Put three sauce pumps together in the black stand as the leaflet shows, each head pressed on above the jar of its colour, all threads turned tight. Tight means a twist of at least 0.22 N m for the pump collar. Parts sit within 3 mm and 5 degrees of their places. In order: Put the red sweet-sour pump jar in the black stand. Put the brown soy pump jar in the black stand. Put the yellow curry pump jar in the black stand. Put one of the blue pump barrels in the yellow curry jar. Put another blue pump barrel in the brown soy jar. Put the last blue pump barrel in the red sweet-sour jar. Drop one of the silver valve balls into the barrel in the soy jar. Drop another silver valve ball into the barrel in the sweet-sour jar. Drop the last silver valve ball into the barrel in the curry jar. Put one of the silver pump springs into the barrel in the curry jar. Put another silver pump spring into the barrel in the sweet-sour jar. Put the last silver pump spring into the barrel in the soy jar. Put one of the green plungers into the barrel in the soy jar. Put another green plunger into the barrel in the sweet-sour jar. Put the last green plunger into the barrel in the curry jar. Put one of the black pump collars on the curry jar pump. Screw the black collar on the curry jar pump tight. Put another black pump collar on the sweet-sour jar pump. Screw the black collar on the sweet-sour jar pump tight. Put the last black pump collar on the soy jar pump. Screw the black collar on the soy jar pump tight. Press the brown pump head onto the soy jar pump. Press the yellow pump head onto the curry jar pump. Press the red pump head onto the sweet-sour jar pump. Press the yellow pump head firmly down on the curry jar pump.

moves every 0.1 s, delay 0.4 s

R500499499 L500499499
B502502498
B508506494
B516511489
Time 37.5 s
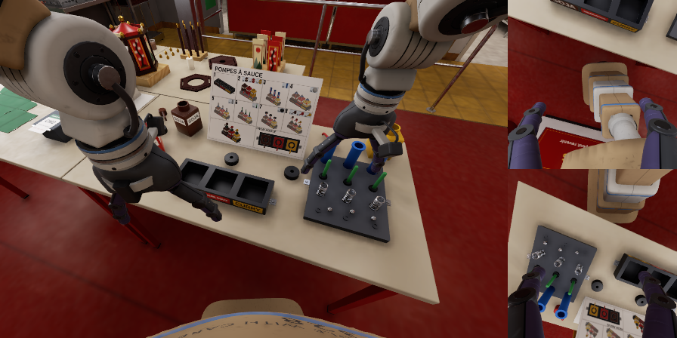C551 R547581320500600500400500495126t500426646i500574647e591494290 L468576289500600500600500504126t500575646i500426647e415492283

B524516484
B531521480
B536524476
R499498498 B539527473
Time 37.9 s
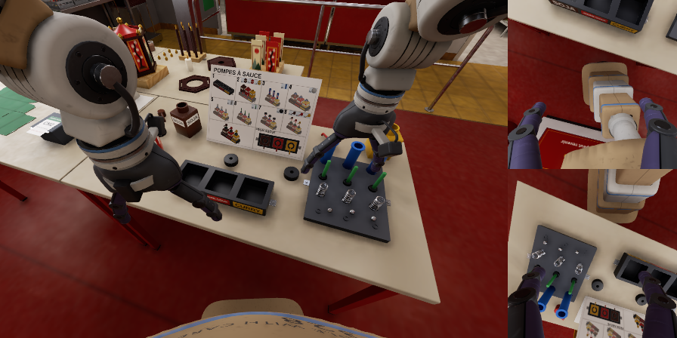C550 R547581320500600500400500496126t500426646i500574647e591494291 L468576289500600500600500504126t500575646i500426647e415492283

B542528472
B541528472
B539527473
B536525475
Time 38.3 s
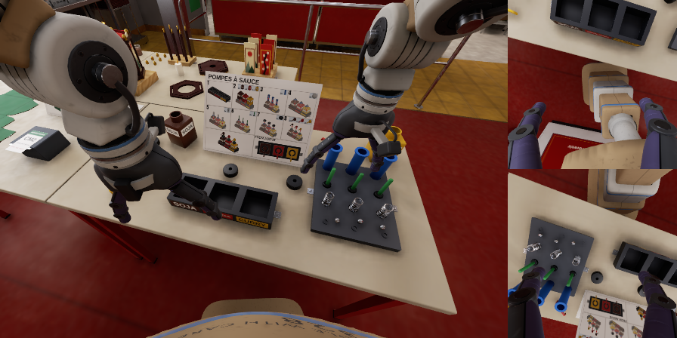C551 R547581320500600500400500496126t500426646i500574647e592494290 L468576289500600500600500504126t500575646i500426647e416493281

B531521479
B525516484
B517511489
B508506494
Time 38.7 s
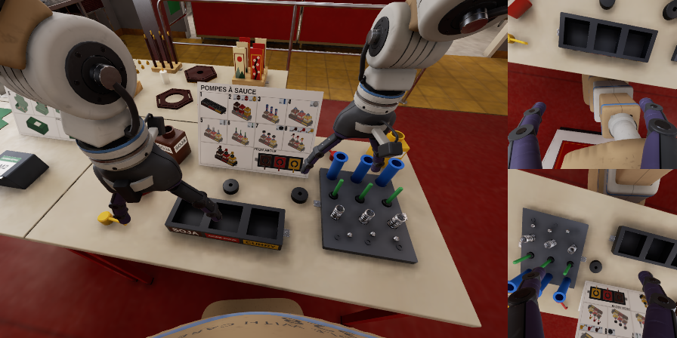C551 R547581319500600500400500496126t500426646i500574647e592494289 L468576289500600500600500504126t500575646i500426647e417492280

hold
hold
hold
hold
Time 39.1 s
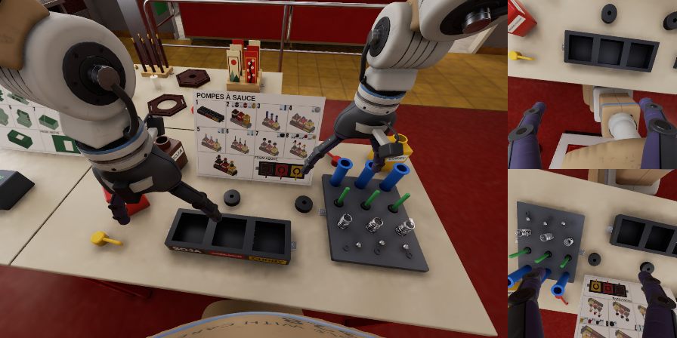C551 R547581319500600500400500496126t500426646i500574647e592493289 L468576288500600500600500504126t500575646i500426647e416492281

hold
hold
hold
R520500491 L483507510500496500500t500492500i500508500
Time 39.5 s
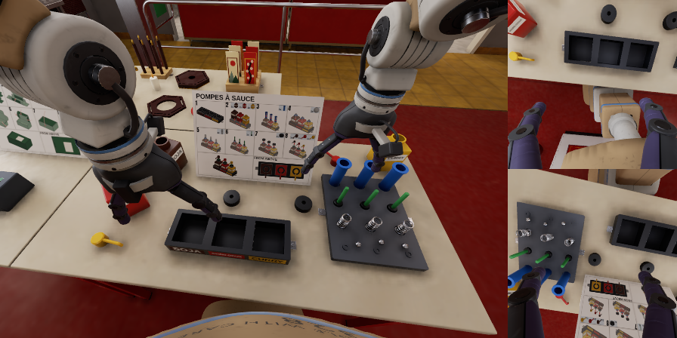C551 R547581320500600500400500496126t500426646i500574647e591494290 L468576289500600500600500504126t500575646i500426647e415492283

R540501484 L466515523500492500500t500488500i500512500e473511499
R548501481 L459518528500490500500t500489500i500511500e470510495
R548500479 L458517529501489500500t500491500i500511500e472512496
R548500479 L457517529501489500500t500494500i500511500e474516498
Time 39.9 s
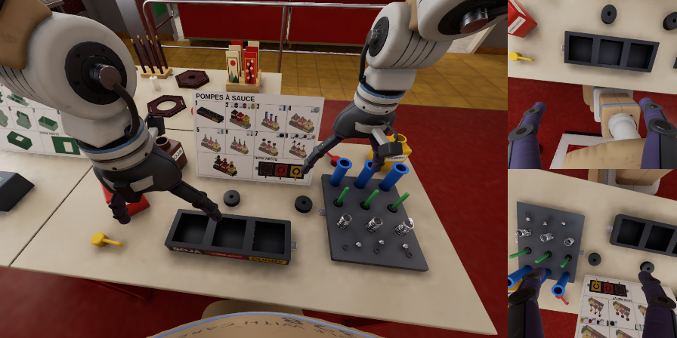C551 R548581319500600500400500495126t500426646i500574647e591494290 L468577289500600500600500505126t500574646i500426647e415492283

R547501480 L457518529501489501500t500495500i500511500
R541507483 L457518529501489501500t500495500i500511500
R531512487 L457517529501489501500t500493500i500511500
R517509492 L456518530501489500500t500492500i500511500
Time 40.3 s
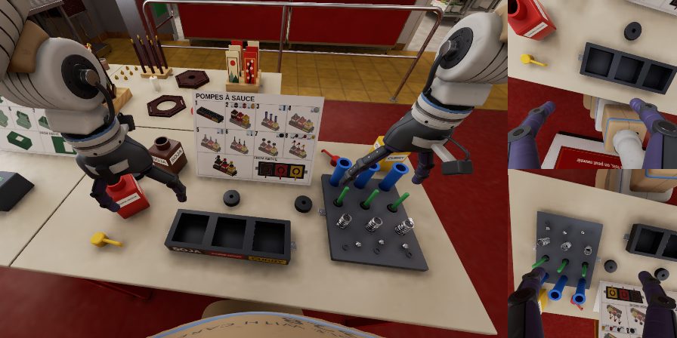C551 R568582312499600501400499495126t500426646i500574647e609495282 L450585302501600499598500520102t500560646i500441647e403497282

R505503497 L457518530501490500500t500492500i500504500
L457517529501490501500t500492500i500504500
L458517529502489501500t500492500i500503500
L458517529502489501500t500502500i500504500
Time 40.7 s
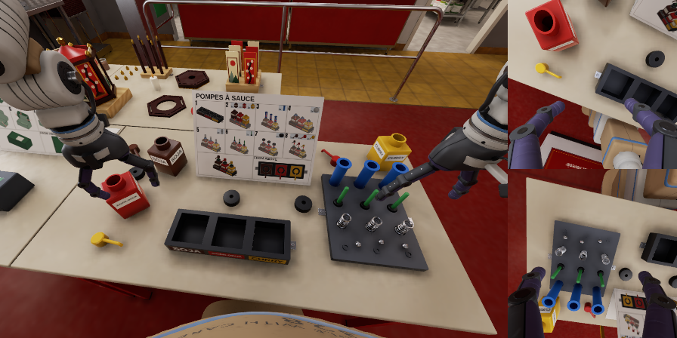C551 R584586306499600500400499495126t500426646i500574647e624502273 L432593315500600499593500536081t500552646i500455647e393505281

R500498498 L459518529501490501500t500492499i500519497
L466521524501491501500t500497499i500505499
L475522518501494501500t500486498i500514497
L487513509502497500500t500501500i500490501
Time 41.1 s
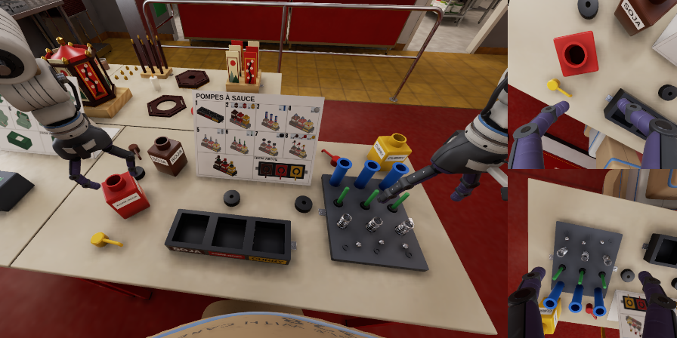C551 R584586306500600500400500495126t500426646i500574647e625502272 L414601327501600499587500550066t500542646i500460647e389512282

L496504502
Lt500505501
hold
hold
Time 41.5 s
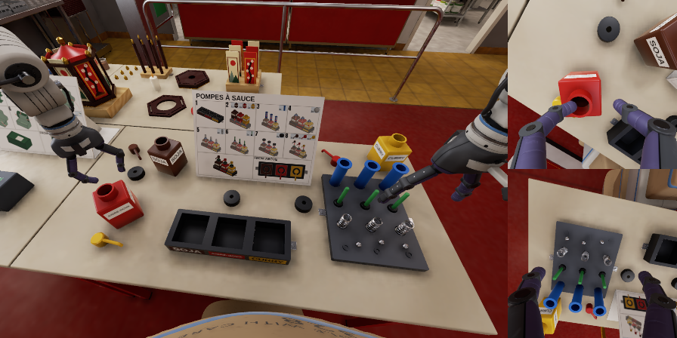C551 R584586305500600500400500495126t500426646i500574647e625502272 L401610336500600499581500559046t500535645i500472645e391519286

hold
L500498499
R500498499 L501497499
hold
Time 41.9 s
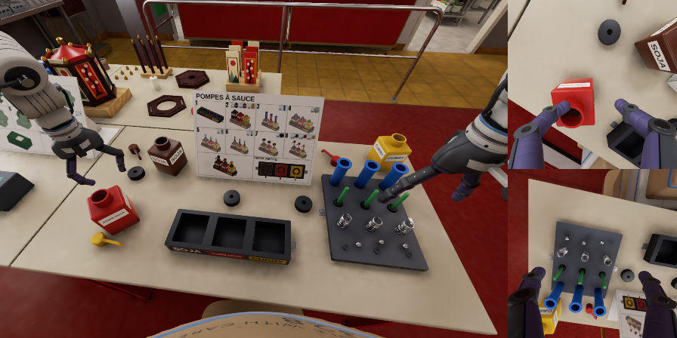C551 R584586305500600500400500496126t500426646i500574647e625502272 L401610337500600501580499559062t500539646i500461646e390520286

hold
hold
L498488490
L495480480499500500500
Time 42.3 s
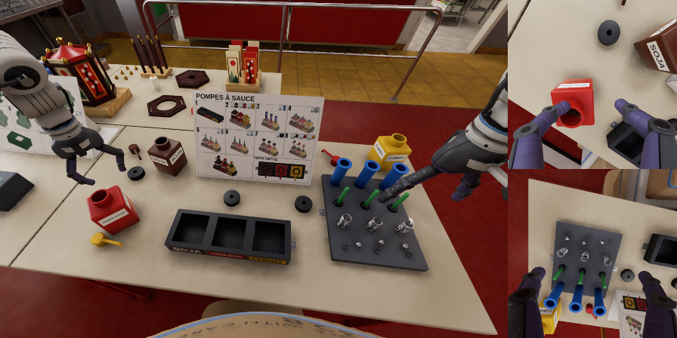C551 R584586306500600500400500496126t500426646i500574647e625502272 L401610337500600501581499559062t500539646i500461646e390520286

L493490470
L492507466499499500500
L494519475
L498523490
L500525497
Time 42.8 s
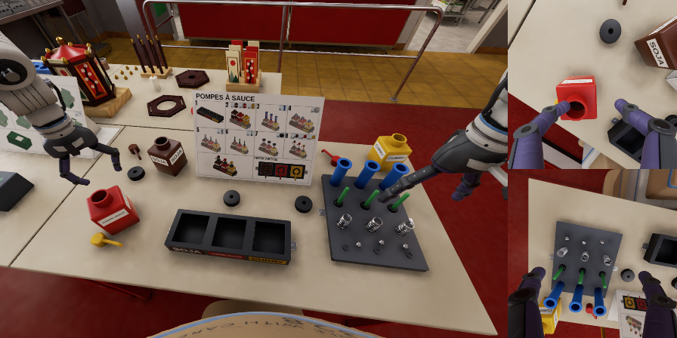C551 R584586305500600500400500496126t500426646i500574647e625502272 L400606333500600501581500559062t500539646i500461646e387517282

L500523499e499518505
L500513498
L500503498
hold
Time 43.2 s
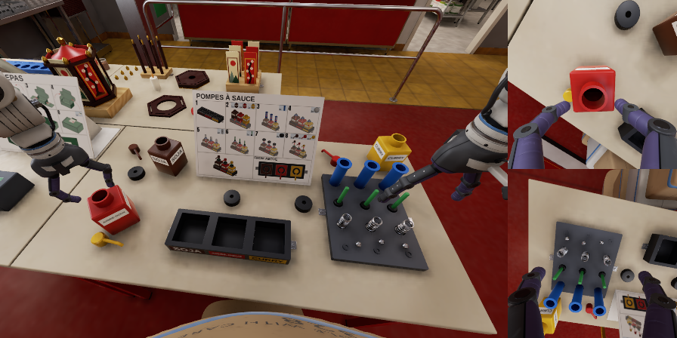C551 R584586306500600500400500496126t500426646i500574647e625502272 L398612324500600500580500560062t500539646i500461646e381521277

hold
L501499500t500495500i500505500
L501499500
L501499500t500495500i500505500
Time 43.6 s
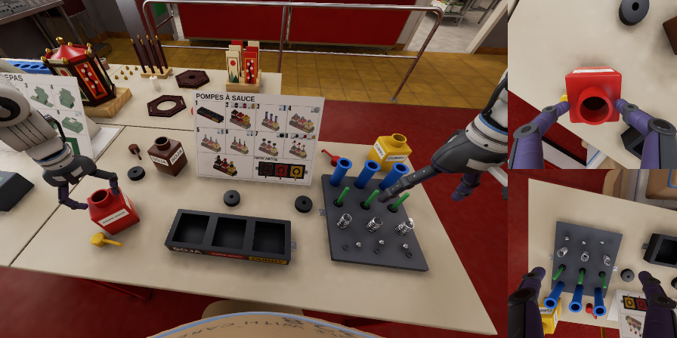C551 R584586306500600500400500496126t500426646i500574647e625502272 L398619324500600499580500560062t500539646i500461646e380525278

Lt500495500i500505500
Lt500495500i500505500
Lt500495500i500505500
Lt500495500i500505500
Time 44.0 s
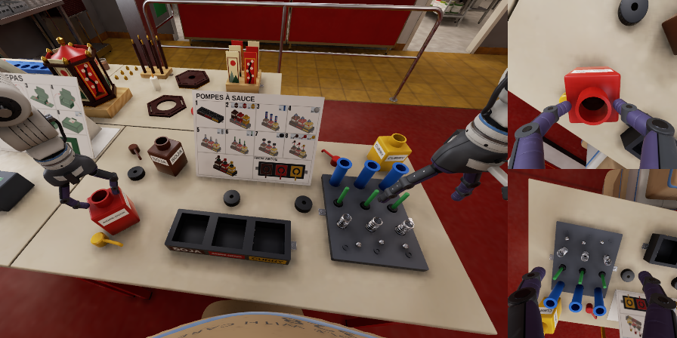C551 R584586306500600500400500496126t500426646i500574647e625502272 L398619324500600500580500560055t500536646i500464647e380525278

Lt500499500i500501500
Lt500489497i500516496
L500496498t500478493i500531489
L501483498t500471488i500541481
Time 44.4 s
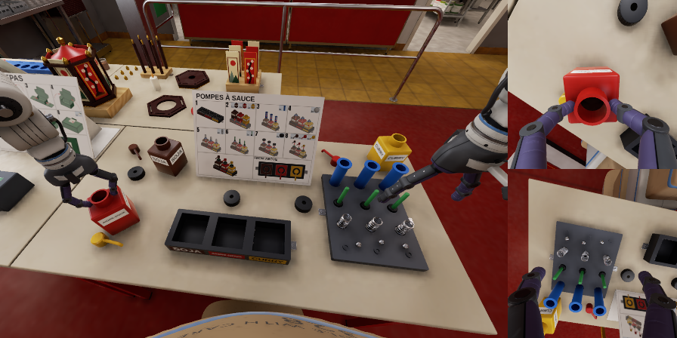C551 R584586306500600500400500496126t500426646i500574647e625502272 L398619324500600500580500560044t500530647i500469647e380525279

L502469499i500540482
L506465498500502500500t500471488i500541481
L511469497500503500500t500472489
L520478496500505500500
L529487494500507500500
L537491491499509500500
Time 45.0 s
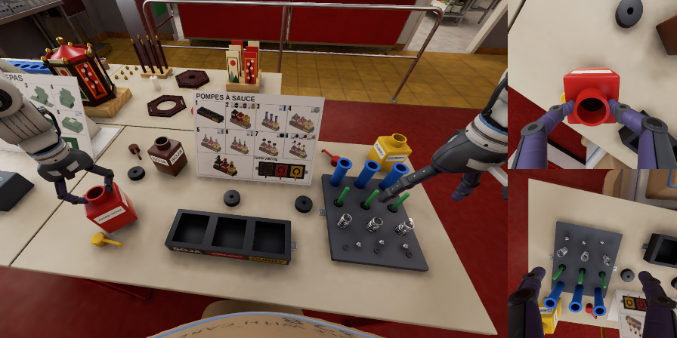C551 R584586306500600500400500496126t500426646i500574647e625502272 L398613324500600500580500560040t500527645i500471646e380522277

L545491490499511500500
L550491489500512500500e524484514
L553491488500513500500e529482515
L553491488500513500500e531485516
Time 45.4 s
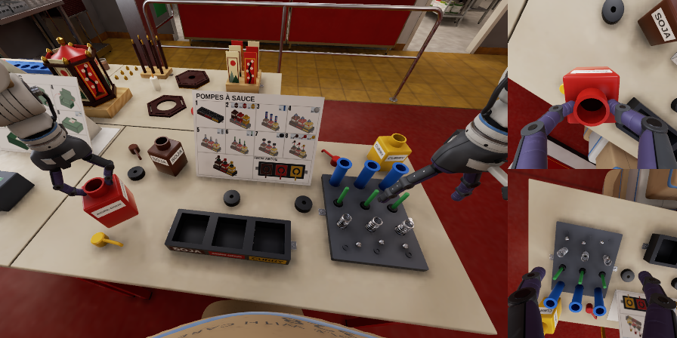C551 R584586306500600500400500496126t500426646i500574647e625502272 L406604323500600500584500554040t500527645i500471646e382518277

L552492489499513499500
L552492490499513499500
L553492490500513499500
L552492489500513499500
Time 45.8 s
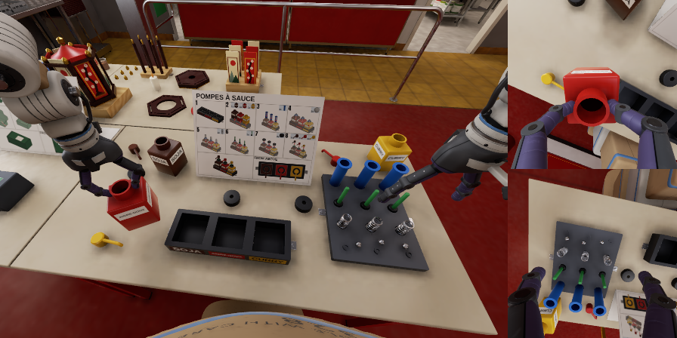C551 R584586306500600500400500496126t500426646i500574647e625502272 L427600319499600500592501538040t500527645i500471646e391511283

L552492489500513499500
L552496490500512499500
L548501490500512500500
L543504491500511500500
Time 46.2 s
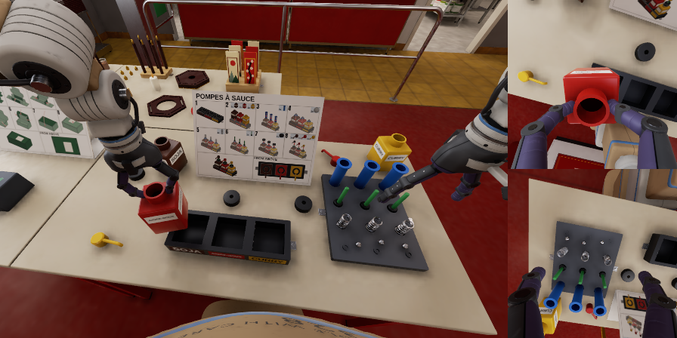C551 R584586306500600500400500496126t500426646i500574647e624502272 L449598315499600500598501520040t500527645i500471646e405508290

L537505492500509499500
L525508494500507499500
R498498498 L515511496500505499500
L508513497e511506502
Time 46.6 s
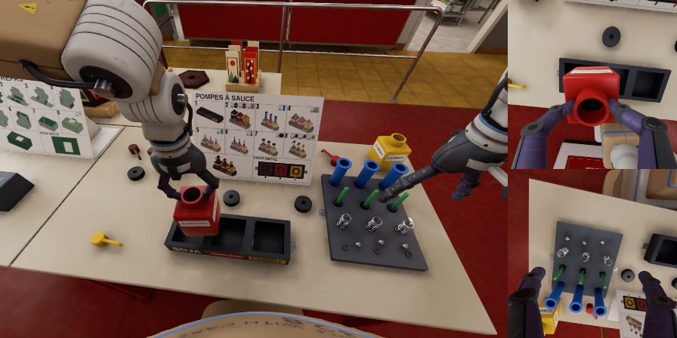C551 R584586306500600500400500496126t500426646i500574647e624502272 L471597311499600500600501501040t500527645i500471646e424507295

L503512498e506506502
L500507498
hold
hold
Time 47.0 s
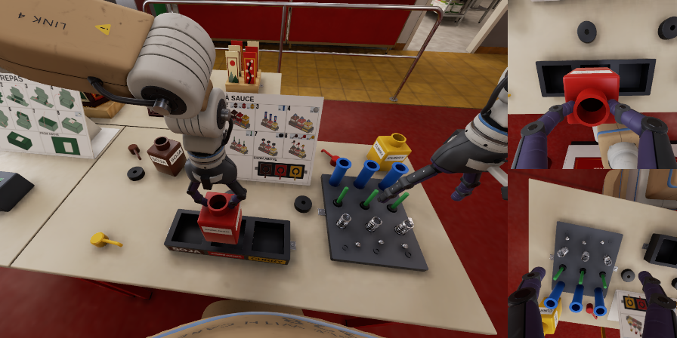C551 R584586306500600500400500496126t500426646i500574647e624502272 L483601309499600499600501490040t500527645i500471646e435510297

hold
hold
L499499499
L498499499
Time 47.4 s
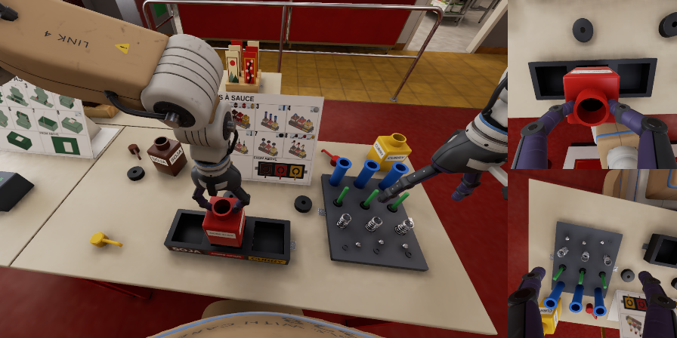C551 R584586305500600500400500495126t500426646i500574647e624502272 L485604309500600499599500490040t500527645i500471646e436511297

hold
L498499499
hold
hold
hold
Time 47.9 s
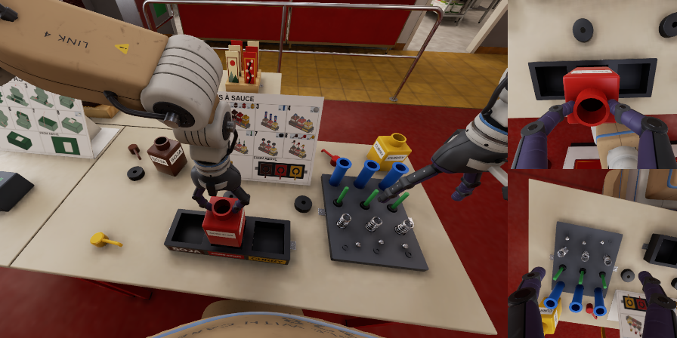C551 R584586306500600500400500496126t500426646i500574647e624502272 L484604309500600499599500490040t500527645i500471646e436511297

L500502499
L501506500501499500500
L501509500
L500512499
L499517499
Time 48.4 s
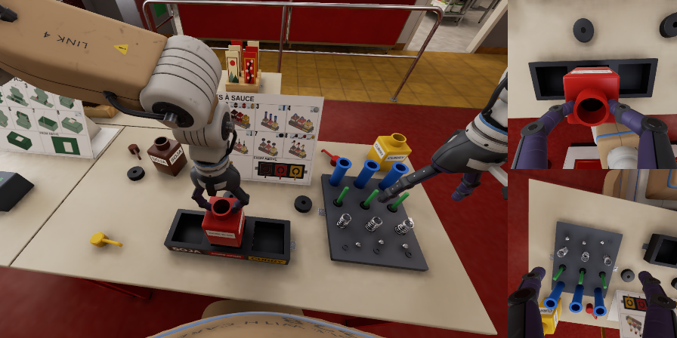C551 R584586306500600500400500496126t500426646i500574647e624502272 L484605309500600499599500490040t500527645i500471646e436511297

L499522499
L499519498
L499514499
L499507499
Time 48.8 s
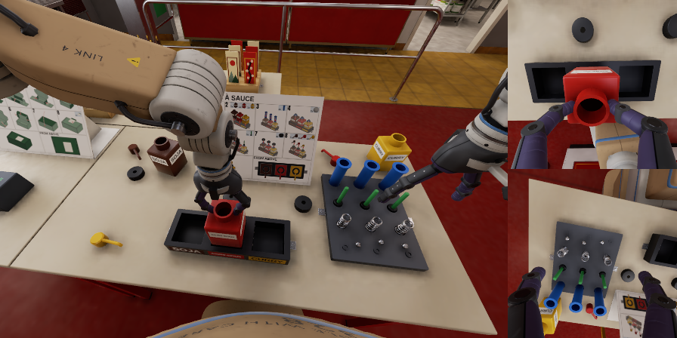C551 R584586306500600500400500496126t500426646i500574647e624502272 L485609309499600500600500491040t500527645i500471646e437514298

hold
hold
hold
Lt500479493i500533488
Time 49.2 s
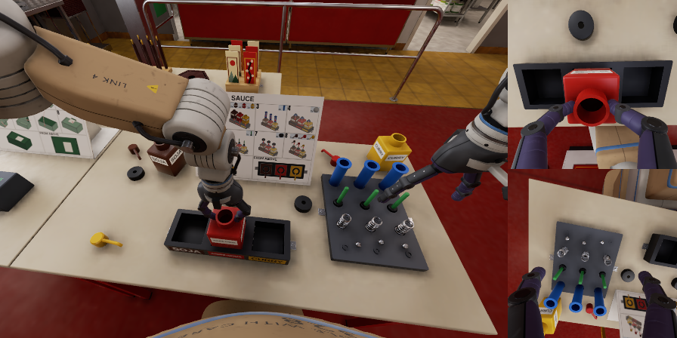C551 R584586305500600500400500496126t500426646i500574647e624502272 L485617309499600500600501491040t500527645i500471646e439520300

L499498499t500493498i500512497
L499497499t500501500i500499500
L499494499t500503500i500497500
L498479499t500504500i500495500
L497465501499497500500t500510500i500491500
L490463509497489500500t500510500i500493500
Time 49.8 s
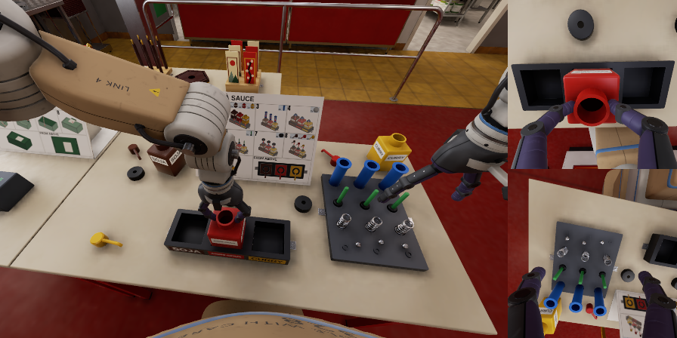C551 R584586306500600500400500496126t500426646i500574647e624502272 L485618309499600500600501491042t500529646i500470646e439521300

L482469518495479500500t500506500
L475483525494472499500
L472494529493468499500
L470500531493467498500
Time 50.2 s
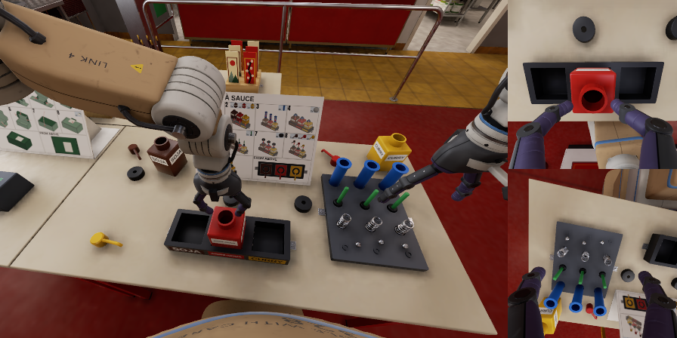C551 R584586305500600500400500496126t500426646i500574647e624502272 L484608310500600499600500495056t500536646i500463647e437515299

L470501530493467497500
L470501530494466496500
L470502530495466495500
L470502529496467494500
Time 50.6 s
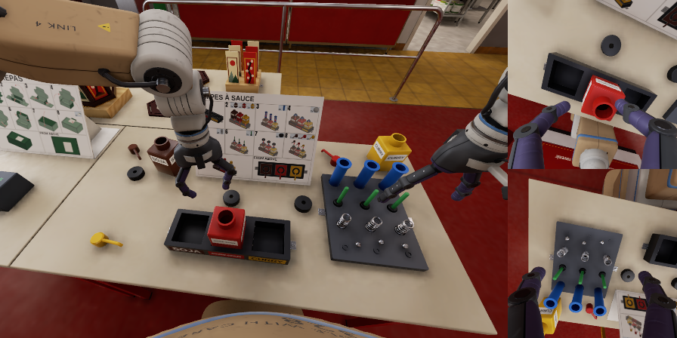C551 R584586306500600500400500496126t500426646i500574647e624502272 L474602321504599490593500536062t500540646i500461646e429514298

L471501529497467494500
L470501530497466493500
L470502529498467493500
L471502528499467493500
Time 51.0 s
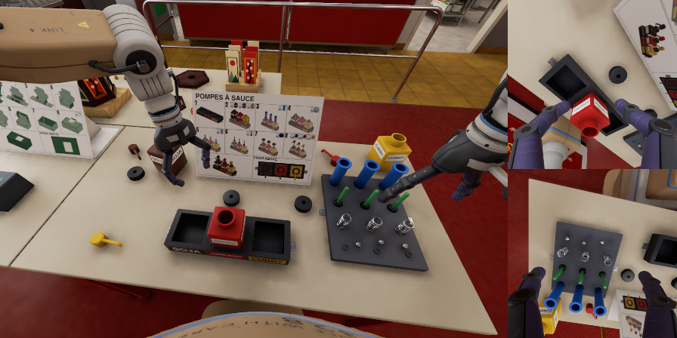C551 R584586305500600500400500496126t500426646i500574647e624502272 L462603335517597486564500577062t500540646i500461646e421520299

L471502528500466492500
L471502527501467492500
L471501528502467493500
L472501528503467493500
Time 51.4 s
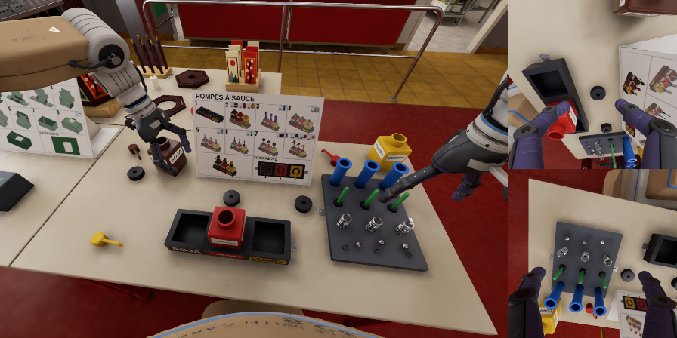C551 R584586305500600500400500496126t500426646i500574647e625502272 L450604348532594494520500598062t500540646i500461646e414526299

L473502527504467493500
L473502527505467493500
L473502527506467493500
L478507523506472495500
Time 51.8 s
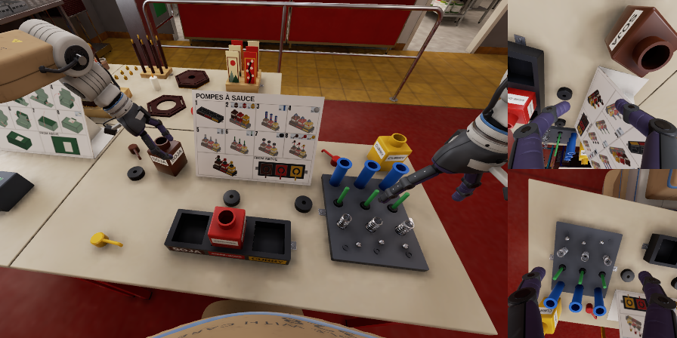C551 R584586305500600500400500496126t500426646i500574647e625502272 L437605361541590513470500595062t500540646i500461646e406532297

L484513517505478497500
L491509509503487498500
L498502502
L501499499
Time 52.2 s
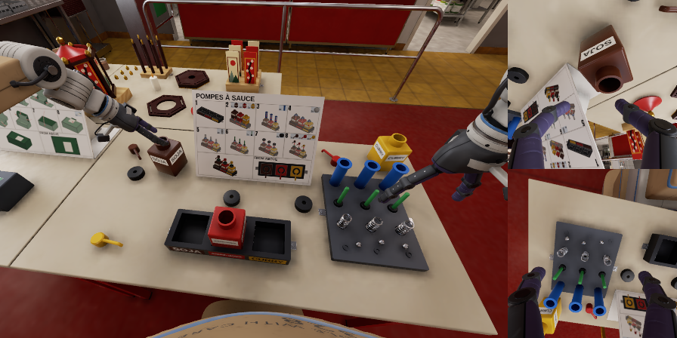C551 R584586305500600500400500496126t500426646i500574647e625502272 L426607374538584538429500570062t500540646i500461646e396539293

hold
L501500498
L502508499500501500500
L503516500499501500500
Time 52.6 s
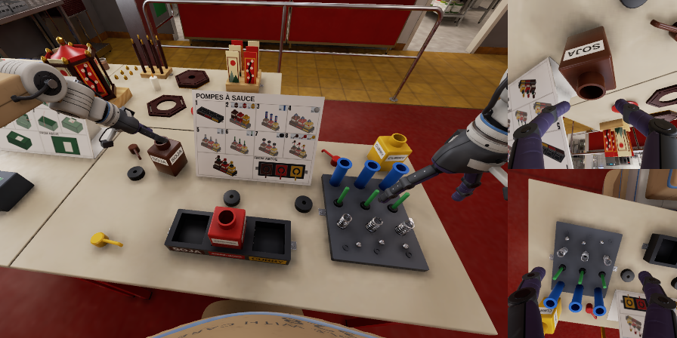C551 R584586305500600500400500496126t500426646i500574647e625502272 L422610378533582547418500558062t500540646i500461646e393544291

L503519500
L502517499
L500509498
hold
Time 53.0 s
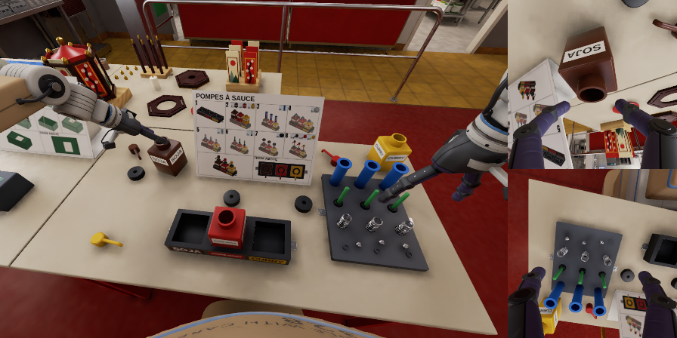C551 R584586305500600500400500496126t500426646i500574647e625502272 L423613379533582546419500559062t500540646i500461646e394545291

hold
hold
hold
hold
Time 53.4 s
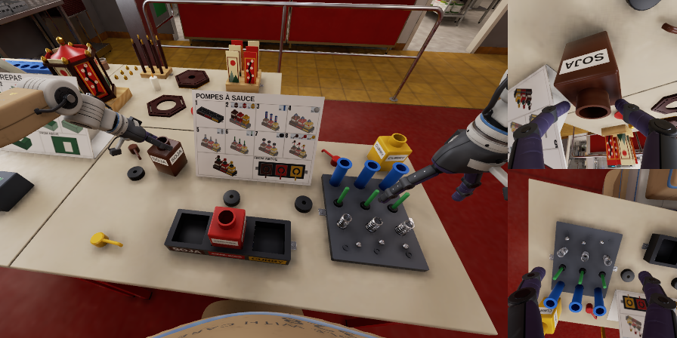C551 R584586305500600500400500496126t500426646i500574647e625502272 L423619379533583546419500559062t500540646i500461646e397548292

L501498498
L501498497
L501498497
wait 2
L499498499t500495500i500505500
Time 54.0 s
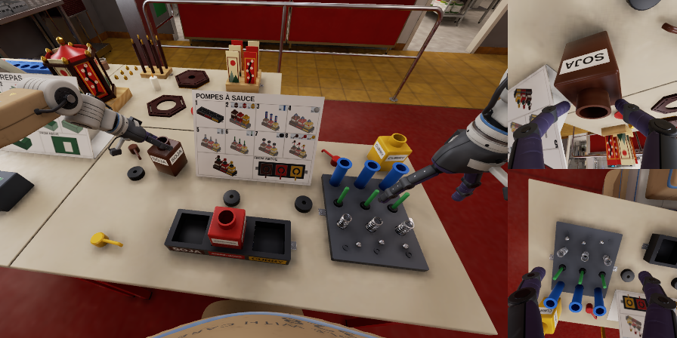C551 R584586305500600500400500496126t500426646i500574647e625502272 L423619379533582546419500559062t500540646i500461646e397548292

L498499499
Lt500495500i500505500
Lt500495500i500505500
Lt500495500i500505500
Lt500496500i500505500
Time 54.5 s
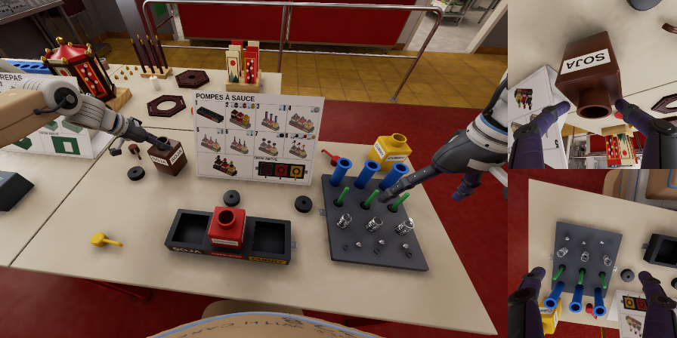C551 R584586305500600500400500496126t500426646i500574647e625502272 L423619379533582546419500559061t500539646i500462646e396548292

Lt500496500i500505500
Lt500496500i500505500
Lt500499500i500501500
L501496498t500490498i500516496
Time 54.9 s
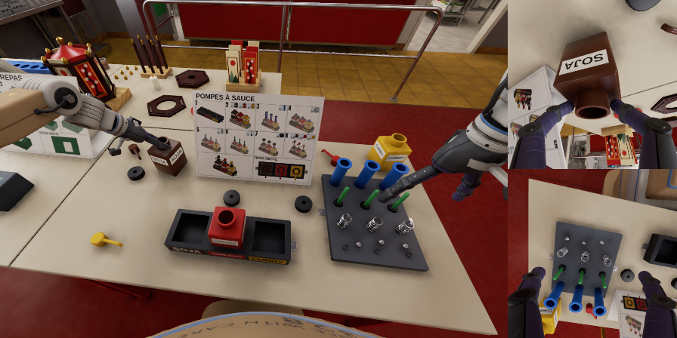C551 R584586305500600500400500496126t500426646i500574647e625502272 L423619379533582546419500559048t500532646i500468647e396548292

L501483498t500479493i500531488
L500471498t500472489i500540481
L500476497t500472489i500539482
Lt500471489i500540482
hold
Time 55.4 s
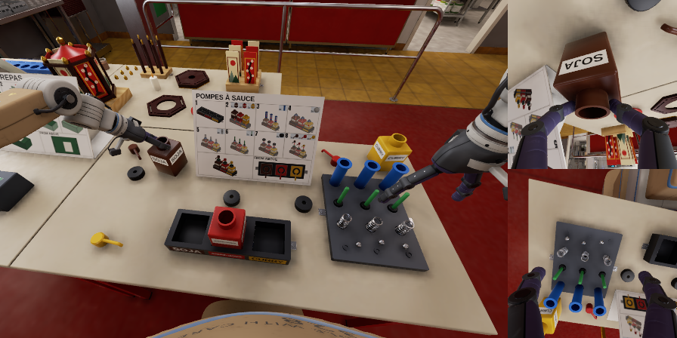C551 R584586305500600500400500496126t500426646i500574647e625502272 L423619379533583546419500559042t500529646i500471647e396548292

L500498499
hold
hold
B500499501
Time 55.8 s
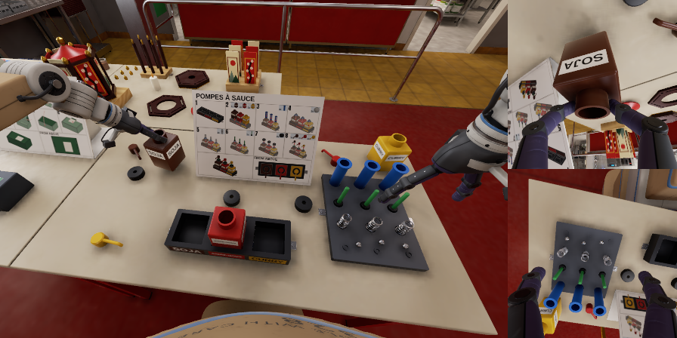C551 R584586305500600500400500496126t500426646i500574647e625502272 L423611379533582546419500559039t500528646i500473646e395544292

B498493510
B495483526
B491471543
B489462555
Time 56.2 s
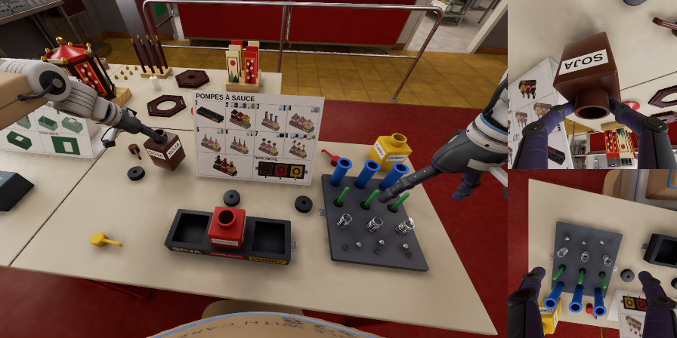C551 R584586305500600500400500496126t500426646i500574647e625502272 L423611379533582546419500559039t500528646i500473646e395544292

B488458561
B488457564
B489461557
B491469544
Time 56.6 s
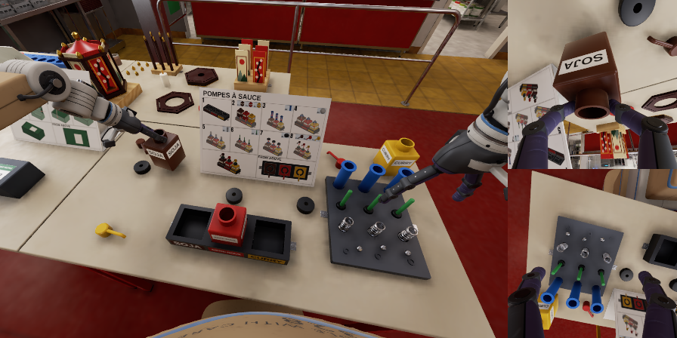C551 R585585305500600500400500495126t500426646i500574647e626502271 L423611378533582546419500559039t500528646i500473646e396544291

B494482527
hold
hold
L498499498
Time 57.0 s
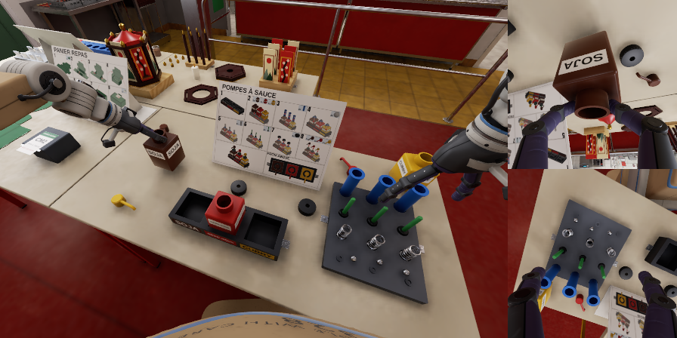C551 R584586306500600500400500495126t500426646i500574647e624502272 L422611379533582546419500559039t500528646i500473646e395544292

hold
hold
hold
hold
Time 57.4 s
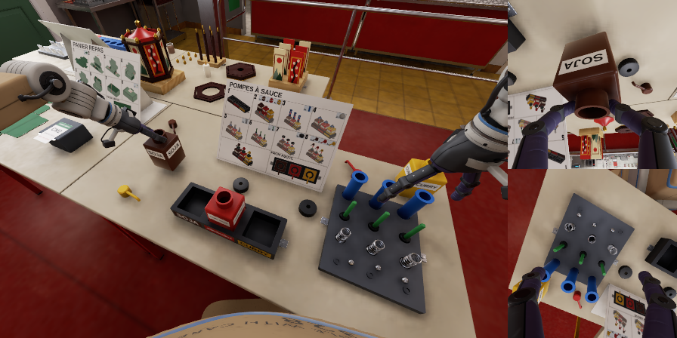C551 R584586306500600500400500496126t500426646i500574647e624502272 L422611379533582546419500559039t500528646i500473646e395544292

hold
L501483497
L502469495
L506472490
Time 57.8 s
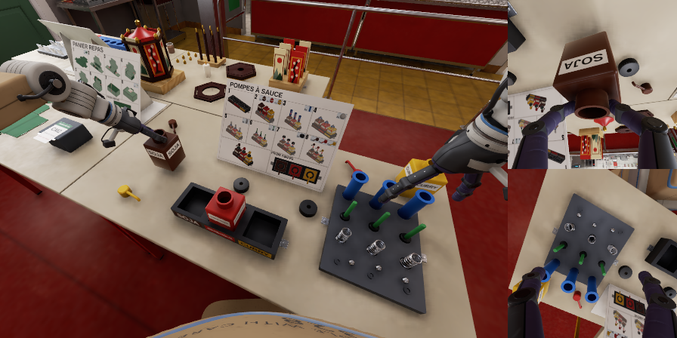C551 R584586305500600500400500495126t500426646i500574647e625502272 L423611379533582546419500559039t500528646i500473646e395544292

L511484483
L517492475500501500500
L522497468
L528499461
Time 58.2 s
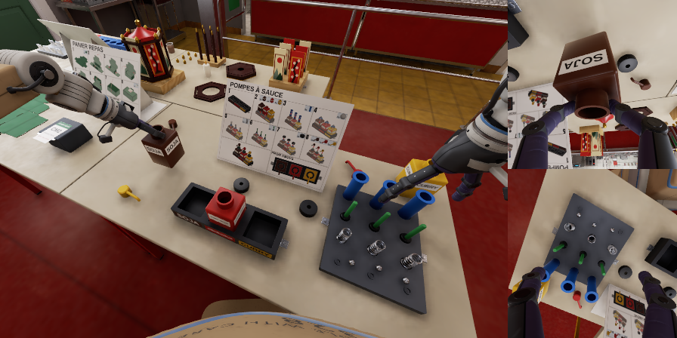C551 R584586305500600500400500496126t500426646i500574647e625502271 L423605378533582546419500559039t500528646i500472646e394541291

L532499456499502499500
L533498454
L533498455499502500500
L532499457
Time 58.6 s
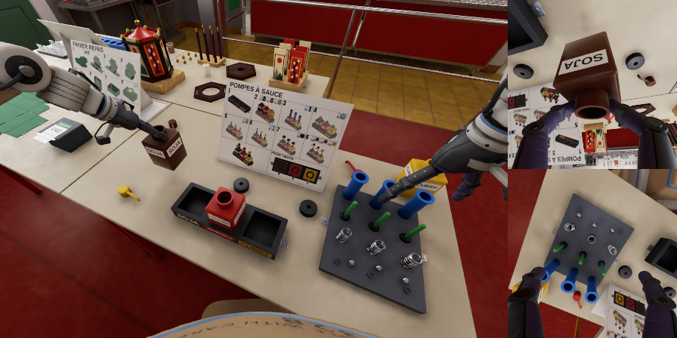C551 R584586305500600500400500496126t500426646i500574647e625502272 L430601369533582546419499559038t500528646i500472646e386541286

L529499459e502499502
L524499466499502499500e504498503
L520500472e504499504
L513507482
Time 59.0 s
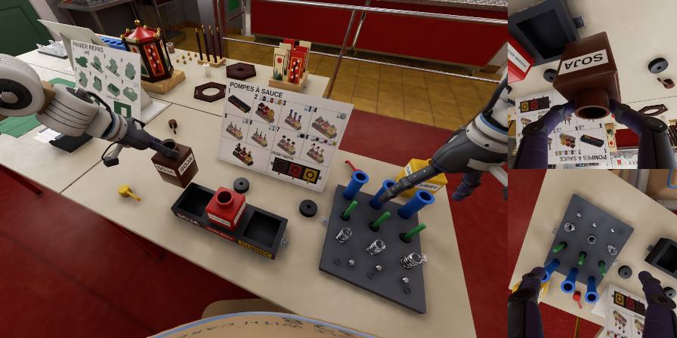C551 R584586305500600500400500496126t500426646i500574647e625502272 L444600351534582546420499560038t500528646i500472646e381543281

L507512489
L503508495
hold
hold
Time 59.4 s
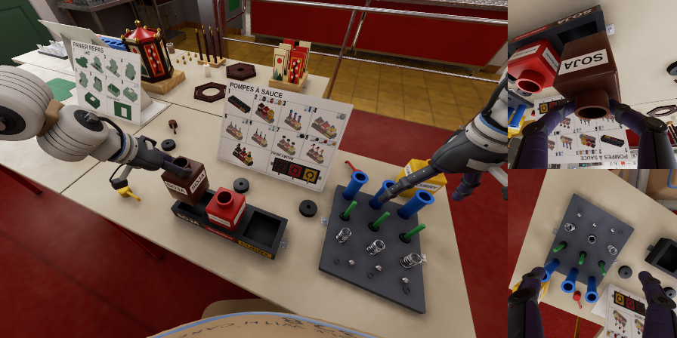C551 R584586306500600500400500496126t500426646i500574647e625502272 L454601336535582545421499562038t500528646i500472646e382543282

hold
L499502499
L499506499
L499510499
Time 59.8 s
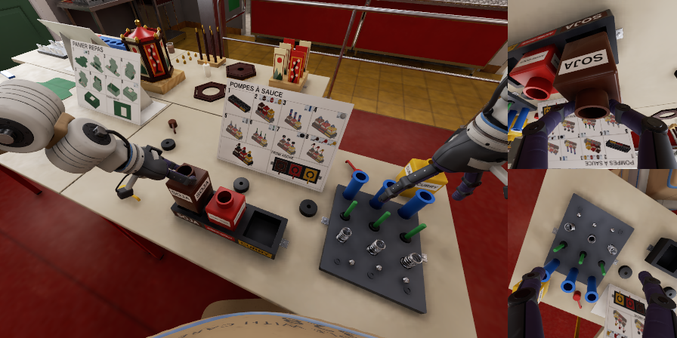C551 R584585306500600500400500496126t500426646i500574647e625502272 L456604334535583544421500562038t500528646i500472646e383545283

L499512499
L500517499
L500521498
L500519498
L499515499
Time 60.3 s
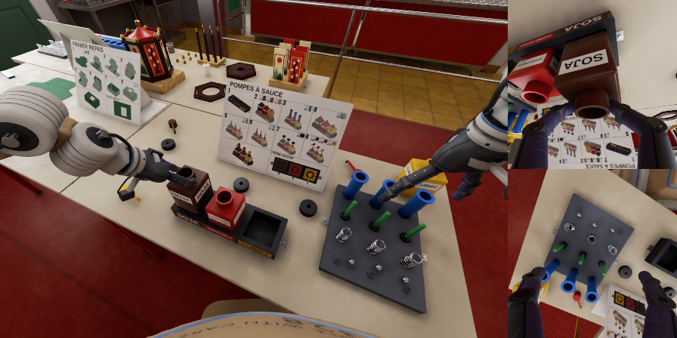C551 R584585306500600500400500496126t500426646i500574647e625502272 L456607334535583544422500562038t500528646i500472646e382547282

L500507499
hold
hold
R516505513503498500500t500505500i500494500 Lt500478493i500532488
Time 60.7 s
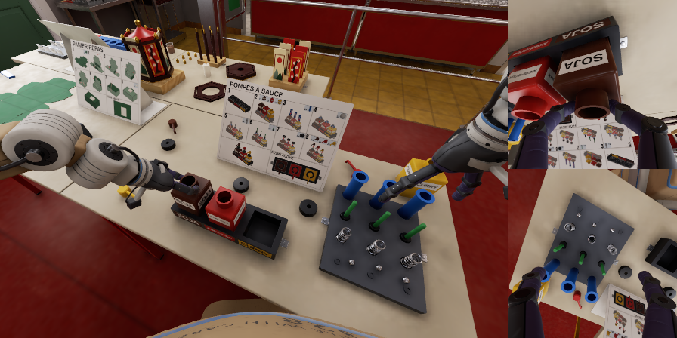C551 R584585306500600500400500496126t500426646i500574647e625502272 L456616334535583544422500562038t500528646i500472646e382552281

R532511526505496500500t500512500i500488500 L500498499t500492498i500511497
R539513532506495500500t500511500i500489500 Lt500501500i500499500
R540513532507495500500t500510499i500490499 L500494499t500503500i500497500
R541513533507496500500t500507500i500489500e509513498 L499479498t500505500i500496500
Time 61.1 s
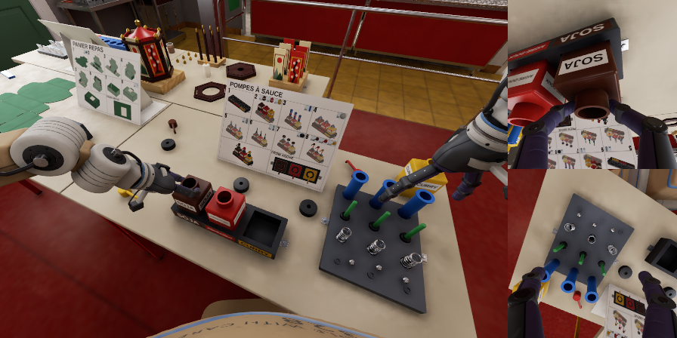C551 R584585306500600500400500496126t500426646i500574647e625502272 L456618334535583544421500562038t500528646i500472646e382553281

R541513533507496500500t500506500i500489500e507514501 L498463497500500501500t500510500i500491500
R541513533508495500500t500505500i500488500e506519504 L491458491497500503500t500508500
R542514533508495500500t500506500i500489500e506523505 L483460485494500505500i500495500
R541513533508495500500t500507500i500489500e503523509 L473468478491500507500t500501500e493460494
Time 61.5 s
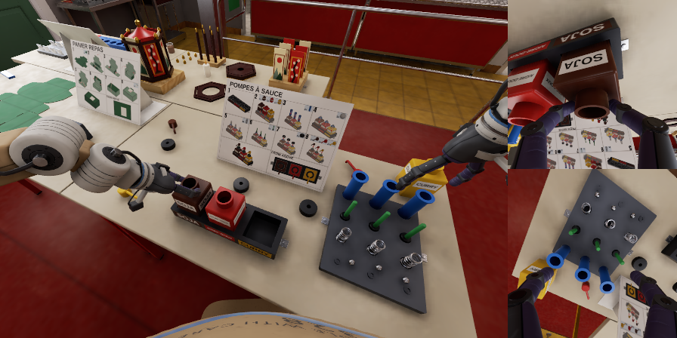C551 R599591319498600507401499489105t500438646i500561647e630509270 L456617334535583544421500562043t500530646i500470646e382553281

R541513534507495500500t500508500i500495500e499521513 L465474472488500508500e490454487
R540512533507496500500t500508500i500495500e495520517 L462478469487500509500e491457484
R538513532508496500500t500508500e491518520 L462480468487500510500e493461483
R533518527507496500500t500498500i500496500e489518521 L461480467486500511500e496462482
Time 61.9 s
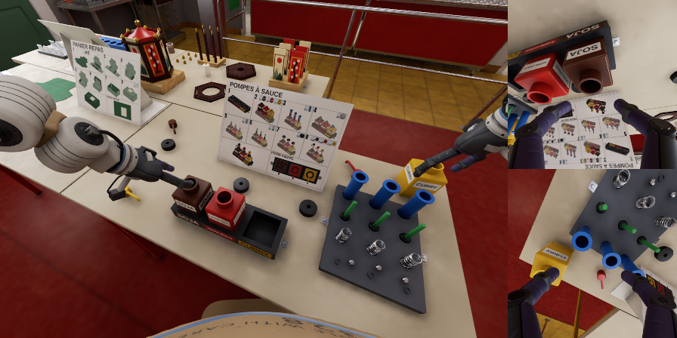C551 R616597333496599516402499482084t500446646i500547647e633517271 L452602331532585541421499562060t500539646i500462646e381542281

R525520520505497499500t500508499i500481497e489520520 L461481467486500511500e498465482
R513512511503499499500t500504499i500495499 L462481468486500510500e499467481
Rt500515498i500486497 L462483469487500510500e501470482
Rt500500501i500510501 L466491472488500509500e503477487
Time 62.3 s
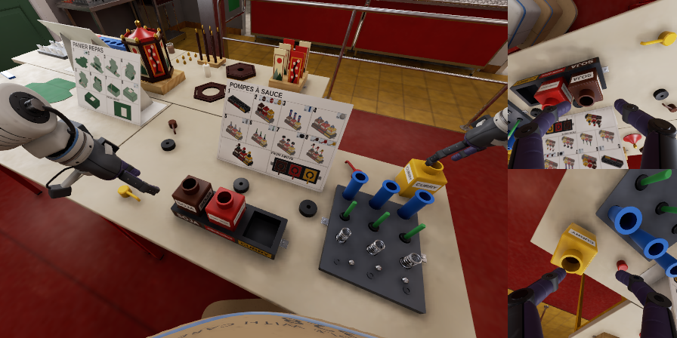C551 R633604348493597524403499475067t500456646i500540647e631525278 L437593318521594527421499562060t500539646i500462646e377524274

L474500478490500507500e503484492
R499499499501500500500 L485502487e504491497
Rt500498500
L498499498499500501500
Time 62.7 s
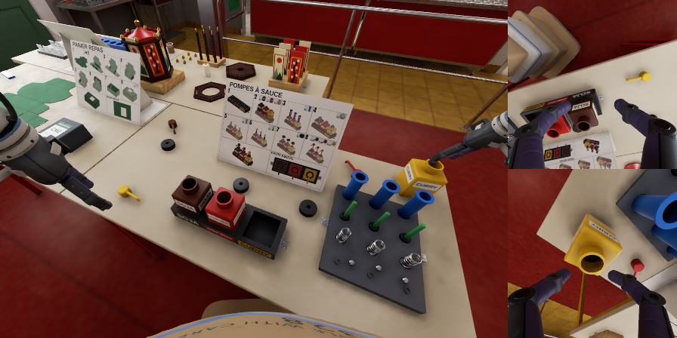C551 R640610354492596527404500473049t500463645i500529645e627530283 L421585304507599509421500562060t500539646i500462646e375511265

hold
hold
hold
R499498498 L499500499
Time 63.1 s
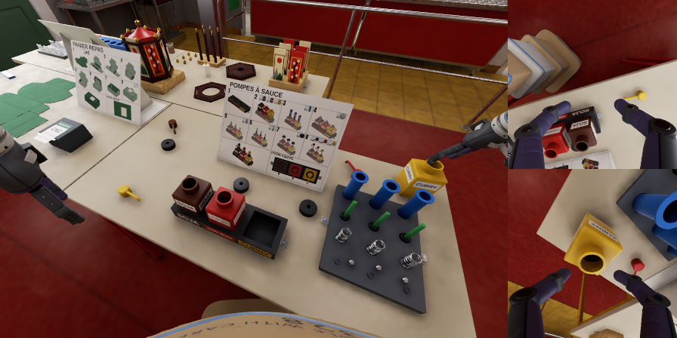C551 R640610354492596528404500473061t500461646i500538646e628531283 L414586298501600500421500562060t500539646i500462646e375507262

R498498498
R498498498
hold
R499498498
hold
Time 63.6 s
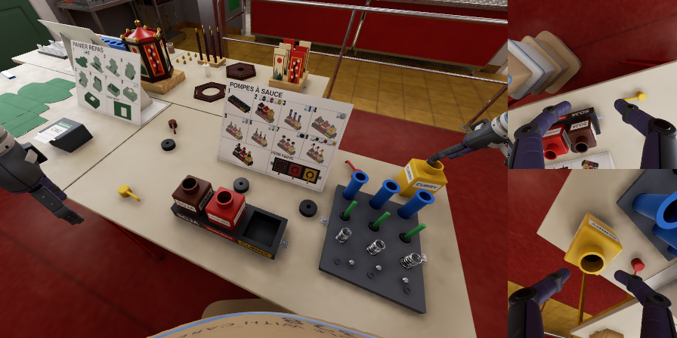C551 R640610354492596528404500473061t500461646i500539646e628531283 L414586298500600500421500562060t500539646i500462646e376507262

R499503499
R499512500
R499519500
R500519499
R499513498
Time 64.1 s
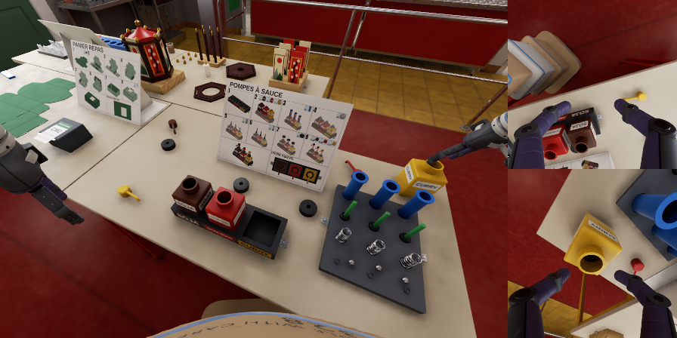C551 R640610354492596528404500473061t500461646i500539646e628530282 L414586299500600500421500562060t500539646i500462646e376507262

R499504499
R499500498
hold
hold
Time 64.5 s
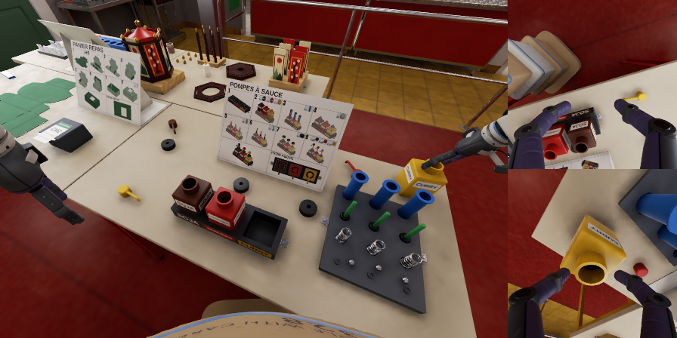C551 R640617354492596528404500473061t500461646i500539646e628534284 L414586299500600500421500562060t500539646i500462646e376507262

Rt500505500i500495500
hold
Rt500505500i500495500
Rt500505500i500495500
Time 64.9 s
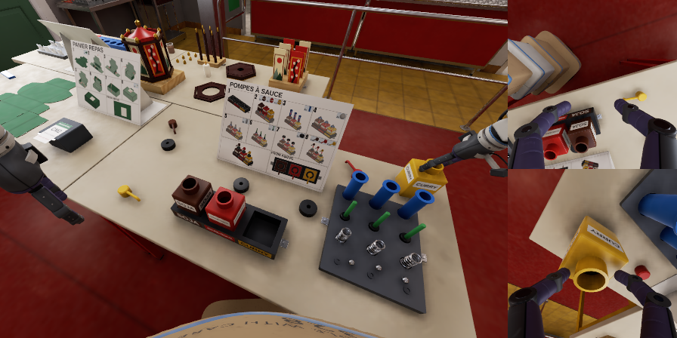C551 R640619354492596528404500473061t500461646i500539646e628535284 L414586299500600500421500562060t500539646i500462646e376507262

Rt500505500i500495500
Rt500505500i500495500
Rt500500499i500495500
Rt500502500i500499500
Rt500512497i500484496
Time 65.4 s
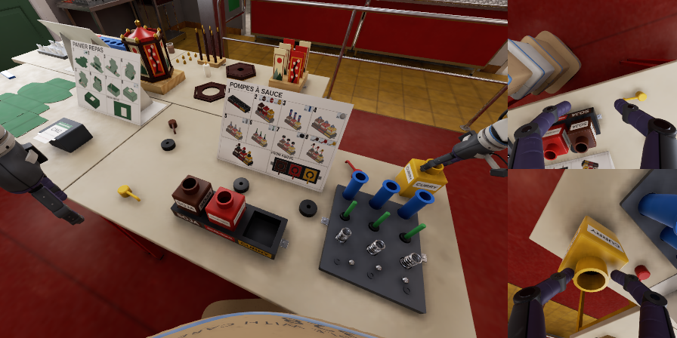C551 R640619354492596528404500473049t500467646i500533646e628535284 L414586299500600500421500562060t500539646i500462646e376507262

Rt500524493i500470489
Rt500530488i500460482
Rt500528489
R499489499t500528489i500459481
R499474499
R497463498
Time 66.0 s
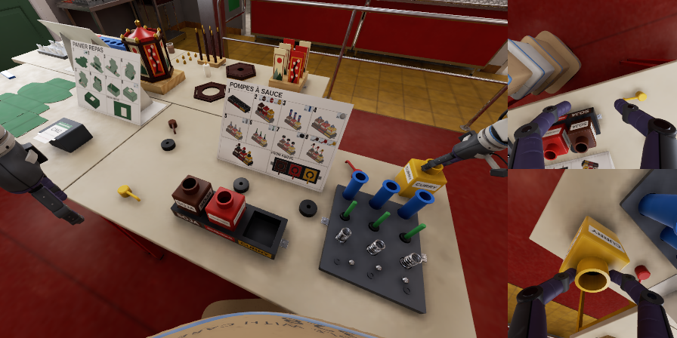C551 R640619354492596528404500473040t500472646i500529646e628535284 L414586299500600500421500562060t500539646i500462646e376507262

R495459498
R492460499
R486463500
R479468501
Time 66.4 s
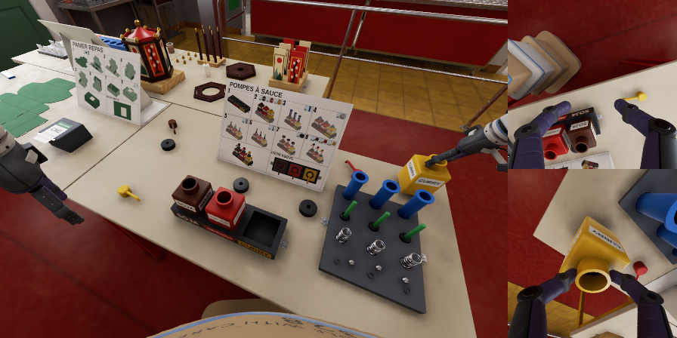C551 R640612354492595529404500473039t500473645i500529646e628533283 L414586298500600500421500562060t500539646i500462646e376507262

R471474501500501500500
R463478501
R458480501499501500500
R453479499499501500500e490484505
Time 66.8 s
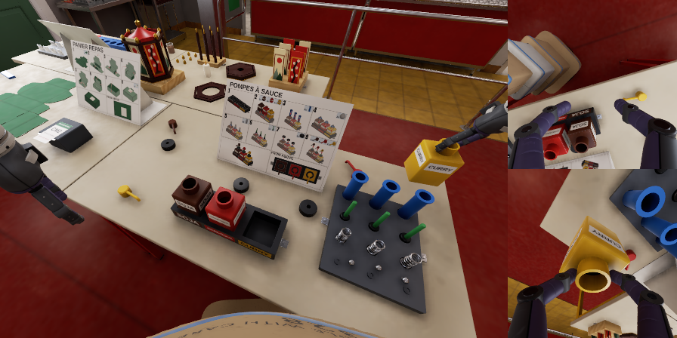C551 R636596355492595529404500473039t500473645i500529646e628525282 L414586299500600500421500562060t500539646i500462646e376507262

R449479496500502500500e489481505
R448480493e488479503
R449481489500501501500e487481504
R450480486499501501500e486481504
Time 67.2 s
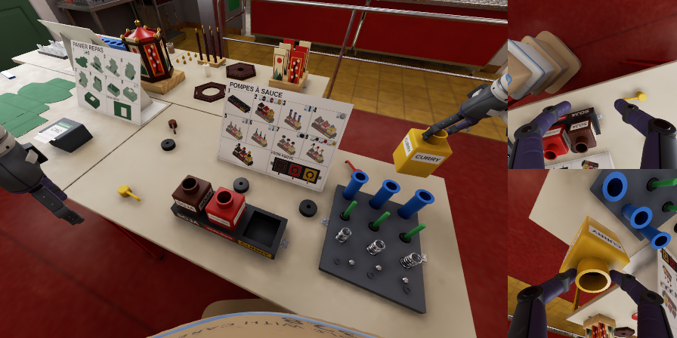C551 R620588356493596529403501475039t500473645i500529646e626521282 L414586299500600500421500562060t500539646i500462646e376507262

R450480484499502501500e484479504
R450481483e481476503
R451481481500501501500e480478503
R452481479500501501500e478478502
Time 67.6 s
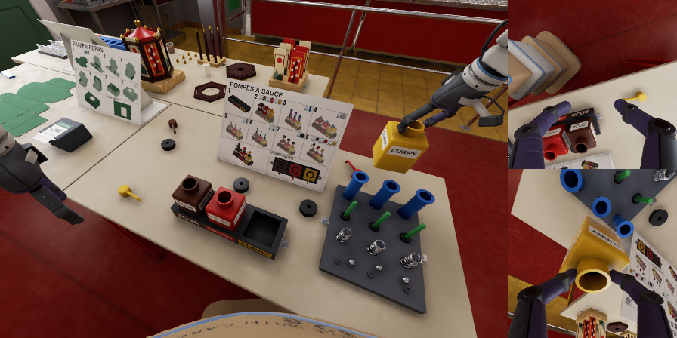C551 R598580352494595529403501477039t500473645i500529646e623512282 L414586298500600500421500562060t500539646i500462646e376507262

R453481478499501501500e475477502
R454481478499501501500e474479503
R452482477500502501500e472481503
R454485477e469479500
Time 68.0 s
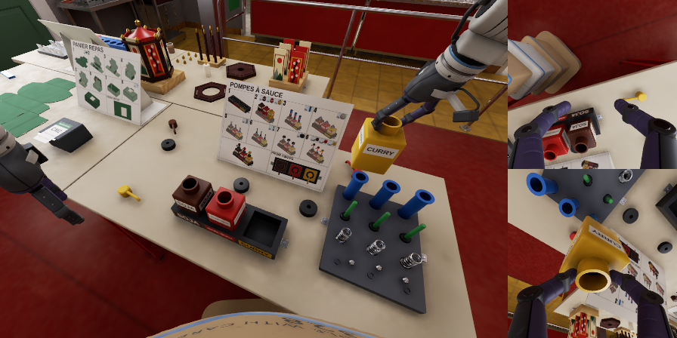C551 R577572345495595530402501480039t500473645i500529646e616503283 L414586298500600500421500562060t500539646i500462646e376507262

R455488477499501501500e468481500
R455491477499501501500e467485503
R457496478499501501500e468491506
R458499479500501500500e467494506
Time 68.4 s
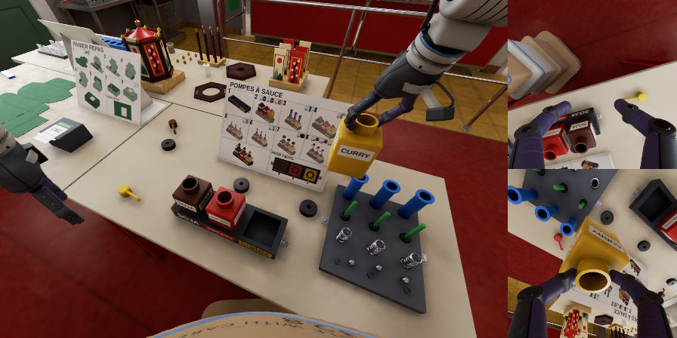C551 R558565336495595530402501482039t500473645i500529646e605493283 L414586299500600500421500562060t500539646i500462646e376507262

R459500479500501501500e466495505
R462501480500501501500e468496503
R463503481500501501500
R467505482
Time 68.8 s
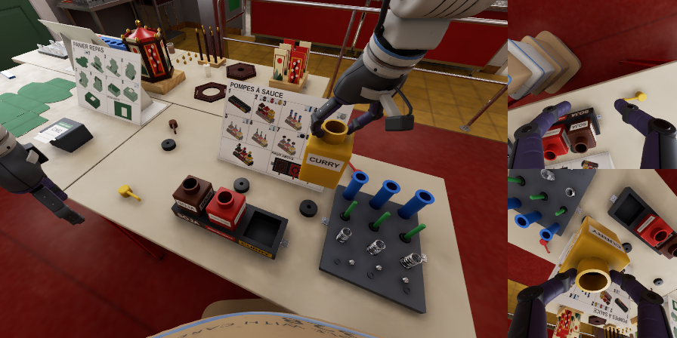C551 R538563326496596529401501484039t500473645i500529646e592486283 L414586299500600500421500562060t500539646i500462646e376507262

R472506484500501501500
R477510487
R481517489
R486524491500501500500
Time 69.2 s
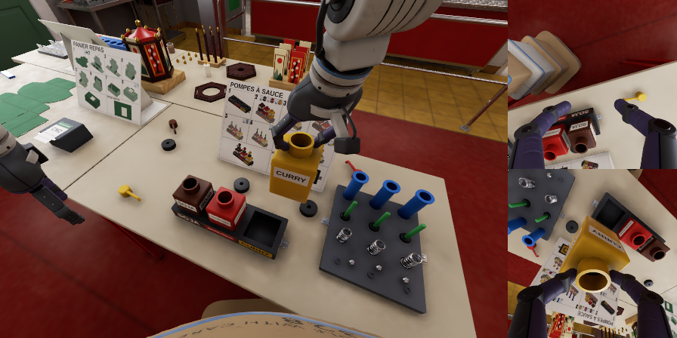C551 R522564318497595530401501486039t500473645i500529646e578484284 L414586299500600500421500562060t500539646i500462646e376507262

R490528494
R493529495
R496529496e489514510
R498529496e490515510
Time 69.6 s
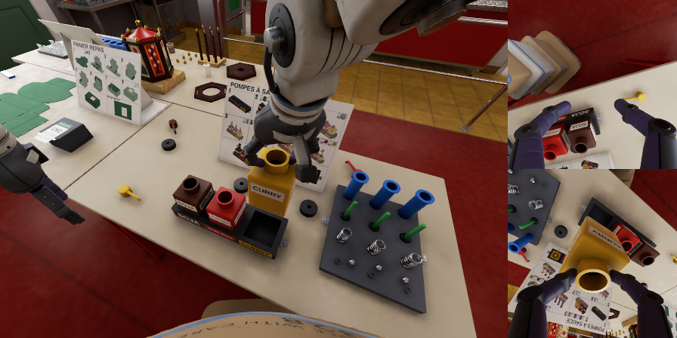C551 R512571313497596529401500487039t500473645i500529646e567486286 L414586299500600500421500562060t500539646i500462646e377507262

R499529497e490517511
R500528498e492520513
R501527498
R501528498
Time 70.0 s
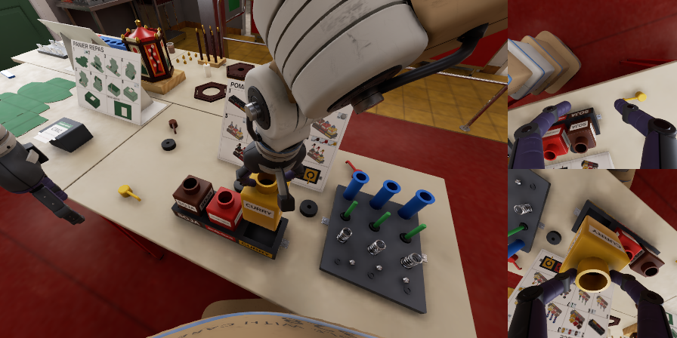C551 R509584312497596529401501488039t500473645i500529646e560492290 L414586299500600500421500562060t500539646i500462646e377507262

R501527499
R501521499
R501509498
hold
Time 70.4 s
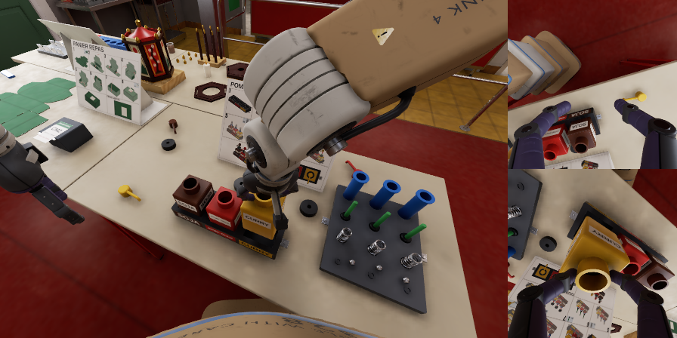C551 R508597311497596529401501488039t500473645i500529646e556500295 L414586299500600500421500562060t500539646i500462646e377507262

hold
hold
hold
R502498500
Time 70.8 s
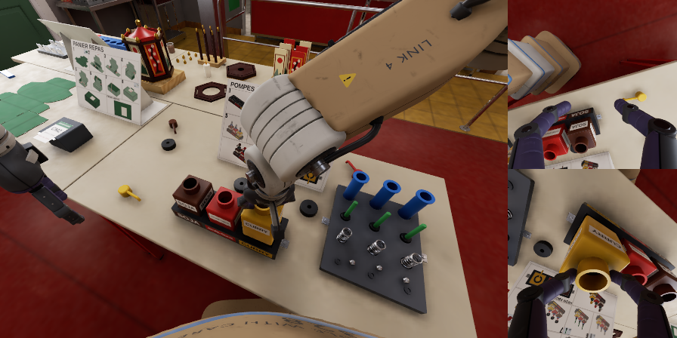C551 R508604311497596529401501488039t500473645i500529646e553506298 L414586299500600500421500562060t500539646i500462646e377507262

R503499500
R503499499
hold
hold
R501501500
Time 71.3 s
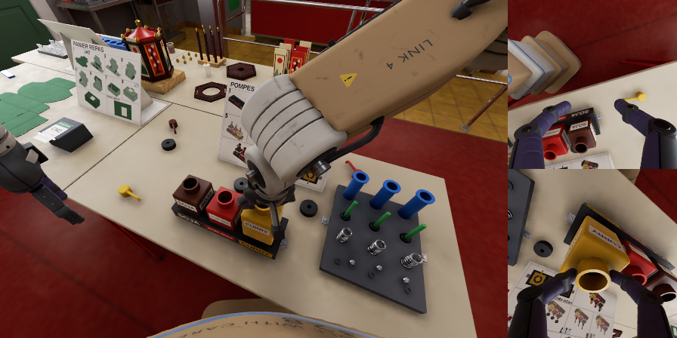C551 R508604311497596529401501488039t500473645i500529646e554506298 L414586299500600500421500562060t500539646i500462646e377507262

R501505501
R501509500
R502512499
R502517498
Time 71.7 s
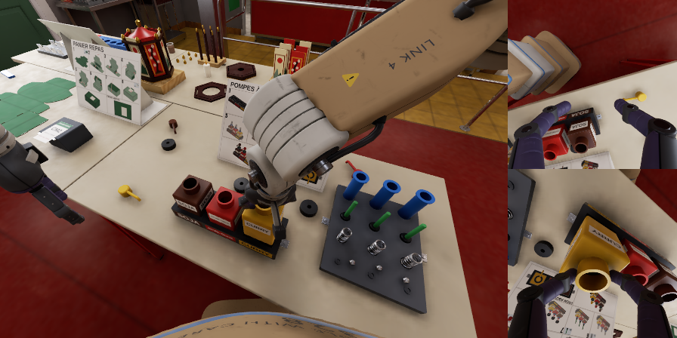C551 R509604311497596529401501488039t500473645i500529646e554506298 L414586299500600500421500562060t500539646i500462646e377507262

R501521498
R501520498
R502514499
R502507499
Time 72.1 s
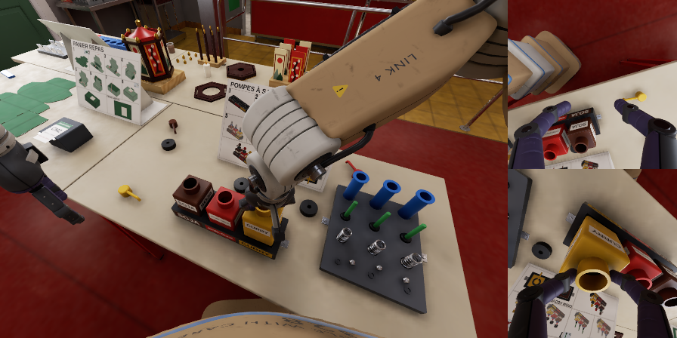C551 R509609312497596529401501488039t500473645i500529646e553509300 L414586299500600500421500562060t500539646i500462646e377507262

hold
hold
Rt500514496i500477493
R501498499t500500499i500499500
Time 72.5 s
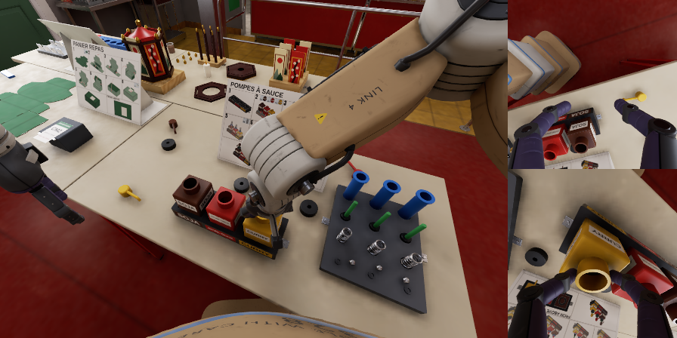C551 R509617312497596529401501488039t500473645i500529646e551516301 L414586299500600500421500562060t500539646i500462646e377507262

R501497499t500498500i500502500
R501494499t500497500i500504500
R502478499t500492500i500508500
R505462499499500500500t500490500i500508500e512472492
R520462501498500500500t500493500i500505500
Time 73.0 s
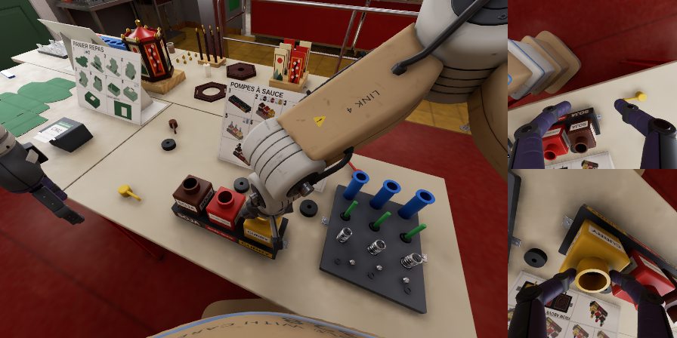C551 R509618312497596529401500488042t500471646i500530646e551516302 L414586299500600500421500562060t500539646i500462646e377507262

R535473504497500500500t500498500
R547486506496500500500 L502499499
R554497506496500499500
R557502506496500499500e553501498
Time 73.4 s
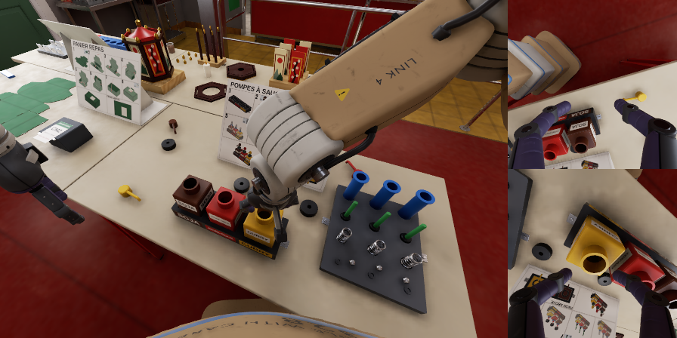C551 R511607312497596529401500488059t500462646i500537646e554509300 L414586299500600500421500562060t500539646i500462646e377507262

R557503506496500498500
R555503507496501499500
R556503507495501499500
R556503506495500499500
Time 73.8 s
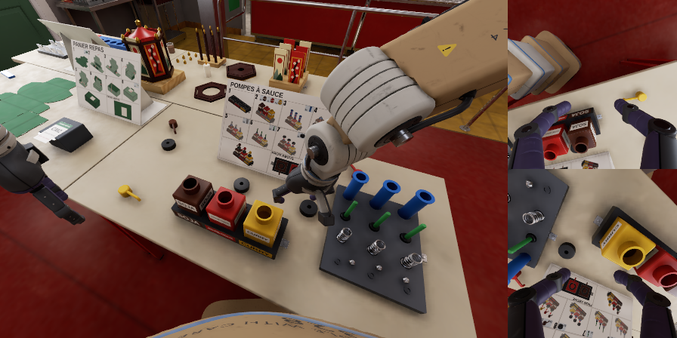C551 R531603315497597524401500488060t500461646i500538646e575504300 L414586299500600500421500562060t500539646i500462646e376507262

R557503507496500499500
R556503507496500499500e543516480
R555503507496500499500
R555503507496500499500
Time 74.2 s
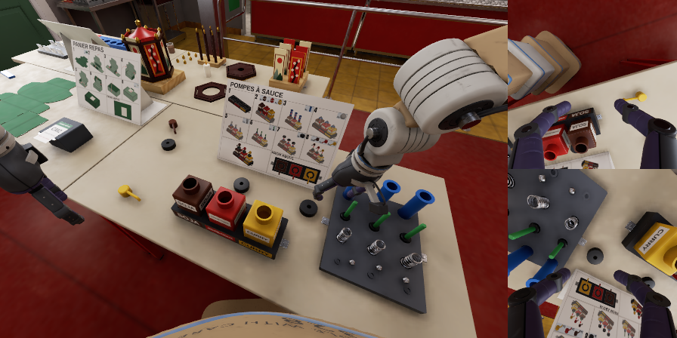C551 R554604318498598517401500488060t500461646i500538646e598507297 L414586299500600500421500562060t500539646i500462646e376507262

R555503507496500498500e526516482
R556503507496500498500
R556503506496500499500
R555502507496500499500
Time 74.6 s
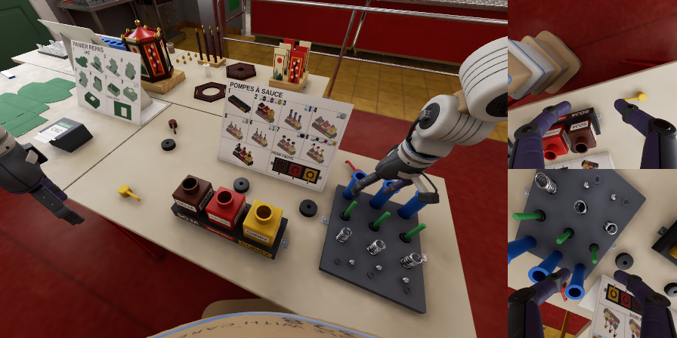C551 R578606322498599511401499488060t500461646i500538646e618513288 L414586299500600500421500562060t500539646i500462646e376507262

R554503507496500498500
R546509506497500498500
R536515505498500498500
R520522503
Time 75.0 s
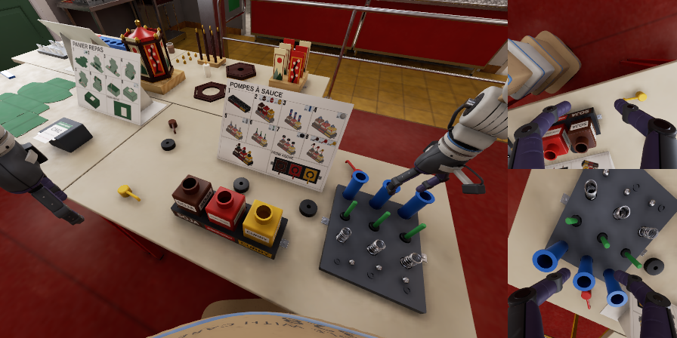C551 R602608325498600504401499488060t500461646i500538646e628519279 L414586299500600500421500562060t500539646i500462646e376507262

R506524501e500517506
R500515499
R499504499
hold
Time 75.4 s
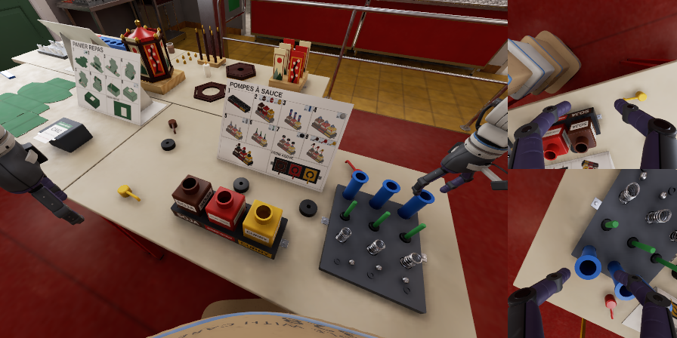C551 R620613328499600499401499488060t500461646i500538646e630523279 L414586299500600500421500562060t500539646i500462646e376507262

hold
hold
hold
R499498499
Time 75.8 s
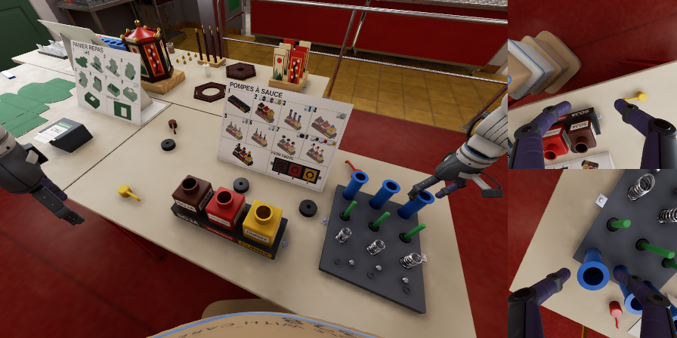C551 R621620328500600500401500488060t500461646i500538646e630527280 L414586299500600500421500562060t500539646i500462646e376507262

R498498499
hold
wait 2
R499499499t500505500i500495500
R499500499
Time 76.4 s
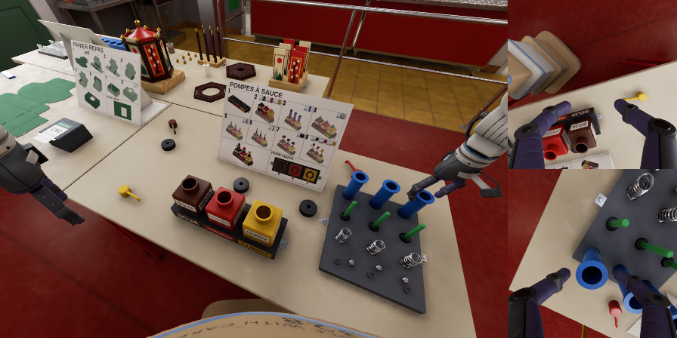C551 R620619328501600500401500488060t500461646i500538646e630527280 L414586299500600500421500562060t500539646i500462646e376507262

Rt500505500i500495500
R500499499t500504500i500495500
Rt500504500i500495500
Rt500504500i500495500
Rt500504500i500495500
Rt500501500i500499500
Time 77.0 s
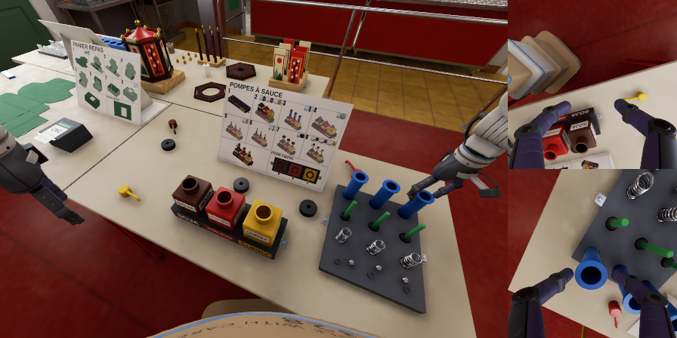C551 R620620328501600500401500488051t500466646i500534646e630528280 L414586299500600500421500562060t500539646i500462646e376507262

Rt500503499i500494498
R500496499i500493498
R500483499t500505499
R499469499i500494499
R498462498
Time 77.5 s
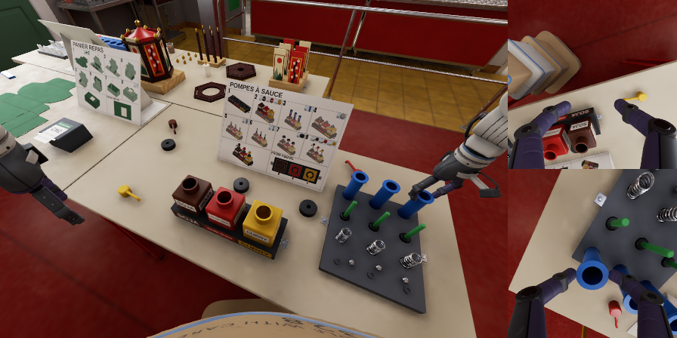C551 R620620328501600500401500488043t500470646i500530647e630528280 L414586299500600500421500562060t500539646i500462646e376507262

R497461498
R495459499
R492460498500499500500e492475499
R487465497501498500500e491472497
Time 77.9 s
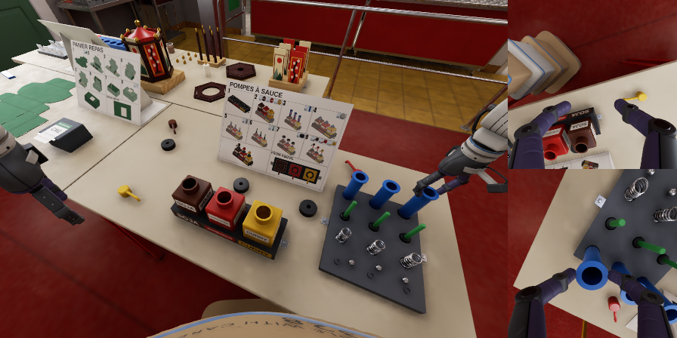C551 R620613328500600500401500488042t500470646i500529646e630525279 L414586298500600500421500562060t500539646i500462646e376507262

R482467496501498500500e491475496
R475474494502497501500e493482497
R468481494502495501500e493483497
R461488493503494501500e493487500
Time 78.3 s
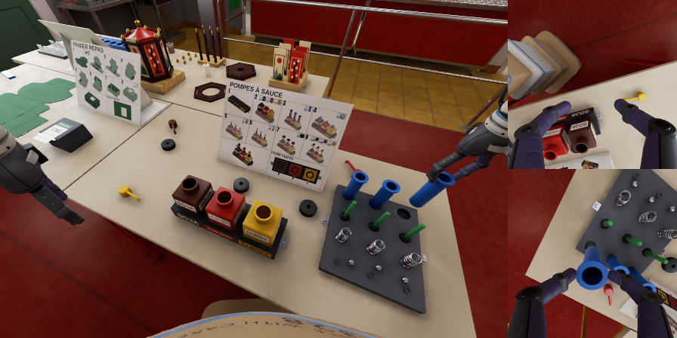C551 R618597328500600501401500487042t500470646i500529646e629517277 L414586299500600500421500562060t500539646i500462646e376507262

R455492492504494501500e493492503
R451494491504494501500e492493505
R448495490504493502500e489492508
R446496490505492502500e486492511
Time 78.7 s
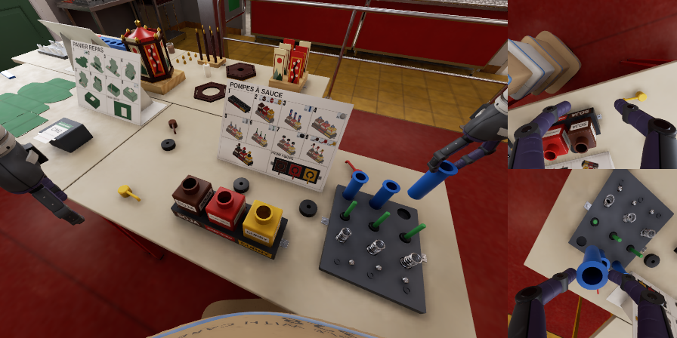C551 R608586326500600504402500482042t500470646i500529646e627508274 L414586299500600500421500562060t500539646i500462646e376507262

R447496490505492503500e483491512
R446496490504493503500
R445496490504493503500
R444496490505492503500
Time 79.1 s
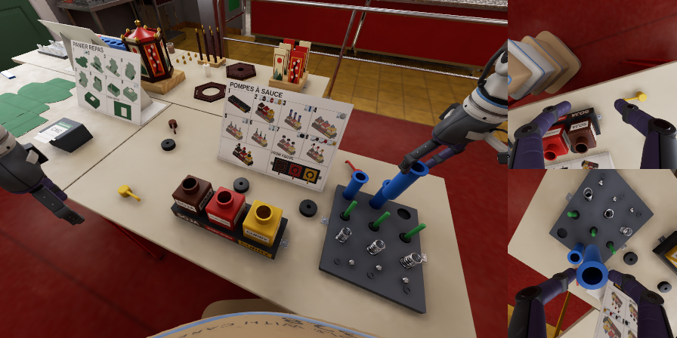C551 R588584323499599510404501473042t500470646i500529646e623504276 L414586299500600500421500562060t500539646i500462646e376507262

R446496491505492504500
R447496491504492504500
R447496490504492504500
R447496490504493504500
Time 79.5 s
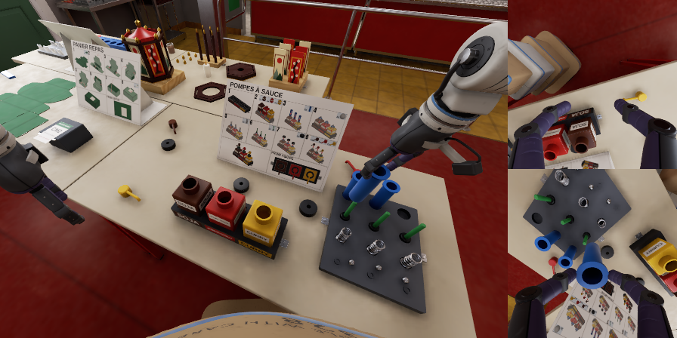C551 R565582319495598517407502463042t500470646i500529646e614499282 L414586299500600500421500562060t500539646i500462646e376507262

R447497490505493503500
R449499491505493503500
R452502491504493504500e461499508
R461504492503494504500e468501506
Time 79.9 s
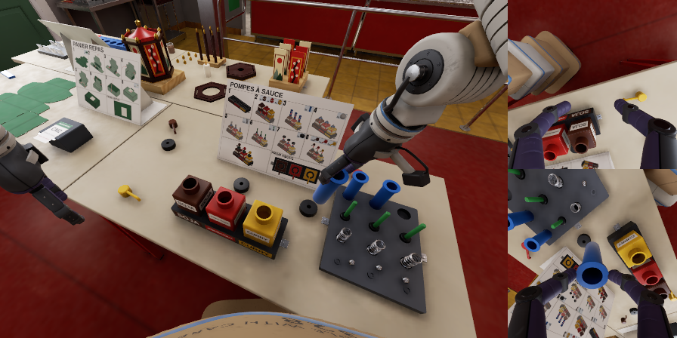C551 R542581315489597522412501453042t500470646i500529646e600495288 L414586299500600500421500562060t500539646i500462646e376507262

R471504494503495503500
R481504496
R490503498
R496502498500499501500
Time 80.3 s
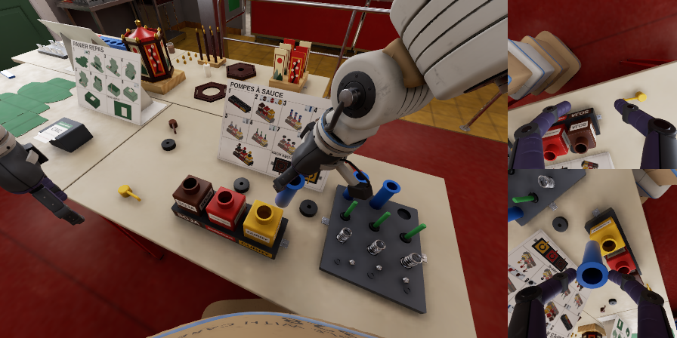C551 R520581312483595527417501444042t500470646i500529646e582493293 L414586299500600500421500562060t500539646i500462646e376507262

R500500498
hold
hold
hold
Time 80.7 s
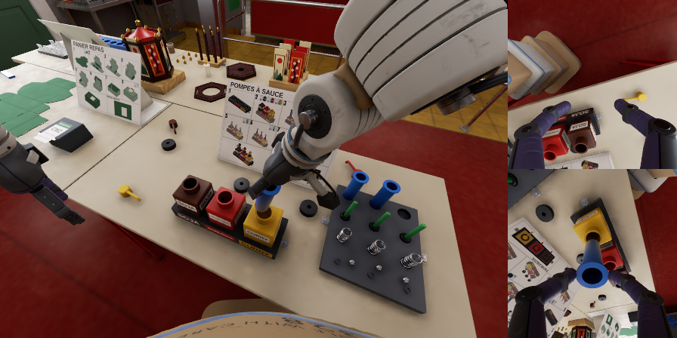C551 R510584310480594529420501440042t500470646i500529646e573494294 L414586299500600500421500562060t500539646i500462646e377507262

hold
R502499499
R503499499
hold
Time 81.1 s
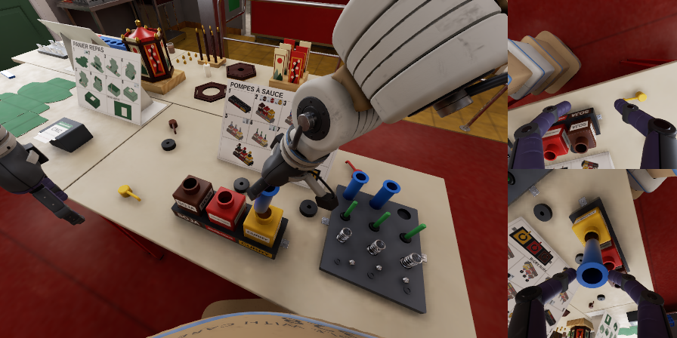C551 R510584310479594528420500440042t500470646i500529646e573495294 L414586299500600500421500562060t500539646i500462646e376507262

hold
hold
R503500498
R504501497
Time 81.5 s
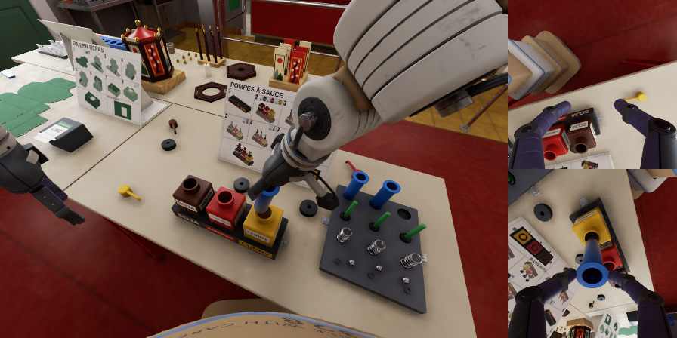C551 R510584310479594528420500440042t500470646i500529646e574495294 L414586299500600500421500562060t500539646i500462646e376507262

R504503496
R504504495
R505504494
R505505494
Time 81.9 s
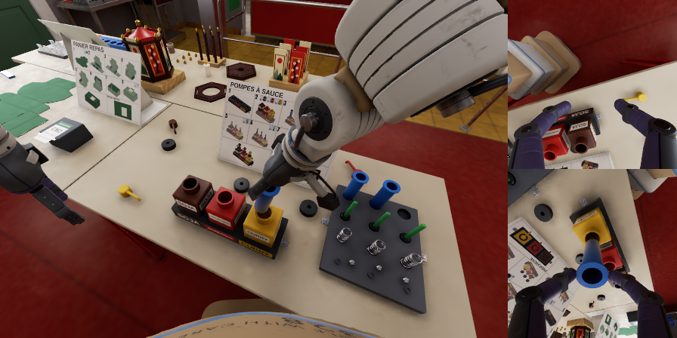C551 R511584310479594528420500440042t500470646i500529646e574495294 L414586299500600500421500562060t500539646i500462646e376507262

R504506494
R504506495
R503503497
hold
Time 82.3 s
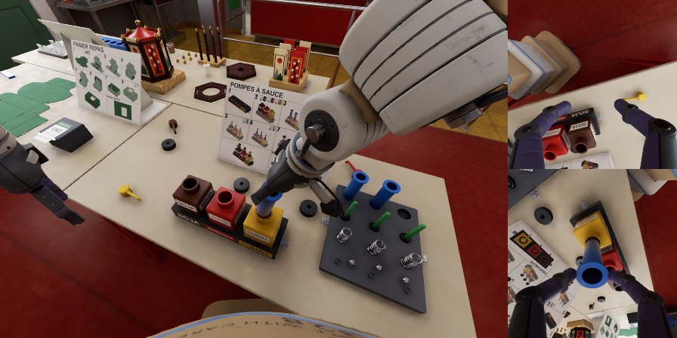C551 R512586308479594528420500440042t500470646i500529646e574496295 L414586299500600500421500562060t500539646i500462646e376507262

R501499498
hold
R500499499
R497500504
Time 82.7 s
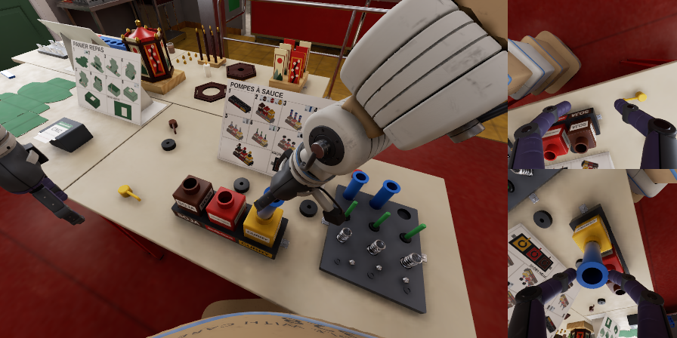C551 R513589307479594528420500440042t500470646i500529646e574497296 L414586299500600500421500562060t500539646i500462646e376507262

R494501510
R492501512
R492502511
R494504507
R497506504
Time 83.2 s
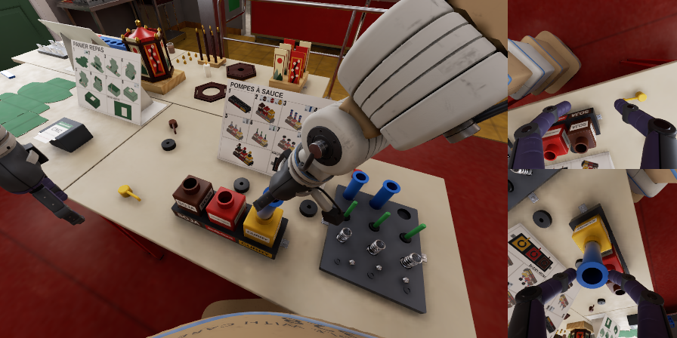C551 R512589308479594528420500440042t500470646i500529646e574497296 L414586299500600500421500562060t500539646i500462646e376507262

R499512501
R501519499e493511506
R503530497
R504538495
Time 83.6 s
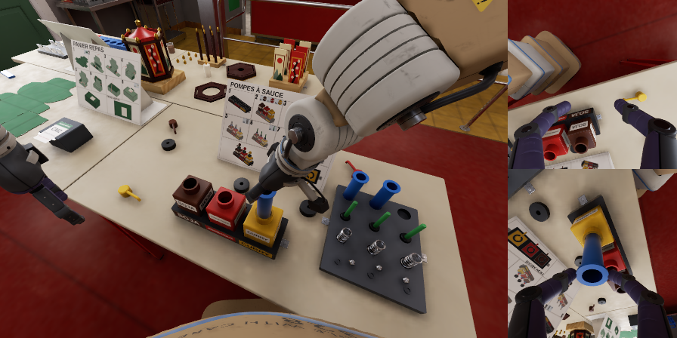C551 R509591312479594528420500440042t500470646i500529646e571500298 L414586299500600500421500562060t500539646i500462646e376507262

R503538496
R502532497
R502521498
R501510498
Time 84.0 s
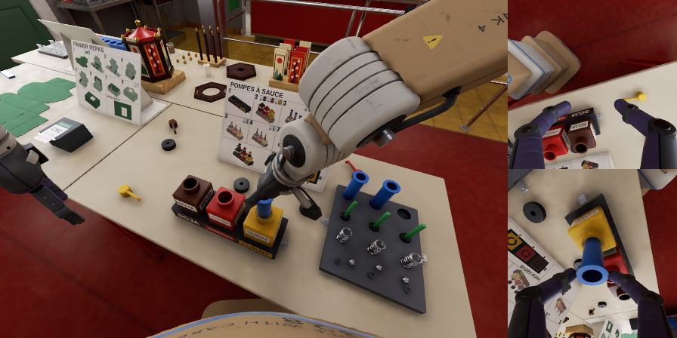C551 R509600313479594528420500440042t500470646i500529646e568505301 L414586299500600500421500562060t500539646i500462646e376507262

R501503499
hold
R501500499
hold
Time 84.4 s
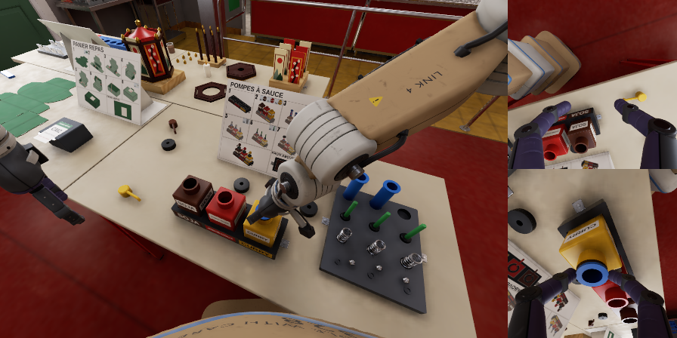C551 R509614312479594528420500440042t500470646i500529646e565516305 L414586298500600500421500562060t500539646i500462646e376507262

Rt500503499i500495499
R501499499t500501500i500498500
R501498499t500499500i500501500
R501497499t500497500i500503500
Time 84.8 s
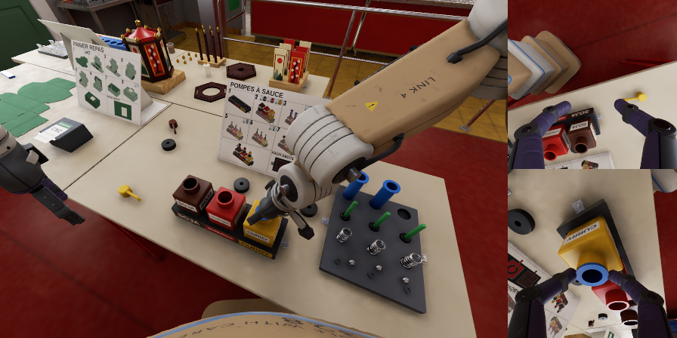C551 R509615312479594528420500440042t500470646i500529646e565517305 L414586299500600500421500562060t500539646i500462646e376507262

R503495499t500495500i500505500
R511484501t500493500i500507500
R521474504498500499500t500495500e524478493
R536479508497500497500t500498500
R548492511496500496500
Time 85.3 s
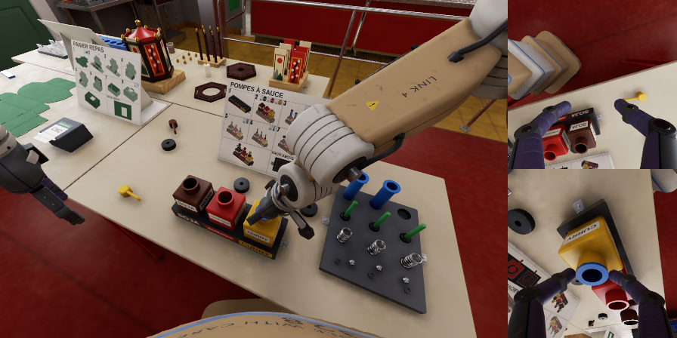C551 R509614312479594528420500440046t500468646i500531646e565516305 L414586299500600500421500562060t500539646i500462646e376507262

R554499513495500496500
R554500513494500497500
R553501513495500496500
R554501513495500496500e538502486
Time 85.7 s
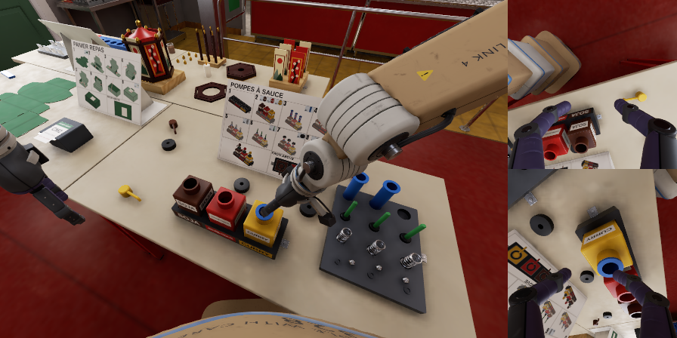C551 R520607315481595526420501440057t500463646i500537646e575510303 L414586299500600500421500562060t500539646i500462646e377507263

R554500513495500496500e533501485
R553500513495500496500e532507486
R555500513495501496500e530512487
R553501513496501496500e525514489
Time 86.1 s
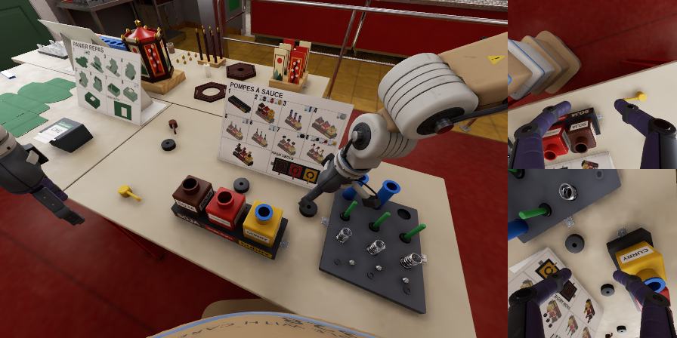C551 R543608321486597518420500439057t500463646i500537646e596511299 L414586298500600500421500562060t500539646i500462646e376507262

R553501513496500495500e519513491
R553501513495500495500
R553500513495500496500
R551501513496500496500e505508499
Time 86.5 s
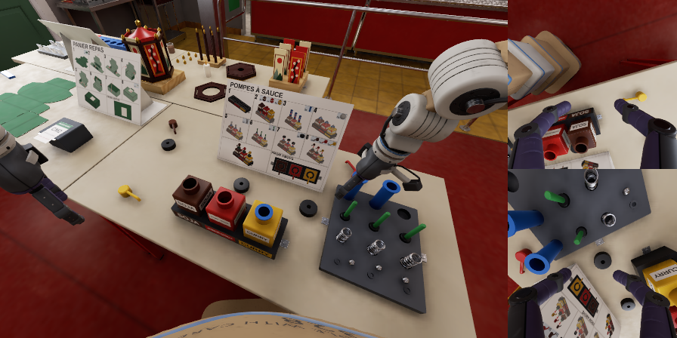C551 R566608327491599511420499440058t500463646i500537646e611514293 L414586299500600500421500562060t500539646i500462646e376507262

R543507511497500496500e502512503
R533514508498500496500e497512507
R518521504499500497500e496514508
R506524501e498518507
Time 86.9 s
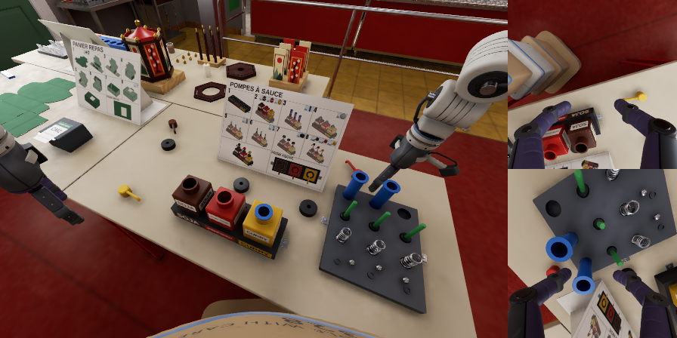C551 R589609333496600503420499440058t500463646i500537646e619518289 L414586298500600500421500562060t500539646i500462646e376507262

R500516499e500515504
hold
R500499499
hold
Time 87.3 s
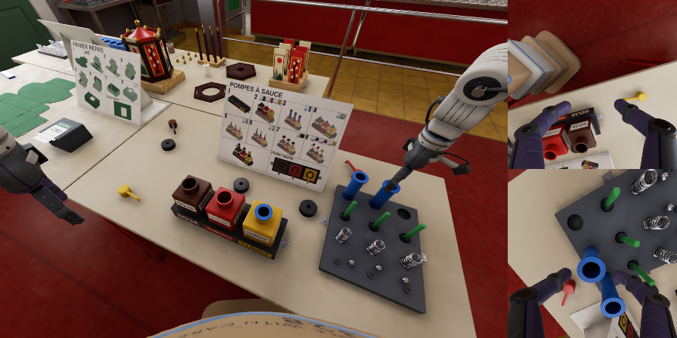C551 R601617336500600499420499440058t500463646i500537646e619523290 L414586298500600500421500562060t500539646i500462646e376507262

hold
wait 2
R499498499
R498498499
hold
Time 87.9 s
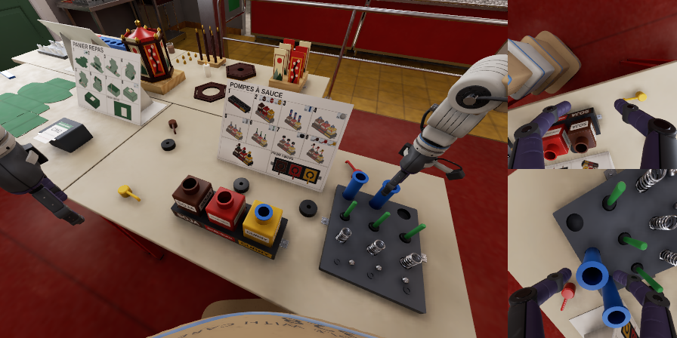C551 R601620336500600500420500440058t500463646i500537646e620527291 L414586298500600500421500562060t500539646i500462646e376507262

hold
hold
Rt500505500i500495500
hold
Rt500505500i500495500
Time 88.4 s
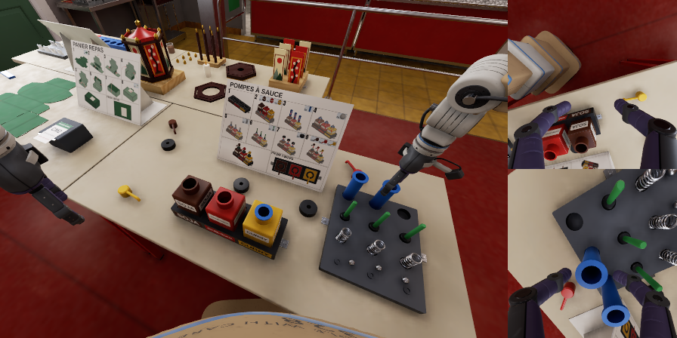C551 R601620336500600500420500440058t500463646i500537646e620527291 L414586298500600500421500562060t500539646i500462646e376507262

Rt500504500i500495500
Rt500504500i500495500
Rt500504500i500495500
Rt500500501i500499500
Rt500503500i500494499
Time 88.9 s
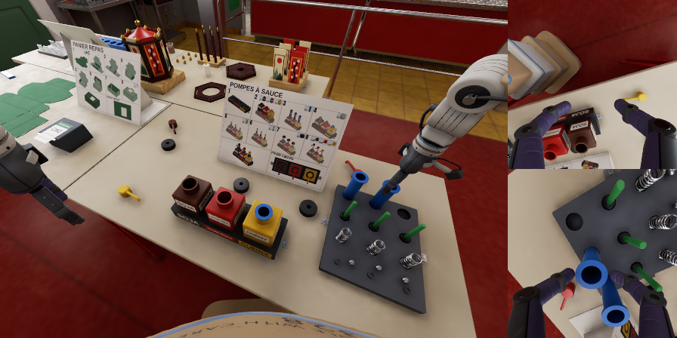C551 R601620336500600500420500440048t500468646i500532646e620527291 L414586298500600500421500562060t500539646i500462646e376507262

R500492498t500504499
R500481498t500506499i500493499
R499468499
R500459499t500505499i500493499
R500453499e493472496
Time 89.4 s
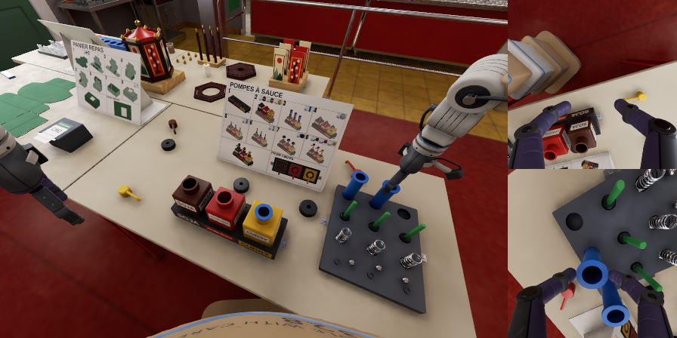C551 R601619336500600500420500440043t500470646i500529647e620527291 L414586298500600500421500562060t500539646i500462646e376507262

R499450498i500492498e490467495
R499451498e487467495
R499451499e485469495
R500462499e486476497
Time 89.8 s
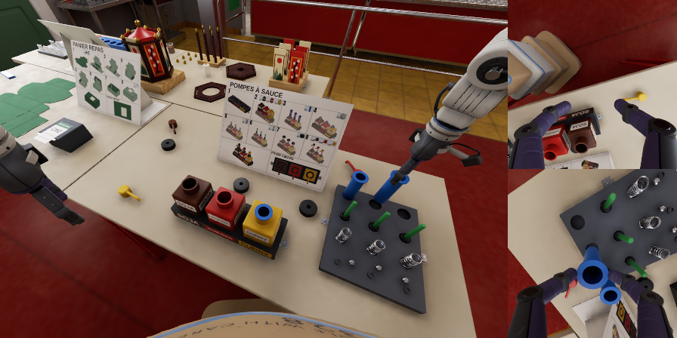C551 R601605336500600501420500440042t500471646i500529647e620521289 L414586298500600500421500562060t500539646i500462646e376507262

R500481499e490488500
R500495499
R500499499
hold
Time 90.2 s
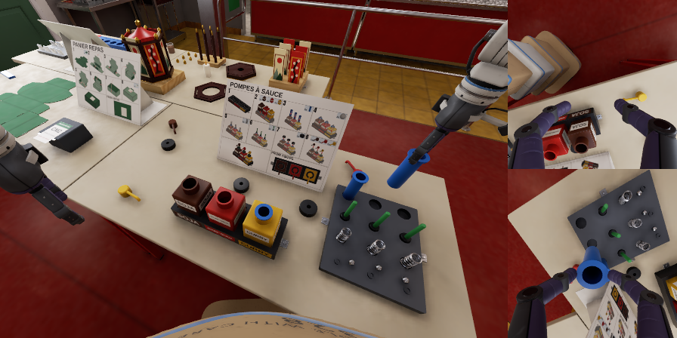C551 R601585336500600501420501440042t500470646i500529647e617507285 L414586298500600500421500562060t500539646i500462646e376507262

B500503500
B500511500
B500524500
B500537501
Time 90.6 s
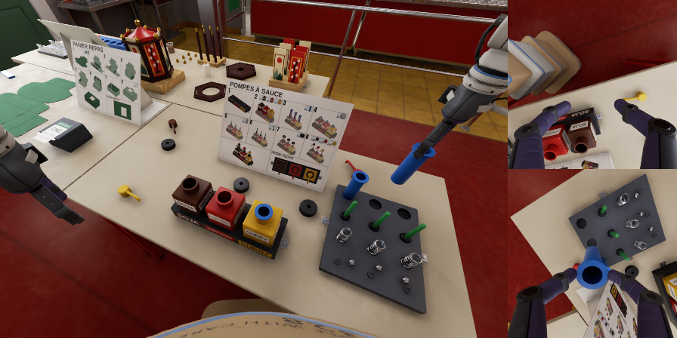C551 R601582336500600500420500440042t500470646i500529647e615504284 L414586298500600500421500562060t500539646i500462646e376507262

B500547501
B500555501
B500562501
B500563501
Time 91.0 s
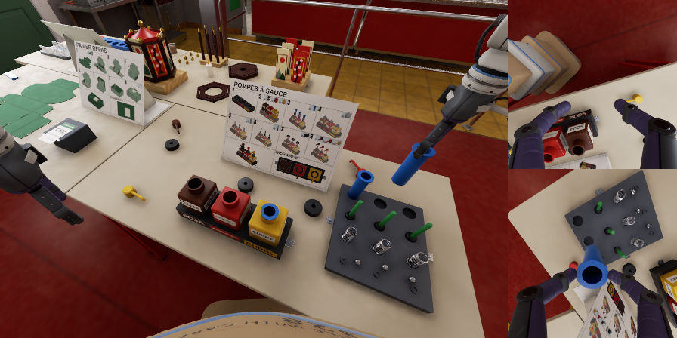C551 R600583336500600500420500440042t500470646i500529647e615504285 L413586298500600500421500562060t500539646i500462646e376507262

B500563501
B500561501
B500556501
B500547500
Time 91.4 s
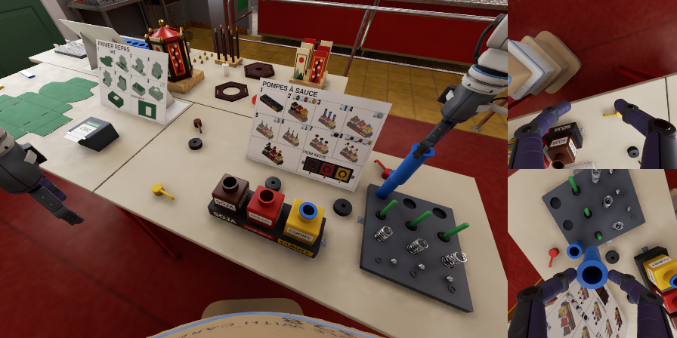C551 R600582336500600500420500440042t500470646i500529647e618504285 L414586298500600500421500562060t500539646i500462646e379507262

B500538500
B500525501
B500512501
hold
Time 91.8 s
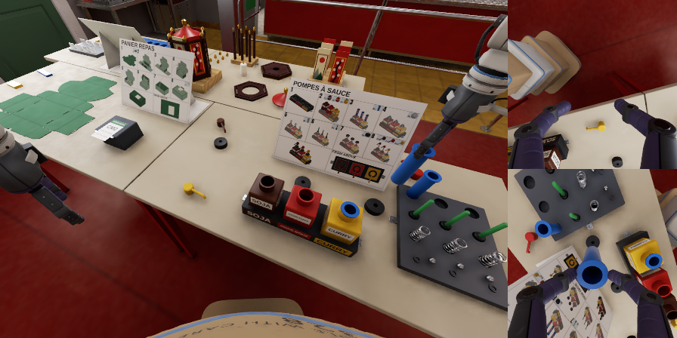C551 R601582336501600500420501440042t500470646i500529647e618504285 L414586298500600500421500562060t500539646i500462646e379507262

hold
hold
hold
hold
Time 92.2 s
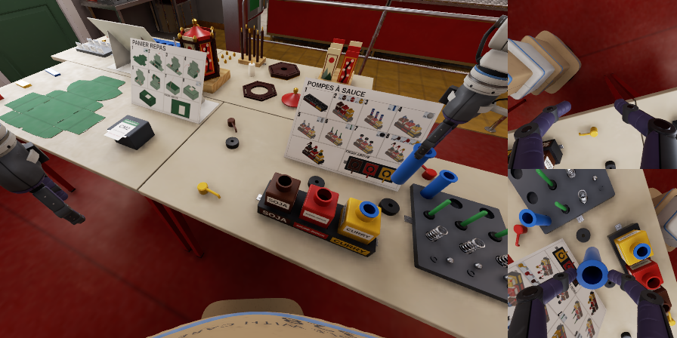C551 R602582336501600500420501440042t500470646i500529647e616504284 L415586299500600500421500562060t500539646i500462646e378506262

hold
hold
R495498498501500501500
R488498498502500501500
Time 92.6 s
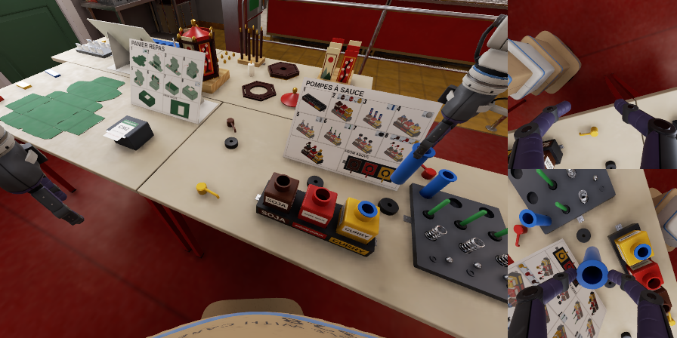C551 R601582336500600500420500440042t500470646i500529647e615504285 L414586298500600500421500562060t500539646i500462646e376507262

R476497498503500502500
R465497498504500503500
R456496497505500504500
R449496497506500505500
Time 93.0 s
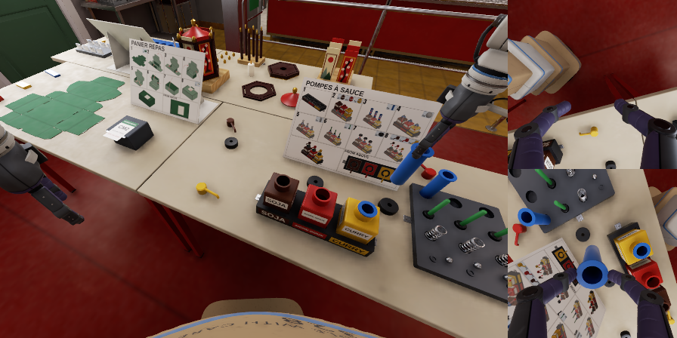C551 R599582336500600501420500440042t500470646i500529647e615504284 L414586298500600500421500562060t500539646i500462646e376507262

R446496497506500505500
R446497498506500506500e487497508
R446497497507500506500
R448497497507500506500
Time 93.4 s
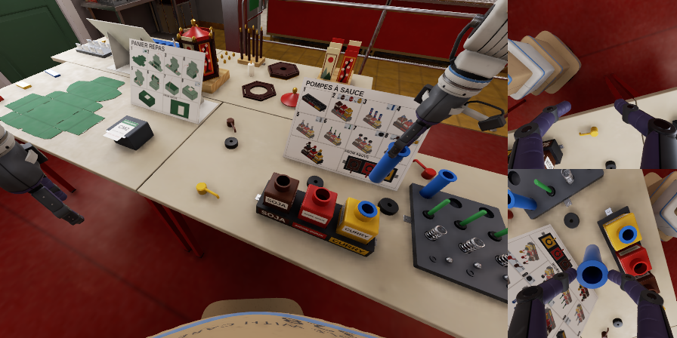C551 R583581336496600508420501440042t500470646i500529647e615504285 L414586298500600500421500562060t500539646i500462646e376507262

R446496497507500506500
R447497498506500506500
R450500498506500505500
R454503498506500505500e473500513
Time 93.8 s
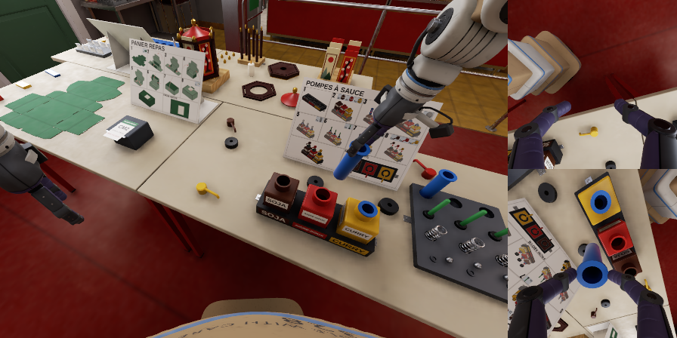C551 R560580335489598517420501440042t500470646i500529647e610502288 L414586298500600500421500562060t500539646i500462646e376507262

R460505498505500505500e476501511
R470504498504499504500
R482504498503499502500
R490504498502500501500
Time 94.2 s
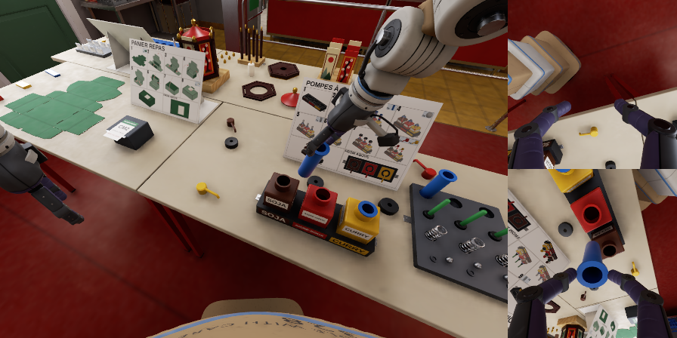C551 R537581335482595526420501441042t500470646i500529647e599502293 L414586299500600500421500562060t500539646i500462646e376507262

R496502499501500501500
Ri500494499
R502498499
hold
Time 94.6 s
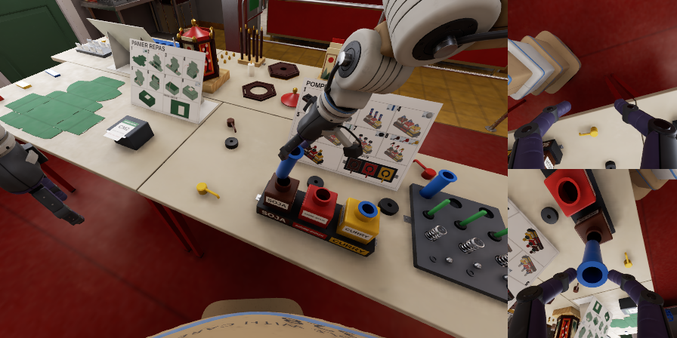C551 R525583335478593531420501440042t500470646i500529647e591503297 L414586298500600500421500562060t500539646i500462646e376507262

hold
hold
R502499499
hold
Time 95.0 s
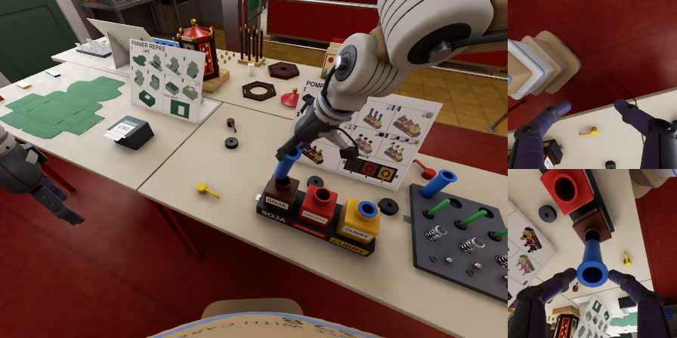C551 R524583335478592531420501440042t500471646i500529647e590503297 L414586298500600500421500562060t500539646i500462646e376507262

hold
hold
R503500497
R504501495
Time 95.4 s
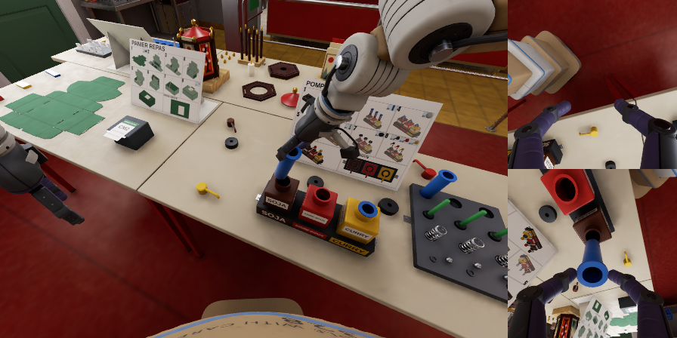C551 R525583335477592531420501440042t500471646i500529647e590503297 L414586298500600500421500562060t500539646i500462646e376507262

R504503494
R504504494
R504505494
R505505494
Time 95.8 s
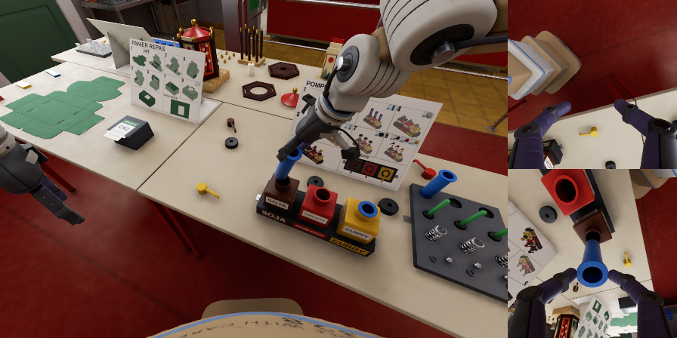C551 R525584334477592531420501440042t500471646i500529647e591503297 L414586298500600500421500562060t500539646i500462646e376507262

R505506494
R504506495
R502503497
hold
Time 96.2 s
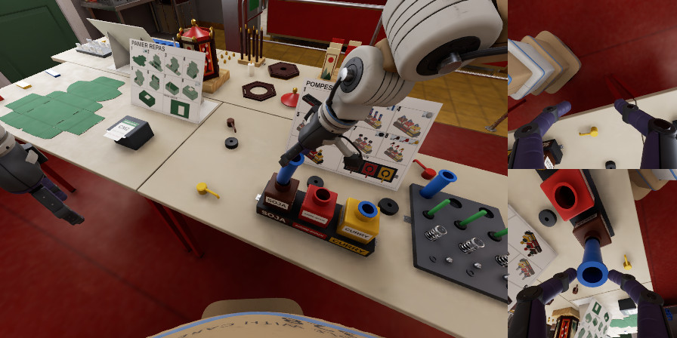C551 R526586332477592531420501440042t500471646i500529647e592504298 L414586298500600500421500562060t500539646i500462646e376507262

hold
hold
R497499505
R493500511
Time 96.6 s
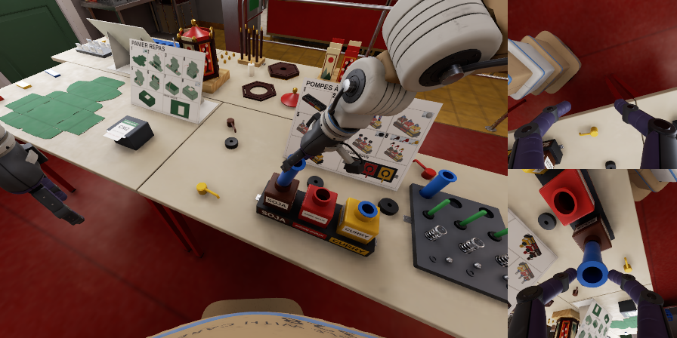C551 R527589331477592531420501440042t500471646i500529647e593506298 L414586298500600500421500562060t500539646i500462646e376507262

R491501513
R491502512
R494503508
R497506504
R499512501
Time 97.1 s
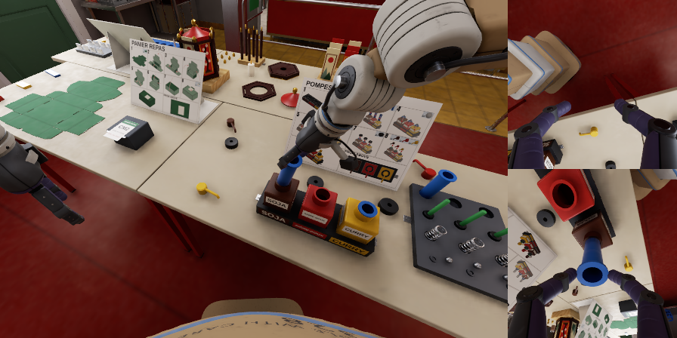C551 R525589334478593531420500440042t500471646i500529647e591506299 L414586299500600500421500562060t500539646i500462646e376507262

R501519499
R503530497e498517507
R504538496
R504538496
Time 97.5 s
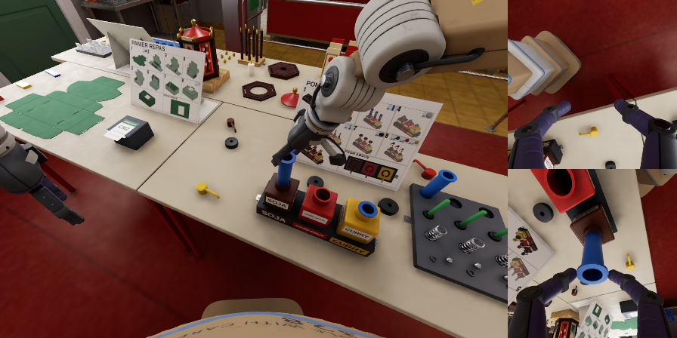C551 R523592338478593531420501440042t500471646i500529647e588508301 L414586298500600500421500562060t500539646i500462646e376507262

R503532497
R501520498
R501511498
R501504499
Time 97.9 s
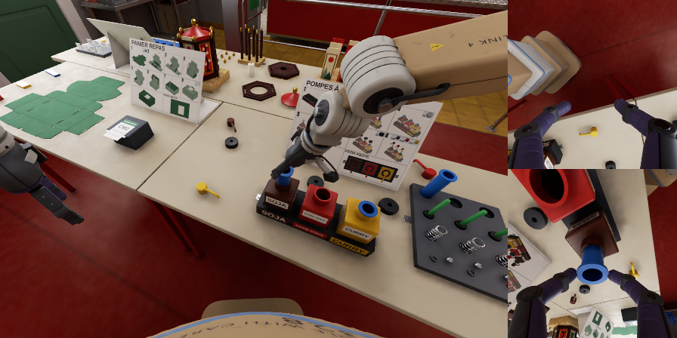C551 R523606337478593531420501440042t500471646i500529647e587515304 L414586298500600500421500562060t500539646i500462646e376507262

hold
hold
R501498499t500504499i500495499
Rt500501500i500498500
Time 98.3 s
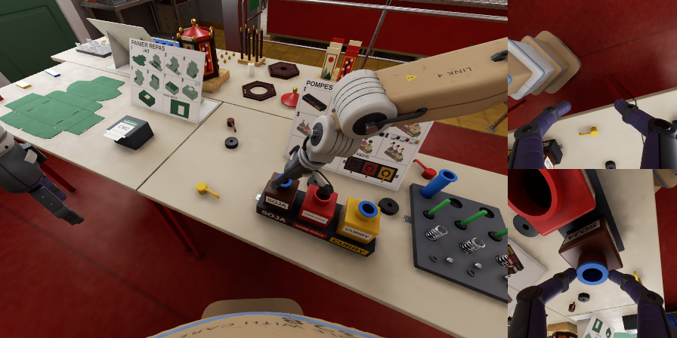C551 R524614337478592531420501440042t500471646i500529647e586522306 L414586298500600500421500562060t500539646i500462646e376507262

R501497499t500499500i500501500
R501494499t500497500i500503500
R501480499t500495500i500505500
R501468498t500493500i500507500
R501475498i500505500
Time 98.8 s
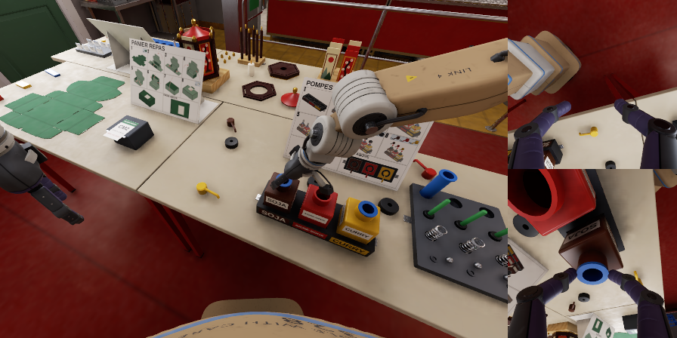C551 R524614337478592531420501440042t500471646i500530647e586523306 L414586298500600500421500562060t500539646i500462646e376507262

Rt500497500e498492498
hold
hold
hold
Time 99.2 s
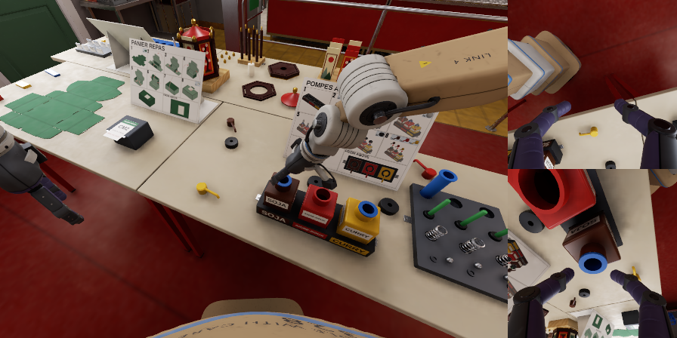C551 R523607336477592531420501440052t500465646i500534647e587518304 L414586298500600500421500562060t500539646i500462646e376507262

B500491500
B501476499
B502461498
B502452498
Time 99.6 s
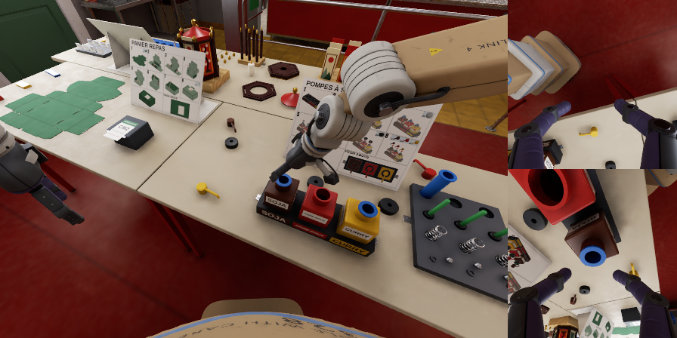C551 R523604337478592531420501440058t500462646i500537647e587516304 L414586298500600500421500562060t500539646i500462646e376507262

B502448498
B502451497
B501460498
B501476499
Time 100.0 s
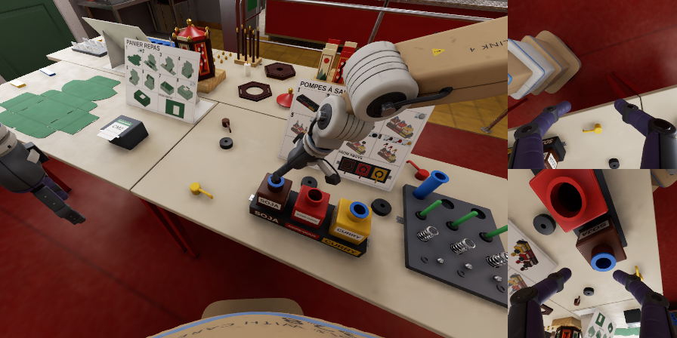C551 R525604337478592531420501440058t500462646i500537647e590516304 L416586299501600500421501562060t500539646i500462646e379506263

hold
hold
hold
hold
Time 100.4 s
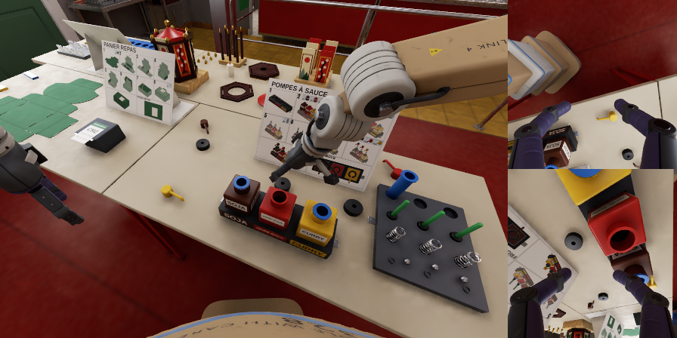C551 R523605337477592531420500440058t500462646i500537647e585516304 L414586298500600500421500562060t500539646i500462646e374507262

hold
hold
hold
hold
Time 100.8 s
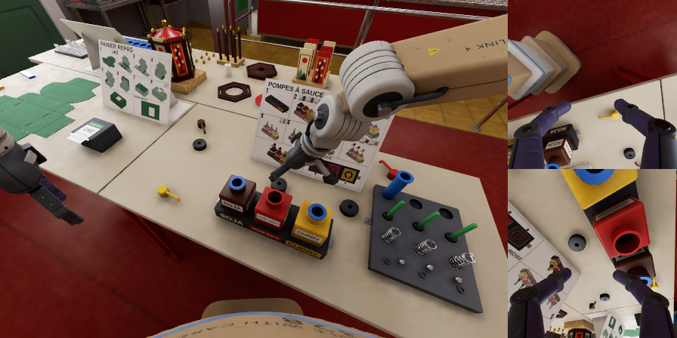C551 R524604337478592531420501440058t500462646i500537647e588516304 L414586298501600500421500562060t500539646i500462646e377507262

R512487500499500499500
R525478501498500498500
R538485502496500498500
R548497503495500497500
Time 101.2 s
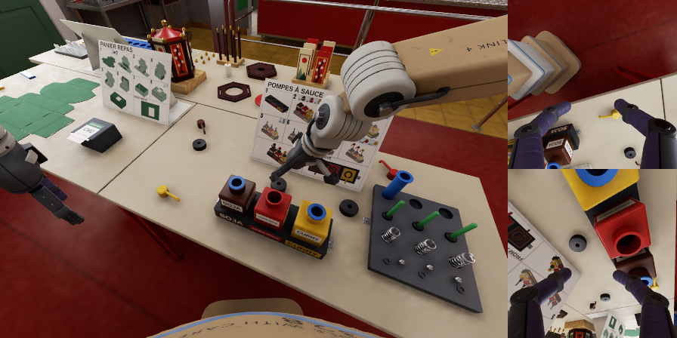C551 R523605337477592531420501440058t500462646i500537647e587516304 L414586298500600500421500562060t500539646i500462646e376507262

R554504504495500496500
R553505504495500496500e527502488
R553506504495500496500e523501488
R553505504495500496500
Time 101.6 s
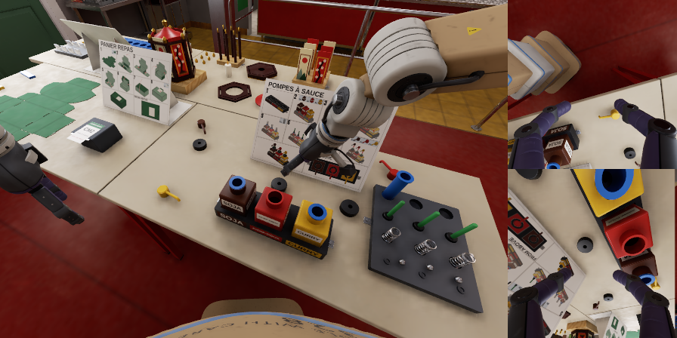C551 R533599337480594528420501440058t500462646i500537647e595513301 L414586298500600500421500562060t500539646i500462646e376507262

R552505503494500496500
R553505504494500495500
R552505505495500495500e512509495
R552505504495500496500
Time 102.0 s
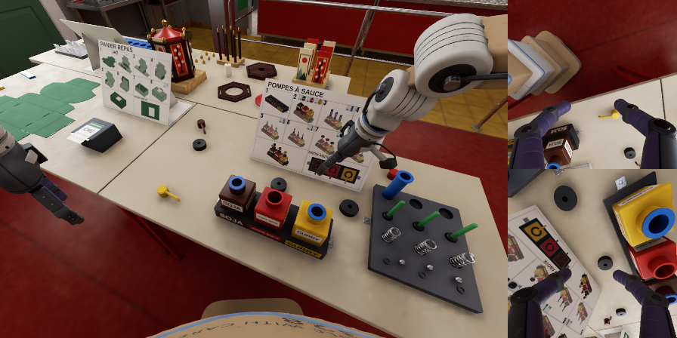C551 R555602340485597521420500440058t500462646i500537647e607514295 L414586298500600500421500562060t500539646i500462646e376507262

R552506503495500496500
R552506504495500495500
R552505504495500495500e498510505
R549506504496500495500
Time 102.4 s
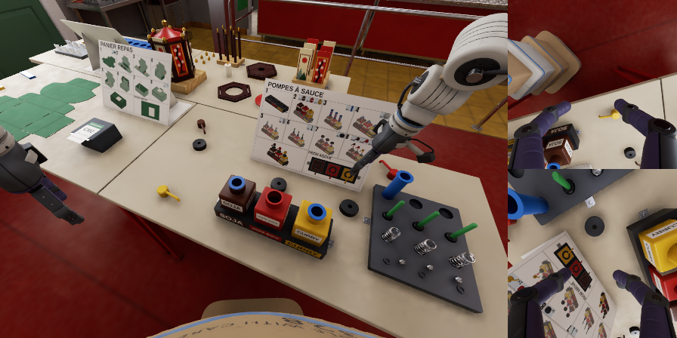C551 R578604342490599513420500440058t500462646i500537647e615517291 L414586298500600500421500562060t500539646i500462646e376507262

R541512503496500496500
R532517502497500496500
R516522501
R505524499e498520506
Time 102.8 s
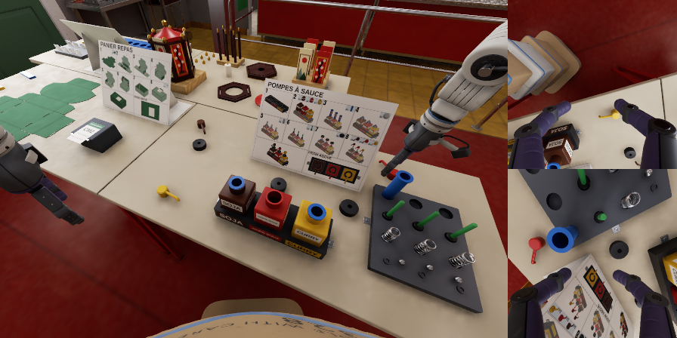C551 R601607344496600505421499439058t500462646i500537647e617520291 L414586298500600500421500562060t500539646i500462646e376507262

R500515499
hold
hold
hold
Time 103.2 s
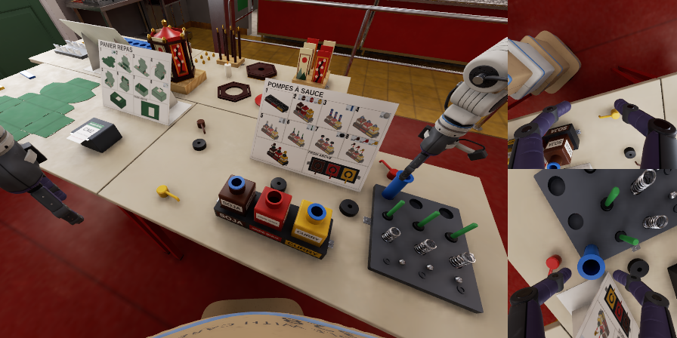C551 R614615345500600500421500439058t500462646i500537647e615525294 L414586298500600500421500562060t500539646i500462646e376507262

hold
hold
R498498498
hold
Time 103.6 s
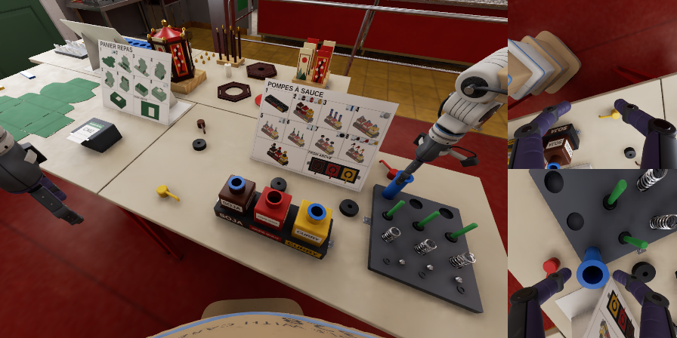C551 R615619346500600500421501439058t500462646i500537647e616529294 L414586298500600500421500562060t500539646i500462646e376507262

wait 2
R500499498t500505500i500495500
R500500498
Rt500505500i500495500
R500499499t500505500i500495500
Rt500506500i500495500
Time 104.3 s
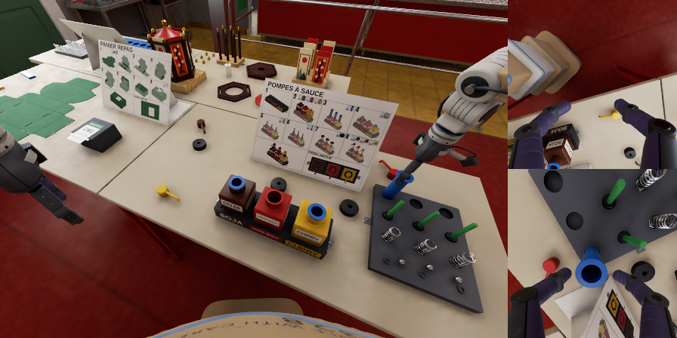C551 R614619346500600501421501439058t500463646i500537647e616528294 L414586298500600500421500562060t500539646i500462646e376507262

Rt500506500i500494500
Rt500502499i500497499
Rt500504499i500492498
hold
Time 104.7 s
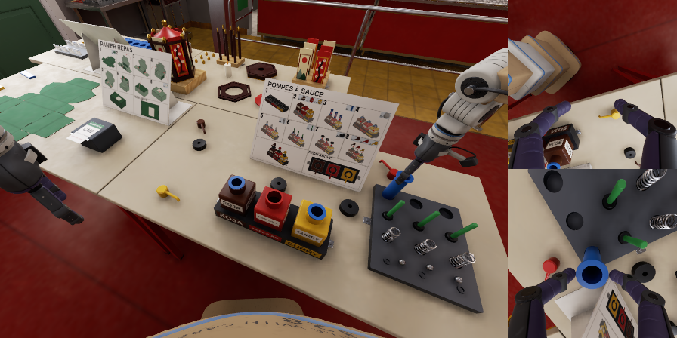C551 R614619346500600501420501439045t500469646i500531647e616529294 L414586298500600500421500562060t500539646i500462646e376507262

R500496498t500505499i500492498
R500484498
R499470498
R497463498
R494463497
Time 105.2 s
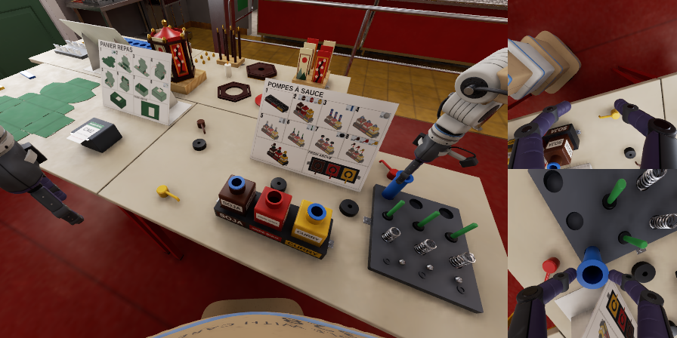C551 R614619346500600501421501439042t500471646i500529647e616529294 L414586298500600500421500562060t500539646i500462646e376507262

R487470495501500501500
R480478494
R470483492502500502500
R462485489503500503500e503489493
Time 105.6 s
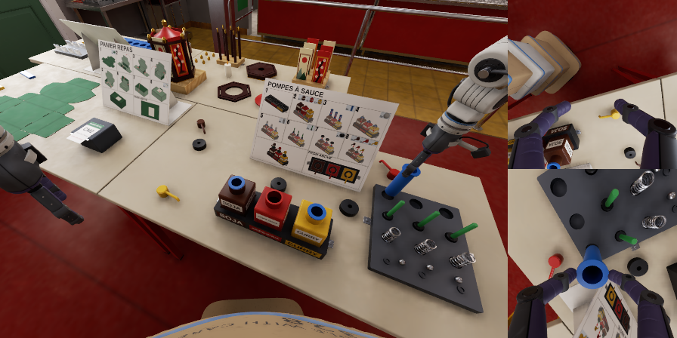C551 R614609345500600501420501439042t500471646i500529646e616523292 L414586298500600500421500562060t500539646i500462646e376507262

R455486487504500504500e501485493
R451486487504500504500e498489497
R449486486504500504500
R449486486504500504500
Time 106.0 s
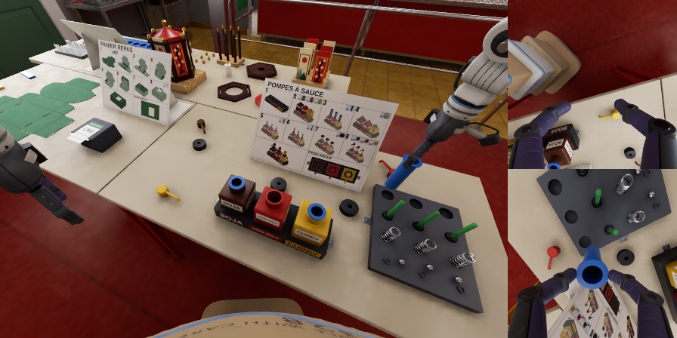C551 R606599343499600503421501439042t500471646i500529646e618518290 L414586298500600500421500562060t500539646i500462646e376507262

R450487486504500504500
R450487487504500504500
R449487486504500505500
R449487486504499505500e481490509
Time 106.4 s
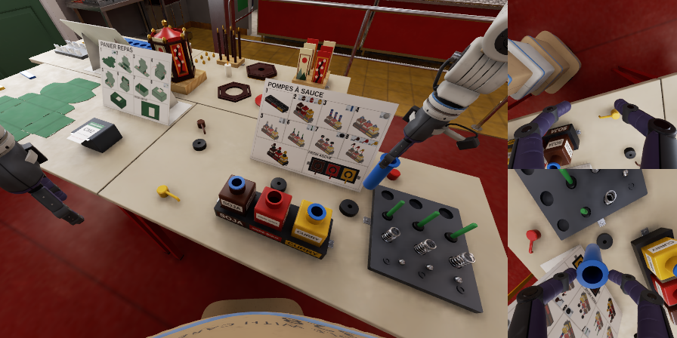C551 R585594338494599510420501439042t500471646i500529646e618513287 L414586298500600500421500562060t500539646i500462646e376507262

R449486486504499504500e476487510
R449486486504500504500e473488511
R450487486504500504500e472490510
R451488487504500504500e469491510
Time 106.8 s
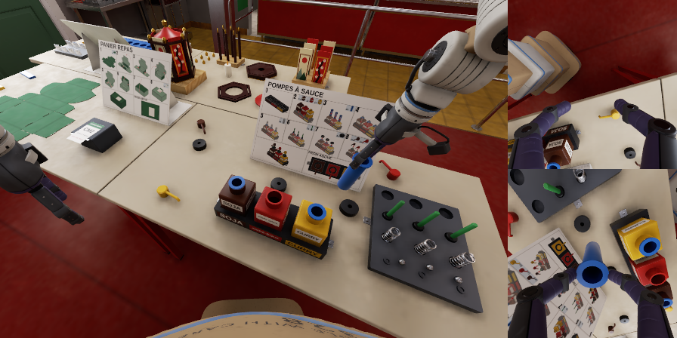C551 R564589333489598516420501440042t500471646i500529646e614511290 L414586298500600500421500562060t500539646i500462646e376507262

R453493487504500504500e468493510
R455499487504500504500
R463502489503499503500
R472502491502499503500
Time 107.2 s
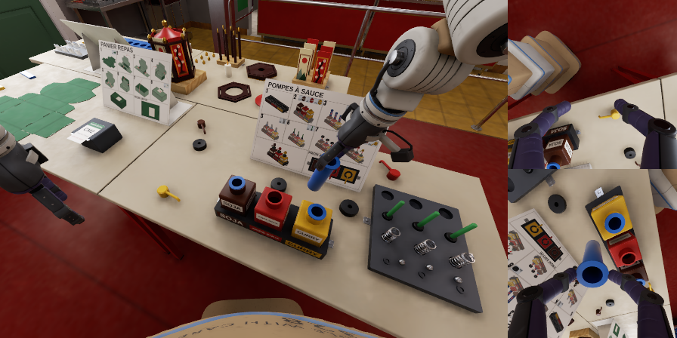C551 R542583327484596523420501440042t500471646i500529646e602505294 L414586298500600500421500562060t500539646i500462646e376507262

R482502494502500502500
R490502496
R496500498501500501500
R500499498
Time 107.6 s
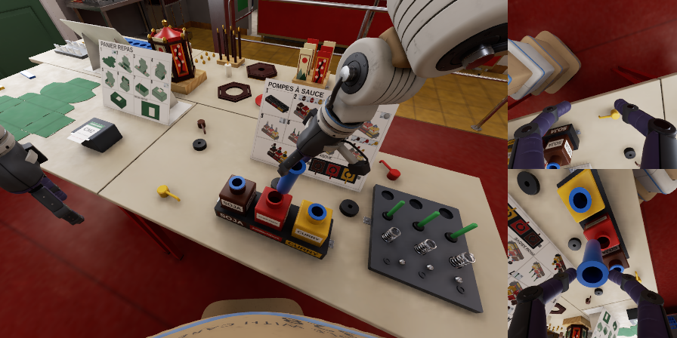C551 R523582323480594528420501439042t500471646i500529646e588503298 L414586299500600500421500562060t500539646i500462646e376507262

hold
hold
hold
hold
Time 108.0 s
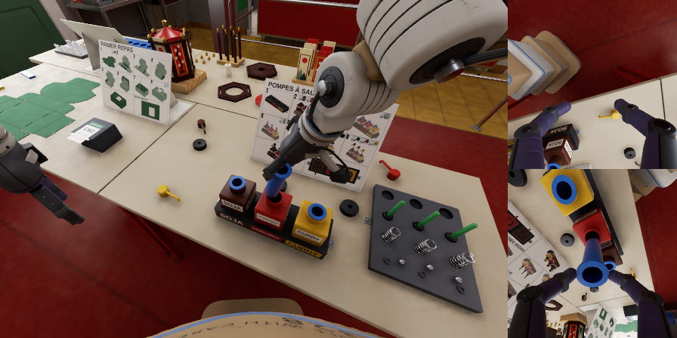C551 R517583321479593529420501440042t500471646i500529646e583503299 L414586299500600500421500562060t500539646i500462646e376507262

R502499499
R503499499
R503499499
R502499499
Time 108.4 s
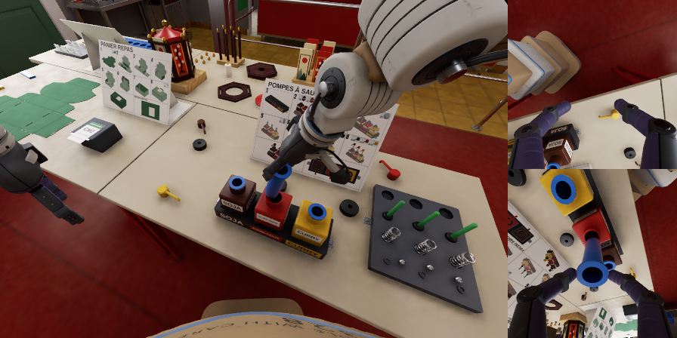C551 R517583321478593530420501440042t500471646i500529646e584503299 L414586299500600500421500562060t500539646i500462646e376507262

hold
hold
R502500499
R503501498
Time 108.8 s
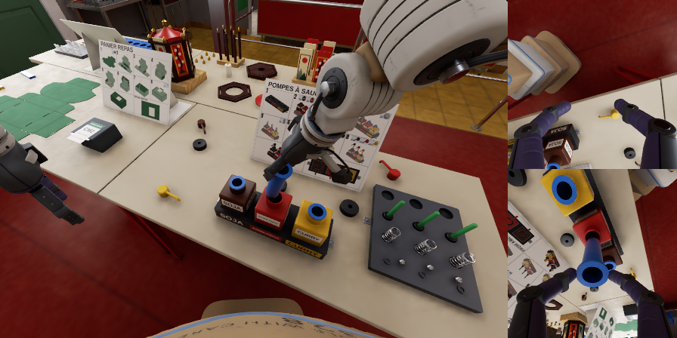C551 R518584321478593530420501440042t500471646i500529646e584503299 L414586299500600500421500562060t500539646i500462646e376507262

R504502496
R505504495
R505505494
R505505494
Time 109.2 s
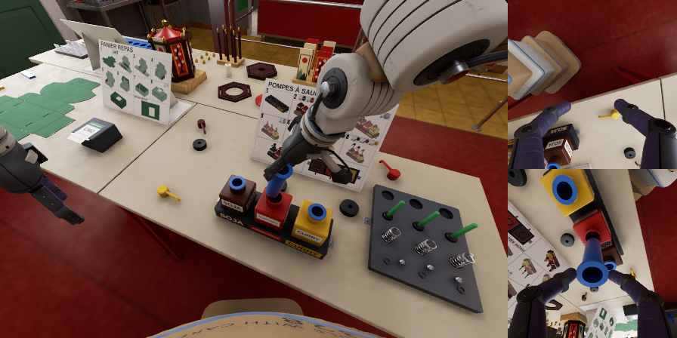C551 R518584321478593530420501440042t500471646i500529646e584503299 L414586299500600500421500562060t500539646i500462646e376507262

R504506494
R504506495
hold
R501500498
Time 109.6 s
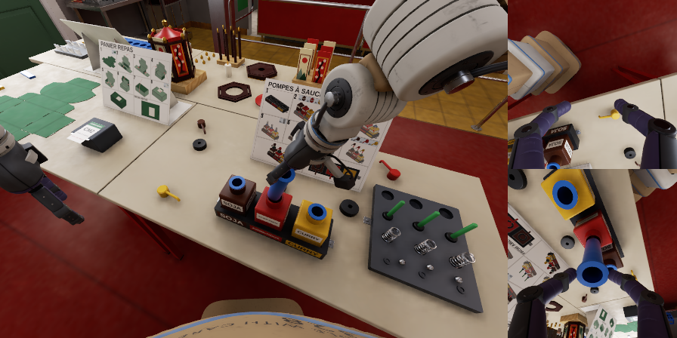C551 R519586320478593530420501439042t500471646i500529646e585504299 L414586299500600500421500562060t500539646i500462646e376507262

hold
hold
R498500505
R494501510
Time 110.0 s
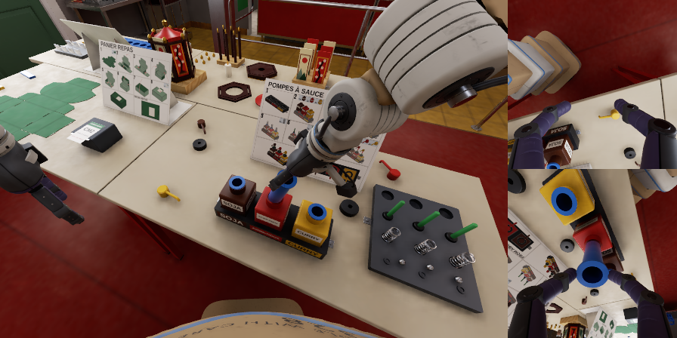C551 R520588318478593530420501440042t500471646i500529646e586506300 L414586299500600500421500562060t500539646i500462646e376507262

R492501512
R492502511
R494504508
R497506504
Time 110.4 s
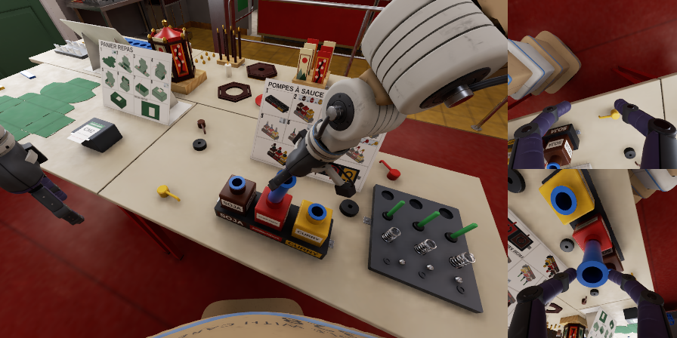C551 R520589319478593530420501439042t500471646i500529646e585506300 L414586299500600500421500562060t500539646i500462646e376507262

R500512500
R501519498e496510505
R502529497
R503537496
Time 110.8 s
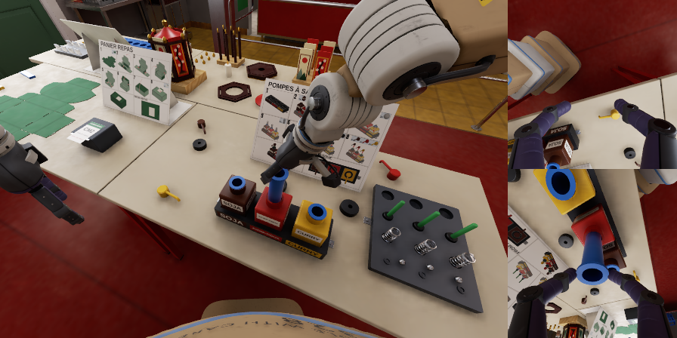C551 R516590324479593529420501440042t500471646i500529646e582508302 L414586298500600500421500562060t500539646i500462646e376507262

R503538496
R503532497
R502521498
R501511498
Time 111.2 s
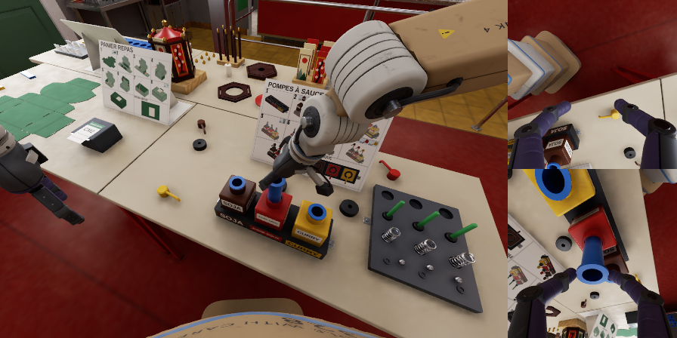C551 R516599324479593529420501440042t500471646i500529646e580513304 L414586299500600500421500562060t500539646i500462646e376507262

R501504499
hold
Rt500506498i500494499
hold
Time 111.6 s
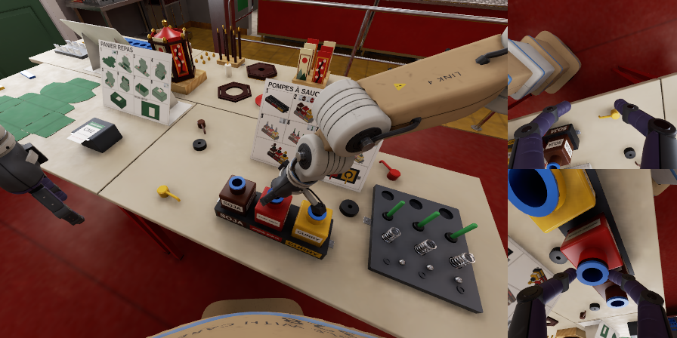C551 R516613323478593529420501440042t500471646i500529646e579523307 L414586298500600500421500562060t500539646i500462646e376507262

Rt500504499i500495500
R501499498t500501500i500498500
R501498498t500498501i500501500
R501497499t500496500i500502499
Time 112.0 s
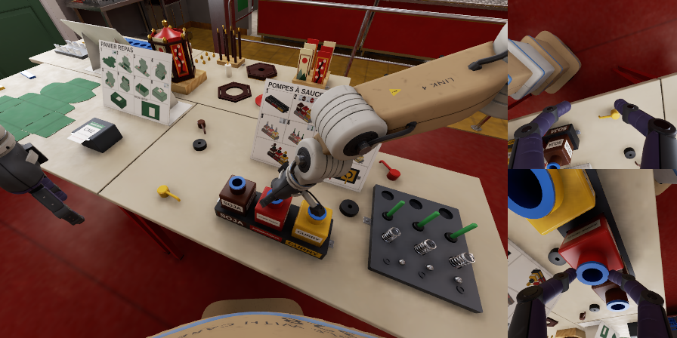C551 R516614324478593530420501439042t500471646i500529646e579524307 L414586299500600500421500562060t500539646i500462646e376507262

R502494499t500495500i500505500
R504479499500501500500t500494500i500506500
R509466499500503500500t500496500i500504500e509474492
R524470501500508500500i500502500
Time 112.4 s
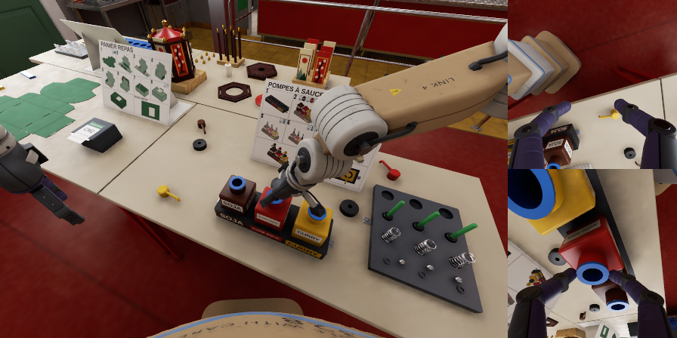C551 R516614324478593530420501440044t500470646i500530647e579524307 L414586299500600500421500562060t500539646i500462646e376507262

R541485503499512500500
R549498504499515500500
R553507504499516499500
R552510504499516499500e533506490
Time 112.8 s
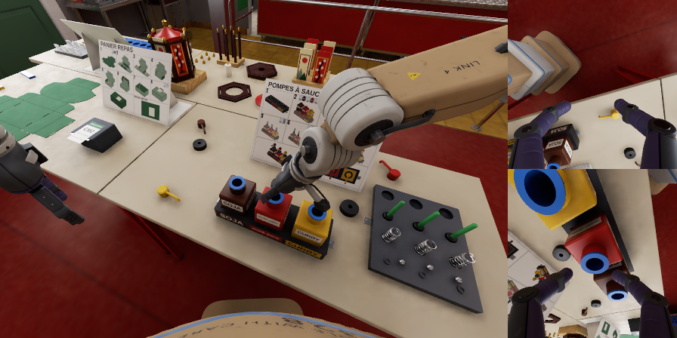C551 R518606324479593530419501441055t500464646i500535646e581518305 L414586298500600500421500562060t500539646i500462646e376507262

R552511503499517499500
R553510502499517500500
R553510499499517500500
R552511496500517499500
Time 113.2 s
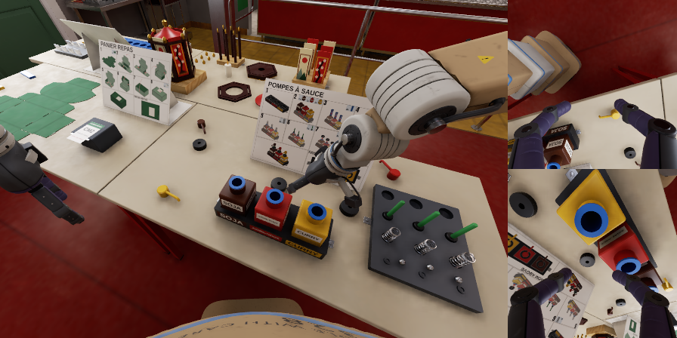C551 R537604326485593533409500459056t500463646i500536646e596517302 L414586299500600500421500562060t500539646i500462646e376507262

R552512492499518499500e531510480
R551511489499518500500e529508477
R550511484499518500500
R548512479499519499500
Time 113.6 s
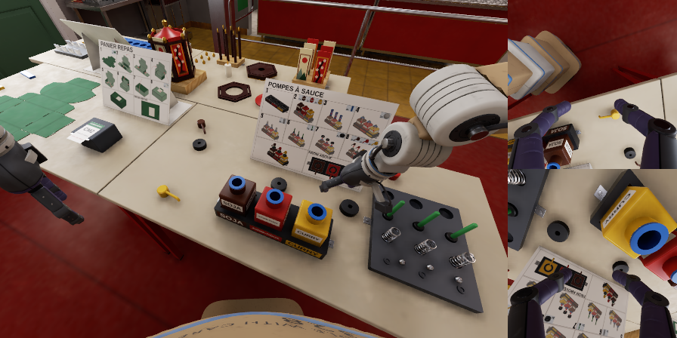C551 R560609327494594534402500483056t500463646i500536646e612521295 L414586298500600500421500562060t500539646i500462646e376507262

R546512476499518499500
R544511471499518500500
R541510468500518500500
R539511465500517500500
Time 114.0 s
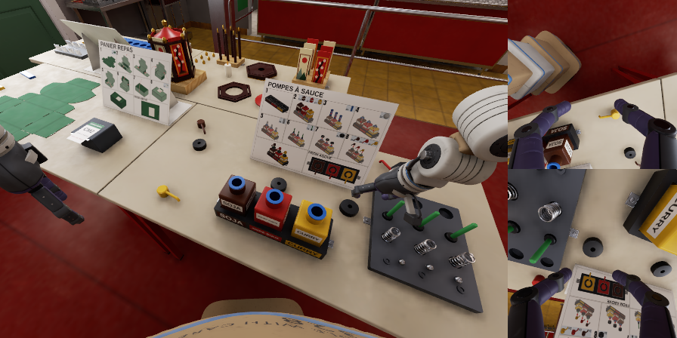C551 R582615323503594533400499509056t500463646i500536646e626525285 L414586299500600500421500562060t500539646i500462646e376507262

R537511463499517500500
R537511461499517500500
R535510461499517500500
R535510461499516500500
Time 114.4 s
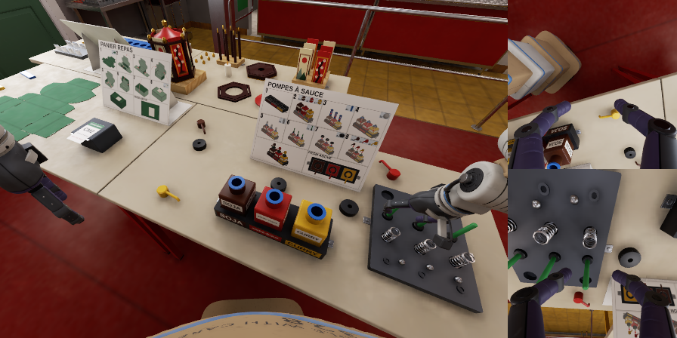C551 R601620312511595530407499536056t500463646i500536646e637532270 L414586299500600500421500562060t500539646i500462646e376507262

R534511463499516500500e504510450
R530516468499514500500e500502460
R522517477500510499500e499499474
R512511487500505499500
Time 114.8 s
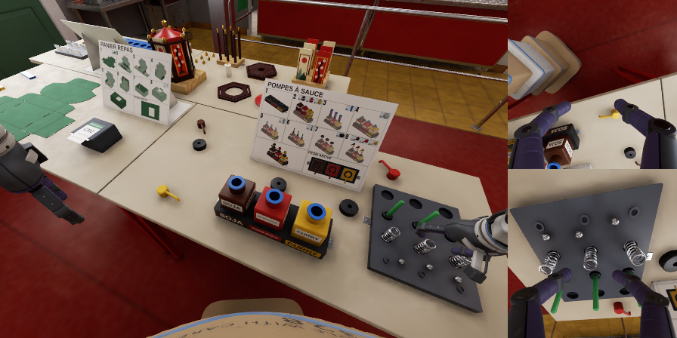C551 R617625296517595525418499558056t500463646i500536646e645540249 L414586299500600500421500562060t500539646i500462646e376507262

R504503495
hold
hold
hold
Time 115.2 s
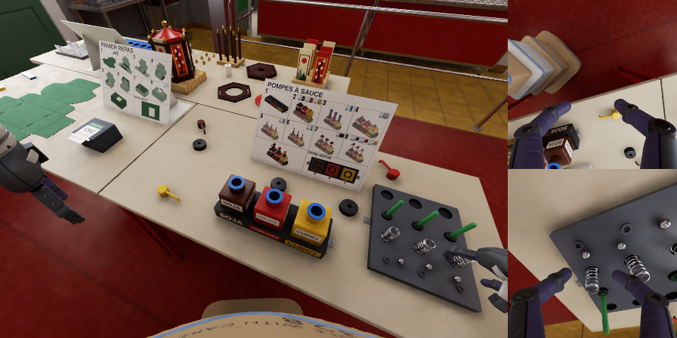C551 R630632283521596521431500573056t500463646i500536646e645543231 L414586299500600500421500562060t500539646i500462646e376507263

hold
R498499499
R496499499
hold
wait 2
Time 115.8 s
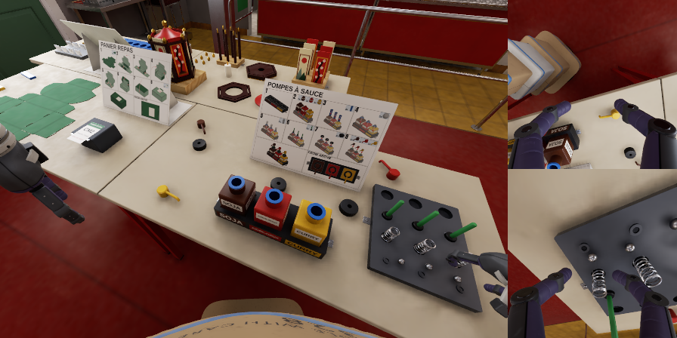C551 R631633282522595520432500573056t500463646i500536646e645543229 L414586299500600500421500562060t500539646i500462646e376507263

R500507499t500510500i500491500
R501516499500501500500t500512500i500488500
R501519498t500512500i500488500
R500516498t500503499i500496499
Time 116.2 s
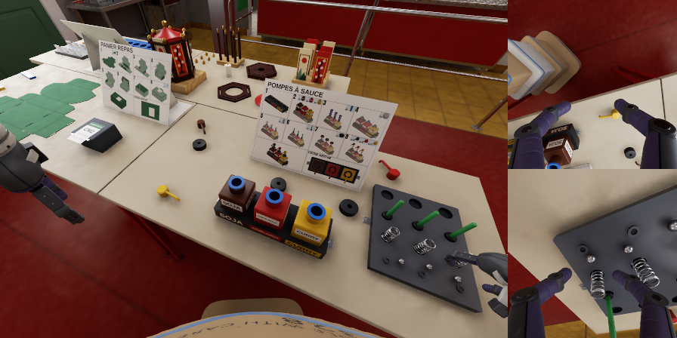C551 R630634282522595520432500573056t500463646i500536646e645543230 L414586299500600500421500562060t500539646i500462646e376507263

R500509498t500505499i500493499
R500502499t500502500i500498500
Rt500505499i500494499
Rt500499501i500501501
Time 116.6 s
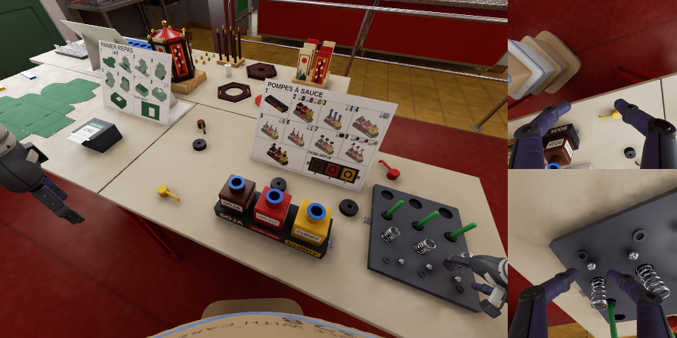C551 R631639282522596520433500574035t500474646i500526647e646543233 L414586299500600500421500562060t500539646i500462646e376507263

Rt500504501i500497501
R498499499t500504501i500497501
Rt500506500i500495500
Rt500506500i500495500
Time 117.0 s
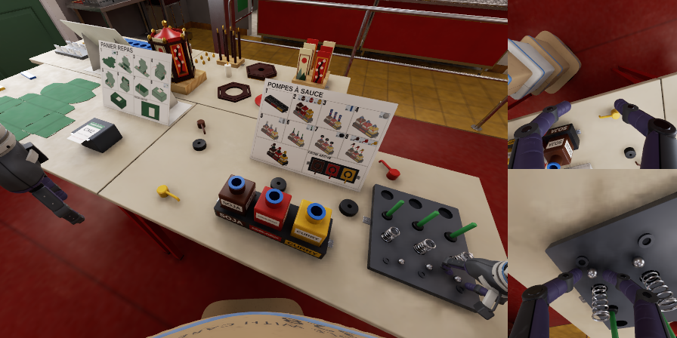C551 R631642282522596520433500574025t500479645i500520646e646543233 L414586299500600500421500562060t500539646i500462646e376507263

R499499500t500506500i500495500
Rt500506500i500495500
Rt500502499i500498499
Rt500504498i500494498
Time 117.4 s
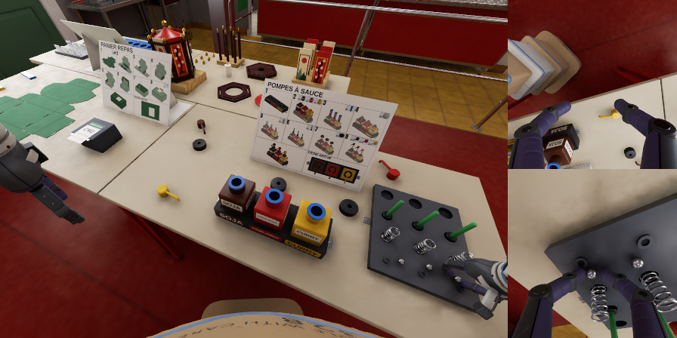C551 R631642282522596520433500574017t500483646i500517647e646543234 L414586299500600500421500562060t500539646i500462646e376507263

hold
Ri500493498
R500497499t500504499
R499489499
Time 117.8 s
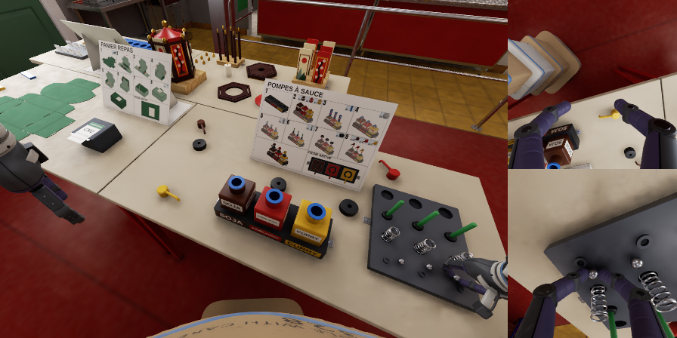C551 R630642282522596520433500574012t500487647i500516647e646543234 L414586299500600500421500562060t500539646i500462646e376507263

R499480499
R499473499
R500471499
R500480498
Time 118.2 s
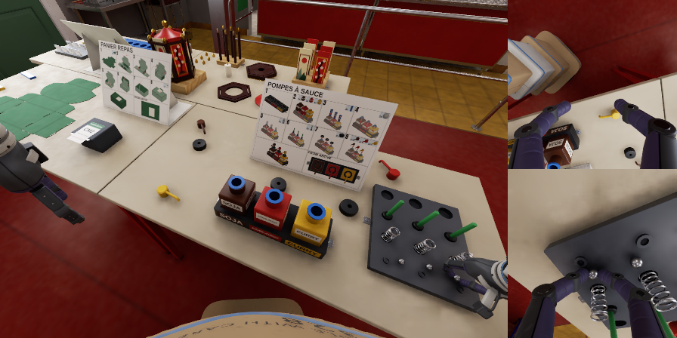C551 R631642282522596520433500574011t500487647i500515647e646543234 L414586299500600500421500562060t500539646i500462646e376507263

R500493499
hold
hold
hold
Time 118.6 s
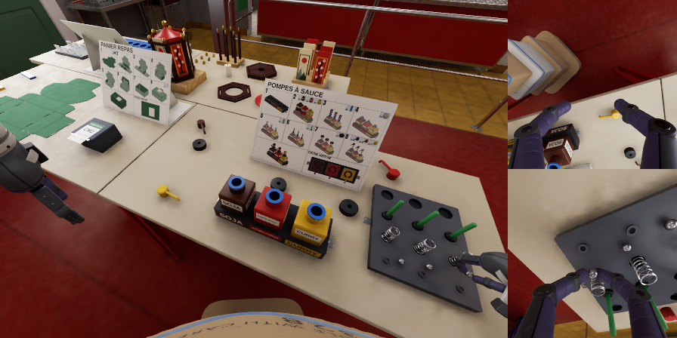C551 R630631282522595520433500574011t500487647i500515647e645543230 L414586299500600500421500562060t500539646i500462646e376507263

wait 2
R500498498
hold
R500499499
hold
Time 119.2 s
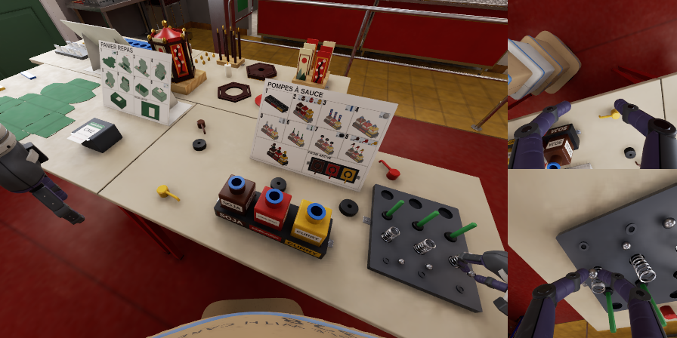C551 R630631282522596520433500574011t500487647i500515647e645542230 L414586299500600500421500562060t500539646i500462646e376507263

hold
B498503505
B493513518
B486524534
B481532545
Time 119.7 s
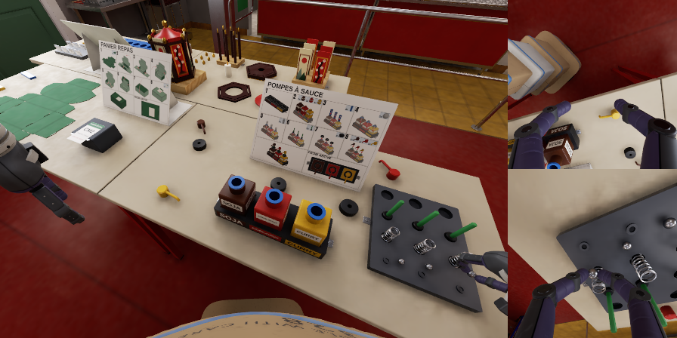C551 R631631282522596520433500574011t500487647i500515647e645542229 L414586299500600500421500562060t500539646i500462646e376507263

B482532545
B486525536
B492513519
hold
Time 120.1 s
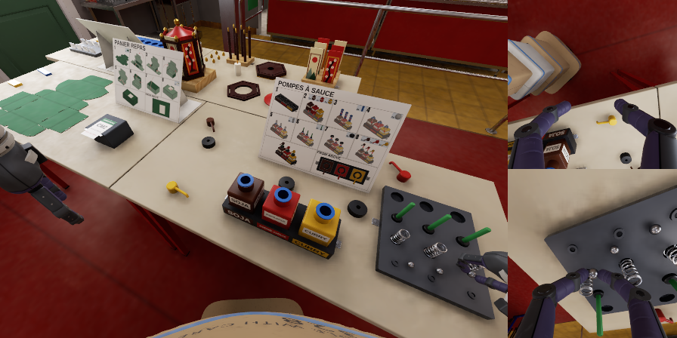C551 R629631281521596520433500574011t500487647i500515647e643542228 L413586298500600500421500562060t500539646i500462646e373507261

hold
hold
hold
hold
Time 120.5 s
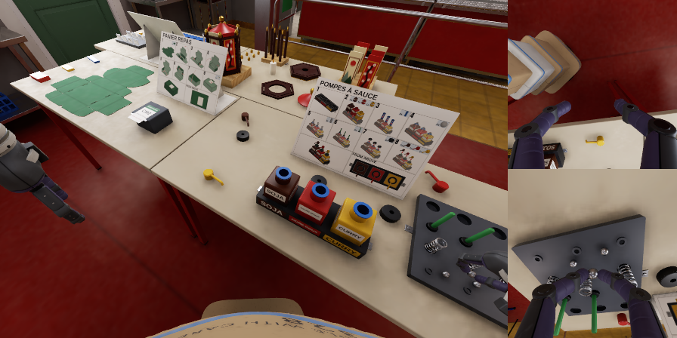C550 R632630282523595520433501574011t500487647i500515647e647542230 L415586299501600500421501562060t500539646i500462646e378507264

hold
hold
R486491513500496500500
R471483527500493500500
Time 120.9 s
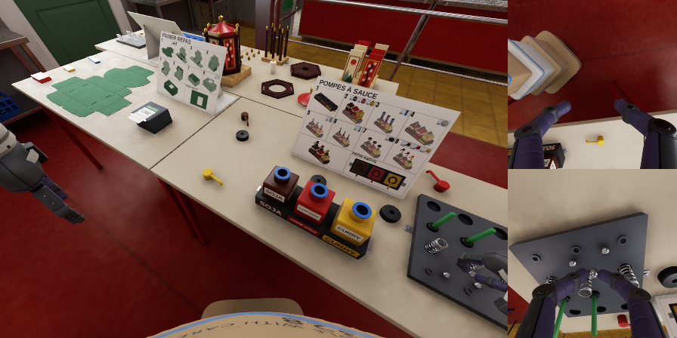C551 R631631282522596520433500574011t500487647i500515647e645542229 L414586299500600500421500562060t500539646i500462646e376507263

R463478535500491500500
R461478536500491500500
R462478534500491500500e486481562 Le500500500
R463477534500491500500e478469561
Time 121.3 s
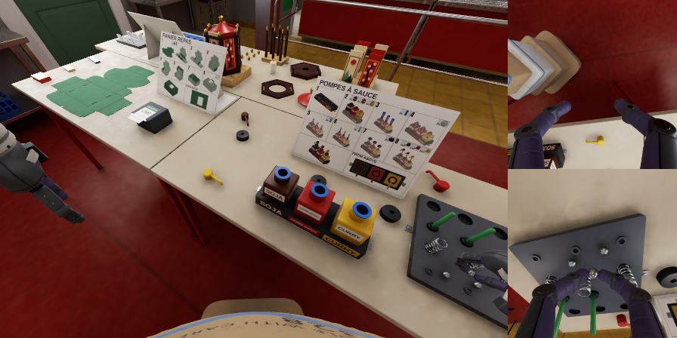C550 R628630284521595521431500573011t500487647i500515647e645542233 L414586299500600500421500562060t500539646i500462646e376507263

R465477532500491500500e475465551
R462479532500490500500e470467547
R460481531500490500500e466468542
R457482531500490500500e464471538
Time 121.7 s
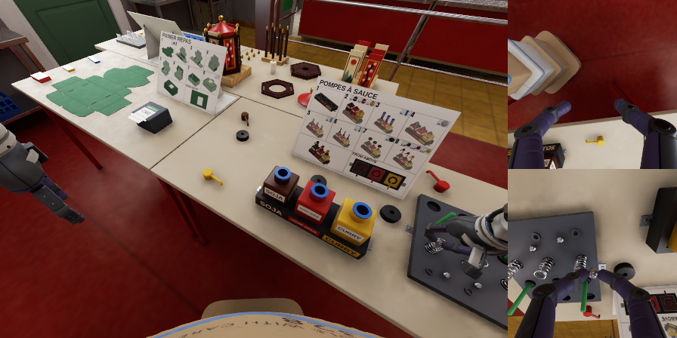C551 R612621299518596523422499563011t500487647i500515647e642538259 L414586299500600500421500562060t500539646i500462646e376507263

R457484529500490501500
R455485527500490501500
R454488525500490501500
R453490523500490500500
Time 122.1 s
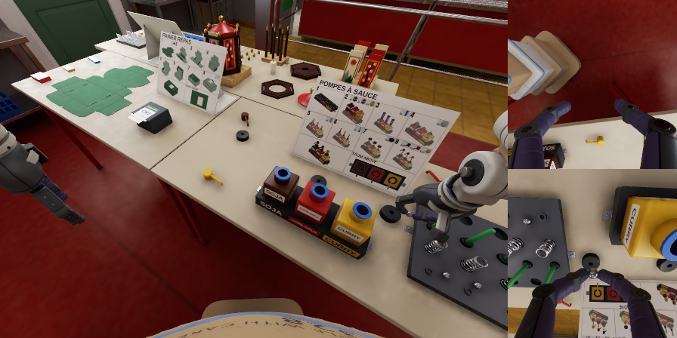C551 R596612313516595526414500551011t500487647i500515647e629523280 L414586299500600500421500562060t500539646i500462646e376507262

R451492521500490500500
R449494520501490501500e458495520
R448496518501489501500e457497517
R448498516501489501500e457500515
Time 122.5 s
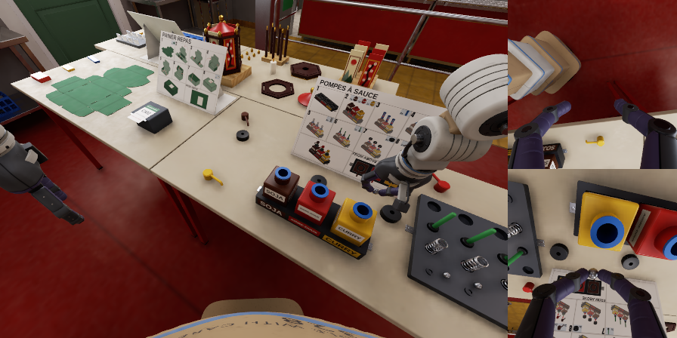C551 R577606325512596527408500538011t500487647i500515647e614516292 L414586299500600500421500562060t500539646i500462646e376507262

R448499515501490501500
R449499515501490501500
R449499514500490500500
R452502514500490500500
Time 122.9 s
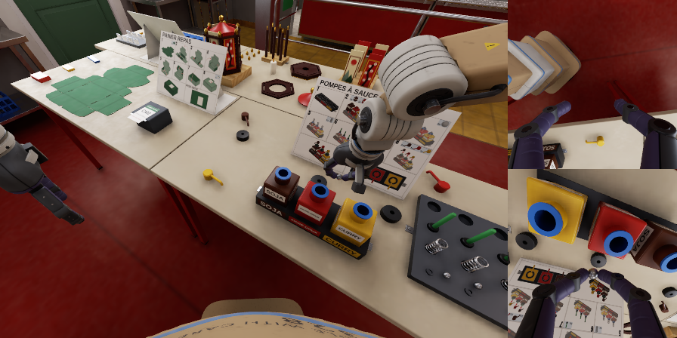C551 R555604334508596528403501524011t500487647i500515647e595514301 L414586298500600500421500562060t500539646i500462646e376507262

R467512509501493501500
R485520504
R497516500501499501500
hold
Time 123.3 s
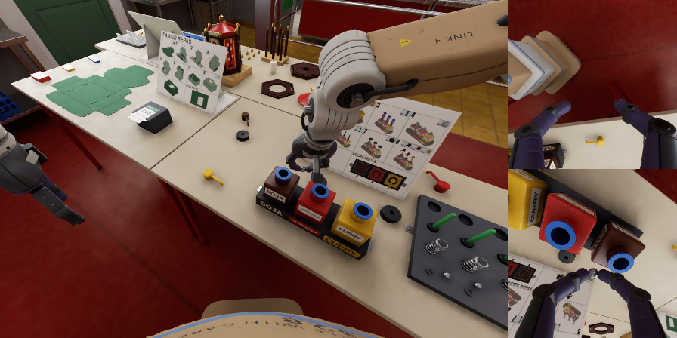C551 R533605340503596529400501510011t500487647i500515647e576515305 L414586298500600500421500562060t500539646i500462646e376507262

hold
hold
hold
hold
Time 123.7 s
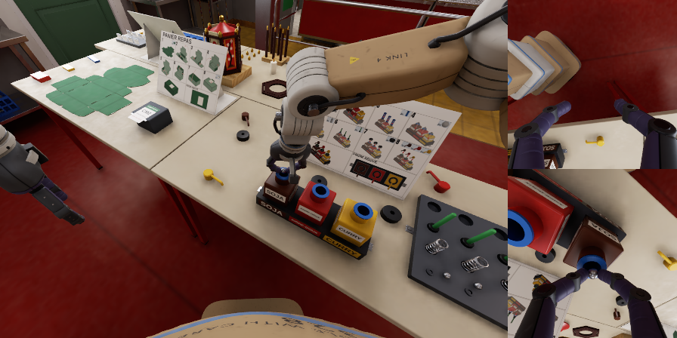C551 R523611343501596529400500503011t500487647i500515647e568521306 L414586298500600500421500562060t500539646i500462646e377507262

R502499499
hold
R502499499
hold
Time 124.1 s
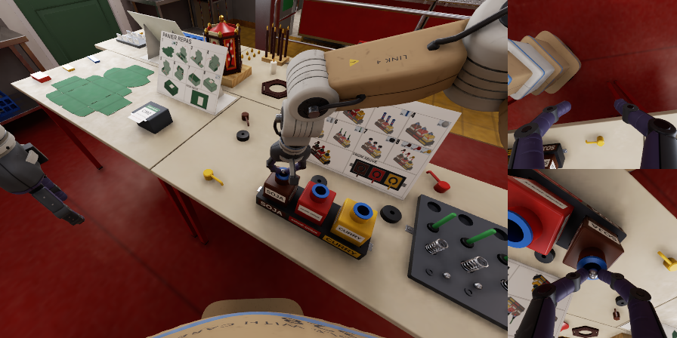C551 R523611343501596529400500503011t500487647i500515647e568521307 L414586298500600500421500562060t500539646i500462646e376507262

hold
R501498499t500502499i500497499
Rt500499500i500499500
R501497499t500498500i500502500
R501495499t500496500i500504500
R501485499t500490499i500509499e498490497
R501478498t500492499i500506499e499484495
R501483498
R502492499t500499500
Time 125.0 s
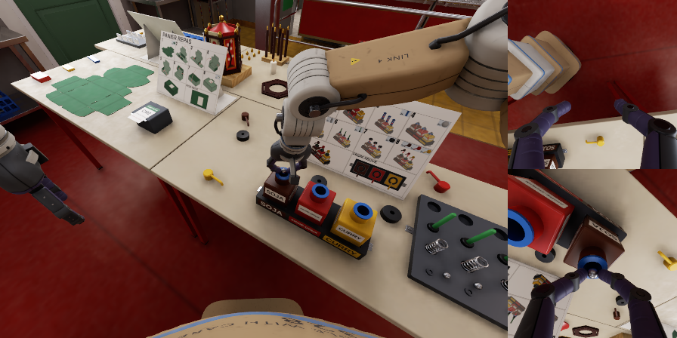C551 R523611343501596529400500503014t500485647i500516647e569521306 L414586298500600500421500562060t500539646i500462646e376507262

Rt500501500
hold
hold
hold
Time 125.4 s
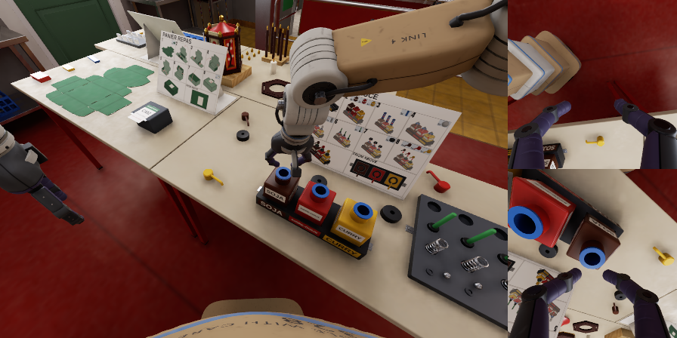C551 R523604343501596530400500503029t500477646i500522646e569516305 L414586298500600500421500562060t500539646i500462646e376507262

hold
hold
hold
hold
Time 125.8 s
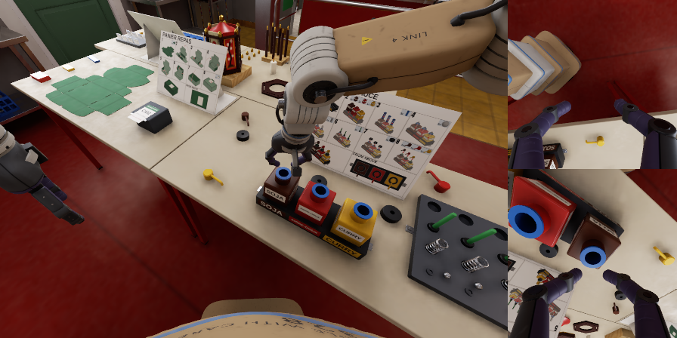C551 R523604343501596529400500503028t500478646i500522646e569515305 L414586298500600500421500562060t500539646i500462646e376507262

R501495499e501505503 L501494499e498503504
R501487499e503505505 L501487498e498498505
R501479499e504501505 L501480498e500487503
R501474499e502496504 L501474498e501479501
R501474498e500493503 L502473499e502477501
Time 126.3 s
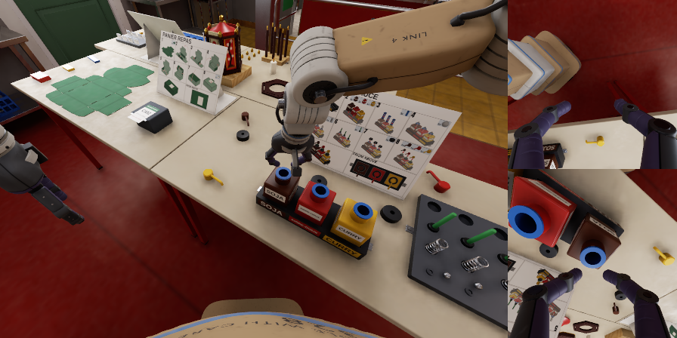C551 R523604343501596529400500503028t500478646i500522646e569516305 L414586298500600500421500562060t500539646i500462646e376507262

R501477498e499491502 L502476499e502479502
R501479499e499491502 L501478499e501480502
R501479499e499489502 L501478499e501479502
R501481499e499486501 L501481498e501480502
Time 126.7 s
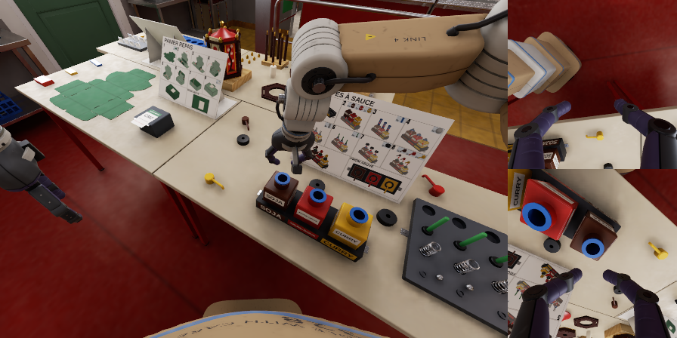C551 R523603343501596529400500503028t500478646i500522646e571523307 L414584299500600500421500562060t500539646i500462646e376510263

R502485499e498486501 L501485498e500483503
hold
R501498498
hold
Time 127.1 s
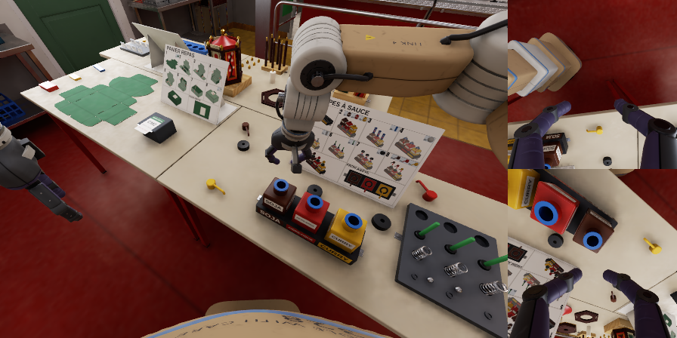C551 R523603344501596529400500503028t500478646i500522646e571527308 L414584299500600500421500562060t500539646i500462646e376509263

hold
hold
R520505489499501500500e517496499
R539512479498502500500e536488496
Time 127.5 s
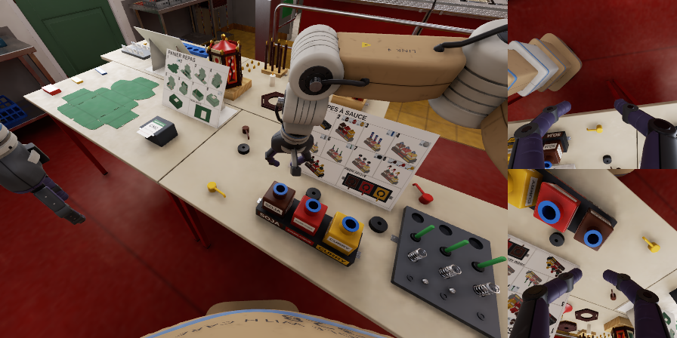C551 R523605344501596529400500503028t500478646i500522646e571528308 L414587299500600500421500562060t500539646i500462646e376509264

R548514473497502501500e542485493 L503498499
R550514472496502500500e542485490
R548514473495502500500e539496490
R547514473495502500500e543504488
R547514473496502500500e543509486
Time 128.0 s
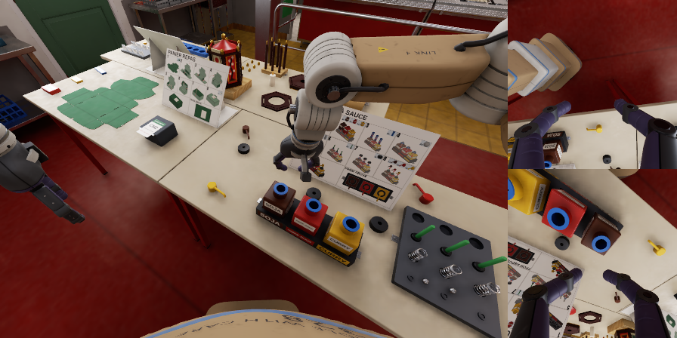C551 R531607340501596528400500504028t500478646i500522646e579526308 L414586299500600500421500562060t500539646i500462646e376509263

R548515473496502500500e544511482
R548515473496502500500e545510478
R547514473496502500500
R548514473496502500500
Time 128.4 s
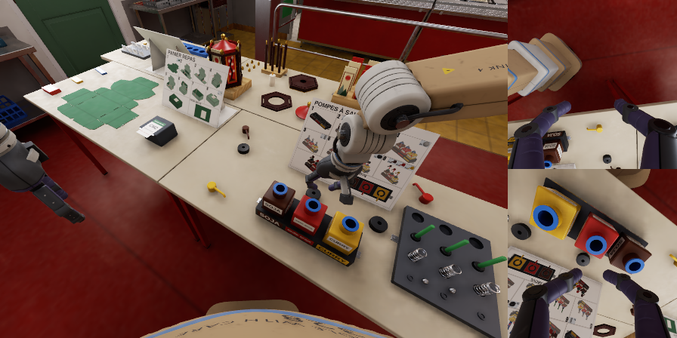C551 R551614329502597523400500507028t500478646i500522646e597523303 L414586299500600500421500562060t500539646i500462646e376509264

R547514473496502500500
R546514473496502500500
R546514473497502500500
R547514473497502500500
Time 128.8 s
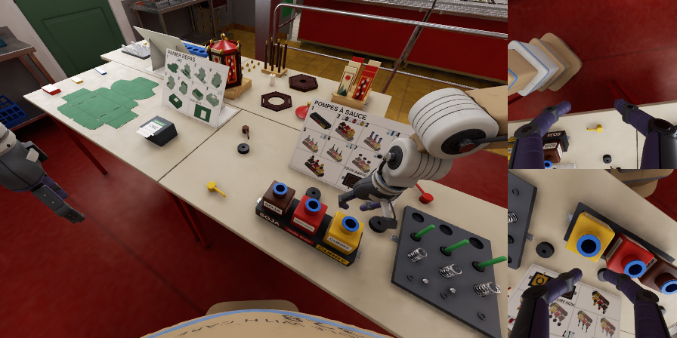C551 R571620318502598518401500510028t500478646i500522646e616528294 L414586299500600500421500562060t500539646i500462646e375509263

R548515473496502500500
R547515474497502500500
R546514473497502500500
R545514473497502500500
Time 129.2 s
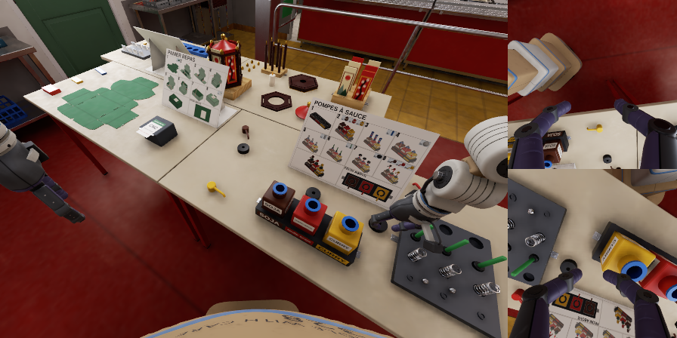C551 R591627307501599513401500513028t500478646i500522646e633534277 L414586299500600500421500562060t500539646i500462646e375509264

R546514473496502500500
R547514474497502500500
R545515474497502500500
R539518477497501499500
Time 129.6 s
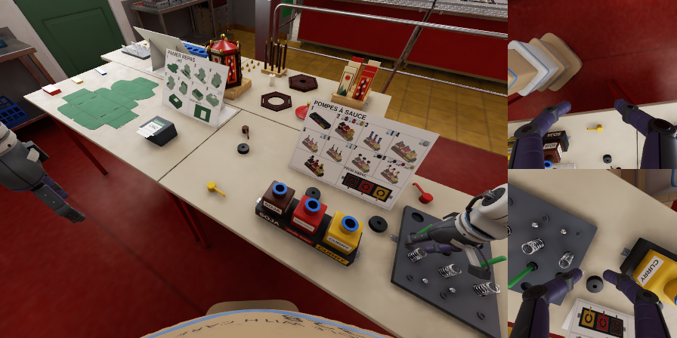C551 R612634296501600508401500516028t500478646i500522646e643540255 L414586299500600500421500562060t500539646i500462646e375509264

R532523481498501499500
R520526488499501499500
R510526494
R502516498
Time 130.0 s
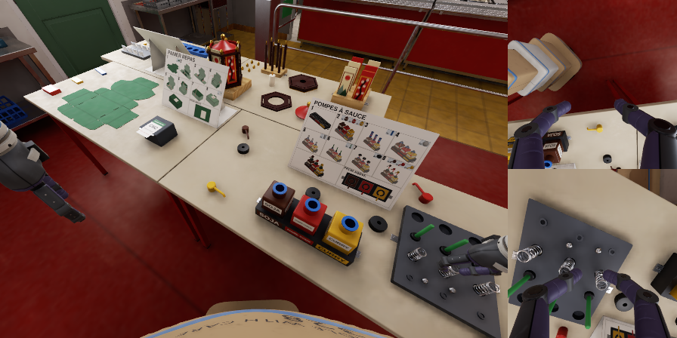C551 R632641285500600503402499519028t500478646i500522646e645543240 L414586300500600500421500562060t500539646i500462646e375509264

hold
hold
R499498499
R499500499
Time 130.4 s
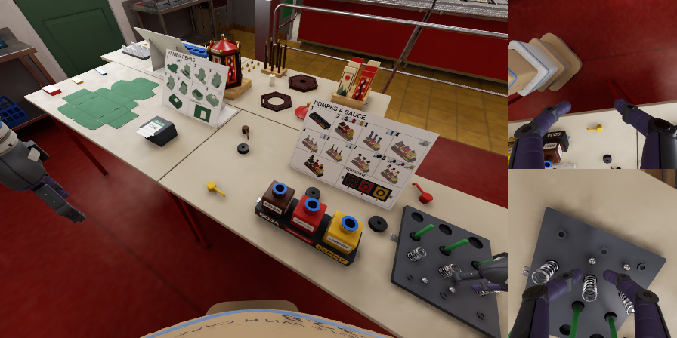C551 R642652280500600500402500520028t500478646i500522646e645544241 L414586300500600500421500562060t500539646i500462646e375509264

R498508499
R498516499
R498519499500500501500
R498517499
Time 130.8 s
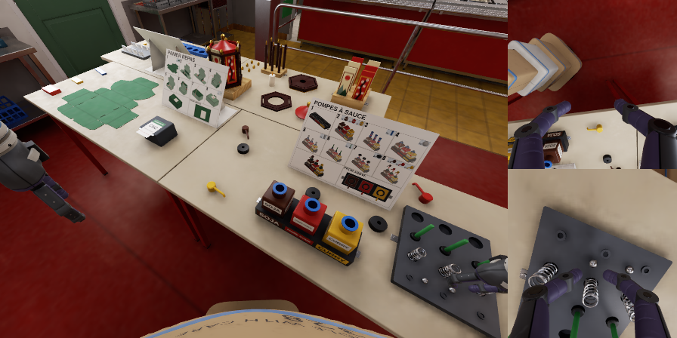C551 R642654280501600500402500520028t500478646i500522646e645544242 L414586300500600500421500562060t500539646i500462646e375509264

R499509498
R499502498
hold
hold
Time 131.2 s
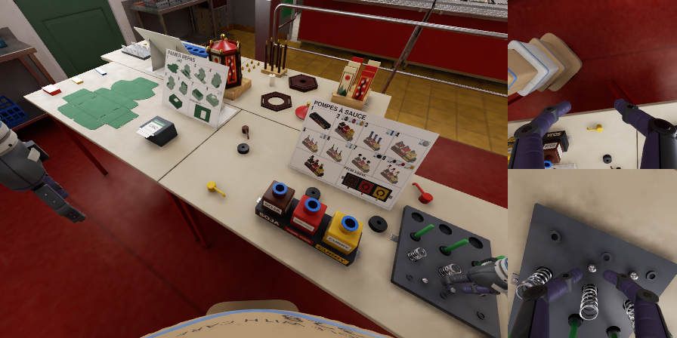C551 R641660280500600500402500520028t500478646i500522646e645545248 L414586300500600500421500562060t500539646i500462646e375509264

hold
hold
R499498500
R498498500
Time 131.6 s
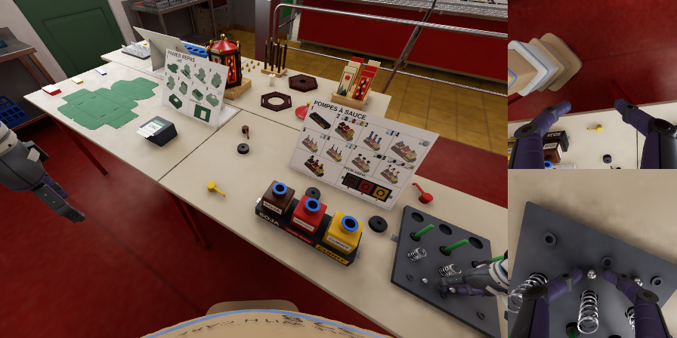C551 R641663279500600500402500520028t500478646i500522646e644546250 L414586300500600500421500562060t500539646i500462646e375509264

R498498500
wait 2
R500498499t500505500i500496500
R501498498
Rt500505500i500496500
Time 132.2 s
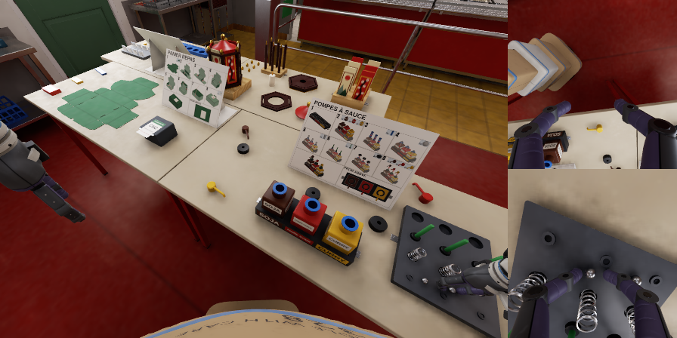C551 R641663280500600500402500520028t500478646i500522646e644546250 L414586300500600500421500562060t500539646i500462646e375509264

Rt500505500i500496500
R499499499t500505500i500496500
Rt500505500i500496500
Rt500505500i500496500
Rt500501499i500498499
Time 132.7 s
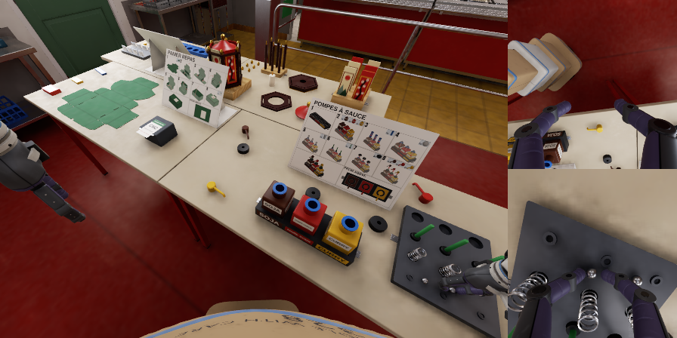C551 R641663279500600500402500520020t500483646i500519646e644546249 L414586300500600500421500562060t500539646i500462646e375509264

Rt500502498i500495498
R499496499t500504498i500493498
R498483499i500494499
R497469500
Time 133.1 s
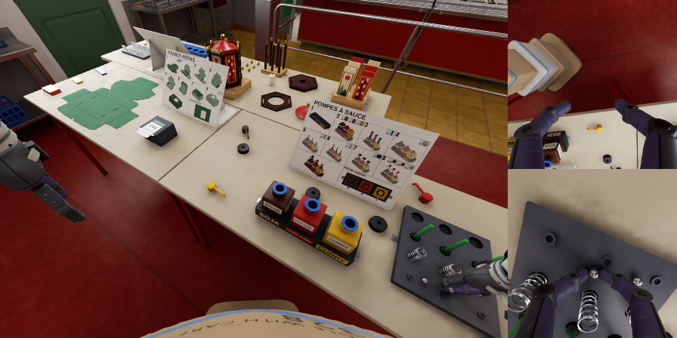C551 R641663279500600500402500520012t500487646i500516647e644546250 L414586300500600500421500562060t500539646i500462646e375509264

R493462502500501500500
R487462506i500494498
R479464511
R471468515
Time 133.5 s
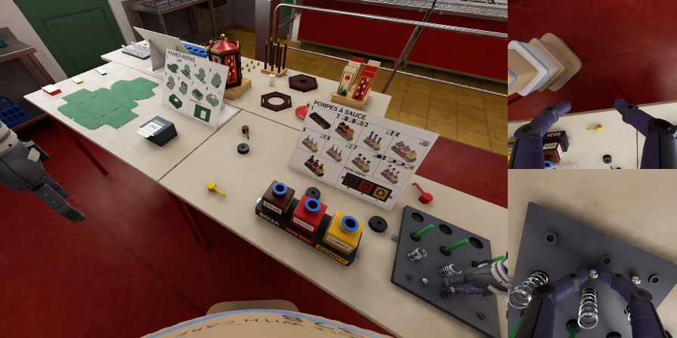C551 R641660279500600500402500520011t500487646i500515647e645545247 L414586300500600500421500562060t500539646i500462646e375509264

R462474521499501500500
R457481524
R454485524499501500500
R452486524500501501500
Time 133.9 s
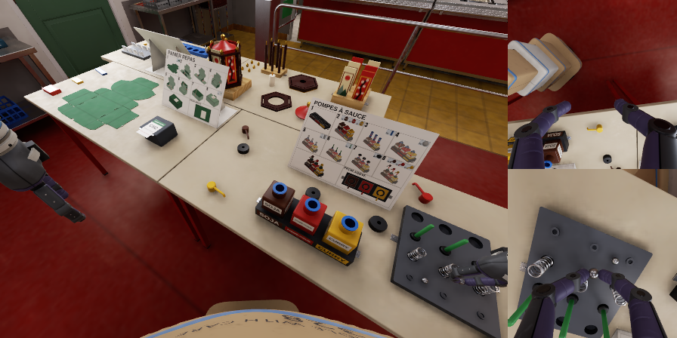C551 R636645282500600501402500521011t500488646i500516647e645543239 L414586300500600500421500562060t500539646i500462646e375509265

R453487524500502501500
R453487524
R453487524
R453487524500501501500
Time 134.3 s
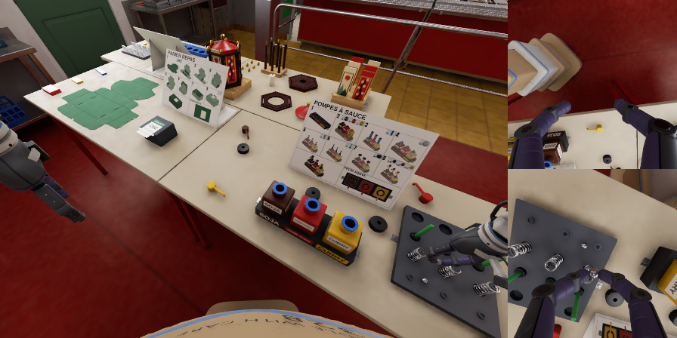C551 R619636292500600500402500522011t500488646i500516647e644541252 L414586300500600500421500562060t500539646i500462646e375509264

R453487524500502501500e469489546 Le501500501
R454487524e464486543
R454486524500501500500e462485540
R454487524500501500500e459486536
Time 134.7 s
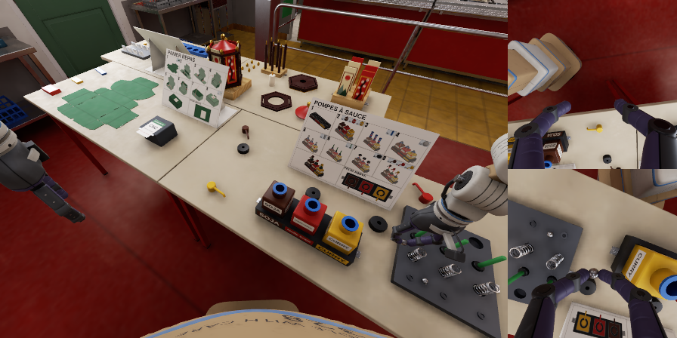C551 R599631302500600500403500524011t500488646i500516647e636540272 L414586299500600500421500562060t500539646i500462646e375509264

R455487523500502500500e457485531
R453486524e456485527
R455488524501501501500e457491522
R457491523501501501500
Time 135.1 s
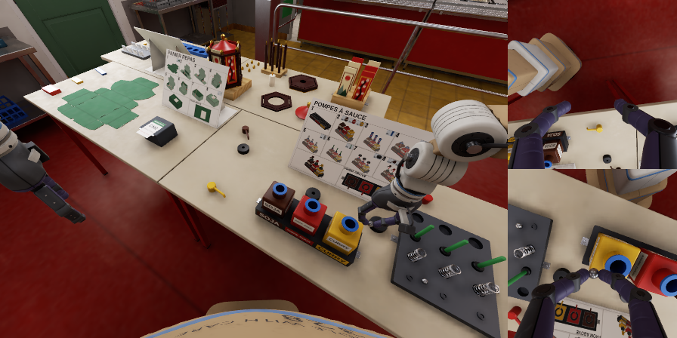C551 R579627313500600500403500526011t500488646i500516647e621535291 L414586299500600500421500562060t500539646i500462646e375509264

R465503518
R474516513
R487524507501501500500
R495525503
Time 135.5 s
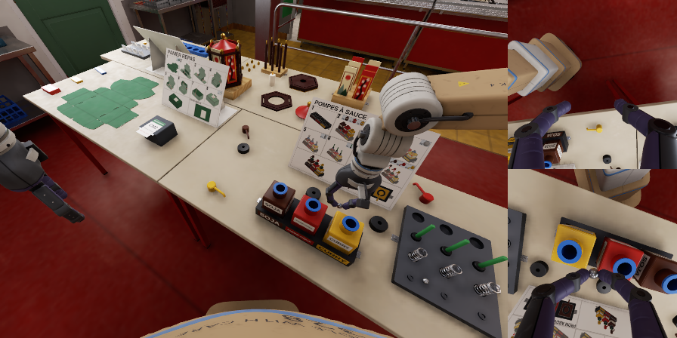C551 R559621323500600500404500528011t500488646i500516647e603529302 L414586299500600500421500562060t500539646i500462646e376509263

R500515499
Rt500503499
R502500498
hold
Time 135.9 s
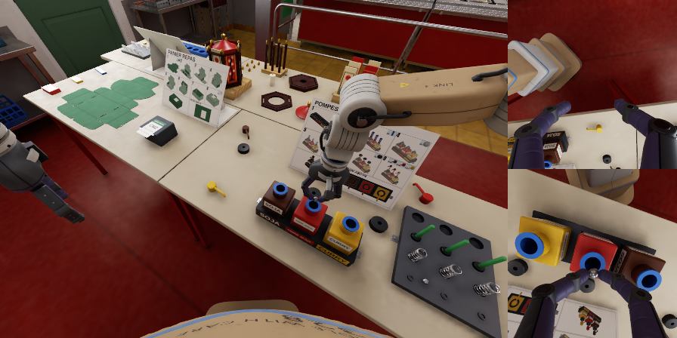C551 R547627330500600500404500529011t500488646i500516647e590533307 L414586299500600500421500562060t500539646i500462646e376509263

hold
hold
hold
R502499498
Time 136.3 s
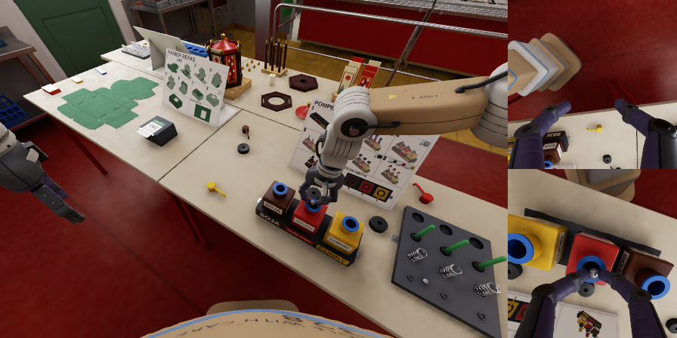C551 R547631330500600500404499529011t500487646i500515647e589536307 L414586299500600500421500562060t500539646i500462646e376509263

hold
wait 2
R502498499t500502500i500497499
R502497499t500499500i500499500
R501497499t500498500i500502500
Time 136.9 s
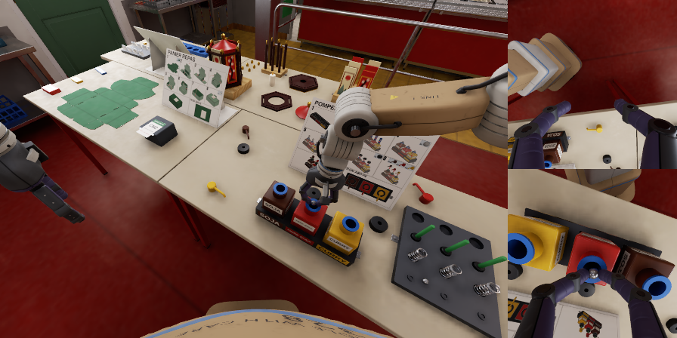C551 R547631330500600500404499529011t500487646i500515647e589536307 L414586299500600500421500562060t500539646i500462646e376509263

R501494498t500496500i500505500
R502479497t500491500i500508500
R507465495t500492500i500505500
R520468488500499500500t500495500e521478491
R535482479e534486486
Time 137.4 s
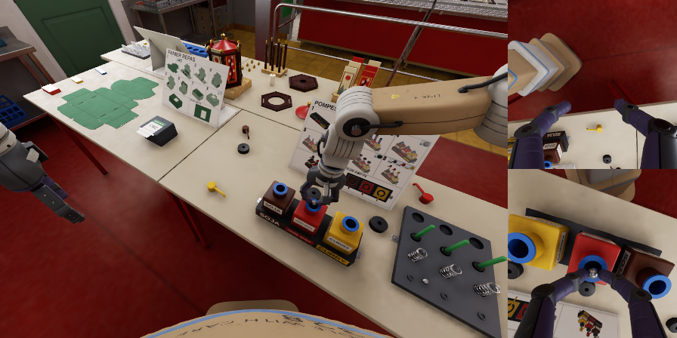C551 R547631330500600500404499529014t500486646i500516647e590536307 L414586299500600500421500562060t500539646i500462646e376509263

R544498474499498500500e542497482
R547507472
R548511472499498500500
R548511472
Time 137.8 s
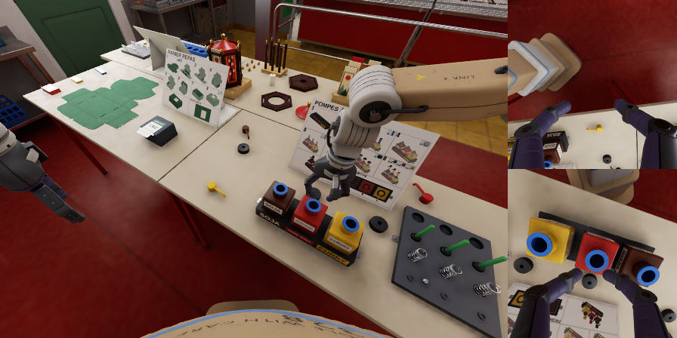C551 R551620327500600501404499529028t500477646i500522647e596529305 L414586299500600500421500562060t500539646i500462646e376509263

R546511472500499499500
R546511471500498499500
R546511471
R547511472499498500500
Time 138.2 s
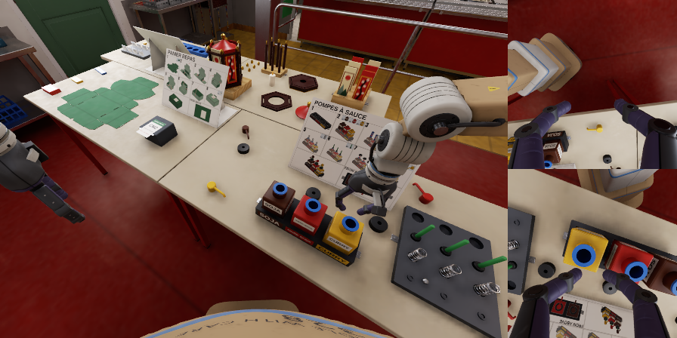C551 R570622317499600501404499526028t500477646i500522647e614529296 L414586299500600500421500562060t500539646i500462646e375509263

R546511472
R545511472500499499500
R545512472500498499500
R542513475
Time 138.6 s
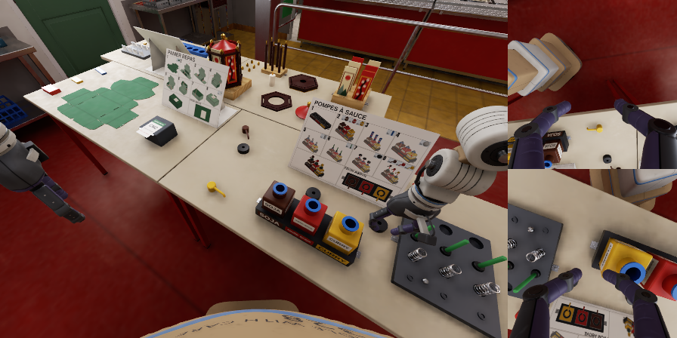C551 R590627305499600501403499524028t500477646i500522647e631534280 L414586299500600500421500562060t500539646i500462646e375509264

R537519477500499499500
R530523481500499499500
R522527486
R515529491
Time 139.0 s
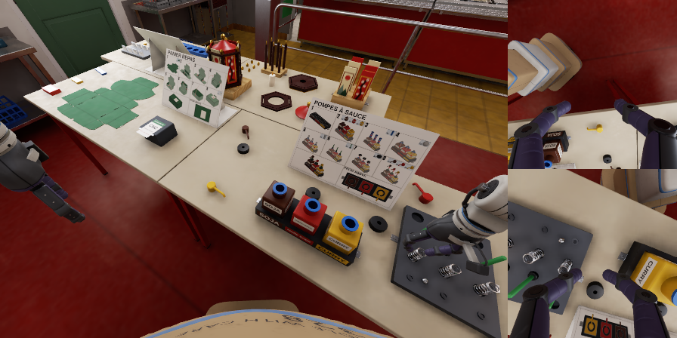C551 R610632294499600500402499522028t500477646i500522647e642539259 L414586299500600500421500562060t500539646i500462646e375509264

R508529495
R503527497
R500516498
hold
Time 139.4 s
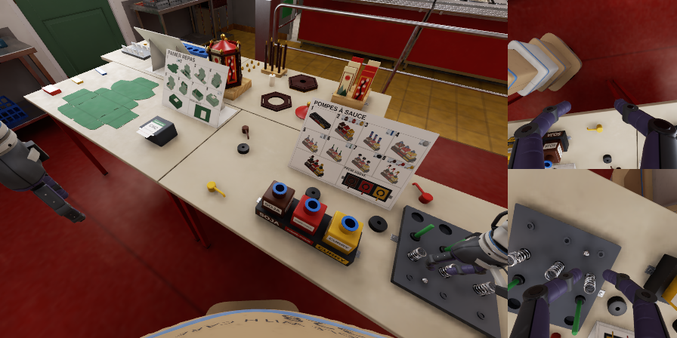C551 R623643287499600499402500520028t500477646i500522647e645542248 L414586300500600500421500562060t500539646i500462646e375509264

hold
R499498499
hold
hold
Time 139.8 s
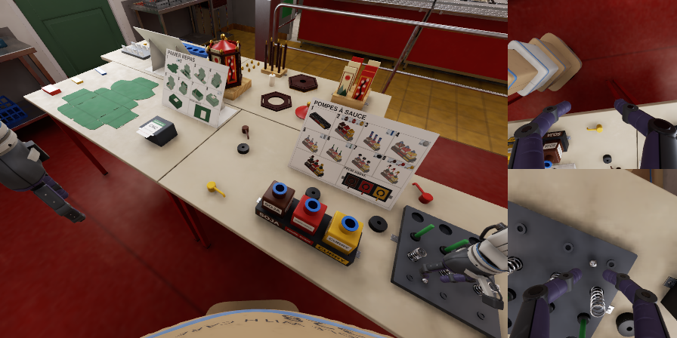C551 R626654285500600499402500520028t500477646i500522647e644544252 L414586300500600500421500562060t500539646i500462646e375509264

R498499499
R497498500
R498498500
hold
hold
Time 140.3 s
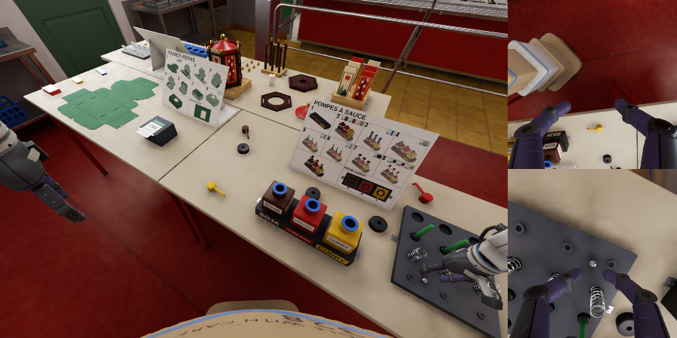C551 R626654285500600500402500520028t500477646i500522647e644544252 L414586300500600500421500562060t500539646i500462646e375509264

R500508497500499500500
R500518497e497508508
R500520498e497510509
R500517498e497509508
R500509499
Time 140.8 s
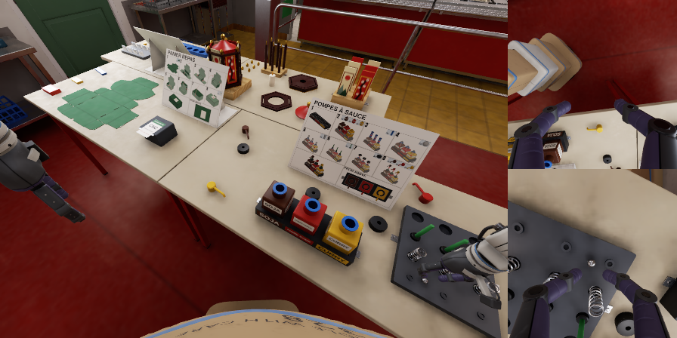C551 R625654285500600500402500520028t500477646i500522647e644544252 L414586300500600500421500562060t500539646i500462646e375509264

hold
hold
Rt500506500i500495500
hold
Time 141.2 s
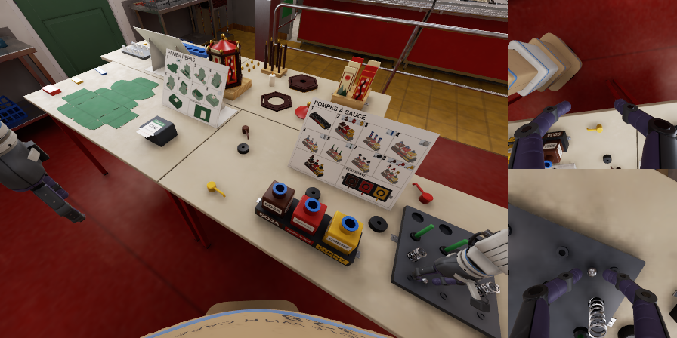C551 R625662285500600500402500520028t500477646i500522647e642548256 L414586300500600500421500562060t500539646i500462646e375509264

Rt500506500i500494500
Rt500506500i500494500
Rt500506500i500494500
Rt500506500i500494500
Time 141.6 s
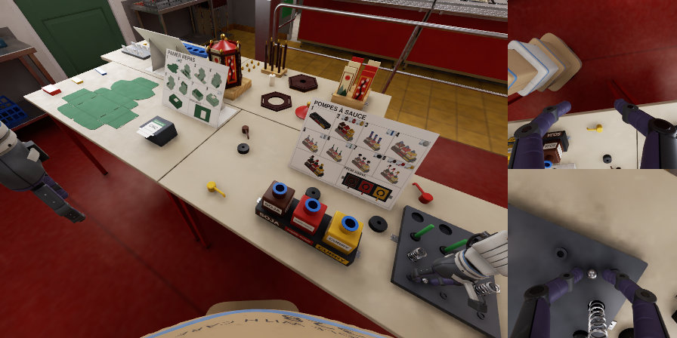C551 R625663285500600500402500520023t500480646i500520647e642548256 L414586300500600500421500562060t500539646i500462646e375509264

Rt500503498i500495497
Ri500494497
R499497499
R499485499
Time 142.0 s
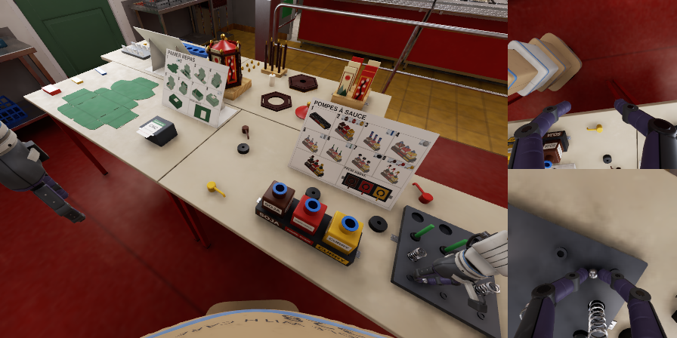C551 R625663285500600500402500520012t500486647i500515648e642548256 L414586300500600500421500562060t500539646i500462646e375509264

R498471500t500504499
R494464502
R489462505
R482465509500501500500
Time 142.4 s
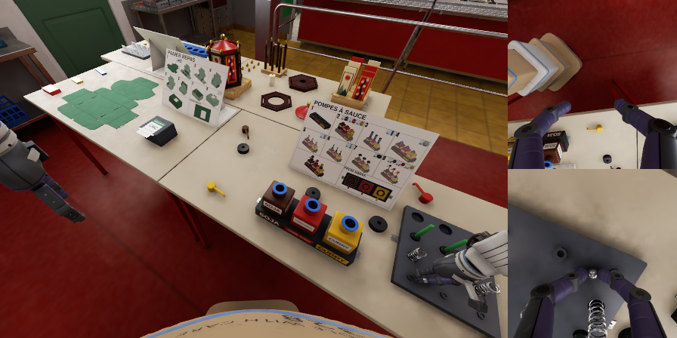C551 R625662285500600500402500520012t500486646i500514647e642548256 L414586300500600500421500562060t500539646i500462646e375509264

R475467514
R467473518499502500500
R461478521499502500500
R458482523499502500500
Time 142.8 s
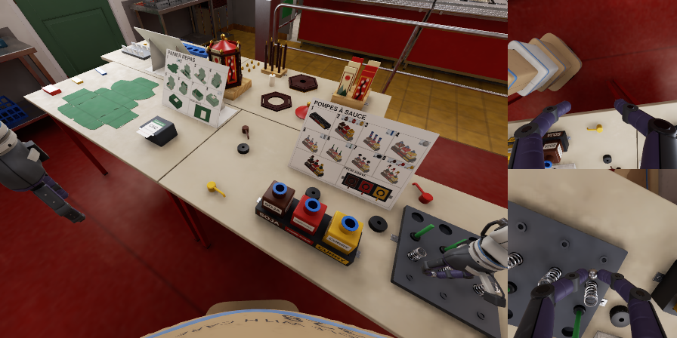C551 R622647287500600500402500520012t500486646i500514647e644544250 L414586300500600500421500562060t500539646i500462646e375509264

R457484524499502500500
R456484524500502500500e476493549
R456485522500502500500e473487547
R456485522500502501500e469483543
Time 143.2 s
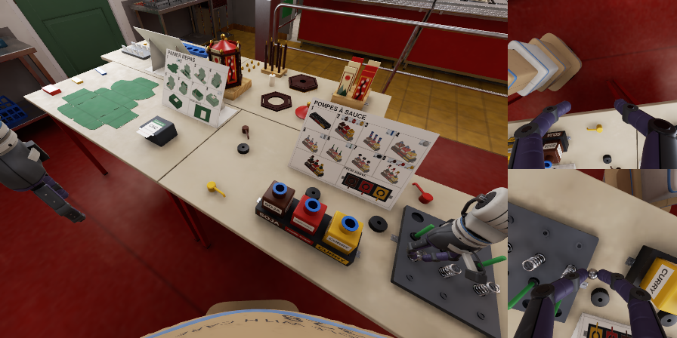C551 R608637295500600500403500522012t500486646i500514647e642543259 L414586300500600500421500562060t500539646i500462646e375509264

R457485522500502501500e465483540
R457485523500502500500e462486538
R460490521500502500500e461485533
R473504514
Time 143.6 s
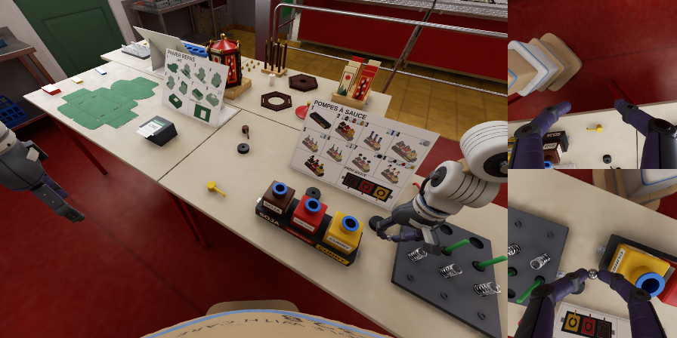C551 R589630304500600500403500525012t500486646i500514647e632540278 L414585299500600500421500562060t500539646i500462646e375509264

R487516507
R497514501
R501504499
hold
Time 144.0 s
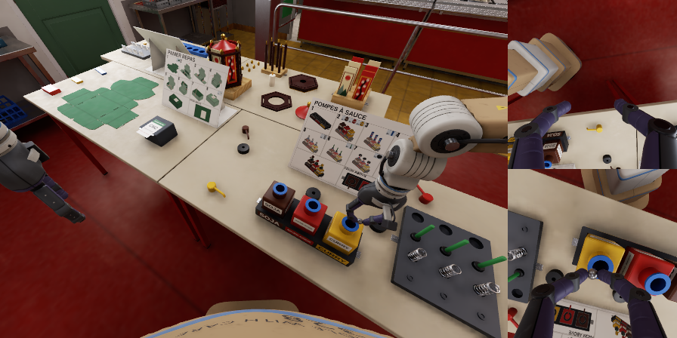C551 R572627314500600500404500528012t500486646i500514647e617533294 L414586299500600500421500562060t500539646i500462646e376509264

hold
hold
hold
hold
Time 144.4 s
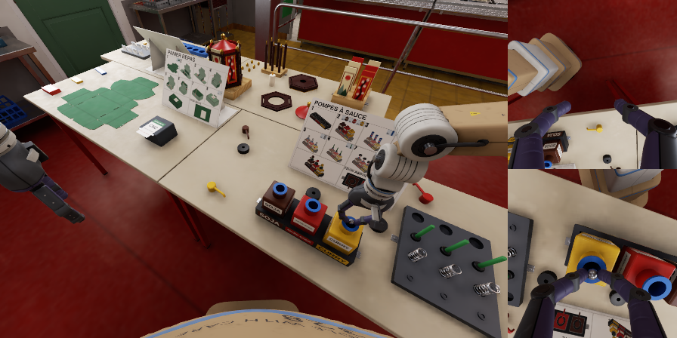C551 R570631315500600499404500528012t500486646i500514647e613536297 L414586299500600500421500562060t500539646i500462646e375509263

R501499498
hold
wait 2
R500498499500501500500t500502499i500498499
R500497499t500499500i500499500
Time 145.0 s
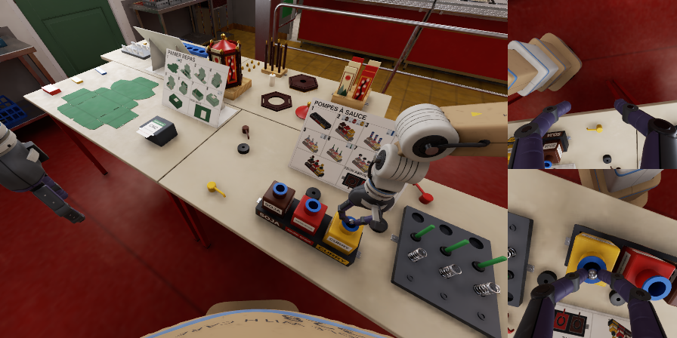C551 R570631315500600500404500528012t500486646i500514647e614536297 L414586299500600500421500562060t500539646i500462646e375509264

R500497499500500500500t500498500i500502500
R502495498t500496500i500504500
R508484496t500489500i500511500
R517475492t500488500i500511500
R532484486t500492500
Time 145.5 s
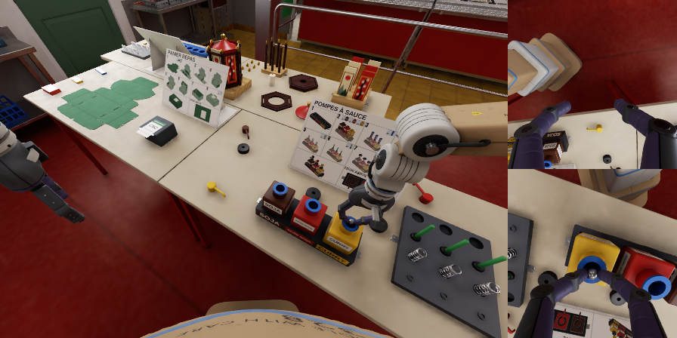C551 R570631315500600500404500529013t500485646i500515647e614536297 L414586299500600500421500562060t500539646i500462646e375509264

R544501482
R548510480
R550512479500501500500e530508462
R550511479e528507459
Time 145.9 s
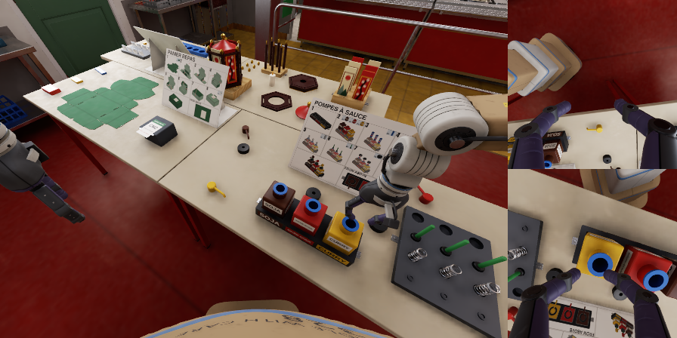C551 R576624313500600500404500529034t500474646i500525647e618532293 L414586299500600500421500562060t500539646i500462646e376509263

R549510480
R549511480
R549511479500501499500
R549510479
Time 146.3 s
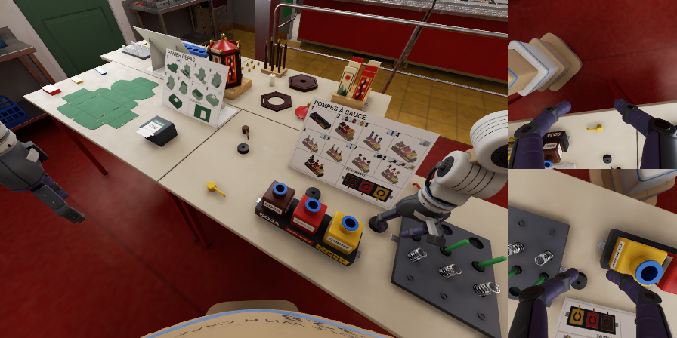C551 R596629305499600500404499529038t500473646i500527647e632535278 L414586299500600500421500562060t500539646i500462646e375509264

R548510480
R547510481
R548510480500501499500
R548510480
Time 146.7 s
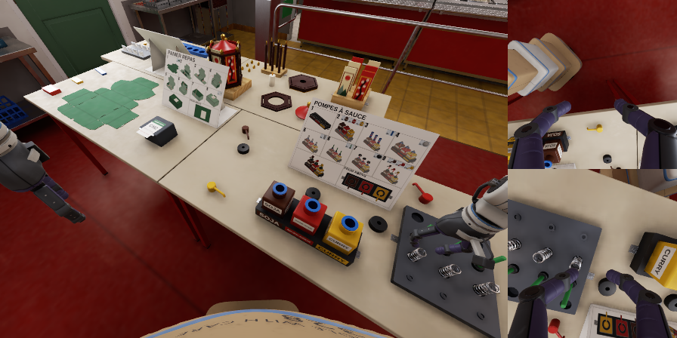C551 R617634297499600500405499530038t500473646i500527647e642539259 L414586299500600500421500562060t500539646i500462646e375509264

R549510479
R548510480
R546511481501501499500
R534516485
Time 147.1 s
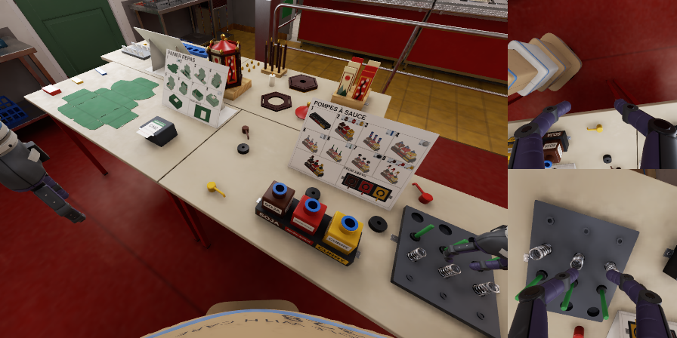C551 R638639289499600499405499531038t500473646i500527647e645542245 L414586300500600500421500562060t500539646i500462646e375509264

R521522490
R510526495
R502524499
R498515499
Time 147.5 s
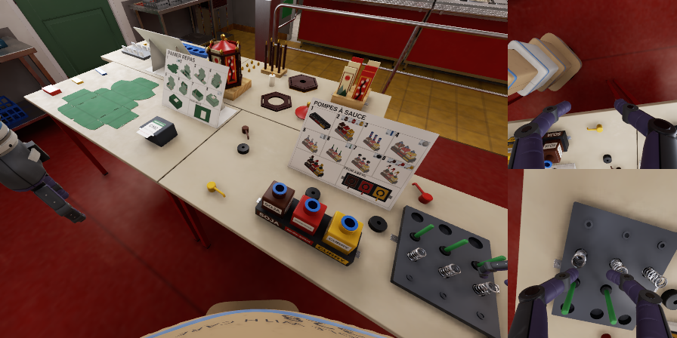C551 R658644281499600500405499532038t500473646i500527647e645543239 L414586300500600500421500562060t500539646i500462646e375509264

R498505499500500499500
hold
hold
hold
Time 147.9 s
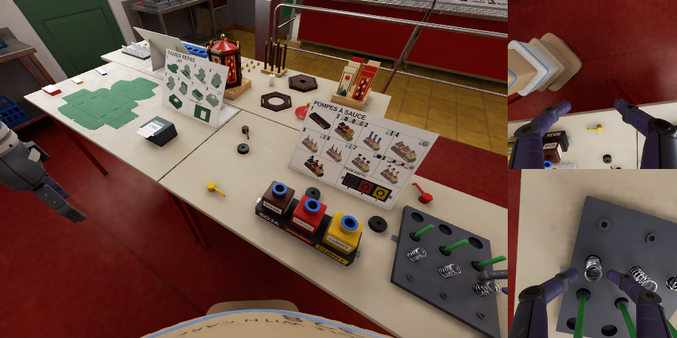C551 R663655280499600500405499532038t500473646i500527647e645544246 L414586300500600500421500562060t500539646i500462646e375509264

hold
R498498500
hold
R498498500
hold
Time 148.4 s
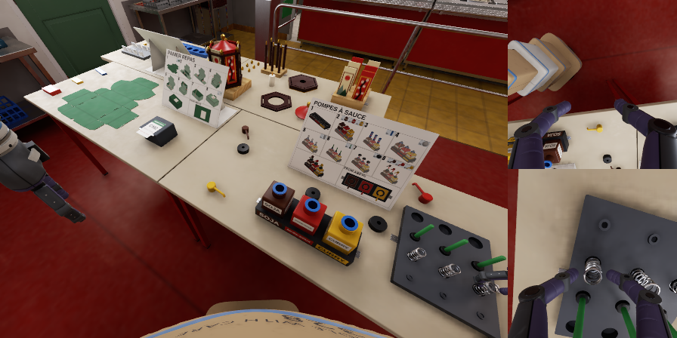C551 R663656280500600500405500532038t500473646i500527647e645545247 L414586300500600500421500562060t500539646i500462646e375509264

hold
hold
R499498498t500506500i500494500
hold
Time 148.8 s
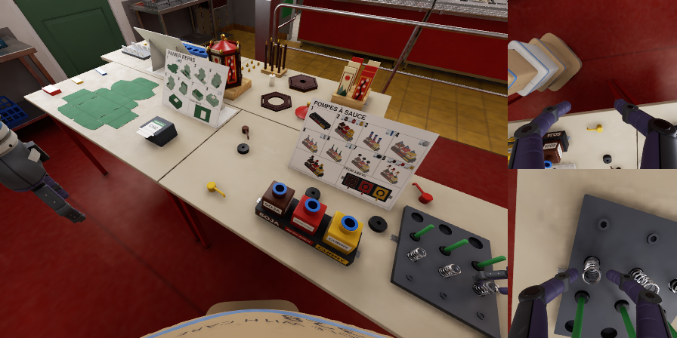C551 R662656280500600500405500532038t500473646i500527647e645545247 L414586300500600500421500562060t500539646i500462646e375509264

Rt500506500i500494500
Rt500506500i500494500
Rt500506500i500494500
Rt500501500i500497500
Rt500504498i500494498
hold
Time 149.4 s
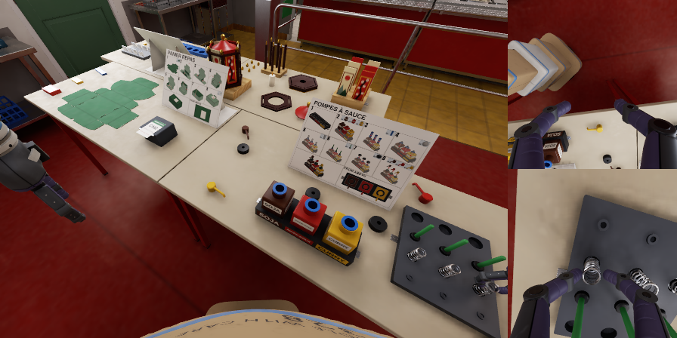C551 R662656280500600500405500532027t500478646i500522647e645545247 L414586300500600500421500562060t500539646i500462646e375509264

Rt500506498i500493497
R499496499i500493498
R499484499
R499470499
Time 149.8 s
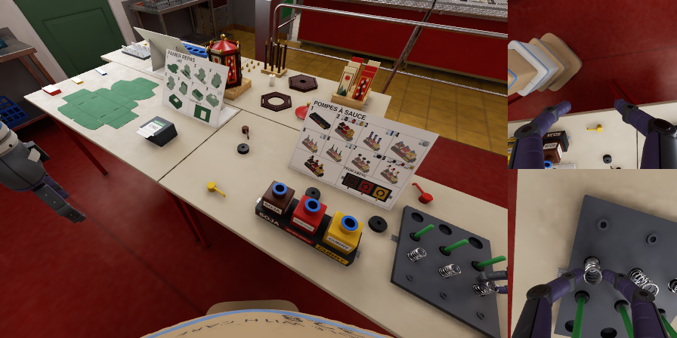C551 R662656280500600500405500532023t500480647i500520647e645545247 L414586300500600500421500562060t500539646i500462646e375509264

R497464499
R494464500500500500500
R488470503501500500500
R481477506501500500500
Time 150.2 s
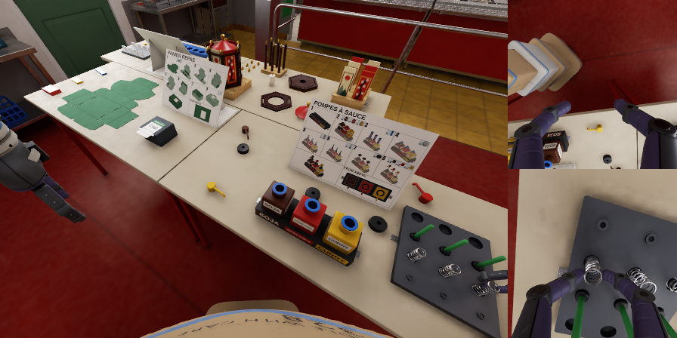C551 R662653280500600500405500532022t500481646i500520647e645544245 L414586300500600500421500562060t500539646i500462646e375509264

R471482509502500499500
R463484513503499499500
R458485515503499499500
R453485516503500499500
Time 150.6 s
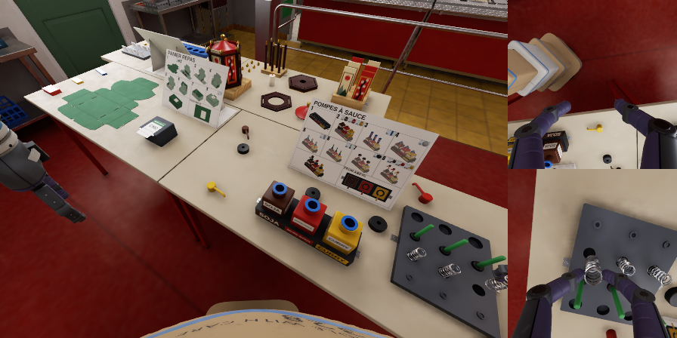C551 R660640281500600501405500532022t500482646i500520647e645542236 L414586300500600500421500562060t500539646i500462646e375509264

R452486516503500500500
R451486517504499500500
R451486517504499499500
R451486517504500499500
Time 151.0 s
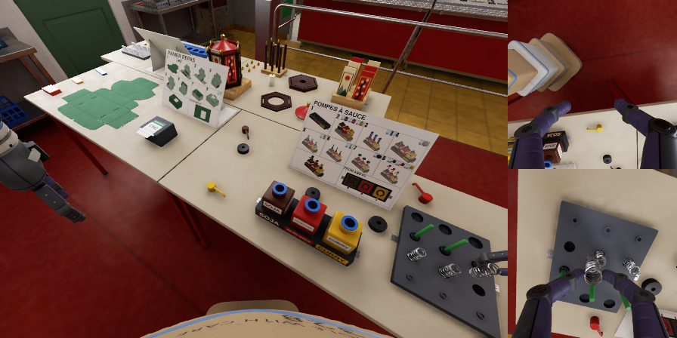C551 R645633287502600505405501531022t500482646i500520647e645542234 L414586300500600500421500562060t500539646i500462646e375509264

R452486517504500500500
R451486517504499500500
R450485517504499500500e485489552 Le500501501
R450486517504500499500e477480558
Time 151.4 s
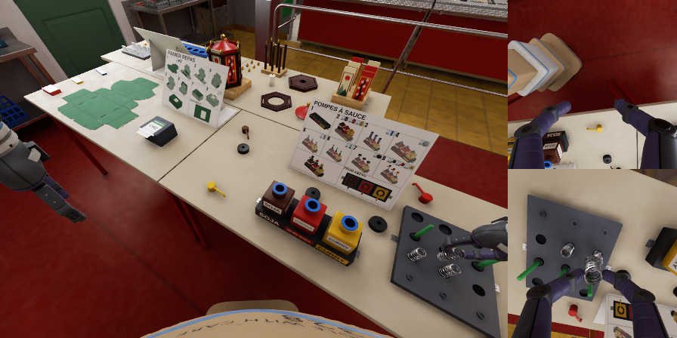C551 R625627294504599511405501531022t500482646i500520647e645541243 L414586300500600500421500562060t500539646i500462646e375509264

R451485517504500499500e468474560
R452487516503499500500e461470555
R454492515503499500500e454474551
R457498514504500499500e454484545
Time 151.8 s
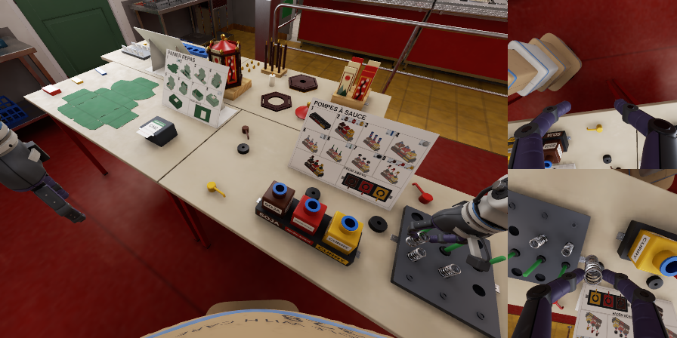C551 R604622301505598517405500530022t500482646i500520647e641538262 L414586300500600500421500562060t500539646i500462646e375509264

R464501512e459494534
R471502509502500500500e467494524
R481502505502500500500e477494515
R489502503e484496509
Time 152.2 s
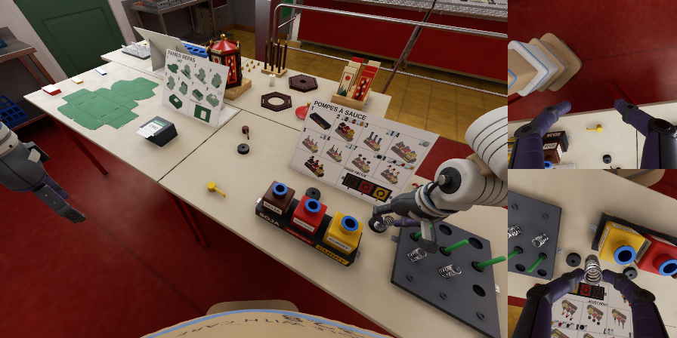C551 R584618309507597522404501529022t500482646i500520647e625527286 L414586299500600500421500562060t500539646i500462646e375509264

hold
R499499499501499501500
hold
hold
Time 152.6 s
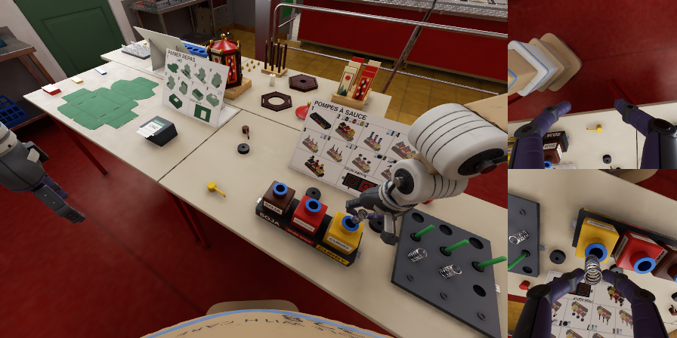C551 R571618313509596525404501529022t500482646i500520647e610523297 L414586299500600500421500562060t500539646i500462646e376509264

R501499499
hold
R501500498500500501500
R502503496501500503500
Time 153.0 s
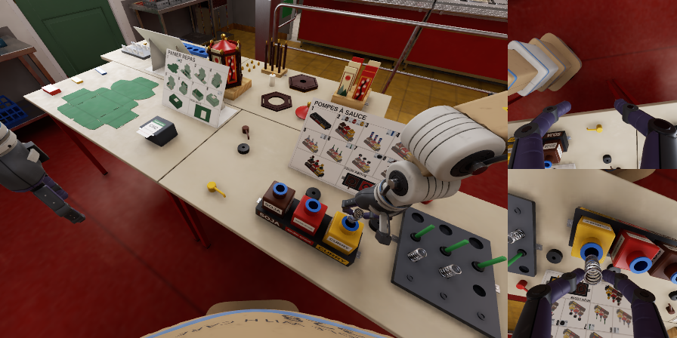C551 R570619314508596526404500529022t500482646i500520647e608523298 L414586299500600500421500562060t500539646i500462646e375509264

R503504494501501503500
R501504493
R499504494499500501500
R499504496498499501500
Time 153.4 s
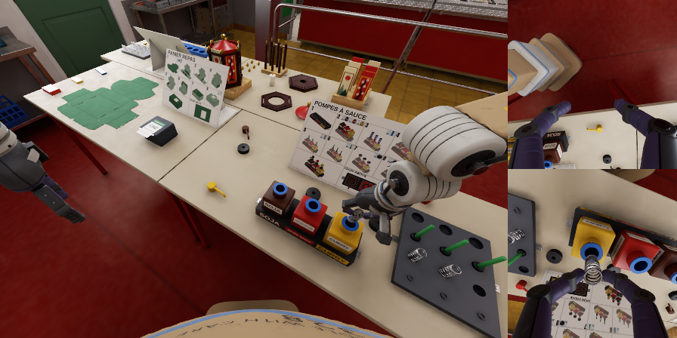C551 R570619314507596526404499529022t500482646i500520647e609523298 L414586299500600500421500562060t500539646i500462646e375509264

R501504499495500502500
R502504503491500503500
R502503504491499503500
hold
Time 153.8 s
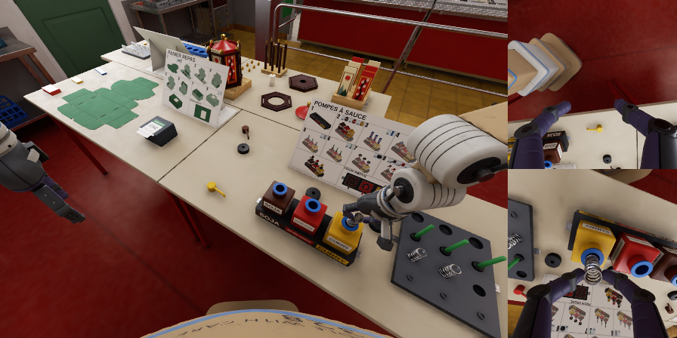C551 R570622312505596527404496529022t500482646i500520647e611526297 L414586299500600500421500562060t500539646i500462646e375509264

R500499500
hold
hold
hold
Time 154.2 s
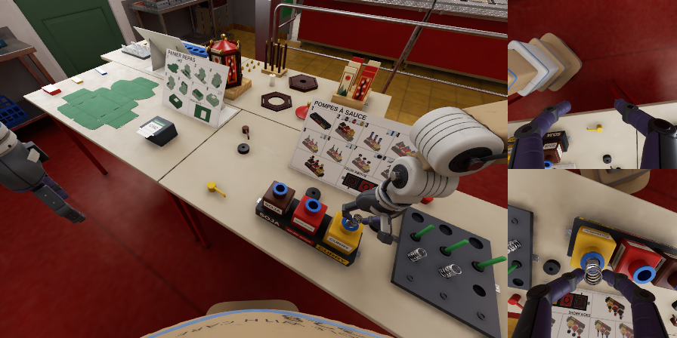C551 R570624312501599516404497529022t500482646i500520647e615527295 L414586299500600500421500562060t500539646i500462646e375509264

R501499499
R502499498
hold
hold
hold
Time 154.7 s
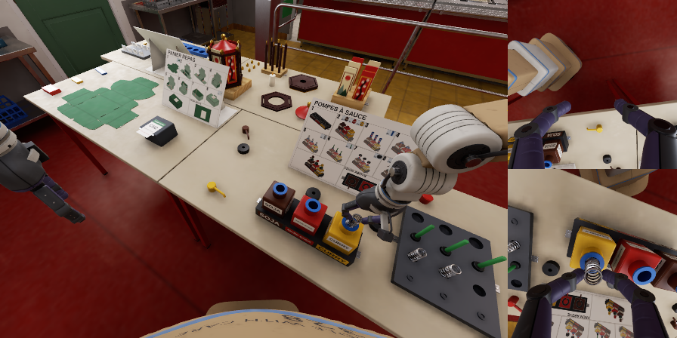C551 R570624313501599516404496529022t500482646i500520647e615527295 L414586299500600500421500562060t500539646i500462646e375509264

R501502503491500502500
R502505508484500505500
R502508507487500505500
R501512503
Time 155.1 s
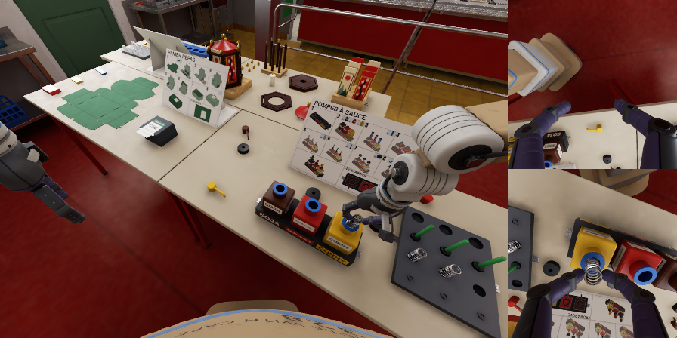C551 R571624313501599516404496529022t500482646i500520647e615528295 L414586299500600500421500562060t500539646i500462646e375509264

R500513499
R500512498500500500500
R500507498
R501502499
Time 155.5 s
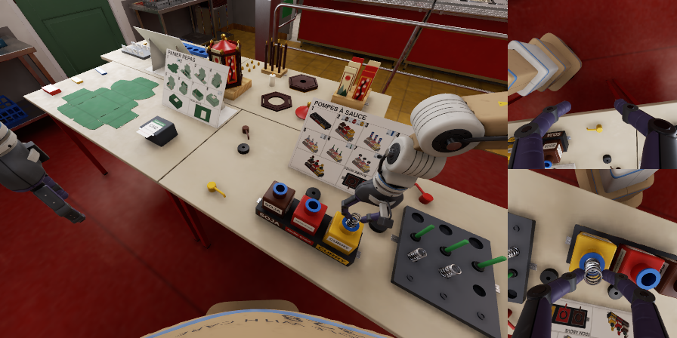C551 R571626315496600500404496529022t500482646i500520647e616530295 L414586299500600500421500562060t500539646i500462646e375509264

hold
hold
R500498499t500503499i500494498
R500497499t500501500i500498500
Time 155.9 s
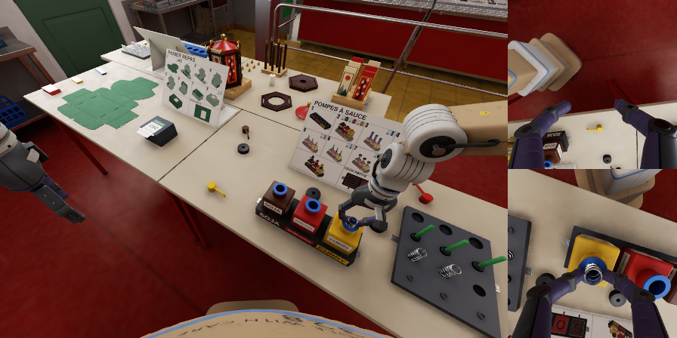C551 R571632315496600498404497529022t500482646i500520647e615533296 L414586299500600500421500562060t500539646i500462646e375509264

R500497499t500499500i500501500
R501495498t500497500i500503500
R507483496t500495500i500505500e506487494
R517474493t500492499i500508499
R532485488i500505499
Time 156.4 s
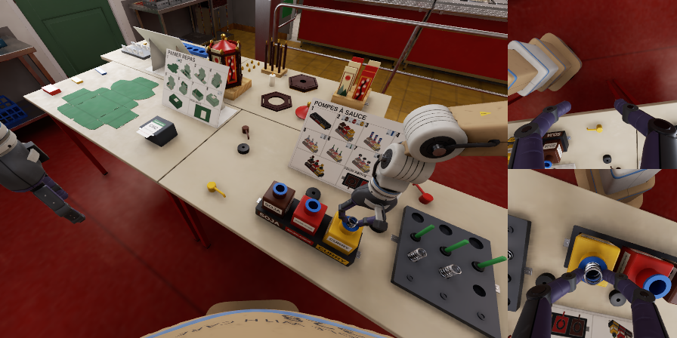C551 R571631315496600499404496529022t500481646i500520647e615533296 L414586299500600500421500562060t500539646i500462646e375509264

R544504484500500499500t500497500
R551514482e533518466
R552515481500500499500
R551515481500500498500
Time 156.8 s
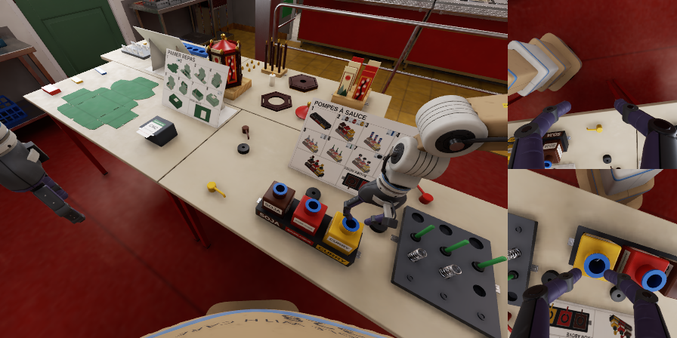C551 R574625314496600499404496529033t500476646i500525647e619528292 L414586299500600500421500562060t500539646i500462646e375509263

R550515482
R549514482
R550513482501500498500
R550514482
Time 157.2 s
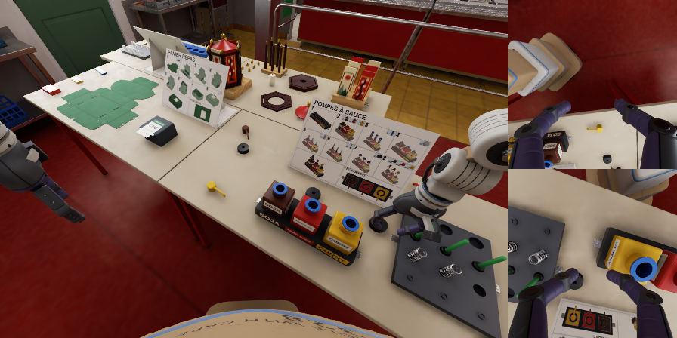C551 R595629307496600499404497529038t500473646i500527646e633533277 L414586299500600500421500562060t500539646i500462646e375509264

R550514481
R549513482500499498500
R547514483
R537519487
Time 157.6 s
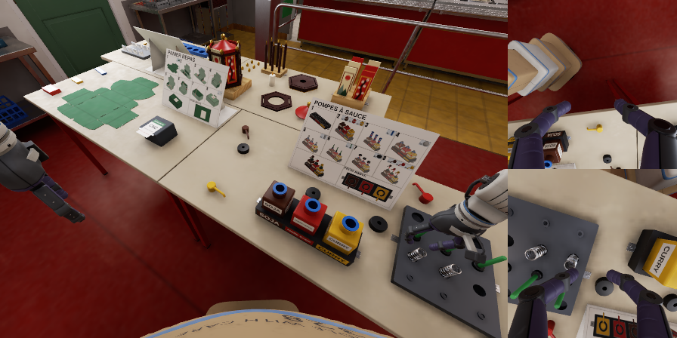C551 R616636300498600499404498529038t500473646i500527646e642539261 L414586299500600500421500562060t500539646i500462646e375509264

R524524491501500499500
R511527495
R502525498e496508514
R499516499e497507509
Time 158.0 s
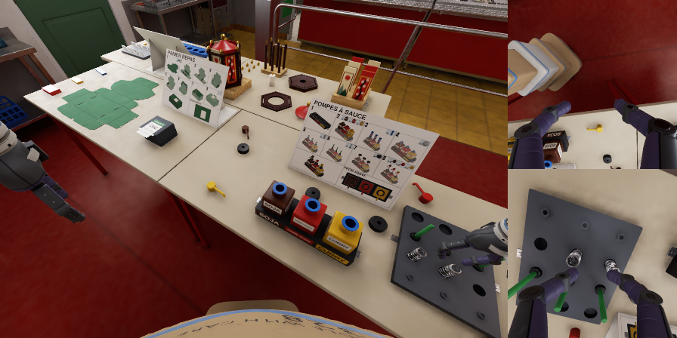C551 R638643293499600499404499528038t500473646i500527646e644542250 L414586300500600500421500562060t500539646i500462646e375509264

Re499504502
hold
hold
R497498500t500506500i500496500
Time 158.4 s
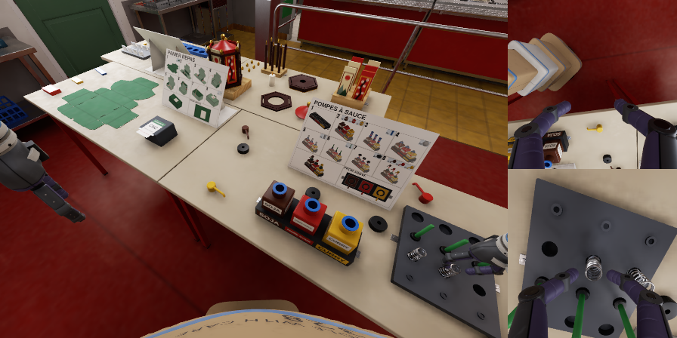C551 R645654291500600499404500528038t500473646i500527646e643544253 L414586300500600500421500562060t500539646i500462646e375509264

R496498501
Rt500506499i500496500
Rt500506500i500496500
Rt500505500i500496500
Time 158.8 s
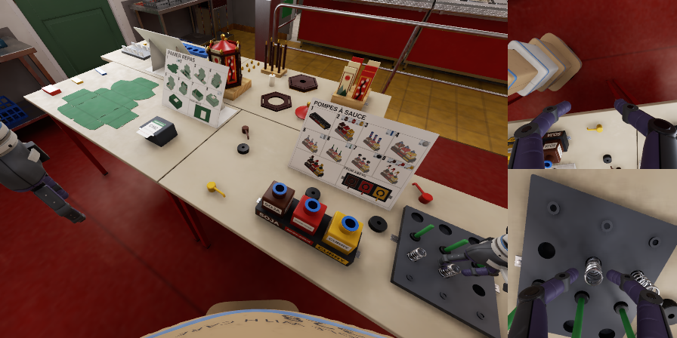C551 R645656291500600500404500528038t500473646i500527646e643545253 L414586300500600500421500562060t500539646i500462646e375509264

Rt500505500i500496500
Rt500501500i500499500
Rt500503499i500495499
hold
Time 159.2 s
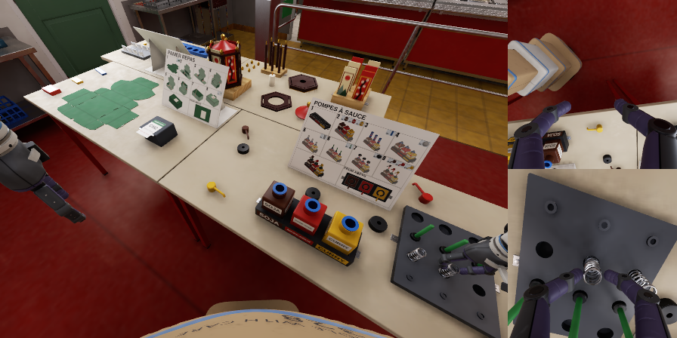C551 R644656291500600500404500528026t500480646i500523646e643545253 L414586300500600500421500562060t500539646i500462646e375509264

R499496499t500504498i500494498
R499484499
R499471499t500504499
R498465500i500495499
R495464502
R490470506500499499500
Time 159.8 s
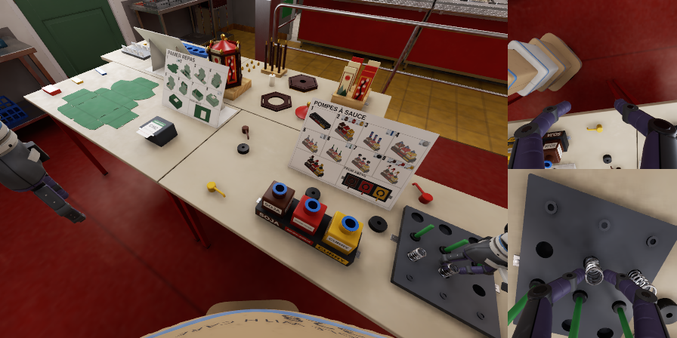C551 R644656291500600500404500528022t500482646i500521647e643545253 L414586300500600500421500562060t500539646i500462646e375509264

R484478510501499499500
R476484516502498500500
R470486522502497500500
R465487525502497499500
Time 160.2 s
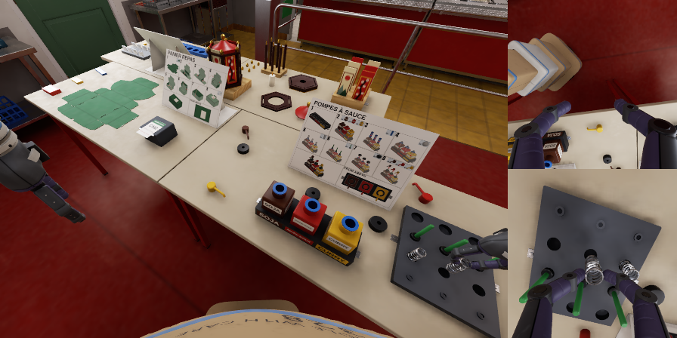C551 R643643292500600501404500528022t500483646i500521647e645542247 L414586300500600500421500562060t500539646i500462646e375509264

R461487528503497499500
R459487528504497500500
R458486527504496500500e489494534
R458486524504496499500e487493535
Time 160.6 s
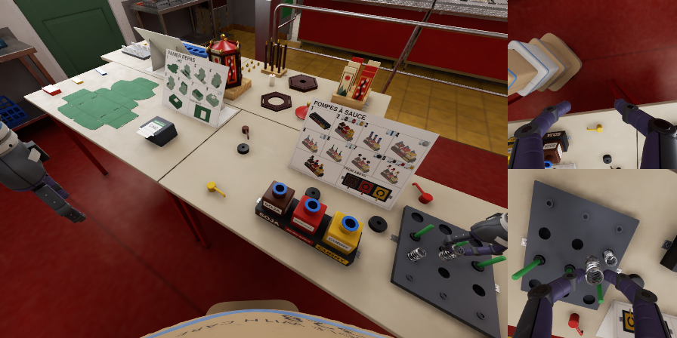C551 R634635299501600503403500525022t500483646i500522647e644541250 L414586300500600500421500562060t500539646i500462646e375509264

R456487523504497500500e485495535
R454487521504497500500e481496534
R453486519504496500500e479494535
R452486515504496500500e475491535
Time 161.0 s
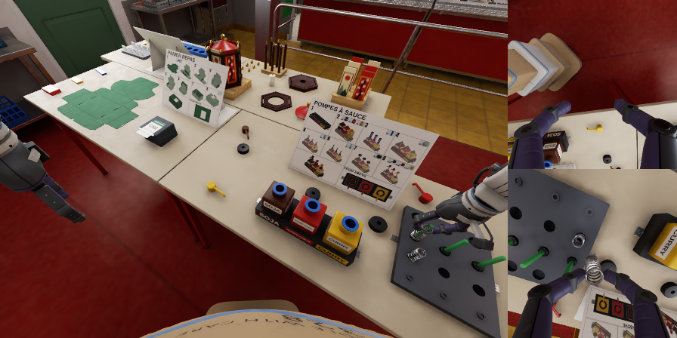C551 R617631311502600508402500521022t500483646i500522647e641540263 L414586299500600500421500562060t500539646i500462646e375510264

R452487512504496500500e471487535
R452488510504497500500e469485533
R451487508503497500500e463482533
R451487505503496500500e461484530
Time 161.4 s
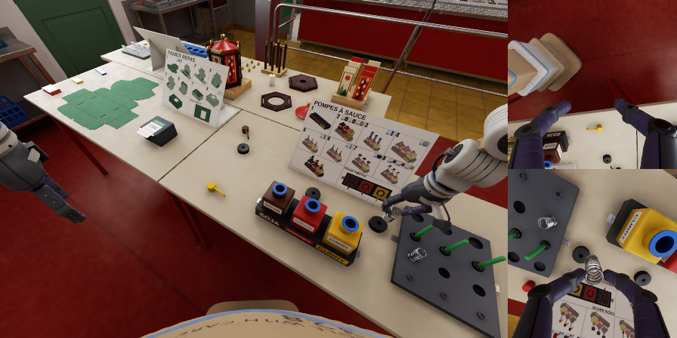C551 R598625320502599514401500516022t500483646i500522647e633538278 L414586299500600500421500562060t500539646i500462646e375509264

R451488504504496500500e458484527
R453494504504497500500e457487524
R456499503503497500500e458494521
R463502502503497501500e466501515
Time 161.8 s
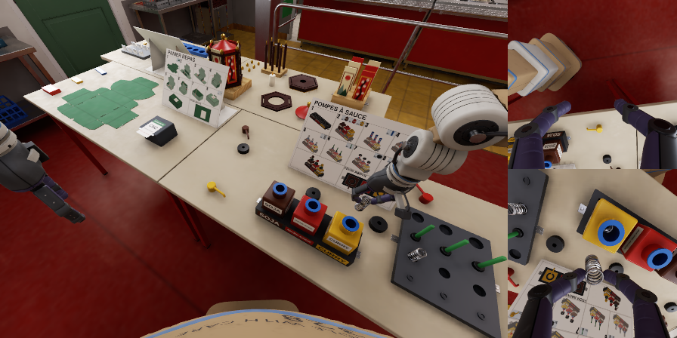C551 R577620325502598520401500511022t500483646i500522647e619531292 L414586299500600500421500562060t500539646i500462646e375509264

R470503501
R481503500502499501500
R490502500501499500500
hold
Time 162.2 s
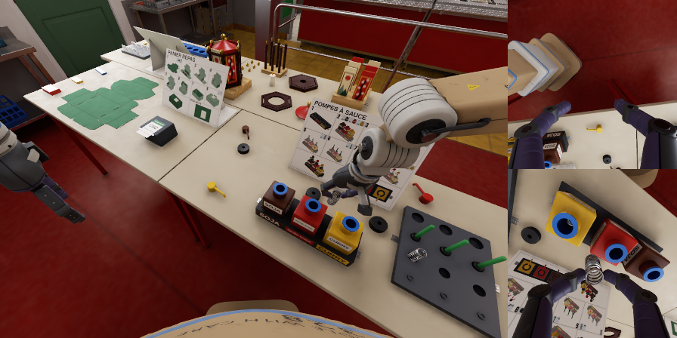C551 R557618327502597525400501506022t500483646i500522647e602526302 L414586299500600500421500562060t500539646i500462646e376509264

hold
hold
hold
hold
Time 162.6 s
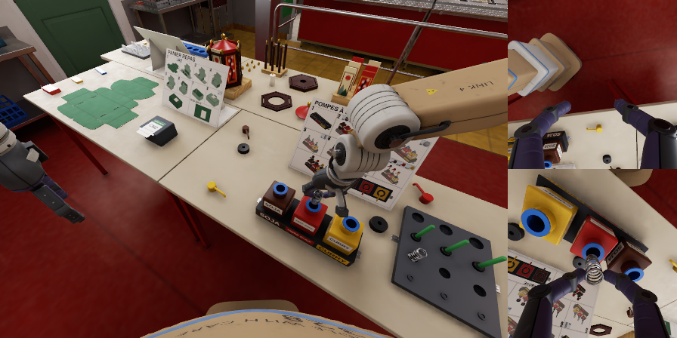C551 R547619328501596527400500504022t500483646i500522647e593526305 L414586299500600500421500562060t500539646i500462646e376509264

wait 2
R503500496501500502500
R504502494501500504500
R503504494500500504500
R502504494
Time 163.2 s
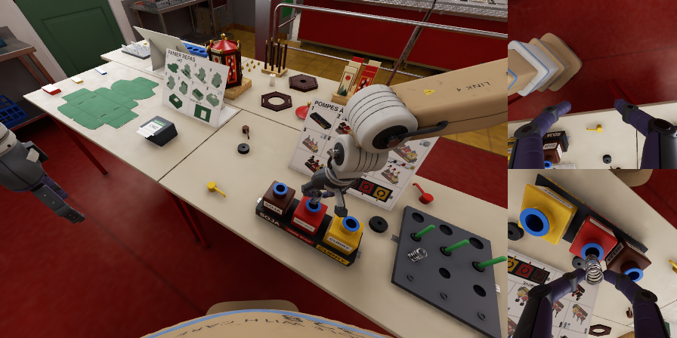C551 R547619328501596527400500503022t500483646i500522647e593527306 L414586299500600500421500562060t500539646i500462646e376509264

R501504495499500500500
R501504497496500500500
R501504502492499500500
R501503505489499501500
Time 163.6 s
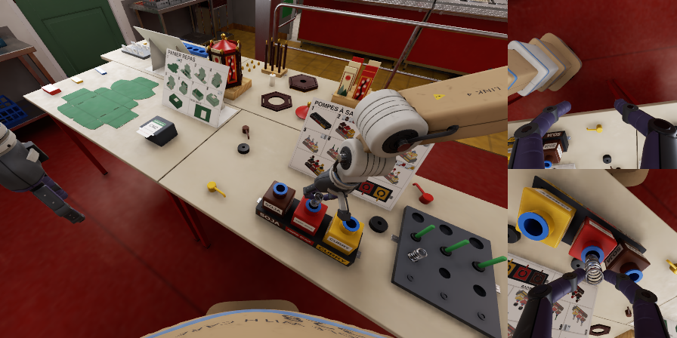C551 R547620327497596527400496503022t500483646i500522647e596528305 L414586299500600500421500562060t500539646i500462646e375509264

R501501504492500501500
hold
hold
hold
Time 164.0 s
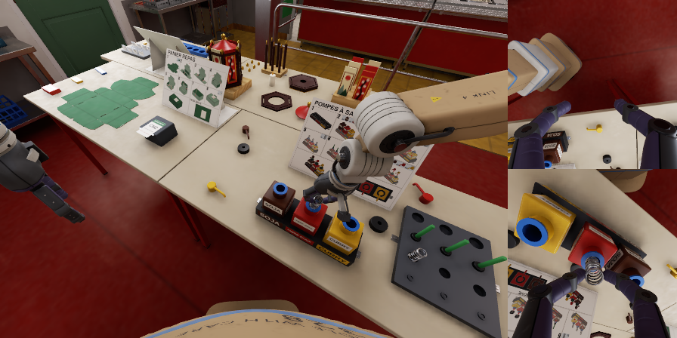C551 R548623326497598522400496503022t500483646i500522647e597530305 L414586299500600500421500562060t500539646i500462646e376509264

hold
R501503504492499500500
R501506508484499501500
R501510507487499501500
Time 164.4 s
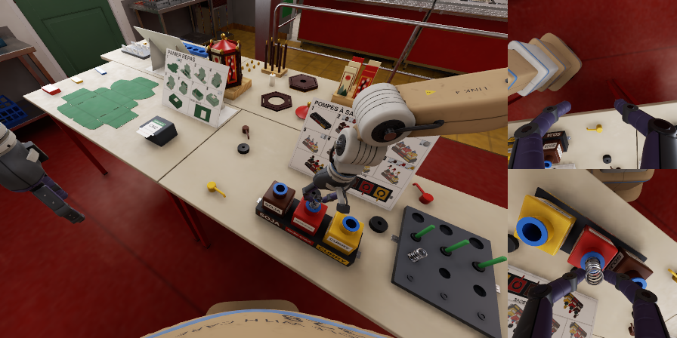C551 R548623327496599514400496503022t500483646i500522647e597530305 L414586299500600500421500562060t500539646i500462646e375509263

R501513502494499500500
R501514499499500500500
R501512498
R501507499
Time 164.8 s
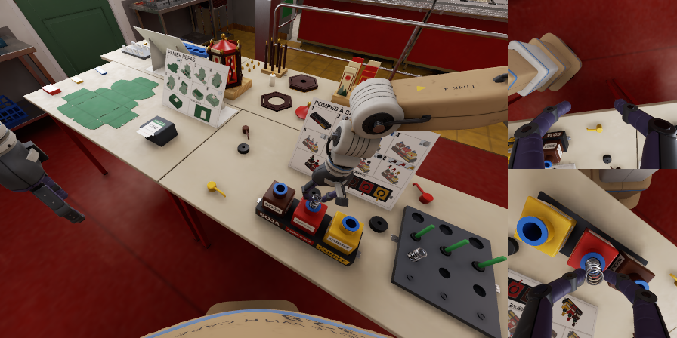C551 R548625329496600503400496503022t500483646i500522647e594532306 L414586299500600500421500562060t500539646i500462646e375509264

hold
hold
hold
R501498499t500502499i500497499
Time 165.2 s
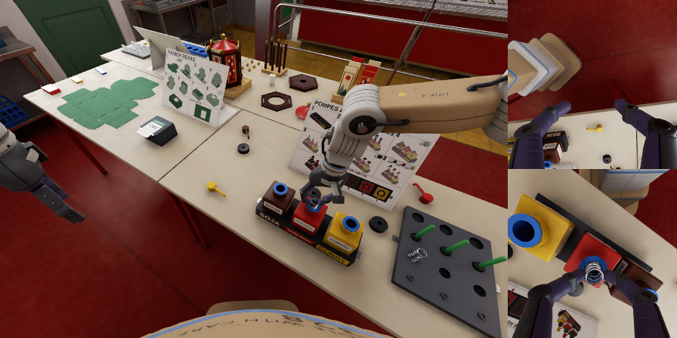C551 R548631329496600497400496503022t500483646i500522647e592536307 L414586299500600500421500562060t500539646i500462646e375509263

R501497499t500501500i500499500
Rt500498500i500502500
R501494498t500496500i500504500
R502479498t500489500i500508500e502484499
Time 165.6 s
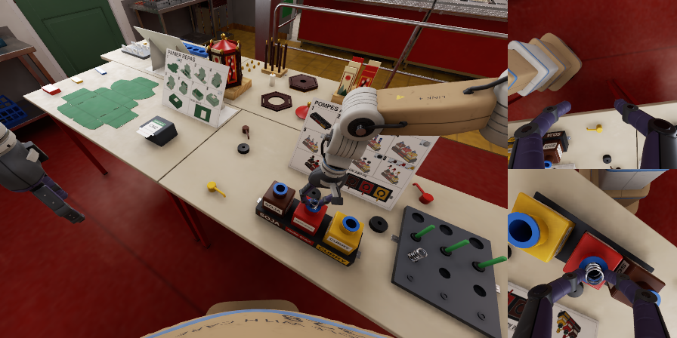C551 R548632329496600498400496503022t500483646i500522647e592536307 L414586299500600500421500562060t500539646i500462646e376509263

R506465497t500491500i500506500
R520469492i500502500
R535483486499499499500t500499500i500499500
R545497483500498499500
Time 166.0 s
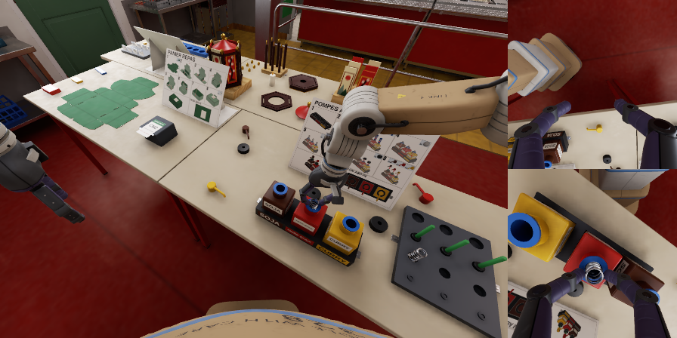C551 R548631329496600498400496503026t500481646i500524647e592535307 L414586299500600500421500562060t500539646i500462646e375509263

R549508481
R550513480500499499500
R550513481500498499500
R549513481
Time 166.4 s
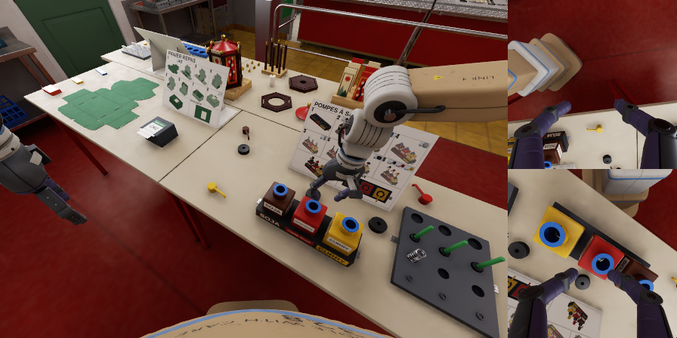C551 R556621327496600498400496502040t500472646i500528647e601529303 L414587299500600500421501562060t500539646i500462646e376510264

R548513481500499499500e530505472
R549513481500499498500
R549512481501498498500
R549512481
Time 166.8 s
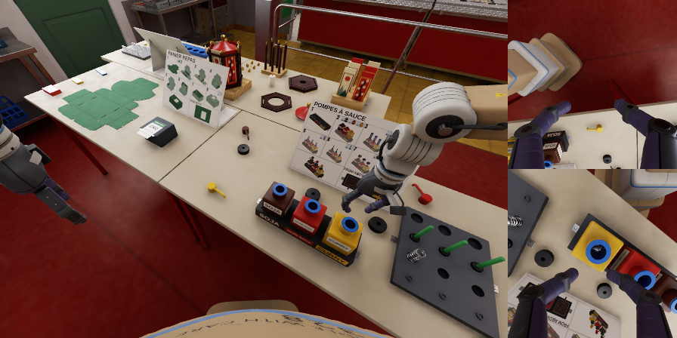C551 R576625319497600499400497500039t500472646i500527647e618532293 L414587299500600500421500562060t500539646i500462646e375510264

R548512482500499499500
R548513482500499499500
R546514482501499498500
R538519484501499498500e510514477 Le501499502
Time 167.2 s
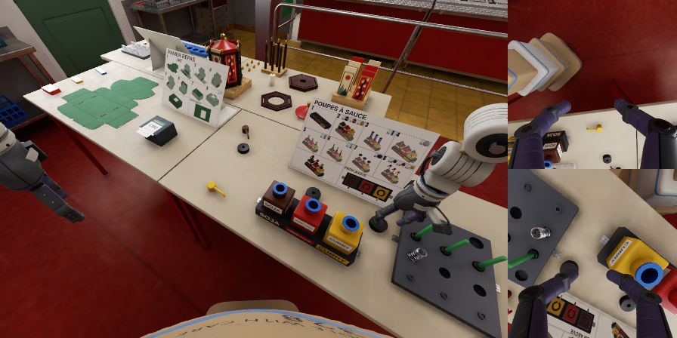C551 R598630312498600499400498498038t500472646i500527647e632533279 L414586299500600500421500562060t500539646i500462646e375509264

R527524489
R517528493
R507528497
R501528498
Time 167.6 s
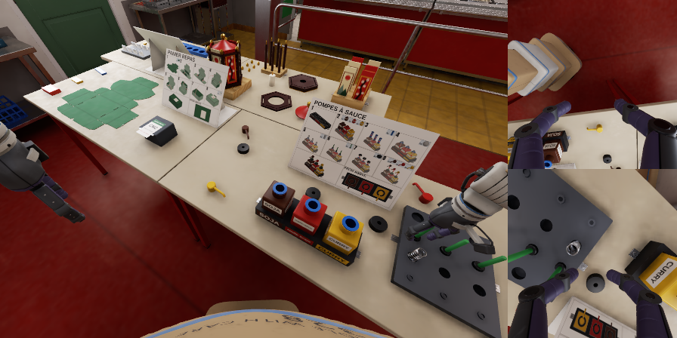C551 R618637305499600500400499496038t500472646i500527647e640538265 L414586299500600500421500562060t500539646i500462646e375509264

R499524499
R499515499e497511504
R499504499501499500500e499507501
R500499498
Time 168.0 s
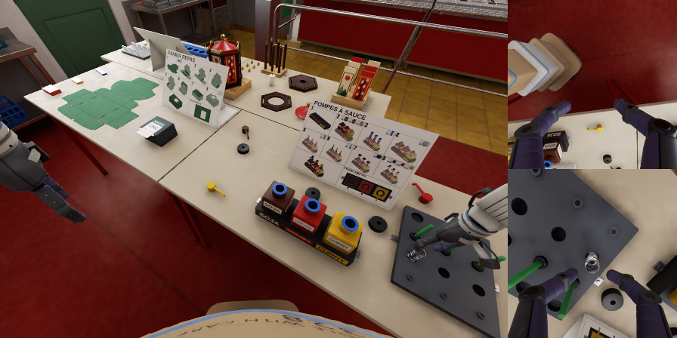C551 R627649302500600499400500496038t500472646i500527647e640543263 L414586300500600500421500562060t500539646i500462646e375509264

hold
Rt500506500i500494500
R498498500
R498497500t500506500i500494500
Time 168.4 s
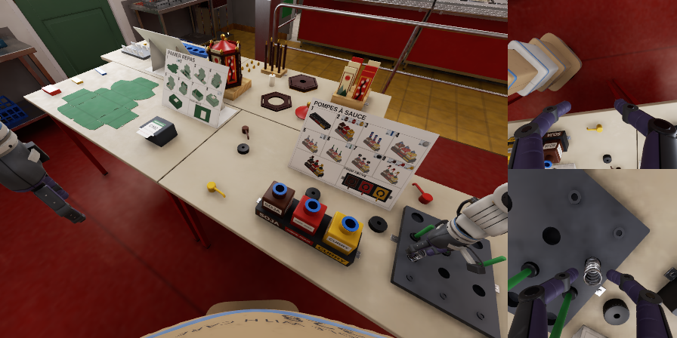C551 R627657302500600500400500495038t500472646i500527647e639547265 L414586299500600500421500562060t500539646i500462646e375509264

Rt500506500i500494500
Rt500506500i500494500
Rt500501500i500497500
Rt500504498i500494498
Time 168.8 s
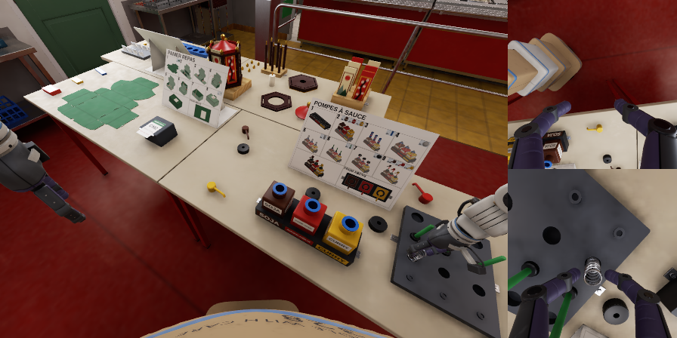C551 R626656302500600500400500495030t500477647i500524647e639547265 L414586299500600500421500562060t500539646i500462646e375509264

R499499499
Rt500506498i500493498
Ri500493498
R499496499
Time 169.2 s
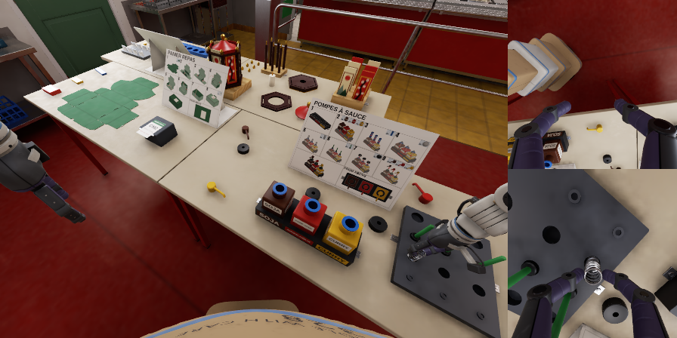C551 R626656302500600500400500495023t500481647i500520648e639547265 L414586299500600500421500562060t500539646i500462646e375509264

R499483499
R499470499
R498463501
R495463503
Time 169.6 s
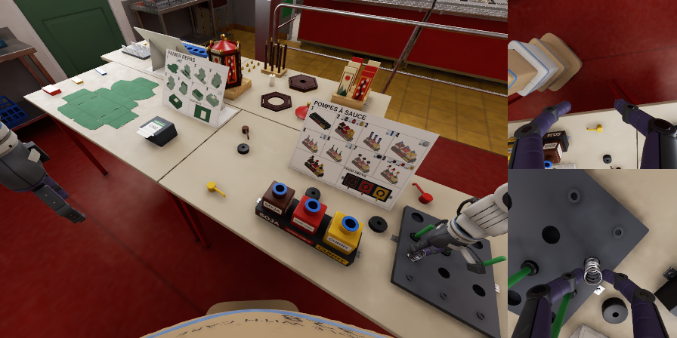C551 R626656302500600500400500495022t500481646i500520647e639547265 L414586299500600500421500562060t500539646i500462646e375509264

R489472507500501500500
R482480511501501500500
R474484518502501500500
R468487524502501500500
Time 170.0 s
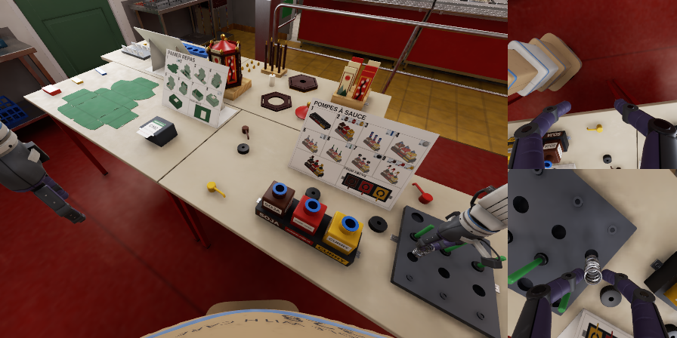C551 R626644303500600501400500495022t500481646i500520647e641544261 L414586299500600500421500562060t500539646i500462646e375509264

R463488527503501500500
R459487528503500500500e481494536
R456486529504500500500e478492537
R456487528504501501500e476493534
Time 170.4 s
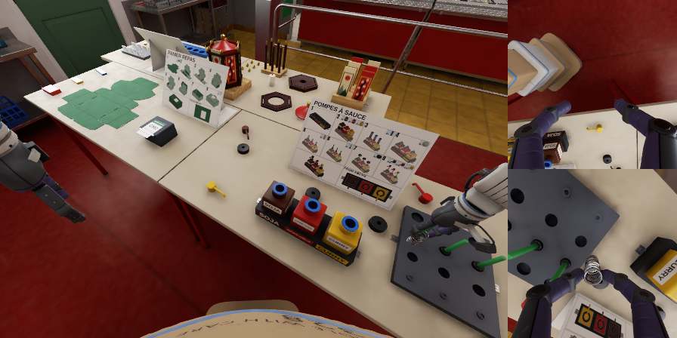C551 R617636309500600503400500496022t500481646i500520647e640541264 L414586300500600500421500562060t500539646i500462646e375509264

R456487526504501501500
R454486525504501500500
R453487522504501500500
R451487520504501501500
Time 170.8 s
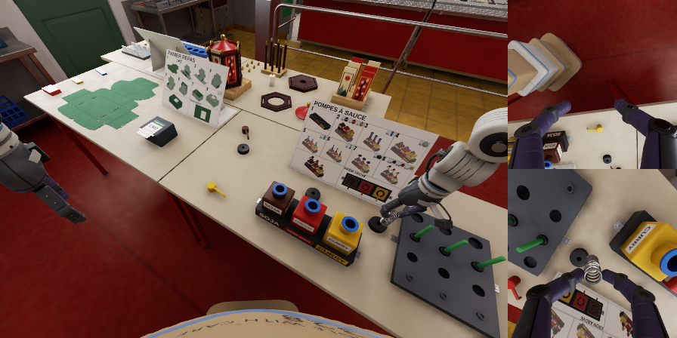C551 R599631322500600508400501497022t500481646i500520647e633539278 L414586299500600500421500562060t500539646i500462646e375509264

R451487516504501501500
R450487514505501500500e460491525
R450487511505501500500e456484523
R449487509504501500500e455487520
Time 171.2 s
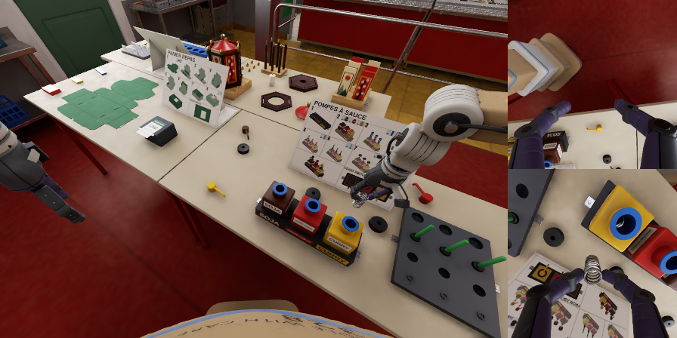C551 R579626332500599513400500499022t500481646i500520647e620537292 L414586299500600500421500562060t500539646i500462646e375509264

R447487508504501500500e453490517
R448489506504501500500e449490514
R450494505504501501500e450492510
R454499505504501501500
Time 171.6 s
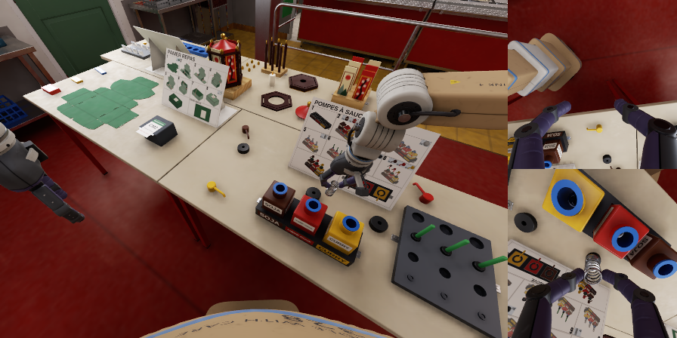C551 R558620338500598520400500500022t500481646i500520647e604533302 L414586299500600500421500562060t500539646i500462646e375509263

R462502503503501500500
R470502502502501500500
R481502501502500501500
R489502500
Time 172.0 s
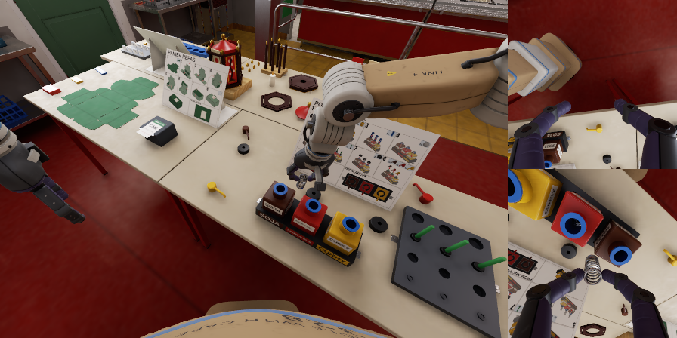C551 R536618341501597525400500502022t500481646i500520647e583528308 L414586299500600500421500562060t500539646i500462646e376509264

hold
hold
hold
R502500498501501502500
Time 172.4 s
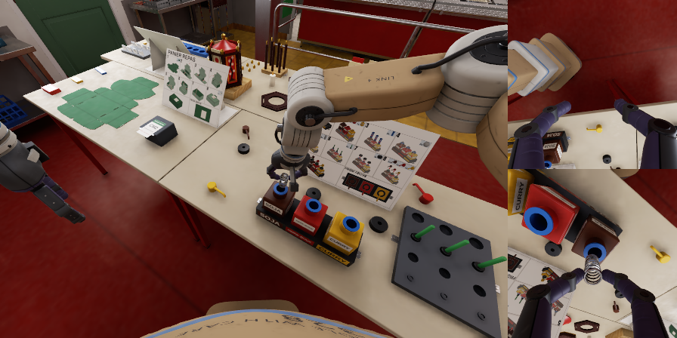C551 R524619343501596527400500503022t500481646i500520647e570530309 L414586299500600500421500562060t500539646i500462646e376509264

R503502497501501503500
R503504495
R502504494499500501500
R501504495498500500500
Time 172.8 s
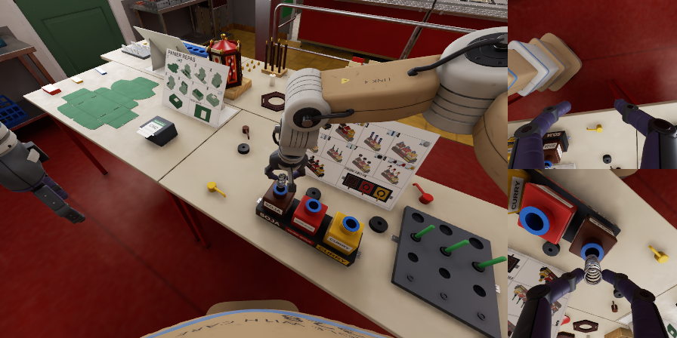C551 R523619343500596528400500503022t500481646i500520647e569531309 L414586299500600500421500562060t500539646i500462646e376509264

R501504496497500500500
R501504501493500500500
R502503505490500501500
R501501503493499501500
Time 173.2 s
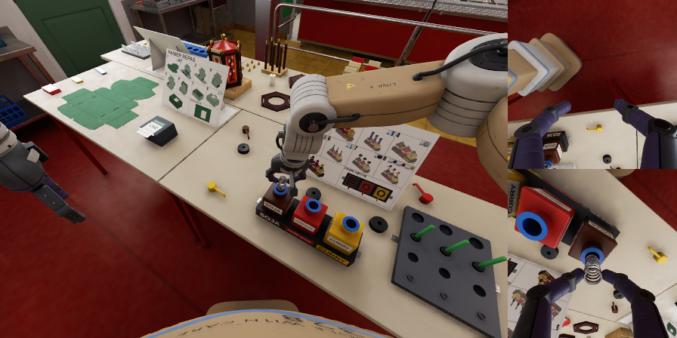C551 R523621341498596527400497504022t500481646i500520647e572532309 L414586299500600500421500562060t500539646i500462646e376509264

R501500500
R501499498500500500500
hold
R501499499499500500500
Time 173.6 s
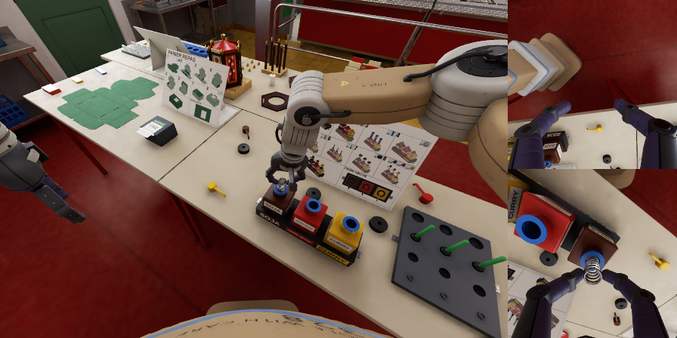C551 R524624342498599517400497504022t500481646i500520647e570534309 L414586299500600500421500562060t500539646i500462646e376509264

R502501503493500500500
R502504506488500501500
R501508505491500501500
R501511501496500500500
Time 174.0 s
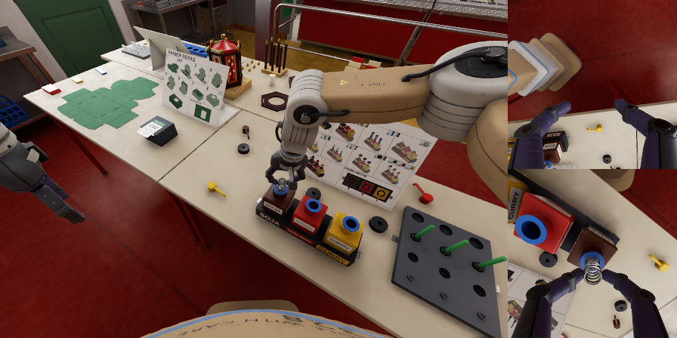C551 R523624342498599516400497504022t500481646i500520647e570534309 L414586299500600500421500562060t500539646i500462646e376509264

R502513499499500500500
R502513498
R502507499
R501502498
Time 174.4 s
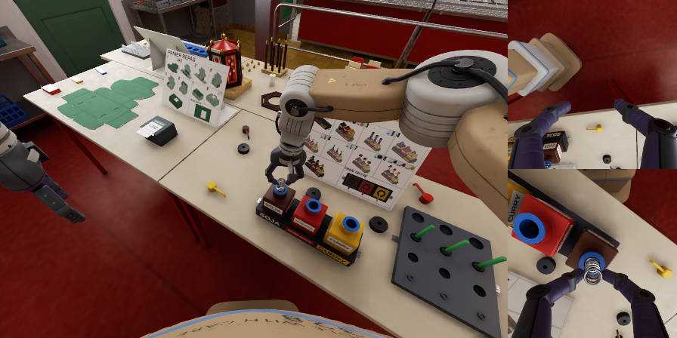C551 R524627344497600503400497504022t500481646i500520647e564536308 L414586299500600500421500562060t500539646i500462646e376509263

hold
hold
Rt500503499i500494498
R502497499t500501500i500498500
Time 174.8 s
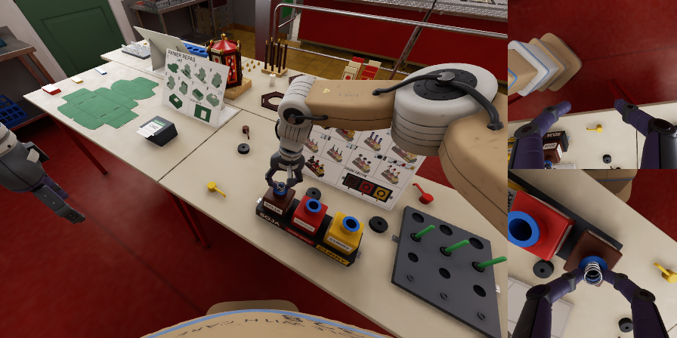C551 R524631344497600503400497504022t500481646i500520647e562540308 L414586299500600500421500562060t500539646i500462646e376509263

R501496499t500499500i500501500
R502494498t500497500i500503500
R508482496t500495500i500505500
R518471494t500493499i500506499
R534480490t500495499i500504499e535483500
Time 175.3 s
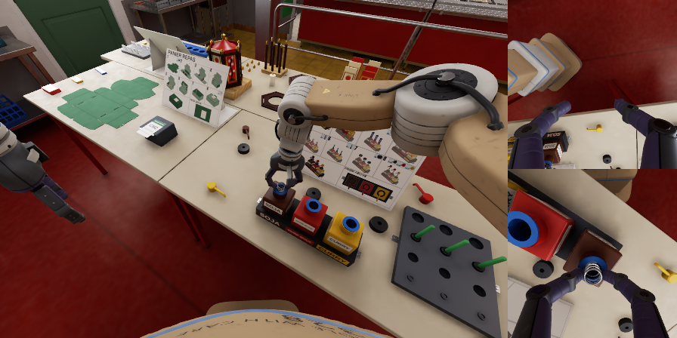C551 R524631344497600503400497504023t500481646i500520647e563540308 L414586299500600500421500562060t500539646i500462646e376509263

R547496487499500500500t500498500 Le501499501
R555503485
R556504486499500499500
R555507485
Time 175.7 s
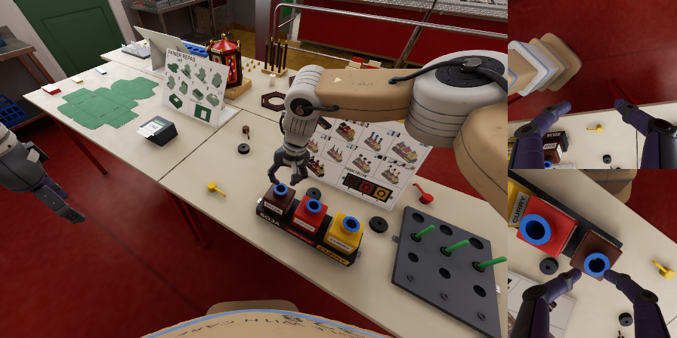C551 R527625343497600503400497504032t500475646i500524647e568535309 L414586299500600500421500562060t500539646i500462646e376509263

R554505485
R554504485
R555505485499500499500
R555505486
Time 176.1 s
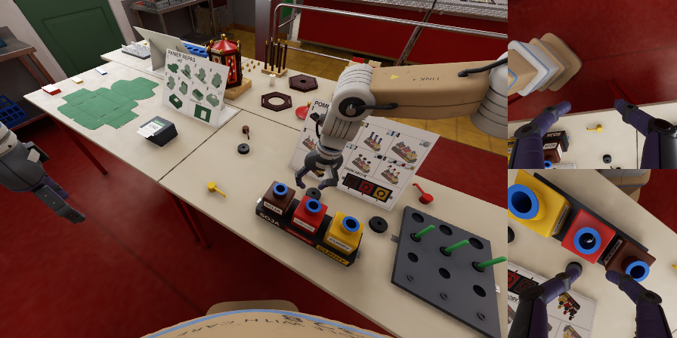C551 R548625338498600503400498504036t500473646i500526646e589533307 L414586299500600500421500562060t500539646i500462646e376509263

R555504486
R554504486
R554505485499500499500e529501475
R554505485e524499476
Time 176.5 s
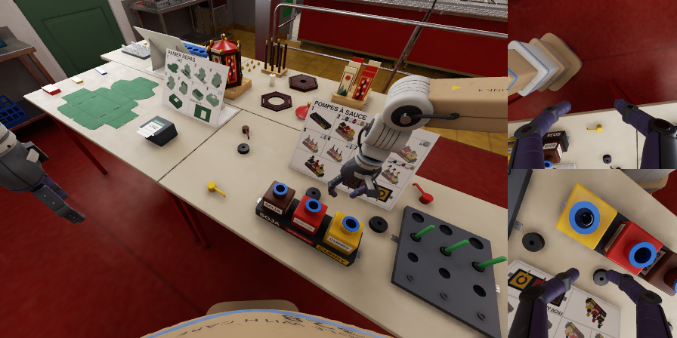C551 R571627333499600502400498504036t500473646i500526646e609534300 L414586299500600500421500562060t500539646i500462646e375509263

R553504486
R554504486
R554504486
R552505486499500499500
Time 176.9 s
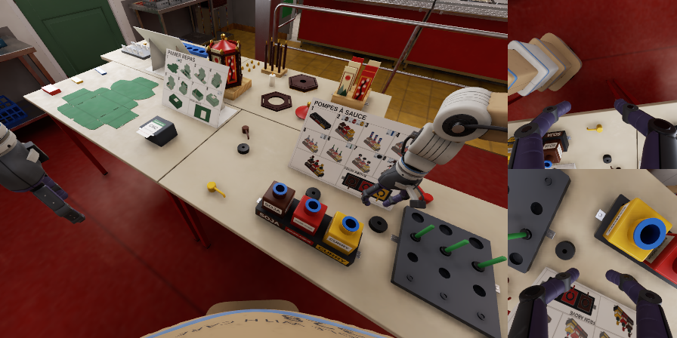C551 R595630327499600501400499504036t500473646i500526646e624535288 L414586299500600500421500562060t500539646i500462646e375509263

R551506486
R540512489
R526519492
R513525495
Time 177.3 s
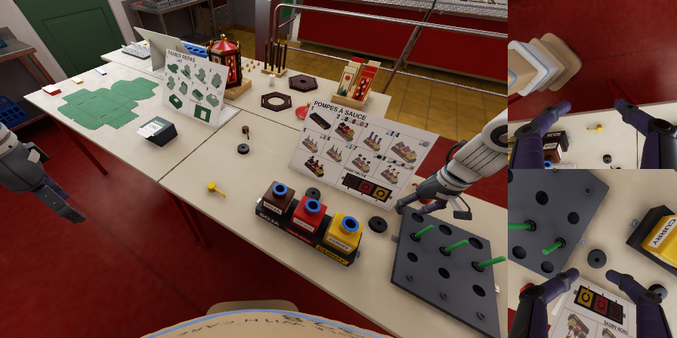C551 R618633322499600501400499504036t500473646i500526646e633536277 L414586299500600500421500562060t500539646i500462646e375509264

R503525498
R499515499
R499504499
hold
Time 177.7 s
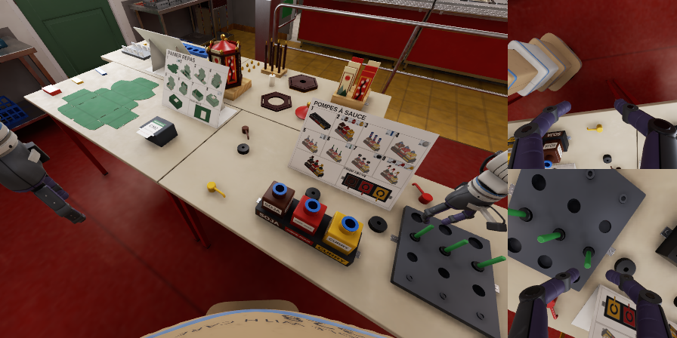C551 R635639318499600500400499504036t500473646i500526646e636539272 L414586299500600500421500562060t500539646i500462646e375509264

R499498499
hold
hold
R498498500
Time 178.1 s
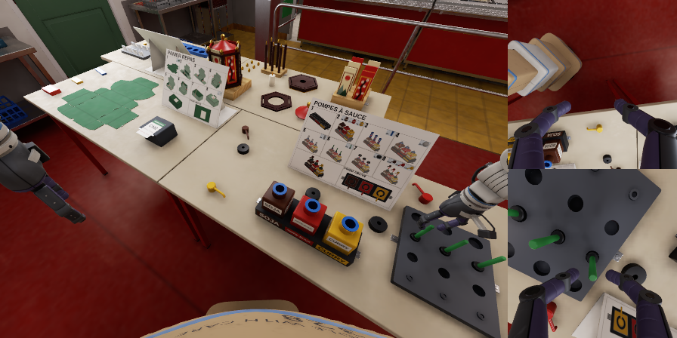C551 R636646318500600500400500504036t500473646i500526646e635543274 L414586299500600500421500562060t500539646i500462646e375509264

R497497500
hold
hold
Rt500502499i500499500
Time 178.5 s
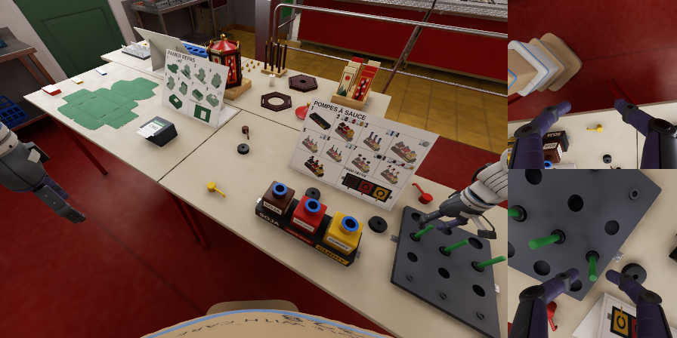C551 R636646318500600500400500504036t500473646i500526646e635543274 L414586299500600500421500562060t500539646i500462646e375509264

R500499499t500506499i500496500
R500500499t500505500
Rt500504500i500496500
Rt500504500i500496500
Rt500505500i500496500
Ri500496500
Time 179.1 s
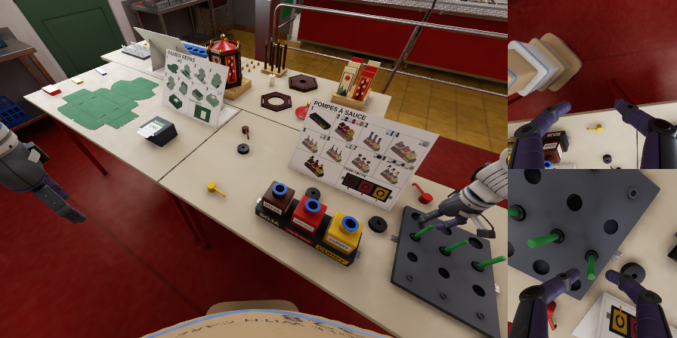C551 R636646318500600500400500504033t500476646i500525646e635542274 L414586299500600500421500562060t500539646i500462646e375509264

Rt500504500i500496500
Rt500504500i500496500
Rt500504500i500496500
R500496498t500504500i500496500
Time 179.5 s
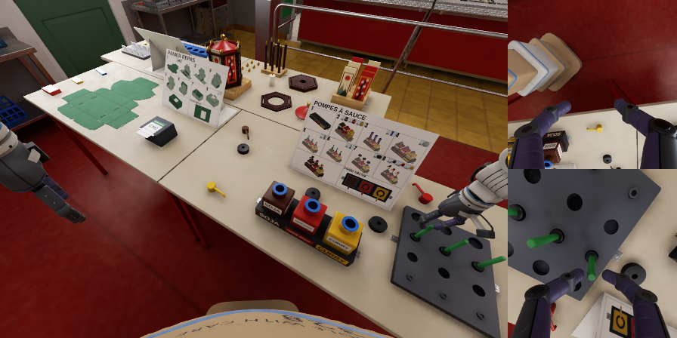C551 R636646318500600500400500504022t500482646i500520646e635543274 L414586299500600500421500562060t500539646i500462646e375509264

R499483498t500504500i500496500
R498468499t500505500i500496500
R496461500t500502499i500497499
R494463502t500503498i500493497
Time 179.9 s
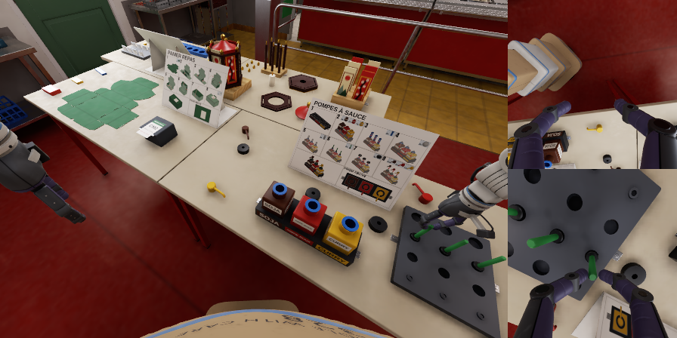C551 R636646318500600500400500504013t500487646i500516646e635543274 L414586299500600500421500562060t500539646i500462646e375509264

R487472505500500499500
R478479510501500499500t500505498i500492497
R468485515502500500500i500493498
R460486518502500501500
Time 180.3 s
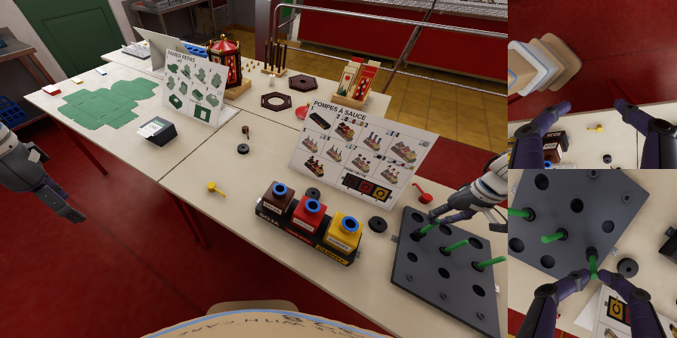C551 R635635318500600501400500504009t500489646i500515647e637538270 L414586299500600500421500562060t500539646i500462646e375509264

R454486521503500500500
R451486522503500500500
R450487521503500500500
R450487520503500500500e477491527
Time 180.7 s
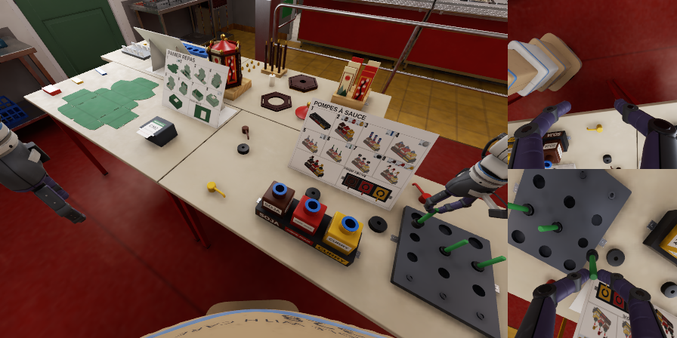C551 R627626323501600503400501504008t500489646i500513646e636535273 L414586299500600500421500562060t500539646i500462646e375509264

R449487519503500501500e474492527
R448487517503500501500e472492526
R446487514504499500500e467488526
R447487511504499500500e466486523
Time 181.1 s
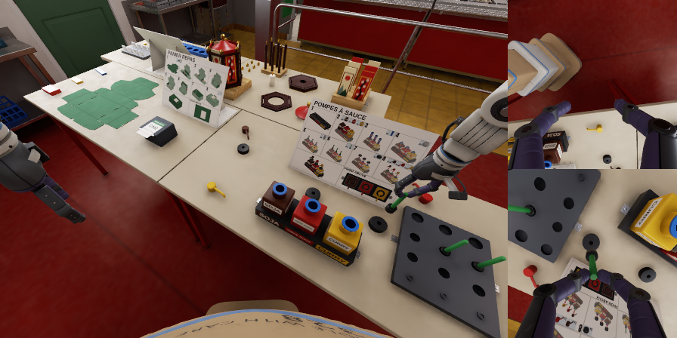C551 R607621332501600507400501504008t500489646i500514647e629533283 L414586299500600500421500562060t500539646i500462646e375509264

R446487508504500500500e464489522
R446487506503500500500
R445487504503500501500e460490518
R446487501503500501500e458486514
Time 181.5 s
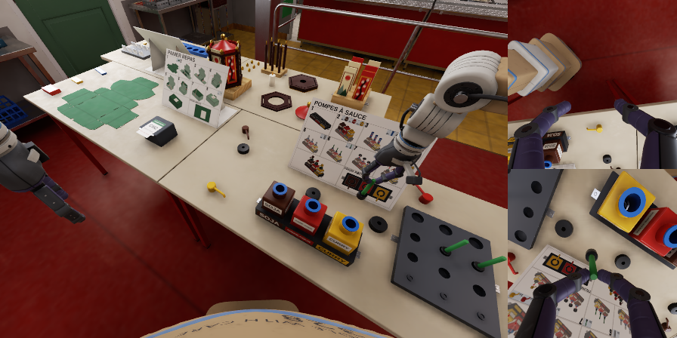C551 R585616340501599511400501504008t500489646i500514647e617528293 L414586299500600500421500562060t500539646i500462646e375509263

R446487499504500500500e457488512
R447489497504500500500e457494510
R449494497503499501500e458498508
R453499497503499501500
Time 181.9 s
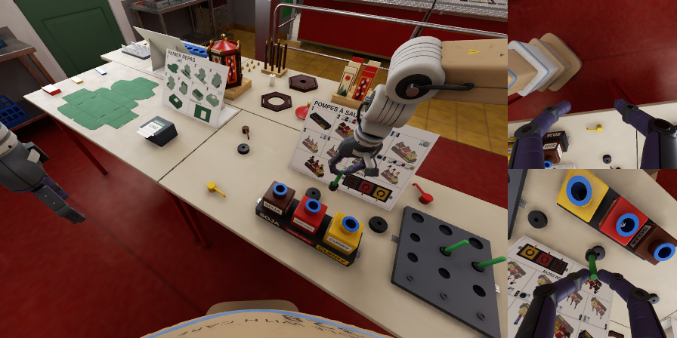C551 R561611343501599516400500504008t500489646i500514647e601523302 L414586299500600500421500562060t500539646i500462646e375509263

R459502497503500500500
R468503497502500500500
R480502498
R489502498501500501500
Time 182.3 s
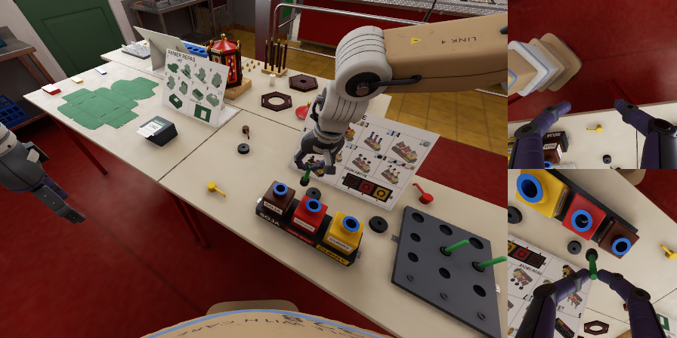C551 R538607342501598521400500503008t500489646i500514647e583519306 L414586299500600500421500562060t500539646i500462646e376509263

hold
hold
R501499499
hold
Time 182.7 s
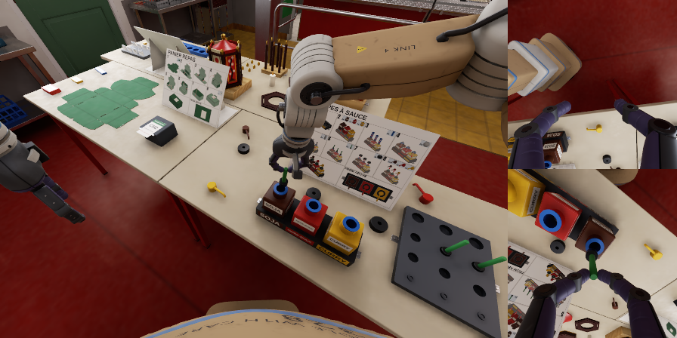C551 R524609342501597523400501503008t500489646i500514647e570521307 L414586299500600500421500562060t500539646i500462646e376509263

hold
R504500497501500502500
R506502495501500504500
R505504494
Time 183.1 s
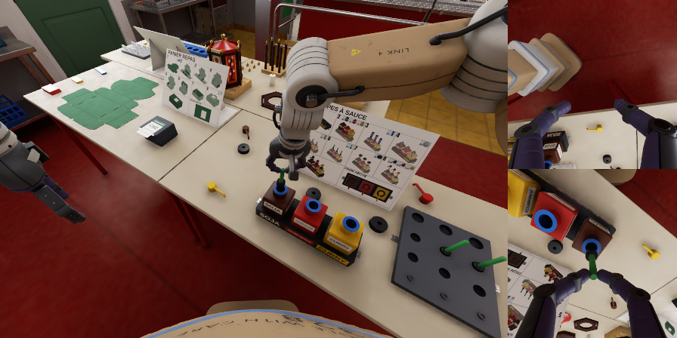C551 R522609342501597524400500503008t500489646i500514647e568522307 L414586299500600500421500562060t500539646i500462646e376509263

R502504494
R501504494498500500500
R501504497496499500500
R501504504492499500500
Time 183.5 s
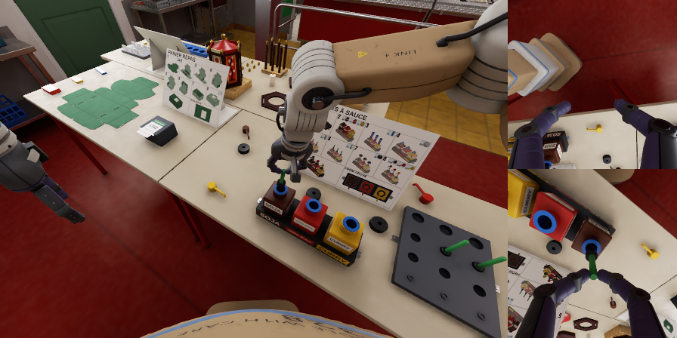C551 R523610341498597525400497503008t500489646i500514647e572522307 L414586299500600500421500562060t500539646i500462646e376509263

R502503509488500501500
R502501507491500501500
hold
hold
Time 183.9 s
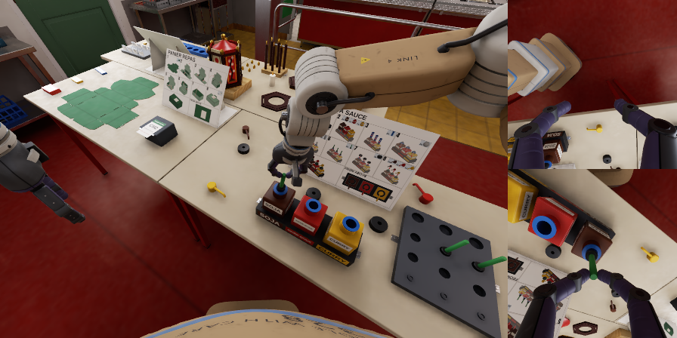C551 R524612339497598522400497503008t500489646i500514647e572524308 L414586299500600500421500562060t500539646i500462646e376509263

hold
hold
hold
R502499498
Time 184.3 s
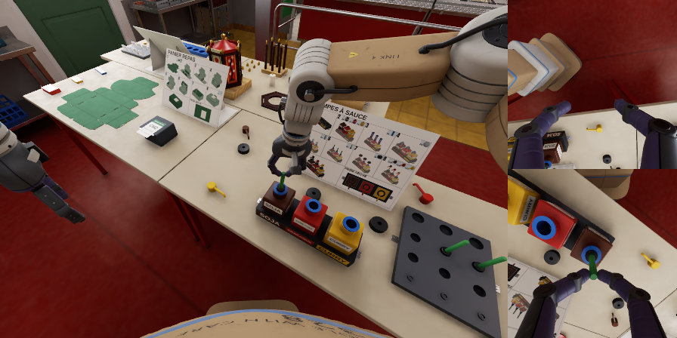C551 R524613342497599510400497503008t500489646i500514647e569526308 L414586299500600500421500562060t500539646i500462646e376509263

R503500497
hold
hold
hold
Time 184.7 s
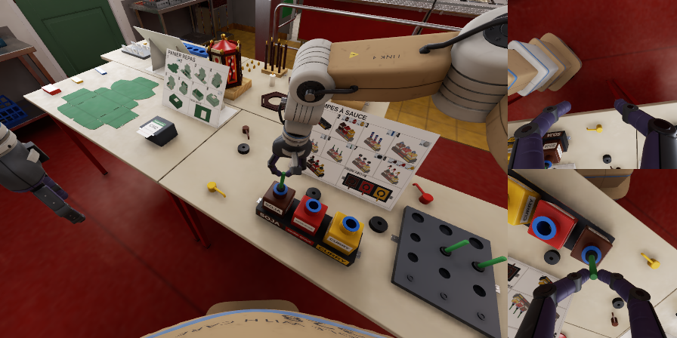C551 R524613342497599511400496503008t500489646i500514647e569526308 L414586299500600500421500562060t500539646i500462646e376509263

R502501505493500500500
R501504510488500500500
R500511507491500501500
R500516501
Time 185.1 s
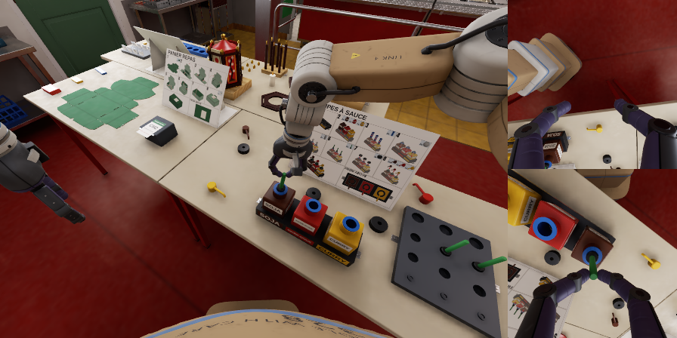C551 R524614342497599511400496503008t500489646i500514647e570526308 L414586299500600500421500562060t500539646i500462646e376509263

R502517498
R502515498
R502511498
R501506499
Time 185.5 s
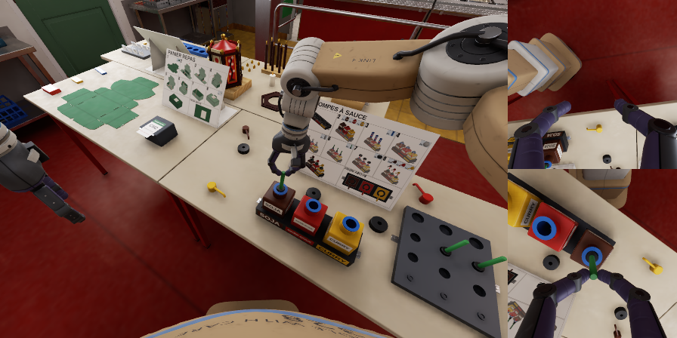C551 R524616344496600499400497503008t500489646i500513647e563529308 L414586299500600500421500562060t500539646i500462646e376509263

R501502499
hold
hold
Rt500502500i500496499
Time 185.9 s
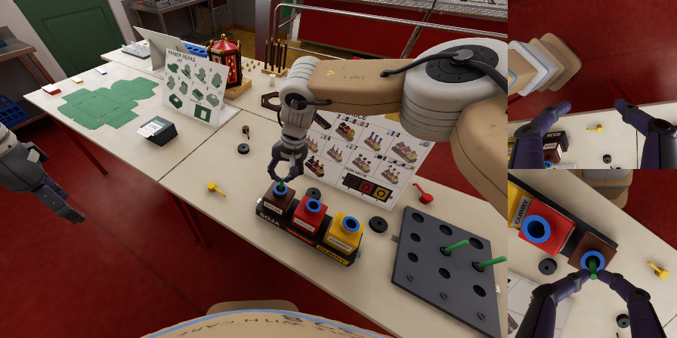C551 R524623344496600498400496503008t500489646i500513647e562534308 L414586299500600500421500562060t500539646i500462646e376509263

R501498498t500501500i500499500
R501497498t500498500i500502500
R502494498t500496500i500504500
R508482496t500491499i500507499
R517472493t500492500i500505500
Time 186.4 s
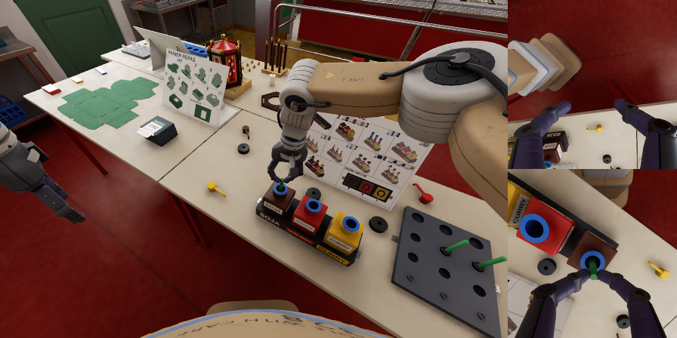C551 R524624345496600499400496503008t500489646i500514647e562534308 L414586299500600500421500562060t500539646i500462646e376509263

R533480489t500495500
R547497485e545493499
R553506483499500499500e548498496
R554507482e549499492
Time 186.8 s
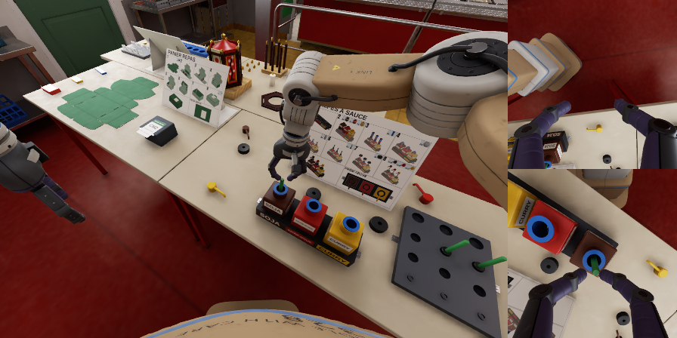C551 R526619344496600499400496503020t500482646i500519646e564532308 L414586299500600500421500562060t500539646i500462646e376509263

R552507483
R553507482500500499500
R552506483
R552507483
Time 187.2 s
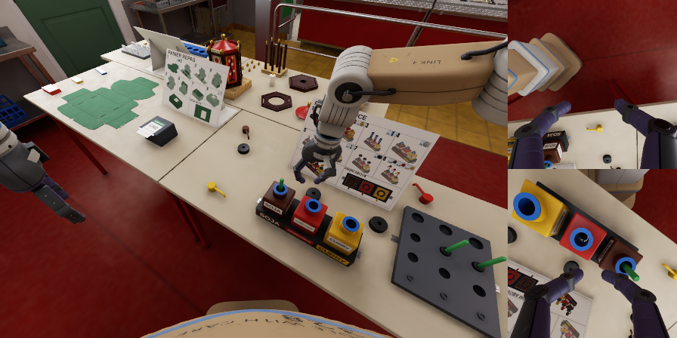C551 R545618338497600499400497503024t500479646i500520647e583528307 L414586299500600500421500562060t500539646i500462646e376509263

R552507483
R552507483500500499500e535503477
R552507483e531501476
R552506484
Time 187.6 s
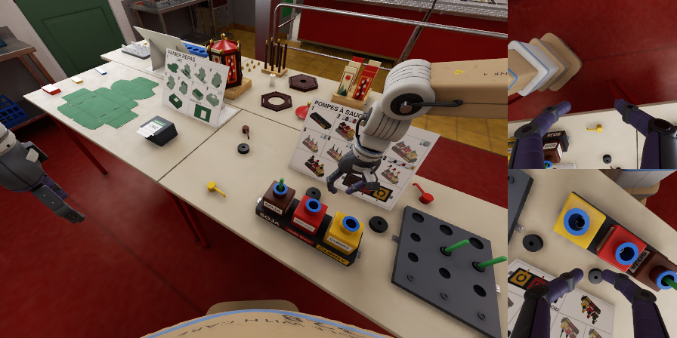C551 R567621332498600500400498503024t500479646i500520647e604528301 L414586299500600500421500562060t500539646i500462646e375509263

R551506484
R553507483500500499500
R552506483
R551506483
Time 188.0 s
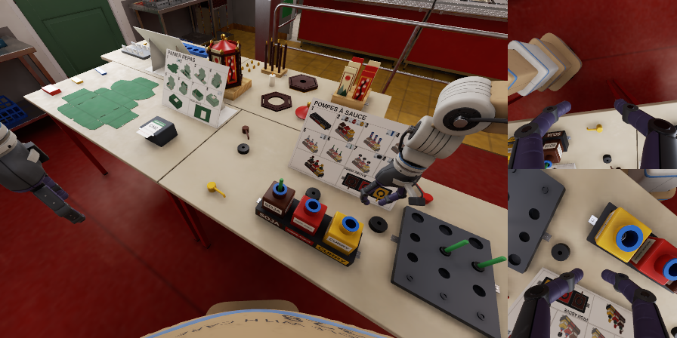C551 R589625325498600500400498503024t500479646i500520647e620530291 L414586299500600500421500562060t500539646i500462646e375509263

R551506483500500499500
R552506483
R552506483500500498500
R551507484
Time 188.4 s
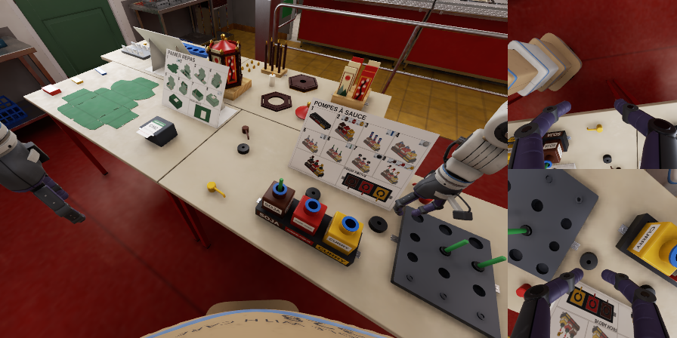C551 R612628319498600500400498503024t500479646i500520647e632533278 L414586299500600500421500562060t500539646i500462646e375509264

R550506484
R548507484
R538514487e502512495 Le501501502
R524521492501500498500
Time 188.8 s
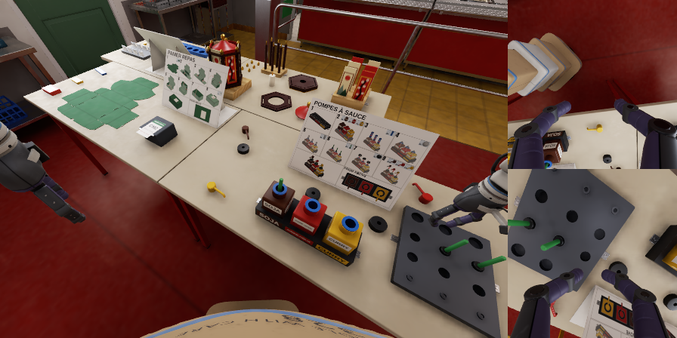C551 R634631313499600500400499503024t500479646i500520647e639536266 L414586299500600500421500562060t500539646i500462646e375509264

R511525496
R502523499
R499515499
R498504499
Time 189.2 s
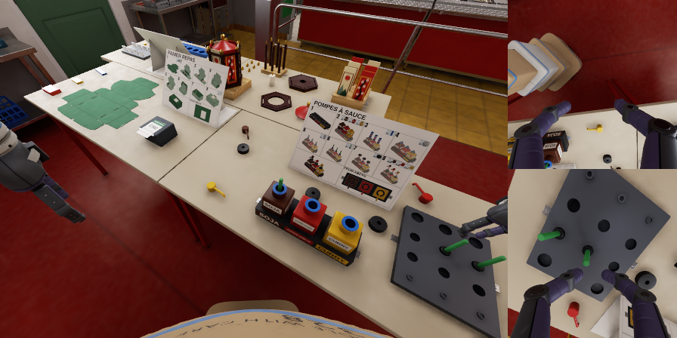C551 R653637307499600500400499503024t500479646i500520647e641539262 L414586299500600500421500562060t500539646i500462646e375509264

hold
hold
hold
hold
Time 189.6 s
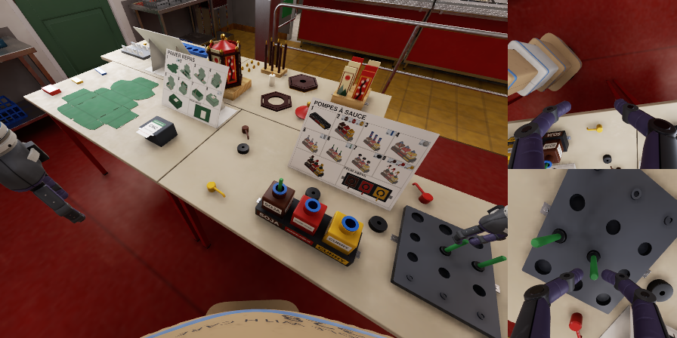C551 R655646307500600500400500503024t500479646i500520647e640543264 L414586299500600500421500562060t500539646i500462646e375509264

R498498499
R497497500
hold
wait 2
R499499498t500505500i500495500
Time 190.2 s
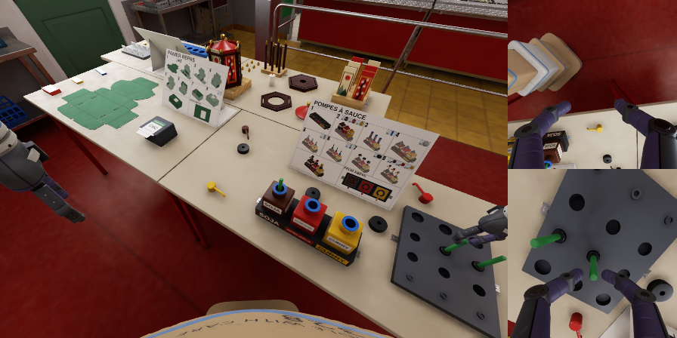C551 R655646307501600500400501503024t500479646i500520647e640543264 L414586299500600500421500562060t500539646i500462646e375509264

R499500498
Rt500505500i500495500
Rt500505500i500494500
Rt500505500i500495500
Rt500505500i500494500
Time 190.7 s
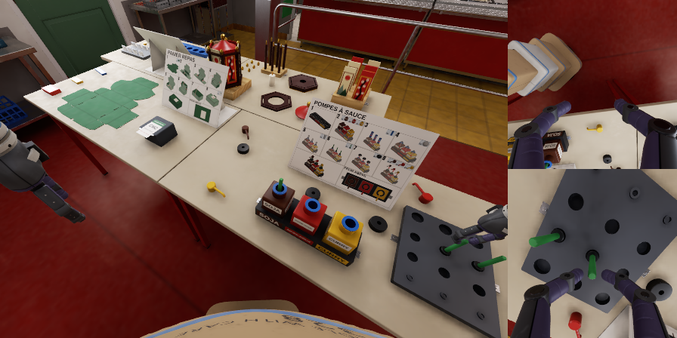C551 R654646307501600500400501503023t500480646i500520647e640543264 L414586299500600500421500562060t500539646i500462646e375509264

Rt500501499i500497499
Rt500504498i500492497
hold
R499496499t500506498
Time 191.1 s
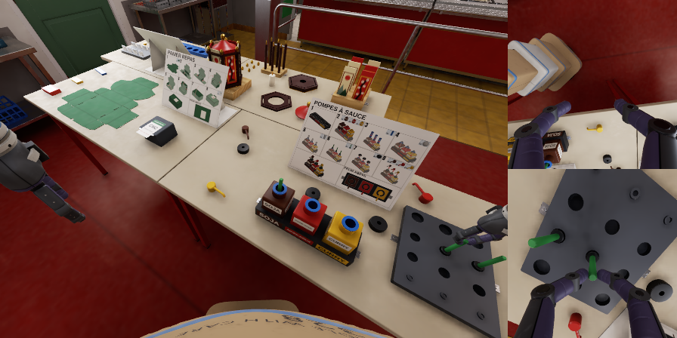C551 R654646307501600500400501503010t500487646i500513647e640543264 L414586299500600500421500562060t500539646i500462646e375509264

R499483499
R498469499
R496463499
R493464501
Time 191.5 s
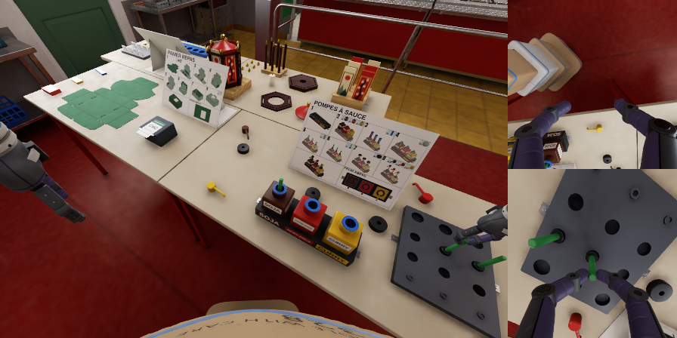C551 R654646307501600500400501503008t500487646i500512647e640543264 L414586299500600500421500562060t500539646i500462646e375509264

R487471504500500500500
R481479508501500500500
R472484513
R463486517502500500500
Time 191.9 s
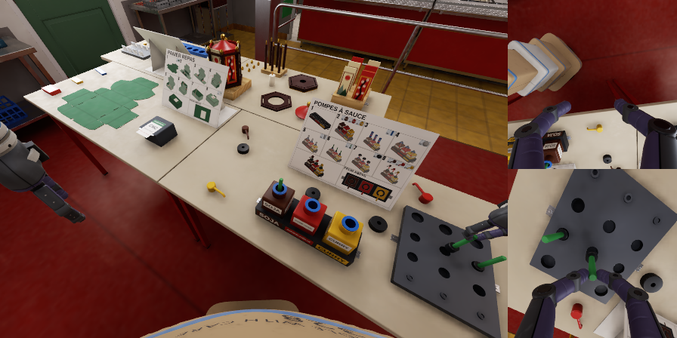C551 R654636307501600501400501503008t500488646i500512647e642540260 L414586299500600500421500562060t500539646i500462646e375509264

R456486519503500500500
R454486520503500500500
R452486520503500501500
R451486520503500501500e489490524
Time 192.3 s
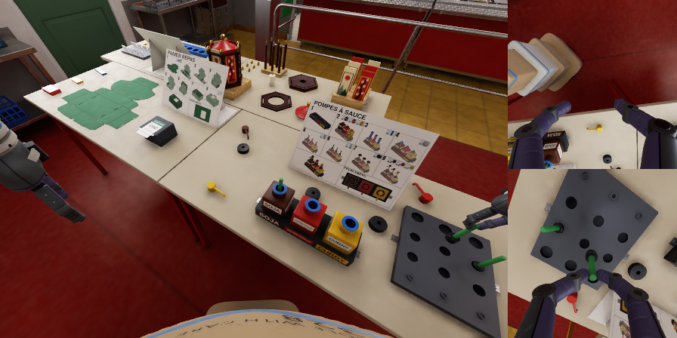C551 R646626311501600502400501503008t500488646i500512647e642538259 L414586300500600500421500562060t500539646i500462646e375509264

R450487517503500500500e488490525
R450487515504500500500e485491526
R448487513504500501500e484487525
R449486510503500501500e481485526
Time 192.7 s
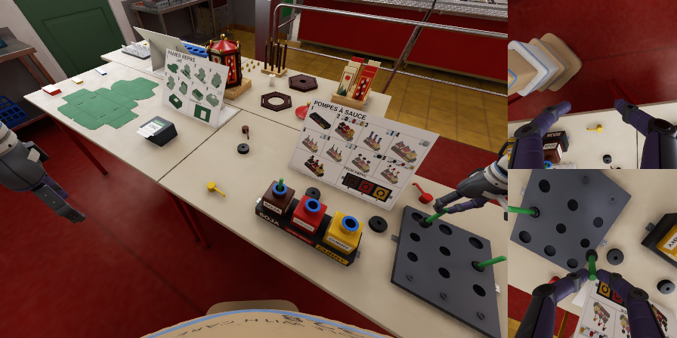C551 R627621320501600507400501503008t500488646i500512647e639536266 L414586299500600500421500562060t500539646i500462646e375509264

R449487506503500500500e479486526
R448487504503499500500e474483527
R447487502503499501500e472483526
R448487500503500501500e470486525
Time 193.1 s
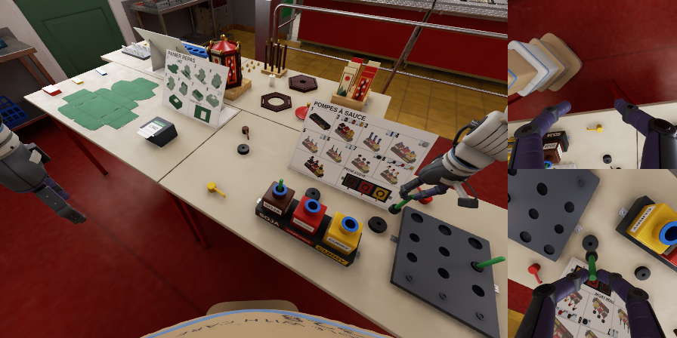C551 R605617327502599512400501503008t500488646i500512647e633532277 L414587299500600500421500562060t500539646i500462646e375510264

R448487497503500500500e464481525
R447488496503500500500e460481524
R450494495503500501500e460489521
R454500495503500501500
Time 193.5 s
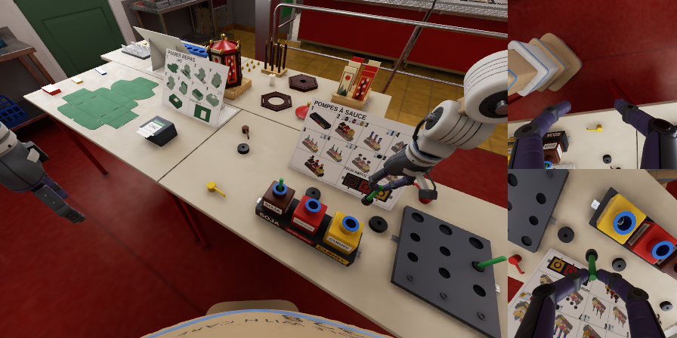C551 R583611329502599517400501503008t500488646i500512647e623524288 L414586299500600500421500562060t500539646i500462646e375509264

R462502496503500501500
R470502496
R480502497501500500500
R489502498501500500500
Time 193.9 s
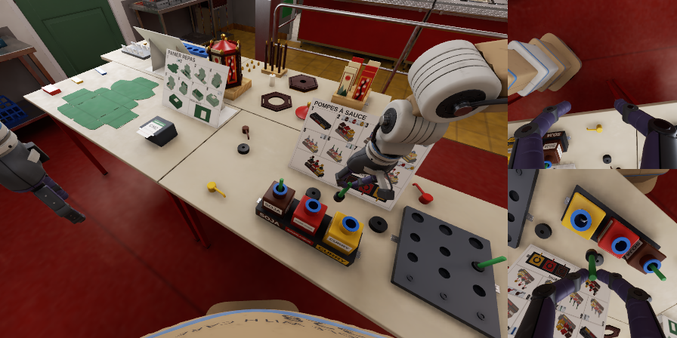C551 R561607328502598521400501503008t500488646i500512647e606517298 L414586299500600500421500562060t500539646i500462646e376509264

hold
hold
hold
R501499499
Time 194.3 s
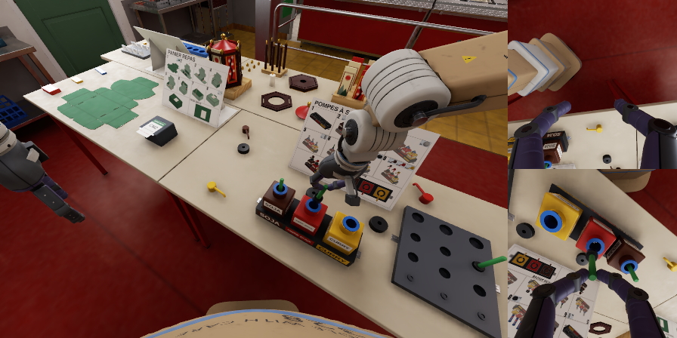C551 R548608327502597524400501503008t500488646i500512647e593517303 L414586299500600500421500562060t500539646i500462646e376509264

hold
R502500498
hold
hold
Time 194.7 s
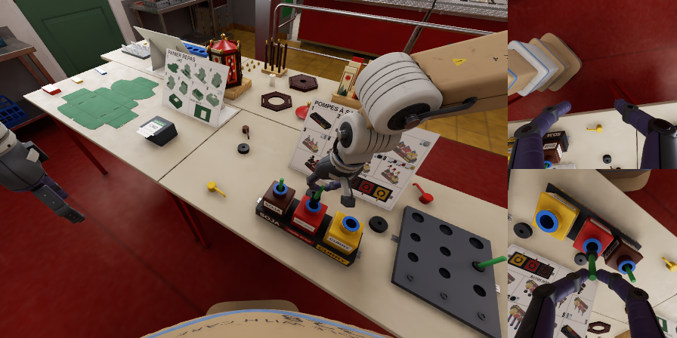C551 R546609327502597525400501503008t500488646i500512647e592518303 L414586299500600500421500562060t500539646i500462646e376509264

hold
R502501497500500502500
R503503495500500504500
R503504494
R501504494
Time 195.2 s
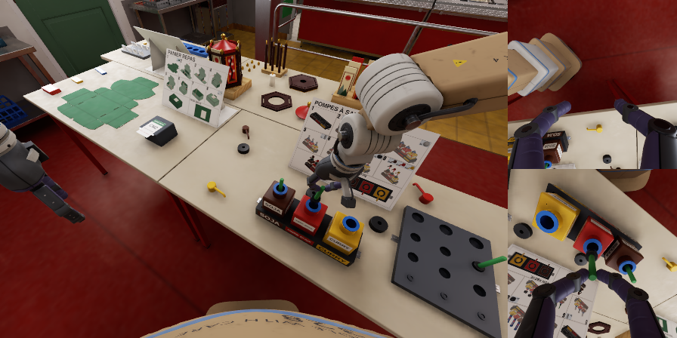C551 R547609326502597525400501503008t500488646i500512647e593518303 L414586299500600500421500562060t500539646i500462646e376509264

R500505495499500500500
R500504497497500500500
R501504504492500500500
R502503509488499501500
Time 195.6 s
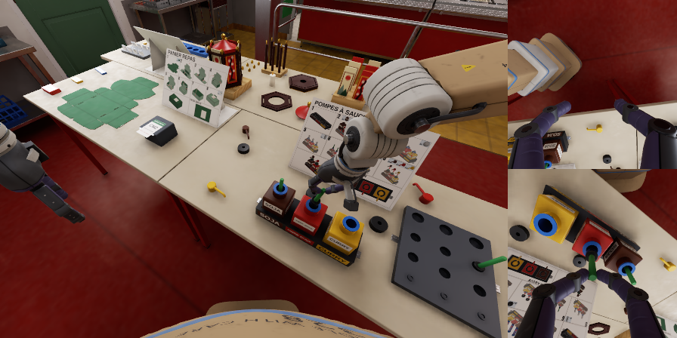C551 R547610325498597524400498503008t500488646i500512647e596519303 L414586299500600500421500562060t500539646i500462646e375509264

R502501507491499501500
hold
hold
hold
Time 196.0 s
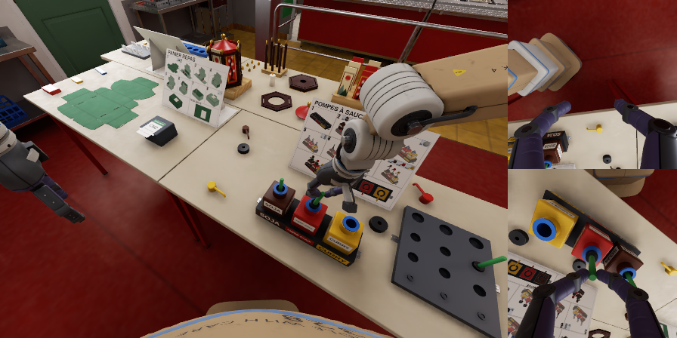C551 R547613325499598519400498503008t500488646i500512647e595521304 L414586299500600500421500562060t500539646i500462646e376509264

hold
hold
R501502505494500500500
R500506509488500500500
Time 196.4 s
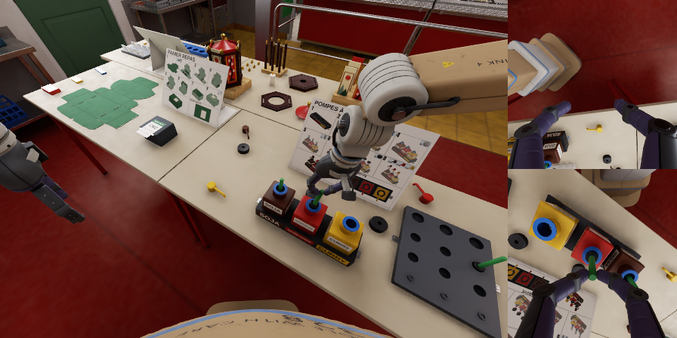C551 R547614327498599511400497503008t500488646i500512647e595522304 L414586299500600500421500562060t500539646i500462646e375509263

R500512507491501501500
R500517502
R501517498500500500500
R501514498e494508503
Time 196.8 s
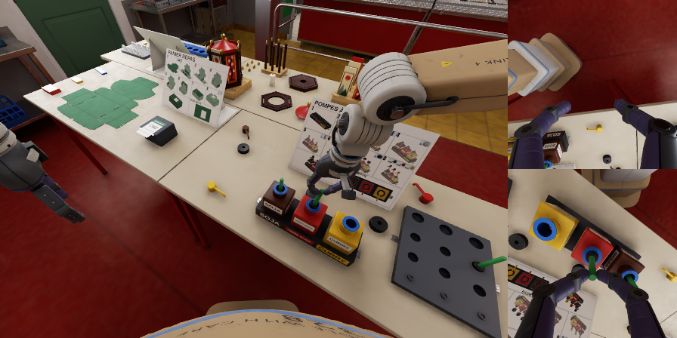C551 R547614328498600507400498503008t500488646i500512647e594523304 L414586299500600500421500562060t500539646i500462646e375509264

R501510499e496505502
R501506499e498504501
R501503498e498504501
Re500500500
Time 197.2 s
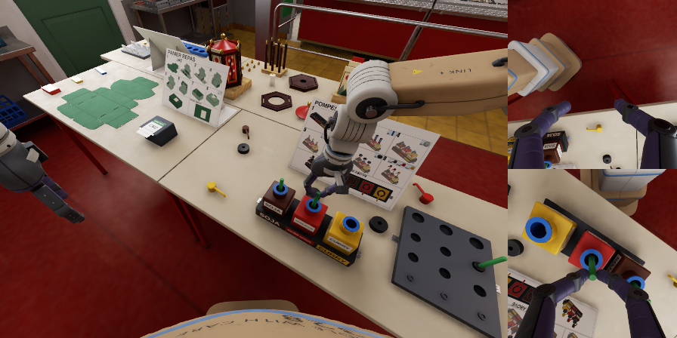C551 R547621329498600499400498504008t500488646i500512647e591528306 L414586299500600500421500562060t500539646i500462646e376509263

hold
hold
R501498499t500503499i500494498
Rt500501499i500498499
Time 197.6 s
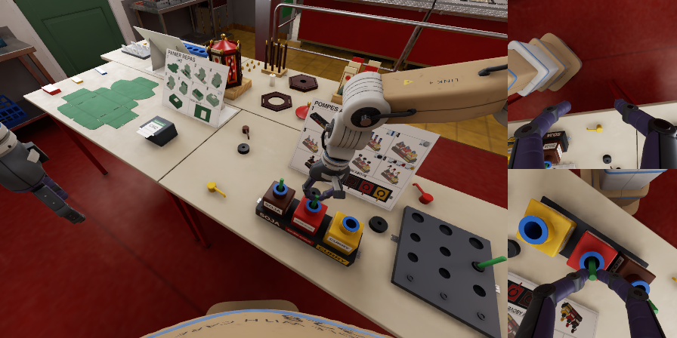C551 R547625329498600499400498503007t500488646i500512647e591530306 L414586299500600500421500562060t500539646i500462646e376509263

R501497499t500499500i500501500
R502494499t500497500i500503500
R506482497t500495500i500505500
R514471495t500492500i500508500
R530480490t500495500i500506500
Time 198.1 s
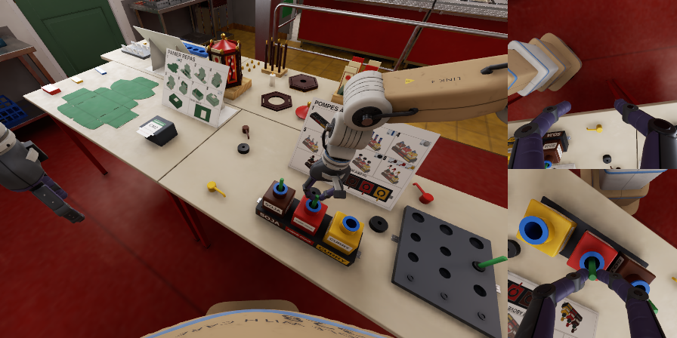C551 R547624329498600499400498504008t500487646i500512647e591529306 L414586299500600500421500562060t500539646i500462646e376509263

R544496486i500503500
R551506485
R552508484
R550507484500500499500e534502478
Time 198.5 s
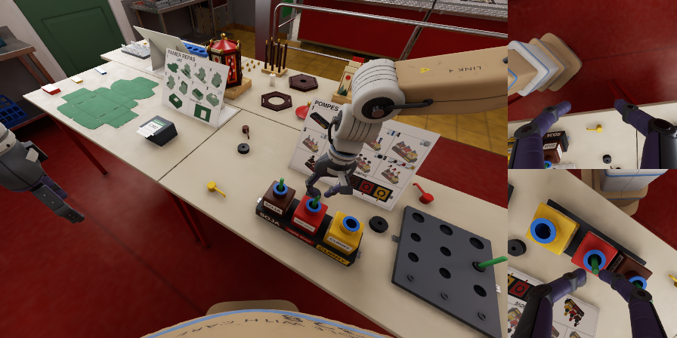C551 R550617329498600500400498504019t500482646i500517647e594524304 L414586299500600500421500562060t500539646i500462646e376509263

R550507485
R550506485
R550507484
R550507485500500499500
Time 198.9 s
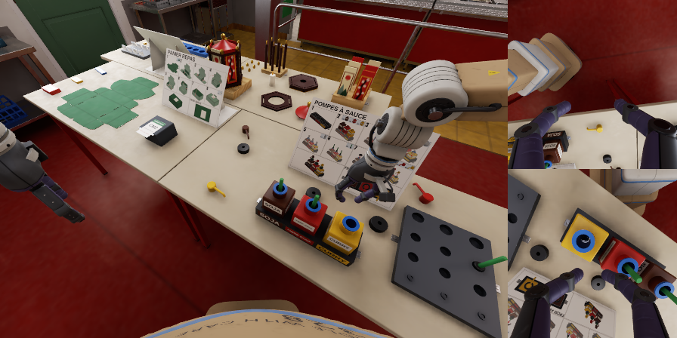C551 R569618323497600500400497503024t500479646i500520647e612525296 L414586299500600500421500562060t500539646i500462646e375509263

R550506486
R550506485
R550506485
R549507485
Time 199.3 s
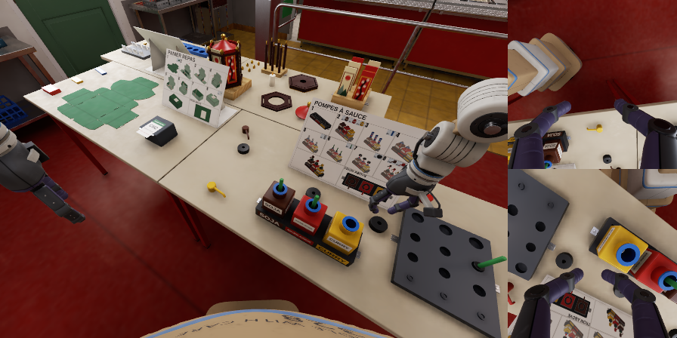C551 R591622317498600500400498503024t500479646i500520647e627528284 L414586299500600500421500562060t500539646i500462646e375509264

R550507485500500498500
R550506485
R549506485
R550506485
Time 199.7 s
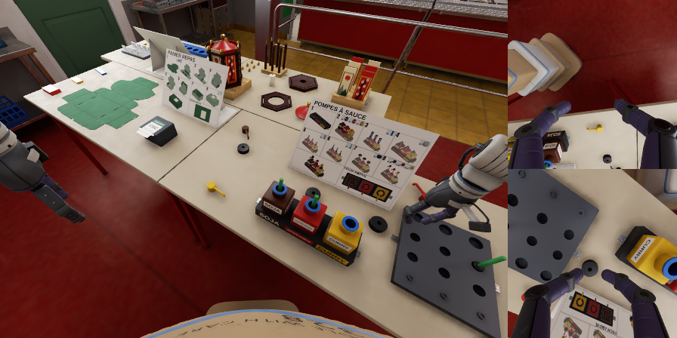C551 R613625312498600500400498503024t500479646i500520647e637532270 L414586299500600500421500562060t500539646i500462646e375509264

R550506485
R549506485
R549506485
R549506485501500498500
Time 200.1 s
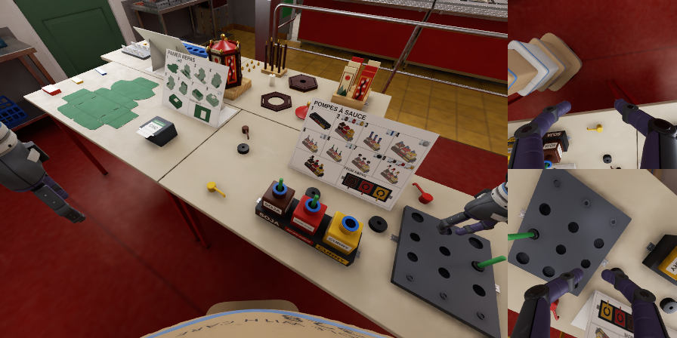C551 R634629306499600499400499503024t500479646i500520647e642537258 L414586299500600500421500562060t500539646i500462646e375509264

R547508486
R534514490
R520520495e496513516
R510525498e495514515
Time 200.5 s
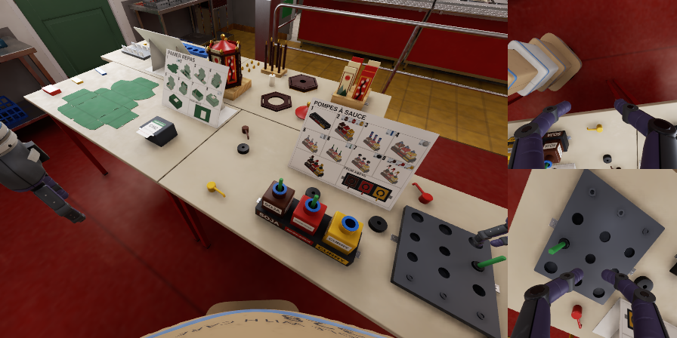C551 R656632300498600499400499503024t500479646i500520647e643539254 L414586300500600500421500562060t500539646i500462646e375509264

R502525498
R498514500
R498504499
hold
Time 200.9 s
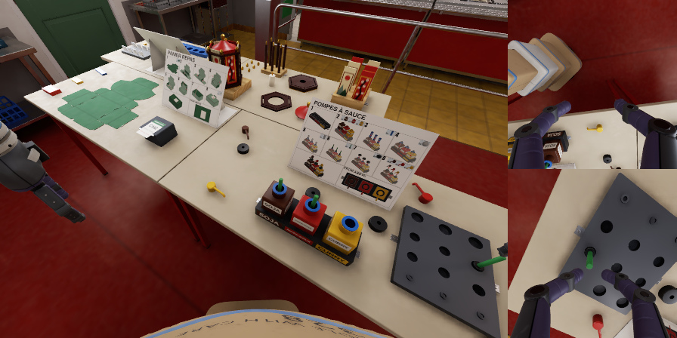C551 R672638296499600500400499503024t500479646i500520647e642542258 L414586300500600500421500562060t500539646i500462646e375509264

hold
hold
hold
R498497500
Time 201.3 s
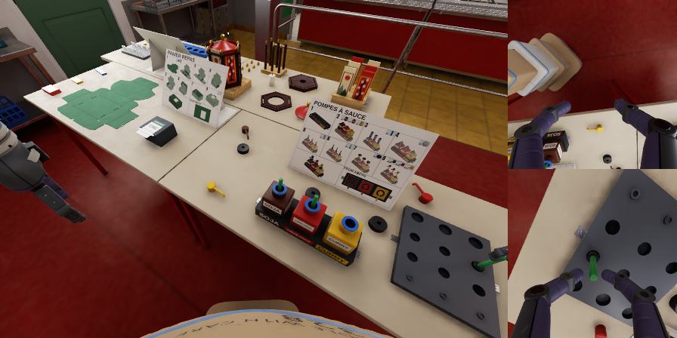C551 R673646296500600500400500503024t500479646i500520647e641545261 L414586299500600500421500562060t500539646i500462646e375509264

hold
R498497499
hold
hold
R498499498t500505500i500494500
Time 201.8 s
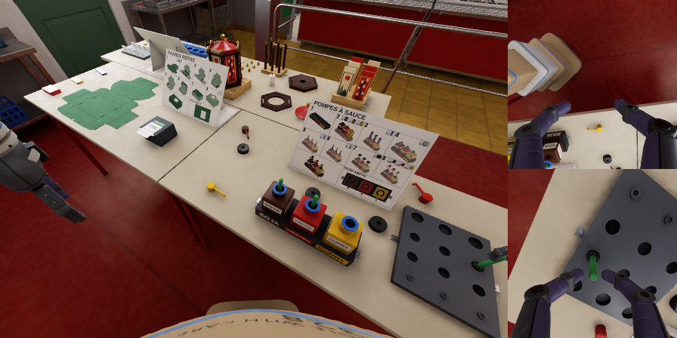C551 R672646296500600500400500503024t500479646i500520647e641545260 L414586300500600500421500562060t500539646i500462646e375509264

hold
Rt500505500i500494499
Rt500505500i500493499
R499499499t500505500i500494500
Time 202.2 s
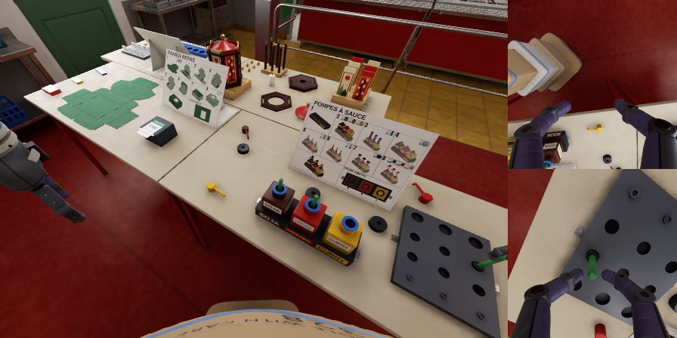C551 R672646296500600500400500503024t500480646i500520647e641545260 L414586299500600500421500562060t500539646i500462646e375509264

Rt500505500i500495500
Rt500502499i500497499
Rt500504497i500493496
hold
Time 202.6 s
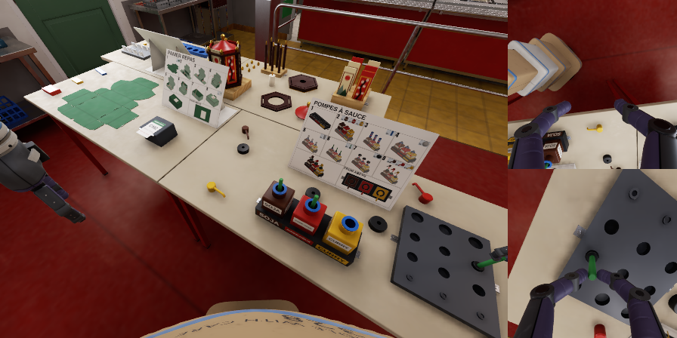C551 R672646296500600500400500503010t500486646i500513647e641545260 L414586300500600500421500562060t500539646i500462646e375509264

R499496499t500507498i500492497
R498483499
R497471499500499500500
R492475499500498500500
R486485501501497500500
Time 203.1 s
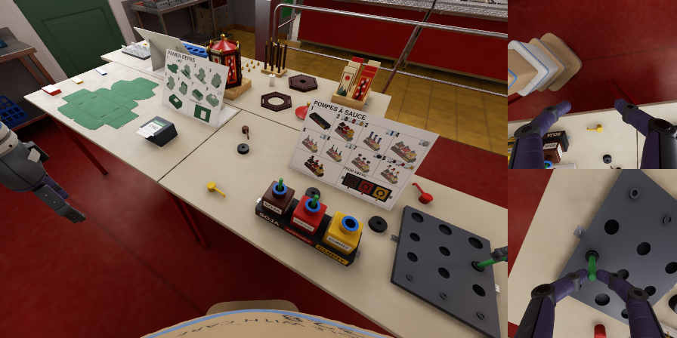C551 R672646296500600500400500503008t500487646i500512646e641545260 L414586300500600500421500562060t500539646i500462646e375509264

R476493503502495500500
R466496505502493500500
R456497507503490500500
R451496508503489501500
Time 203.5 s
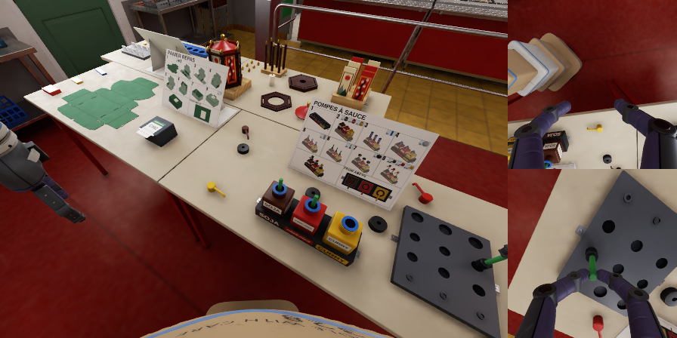C551 R671638296500600501400500502007t500488646i500512647e643542256 L414586299500600500421500562060t500539646i500462646e375509264

R449493508503489501500
R448491507504489502500
R449487507504488502500
R449484507503488502500
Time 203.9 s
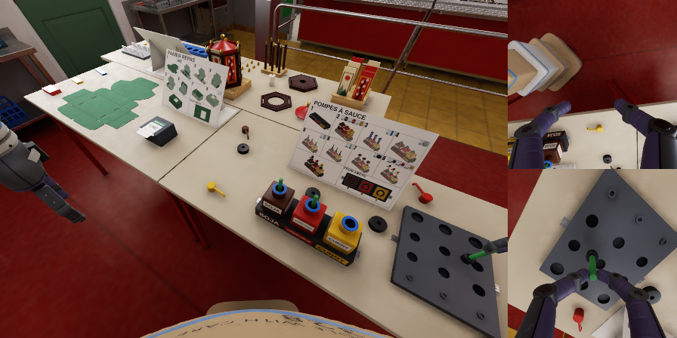C551 R657637298501600504400501491007t500488646i500512647e644541249 L414586300500600500421500562060t500539646i500462646e375509264

R449481508503489502500
R449479509503489502500
R450476508503488502500
R451474507503489502500
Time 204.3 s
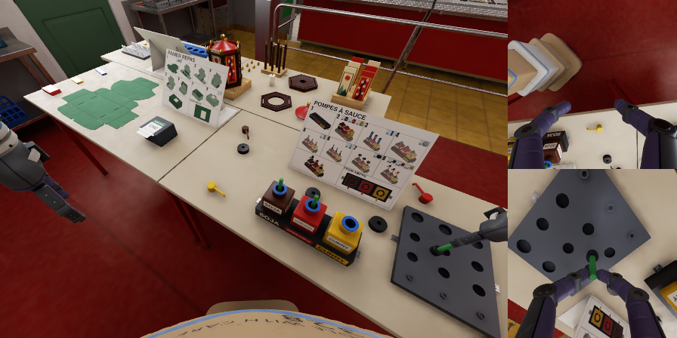C551 R636633302499600509403501475007t500488646i500512647e645541248 L414586300500600500421500562060t500539646i500462646e375509264

R452472507503489502500e493488524
R454472507502489503500e490484527
R455472507502490503500
R457474507502490502500
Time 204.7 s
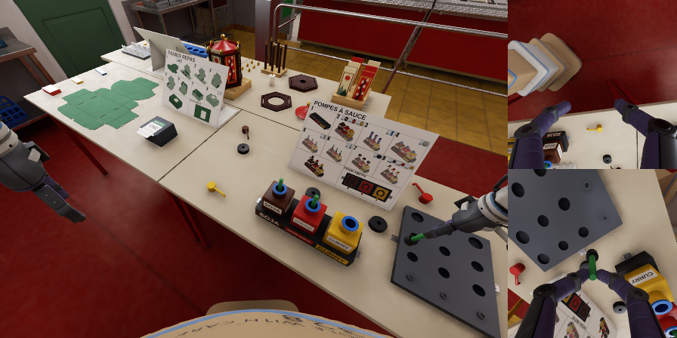C551 R615625306495599513409501459007t500488646i500512647e644540253 L414586300500600500421500562060t500539646i500462646e375509264

R457482507502490502500
R459492506502491502500
R465497505502492502500
R472498504501493502500
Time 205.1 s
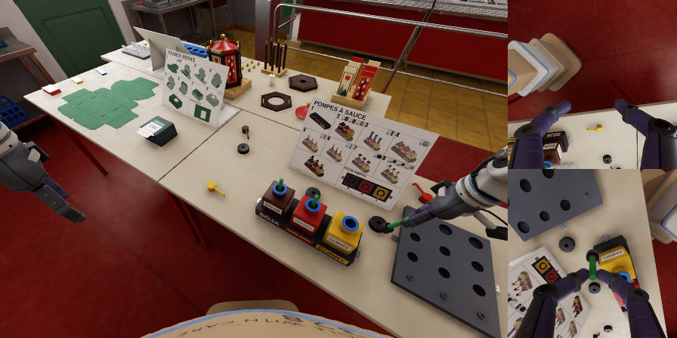C551 R595613309490598516416501446007t500488646i500512647e640534264 L414586299500600500421500562060t500539646i500462646e375509264

R482499502501496502500
R490499500501498502500
R496499499
hold
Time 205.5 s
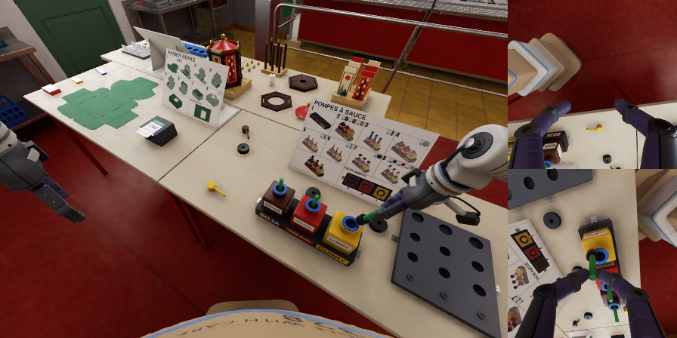C551 R578609312486597518424501435007t500488646i500512647e633529276 L414586299500600500421500562060t500539646i500462646e375509264

hold
hold
hold
hold
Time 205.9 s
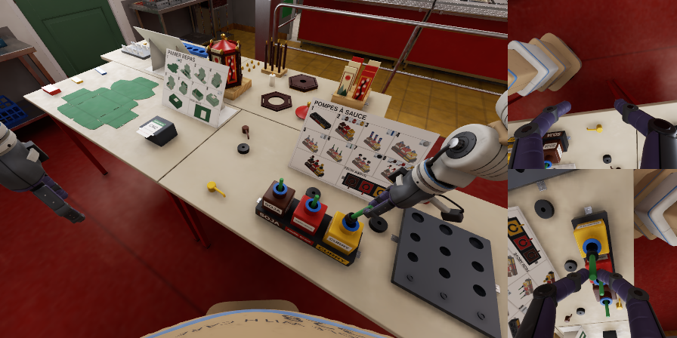C551 R572609313484597518427500432007t500488646i500512647e631529279 L414586299500600500421500562060t500539646i500462646e375509264

R501499499t500504499i500491497
hold
hold
R500499498
hold
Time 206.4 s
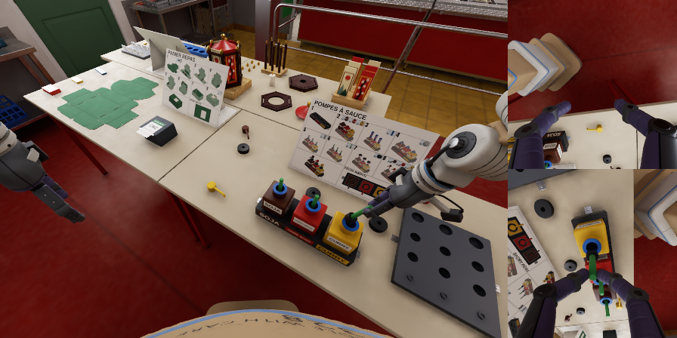C551 R572609313483597518427500432007t500488646i500512647e631529279 L414586299500600500421500562060t500539646i500462646e375509264

R501500498501499499500
R502502497502499498500
R503504496t500506498
R503504495501500499500
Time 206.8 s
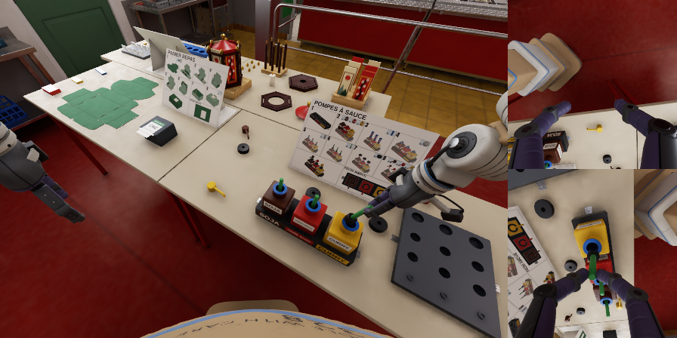C551 R573609313483597518427500432008t500487647i500512647e631529279 L414586299500600500421500562060t500539646i500462646e375509264

R503504496500500499500
R502504497499500498500
R499504500496500496500
R494503505491500493500e474489529
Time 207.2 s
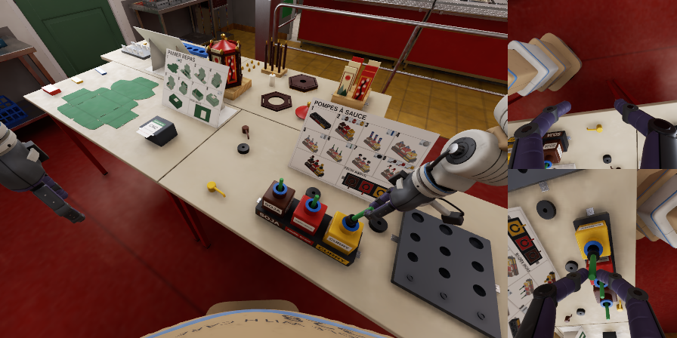C551 R573610312485597519427503431008t500487647i500512647e632530279 L414586299500600500421500562060t500539646i500462646e375509264

R492502506491501492500e470487531
R495500504e482491517
hold
hold
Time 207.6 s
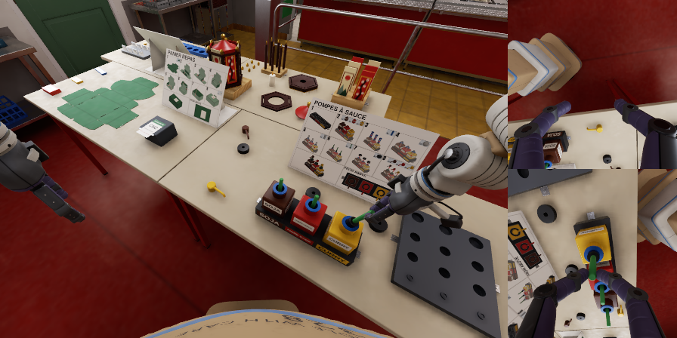C551 R574613311488598517428503431007t500488647i500512647e630530281 L414586299500600500421500562060t500539646i500462646e375509264

hold
hold
R496501504495500495500e480494516
R493504507490500491500e464488527
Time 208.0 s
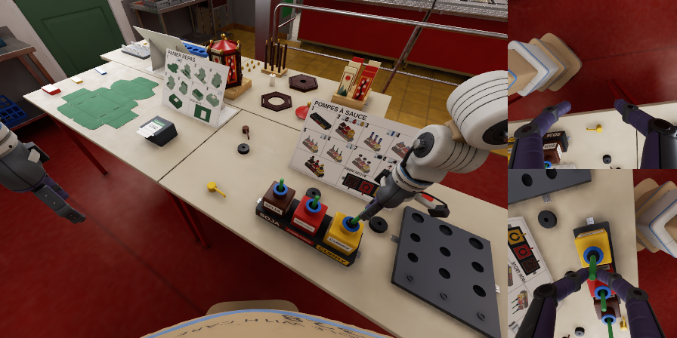C551 R573614313495599509427503432007t500488647i500512647e623527288 L414586299500600500421500562060t500539646i500462646e376509263

R494510506493500493500e470492521
R497516502e487502510
R501518498
R502515497
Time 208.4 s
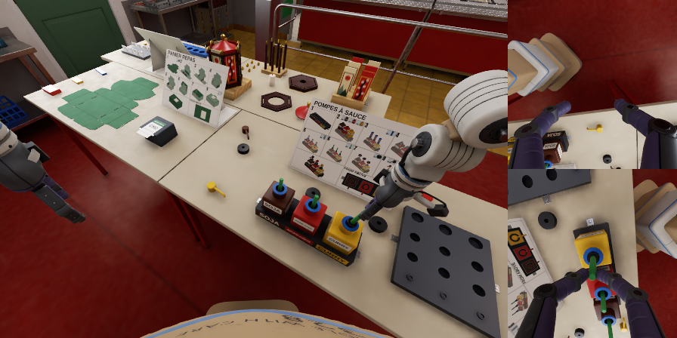C551 R572614314498600507427503431007t500488647i500512647e619526291 L414586299500600500421500562060t500539646i500462646e375509264

R501510498
R500506500
R500503499
hold
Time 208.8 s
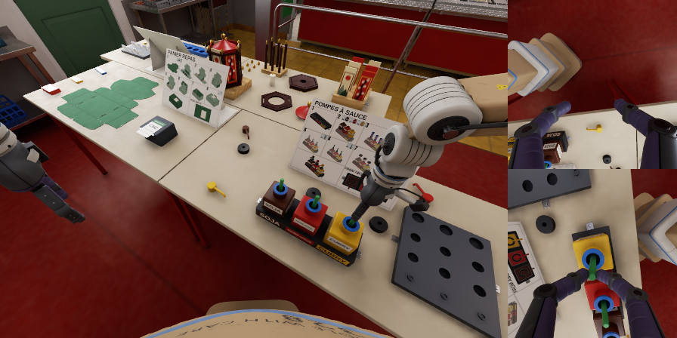C551 R571621315504600500428503431007t500488647i500512647e612526297 L414586299500600500421500562060t500539646i500462646e376509263

hold
R501499499
Rt500504498i500494498
R501498499t500501499i500498499
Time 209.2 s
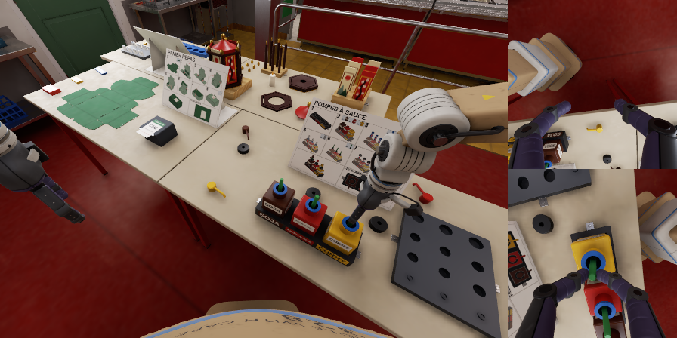C551 R571624315504600501428503431007t500488647i500512647e611528298 L414586299500600500421500562060t500539646i500462646e375509264

Rt500499500i500501500
R500497499t500497500i500503500
R500494499t500495500i500505500
R502478499500499500500t500484499i500516499
R506466501500498500500t500475499i500525499
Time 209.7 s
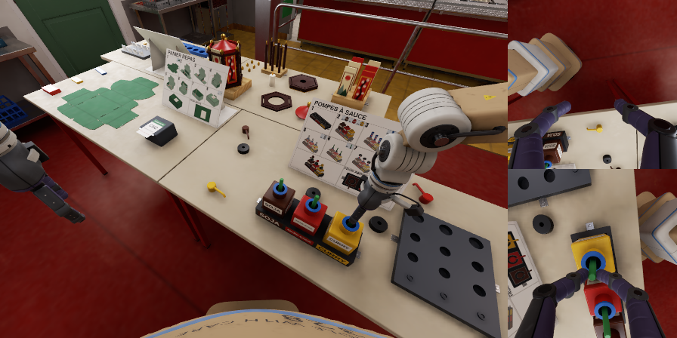C551 R571624315504600501428503431009t500487647i500512647e611528297 L414586299500600500421500562060t500539646i500462646e375509264

R519481506500492501500t500477499i500524499
R534506510499485501500i500516500
R541526512499483500500t500495500i500507500
R542534513500482500500e514518492
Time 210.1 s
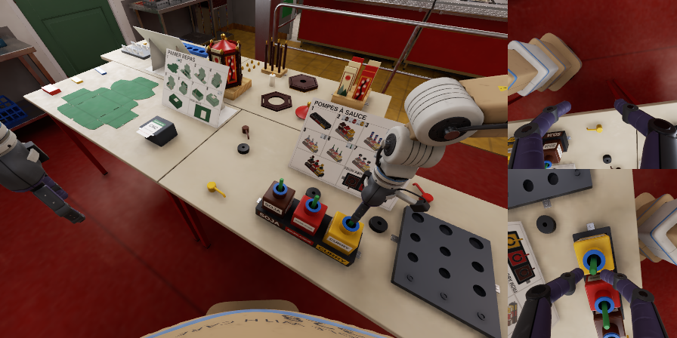C551 R571618315504600501428503430030t500476647i500522647e612526296 L414586299500600500421500562060t500539646i500462646e375509263

R540536513500483501500
R540536513501483501500e511524493
R541537512501483500500e509526495
R538536512501484500500e503526499
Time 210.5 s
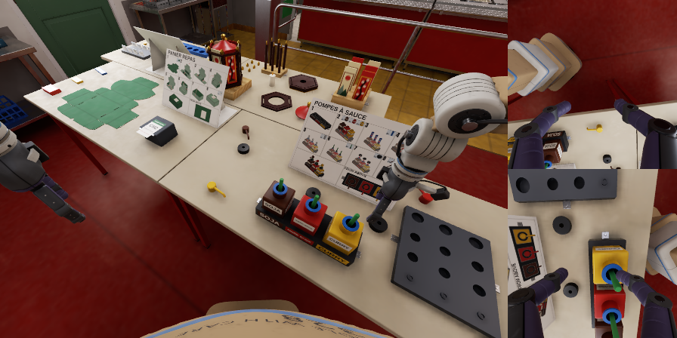C551 R585622320503600500444501417067t500458646i500541647e619527291 L414586299500600500421500562060t500539646i500462646e375509264

R532537510500486500500e497526502
R525537508501489500500
R515534504501493500500
R507530501
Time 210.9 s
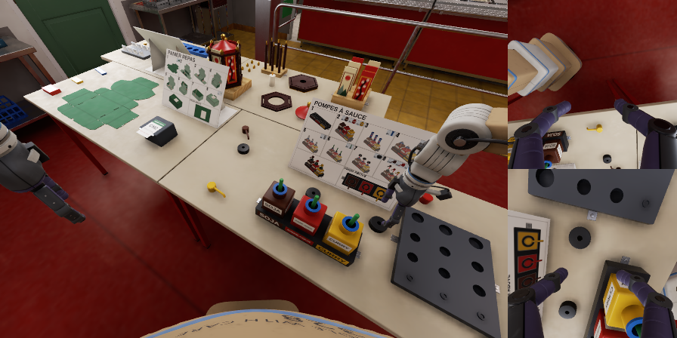C551 R602638326501600500466500406067t500458646i500542647e624536288 L414586299500600500421500562060t500539646i500462646e375509264

R501518500
hold
hold
hold
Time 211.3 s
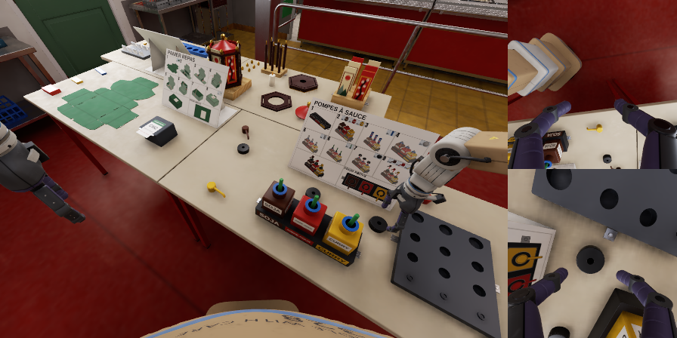C551 R611654329500600499480499402067t500458646i500542647e622546290 L414586299500600500421500562060t500539646i500462646e375509263

hold
hold
hold
R499498499
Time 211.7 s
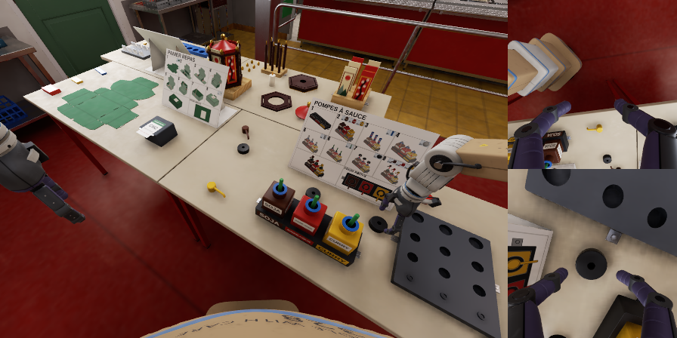C551 R611657330501600500480500402067t500458646i500542647e621549290 L414586299500600500421500562060t500539646i500462646e375509264

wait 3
R500509499
R500520500501499500500
R500523499
R500519499
R500511499
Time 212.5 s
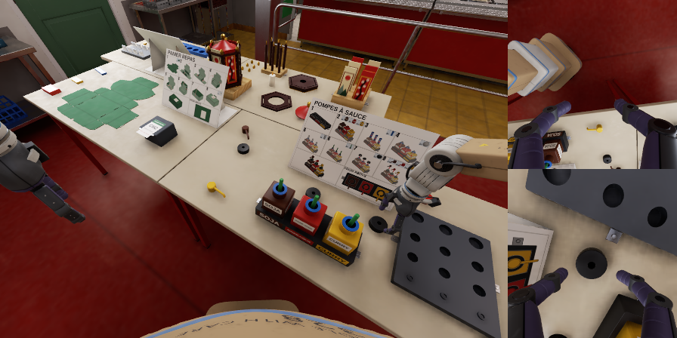C551 R611657330501600500480500402067t500458646i500542647e621549290 L414586299500600500421500562060t500539646i500462646e375509264

hold
hold
hold
hold
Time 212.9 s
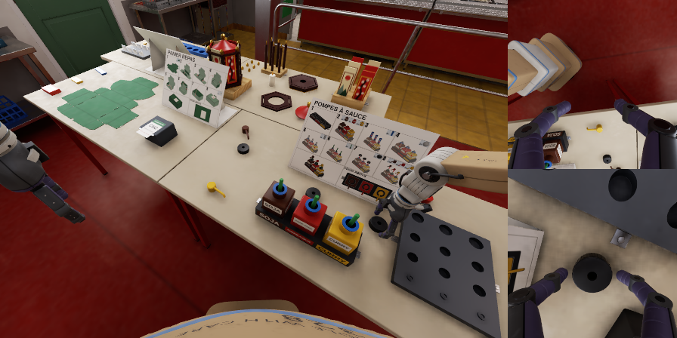C551 R611667330501600500481500402067t500458646i500542647e617556292 L414586299500600500421500562060t500539646i500462646e375509263

Rt500505500i500495500
hold
Rt500505500i500495500
Rt500505500i500495500
Rt500505500i500495500
Rt500505500i500495500
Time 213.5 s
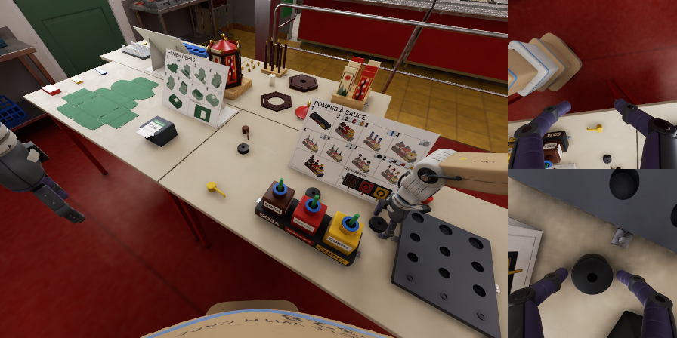C551 R611667330501600501481501402066t500458646i500541647e617556292 L414586299500600500421500562060t500539646i500462646e375509264

Rt500501500i500498500
Rt500504499i500493499
Rt500507498i500488497
Rt500508498
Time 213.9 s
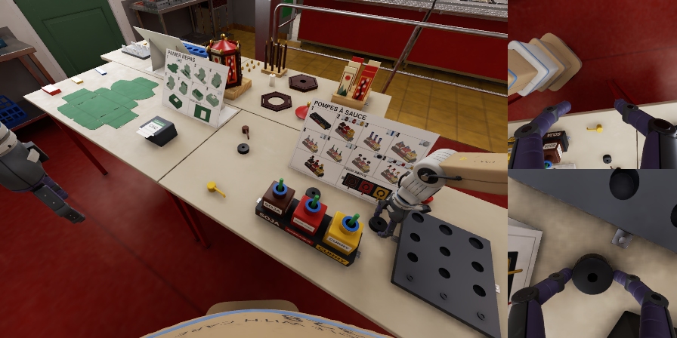C551 R611667330501600501481501402053t500465646i500535647e617556292 L414586299500600500421500562060t500539646i500462646e375509264

R500496499t500509499i500487498
R499483499i500488498
R498468498
R497460497
R494459496499498501500
R489459495499496501500
R483461493499495500500
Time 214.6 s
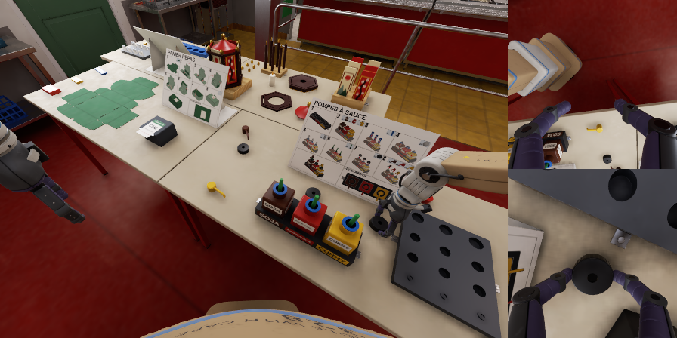C551 R611665330501600501481501402050t500467646i500534646e618555291 L414586299500600500421500562060t500539646i500462646e375509263

R476462490499493499500e500476499
R470461488499491500500
R467462487499490500500
R465462486499489500500
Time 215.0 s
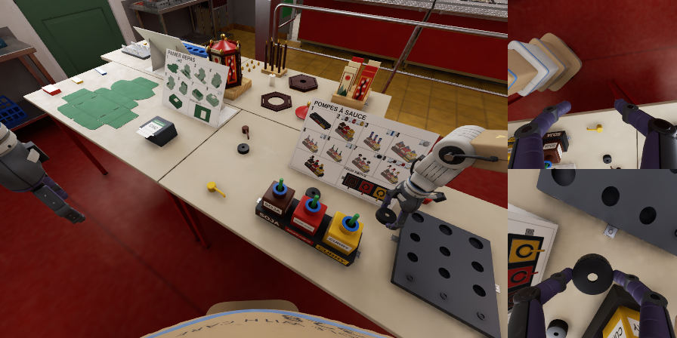C551 R608648329500600501484501401050t500467646i500534646e624544288 L414586299500600500421500562060t500539646i500462646e375509264

R465462486499489500500
R464464486499489500500
R464473486499490500500
R466485486499490500500
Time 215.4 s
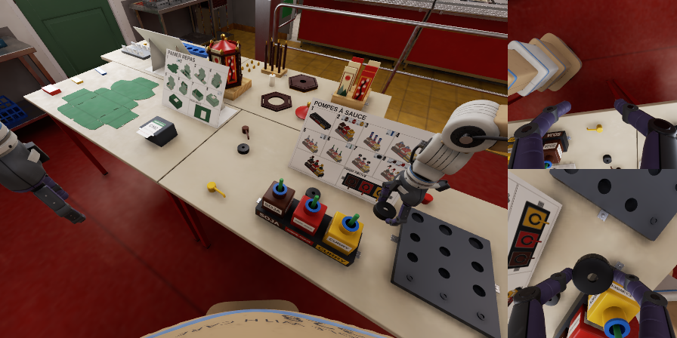C551 R597632325500600501496501400050t500467646i500534646e625534287 L414586299500600500421500562060t500539646i500462646e375509264

R471493488499491500500
R477497490499493500500e483495512
R484499493499495501500
R491499495
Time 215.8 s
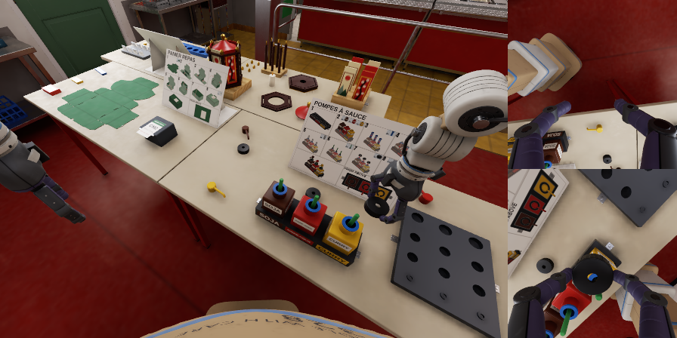C551 R582618319501600502511501401050t500467646i500534646e621527290 L414586299500600500421500562060t500539646i500462646e375509264

hold
hold
hold
hold
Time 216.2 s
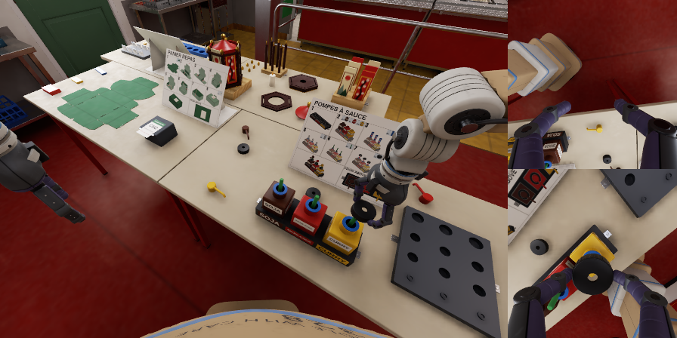C551 R572616315501600501522500402050t500467646i500534646e615525294 L414586299500600500421500562060t500539646i500462646e376509264

hold
hold
R501499499
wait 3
R500502500
R500507500500499500500
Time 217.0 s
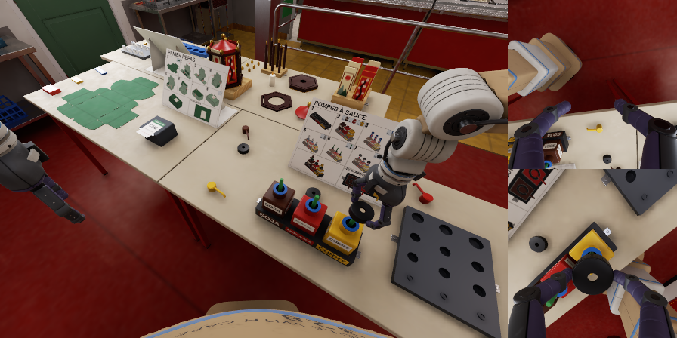C551 R571617315500600500523500403050t500467646i500534646e615525294 L414586299500600500421500562060t500539646i500462646e375509264

R500512500
R501514499
R501513499
R500512499501500499500
R498513498502500495500
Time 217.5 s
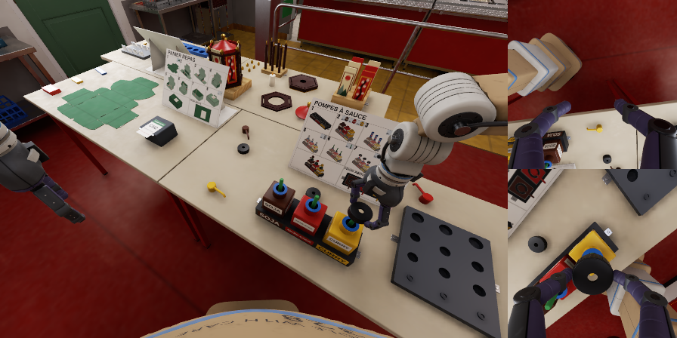C551 R571619315500600500523500403050t500467646i500534646e615526295 L414586299500600500421500562060t500539646i500462646e375509264

R496513497503500490500
R496511498503500489500
R496509498502500490500
R498506498
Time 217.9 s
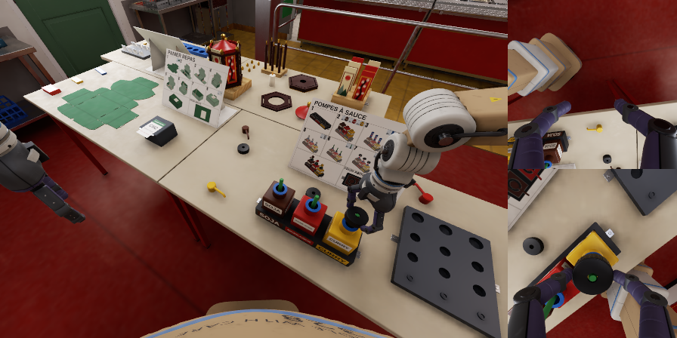C551 R571625315502600501523500403050t500467646i500534646e614530296 L414586299500600500421500562060t500539646i500462646e375509264

R500504498501500498500
R501503499
R501503499
R502502499500500502500
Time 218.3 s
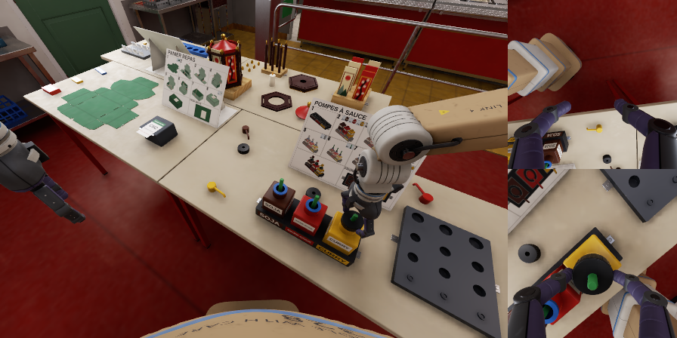C551 R570630315516599504524500403050t500467646i500534646e603533303 L414586299500600500421500562060t500539646i500462646e376509264

R504502499499500504500
R505503499498500510500
R504503500497500514500
R503501500498500510500
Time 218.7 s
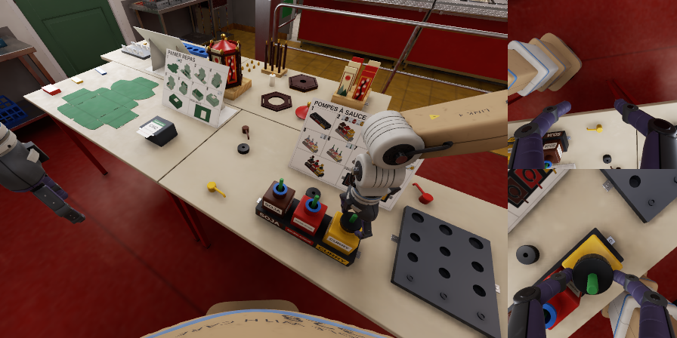C551 R570632315517599504524500403050t500467646i500534646e601534304 L414586299500600500421500562060t500539646i500462646e375509264

hold
hold
hold
R500499499500523500500t500509498i500486498e498500501
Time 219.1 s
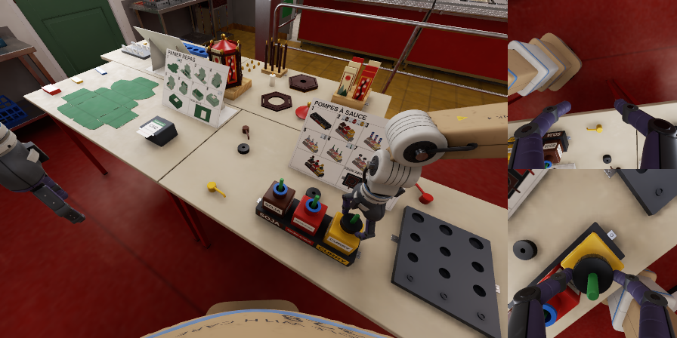C551 R571634315502600501523500403050t500467646i500534646e610536299 L414586299500600500421500562060t500539646i500462646e375509264

R501499498500546500500
R501499498500555500500
R501500498500555500500
R501499498501555500500e501505501
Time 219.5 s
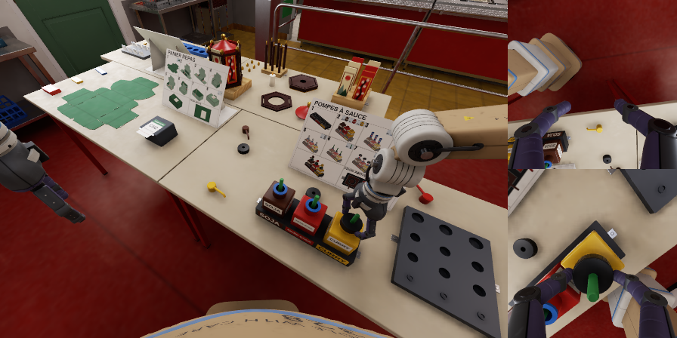C551 R571634315501600501520500402050t500467646i500534646e613536298 L414586299500600500421500562060t500539646i500462646e375509264

R501499498501555500500
R500500498500556500500
R500500499500555500500
R501500499500556500500e500503500
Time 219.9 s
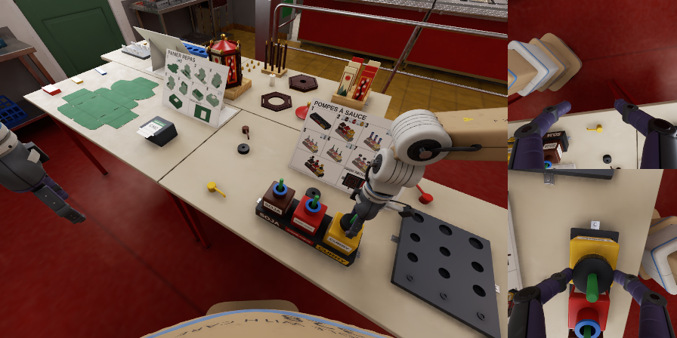C551 R571634315501600500443501418050t500467646i500534647e613538297 L414586299500600500421500562060t500539646i500462646e375509264

R501499499501556500500
R500499499501556500500e499499501
R500500499500557500500e500498500
R501499499500555500500
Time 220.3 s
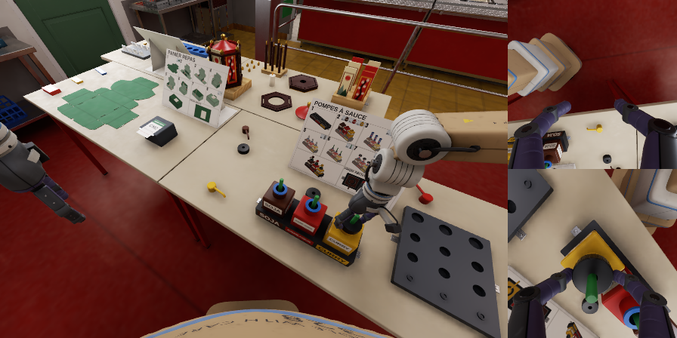C551 R571634315501600499401501486050t500467646i500534647e614541297 L414586299500600500421500562060t500539646i500462646e375509264

R501499499500556500500
R500500499500557500500e501504499
R501499499501553500500
R501499499501534500500
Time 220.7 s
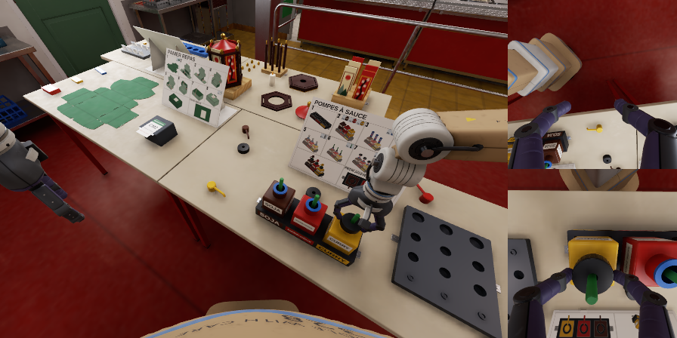C551 R571633315500600499423501564050t500467646i500534647e614539297 L414585299500600500421500562060t500539646i500462646e375509264

hold
hold
R500499499500500500500
hold
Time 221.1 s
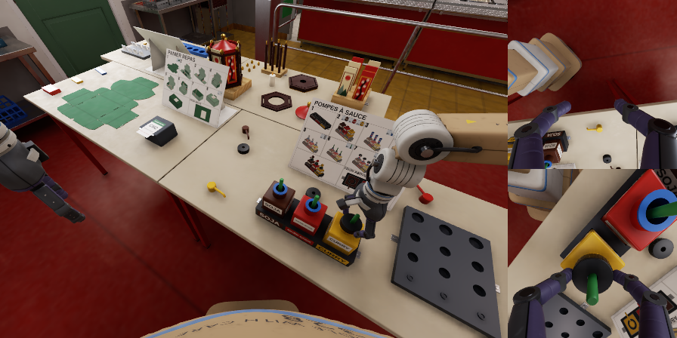C551 R571634315500600500489500599050t500467646i500534647e615542296 L414586299500600500421500562060t500539646i500462646e375509264

hold
Rt500507498i500489498
R501498499t500502500i500496500
R501498499500496500500t500499500i500501500
R501498498500488500500t500497500i500503500
R500499498500472500500t500495500i500505500
R500499499500456500500t500493500i500507500e496495503
R500499499500448500500t500495500i500505500
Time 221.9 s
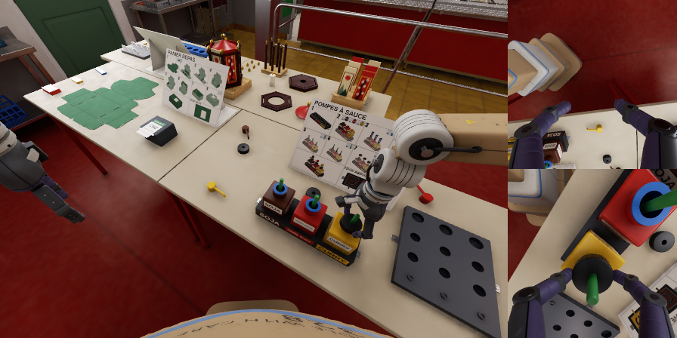C551 R571634315500600500493500600051t500466646i500534647e615542296 L414586299500600500421500562060t500539646i500462646e375509264

R501499499500446500500
R501499499500446500500
R501499499500446500500e496494504
R501499499499447500500
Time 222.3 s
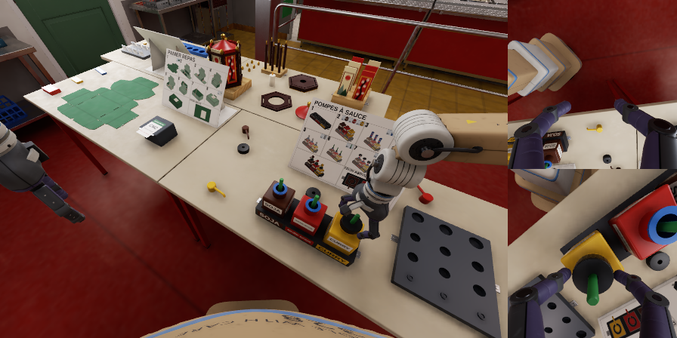C551 R571634315500600500456500590061t500461646i500539647e615541296 L414586299500600500421500562060t500539646i500462646e375509264

R500499499499446500500
R500499499500447500500
R500499499500446500500e496493503
R501499499500447500500
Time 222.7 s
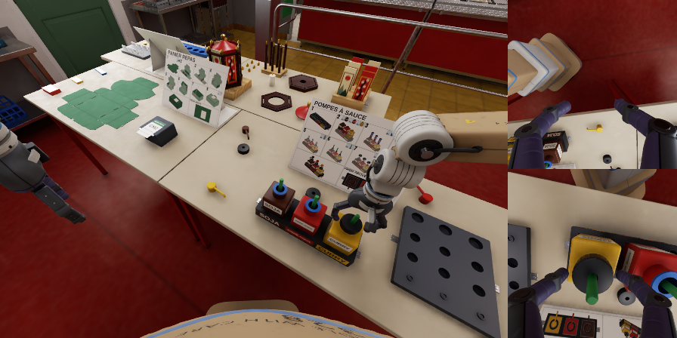C551 R571634315500600500405500531066t500458646i500541647e614540297 L414586299500600500421500562060t500539646i500462646e375509264

R501499499500447500500
R500499498500447500500
R500499499500446500500
R500498499500446500500e496493502
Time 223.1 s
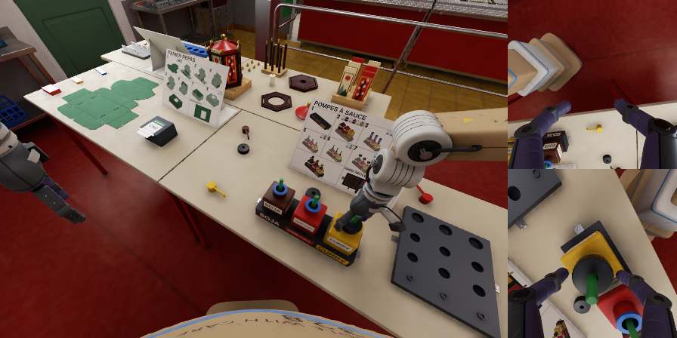C551 R571635315501600499412500453066t500458646i500541647e613537297 L414586299500600500421500562060t500539646i500462646e375509264

R500498499500447500500
R501499499500446500500
R501499499500446500500
R501499499500447500500e498500501
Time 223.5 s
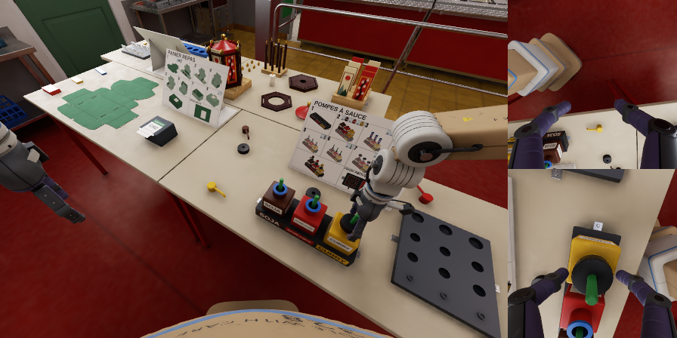C551 R571634315501600500471500404066t500458646i500541647e612535298 L414586299500600500421500562060t500539646i500462646e375509264

R500499499500446500500
R500499499500447500500
R500499498500447500500e500502500
R500498499500446500500
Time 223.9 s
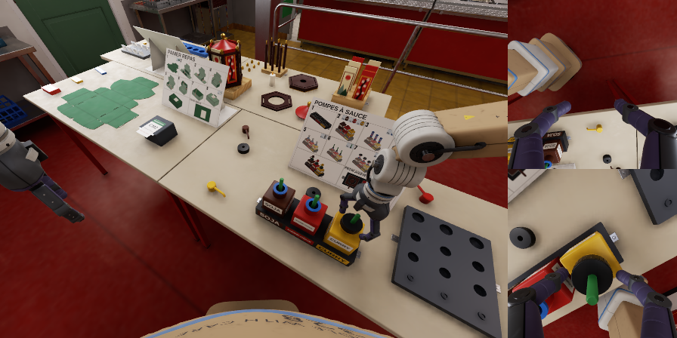C551 R571634315501600500548500412066t500458646i500541647e611533298 L414586299500600500421500562060t500539646i500462646e375509263

R501499499499446500500
R501499499499446500500e498500501
R500499499500450500500e503506499
R500499498500469500500
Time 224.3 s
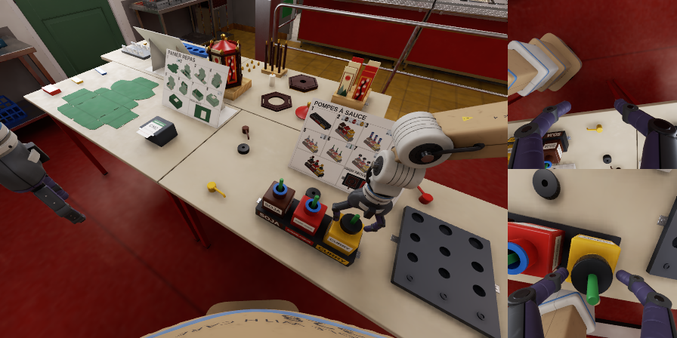C551 R571635315501600501596499472066t500458646i500541647e611533298 L414586299500600500421500562060t500539646i500462646e375509264

R501499498500488500500
hold
hold
R499498500t500505500i500495500
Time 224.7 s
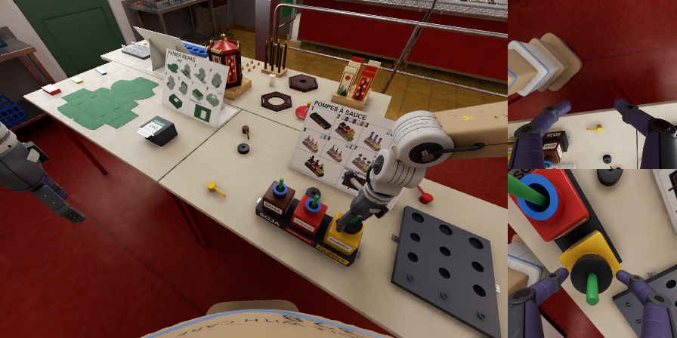C551 R571634315501600500588499548066t500458646i500541647e612533298 L414586299500600500421500562060t500539646i500462646e375509264

R499497501
Rt500505500
Rt500505500i500495500
Rt500505500i500495500
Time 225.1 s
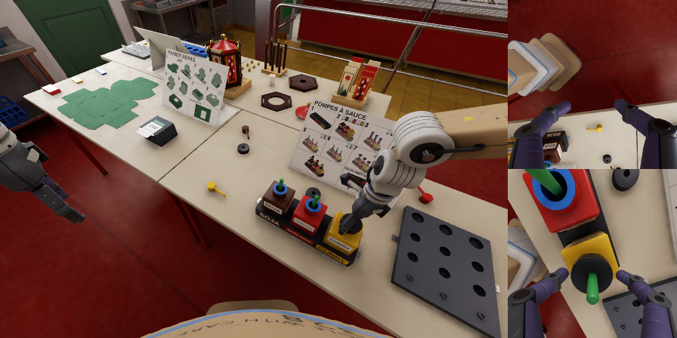C551 R571634315501600500582499557066t500458646i500541647e612534298 L414586299500600500421500562060t500539646i500462646e375509264

Rt500501500i500494500
Rt500499500i500499500
Rt500504499i500495499
Rt500509499i500490498
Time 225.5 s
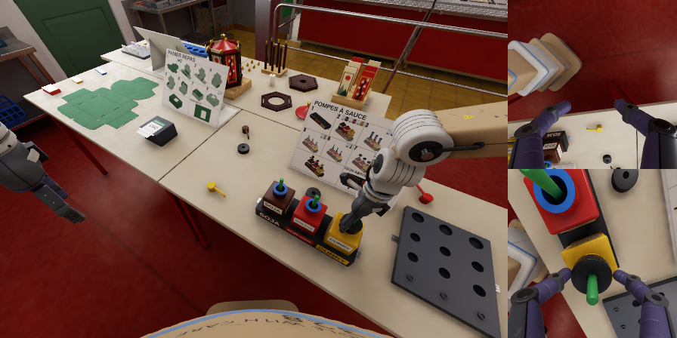C551 R571634315501600500582499557056t500464646i500536647e612533298 L414586299500600500421500562060t500539646i500462646e375509264

R500499498500504500500t500512498i500486497
R500499498500523500500
R501499498500542500500i500486497
R501499498501552500500
R502500498501555500500
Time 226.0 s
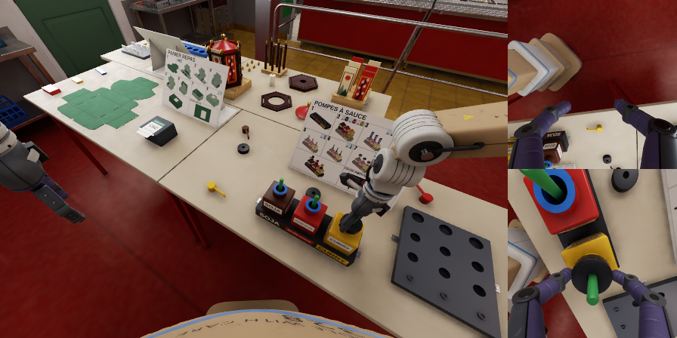C551 R571634315501600500583499556050t500466646i500533647e612533298 L414586299500600500421500562060t500539646i500462646e375509264

R501500497500554500500
R501500497500555500500e499504501 Le501500502
R501500498500554499500
R501500498500554500500
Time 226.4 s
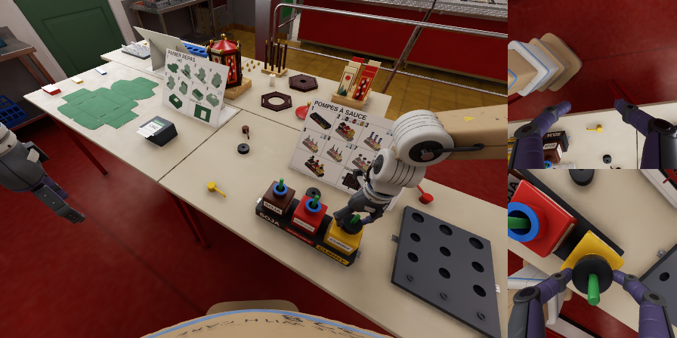C551 R571634315501600500600499499050t500467646i500533647e613536297 L414586299500600500421500562060t500539646i500462646e375509263

R500500498500555500500
R500500498500553500500
R500500499500554499500
R500500499500554500500e500503500
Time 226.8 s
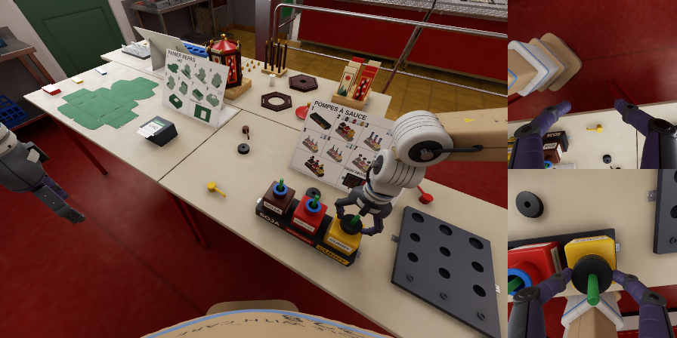C551 R571634315501600500568499426050t500466646i500533647e613538297 L414586299500600500421500562060t500539646i500462646e375509264

R500500499501554500500
R500499499501555500500
R500500499500554500500e497499502
R500500500500554500500
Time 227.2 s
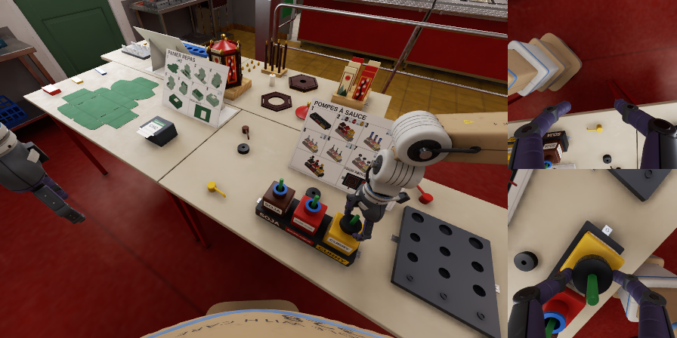C551 R571635314501600499494499400050t500466646i500533647e614541297 L414586299500600500421500562060t500539646i500462646e375509264

R500499500500554500500e499499501
R501500499500554500500
R501500499501554500500
R501500500501556500500e500498500
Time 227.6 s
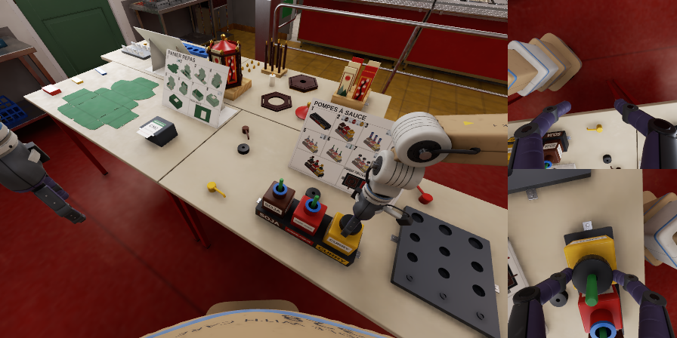C551 R571635314501600500424500435050t500467646i500533647e614542296 L414587299500600500421500562060t500539646i500462646e375510264

R501500500500556500500
R501499500500555500500
R501500499501555500500e500503500
R501500499501554500500e499498501
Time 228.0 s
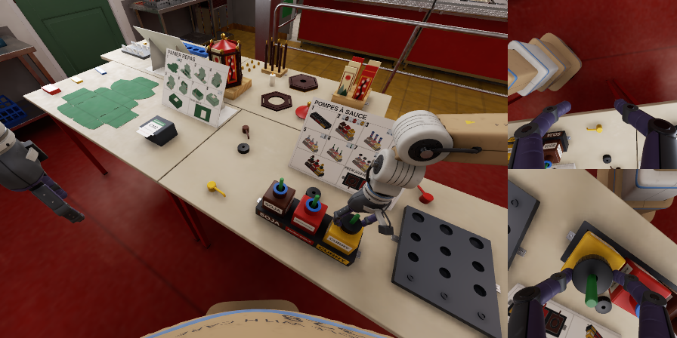C551 R571634315500600500401500510050t500467646i500533647e615542296 L414586299500600500421500562060t500539646i500462646e376509264

R502500499500555500500e499496501
R502500499500551500500
R502499499500531500500
hold
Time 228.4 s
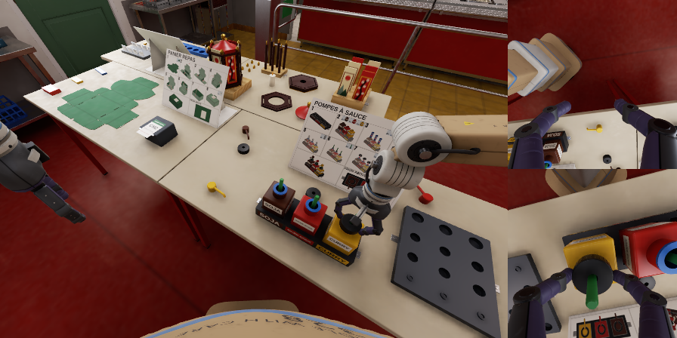C551 R571635315500600500439500579050t500467646i500533647e615542296 L414586299500600500421500562060t500539646i500462646e375509264

R502500499501502500500
hold
hold
R502499499t500507499i500489498
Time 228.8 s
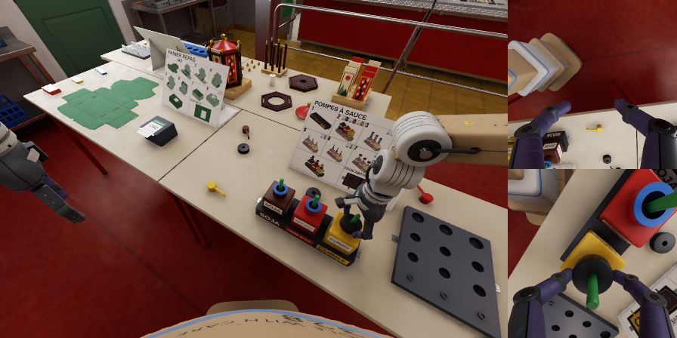C551 R571635315500600500493500600050t500467646i500533647e615542296 L414586299500600500421500562060t500539646i500462646e376509264

R502498499500498500500t500502500i500496500
R501498499500495500500t500499500i500501500
R501499499500488500500t500497500i500503500
R501499499500472500500t500495500i500505500
R500499499500456500500t500493500i500507500e496494503
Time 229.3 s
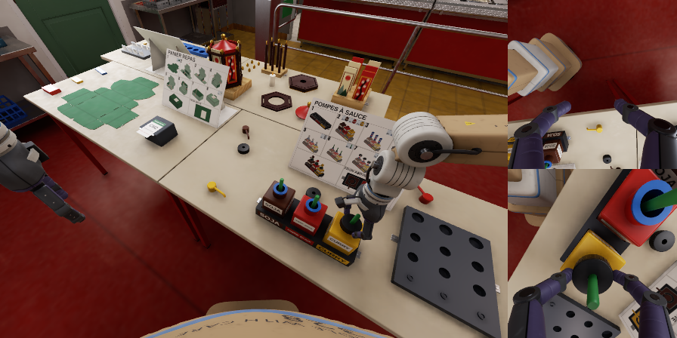C551 R571635315500600501494499600050t500467646i500533647e615542296 L414586299500600500421500562060t500539646i500462646e376509264

R500499499500448500500i500505500
R500499499500446500500
R501499498500446500500
R500499498500447500500
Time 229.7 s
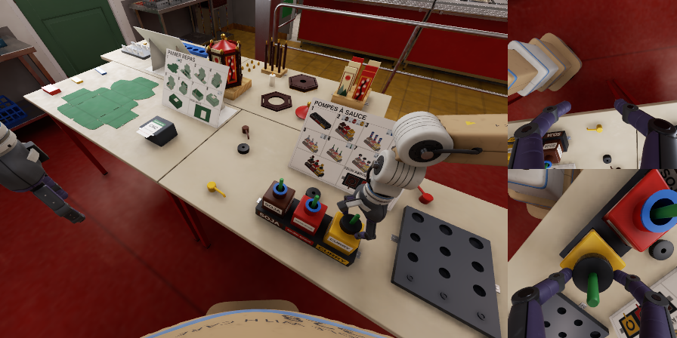C551 R571635315500600500473500596056t500464646i500537647e615542296 L414586299500600500421500562060t500539646i500462646e375509264

R500499498500447499500e496494504
R500499499500447499500
R501499499500447499500
R500499499500446500500e497494502
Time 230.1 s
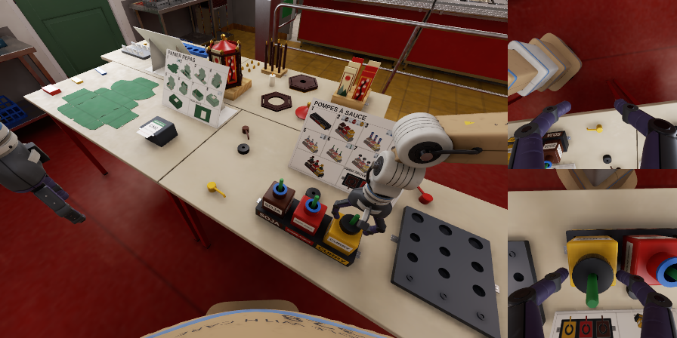C551 R571635315500600500413500549066t500458646i500541647e614540296 L414586299500600500421500562060t500539646i500462646e375509264

R500499498500447500500
R501499498500447500500
R501499499500447500500
R501499499500446500500e496493502
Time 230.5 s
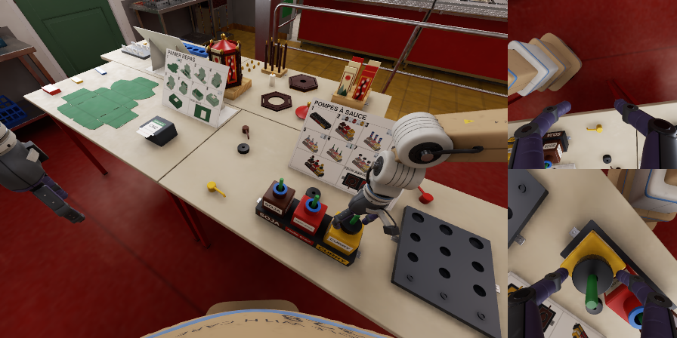C551 R571635314501600501404501473066t500458646i500541647e613537297 L414586299500600500421500562060t500539646i500462646e375509264

R500499499500447500500
R500498499500446499500e499501501
R500499499500446499500
R500499499500447500500
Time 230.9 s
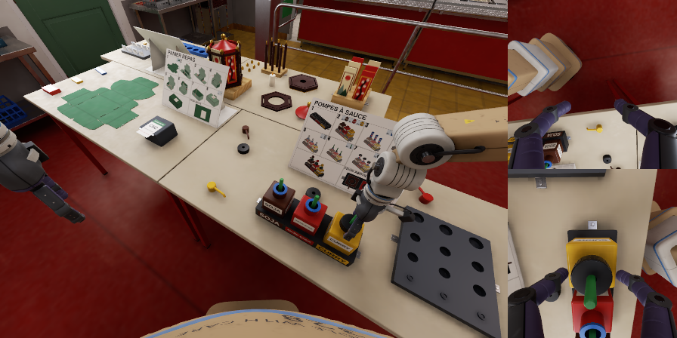C551 R571635314500600501452501412066t500458646i500541647e613535297 L414586299500600500421500562060t500539646i500462646e375509264

R501498499500447500500
R501499499500446500500e500503500
R500499499500446500500
R500499499500446500500
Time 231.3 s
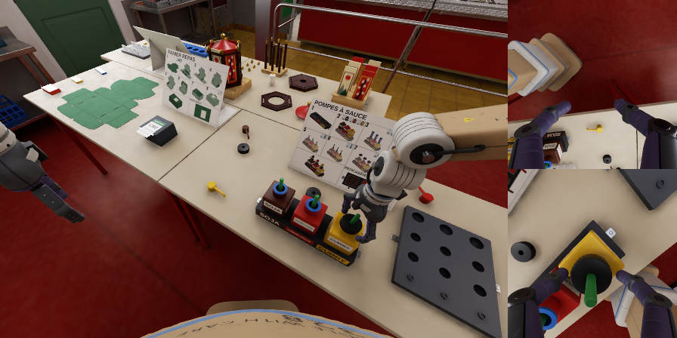C551 R571635314501600500529500404066t500458646i500541647e612534298 L414586299500600500421500562060t500539646i500462646e375509263

R500499498500447500500
R500499499500450500500e501502500
R501499499500469500500
hold
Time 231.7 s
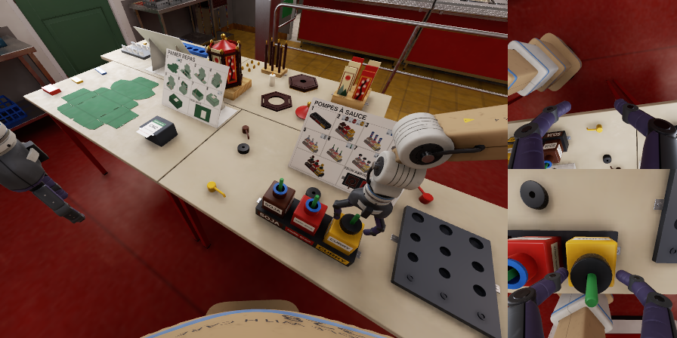C551 R571635314500600500588500453066t500458646i500541647e612534298 L414586299500600500421500562060t500539646i500462646e375509264

hold
R500498499500500500500
hold
Rt500505500i500495500
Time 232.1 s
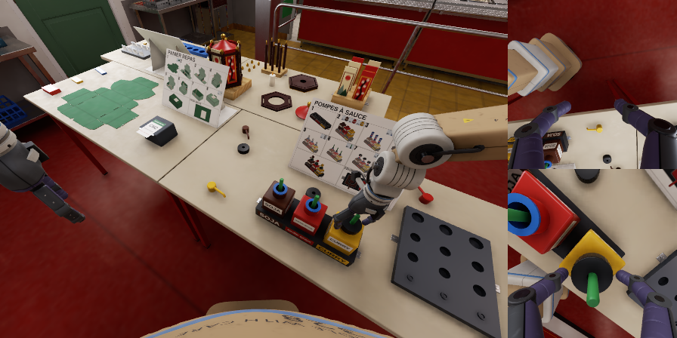C551 R571635314500600500598500517066t500458646i500541647e612534298 L414586299500600500421500562060t500539646i500462646e375509264

R500498500
R499497500t500505500i500495500
Rt500505500i500495500
Rt500505500i500495500
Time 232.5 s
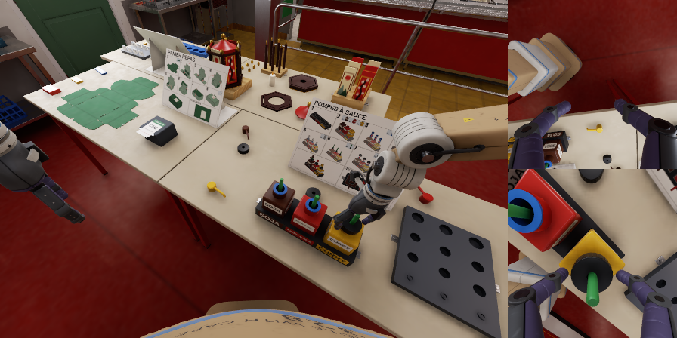C551 R571635314500600500598500519066t500458646i500541647e612534298 L414586299500600500421500562060t500539646i500462646e375509264

R501499499t500505500i500495500
Rt500503499i500495499
Rt500510498i500485497
Rt500517495i500476493
Rt500519495i500473492
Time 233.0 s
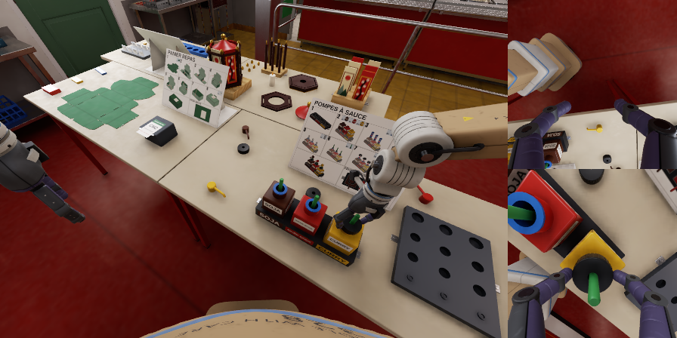C551 R571635315500600500598500519052t500466646i500535647e612534298 L414586299500600500421500562060t500539646i500462646e375509264

R500499499500504500500t500520495i500473492
R500499499500522500500
R501499499501542500500
R501499498501552500500
R501500498500554500500
R501500498500553500500
R501500498500553500500e500503501
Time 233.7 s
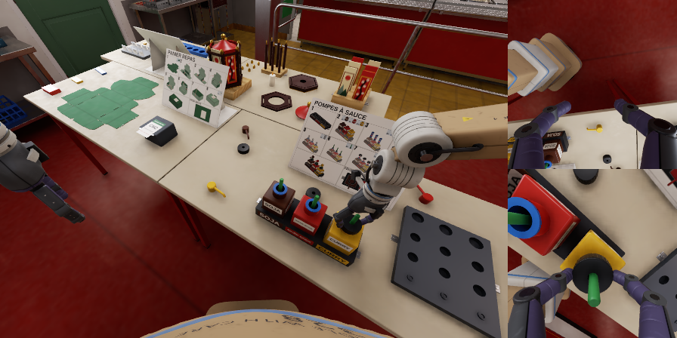C551 R571635315500600500600500505049t500467646i500533646e612535298 L414586299500600500421500562060t500539646i500462646e375509264

R501500498500554500500
R500500498500553500500
R500500498500554500500
R500500498500554499500
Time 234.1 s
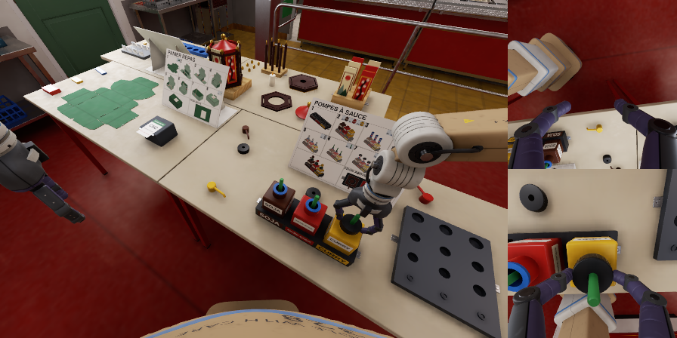C551 R571635315500600500575500434049t500467646i500533646e613538297 L414586299500600500421500562060t500539646i500462646e375509264

R500500498500554499500
R500500498501553500500e500504500
R500500499501554500500
R500500499500555500500
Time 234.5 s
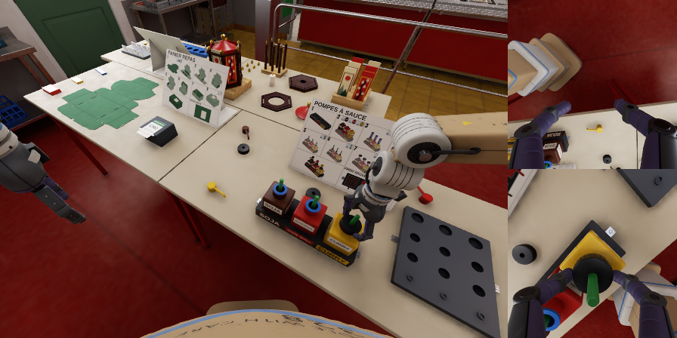C551 R571635315500600500505500400049t500467646i500533646e614540297 L414587299500600500421500562060t500539646i500462646e375509264

R500500499500554500500e497499502
R500500499501553500500e499495501
R500500499501553500500
R501500500500553500500
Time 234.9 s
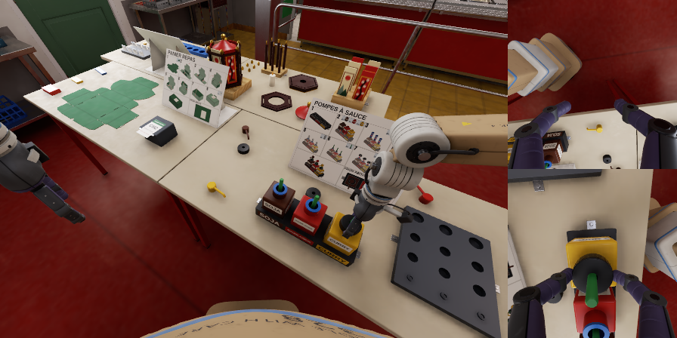C551 R571635315501600500431501427049t500467646i500533646e614542297 L414586299500600500421500562060t500539646i500462646e375509264

R501500500500554500500e500502500
R501500500501553500500e499496501
R501500499501544500500
R501500499500535500500
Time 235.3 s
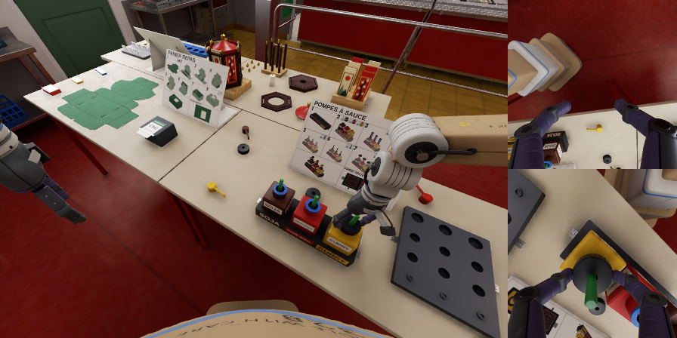C551 R571636315501600500400501498049t500467646i500533646e614542297 L414587299500600500421500562060t500539646i500462646e375509264

R501500499500531500500
R501499500500528500500
R501499499500517500500
hold
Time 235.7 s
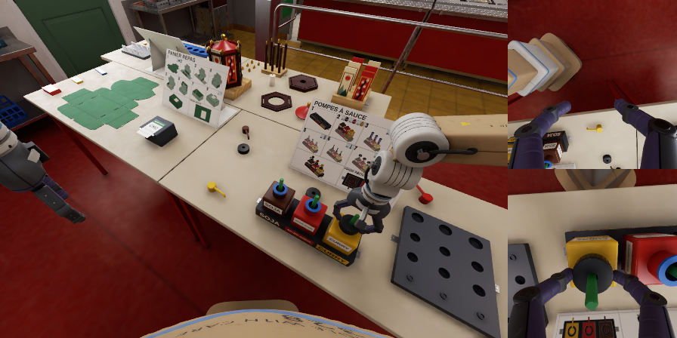C551 R571636315501600500425500566049t500467646i500533646e614542297 L414586299500600500421500562060t500539646i500462646e376509264

hold
Rt500514497i500479495
R501498500t500505499i500493499
R501497500t500499500i500501500
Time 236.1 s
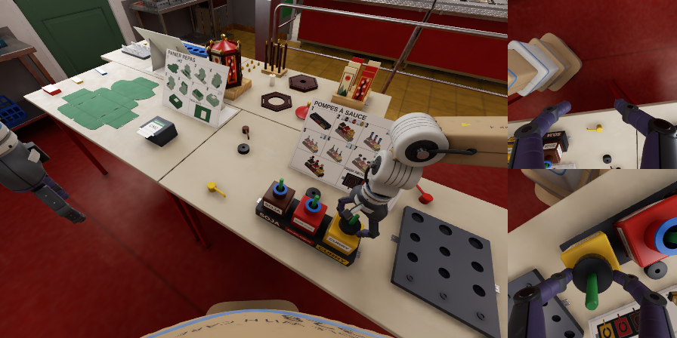C551 R571636315500600499454501589049t500467646i500533646e615544296 L414586299500600500421500562060t500539646i500462646e375509264

R501494499t500497500i500503500e498493502
R501480499t500496500i500505500e499479501 Le500501501
R501464498500500500500t500492500i500508500e501466499
R506457495500498500500t500494500i500506500e506462493
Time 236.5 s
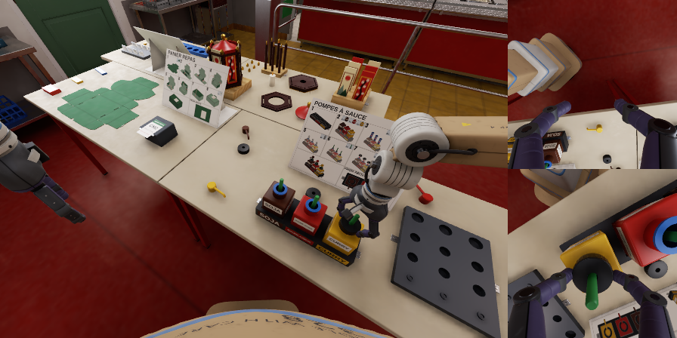C551 R571636315500600499454501589050t500467646i500534646e615543296 L414586299500600500421500562060t500539646i500462646e375509264

R512456491500495500500i500503500e508460487 L500499498
R520458487500491500500e515464479
R526462484499488500500e519470473
R527473484499488500500e518481474
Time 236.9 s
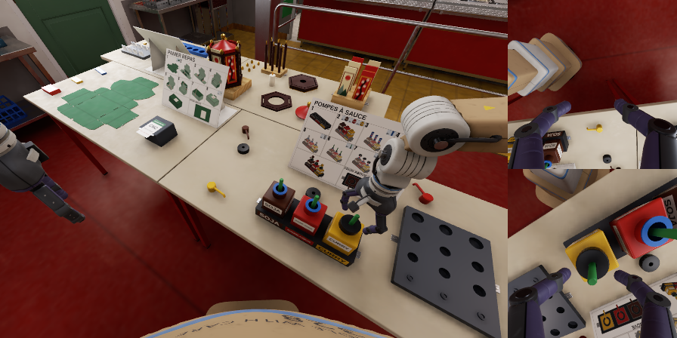C551 R571625315500600500454500589063t500460646i500540646e615535296 L414586299500600500421500562060t500539646i500462646e375509263

R523485486499490500500
R514494491499494499500
hold
hold
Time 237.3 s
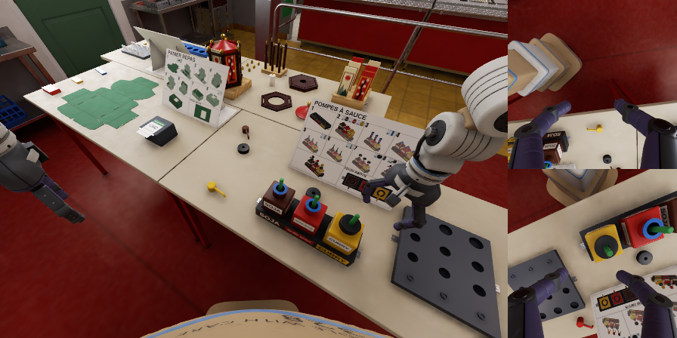C551 R580609310500600501442499582067t500458646i500541646e622520287 L414586299500600500421500562060t500539646i500462646e375509264

R499498499500500500500
hold
hold
B500502497
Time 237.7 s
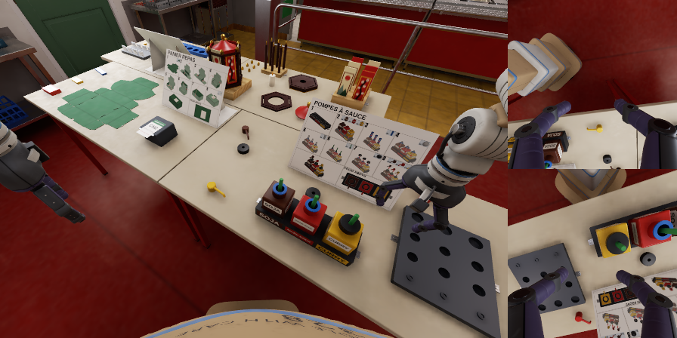C551 R585607307500600500437500577067t500458646i500541646e627518281 L414586299500600500421500562060t500539646i500462646e375509264

B501504491
B502506483
B502509476
B503511469
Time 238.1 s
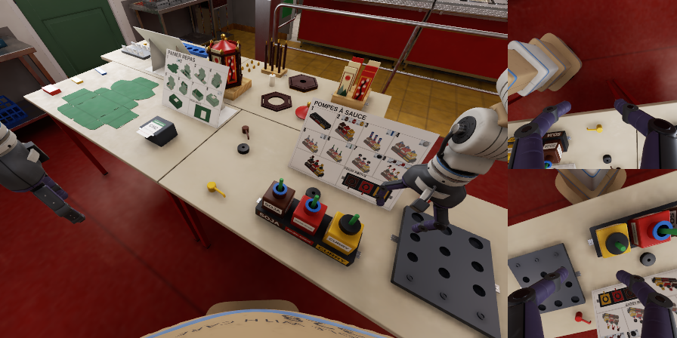C551 R585606307500600500437500577067t500458646i500541646e627518281 L414586299500600500421500562060t500539646i500462646e375509264

B504514462
R500499499 B505516456
B505518450
B506520444
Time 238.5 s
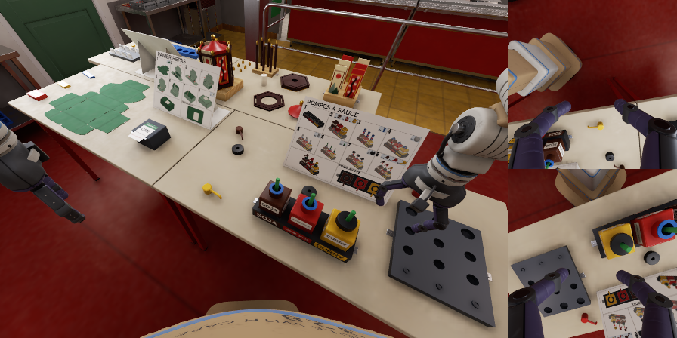C551 R585607307500600500437500577067t500458646i500541646e627518282 L414586299500600500421500562060t500539646i500462646e375509262

B507523439
B507524434
B508525430
B509527426
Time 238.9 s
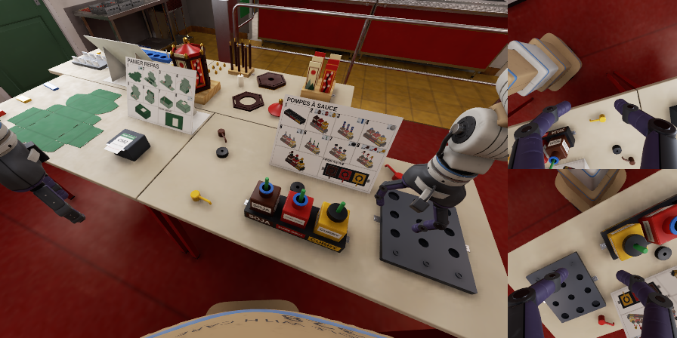C551 R585607307500600500437500577067t500458646i500541646e627518283 L414586299500600500421500562060t500539646i500462646e375509261

B509528424
B509529419
B509530417
B510531415
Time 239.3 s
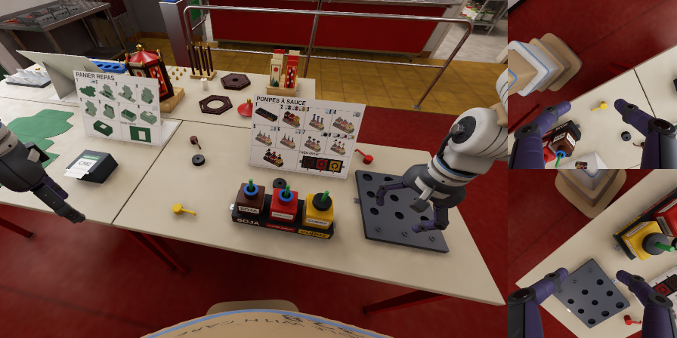C551 R585607307500600500437500577067t500458646i500541646e627518284 L414586299500600500421500562060t500539646i500462646e376509261

B510531415
B510532413
B510531415
B510530417
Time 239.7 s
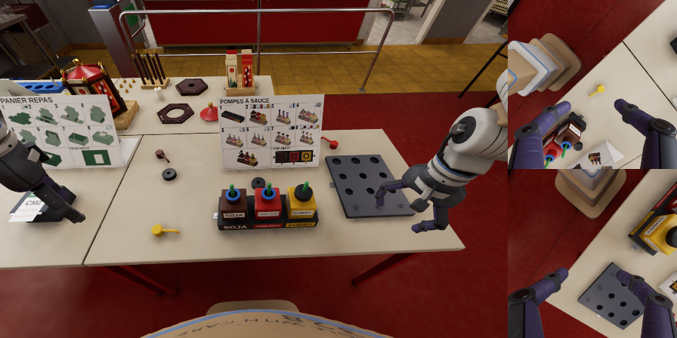C551 R585607307500600500437500577067t500458646i500541646e627518284 L414586299500600500421500562060t500539646i500462646e376509260

B510530416
B510529419
B509529421
B508527426
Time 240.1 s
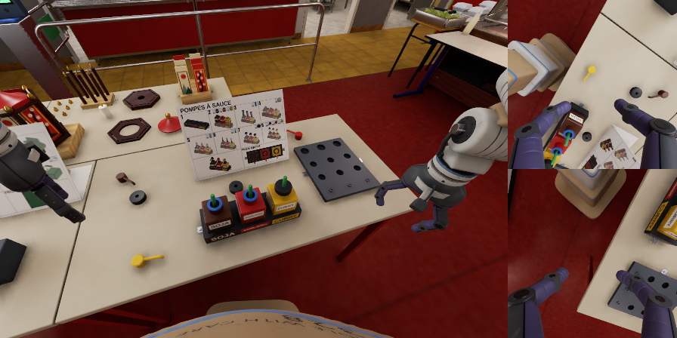C551 R585607307500600500437500577067t500458646i500541646e627518285 L414586299500600500421500562060t500539646i500462646e376509260

B508526430
B508524433
B507523436
B506521444
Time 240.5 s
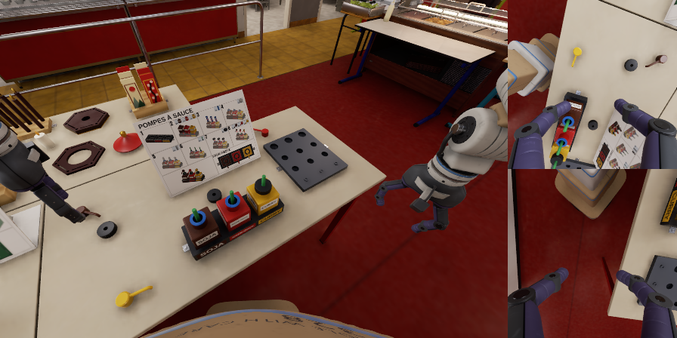C551 R585607307500600500437500577067t500458646i500541646e627518284 L414586299500600500421500562060t500539646i500462646e376509260

B506519449
B505516455
B504514460
B503512468
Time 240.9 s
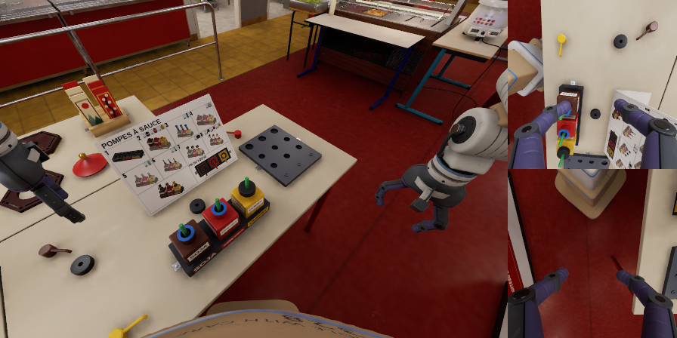C551 R585607307500600500437500577067t500458646i500541646e627518283 L414586299500600500421500562060t500539646i500462646e376509261

B502510474
B502507481
B502504488
hold
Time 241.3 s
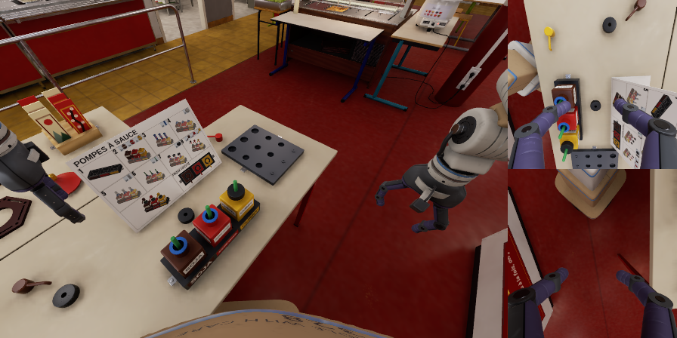C551 R585607307500600500437500577067t500458646i500541646e627518282 L414586299500600500421500562060t500539646i500462646e376509262

hold
hold
hold
hold
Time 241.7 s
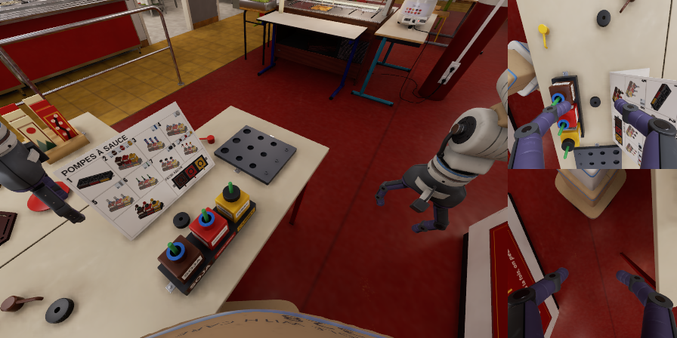C551 R585606307500600500437500577067t500458646i500541646e627518281 L414586299500600500421500562060t500539646i500462646e376509264

hold
L501518500500499500500t500504500i500496500e501505506
L503538502500498500500e502513513
L507546507500496500500
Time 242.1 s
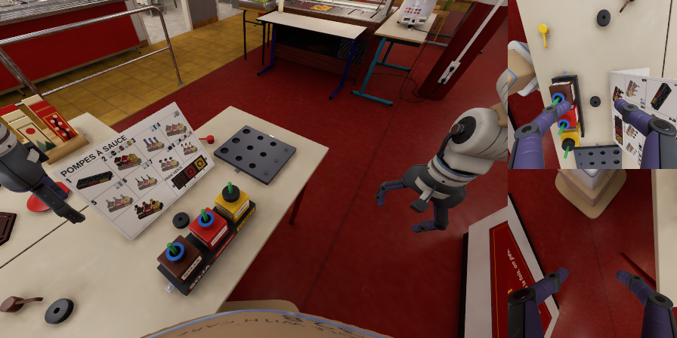C551 R585607307500600500437500577067t500458646i500541646e627518281 L414586299500600500421500562060t500539646i500462646e375509264

L510546512501493500500
L514544519501489500500
L518541524501486499500
L522540529501483499500
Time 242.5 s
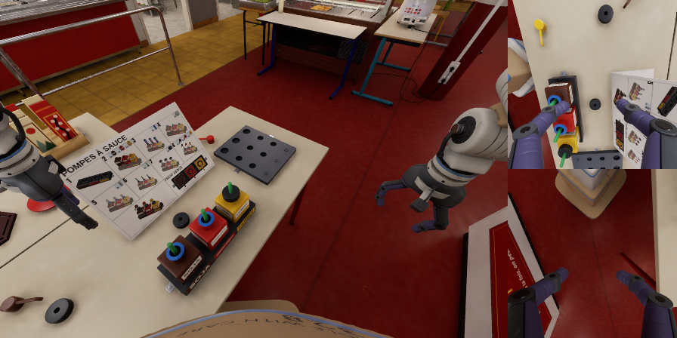C551 R585607307500600500437500577067t500458646i500541646e627518281 L415597300500600499420501560066t500542646i500459646e375512267

L524540532501481499500
L524539532501482499500
L524539532501482499500e534527527
L523539531501482500500e537528525
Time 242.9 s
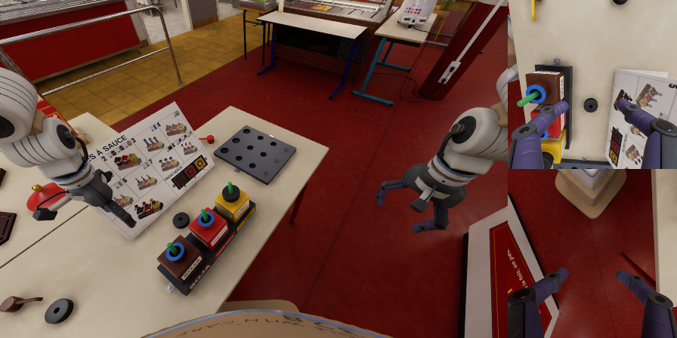C551 R585606307500600500437500577067t500458646i500541646e627518281 L421616310501600499411501545068t500543646i500458646e382521279

L522540529501482500500e538532521
L518539523501485500500e534532514
L513538517501489500500
L508535510502494500500
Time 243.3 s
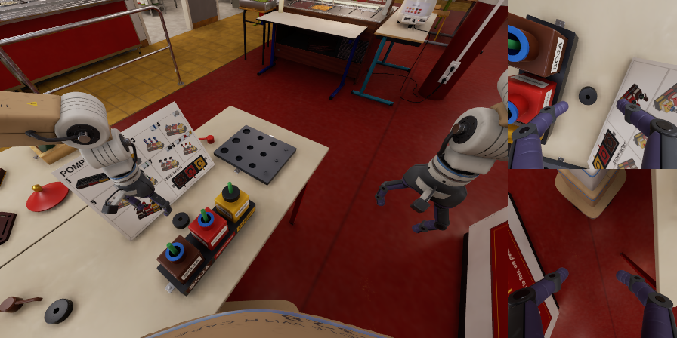C551 R585606307500600500437500577067t500458646i500541646e627518280 L431633323502600498402502520068t500543646i500458646e395532292

L504530505502497500500
L501517501
L500506499
hold
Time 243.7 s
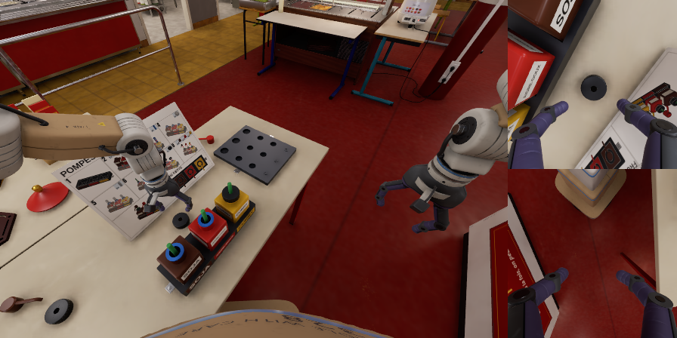C551 R585607307500600500437500577067t500458646i500541646e627518280 L438650333502600497400502501068t500543646i500458646e409545299

hold
L497510495501500500500
L495521492502500501500
L496524493
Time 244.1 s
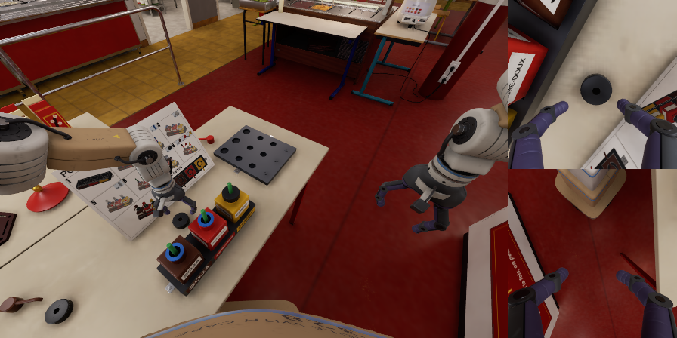C551 R585607307500600500437500577067t500458646i500541646e627518280 L439657334502600499400502499068t500543646i500458646e413552299

L498521496
L499512498
hold
L500499499
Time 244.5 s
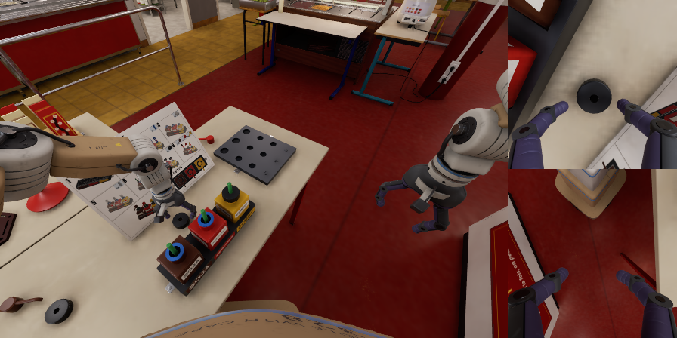C551 R585607307500600500437500577067t500458646i500541646e627518280 L438663332501600500400501499068t500543646i500458646e413555298

hold
Lt500495500i500505500
L498499499
Lt500495500i500505500
Lt500495500i500505500
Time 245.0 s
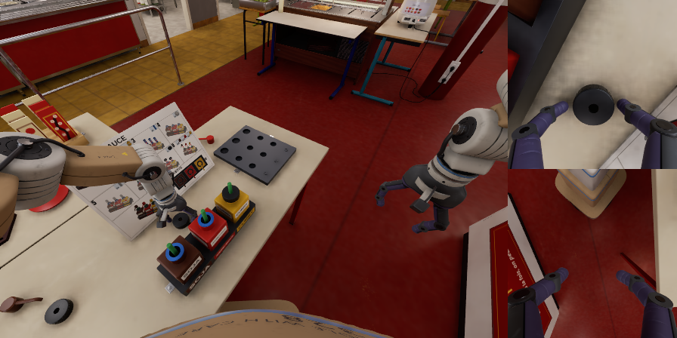C551 R585607307500600500437500577067t500458646i500541646e627518280 L438667332501600500400501499068t500543646i500458646e414560297

Lt500495500i500505500
Lt500495500i500505500
Lt500500501i500501500
Lt500497499i500505499
Lt500493499i500511498
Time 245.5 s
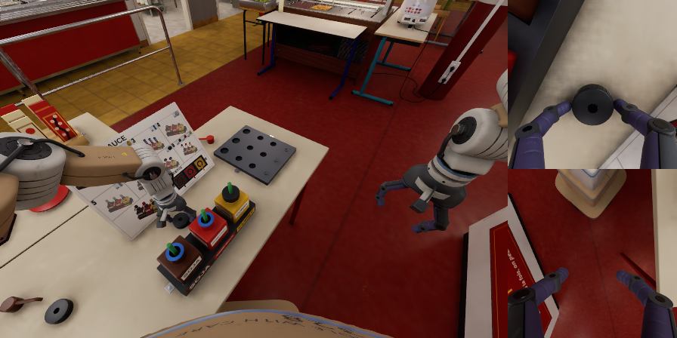C551 R585607307500600500437500577067t500458646i500541646e627518280 L437668332501600500400501499056t500537646i500464646e414560297

Lt500492498i500512498
L499496498t500492499i500513498
L499484498t500491499
L500470498
L500463498i500512498
L501461498499499500500e493473503
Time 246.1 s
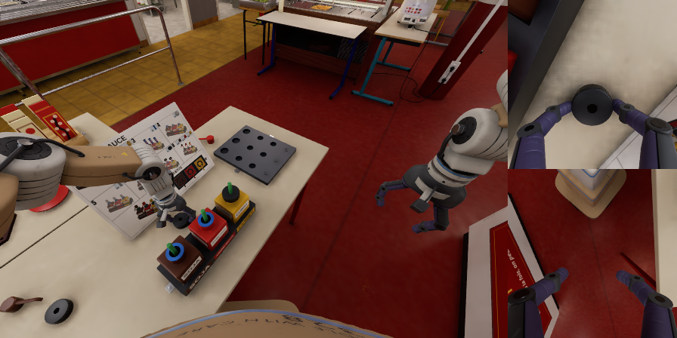C551 R585607307500600500437500577067t500458646i500541646e627518280 L437668332501600500400501499051t500534646i500467646e414560297

L504460496499498500500e495471502
L507459495500497500500
L512458494499495500500
L515459492499493500500
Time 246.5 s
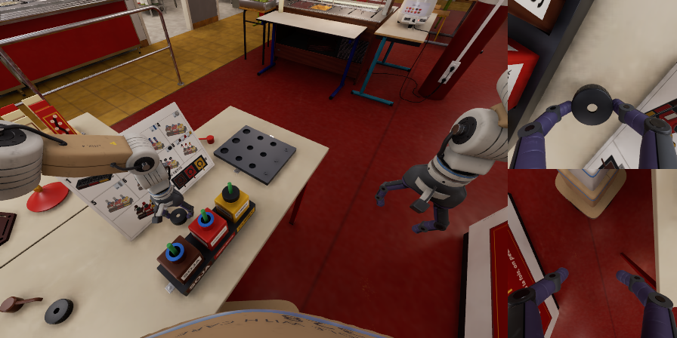C551 R585607307500600500437500577067t500458646i500541646e627518280 L437657331501600501400501499050t500533646i500467646e410552298

L522459490499491500500
L526460489499490499500
L531459488499488499500e514477503
L533462487499487499500e521473503
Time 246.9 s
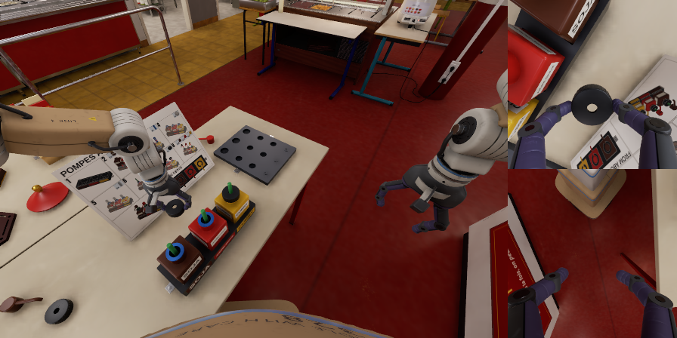C551 R585607307500600500437500577067t500458646i500541646e627518280 L441640330501600501400501495050t500533646i500467646e407541298

L533473486499488499500e524478503
L531484486499488499500e523485503
L527492486499489500500e521490503
L520496489499492500500
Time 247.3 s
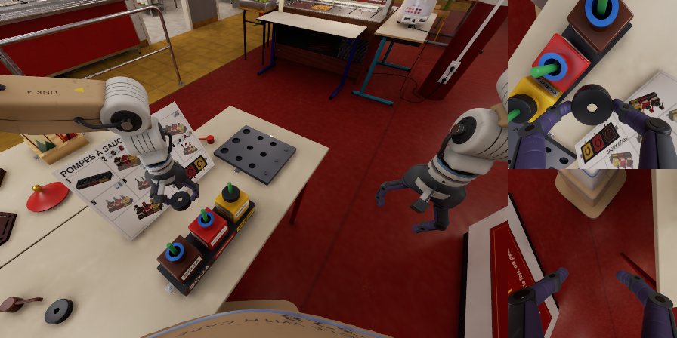C551 R585607307500600500437500577067t500458646i500541646e627518280 L451623326502600501402502479050t500533646i500467646e409531299

L513499492499495499500
L507499495499497499500
L502499497
hold
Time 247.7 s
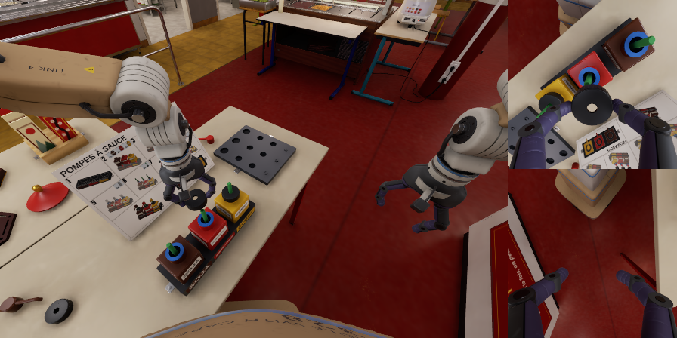C551 R585607307500600500437500577067t500458646i500541646e627518280 L465615321502600501407502462050t500533646i500467646e419523300

hold
L496501495
L493503492
hold
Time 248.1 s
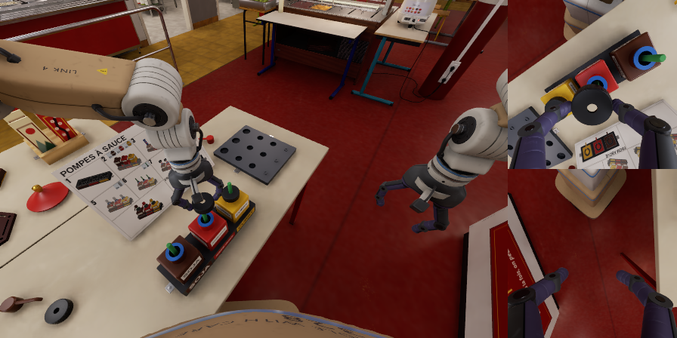C551 R585607307500600500437500577067t500458646i500541646e627518280 L469615319502600499409502458050t500533646i500467646e421524300

L497500497
hold
hold
L499504499
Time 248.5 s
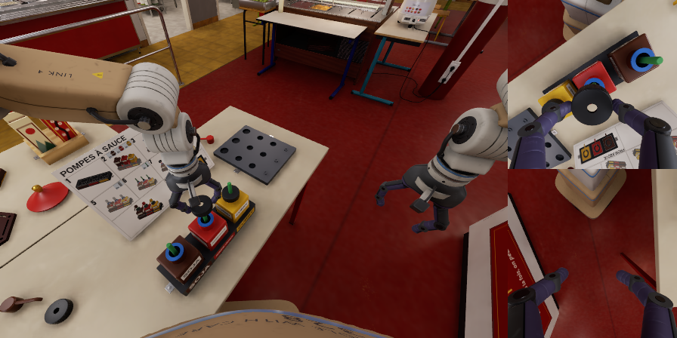C551 R585607307500600500437500577067t500458646i500541646e627518280 L467616317502600499409502458050t500533646i500467646e420524300

L499509499
L499512499
L499514499
L499514499501500500500
L499513498501500501500
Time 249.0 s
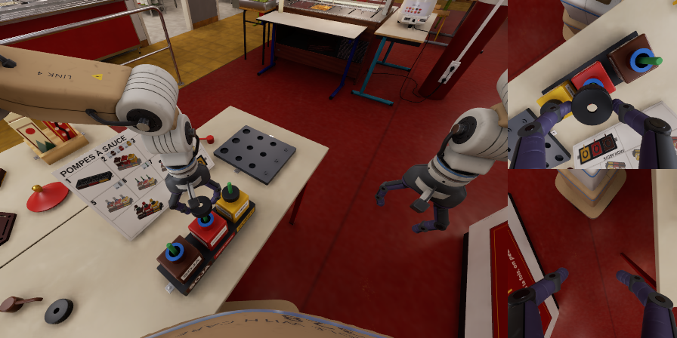C551 R585607307500600500437500577067t500458646i500541646e627518280 L467617317502600499409502458050t500533646i500467646e420525300

L500512497505500503500
L500513495508500506500
L500511495510500506500
L500509496509500504500
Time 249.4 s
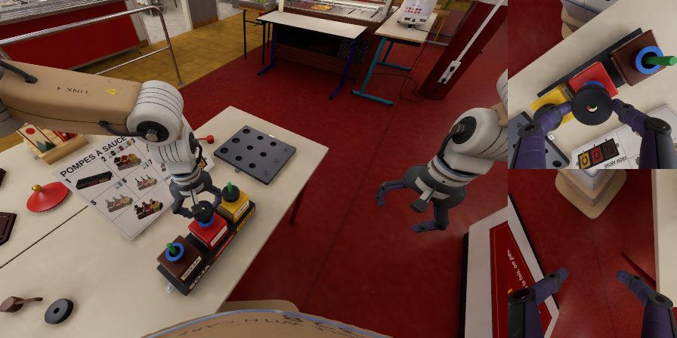C551 R585607307500600500437500577067t500458646i500541646e627518280 L467623317502600499409502458050t500533646i500467646e420529301

L500506497505500502500
L499504498
L498503499
L498502499
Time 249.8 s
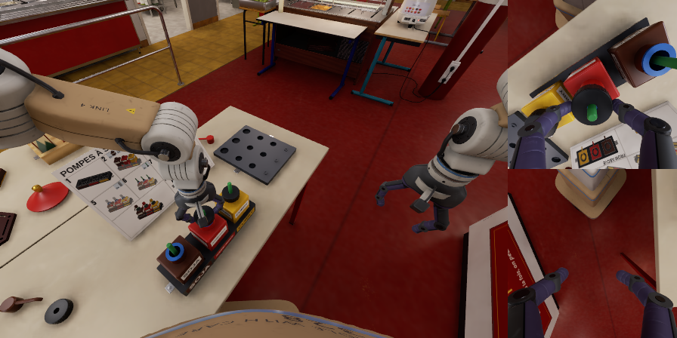C551 R585607307500600500437500577067t500458646i500541646e627518280 L467629317495599509409499458050t500533646i500467646e425533302

L498502500499500499500e499499500
L498502501497500498500
L498502502491500496500
L498503502488500494500
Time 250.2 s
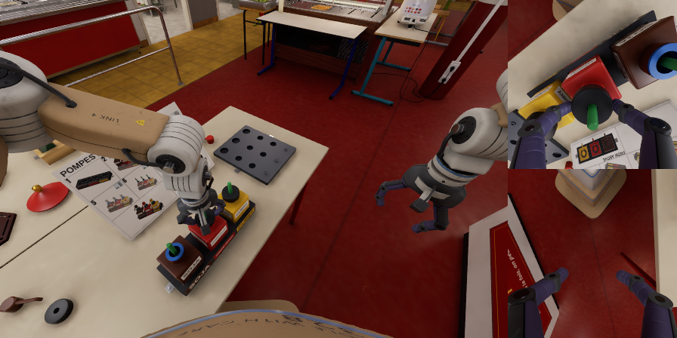C551 R585607307500600500437500577067t500458646i500541646e627518280 L468632316493599513409500458050t500533646i500467646e427534303

L498501501491500495500
hold
hold
hold
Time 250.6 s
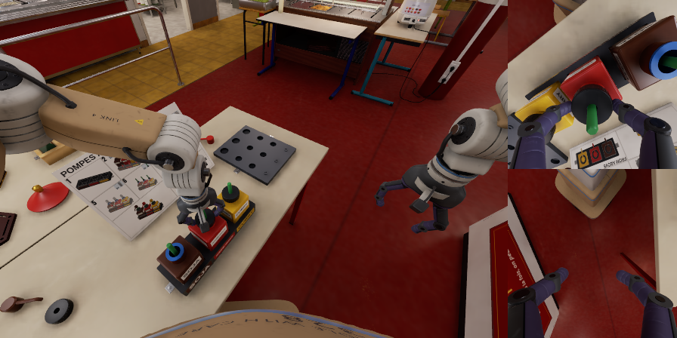C551 R585607307500600500437500577067t500458646i500541646e626518281 L467634317496600507409499458050t500533646i500467646e425535303

L500499500501524500500t500491498i500513498
L500499500501547500500
L501498501501556500500i500514498e509488500
L502497501501557499500
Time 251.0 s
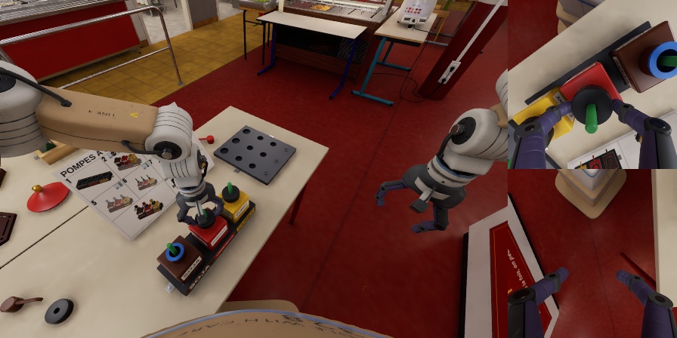C551 R585607307500600500437500577067t500458646i500541646e627518280 L467634317500600499409500458050t500533646i500467646e423536302

L502497501501557499500
L501497501501558499500e509487499
L500497500501558499500
L500498499501557500500e503494499
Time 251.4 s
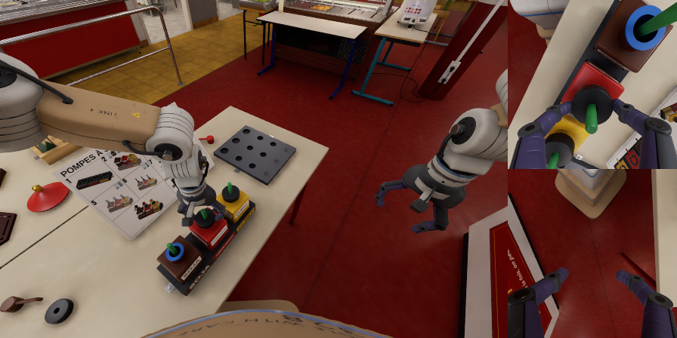C551 R585607307500600500437500577067t500458646i500541646e627518280 L468634318500600500401500511050t500533646i500467647e426533302

L499498499502558500500e500500500
L499498499502558500500e498500500
L498499499502557499500e498501500
L499499499502557499500e497501500
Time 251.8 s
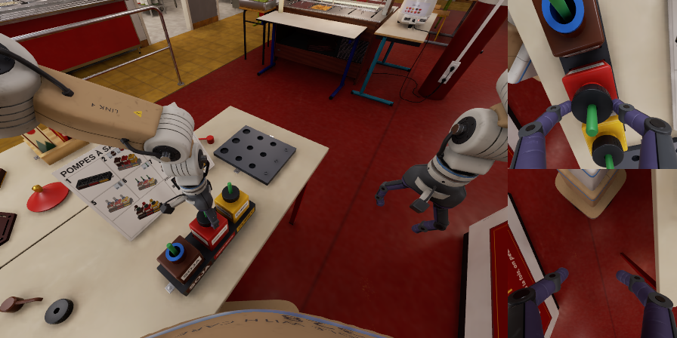C551 R585607307500600500437500577067t500458646i500541646e627518280 L469634318502600500442501581050t500533646i500467647e428528302

L499498500503558499500e498501500
L500498500503557500500e498504501
L499499500503558500500
L499499500502558499500e498501500
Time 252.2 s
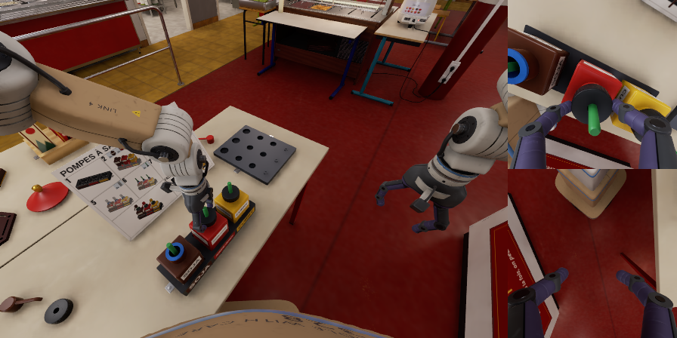C551 R585606307500600500437500577067t500458646i500541646e627518280 L468633318502600500522499598050t500533646i500467647e428527302

L499499499502557499500
L500499499502558499500e498502500
L500499500502557499500e498503500
L500499500501558499500e499501500
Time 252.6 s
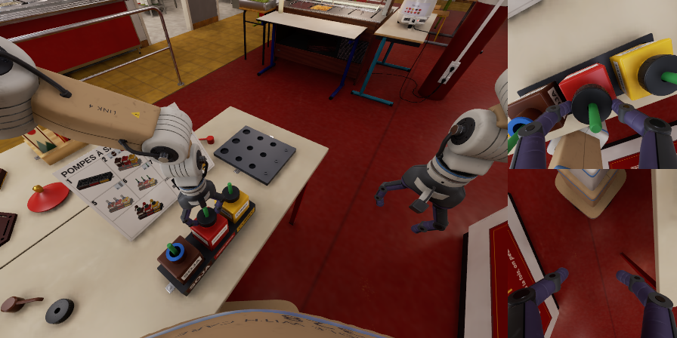C551 R585607307500600500437500577067t500458646i500541646e627518281 L468634319503600500588497547050t500533646i500466647e427528302

L500499500501558499500
L500499500501553499500
L500499500501533499500
L500499500501512499500
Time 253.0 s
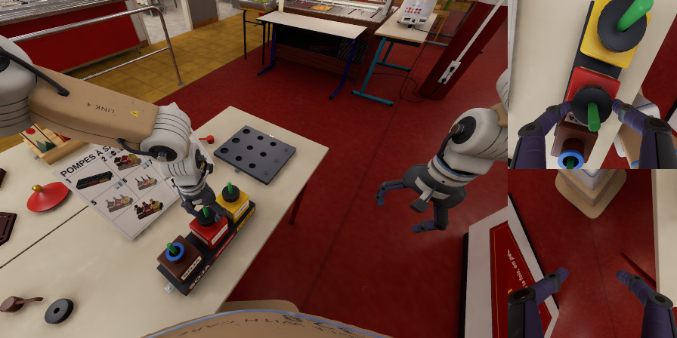C551 R585606307500600500437500577067t500458646i500541646e627518280 L468633319503600500594497465050t500533646i500466647e427528302

hold
hold
L500498499t500493499i500510498
L500497499t500497500i500503500
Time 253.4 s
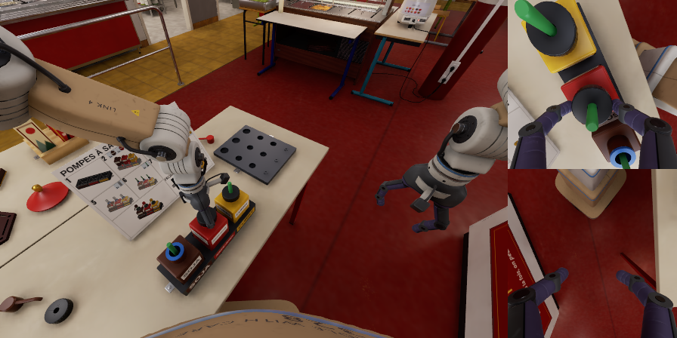C551 R585606307500600500437500577067t500458646i500541646e627518280 L468633319503600498548497412050t500533646i500467647e429525302

L500497499500495500500t500501500i500499500
L500498499500488500500t500503500i500497500
L500498500500470501500t500505500i500495500
L500498500500454501500t500507499i500493499
L501498501499447501500t500505500
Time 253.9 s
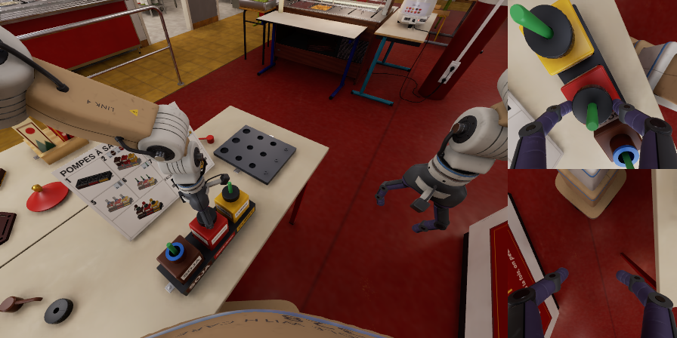C551 R585606307500600500437500577067t500458646i500541646e627518280 L468633319504600499546497411052t500534646i500466647e429525301

L501498501499446500500i500497499
L501498501499445500500
L500498500498444501500
L500499499498445501500t500499500
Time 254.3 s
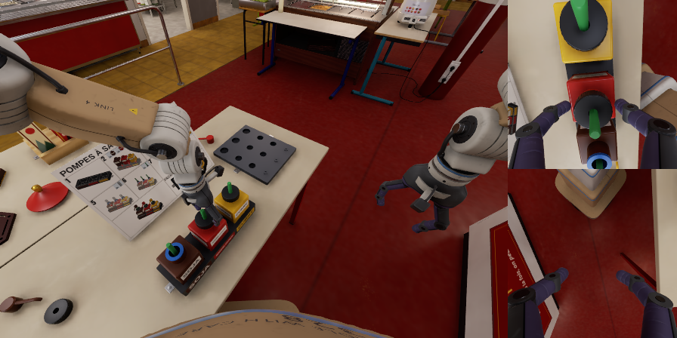C551 R585606307500600500437500577067t500458646i500541646e627518280 L469633319504600500583497445064t500541646i500461647e427527302

L500499499498445501500
L500499499498445500500
L500499498498445500500i500502501
L501499498498445500500i500505501e499510501
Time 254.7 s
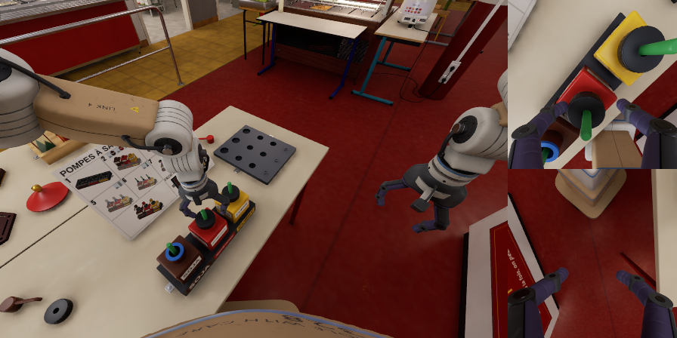C551 R585606307500600500437500577067t500458646i500541646e627518280 L469632320503600500597497523068t500542646i500458646e425532302

L501500498498444500500i500506500
L500499499499444500500i500505500
L499499499499444500500i500504500e499504501
L499499499499445500500i500504500e500500500
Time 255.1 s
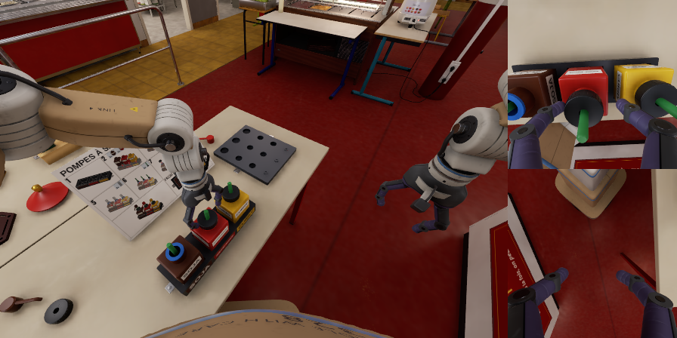C551 R585606307500600500437500577067t500458646i500541646e627518280 L470632320503600499550500586070t500541646i500455647e423537302

L499499499499446500500e501497500
L499499499499446500500i500501500
L499499498498446500500i500498500e500506500
L499499498498445500500e501502500
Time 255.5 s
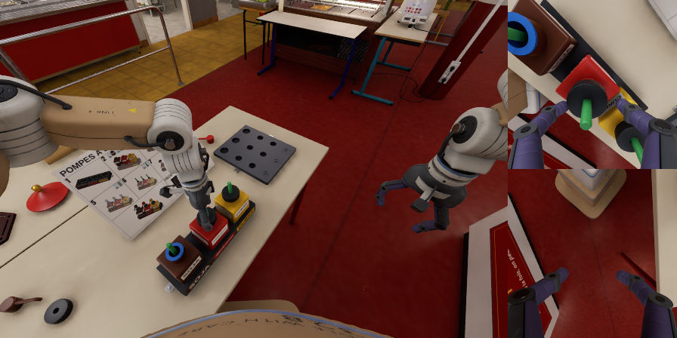C551 R585606307500600500437500577067t500458646i500541646e627518280 L470632320504600499470502595065t500541646i500460647e422540302

L498499499499445500500e502500501
L499498499499445500500e501500500
L499498498499450500500
L499499498499467500500
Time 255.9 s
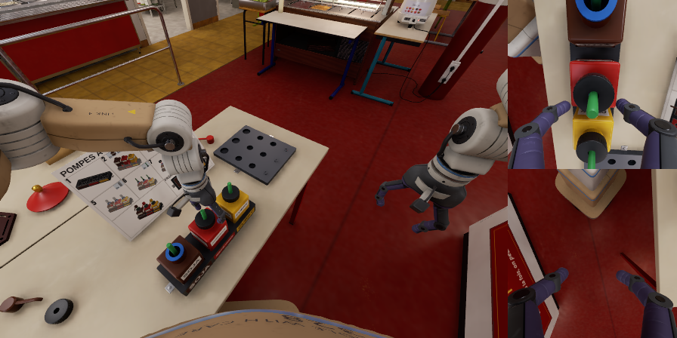C551 R585607307500600500437500577067t500458646i500541646e627518280 L470633320504600500410503544064t500541646i500461647e421542302

hold
L499499498500498500500
hold
hold
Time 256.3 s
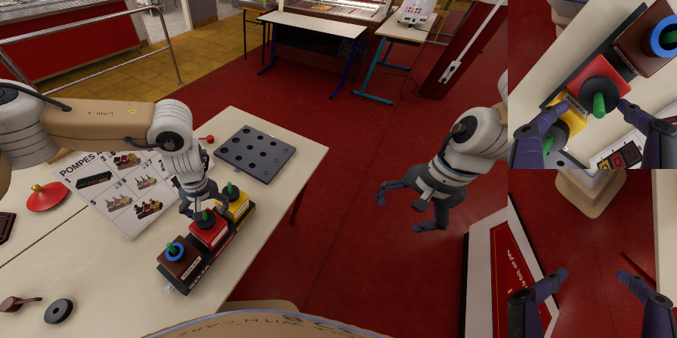C551 R585606307500600500437500577067t500458646i500541646e627518280 L469632320503600501404503471066t500542646i500460647e421542302

L496506493i500505500
L493511488e495505499
L494508491i500505500
Li500505500
Li500505500
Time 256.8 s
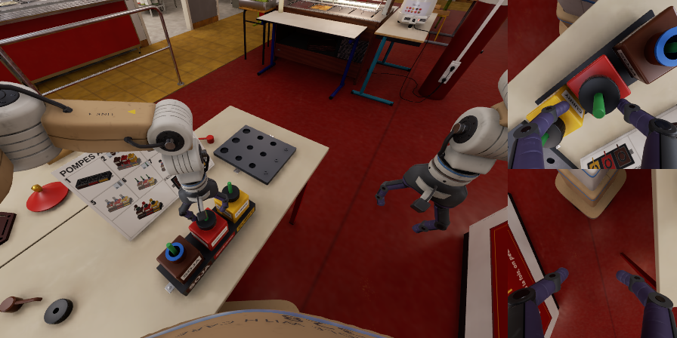C551 R585606307500600500437500577067t500458646i500541646e627518280 L469632320503600501406503466066t500542646i500460647e421543302

L499498499i500505500
Li500506500
Lt500498500i500503499
Lt500492499i500511497
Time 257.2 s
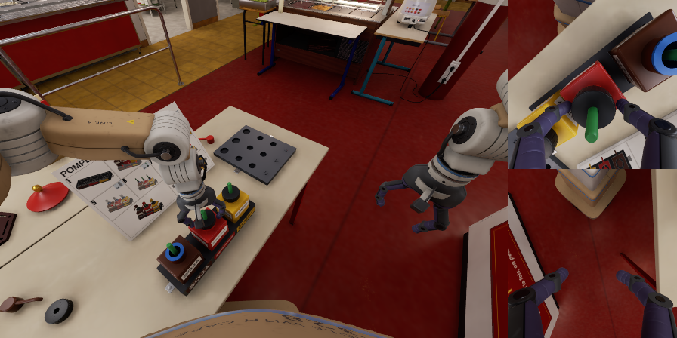C551 R585607307500600500437500577067t500458646i500541646e627518280 L468636317503600501406503466060t500541646i500465647e420544302

L498499499500502500500t500485498i500520494
L499499499500511500500t500483497i500525492
L499498499500519500500t500484497
L499498499500514500500t500481496i500527491
L499498499500506499500
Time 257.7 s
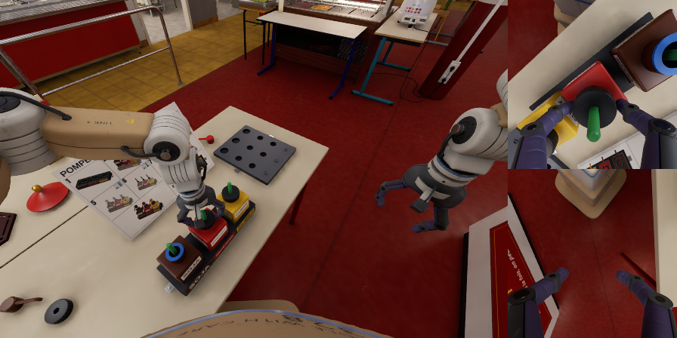C551 R585607307500600500437500577067t500458646i500541646e627518280 L468636317503600501406503466053t500539646i500470646e419544301

hold
hold
hold
hold
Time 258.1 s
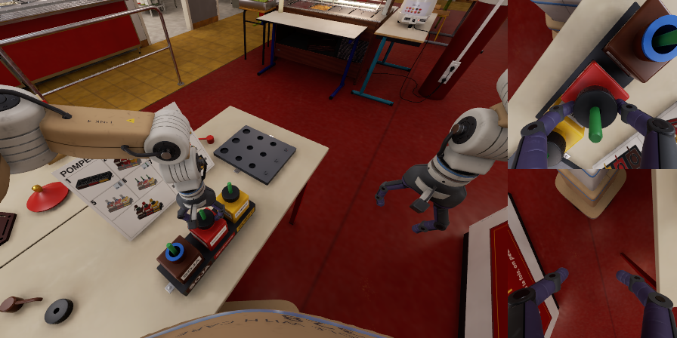C551 R585607307500600500437500577067t500458646i500541646e627518280 L468636317503600500401503484049t500537646i500471646e420543302

hold
L499498499
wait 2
L499498499501511500500
L499497498501520500500
L499497498500515500500
L499498499500506500500
hold
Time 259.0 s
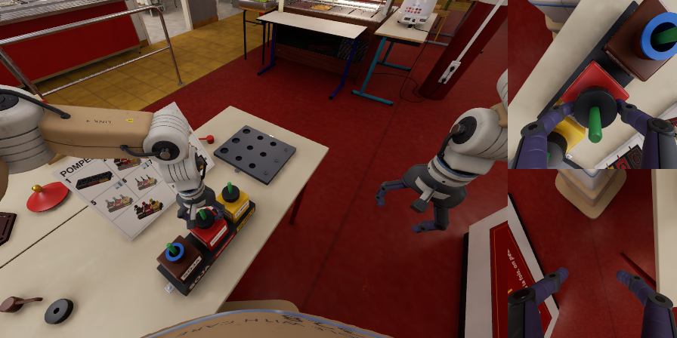C551 R585607307500600500437500577067t500458646i500541646e627518280 L468636317503600500401503485049t500537646i500471646e420543301

hold
L499498499500511500500
L499498499500520500500
L499498499501515500500
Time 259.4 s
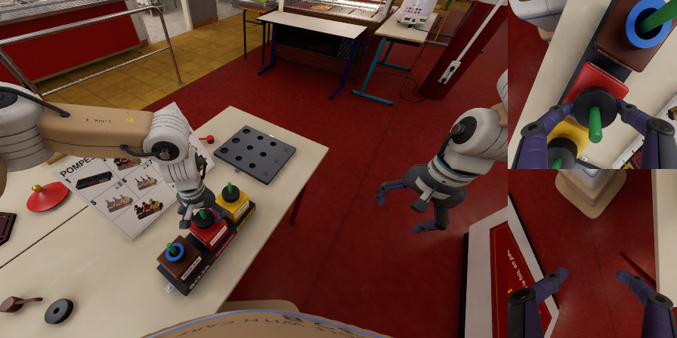C551 R585607307500600500437500577067t500458646i500541646e627518280 L468636317503600500400503505049t500537646i500471646e420542302

hold
L498498498500501500500
hold
L499498499
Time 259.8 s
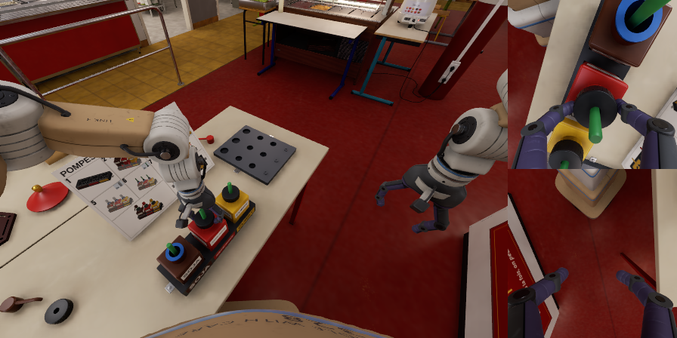C551 R585607307500600500437500577067t500458646i500541646e627518280 L468636317503600499402503520049t500537646i500471646e420542302

L499498499500502500500
L499498499500511500500
L499498499501519500500
L499498499501515500500
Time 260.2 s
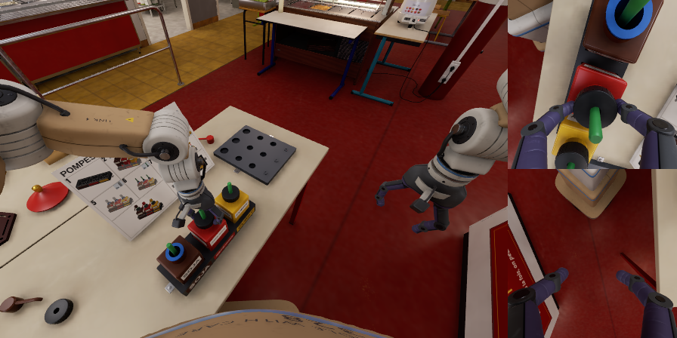C551 R585607307500600500437500577067t500458646i500541646e627518280 L468636317503600500403503525049t500537646i500471646e420542302

hold
L499498499500501500500
hold
L499498498500502500500
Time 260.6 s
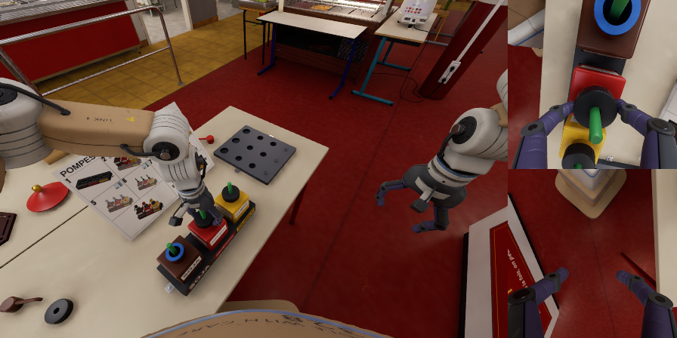C551 R585607307500600500437500577067t500458646i500541646e627518280 L468636317503600499408503539049t500537646i500471646e420541302

L499497498500511500500e504493501
L499497499501519500500
L499498499501515500500
hold
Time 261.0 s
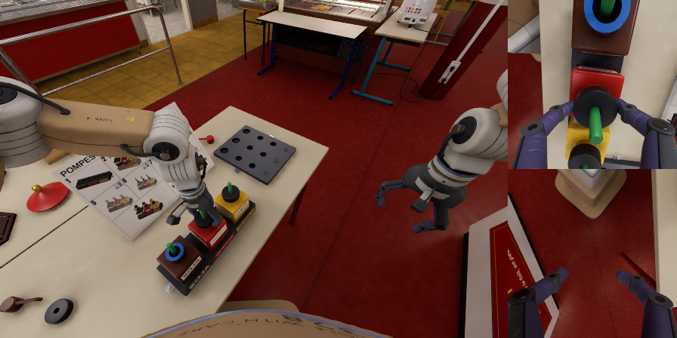C551 R585607307500600500437500577067t500458646i500541646e627518280 L468636317503600499410503544049t500537646i500471646e421541302

L498498499
hold
hold
hold
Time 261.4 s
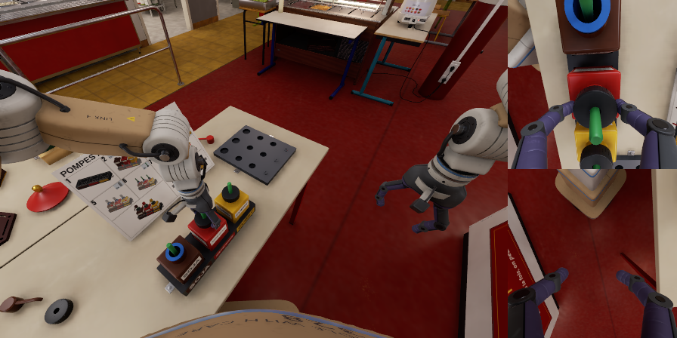C551 R585607307500600500437500577067t500458646i500541646e627518280 L468636317503600499420503560049t500537646i500471646e421539302

L499498499500511501500
L499498499500521501500
L499498499501516500500
hold
hold
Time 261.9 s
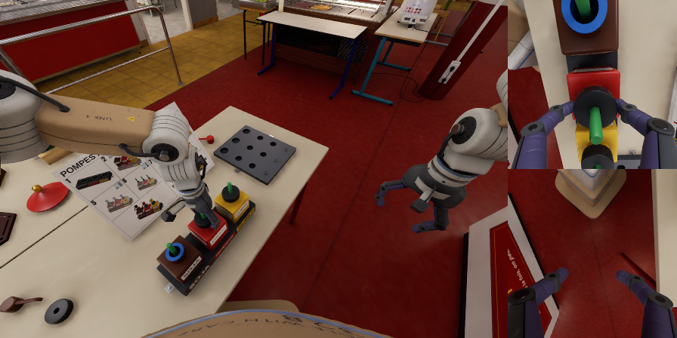C551 R585607307500600500437500577067t500458646i500541646e627518280 L468636317503600499421503561049t500537646i500471646e421539302

L499498499500511500500
L499498499500520500500
L499498499500516500500
hold
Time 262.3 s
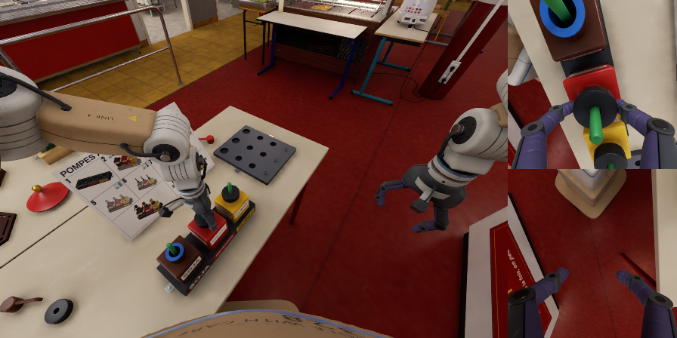C551 R585607307500600500437500577067t500458646i500541646e627518280 L467636317503600499434503575049t500537646i500471646e422538302

hold
hold
L499498499501511500500
L499498498501520500500
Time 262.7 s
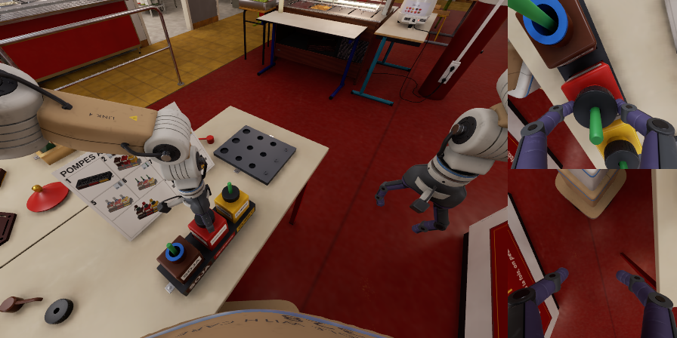C551 R585607307500600500437500577067t500458646i500541646e627518280 L467636317503600498450503587049t500537646i500471646e423537302

L499498499501515500500
hold
hold
L499498499500512500500
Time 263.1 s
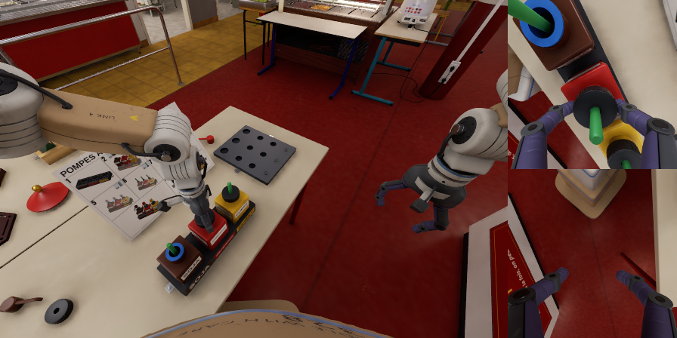C551 R585607307500600500437500577067t500458646i500541646e627518280 L467636317502600498456503590049t500537646i500471646e423536302

L499498499501521500500
L499498499501515500500
hold
hold
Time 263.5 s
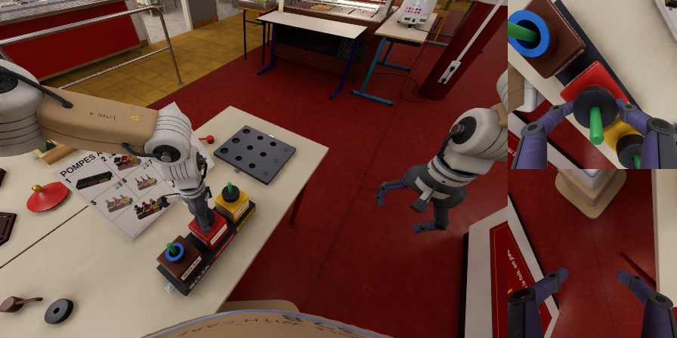C551 R585607307500600500437500577067t500458646i500541646e627518280 L467636317502600498469502595049t500537646i500471646e423536302

L499498499501511500500
L499498499501521500500
L499498499501516500500e505493500
L499498499500506500500
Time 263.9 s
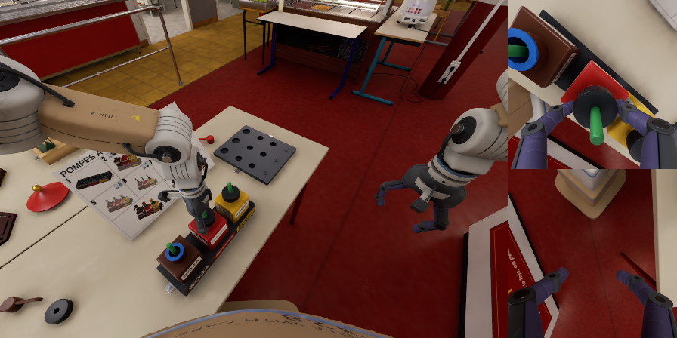C551 R585607307500600500437500577067t500458646i500541646e627518280 L467636317502600498488502599049t500537646i500471646e424535302

hold
hold
L499498499501511500500
L499497499501520500500
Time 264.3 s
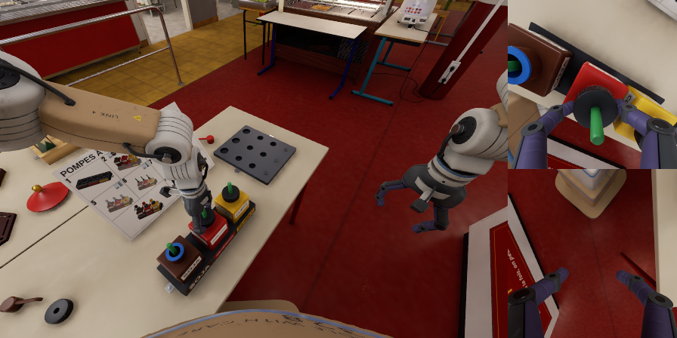C551 R585607307500600500437500577067t500458646i500541646e627518280 L467636317501600498508502600049t500537646i500471646e426533302

L499497499501515500500
L499498499
hold
hold
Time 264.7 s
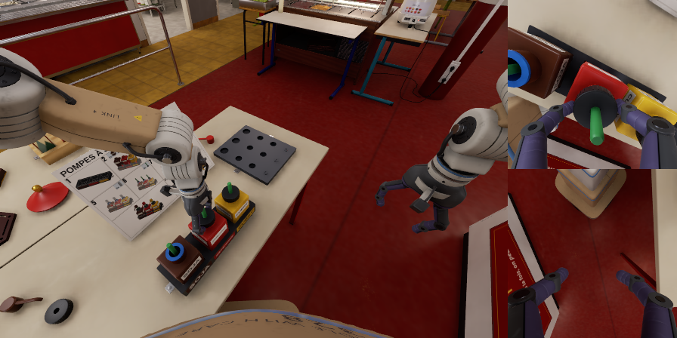C551 R585607307500600500437500577067t500458646i500541646e627518280 L467636317501600498515502599049t500537646i500471646e426532302

L499498499500511500500
L499498499501521500500
L499498499501516499500
hold
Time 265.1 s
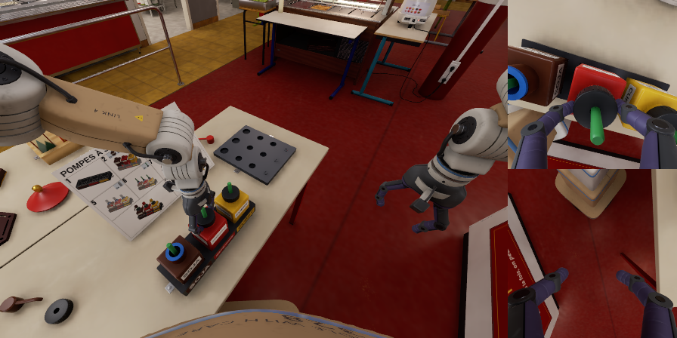C551 R585607307500600500437500577067t500458646i500541646e627518280 L467636317500600498528502596049t500537646i500471646e427531302

L499498499500501500500
hold
hold
L499498499501511500500
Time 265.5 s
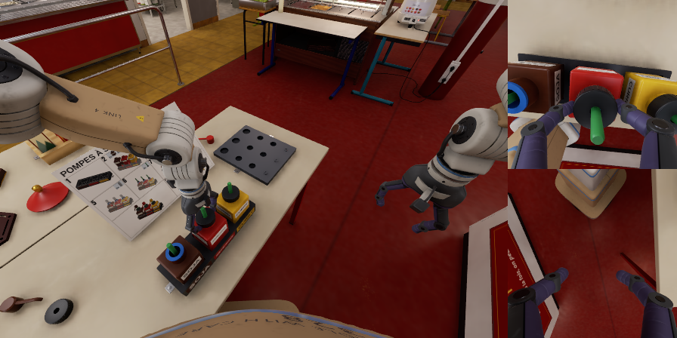C551 R585607307500600500437500577067t500458646i500541646e627518280 L467636317500600498546502589049t500537646i500471646e428530302

L499498499501521499500
L499498499501516499500
hold
L500498499500501500500
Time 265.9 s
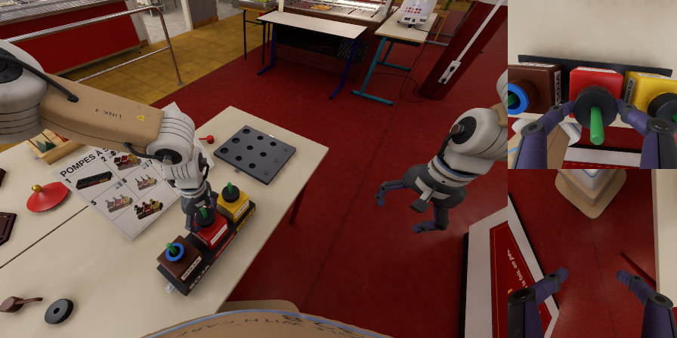C551 R585607307500600500437500577067t500458646i500541646e627518280 L467636317500600498546502589049t500537646i500471646e428530302

hold
hold
L498500498501521500500t500482496i500525493e499502500
L498501498501542500500t500483496i500524493e498505501
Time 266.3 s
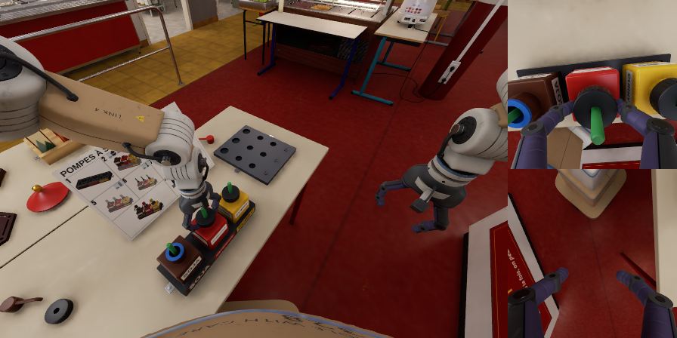C551 R585607307500600500437500577067t500458646i500541646e627518280 L467636317500600498563501578049t500537646i500471646e428529302

L498501498501551500500t500484497i500523494
L498501499500551500500t500485497i500522494e503500500
L498501499500551500500e501502500
L498499500500552500500i500521494e499503500
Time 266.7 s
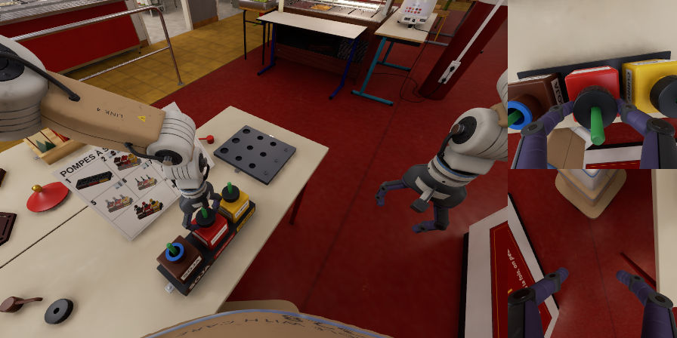C551 R585606307500600500437500577067t500458646i500541646e627518280 L467636317499600498571502570049t500537646i500471646e429529302

L498499500500552500500t500486497
L499499500501552500500e501501500
L499499500501551500500
L499499500500549500500
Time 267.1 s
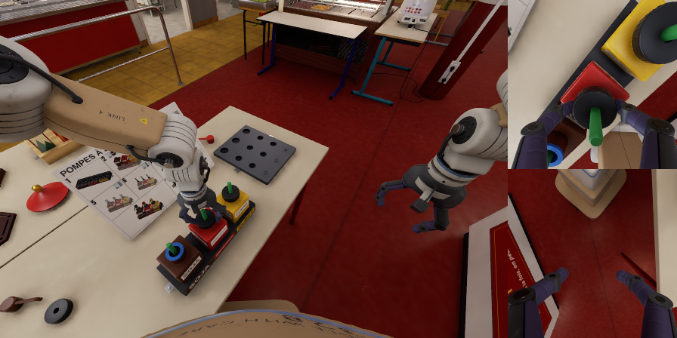C551 R585607307500600500437500577067t500458646i500541646e627518280 L466637317498600500600502503049t500536646i500471646e429530302

L499499500500530501500
L499499499500512500500
hold
L498499499
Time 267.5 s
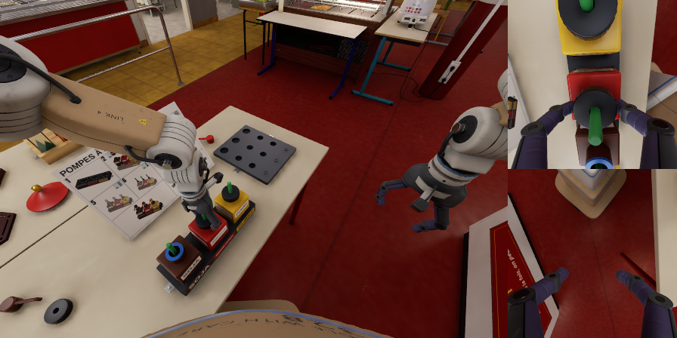C551 R585606307500600500437500577067t500458646i500541646e627518280 L467637317498600502574502432049t500537646i500471646e429529302

Lt500489498i500516496
Lt500496499i500505499
L499498499t500501500i500499500
L499498499500496500500t500503500i500497500
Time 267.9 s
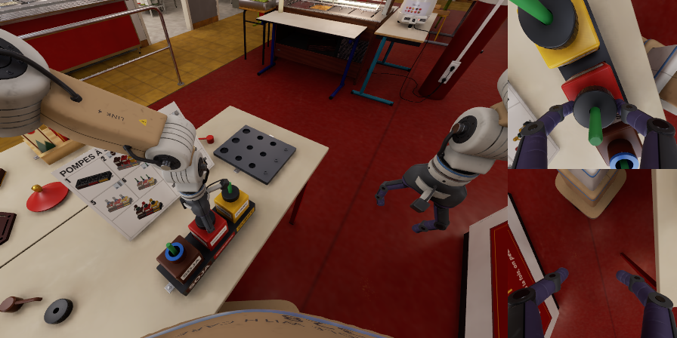C551 R585606307500600500437500577067t500458646i500541646e626518280 L467637318499600502553502415049t500537646i500471646e430528302

L499498499500488500500t500504500i500495500
L500497498500471500500t500507500i500488500
L500497498500454499500t500504500i500490500
L500497499500446499500t500499500i500494500
L500497499500444499500
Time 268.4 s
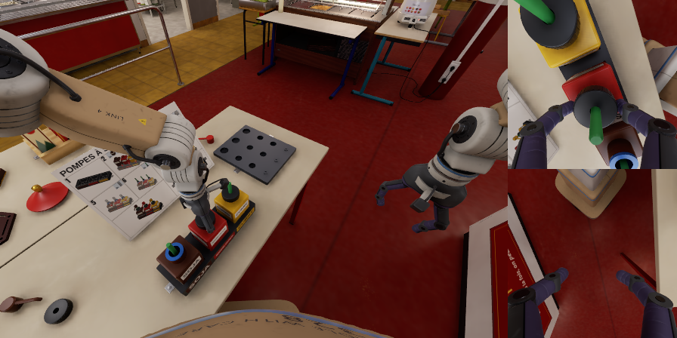C551 R585606307500600500437500577067t500458646i500541646e627518280 L466637318499600502555502416054t500539646i500469647e430528302

L501497498500444499500
L500497498500445499500
L500497498500444499500
L500497498500444499500
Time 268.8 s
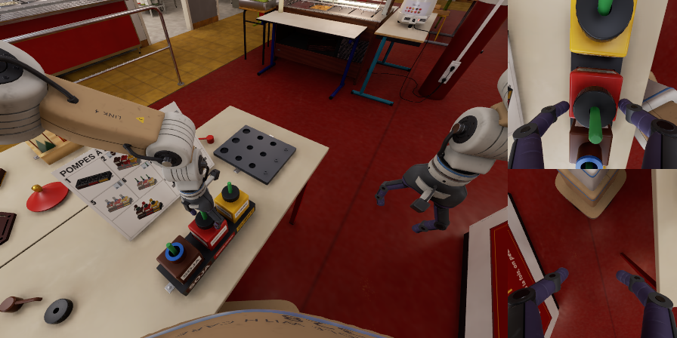C551 R585606307500600500437500577067t500458646i500541646e627518280 L467636318499600501592501461068t500544646i500459647e427531302

L500498498500444499500
L500498498500443499500
L500498498500443499500
L499499498500444499500
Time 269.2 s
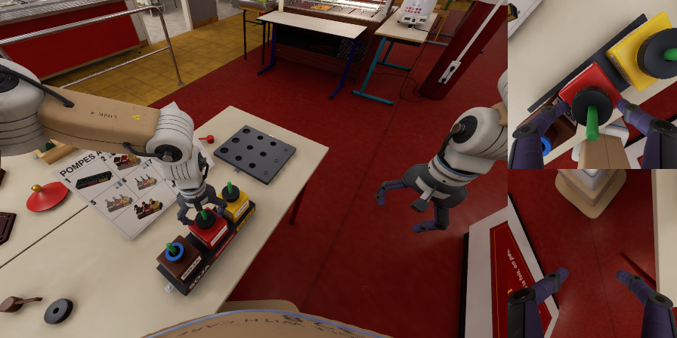C551 R585606307500600500437500577067t500458646i500541646e627518280 L467635317500600500591500542066t500542646i500459647e424536302

L499499498500444500500e501504500
L499499499500444500500e502500500
L500499499499444499500e503497501
L499499499499443499500
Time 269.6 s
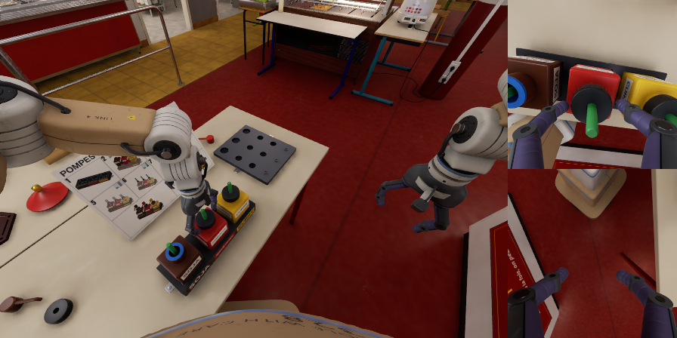C551 R585606307500600500437500577067t500458646i500541646e627518280 L468634317502600501530499595066t500542646i500459647e421541302

L498498499500444499500e502501501
L498499499500444499500e503498501
L499499498499444499500
L499499498499447499500e503498501
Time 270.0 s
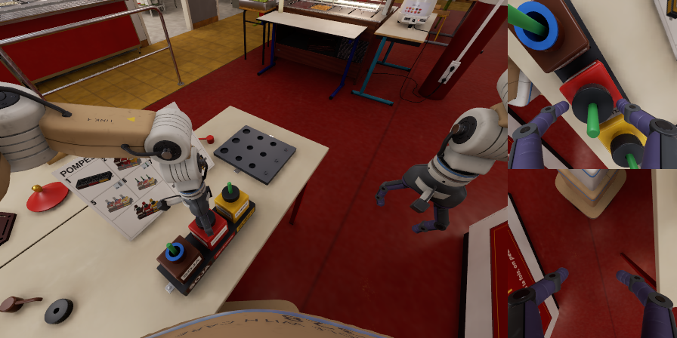C551 R585606307500600500437500577067t500458646i500541646e627518280 L468635317502600501450500587066t500542646i500459647e421542302

L499499499500467500500
L499498499500488500500
hold
hold
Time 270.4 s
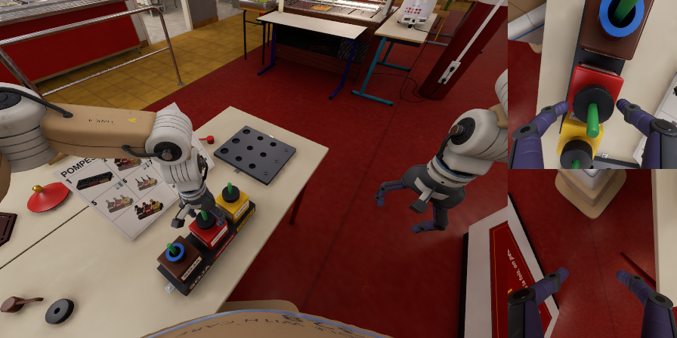C551 R585607307500600500437500577067t500458646i500541646e627518280 L468635317501600502402501521066t500542646i500459647e421543302

Lt500495500i500505500
L498500498
Lt500495500i500505500
Lt500495500i500505500
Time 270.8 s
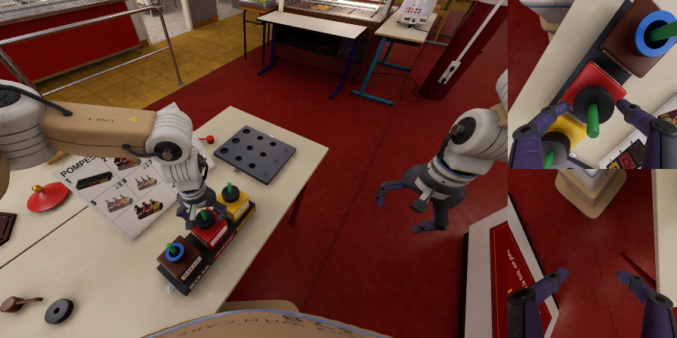C551 R585607307500600500437500577067t500458646i500541646e627518280 L468635317501600502400501491066t500542646i500459647e421542302

Lt500495500i500505500
Lt500495500i500505500
Lt500498500
Lt500491498i500514497
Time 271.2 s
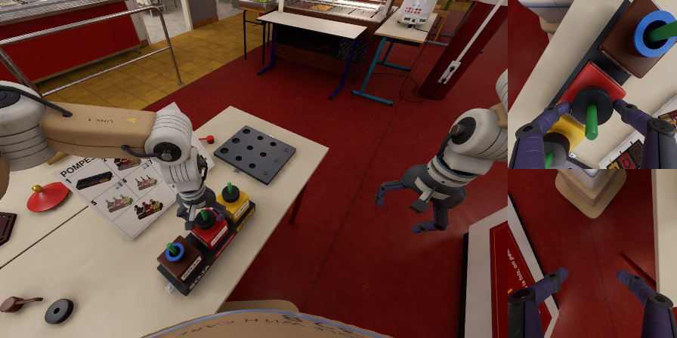C551 R585607307500600500437500577067t500458646i500541646e627518280 L467635317501600502400501491055t500536646i500465647e421542302

Lt500484496i500524493
L499499499500504500500t500481495i500527492
L499499499500522500500t500481495i500527492
L500499499501541500500
L500499499501550500500
L499499498500551500500
L499499498500552500500e505487501
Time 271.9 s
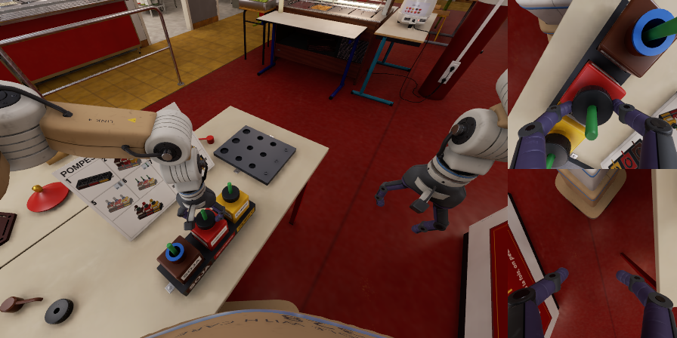C551 R585607307500600500437500577067t500458646i500541646e627518280 L467635317501600501400501497049t500533646i500468646e421542302

L500499499501553500500
L499498499501552501500
L499498499501552501500
L499499499500551501500
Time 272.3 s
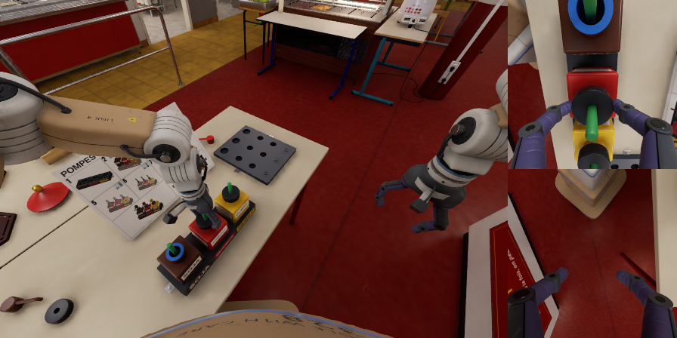C551 R585607307500600500437500577067t500458646i500541646e627518280 L468636317502600501423501564049t500533646i500468646e422539302

L499499499500552500500
L499499499501553500500
L499498499501552500500e511487499
L499498499501552501500e506494500
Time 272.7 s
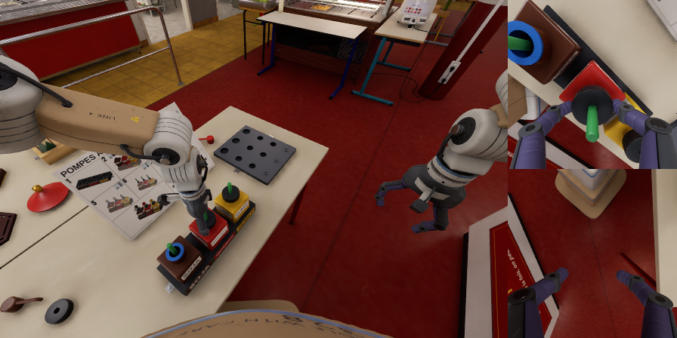C551 R585607307500600500437500577067t500458646i500541646e627518280 L468636317501600501489500599049t500533646i500468646e424534302

L499498499501551501500
L498499499501552500500e501501500
L498499500500552500500
L499498499500552500500e501501500
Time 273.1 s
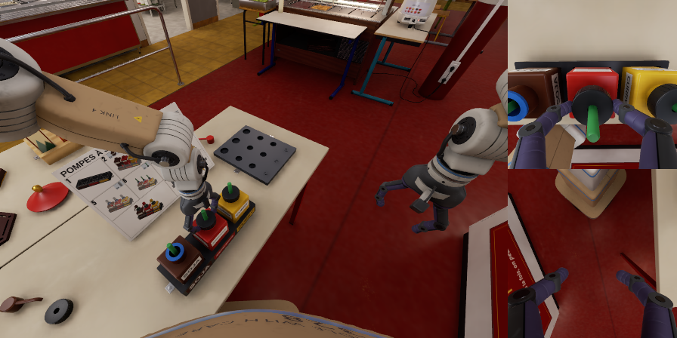C551 R585607307500600500437500577067t500458646i500541646e627518280 L467635317501600500563500578049t500533646i500468646e428530302

L499498499501551500500
L499499499501543500500e501501500
L499498499500535501500e501502500
L499498499500530501500
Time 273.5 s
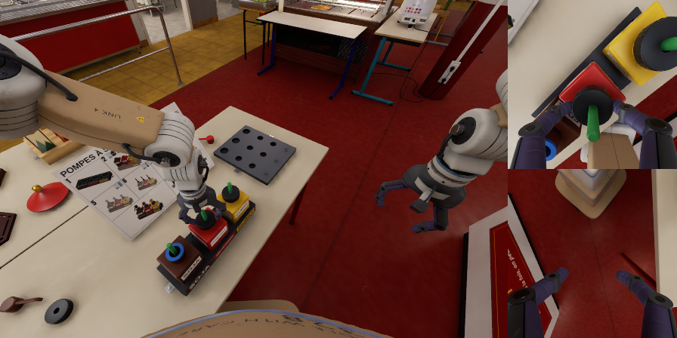C551 R585607307500600500437500577067t500458646i500541646e627518280 L467636317500600500599500512049t500533646i500468646e429529302

L499498499500527500500e500500500
L499498499500517500500
hold
hold
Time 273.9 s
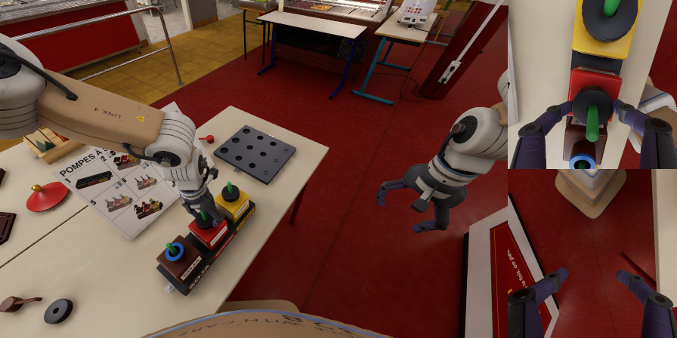C551 R585606307500600500437500577067t500458646i500541646e627518280 L467635317499600501589501454049t500533646i500468646e429528302

L499498499501511500500
L499498499501521500500
L499498499500516500500
hold
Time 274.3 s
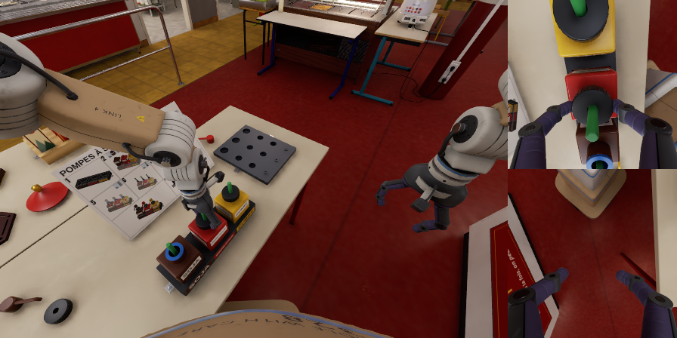C551 R585606307500600500437500577067t500458646i500541646e627518280 L467635317499600501577501437049t500533646i500468646e429528302

hold
L499498499501511500500
L499498499501520500500
L499498499500516500500
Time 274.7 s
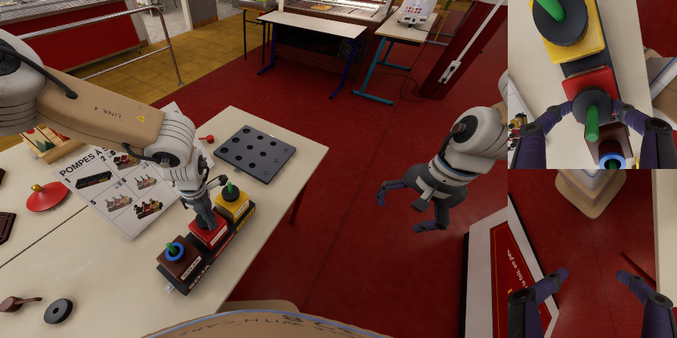C551 R585606307500600500437500577067t500458646i500541646e627518280 L467635317500600501563501422049t500533646i500468646e430527302

hold
L498498499
hold
Lt500486497i500521495
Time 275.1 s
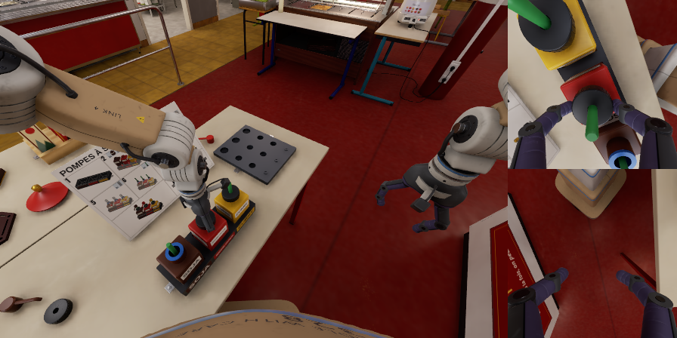C551 R585606307500600500437500577067t500458646i500541646e627518280 L467635317500600501549501413049t500533646i500468646e430527302

Lt500495499i500507499
L499497499t500501500i500499500
L499497499501496500500t500503500i500497500
L499498499500489500500t500505500i500495500
L499499498500474500500t500507500i500493500
L500499498500461499500
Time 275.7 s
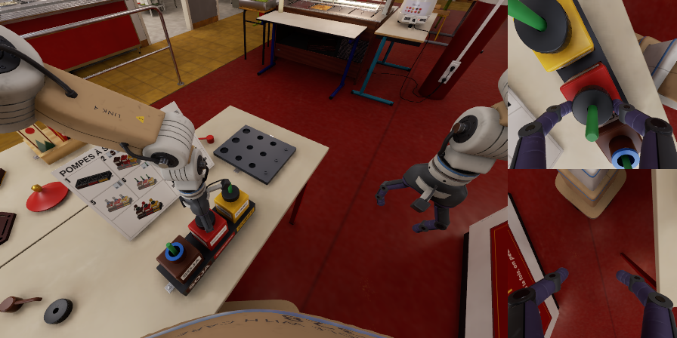C551 R585606307500600500437500577067t500458646i500541646e627518280 L467635317500600501547501412051t500534646i500467647e430526302

L500499498500454499500t500503500
L499499499500452499500i500499500
L499500499499452499500t500499500
L499500499499453499500
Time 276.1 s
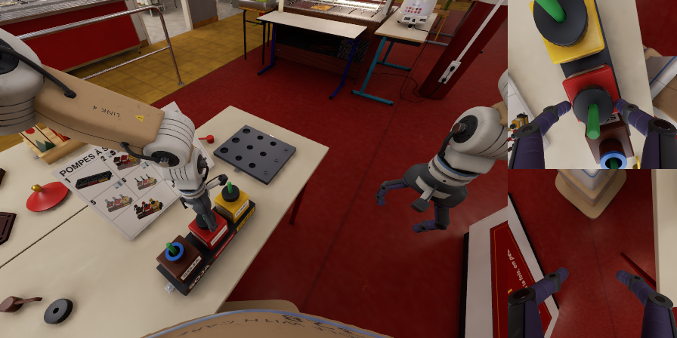C551 R585606307500600500437500577067t500458646i500541646e627518280 L467635317500600501569501427063t500541646i500461647e429527302

L499499498500453500500
L499499498500455500500
L499499498500471500500
hold
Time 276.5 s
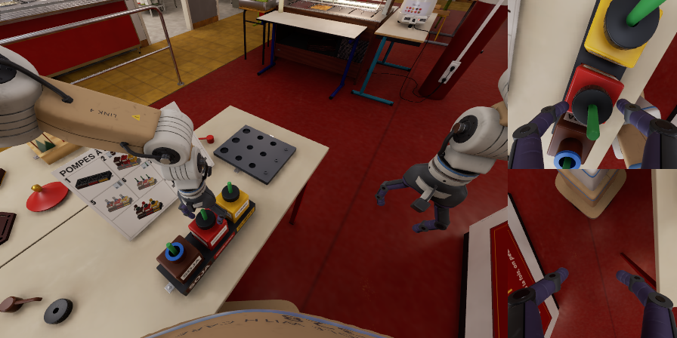C551 R585606307500600500437500577067t500458646i500541646e627518280 L467635317501600500599499489066t500542646i500459647e426532302

L499499499500499500500
hold
Lt500495500i500505500
hold
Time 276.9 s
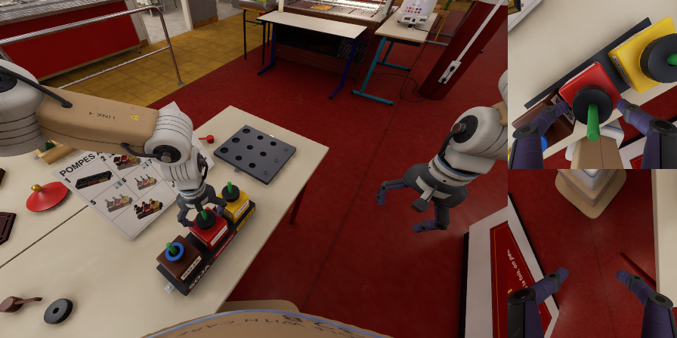C551 R585606307500600500437500577067t500458646i500541646e627518280 L467635317501600500592499540066t500541646i500459647e424536302

Lt500495500i500505500
Lt500495500i500505500
Lt500495500i500505500
Lt500500501i500505500
Lt500496500i500506499
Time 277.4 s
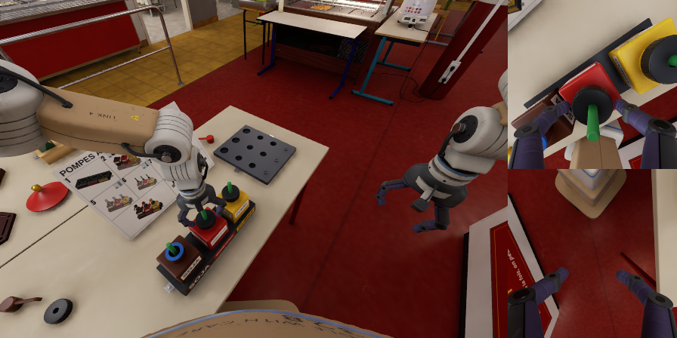C551 R585606307500600500437500577067t500458646i500541646e627518280 L467635317501600500592499540059t500538646i500462647e424536302

Lt500489497i500516496
Lt500482495i500525493
Lt500482495i500527492
L500498498500502500500t500481495i500528492
L499498498500511500500
L499498499500519500500
L499499499500515500500
hold
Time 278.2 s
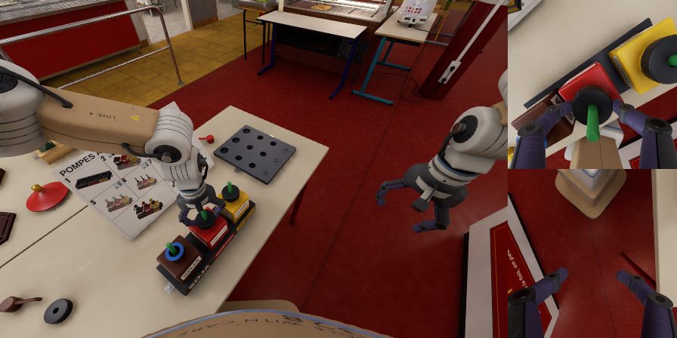C551 R585606307500600500437500577067t500458646i500541646e627518280 L467635317501600500592499540050t500533646i500467646e424536302

L499498499
hold
L499498499501503500500
L499498499501512500500
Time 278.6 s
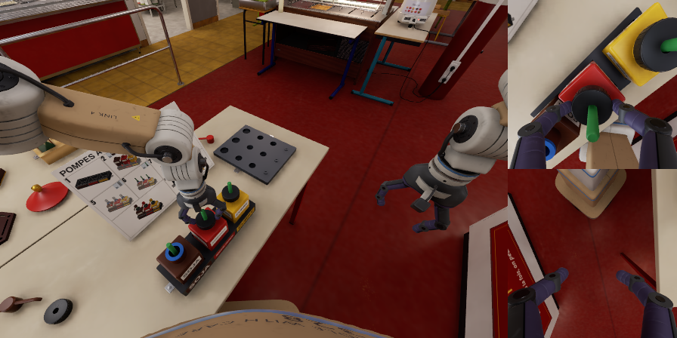C551 R585606307500600500437500577067t500458646i500541646e627518280 L467635317500600500598500522050t500533646i500467646e424535302

L499498499500520500500
L499498499500516500500
hold
hold
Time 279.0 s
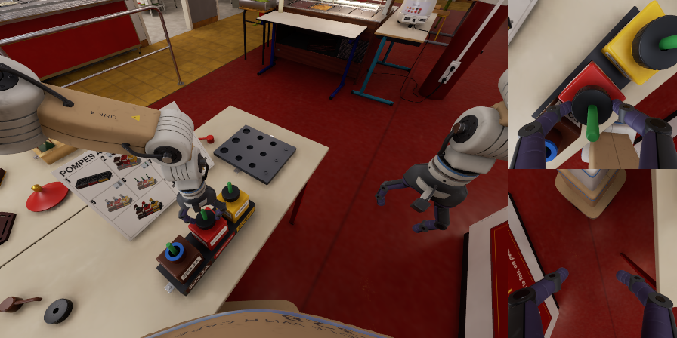C551 R585606307500600500437500577067t500458646i500541646e627518280 L467635317500600500598500518050t500533646i500467646e424535302

Lt500486497i500521495
L499497498t500495499i500507499
Lt500501500i500499500
L499493498t500503500i500497500
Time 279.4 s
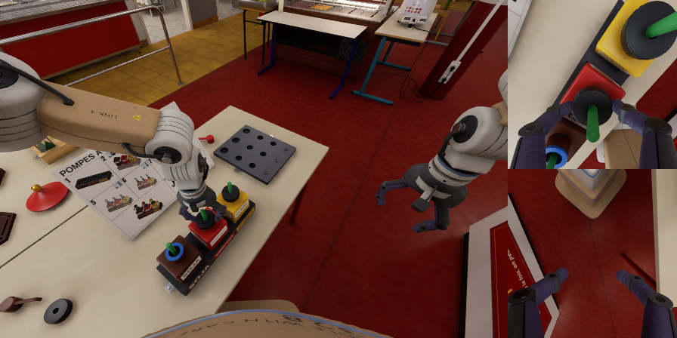C551 R585606307500600500437500577067t500458646i500541646e627518280 L467635317500600500600500502049t500533646i500467646e425534302

L499478498t500505500i500495500
L496463497t500509500i500492500e494473496
L489459494500497500500t500507500e486468493
L480463489499493500500t500504500i500496500e477474491
L468477482499487500500e466487490
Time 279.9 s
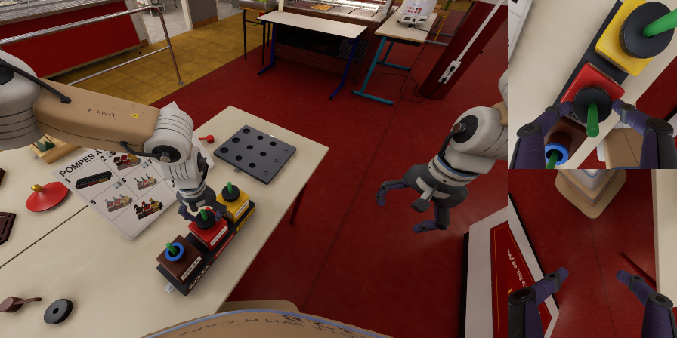C551 R585606307500600500437500577067t500458646i500541646e627518280 L467633317500600500600500501054t500535646i500465647e425533302

L459494478500484500500e458496488
L454506476500482500500
L455512475500482500500
L455515475499482500500
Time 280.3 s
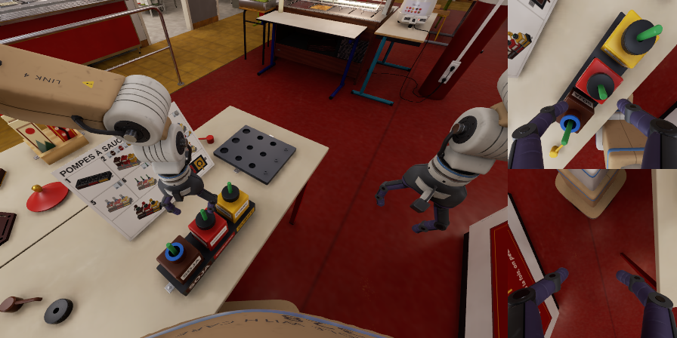C551 R585606307500600500437500577067t500458646i500541646e626518280 L462617314501600501600499508068t500543646i500458647e418521299

L454516475499483500500
L455515475500483500500
L456516474500483500500
L455516474500483500500e459521463
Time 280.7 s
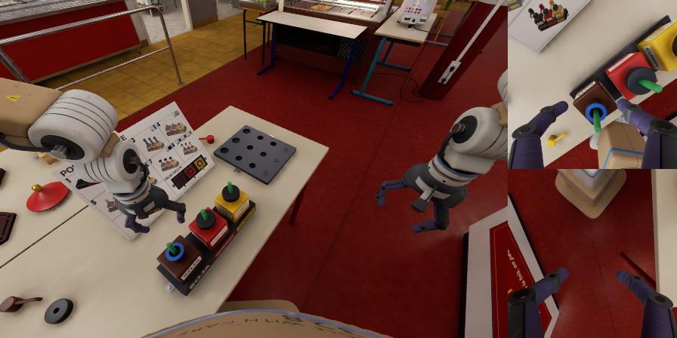C551 R585606307500600500437500577067t500458646i500541646e627518280 L443621304501600502594499534068t500543646i500458647e400522293

L456515476500484500500
L456515476500484500500
L455515475499483500500e469519450
L455515475499483501500e475518447
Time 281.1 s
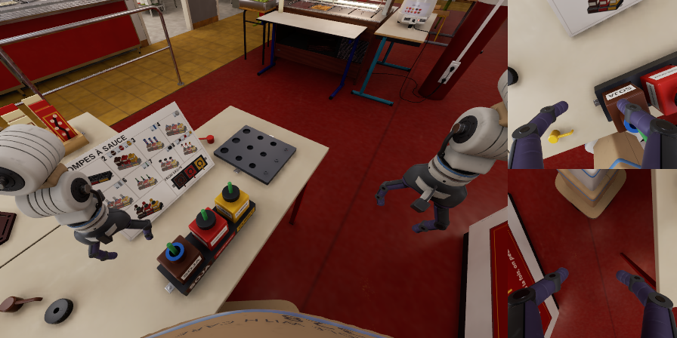C551 R585606307500600500437500577067t500458646i500541646e627518280 L424628294501600502582498557068t500543646i500458647e382529281

L457515476500484501500e481515447
L457515476501483500500
L455515475500483500500
L456515476500484500500
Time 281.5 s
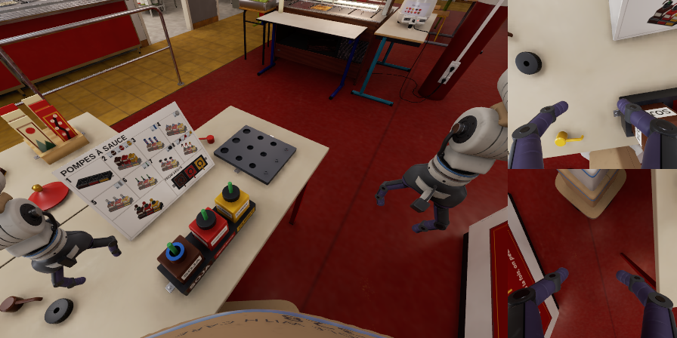C551 R585606307500600500437500577067t500458646i500541646e627518280 L405635283502600501566498576068t500543646i500458647e366537260

L459516477500484501500
L464520480500486501500
L471524484501489500500
L482526490501493501500
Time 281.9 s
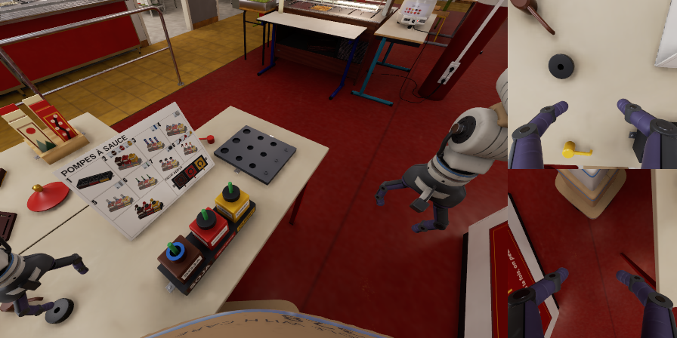C551 R585606307500600500437500577067t500458646i500541646e627518281 L386642273502600501545498589068t500543646i500458647e360543237

L492525494
L498515498
L501504499501499500500
hold
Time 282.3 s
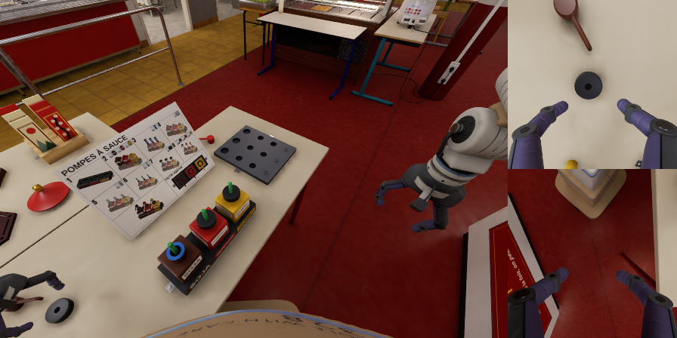C551 R585606307500600500437500577067t500458646i500541646e627518281 L372652266502600501527498596068t500543646i500458647e360543227

L501498499
L500499500
L501508500499501501500
L502516500
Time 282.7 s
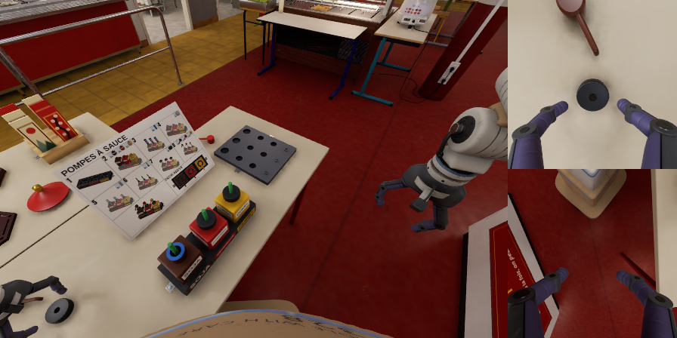C551 R585607307500600500437500577067t500458646i500541646e627518281 L370658265501600502525498597068t500543646i500458647e360544231

L501519501499501501500
L500517500500500501500e503510514
L501510499
hold
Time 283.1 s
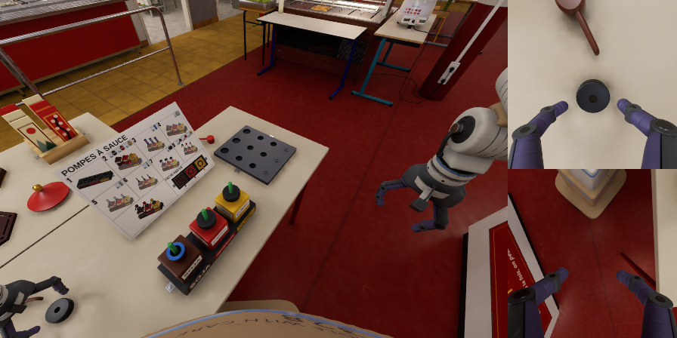C551 R585606307500600500437500577067t500458646i500541646e627518281 L371661265501600501526499597068t500543646i500458647e360545233

hold
hold
hold
hold
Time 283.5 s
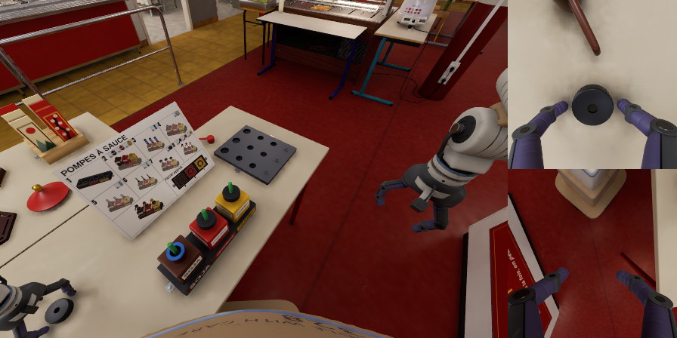C551 R585606307500600500437500577067t500458646i500541646e627518281 L371667265500600500526500597068t500543646i500458647e361548239

hold
L502499500
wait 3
L500498498t500495500i500505500
L499498497
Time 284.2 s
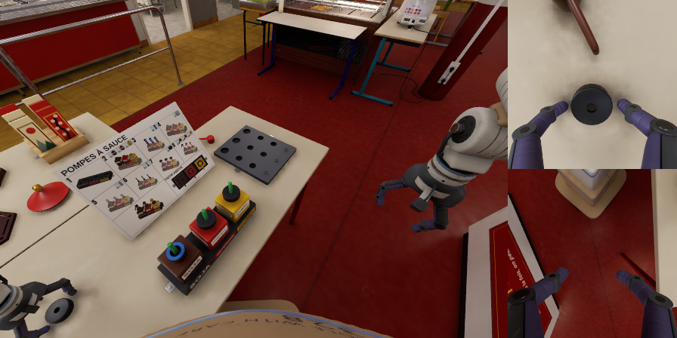C551 R585606307500600500437500577067t500458646i500541646e627518281 L371667265500600500526500597068t500543646i500458647e361548239

Lt500495500i500505500
Lt500495500i500505500
L500499499t500495500i500505500
Lt500495500i500505500
Lt500499500i500501500
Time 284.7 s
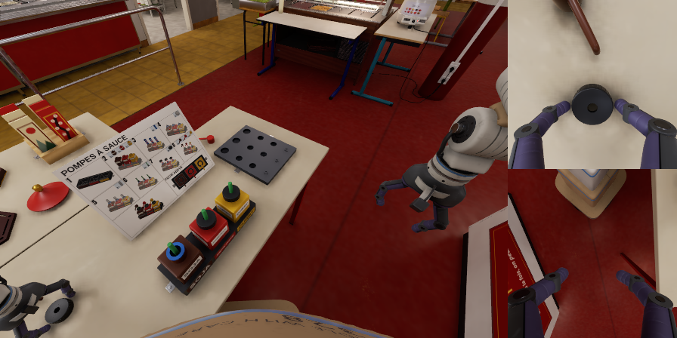C551 R585606307500600500437500577067t500458646i500541646e627518281 L371667265500600500526500597061t500539646i500462647e361548239

Lt500497499i500505499
Lt500494499i500511498
L501496499t500492499i500513498
L501483499t500491499
L502469500i500512498
L505463501500499500500
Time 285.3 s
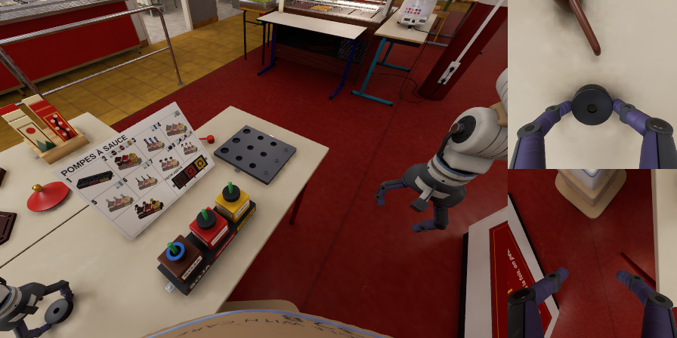C551 R585606307500600500437500577067t500458646i500541646e627518281 L370667265500600500526500597052t500534646i500466647e361548239

L509464502500497500500
L516467505499494500500
L524472508499492500500
L533475511500489499500
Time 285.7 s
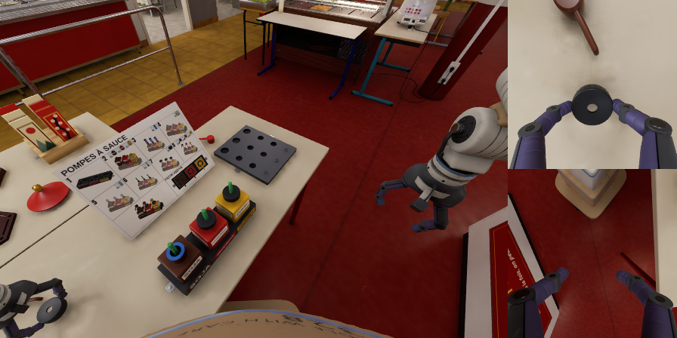C551 R585606307500600500437500577067t500458646i500541646e627518281 L371659265500600501526499597050t500534646i500467647e360545233

L540476513500487499500
L545476514500486500500
L547477516500485500500
L547476516499484499500
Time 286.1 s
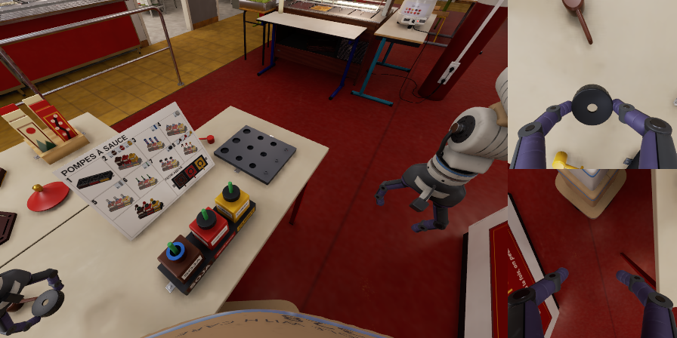C551 R585606307500600500437500577067t500458646i500541646e627518281 L378646268500600501517499599050t500534646i500467647e360542229

L546475516499484499500
L546475515499484499500e519492557
L546476514499484500500e525483561
L547475515499484500500e534471560
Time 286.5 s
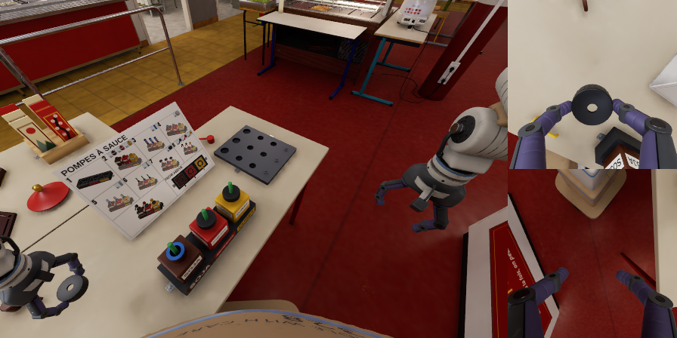C551 R585606307501600500437500577067t500458646i500541646e627518281 L397636275500600502495498600050t500534646i500467647e361543240

L546475515500484500500e540462555
L546474515500484499500e546458546
L545476514499484499500e545466536
L544485514499485499500e542481530
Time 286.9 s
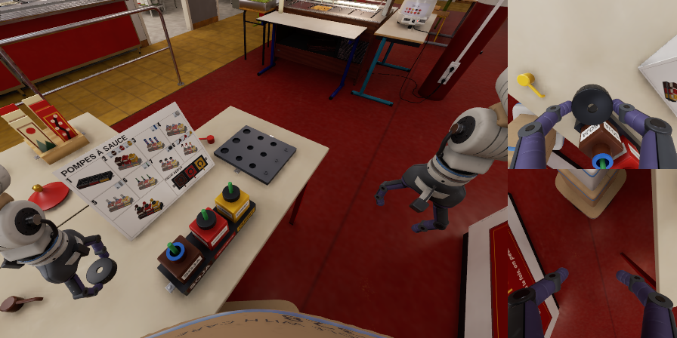C551 R585606307501600500437500577067t500458646i500541646e627518281 L417626282500600501473499596050t500534646i500467647e368540264

L542495513500486499500
L536499511500488499500
L529499509500490499500
L518499506500494499500
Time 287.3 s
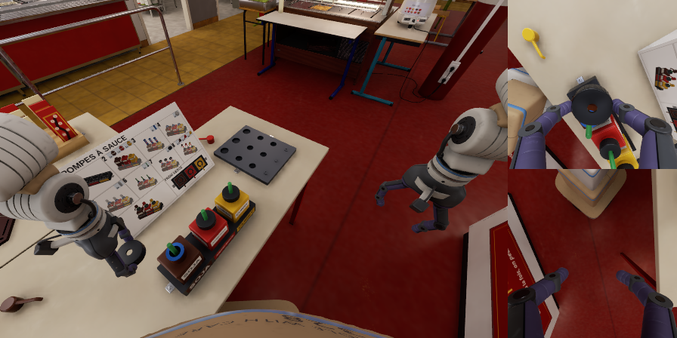C551 R585607307500600500437500577067t500458646i500541646e627518281 L436616288500600501451499587050t500534646i500467647e386524284

L509500503500496499500
L503500500
hold
hold
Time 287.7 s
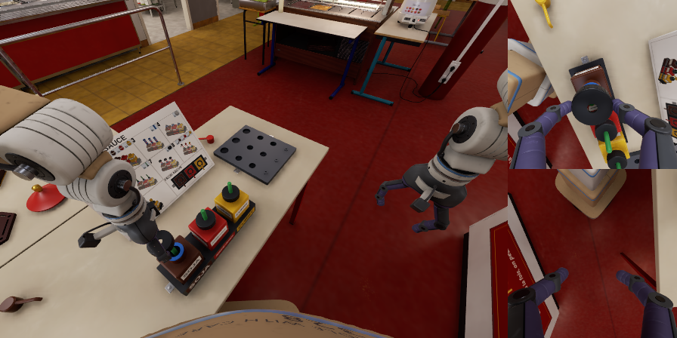C551 R585606307500600500437500577067t500458646i500541646e627518280 L450616293500600500438500578050t500534646i500467647e402522294

hold
hold
hold
L498499499
hold
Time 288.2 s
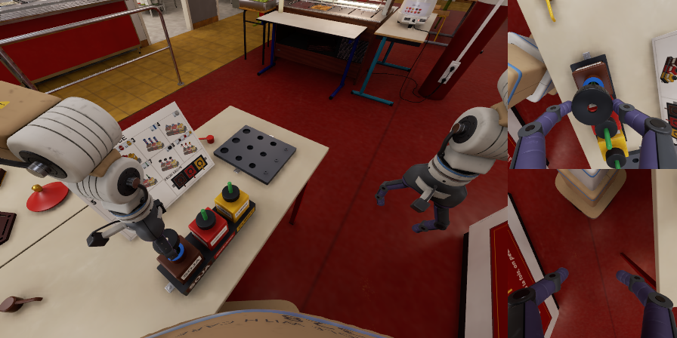C551 R585606307500600500437500577067t500458646i500541646e627518280 L452616294501600500436500577050t500534646i500467647e404522295

hold
L499499498
hold
L499500499
L499503499
L498507499
L499511499
L499514499
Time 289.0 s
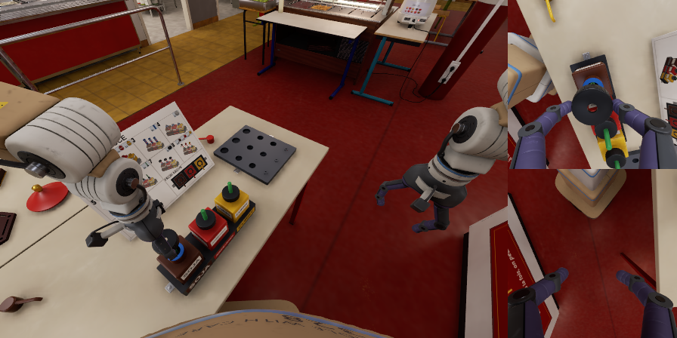C551 R585606307500600500437500577067t500458646i500541646e627518280 L451616294501600500436500577050t500534646i500467647e404522295

L499514499
L499513499500501501500
L501512500498500504500
L502513500495500507500
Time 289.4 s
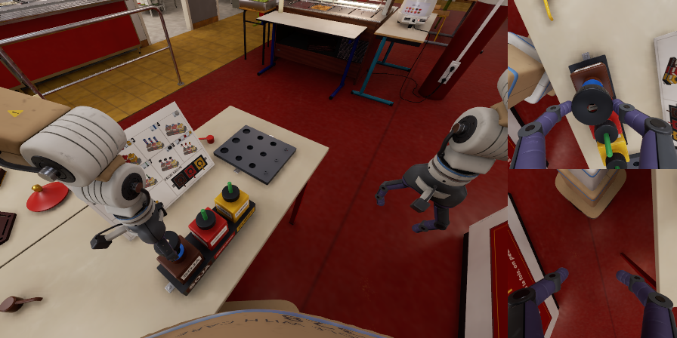C551 R585606307500600500437500577067t500458646i500541646e627518280 L451620294501600500436500577050t500534646i500467647e404525296

L502511501494500508500
L502509501495500507500
L501506500497500504500
L500504499
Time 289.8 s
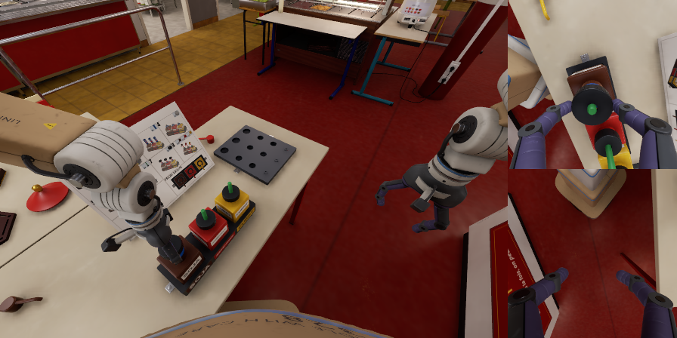C551 R585606307500600500437500577067t500458646i500541646e627518280 L451627295497600498436500577050t500534646i500467647e407530298

L499503499
L499503498
L498502497502500499500
L497502497503500497500
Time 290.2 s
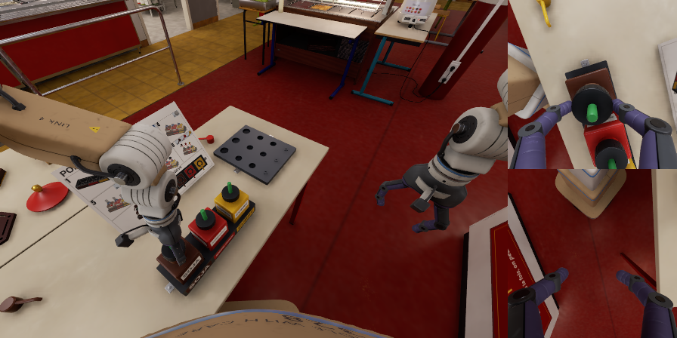C551 R585606307500600500437500577067t500458646i500541646e627518280 L452631295488599491436500577050t500534646i500467647e415533300

L496503497506500493500e481501495
L496503496508500489500
L497501497506500492500
hold
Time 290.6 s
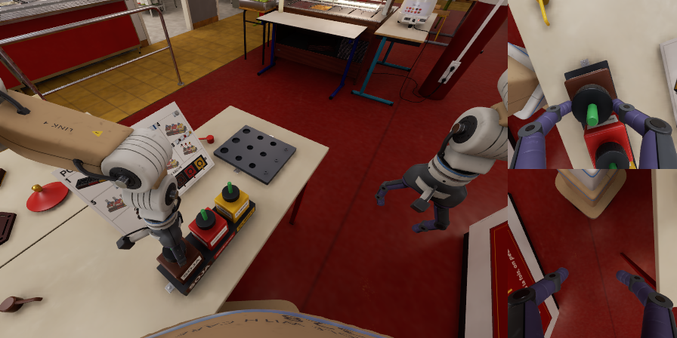C551 R585606307500600500437500577067t500458646i500541646e627518280 L452632294489599492436499577050t500534646i500467647e415534301

hold
L499499499500500500500
L499499499500504500500
L499500498501522500500t500491498i500514497
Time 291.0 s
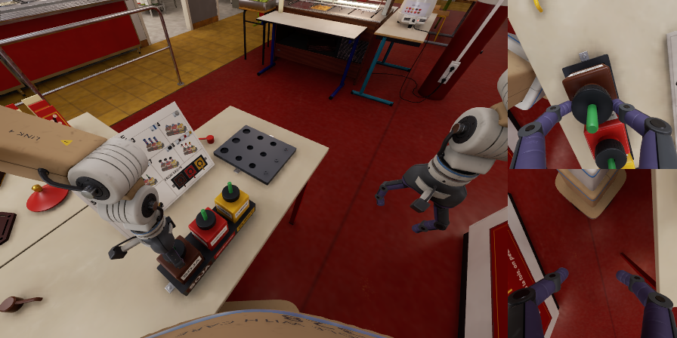C551 R585606307500600500437500577067t500458646i500541646e627518280 L451633294500600501436499577050t500534646i500467647e406535298

L499500498501542500500
L499500499500552500500t500490498e500496500
L499500499500554500500
L499500499500554500500
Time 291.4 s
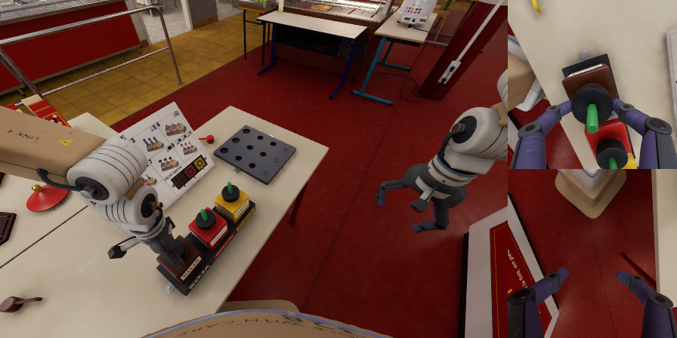C551 R585606307500600500437500577067t500458646i500541646e627518280 L451633294500600501441499581050t500534646i500467647e406535298

L499500499501555501500
L499500499501555501500e503496501
L499500499500555500500
L499500499500553500500e501496500
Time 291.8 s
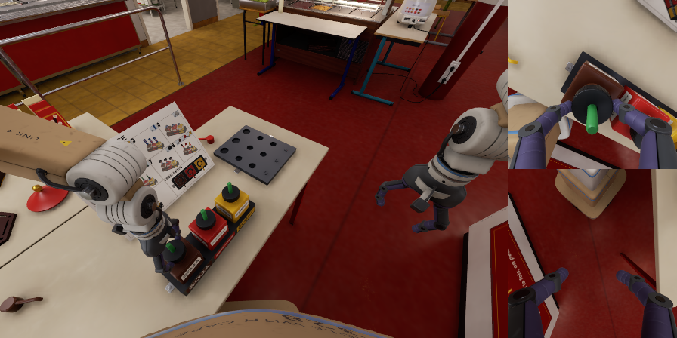C551 R585607307500600500437500577067t500458646i500541646e627518280 L451634294501600501512499599050t500534646i500467646e406534298

L499500499500553500500
L499500499501553500500
L499500500501555500500e505494501
L499500500500554501500
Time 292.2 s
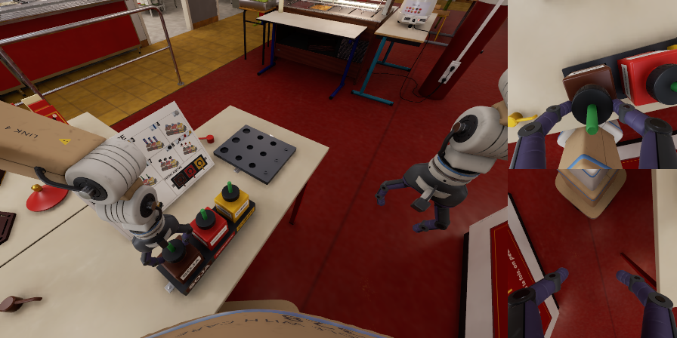C551 R585606307500600500437500577067t500458646i500541646e627518280 L451633294501600501580499559050t500533646i500467646e407532298

L499500500500555501500
L499500499500554500500
L499500499500554500500e498505500
L499500499501555500500
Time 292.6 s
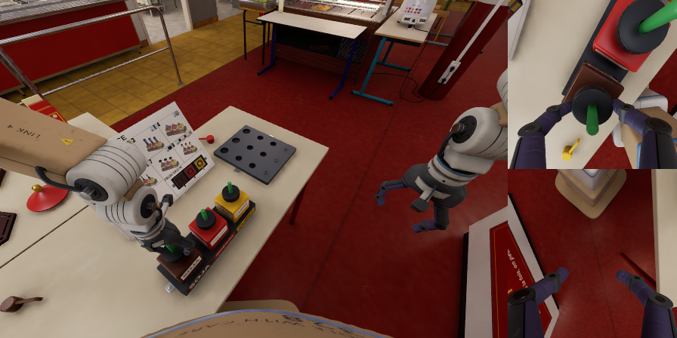C551 R585607307500600500437500577067t500458646i500541646e627518281 L451634294501600501599499485050t500534646i500467646e408531298

L500500499501550500500
L500500499500531500500
L500500499500511500500
hold
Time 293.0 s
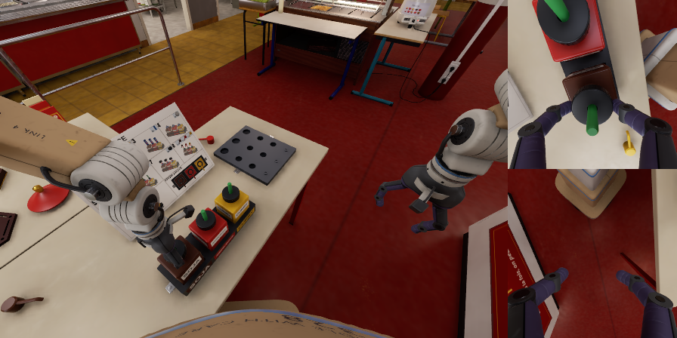C551 R585607307500600500437500577067t500458646i500541646e627519281 L451635294500600500557500418050t500533646i500467646e409531299

hold
L499499499t500495499i500507499
L499498499500499500500t500501500i500501500
L500498499500495500500t500502500i500498500
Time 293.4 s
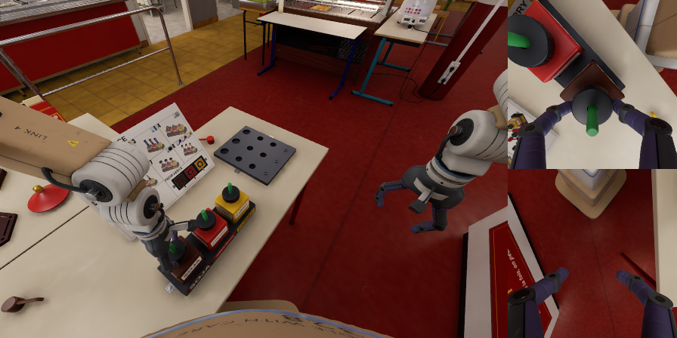C551 R585608307500600500437500577067t500458646i500541646e627519281 L451635294500600500522500402050t500533646i500467646e409531299

L500499499500488500500t500504500i500496500
L500499499500471500500t500507500i500493500
L499499499500453500500
L499499499500446499500
L500499499501444499500t500501500i500499500
L500499499500444500500e500503500
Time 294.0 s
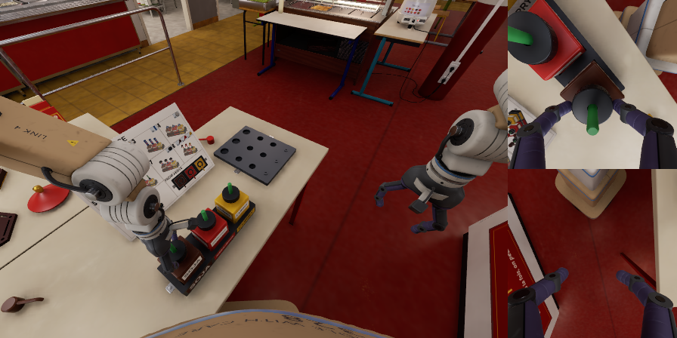C551 R585608307500600500437500577067t500458646i500541646e627519281 L451635294500600500530500405055t500536646i500464647e409531299

L500499498500444500500
L499499499500444500500
L499500499500444499500
L499500499500443499500
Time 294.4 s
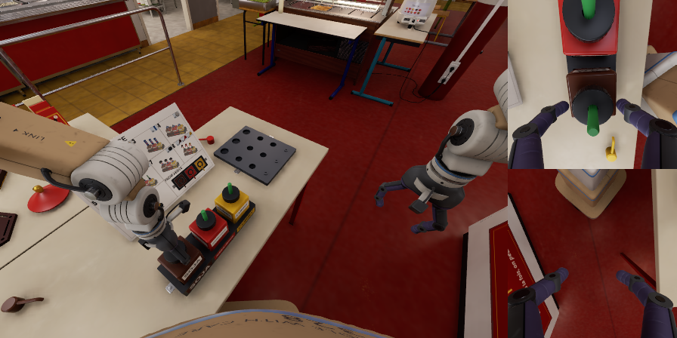C551 R585607307500600500437500577067t500458646i500541646e627519281 L451635295501600501587500451066t500542646i500459647e407534298

L500499499500443499500e499504499
L500499499500444500500
L499499499500445500500
L499499498500444499500
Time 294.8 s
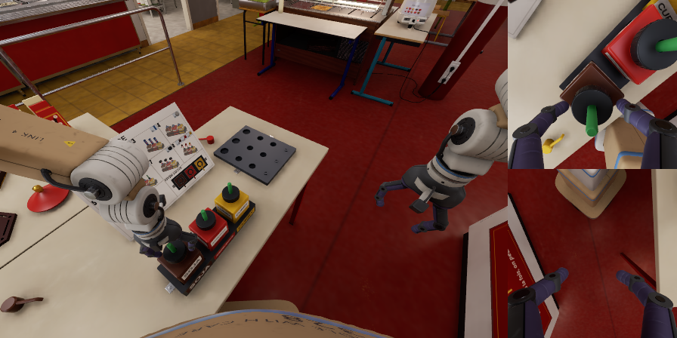C551 R585607307500600500437500577067t500458646i500541646e627518280 L451635295501600501595499532066t500542646i500459647e406535298

L499499498500444499500e499503500
L499499499499445500500
L500499499499444500500
L500499499500444499500
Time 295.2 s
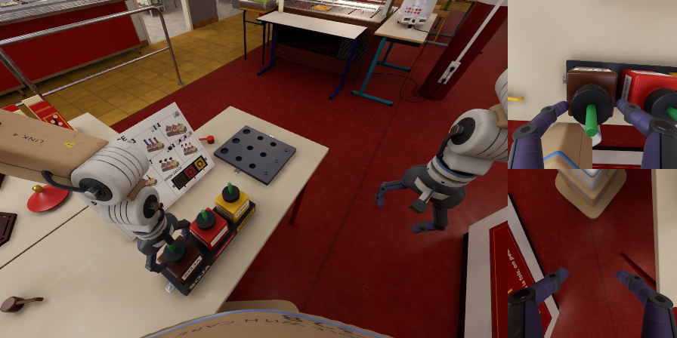C551 R585607307500600500437500577067t500458646i500541646e627518280 L451635295501600501540498592066t500542646i500459647e405537298

L499499499500443499500e499504499
L499499498500443499500
L500499499500443500500
L500499499499444500500
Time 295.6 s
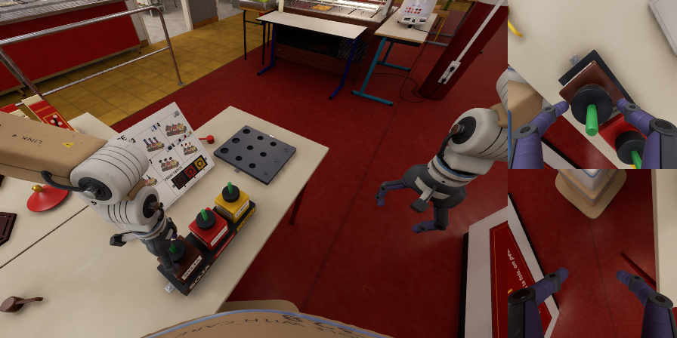C551 R585607307500600500437500577067t500458646i500541646e627518280 L451634294501600501459499591066t500542646i500459647e405539297

L499499499500443499500e499503499
L499499499500443499500e503493501
L499499498500448499500
L499499498500467500500
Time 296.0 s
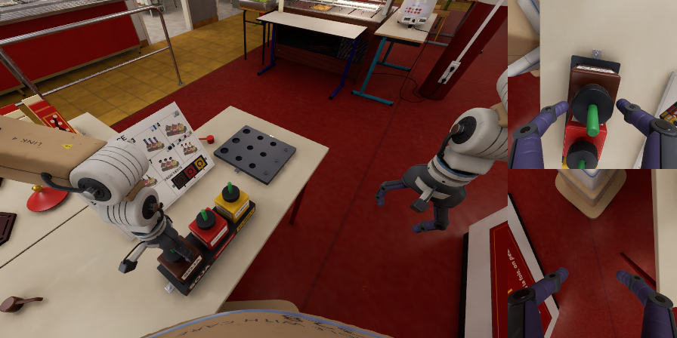C551 R585607307500600500437500577067t500458646i500541646e627518280 L452634294500600502405500530066t500542646i500459647e404541297

L499498499500488500500
hold
hold
Lt500495500i500505500
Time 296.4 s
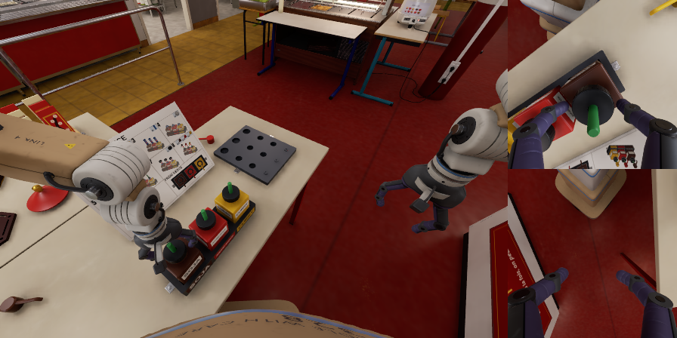C551 R585607307500600500437500577067t500458646i500541646e627518280 L451634294500600501413501451066t500542646i500459647e405540297

hold
Lt500495500i500505500
Lt500495500i500505500
Lt500495500i500505500
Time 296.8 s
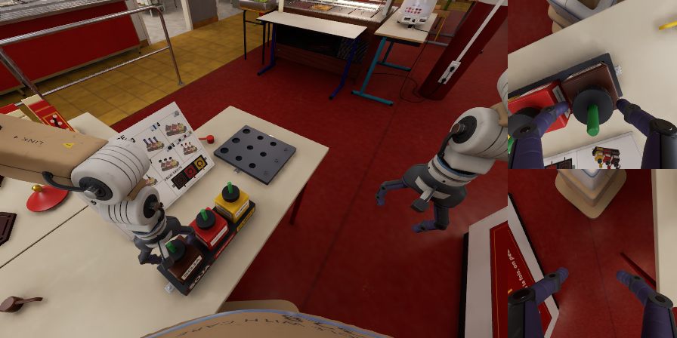C551 R585606307500600500437500577067t500458646i500541646e627518280 L451634294500600501419501442066t500542646i500459647e405540297

Lt500495500i500505500
L500499499t500499500i500502500
Lt500496499i500507499
Lt500492498i500512497
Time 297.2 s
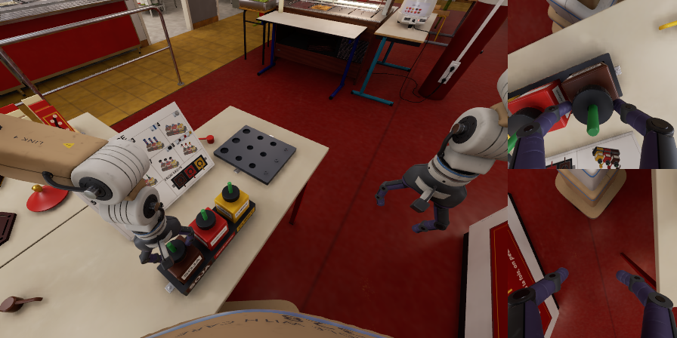C551 R585606307500600500437500577067t500458646i500541646e627518280 L451634294500600501418501442054t500535646i500465647e405540297

Lt500490498i500514497
L500499499500503500500i500513497
Re500500501 L500499498500523500500t500489498i500513497e501495500
L499499498500545500500
L499499499500556500500t500490498
L499499499500558500500
L500499499501557500500e503495501
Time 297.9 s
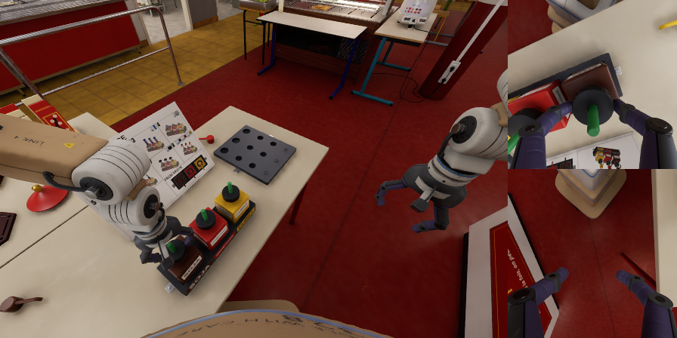C551 R585606307500600500437500577067t500458646i500541646e627518280 L452634295500600501418501443050t500534646i500467646e405540298

L500499499501557501500
L499499498501556501500
L499499499500558501500
L499500499500558501500e502494501
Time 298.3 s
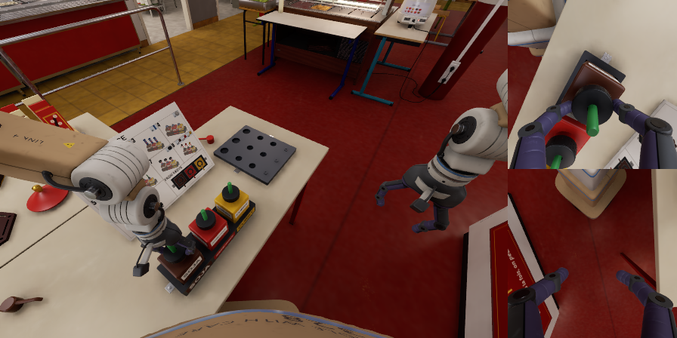C551 R585607307500600500437500577067t500458646i500541646e627518280 L452634294501600501401501514050t500534646i500467646e405538298

L499500499500557500500
L499499499500558500500
L499499499500557501500
L499499499501556501500e503495501
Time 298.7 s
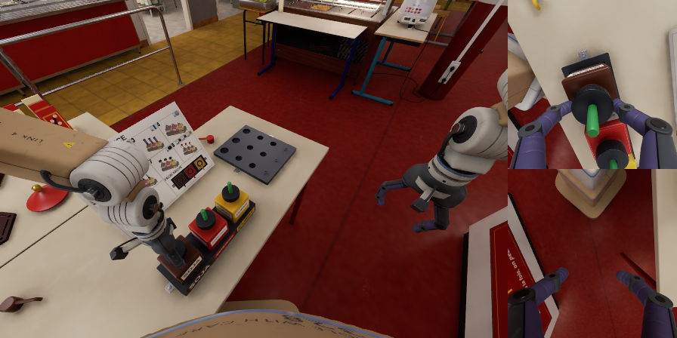C551 R585606307500600500437500577067t500458646i500541646e627518280 L452634294500600501446499584050t500534646i500467646e406536298

L499499499501557500500
L499499499500558500500e504493501
L499499499500557501500
L499500500501557501500
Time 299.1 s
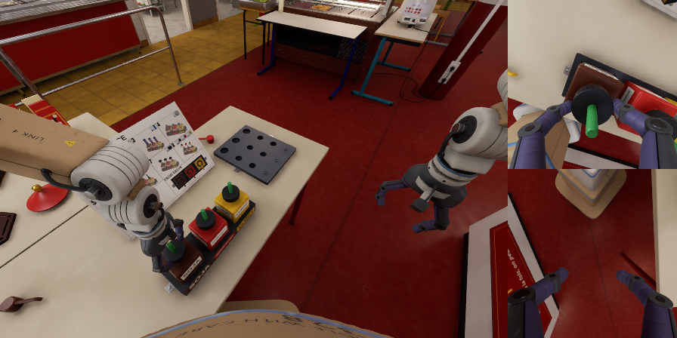C551 R585606307500600500437500577067t500458646i500541646e627518280 L452635294500600500527500596050t500534646i500467646e407534298

L499500499500558500500
L499499500500557500500
L499499500500557500500e499503499
L499499499500558500500
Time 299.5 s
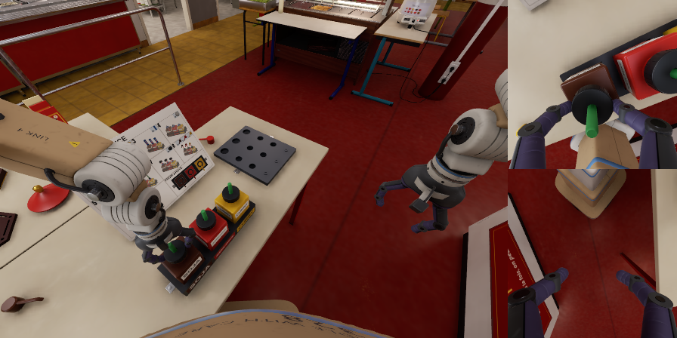C551 R585607307500600500437500577067t500458646i500541646e627519281 L451636294500600500590500544050t500534646i500467646e409533299

L499499499500557501500
L500499500501558501500
L500499500501553500500
L499499499500534500500
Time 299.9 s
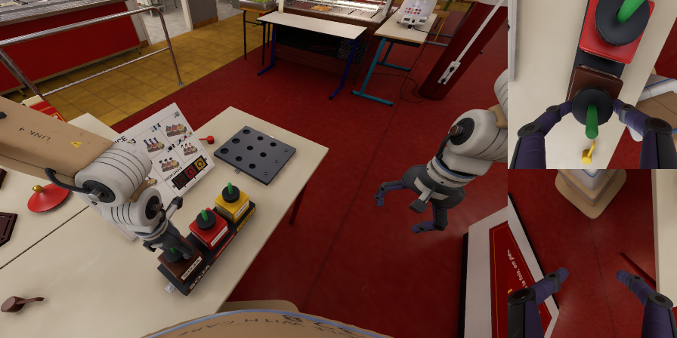C551 R585607307500600500437500577067t500458646i500541646e627518281 L451635295500600501592500460050t500533646i500467646e410532299

L499499499500513500500
hold
hold
Lt500493499i500511498
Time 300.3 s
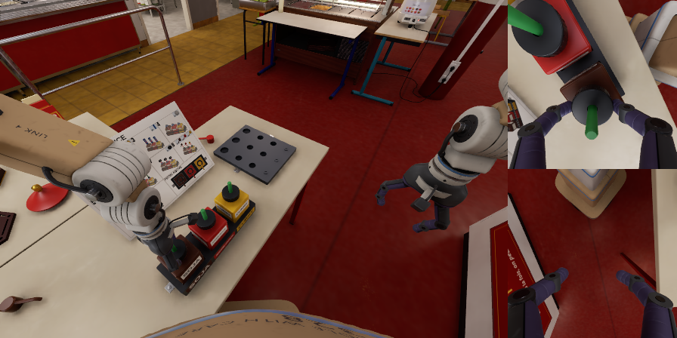C551 R585606307500600500437500577067t500458646i500541646e627518280 L451635295500600502534502406050t500534646i500467646e410530299

L500498499500499500500t500498500i500504500
L499498499500496500500t500501500i500499500
L499498499500489500500t500503500i500497500
L500499499500471500500t500505500i500495500
L500499499500453500500t500506500i500493500e499504500
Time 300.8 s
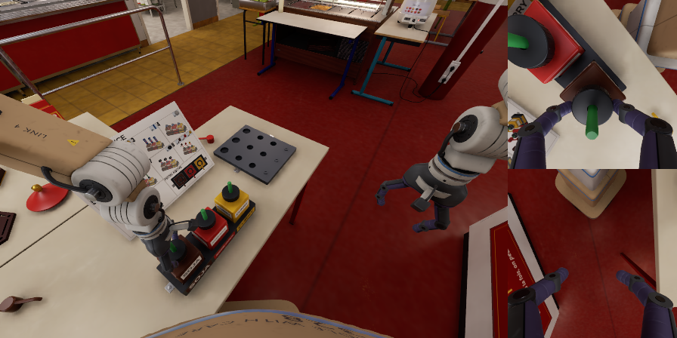C551 R585606307500600500437500577067t500458646i500541646e627518280 L451635295500600501523501403050t500534646i500467646e410530299

L499499499500444499500t500505500i500495500
L499499499501443499500t500502500
L499500498500444499500e499503500
L500500498500443499500
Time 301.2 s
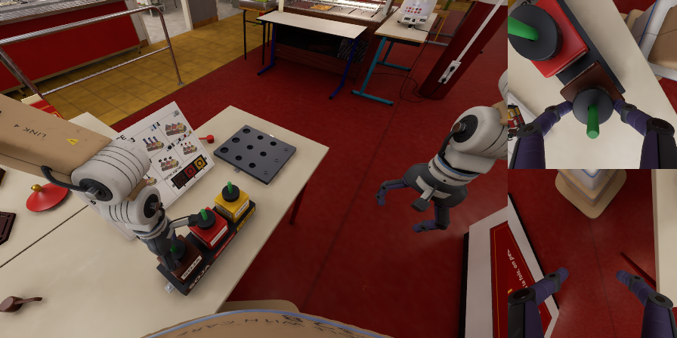C551 R585606307500600500437500577067t500458646i500541646e627518280 L452634295500600501542501409057t500537646i500464647e410531299

L500499499500444500500
L499500499500443500500
L499499499500443499500
L499499498500443499500
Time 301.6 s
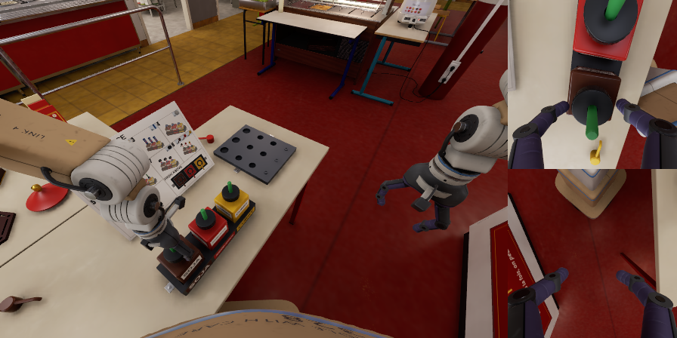C551 R585606307500600500437500577067t500458646i500541646e627518280 L452635295500600501596500471066t500542646i500459647e408533299

Re498500501 L500499498500444499500e498504499
L500499499500443500500
L499499499500444500500
L499499499500444499500
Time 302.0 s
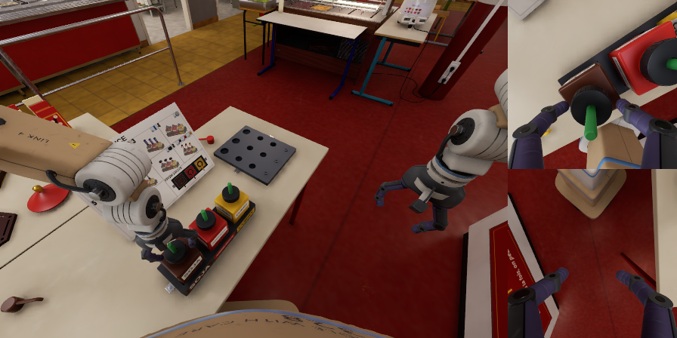C551 R585607307500600500437500577067t500458646i500541646e627518281 L452636295501600501586499551066t500542646i500459647e407536298

L499499498500443499500e498503500
L499499498499443500500
L500499499499443500500
L500499499500443499500
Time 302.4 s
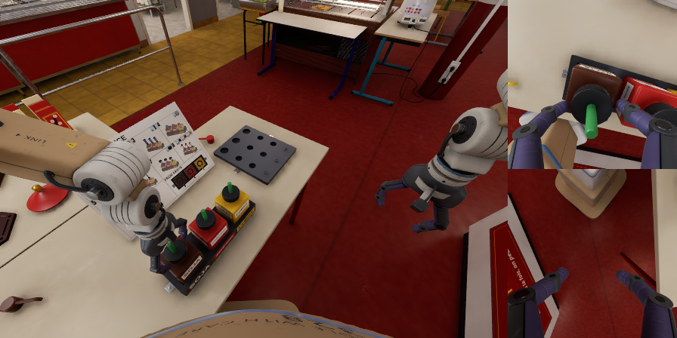C551 R585607307500600500437500577067t500458646i500541646e627518280 L452635295501600501519499598066t500542646i500459647e406538298

L499499499500444499500
L499499499500443500500e499503500
L499499499500444500500
L500499499500448499500
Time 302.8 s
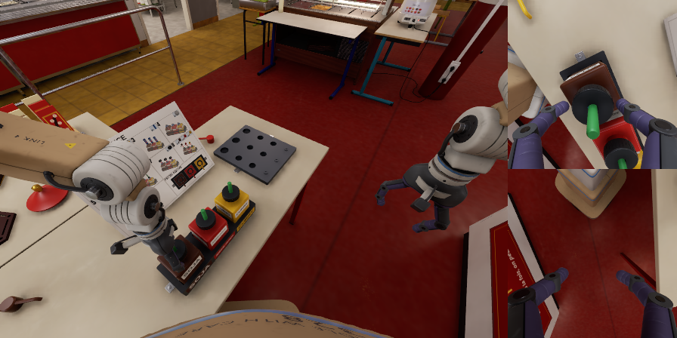C551 R585606307500600500437500577067t500458646i500541646e627518280 L452635295501600501439500579066t500542646i500459647e405539298

L499499499500466499500
L499499499500487500500
hold
L500499498
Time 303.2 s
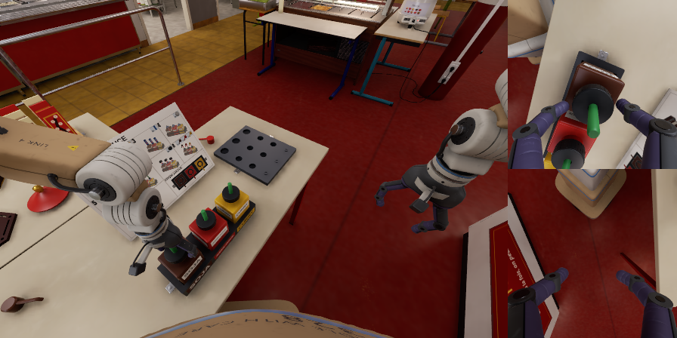C551 R585607307500600500437500577067t500458646i500541646e627518281 L452636295500600501400500509066t500542646i500459647e405542297

hold
Lt500495500i500505500
L499498499
L499497498t500495500i500505500
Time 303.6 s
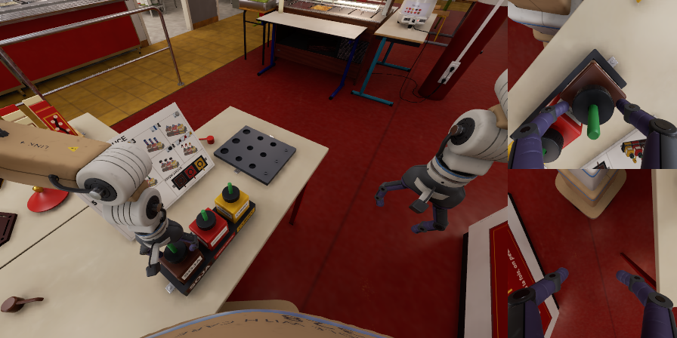C551 R585607307500600500437500577067t500458646i500541646e627518281 L452636295500600501402501478066t500542646i500459647e404543297

Lt500495500i500505500
Lt500495500i500505500
Lt500500499i500505500
Lt500499500i500502500
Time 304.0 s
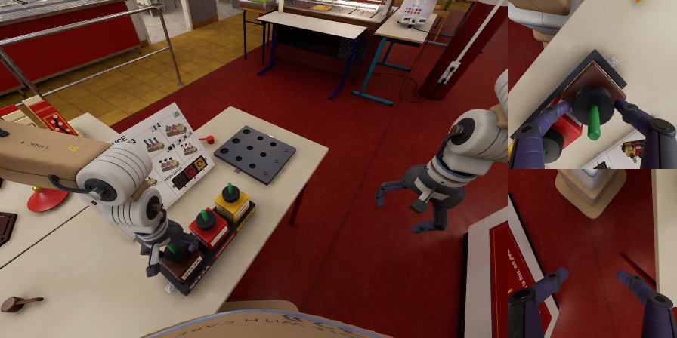C551 R585607307500600500437500577067t500458646i500541646e627518281 L452636295500600501402500478059t500538646i500462647e404543297

Lt500492499i500511498
Lt500484497i500520495
Lt500480495i500526492
L499499499500504500500
L500499499500524500500t500480495i500527492e501495501
L500499499500545500500
L500499499500555500500
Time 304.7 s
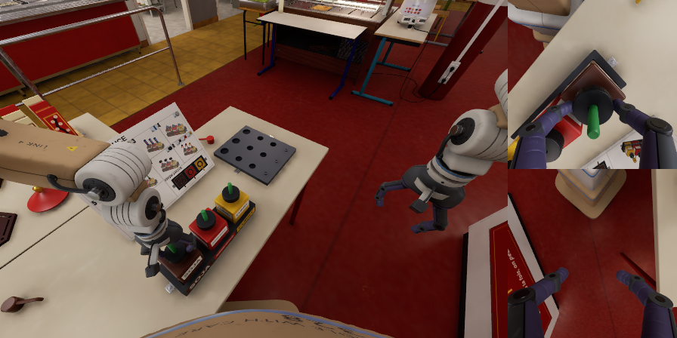C551 R585607307500600500437500577067t500458646i500541646e627518281 L452635294500600501402500478050t500534646i500468647e404543297

L499500499500557500500
Re498500502 L499500499501558500500e502495501
L500500499501557500500
L500500499500558501500
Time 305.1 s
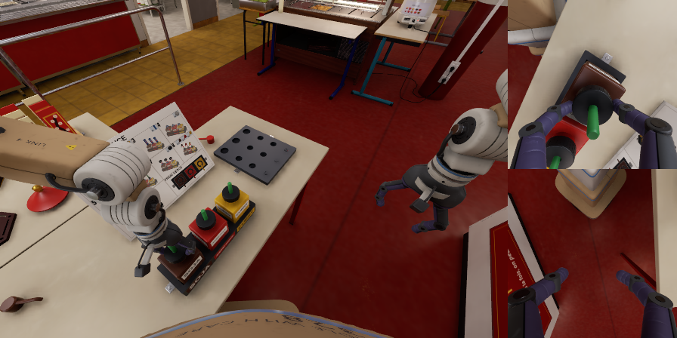C551 R585607307500600500437500577067t500458646i500541646e627518280 L452635294500600501401500513049t500533646i500468646e405541297

L500500499500557501500
L500500499500558500500
L499500499501558500500e502495501
L499500499501558500500
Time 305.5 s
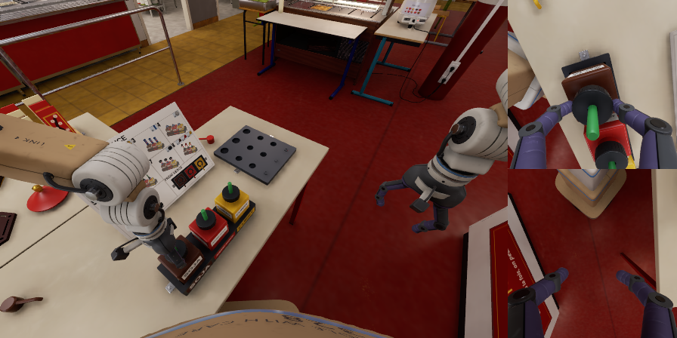C551 R585607307500600500437500577067t500458646i500541646e627518281 L452635294501600501444500583049t500533646i500468646e405539298

L500500498500558501500
L500500498500559501500
L499500499500559500500e504494501
L499500499500559500500
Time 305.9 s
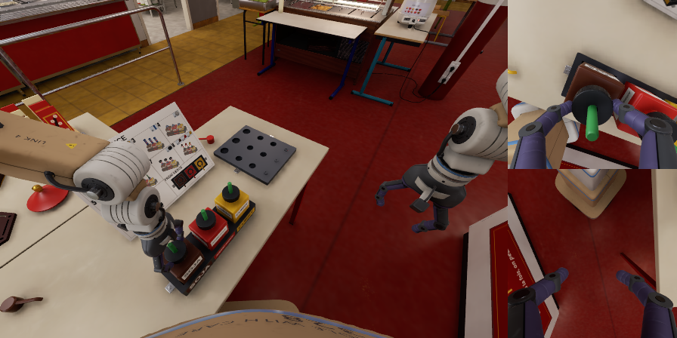C551 R585607307500600500437500577067t500458646i500541646e627518280 L452635294501600501525499597049t500533646i500468646e406538298

L499500499500558500500
L499500499500558500500
L499500499500557500500
L499500499501547500500e504494501
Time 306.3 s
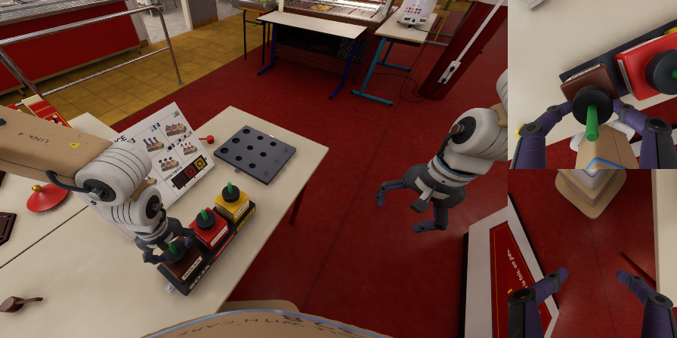C551 R585607307500600500437500577067t500458646i500541646e627518280 L451636294500600500590500544049t500533646i500468646e407535298

L499500499501537500500
L499500499500531500500
L499500499500527500500
L499500499500517500500
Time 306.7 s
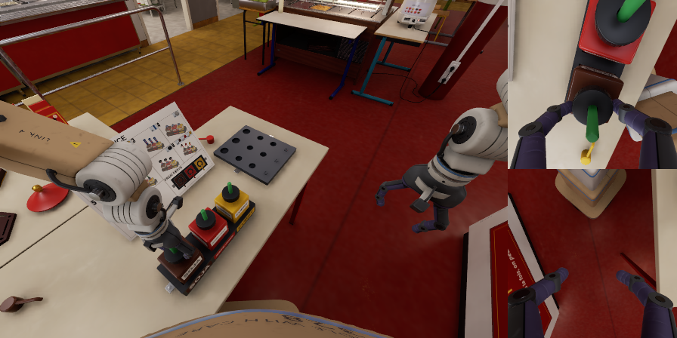C551 R585607307500600500437500577067t500458646i500541646e627518280 L452636295500600500592500462049t500533646i500468646e409534299

hold
hold
hold
L499499499500506500500
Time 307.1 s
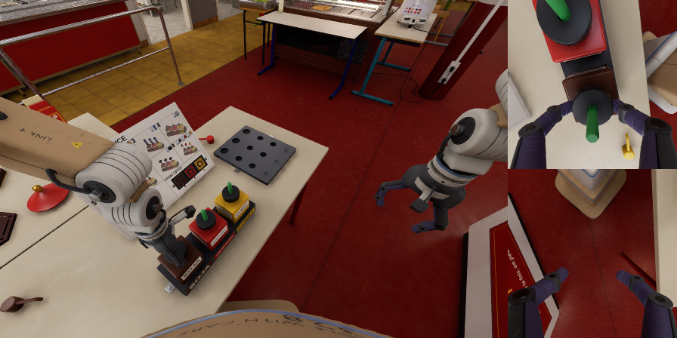C551 R585607307500600500437500577067t500458646i500541646e627518281 L451636295500600501564501423049t500533646i500468646e410532299

L499499499500511500500
L499500499501509500500
hold
L499499499500502500500
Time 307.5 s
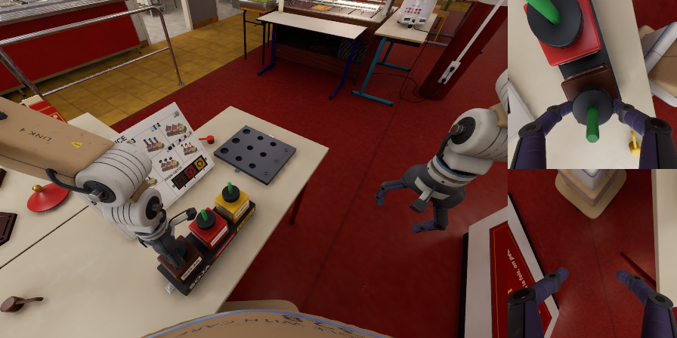C551 R585607307500600500437500577067t500458646i500541646e627518281 L451636295500600501560501420049t500533646i500468646e410532299

hold
hold
Lt500485497i500521495
L499498499t500495499i500507499
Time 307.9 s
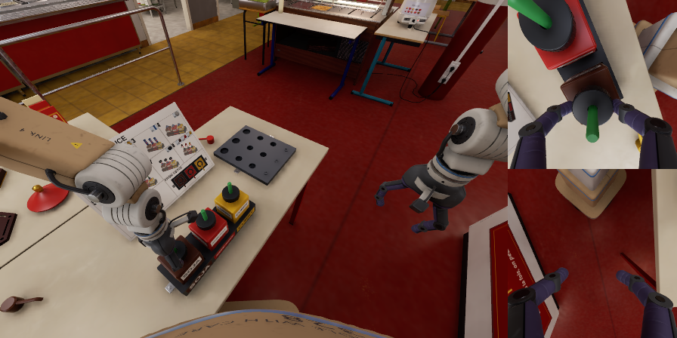C551 R585607307500600500437500577067t500458646i500541646e627518281 L451636295500600501552501415049t500533646i500468646e410532299

Lt500501500i500499500
L498495499t500503500i500497500
L493482497500498500500t500504500i500495500
L486472495500492500500t500507500i500492500
L471482492500482500500
L457499489500472499500t500503500i500496500e451509477
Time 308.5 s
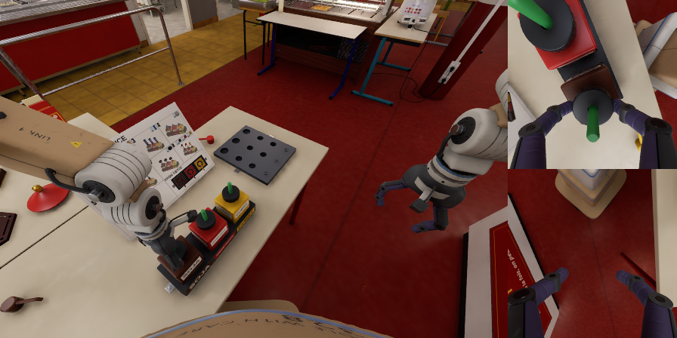C551 R585607307500600500437500577067t500458646i500541646e627518280 L451636295500600501552501415051t500535646i500467647e410532299

L451509488500468499500i500499500e446520471
L449511488500468500500e446522464
L449511488499468500500e452521459
L451510488499469500500e455520453
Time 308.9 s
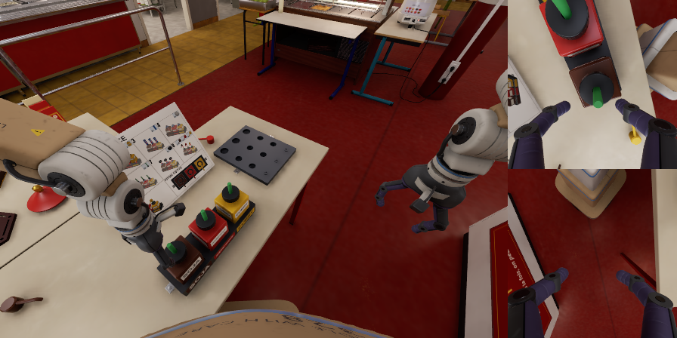C551 R585607307500600500437500577067t500458646i500541646e626518280 L445628293500600501563501422065t500542646i500460647e402526295

L450510487500468500500
L450510487500469501500
L451511488500469501500
L451511489500469500500
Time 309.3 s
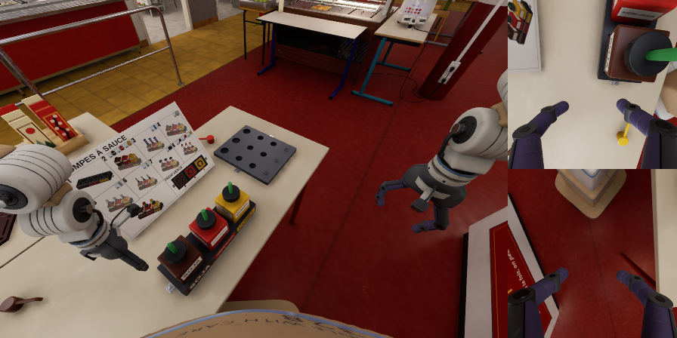C551 R585606307500600500437500577067t500458646i500541646e627518280 L424632288501600501591499459067t500542646i500459647e379534279

L451510488500470500500
L451510488500469501500
L451510488500469501500
L452510489500469501500
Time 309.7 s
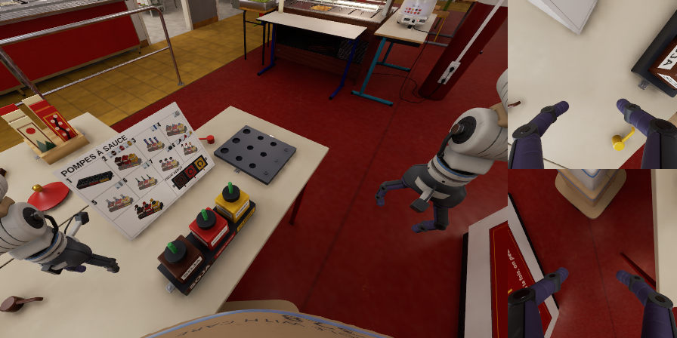C551 R585607307500600500437500577067t500458646i500541646e627518281 L403638283501600500600499506067t500542646i500459647e365540257

L452510488500469500500
L451510488500469500500
L451509488500470501500
L450509488500469501500
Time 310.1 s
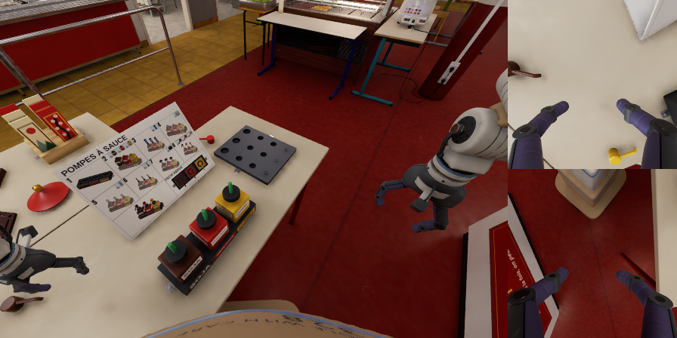C551 R585607307500600500437500577067t500458646i500541646e627518281 L382643279501600500587499550067t500542646i500459647e361542239

L451510488500468501500
L454510489500470501500
L460514490500475501500
L472517493500482501500
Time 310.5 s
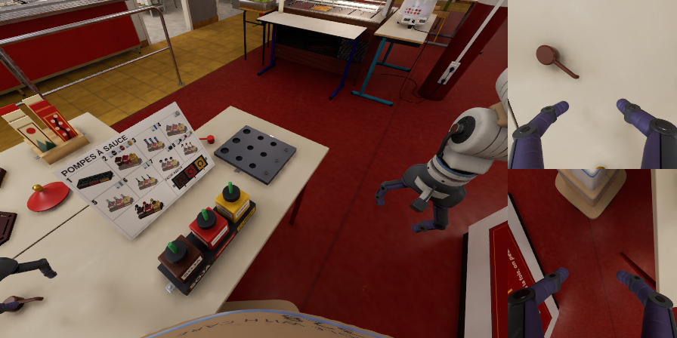C551 R585607307500600500437500577067t500458646i500541646e627518281 L360648274502600500556499583067t500542646i500459647e360543231

L486511496500491501500
L496503498
L501499499501500501500
hold
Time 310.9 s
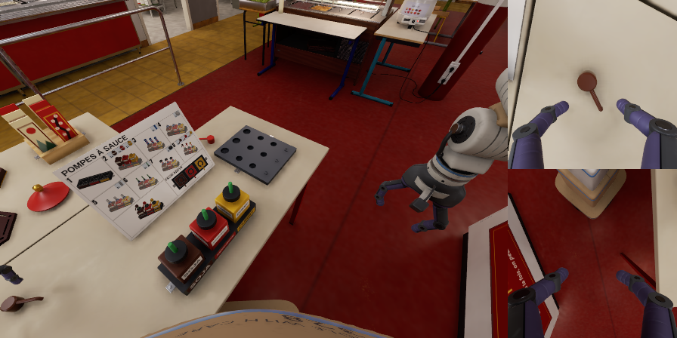C551 R585607307500600500437500577067t500458646i500541646e627518281 L341653269502600500515499599067t500542646i500459647e360544235

hold
hold
hold
L502498499
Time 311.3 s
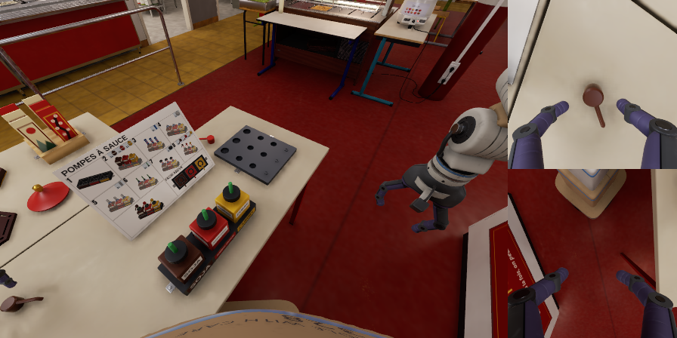C551 R585607307500600500437500577067t500458646i500541646e627518281 L337657268502600501507499600067t500542646i500459647e361546238

L503498499
hold
hold
L501506500500500501500t500495500i500505500
L500515500499499501500
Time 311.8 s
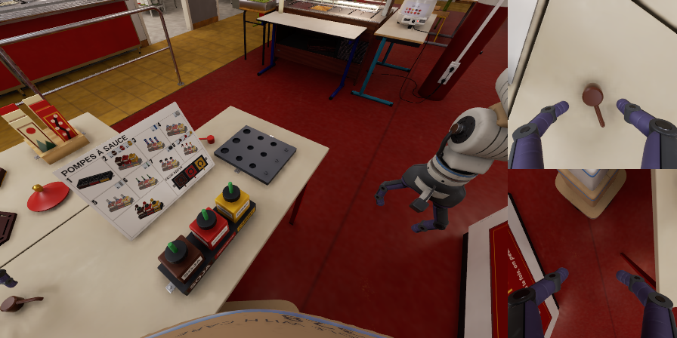C551 R585607307500600500437500577067t500458646i500541646e627518281 L337657268501600501507499600067t500542646i500459647e361546237

L500518500t500495500i500505500e504514513
L501515500500500501500t500495500i500505500
L501508499t500499500i500501500
L501501499t500495499i500508499
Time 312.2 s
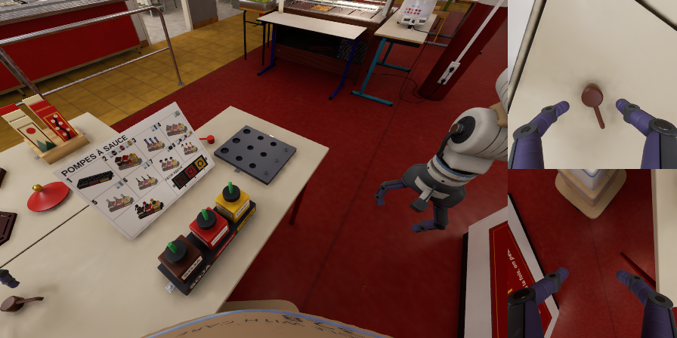C551 R585607307500600500437500577067t500458646i500541646e627518281 L337659268501600501507499600062t500540646i500461647e361546238

Lt500497500i500503500
Lt500493499i500509498
Lt500496500i500504500
Lt500496500i500504500
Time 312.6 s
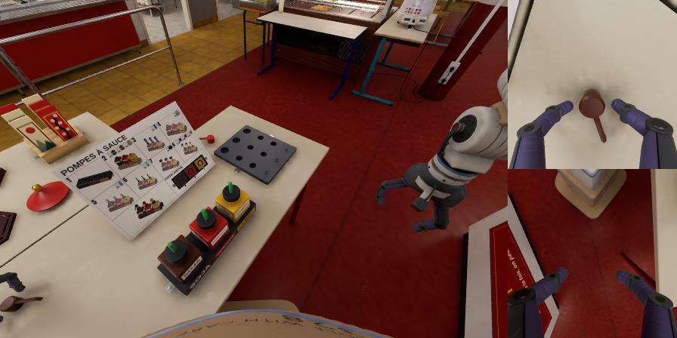C551 R585606307500600500437500577067t500458646i500541646e627518281 L337664268500600500506500600053t500535646i500465647e362550242

Lt500496501i500503501
Li500504501
Lt500496500i500504500
Lt500495500i500505500
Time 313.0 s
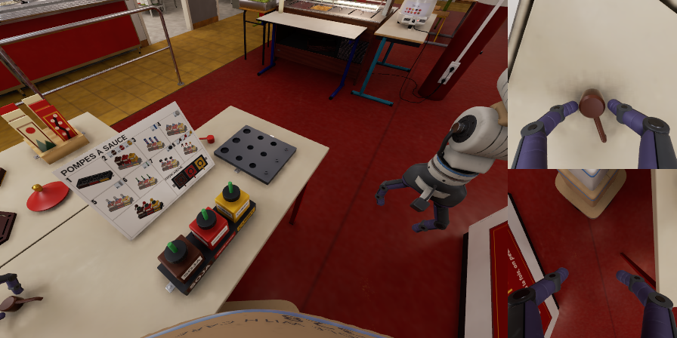C551 R585606307500600500437500577067t500458646i500541646e627518281 L337664268500600500506500600040t500529645i500473646e362550242

Lt500499500i500501500
Lt500497499i500506499
Lt500493498i500511497
Lt500492497i500513496
L501496499t500491497
L501482499i500512496
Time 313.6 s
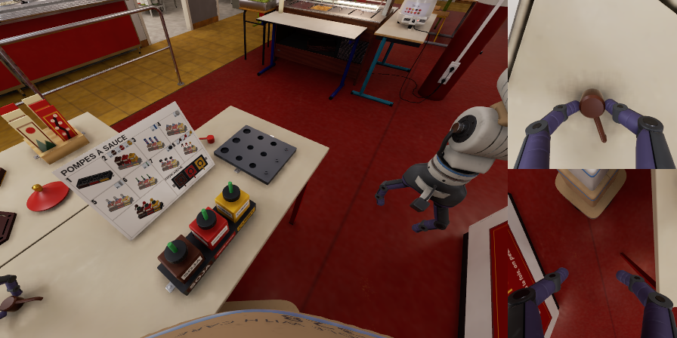C551 R585606307500600500437500577067t500458646i500541646e627518281 L337664268500600500506500600032t500524647i500476647e362550242

L502468499
L507463499500501500500t500492498
L512465501500502500500
L520471504500504499500
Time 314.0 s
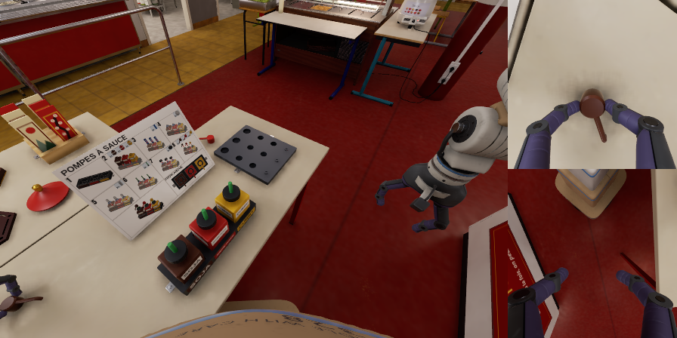C551 R585606307500600500437500577067t500458646i500541646e627518281 L337664268500600500506500600030t500524646i500477647e362550242

L529477505499506499500
L539480507499508499500
L546481509500509500500
L551481510500510500500
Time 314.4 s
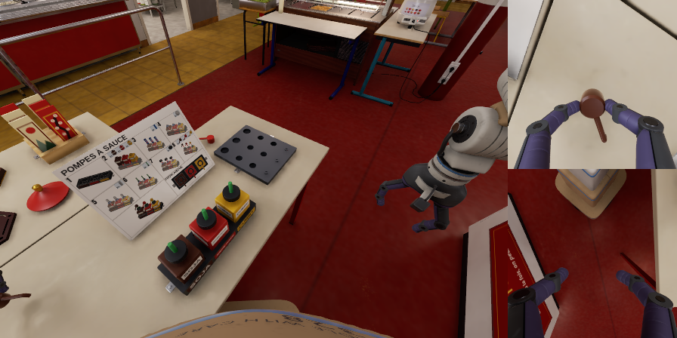C551 R585606307500600500437500577067t500458646i500541646e627518281 L339650269499600501508499600030t500524646i500477646e360544232

L552481510499510499500
L553480511499510499500
L553480511500510499500
L552480510500510499500
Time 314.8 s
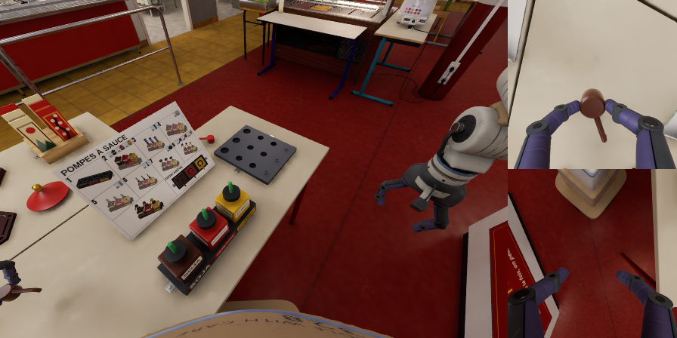C551 R585606307501600500437500577067t500458646i500541646e627518281 L355642273499600501519499598030t500524646i500477646e360541227

L552480510499511499500
L553480510499511499500
L554480511499510499500e510494550
Re499498501 L553480510499510499500e516485554
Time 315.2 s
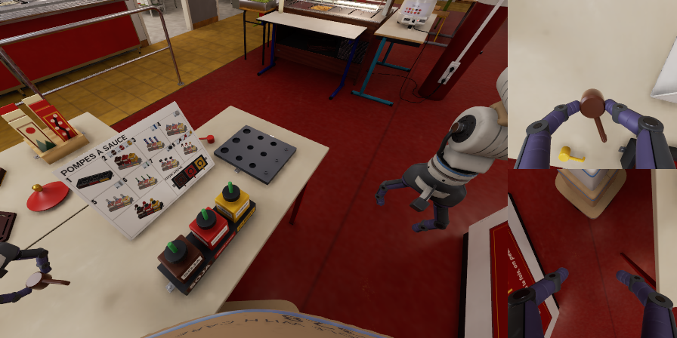C551 R585606307501600500437500577067t500458646i500541646e627518281 L376634278499600501533499594030t500524646i500477646e360541232

L553479510500511500500e521477557
L551480510500510500500e529472556
L552479510499510499500e538464554
L553479510499511499500e546464550
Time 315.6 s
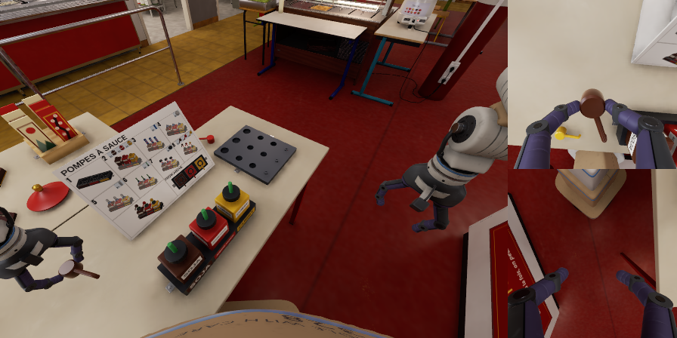C551 R585607307501600500437500577067t500458646i500541646e627518281 L398626282500600501547499588030t500524646i500477646e362541248

L552481510500511500500e549465543
L549489509500510499500e549476535
L547496509500509499500
L540500508500508499500
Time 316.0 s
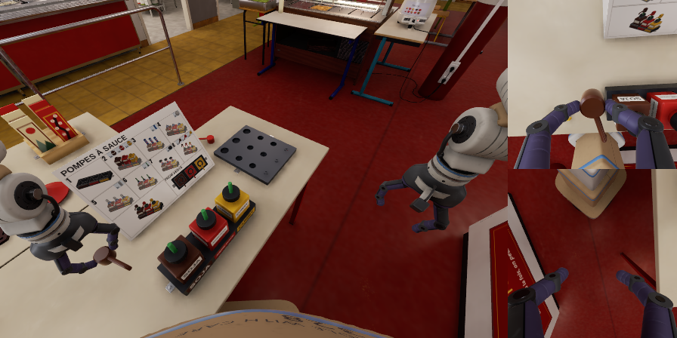C551 R585606307501600500437500577067t500458646i500541646e627517281 L420618287499600501560500580030t500524646i500477646e374529272

L531501506500506499500
L520500503500504499500
L511500501500502499500
L505500500500501499500
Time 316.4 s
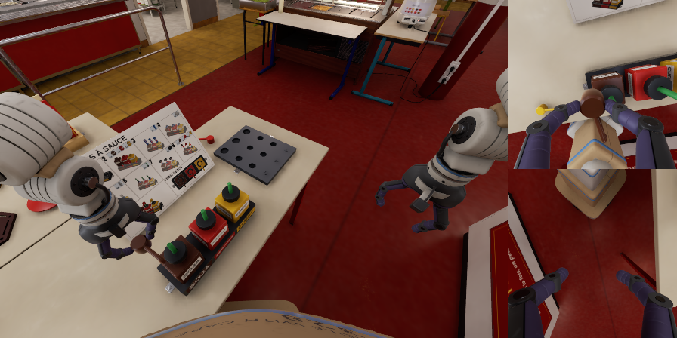C551 R585607307500600500437500577067t500458646i500541646e627517281 L441613292499600501572500570030t500524646i500477646e395518289

hold
hold
hold
hold
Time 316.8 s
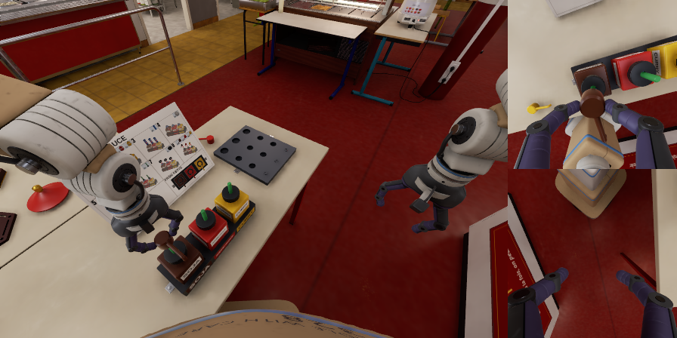C551 R585607307500600500437500577067t500458646i500541646e626517280 L451614294499600501576500565030t500524646i500477646e405519294

hold
L497499498
hold
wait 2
L500503498
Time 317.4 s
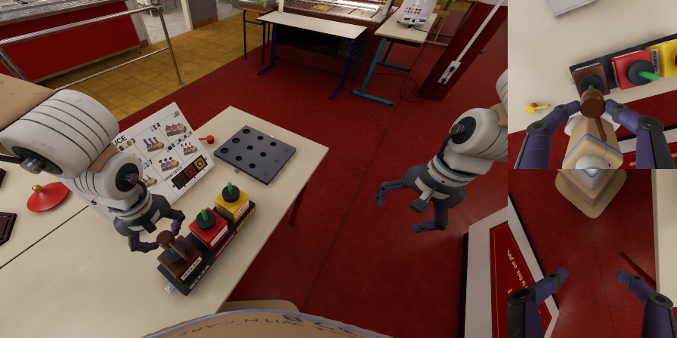C551 R585607307500600500437500577067t500458646i500541646e627517280 L452614294500600501576500564030t500524646i500477646e405519294

L500506497
L500507498
L499508498
L499507499
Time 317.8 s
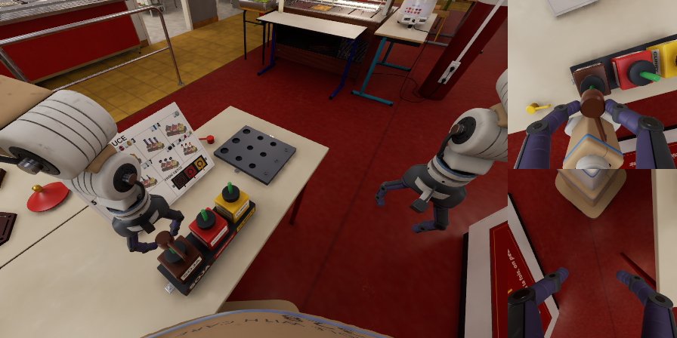C551 R585607307500600500437500577067t500458646i500541646e627518280 L451614294500600501576500564030t500524646i500477646e404519294

L499505499
hold
hold
hold
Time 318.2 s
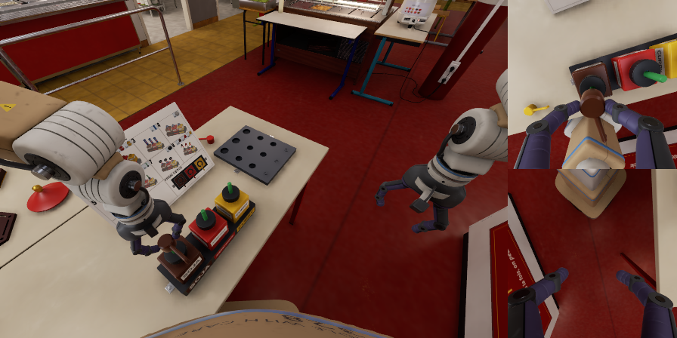C551 R585607307500600500437500577067t500458646i500541646e627517280 L451618294500600500576500564030t500524646i500477646e405522295

L498501499499500498500t500485495i500521493
L498502499499500497500t500476490i500533485
L498503499t500473488i500538481
L499505499
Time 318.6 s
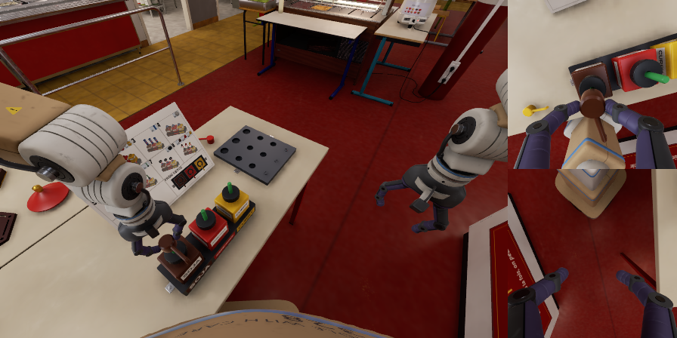C551 R585607307500600500437500577067t500458646i500541646e627518281 L451619294500600501576500564030t500524646i500477646e405523296

L499506499
L499507498
L499508498
L498509498
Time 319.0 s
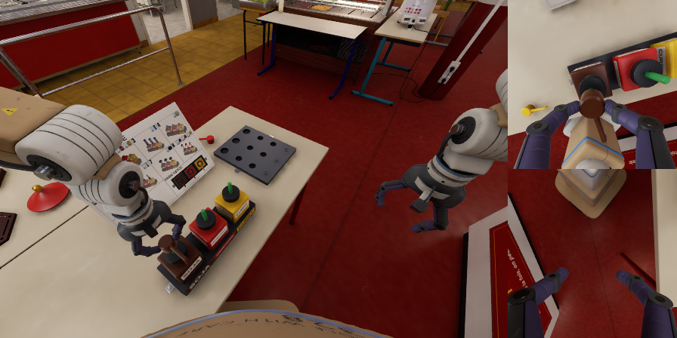C551 R585607307500600500437500577067t500458646i500541646e627518281 L451619294502600500576498564028t500522645i500478646e403524295

L498507499
hold
hold
L498502498t500480493i500530488
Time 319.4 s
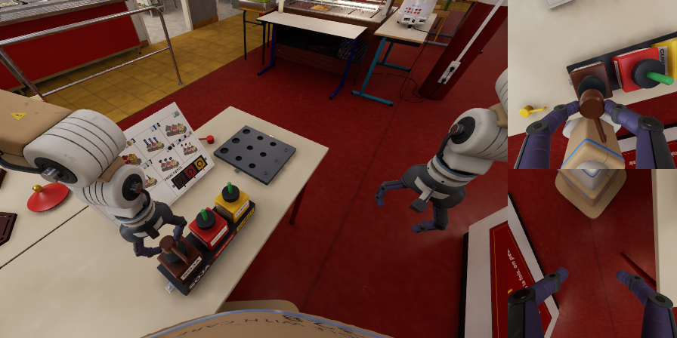C551 R585607307500600500437500577067t500458646i500541646e626518281 L451621294502600500577498564028t500522645i500478646e403525296

L498498498t500493498i500511497
L499498499t500501500i500499500
L499495498t500503500i500497500
L499479498t500504500i500496500e498483495
L497464499t500508500i500492500e493472489
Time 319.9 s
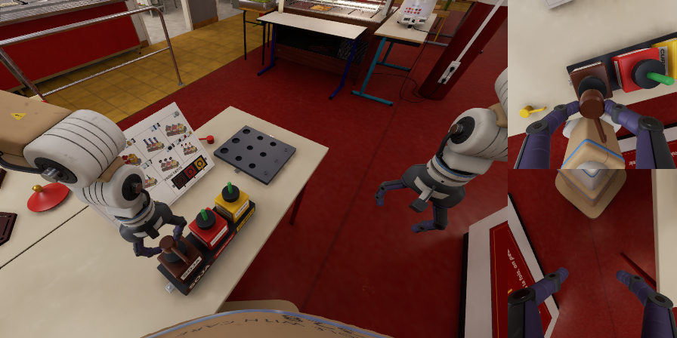C551 R585607307500600500437500577067t500458646i500541646e626518281 L451621294502600500576498564028t500522645i500478646e403525296

L487460500i500493500e482470481
L474466502i500496500
L460478504
L450490506500500501500
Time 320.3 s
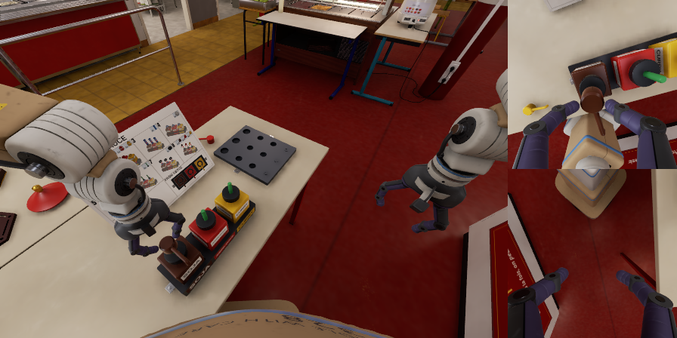C551 R585607307500600500437500577067t500458646i500541646e627518280 L451615294502600500576498564036t500527645i500474646e403522294

L446496507e463505469
L447499507500500502500e470502470
L455506505e479504477
L468512503
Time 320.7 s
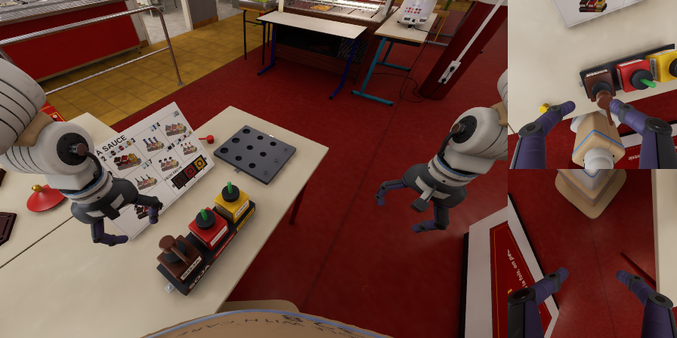C551 R585606307500600500437500577067t500458646i500541646e627517280 L438603296502600500576498564048t500532645i500468646e391513284

L482509502
L494503500
hold
L500499498501500501500
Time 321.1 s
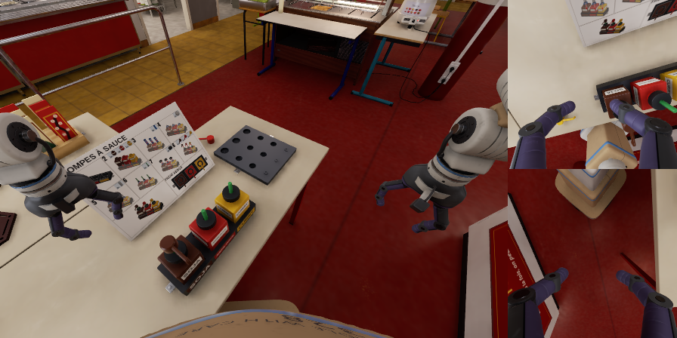C551 R585607307500600500437500577067t500458646i500541646e627517281 L418605299501600500576499564048t500532645i500468646e377515271

hold
hold
hold
hold
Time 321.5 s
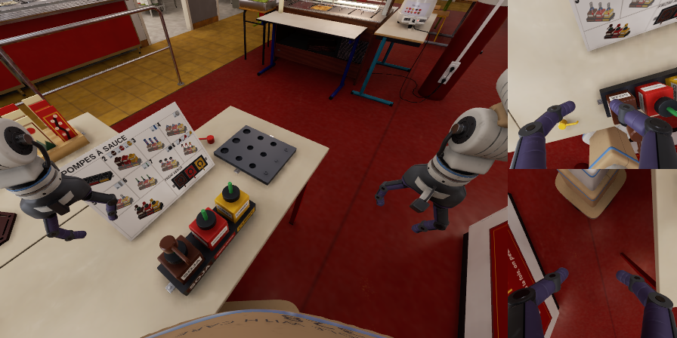C551 R585607307500600500437500577067t500458646i500541646e627517280 L415607299501600500576499564048t500532645i500468646e375517269

L502499499
hold
hold
hold
L500498499 B500500501
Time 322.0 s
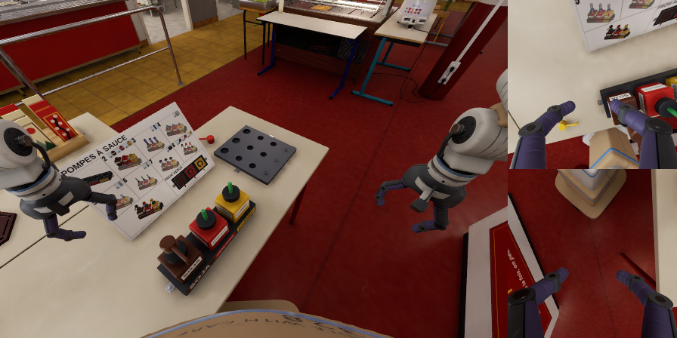C551 R585607307500600500437500577067t500458646i500541646e627517281 L415607299500600501576499564048t500532645i500468646e375517269

B500500505
B500500511
B500500517
B500500524
B500500530
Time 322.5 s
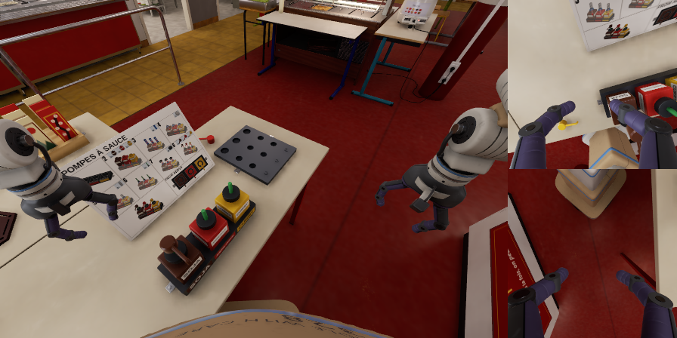C551 R585607307500600500437500577067t500458646i500541646e627517280 L415607299500600501577499564048t500532645i500468646e375517269

B500500535
B500500541
B500500547
B500501552
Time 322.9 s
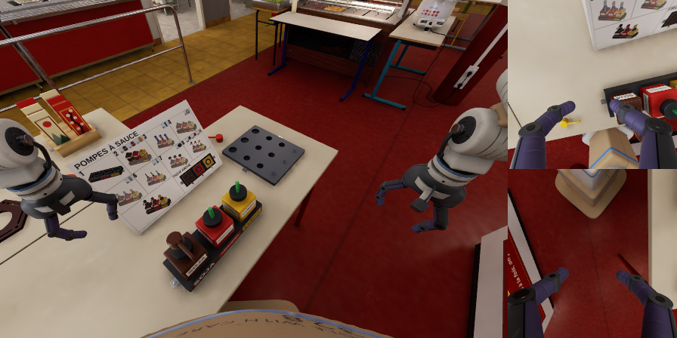C551 R585607307500600500437500577067t500458646i500541646e627517279 L415607299500600501576499564048t500532645i500468646e376517271

B501501555
B501500561
B500500565
B500500568
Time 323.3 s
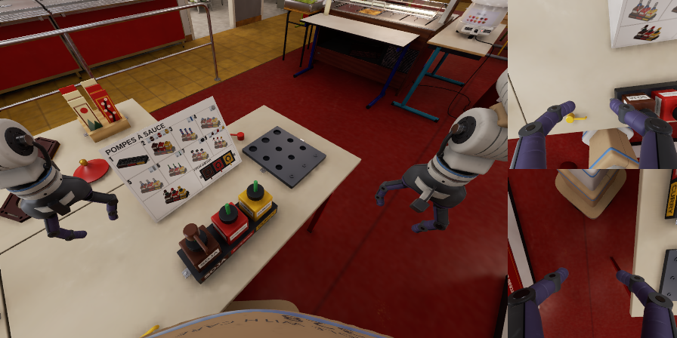C551 R585607307500600500437500577067t500458646i500541646e628517278 L415607299500600501576499564048t500532645i500468646e376517271

B500500574
B500500575
B500501578
B500501581
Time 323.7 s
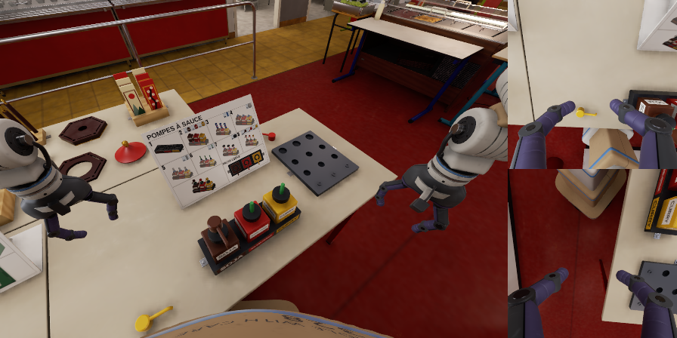C551 R585607307500600500437500577067t500458646i500541646e628517277 L415607299500600501576499564048t500532645i500468646e376517273

B500500584
B501500586
B501500585
B500500586
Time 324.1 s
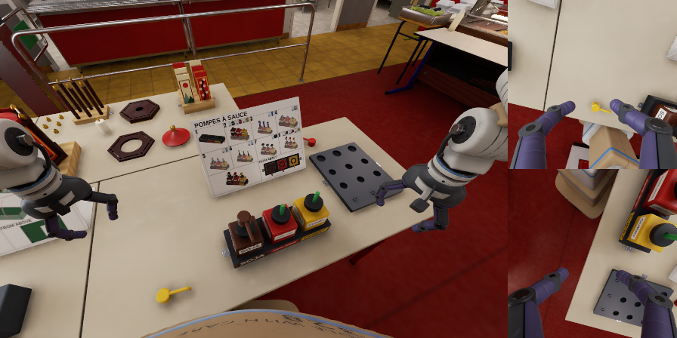C551 R585607307500600500437500577067t500458646i500541646e628517277 L415607299500600501576499564048t500532645i500468646e376517273

B500501587
L500499498 B500501586
B500500586
B500500586
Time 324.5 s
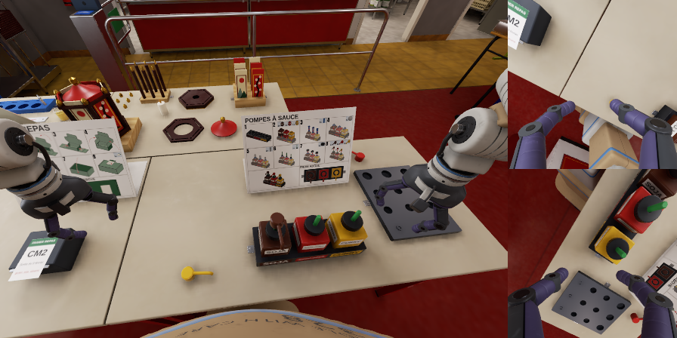C551 R585607307500600500437500577067t500458646i500541646e629517276 L415607299500600501576499564048t500532645i500468646e377517273

B501500582
B501500583
B500501578
B500501575
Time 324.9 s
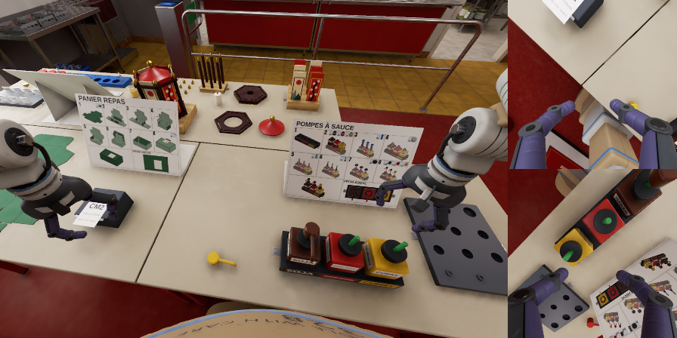C551 R585606307500600500437500577067t500458646i500541646e629517277 L415607299500600501576499564048t500532645i500468646e377517273

B500500573
B500500569
B500500564
B500500560
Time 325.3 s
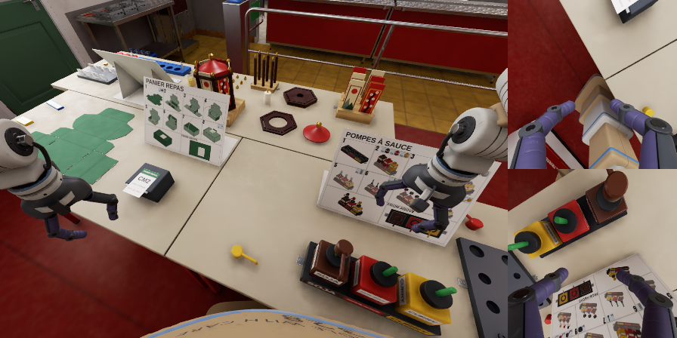C551 R585607307500600500437500577067t500458646i500541646e628517277 L415607299500600501576499564048t500532645i500468646e376517273

B500500557
B500500552
B500500546
B500500541
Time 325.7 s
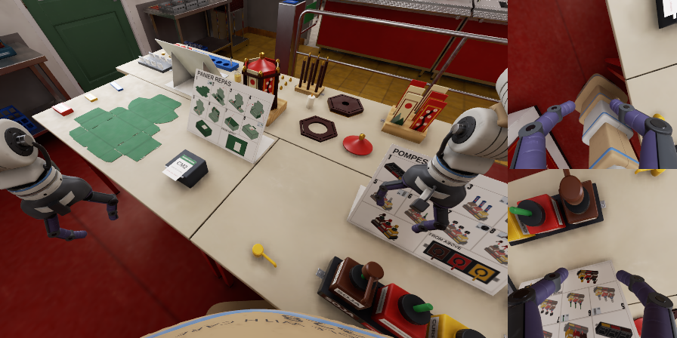C551 R585607307500600500437500577067t500458646i500541646e628517278 L415607299500600501576499564048t500532645i500468646e376517272

B500500536
B501500531
B501501524
B500501518
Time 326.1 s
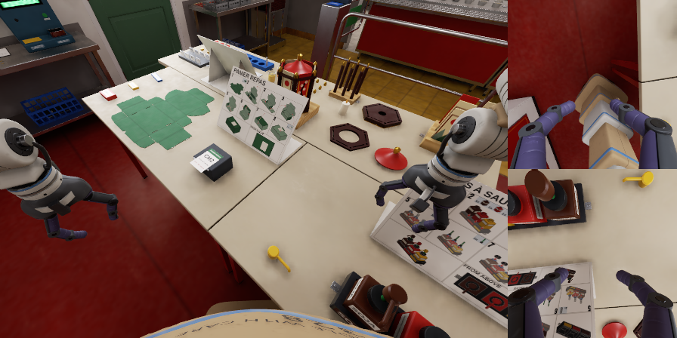C551 R585607307500600500437500577067t500458646i500541646e628517279 L415607299500600501576499564048t500532645i500468646e376517271

B500500512
hold
hold
hold
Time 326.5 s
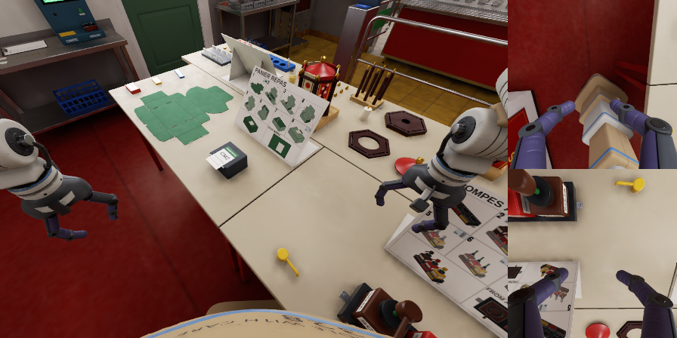C551 R585607307500600500437500577067t500458646i500541646e627517280 L415607299500600501576499564048t500532645i500468646e376517270

hold
hold
R485511497500485500500t500505500i500495500
R470523496500470500500
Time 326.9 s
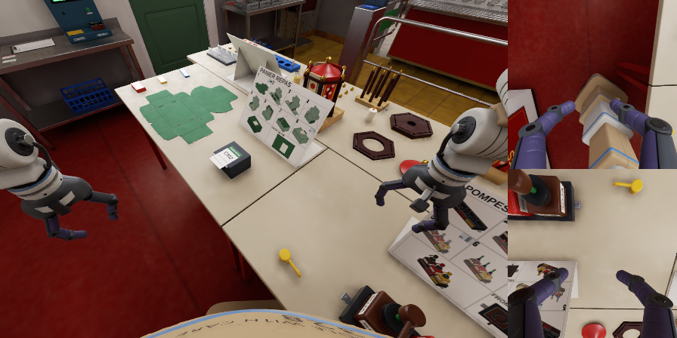C551 R585607307500600500437500577067t500458646i500541646e627517281 L415607299500600501576499564048t500532645i500468646e375517269

R463527496500464499500t500505500i500495500
R462527496500464500500t500505500i500495500
R462527495500463500500t500505500i500495500e464513531
R463527495500463501500t500503500i500495500e461514528
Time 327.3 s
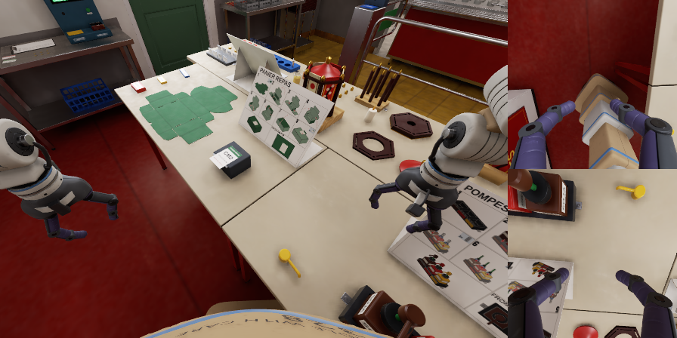C551 R581610307500600500426500567062t500460646i500539646e625518283 L415607299500600501577499564048t500532645i500468646e375517269

R465526495500465501500t500509499i500487498
R465526495500465501500t500503499i500496499
R465526496500465501500t500499500i500502500
R464527496500463500500
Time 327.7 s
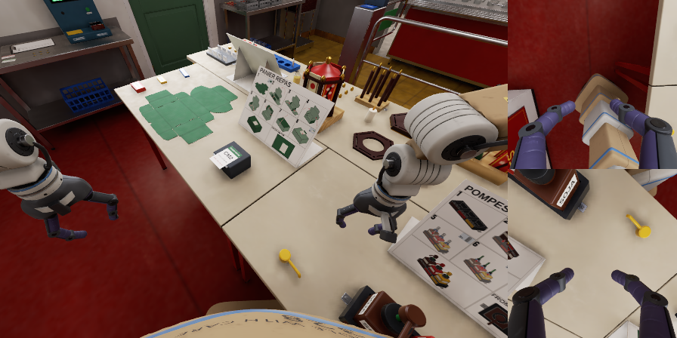C551 R565622305502600500402502519050t500467646i500534646e611523297 L415607299500600501576499564048t500532645i500468646e375517269

R464527496500463500500i500504501
R465526495500464501500e458519508
R466526495500465501500e458518504 Le501501501
R468526496500466500500
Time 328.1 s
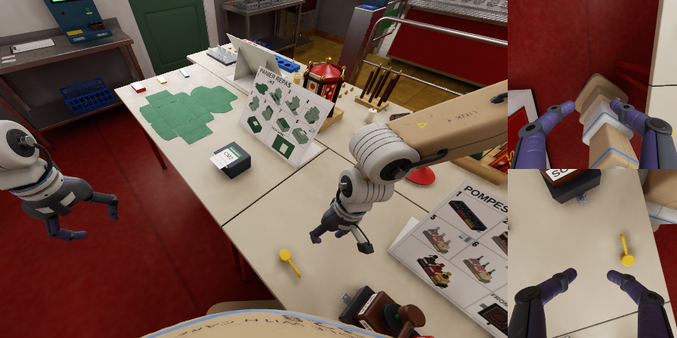C551 R550635304501600499406501467043t500469646i500529646e594531306 L415607299500600501577499564048t500532645i500468646e375517269

R472528497500471501500e470529498
R480528497501479501500e481530496
R490518498501488501500
hold
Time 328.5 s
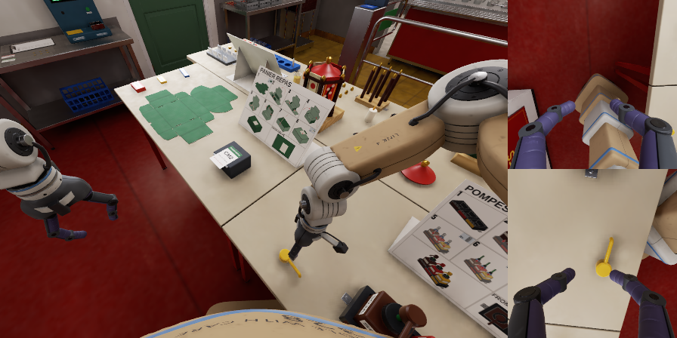C551 R534646302502600499436501423047t500468646i500532646e576540309 L415607299500600501577499564048t500532645i500468646e376517269

hold
hold
hold
hold
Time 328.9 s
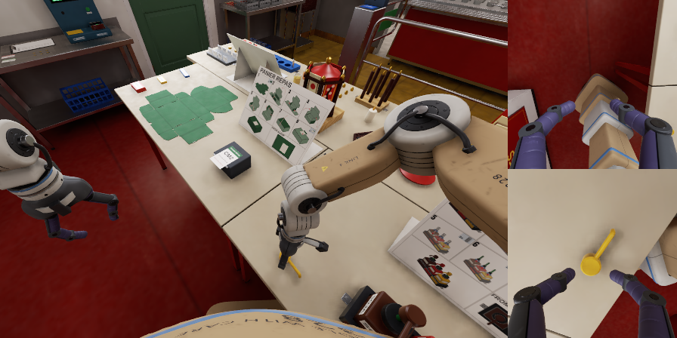C551 R527656301502600500459500409047t500468646i500532647e566550308 L416607299500600501576499564048t500532645i500468646e376517269

R502499499
hold
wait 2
R501508500e502512498
R501517500500501501500e505520497
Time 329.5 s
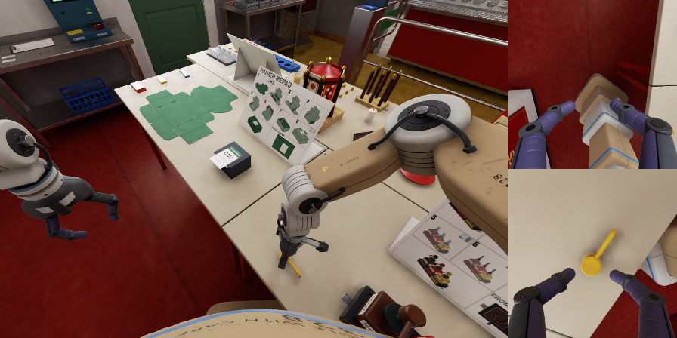C551 R527656301501600500458500409047t500468646i500532647e566550308 L416607299500600501576499564048t500532645i500468646e376517269

R501519500e503520496
R501516500
R501509499
hold
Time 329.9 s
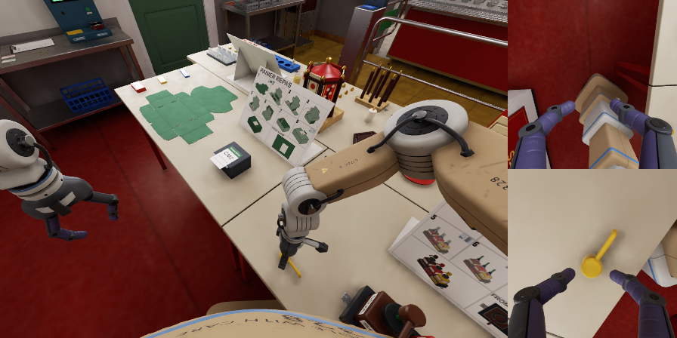C551 R527659302501600500458500409047t500468646i500532647e567552308 L416607299500600501576499564048t500532645i500468646e376517269

hold
hold
R500499500t500505500i500495500
hold
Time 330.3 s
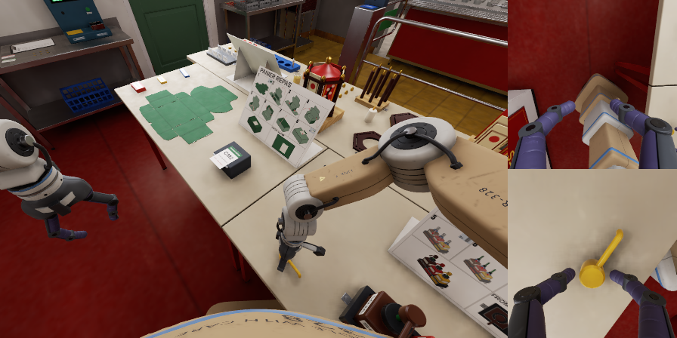C551 R527665302501600500458500409047t500468646i500532647e567558306 L416607299500600501577499564048t500532645i500468646e376517269

Rt500505500i500495500
Rt500505500i500495500
Rt500505500i500495500
Rt500505500i500495500
Rt500501499i500498499
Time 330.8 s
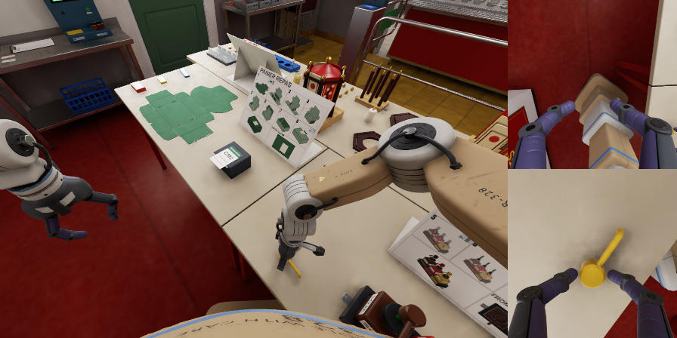C551 R527665302501600500458500409039t500472646i500528647e567559306 L416607299500600501576499564048t500532645i500468646e376517269

Rt500504499i500493498
Rt500507497i500488496
R501496499
R501482499t500508498
R501467500
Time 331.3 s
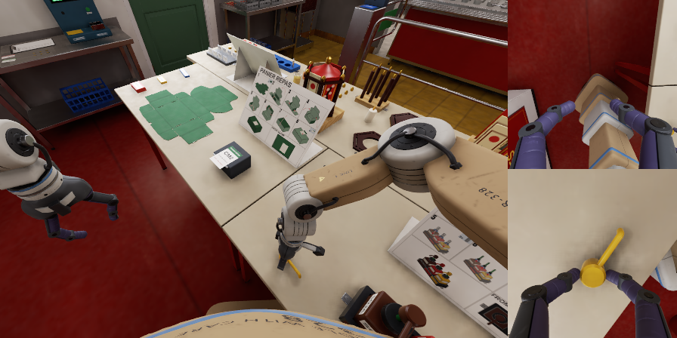C551 R527665302501600500458500409033t500476646i500525647e567559306 L416607299500600501577499564048t500532645i500468646e376517269

R501457500
R500452499
R500451499
R501452499e505464502
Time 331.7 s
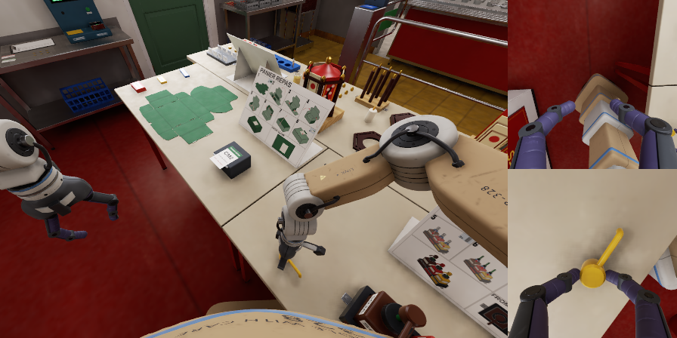C551 R527662302500600500458500409031t500476645i500524646e567557307 L416607299500600501576499564048t500532645i500468646e376517269

R501451499e504461500
R500451499
R500452499
R501451498
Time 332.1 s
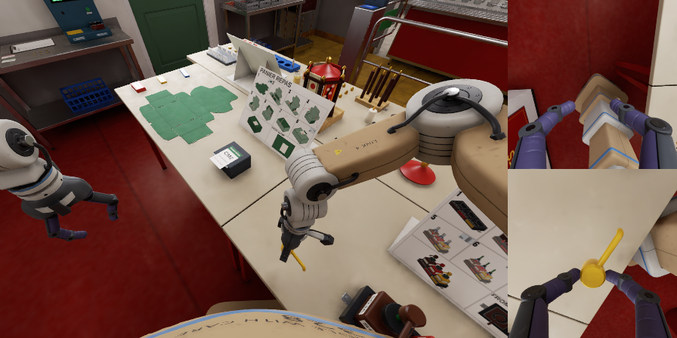C551 R527643302500600500458500409031t500476646i500524646e571543309 L416607299500600501577499564048t500532645i500468646e376517269

R501451498e503456489
R501454499e503458487
R500471499e502477492
R500488499
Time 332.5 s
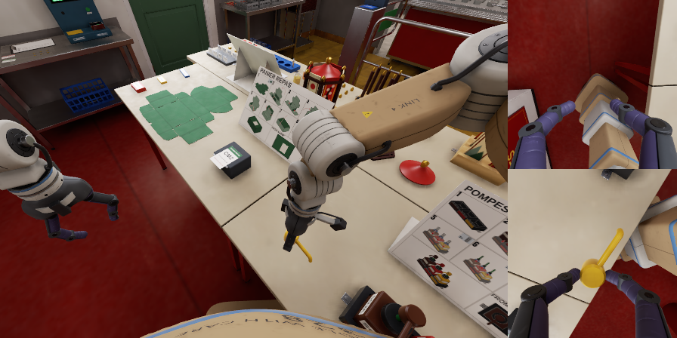C551 R527623302500600500458500409031t500476646i500524646e573528308 L416607299500600501576499564048t500532645i500468646e376517269

hold
hold
hold
B496497500
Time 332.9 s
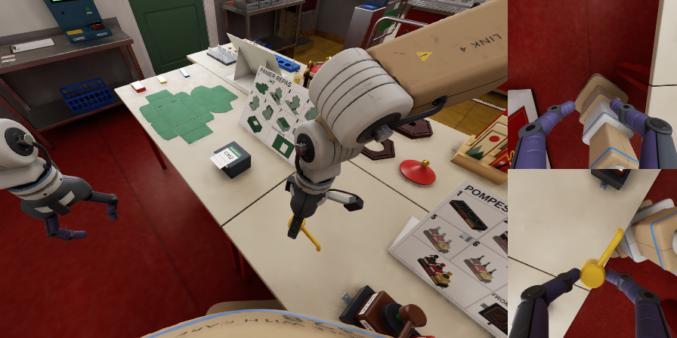C551 R527605302500600500458501409031t500476646i500524646e575512304 L416607299500600501577499564048t500532645i500468646e376517269

B490492500
B484487500
B477482499
B470477499
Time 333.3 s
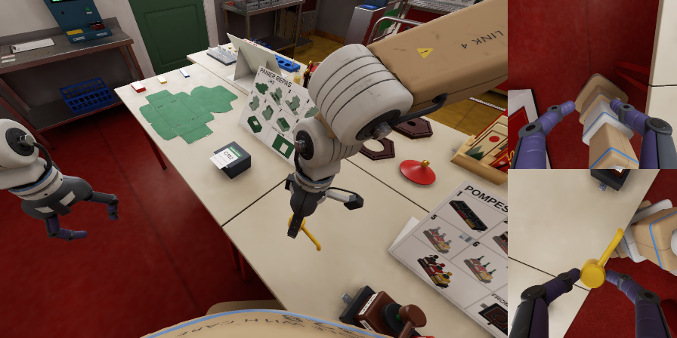C551 R526605302501600500458500409031t500476646i500524646e575512304 L416607299500600501577499564048t500532645i500468646e376517269

B465472499
B460468499
B454464499
R502499498 B451462498
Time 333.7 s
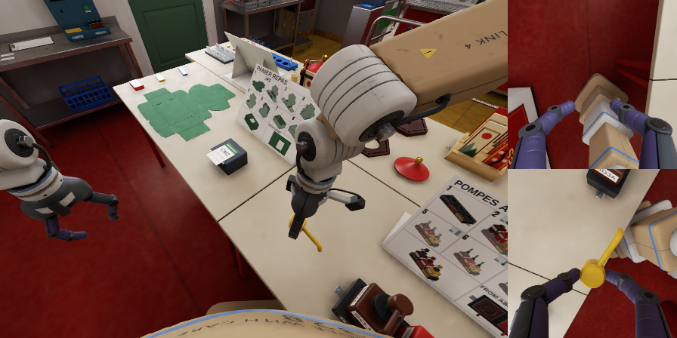C551 R527605301501600500458500409031t500476646i500524646e576512303 L416607298500600501576499564048t500532645i500468646e377517268

B449459498
B447458498
B446458498
B446458499
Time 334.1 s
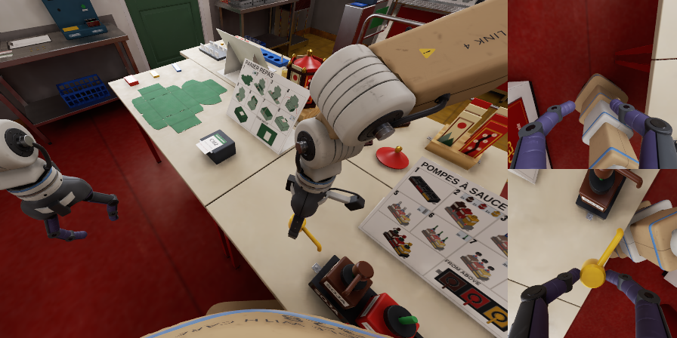C551 R527605301501600500458500409031t500476646i500524646e576512304 L416607298500600501576499564048t500532645i500468646e376517269

B448459499
B449459498
B452461498
B455464499
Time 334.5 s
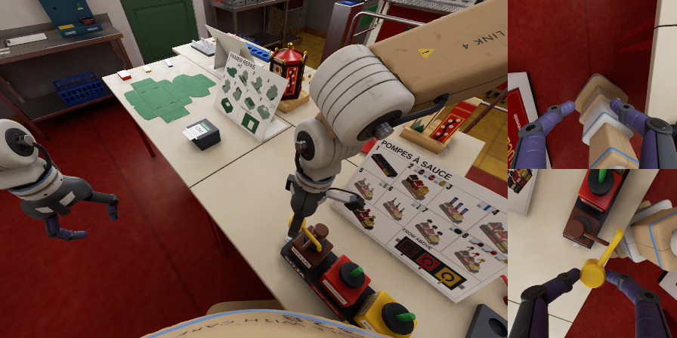C551 R527605302500600500458500409031t500476646i500524646e575512304 L416607299500600501577499564048t500532645i500468646e376517269

B460468499
B465473499
B472478499
B479483499
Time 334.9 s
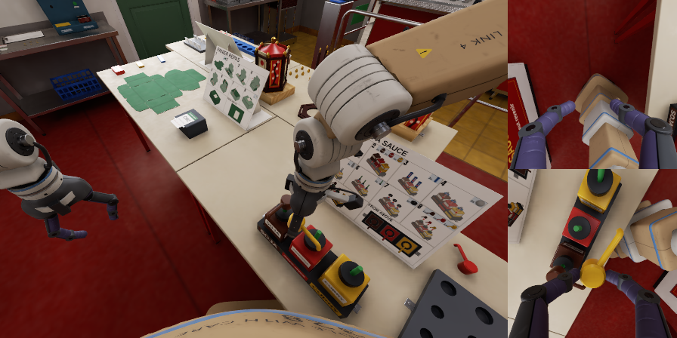C551 R526605302500600500458500409031t500476646i500524646e575512305 L415607299500600501576499564048t500532645i500468646e376517270

B486489499
B492494500
hold
hold
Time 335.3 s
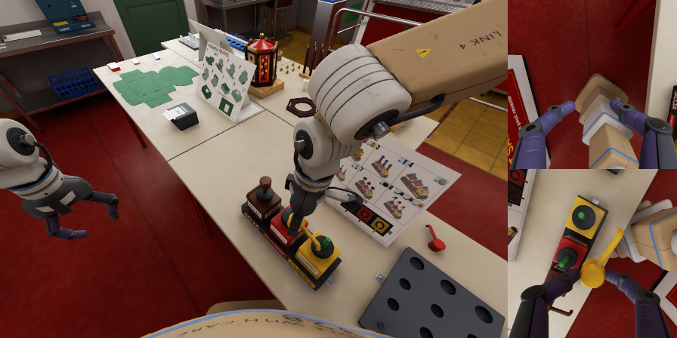C550 R526605303500600500458500409031t500476646i500524646e574512305 L415607300500600501576499564048t500532645i500468646e375517270

hold
hold
hold
hold
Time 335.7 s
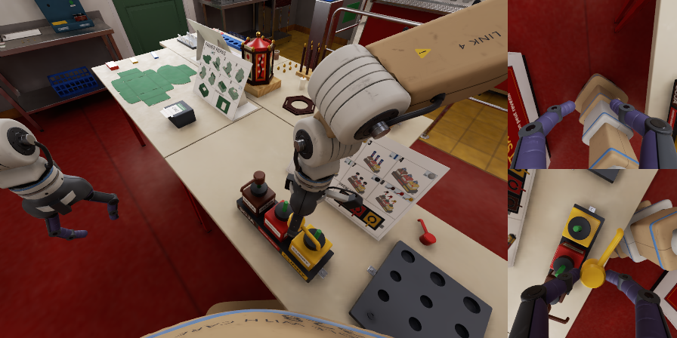C551 R526605302500600500458500409031t500476646i500524646e574512305 L415607299500600501576499564048t500532645i500468646e375517270

hold
hold
R503501499500503500500
R505503499500508500500
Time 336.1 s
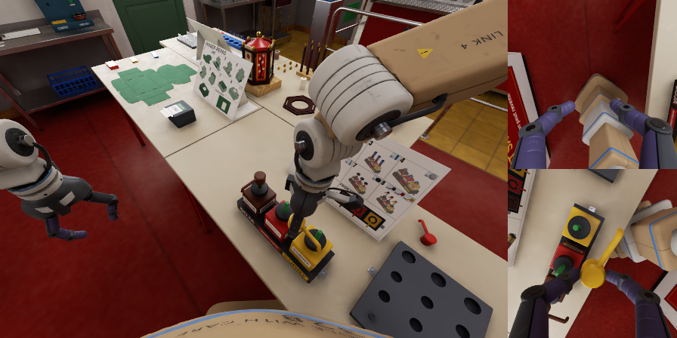C551 R526605302501600500458500409031t500476646i500524646e575512304 L416607299500600501576499564048t500532645i500468646e376517269

R508503499500516500500
R511502499501523500500
R513501499501529500500
R514500499500533500500
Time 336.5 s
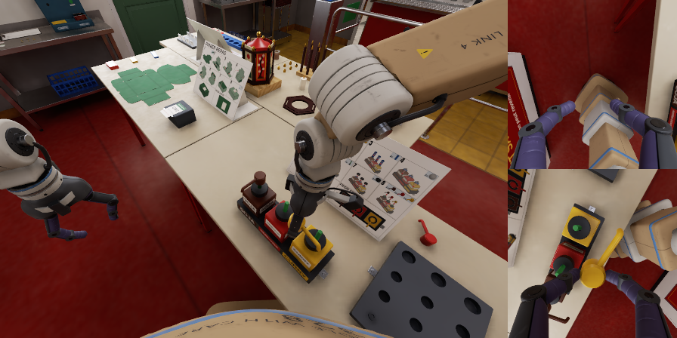C551 R527605302501600500456500410031t500476646i500524646e575513304 L416607299500600501576499564048t500532645i500468646e376517269

R514500500500534500500e512501499
R515501499501534500500e510493496
R515501499501534500500e510494496
R515501499500534500500e512500498
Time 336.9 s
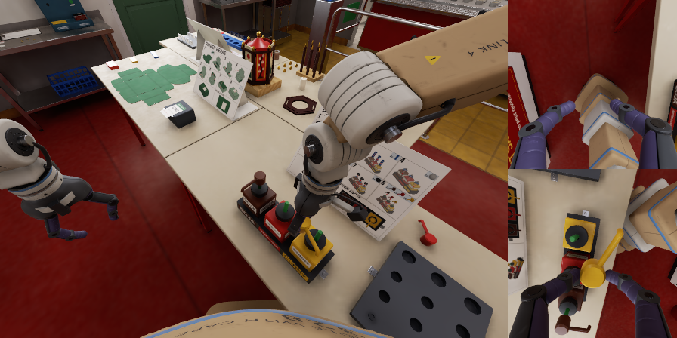C551 R531607302501600500430501429031t500476646i500524646e579515305 L416607299500600501577499564048t500532645i500468646e376517269

R515501500500533500500
R515502500500532500500
R513503500500528500500
R510504499501522500500
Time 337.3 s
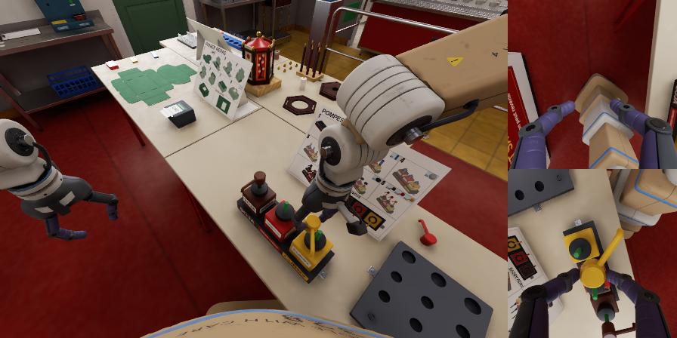C551 R536607302501600501404501472031t500476646i500524646e584513304 L415607299500600501576499564048t500532645i500468646e376517269

R507510499501514500500
R505514499500508500500
R503510499500504500500
R501503499
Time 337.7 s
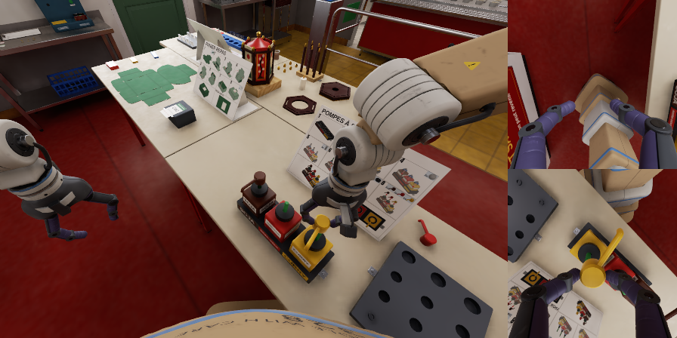C551 R542609303501600500402501518031t500476646i500524646e589516303 L415607299500600501576499564048t500532645i500468646e376517269

hold
hold
R501502499
R501506499
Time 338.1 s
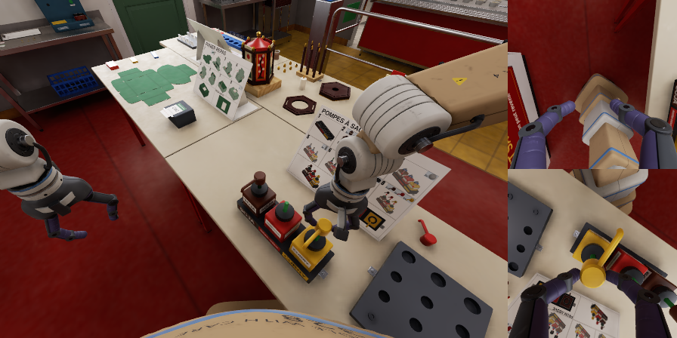C551 R544614303501600501405501532031t500476646i500524646e591519304 L415607299500600501576499564048t500532645i500468646e376517269

R501508498
R501507498
R501506499
R501505499
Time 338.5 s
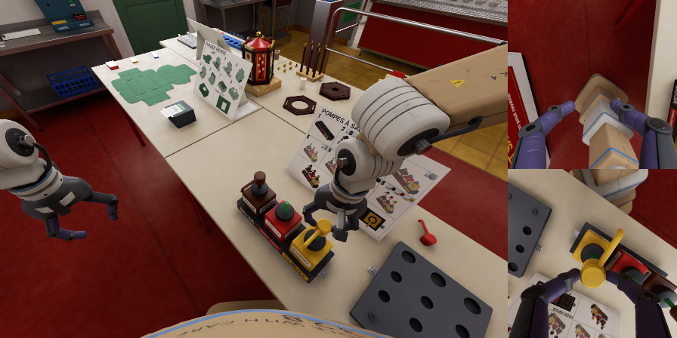C551 R544614303501600501405501532031t500476646i500524646e590520305 L415607299500600501577499564048t500532645i500468646e376517269

hold
hold
R501500499
hold
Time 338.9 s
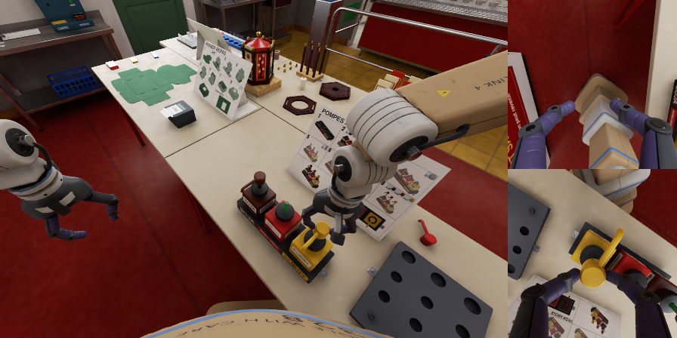C551 R544618303501600501405501532031t500476646i500524646e590523305 L415607299500600501576499564048t500532645i500468646e376517269

Rt500511497i500486497
R501500499497500501500t500519493i500474491
R501501500495500501500t500527488i500463483
R501503500i500463482
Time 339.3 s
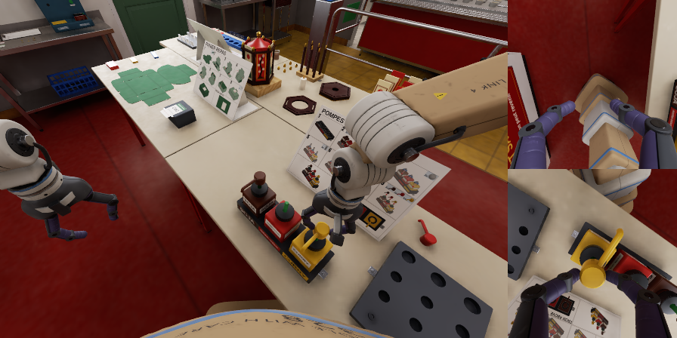C551 R544619303501600501405501532031t500476646i500524646e590523306 L415607299500600501576499564048t500532645i500468646e376517269

R501505499i500462482
R501507499
R501507499
R501508498
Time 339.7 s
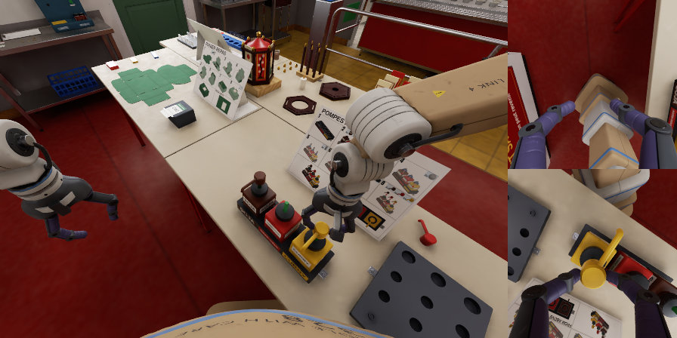C551 R544619303500600497405501532029t500478645i500524646e591524306 L415607299500600501576499564048t500532645i500468646e376517269

R501509498e498504502
hold
hold
R501505499
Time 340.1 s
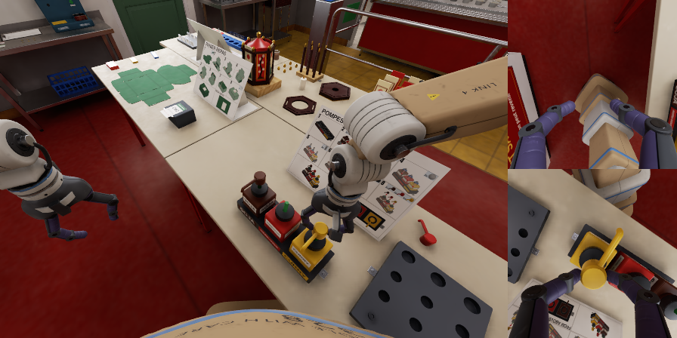C551 R544620304500600497405501532029t500478645i500524646e591525306 L415607299500600501576499564048t500532645i500468646e376517270

R501505499499500500500
hold
hold
R502501498t500519493i500470488
R502498498t500507498i500489497
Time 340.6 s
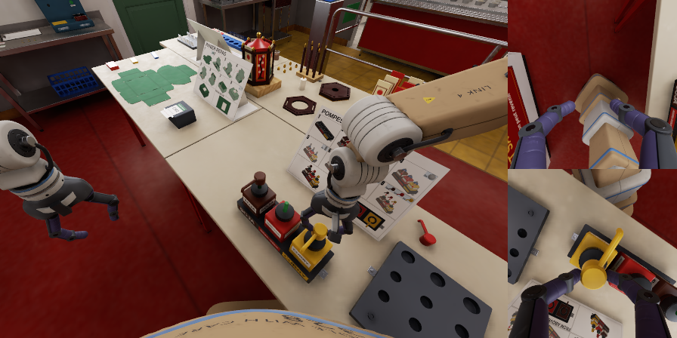C551 R544622304500600497405501532029t500479645i500524646e590526306 L415608299500600501576499564048t500532645i500468646e376517270

R501497499t500499500i500501500
R500494499t500497500i500503500
R501480498t500496500i500504500
R504466498t500492500i500506500
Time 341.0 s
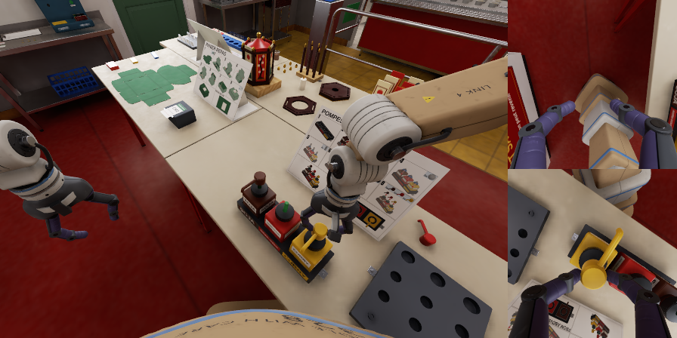C551 R544621304500600496405502532029t500478645i500524646e591525306 L416607299500600501576499564048t500532645i500468646e376517270

R515466500500499500500
R528477502500498500500
R540494504500498500500i500501500
R546510505501498500500t500499501e536508484
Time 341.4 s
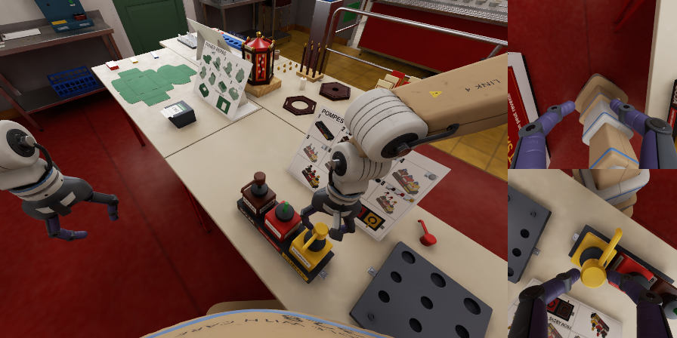C551 R544618303500600496405502532036t500475645i500527646e591523305 L415607299500600501577499564048t500532645i500468646e376517269

R548518504501497499500e536511483
R547518504501497499500
R548520504501497499500
R547521504
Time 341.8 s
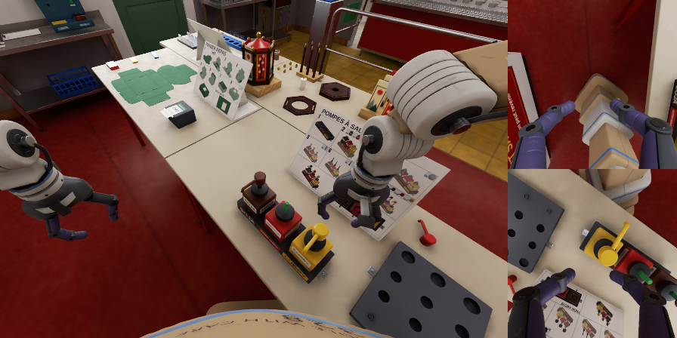C551 R554608305500600496405501530047t500468645i500532646e603517299 L416607299500600501576499564048t500532645i500468646e376517269

R548522504501498500500
R548521504501497500500
R547521505501497499500
R547521505501497499500
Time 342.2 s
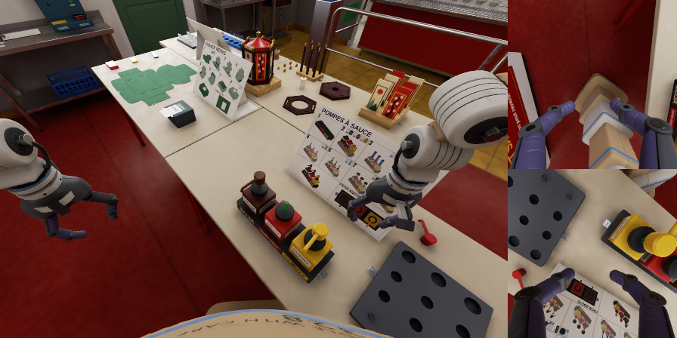C551 R574616307500600497403501526048t500467646i500532646e618523291 L415607299500600501577499564048t500532645i500468646e375517269

R547521504501497499500
R547522504501497499500e513519482 Le501500502
R546521505
R547521505502498500500
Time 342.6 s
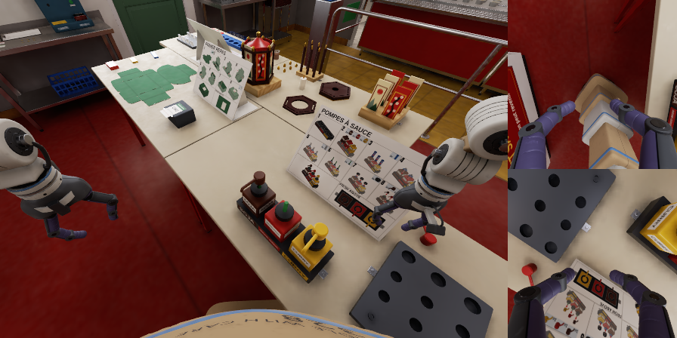C551 R594626310500600498403501523048t500467646i500532646e630530281 L415607299500600501577499564048t500532645i500468646e375517269

R546521505502497500500e504514493
R546521504501497499500
R546521505501497499500
R545521506502497499500
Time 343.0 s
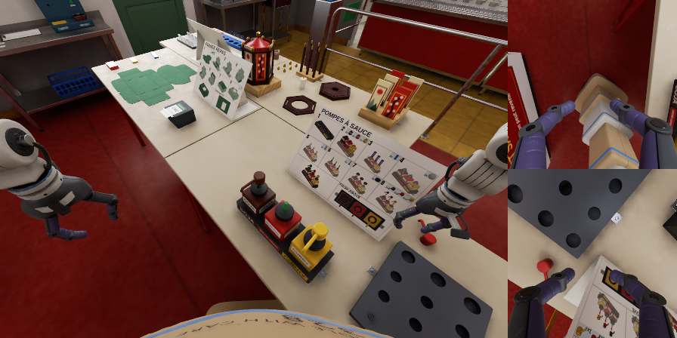C551 R615636312500600498402501519048t500467646i500532646e636538273 L415607299500600501576499564048t500532645i500468646e375517269

R535522505
R525523503501498499500
R511514502
R502504501
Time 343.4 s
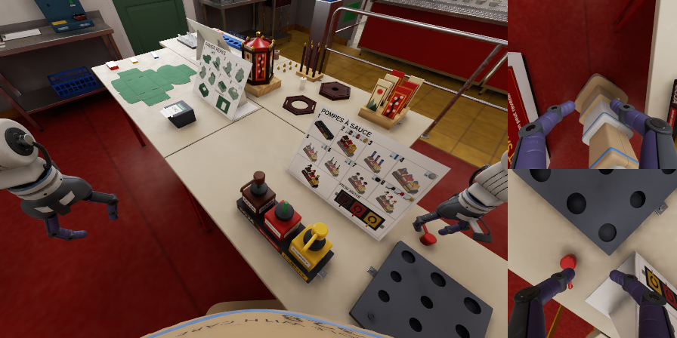C551 R635646315500600499401500515048t500467646i500532646e636543272 L415607299500600501576499564048t500532645i500468646e375517269

R498499500501500500500
hold
hold
hold
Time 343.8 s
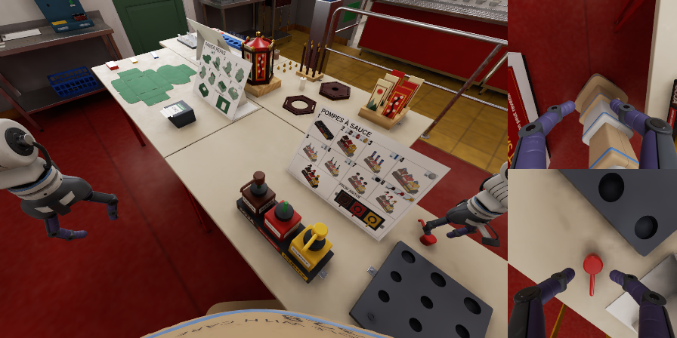C551 R647655316501600499401501512048t500467646i500532646e633549276 L415607299500600501576499564048t500532645i500468646e375517269

hold
R498498499
R497498499
hold
hold
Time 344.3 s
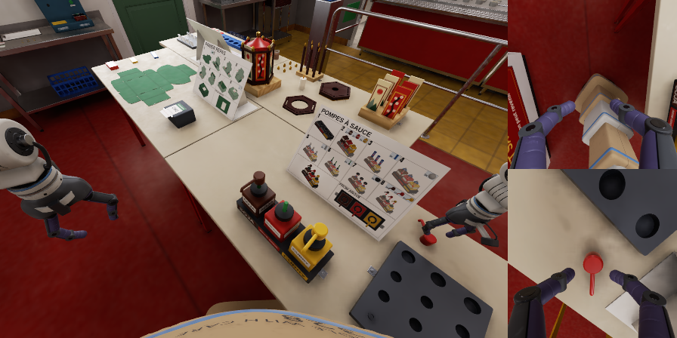C551 R647655317501600500401501512048t500467646i500532646e633549276 L415607299500600501576500564048t500532645i500468646e375517269

hold
R499509498
R499519498
R500521499
R500517499
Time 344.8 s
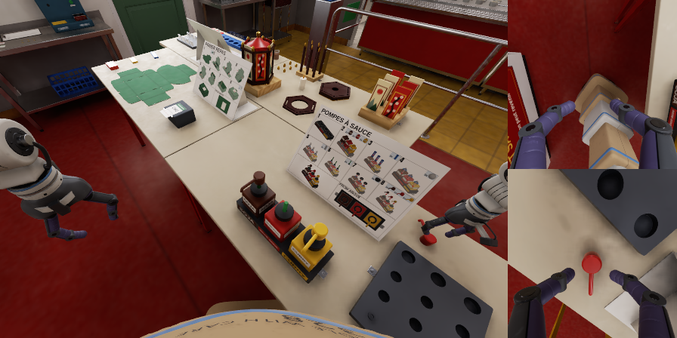C551 R646655317501600500401501512048t500467646i500532646e633549276 L415607299500600501577500564048t500532645i500468646e375517269

R499509498
R499502499
hold
R499498499
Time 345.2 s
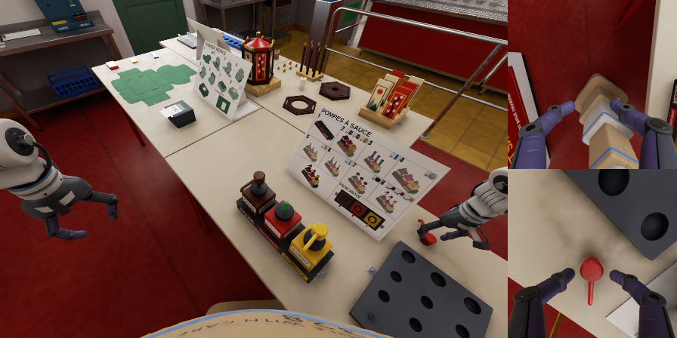C551 R647662316500600500401500512048t500467646i500532646e631554278 L415607299500600501577499564048t500532645i500468646e375517269

Rt500505500i500496501
hold
Rt500505500i500495500
Rt500506500i500494500
Rt500506500i500494500
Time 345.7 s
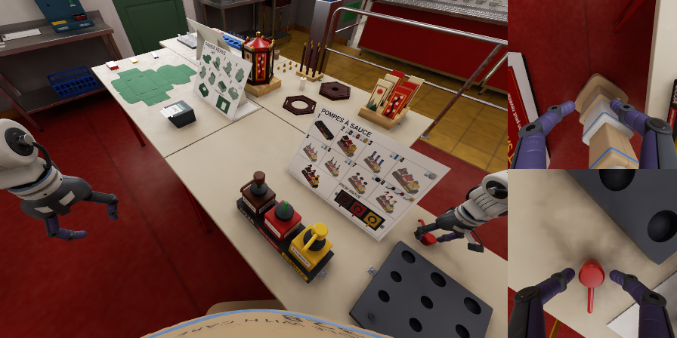C551 R646665316500600500401501512048t500467646i500532646e630556279 L415607299500600501576499564048t500532645i500468646e375517269

Rt500506500i500495500
Rt500502499i500497499
Rt500505498i500492497
Rt500508497i500487496
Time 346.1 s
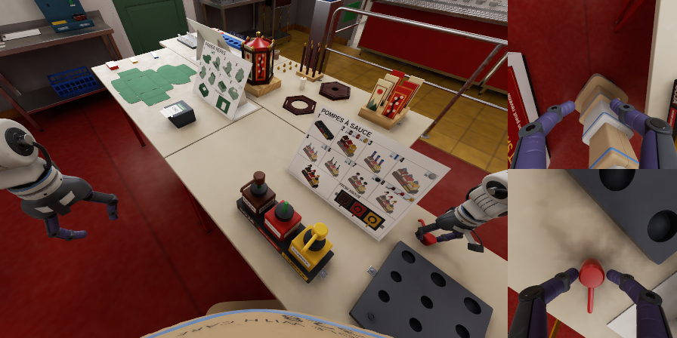C551 R647665316501600500401501512036t500474646i500527647e630556279 L415607299500600501576500564048t500532645i500468646e375517269

hold
R499496499
R499483499
R499468499t500507498i500490497
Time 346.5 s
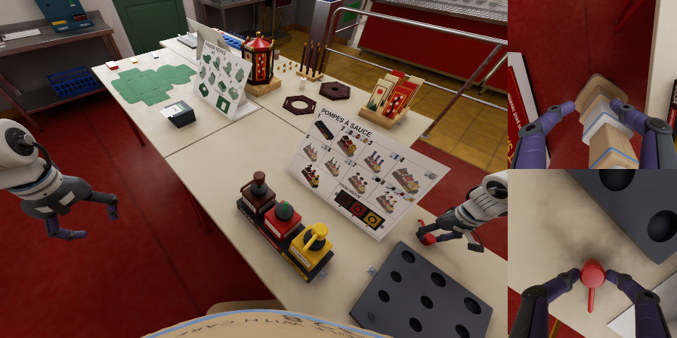C551 R647665316501600500401501512032t500476646i500525647e630556279 L415607299500600501577500564048t500532645i500468646e375517269

R499462498t500506499i500491498
R498461498t500507498i500490497
R498459498t500508498i500489497
R497459498500499501500i500488497
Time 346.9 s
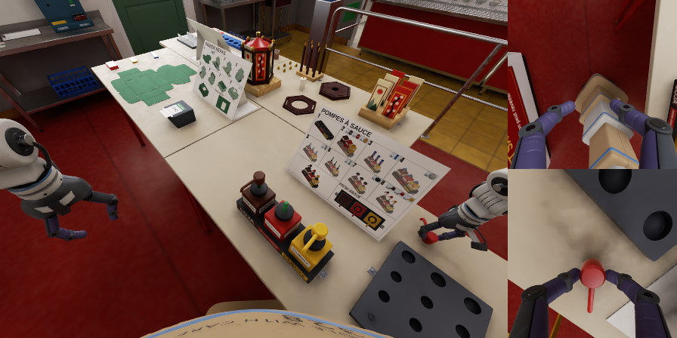C551 R646660316501600500401501512031t500476646i500524647e631554278 L415607299500600501576500564048t500532645i500468646e375517269

R496458498500498501500
R494458498499497500500
R492457498499496500500
R489458498499495500500
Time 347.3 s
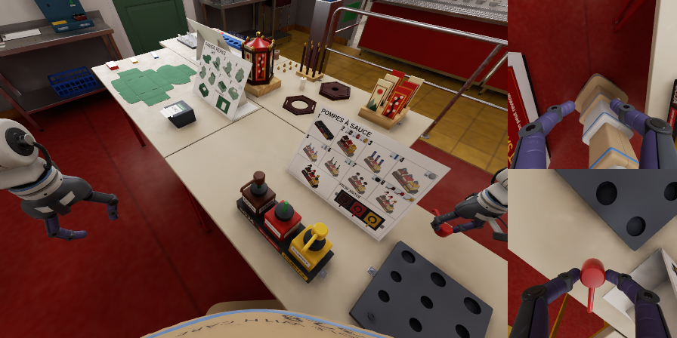C551 R646644316501600501401501512031t500476646i500524647e636544272 L415607299500600501576500564048t500532645i500468646e375517269

R486459497499493500500
R482460496499491500500e500484497
R476466495499488500500e498481500
R470471494499484500500e497479501
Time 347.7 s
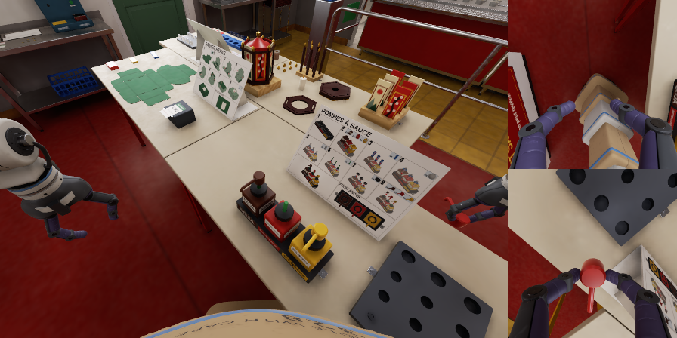C551 R644626316500600501400500507031t500476646i500524647e639537266 L415607299500600501576500564048t500532645i500468646e375517269

R464481493499480500500e496484504
R459490492499477500500e496490506
R453496491499474500500e494492511
R449498491499472500500e491491516
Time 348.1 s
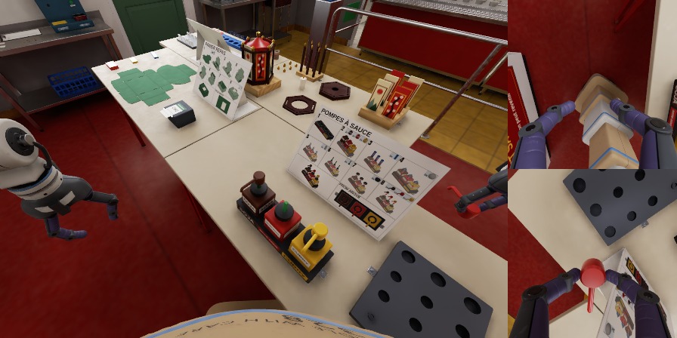C551 R635611315501600501400501491031t500476646i500524647e640531263 L415607299500600501576500564048t500532645i500468646e375517269

R445500492499470501500e488489521
R444500494499469501500
R442500495499468501500
R443500497499468501500
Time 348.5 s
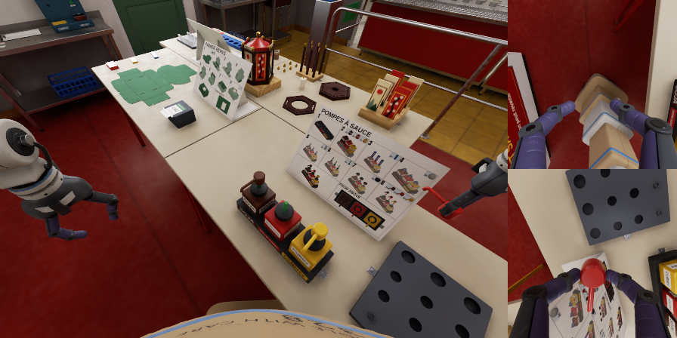C551 R618608311502600501410502457031t500476646i500524647e639527264 L415607299500600501577500564048t500532645i500468646e375517269

R443500500499468501500
R442500503499467501500e461488539
R443500505499468501500e457491537
R444501508499468501500e454493534
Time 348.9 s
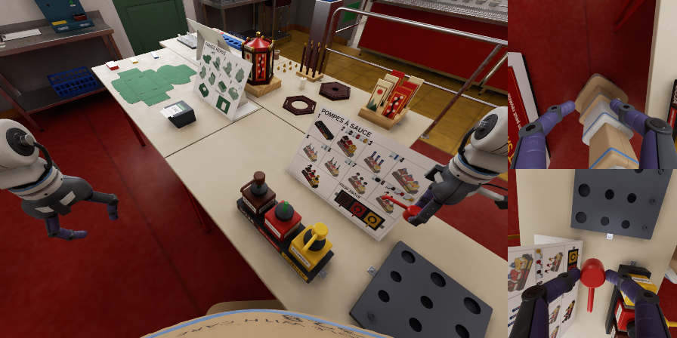C551 R595608309502600500437502422031t500476646i500524647e632521275 L415607299500600501576500564048t500532645i500468646e375517269

R445501510499469502500e452494529
R446500512499469501500e450497526
R447500513500469501500e452499521
R448500514500470501500
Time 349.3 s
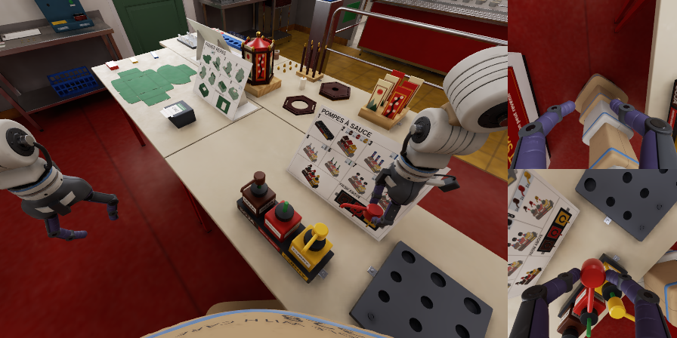C551 R571608311503600500480501402031t500476646i500524647e616516290 L415607299500600501576500564048t500532645i500468646e375517269

R450500514500471501500
R454501514500473501500
R462501512501477501500
R471501509501482501500
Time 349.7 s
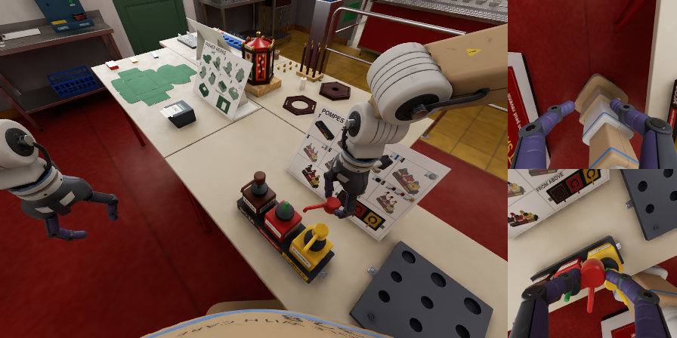C551 R548609317502600499527499404031t500476646i500524647e595514301 L415607299500600501577499564048t500532645i500468646e376517269

R481507505501488501500t500507498i500490497
R490512502501493501500t500504498i500494498
R497509501t500504499i500495499
hold
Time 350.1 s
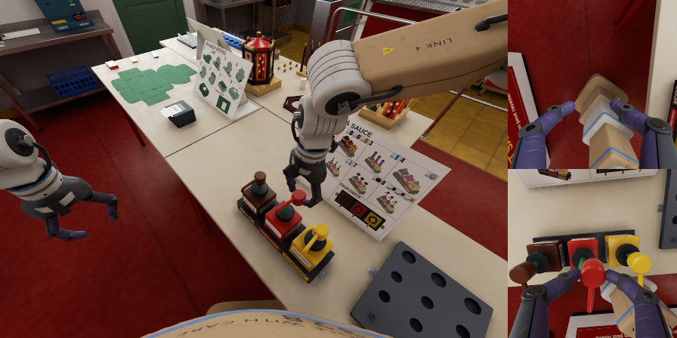C551 R529610322502600500560498420031t500476646i500524647e575515305 L416607299500600501576499564048t500532645i500468646e376517269

Rt500504499
hold
hold
hold
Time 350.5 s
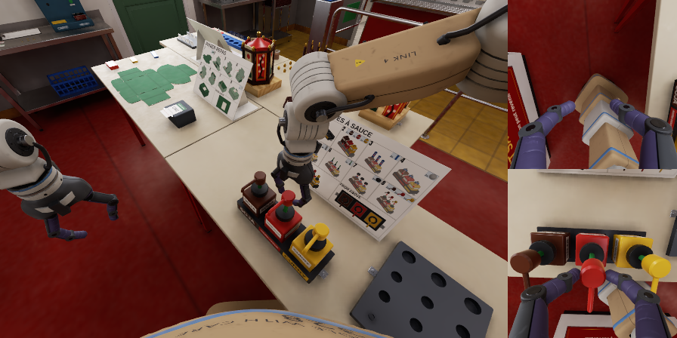C551 R525614324502600500567499426032t500476646i500525647e569518306 L416607299500600501577499564048t500532645i500468646e376517269

R502499499
R504499498
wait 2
R501499499
R500502500500498500500
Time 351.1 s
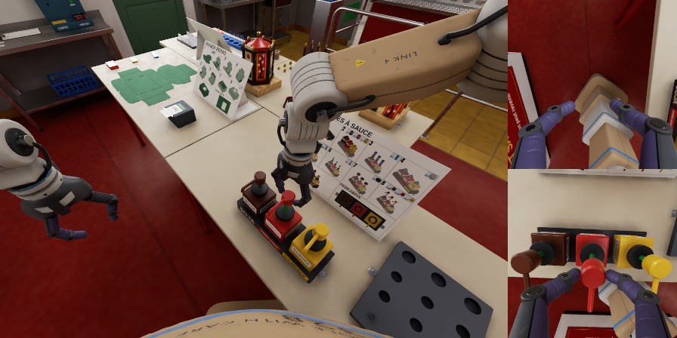C551 R525614324501600500567499426032t500476646i500525647e569518306 L416607299500600501576499564048t500532645i500468646e376517269

R499505500500496500500
R500507500
R500508499
R501507499
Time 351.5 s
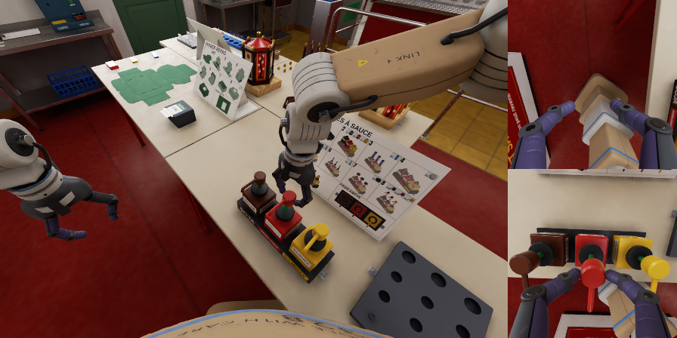C551 R525614324501600500567499426032t500476646i500525647e570518306 L416607299500600501577499564048t500532645i500468646e376517269

R501505499
hold
Ri500493498
Rt500504499i500492498
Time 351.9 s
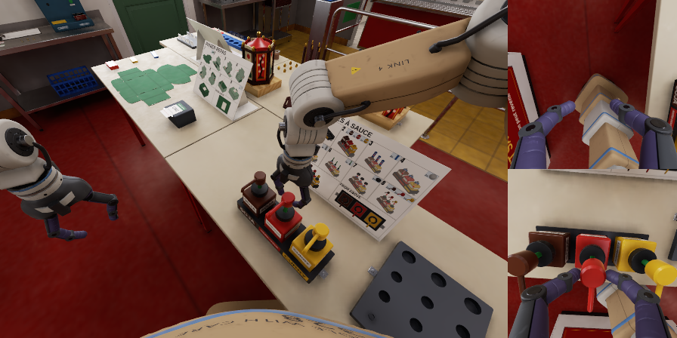C551 R525617324501600500569499428032t500476646i500525647e569520307 L416607299500600501576499564048t500532645i500468646e376517269

Rt500505499i500491498
Rt500509498i500487496
R503500499498500503500t500516494i500476491
R504501500496500505500t500525490i500463483
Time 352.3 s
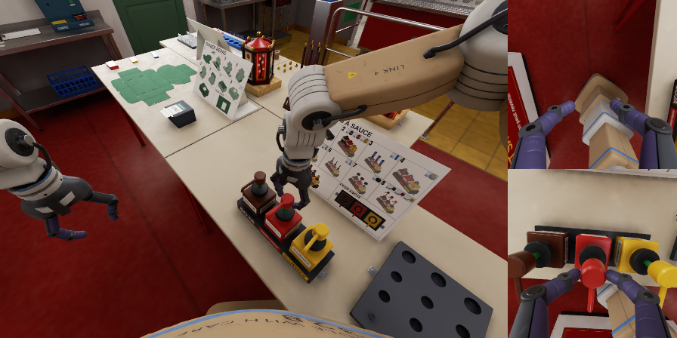C551 R525618324501600500569499428032t500476646i500525647e568521307 L416607299500600501576499564048t500532645i500468646e376517269

R503503500497500504500t500526488i500461481
R502505499
R502506498499500500500
R501507498
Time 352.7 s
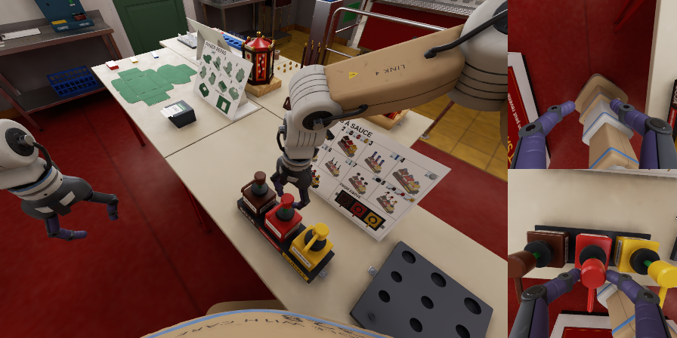C551 R525618324500600499569500428030t500477646i500524646e570521307 L416607299500600501576499564048t500532645i500468646e376517269

R502508498
R502509499
hold
R502505498
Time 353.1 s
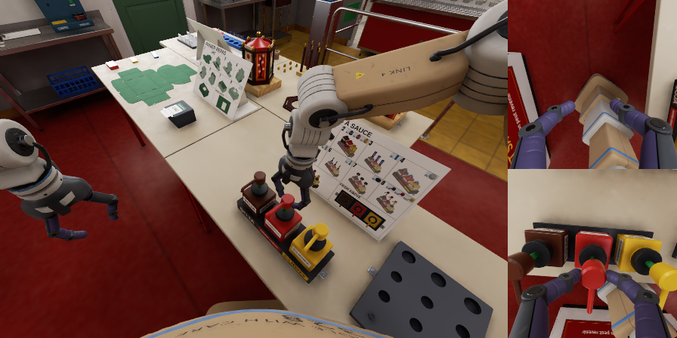C551 R525620325496600496570500428029t500478645i500524646e572523308 L416607299500600501577499564048t500532645i500468646e376517269

hold
hold
R502501498t500513496i500479493
R502498498t500501500i500499500
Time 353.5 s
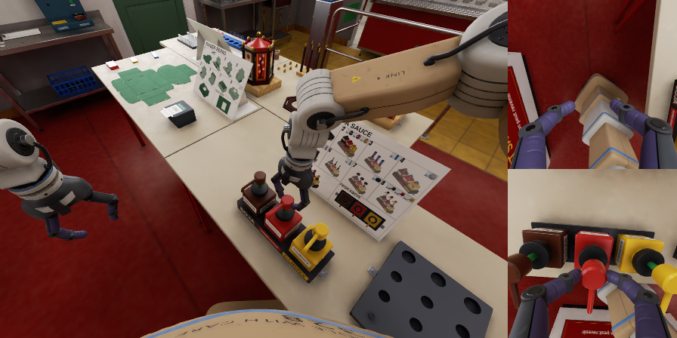C551 R525621325497600496570499428029t500479645i500524646e571524308 L416607299500600501576499564048t500532645i500468646e376517270

R502497498t500498500i500502500
R501494498t500496500i500504500
R501480498t500489500i500509500
R503465498t500480500i500518500
R512460497t500484500i500515500e511471491
R523464496i500509500e519473490
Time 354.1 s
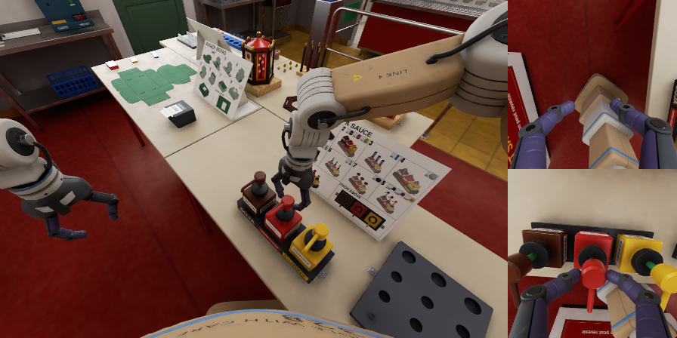C551 R525621324497600496570499428033t500477645i500526646e571524307 L416607299500600501577499564048t500532645i500468646e376517269

R537475496501500499500t500498501
R547488495t500499501
R552495494501500499500
R551497493501500498500
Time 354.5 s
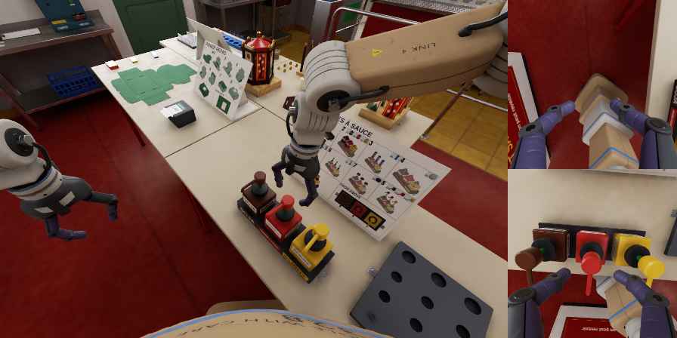C551 R527609324497600496570500428065t500459645i500540647e575515305 L416607299500600501577499564048t500532645i500468646e376517269

R551498493
R551499494500500498500
R551499494
R550501494501500499500e532501480
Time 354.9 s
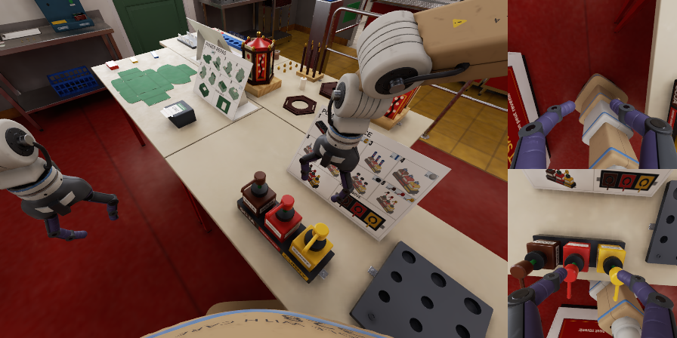C551 R545602323497600498569500428070t500456646i500543647e591510301 L416607299500600501577499564048t500532645i500468646e376517269

R542507494501500499500e526505484
R531512495e517509491
R517509497e508507497
R506502499501500499500
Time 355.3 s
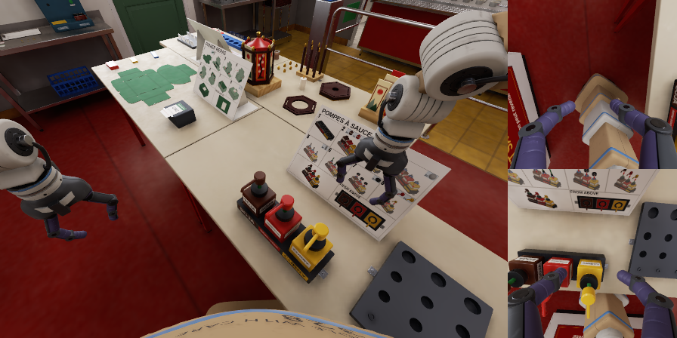C551 R567602321499600499570500428070t500456646i500543647e608510293 L415607299500600501576499564048t500532645i500468646e375517269

R500499499
hold
hold
hold
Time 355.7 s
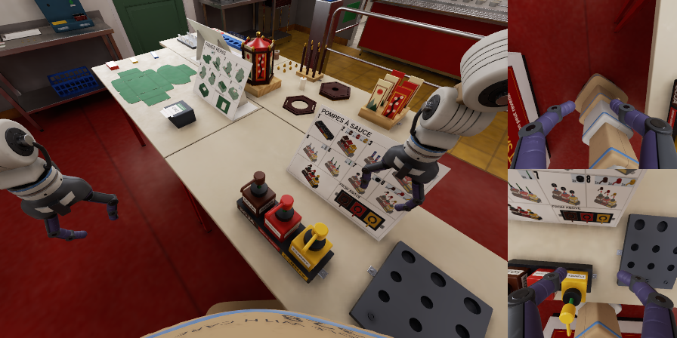C551 R580606320500600500570500428070t500456646i500543647e617512288 L415607299500600501576499564048t500532645i500468646e375517269

hold
R499499499
hold
hold
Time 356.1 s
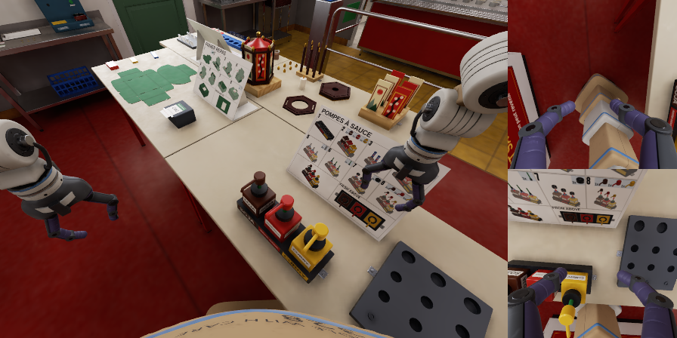C551 R580606320501600500570500428070t500456646i500543647e617512288 L415607299500600501577499564048t500532645i500468646e375517269

hold
R482500491t500511500i500489500
R464501483500499500500t500507499i500490499
R456501479t500503500i500496500
R455500479t500502500i500497500
R456500479499499500500t500513498i500483497
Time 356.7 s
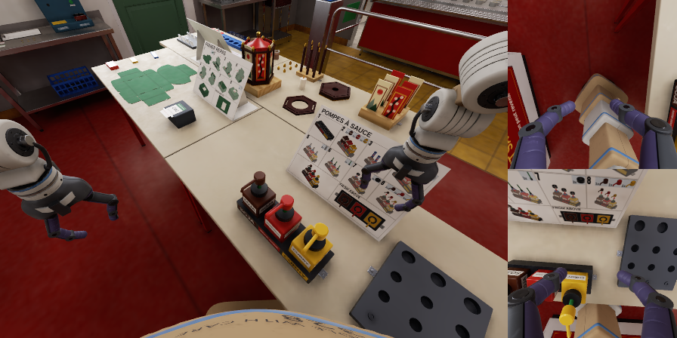C551 R580606320501600500570500428070t500456646i500543647e617512288 L415607299500600501576499564048t500532645i500468646e375517269

R458500480t500504500i500497500e464496516
R459503480500499501500t500508499i500489498e463498515
R465507483500499501500t500496501i500506502e467503513
R478515489i500505501
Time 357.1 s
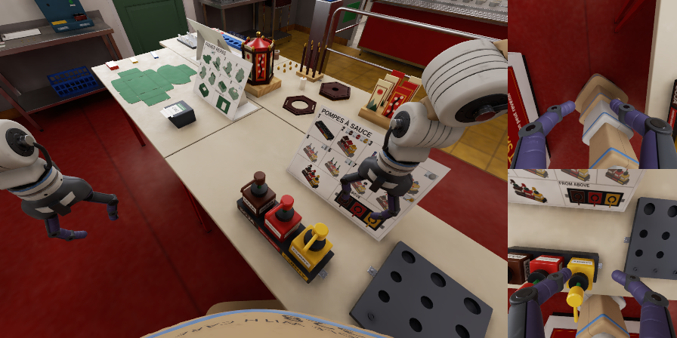C551 R563607312501600501570500429056t500463646i500535646e607511295 L415607299500600501576499564048t500532645i500468646e375517269

R492522495
R500525498
R502523499
R502514499
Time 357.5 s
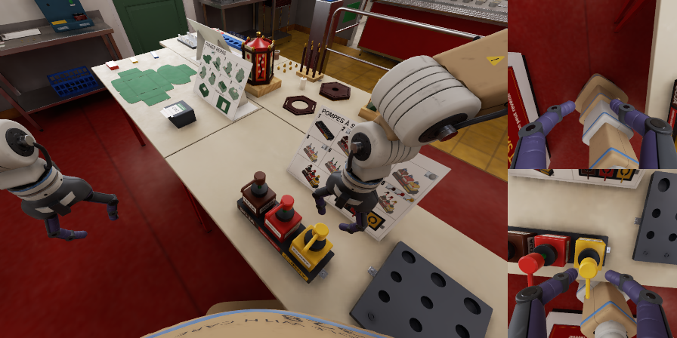C551 R546609304501600500571499430037t500472645i500525645e591510301 L415607299500600501577499564048t500532645i500468646e376517269

hold
hold
hold
hold
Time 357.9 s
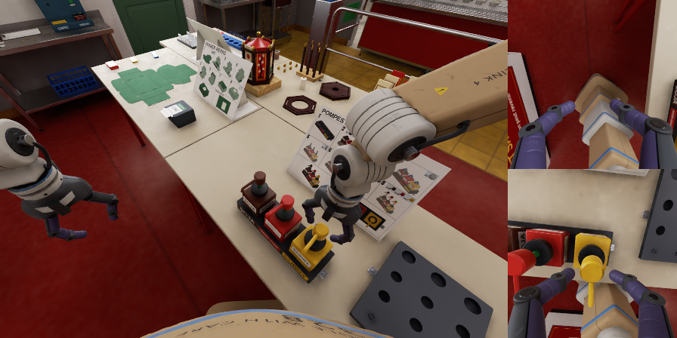C551 R544619303501600500571499430047t500467646i500531646e587518305 L416607299500600501577499564048t500532645i500468646e376517269

hold
hold
R502499499
hold
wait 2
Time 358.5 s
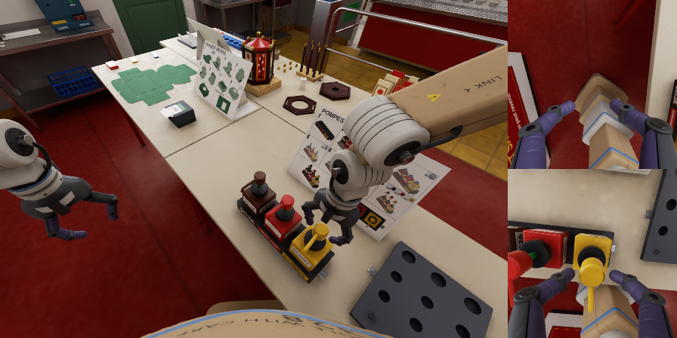C551 R544620303501600500572500430047t500467646i500531646e587519305 L415607299500600501576499564048t500532645i500468646e376517269

Rt500505500i500495500
hold
Rt500505500i500495500
Rt500505500i500495500
Rt500505500i500495500
Rt500505500i500495500
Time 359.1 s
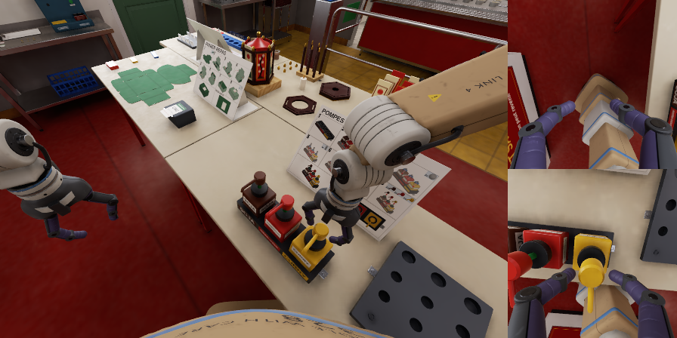C551 R544620303501600500572500430043t500470646i500529646e588519305 L415607299500600501577499564048t500532645i500468646e376517269

Rt500502500i500498500
R501499499t500505498i500493498
Rt500508497i500488496
hold
Rt500508498i500488497
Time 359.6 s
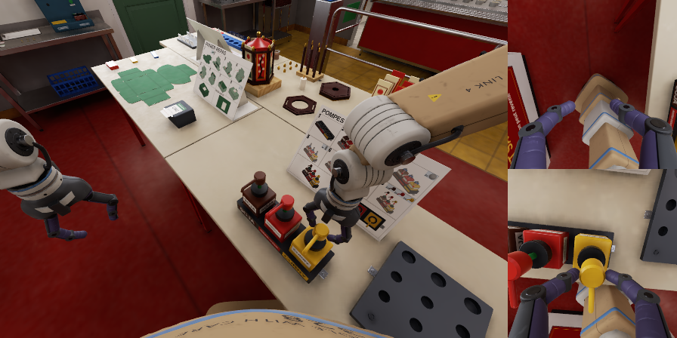C551 R544620303501600500571500430032t500476646i500524647e588519305 L415607299500600501576499564048t500532645i500468646e376517269

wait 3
R501499499500503500500
R501499499500506500500
R501499498500505500500
R501499498500503500500
hold
hold
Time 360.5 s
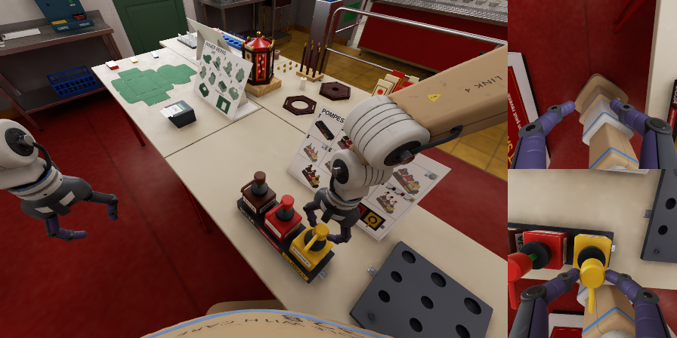C551 R544620303501600500569499428031t500476646i500524647e588519305 L415607299500600501576499564048t500532645i500468646e376517269

R501498499t500506498i500491497
R501497499t500502499i500497499
R501497499t500499500i500501500
R501494499t500497500i500503500
R501481499t500495500i500505500
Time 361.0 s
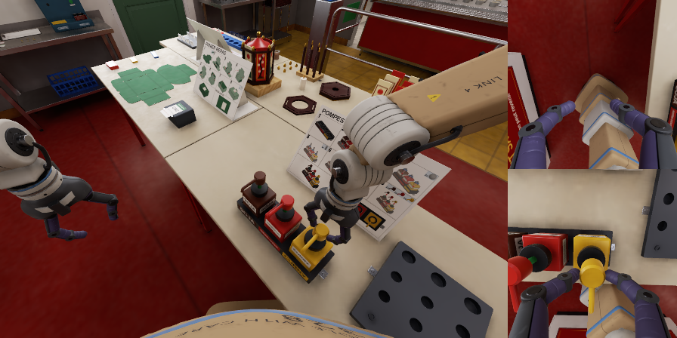C551 R544620303501600500566499425031t500476646i500524647e588520305 L415607299500600501577499564048t500532645i500468646e376517269

R504468499t500483500i500517500
R514464500t500484500i500517500
R526468501i500512500e528477481
R538479502
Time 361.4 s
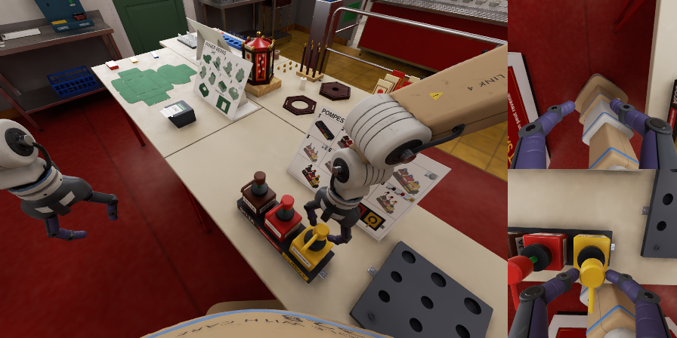C551 R544619303501600500566499425035t500474646i500526647e588519305 L415607299500600501576499564048t500532645i500468646e376517269

R545491503
R550496503
R550497503
R548497503
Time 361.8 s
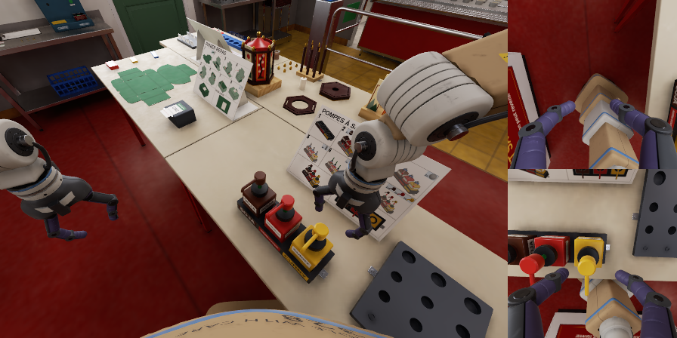C551 R550606304501600500566500425067t500458646i500541647e596509299 L416607299500600501577499564048t500532645i500468646e376517269

R548498503e533507473
R540505502e524509480
R529511502e516511489
R516508501
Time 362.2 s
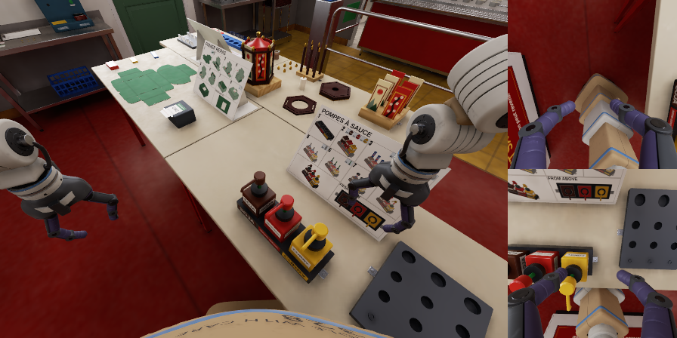C551 R569603306500600500567500425069t500457646i500542647e614510289 L415607299500600501576499564048t500532645i500468646e375517269

R505502500
hold
hold
hold
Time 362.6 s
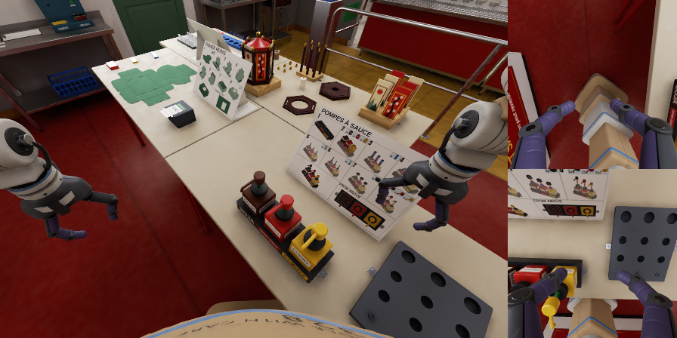C551 R586605308500600499567500425069t500457646i500542647e626514280 L415607299500600501576499564048t500532645i500468646e375517269

hold
hold
R499499498
hold
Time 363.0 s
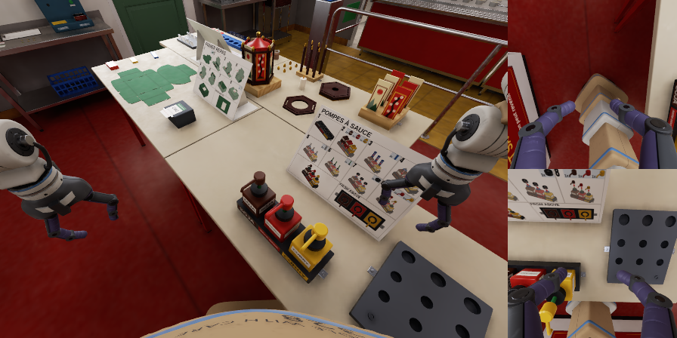C551 R587606308501600500566499425069t500457646i500542647e627515279 L415607299500600501577499564048t500532645i500468646e375517269

hold
hold
hold
hold
hold
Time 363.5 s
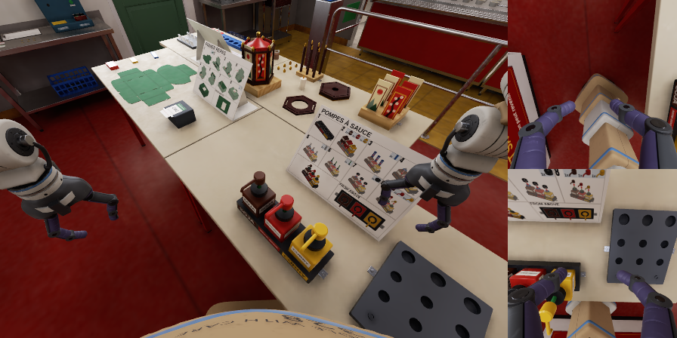C551 R587606307501600500567499425069t500457646i500542647e627515280 L415607299500600501576499564048t500532645i500468646e375517269

hold
hold
hold
hold
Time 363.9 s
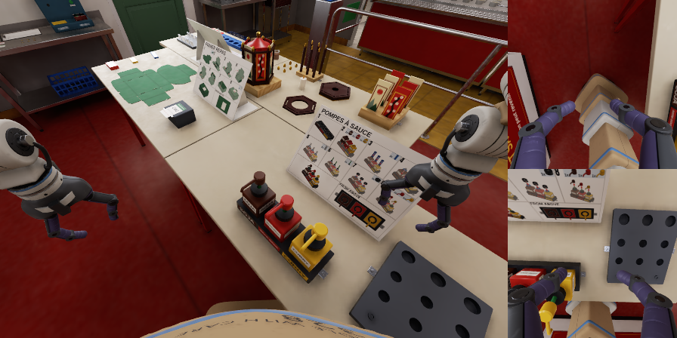C551 R587606307501600500566499425069t500457646i500542647e627515280 L415607299500600501576499564048t500532645i500468646e375517269

hold
hold
hold
hold
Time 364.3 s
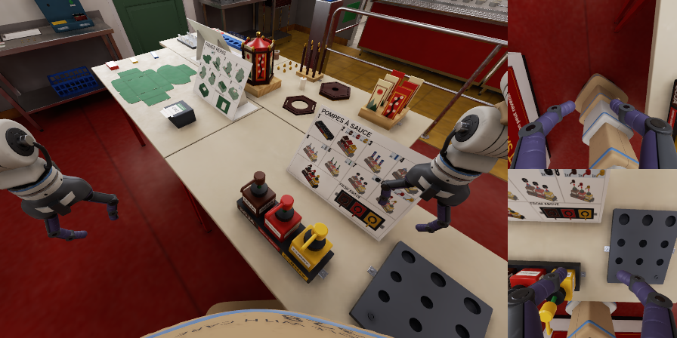C551 R587606307501600500566499425069t500457646i500542647e627515280 L415607299500600501576499564048t500532645i500468646e375517269

done
